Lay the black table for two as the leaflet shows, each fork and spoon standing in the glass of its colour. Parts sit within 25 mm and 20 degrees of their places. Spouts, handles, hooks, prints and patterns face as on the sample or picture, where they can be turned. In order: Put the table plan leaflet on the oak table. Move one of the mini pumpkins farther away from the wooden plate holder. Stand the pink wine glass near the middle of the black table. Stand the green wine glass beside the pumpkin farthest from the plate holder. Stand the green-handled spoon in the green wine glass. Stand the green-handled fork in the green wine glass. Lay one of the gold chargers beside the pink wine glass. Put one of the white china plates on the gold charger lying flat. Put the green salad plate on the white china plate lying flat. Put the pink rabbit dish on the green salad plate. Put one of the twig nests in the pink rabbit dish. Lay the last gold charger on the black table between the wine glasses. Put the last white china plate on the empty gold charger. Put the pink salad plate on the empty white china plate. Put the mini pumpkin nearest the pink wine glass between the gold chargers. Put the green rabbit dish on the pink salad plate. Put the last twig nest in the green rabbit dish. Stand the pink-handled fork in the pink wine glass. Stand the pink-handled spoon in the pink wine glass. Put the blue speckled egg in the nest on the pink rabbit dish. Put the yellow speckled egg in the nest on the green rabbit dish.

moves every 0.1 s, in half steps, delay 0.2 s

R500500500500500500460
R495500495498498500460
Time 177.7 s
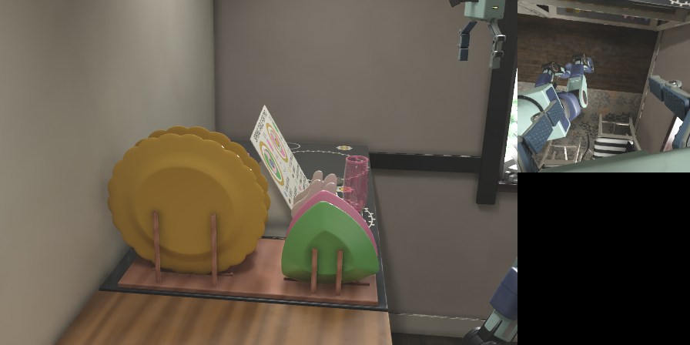C518 R651560673500600499477501597138e692483595

R487502486497496503460
R471504471491490506460
R454506457486484509460
R436510442480478512460
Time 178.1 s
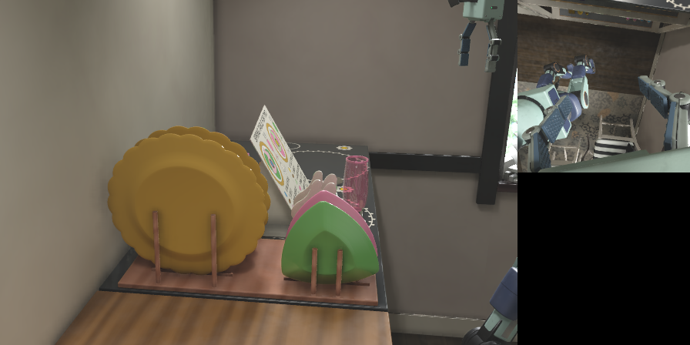C518 R649560671498600497475502597106e692483595

R426512430476474513460
R423512427476474513466
R421512427477474515500
R421514427475474516500
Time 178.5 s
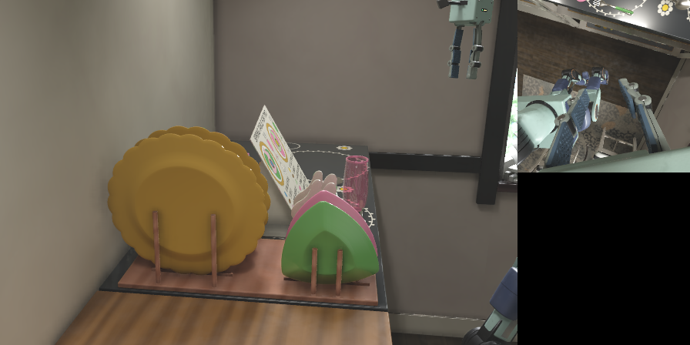C518 R635562657492598482458513590048e691483598

R421514425475472516500
R419516427475472516500
R419516427475472516500
R424516430477474515500
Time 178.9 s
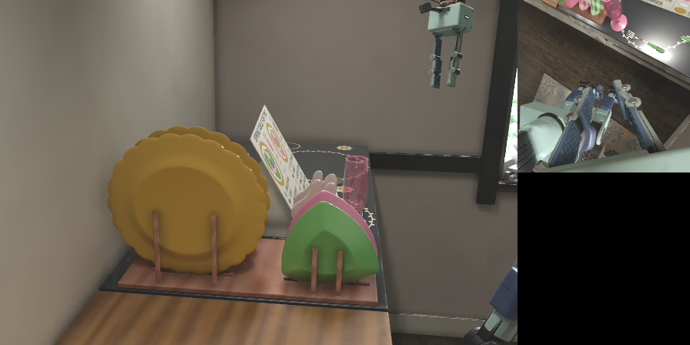C518 R617565641487592462439523576036e686484603

R429516435479476515500
R442514449482480512500
R458510464488486509500
R477504480493494506500
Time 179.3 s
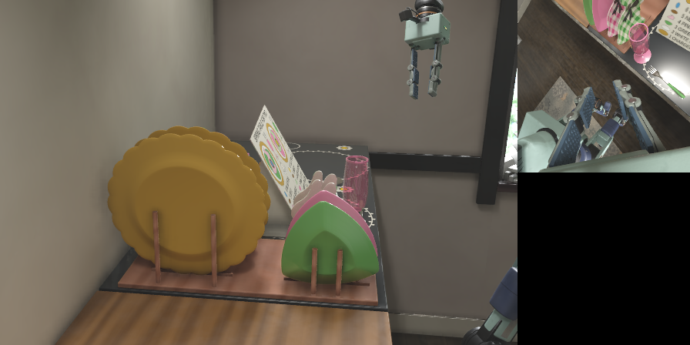C518 R601569627487583445423527558036e677485610

R492500491
R500500500500500500500
hold
hold
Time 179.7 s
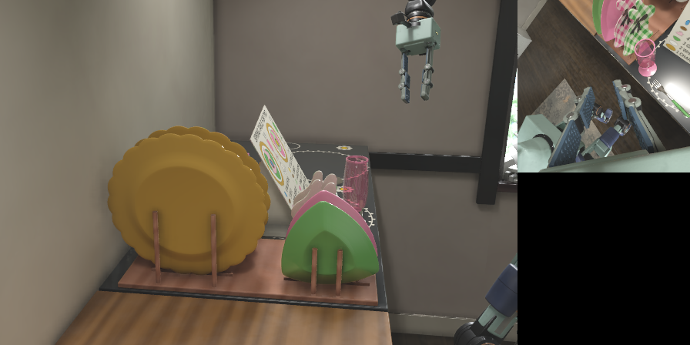C518 R597569623488580441420527554036e672487613

R500500500 B503498497
B509493491
B518485482
B527478473
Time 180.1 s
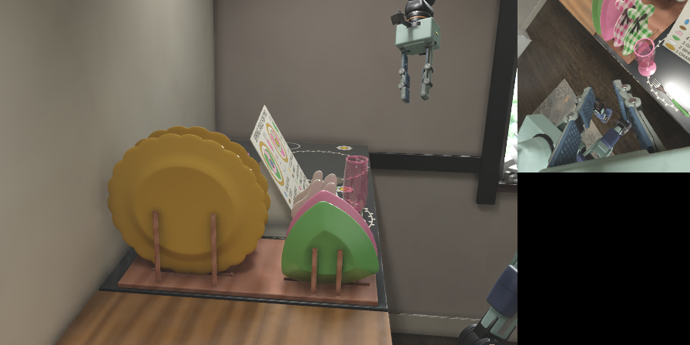C518 R596569624487580441420527554036e672487614

B534472466
B539468461
B542465457
B542465457
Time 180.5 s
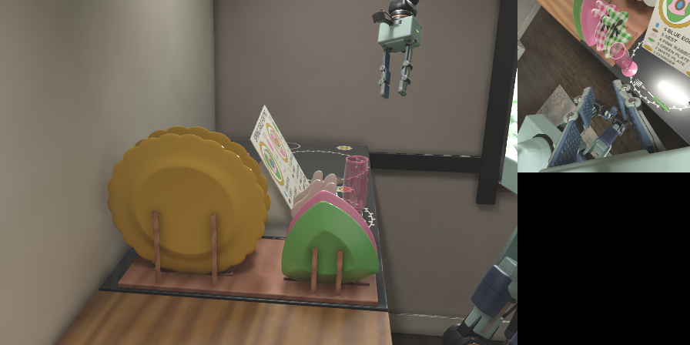C518 R585569640482580443425527561036e661487621

B541466458
B537469463
B532474468
B524480475
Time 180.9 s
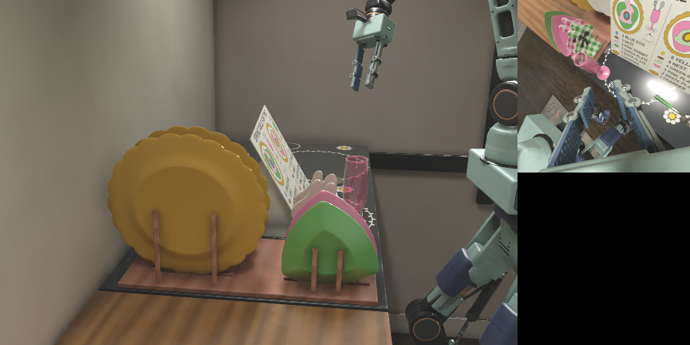C518 R570570665475580445434527570036e644487637

B516487483
hold
hold
hold
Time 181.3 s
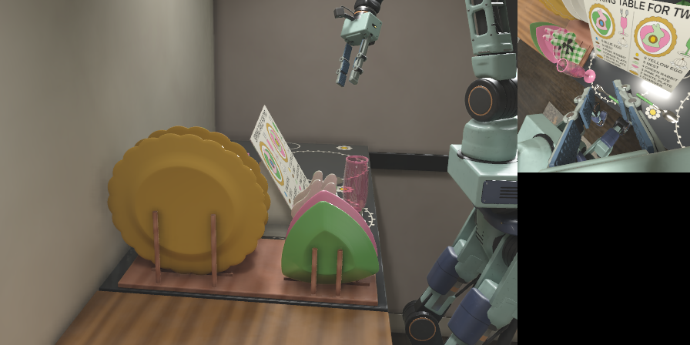C518 R564570679472580447438528574036e634487648

hold
hold
hold
hold
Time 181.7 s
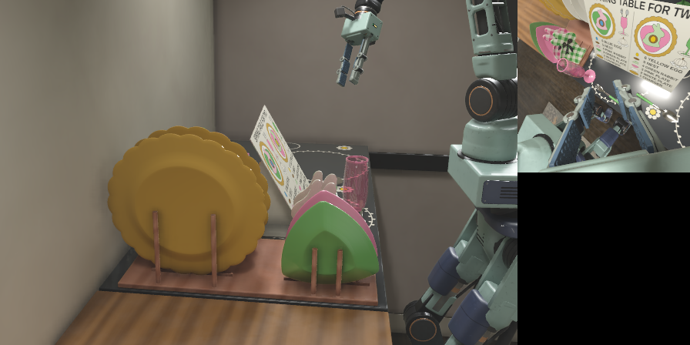C518 R564570678472580447438527574036e634487648

R490500499498498501500
R477500494496494505500
R457500487491486509500
R440500482487480514500
R423502480484476517500
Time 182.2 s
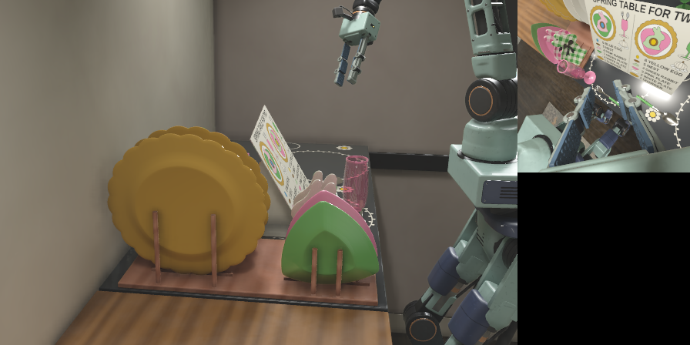C518 R562569678472579445436527572036e632487649

R412506477483474518500
R408514477482472521500
R406522478482472521500
R407530480482472521500
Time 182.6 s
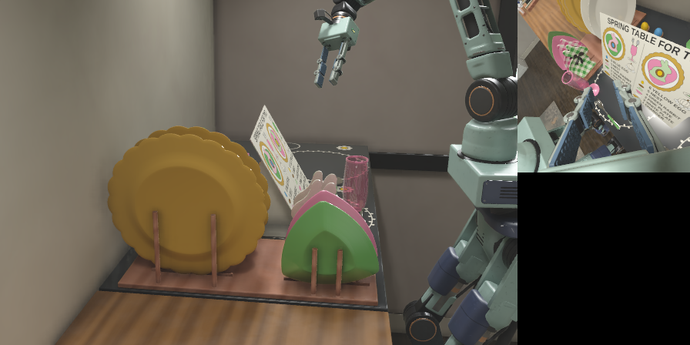C518 R546570674474569432422526557036e623494661

R409534479482472521500
R405542481485472522500
R406548482485474522500
R414550483485476519500
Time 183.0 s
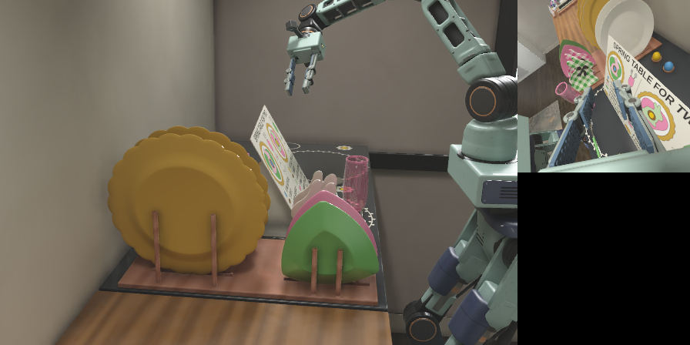C518 R526576669481555419408520535036e606510675

R425546488486478517500
R447532490491486514500
R465520494494492510500
R486506499
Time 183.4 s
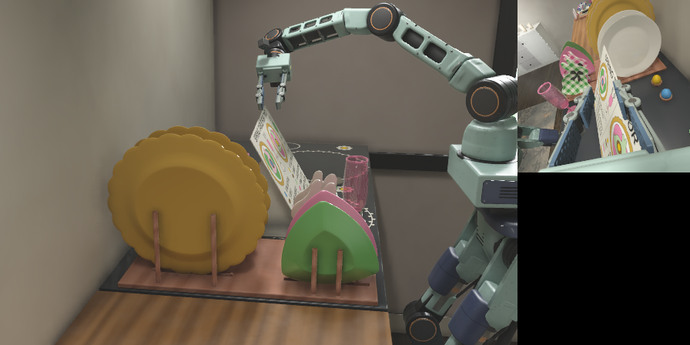C518 R508586666492545411401509514036e587536683

hold
hold
R500498500500500500500
hold
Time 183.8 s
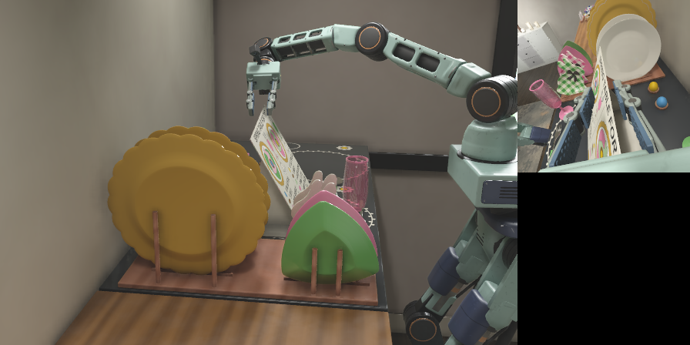C518 R503589665493542409401505510036e582545683

hold
R502514499
R502528499
R504542498
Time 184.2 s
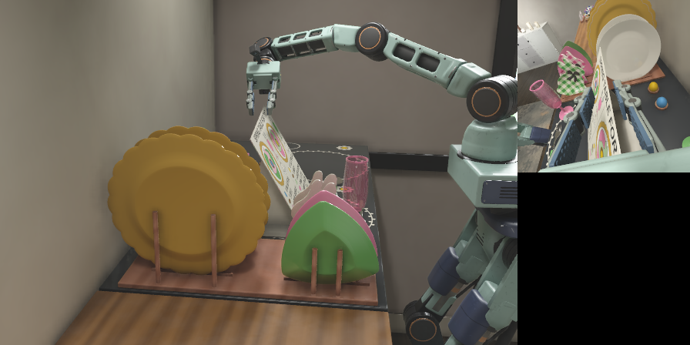C518 R503588665493542409401505510036e582546683

R508546498
R521530498
R535508497
R548490497
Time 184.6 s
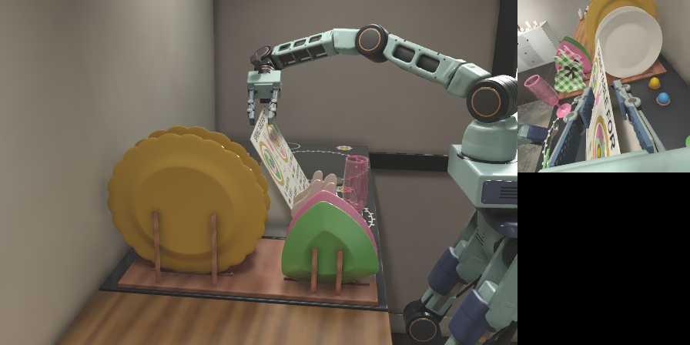C518 R504596664493542409401505510036e582547684

R553482497
R554480496
R552480495
R547484495
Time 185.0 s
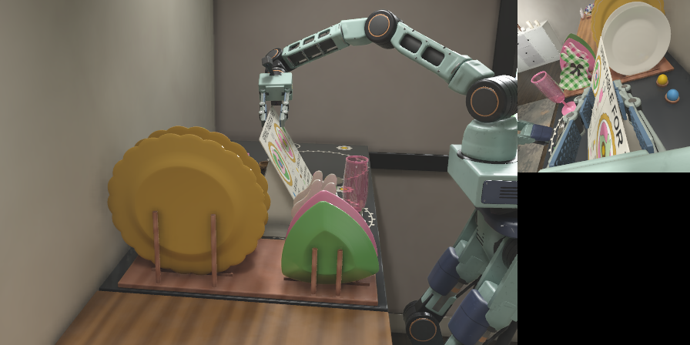C518 R513596664493542409401505510036e590536685

R546486496
R542488498
R539490497
R538492495
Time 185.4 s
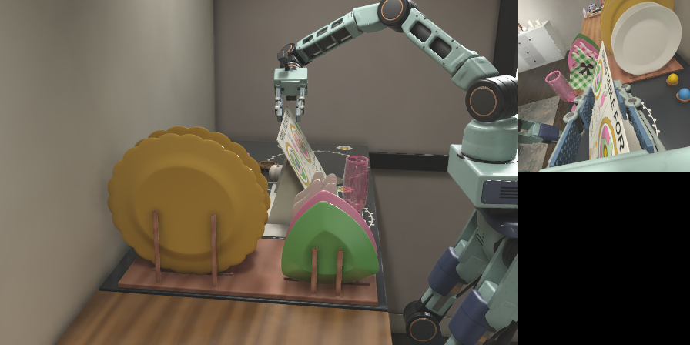C518 R524592662492542409401505511036e598525685

R537492496
R529494498
R520496498
hold
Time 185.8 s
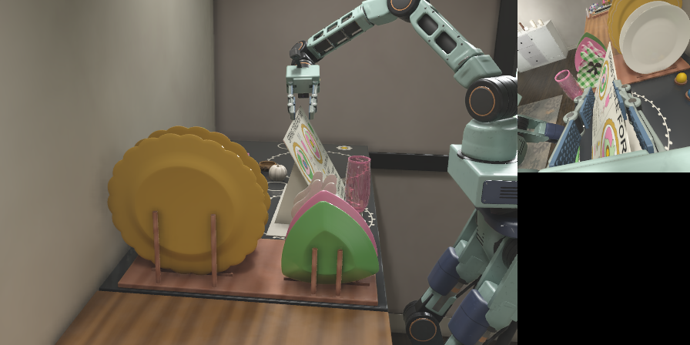C518 R532590662492542409401505511036e603519684

hold
R500500500
hold
R500500500500500500464
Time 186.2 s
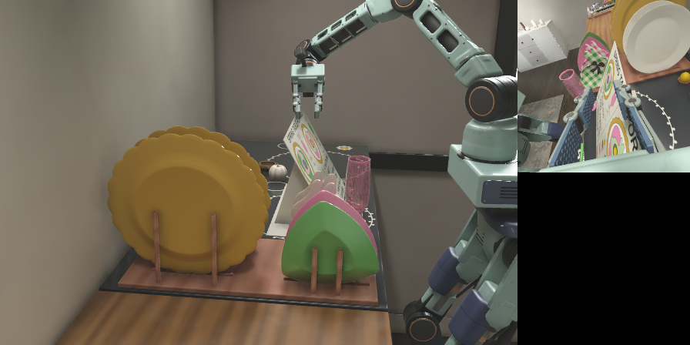C518 R535590661493542409401505510036e605518683

R500500500
hold
hold
hold
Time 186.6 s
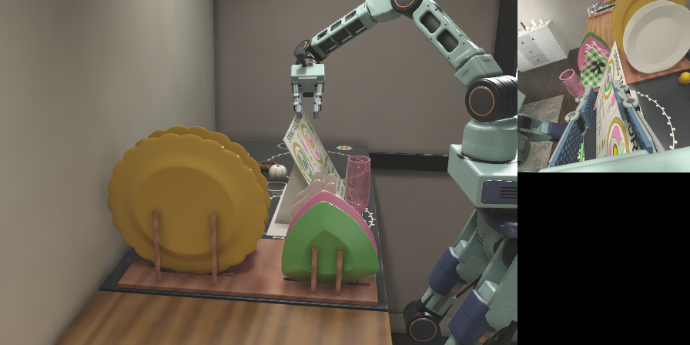C518 R535590661493542409401505510027e605518683

hold
hold
hold
R500492500
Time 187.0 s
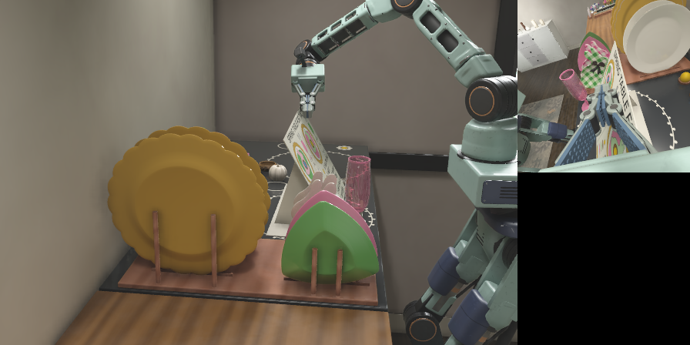C518 R535590661493542409401505510000e605518683

R500482500
R501464497497500499500
R499444494494498497500
R499422489490498494500
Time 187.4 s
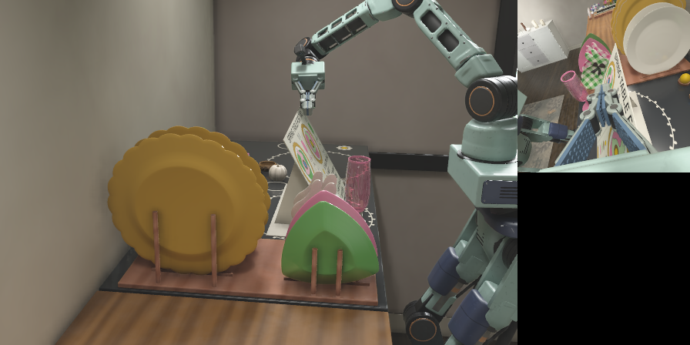C518 R535587661493542409401505510000e605517683

R500406484486500491500e504480482
R501398481483500489500
R498394476480498488500
R495402466480498488500
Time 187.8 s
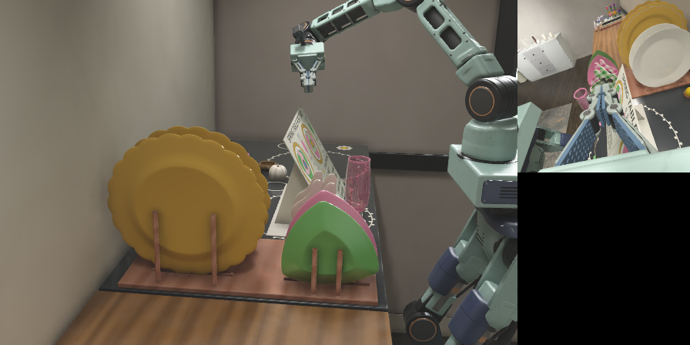C518 R535569659495535406401511509000e607513680

R495414453483500489500e510482485
R493430433487500489500e516476483
R491446416493498488500e513472473
R489458404496498488500e506470460
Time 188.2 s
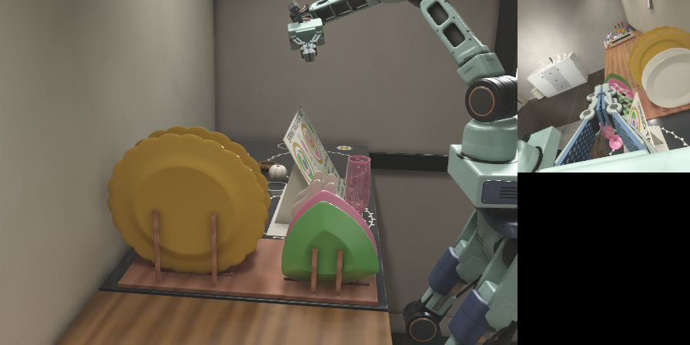C518 R534549650498523403402520507000e608509677

R488466397497498490500
R489468395499500489500
R488468397499500489500
R488468397499500489500
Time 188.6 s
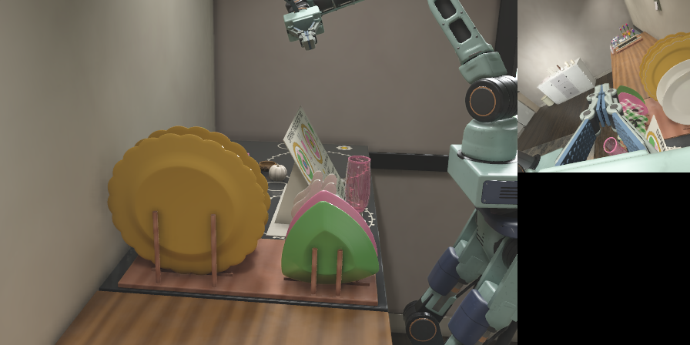C518 R531540629501520402404529505000e610503669

R488468397498500488500
R489470395499500489500
R489476395501500490500
R488484393501498490500
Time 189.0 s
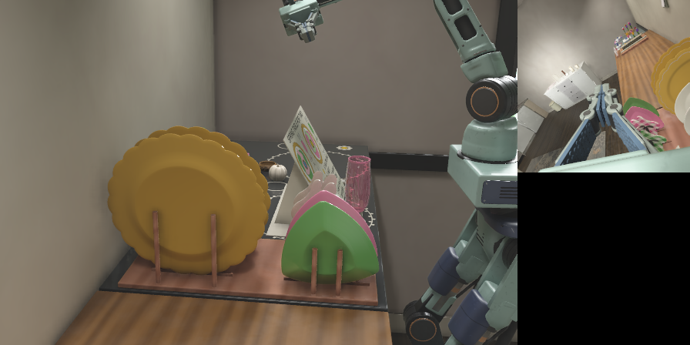C518 R529533607504519402407537504000e610498660

R486490394501498490500
R487494391504500491500
R487496391507500492500
R487498391505500493500
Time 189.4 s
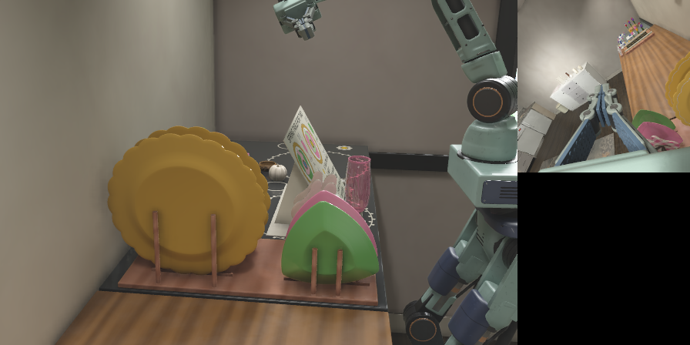C518 R526530584507521402410544503000e607497652

R486500394504500491500
R488500393504500491500
R488500393505500493500
R487506391505500493500
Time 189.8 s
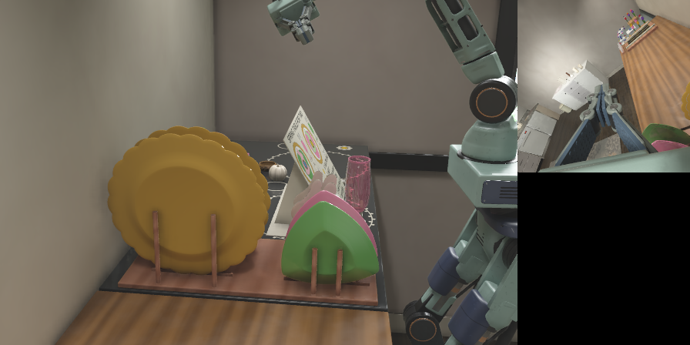C518 R523530560510524403414550504000e602497645

R487512396505500493500
R487520396504500495500
R487526396504502495500
R487532396504502495500
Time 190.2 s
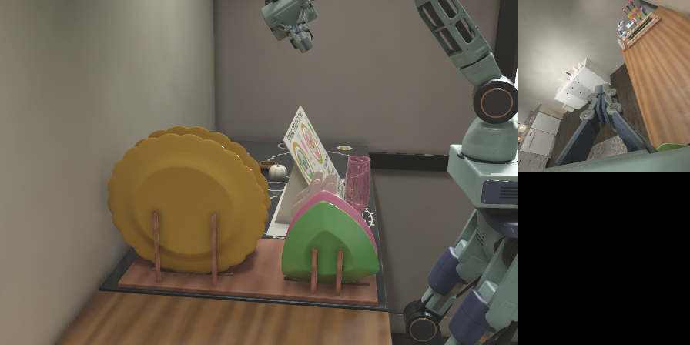C518 R521531537513527405417555504000e594501636

R488532397505500497500
R488532397504500498500
R489534395504500498500
R487536396504500495500
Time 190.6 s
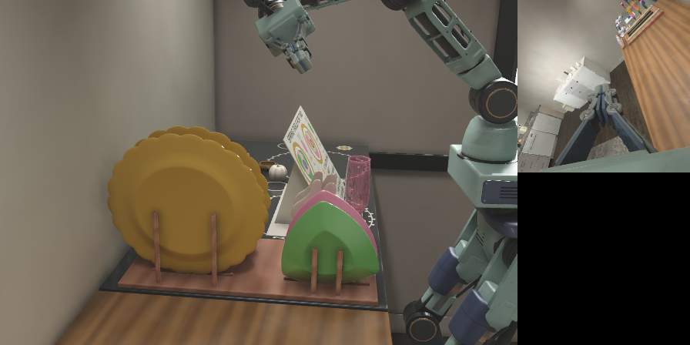C518 R519538514515530406418558506000e585508625

R487536396504502495500
R489540399504502498500
R491544407503500501500
R491558421504500503500
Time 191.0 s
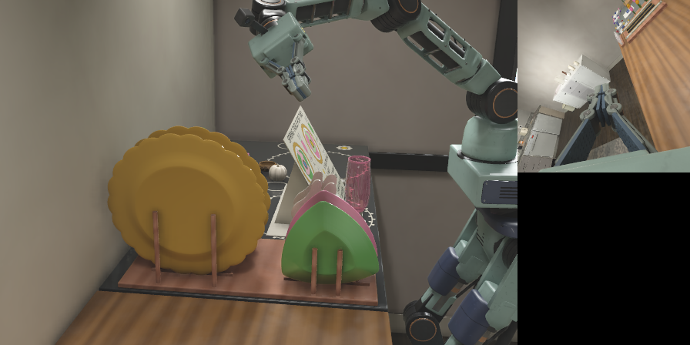C518 R516545491516533407420560507000e577519609

R493574429503502505500
R495588441499502507500
R499596453499502510500
R501600456499502512500
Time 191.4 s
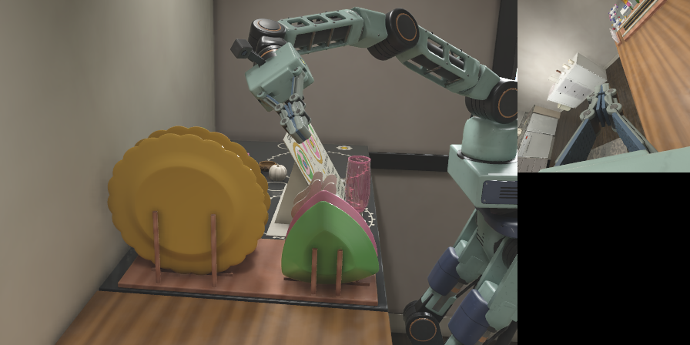C518 R516559474516535408419558508000e574532594

R503598455501500511500
R503590460500500509500
R501574468500502509500
R501552477
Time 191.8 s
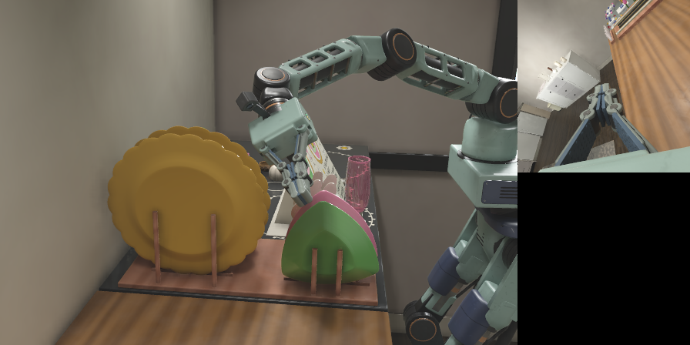C518 R516580464514537408415552508000e572542588

R501530486
R499514494501500502500
hold
hold
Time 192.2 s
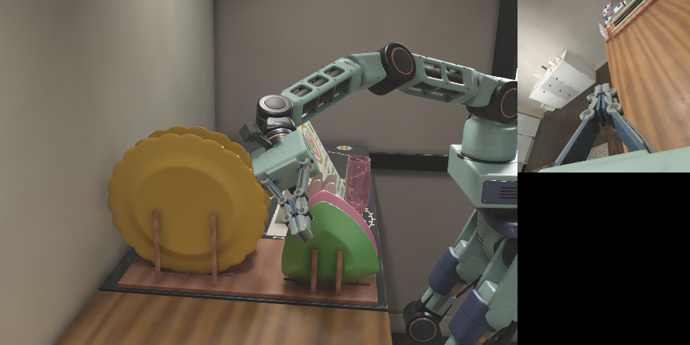C518 R516590460512537408413549509000e571549584

hold
R499498512500500500536
R499496528
R499492553
R501492574502502499500
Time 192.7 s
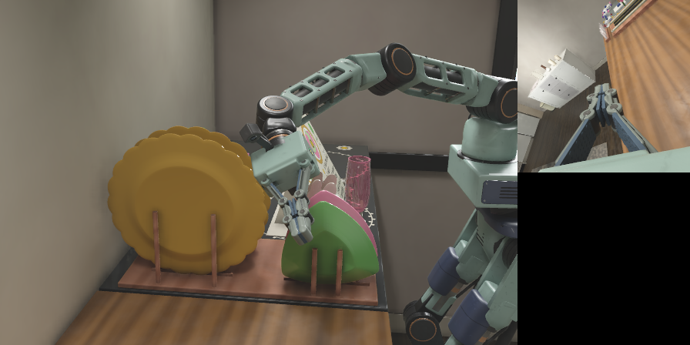C518 R516590460512537408413548509000e571549585

R502490597e496430582
R502488608
R501490611502500499500
R501490611
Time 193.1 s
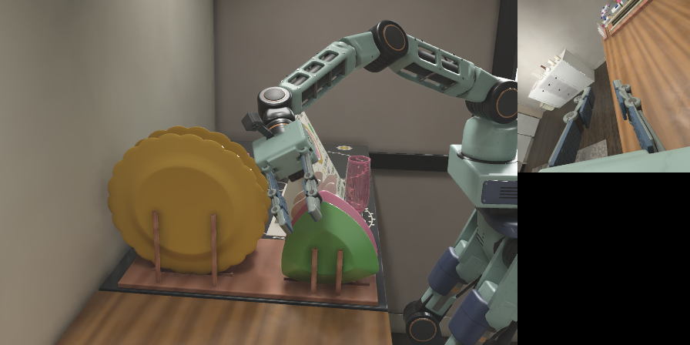C518 R516588475510538408413549510036e569537599

R502490613
R501490611502498499500
R501490611
R501490611
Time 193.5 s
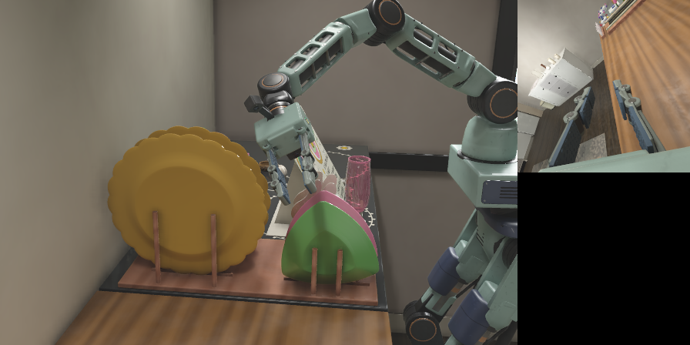C518 R517586500509538408413549511036e571526618

R502490613502498499500
R501490611
R501490611502500499500
R500490614
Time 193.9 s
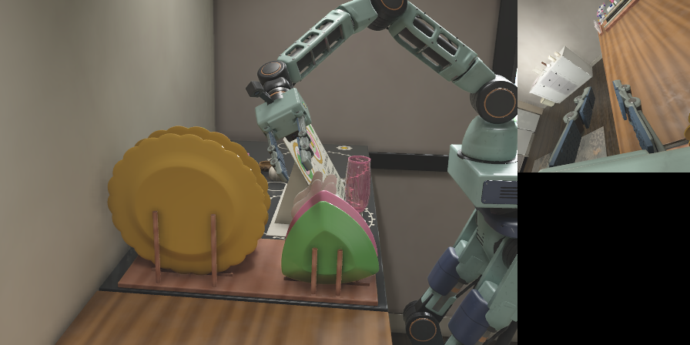C518 R517584524509539408413549512036e576518633

R499488612e526480540
R498490610502498499500e524484537
R499490612
R500490614
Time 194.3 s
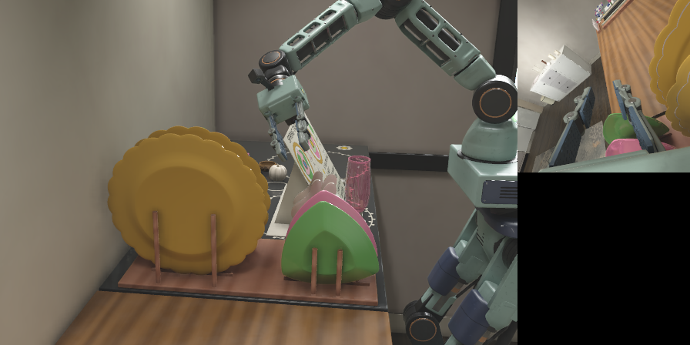C518 R518581548509539408414549513036e582513644

R499490612502500499500
R500490609
R500492614
R500494614501498497500
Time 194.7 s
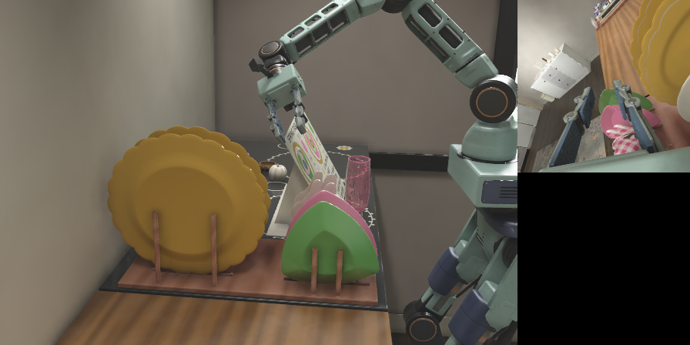C518 R518579572508540409414549513036e588511653

R500498614
R502500613502500499500
R504502612
R503502610
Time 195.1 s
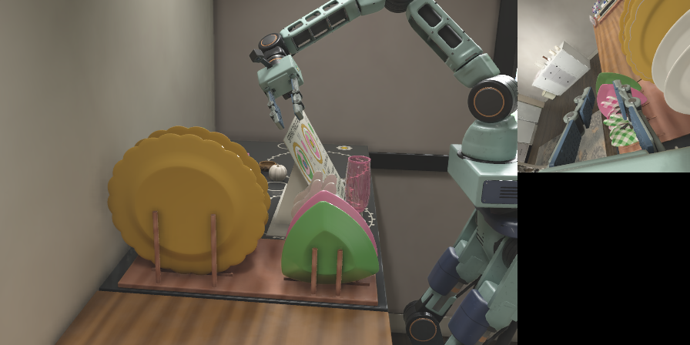C518 R518578596509540409414549513036e591512662

R501502611
R502504613
R503506610
R504508609502500499500
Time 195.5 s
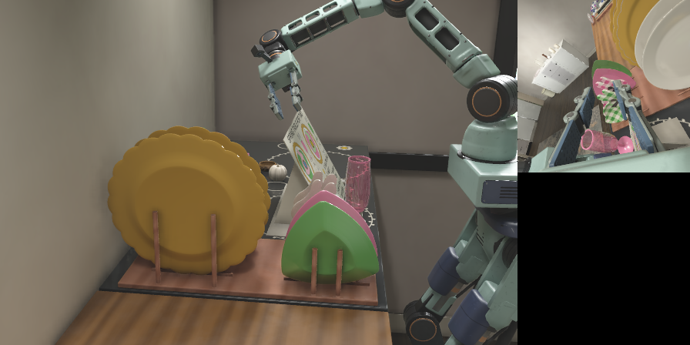C518 R519578621509541409414549514036e593516670

R506518604
R509532600499502498500
R509540584
R508542569
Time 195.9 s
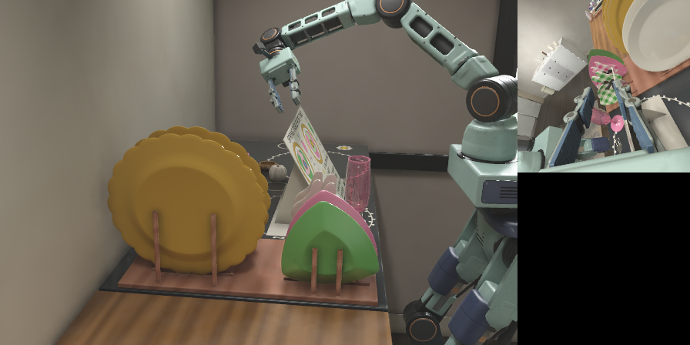C518 R520580645509542409414549514036e592524678

R505534547
R504522528
R501508511
R501502502
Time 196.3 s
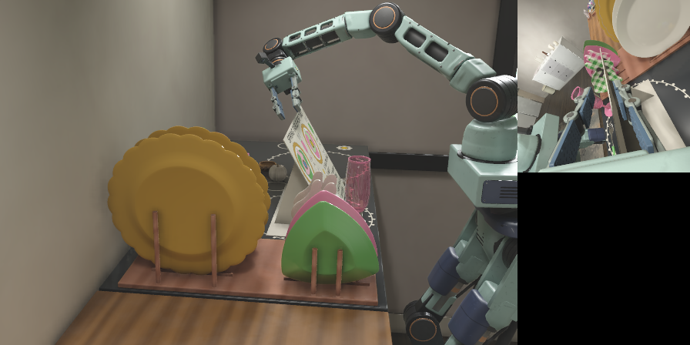C518 R522588660508541409415550515036e591534685

hold
R500500500
R500500500
R504510500
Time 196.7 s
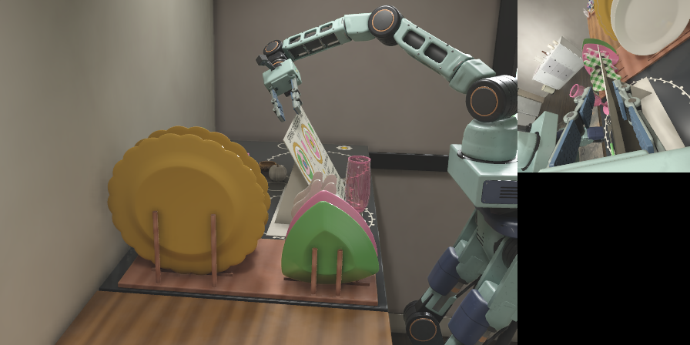C518 R522589661508541409415550515036e591535686

R510520497
R517530498
R522536495
R519532497
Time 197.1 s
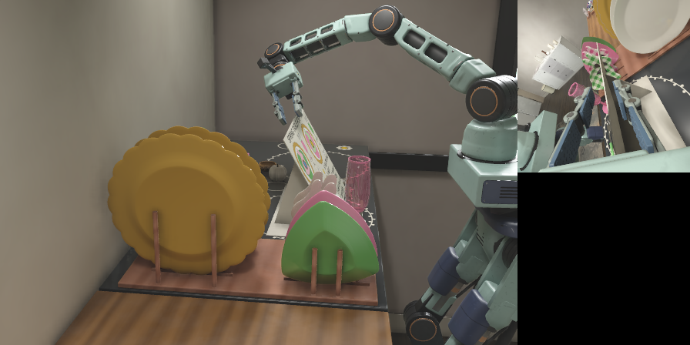C518 R524592661508541409415550515036e591535686

R512522498
R506510499
hold
hold
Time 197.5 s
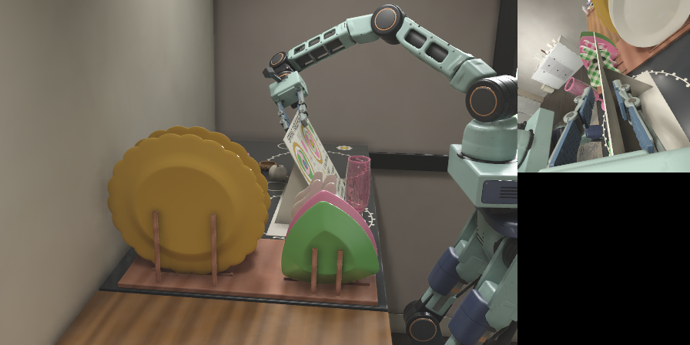C518 R527598660508540409415550515036e593534687

R498500501500500500464
hold
hold
hold
hold
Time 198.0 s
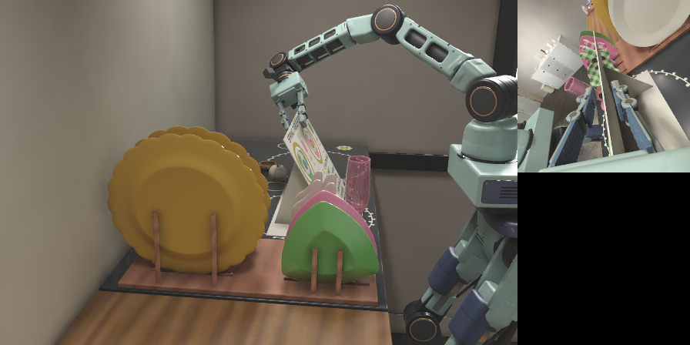C518 R527598660508541409415550515023e593534687

hold
hold
hold
hold
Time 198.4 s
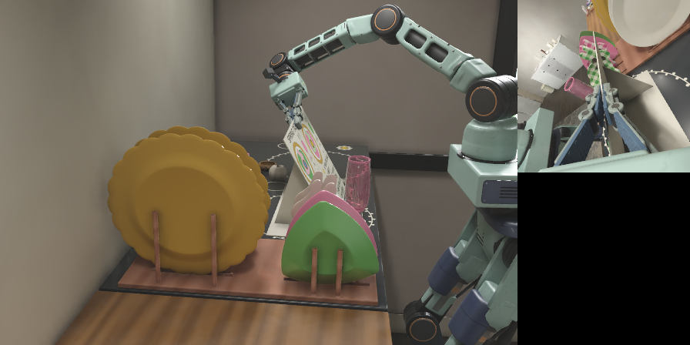C518 R527598660508541409415550515001e593534687

hold
R498494501
R494484501
R490464499
R489442497499502498500
R490420494496506497500
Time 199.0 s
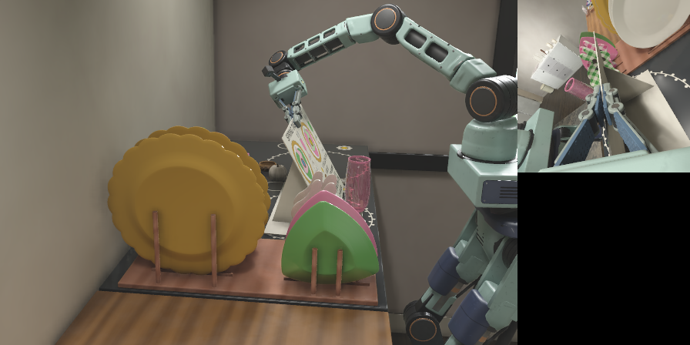C518 R526596661508541409414550515001e593534687

R491404491496508497500
R496392488495508498500
R501388486495510498500
R502388483495510498500
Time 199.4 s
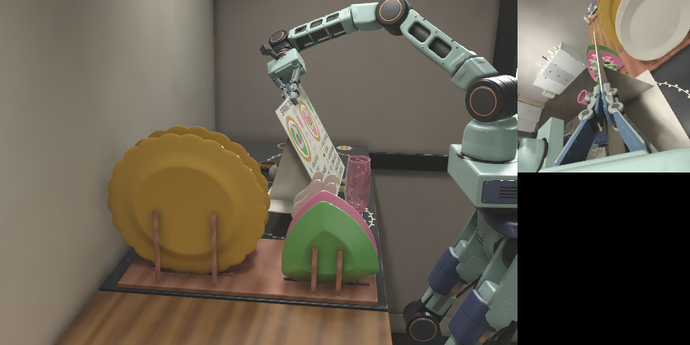C518 R524579659505540408416551518001e595528685

R504392478495508498500
R504408461495508498500
R508426443494508497500e530444459
R515446422495506496500e531442452
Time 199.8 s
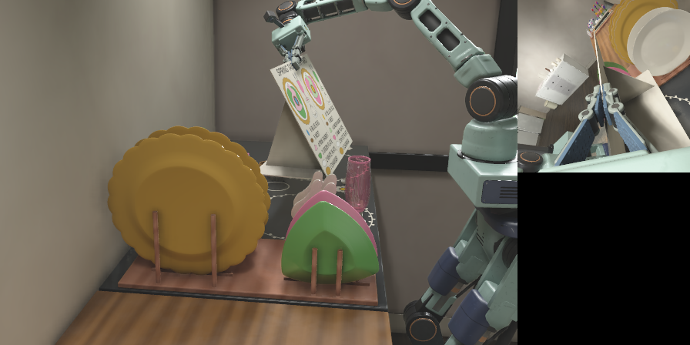C518 R524555655498536407418552522001e601517680

R516460403495504496500
R518468395494502494500
R519470392494502494500
R517472393494502494500
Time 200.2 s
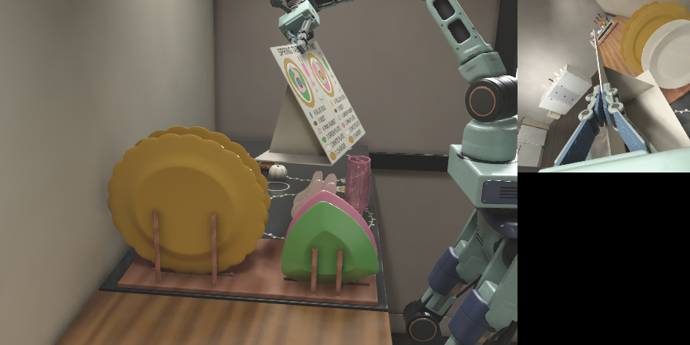C518 R527544637494532406420555524001e609504670

R519472392495502496500
R519474392495504496500
R519476392496504493500
R519482392496502493500
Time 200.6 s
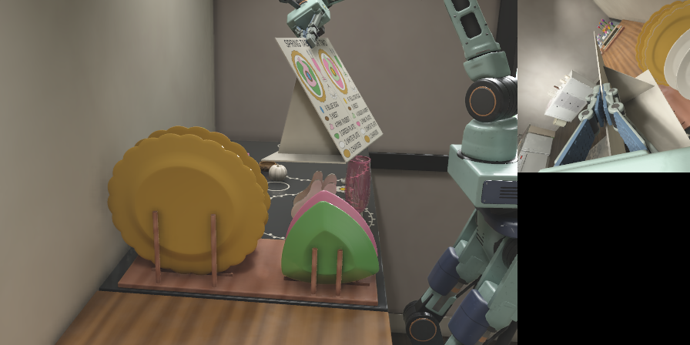C518 R530539614492529405422558524001e617495658

R518488390494500494500
R520498389
R522506393495500496500
R520510394494500494500
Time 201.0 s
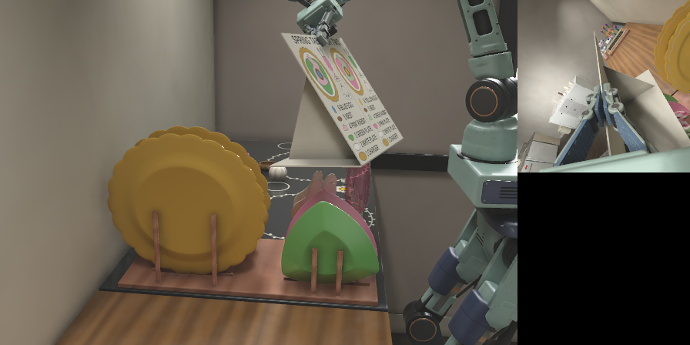C518 R534535589490526404425562524001e623489646

R519510392494500494500
R518512390497498495500
R520512389497498495500
R518512390494500494500
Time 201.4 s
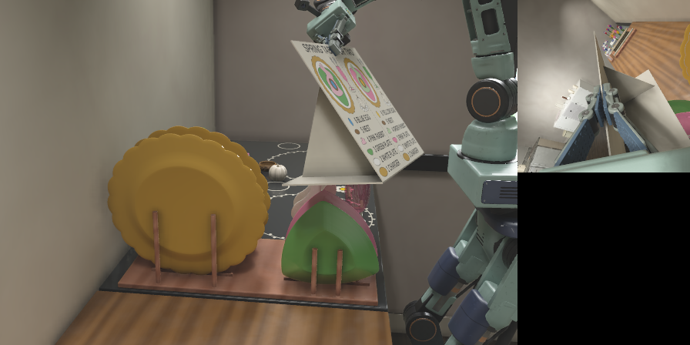C518 R538538566490523403427564523001e626487638

R517512393
R513516393498498496500
R508520393
R501524393497496499500
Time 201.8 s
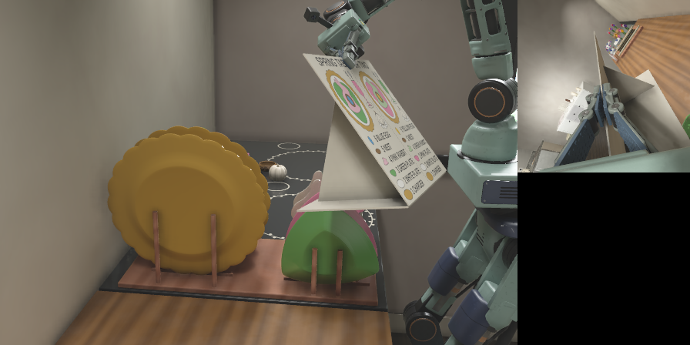C518 R542541542490521403428566522001e624486634

R499526394e422530503
R497528393499496498500
R498528394500496500500
R498530392500496500500
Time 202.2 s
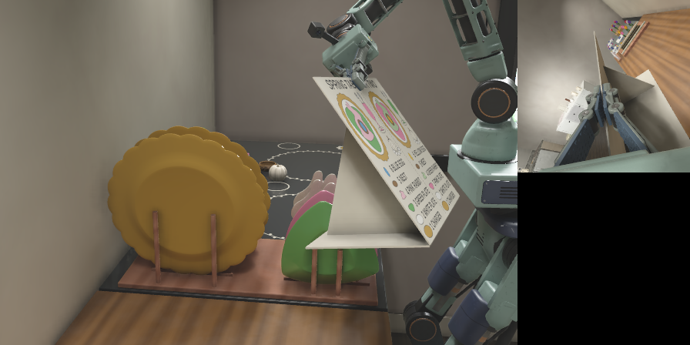C518 R542547518492521403428566520001e612491634

R497530393500496500500
R497530393500496500500
R495530394501498502500
R489534399501496502500
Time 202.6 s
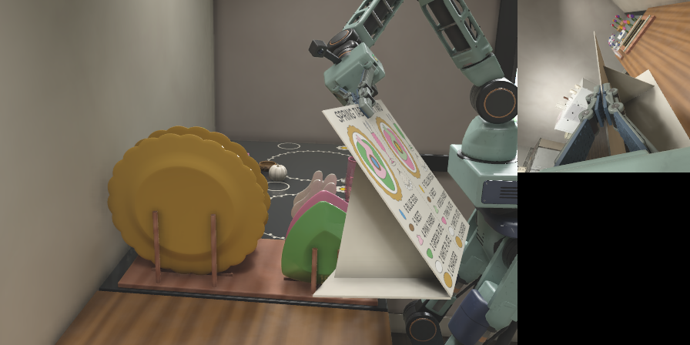C518 R542555495495522403426565519001e596499627

R482542408505494504500
R465554419507492510500
R450560429509490513500
R440570439513490516500
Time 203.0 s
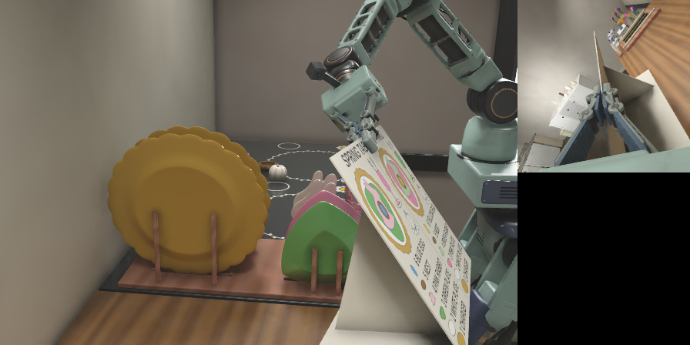C518 R540563474498526403423562518001e584510613

R437574446514490517500
R438570449514490517500
R444564455513492516500
R460548467507494512500
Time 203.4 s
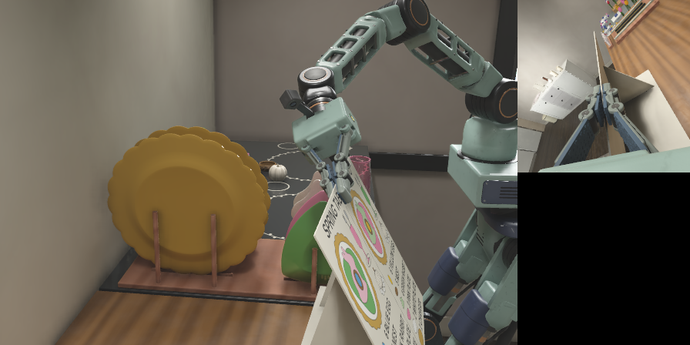C518 R528578461504537407415550516001e579524593

R473528480502498508500
R483512493502500504500
R495502498
hold
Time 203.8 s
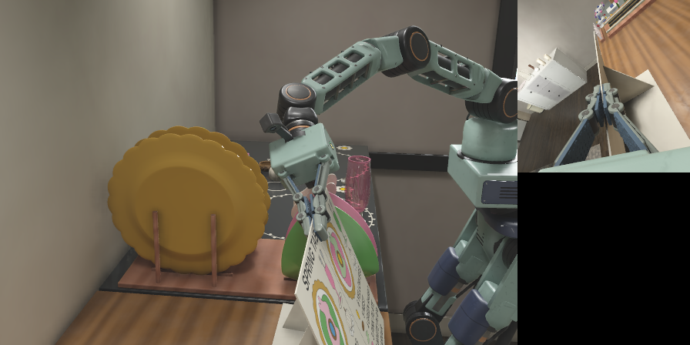C518 R520588454505543410411542515001e577540580

hold
hold
hold
R500508500
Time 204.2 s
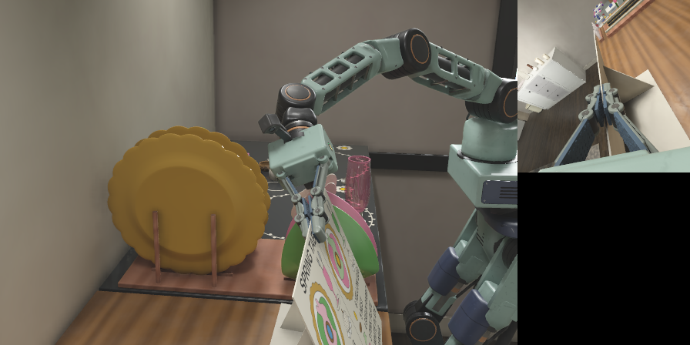C518 R520588454505544410411542516001e577541579

R498518501
R498528501
R499528503499500498500
R501522502
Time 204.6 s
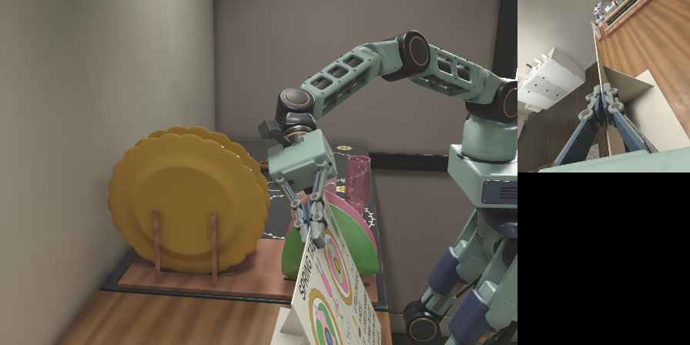C518 R520591454505543410411542516001e577542579

R501512502
R500506500
hold
hold
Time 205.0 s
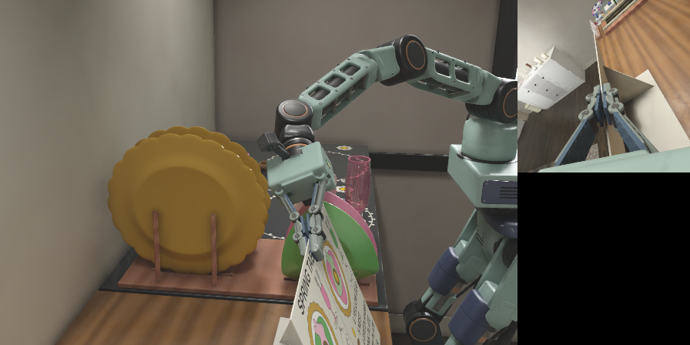C518 R520595454505543410411542515001e576544579

R501496502
hold
R501498502500500500530
hold
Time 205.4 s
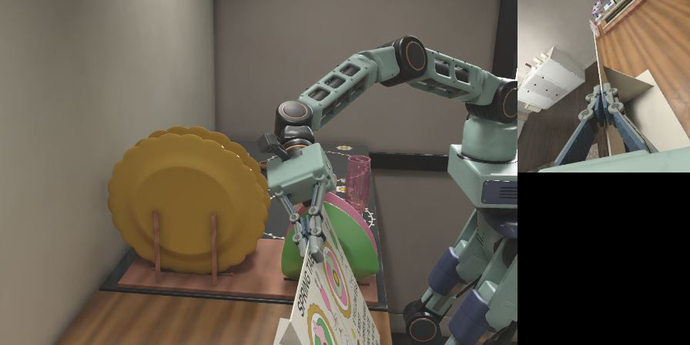C518 R520596454505543410411542515001e576545579

hold
hold
hold
hold
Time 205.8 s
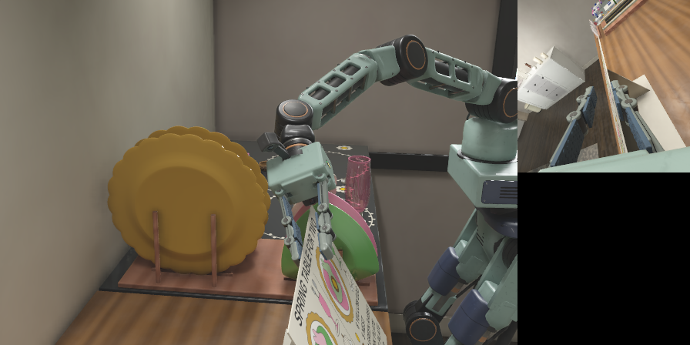C518 R520595454505543410411542515035e576544579

hold
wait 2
R488506502
R474510503
R463500504
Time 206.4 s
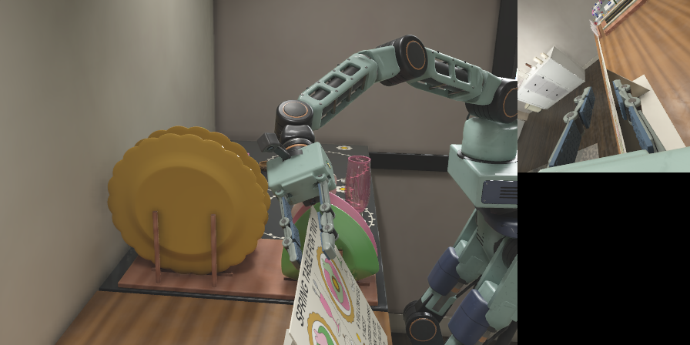C518 R520595455505543410411542515036e576544579

R463482507
R467464506
R475458504
R487472500
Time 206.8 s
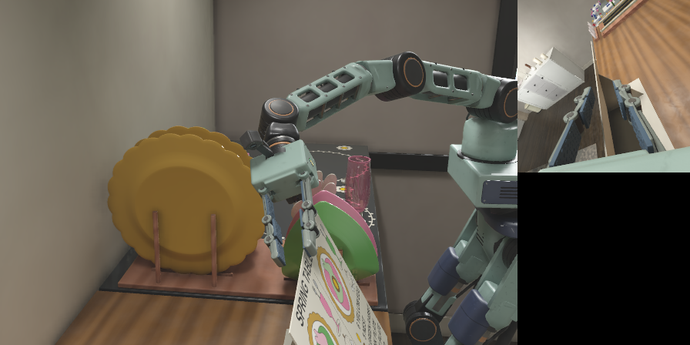C518 R512594456505543410411542515036e575552577

R496492500
hold
hold
R501496511502502499540
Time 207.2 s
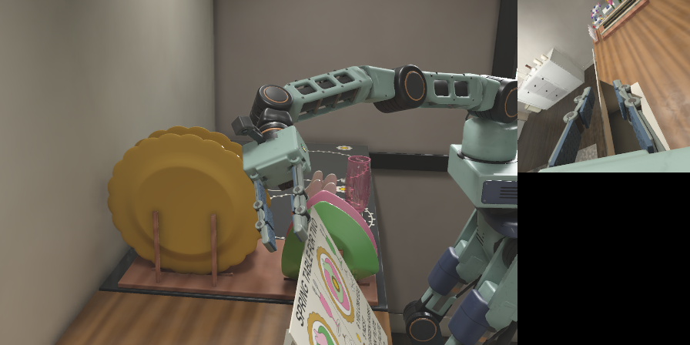C518 R510589456505544410411542515036e575558574

R504496525505504497540
R511490551511508494540
R516488571519512492531
R521484593522514490500
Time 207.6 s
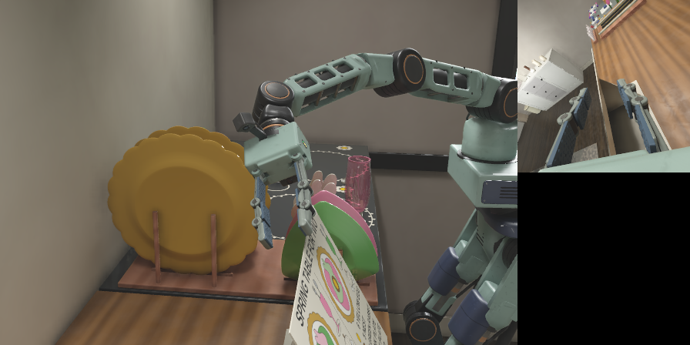C518 R511589460504546411412543518056e575550577

R524488608525516487500e545382550
R521494611525520487500e554396546
R519496610524522489500
R514504611520526491500
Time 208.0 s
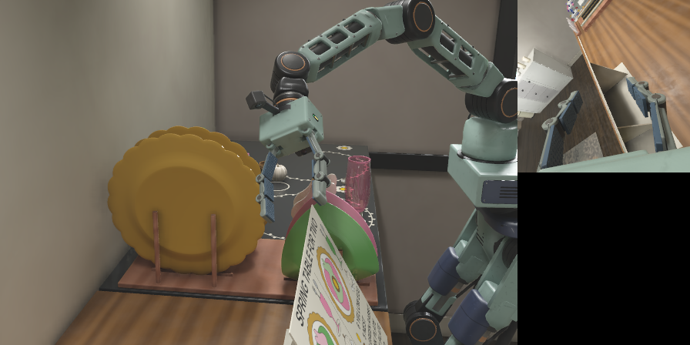C518 R515585480497558419419546536080e581524590

R510510611516528491500
R508514612514530492500
R508516612515530494500
R508516612515530494500
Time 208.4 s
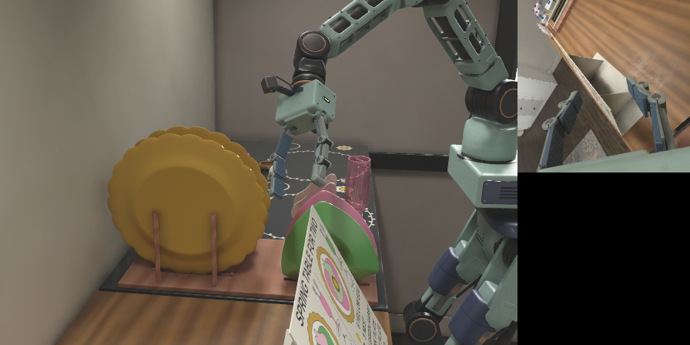C518 R518586504486568428431545557080e593506601

R507514610514530492500
R505514611514532492500
R506516613513532495500
R507516610513532495500
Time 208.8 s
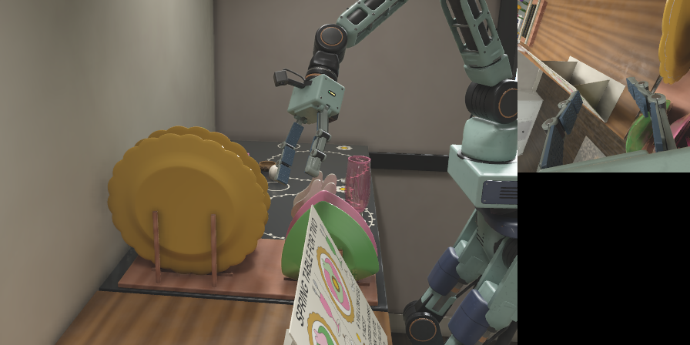C518 R519589529473575440448541575080e605496608

R505518611513532495500
R504520609512532496500
R504522609511534499500
R503522610511536499500
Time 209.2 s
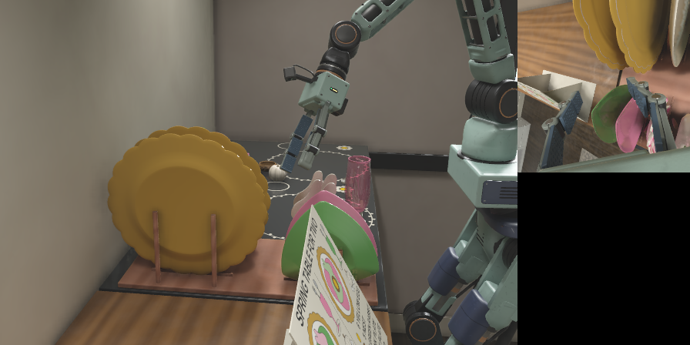C518 R521592553463581455469535588080e616490613

R502524608511536499500
R502524608511534499500
R503524610511534499500
R501524611508534498500
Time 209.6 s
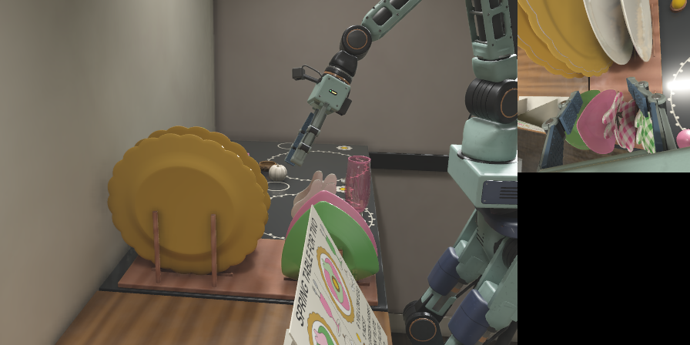C518 R522597577453584472494529595080e623487616

R500524609508532498500
R499526612508532498500
R500526609508530498500e493502488
R499528612510528497500
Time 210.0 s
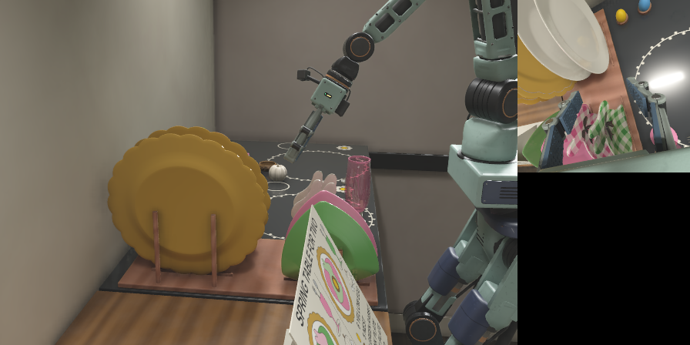C518 R523602601449585488518524596080e626486618

R499528612510528497500
R499528612507528496500
R499528612507528496500
R499528612508528498500
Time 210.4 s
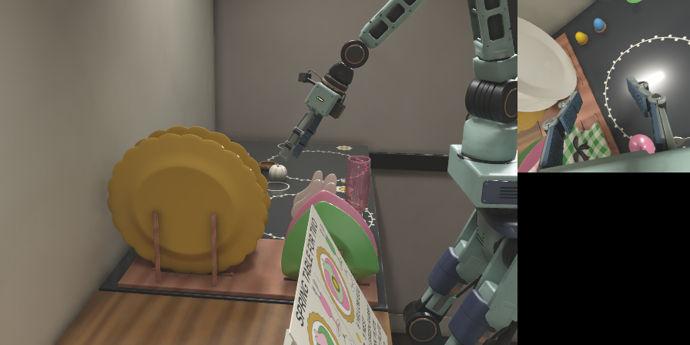C518 R523607624450586504538518591080e624487616

R500528609508528498500
R500526609508528498500
R498526610507528496500
R499528607505524497500
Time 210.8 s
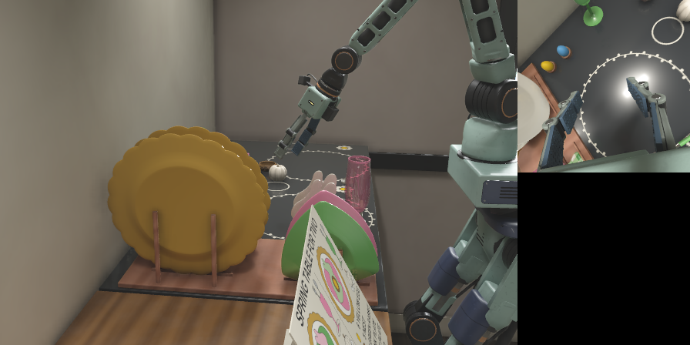C518 R523613649454587518556513582080e616489616

R499530607505522497500
R497530608504520495500
R494532606503518494500
R494532606502514495500
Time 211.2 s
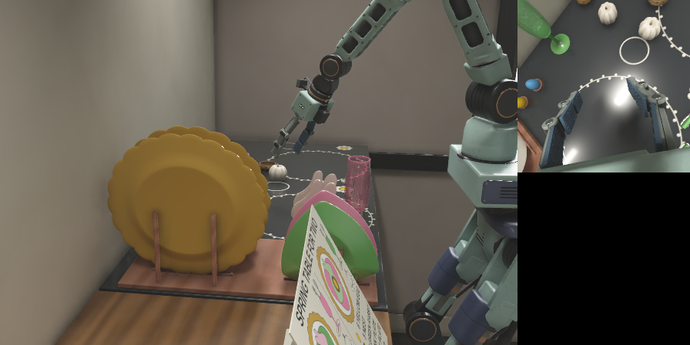C518 R523619672461587529570508571080e605494619

R495532605502514495500
R495532605502514495500
R494534603501512493500
R494530594502512495500
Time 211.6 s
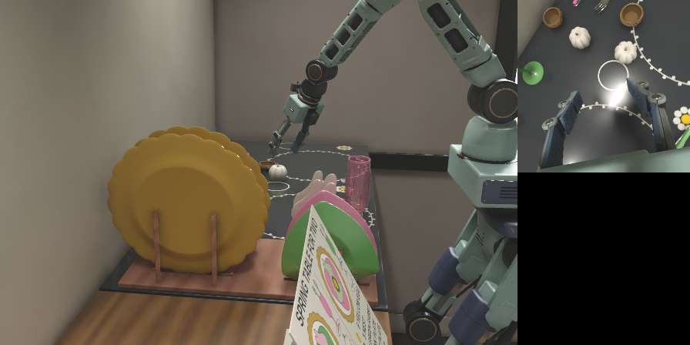C518 R522626695469589534578504562080e593501628

R495524580503510496500
R497516554501508497500
R498510535
R500504516
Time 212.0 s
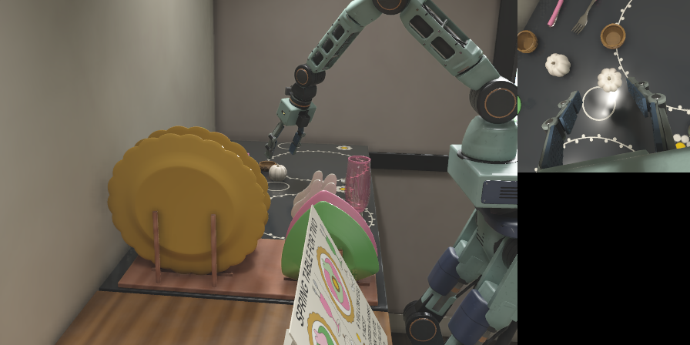C518 R521633714476590536583500555080e583511638

hold
hold
hold
hold
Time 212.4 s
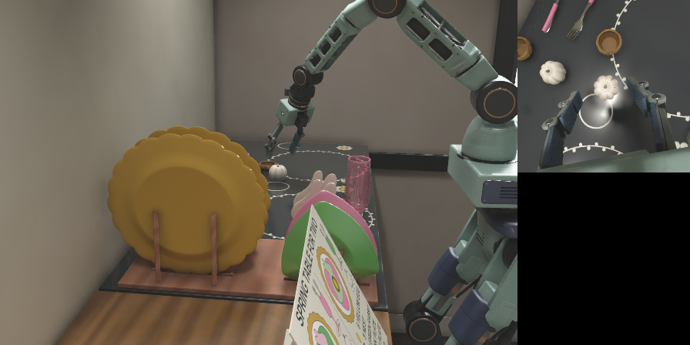C518 R521634717476590536584500554080e582513641

hold
R499514503
R497532506
R495550507
R493558508
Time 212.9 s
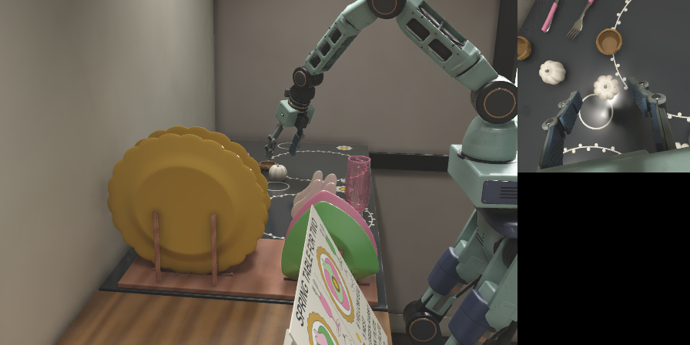C518 R521636717476590537584500555080e581513642

R494554510
R497544506
R497532504
R497520504
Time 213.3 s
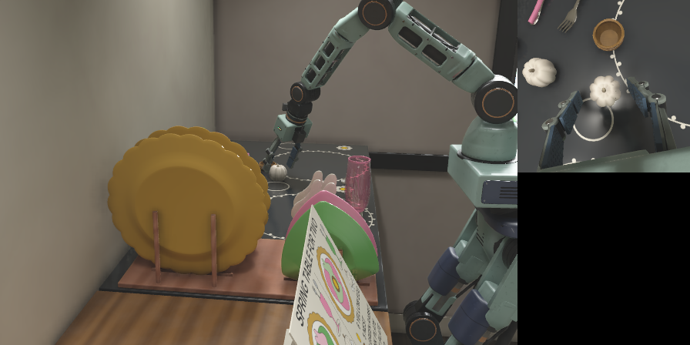C518 R520647719476590537584500554080e577520646

hold
R500502500
hold
hold
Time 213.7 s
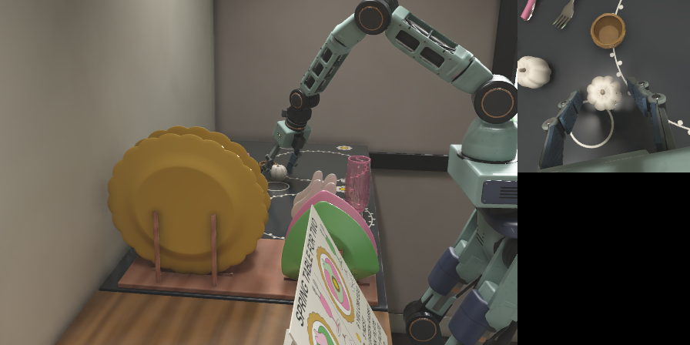C518 R519651720476590537584500554080e575524648

R500500500500500500471
hold
hold
hold
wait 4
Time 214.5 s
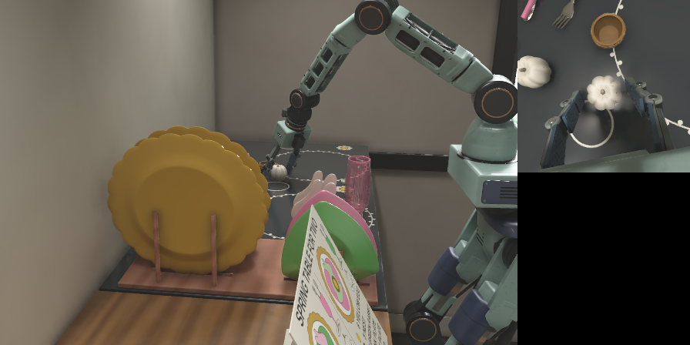C518 R519651720476590537584500555069e575523648

hold
R500500500500500500494
hold
hold
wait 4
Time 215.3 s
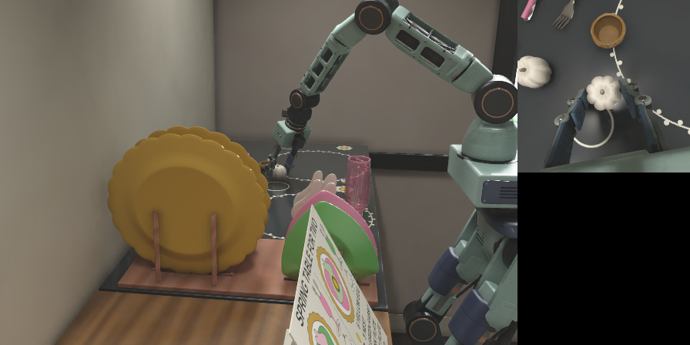C518 R519651720476590537584500555055e575523648

hold
R501494502
R506486506
R517476523
R529470541
R543468563
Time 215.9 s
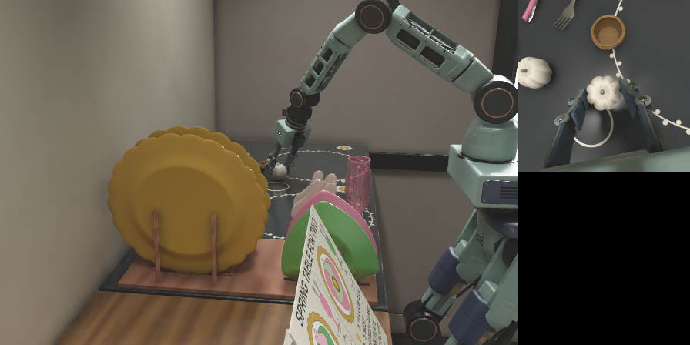C518 R520649720476590537584500555055e576523648

R553470578
R560474586
R562480589
R564486593
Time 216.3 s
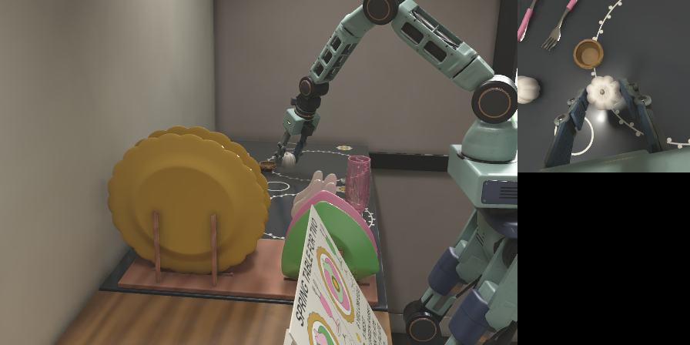C518 R528643733476590537584500554055e583518657

R563490591
R565494590
R566496592503498501500
R564498593
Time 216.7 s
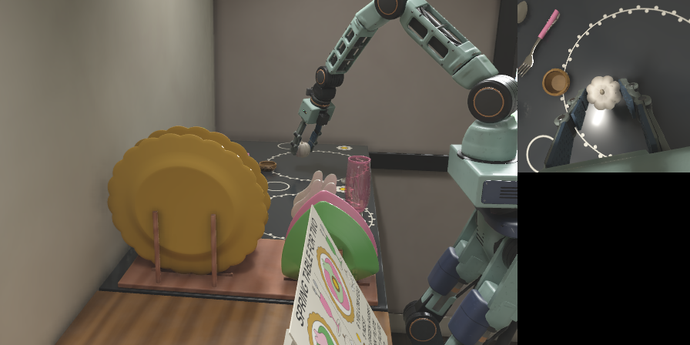C518 R542640752476590536584500555055e593517672

R564500593
R566504592500500500500
R566506592
R563506591
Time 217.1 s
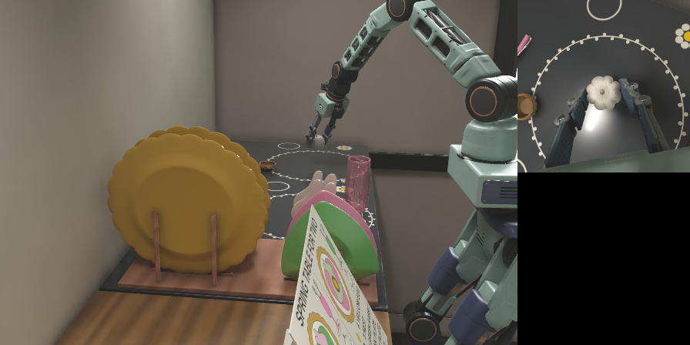C518 R556639772476590537583500555055e604521685

R567506594
R563508591
R566508592
R558510582
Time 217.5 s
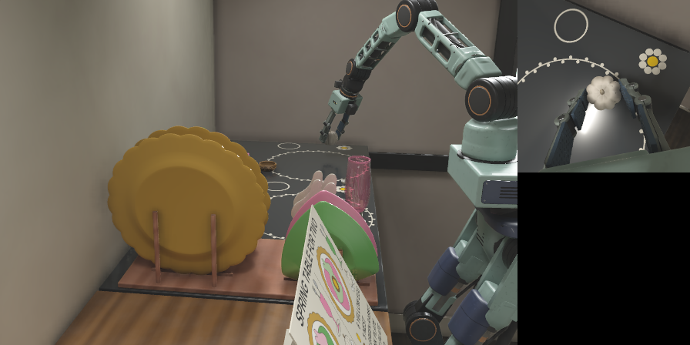C518 R570641792475590536583500556055e613529698

R547510570503498501500
R534508550
R522504532
R510500515
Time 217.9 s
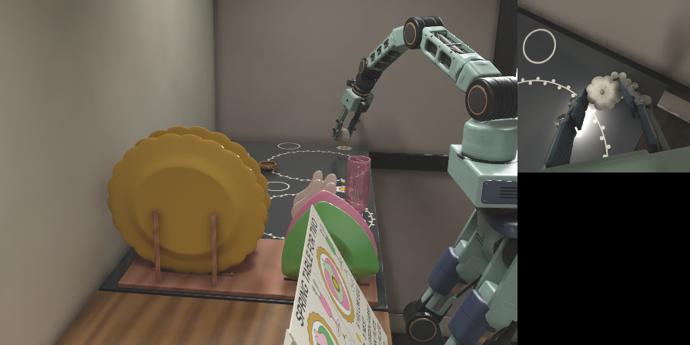C518 R583643810475590536583501556055e621543707

hold
hold
R498500501499500498500
hold
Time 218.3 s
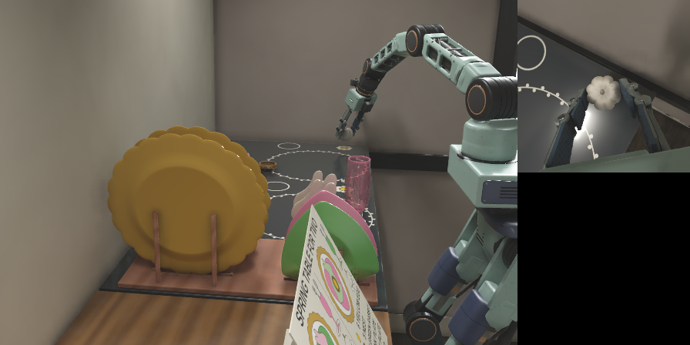C518 R586644814475590536582500557055e623547709

hold
R499508498
R499518498
R500528500
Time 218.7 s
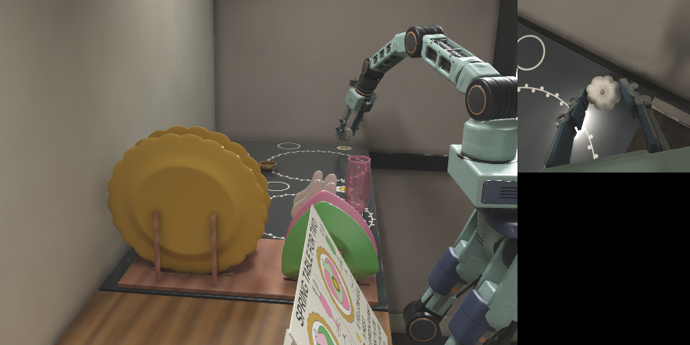C518 R586644814476590536583500557055e623548710

R499530503
R500524500
R500516500
hold
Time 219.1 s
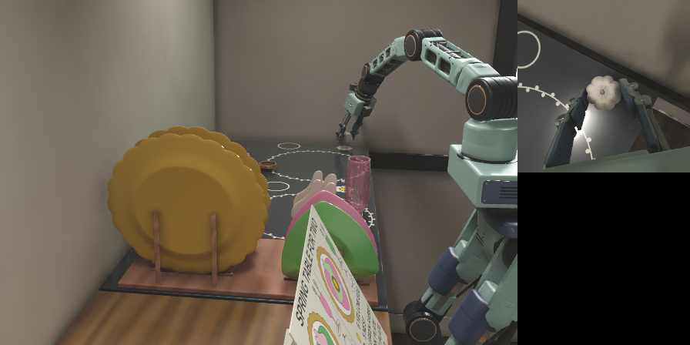C518 R585649814475590536582500557055e622551710

hold
hold
R500500500500500500528
hold
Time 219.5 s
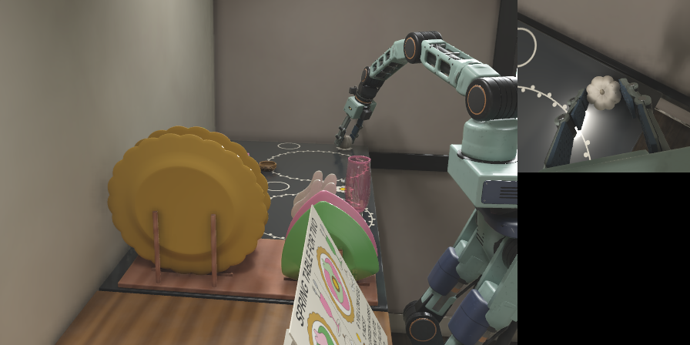C518 R585651814475590536582500557055e623552711

hold
hold
hold
hold
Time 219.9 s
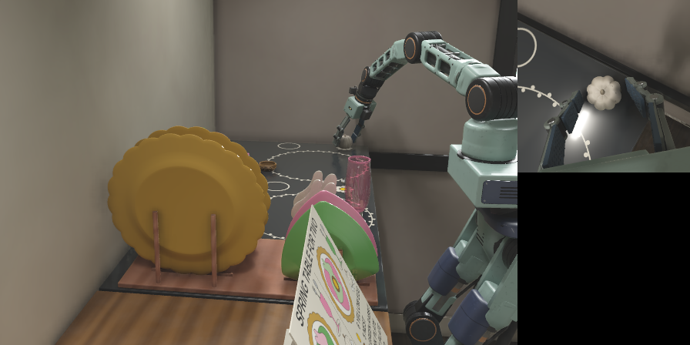C518 R585651814475590536582500557083e623552711

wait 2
R500492500
R501484497
R503468494
R506454485500498500500
R507446471500492500500
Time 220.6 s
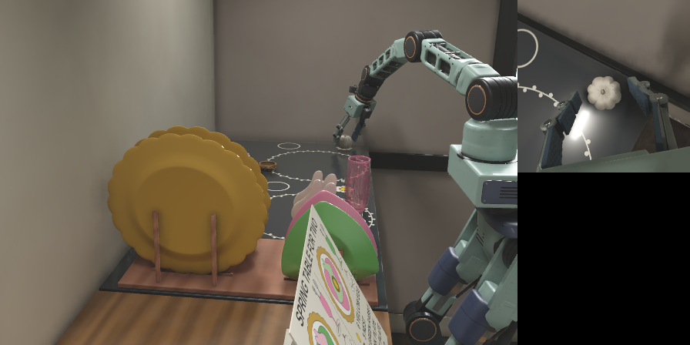C518 R585649814475590536583500556083e623551710

R508444455501484497500e507422471
R505446434502476495500e511412462
R503450417502470492500e524408455
R506452406502466492500
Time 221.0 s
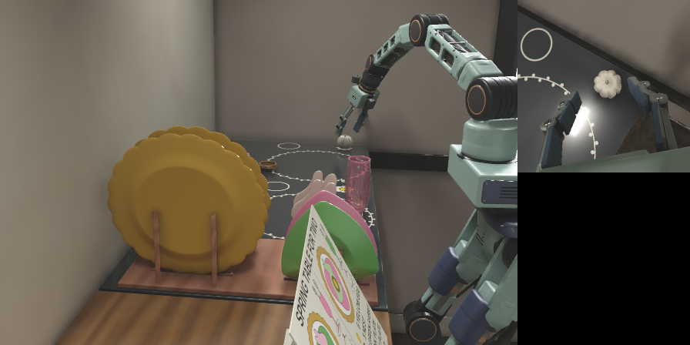C518 R587639808474590535579499561083e624537706

R506454401502464492500
R502460399501464493500
R498464396499464494500
R498470394499464494500
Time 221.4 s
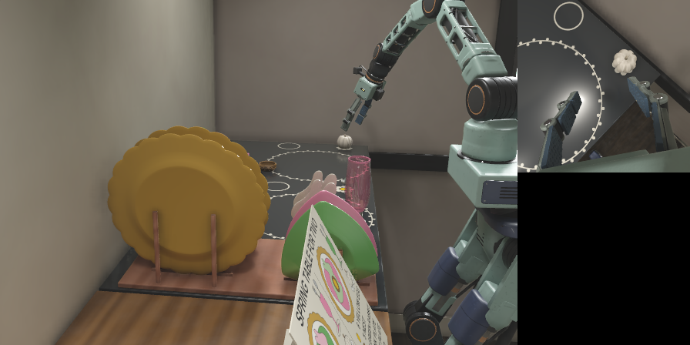C518 R588628788471590532562493578083e631517695

R495474394498464496500
R491476391496464497500
R492478393495466496500
R489480392494466497500
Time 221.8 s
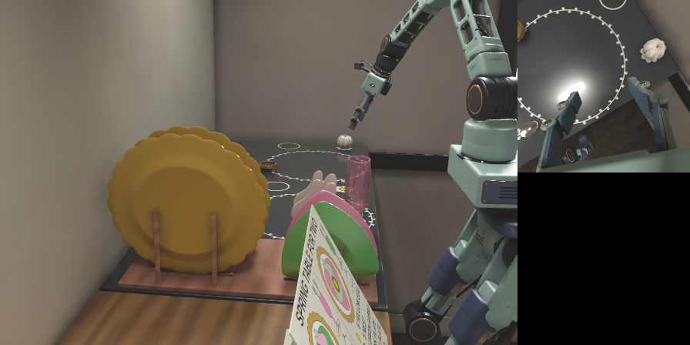C518 R587621766467591524539490592083e638504683

R488482390495466498500
R487488391493468499500
R485490392493470499500
R483494393491470500500
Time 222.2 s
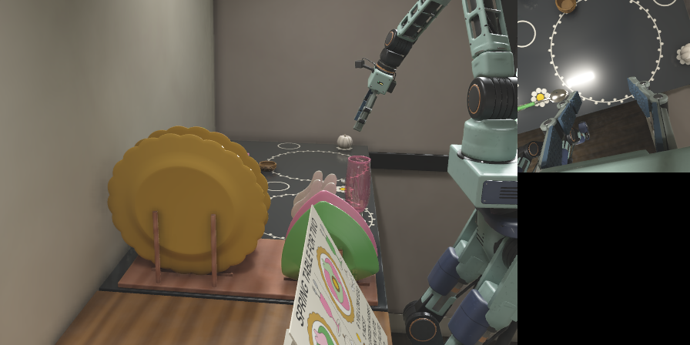C518 R585616742464592513515491599083e642496672

R482496391489470501500
R482496391492468502500
R482494391492468502500
R483494389492466502500
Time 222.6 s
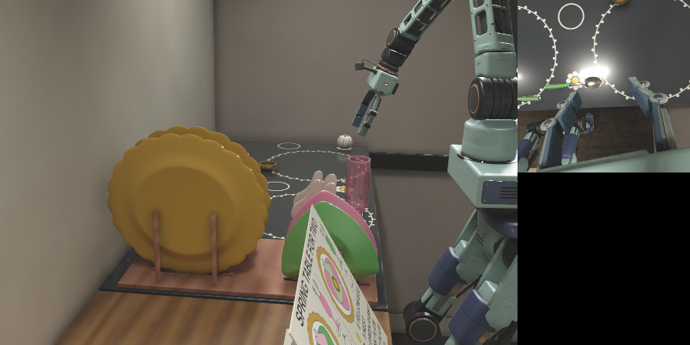C518 R582614719462593500492496600083e644491663

R484494390492466502500
R483494393495466503500
R484494390495466503500
R485492392492466502500
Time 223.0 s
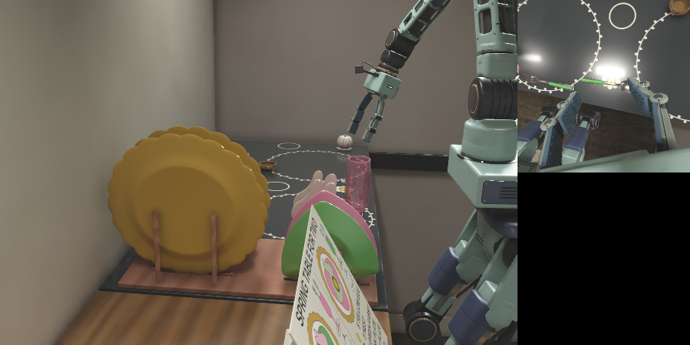C518 R578613695462592487468500595083e643488654

R487492391492466502500
R485492392495466503500
R484490390496464505500
R487488391496462505500
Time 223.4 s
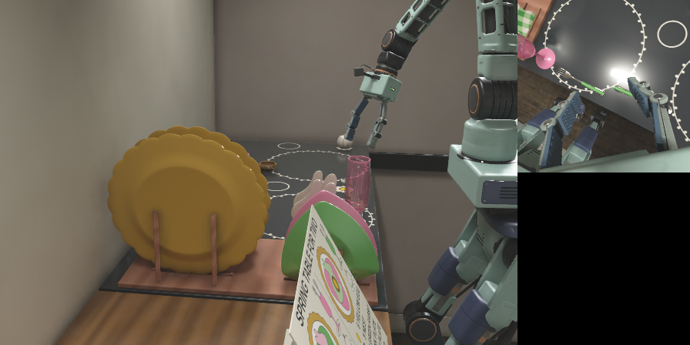C518 R574611671466590474445503584083e642485645

R488488390496462505500
R487488391496462505500
R487490396496464505500
R488490406496468505500
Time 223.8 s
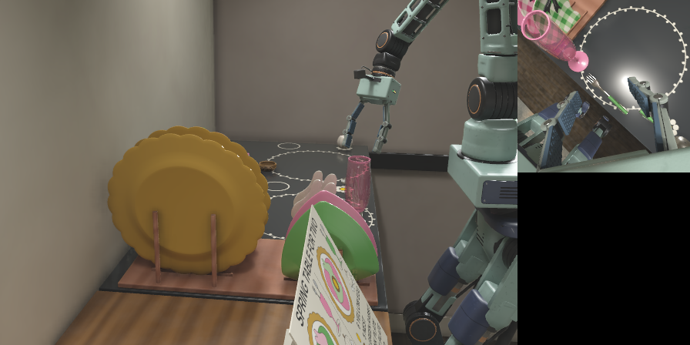C518 R571609647471589464424502565083e640484635

R491492416496472505500
R494494442497480504500
R495496466496488502500
R497496486
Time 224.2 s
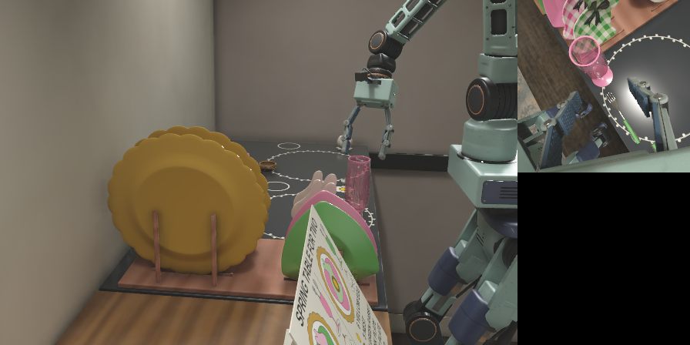C518 R569607627479587456411501545083e640484629

R498498496498498501500
R500500500
hold
R500502500
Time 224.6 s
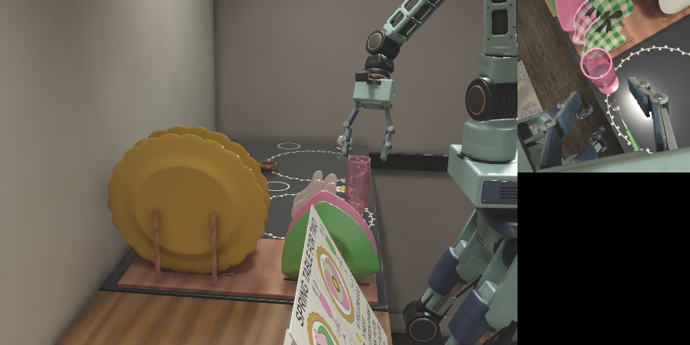C518 R568606622480587454408501540083e639484629

R496514493
R493530483e487504552
R488550474e476512586
R486560469
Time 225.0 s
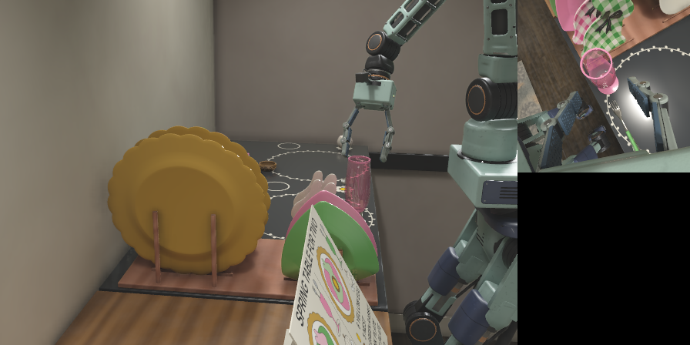C518 R568607621480587454408500540083e639484631

R486562466
R486558469
R489552472
R491540480
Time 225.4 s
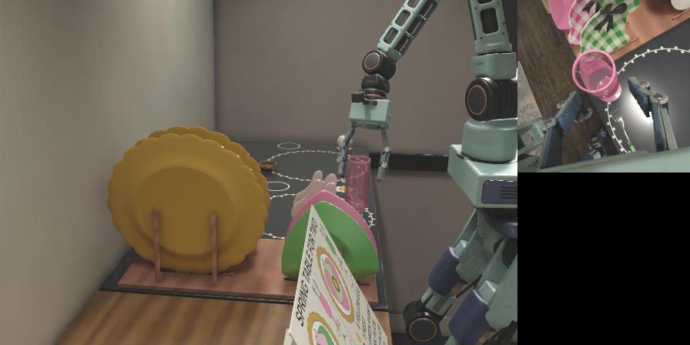C518 R565619615481587454408501540083e631488651

R494528485
R495518491
R497510495
R499502498
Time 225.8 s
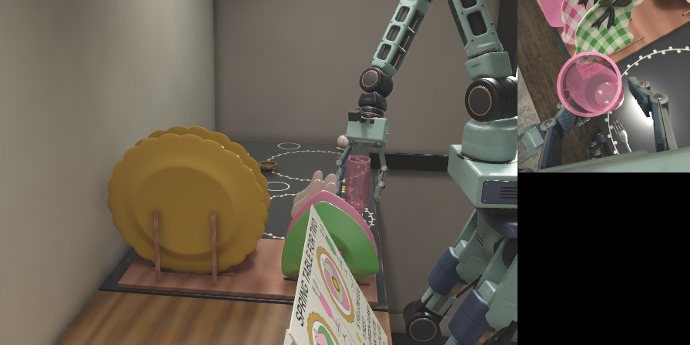C518 R564629610481587454408501540083e621494660

hold
hold
R500500500500500500469
hold
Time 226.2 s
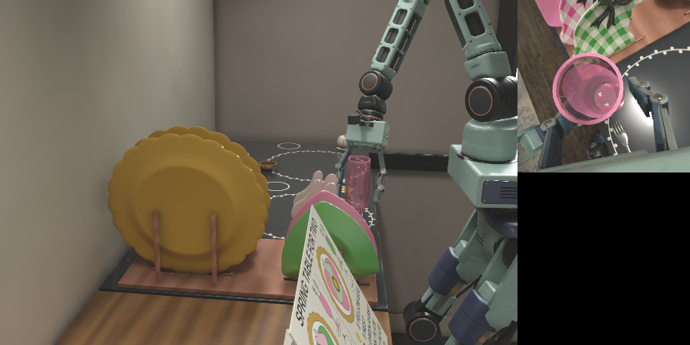C518 R563630610481587454408501540083e619495661

hold
hold
hold
hold
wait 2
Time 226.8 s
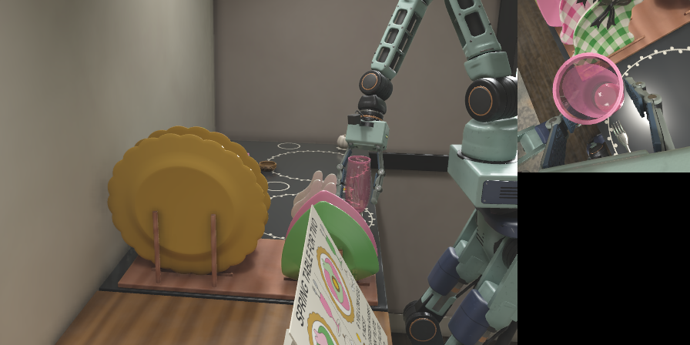C518 R563630610481587454408501540067e619495661

hold
hold
R499494503
R496488509500504500500
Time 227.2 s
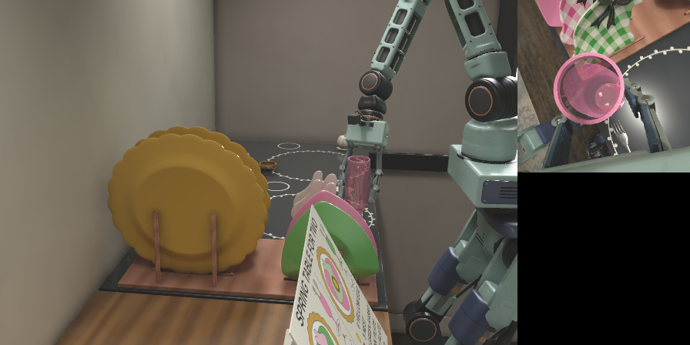C518 R563630610481587454408501540061e619495661

R486480525499510503500
R476476545499516503500
R466474568500526504500
R458478586500534504500
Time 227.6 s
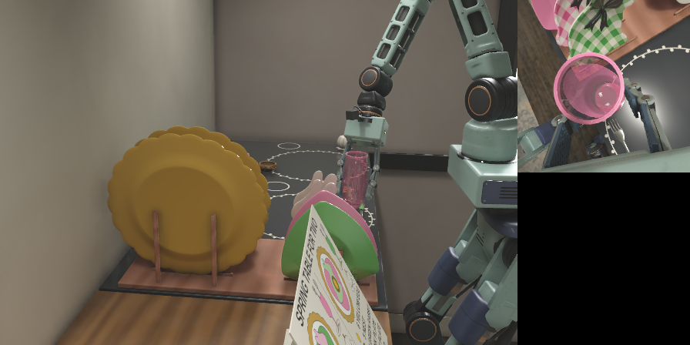C518 R561627613478586455410500544061e622493660

R451484599499536507500
R448488601500536509500
R446490602501538511500
R447492599501538511500
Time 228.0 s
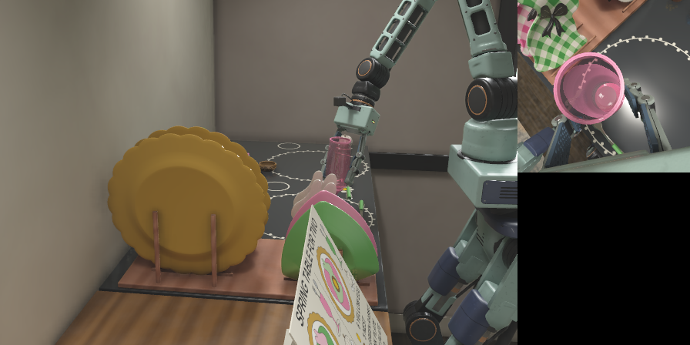C518 R552623632464585462424497565061e628492661

R446496602501538511500
R448498601502536508500
R449498600501536506500
R449500600499536503500
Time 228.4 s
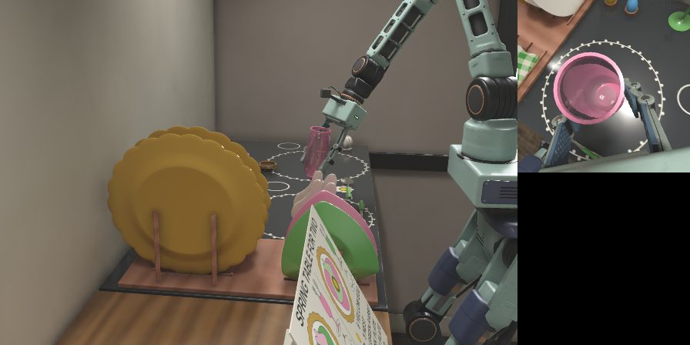C518 R540622654449582475445492583061e631496669

R450500605499536498500
R450498602497536495500e446502479
R452496601496536493500e436504471
R455496602495536491500e432510471
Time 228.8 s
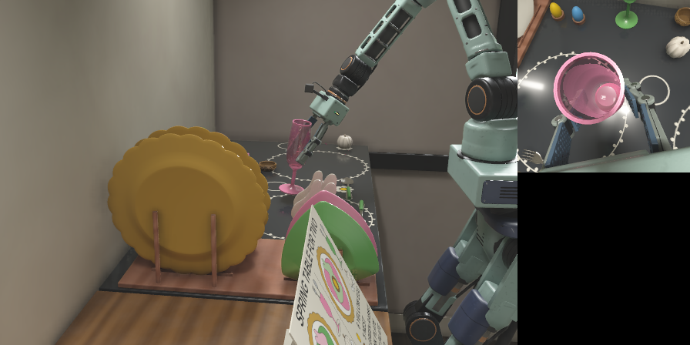C518 R529623677444582488469493595061e627499673

R460498594494534489500e435516476
R464498585495530491500e440518482
R473498560497522495500
R481496537498514496500
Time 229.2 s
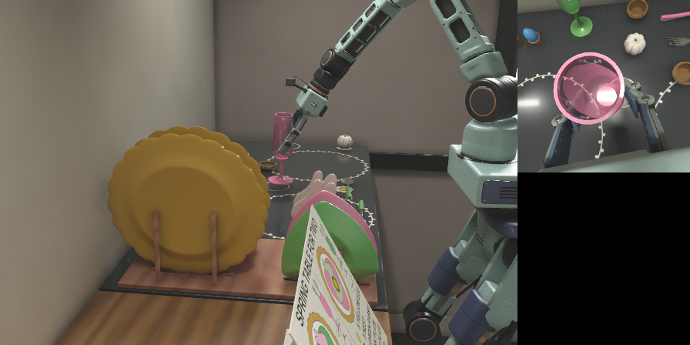C518 R520623698449586498494499600061e612501668

R493498517
R498498505500502500500
hold
hold
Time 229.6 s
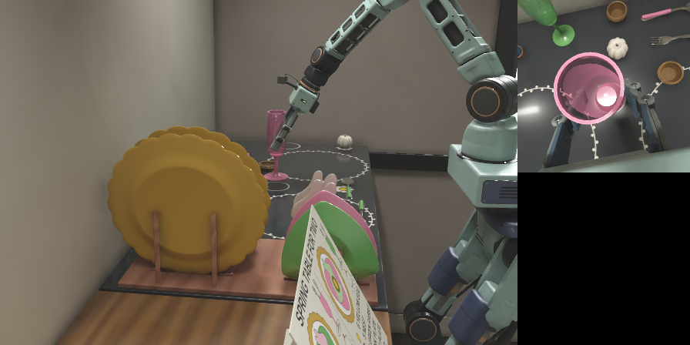C518 R517623705451587501502501600061e605504666

hold
hold
hold
R502498499
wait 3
R500506500
R500518500
R500528500
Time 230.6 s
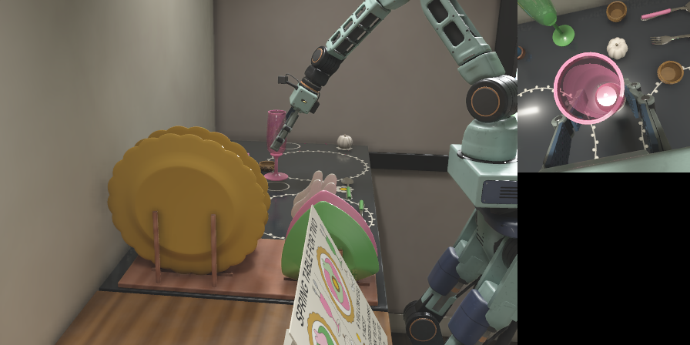C518 R517623705451587501503501600061e606504666

R502530499
R502524499
R502514499
R500506500
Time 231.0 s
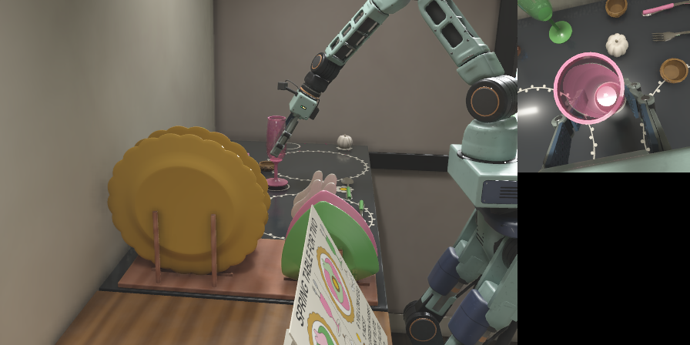C518 R517628705451587501503501600061e604506669

hold
hold
hold
R500500500500500500522
hold
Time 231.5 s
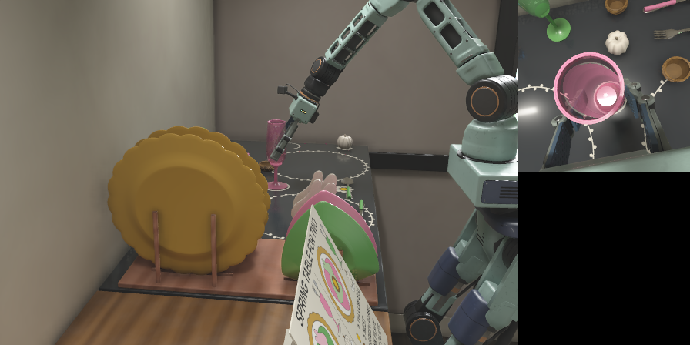C518 R517631705451587501503501600061e604507670

hold
hold
hold
hold
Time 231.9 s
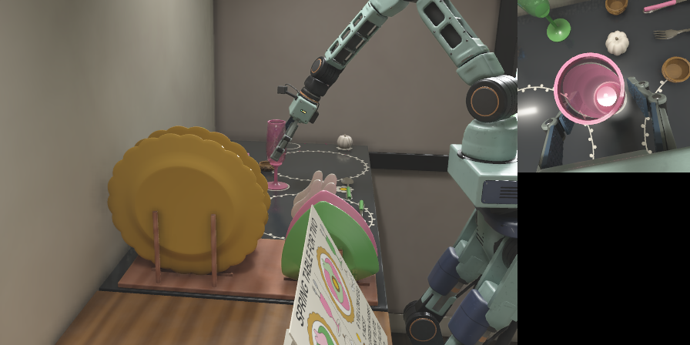C518 R517631705451587501503500600083e604507670

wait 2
R507494501
R516484500
R530470500
R540458499
R542442498503502501500
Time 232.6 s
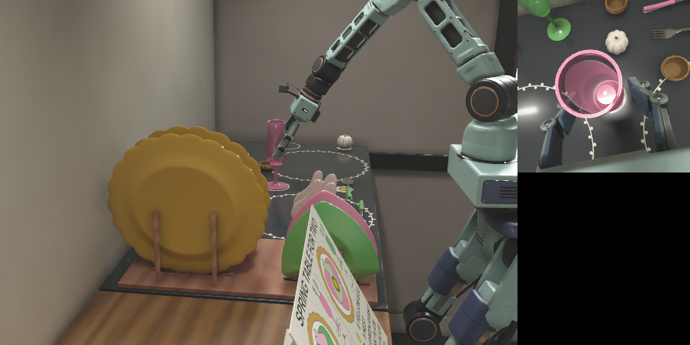C518 R518629705451587501503501600083e605506670

R534430495508506502500
R512418493515510506500
R490414490518514508500
R463422481520516512500
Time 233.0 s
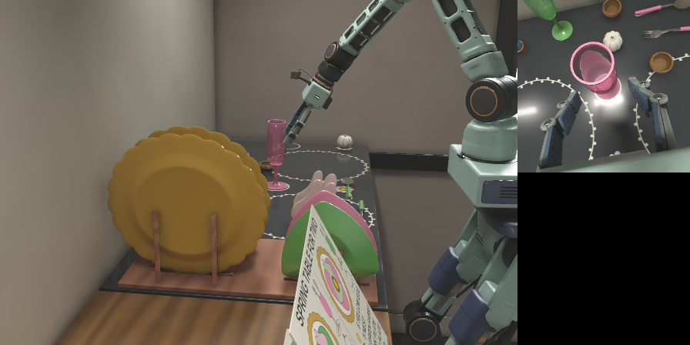C518 R527617705450586505505498600083e614497663

R441438471519516515500
R424464457515514519500
R415490448510512522500
R413516445503508523500
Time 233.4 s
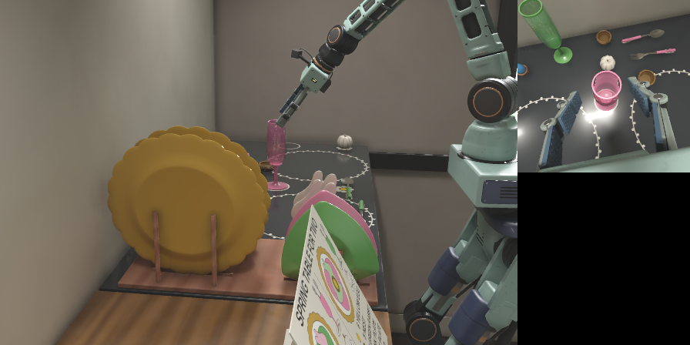C518 R520601701444580522517484597083e618491647

R414534442498504522500
R414544442494504523500
R415548439493504524500
R423546442490504524500
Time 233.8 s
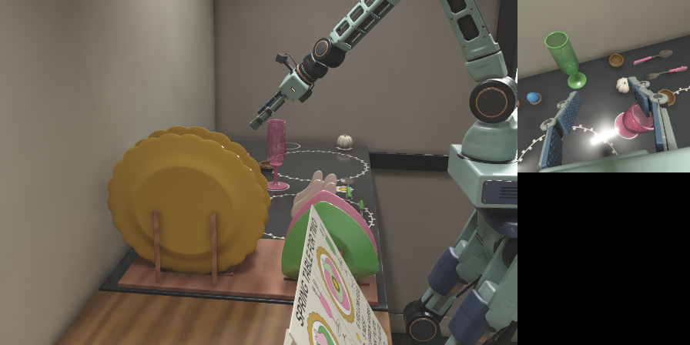C518 R502603689434569529526484595083e609494647

R433542448489506522500
R449534460490506519500
R464524472491504514500
R483512489
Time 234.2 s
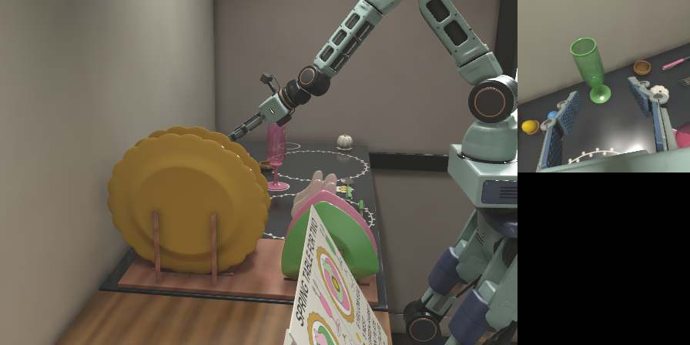C518 R485613677425559529532495595083e596505656

R495504496
hold
hold
R487510505
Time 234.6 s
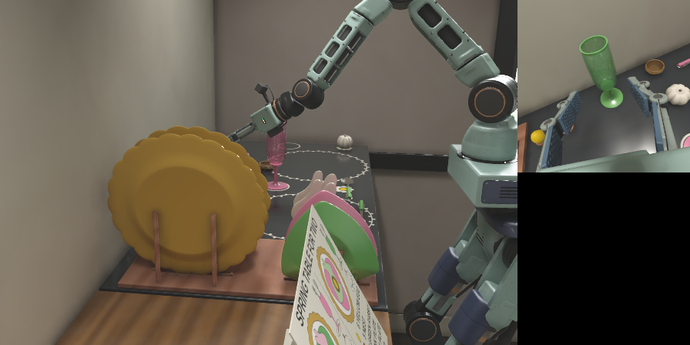C518 R480616673422556528534500594083e592510659

R470522512
R455534518
R445540521e460552519
R442540520
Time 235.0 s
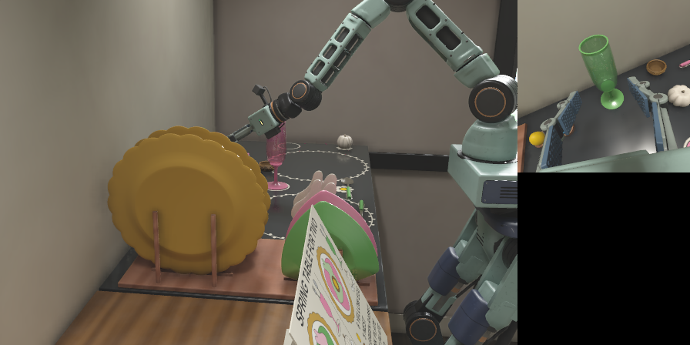C518 R477618674422556528534500594083e589512660

R444538519
R452530517
R462526514
R475518509
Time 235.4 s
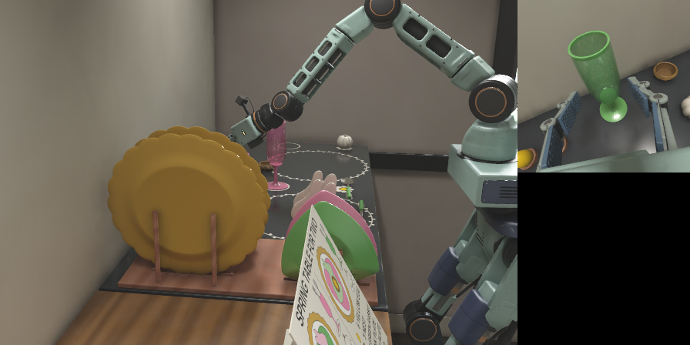C518 R465627679422556528534500594083e581524662

R483510507
R491504505
hold
hold
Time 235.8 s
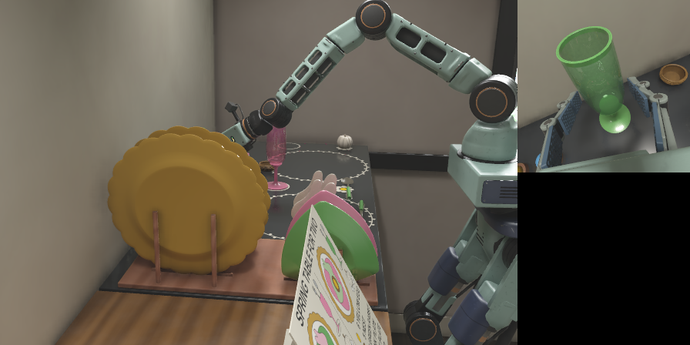C518 R459631681422556528534500594083e576530662

hold
R500500500500500500469
hold
hold
hold
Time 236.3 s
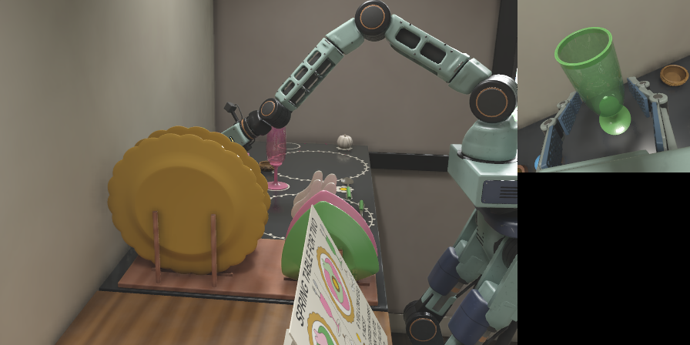C518 R459631681422556528534500594080e576530662

hold
hold
hold
hold
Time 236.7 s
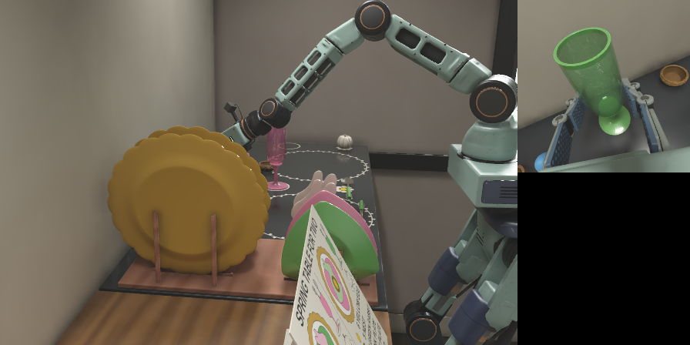C518 R459631681422556528534500594060e576530662

R500500500500500500490
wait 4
R499494503
R500488509
R500478530502504499500
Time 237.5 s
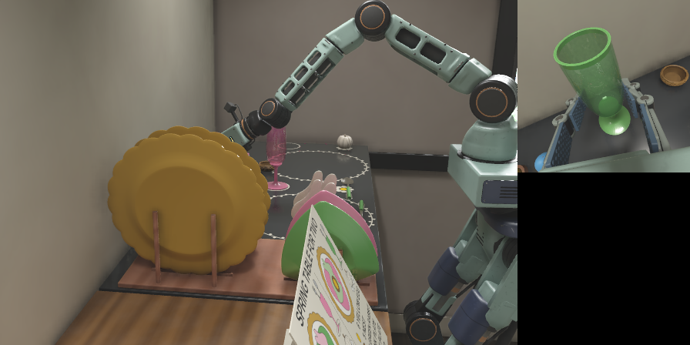C518 R459631681422556528534500594060e576530662

R498470551502506499500
R497468574502508499500
R498474597504512498500
R497476608505512497500
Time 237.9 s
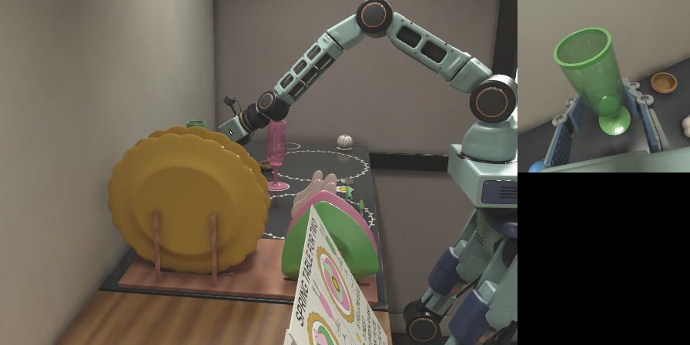C518 R458627689423556530536499593060e577528661

R499478607504514495500
R505480611503516496500
R511482608504516498500
R521486607504516500500
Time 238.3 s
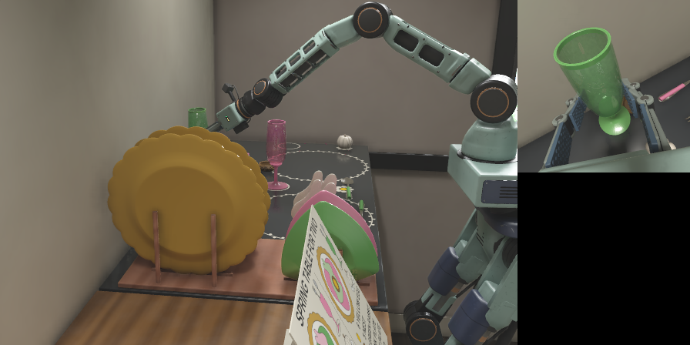C518 R458622712428558539545496589060e575529659

R531490608503518501500
R537492607503520501500
R543496604503520501500
R550500596501520502500
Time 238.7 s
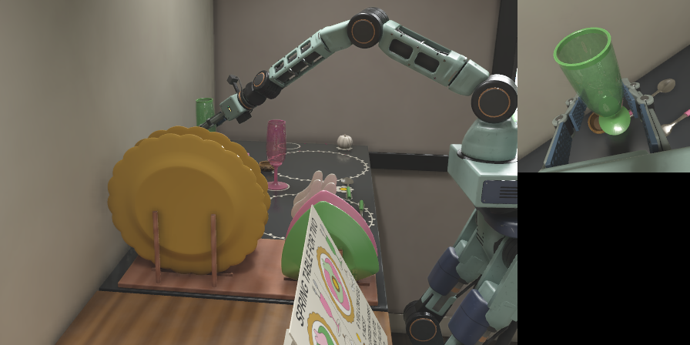C518 R463620736434558548556494583060e573534659

R561504592500522504500
R570504587500520504500
R578508585498518505500
R576506582497516504500
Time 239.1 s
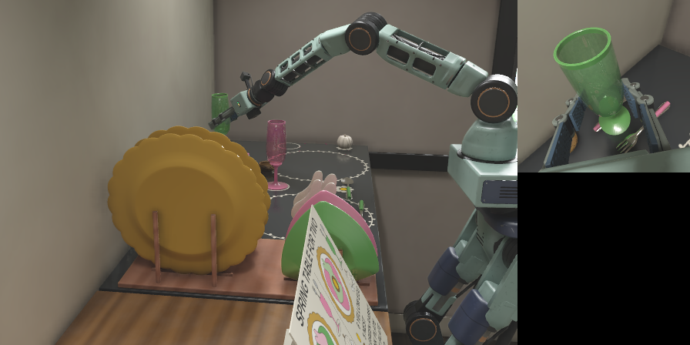C518 R475620757441556558568495573060e572538662

R577504583499514503500
R577504583499514503500
R580506584499512503500e549502562
R577504583499510503500e551506561
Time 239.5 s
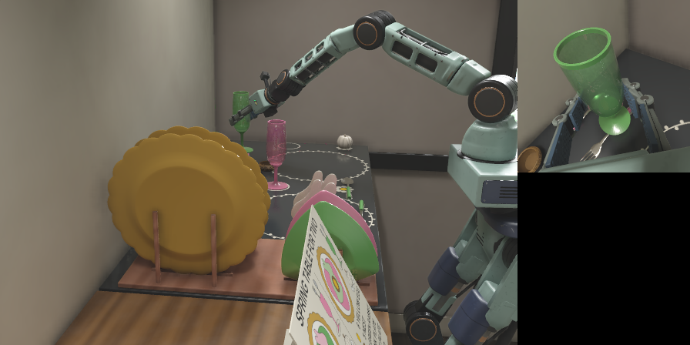C518 R491622775447555564576497565060e580537674

R576500582499510503500e548508556
R577500583500508500500e542512548
R574500583500506500500
R574500583501506502500
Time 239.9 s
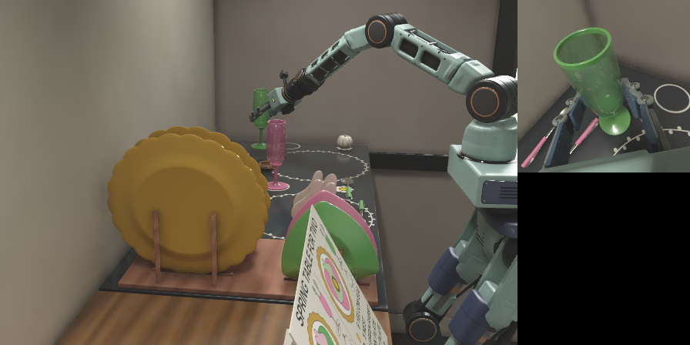C518 R508623793451555567581499559060e590538687

R574500583501506502500
R569498577500504500500
R562500569500504500500
R546498552500504500500
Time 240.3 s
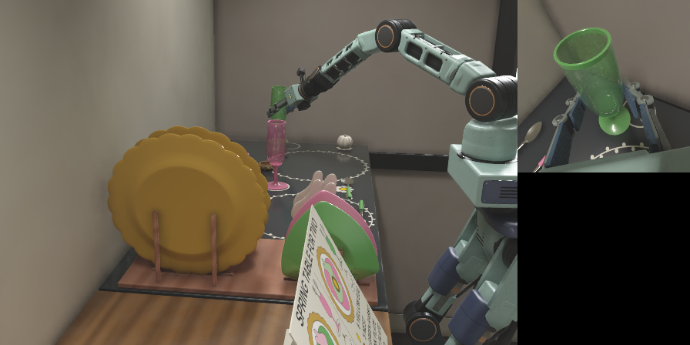C518 R524624811454555569583500556060e599543696

R530498534
R513496516
R505498504503502501500
hold
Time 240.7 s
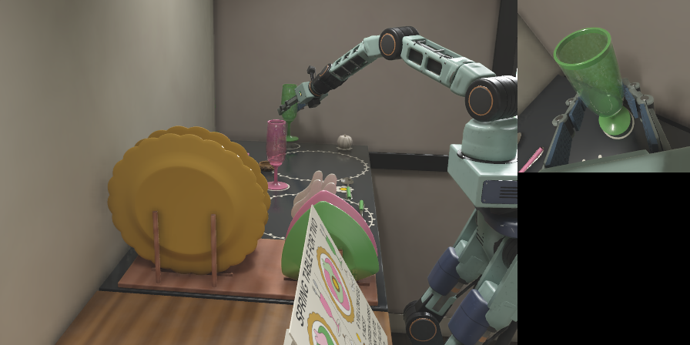C518 R533624821455556570584500554060e603548701

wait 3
R500496500
hold
R500496500
hold
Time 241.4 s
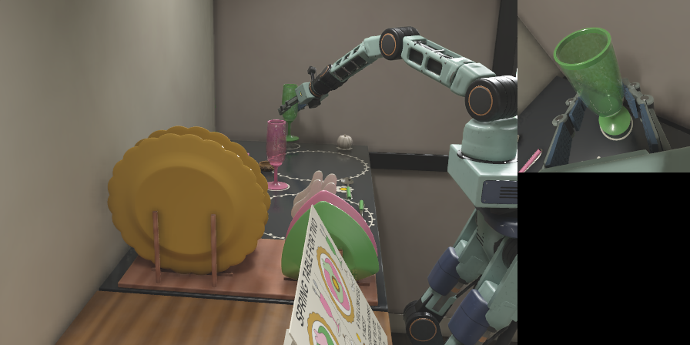C518 R533624821455555571584500554060e603548701

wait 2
R500506500
R500516500
R500526500
R502530499
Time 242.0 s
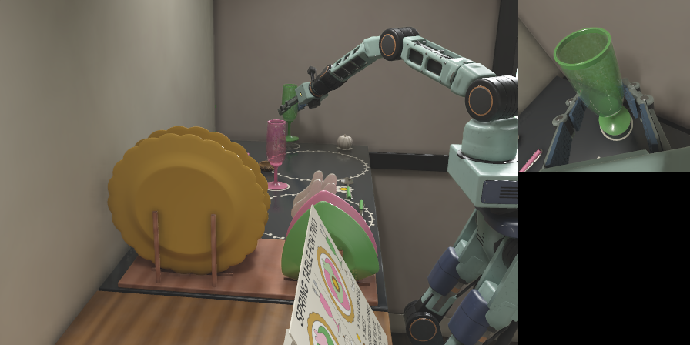C518 R533625821455555570584500554060e603549701

R502524499
R500514500
hold
R499500498
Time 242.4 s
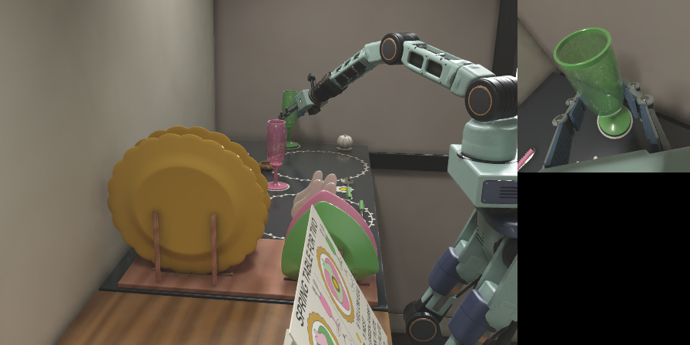C518 R533630821455555571584500554060e604552703

hold
hold
R500498500500500500520
hold
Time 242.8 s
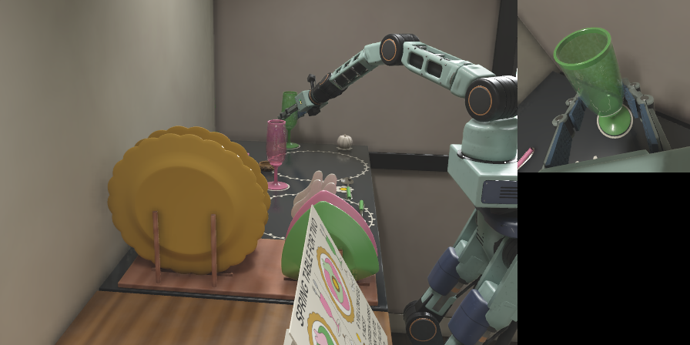C518 R533631821455555570584500554060e604553703

hold
hold
hold
hold
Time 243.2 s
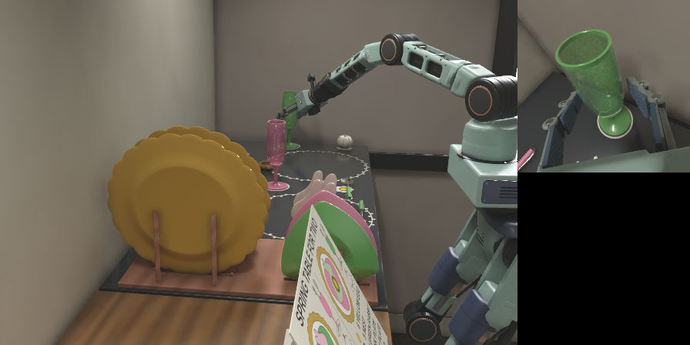C518 R533631821455555570584500554080e604553703

hold
R500502500
R500504500
hold
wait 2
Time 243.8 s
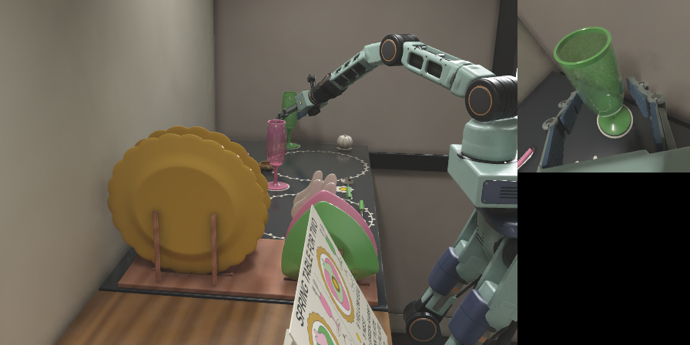C518 R533631821455555570584500554080e604553703

R509492491
R515484478
R526472463
R527466453
R526468459
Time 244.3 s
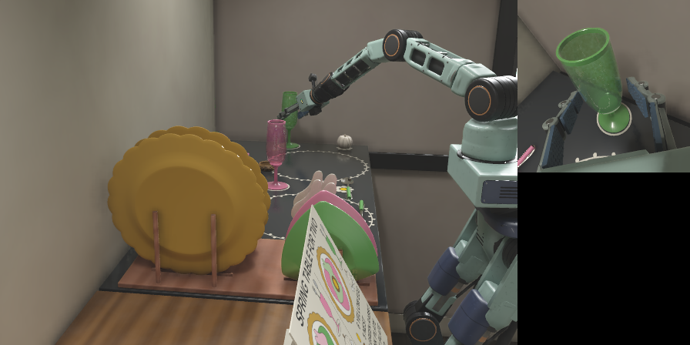C518 R535630819455555571584500553080e607549704

R518478470
R509492486
R503498496
hold
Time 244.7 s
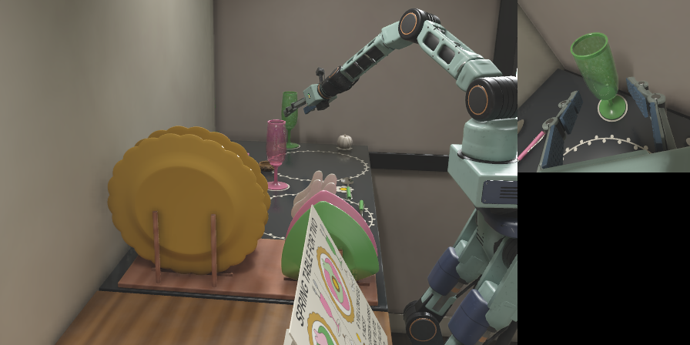C518 R540623810455555571584500554080e617537703

hold
R500500500496498497477
R502500499494494494500
R502498499492488489500
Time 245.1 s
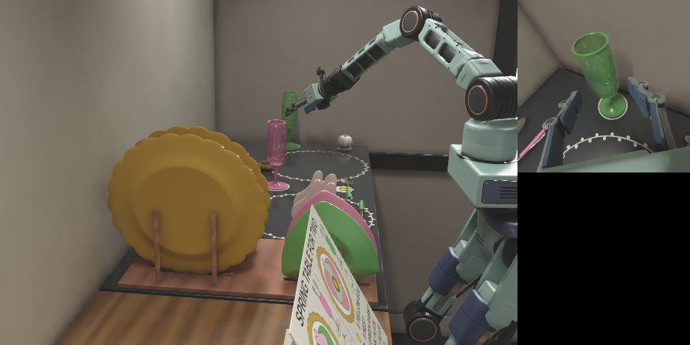C518 R540623810455555570584500554080e617536703

R503498501489484483500
R501494497487478480500
R504496491486476478500
R509498484489472479500
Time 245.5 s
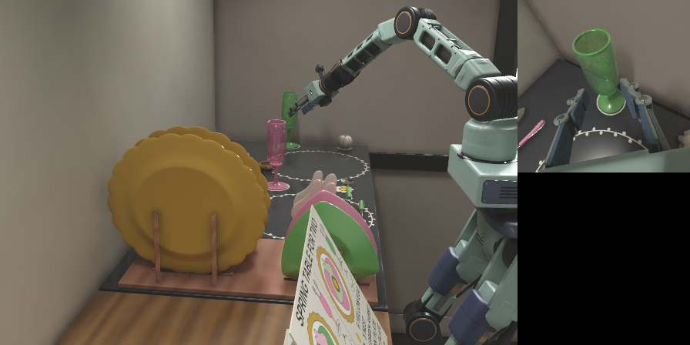C518 R541623810454563563580497560057e611535700

R508502473490470482500
R511504462495466487500e519490506
R511504453498464492500
R511504444499462494500
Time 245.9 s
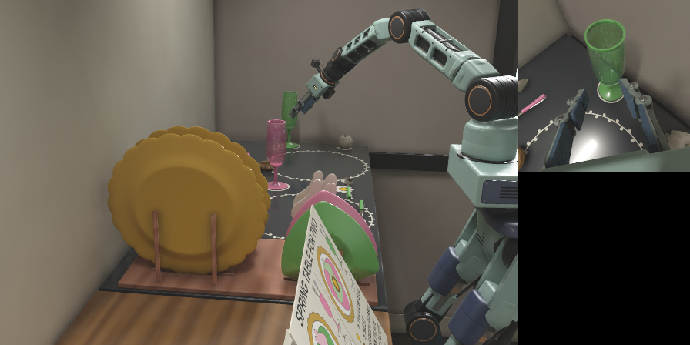C518 R542622806453575547565492576057e609536699

R513504445499462494500
R511506444499462494500
R513506443499460494500
R512506441500462496500
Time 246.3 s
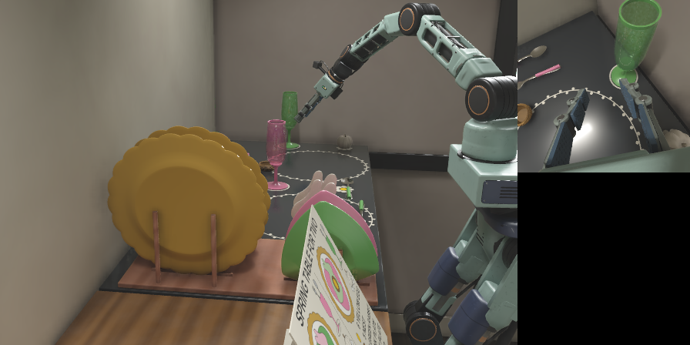C518 R544623795446578533541490591057e616531700

R512506439502462499500
R512506434503460501500
R516508432503460501500
R514508433504462503500
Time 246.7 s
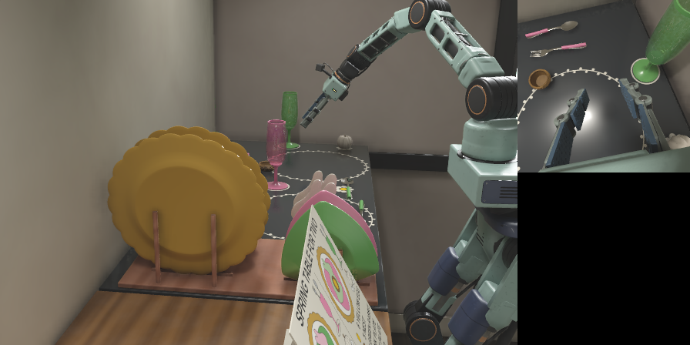C518 R546624782441579517513488598057e623528701

R515510431504460503500
R516510432504460503500
R514508433503462501500
R517510434502462499500
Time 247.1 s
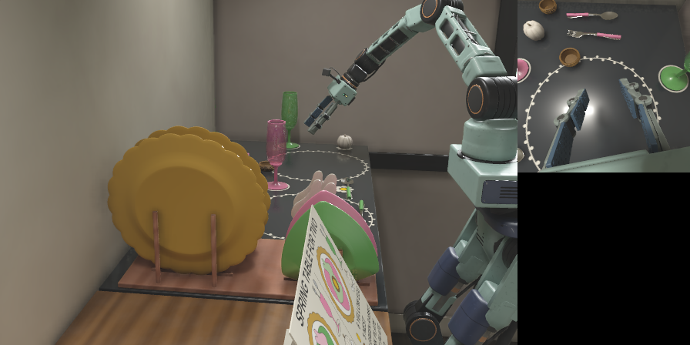C518 R550626767437578502484485598057e631525701

R518512436501462497500
R520514439501460497500
R520514439501460497500
R520514439503460496500
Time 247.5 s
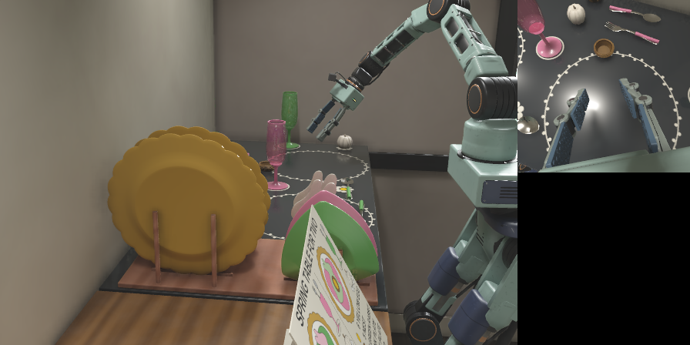C518 R553628753439578486457483589057e635524701

R520514439503460496500
R520514439503462496500
R522514440502462495500
R523514442501462493500
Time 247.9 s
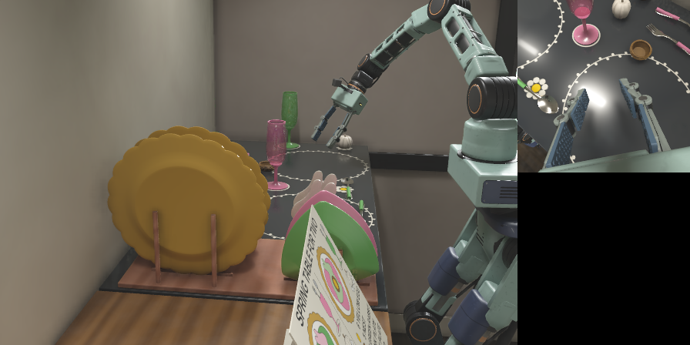C518 R557631740447580471433482572057e636525701

R524516448502462492500
R527522453502464487500
R529522457503464485500
R531522461502464483500
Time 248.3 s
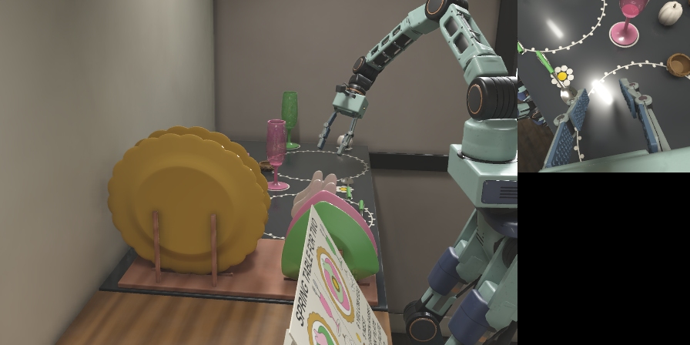C518 R562634728461582459415484550057e633524701

R530522463502466483500
R527522470503470485500
R524518473504474486500
R516512480503480489500
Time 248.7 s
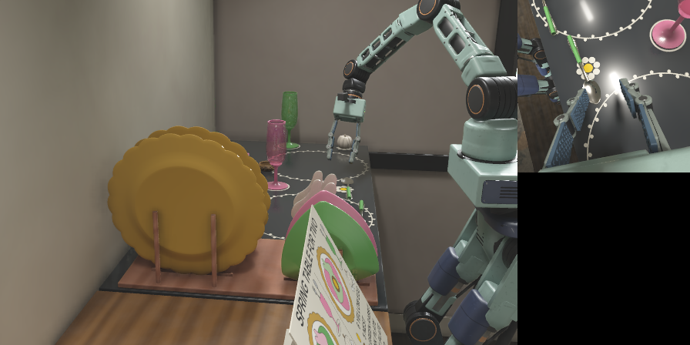C518 R569639719482586453403494525057e627524699

R509508488502488495500
R506504494501494497500
hold
hold
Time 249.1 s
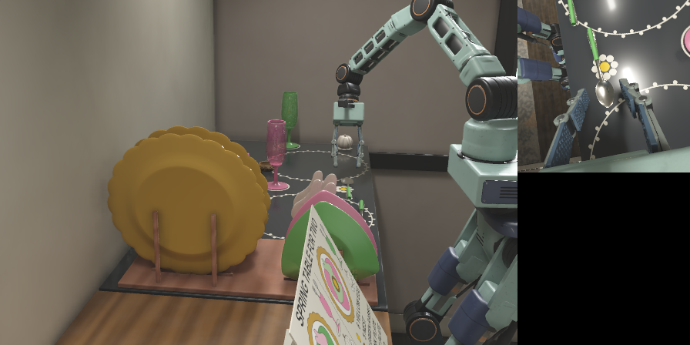C518 R572642714496588453401501510057e623524698

hold
R499514498
R501528497500502500500
R501542497
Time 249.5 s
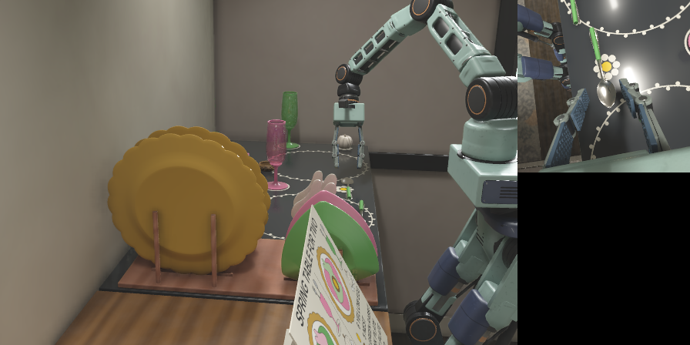C518 R573642714497588453400501509057e622524698

R502546499
R500538500
R500524500
R500510500
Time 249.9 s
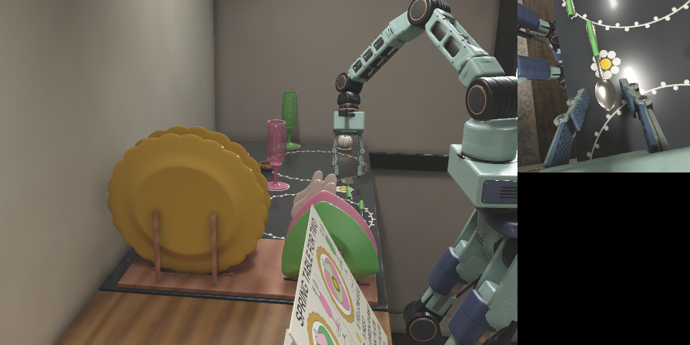C518 R573650713496588453401501510057e621528700

R500504500
hold
hold
R500500500500500500460
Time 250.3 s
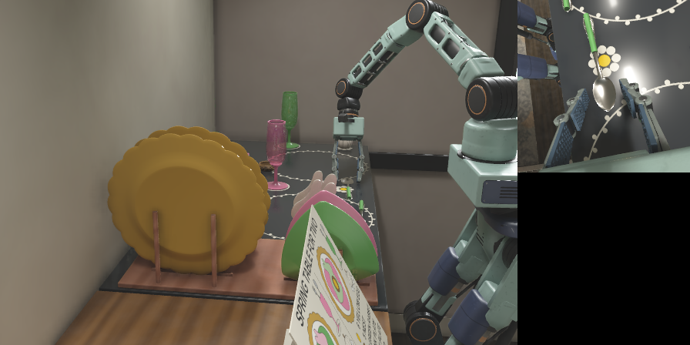C518 R573653713496588453401501510057e621530701

R500500500500500500460
R500500500500500500460
R500500500500500500460
R500502500500500500461
hold
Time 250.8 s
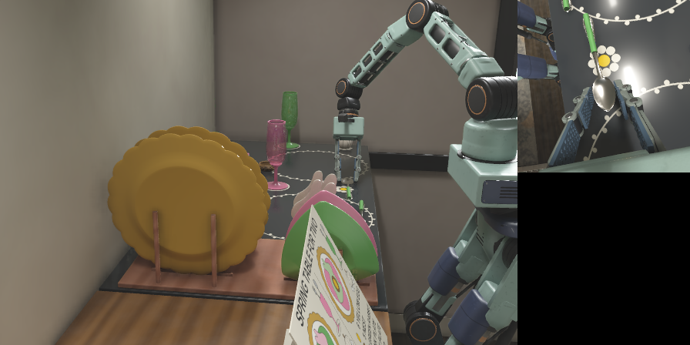C518 R573653714496588453401501510036e621530701

hold
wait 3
R500496500502500499500
R501490497508500498500
R500476496518500499500
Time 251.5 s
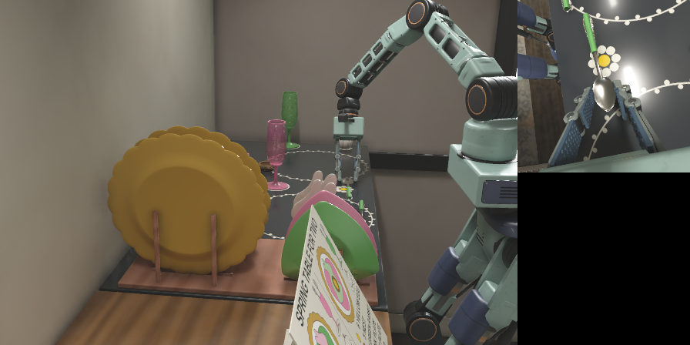C518 R573653714496588453401501510035e621530701

R499464494526500497500
R499456494532500496500
R498452492535500497500
R500452491537500496500
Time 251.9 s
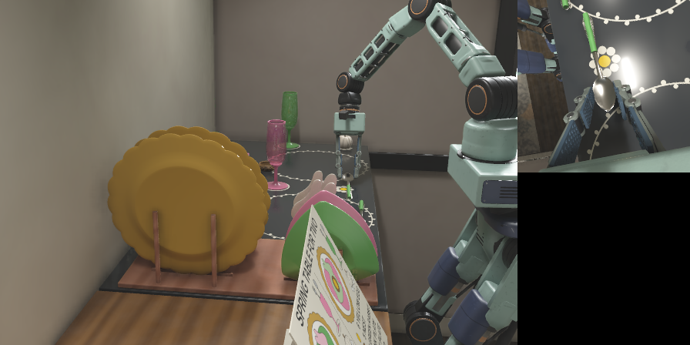C518 R573649713497593464401501511035e621521695

R499452489537500496500
R499454489537500493500
R499458489537500493500
R499460489537500496500
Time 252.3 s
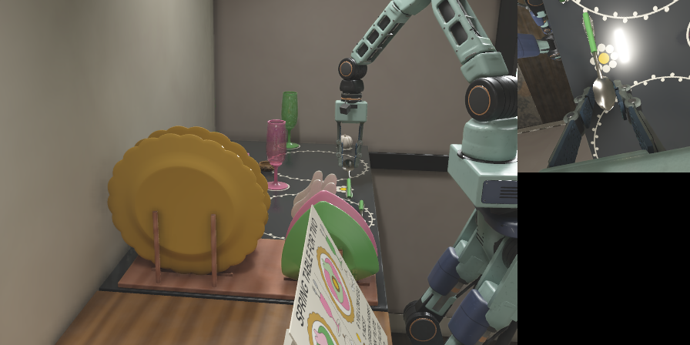C518 R573638711499600492401500511035e619504677

R501462488537500496500
R501464488538500495500
R499468489537500493500
R497470490537500493500
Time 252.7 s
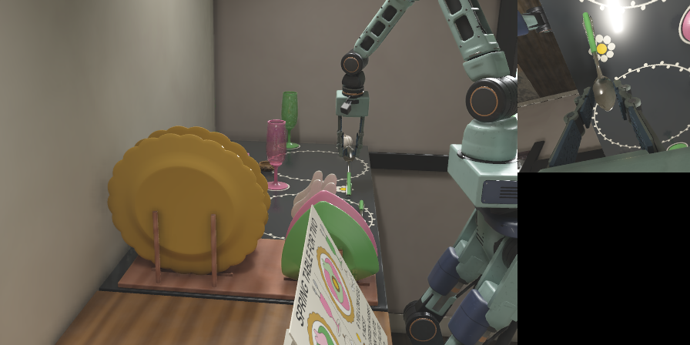C518 R573630709503598520401500511035e616495658

R497470495537500496500
R492468507533500498500
R488466525527498499500e489500467
R484460550518496499500e498500488
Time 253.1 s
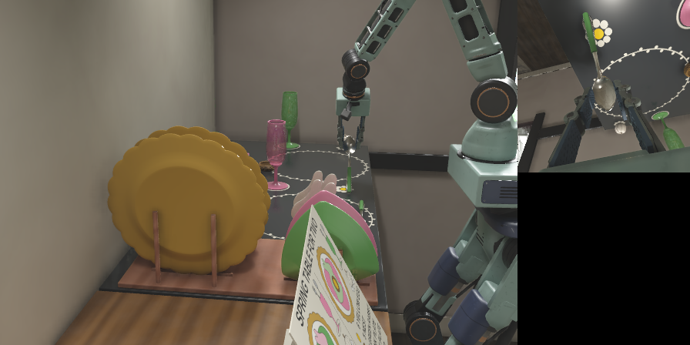C518 R573623707506588546401501511035e612492642

R479452570510492501500e508498507
R476448586506490503500
R474446591507488505500
R471446593510484506500
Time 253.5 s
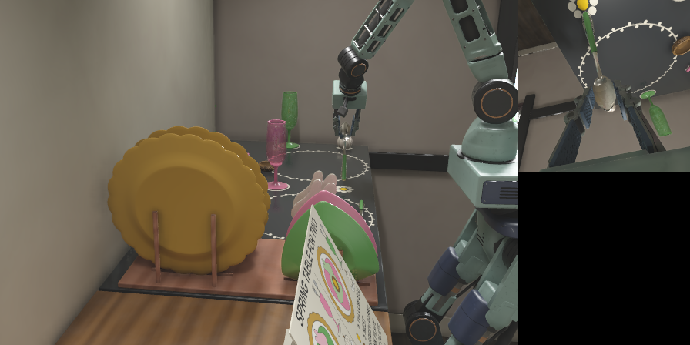C518 R569614716505581558400500507035e612491639

R472446595513482507500
R473446594515482508500
R471446593515482508500
R470444591513484507500
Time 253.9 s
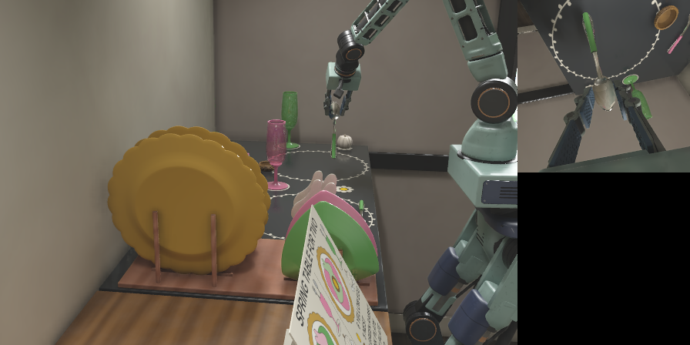C518 R563603737495577563400496496035e614491644

R471444593513488507500
R471444593510490506500
R471442593509490504500
R473442592506492503500
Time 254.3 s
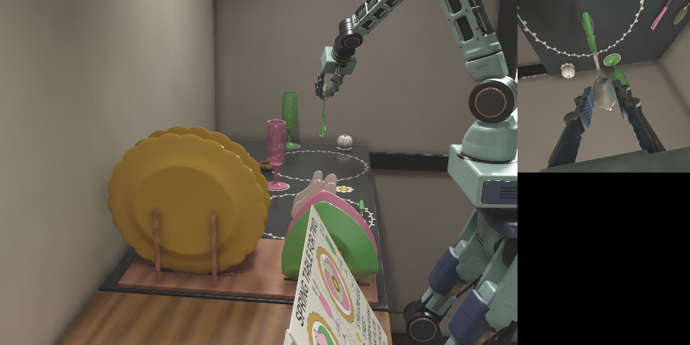C518 R557591757484571569401492485035e614493650

R472442590505494504500
R470446591505496504500
R471450593506496503500
R469452594508494502500
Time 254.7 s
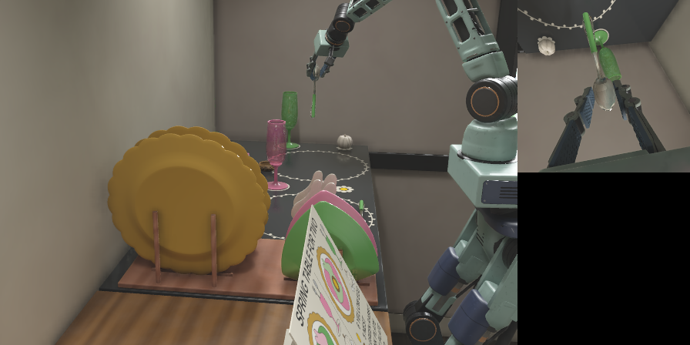C518 R551579777478567571403491479035e616497663

R468454597508490502500
R466462600510488501500
R466470600513486502500
R467480591514484501500
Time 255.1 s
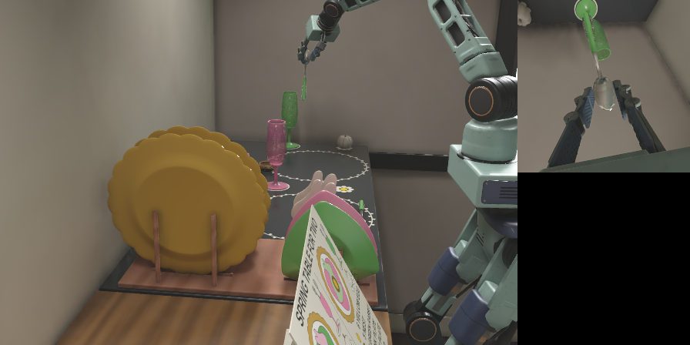C518 R544569797474564572404491474035e615507678

R472488574516484500500
R479494554513488500500
R486498533507492501500
R491498514
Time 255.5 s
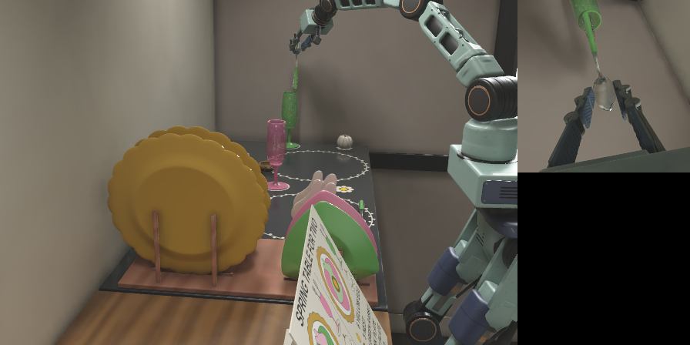C518 R538564817466558574407493463035e613523693

R497498504503498501500
R497500499
hold
hold
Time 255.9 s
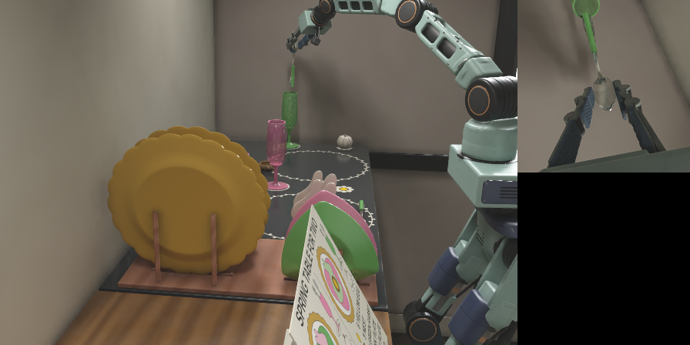C518 R536564821463555575409494459035e612529697

hold
R499500498
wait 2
R498512501
R496530502
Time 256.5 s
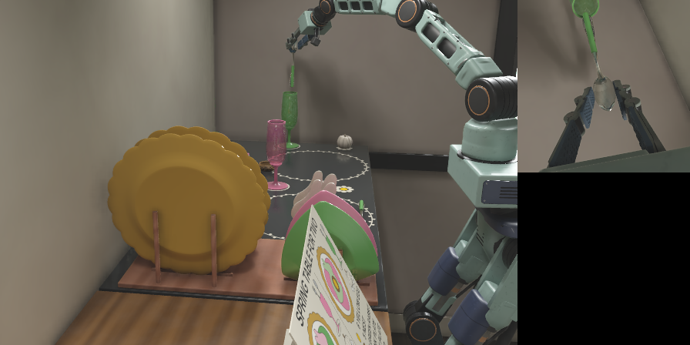C518 R536564821463555575409495459035e612528696

R496556502498500501500
R498572501
R501584502
R498586501
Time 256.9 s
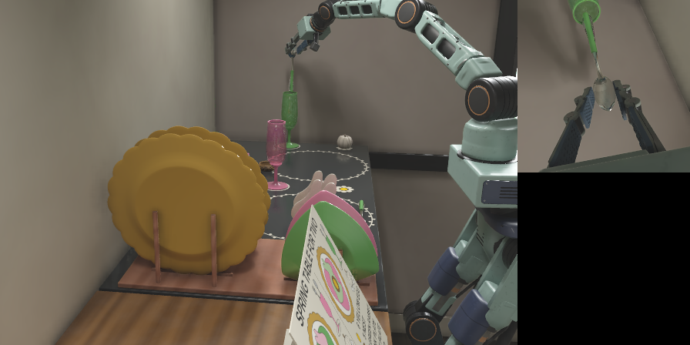C518 R536570821463555575409494459035e612529697

R500582500
R502576499
R502558499
R499542498
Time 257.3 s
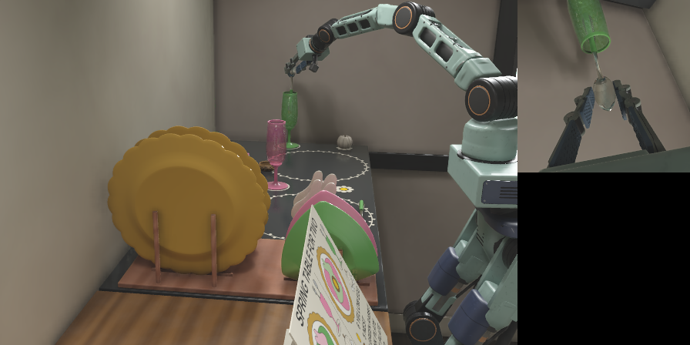C518 R536588822463555575409494459035e610533698

R499530498
R500520500
R500512500
hold
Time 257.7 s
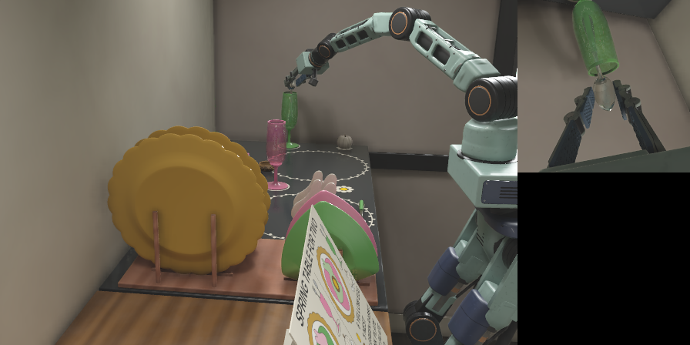C518 R536599821463555575409494459035e608535699

hold
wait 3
R503498501
hold
hold
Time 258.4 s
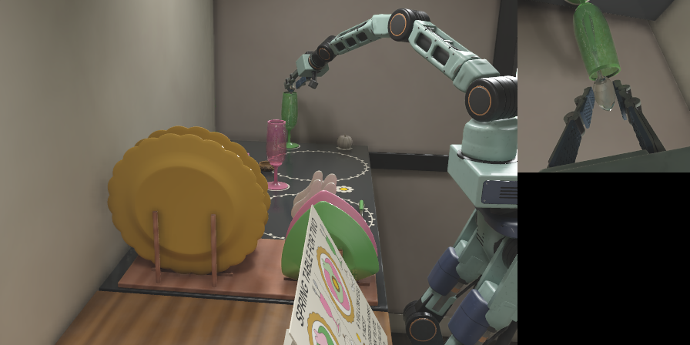C518 R536600821463555575409494459035e608536699

hold
R500500500500502500511
hold
hold
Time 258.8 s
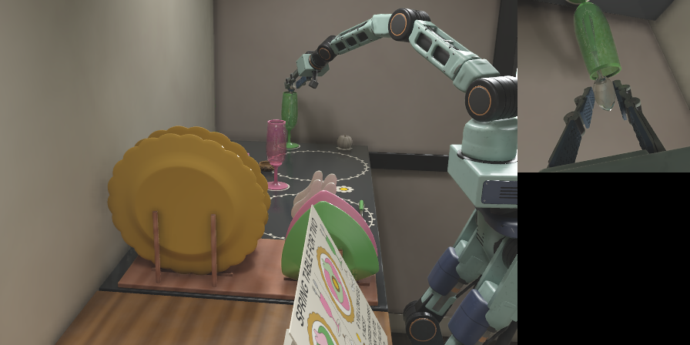C518 R536600822463555575409494459035e608536699

hold
hold
hold
R502490495
R504480491
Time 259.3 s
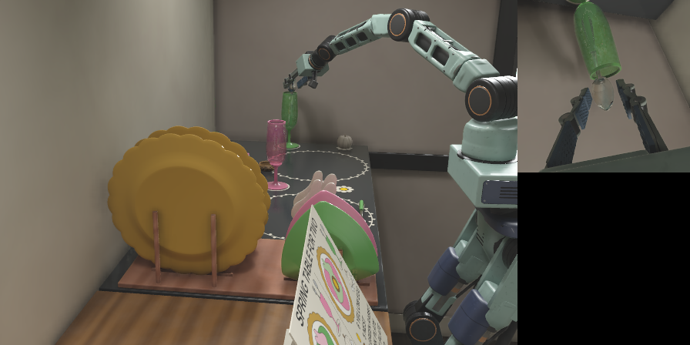C518 R536600822464555575409494460046e608536698

R508466485
R510460481
R510462481
R507474487
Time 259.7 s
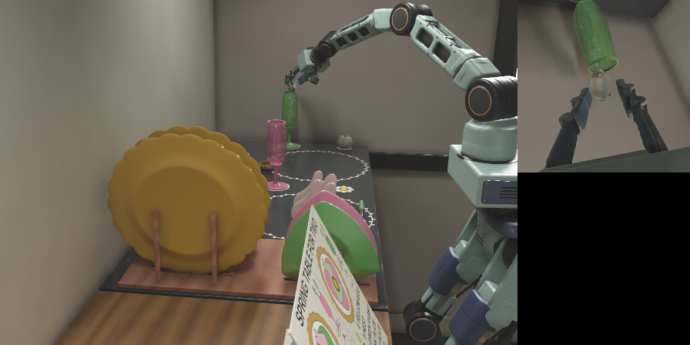C518 R537595819464555575409494460046e609532697

R503488494
hold
hold
hold
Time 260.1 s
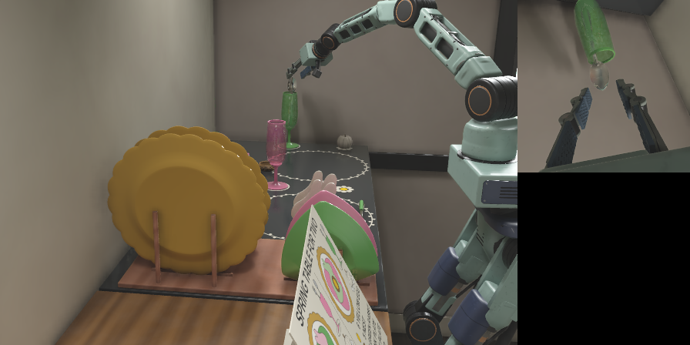C518 R538590817464555575409494460046e610526694

R501504490497502499496
R503508476495506498500
R508512452492510498500
R513516432486516496500
R517522414484520495500
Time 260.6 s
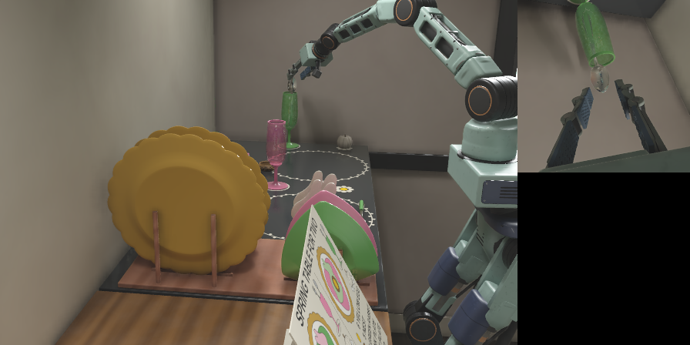C518 R539591814465557574408494462042e609524692

R517526402484520495500
R519530396485518494500
R518528395488514495500
R517530393489512497500
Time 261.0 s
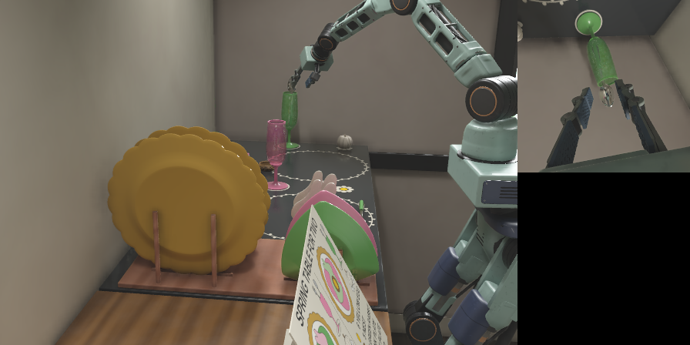C518 R542595797476565572404493475042e604514679

R517530393491510496500
R517530393491510496500
R516530396491508496500
R515530394492508498500
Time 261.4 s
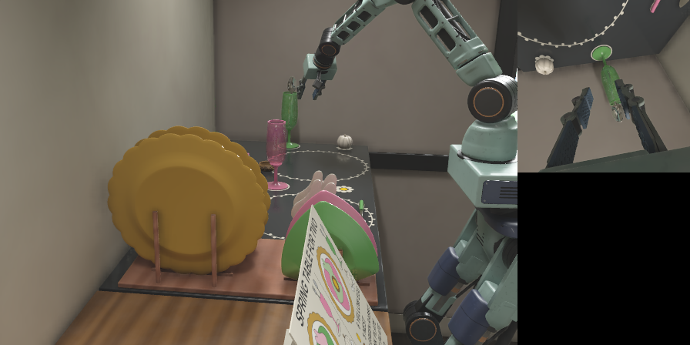C518 R546601774484571569402493484042e599506663

R515530394494508497500e487484425
R515530394494506497500
R514530392495506498500
R516530396496506497500
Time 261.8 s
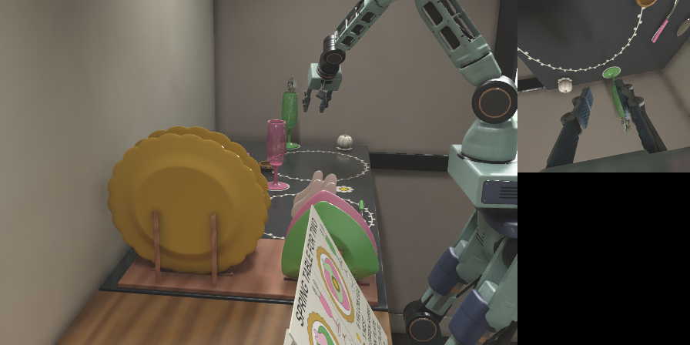C518 R550607752489574566401494490042e597501647

R514530395496504497500
R515530397496504497500
R516530396496504497500
R516530396494506497500
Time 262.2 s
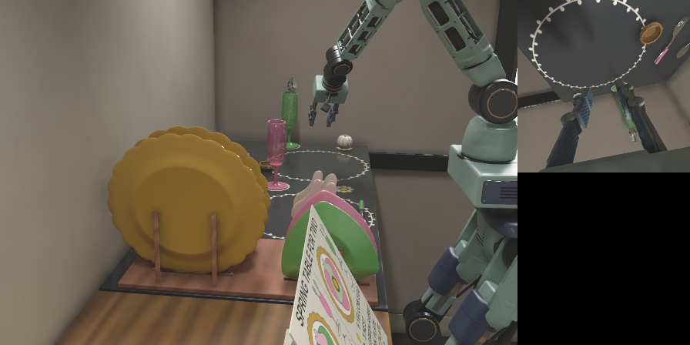C518 R553613729492576565400495494042e596499631

R516530396494506497500
R516530396495506498500e510498447
R516530396495506498500e510500447
R516530396494506497500
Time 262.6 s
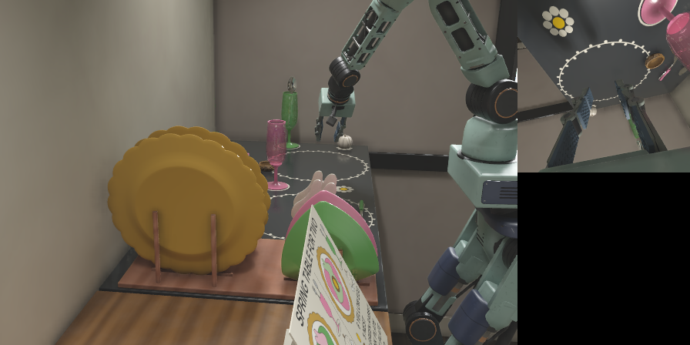C518 R557619706495578562400496498042e598498619

R517530397
R516530396495504498500
R518530395495506498500
R516528398492508498500
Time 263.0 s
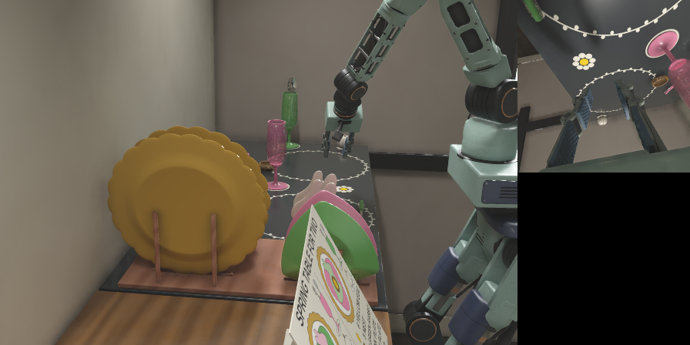C518 R560625684498580560400497501042e601498607

R517530397492508498500
R516530396492508498500
R518530395492508498500
R518530395492508498500
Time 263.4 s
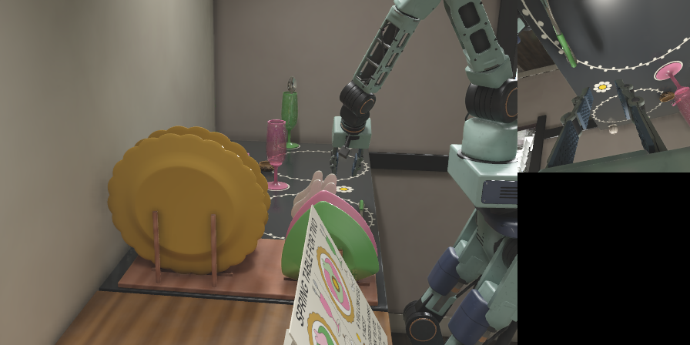C518 R564632661502582557400498507042e603499600

R517530397492508498500
R514526408492508498500e502512470
R512522421493506499500e502512474
R508516443495504498500e500508487
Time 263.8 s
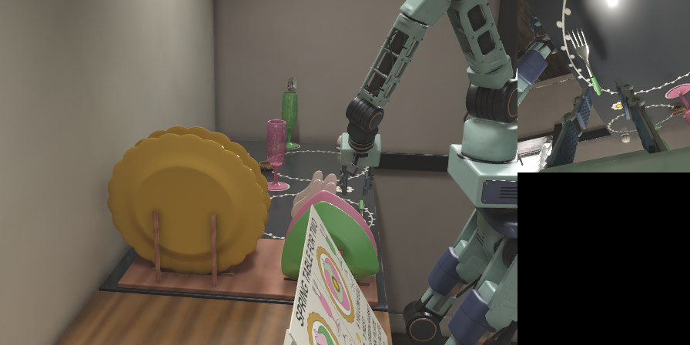C518 R568638639506584553401499512042e604501593

R504510466
R502504487497502499500
hold
R498500501
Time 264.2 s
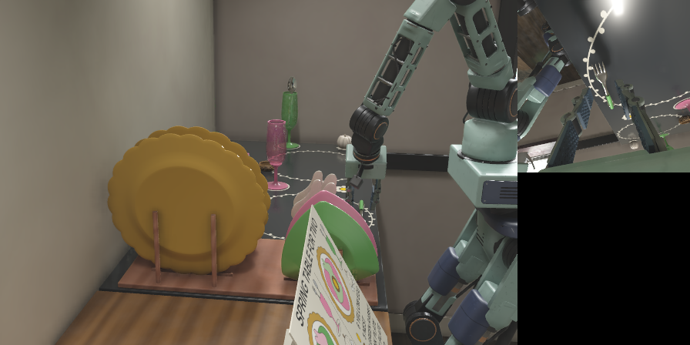C518 R570642626509586551401501515042e605503589

hold
hold
R500500500
R500508500
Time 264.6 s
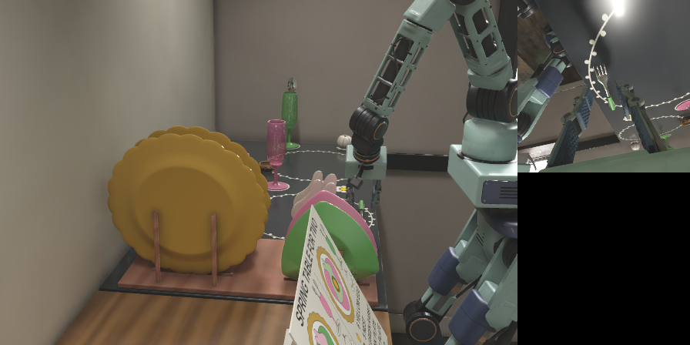C518 R570642626509586550401501516042e605503589

R500520500
R498534501500502500500
R498544501
R500542500
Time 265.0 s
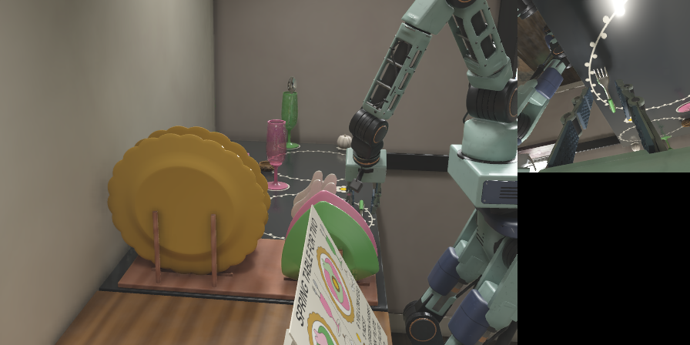C518 R570645626509586550401501516042e603504588

R501532497
R501518497
R500506500
R500502500
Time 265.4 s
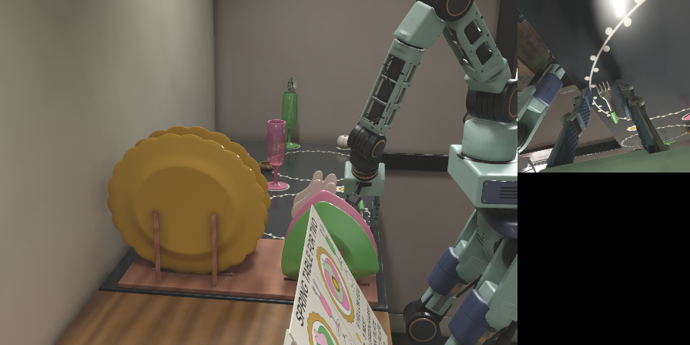C518 R570653626509586550401501517042e598511584

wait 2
R500502500500500500490
R500502500500500500490
R500502500499500498490
R498502501499500498464
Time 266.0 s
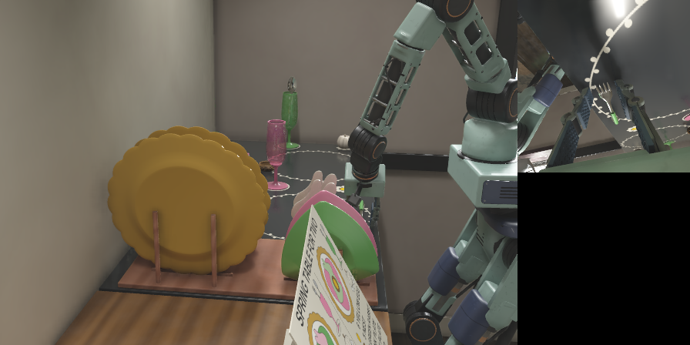C518 R570653626509586550401500517040e598511583

hold
hold
hold
R503502501500500500500
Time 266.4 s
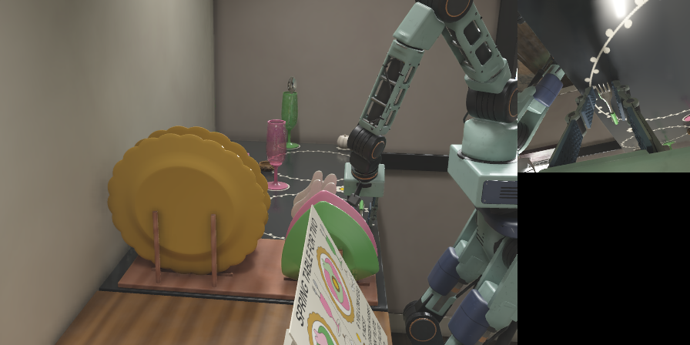C518 R570653626509586550401501517031e597511584

hold
hold
hold
hold
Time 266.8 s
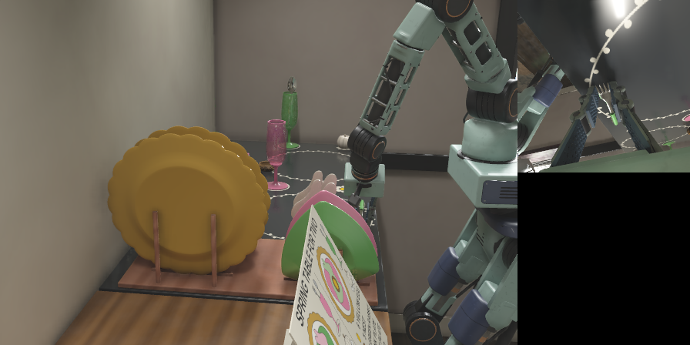C518 R570653626509586550401501517021e597511584

R501494502496500500500
R502488504491500500500
R501474506483500502500
R500462509475500504500
R503454514469500505500
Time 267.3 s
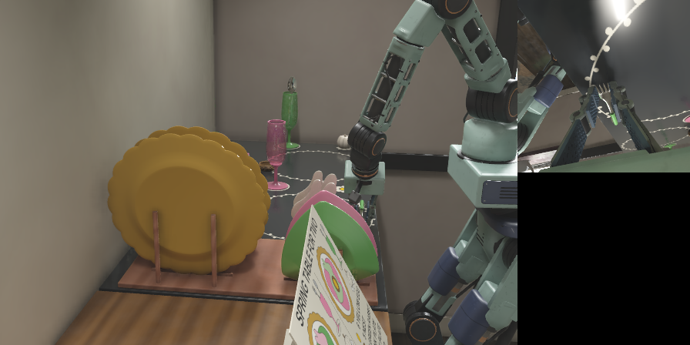C518 R570652626509588547401501517021e598509586

R504450516464500506500
R503448519463500504500
R503448523463500504500
R504452528462502505500
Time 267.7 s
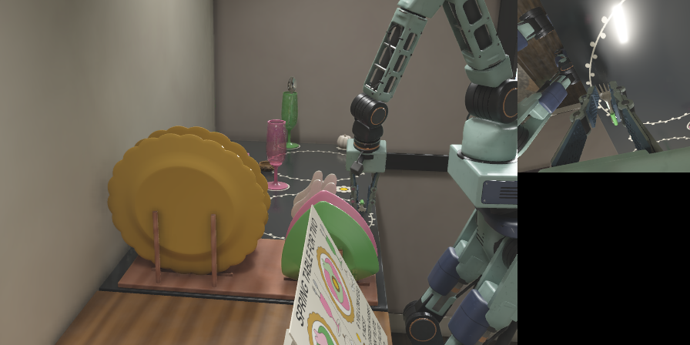C518 R570642628505596526401500516021e606496607

R504452532462500505500
R506456533463500504500
R506458536463500507500
R507462537463500507500
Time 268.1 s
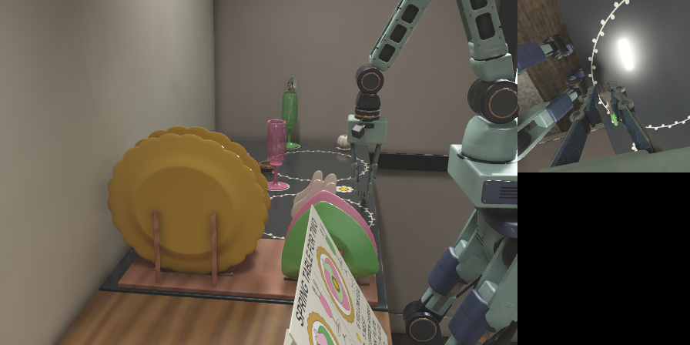C518 R571632634501600498401501517021e618488628

R504464541463498507500
R505468543463498507500
R504470546464500506500
R503472555467504506500
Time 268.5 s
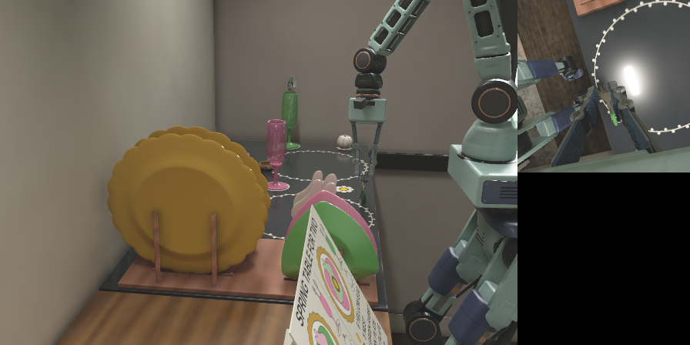C518 R572623641496595470401501517021e624487637

R499476566474508507500
R493476579483514507500
R488476591491520505500
R481474599494524506500
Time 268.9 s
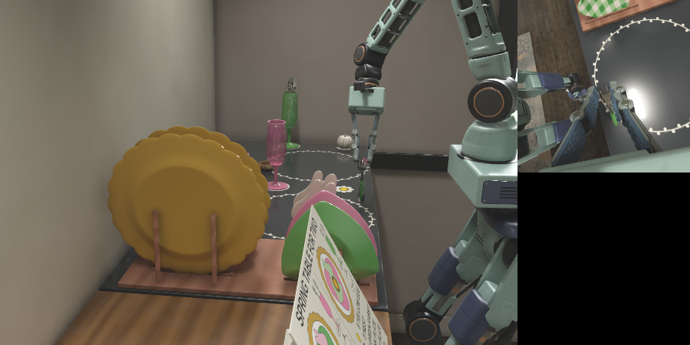C518 R573617653489585449402500520021e620490648

R478476603495528507500
R475474605496528509500
R472474604497530511500
R471474602495530512500
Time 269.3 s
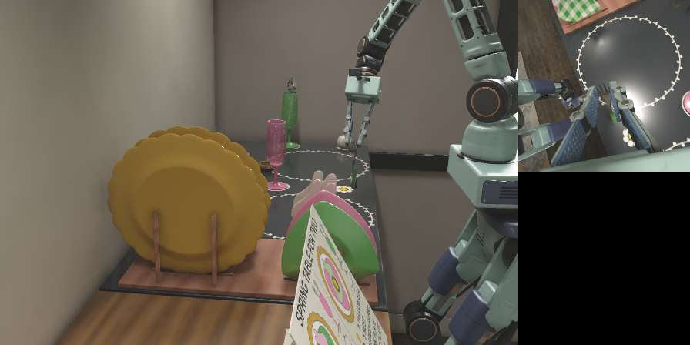C518 R569611674476581446407497536021e619493657

R471474602494532515500e493522542
R468474604492532515500
R467472602492534515500
R468468601494534515500
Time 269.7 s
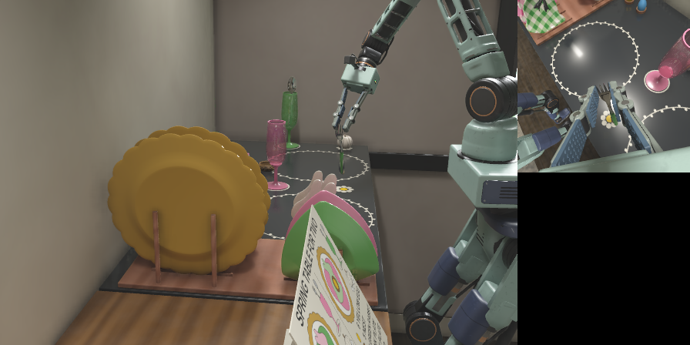C518 R563605697458576450418491556021e618498666

R471462598494534515500
R473456597495534512500
R473454597495536512500
R474452596497536511500
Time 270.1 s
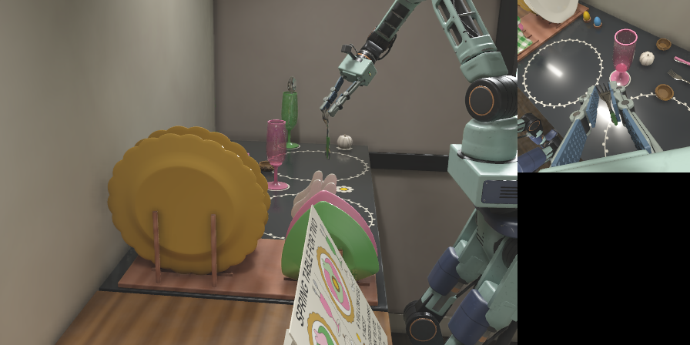C518 R556598719439568459435487575021e619503676

R477452596497536511500
R476450595496536509500
R479448596496536509500
R479444596498536508500
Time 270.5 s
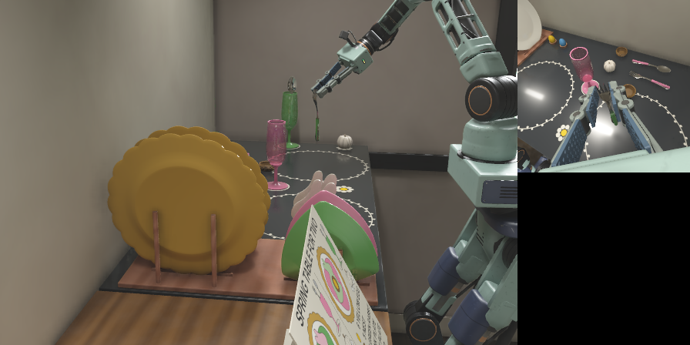C518 R551588740426562474457486589021e620506680

R481442595499538507500
R482440594498538505500
R483442591498538505500
R482446596498538505500
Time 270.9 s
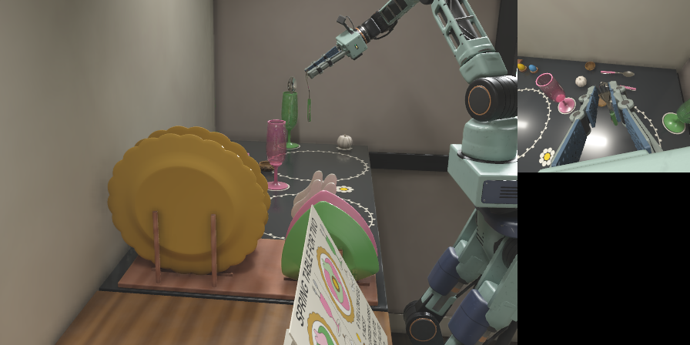C518 R547576761418557494483487598021e621508683

R480448597498538505500e481518510
R480452597499538507500e477524512
R478458598501538506500
R476470602501538506500
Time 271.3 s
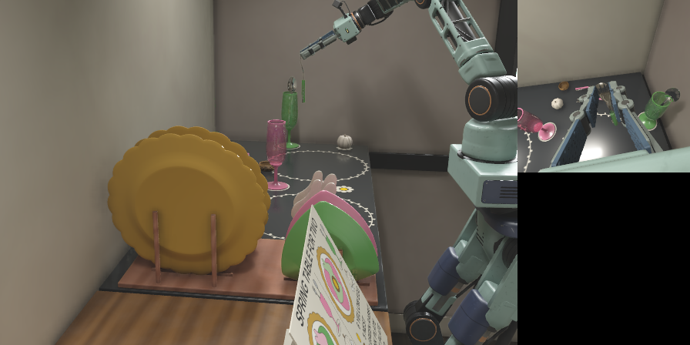C518 R543564781418555515511489599021e619512686

R475482600502538508500
R475500588503532510500
R478510573504526507500
R483514552503518505500
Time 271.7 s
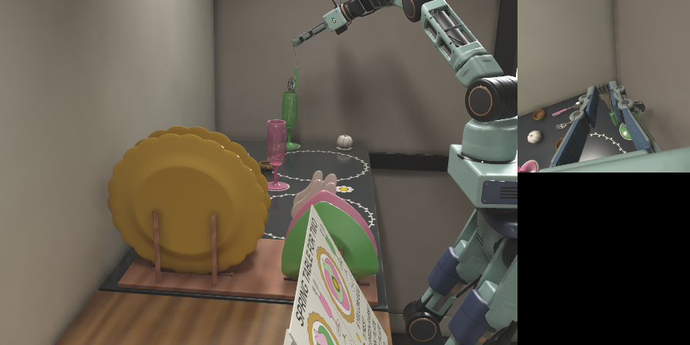C518 R538558803422551536537491592021e614521692

R486512533502512504500
R494506515
R497502504503502501500
R500500500
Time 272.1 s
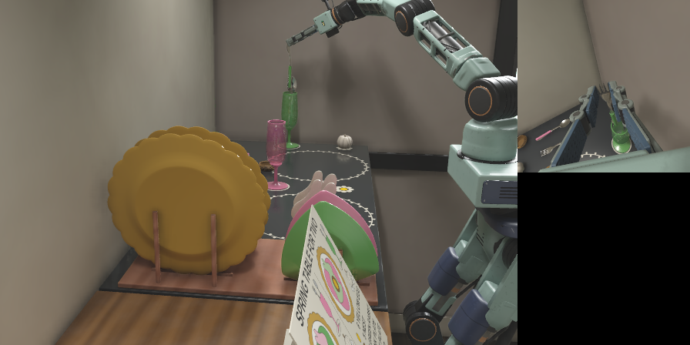C518 R535560815426548548550491586021e611530697

hold
R500502500
R500514500
R500530500502500499500
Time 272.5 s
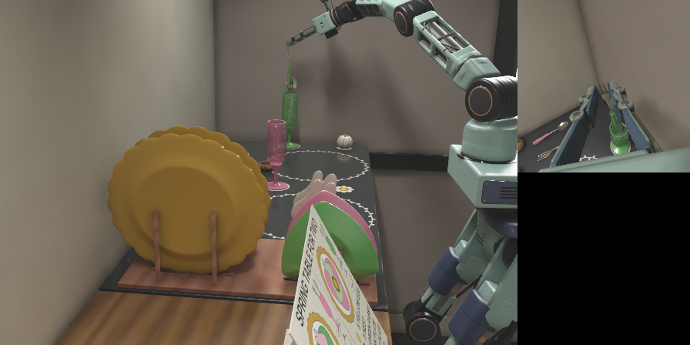C518 R534560815427547549551491585021e611530696

R498554501
R498574501502500499500
R501586502502500499500
R500586500
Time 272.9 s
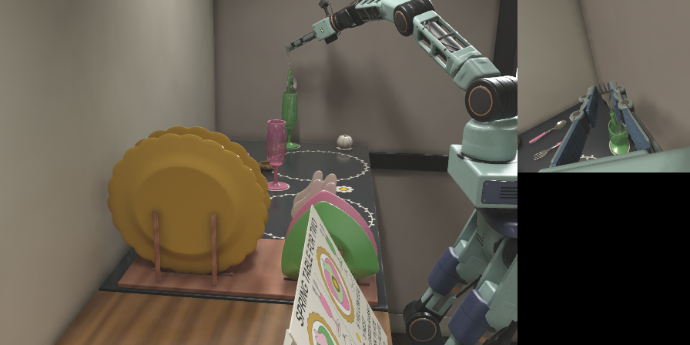C518 R534566815427547549551490585021e610530696

R501584497
R500576500e494522510
R501556502
R500542500
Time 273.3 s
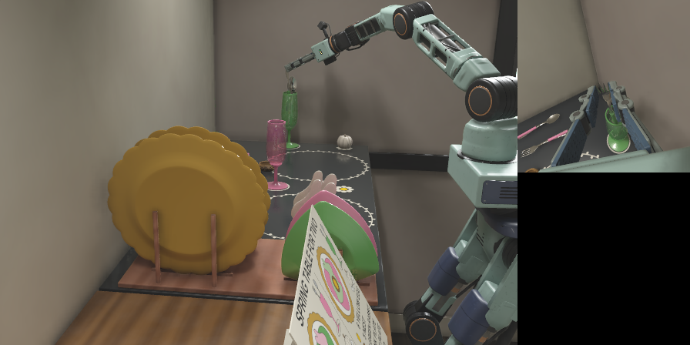C518 R534585815427547550551489585021e611533698

R502528499
R502520499
R500512500
hold
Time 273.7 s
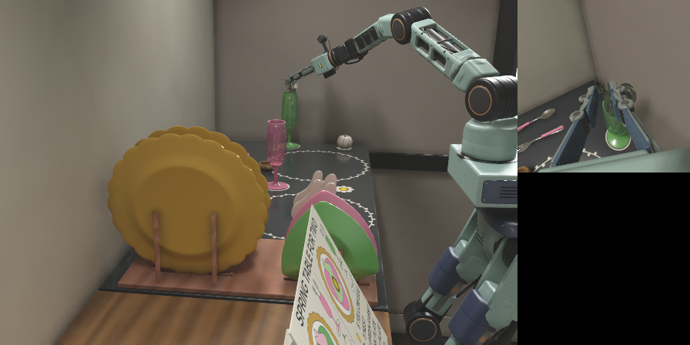C518 R534595815427547550551489585021e610536700

hold
hold
R500498500500500500511
hold
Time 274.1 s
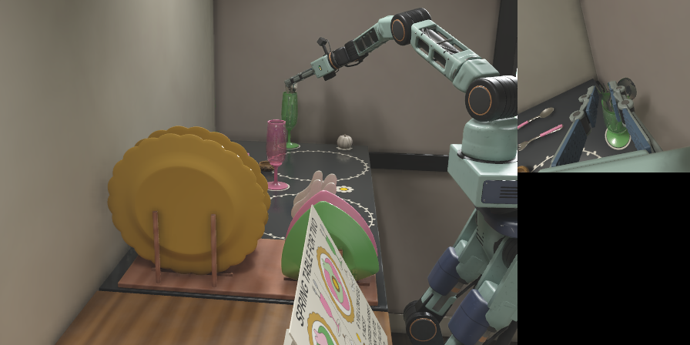C518 R534596815427547550551489585021e610537700

hold
hold
hold
hold
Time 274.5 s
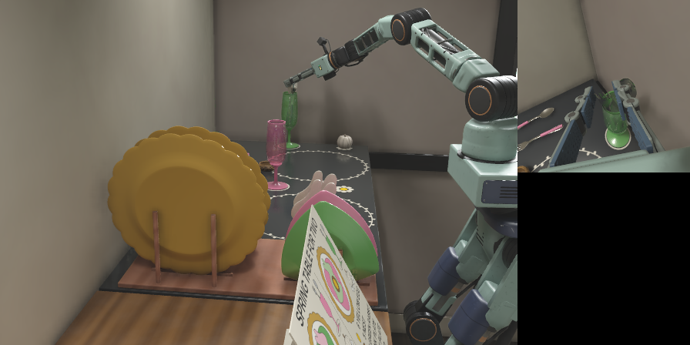C518 R534596815427547550551489585033e610537700

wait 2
R504494498
R508486493
R512472489
R514464479
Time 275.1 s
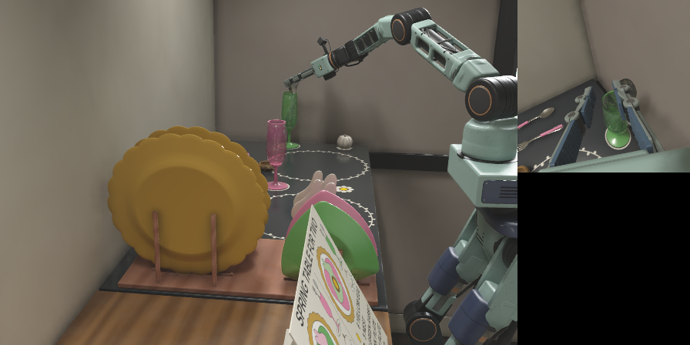C518 R535596815427547550551489585032e610536700

R507460462
R495460444499498498500
R480468425500498496500
R468476411500498496500
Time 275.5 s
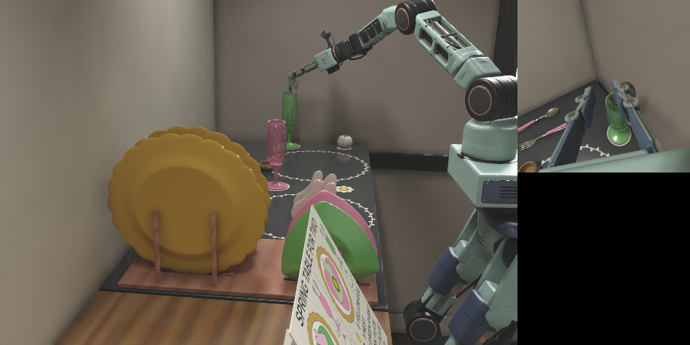C518 R537589810427546550551489585032e612527695

R457480398500498496500
R456480397499498494500
R455482395
R457482398498496496500
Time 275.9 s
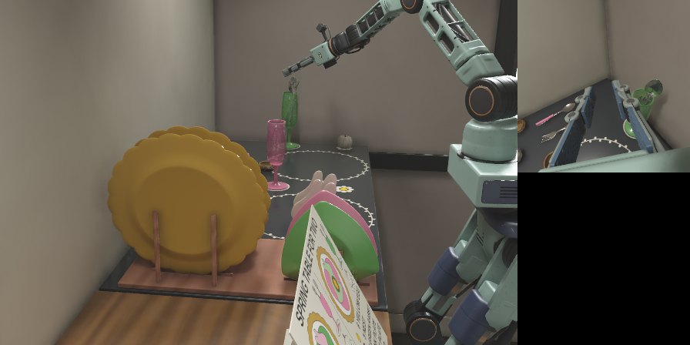C518 R531583792428548549550487586033e611513683

R458484398497496495500
R458484398497496495500
R458484393498494496500
R459486395500494496500
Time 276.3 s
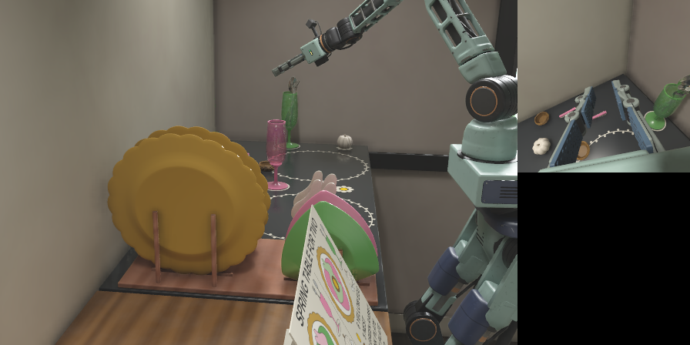C518 R521579770429551548548486587032e612502669

R463488397498494496500
R461490394498494496500
R462490396498494496500
R460490392498492496500
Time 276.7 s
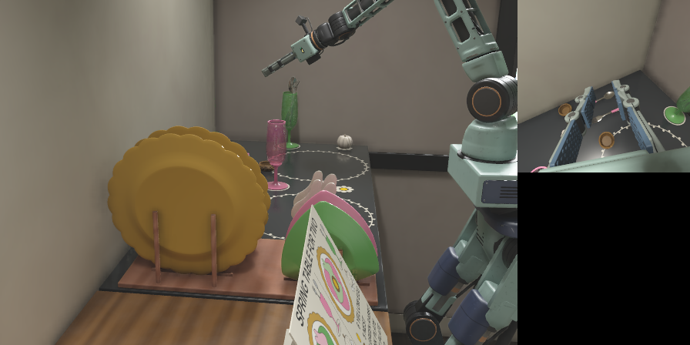C518 R512575747428553545544486589032e613495657

R463492393498492496500
R464494392498490496500
R467494393498490496500
R467498393498490496500e501492456
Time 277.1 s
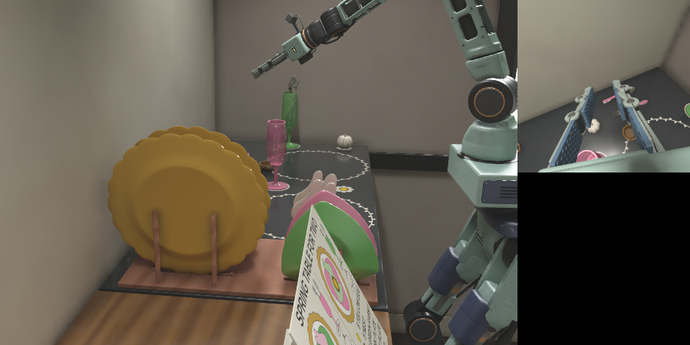C518 R504573724427556541540485591033e616491648

R469498401498490496500e494494451
R472498411498490496500e492496452
R479496432497492499500e493498463
R487498455e496500475
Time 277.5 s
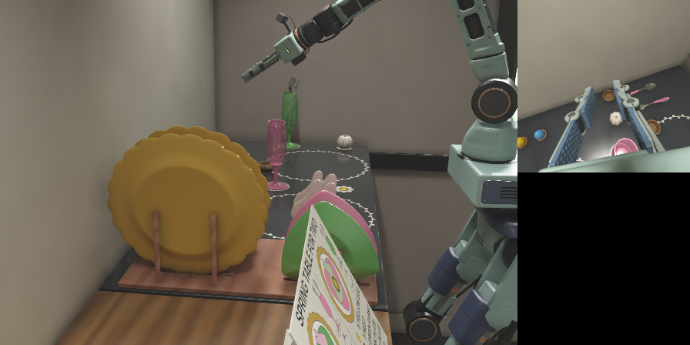C518 R497572701426558535532485593032e616490639

R493500479
R497500495500498500500
hold
R501500502
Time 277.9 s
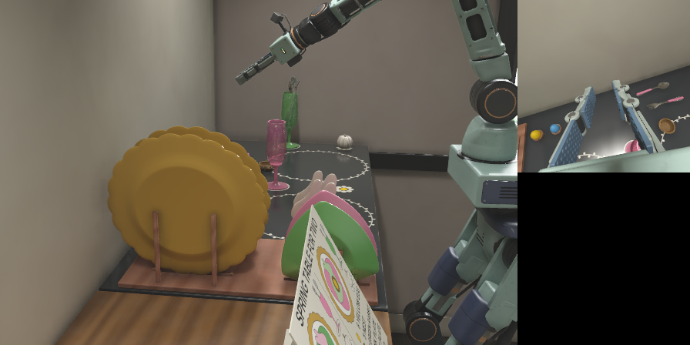C518 R493571691425558532529486595032e615489633

hold
hold
B499501500
B493503500
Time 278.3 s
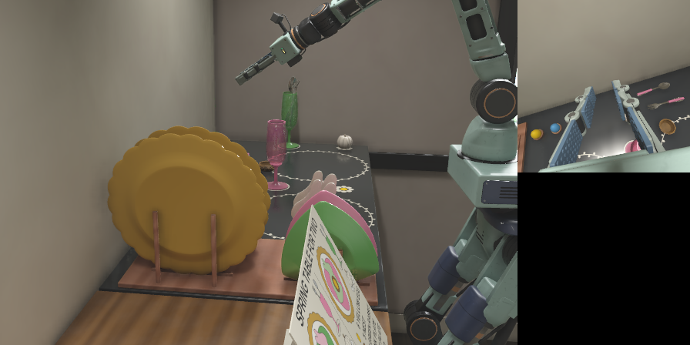C518 R493571691425558531528486595033e616489634

B482508500
B469515500
R504496498500500500500 B458520500
B451524500
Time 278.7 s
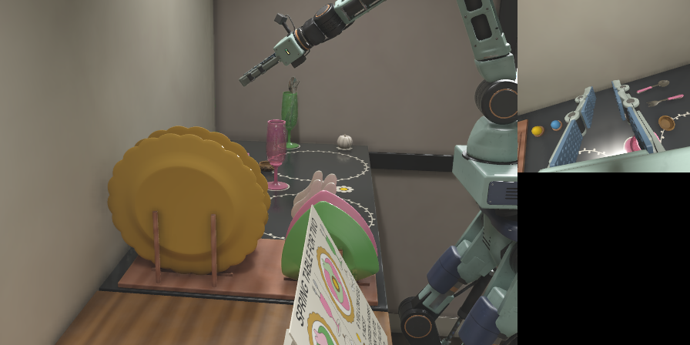C518 R498572688425558531528486595032e619489632

B445526500
B444526500
B446525500
B452523500
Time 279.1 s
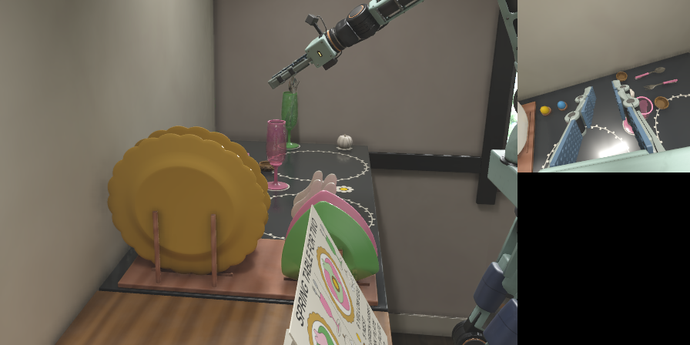C518 R519571677425558531528486595033e638489621

B459520500
B470515500
B482509500
hold
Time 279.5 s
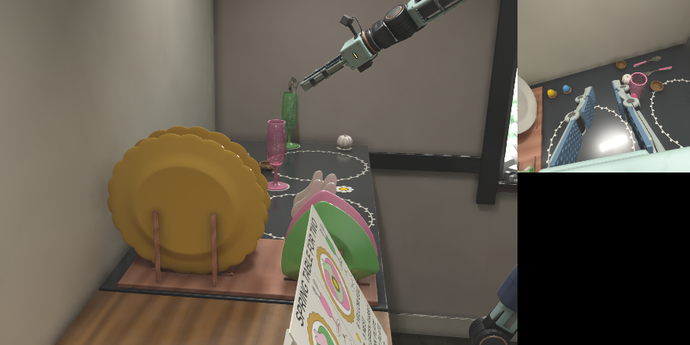C518 R539571666425558531528486595032e659489610

hold
R494500489500500500497 B500500500
R490494473500498500500
R486488449501496497500
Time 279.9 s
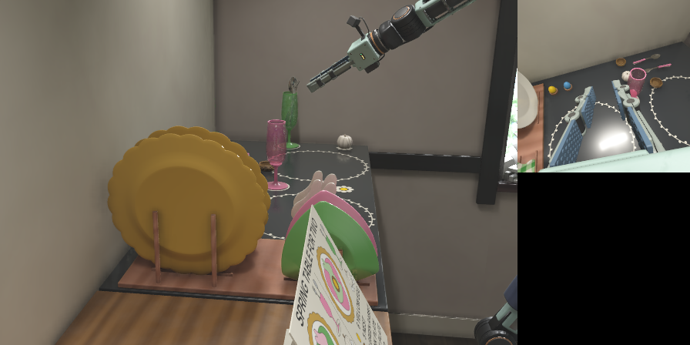C518 R542572665425558531528486595032e664489607

R476488431501496497500
R467486409501494497500
R466484400499494498500
R462488396499494498500
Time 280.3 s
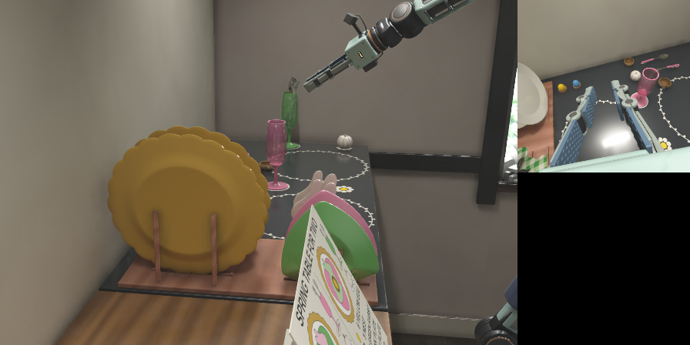C518 R538569652425559529525485596029e663490599

R458492393499496498500
R457498391499496498500
R457500391499494498500e479534418
R456502394e479538423
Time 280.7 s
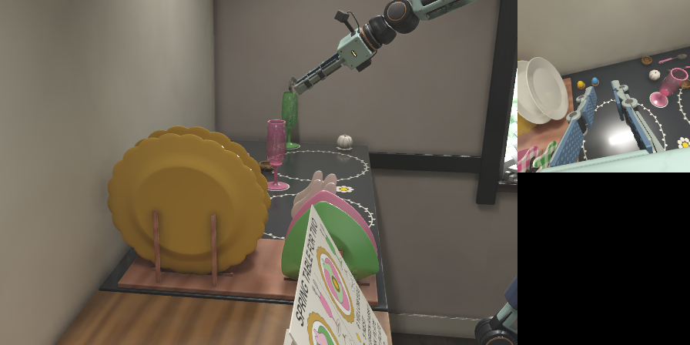C518 R529566630425561526521486597030e659493583

R456504394500496500500e479540432
R456506394500496500500e479542436
R456508397498494501500e478546439
R456512397e477550444
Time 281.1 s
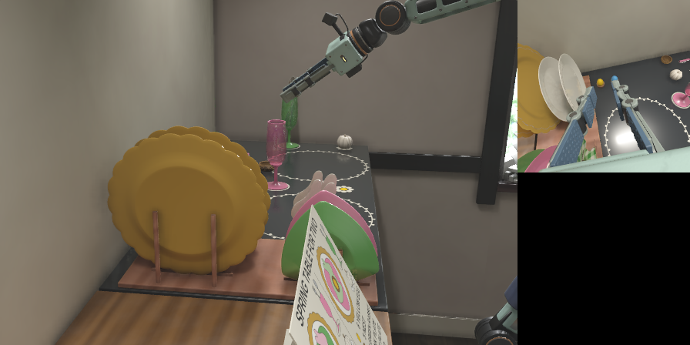C518 R520567607424561523518486597029e655501566

R455514395497496499500e475554450
R456512397497496499500
R456512401498496501500
R456514397498496501500
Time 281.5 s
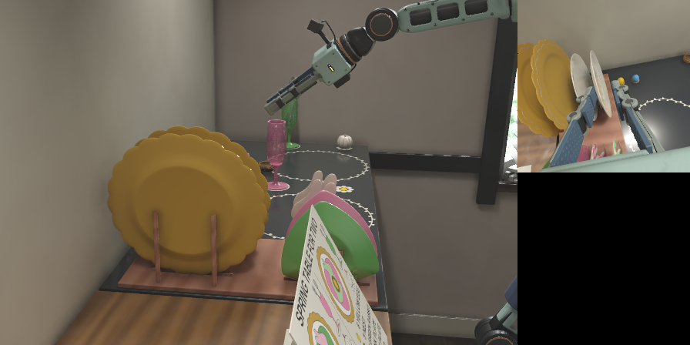C518 R510569585424562520515487598029e649512553

R457514398498496501500
R458512409498496501500
R463508422498496501500
R475506445
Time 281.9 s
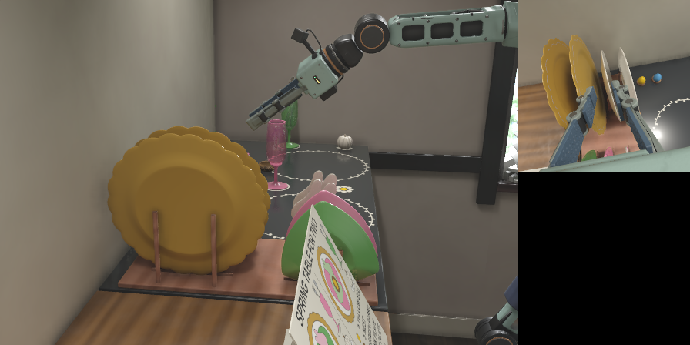C518 R500572563424562518513488598030e643525546

R486504466
R494502485
hold
R500500500
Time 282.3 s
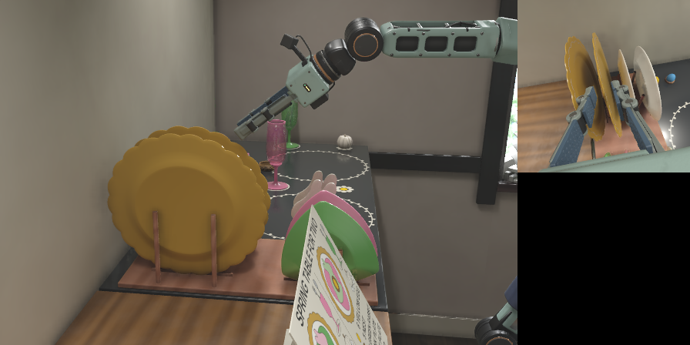C518 R496574552424562516512488599029e637533544

hold
R497500499
R492506502
R483516502
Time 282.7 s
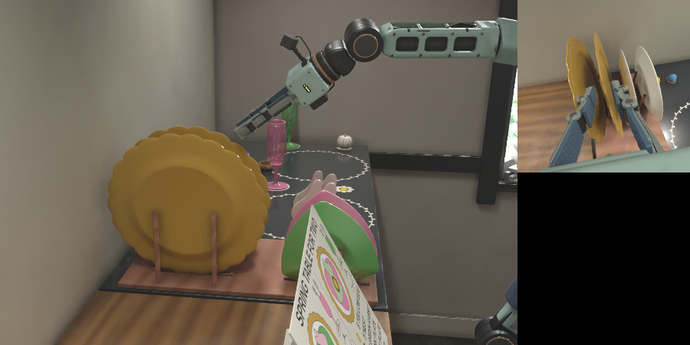C518 R495574552423562516511489599030e637534544

R471526505
R463530507
R464528508
R469524505
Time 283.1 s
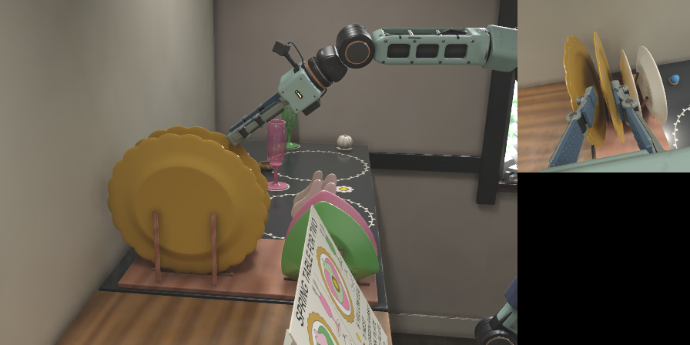C518 R491577552423562516511488599030e633537546

R477516503
R486512503
R492506502
hold
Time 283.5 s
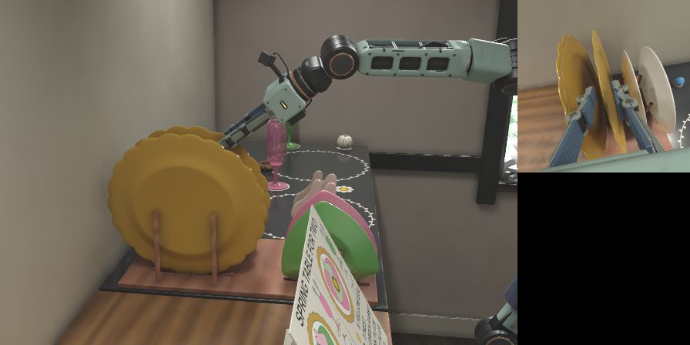C518 R485582554424562516511488599029e626543551

hold
hold
R500500500500500500470
hold
hold
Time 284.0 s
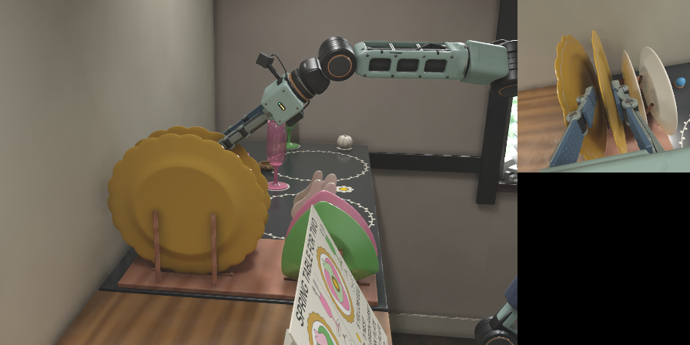C518 R484583554423562516511489599029e625544552

hold
hold
hold
hold
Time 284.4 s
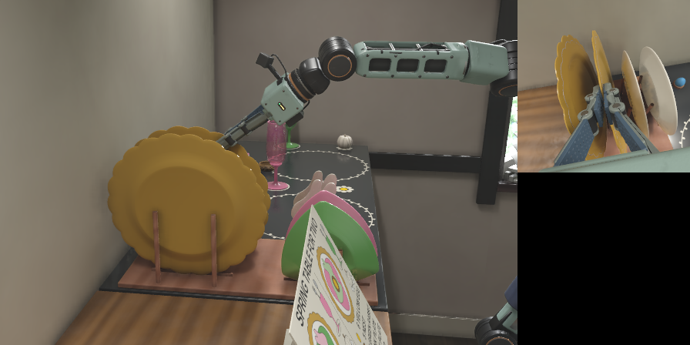C518 R484583554423562516511489599003e625544552

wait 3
R500494500
R502482499
R504458495
R510434493500498500500
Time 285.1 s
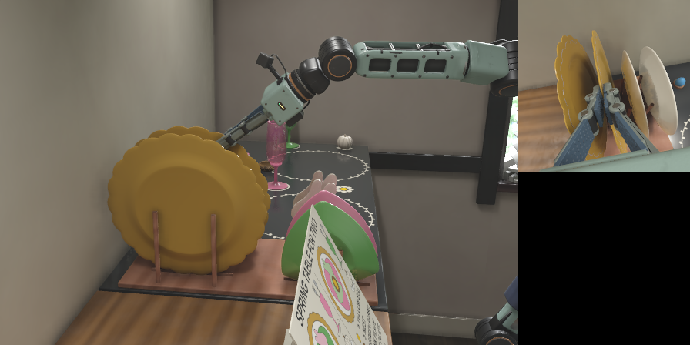C518 R484583554424562516511489599003e625544552

R520414491499498498500
R527406492498496496500
R538402495498492496500e519450506
R550404500500488496500
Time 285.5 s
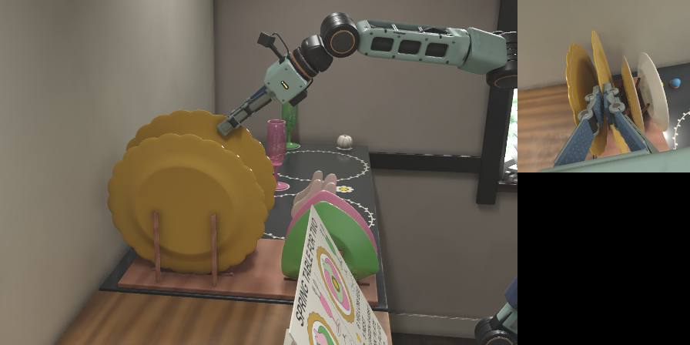C518 R487571553426565515510489599003e625540556

R559408504499484494500
R566410508498482492500
R567414511498480492500
R570412512498480492500
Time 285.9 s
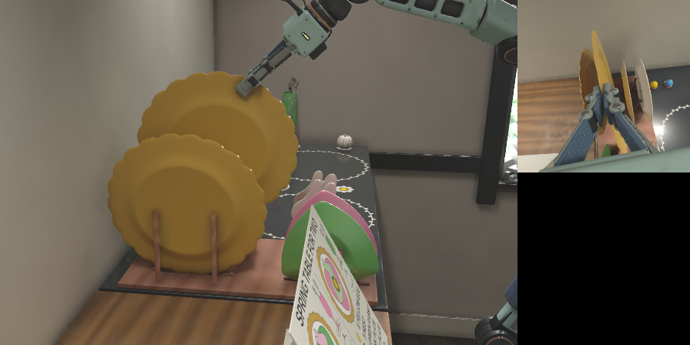C518 R497551552429570508501490600003e631527558

R569416518499482494500
R565422528503482494500
R562436544511482494500
R556448558516482496500e533464519
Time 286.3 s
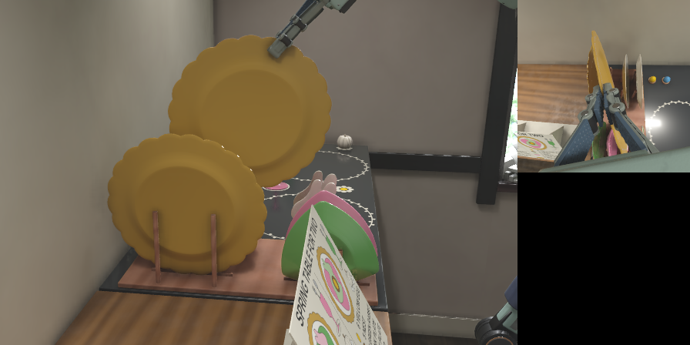C518 R512533555434575496486492599003e640513564

R544472569522486499500e534470504
R529496580528490501500e539474497
R511526580532496505500e537478485
R497550579533498507500
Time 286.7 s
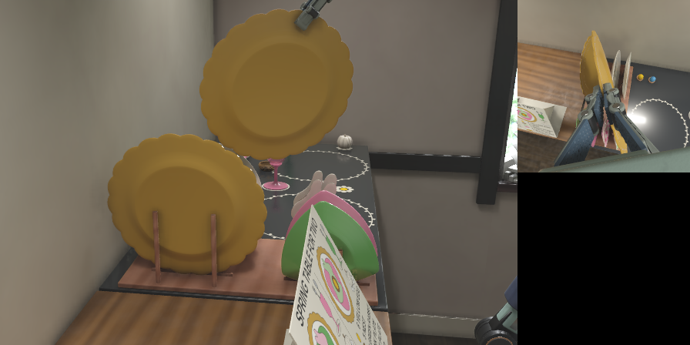C518 R524522567438578496472482594003e648505568

R493568572534498509500
R494576569535498511500
R500584564535494511500
R506588561536490508500
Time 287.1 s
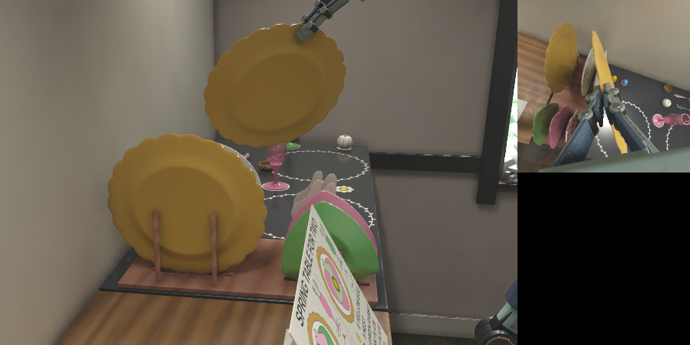C518 R525532584434574512470459586003e656501564

R511588553532488505500e516500483
R515590549532486505500
R525590541531484506500
R532592535527482504500
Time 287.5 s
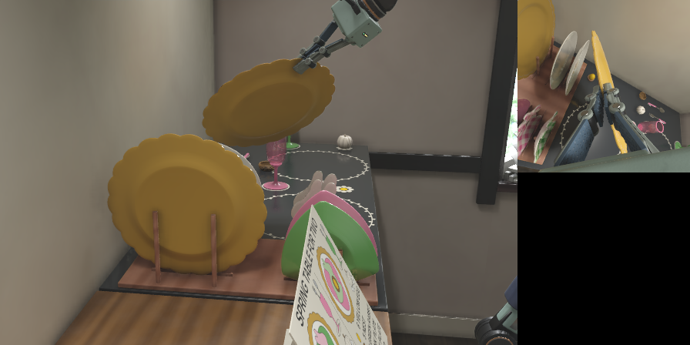C518 R526551597427564524468437571003e663499561

R538594527525482505500
R539592526523484506500
R542594523522488506500
R543594525520492507500
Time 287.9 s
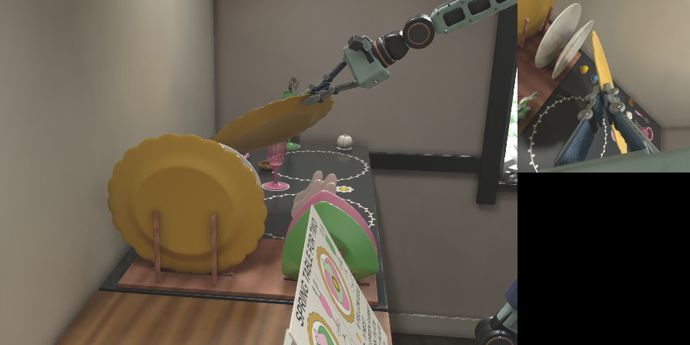C518 R532572605420554526464422551003e665496566

R544598522520492507500
R545596521521492509500
R545594521519496510500
R544592522518500513500
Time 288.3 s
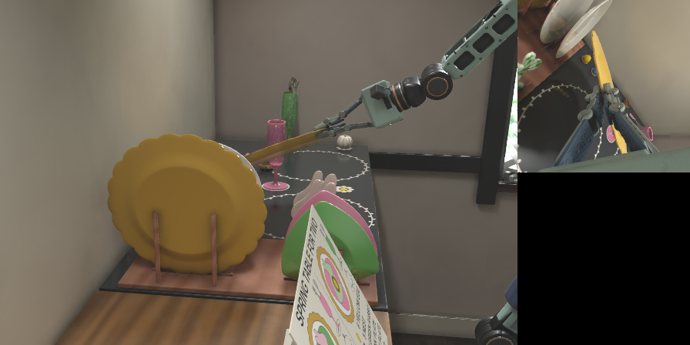C518 R542593610415546526464413535003e658497570

R543590520517500514500
R544592519516502517500
R547594520514504517500
R546592518513502516500e433642456
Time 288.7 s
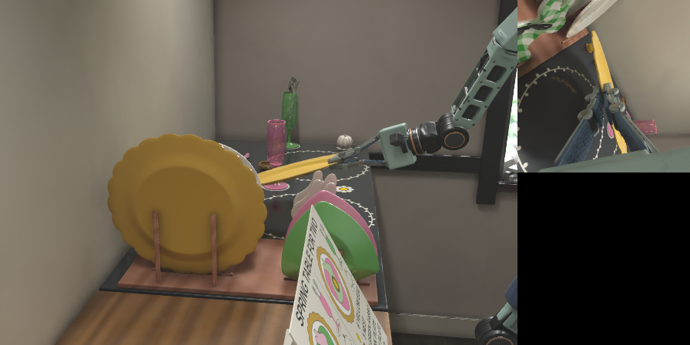C518 R552613614410534528472407523003e642514558

R541580517512502514500
R535570518511502512500
R524546510507500510500
R516528505506500506500
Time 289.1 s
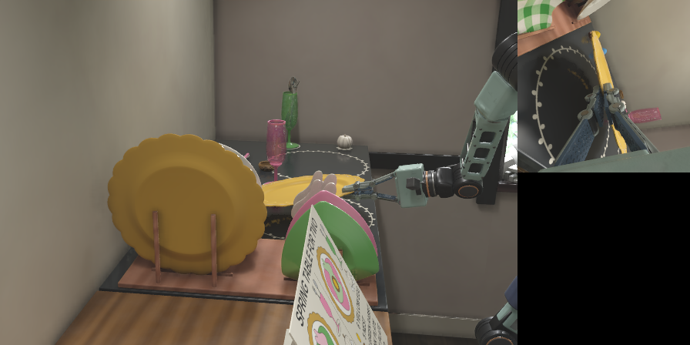C518 R561633619408520533484402514003e628544548

R508510502
hold
R498496501502500504500
hold
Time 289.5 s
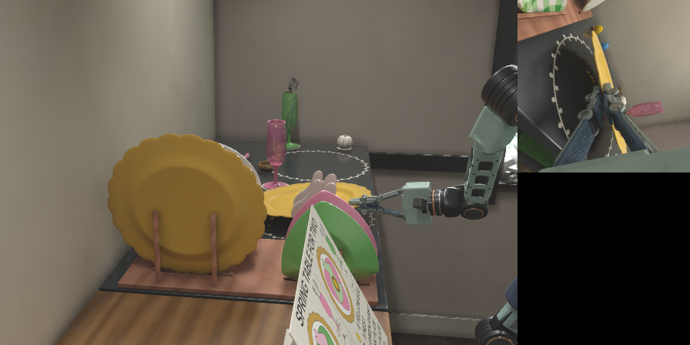C518 R565641620407516534487401511003e625556547

R500500500
R500510500
R500520500503500505500
R499528503
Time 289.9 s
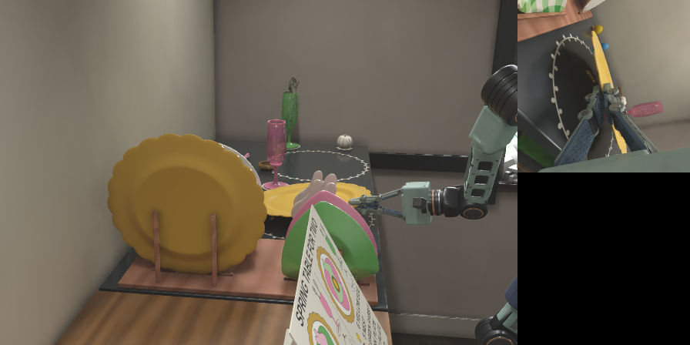C518 R565641620407516534487401511003e625556547

R499532503503500505500
R500526500
R502516499
R500508500
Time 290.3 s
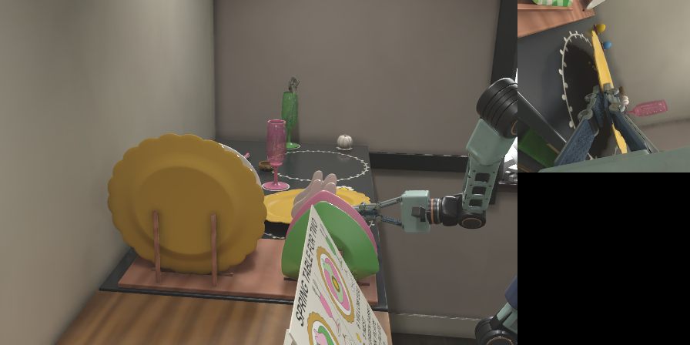C518 R565647620407514534489401511003e623564547

hold
hold
hold
R500500500500500500530
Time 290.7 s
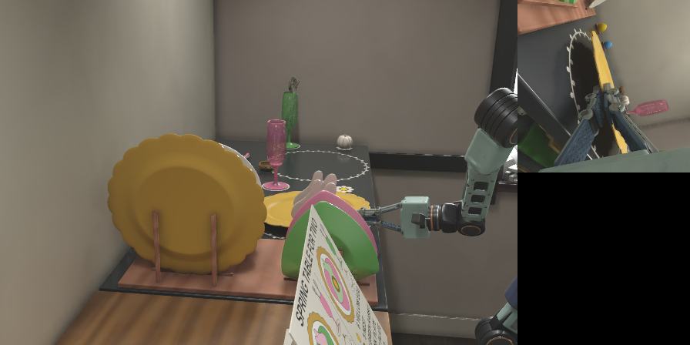C518 R565649620407512534490401510003e623567547

hold
hold
hold
hold
hold
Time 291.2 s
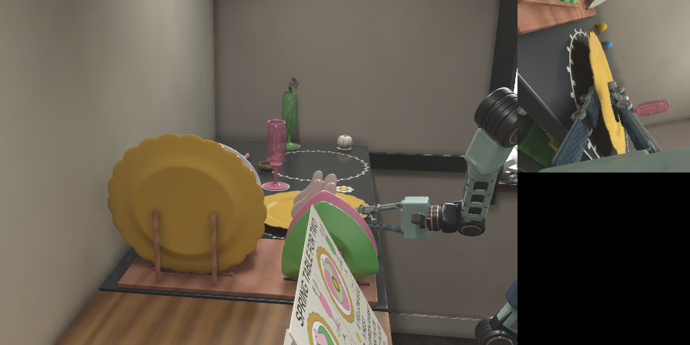C518 R565649620407513534490401510025e623567547

hold
hold
hold
hold
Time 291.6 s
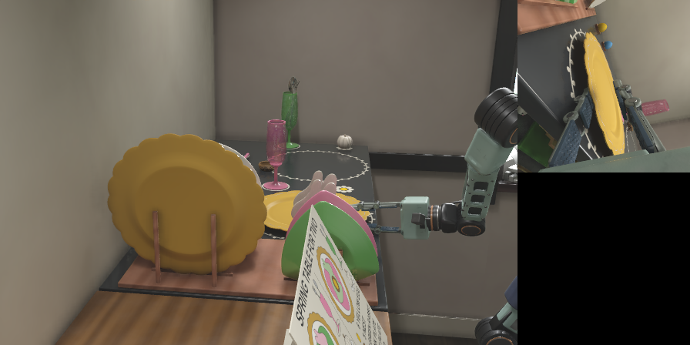C518 R565649620407512534490401510036e623567547

R500498500496500497500
R500498500492500493500
R498500501488500486500
R498500501482500480500
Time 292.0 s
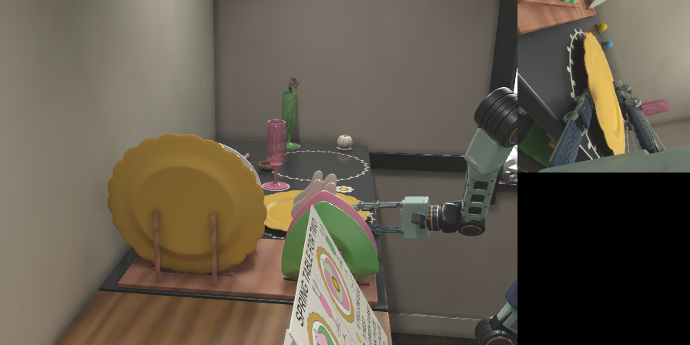C518 R565649620407513534490401510036e623567547

R496498502478500476500
R497498504474500473500
R497498504473500471500
R497500504473500471500
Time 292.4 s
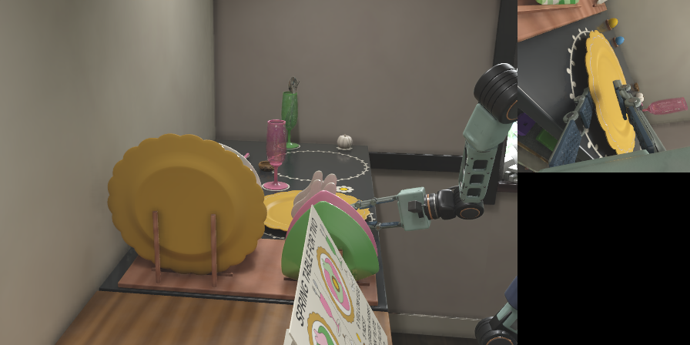C518 R564649620410530531477406523036e622554552

R499500503473500471500
R500498500473500471500
R505498493473500471500
R513498486473500471500
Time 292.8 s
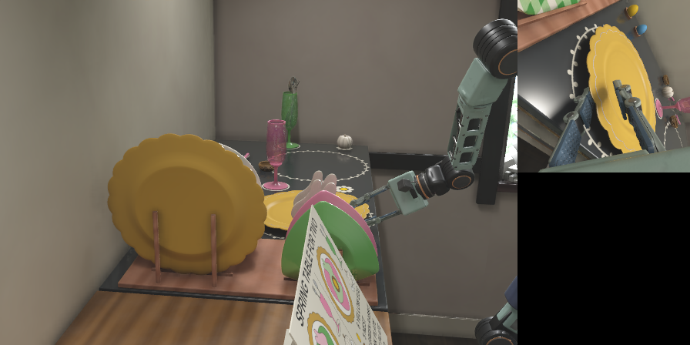C518 R564649621419554523458419541036e623534564

R524494480478500476500
R525486480480500479500
R514470479479502486500
R495454482480506493500
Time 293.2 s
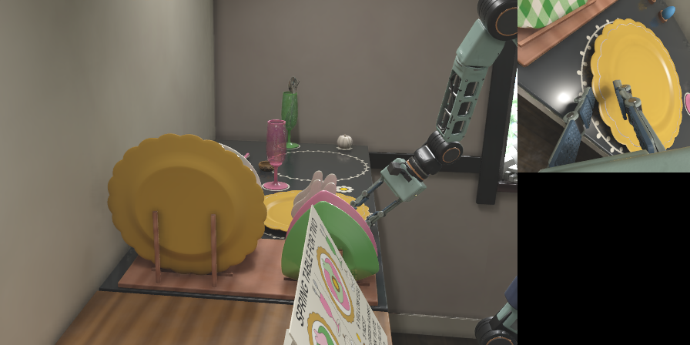C518 R567649619432572511444438555036e628517579

R468438483476512497500
R445428482473516501500
R429422482472518504500
R424420477472518504500
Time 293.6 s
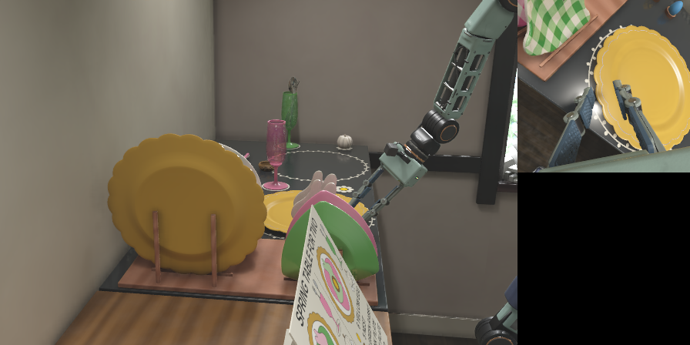C518 R566640614437578502443452567036e638505591

R420422475474520503500
R418424474476520502500
R418428469476520502500
R418428470478522501500
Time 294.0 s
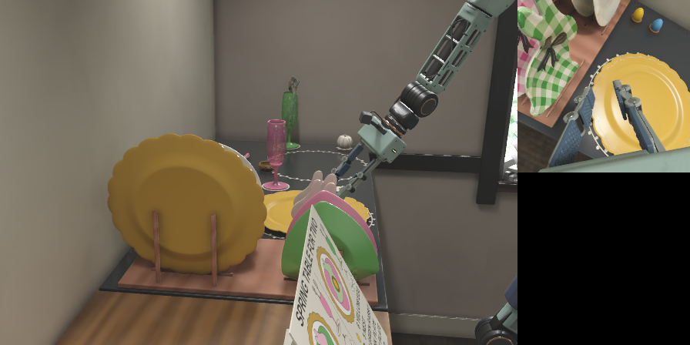C518 R550623610435576496455466582036e646498603

R418432462479522500500
R416434459479522500500
R413440456481522499500
R412444459480522497500
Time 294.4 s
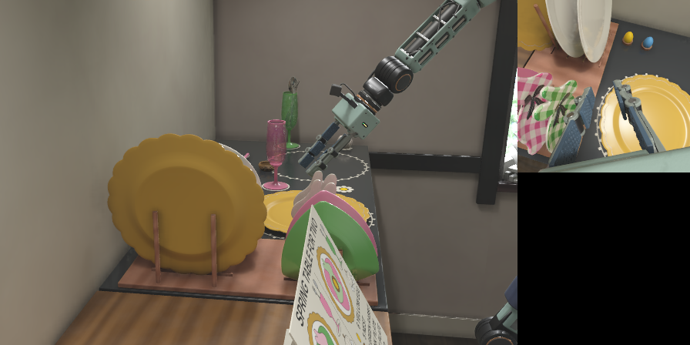C518 R532608603435576495469480593036e646500615

R410448460478520496500
R409452465475520495500
R410458469475518495500
R420466473478514496500
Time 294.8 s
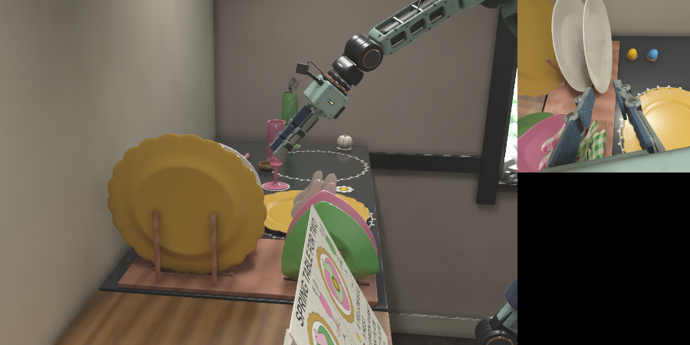C518 R513596594436577494485496599036e636507617

R440474485483510498500
R462484493489506501500
R482490496495502503500
hold
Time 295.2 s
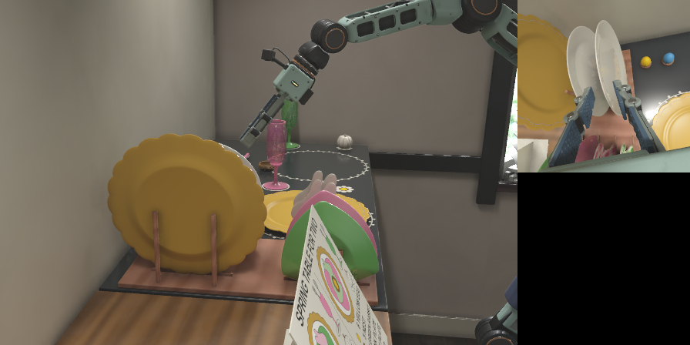C518 R496589589439578488496512599036e624521615

hold
hold
hold
R500500500
R495506498500502500494
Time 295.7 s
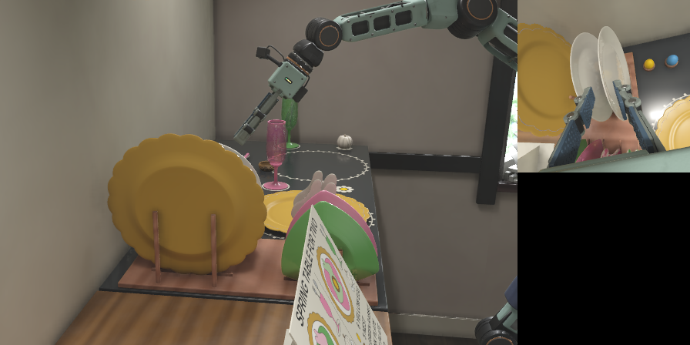C518 R494588588438577487497514599036e623523615

R487514498
R480526497
R473534496
R471538493
R472534495
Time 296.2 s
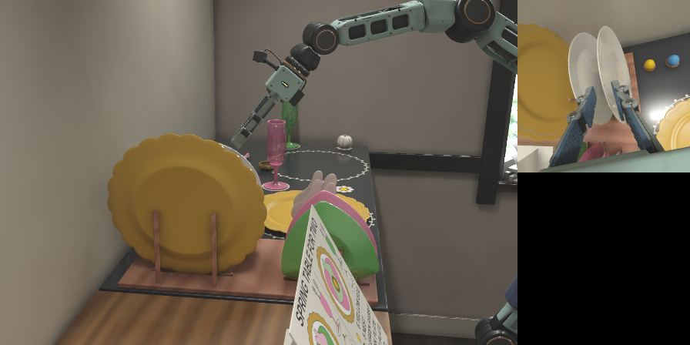C518 R491590588438578488498514599030e620526613

R478526496
R485518497
R492510498
R496504497
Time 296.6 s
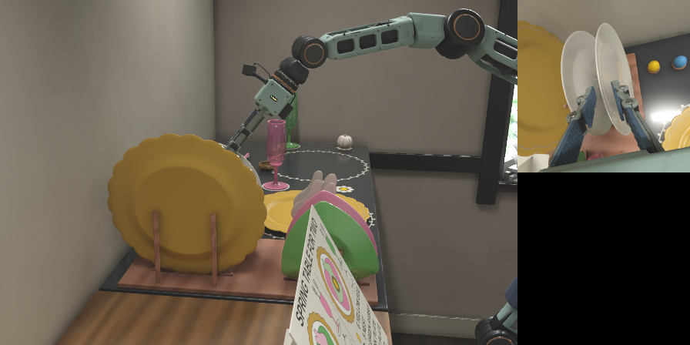C518 R486598587438578488498514599030e615534611

hold
hold
hold
R500500500500500500470
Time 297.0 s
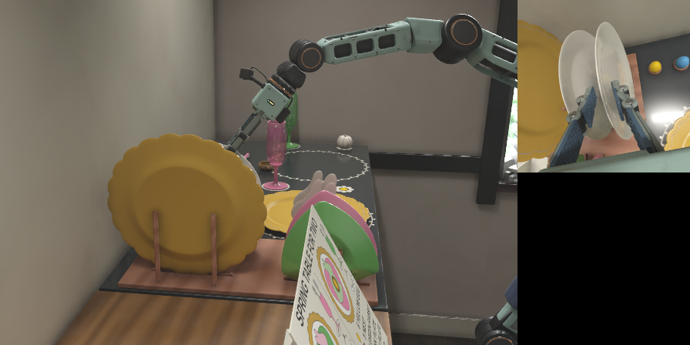C518 R484599586438578488498514599030e614536610

R500500500
hold
hold
hold
hold
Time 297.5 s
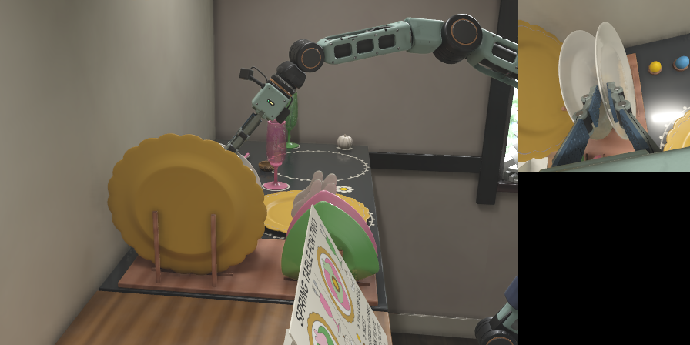C518 R484599586438578488498514599008e614536610

hold
hold
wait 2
R499492498
R502484499500496500500
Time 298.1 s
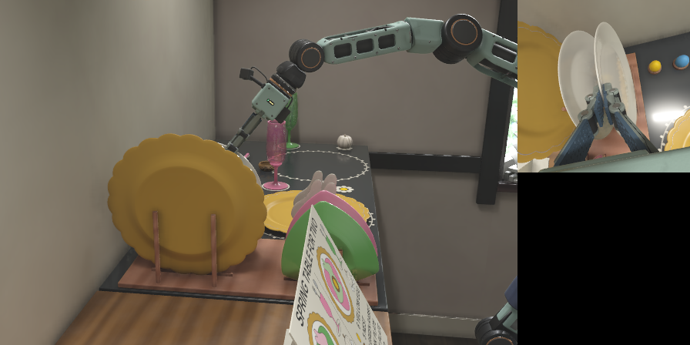C518 R484599586438578488499515599003e614536610

R510470506502494499500
R520462516503492496500
R537458535504488491500
R551462552507484487500
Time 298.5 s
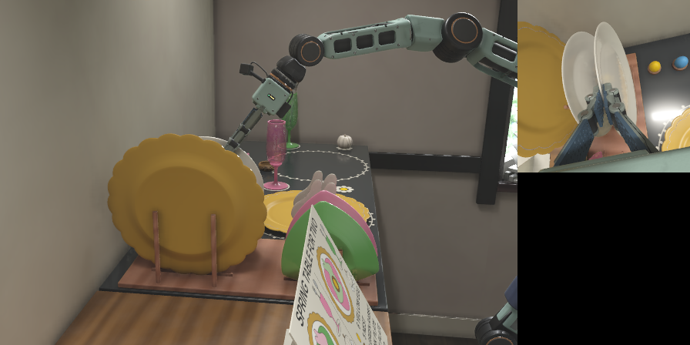C518 R486595587440579486496514599003e615535610

R565466565509482488500
R572474570511482487500
R578484576515484485500
R578490576517488486500e545458542
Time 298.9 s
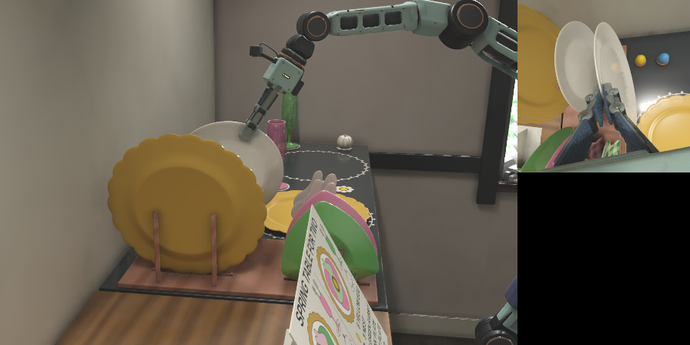C518 R497588598449584484486510598003e619529618

R576494577521490489500
R573498581525490491500
R569502586529488491500
R565506587528488489500
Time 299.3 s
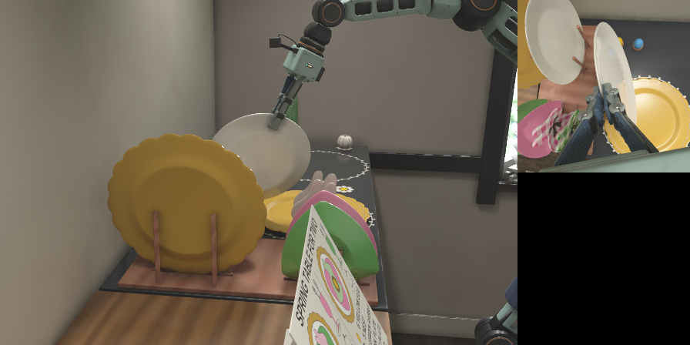C518 R514586615458590492477498597003e629519627

R562510585527486488500
R559516584526486488500
R553520576521486489500
R543520563515486490500
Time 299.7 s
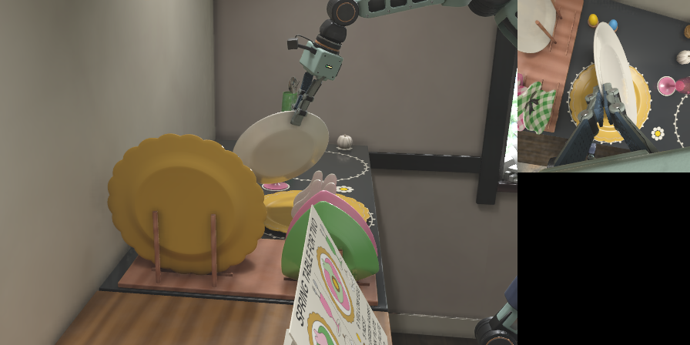C518 R528588633466594506466481592003e638511630

R528518539509490491500
R516512521506494494500
R507506508
hold
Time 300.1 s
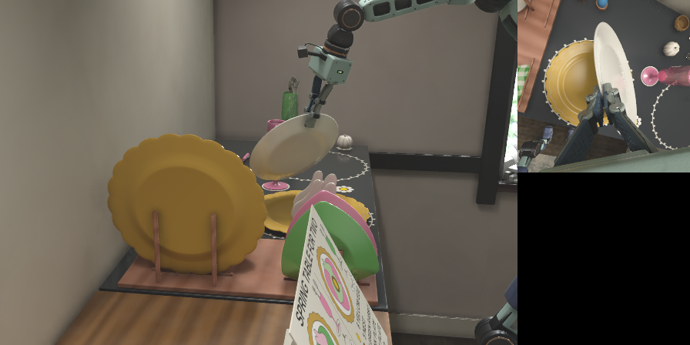C518 R536592645471595512457476587003e642509633

hold
hold
R503510496503500501500
R506522490504500500500e499500503
R509536484507498501500e499498498
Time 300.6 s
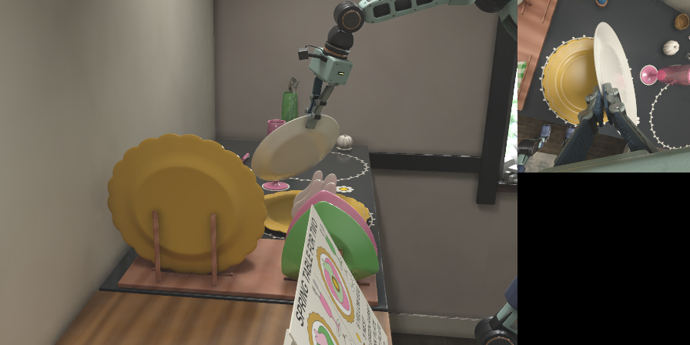C518 R536593645472595513456476587003e642509634

R512546480508498502500e500494487
R514552476512500505500
R516552471515500508500
R520556462522500511500
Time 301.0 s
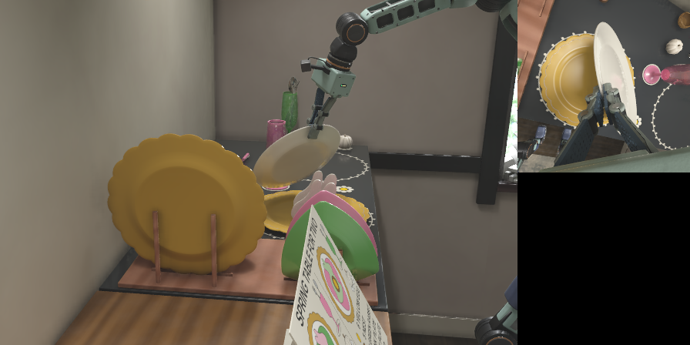C518 R538601642471594516456472585003e642509633

R524560455528502514500
R526564452534502516500
R526568452535500515500
R525572457536500517500e457524407
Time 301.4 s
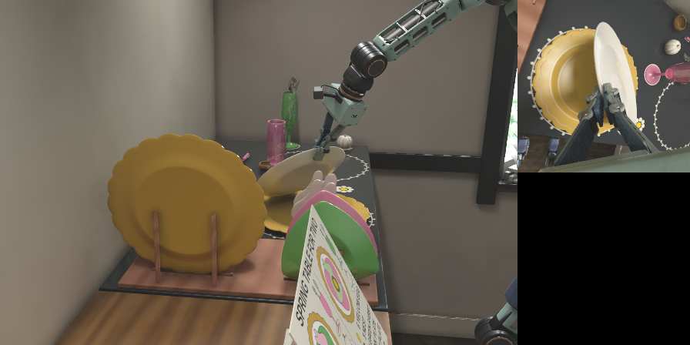C518 R542614635463588531459455579003e642504621

R521572464535502518500e446544420
R518574470532502517500
R513572473532500517500
R511570478529500516500
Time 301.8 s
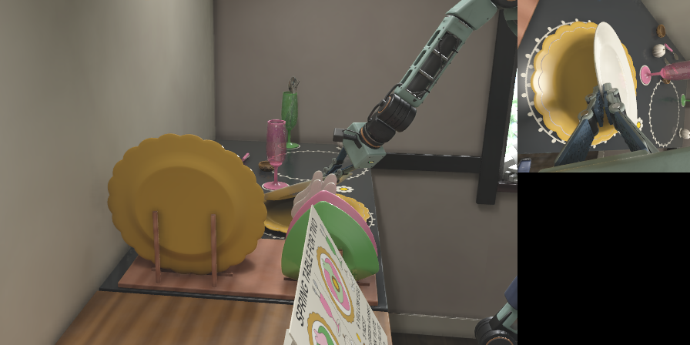C518 R548629626453571553467431564003e633509600

R508564482525500514500
R505550488519500510500
R503534494513500507500
R503514496
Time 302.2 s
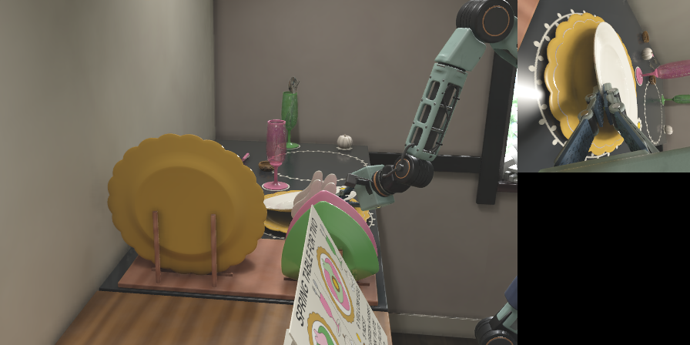C518 R550644621446552566476415546003e620526586

R502504499
hold
hold
hold
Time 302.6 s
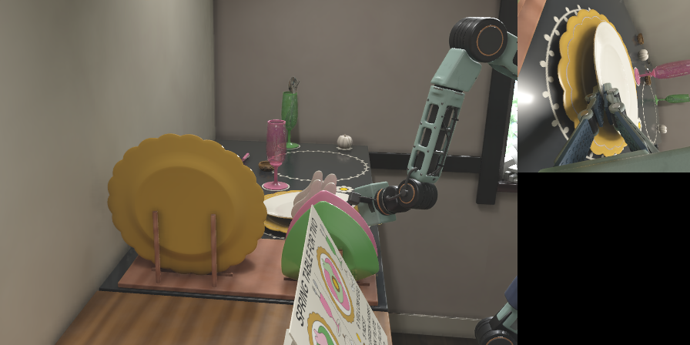C518 R550648620444546569478411541003e617533582

hold
R500500504
hold
hold
hold
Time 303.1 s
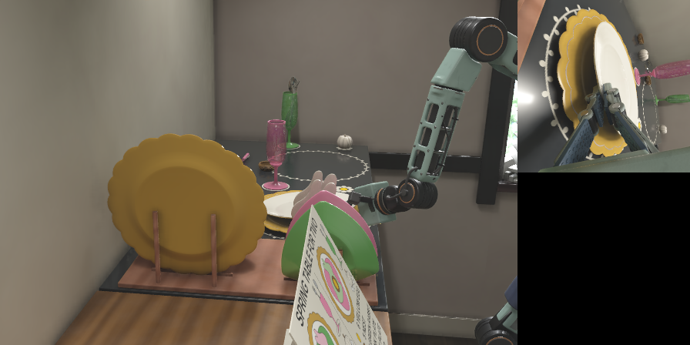C518 R550648620444546569478411541003e617533583

R500502500500500500524
hold
hold
hold
R500498500
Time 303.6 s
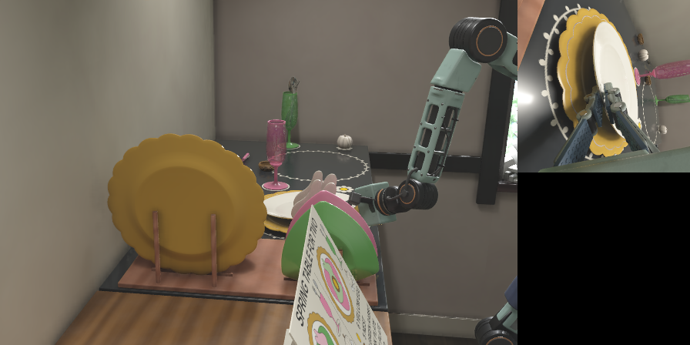C518 R550649621444545569478411541011e617534583

hold
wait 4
R501498497
hold
hold
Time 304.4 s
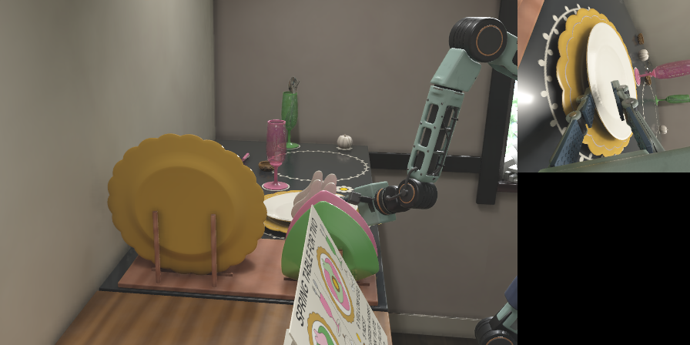C518 R550649621444546569478411541030e617533583

hold
R500500500496500497500
R500498500493500495500
R499498503485500492500
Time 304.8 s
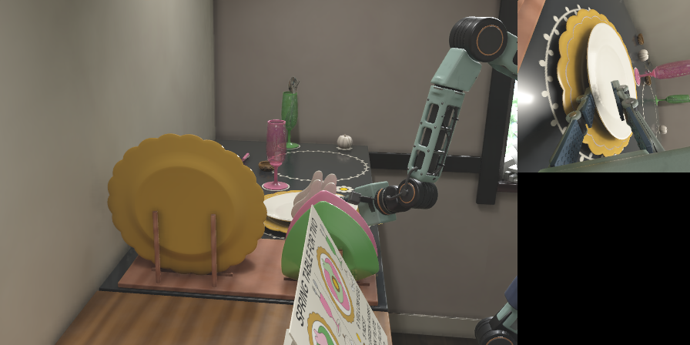C518 R550649620444546569478412541030e617533583

R499498503478500489500
R501496502474500485500
R500494500468500483500
R503494494468500483500
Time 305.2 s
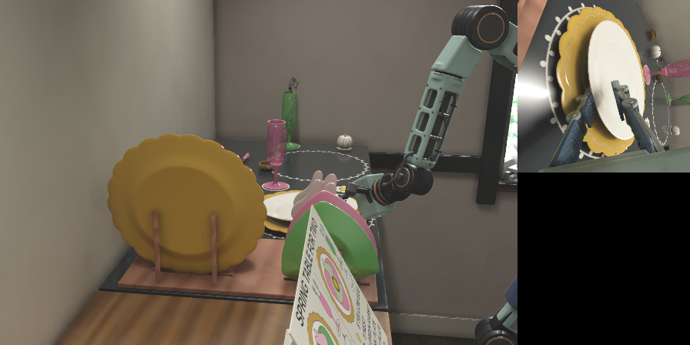C518 R550648621448558562472419552030e619528588

R508494485468500483500
R514494475471500484500
R517486468473500487500
R521474464477500494500
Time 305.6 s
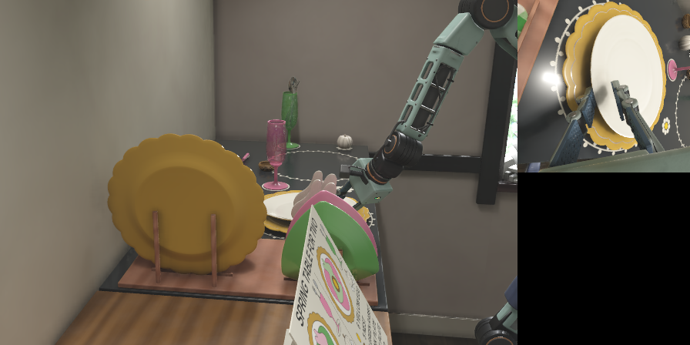C518 R552647618456577546464438569030e624518598

R526458459479502500500
R530442454480504509500
R530428450480504518500
R530420445478504523500
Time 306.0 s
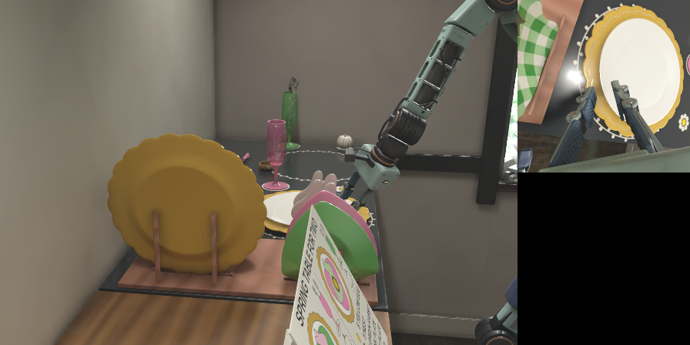C518 R556640610459585533463452579030e632510603

R529420441477506524500
R526422434474506523500
R522428427474506523500
R515434419471506522500
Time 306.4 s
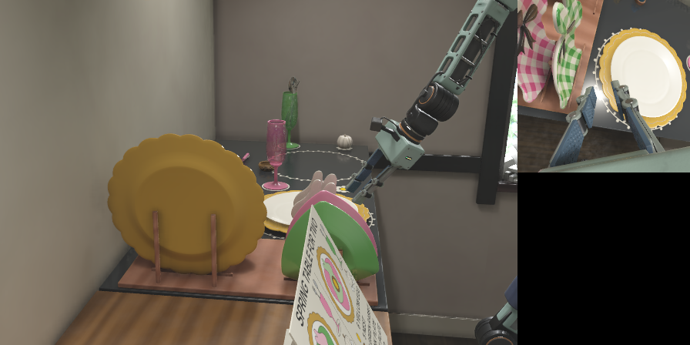C518 R563623597445581521474460588030e649496600

R512442412470504521500
R505452409469504519500
R497464402470504516500
R488480397469502514500
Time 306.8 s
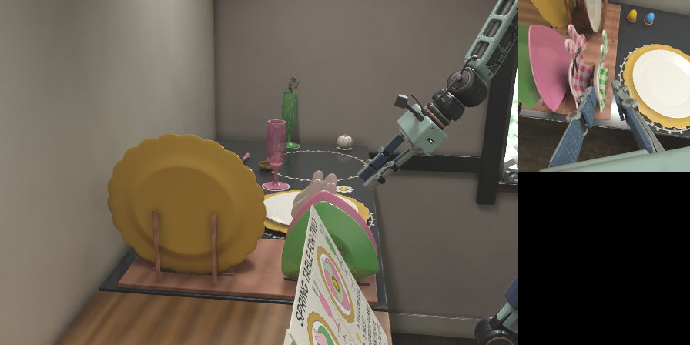C518 R566609580433574507483476596030e663490599

R481494394468500513500
R478508396468498513500
R479520398468496513500
R479528411471496513500
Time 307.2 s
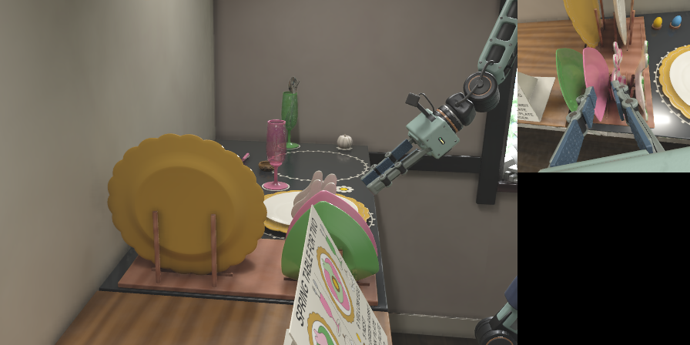C518 R563606558425566492486496599030e660490598

R483526430474496512500
R488522452481496508500
R492516473489496506500e456534519
R498508488
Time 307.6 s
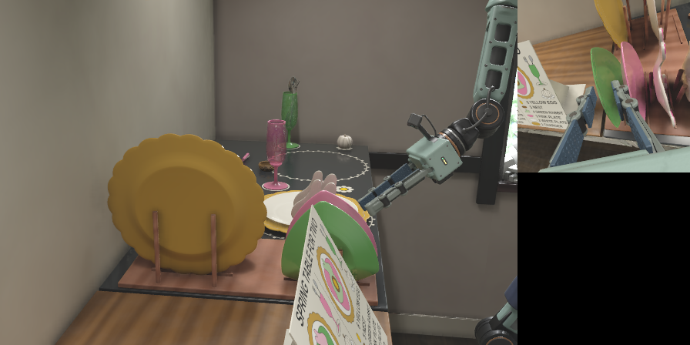C518 R559611540420557479484514598030e644500599

hold
hold
hold
hold
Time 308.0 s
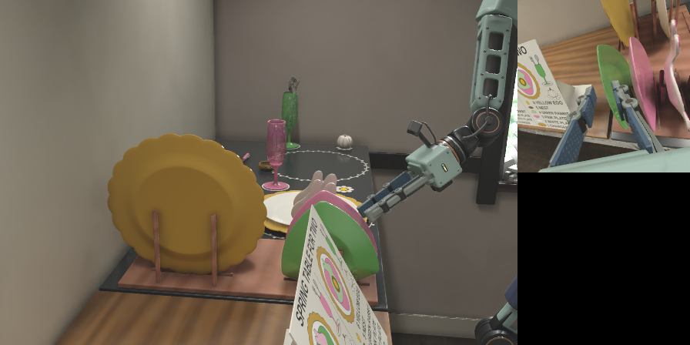C518 R558612537420554476482517597030e638504601

hold
R498502501
hold
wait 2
R490504499
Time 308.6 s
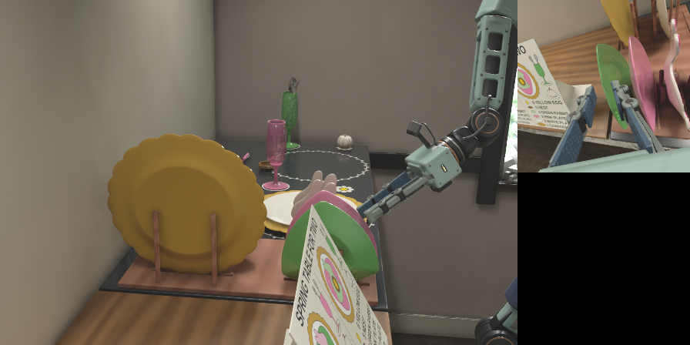C518 R558613537420555476482517597030e638504601

R480512497e476520515
R471520493e464534522
R466524491499498498500e464536513
R465522489
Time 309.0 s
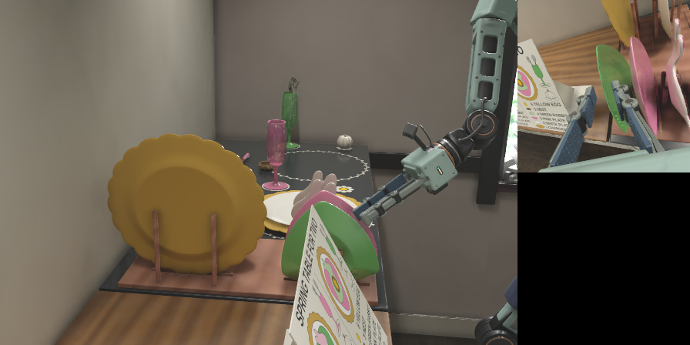C518 R555615537420555476482517597030e636506602

R470518491
R480514493
R485510494
hold
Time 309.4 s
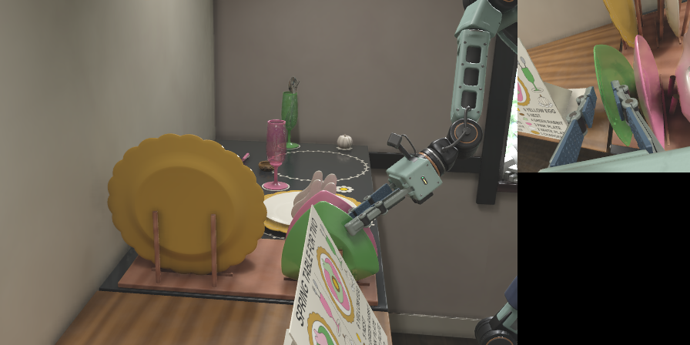C518 R548619535420555475481517597030e629513604

hold
hold
hold
hold
R500500500500500500470
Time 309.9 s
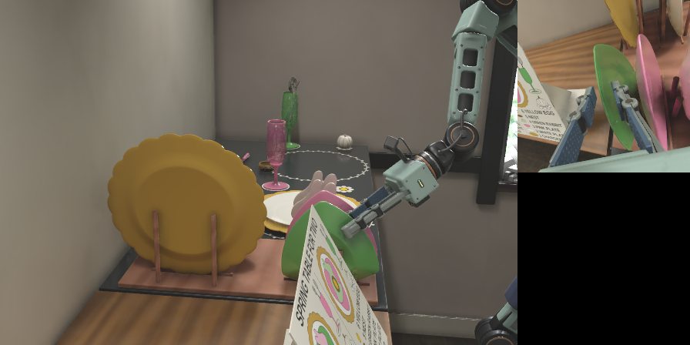C518 R547620534420555475481517597030e627515603

hold
hold
hold
hold
hold
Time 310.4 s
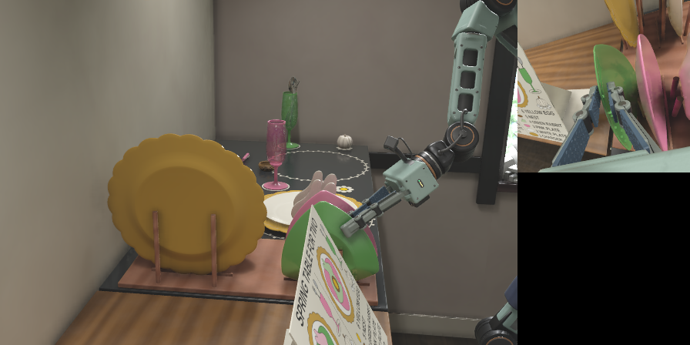C518 R547620534420555475481517597008e628515604

hold
hold
hold
hold
R500492500
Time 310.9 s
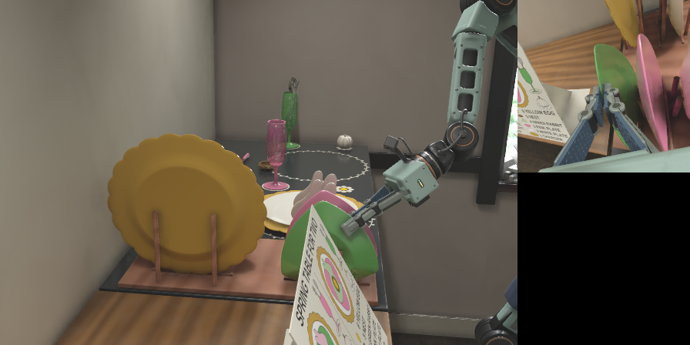C518 R547620534420555475481517597003e627515604

R500482500
R503462496
R508442493500502500500
R512420489
R514404483e575436480
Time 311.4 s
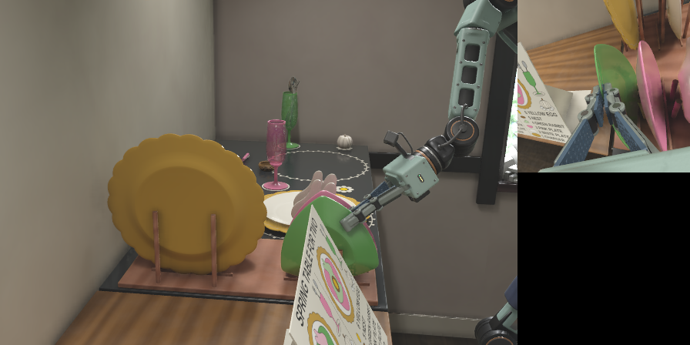C518 R547616534421555475481517597003e630512604

R510398485503500501500e582438474
R506392485505500504500e582444474
R502394487507500508500
R497396495509502509500
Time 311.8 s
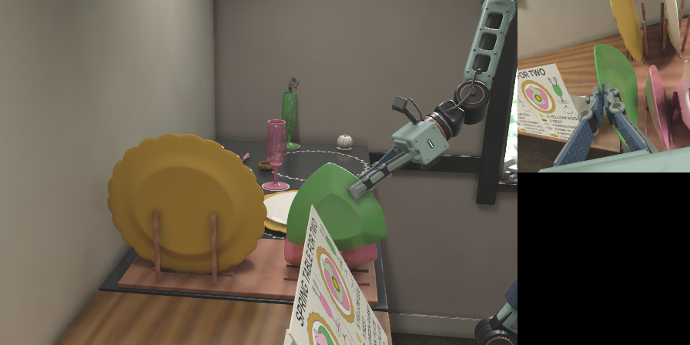C518 R549597531421556476482517597003e645499600

R496406514514502509500
R497420536517502507500
R498442563522502504500
R498466585526502502500
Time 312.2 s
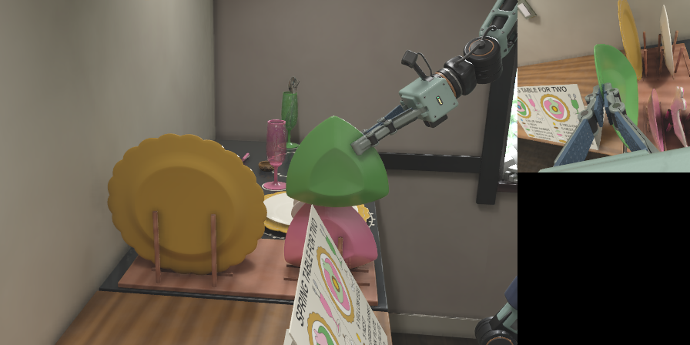C518 R549575531418553480482509598003e661490596

R498494597525502500500
R498516601525504496500
R497534599523506492500
R495546600524508489500
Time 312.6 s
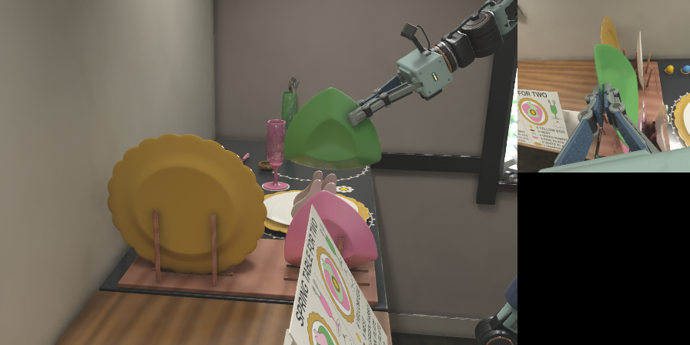C518 R549567548417555490483492598003e672486597

R492552595523508488500
R491558593525510487500
R490560592524510485500
R490560592525512484500
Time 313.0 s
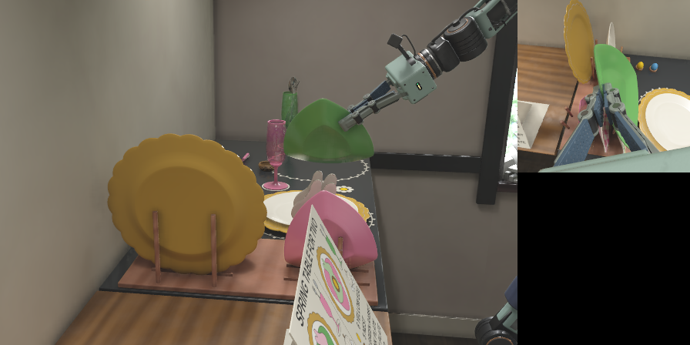C518 R548576569421561504486476596003e671487599

R487562589524512482500
R484566584524512482500e437530518
R484570579524514482500e430536517
R483574578524514482500
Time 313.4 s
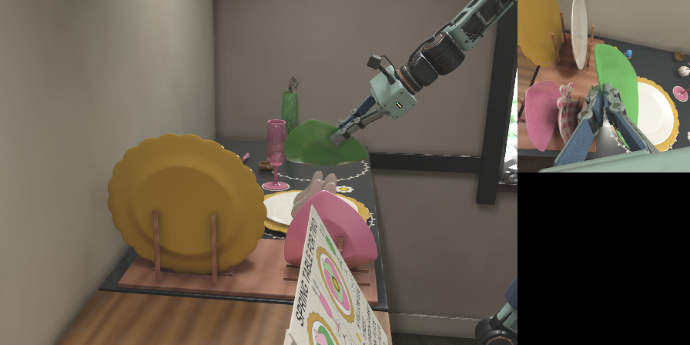C518 R546589588430568522490461591003e660490602

R483578573524514482500
R485580569525512484500
R485582565528510485500
R486584562528510485500
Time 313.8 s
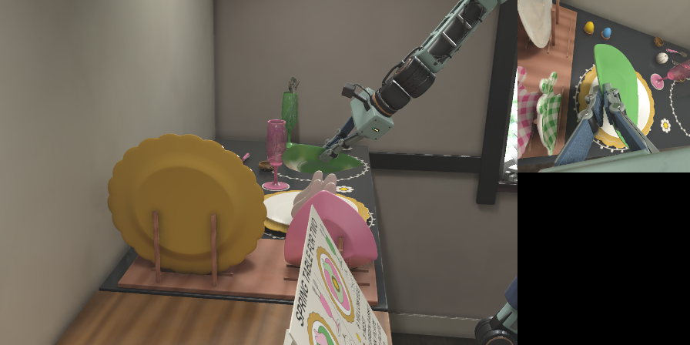C518 R542606605444572541492446584003e644500605

R486588558531508486500
R488588550530506488500
R491584539529502491500
R495570528526500493500e451576481
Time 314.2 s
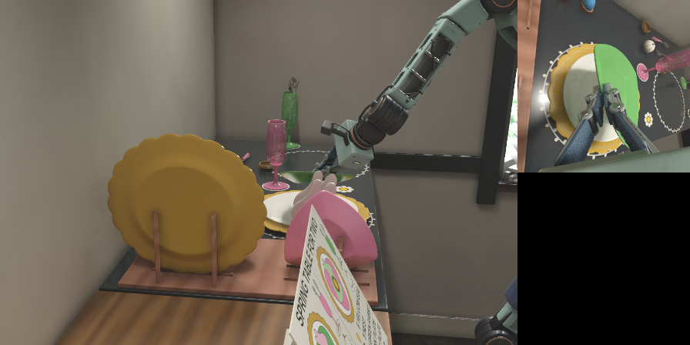C518 R539624619456567560490430571003e627515602

R496550518518500495500
R499532510511500499500
R500512504506498499500
hold
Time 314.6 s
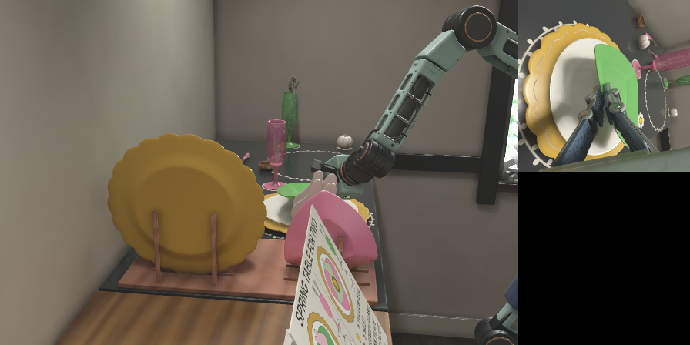C518 R538640626461558572486419557003e616531598

R500498500500500500500
hold
R500500500
R498508501501502502500
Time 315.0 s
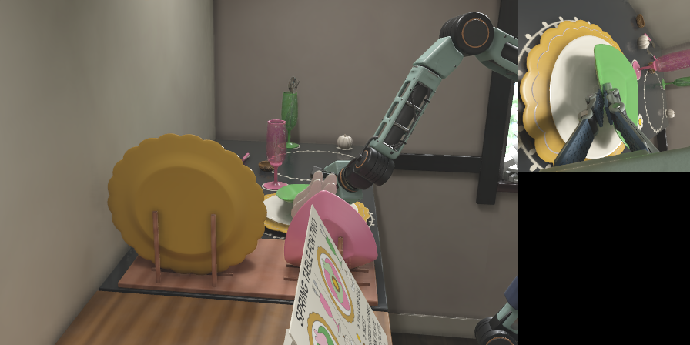C518 R538641627461556573485418555003e615533597

R498520501503504501500
R496530502503506501500
R498532501
R499526503501502502500
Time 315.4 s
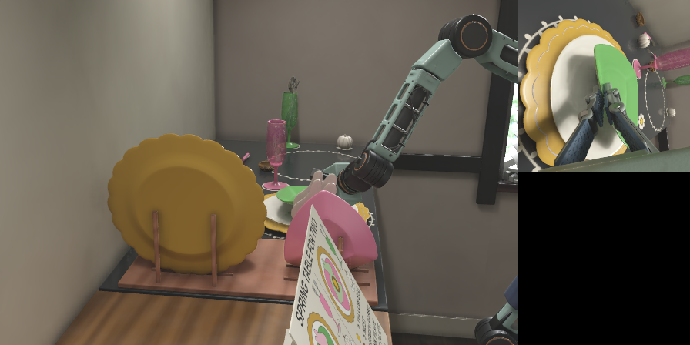C518 R538643627462556574487418555003e614535597

R500516500
hold
hold
R500500500
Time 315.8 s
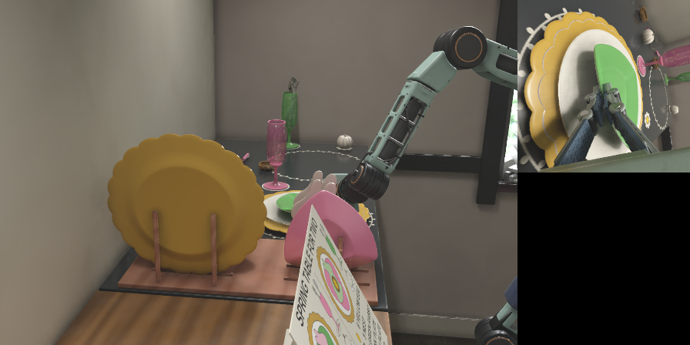C518 R537649627463555575489417555003e612540595

hold
R500500500499500498524
hold
hold
R500500500
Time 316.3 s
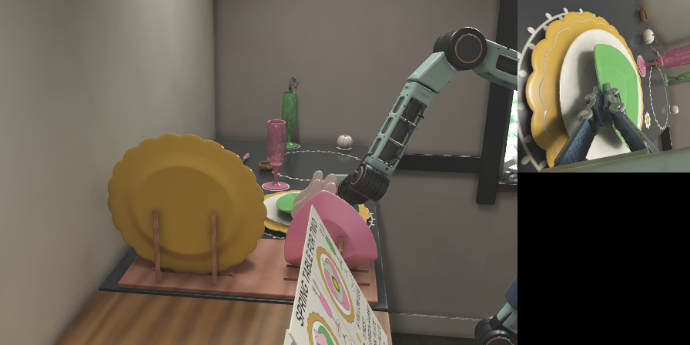C518 R537649627463555575488417555004e612540595

hold
hold
hold
hold
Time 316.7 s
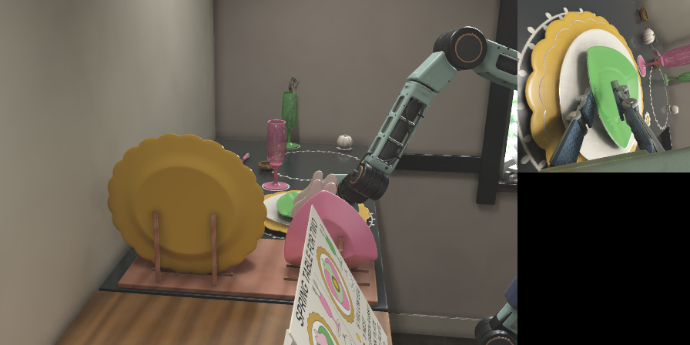C518 R537649627463555575488417555030e612540596

hold
R500500500496500500500
R500498500490500499500
R499494503482500496500
R500492500474500494500
R503490494468500492500
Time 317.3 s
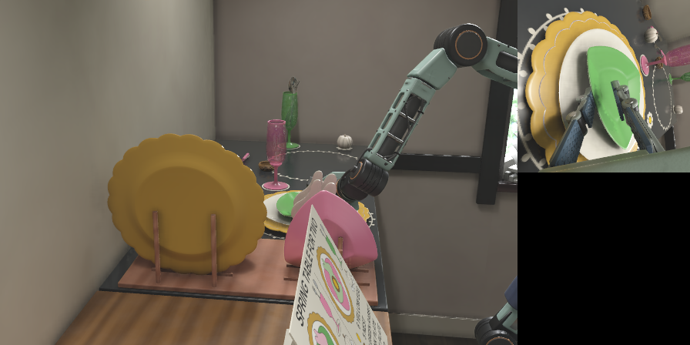C518 R537649627463559572487420559030e613539597

R505488484465500489500
R508482473466500491500
R511474467469498494500
R518460461475492495500e534454538
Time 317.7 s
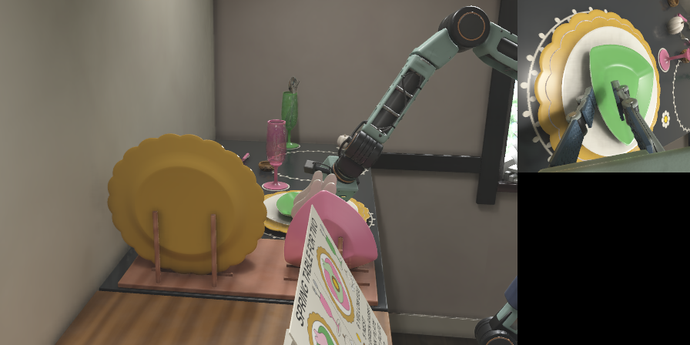C518 R538647625468576556483437576030e617531607

R524448460480486497500e543446534
R531436461484478500500e556432529
R534428461485472501500e569426526
R535424460485468501500e576428527
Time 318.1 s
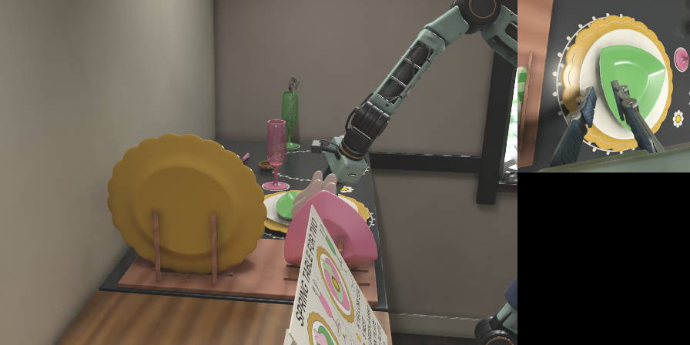C518 R542637616466586539476452584030e624520614

R535428460483466502500e580438530
R534432461483464502500e579448532
R531438465483464502500e572460536
R526448468483464502500e562474544
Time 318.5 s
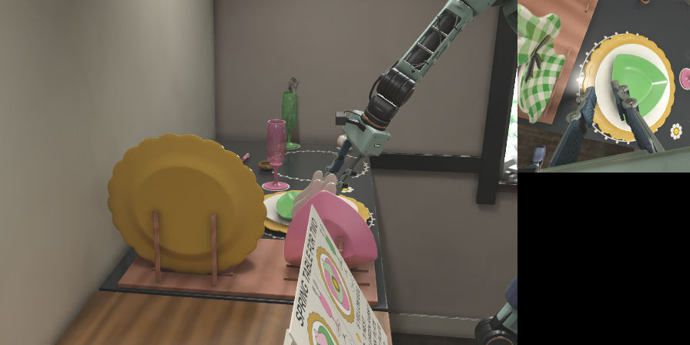C518 R550621608457588519457461581030e640505620

R522458470483464502500e553488556
R519468476484468504500e541502564
R513476482486472503500e529514566
R509484486489478501500
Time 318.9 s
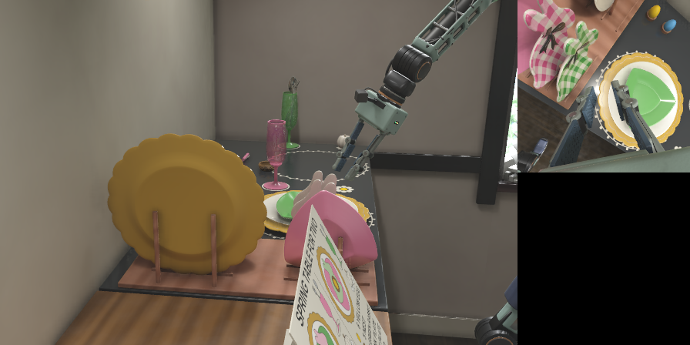C518 R555610601452588497437468571030e654498629

R504492491494486501500
R502498495496492500500
hold
R499500503500500500500
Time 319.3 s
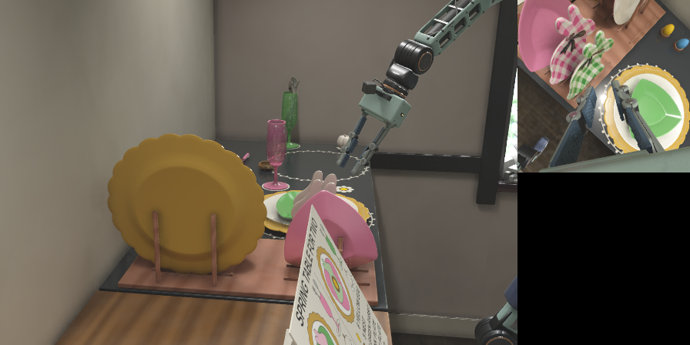C518 R557607598452586484428471564030e659501639

R500500500
hold
hold
B507499500
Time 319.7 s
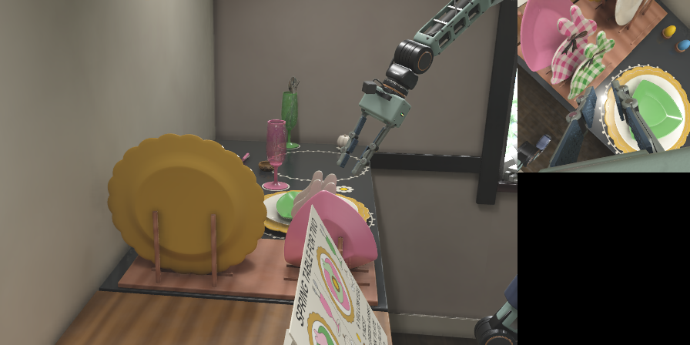C518 R557607598452586484428472564030e659502640

B520498500
B535497500
B547496501
B555495501
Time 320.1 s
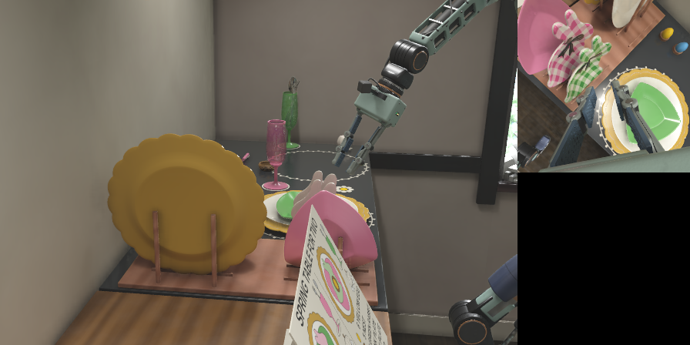C518 R552607599452586484428471564030e656501641

B560494501
B560494500
B558494500
B551495501
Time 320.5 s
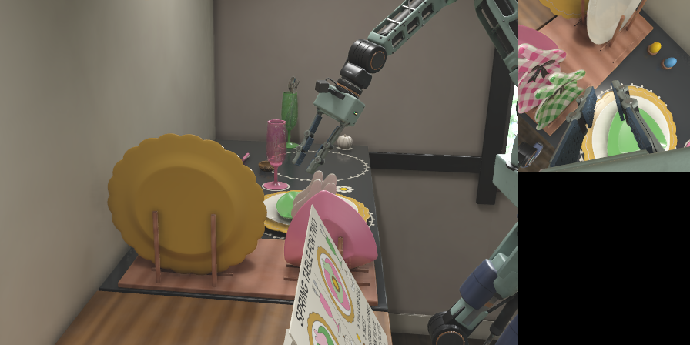C518 R528607602452586484428472563030e633501644

B542496501
B530498500
B516499500
hold
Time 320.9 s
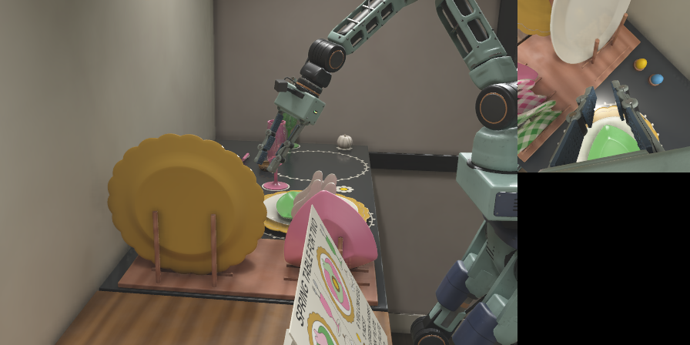C518 R506607604452586484428472563030e611502647

hold
hold
hold
hold
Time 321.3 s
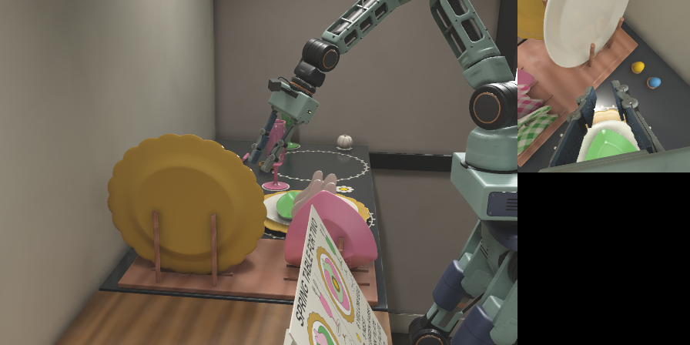C518 R505607605452586484428472563030e606502648

hold
R503494494498496501540
R509488486495492503540
R515476474492488506540
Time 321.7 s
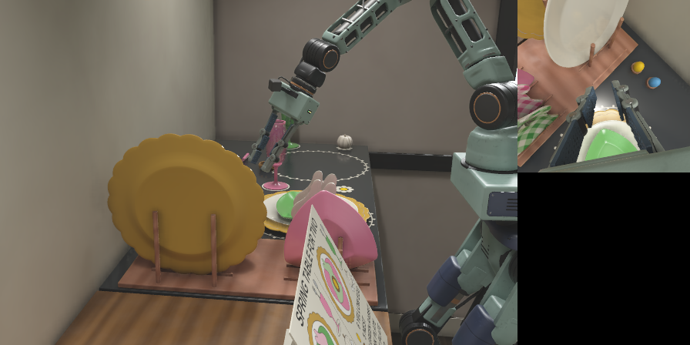C518 R505607604452586483428472563030e607501647

R522466461489482508537
R529458448485474510500
R532454445482470512500
R534456445480470513500
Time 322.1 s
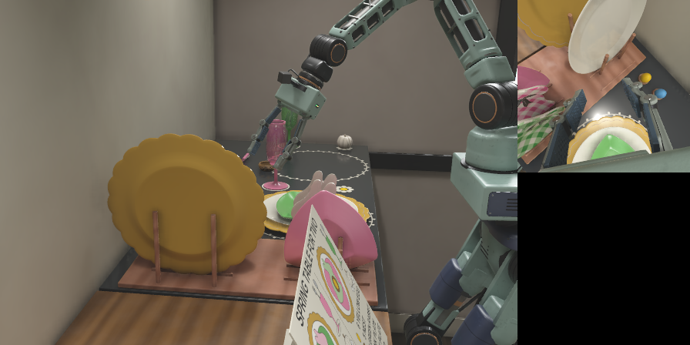C518 R508601597450582472422472556073e611502652

R538464448481468515500
R543478454482468514500
R545490462482468514500
R548504467482466514500
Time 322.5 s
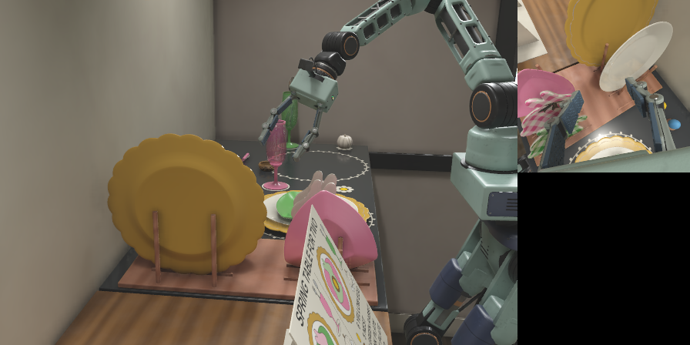C518 R516592586451572451414470542077e617511667

R550518475484466513500
R555536484486468512500
R559550491489468513500
R555556498489470513500e518644551
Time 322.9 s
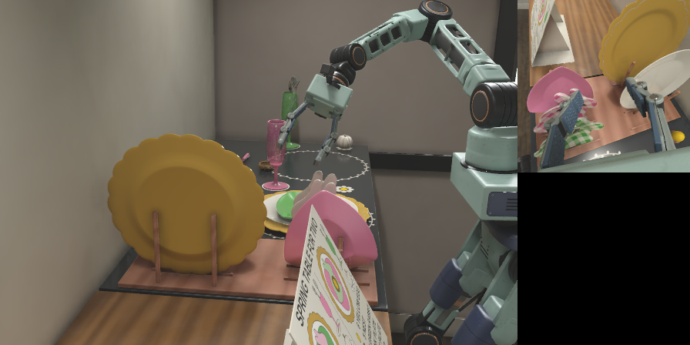C518 R527594580458560432410464524077e619532684

R548552501492474511500e522628536
R537540501495482507500
R522534502497490504500
R507522501
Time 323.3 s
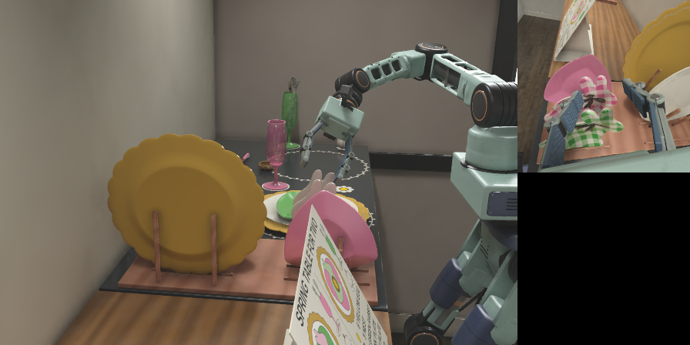C518 R539604579468550420410457509074e623560695

R503504501500498500500
hold
hold
R495504487
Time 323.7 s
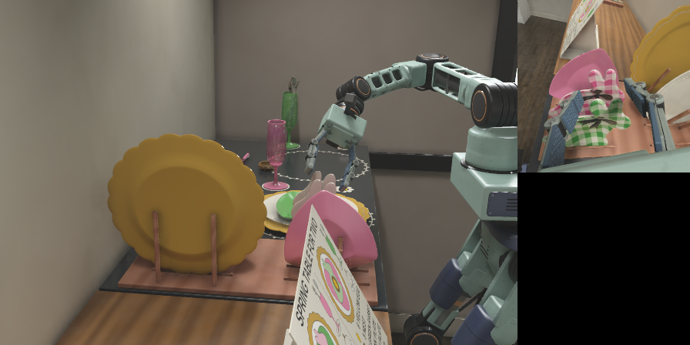C518 R541607579470549418411456506077e626567696

R493510474
R489514463
R490514460
R491512466
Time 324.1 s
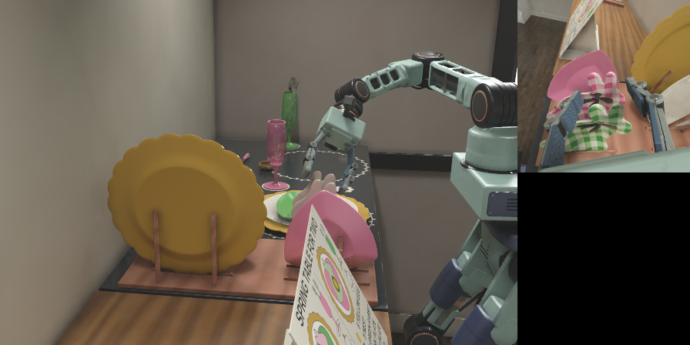C518 R539608575470549418410456506077e622566695

R495508478
hold
R501500497
R500500500
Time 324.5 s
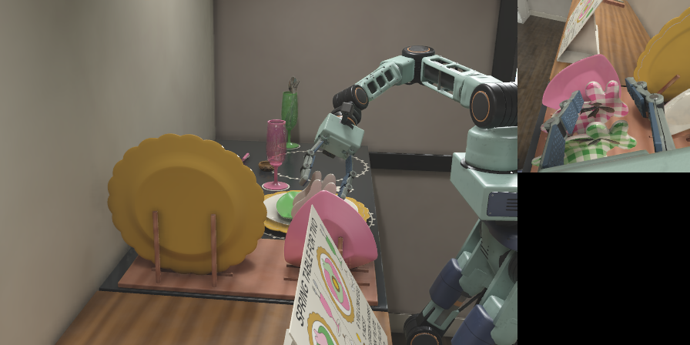C518 R538611569470550418410456506077e615562692

hold
R500500500500500500467
R500500500
hold
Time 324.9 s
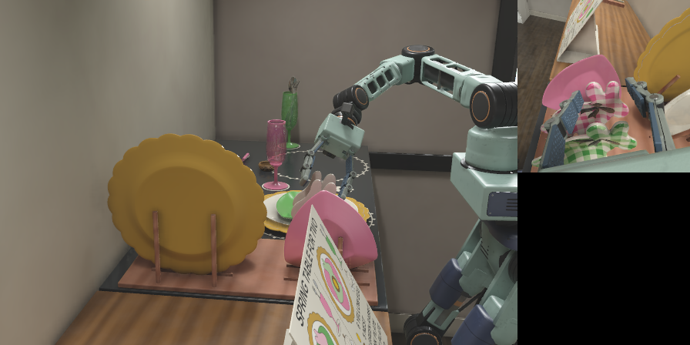C518 R538611569470550418410456506077e614561692

hold
hold
hold
hold
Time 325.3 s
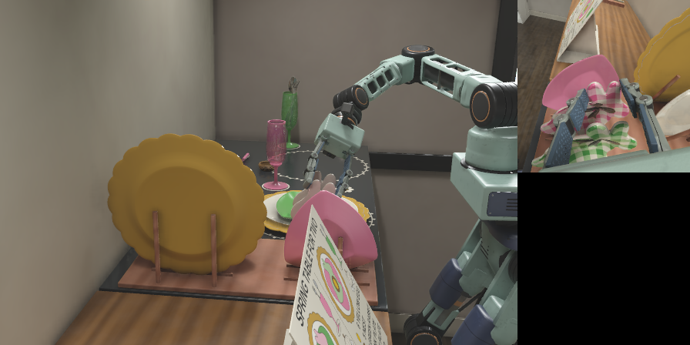C518 R538611569470550418410456506058e614561692

hold
R500496500
R499492498
R499482498
R500470496
R499452494
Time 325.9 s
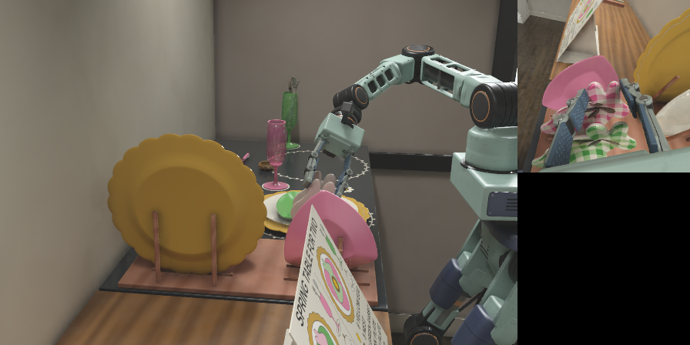C518 R538610569470550419410456506057e614561692

R498438492
R493430495500502500500
R485428497499506503500
R469436505499512507500
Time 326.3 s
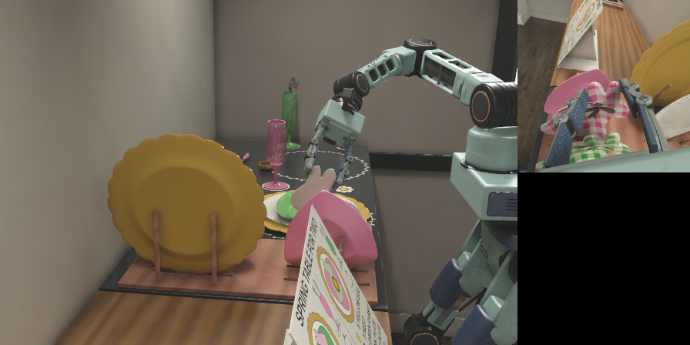C518 R537601568470550419410456506057e614555691

R451450515501520511500
R434464524503526514500
R422472533503532514500
R421480540505534513500
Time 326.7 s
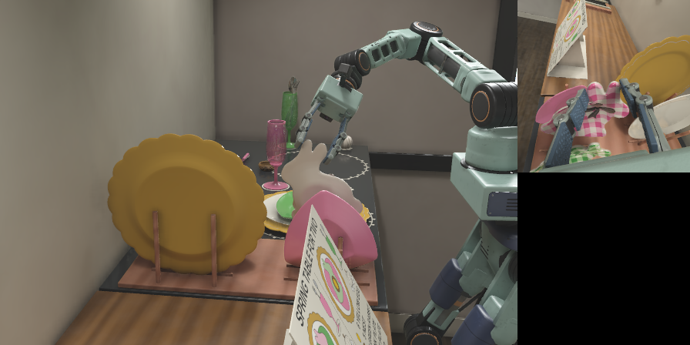C518 R531587569461549422413452513057e616543688

R426484544507534512500
R434488551507536510500
R441494559510536506500
R447498567511536503500
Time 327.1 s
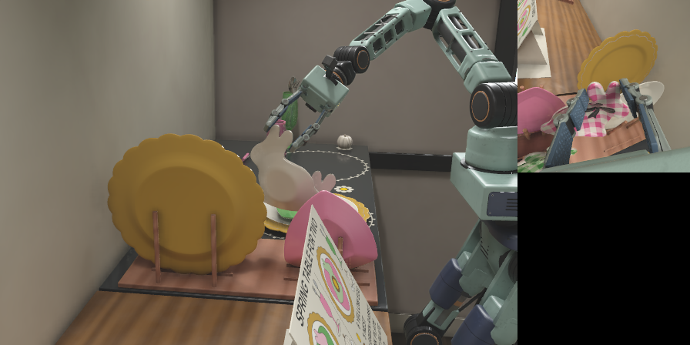C518 R514583577439547436424443531057e619519675

R451500574512538501500
R456502578512538498500
R461504580514538497500
R472510583512538493500
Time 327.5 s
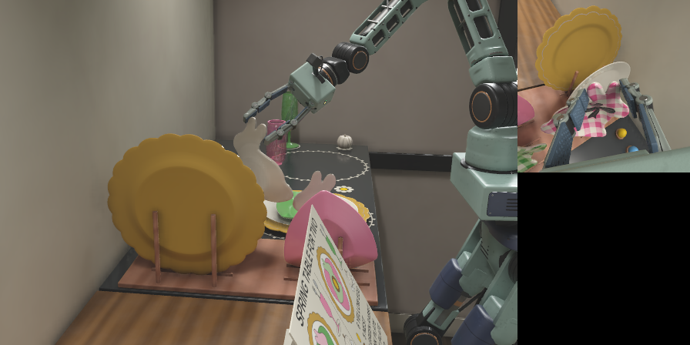C518 R502582591424549458436439546057e621496648

R479512588513536491500
R490512592511534487500
R500512593509534484500
R507506598506534481500
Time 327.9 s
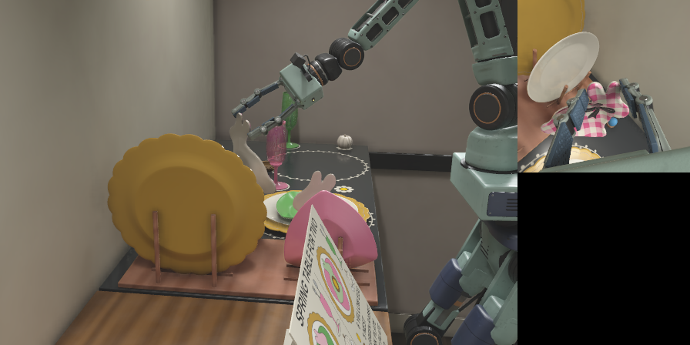C518 R496584608418555484447436556057e620489627

R515500596503532480500
R527494592498528479500
R538490584491522475500
R551496575486516474500e521496518
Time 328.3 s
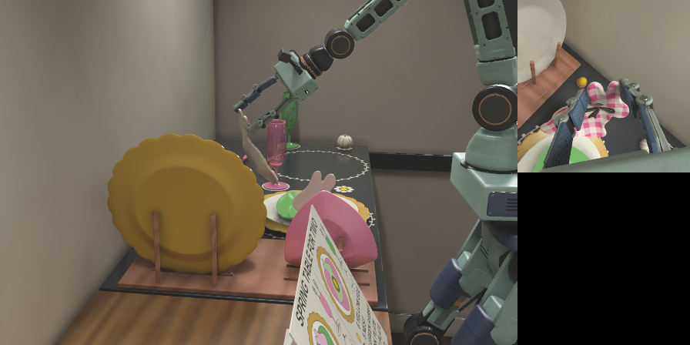C518 R496586628425566506453441565057e620487618

R557504560480512475500
R559522546476508477500
R557542540474506477500
R556560536472506477500
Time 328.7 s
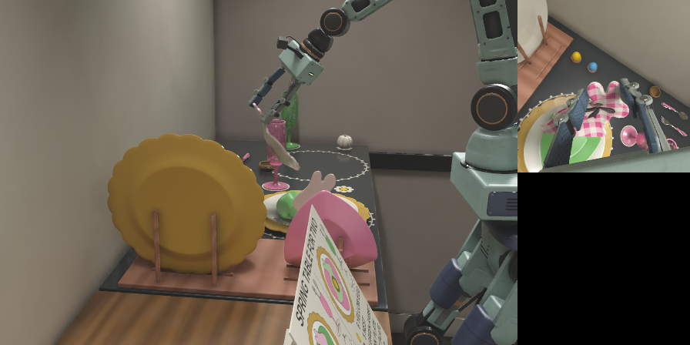C518 R506585644440579507453458577057e624486621

R554572533472506477500
R549574528474504480500
R539566522480504484500
R528548514486504487500
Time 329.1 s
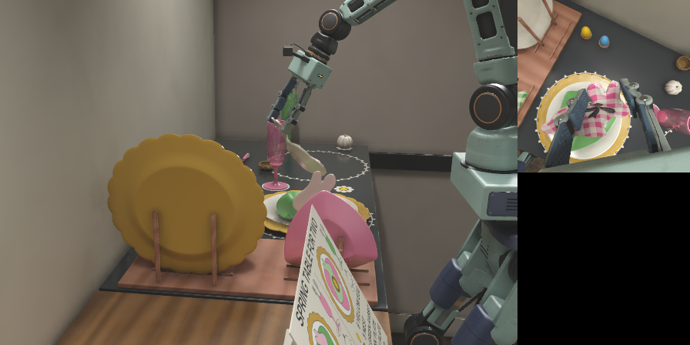C518 R519596652454588491451483586057e621489631

R517528507491502491500
R508512502
hold
hold
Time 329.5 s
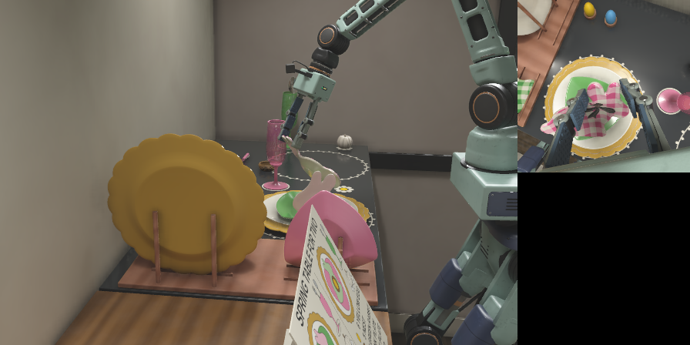C518 R525607655462590481452498588057e618493640

hold
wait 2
R503498501
hold
hold
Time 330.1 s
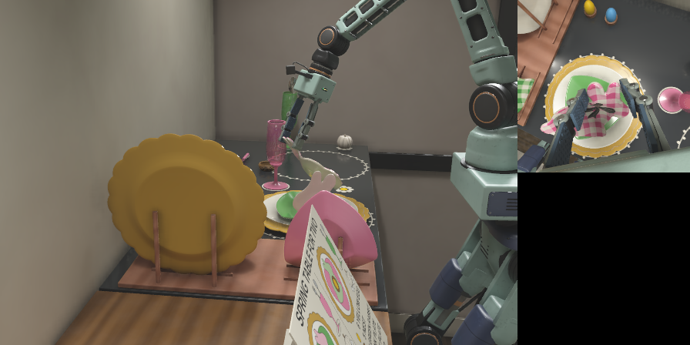C518 R525608655462591481452498588057e618493640

hold
R496510497501500497500
R492524498503500494500
R486542494505500488500
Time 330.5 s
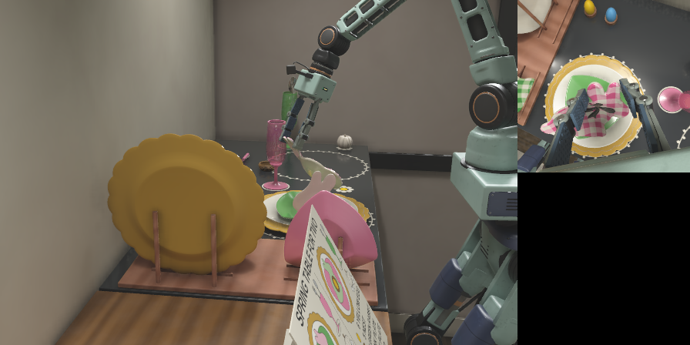C518 R525608655462591481452498588057e618493640

R479550491509500484500
R475554486513500477500
R473550483517500473500
R472548481520500469500
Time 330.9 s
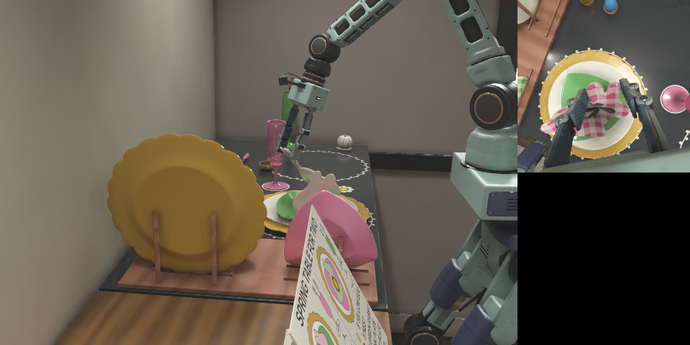C518 R523616654470594485452498588057e610497641

R471546479521500468500
R473546483520500469500
R476548485520500469500
R479550486520500469500
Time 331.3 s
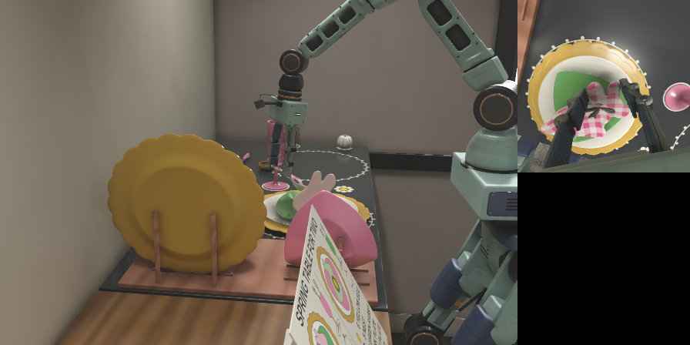C518 R517627650492600498451498587057e591505634

R482550487520500469500
R485546490519500472500
R490540494516500475500
R494528497511500483500
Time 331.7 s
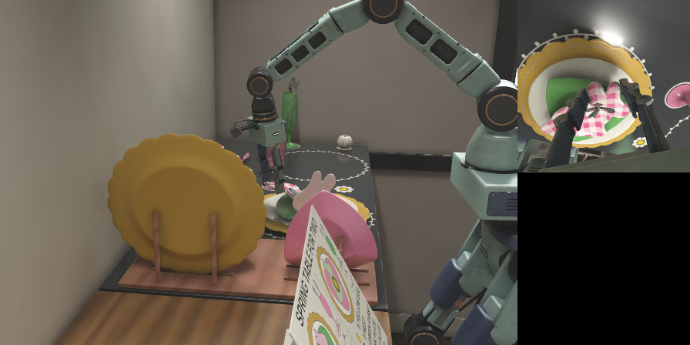C518 R512638647516598512450497587057e573520626

R496518497506500490500
R499506498
hold
R502500499
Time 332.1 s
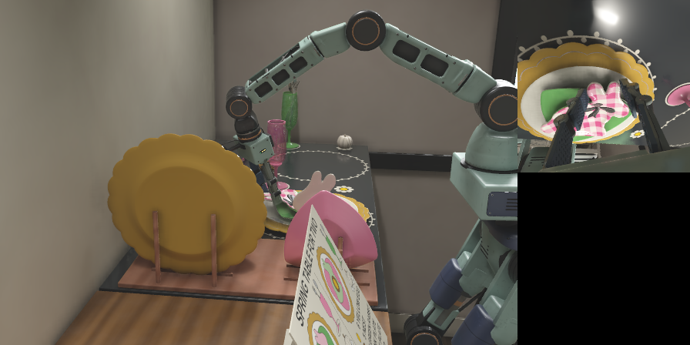C518 R510644647530593521450497586057e564533621

hold
hold
R500500500501500502512
hold
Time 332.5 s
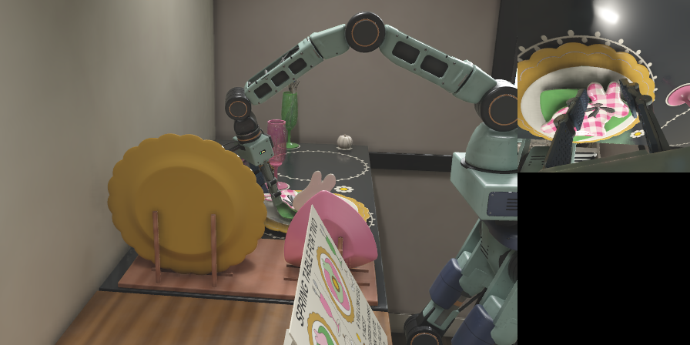C518 R510644646530593521449497586057e564533621

hold
hold
hold
hold
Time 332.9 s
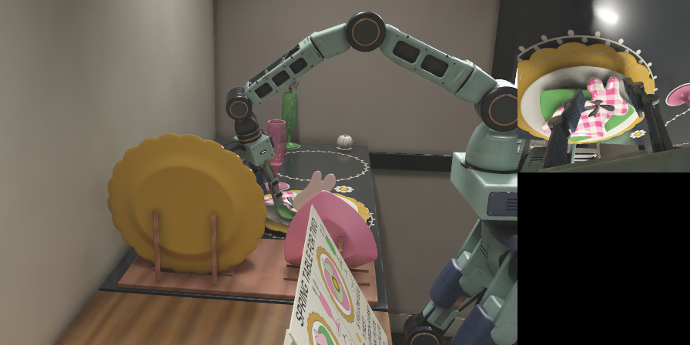C518 R510644646529593521449496586070e564533620

R497486499
R495472498
R493460495
R494458494
R496472497
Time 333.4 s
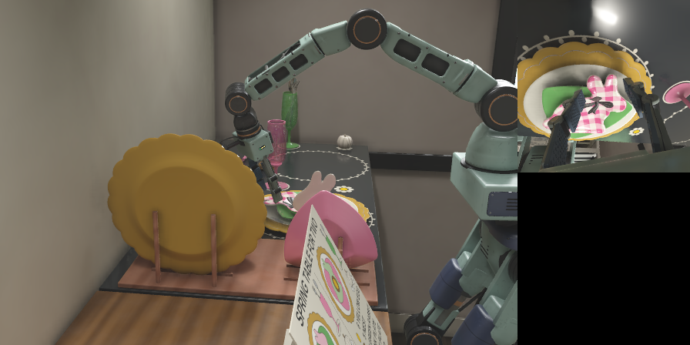C518 R510640646529593521449496586070e565531620

hold
hold
hold
R497498511500502500509
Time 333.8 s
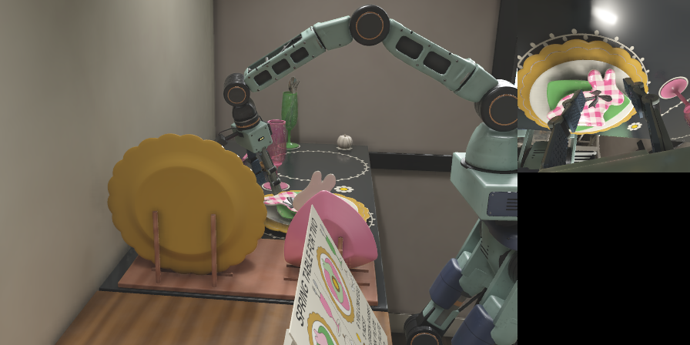C518 R509636645529593521449496586070e566529620

R494498526500506504500
R492496552497514511500
R487494573495520516500
R483490595496524518500
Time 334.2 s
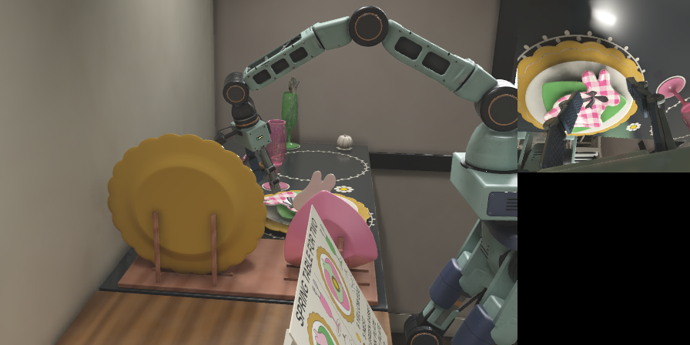C518 R508636649528594520452495588079e566530621

R480490606497526520500
R477488610495528521500
R479484609495526521500
R479484609497524520500
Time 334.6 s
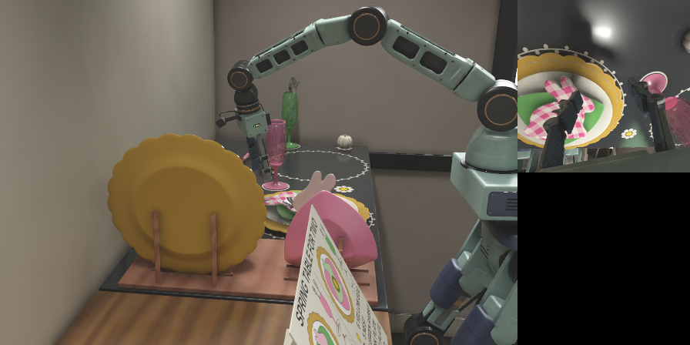C518 R504633670518598513470493595079e568530632

R480480611499524519500
R481482608499522519500
R481482608500520518500
R489486610501520520500
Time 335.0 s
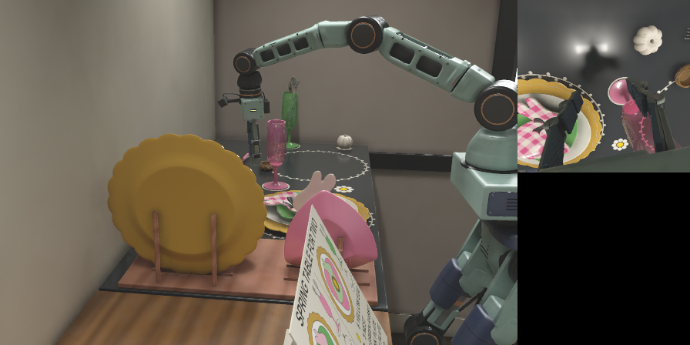C518 R500630694506599508490493599079e570537646

R498492610501520522500
R511502610500520525500
R521512602499520528500
R535524595498520530500
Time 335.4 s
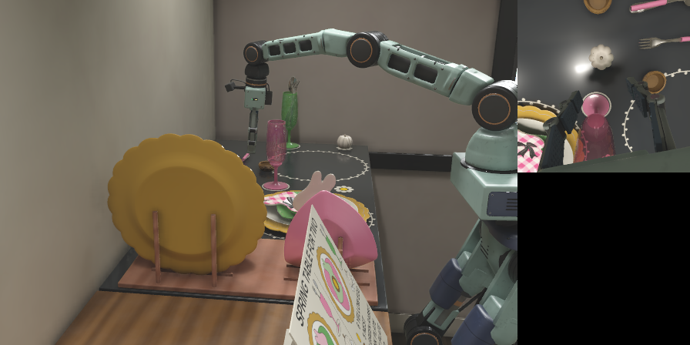C518 R498627717492599508506493600079e573548658

R546532586499518532500
R551538575501516531500
R550538559502514529500
R538530541501510522500
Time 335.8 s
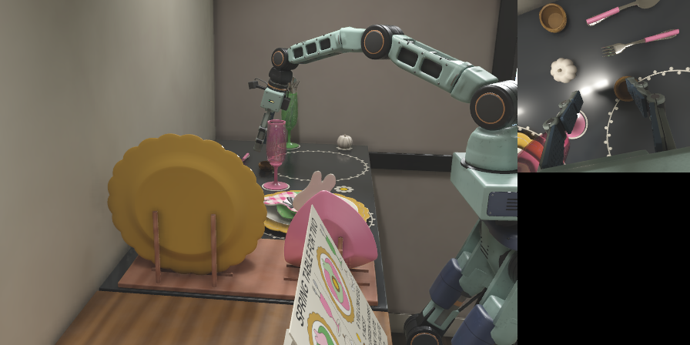C518 R507633737472595509521497598079e585544669

R525520525500506513500
R511510512501502506500
hold
R500498500500500500500
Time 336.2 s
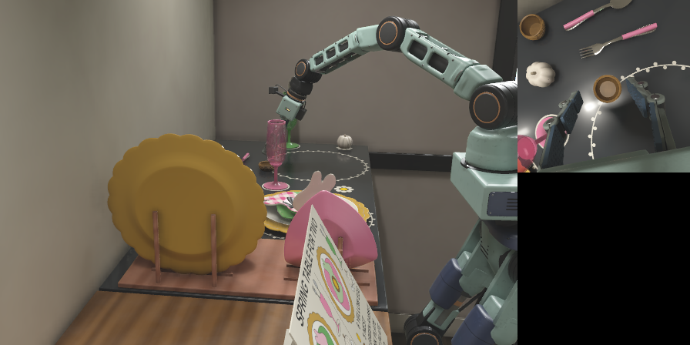C518 R514639745459591512528500596079e596540677

hold
R500502500
R498518501
R496534500
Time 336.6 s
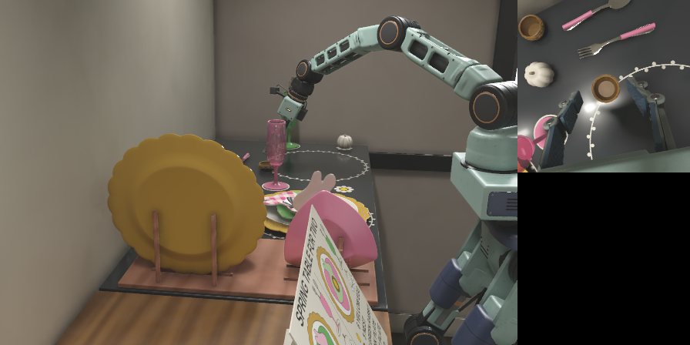C518 R514639746459590512528500596079e597540677

R492546502
R492550502
R494540501
R496524502
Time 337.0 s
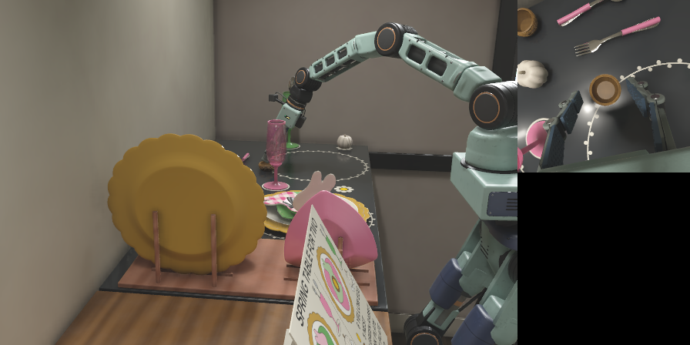C518 R513646746459590512528500596079e595544678

R498510501
hold
hold
R500500500
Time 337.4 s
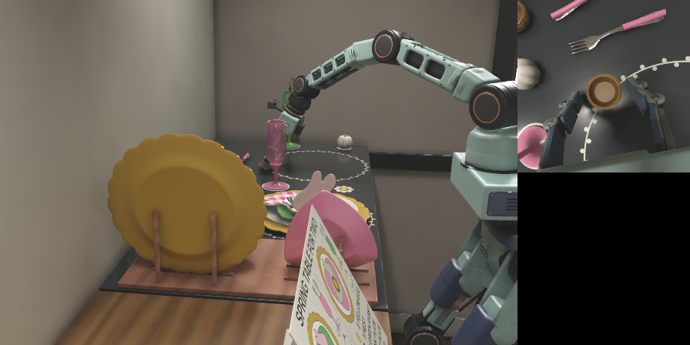C518 R512651746459590512528500596079e594549679

R500500500500500500474
hold
hold
hold
hold
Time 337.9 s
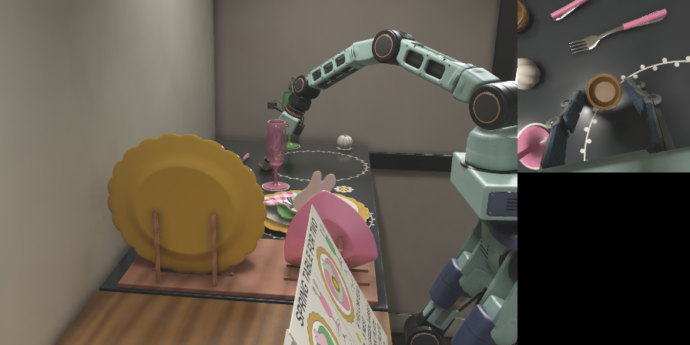C518 R512651746459590512528500596068e594549679

hold
hold
R500500500500500500495
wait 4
R502494499
R507486496
R522476486500502500500
R540470474500504500500
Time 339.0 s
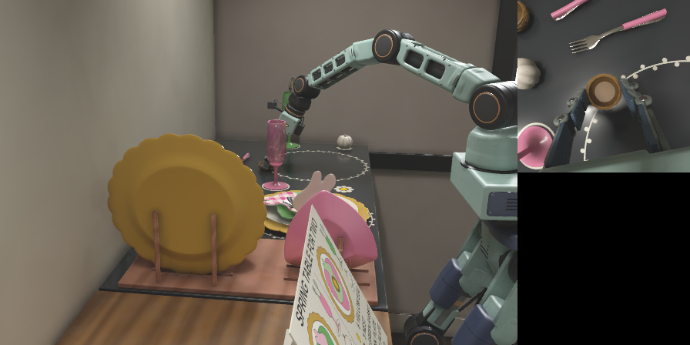C518 R512651746459590512528500596057e594549679

R561468458499506498500
R578468447499506498500
R578470433499506498500
R571472426498506496500
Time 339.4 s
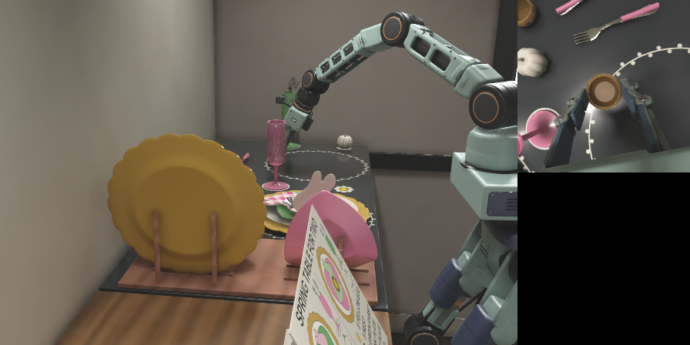C518 R521645741459590514531500595057e600534676

R560476413498506496500
R550478403499504498500
R537480399499504498500
R528482395
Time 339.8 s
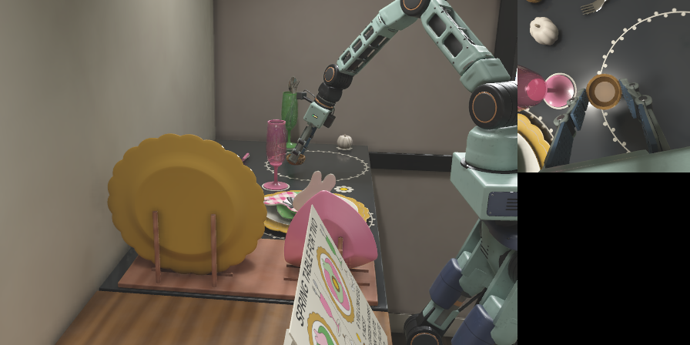C518 R536639725461591516536499593057e610515668

R515486392
R505488391497502499500
R498492390
R492496388
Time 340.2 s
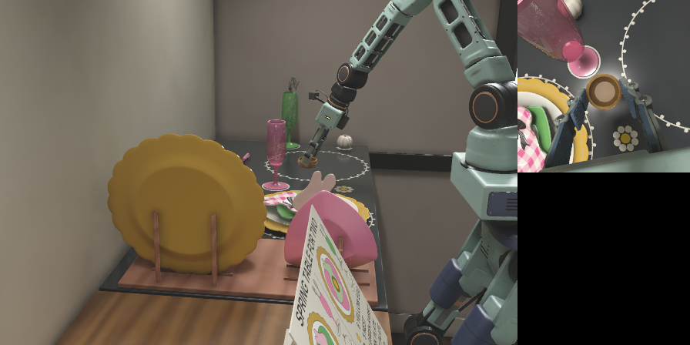C518 R543635702461591517538499593057e614503655

R492498387
R492500387
R492506387498502501500
R492510388
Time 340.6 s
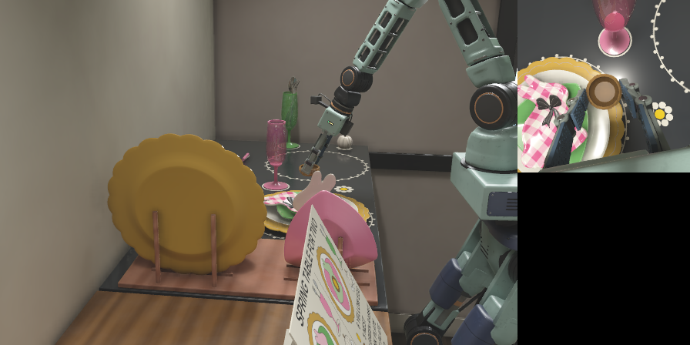C518 R542633678462591517539499592057e611496641

R494512399
R493514411
R493512431498500501500
R495508457
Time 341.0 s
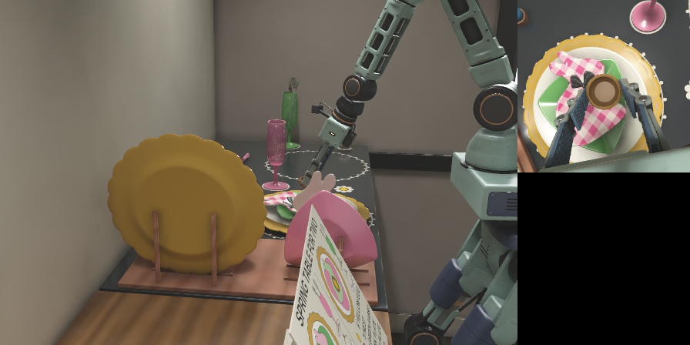C518 R540635655461591517540499592057e606494627

R498504479
hold
hold
hold
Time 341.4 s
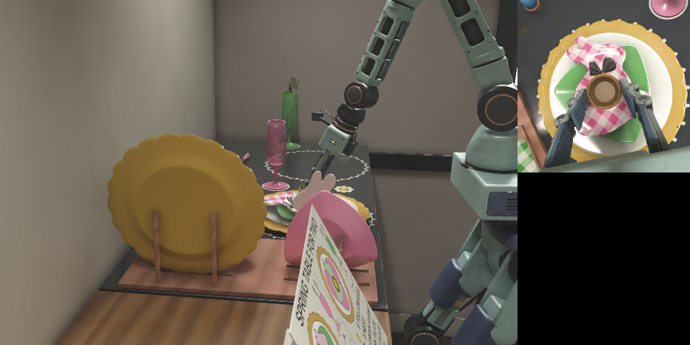C518 R539637644461590517540500592057e603494620

R500512500
R500526500
R500536500
R500538500
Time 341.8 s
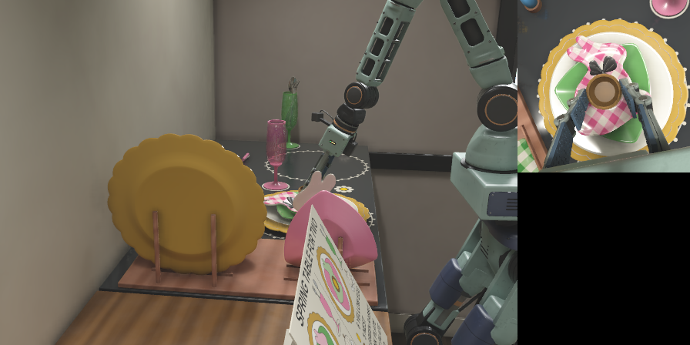C518 R539638644461591517540500592057e602494621

R500530500
R498522501
hold
R500504500
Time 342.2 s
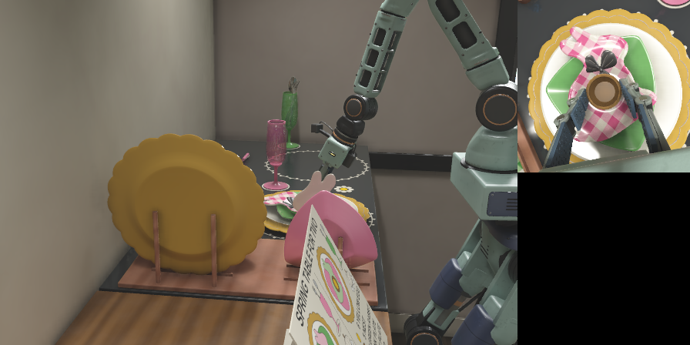C518 R539645644461591517540500592057e596499626

hold
hold
R500500500500502500513
hold
hold
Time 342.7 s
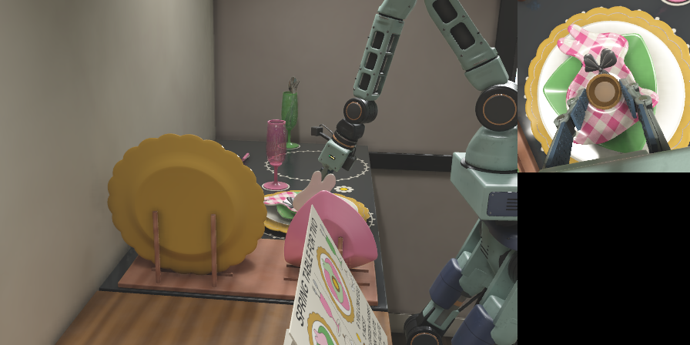C518 R539646644461590517540500592057e595500627

hold
hold
hold
R504484498
R505470497
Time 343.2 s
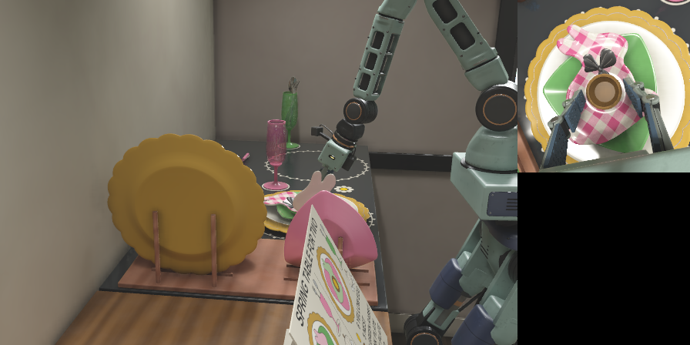C518 R539646644461590517541500591070e595500627

R507460496
R508462498
R504476498
R500492500
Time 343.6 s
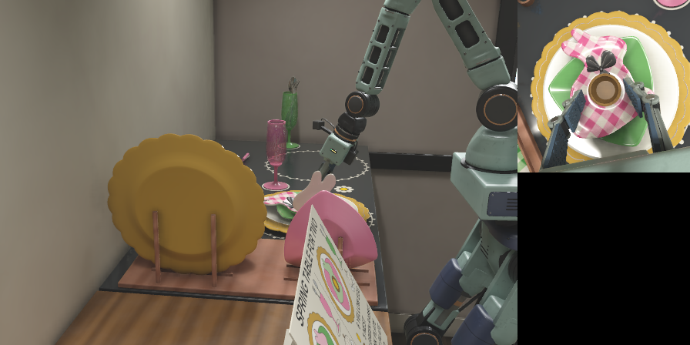C518 R540641644461590517541500591070e600496623

hold
hold
R497490495500498500460
R494480485498496501500
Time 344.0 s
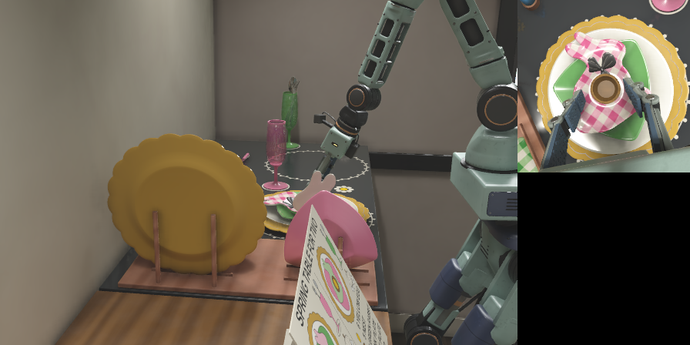C518 R540638643461590517541500591070e602494621

R487462471495492503500
R481444456491490505500
R473428446488488507500
R471420436488486507500
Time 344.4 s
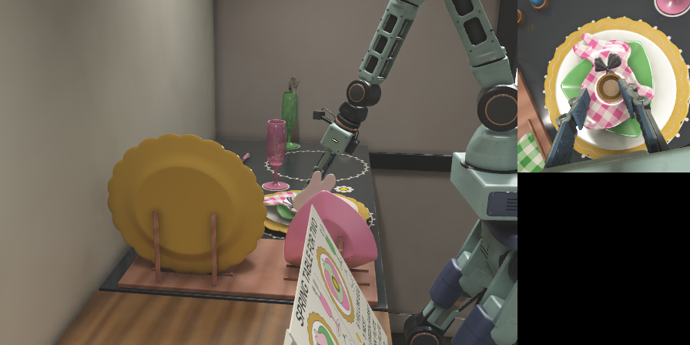C518 R539633640460590514538502593046e606492619

R469420433489486506500
R466420423491488505500
R465426421493492504500
R464430420496494502500
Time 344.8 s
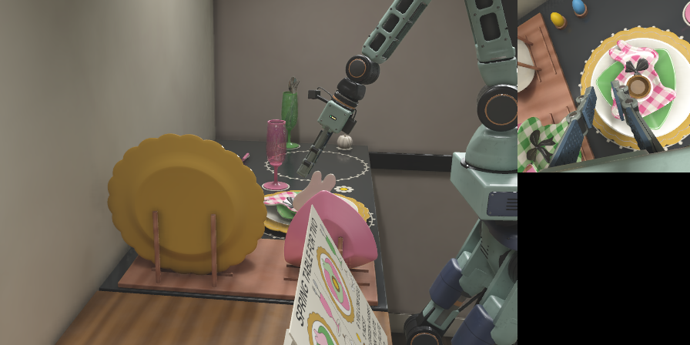C518 R533617627455589503528511595030e619487614

R466436419498494501500
R465436417498494501500
R463436413500496500500
R461438414
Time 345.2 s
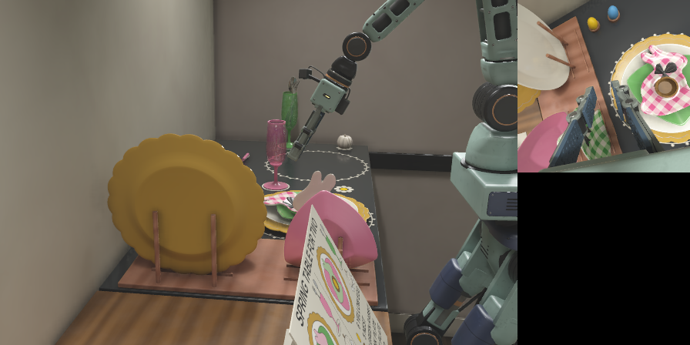C518 R525602610453588498523515596030e626485608

R463444413502498499500
R463446413504498500500
R461448410506500499500
R460452408506500499500
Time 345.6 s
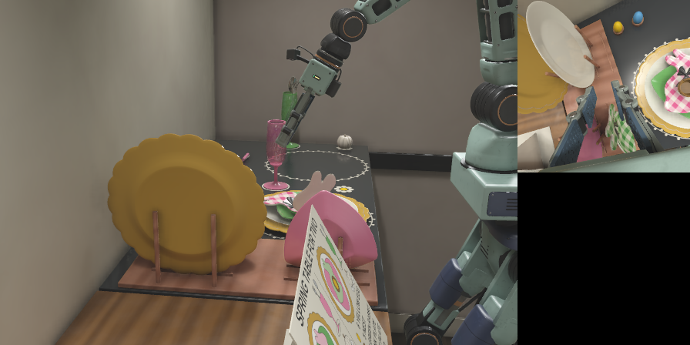C518 R517588592454589498521513597030e626485605

R457456407509500500500
R455458408509500500500
R454460406509498500500
R453464407510496502500
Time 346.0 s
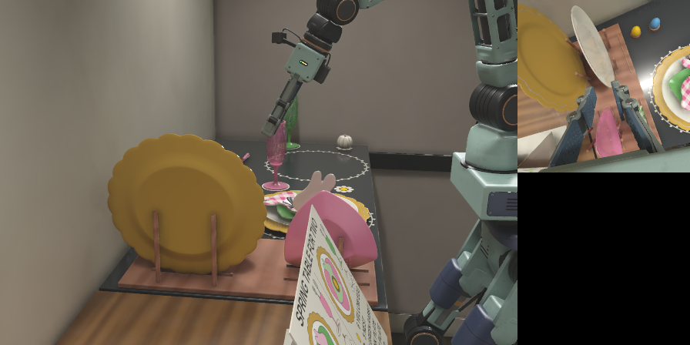C518 R508578572455589503521507598030e618487599

R450470407514494504500
R447478410514492506500
R449488421514490509500
R452494435512490510500
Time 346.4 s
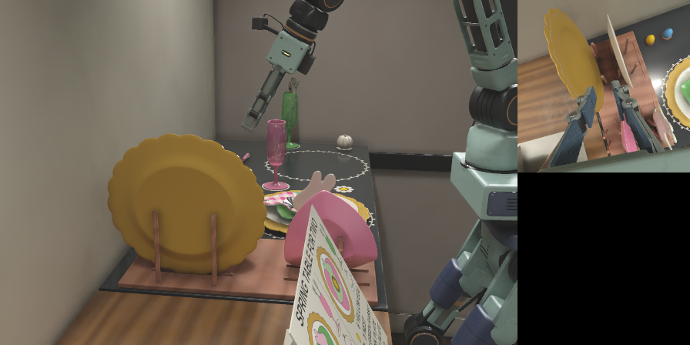C518 R498570552455589510519499598030e605494588

R464500454510492506500
R478502471507494505500
R489500488
hold
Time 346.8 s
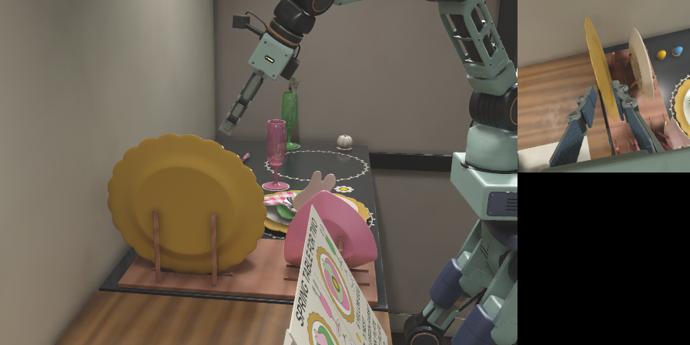C518 R488569537451586515513490599030e595504576

hold
hold
R494510501
R488522502
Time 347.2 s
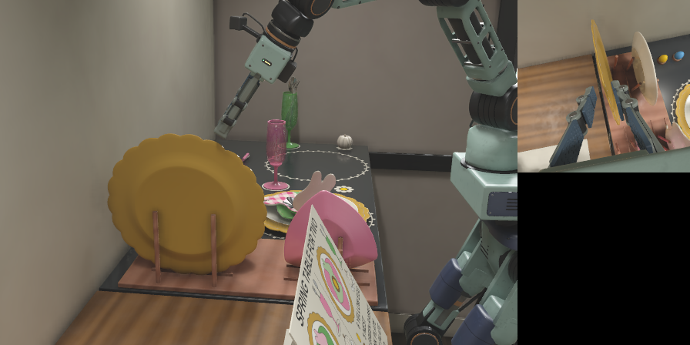C518 R486569536449585516511489599030e595505575

R479534507
R475538509
R477538508
R480534506
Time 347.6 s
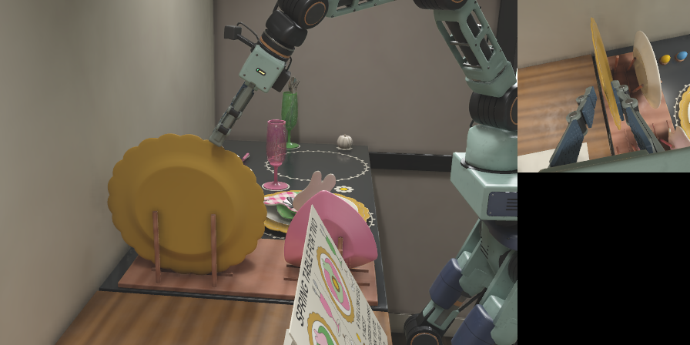C518 R483574537449585516511489599030e593506574

R484524504
R488516504
hold
hold
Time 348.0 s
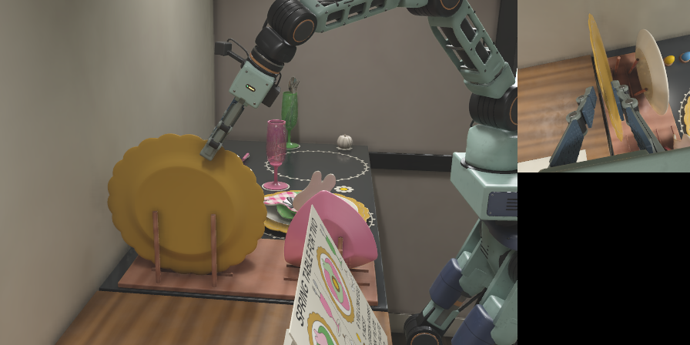C518 R479581538449585516511489599030e589510574

hold
hold
R500500500500500500470
hold
hold
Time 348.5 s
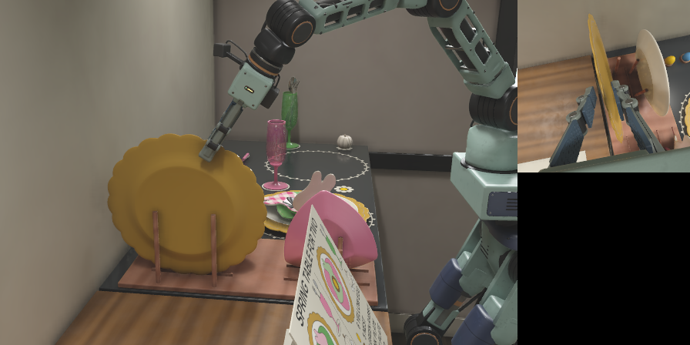C518 R479581538449585516511489599029e589510574

hold
hold
hold
hold
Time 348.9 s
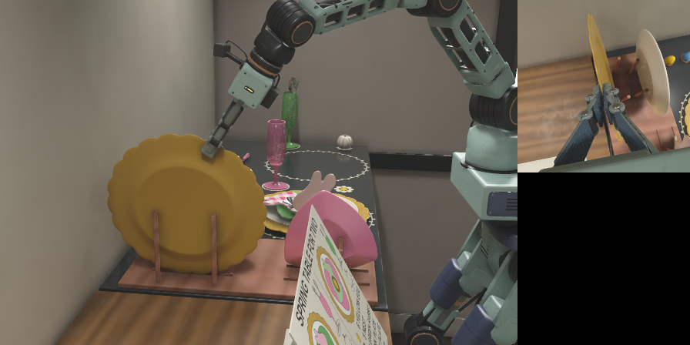C518 R479581538449585516512489599003e589510574

hold
R499492498
R501482497
R509458495500498500500
R520436491500500500500
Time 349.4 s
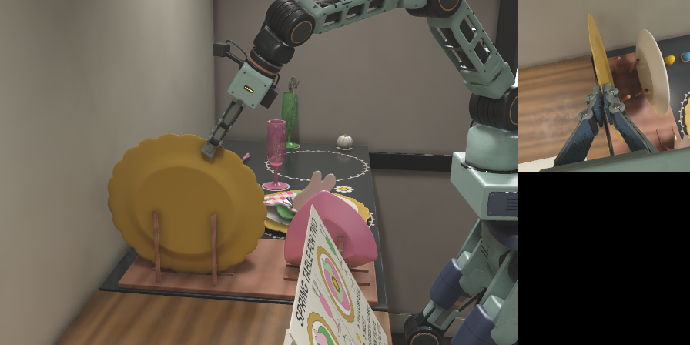C518 R479580538450585516512489599003e589510574

R532414487500500500500
R541404483499500498500
R545400483501500497500
R547398482500502496500
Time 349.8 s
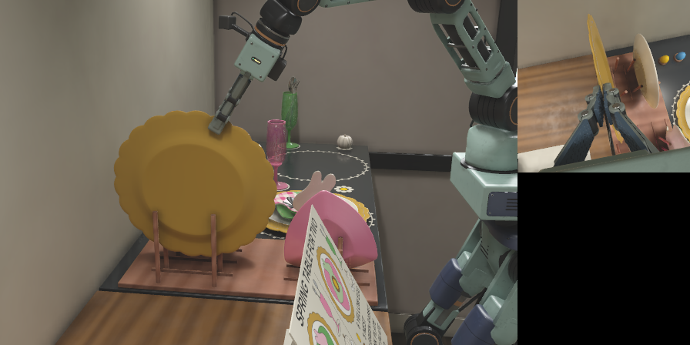C518 R484566536451586515511489599003e591508574

R548398483500502496500
R549402490501502497500
R552406504499500498500
R556414520499500498500
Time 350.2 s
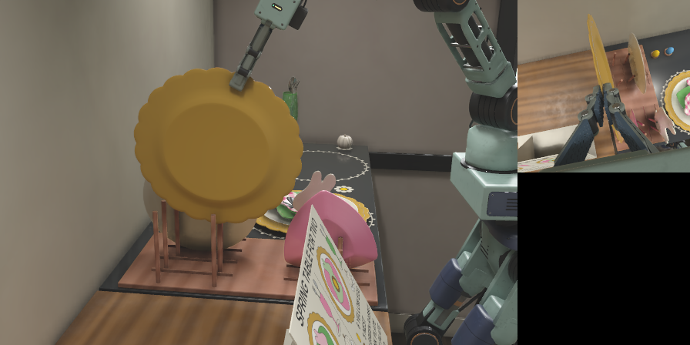C518 R494544532456589514511489599003e593508572

R558422541499500498500
R560430557499500498500
R556440575503498496500
R548448585508498494500
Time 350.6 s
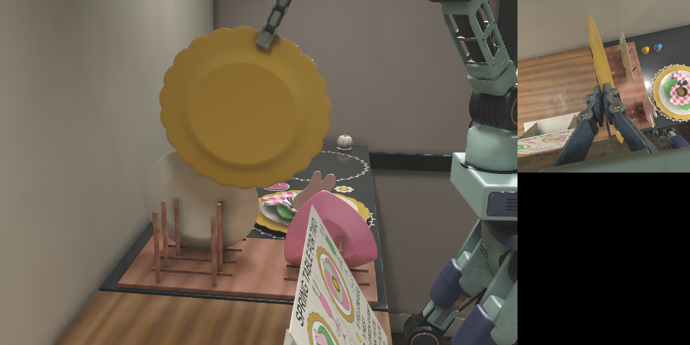C518 R506527537458590513511490599003e598503575

R535460595514496492500
R522472601520494491500
R509482606528492492500
R498494606529492491500
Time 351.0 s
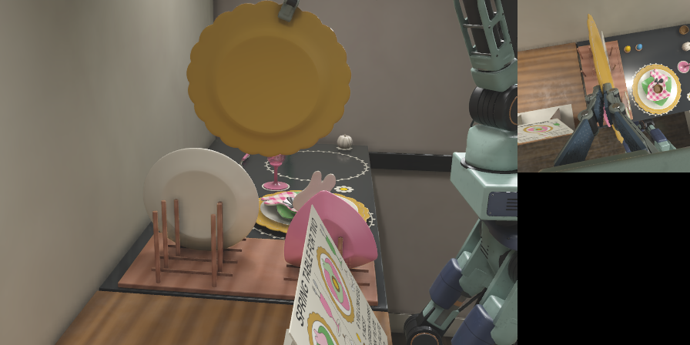C518 R515517556463591518507483598003e607494585

R492510604531494490500
R492522604531494490500
R495530605532498492500
R501536604532500492500
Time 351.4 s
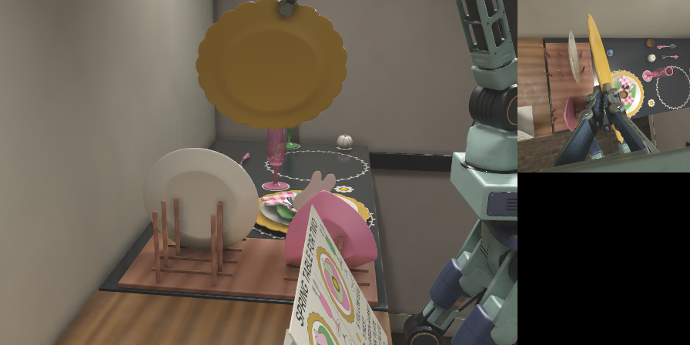C518 R515518579468588535499463593003e609492590

R508544600529502491500
R514550599525506491500
R520552596523510492500
R523554590521512493500
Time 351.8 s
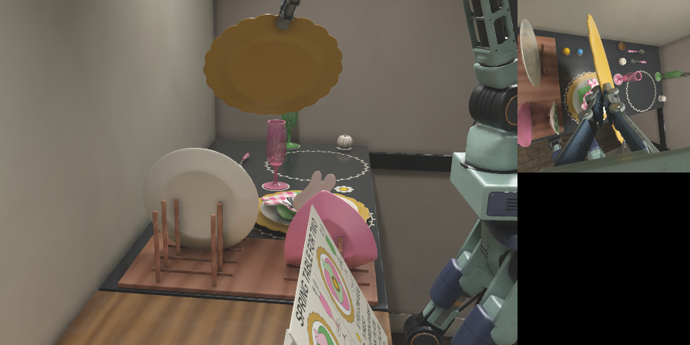C518 R516527602473580553496444582003e615489595

R526554582518512495500
R524548571516510496500
R518534551512508498500
R510520531508506498500
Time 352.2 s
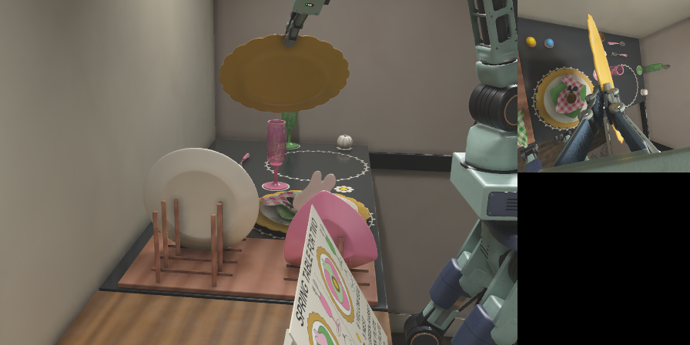C518 R521539621481573565499433574003e619487599

R505506513
R502502504
R502498499504500500500
hold
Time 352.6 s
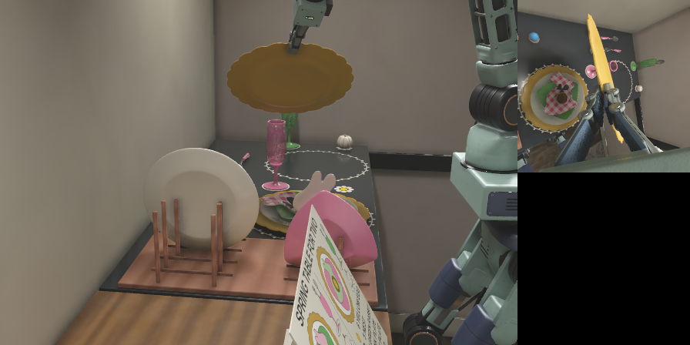C518 R523543627484571569501431572003e620487600

R499498498504500500500
hold
B499500500
B492497500
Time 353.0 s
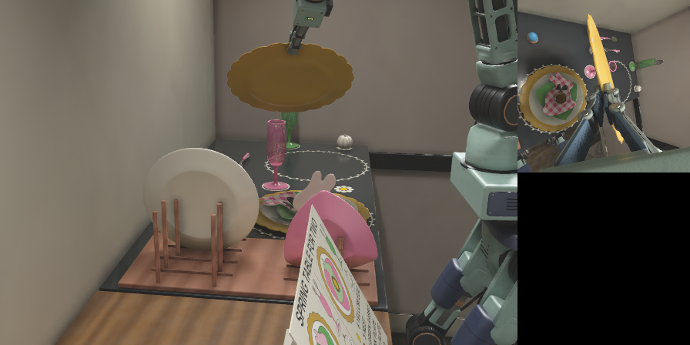C518 R523543627484570570501430571003e619487599

B479491500
B465485499
B454481499
B449479499
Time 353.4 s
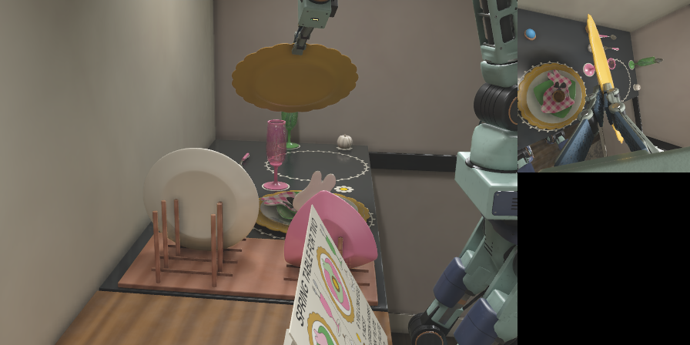C518 R528543629485570570500429571003e623487601

B448478499
B452480499
B460483499
B473489499
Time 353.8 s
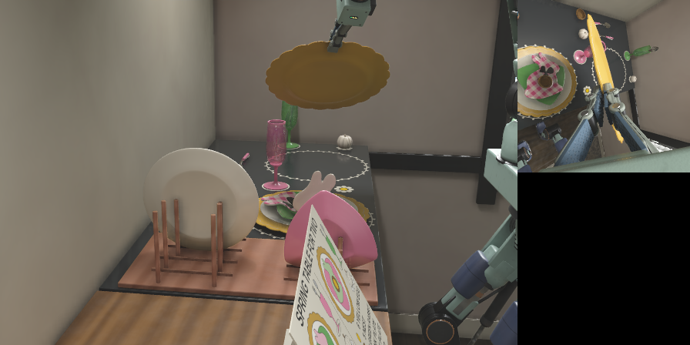C518 R551543638484570570501430571003e644487609

R496500497504500500500 B489495500
hold
hold
hold
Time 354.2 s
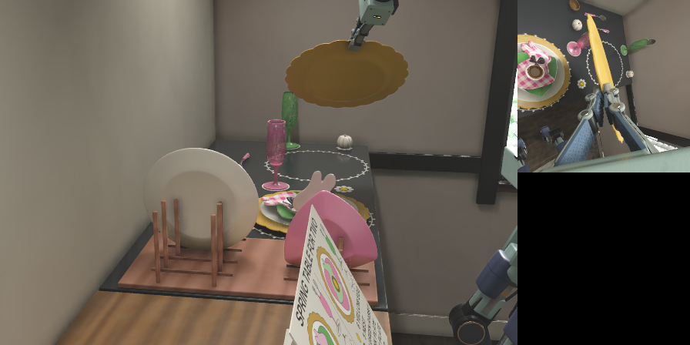C518 R561543642484570570501429571003e658487614

hold
hold
hold
R501506506506500499500
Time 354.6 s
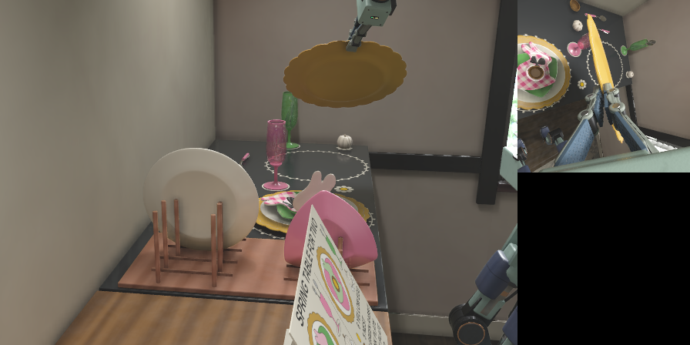C518 R560543641484570570501429571003e657487613

R502518517509498500500
R506538536515496499500
R510552552520494498500
R513564566523494497500
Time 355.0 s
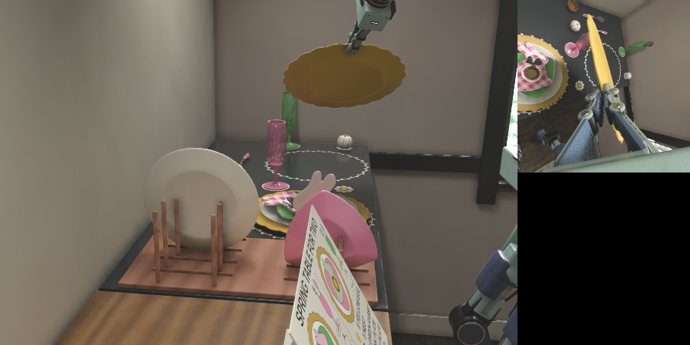C518 R560546644483567572500427568003e657487613

R516570576521494498500
R521568584520496498500
R523566590515496499500
R525562589512496498500
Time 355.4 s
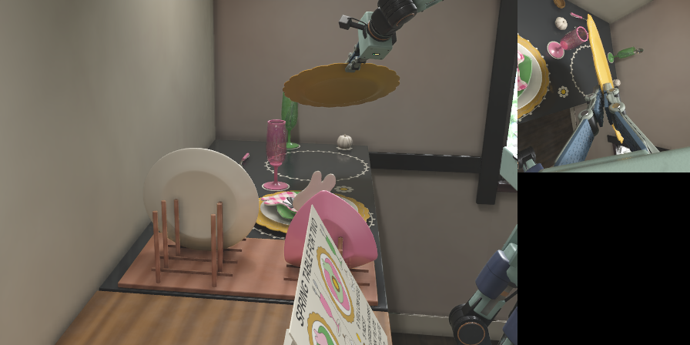C518 R563560659479555581496417556003e658486615

R527560588511496499500
R527560588512496501500
R523564590510496501500
R515568583512498501500
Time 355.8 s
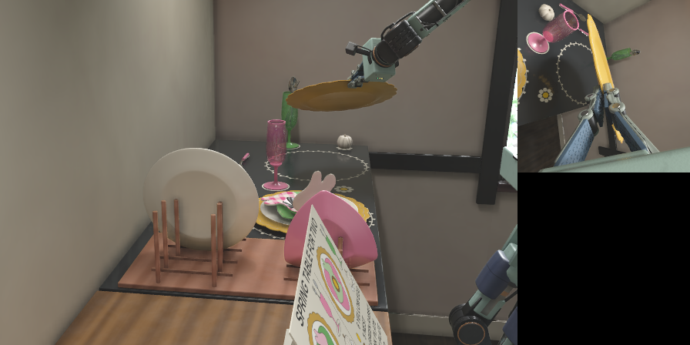C518 R569574678475549583494413549003e657486617

R511574578514498501500
R506580574514496501500
R503582573513496502500
R500586571515496503500
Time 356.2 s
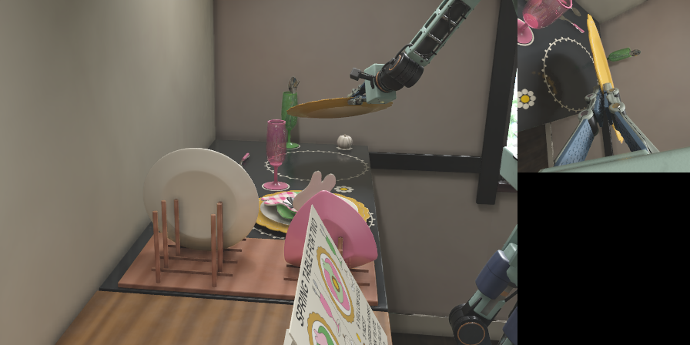C518 R572590696470542586493409542003e647490619

R494588565517496502500
R488592554517496502500
R484594550518494504500
R478596548518494504500
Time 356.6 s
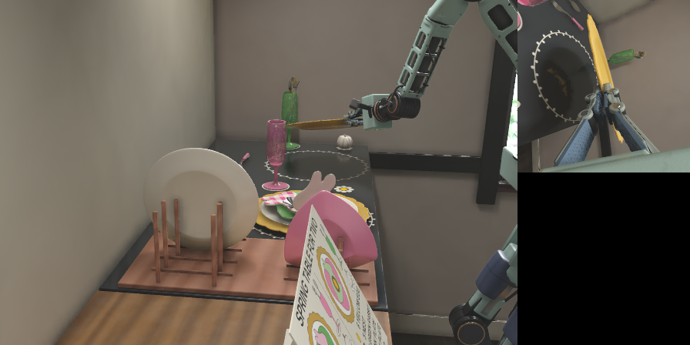C518 R572609710465533588493406533003e625503622

R477596546518494504500
R479588541518494504500
R481574533516494505500
R488550525514496504500
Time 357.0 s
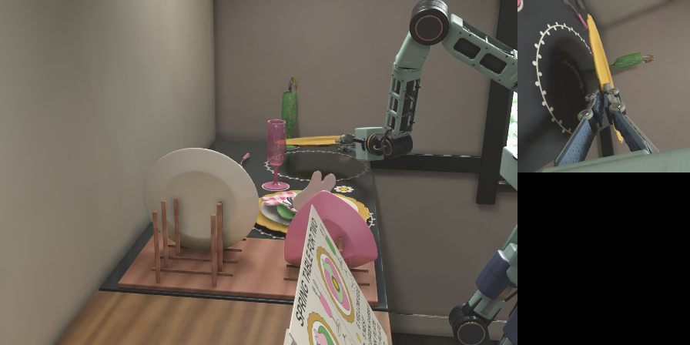C518 R568631720460523589493403522003e604528630

R492530515
R497510506505500502500
R498500501
hold
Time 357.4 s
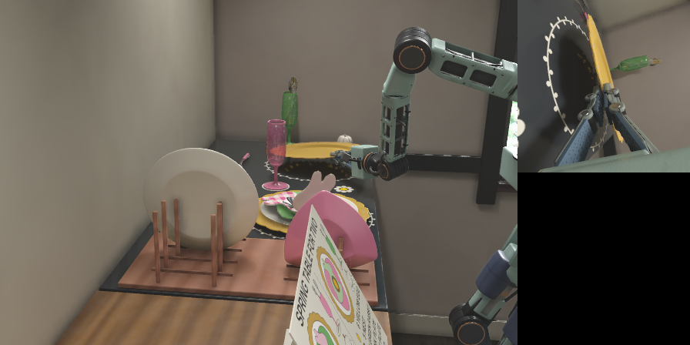C518 R566641725457517589494401516003e596545634

hold
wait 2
R498496501
R498494501
hold
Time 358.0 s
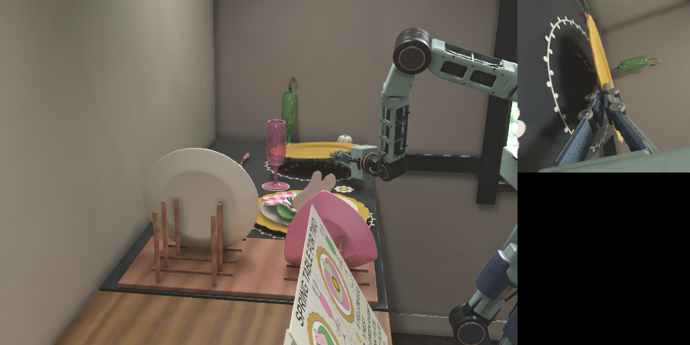C518 R566641725457517589494401516003e596546634

hold
R499498498
hold
R500504500
R501514502504500503500
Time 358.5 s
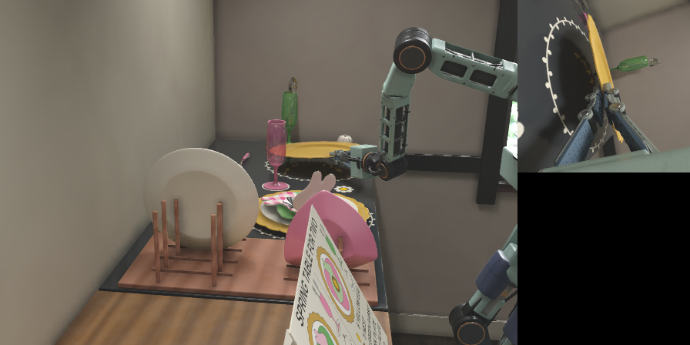C518 R565641725457517589494401516003e596545634

R501524502505500504500
R502532499
R502528499
R501520502
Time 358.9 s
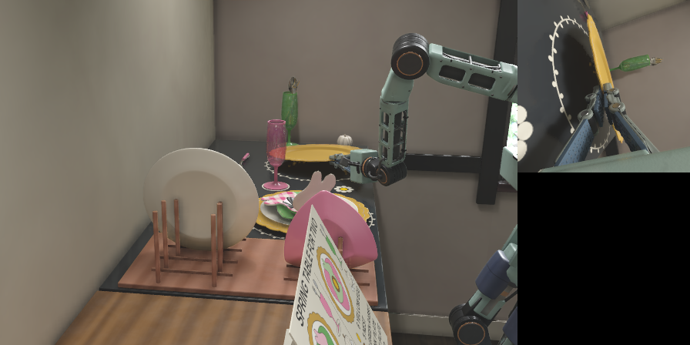C518 R565645725457515589496401515003e595549635

R501510502
hold
hold
hold
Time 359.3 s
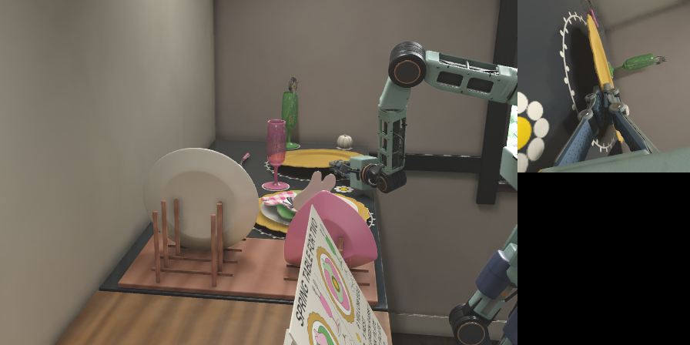C518 R565649725457515589496401515003e594554635

hold
hold
R502500499
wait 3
R500500500498500501530
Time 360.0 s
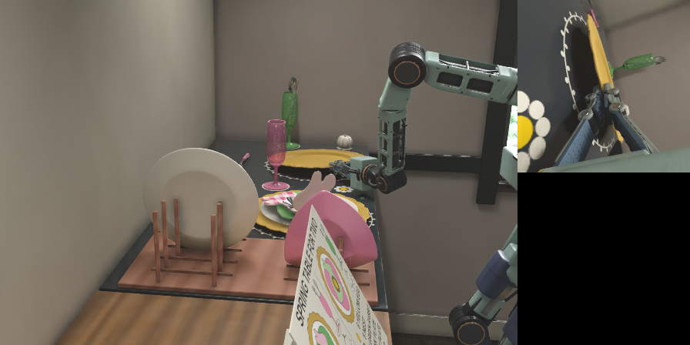C518 R566649725457515589496401514003e594555635

hold
hold
R500500500
hold
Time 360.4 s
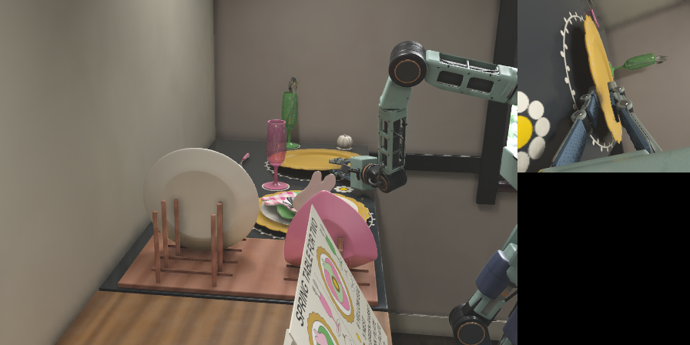C518 R566649725457516589496401516025e594554636

hold
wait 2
R500498500497500499500
R501498502492500498500
R499500503484500495500
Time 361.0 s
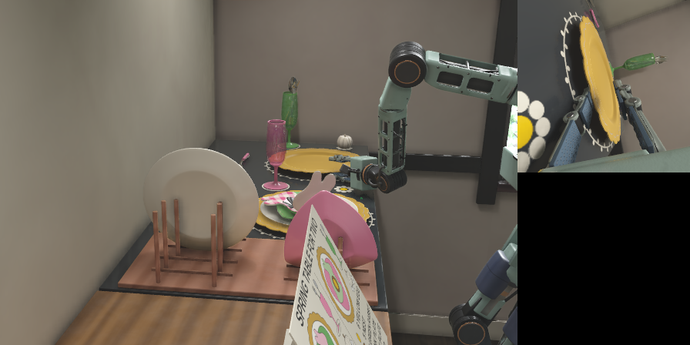C518 R566649725457516589496401515036e594554636

R499500503476500493500
R499498503469500489500e528426514
R500500504464500488500
R498500505462500489500
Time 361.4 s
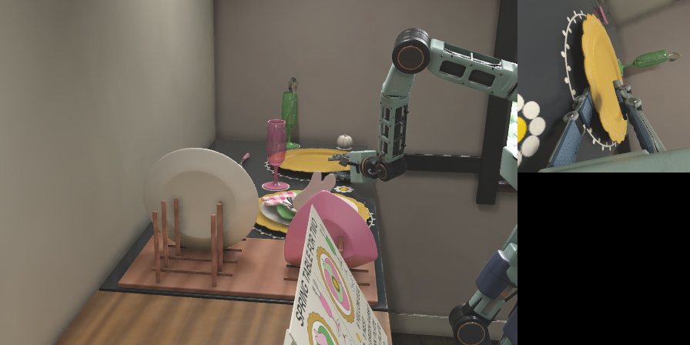C518 R565649725458530586492405529036e597546638

R498498505462500489500
R499498503464500488500
R499498498464500488500
R502498492464500488500
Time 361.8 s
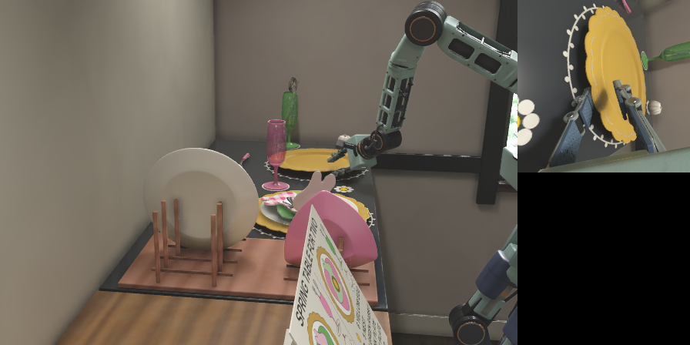C518 R565649726462556574484418555036e605530644

R507498483465500490500e543458529
R508496473467500490500e540462524
R510490463470500491500e533464507
R504480452478500496500
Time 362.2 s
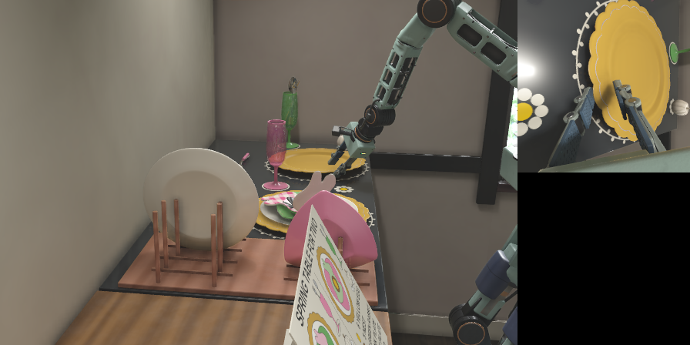C518 R566649723468576556479436574036e614520649

R494470439482502501500
R482464428486504503500
R470460419488504507500
R461460412490504510500
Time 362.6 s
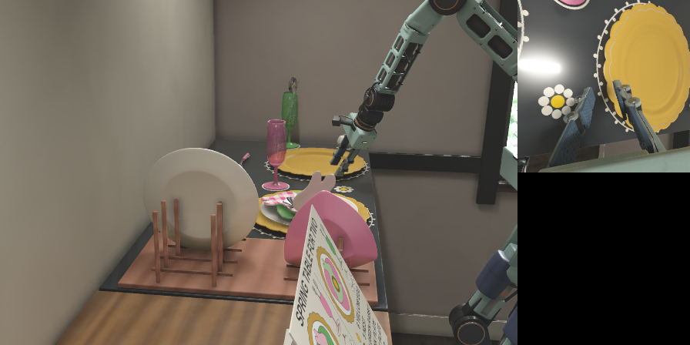C518 R566644712469585543478449584036e620512647

R458460409488504511500
R456458406488506511500
R456458406488506511500
R456460406488504511500e513488423
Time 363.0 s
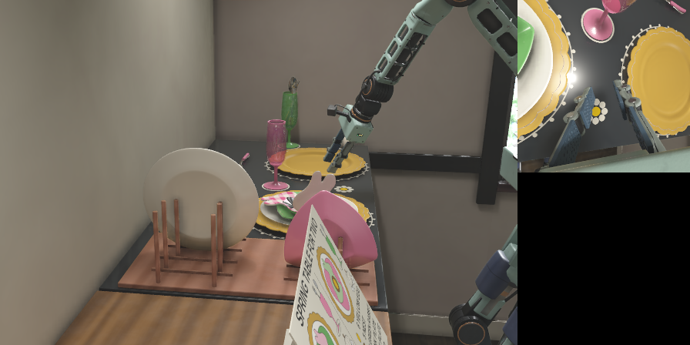C518 R557635693464586537485456588036e622506632

R455460408487502509500e515492426
R455458408489502508500e517494427
R454458407489502508500e520496432
R456458406489502508500e520498437
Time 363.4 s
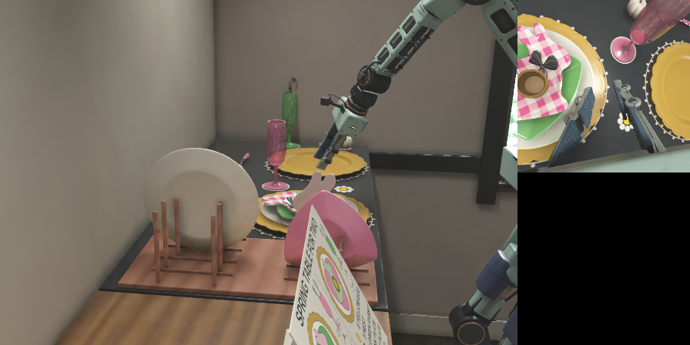C518 R547626673458586530491463592036e624504614

R454458407489502508500e521500443
R455458408487502509500e520500448
R454456407487502509500e519502451
R455458408489502508500e518504458
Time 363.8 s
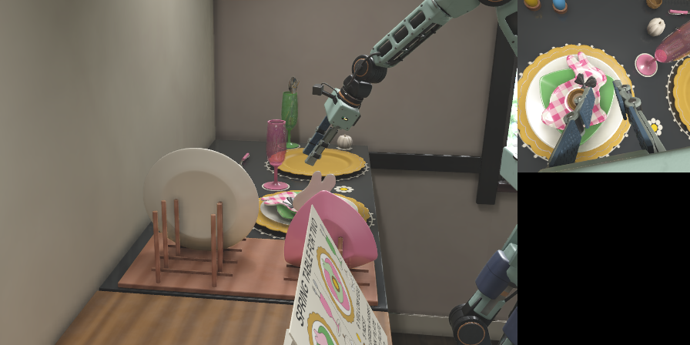C518 R537616652453585524495470595036e629503600

R453456405489500508500e518506461
R454456407487500509500
R452456408487500509500
R452462408487500509500
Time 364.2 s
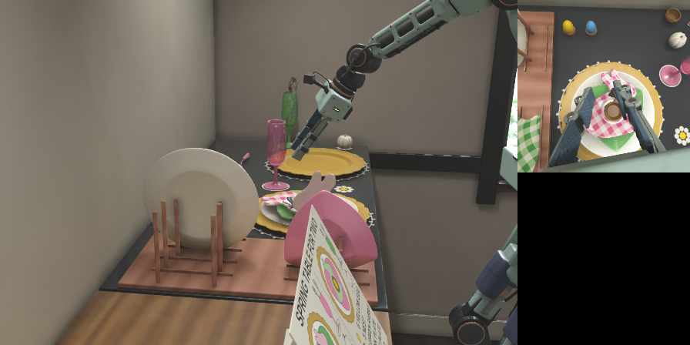C518 R527607633448584517497479598036e633504590

R450462404485498510500
R450462407485498510500
R449464409485500510500e496512484
R448468408483500511500e494512485
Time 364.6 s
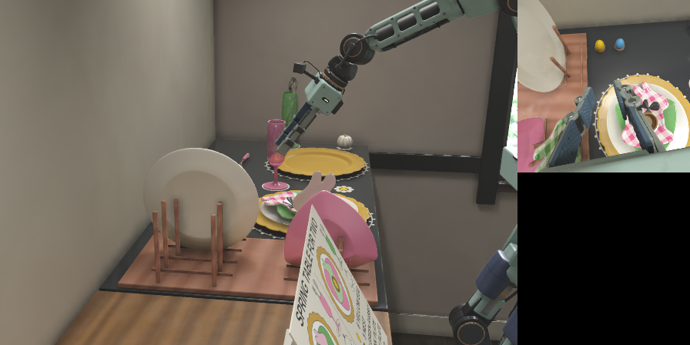C518 R517598612442581508498489599036e635507582

R448470408484500513500e490516485
R445474407483500514500
R443480408481500515500
R445486419482500517500
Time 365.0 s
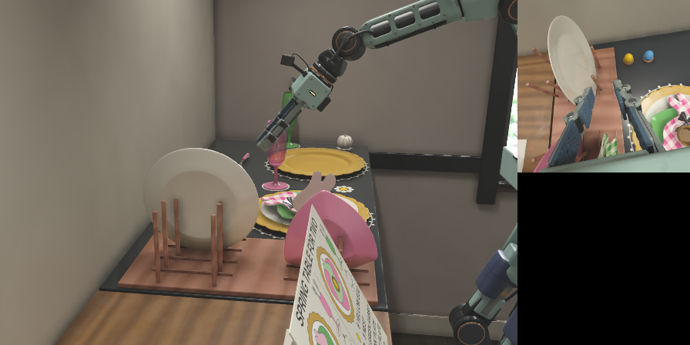C518 R505591592436577500500500600036e633510578

R452490433485500515500
R467492452488500511500
R479496470492500507500
R492496489
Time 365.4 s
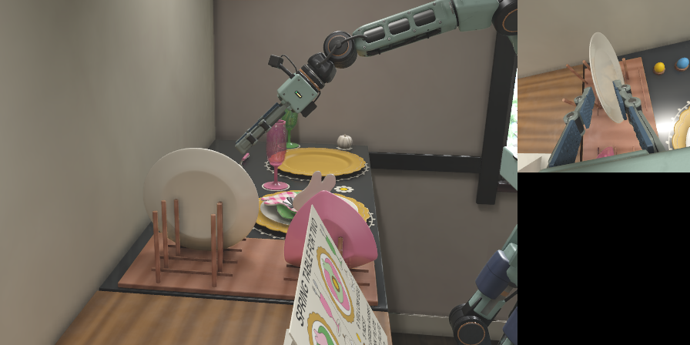C518 R494589575428569491499512599036e629516575

hold
R500500500
hold
hold
hold
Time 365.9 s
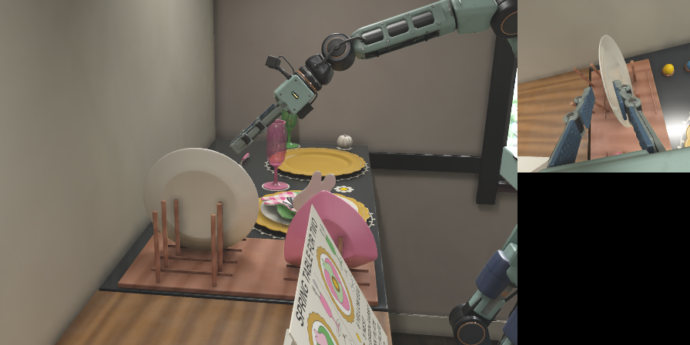C518 R492588573427568490499514599036e628517574

hold
hold
R498502501
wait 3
R493506499498500501494
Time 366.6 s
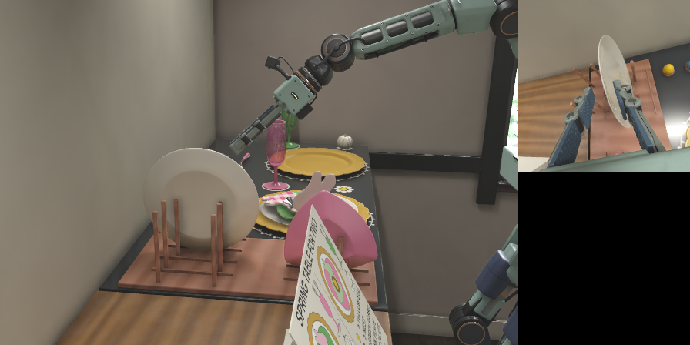C518 R492588573427568490499514599036e628517575

R483516498
R470526496
R465532494
R466532496
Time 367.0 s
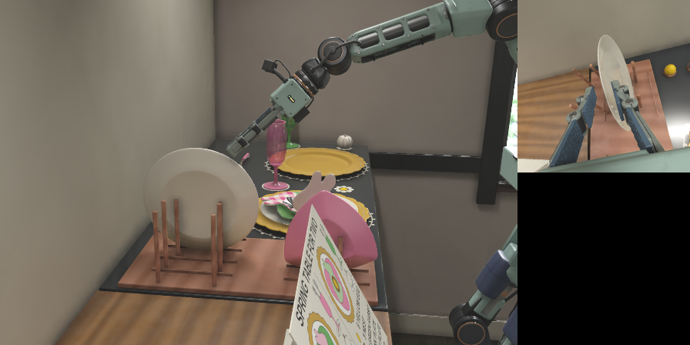C518 R490591573427567489499515599030e626519575

R470526496
R479518495
R486512496
R493504499
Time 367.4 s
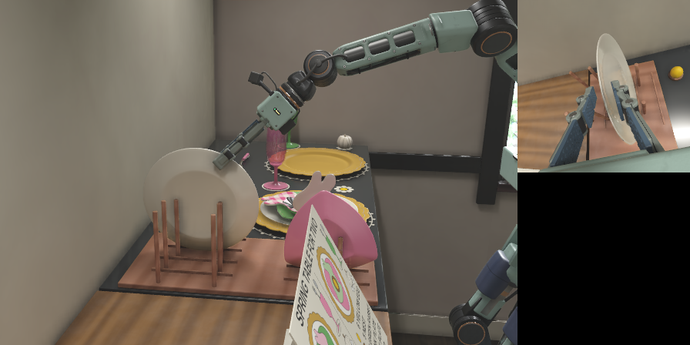C518 R483597572427568489499515599030e619527575

hold
hold
hold
R500502500500500500470
hold
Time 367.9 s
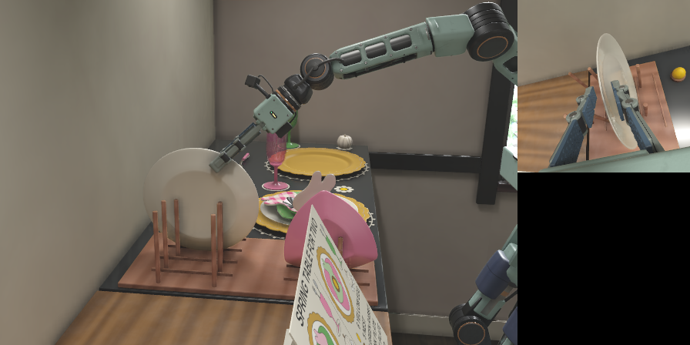C518 R481598572427567489499515599030e618529575

hold
hold
hold
hold
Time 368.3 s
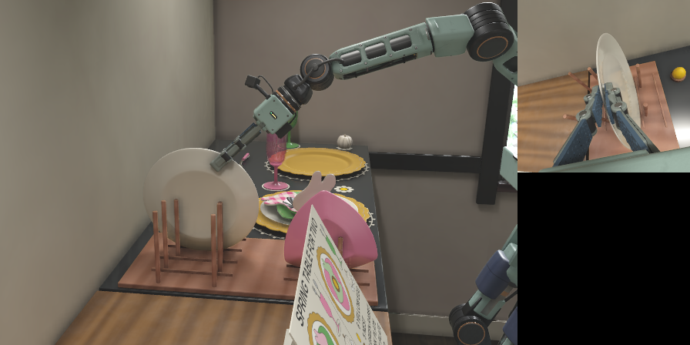C518 R481598572427567489499515599003e618529575

hold
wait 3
R502492499
R502480499
R505454497500496500500e508478511
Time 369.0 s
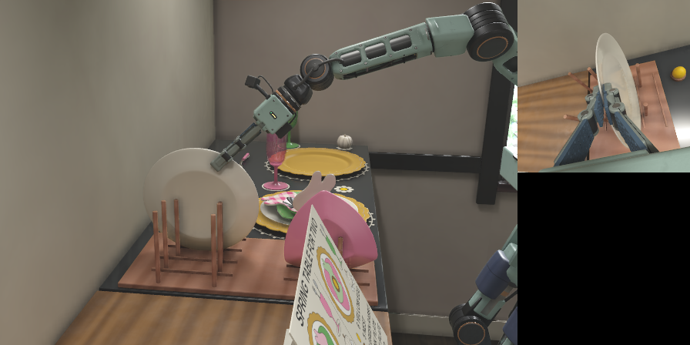C518 R481598572427567489500515599003e618529575

R509430500498494501500
R515408508494490501500
R519396515488484499500
R522390520486478499500
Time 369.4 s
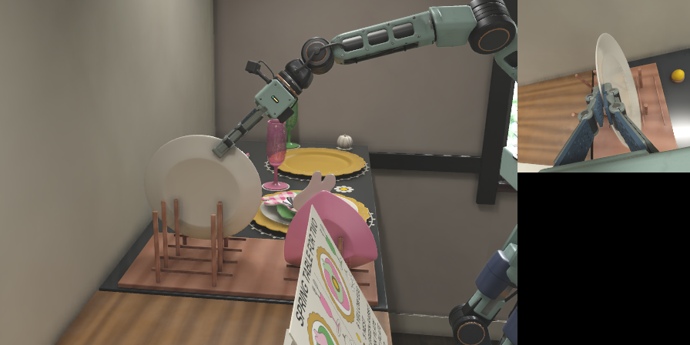C518 R483589571429569486497517599003e619525577

R521390525485478497500
R521398534486480496500
R525406546491484496500
R528416564497492495500
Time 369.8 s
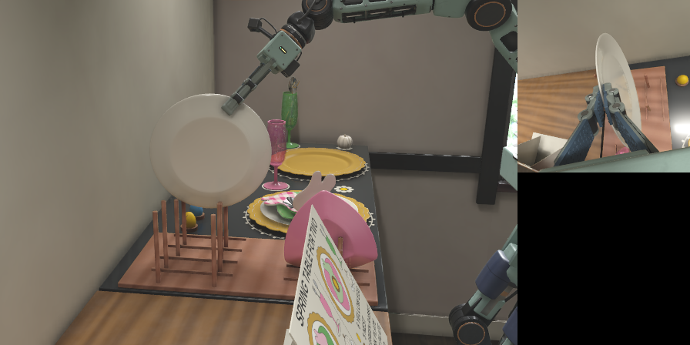C518 R487566576435569469483527595003e621515588

R531428579503500496500
R531438586507504496500
R532442592509506495500
R533450598512508493500
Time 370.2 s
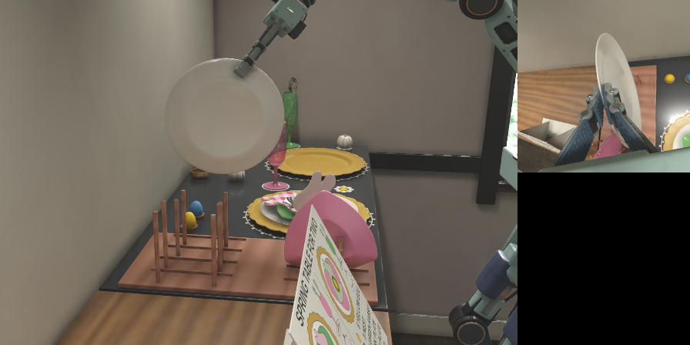C518 R494550590440572465480529594003e621510599

R532460601515512494500
R530470602518516495500
R530480606520518496500e516484509
R531490608523520497500e519484506
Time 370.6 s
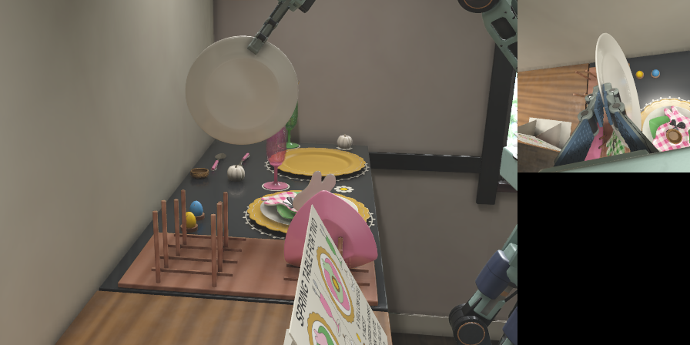C518 R501540612443579477489521597003e623507605

R534494609522520495500e517486502
R537502607521518493500e512490501
R537508607519516494500e511490503
R537514607518516495500e505498497
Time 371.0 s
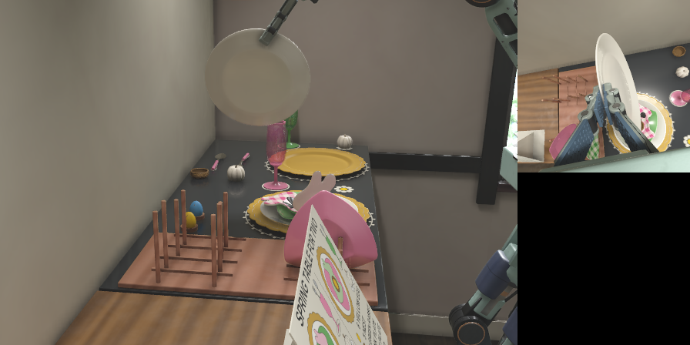C518 R508538635445583497503506600003e626504606

R540514608518514495500e499504494
R542514607517514493500e496504497
R541514605517514493500
R541516605517514493500e487510500
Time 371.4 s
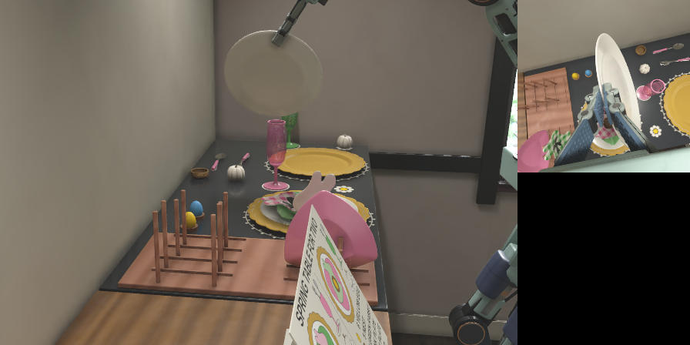C518 R516542658449585513514493599003e627503606

R540520603515512494500e485514501
R542524598512512493500e487508509
R544528599511510494500e491504516
R547536600511508494500e490504524
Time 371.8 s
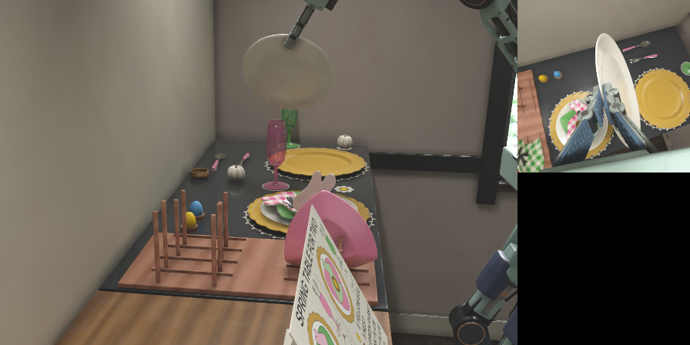C518 R525546680455585527522482596003e624505608

R544540594508506493500
R543542593506504494500
R539544593506502494500
R539544593505500493500
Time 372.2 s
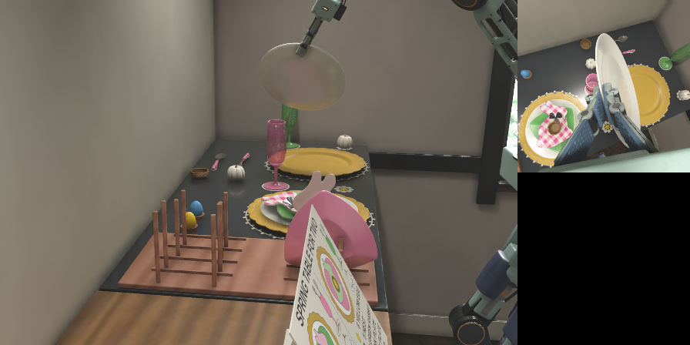C518 R535554702460585534526475593003e622506613

R537546594503498494500
R534548593504498495500
R536550592504498495500
R533552591503496494500
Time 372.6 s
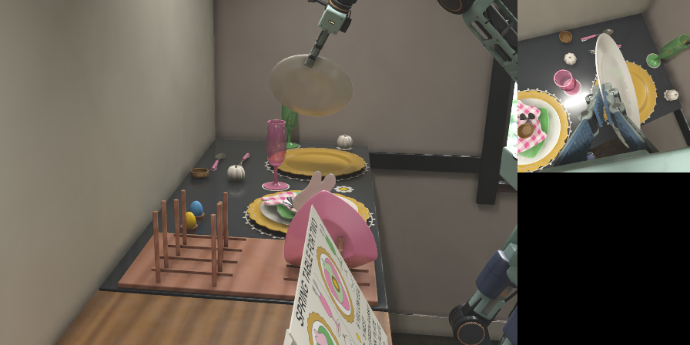C518 R543565722463586534524473593003e619508623

R528554589502492495500e488526575
R525560589500488496500e493532583
R522560586500486496500e494540590
R516560580497486495500e498548590
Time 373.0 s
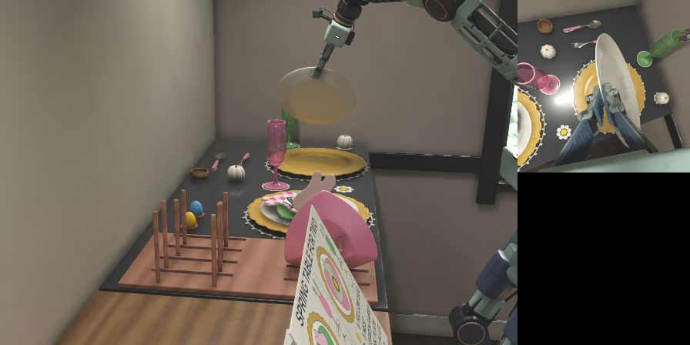C518 R549578742465588532518472594003e615514639

R513552570498486496500
R511538553499490498500
R506522533502494499500
R503508514
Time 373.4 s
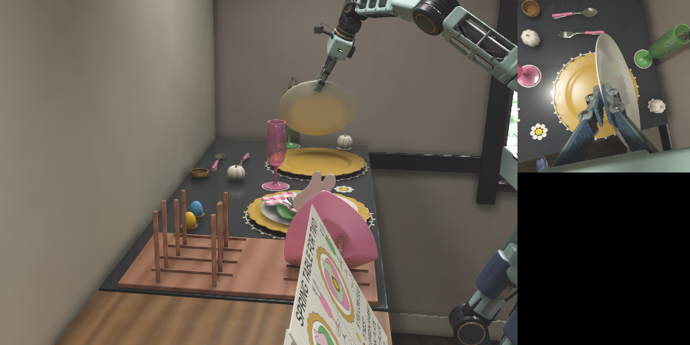C518 R553591759464590525507476597003e615524659

hold
hold
hold
R500498500
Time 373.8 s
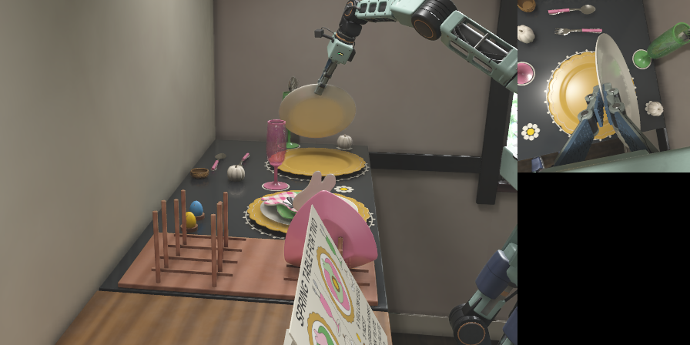C518 R554593761464590525505475597003e616528664

hold
R501502497
R501514493504500500500
R500528487506500499500
R498542479508500498500
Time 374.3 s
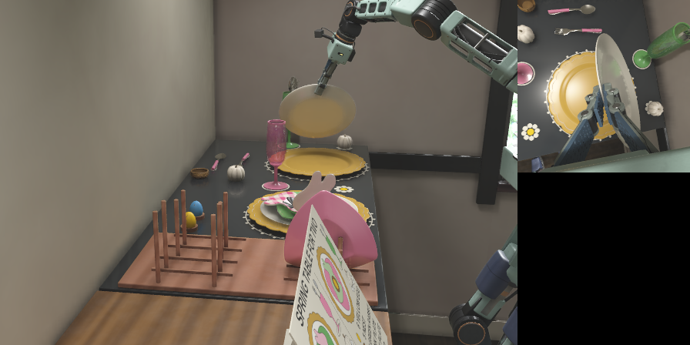C518 R554594761464590525505475597003e616528664

R497548474512500496500
R500550470515500499500
R500552462522500499500
R499556453529500498500
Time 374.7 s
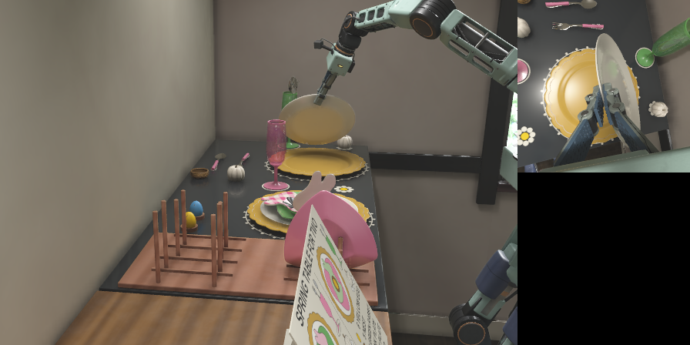C518 R553602758465589530505470595003e612526656

R497562445535500497500
R498564446537500496500
R501556456532500496500
R505546472523502497500
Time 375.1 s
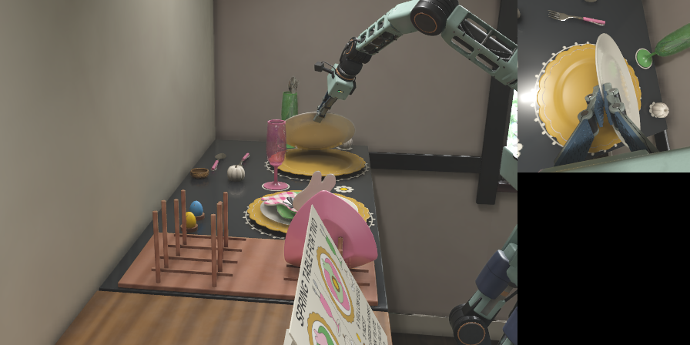C518 R553615748465580548504450587003e609522641

R508534485517502498500e536474553
R507528487515500499500e539478568
R501524486513500500500e522494549
R498534480518500499500e499516528
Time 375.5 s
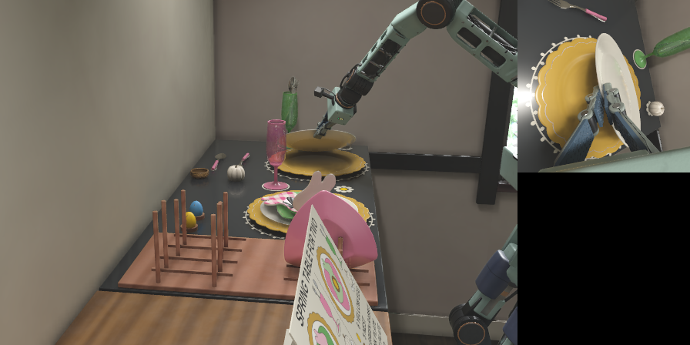C518 R553626741467570564504434575003e613518642

R498554476526500497500
R497566474531500499500
R498566476531500499500
R499558482527500499500
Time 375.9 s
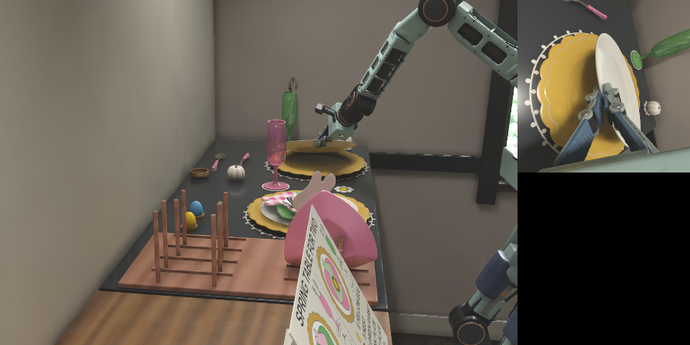C518 R553635737468560573503424564003e613521650

R501540488520500498500
R500524496511500499500
R500508500504500500500
hold
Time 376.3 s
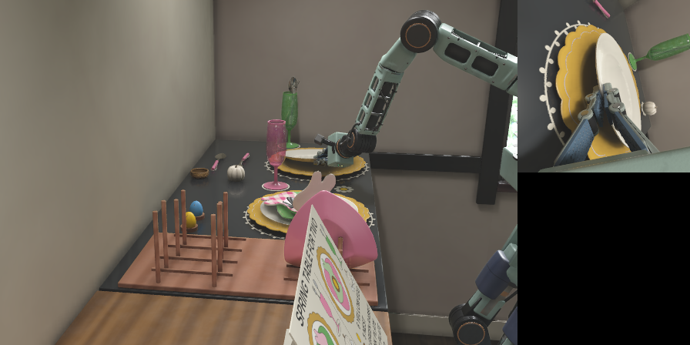C518 R553647733468544584502412548003e603536648

hold
hold
hold
R503498501
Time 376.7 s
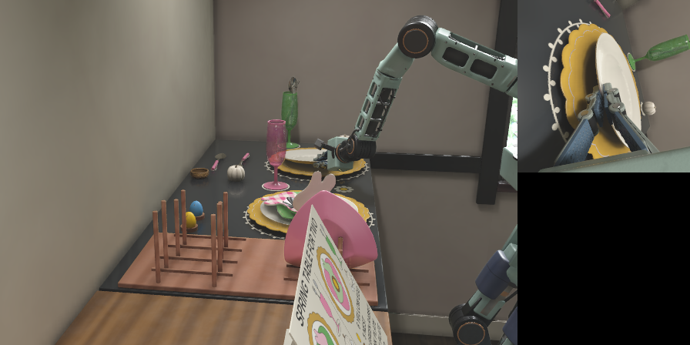C518 R553648733468543585502411546003e602538647

hold
R501498502
R501498502500500500500
hold
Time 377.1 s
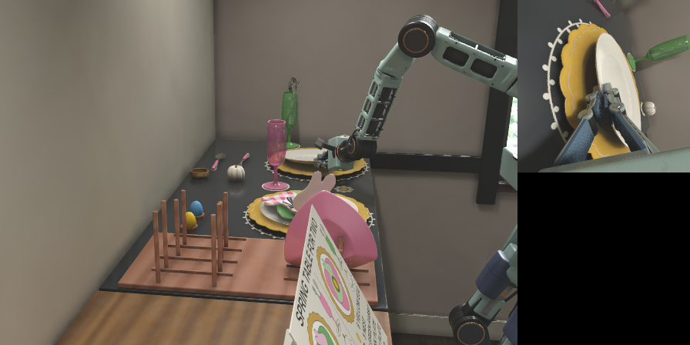C518 R553648733468543584502411546003e602538647

R500500500500500500524
hold
hold
hold
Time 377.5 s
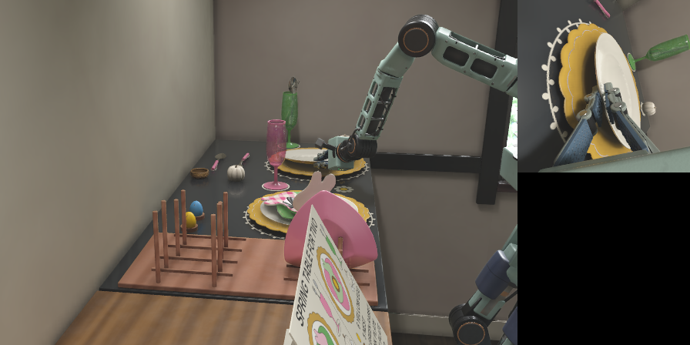C518 R553648733468543584502411546011e602538648

hold
hold
R500498500496500500500
R500498500491500500500
R501498502482500501500
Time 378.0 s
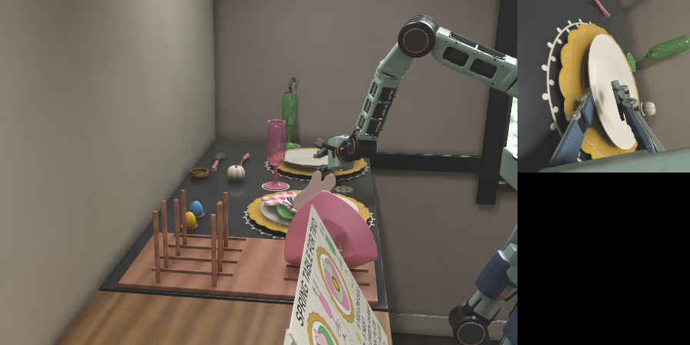C518 R553648733468543584502411546030e602538648

R501498502475500500500
R501496502469500501500
R501496497464500501500
R500496491462500502500
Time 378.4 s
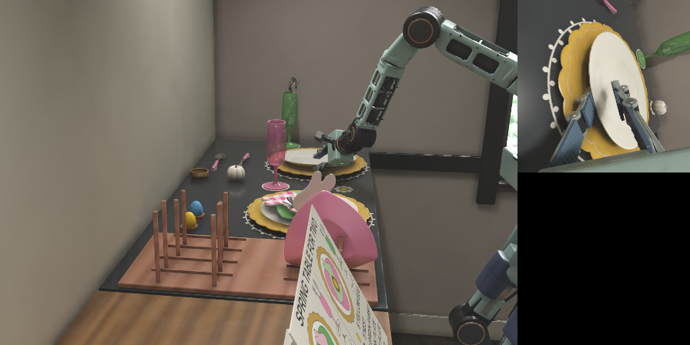C518 R553648733468555577502419559030e606533651

R499496482462500502500
R502492470466500500500
R501486461471500502500
R503476451479498502500
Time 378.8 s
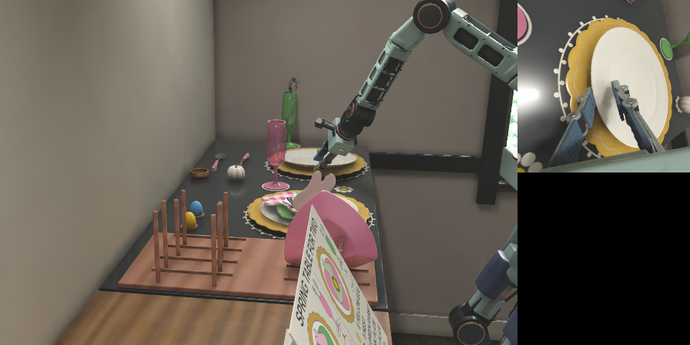C518 R553648730467574559504438579030e613524655

R505470443486498503500
R501462427491498505500
R499458414494498506500e530450459
R498454408498498508500e532452458
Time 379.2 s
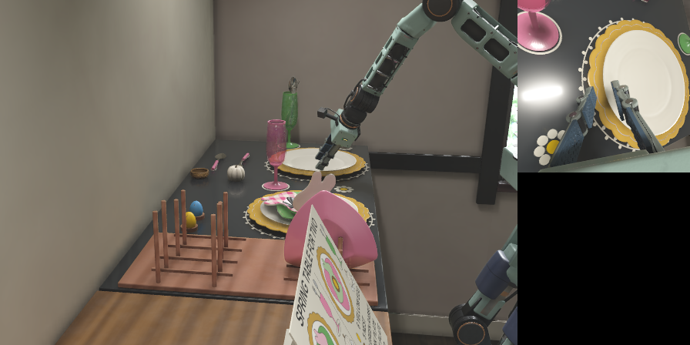C518 R554642719464580548504450587030e617517650

R495456403496498509500
R495456403496498509500
R497456402495496507500
R499460401492496507500
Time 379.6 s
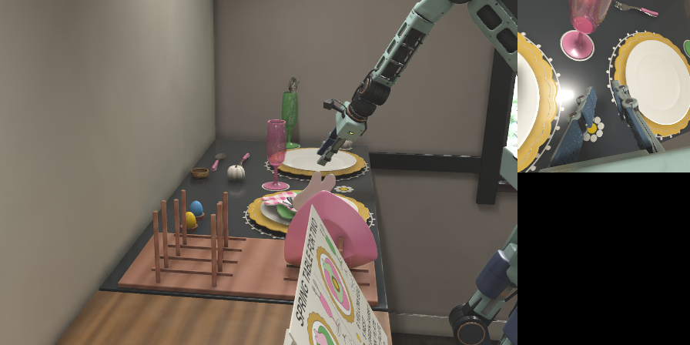C518 R553632699458579545506453588030e625506642

R499460398492498507500
R502462399489498506500e538470448
R503464396489496506500
R504464398489496506500
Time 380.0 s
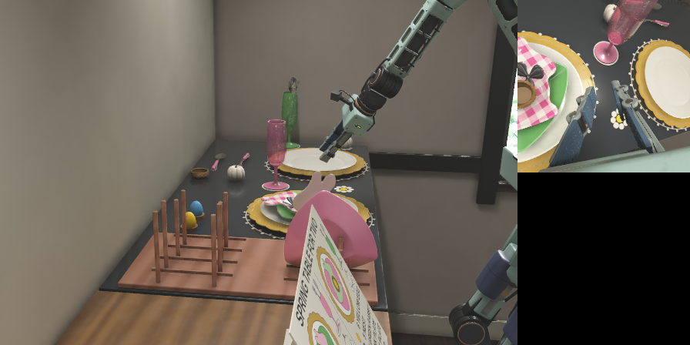C518 R552622677453579540507458590030e634497633

R505464400488496504500
R504464398488496504500
R505464395488496504500
R505464395487496505500
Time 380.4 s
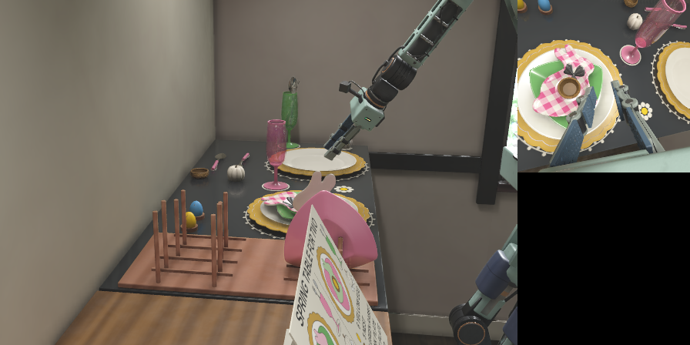C518 R553614655449580532506466594030e644491624

R507466396484496504500
R508468398486496503500
R507470396486496503500
R506474394483496502500
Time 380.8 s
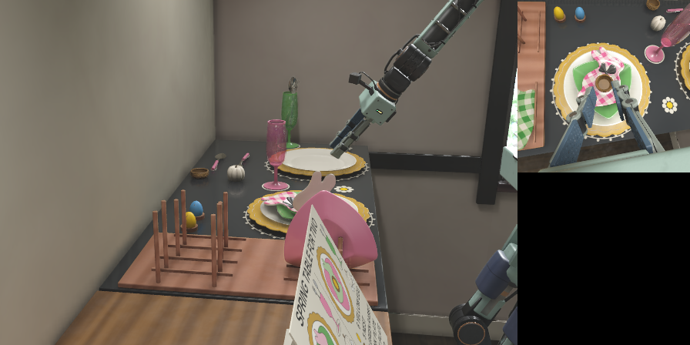C518 R554606632445580523504475597030e653487620

R506474394483496502500
R504478393483494502500
R502482390483494502500
R500486391483494502500
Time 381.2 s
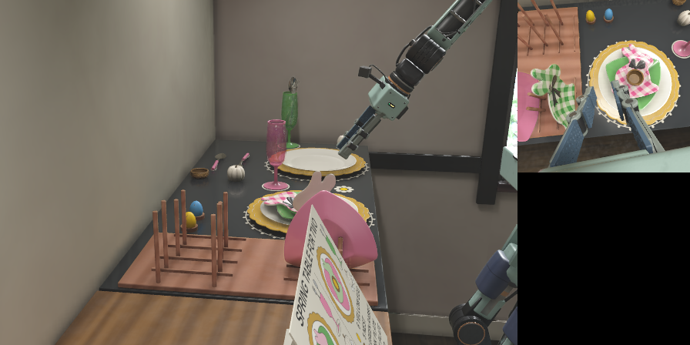C518 R556600609443581513502486599030e659486618

R500488391480494502500
R497492390480494502500
R495496394482494501500
R489508395482492501500
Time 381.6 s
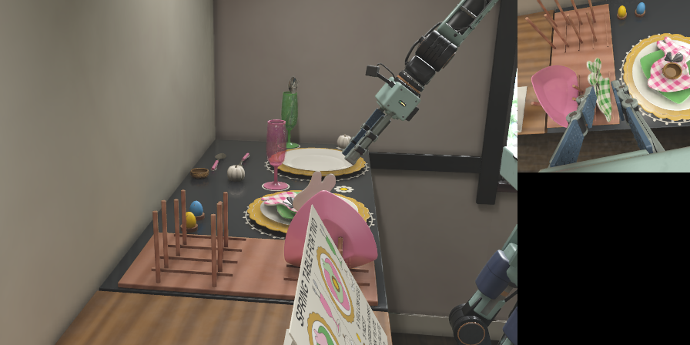C518 R556597585441581500498499600030e660486616

R484518399479492500500
R481524406479492500500
R481524424484492500500
R488518448488494499500
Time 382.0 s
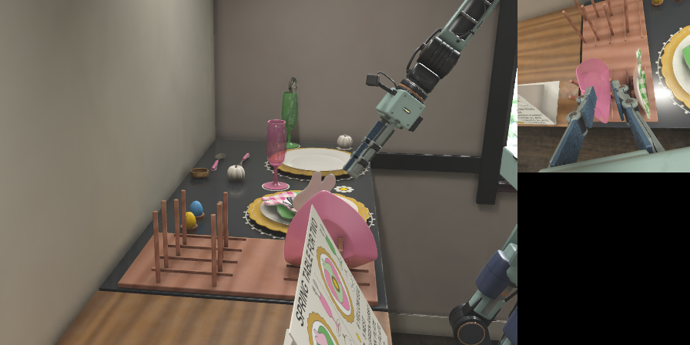C518 R553600563442580486494513599030e653488611

R491510471493496499500
R497502486
hold
hold
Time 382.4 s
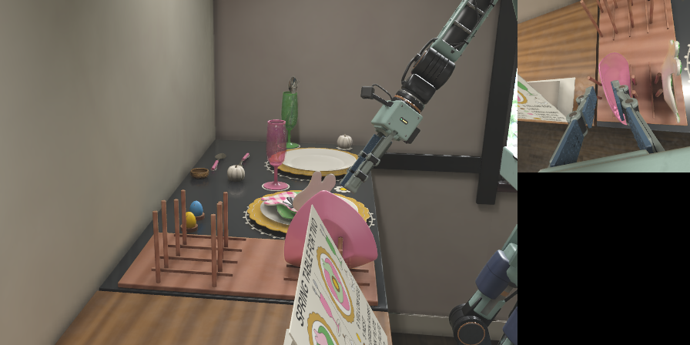C518 R550603552443579478490520597030e646491607

hold
R493508499
R485518497
R478530494
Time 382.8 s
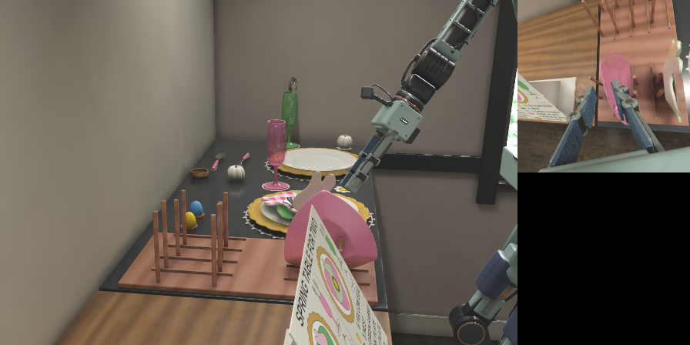C518 R550603552443579478490520597030e646491607

R475534491498500501500
R475532488
R479528491e474518482
R484520495e478516489
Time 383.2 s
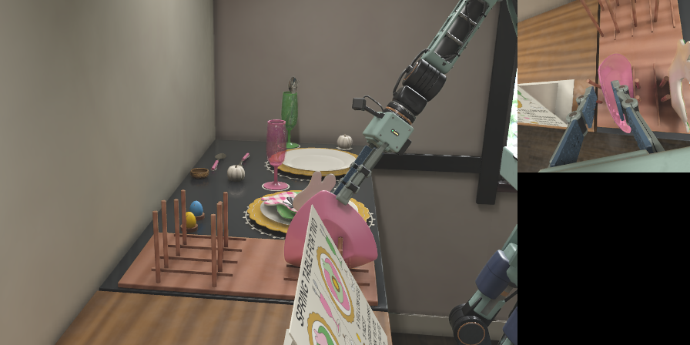C518 R545609551443579477490521597030e641495603

R487514498e488510491
Re496504493
hold
hold
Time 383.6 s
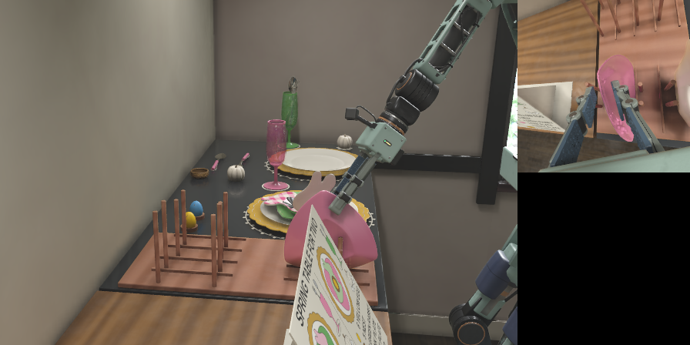C518 R542614550443579477490521597030e637498600

R500500500
hold
hold
hold
R499502498
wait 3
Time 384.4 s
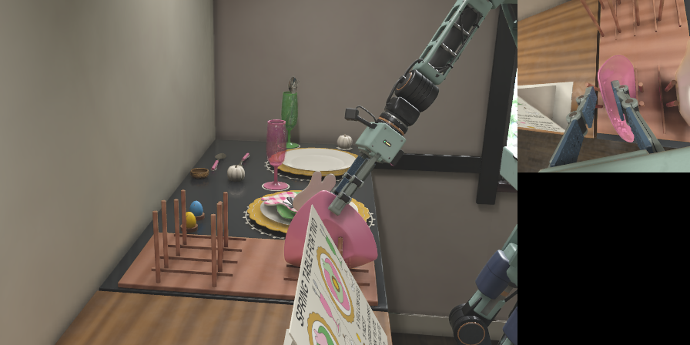C518 R542614549443579477490521597030e637498599

R500500500500500500470
hold
hold
hold
hold
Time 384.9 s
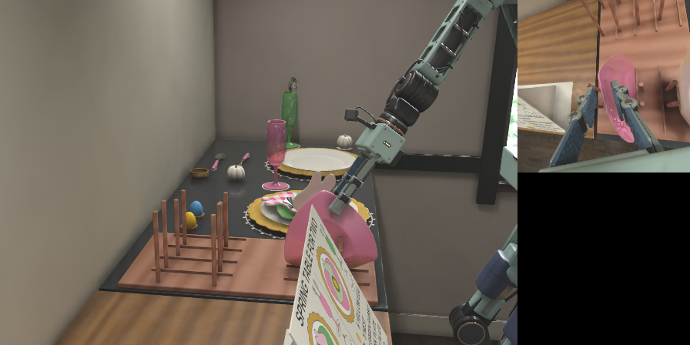C518 R542614549443579477490521597024e637498599

hold
hold
hold
hold
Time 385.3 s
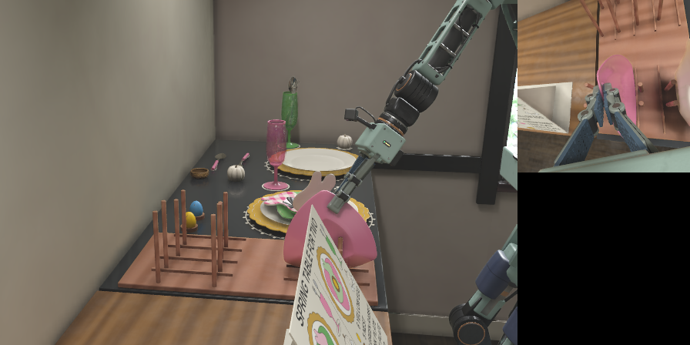C518 R542614550443579477491521597003e637498599

hold
R500490496
R502480495
R505458493
R508438493500498500500
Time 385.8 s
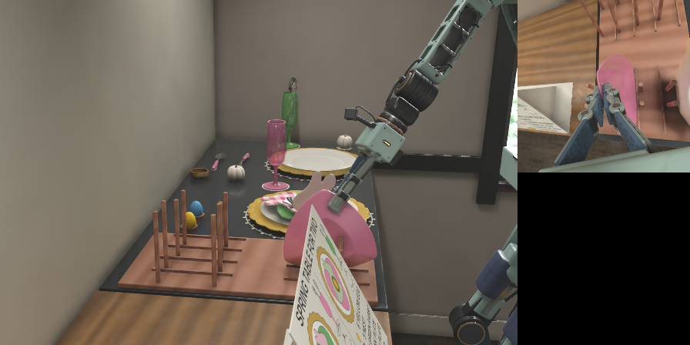C518 R542613549443579478491521597003e637498600

R510416497
R510402501500498500500
R511390508500496500500
R510392518502496499500
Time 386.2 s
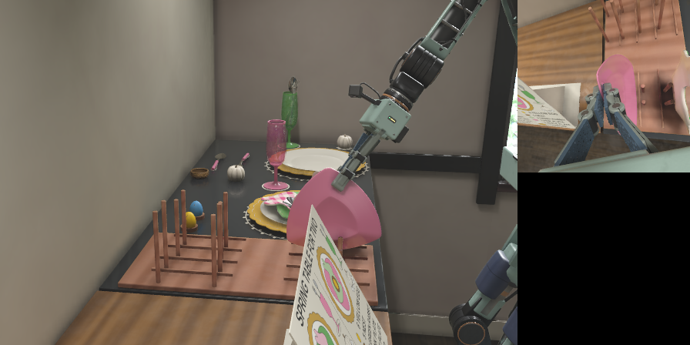C518 R544598548443579477490521597002e640494608

R504396528503496501500
R501400536505496502500
R501412552509498500500
R501424570512502498500
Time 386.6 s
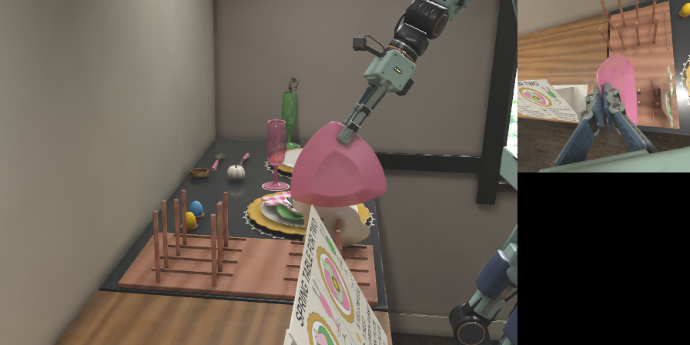C518 R545575552444579477487519597002e649489618

R499440587518504495500
R499454598521506493500
R497466608525508491500
R498478610525510491500
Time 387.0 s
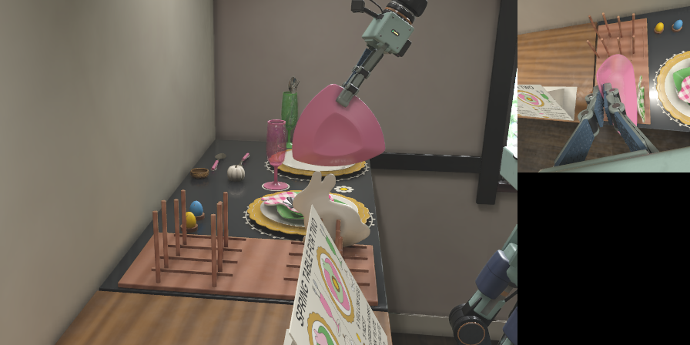C518 R546560568446583485488510599002e658486621

R499490612527510490500
R498502615528510489500
R498514615528512489500
R501522611527512490500
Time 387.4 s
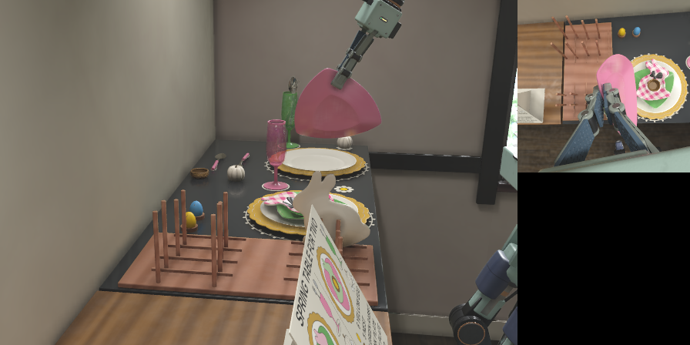C518 R546556591453588504494492600002e660486622

R503528610527510490500e485506515
R504530609525508491500e484506518
R504534609525506491500
R506534608525506491500
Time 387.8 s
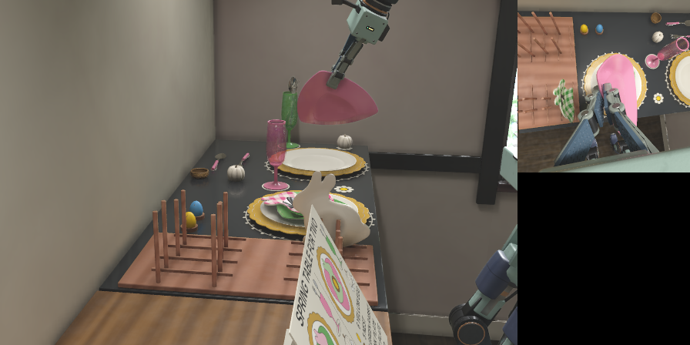C518 R546562615461589524500473596002e657486624

R507536605525506491500
R504536605525506491500
R506538604523506492500
R506540604523504492500
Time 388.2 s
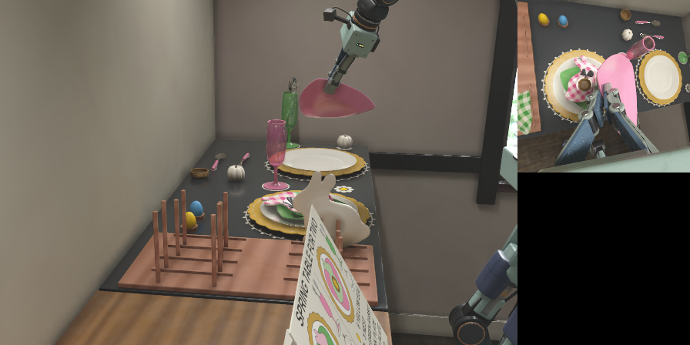C518 R547569639468585541501457590002e654488627

R510542602523502492500
R510546599521502493500
R509550597520502496500
R508554595519502494500
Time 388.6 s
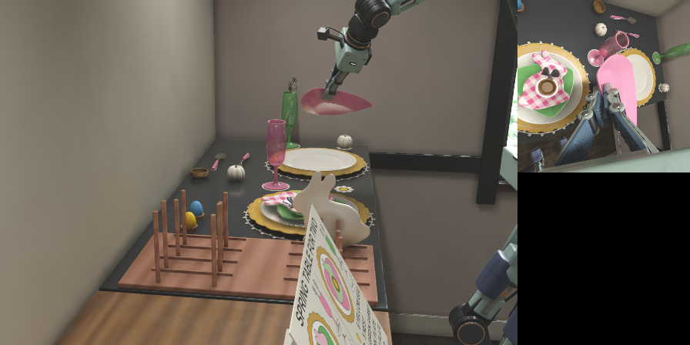C518 R549579662474579556500442582002e649490630

R506556595518502495500e462522530
R504560591518502495500
R504562591516502496500
R500564589515502494500
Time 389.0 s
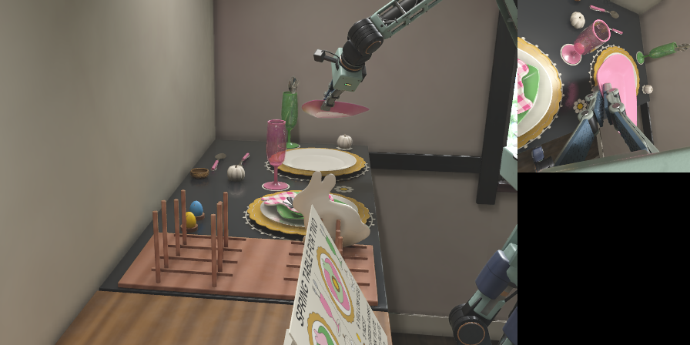C518 R551591682478572566499432573002e642493635

R499564591515502494500
R497566590513502495500
R496566589514504497500
R497568586514504497500
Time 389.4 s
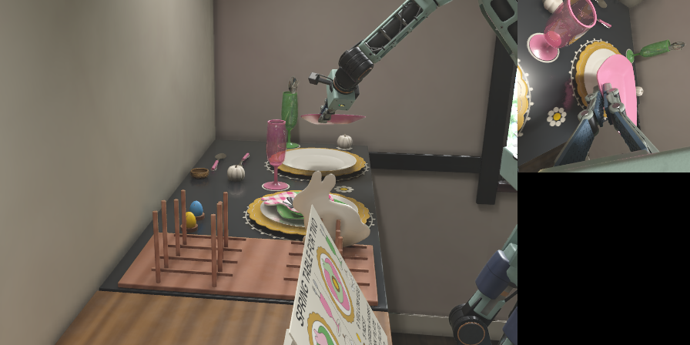C518 R551605702481565574496424565002e632500642

R492572582510504497500e448564542
R486574580507504496500
R483578578506506499500
R483578573506504499500
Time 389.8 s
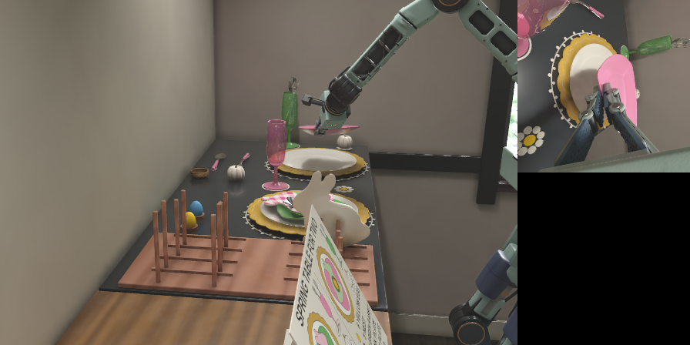C518 R550620721486559579496420559002e620513649

R484572568506504499500
R486558558506504499500
R489540538
R494524523502502499500
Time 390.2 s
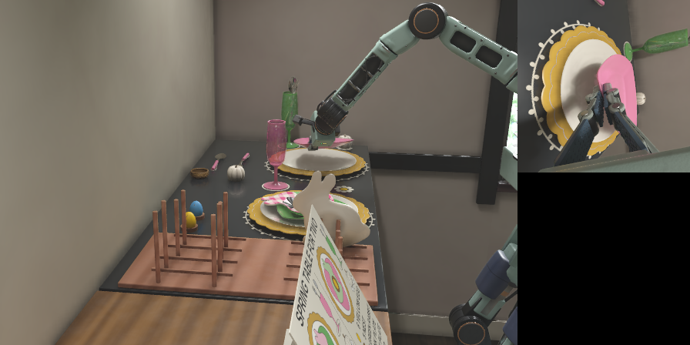C518 R547636736490556582496417556002e611530657

R497510511
R499502503
hold
hold
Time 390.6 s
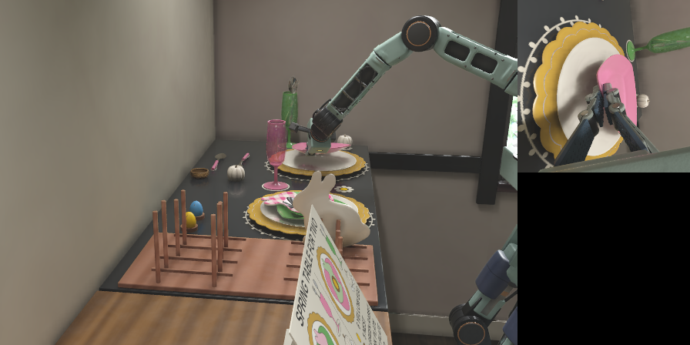C518 R546641741491556583496417556002e608538660

R498508501503502501500
R496518502505504504500
R497528504
R499530503502502504500
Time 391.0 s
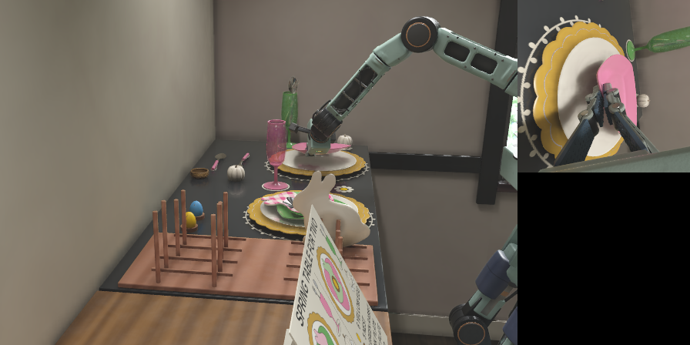C518 R546642741492555583498417555002e607538660

R501524502e495522507
R500516500
hold
R500502500
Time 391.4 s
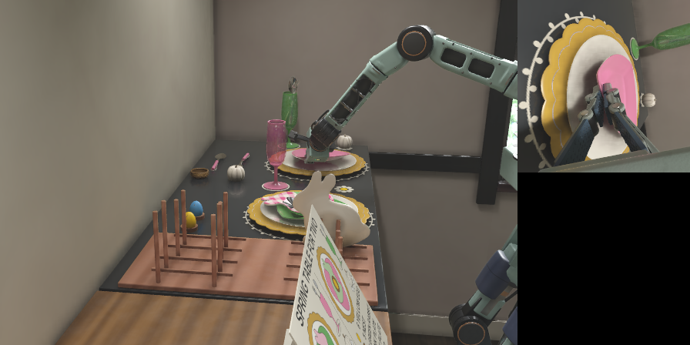C518 R545648741492554584500416554002e605544660

hold
hold
R499500498500500500524
hold
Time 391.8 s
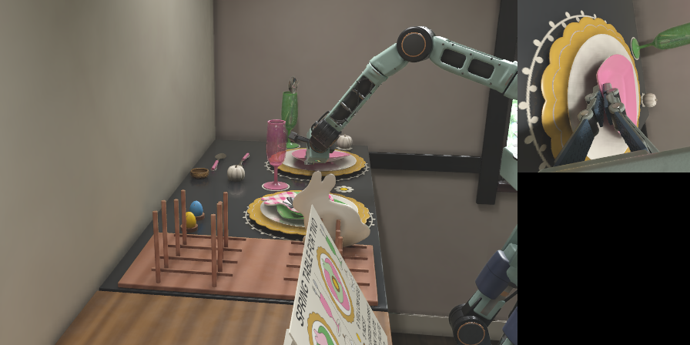C518 R545649741491554584501416554002e605544661

hold
hold
hold
hold
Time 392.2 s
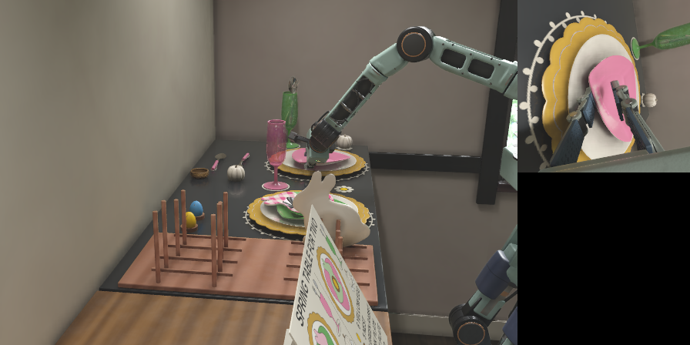C518 R545649741491554584501416554030e605544661

hold
hold
R500498500496500500500
R501498502491500500500
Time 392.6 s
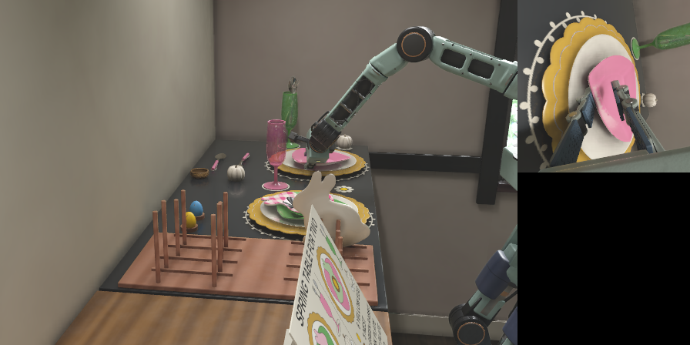C518 R545649741491554584501416554030e605545661

R501496502484500500500
R500494500474500498500
R501490493467500497500
R503488485464500497500
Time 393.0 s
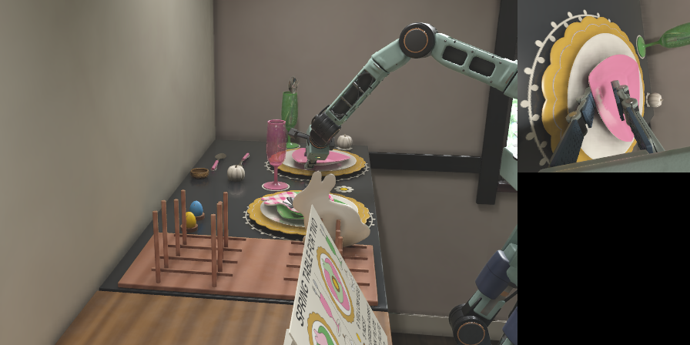C518 R545648741492561579500421562030e607542663

R501484472465500498500
R500480462470500498500
R501476447474496498500
R501474434478492498500e531464511
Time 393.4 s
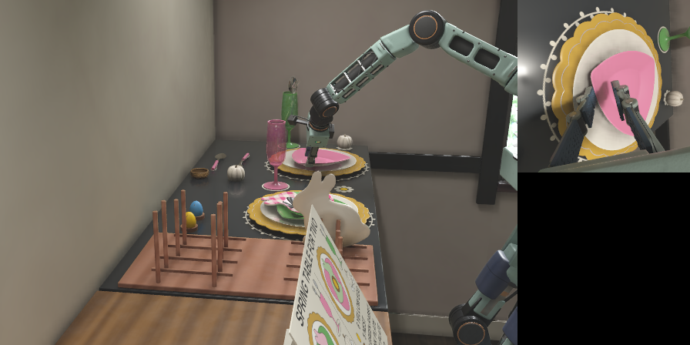C518 R545645737493579560500439580030e615536670

R499476419481488499500
R496480404481484499500
R493484395481482499500
R493486390481482499500
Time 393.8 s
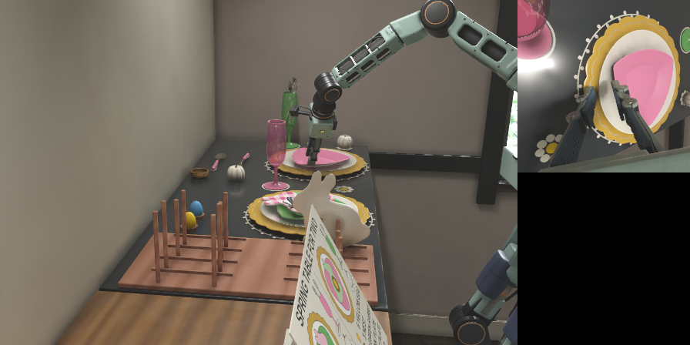C518 R545640721489588547493452588030e622528672

R492486388482482501500e519474494
R491486391480482502500
R491486400482484501500
R493488415485488501500
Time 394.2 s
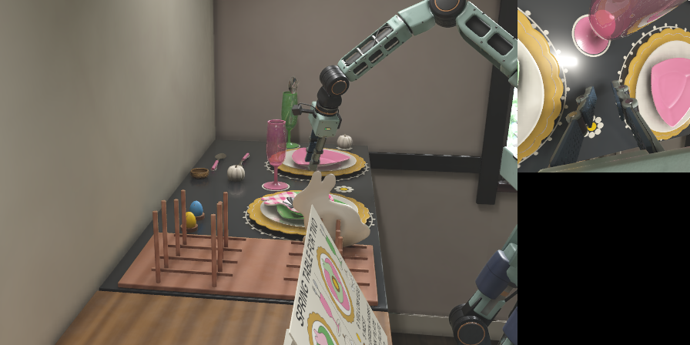C518 R543637697484593533481464591030e626521669

R494492442489492501500
R497494465491494500500
R499498485
R500500496
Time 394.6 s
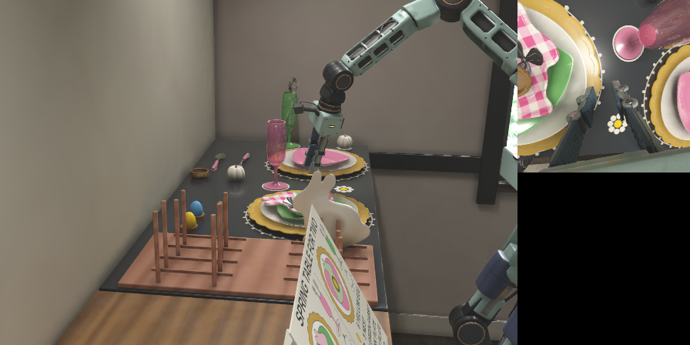C518 R542634682480595523474473593030e628517668

hold
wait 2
B501499500
B501496500
B502493500
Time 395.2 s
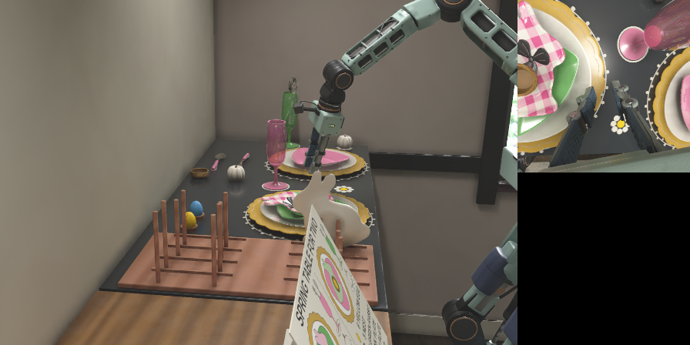C518 R542634680480596521473474593030e628517668

B502489500
B503486500
B504484500
B504482499
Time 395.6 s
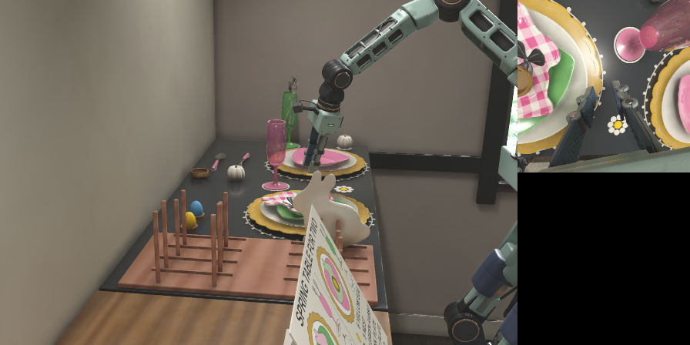C518 R541634683480596521473474593030e628517671

B505479499
B505475500
B506473500
R500500500 B506471500
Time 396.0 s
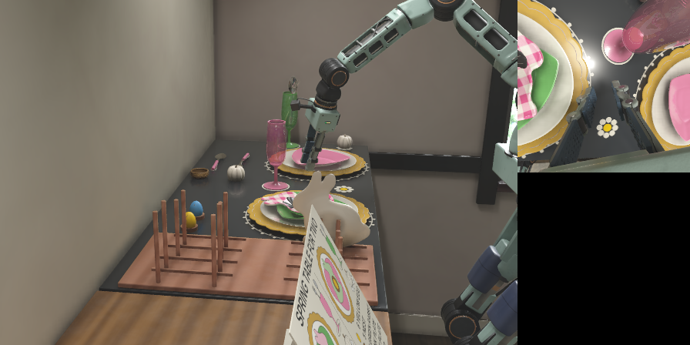C518 R540634691480596521473474593030e626517679

B507470499
B507468499
B507466500
B508465500
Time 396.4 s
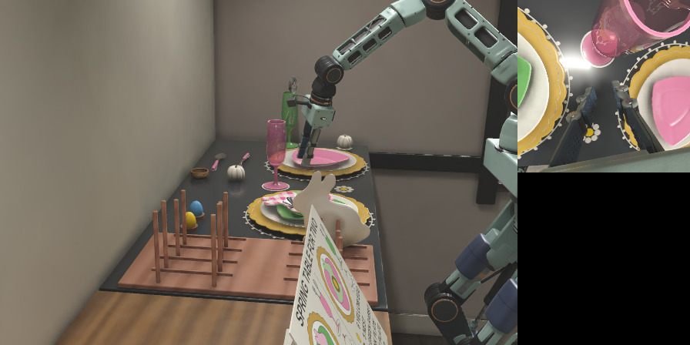C518 R538634704480596521473474593030e624517691

B508464499
B508462499
B508461500
B509461500
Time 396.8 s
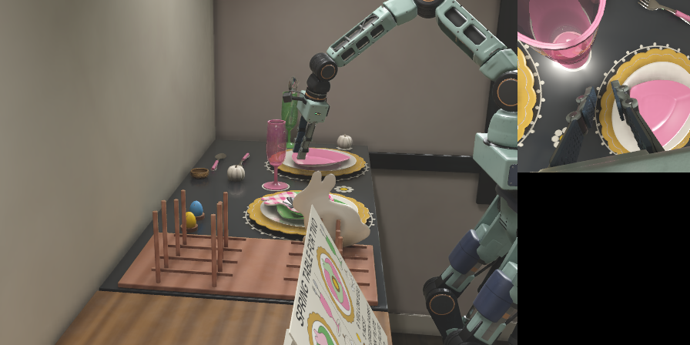C518 R535634719480596521473474593030e622517707

B509460499
B509461499
B509461500
B509460500
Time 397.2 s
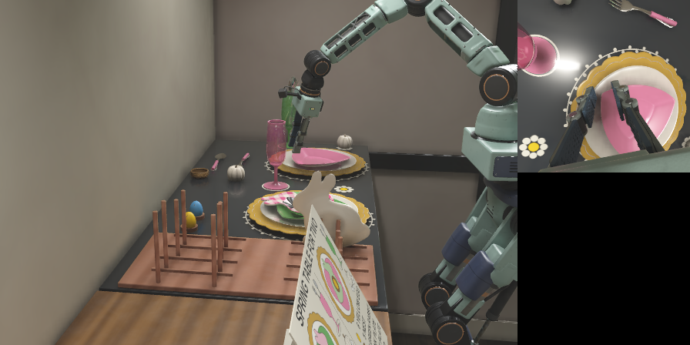C518 R532634737480596521473474593030e619517724

B508461499
B508462499
B508463500
B508464500
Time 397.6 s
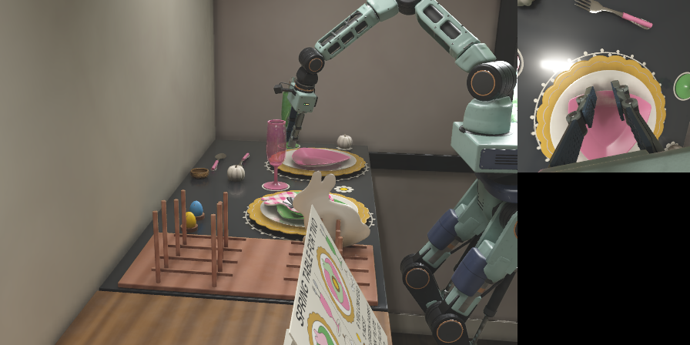C518 R530634755481596521474474593030e616517742

B508465499
B507467499
B507469500
B506471500
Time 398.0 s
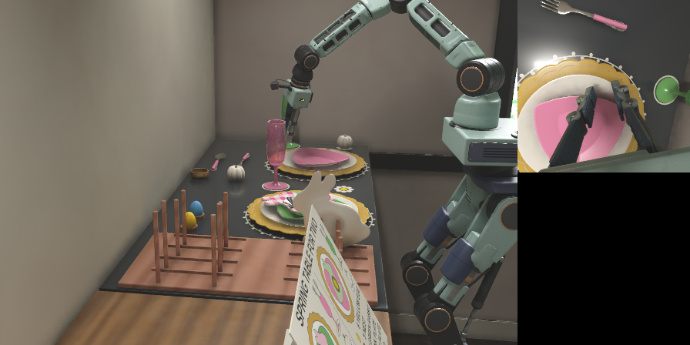C518 R527634771481596521474474593030e614517758

B506473500
B505476499
B505478499
B504481500
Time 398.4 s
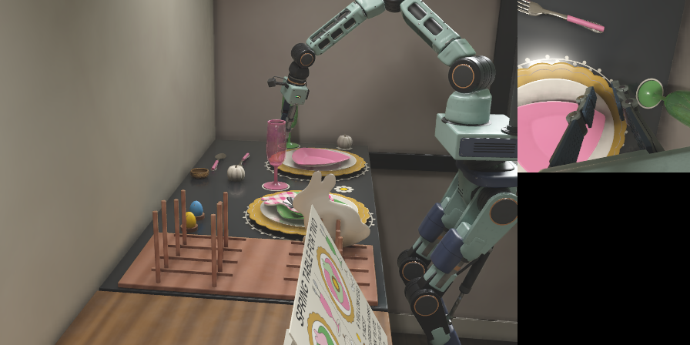C518 R525634784481596521474474593030e612517771

B504483500
B503486500
B502489500
B502492500
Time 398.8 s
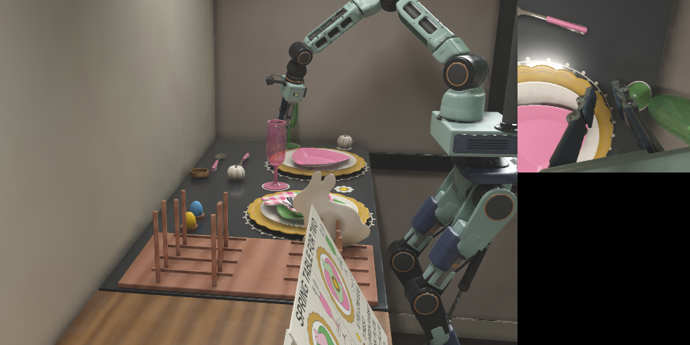C518 R524634793481596521474474593030e610517779

B501496500
hold
hold
E502500
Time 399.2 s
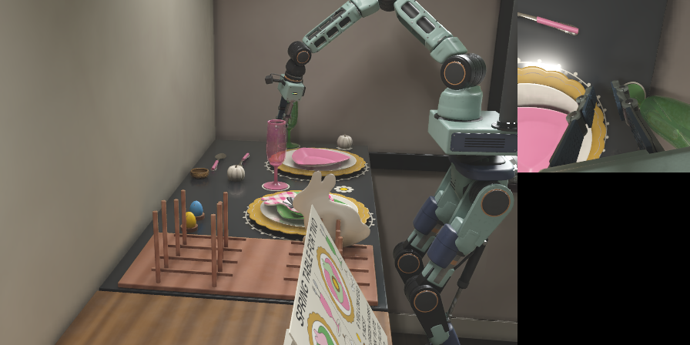C518 R523634796481596521474474593030e610517783

E518503
E547508
E581514
E607519
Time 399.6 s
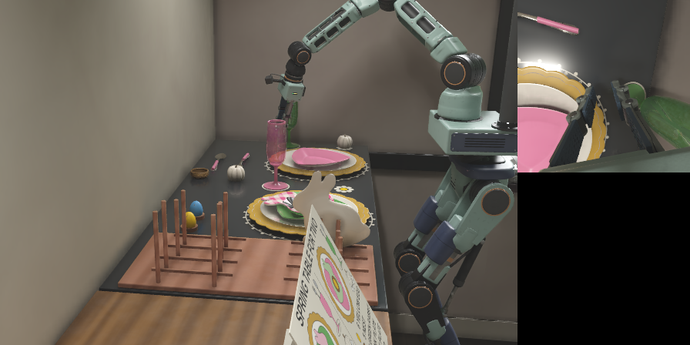C518 R523634796481596521474474593030e610517783

E616520
E606518
E578513
hold
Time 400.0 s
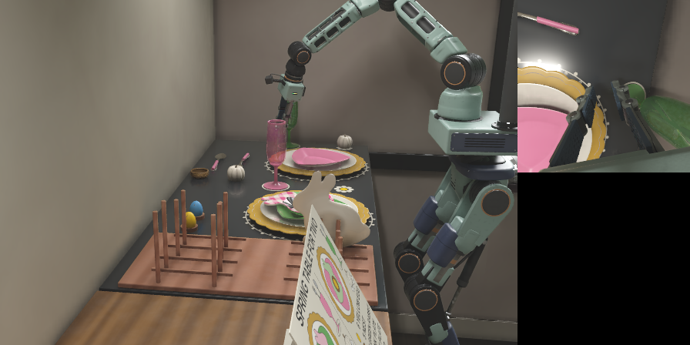C518 R523634796481596521474474593030e610517783

hold
hold
hold
hold
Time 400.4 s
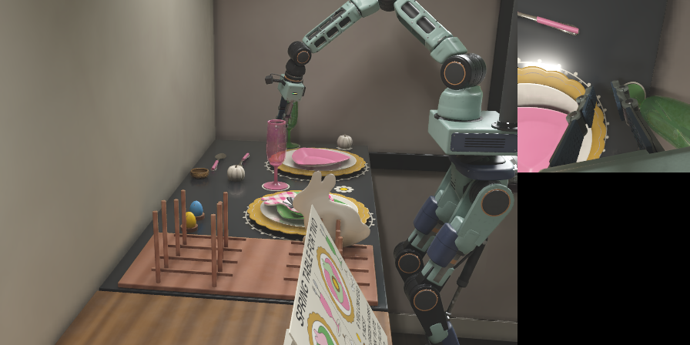C518 R523634796481596521474474593030e610517783

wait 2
R496498489498498500540
R490494474498496500540
R480490452496494499540
R471488432494492499537
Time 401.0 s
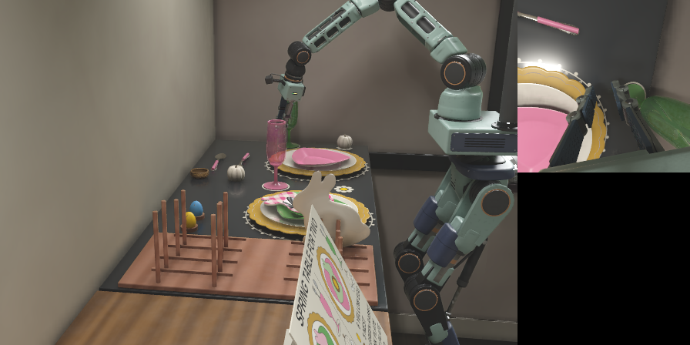C518 R523634795481596521473475593032e610517783

R466486415492490499500
R463484402492488501500
R459486397490486500500e473516483
R455490397490484500500e468524486
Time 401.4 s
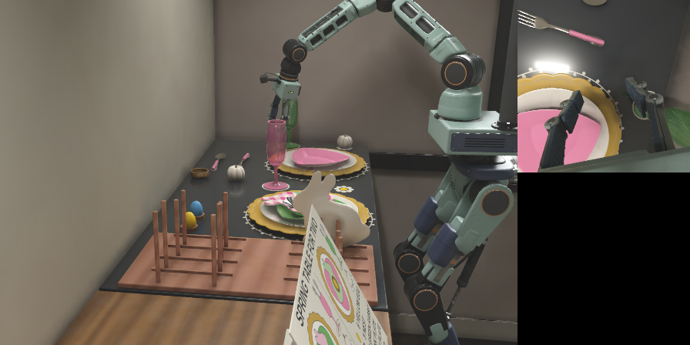C518 R517631781480597515468479592079e606518779

R453496400490484500500
R451500396488482500500
R451504398486482500500
R449508399486482501500
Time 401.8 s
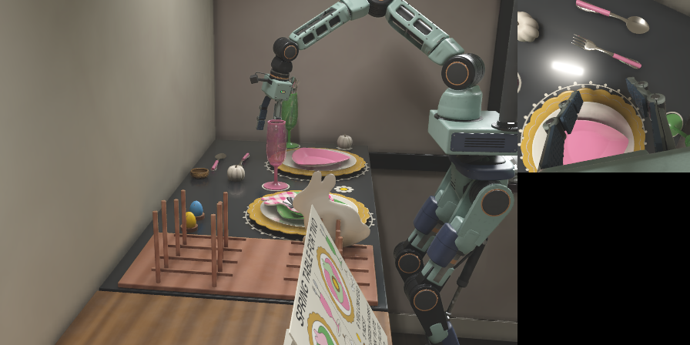C518 R508629760479598506458485589079e599522775

R448514401486480501500
R446516403487480502500e452564473
R450518414487482502500e456562472
R458516428487484502500e463552469
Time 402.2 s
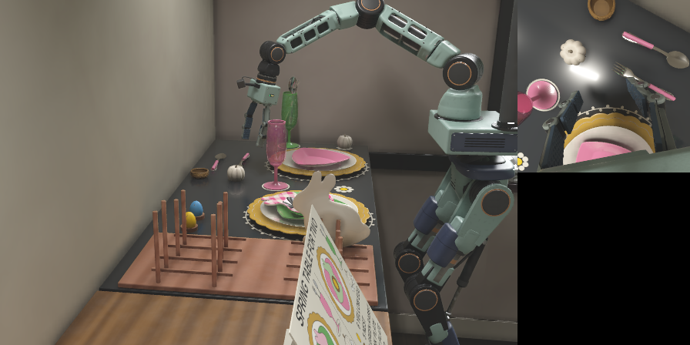C518 R497630738479598493445494583079e589532769

R470510450492488501500e476538475
R483506471496494501500e486524485
R490502486
hold
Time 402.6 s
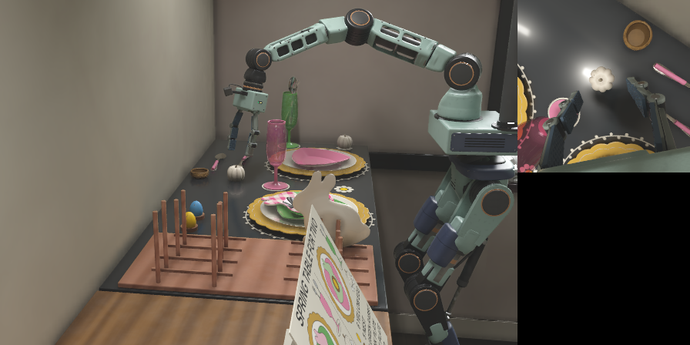C518 R488634722481597483436501577079e581543762

R500498500
hold
R500502500
R498516500
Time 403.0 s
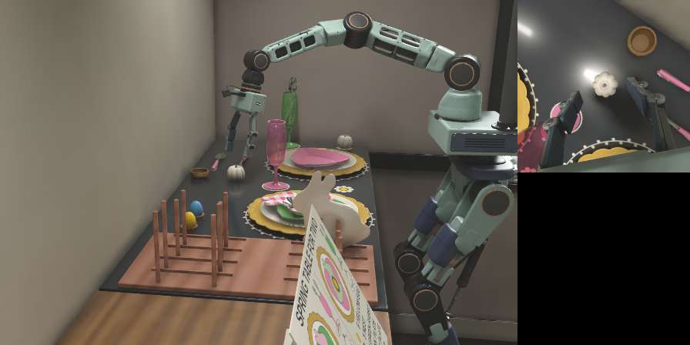C518 R487634720481597482435501576079e581545761

R496532497
R495548495
R495556495
R497554495
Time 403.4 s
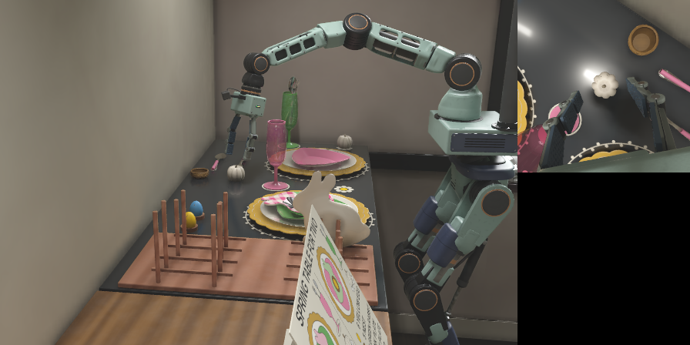C518 R487637720480597483435501576079e580546761

R496546497
R496532497
R498520500
R500510500
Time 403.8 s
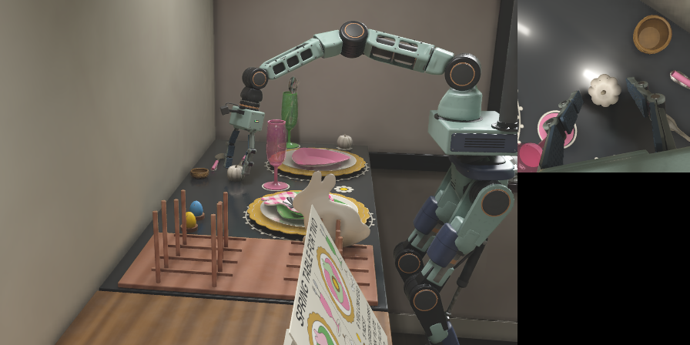C518 R486649719481597482435501576079e578553760

hold
hold
hold
hold
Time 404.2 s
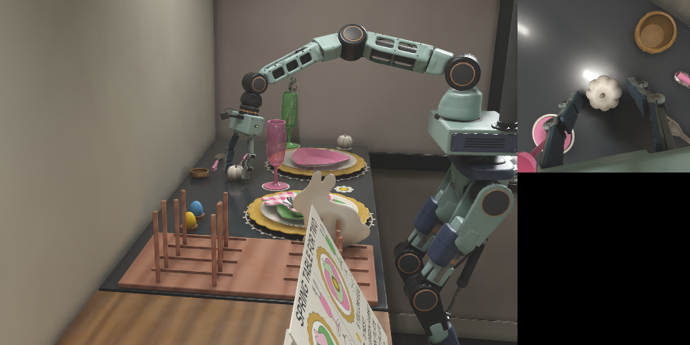C518 R485651719480596482435501576079e577554759

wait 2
R502498500
hold
R500500502
hold
R500500500500498500471
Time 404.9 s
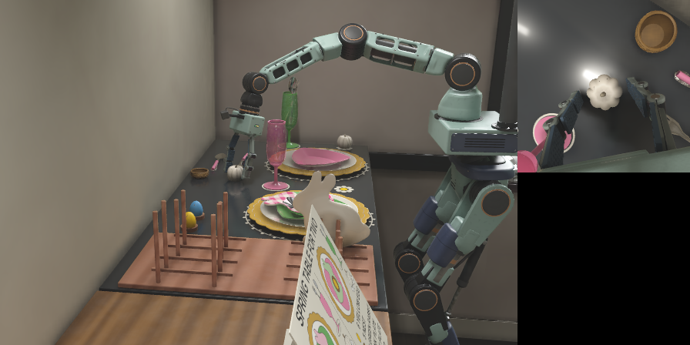C518 R486651719480596483435501576079e577554759

hold
R500500500500500500500
hold
hold
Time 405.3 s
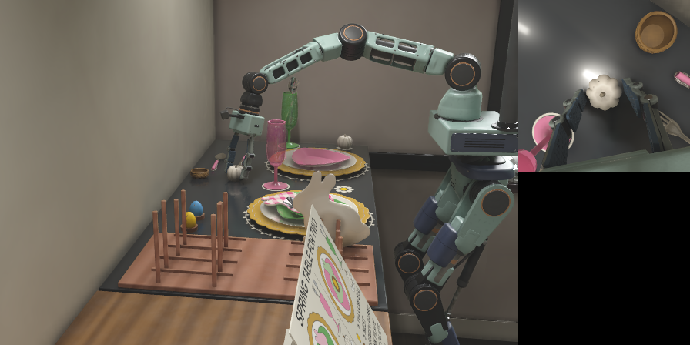C518 R486651719480596482435501576060e577554759

hold
R500500500500500500494
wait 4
R502496500
R506490503
R520480512
R537476521498500500500
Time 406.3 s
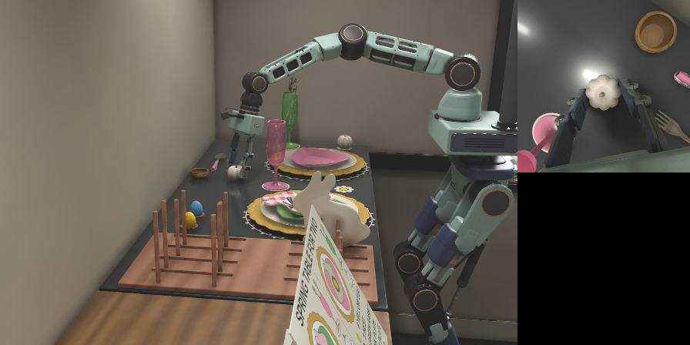C518 R486651719480596482435501576055e577554760

R559474533496502499500e538450562
R577474538
R587478534496500499500
R595482525494500497500
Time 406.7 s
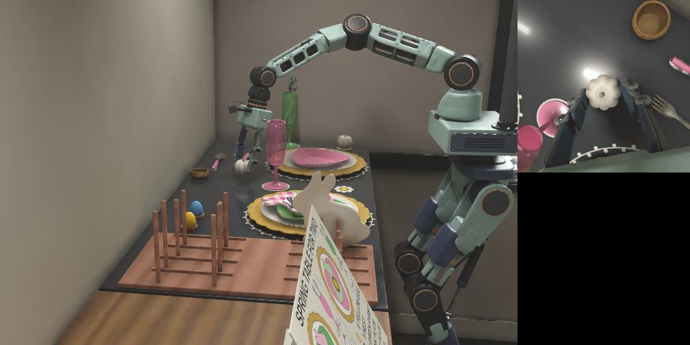C518 R493646723480596482435501576055e582545768

R600488510494502497500
R601490494e553442524
R602494477498500500500
R597496467496500499500
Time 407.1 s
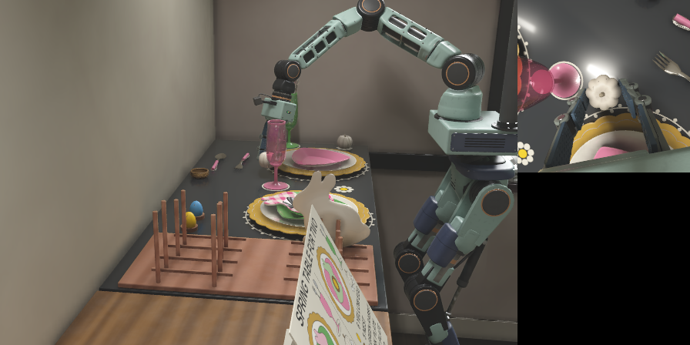C518 R513642728479595479436504577055e595531778

R593498456496502499500
R589500447
R586504440500502498500
R584506438
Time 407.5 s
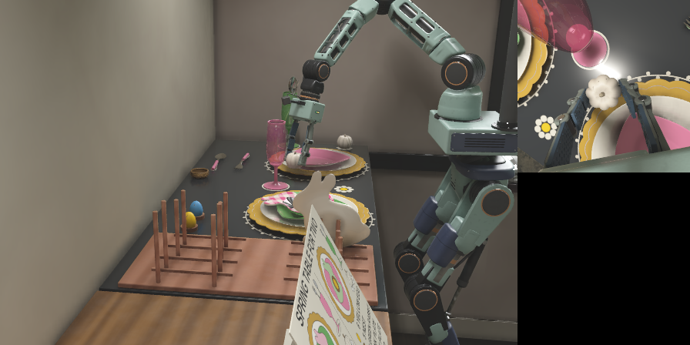C518 R535641722478595477437505578055e605517777

R584506438502504498500
R587506442504506499500
R578506451507508497500
R568506461507508497500
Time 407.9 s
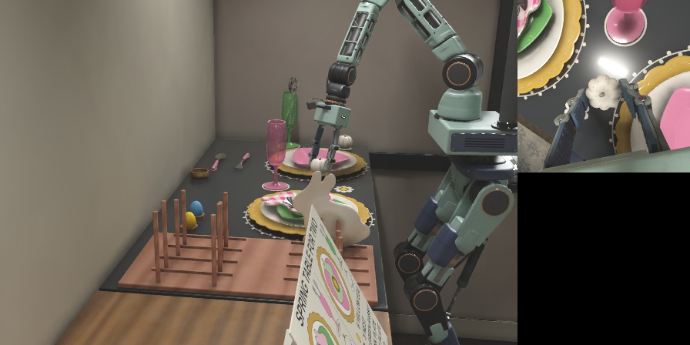C518 R553642709478595478439504579055e608505760

R547506476507506497500
R529504485
R514504492502502498500
hold
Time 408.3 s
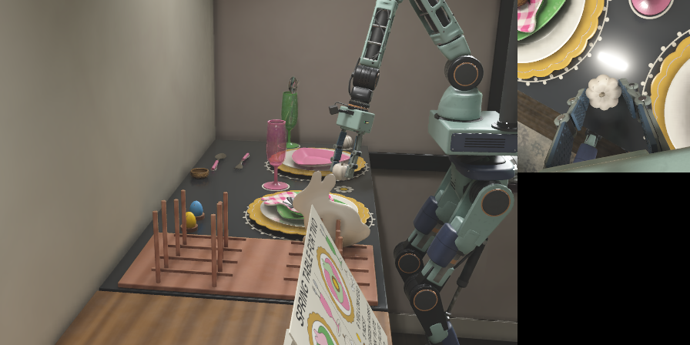C518 R568643701478596484444501583055e614497738

hold
hold
R500508500
R500518500
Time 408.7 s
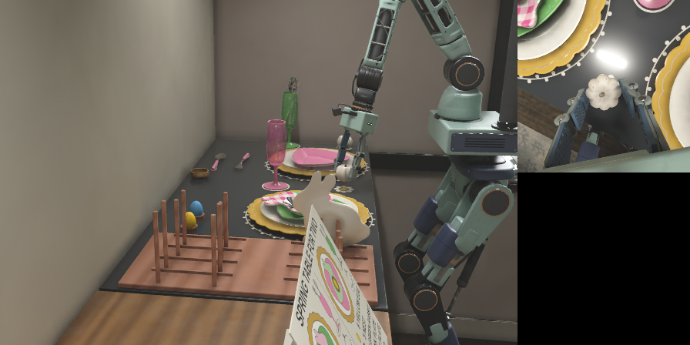C518 R569643700478597485445500583055e615497735

R500528500
R500530500
R500524500
R500514500
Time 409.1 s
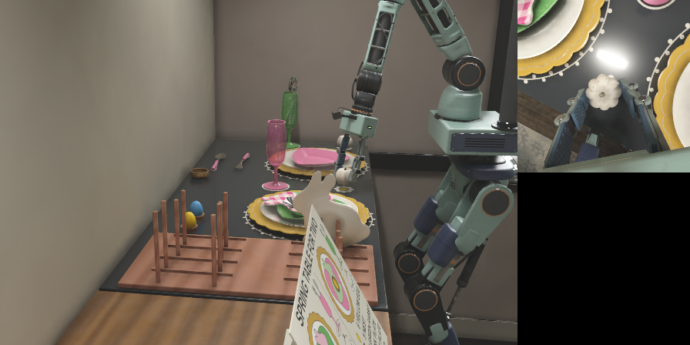C518 R569647700478596485445500583055e613498730

hold
R500502500
hold
hold
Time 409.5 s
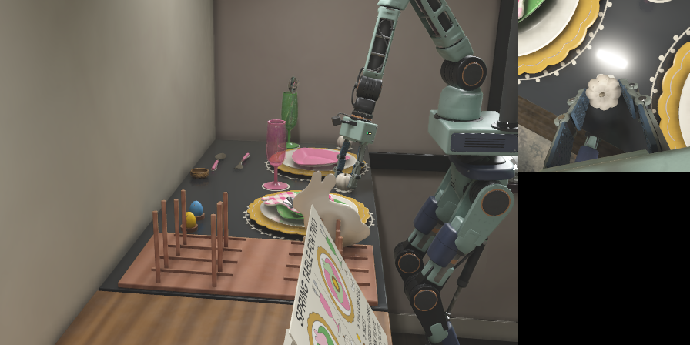C518 R569651700478596485445500583055e612500722

R500502500500500500521
hold
hold
hold
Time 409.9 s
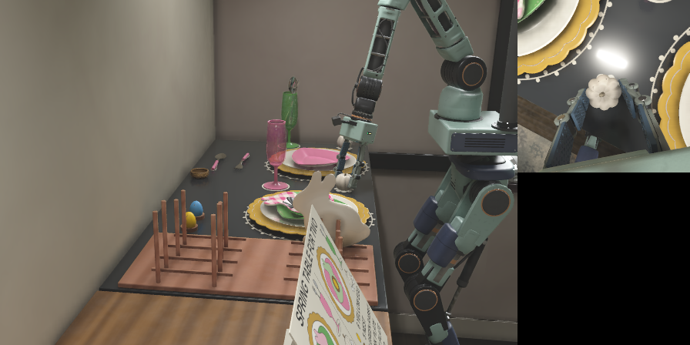C518 R569651700478596485445500583058e612500722

hold
hold
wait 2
R502492500
R502482500
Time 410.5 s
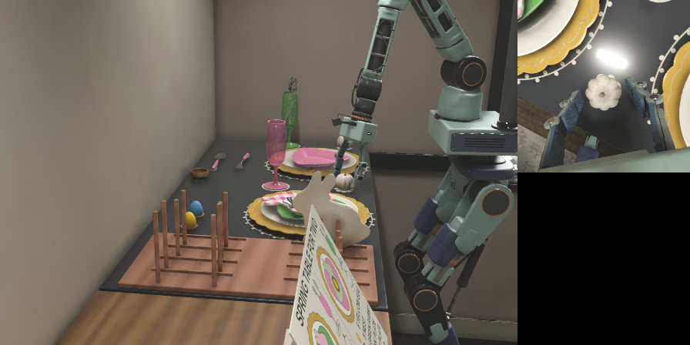C518 R569651700478596485445500583077e611500722

R502466502
R500452498498498502500
R493444482495492505500
R484442463492488509500
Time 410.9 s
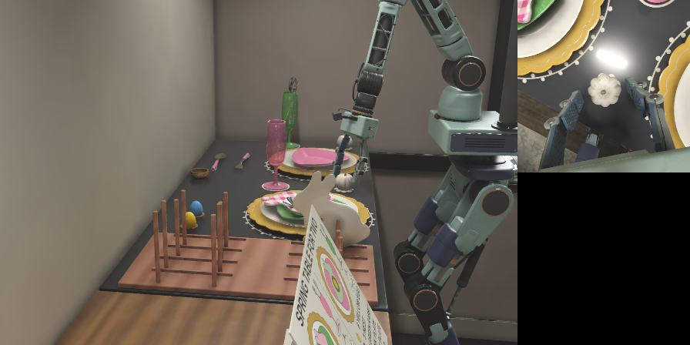C518 R570645700478596485445500583077e613498729

R472444438490482512500
R465448423485476518500
R463452412482474521500
R465456411482474521500
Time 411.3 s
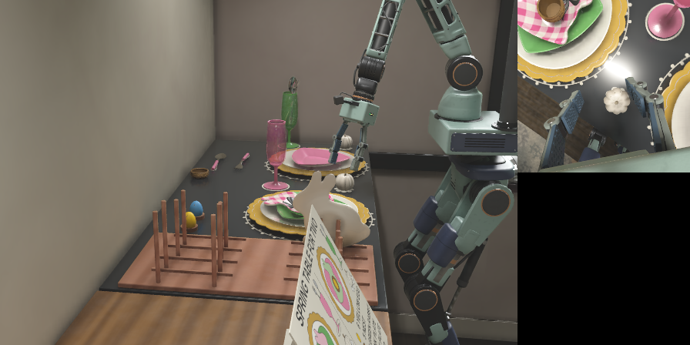C518 R565633690472593476436500577077e619494740

R467456411482472521500
R471460414480472521500
R474462416480472523500e505498450
R478464417482472523500
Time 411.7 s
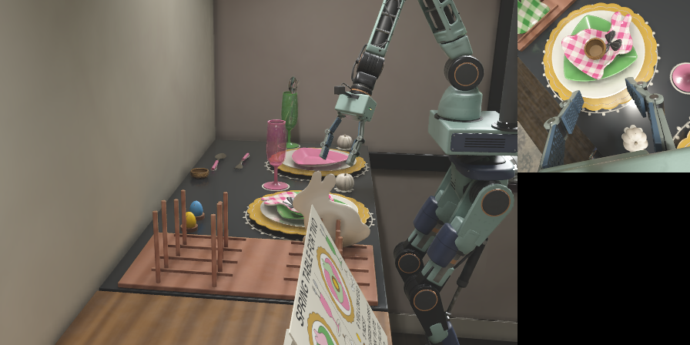C518 R558623671465584458422498562077e620494736

R481466415482474523500
R484472418482474523500
R484476416482472523500
R485482414482474521500
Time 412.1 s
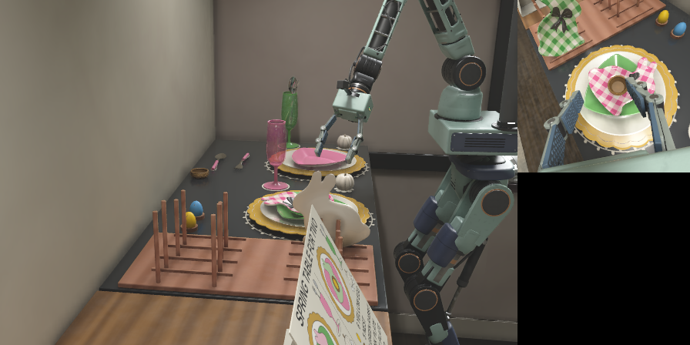C518 R553616653462571440411491546077e619494728

R483484412482474521500
R484486408482474523500
R482488405481474525500
R480492405482474523500
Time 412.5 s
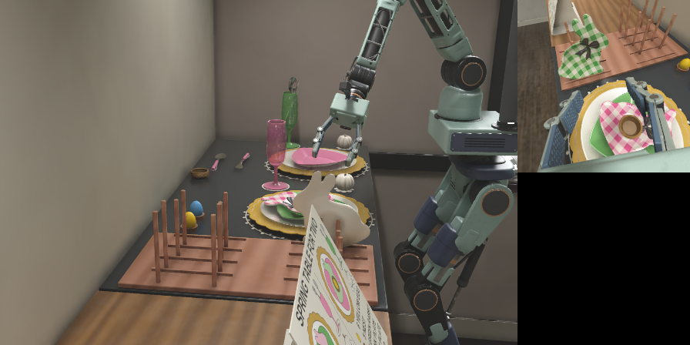C518 R549612634465556425406481529077e612500722

R479494403482474523500
R477496400480476523500
R478498407482478521500
R482498420484480520500
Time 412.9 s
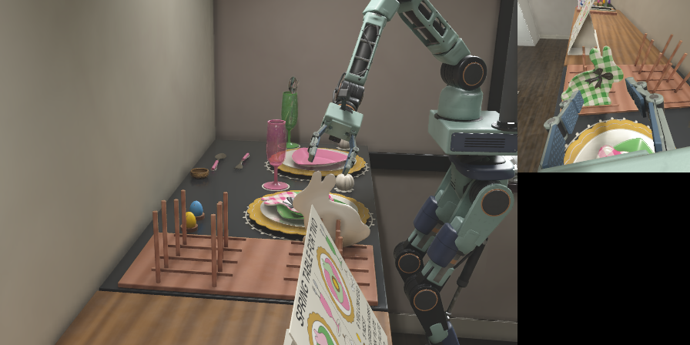C518 R545611613473539412407467514077e600511715

R487496445489486514500
R494498466495492507500
R497498485497498504500
hold
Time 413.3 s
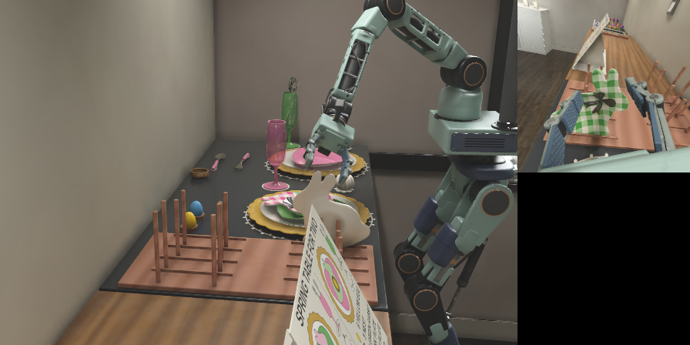C518 R541610597481528406410456505077e592524709

hold
R496504487500500498500
R493506472
R493510460
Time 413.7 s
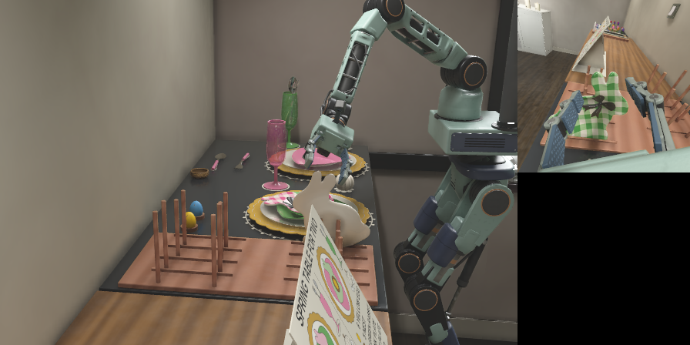C518 R541610596481527406411456505077e591525708

R493510458
R494508464
R496504477
R498502489
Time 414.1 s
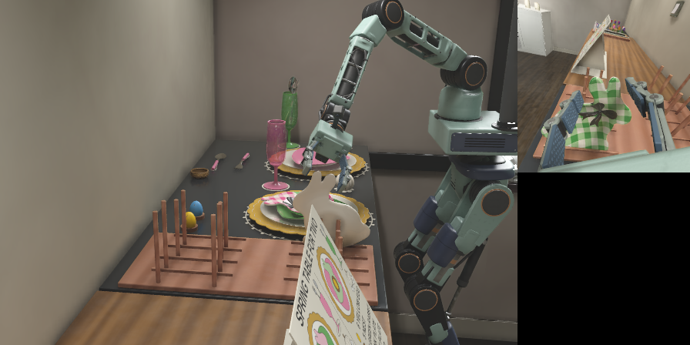C518 R539612588482527406410456505077e590530703

hold
hold
hold
R500500500498500500467
hold
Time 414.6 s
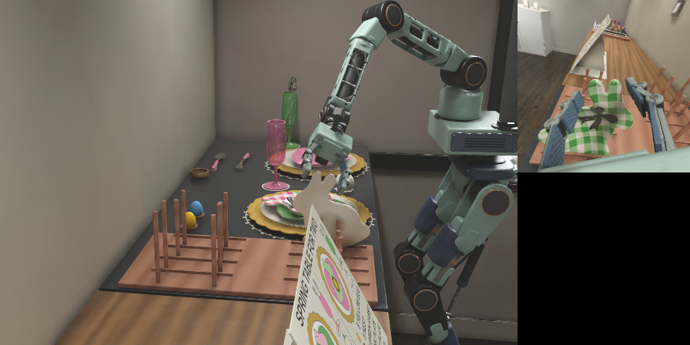C518 R539613585481527406410456505077e590532702

hold
R500498500
hold
hold
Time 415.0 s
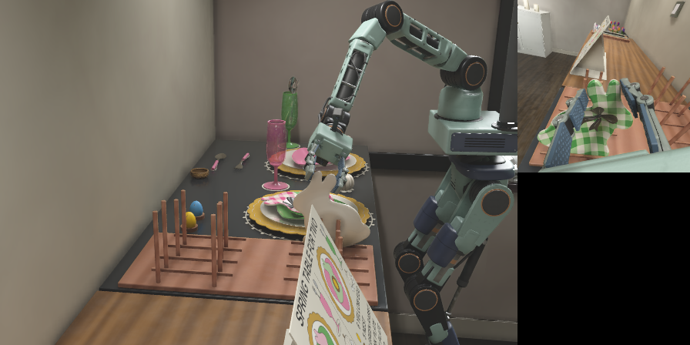C518 R539613585481526405410456506058e589532702

hold
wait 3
R500496500
R500490498
R500478498
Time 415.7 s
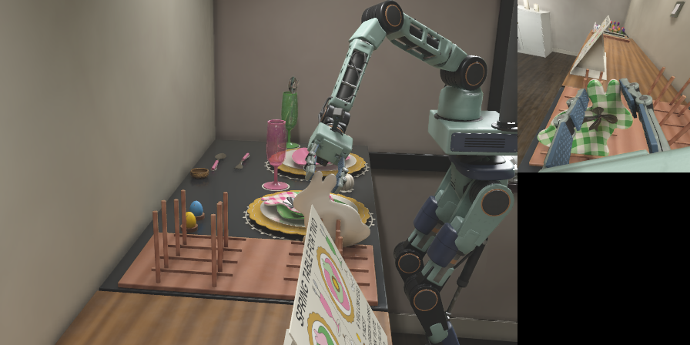C518 R539613585481526405410456505057e589532702

R500468500
R498460512502502498500
R497456530503506496500
R498460559501510494500e527444531
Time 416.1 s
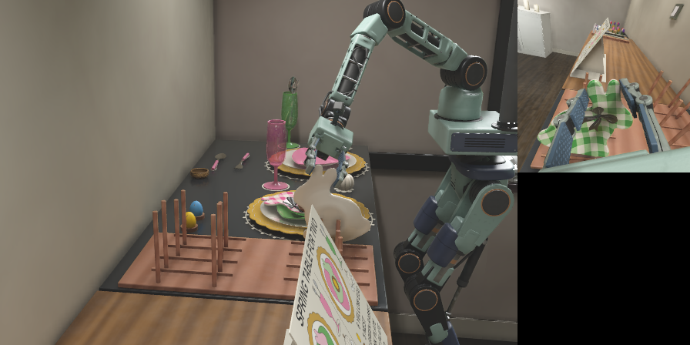C518 R539608585481527406410457505057e591529702

R497468583501512492500
R497476599504514491500
R495484609506518489500
R496488615506520489500
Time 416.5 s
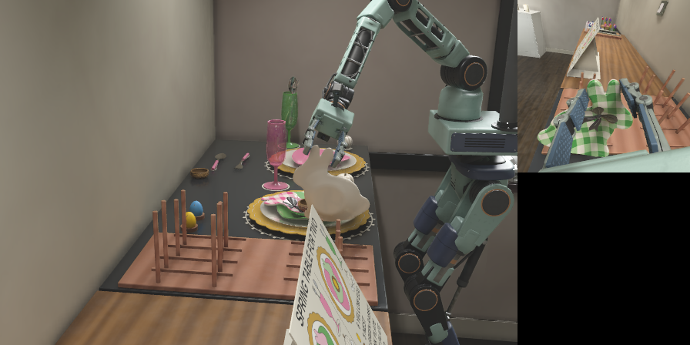C518 R538600599475530408409461512057e596518709

R498492613506518489500
R498494613508520489500
R498496615508522489500
R500498614508522489500
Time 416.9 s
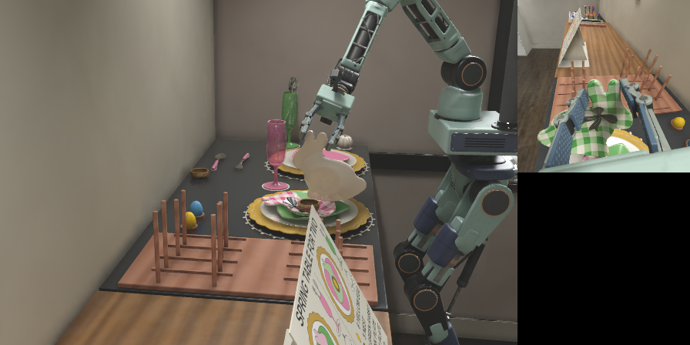C518 R538597624465537414408468524057e605506720

R500500614508522489500
R500502616508522489500
R500504614508522489500
R502506616508522489500
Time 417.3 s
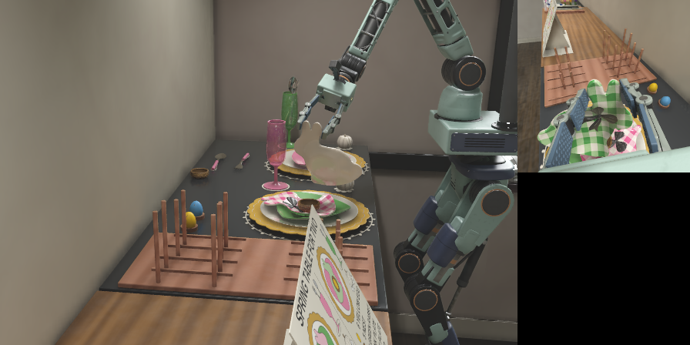C518 R538597648454544423411473537057e616497728

R502506614508520487500
R502506616508520487500
R500506616506520487500
R500506614504518487500
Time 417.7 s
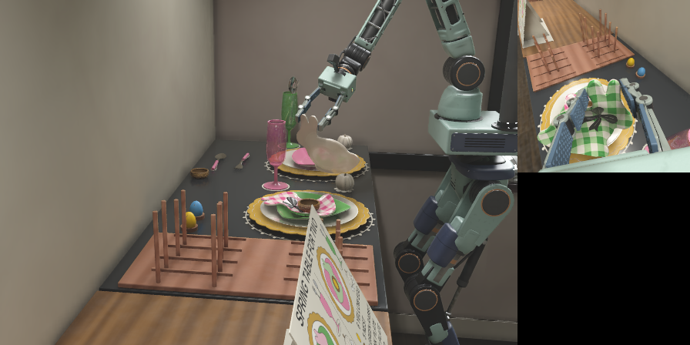C518 R539598673447553434416478549057e626491734

R500506614504516487500
R500506616504516487500
R502506616502516486500
R502508616500516488500
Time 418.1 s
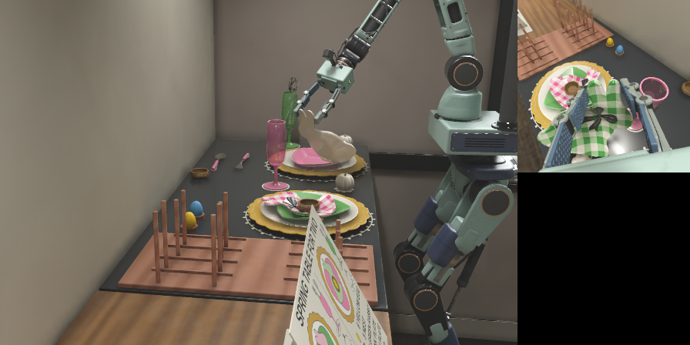C518 R539599697445560442421484559057e633488739

R500508614500516488500
R502510614502516488500
R502512612502518488500
R502514612500520488500
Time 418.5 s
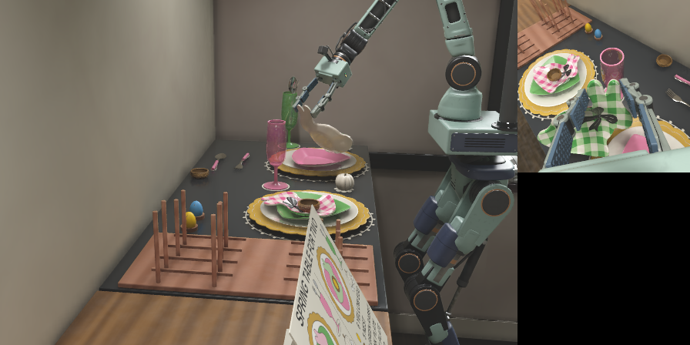C518 R540600722444566449427491568057e635488743

R502516612500520488500
R504518613502520490500
R505520611501522492500
R506520605501522492500
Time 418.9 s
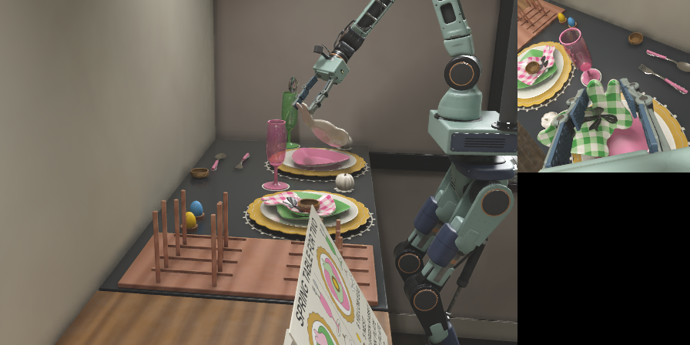C518 R541604746444571457437496577057e633489748

R504518590501520492500
R504512568503516494500
R502508545503512496500
R502504525
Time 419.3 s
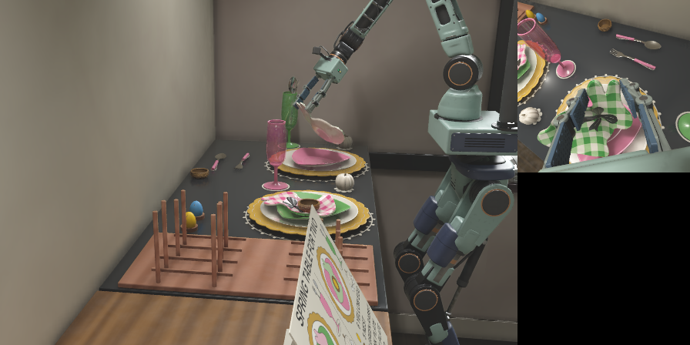C518 R542608768442574466449499586057e630491754

hold
hold
hold
hold
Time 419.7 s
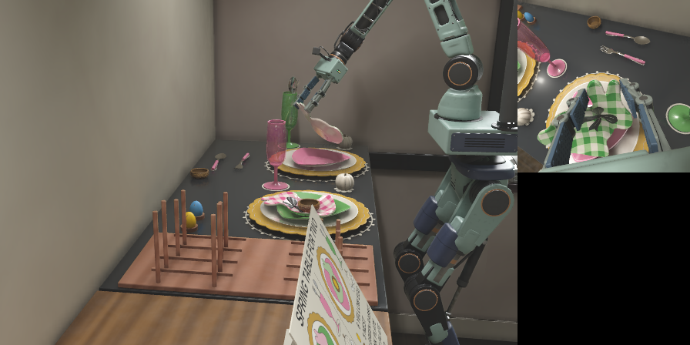C518 R542609772441575469452498588057e629492755

R496510497501500496500
R493524495501500492500
R487542492506500489500
R482552489509500483500
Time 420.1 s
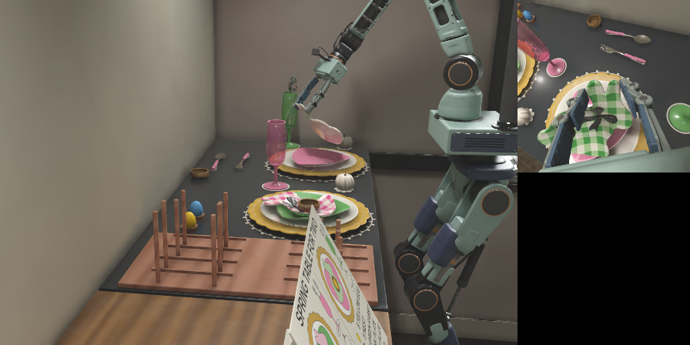C518 R542610772443576470452499588057e629492755

R476554486512500478500
R475552483515500472500
R473548483518500469500
R471544483520500469500
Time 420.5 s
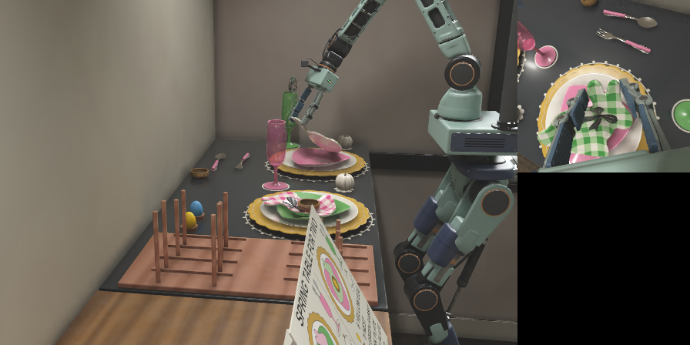C518 R537621769454585475451499587057e620496754

R474544485520502469500
R478546488520502469500
R480548488520502467500
R483548491520502469500e430574416
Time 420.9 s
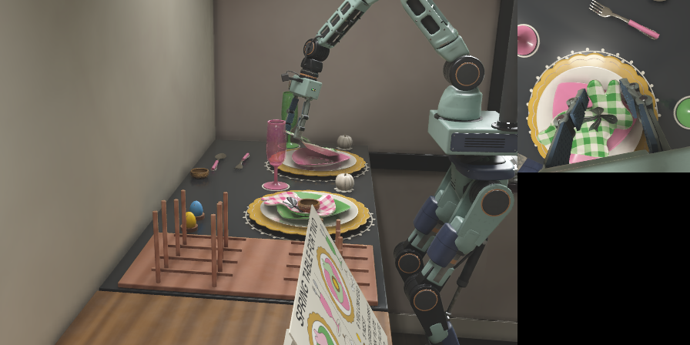C518 R532631766477597488451499587057e606503742

R487546492519500471500e437580418
R489540492516500477500e451576434
R494528497511500482500e465560455
R496516497506500489500e480538474
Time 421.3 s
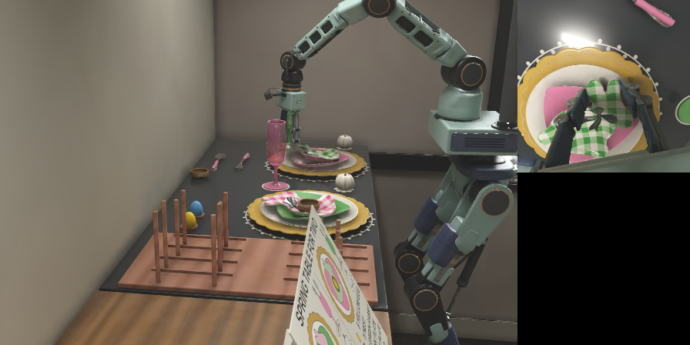C518 R528641764499600502451498587057e591518726

R500508498e490518488
hold
hold
hold
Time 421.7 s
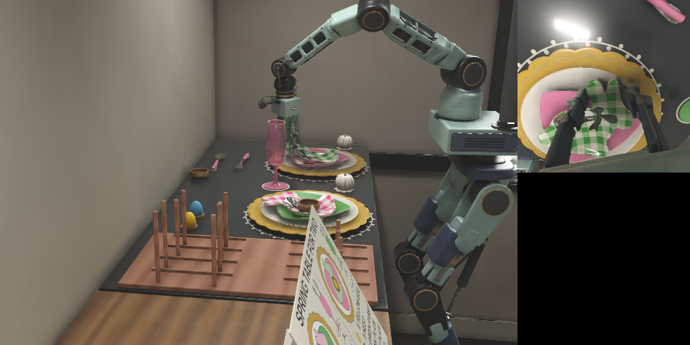C518 R528645764506600506451498587057e586528719

R500500500500500500512
hold
hold
hold
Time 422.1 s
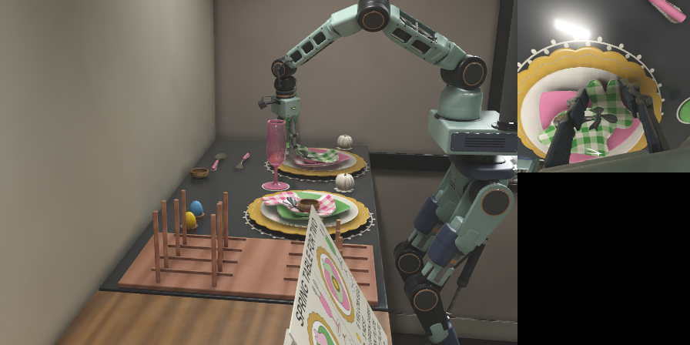C518 R528645764506600506451498587061e586528719

hold
hold
R500486500e504500491
R498470500e507498481
R498458498
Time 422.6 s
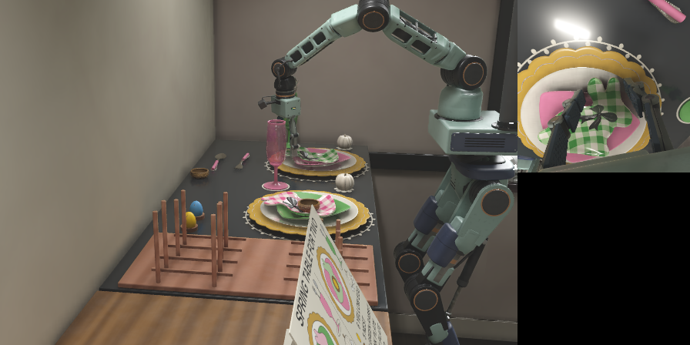C518 R528645764506600506451498587070e586528719

R498458498
R500472500
hold
hold
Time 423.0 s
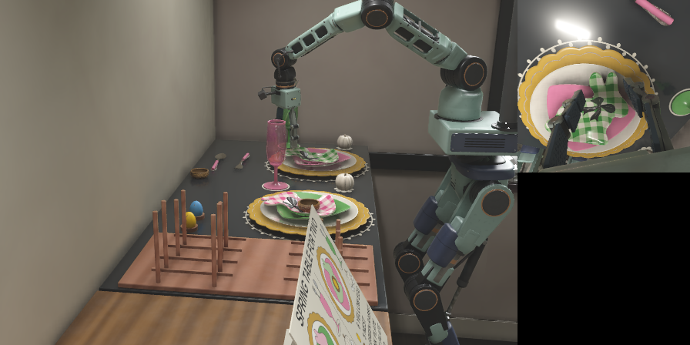C518 R527636763506600506451497587070e588525716

hold
hold
R489500496499500504508
R474502487497500508500
R452502475492500513500
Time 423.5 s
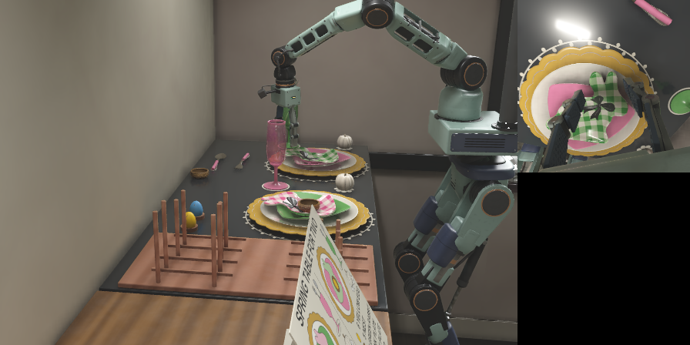C518 R527636763506600506451498587070e589525716

R431504463489502518500
R414504456486502524500
R404506448483502527500
R397506449483504529500
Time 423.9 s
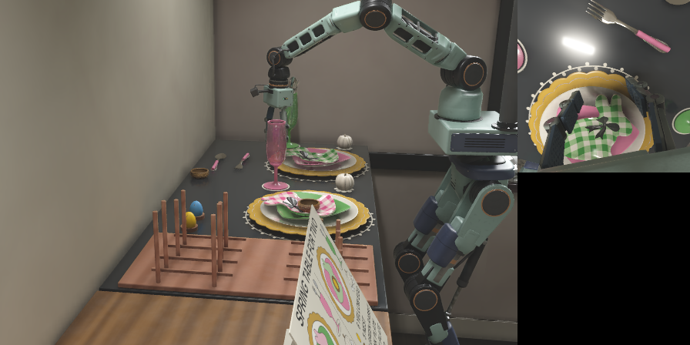C518 R515637757495600500452498588078e587526718

R396506447485504528500e484522522
R398504447485504526500e480528519
R396502445485504526500e477538514
R400504448488502524500e476546512
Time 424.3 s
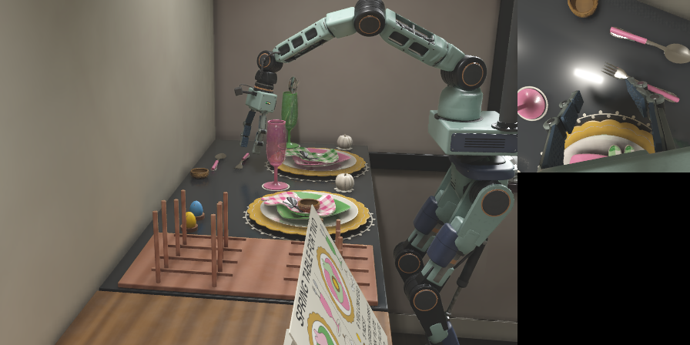C518 R493638746476596489454499589078e584531721

R400504448488502522500e475554516
R407504451488504520500
R418504457491502519500
R440502469493502515500
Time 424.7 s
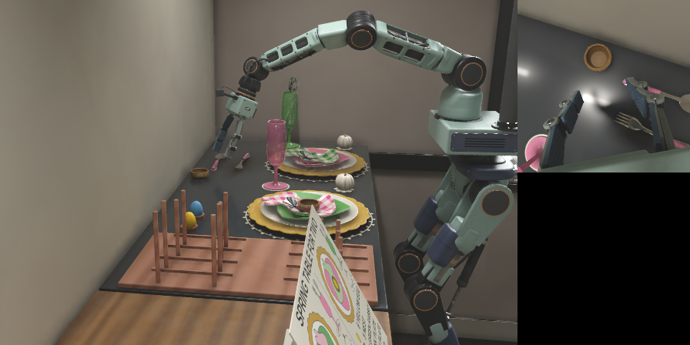C518 R472639735461590481456500590078e578542724

R461500481494502509500
R479498490497500506500
R492500497
hold
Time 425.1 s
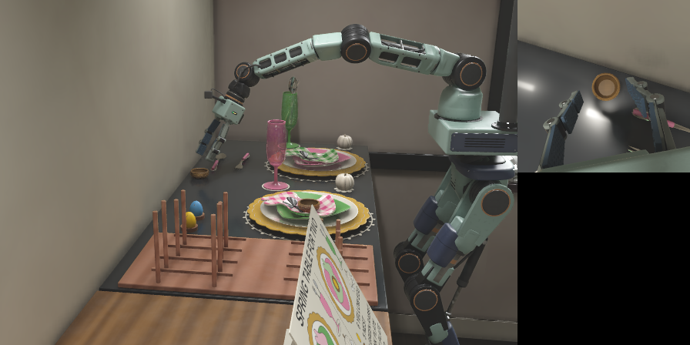C518 R460639729454586477457501590078e575552726

hold
R496516499
R492534497
R489548496
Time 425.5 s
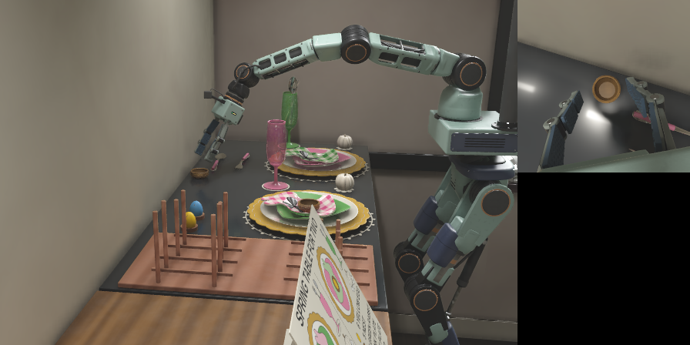C518 R460639729453585477457500590078e575552727

R489550496
R492540497
R496524497
R498510498
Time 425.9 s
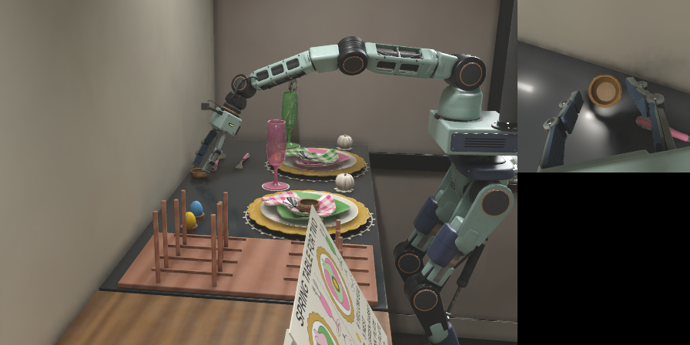C518 R458650728453585477457501590078e573561728

hold
hold
hold
R500500500500500500474
hold
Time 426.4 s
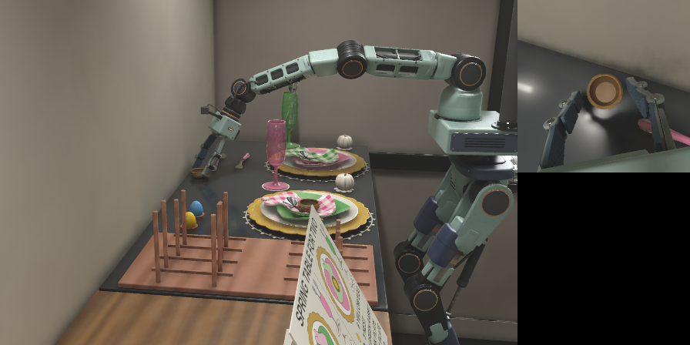C518 R457652727453585477457500590078e573564728

hold
hold
hold
hold
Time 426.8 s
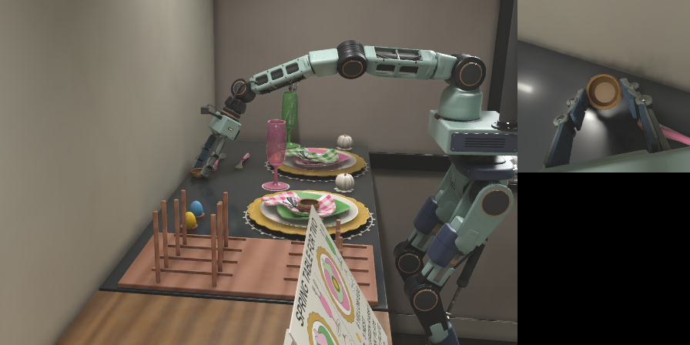C518 R457652727453585477457500590057e573564728

R500500500500500500494
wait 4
R502494500
R508484503
R523472508500498500500
R544466516500496498500
R568460526498494498500
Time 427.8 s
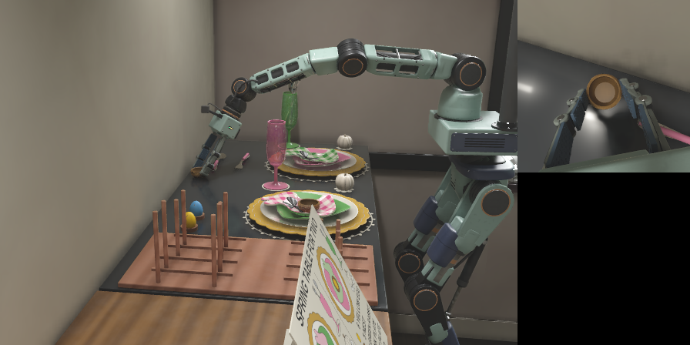C518 R458650728453585477457500590057e573562728

R586458532499494496500e535390510
R598460534499492496500
R604464535501492496500
R605470537499492496500
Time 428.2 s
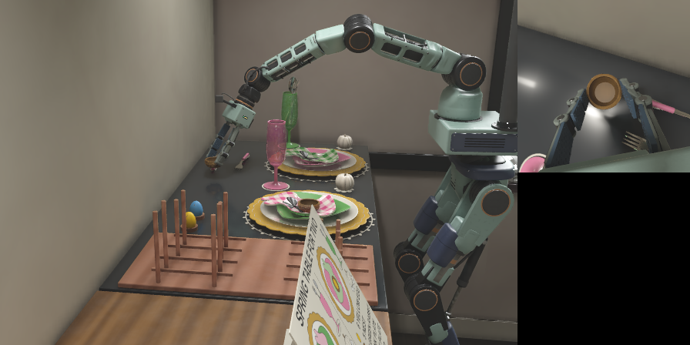C518 R471642733454585475454501589057e578541727

R603472537499494496500
R603476539499494496500
R605478539
R605484539498496498500
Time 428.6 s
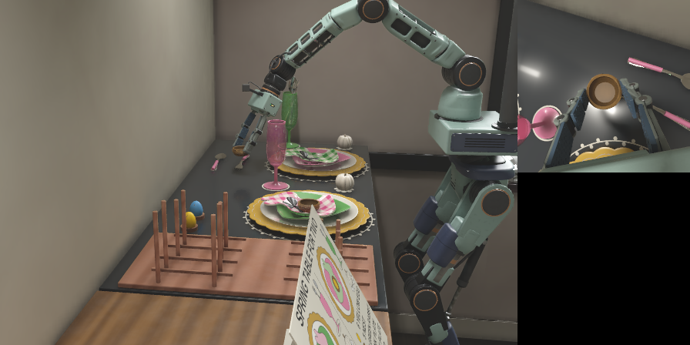C518 R493635740456585473450502587057e589521732

R605490537500496498500
R605494539500496500500
R606500541500494500500
R606508543500494500500
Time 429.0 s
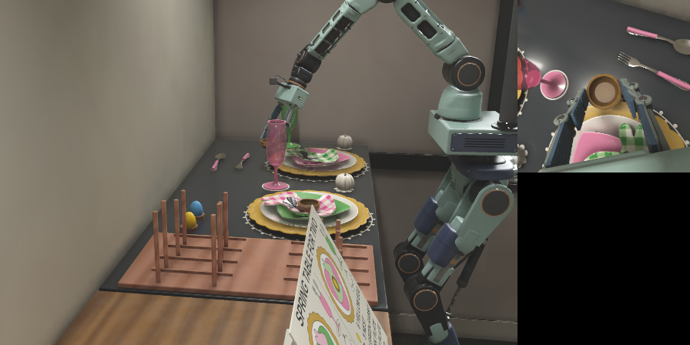C518 R516631748457585471448502585057e600508738

R602516543500494500500
R597522540500494500500
R587524536500494500500
R568522530502494500500
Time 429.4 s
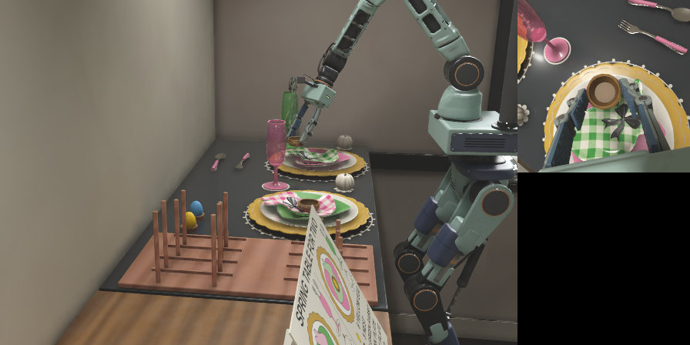C518 R539632756457585470444501583057e609501745

R547518521
R525510510500498498500
R509504504
hold
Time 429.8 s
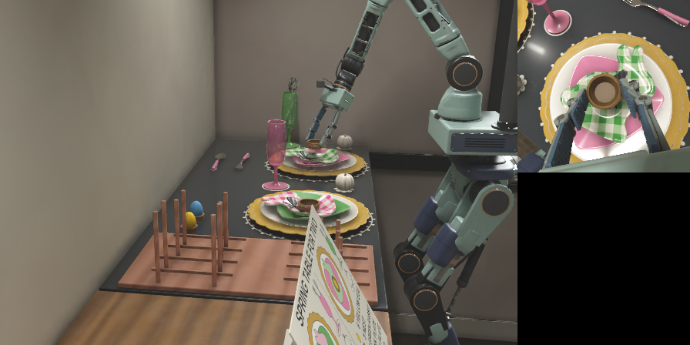C518 R554636762457585468441500581057e612500750

hold
R498512500
R498526500
R500536500
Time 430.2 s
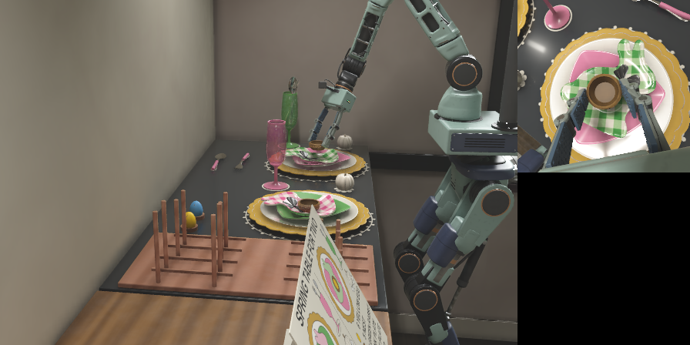C518 R555637763458585468441501581057e612500751

R500540502
R500534500
R500524500
R502512500
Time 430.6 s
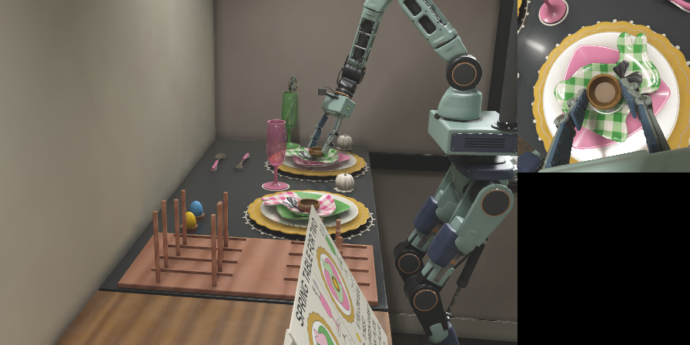C518 R555643763458585468441501581057e607505753

hold
hold
R500500500500500500513
hold
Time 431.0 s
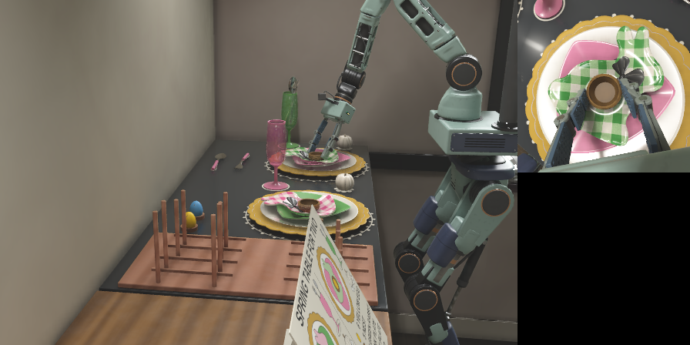C518 R555647763458585468441501581057e604507754

hold
hold
hold
hold
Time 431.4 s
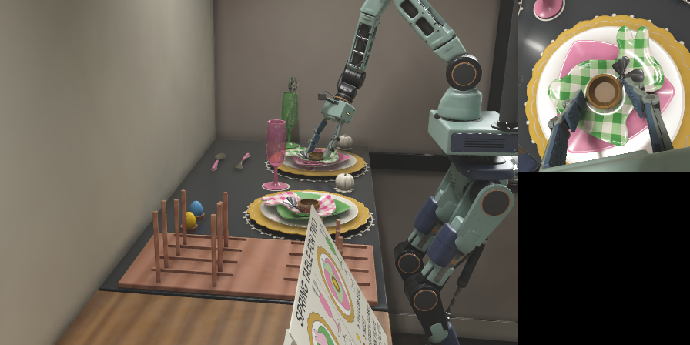C518 R555647763458585468441501581070e604507754

R504486503
R506470503
R507460505
R505460505
R504474503
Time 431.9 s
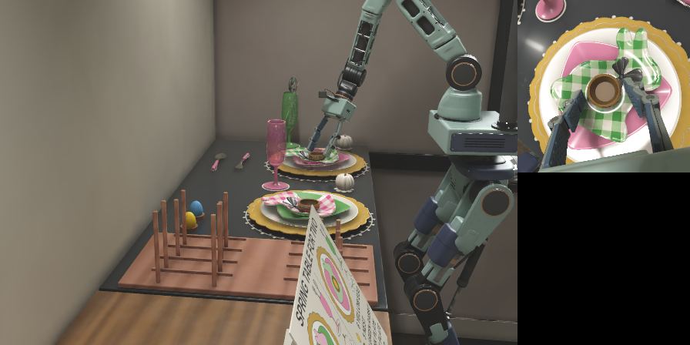C518 R556644763458585468441501581070e607505754

hold
hold
hold
R496498501500504500473
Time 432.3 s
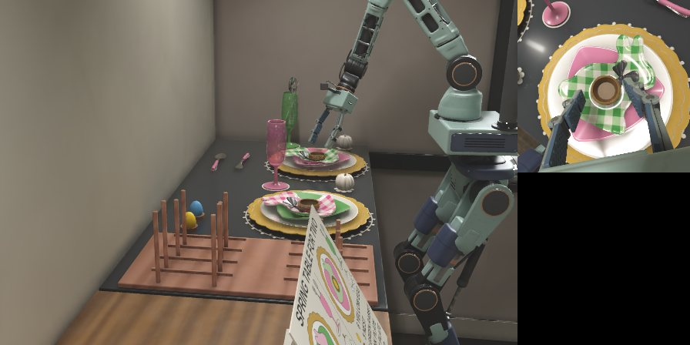C518 R557638764458585468441501581070e611501752

R490494500500508502500
R482488499499516504500
R474484499499524506500
R465478500499530508500
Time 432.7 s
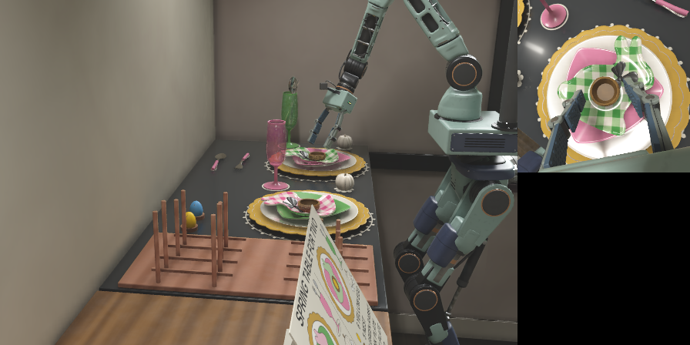C518 R556638764456585469443501582070e611501752

R461476501498536510500
R462474499498538510500
R460474499499536508500
R455472500499536508500
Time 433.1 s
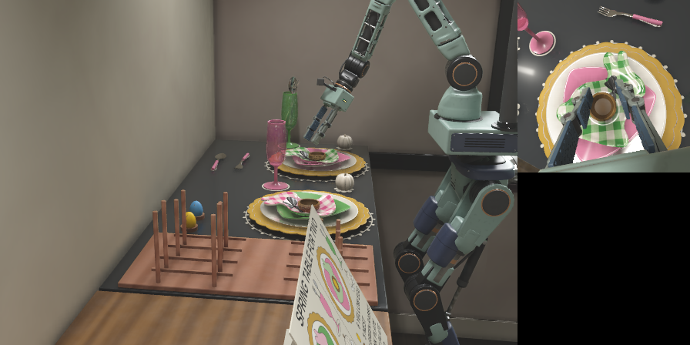C518 R549633764446582479463499593043e615498749

R450472497499538508500
R446470494499538506500
R440468493499538504500
R436468495498538502500
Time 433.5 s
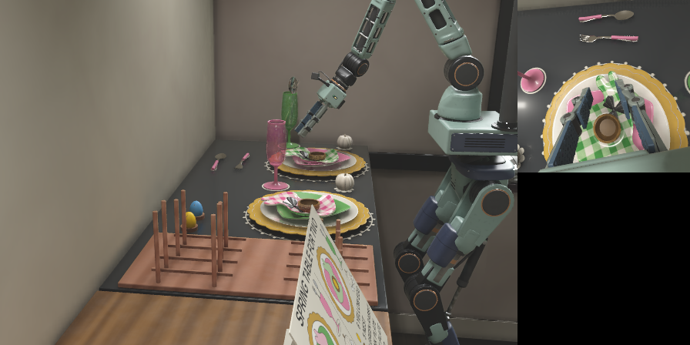C518 R539628764438578495490498599043e617496743

R434468492498538500500
R432466492498538500500
R429464489498538500500
R425464487498536498500
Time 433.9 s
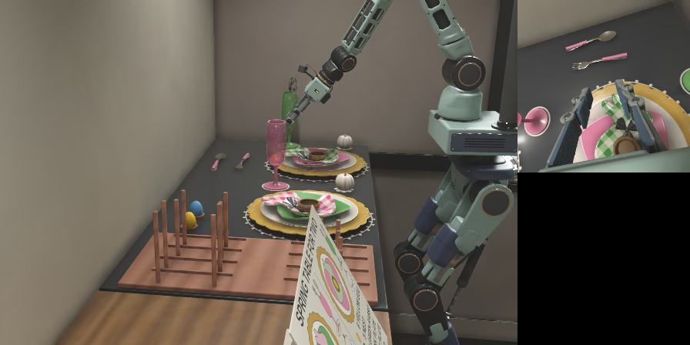C518 R526621763438578512518500598043e617495734

R419466486497538495500
R420474484497538493500
R428486483497536493500
R438498481497536495500
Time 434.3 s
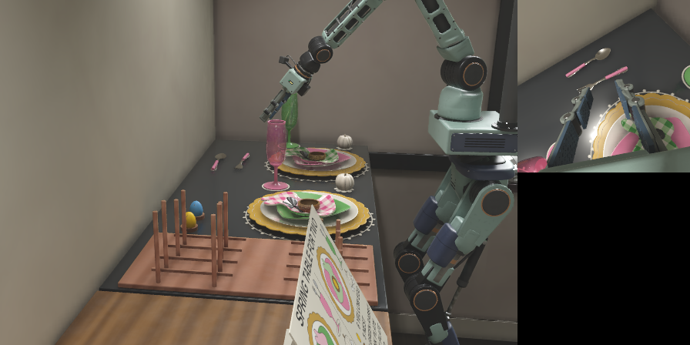C518 R509613760446580527545501589043e612500723

R448508483496538497500
R451516481496538497500e444564474
R454520482496538497500
R464528485496536497500
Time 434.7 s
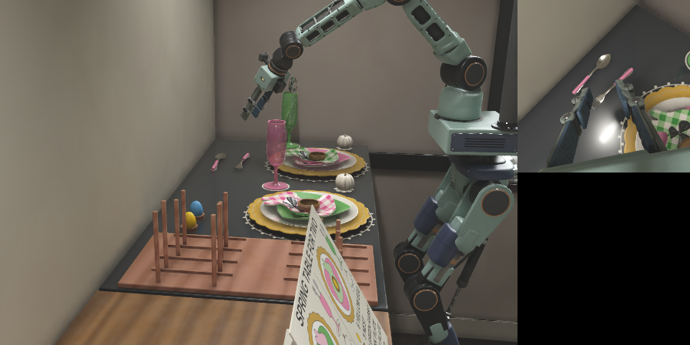C518 R495612756459583538568500573043e600511715

R471538483498536500500
R480552484498538500500
R491562482498536502500
R497568485500536502500
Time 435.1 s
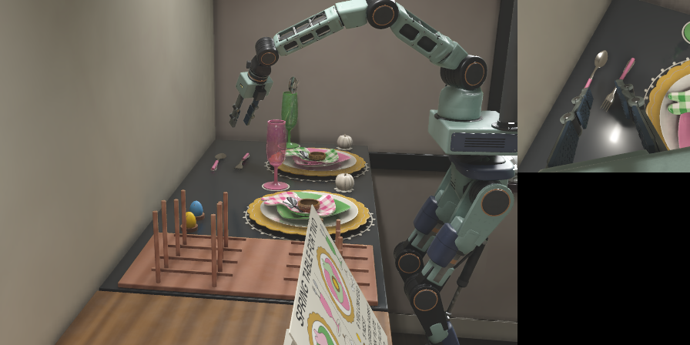C518 R487619752473585546586500551043e588528712

R497568483500536502500
R497566485498534502500
R498554489498528502500
R499538492500518502500
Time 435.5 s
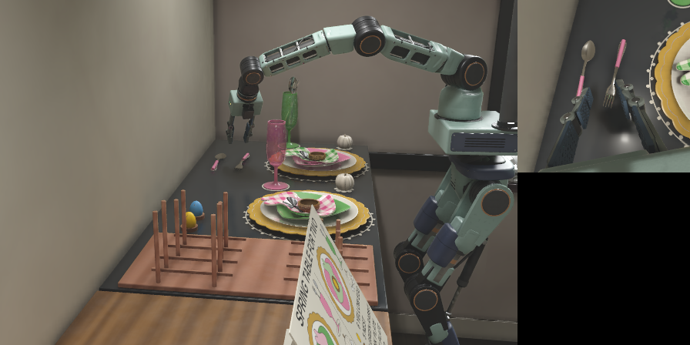C518 R486633748486585551597501525043e580547710

R501524494500512502500
R501510496
hold
hold
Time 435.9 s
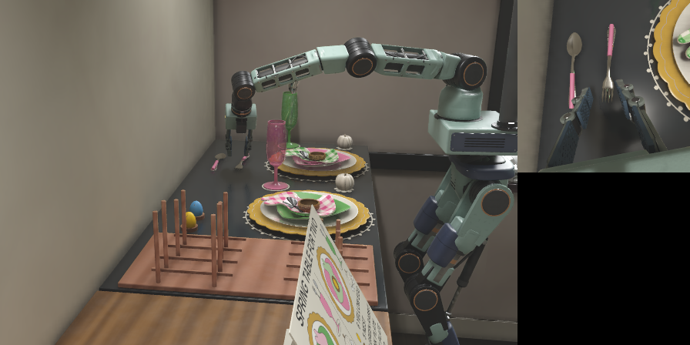C518 R486642746494585552600502509043e576561712

hold
R500512500
R500526502500502500500
R500542502
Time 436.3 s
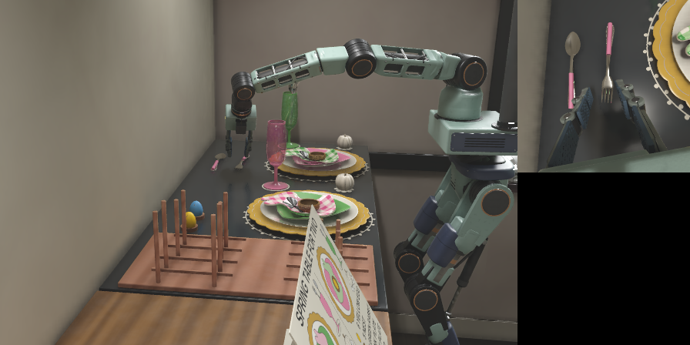C518 R486642746494585552600502508043e576561713

R500548502
R504540501
R510526500
R518512499500500500500
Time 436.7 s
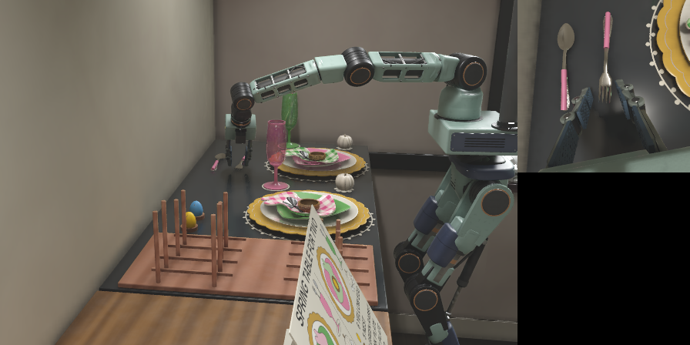C518 R486651746494585552600502507043e575567714

R527502499
R533502496
R535502496
R531502497
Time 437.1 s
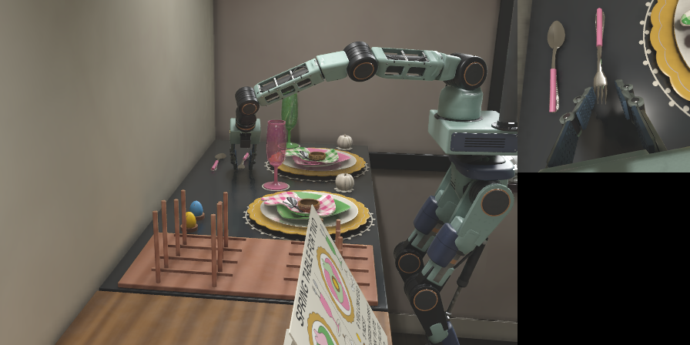C518 R490653746494585552600502507042e576563710

R522500500
R510500500
hold
hold
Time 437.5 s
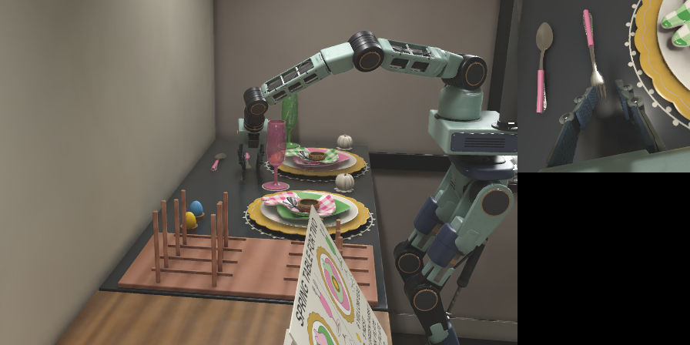C518 R496653746494585552600502507041e579555705

R500502500500500500460
R502502500500500500460
R500502500500500500460
R498502500500500500465
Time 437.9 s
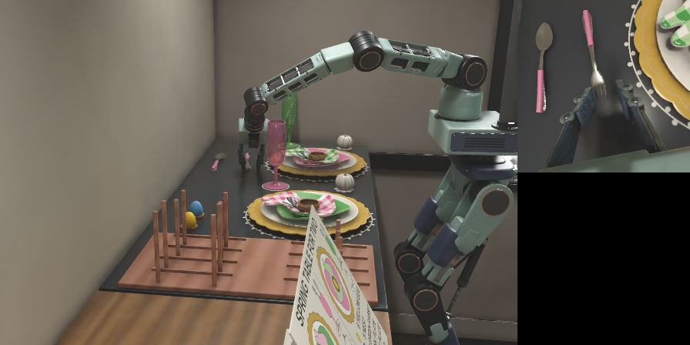C518 R496653746494585552600502507038e579555705

hold
hold
hold
hold
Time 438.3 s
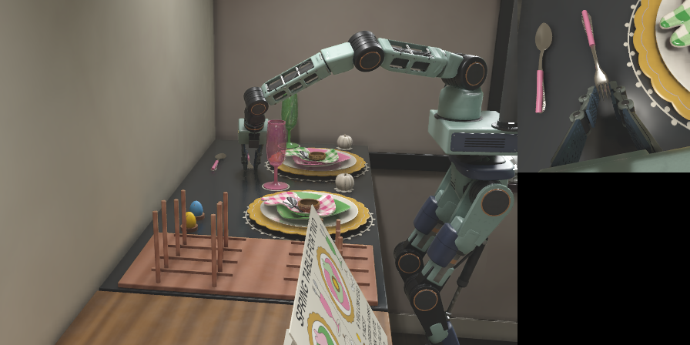C518 R496653746495585552600502507021e579555705

R500496502496500499500
R500488502490500498500
R499474506482500499500
R499464506476500498500
R499454508468502496500
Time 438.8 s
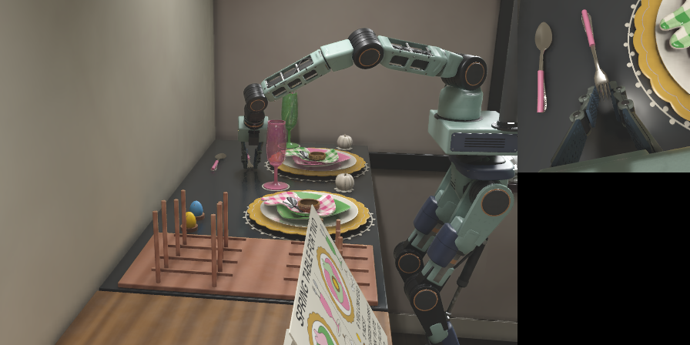C518 R496652746495588548600502507021e579553706

R498448510464502498500
R498446512462500497500
R500446512462500497500
R498450510462500497500
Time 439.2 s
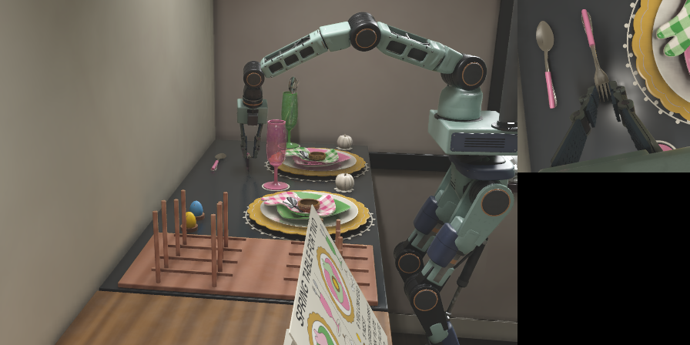C518 R496642747497597525600502506021e579542718

R500454512462500497500
R500456514462500497500
R500458514460500497500
R498462512462500495500
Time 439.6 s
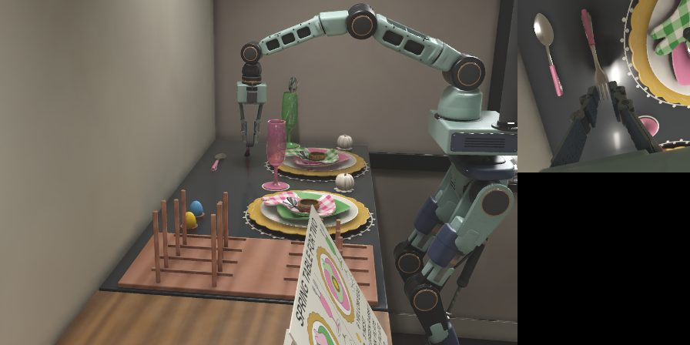C518 R496631750498600497600502506021e580536735

R498466512462500495500
R500468512462500497500
R500468512462500497500
R504462503466500498500
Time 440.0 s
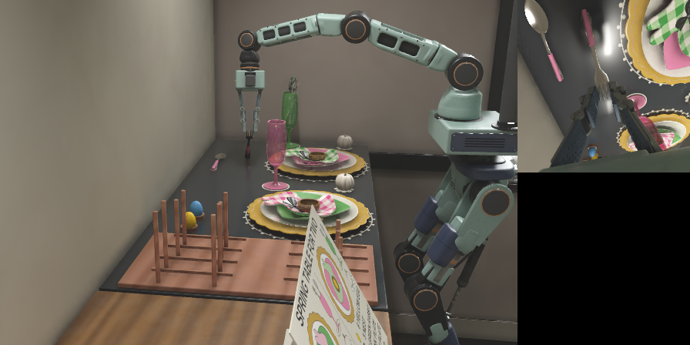C518 R495623752501595469600501505021e579541751

R507454493468502498500
R514434480473504501500
R519420471477506504500
R523408459481506505500
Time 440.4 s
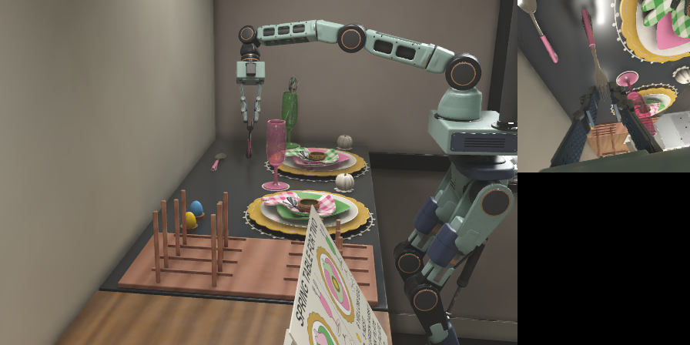C518 R496613752501584446600501504021e579551762

R526404458485506503500
R526404456489502502500
R526404454489500502500
R525406450492500501500
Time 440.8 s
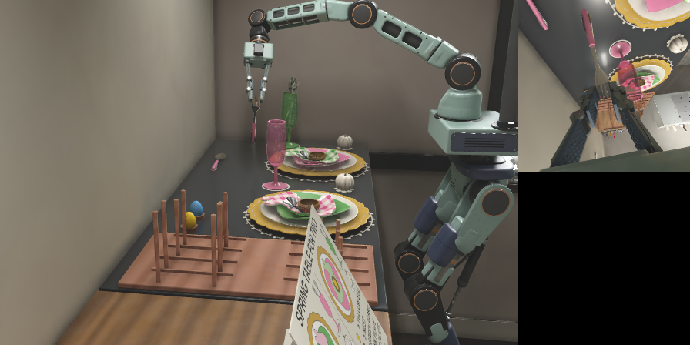C518 R501593744495576435600505499021e586532763

R520412443494500499500
R514420431496502497500
R510428423495504495500
R511440417491506494500
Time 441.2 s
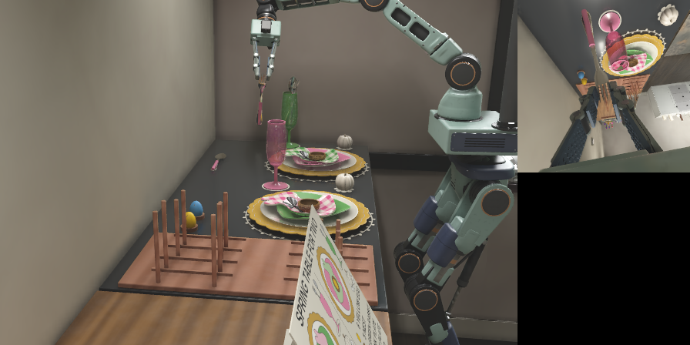C518 R506574732495573432600505498021e594519758

R517452414487508494500
R526464421485508495500
R532474435482506497500
R528488458484504499500
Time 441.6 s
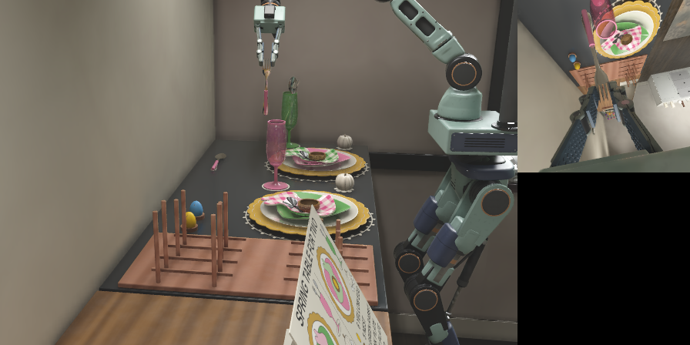C518 R509562714494568427600501493021e599511752

R518496477490502500500
R510498490494500499500
R503500496498500500500
hold
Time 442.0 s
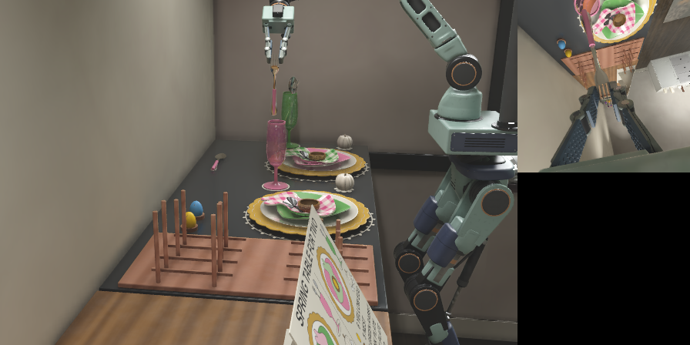C518 R514559706492561421599499490021e606504750

hold
R502512500498500498500
R502530500
R500554502496500497500
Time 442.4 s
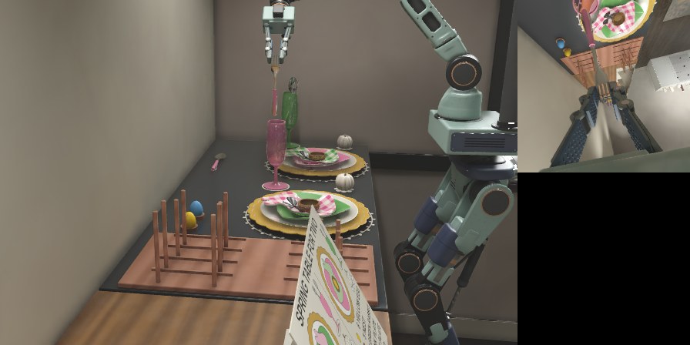C518 R514559706492560420599499490021e606504750

R500574502
R500584502
R500584500
R502582500
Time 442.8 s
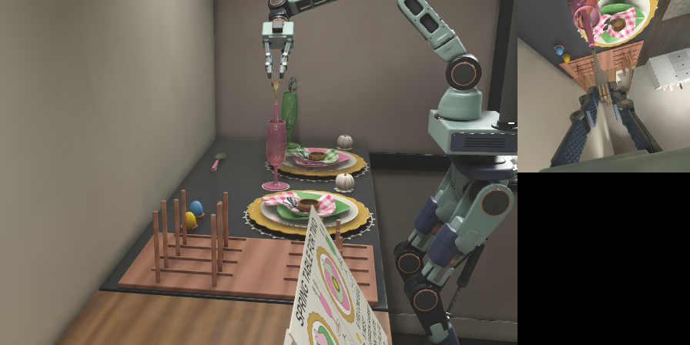C518 R514572706493559419599497490021e604507752

R502576500
R500558502
R500540500
R500528500
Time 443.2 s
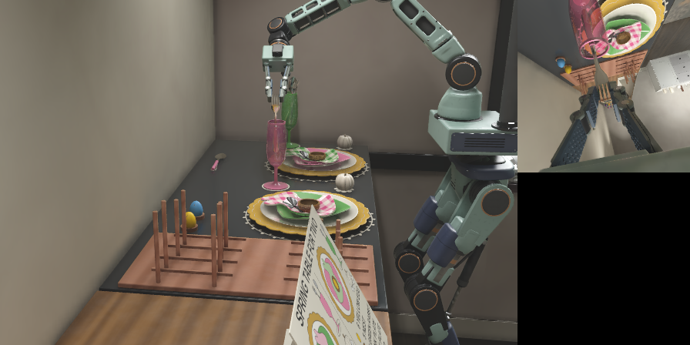C518 R515589706493559419599497490021e599511753

R500522500
R500512500
hold
hold
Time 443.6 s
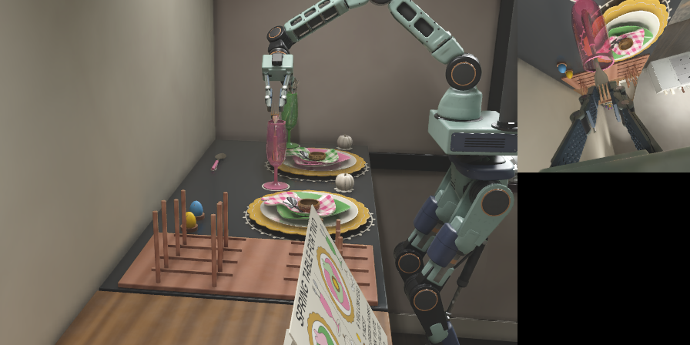C518 R514595706493559419599497490021e597513754

hold
R500500500500500500511
hold
hold
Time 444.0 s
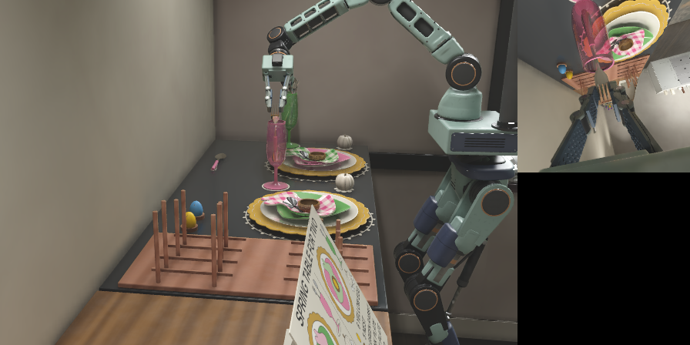C518 R515595706493559420599497490022e597513754

hold
hold
hold
hold
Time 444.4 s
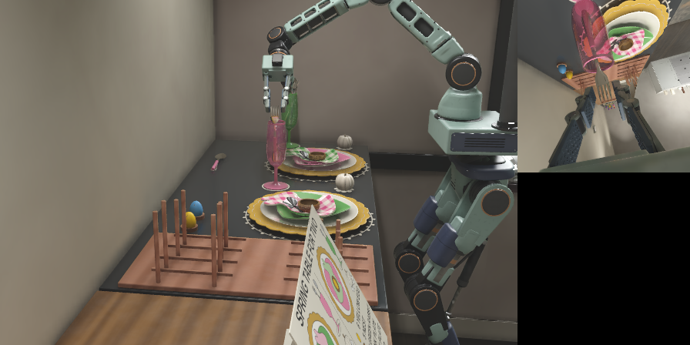C518 R515595706493559420599497490032e597513754

R499494504
R501486508
R500474514
R498470522502502500500
R488480532504506501500
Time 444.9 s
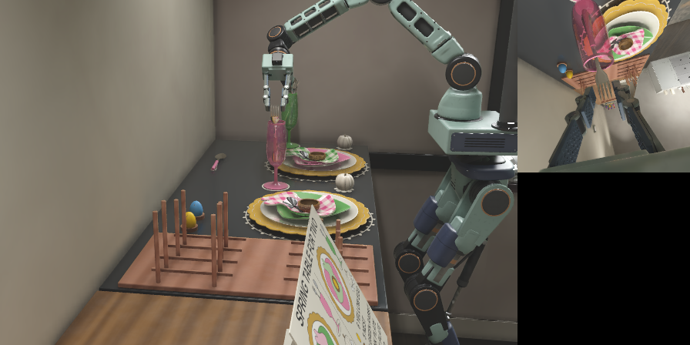C518 R515594707493559419599497490032e598513754

R476494542506510501500
R460522552508514501500
R449546558510518502500
R442562563512520502500
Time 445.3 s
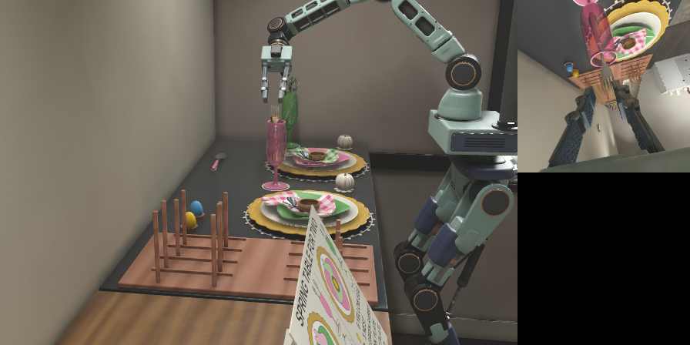C518 R512590713490561422599498485032e599512755

R442568563512522502500
R442572563510520502500
R442574563510520502500
R442574563512520502500
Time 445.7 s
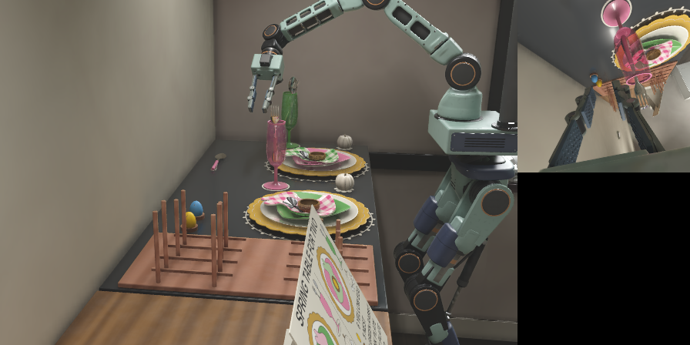C518 R501601726479567429596501472032e594519758

R442572561512520502500
R442572561510520502500
R442574561510520502500
R442572561512520502500
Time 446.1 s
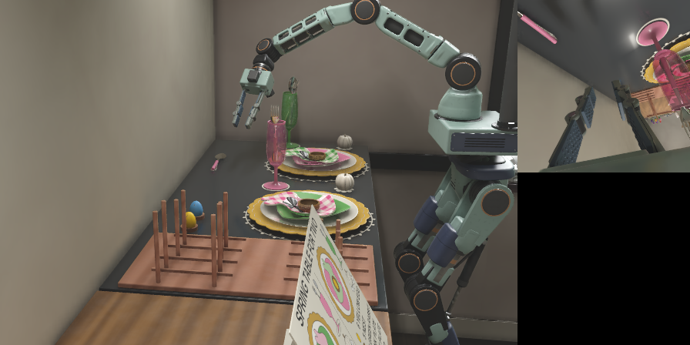C518 R488617740469572438591504459032e587530761

R443572559512520502500
R448564552510518502500
R456554543508516501500
R468538531506512503500
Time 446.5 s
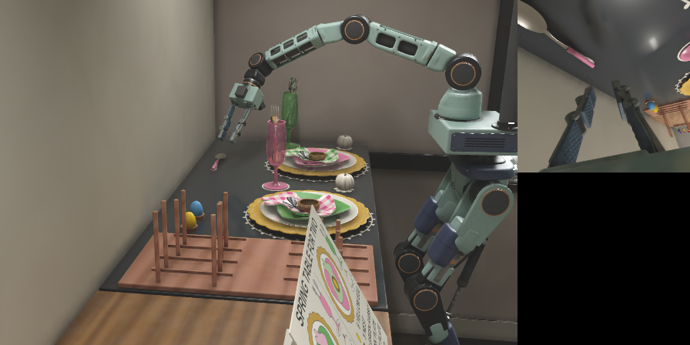C518 R476633753461576448585508447032e580546763

R480524519504508503500
R490510510
hold
R500500498502500500500
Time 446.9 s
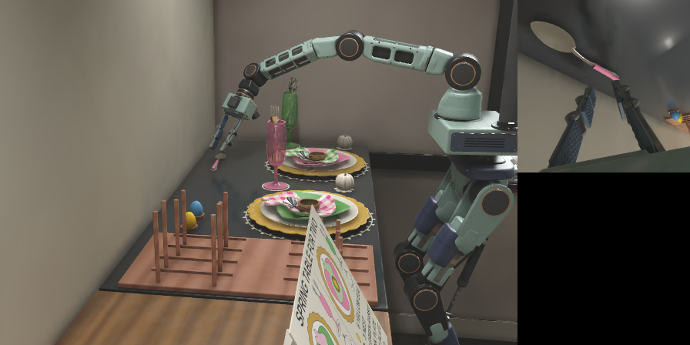C518 R469642760456578455580510441032e578558763

hold
hold
R500514502
R500528500
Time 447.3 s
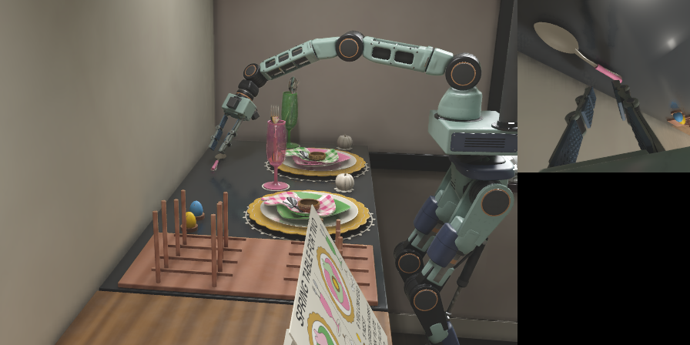C518 R469642760456578456580511441032e577557763

R500542500
R500544500
R502538500
R500526500
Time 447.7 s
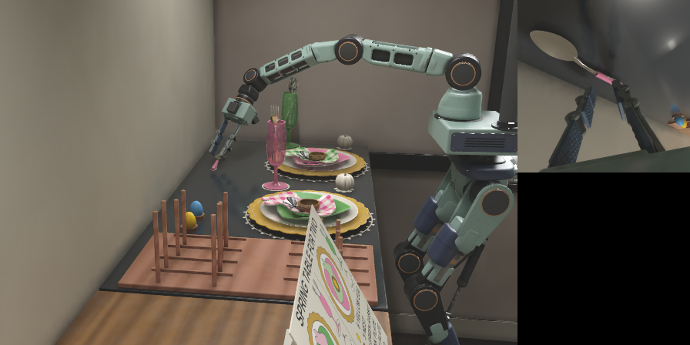C518 R469648761456578456580511441032e577561763

R500512500
hold
hold
R500506500500500500467
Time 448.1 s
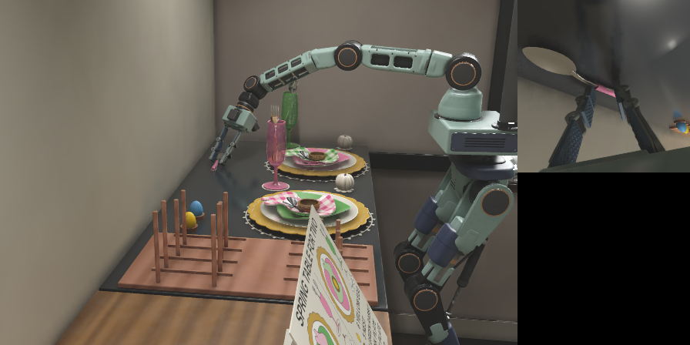C518 R469653761456578456580511441032e577565764

hold
hold
hold
hold
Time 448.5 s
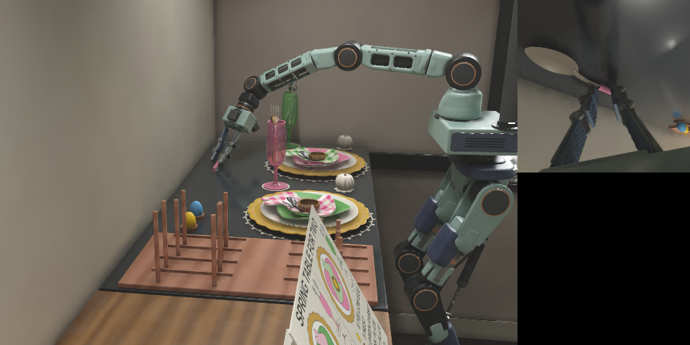C518 R469653761456578455580511441017e577565764

hold
hold
hold
R500494498
R501488494
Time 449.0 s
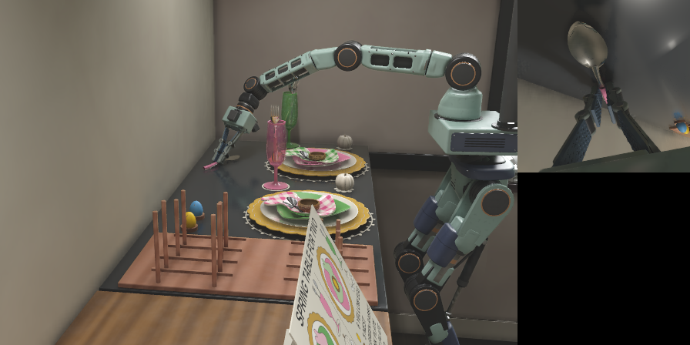C518 R469654761456578456580511441010e577566764

R506476479500496500500
R515468462500494500500
R523462441500492500500
R532462424500490500500
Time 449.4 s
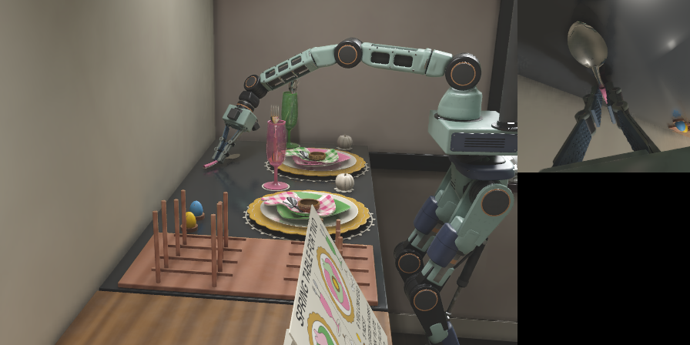C518 R470651759456578455580511441010e577562763

R536468411500490500500
R540474403500492500500
R539484405500494500500
R540494403500494498500
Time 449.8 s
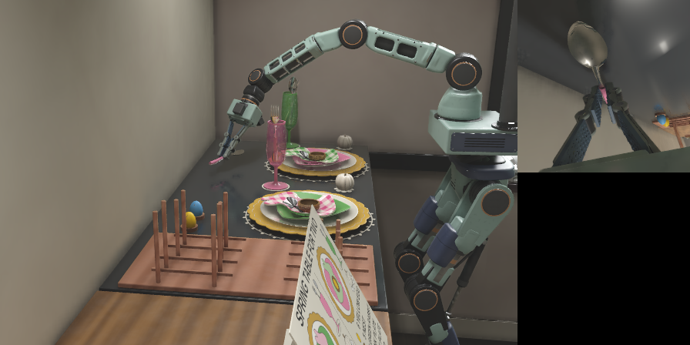C518 R476644743458578453584512446010e579545758

R539510407500494498500
R537522409498494498500
R530528420498494498500
R524528435
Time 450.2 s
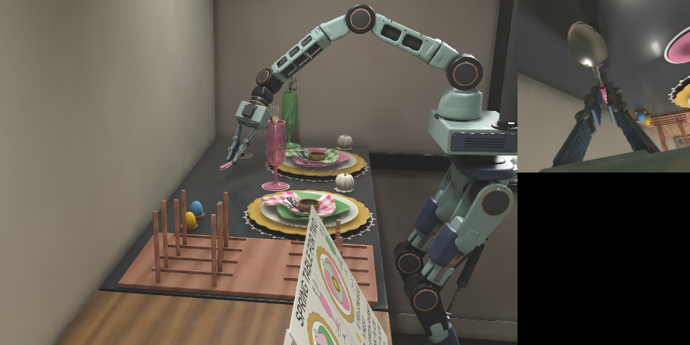C518 R484643723461578452586512450010e582535750

R518524456500496500500
R510516475
R504508491
hold
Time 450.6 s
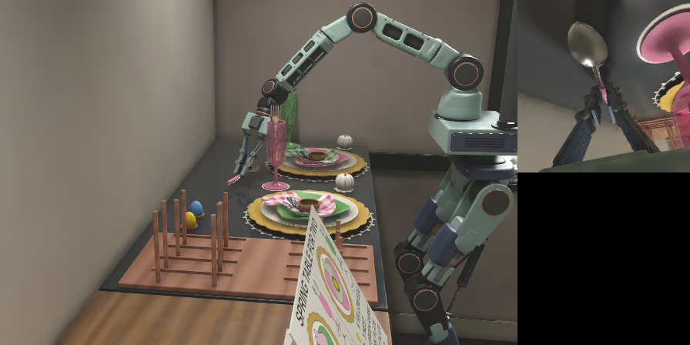C518 R490648708463578450587511453010e581534746

hold
hold
R500508502e497504493
R501516504
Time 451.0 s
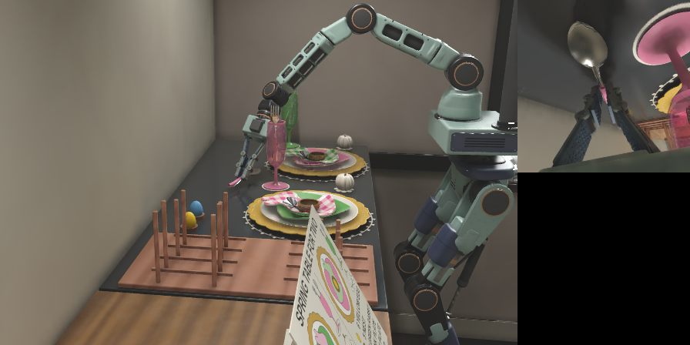C518 R490650707463578450588511453010e581535746

R502518502
R500514502
R500508500
hold
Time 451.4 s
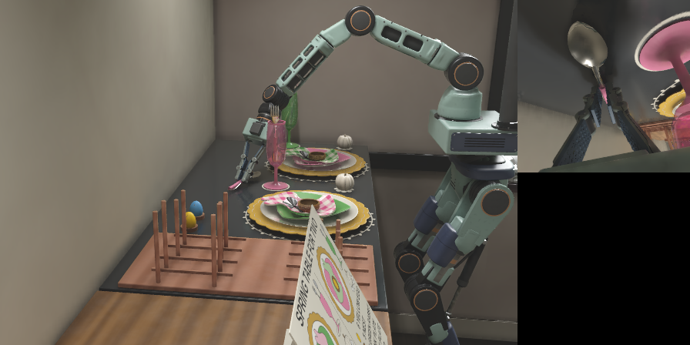C518 R491653708463578450588511453010e580537745

hold
hold
R500500502500500500514
hold
hold
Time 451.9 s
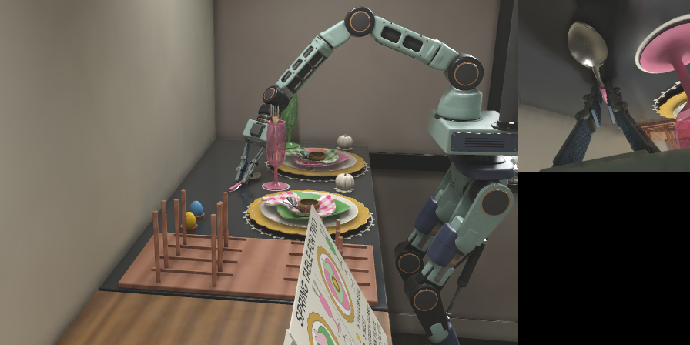C518 R491653708463578450588511453010e580537746

hold
hold
hold
R500494500
R501486504
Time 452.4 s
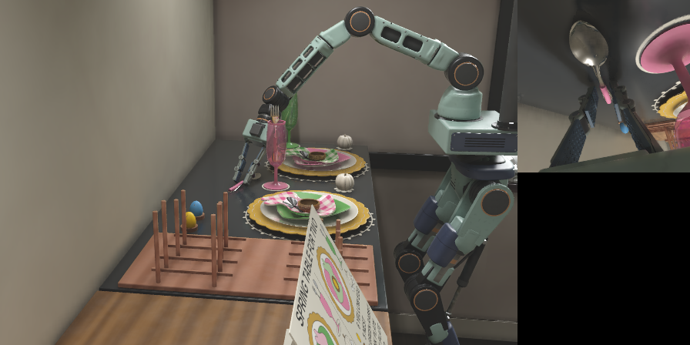C518 R490653708463578450588511453024e580537746

R504472513496500499500
R506464523492500501500
R509454538486498501500
R514452549479496502500
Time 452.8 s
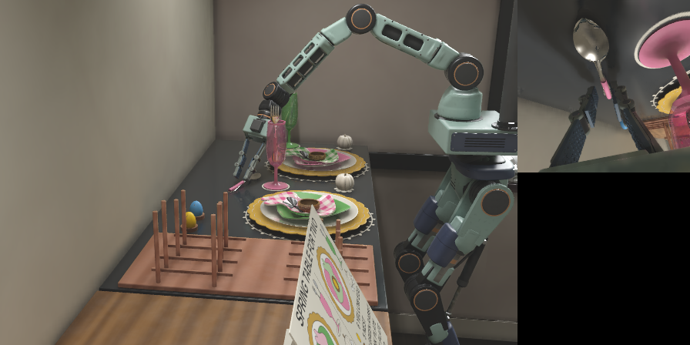C518 R491649710463577448588510453024e581535747

R523464555477496502500
R533480557478498500500
R537498545480500500500
R533512534482502501500
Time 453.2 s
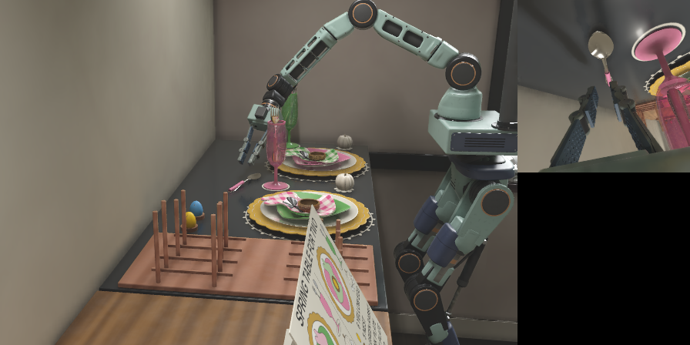C518 R495640720463569437588505453024e585532758

R523518518486504500500
R511514508492504501500
R504508501496502499500
hold
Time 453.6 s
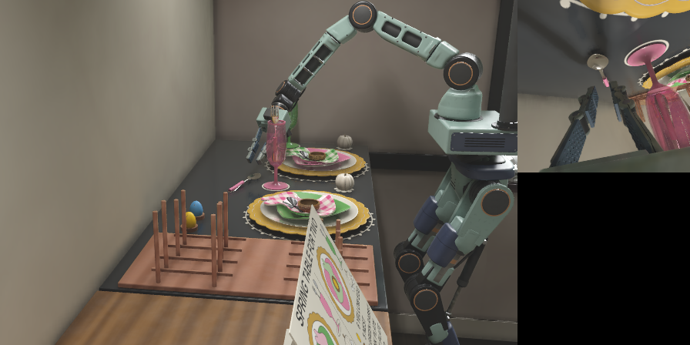C518 R501642726461560430587500451024e588535770

R500500500
hold
R500500500500500500533
hold
hold
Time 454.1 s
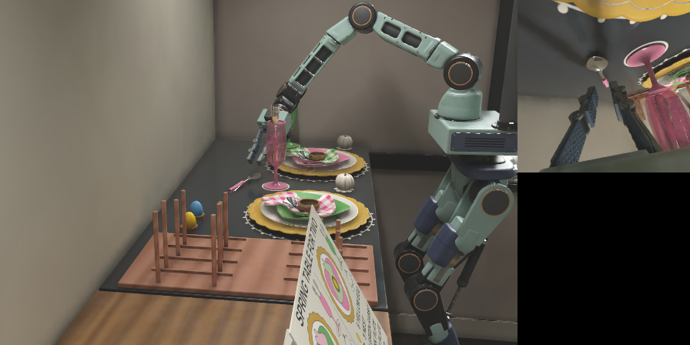C518 R501643727461560430587499450024e588536771

hold
hold
hold
hold
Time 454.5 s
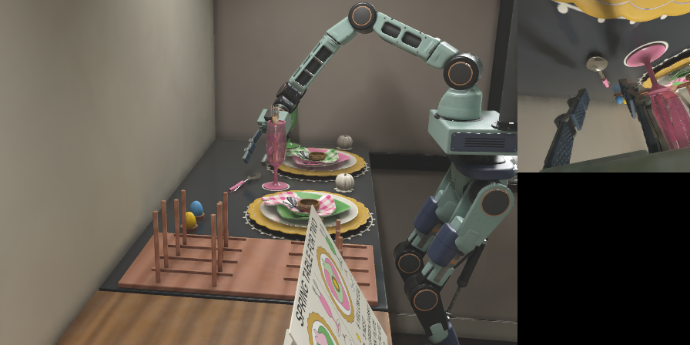C518 R501643727461560430587499450057e588536771

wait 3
R500502500
R500514500
R500528500
R500540500
R500544500
R500540502
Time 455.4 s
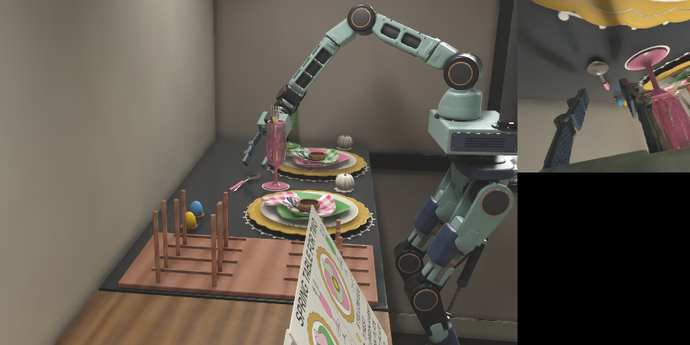C518 R501646726461560430587499450057e587538772

R500526502
R500512500
hold
hold
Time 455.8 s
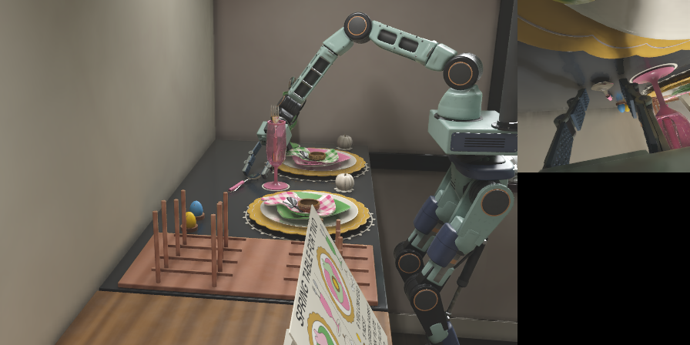C518 R501654727461560430587499451057e585544773

R500502500500500500460
R500502500500500500460
R500502500500500498460
R498502500500500498460
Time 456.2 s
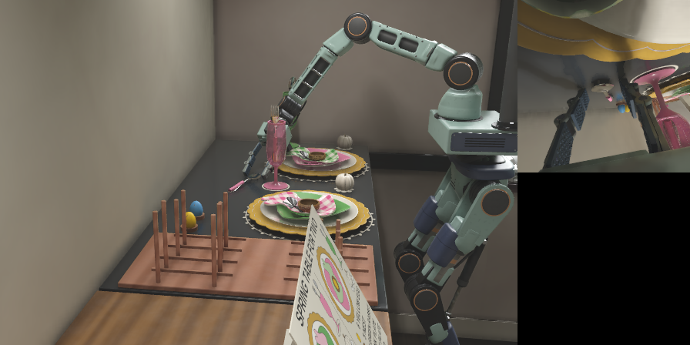C518 R501654727461559430587499451054e585545773

R500502498500500500490
R500502498500500500490
R500502498500500500490
hold
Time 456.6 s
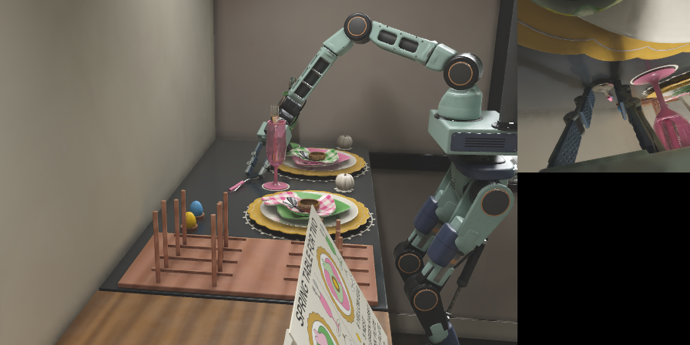C518 R501654727460560430587499450035e585545773

hold
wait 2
R498496498505500497500
R498488498509500495500
R499476496516500491500
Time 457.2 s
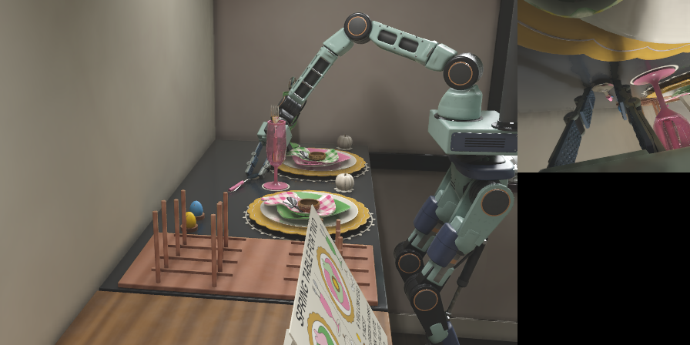C518 R501654727461560430587499450035e585544773

R499464494523500486500
R495454491529500483500
R494448491532498481500
R494448489534498482500
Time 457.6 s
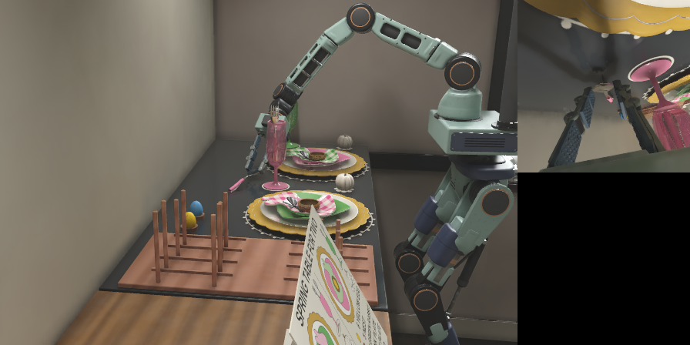C518 R501648726466572439587499450035e585536764

R494450489534500482500
R492450486534500482500
R492454486534500482500
R490458486536500482500
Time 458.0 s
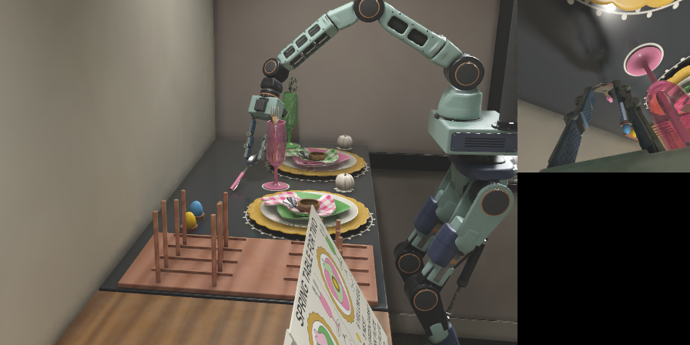C518 R499637724478589459587499451035e586525743

R491458484536500480500
R491462482534500480500
R491468484534500482500
R491470484534500482500
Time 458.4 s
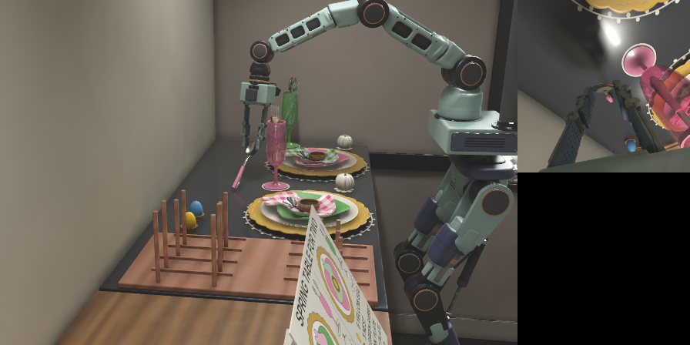C518 R497627721492598484587499451035e586526725

R492472486531498483500
R495470491531492487500
R500470498528486493500
R504466503522478500500
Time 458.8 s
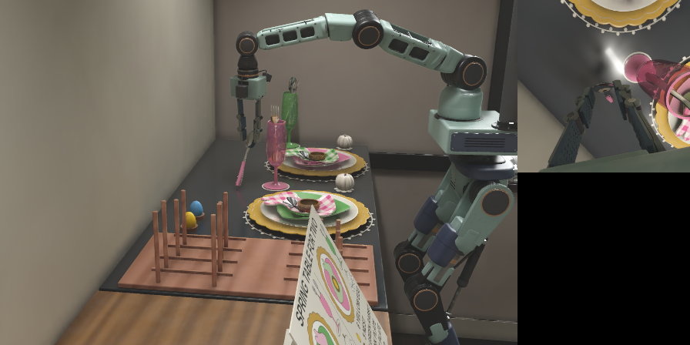C518 R496621717505599509588500452035e581540716

R506460509518472503500
R508458512513468506500
R506460511513464506500
R503462509513462506500
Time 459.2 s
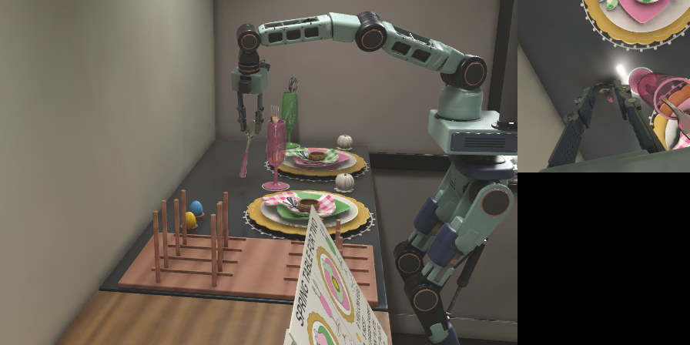C518 R496613718502597525595507468035e582541710

R499466504511464506500
R498468502509464506500
R498468502509462506500
R496468499507462505500
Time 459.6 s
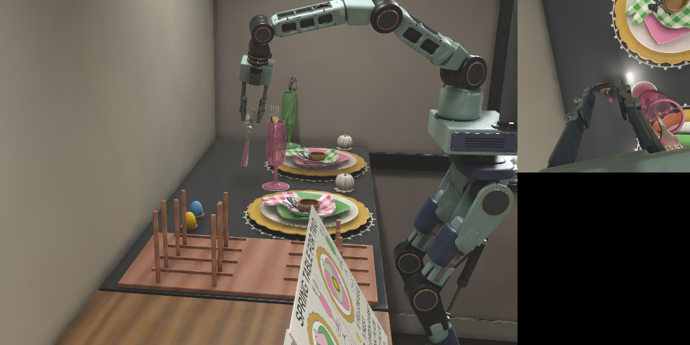C518 R497605720489594532599513496035e591528705

R494470499507462505500
R492472497505462505500
R493472495505462505500
R493468495505462505500
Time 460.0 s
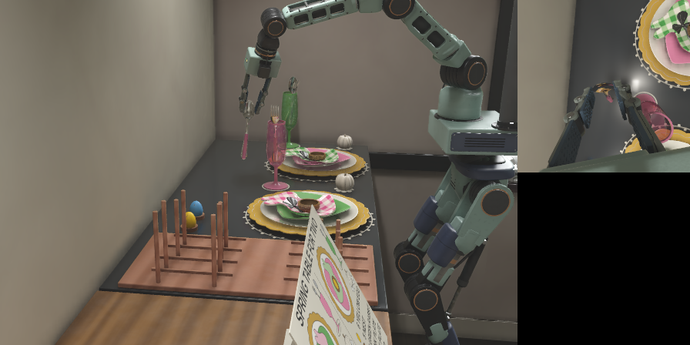C518 R496599720476591532595516525035e598518704

R495464495505462505500
R499460496505462505500
R503454496505462505500
R507450497505464505500
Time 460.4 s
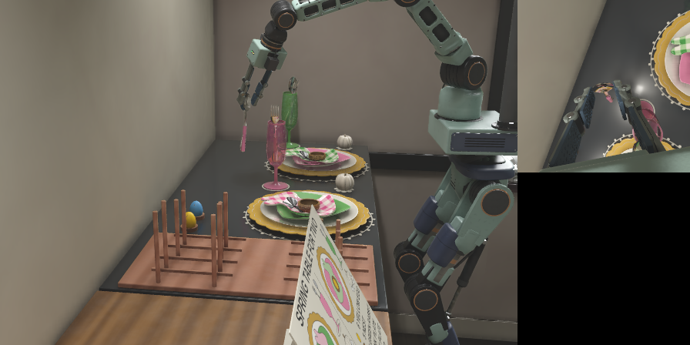C518 R494592719464589527583518552035e604510707

R509444495505462505500
R517436495505462505500
R525430494507462505500
R539430489507462507500
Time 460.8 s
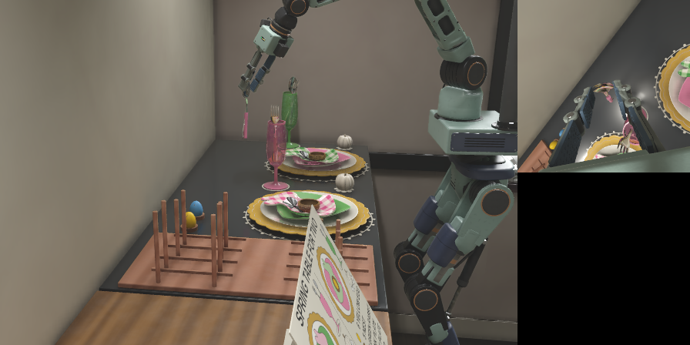C518 R496580718453586519564519574035e613501713

R551436485509464508500
R562448481509464506500
R569464476509464504500
R568482473509468504500
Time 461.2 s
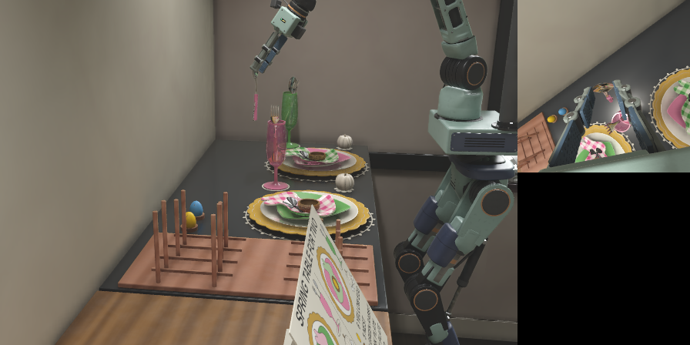C518 R505566715444583509540516590035e627491721

R563490475508472503500
R546496480506480501500
R528498489502488500500
R511500494
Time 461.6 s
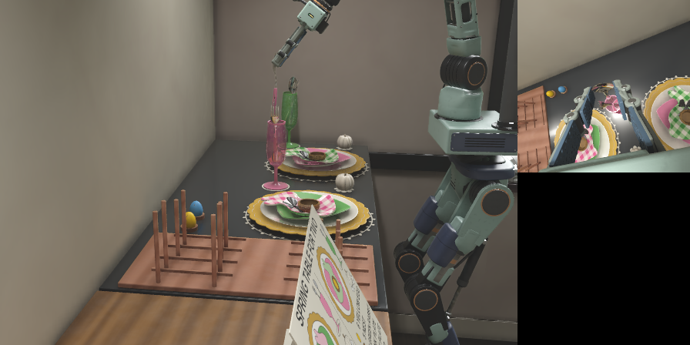C518 R519562710440580501518511598035e643485728

R504500499500498500500
R500500500
hold
R500502500
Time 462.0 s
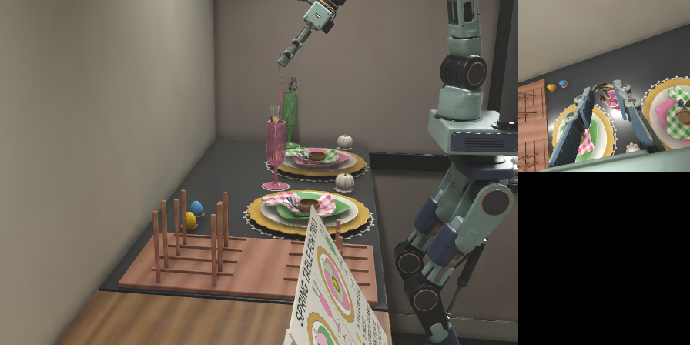C518 R522562709440580500514511599035e647485730

R500514500
R502530500502500500500
R502554500
R502574500
R500586500
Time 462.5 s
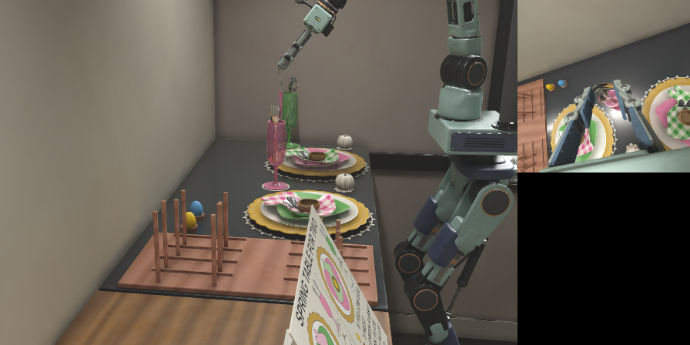C518 R522565709440580500514510599035e646485729

R500584500
R502580500
R502572500
R500556500
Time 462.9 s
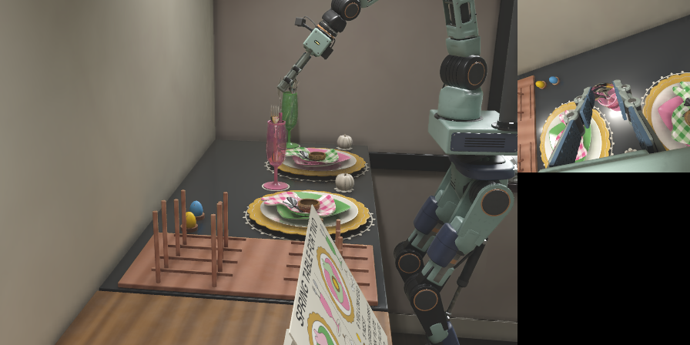C518 R522582709440580500514510599035e641486726

R500540500
R502528500
R500520500
R500510500
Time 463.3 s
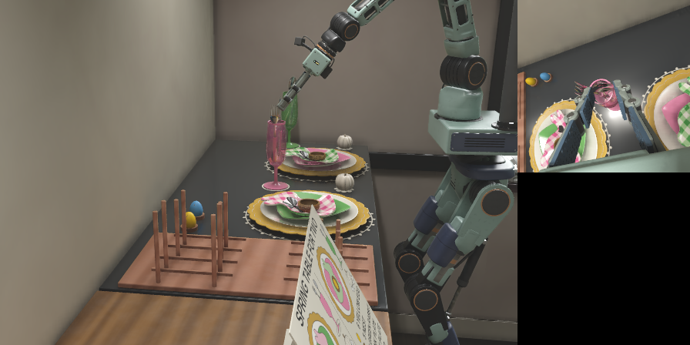C518 R522595709440580500514510599035e635488722

hold
R502500500
hold
hold
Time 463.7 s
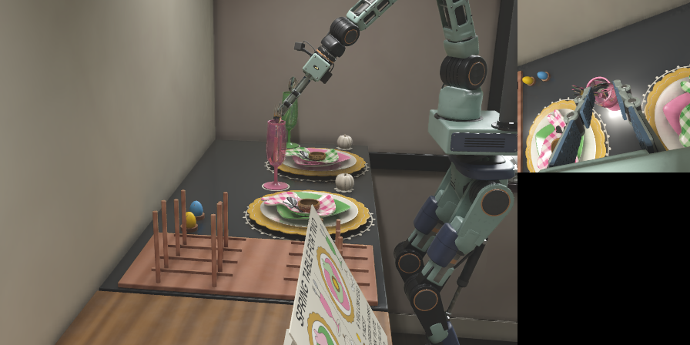C518 R522598709440580500514510599035e634489721

hold
R500500500500500500511
hold
hold
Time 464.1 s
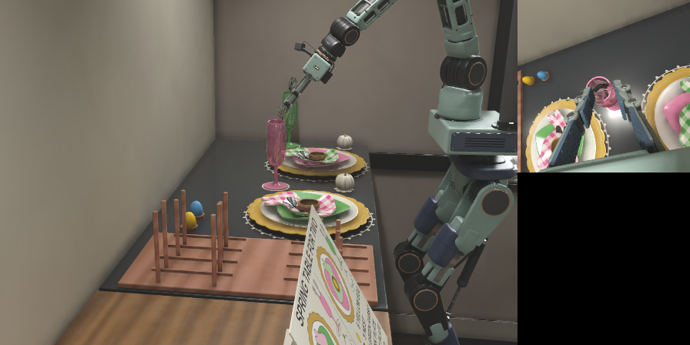C518 R522598709440580500514510599035e634489721

hold
hold
hold
R502492500
R504484501
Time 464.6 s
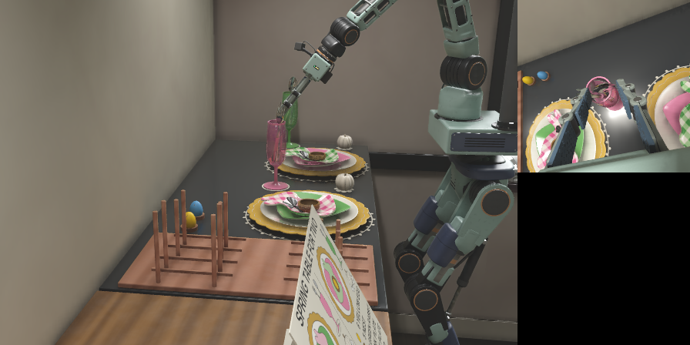C518 R522598709440580500514510599046e634489721

R508470501
R506456501
R489444502500498498500
R469442505503496496500
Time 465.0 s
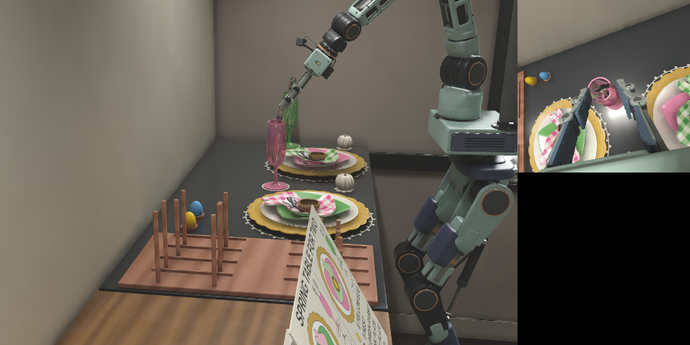C518 R523593709440580500514510599046e636488723

R442454508503494492500
R419466508502494490500
R413488507502496490500
R420506504502498490500
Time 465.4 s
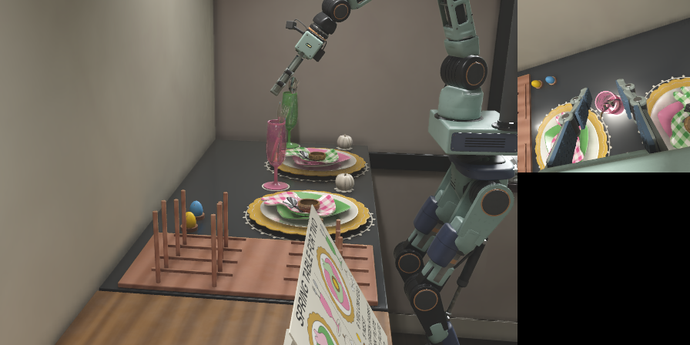C518 R514582710443582500511508599046e635488726

R443516502501498494500
R463516504501500496500
R484510501
hold
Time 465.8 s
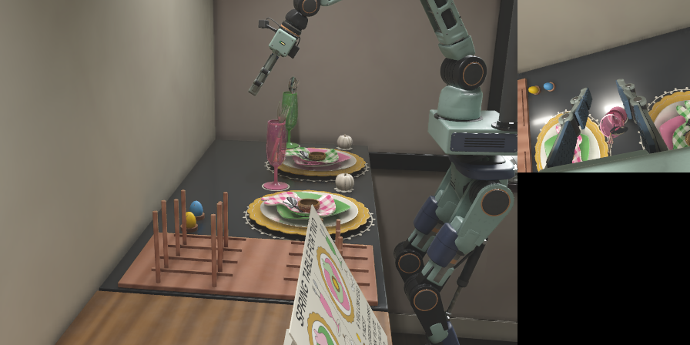C518 R499583711450586500510506599046e619495724

hold
hold
hold
B500502500
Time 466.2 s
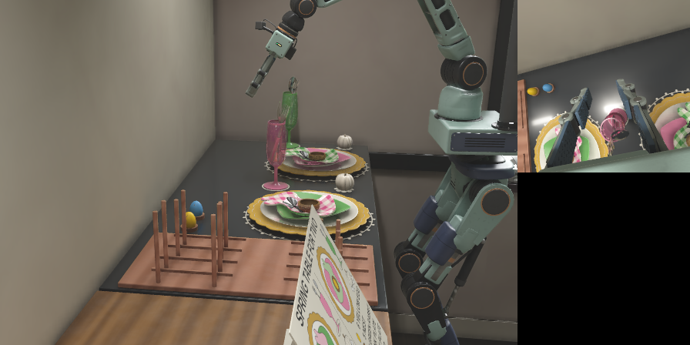C518 R498584711450586500510506599046e616496724

B501506500
B501510500
B502514500
B502518500
B502522501
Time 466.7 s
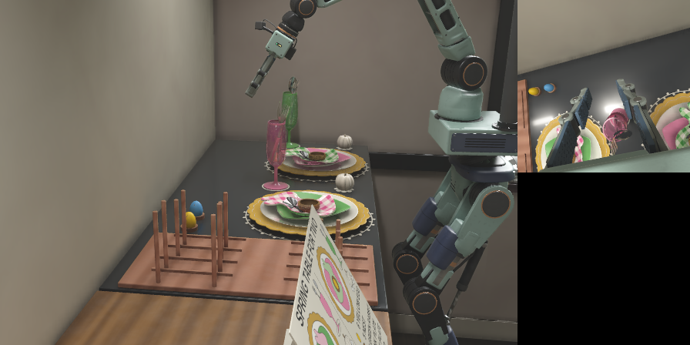C518 R498584709450586500510506599046e616496722

B502526501
B503529500
B503531500
B503533501
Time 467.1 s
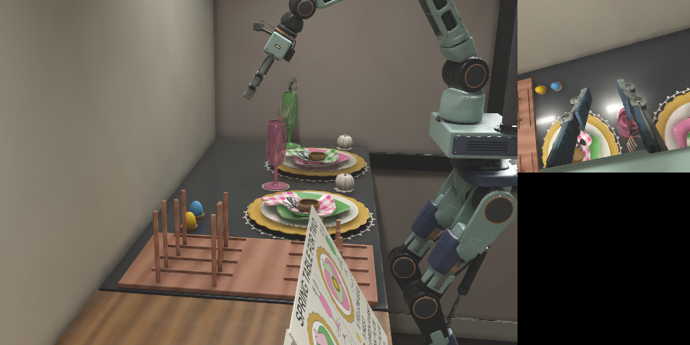C518 R497584700450586500510506599046e615496712

B504535501
B504537500
B504538500
B504538501
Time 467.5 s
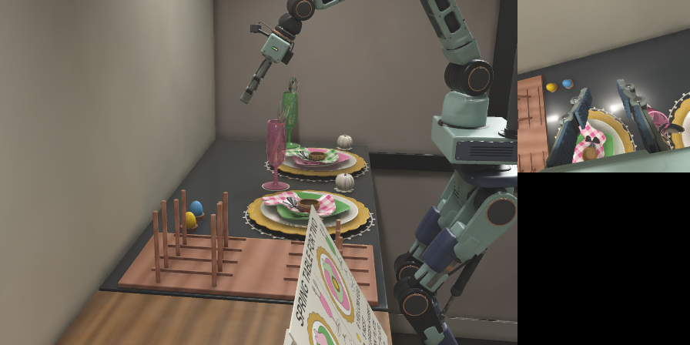C518 R494584685450586500510506599046e613496698

B504538501
B503537501
B503537501
B504536500
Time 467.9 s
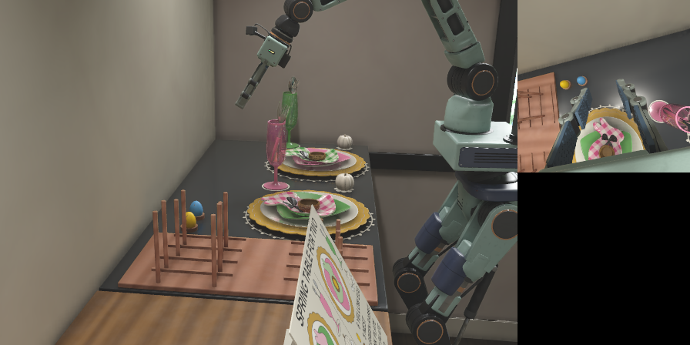C518 R492584669450586500509506599046e610496682

B504534500
B503531500
B502528501
B502525501
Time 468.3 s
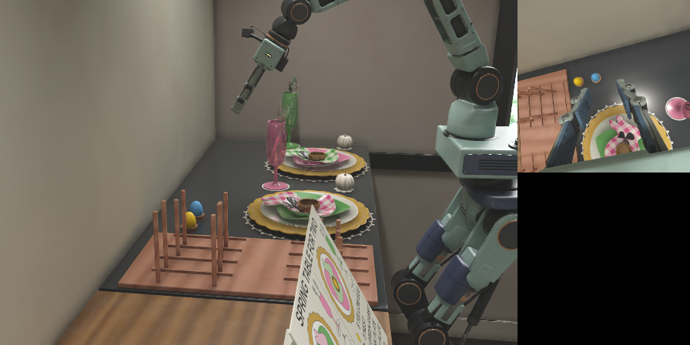C518 R489584653450586500509506599046e608496666

B503521500
B502518500
B502515500
B501511500
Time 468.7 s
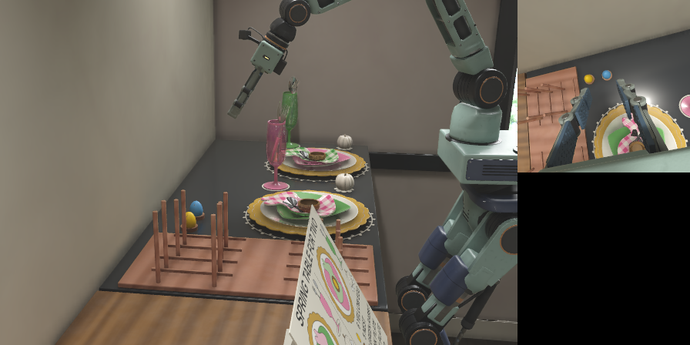C518 R488584642450586500509506599046e606496655

B501506500
hold
hold
hold
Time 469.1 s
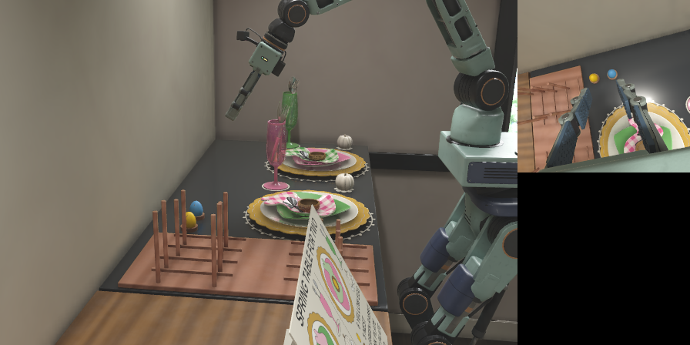C518 R487584637450586500509506599046e605496650

hold
hold
E489500
E462499
E428497
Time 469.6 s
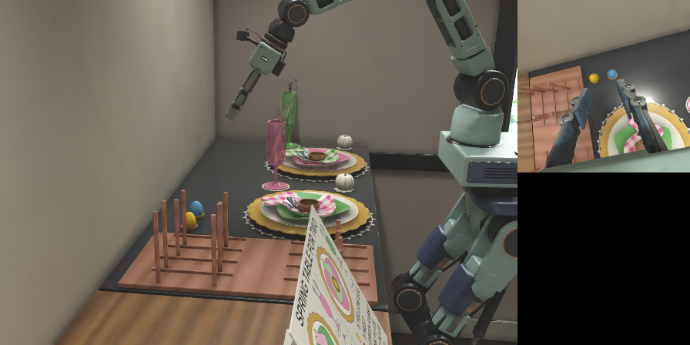C518 R487584637450586499509506599046e605496650

E399496
E386495
E392495
E417496
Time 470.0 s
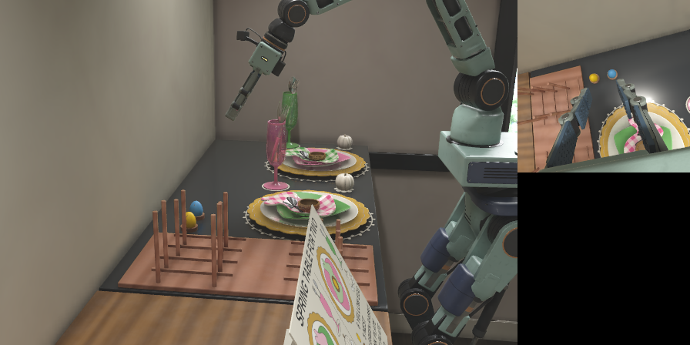C518 R487584637450586499509506599046e605496650

hold
hold
hold
hold
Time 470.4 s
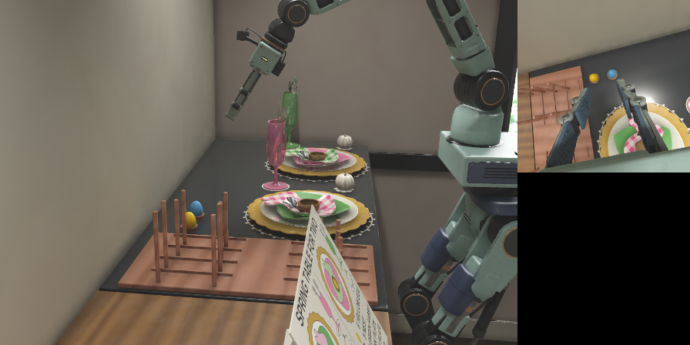C518 R487584637450586499509506599046e605496650

hold
hold
hold
R496510500501500497500
R488522502502498495500
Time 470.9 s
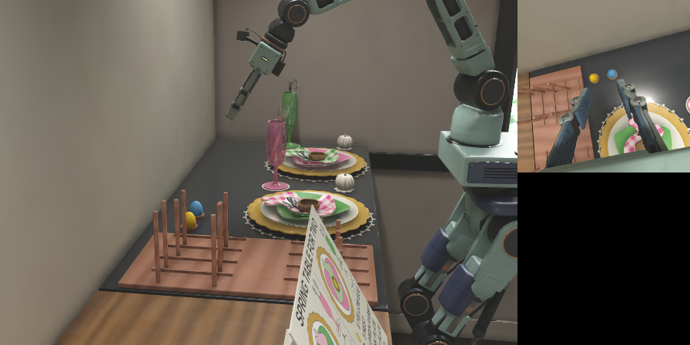C518 R487584637450586499509506599046e605496650

R478542505502496490500
R468558508503496487500
R459576508503494487500
R452590507503494487500
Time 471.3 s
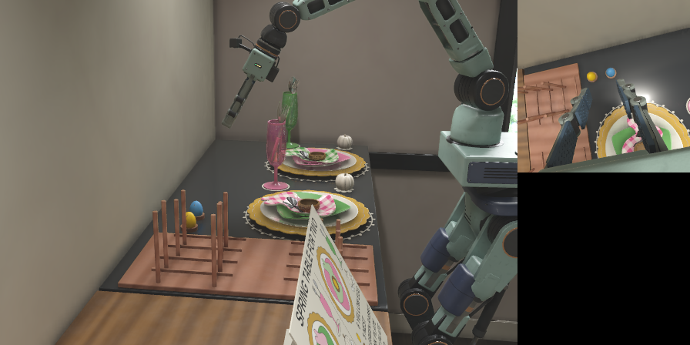C518 R484590638454589500508504600046e600500650

R452594507503494487500
R452594507502496490500
R451594505501496493500
R453594504502496495500
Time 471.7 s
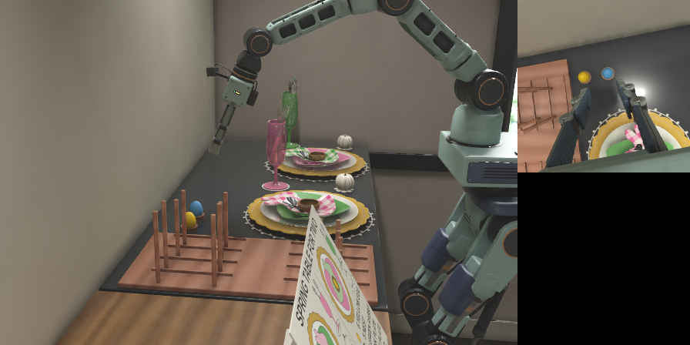C518 R474610639464593500504502600046e584514650

R460584505502498495500
R466570504501498497500
R477546503502498499500
R486528503
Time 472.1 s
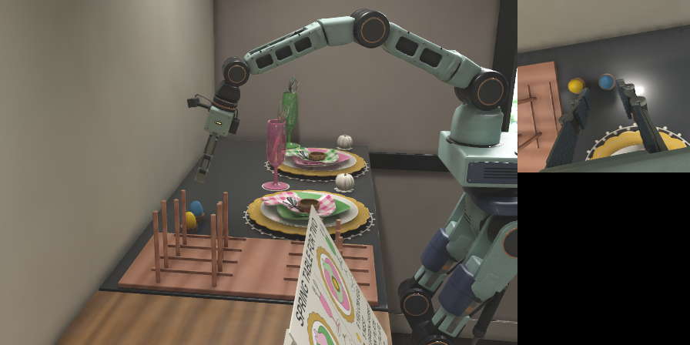C518 R464629640469595500502501600046e571533650

R494512501
hold
hold
hold
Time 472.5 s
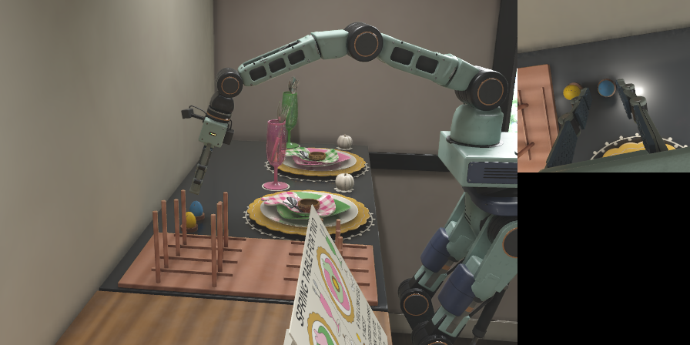C518 R462634640469595500501500600046e567542650

R497512499
R496528500
R496544500
R496548500
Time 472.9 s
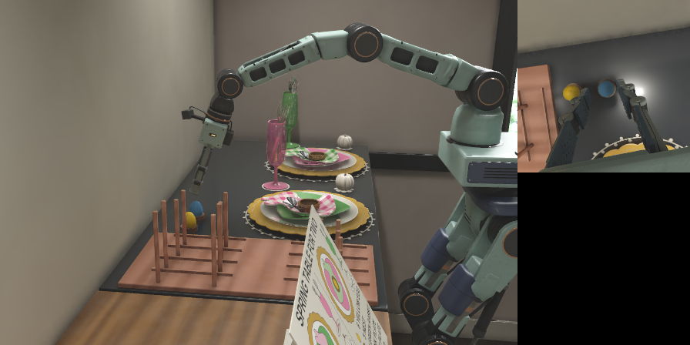C518 R461636640469595500501500600046e567542650

R496546500
R496538500
R496526500
R498518501
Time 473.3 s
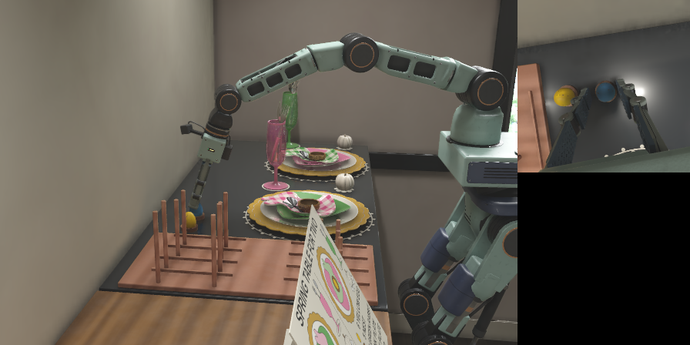C518 R461646640469595501501500600046e565549650

R498508501
hold
hold
hold
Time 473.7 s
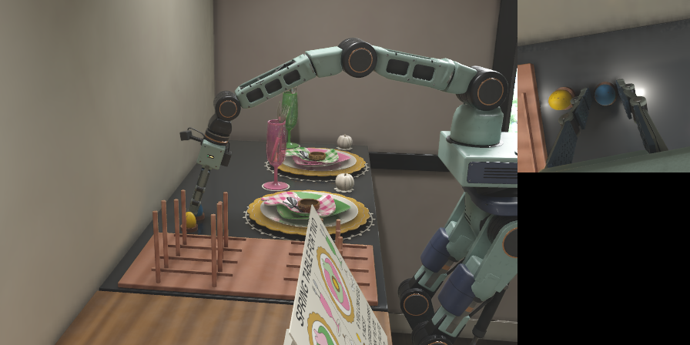C518 R460649641469595500501500600046e564552650

R500500500500500500483
hold
hold
hold
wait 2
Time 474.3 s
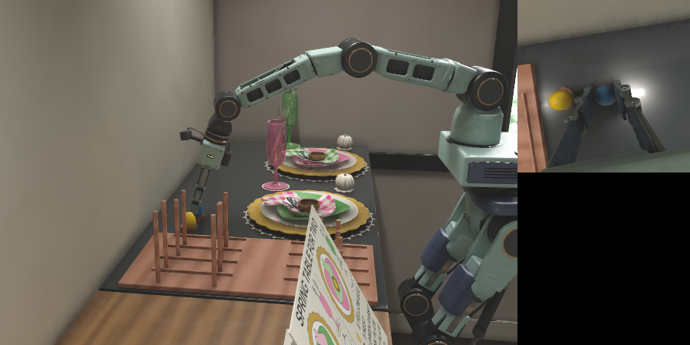C518 R460649641469595500501500600035e564552650

R500500500500500500494
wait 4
R503494501
R509484500
R525472501499500498500
R546462501
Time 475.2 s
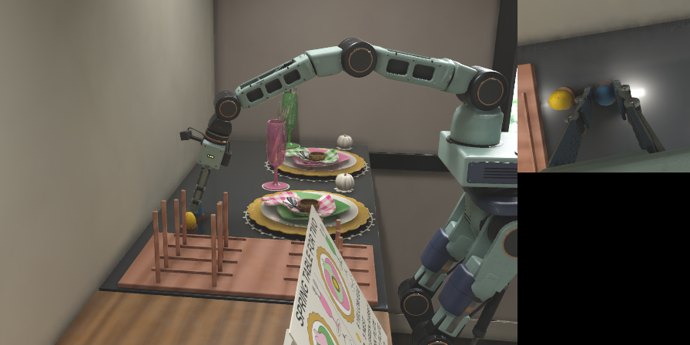C518 R460649641469595500501500600034e564551650

R570456504501498497500
R589454506
R602456506
R607460506
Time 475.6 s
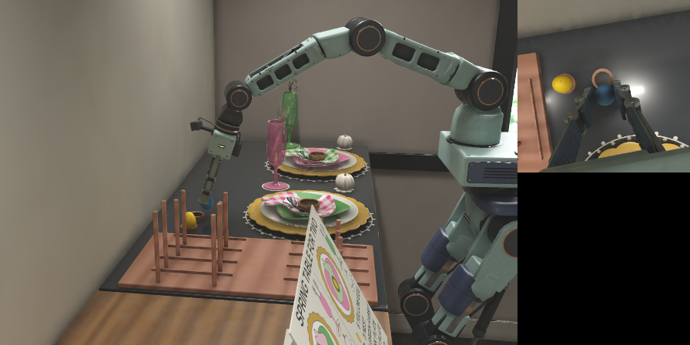C518 R469641641470595500500500600034e569536650

R609468507500498496500
R611474506
R612482508
R609490507500500500500
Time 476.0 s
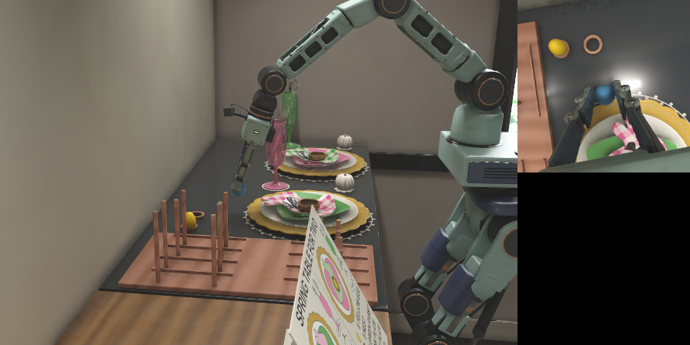C518 R492632642470595500500500600034e584514651

R611502506
R609510507
R600516507501498497500
R588518504
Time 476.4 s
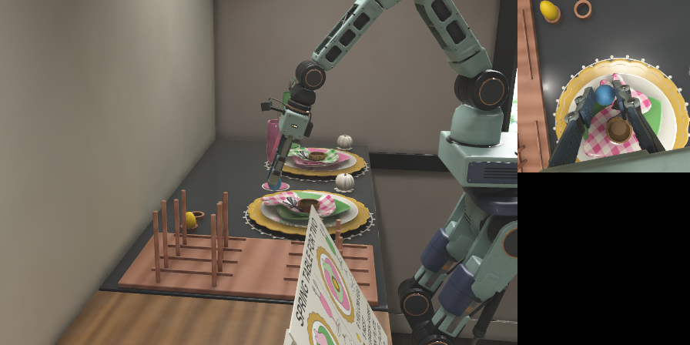C518 R516630644469595500499500600034e599500652

R563514504
R539510502
R516506501
R505502502
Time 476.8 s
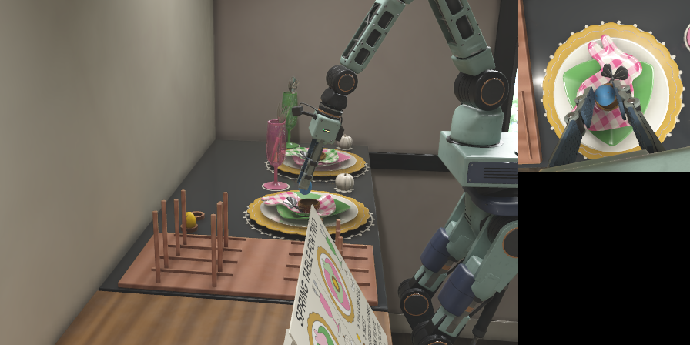C518 R535633645469595500498500600034e608495652

hold
hold
R497512499
R497526499
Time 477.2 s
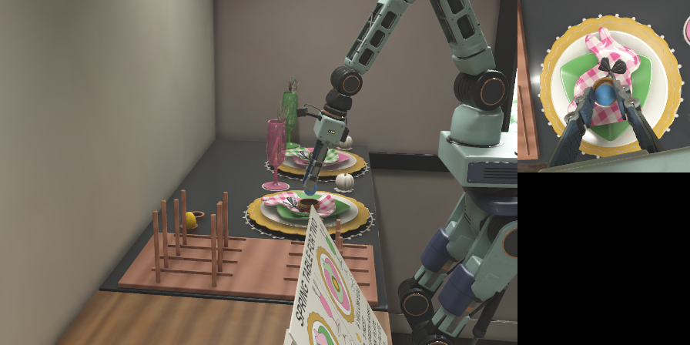C518 R537633645470595500498500600034e608494652

R497538499
R497538499
R497534499
R500524500
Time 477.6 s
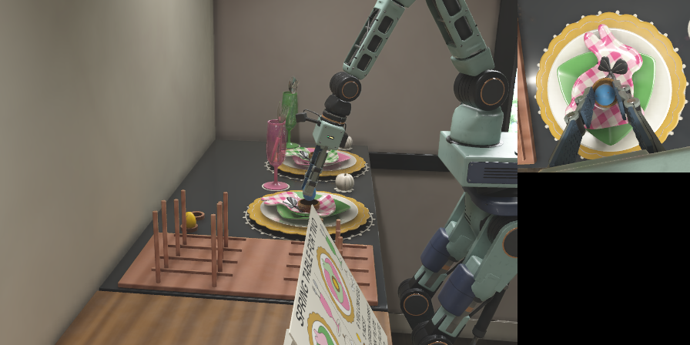C518 R536638645470595500498500600034e604497650

hold
R503504501
hold
R500502500
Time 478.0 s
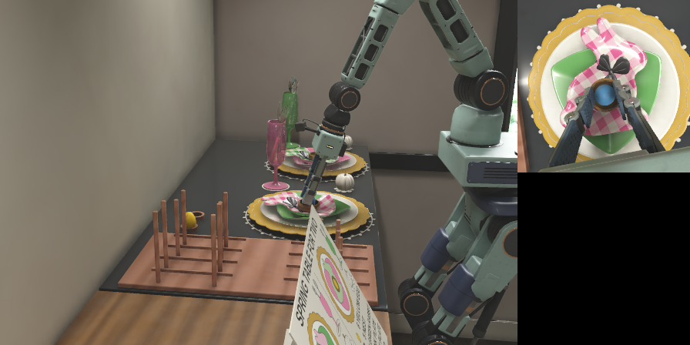C518 R536643645470595500498500600034e600500649

R500502500500500500510
R500502500500500500506
hold
hold
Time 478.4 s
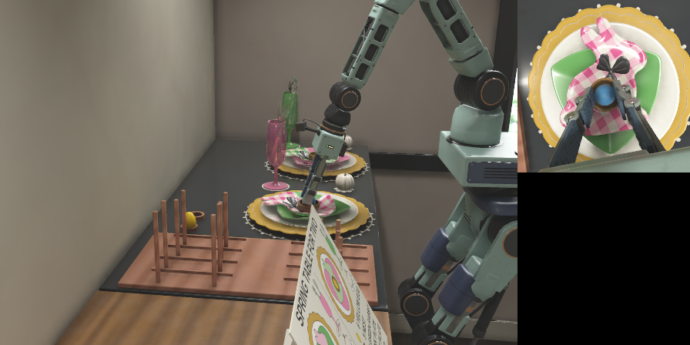C518 R536643645470595500498500600037e600500649

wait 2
R500492500
R503480501
R504464500
R506456499
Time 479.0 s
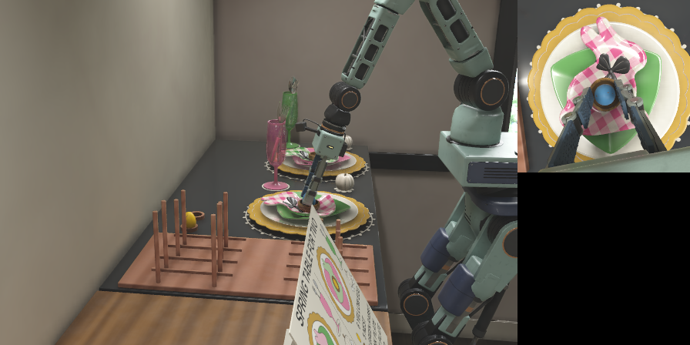C518 R536643645470595500499500600040e601499649

R504462500
R503474501
R501486502
hold
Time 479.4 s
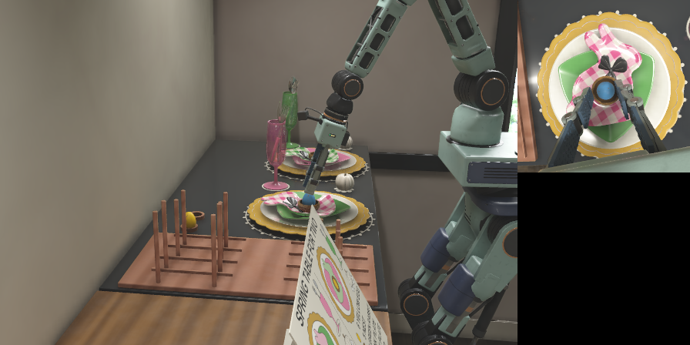C518 R537635645469595500498500600040e607495651

hold
hold
R489496497499498503507
R478490491
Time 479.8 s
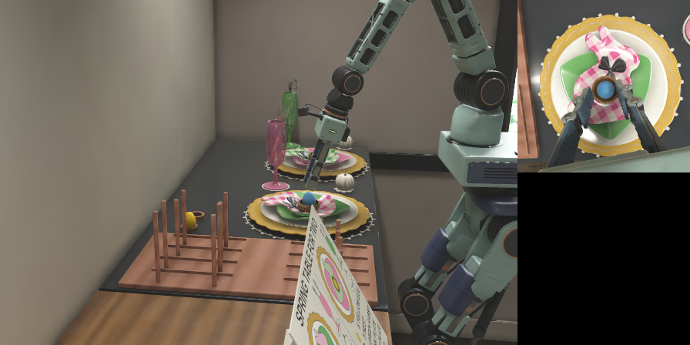C518 R538633645470595500498500600040e609494651

R457482486500498504500
R435476479500496504500
R416476476501496506500
R404482471501496506500
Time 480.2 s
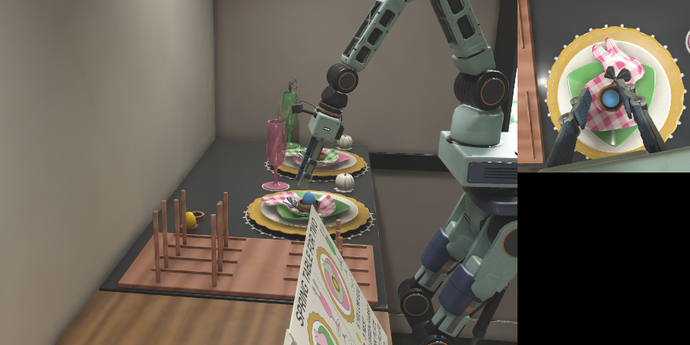C518 R531630643467594499497500600047e608495651

R399492466500496504500
R398502467498498505500
R396510468
R396514468500498504500
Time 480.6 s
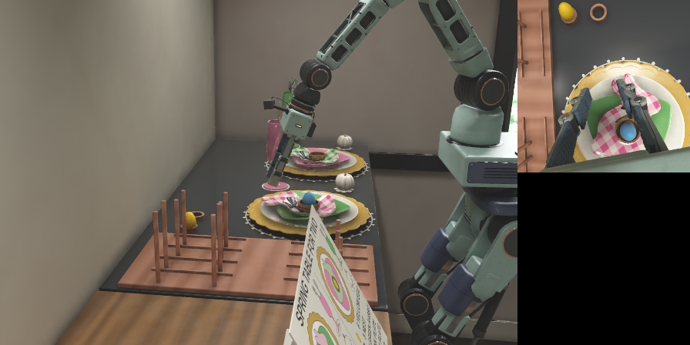C518 R510627637465593498494500600047e600500649

R398516467
R395516466
R395514466
R399514466497500504500
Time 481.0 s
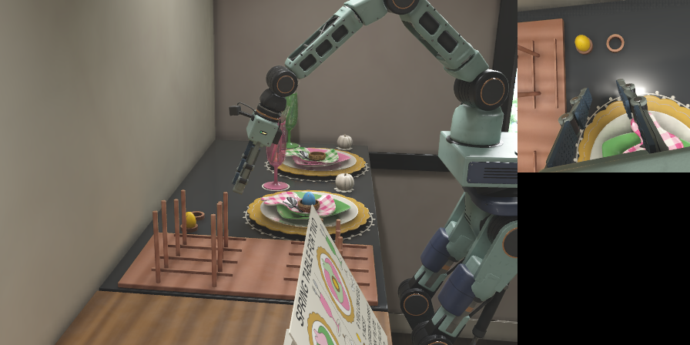C518 R487631630463593498493499600047e586513645

R407512469
R419510474500498504500
R444506484
R468502490
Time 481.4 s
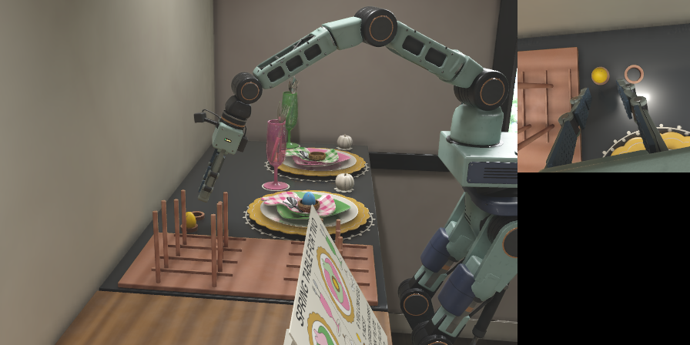C518 R466634623463593497493500600047e573532642

R484498495
hold
hold
hold
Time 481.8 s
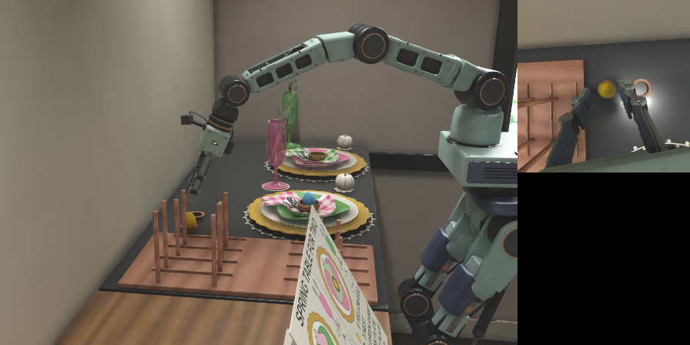C518 R460634621462592497492500600047e569542641

R497514499
R496528500
R493542499
R491548500
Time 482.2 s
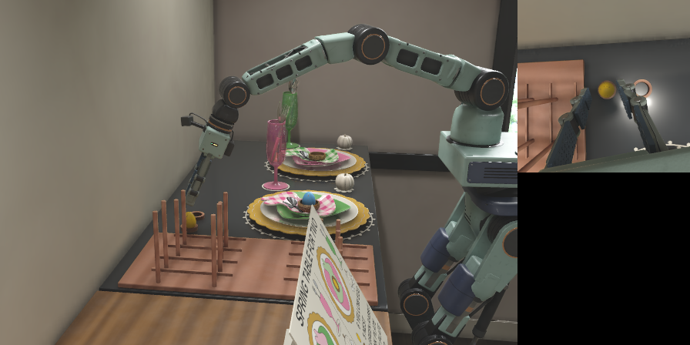C518 R460636621462592497492500600047e568543641

R491548500
R493540499
R496526500
R497516499
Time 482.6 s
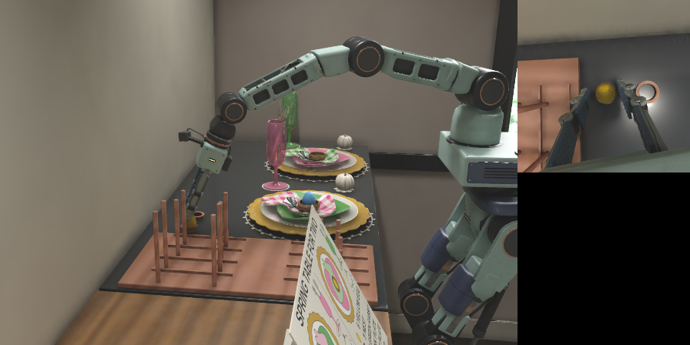C518 R458646621461592497492500600047e566550641

R500508500
R500504500
hold
hold
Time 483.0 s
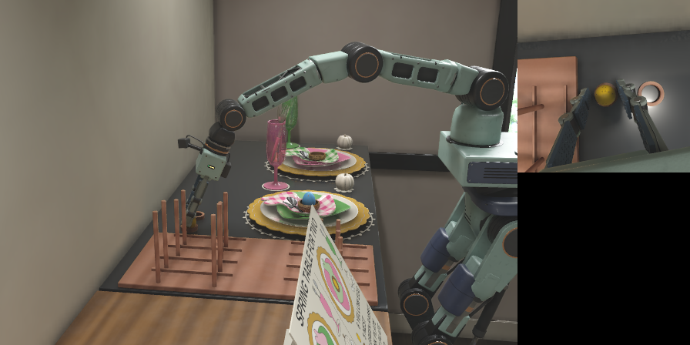C518 R458649621461592497492500600047e565553641

R500500500500500500482
hold
hold
hold
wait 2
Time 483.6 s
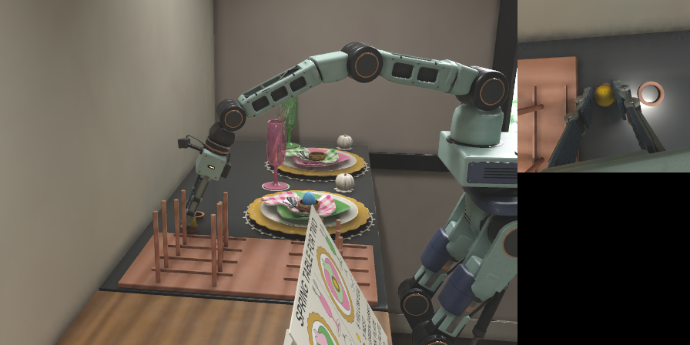C518 R458649621461592497492500600034e565554641

R501494502500500500495
R506486503499502498500
R519476515499504498500
R534472527499508498500
R553466542499512498500
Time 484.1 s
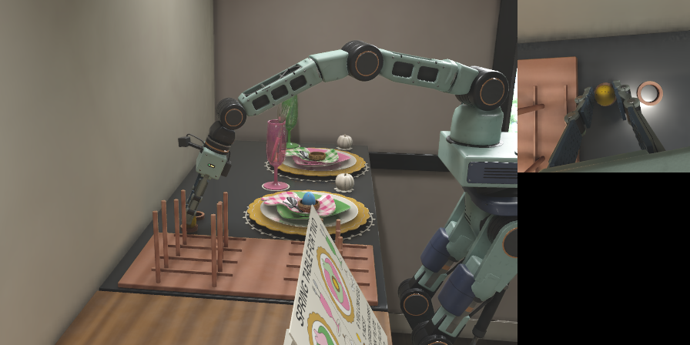C518 R458648621462592497493500600034e566552641

R570466554500514496500
R580466560499516494500
R582470563499518494500
R584472567499518494500
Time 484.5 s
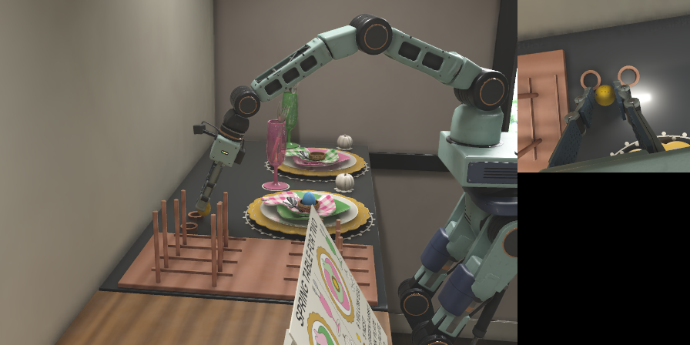C518 R469641629462592499500501600034e572534643

R582472568499516494500
R581474571499514494500
R580478571499512494500
R578480572498510496500
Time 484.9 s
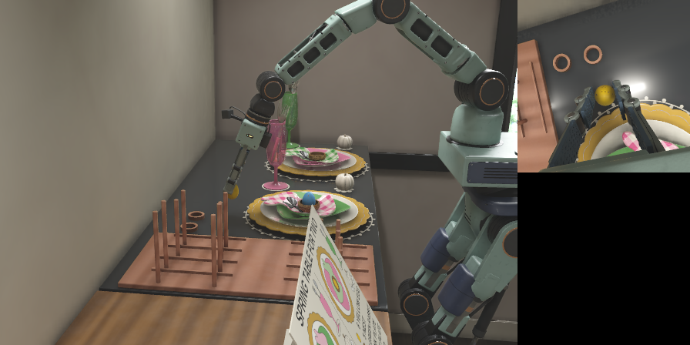C518 R487634643465594503513502599034e582516648

R577480575498510496500
R577480575500510496500
R577482575500510496500
R574484574498508496500
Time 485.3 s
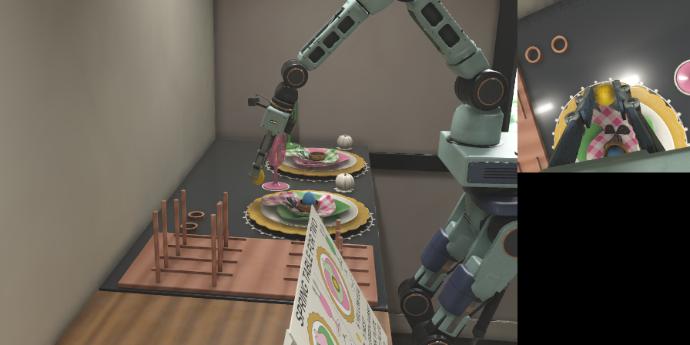C518 R504629659467594504521503598034e593504655

R573484577499506498500
R573486581499506498500
R569488581
R565494586499504498500
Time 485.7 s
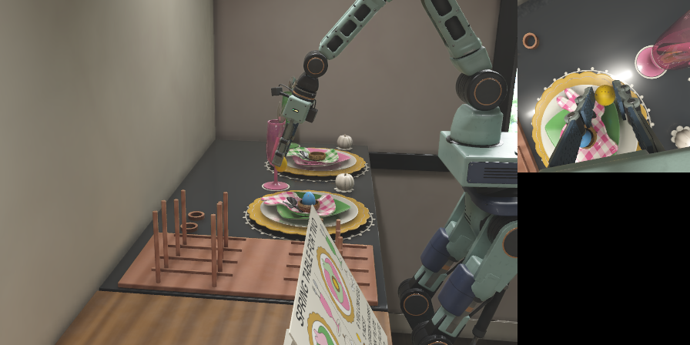C518 R520625675468595505527504596034e604496663

R559498589499504498500
R555500593502504499500
R550502598503504501500
R546506598501506502500
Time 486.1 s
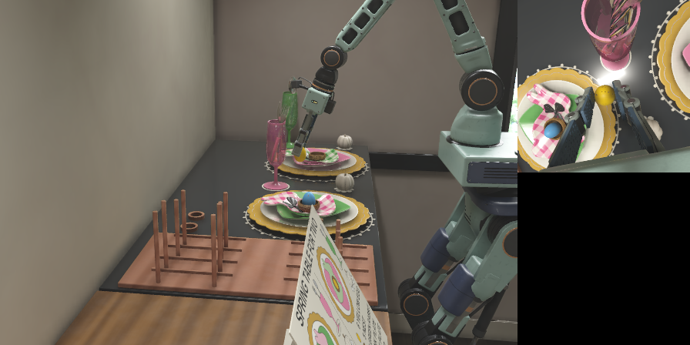C518 R534624693469595505530505595034e613492673

R547508600501506502500
R541510601503506501500
R535510599503506501500
R525516602504506503500
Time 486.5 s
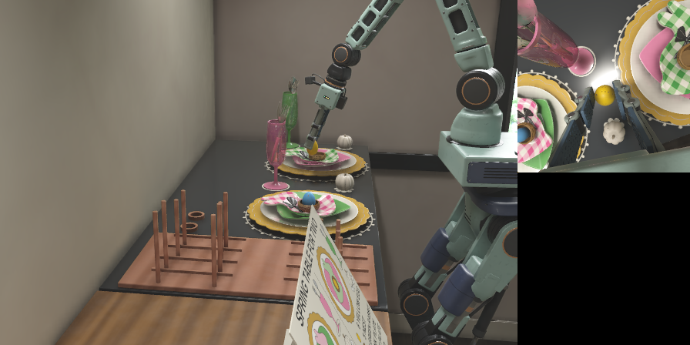C518 R545625714468594507534504594034e619491683

R520520604506506503500
R515522607506508503500
R510524603506508503500
R507522593504508503500
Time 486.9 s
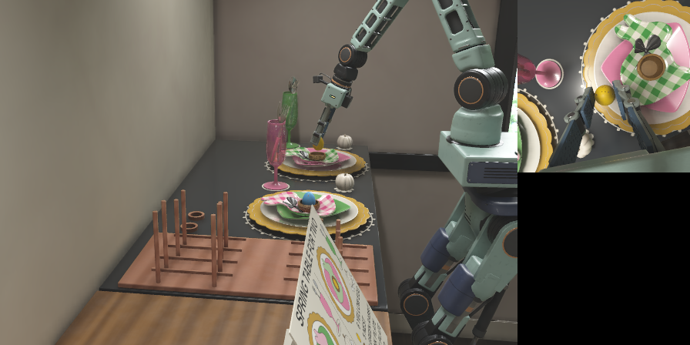C518 R551628736467594511537503593034e620495695

R506518578504506503500
R506512555504504503500
R504508534
R501502515
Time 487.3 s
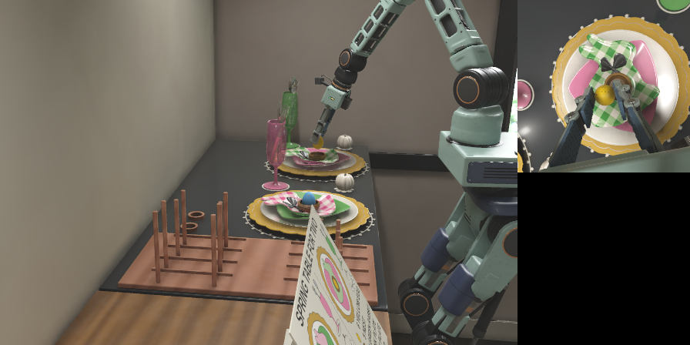C518 R553633756466593515542501591034e620501707

hold
hold
hold
R498512501
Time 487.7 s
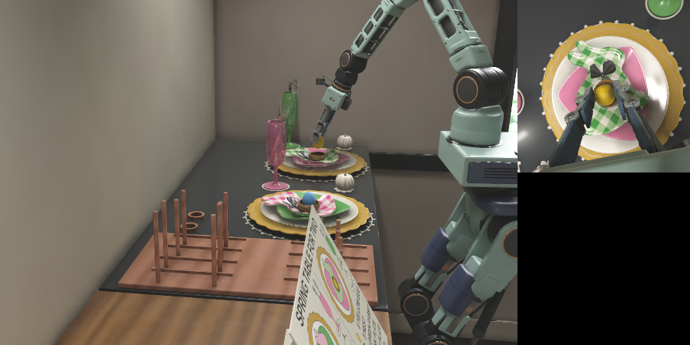C518 R554634761465592516543501590034e621503710

R498526501
R497536499
R497538499
R498534501
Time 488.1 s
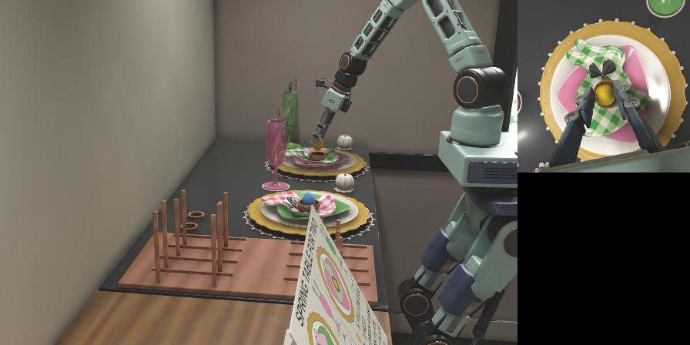C518 R554636761465592516543501590034e620504711

R501524502
R501512502
hold
hold
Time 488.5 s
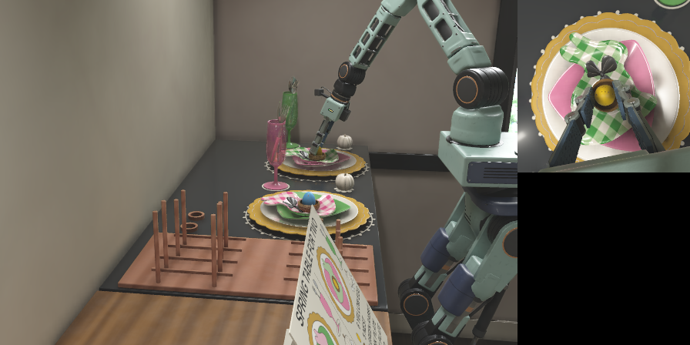C518 R553643761465592516543501590034e618508715

R500502500500500500510
R502502499500500500506
hold
R500502500
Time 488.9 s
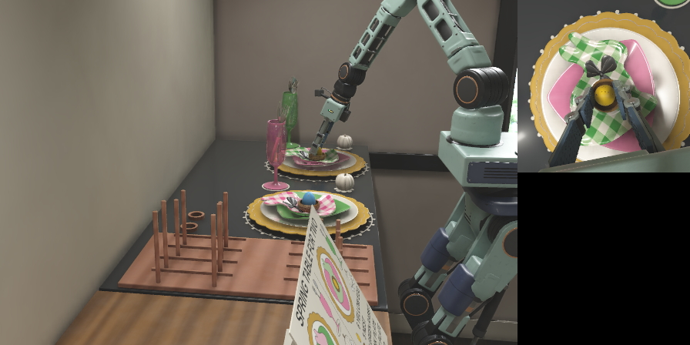C518 R553644761465592516543500590036e618508716

hold
hold
hold
hold
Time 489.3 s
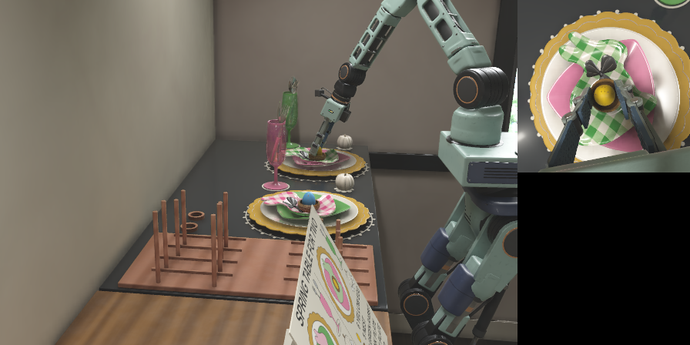C518 R553644761465592516543500590040e618508715

hold
hold
R502486499
R505468497
R514446497
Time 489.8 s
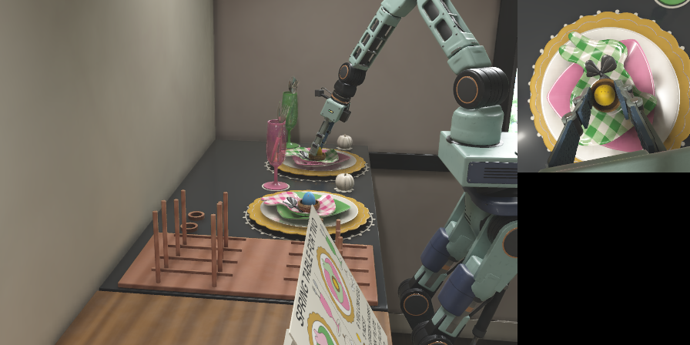C518 R553644761465592516543500590040e618508715

R525430496
R539416493
R552414491
R551426494
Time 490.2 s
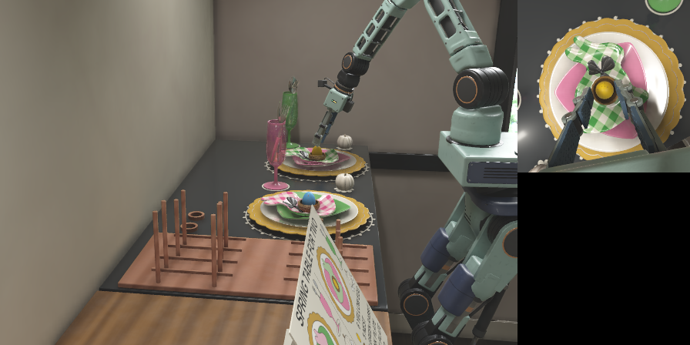C518 R556633760465592516543500590040e623501709

R538446496
R521470498
R506490499
hold
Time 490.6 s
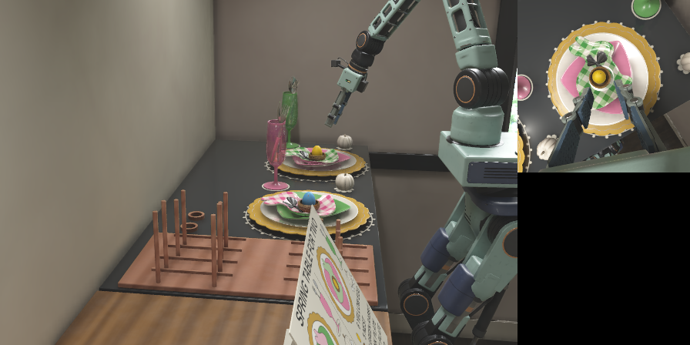C518 R566617759465592516543500590040e633492699

hold
R504494498500500500540
R508484498500500500540
R517472498500500500540
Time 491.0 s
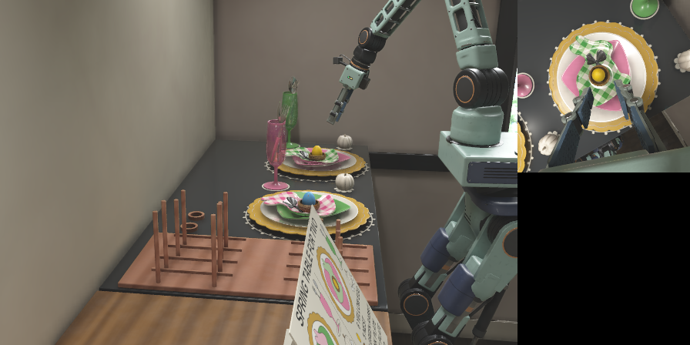C518 R567616759465592516543501590040e634492698

R521464498500500500540
R525460496500500500540
R525460496500500500540
R519470497500500500540
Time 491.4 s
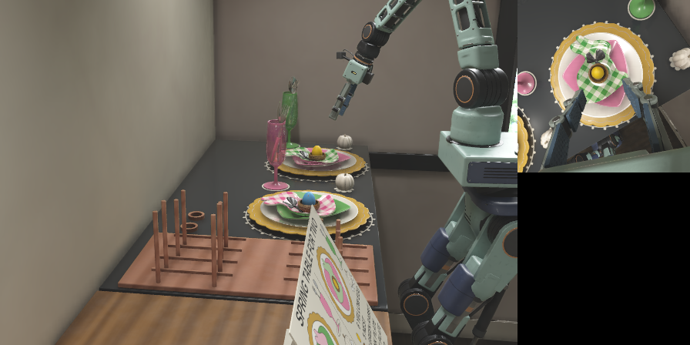C518 R570610758465592516543501590074e637490693

R511480499500500500536
R504492500
hold
hold
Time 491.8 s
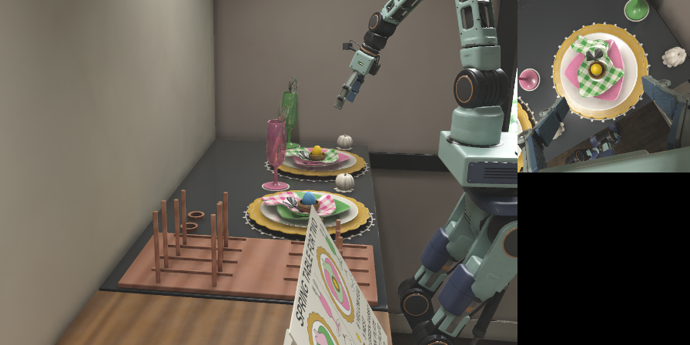C518 R574604757464592516543501590130e640487688

hold
hold
hold
hold
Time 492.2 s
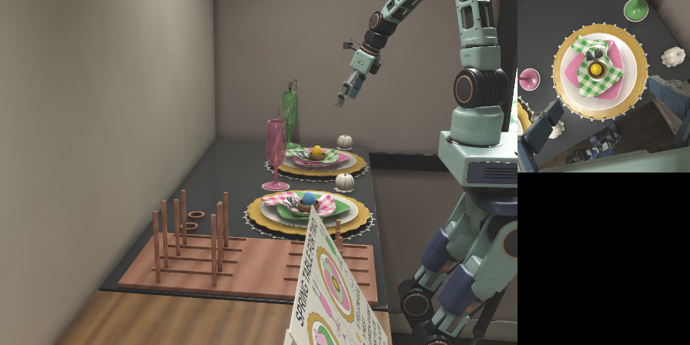C518 R574603758464592516543501590138e640487687

hold
hold
hold
hold
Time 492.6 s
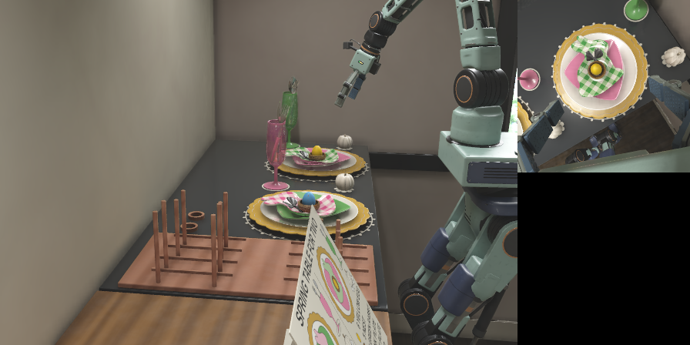C518 R574603758464592516543501590138e640487687

done
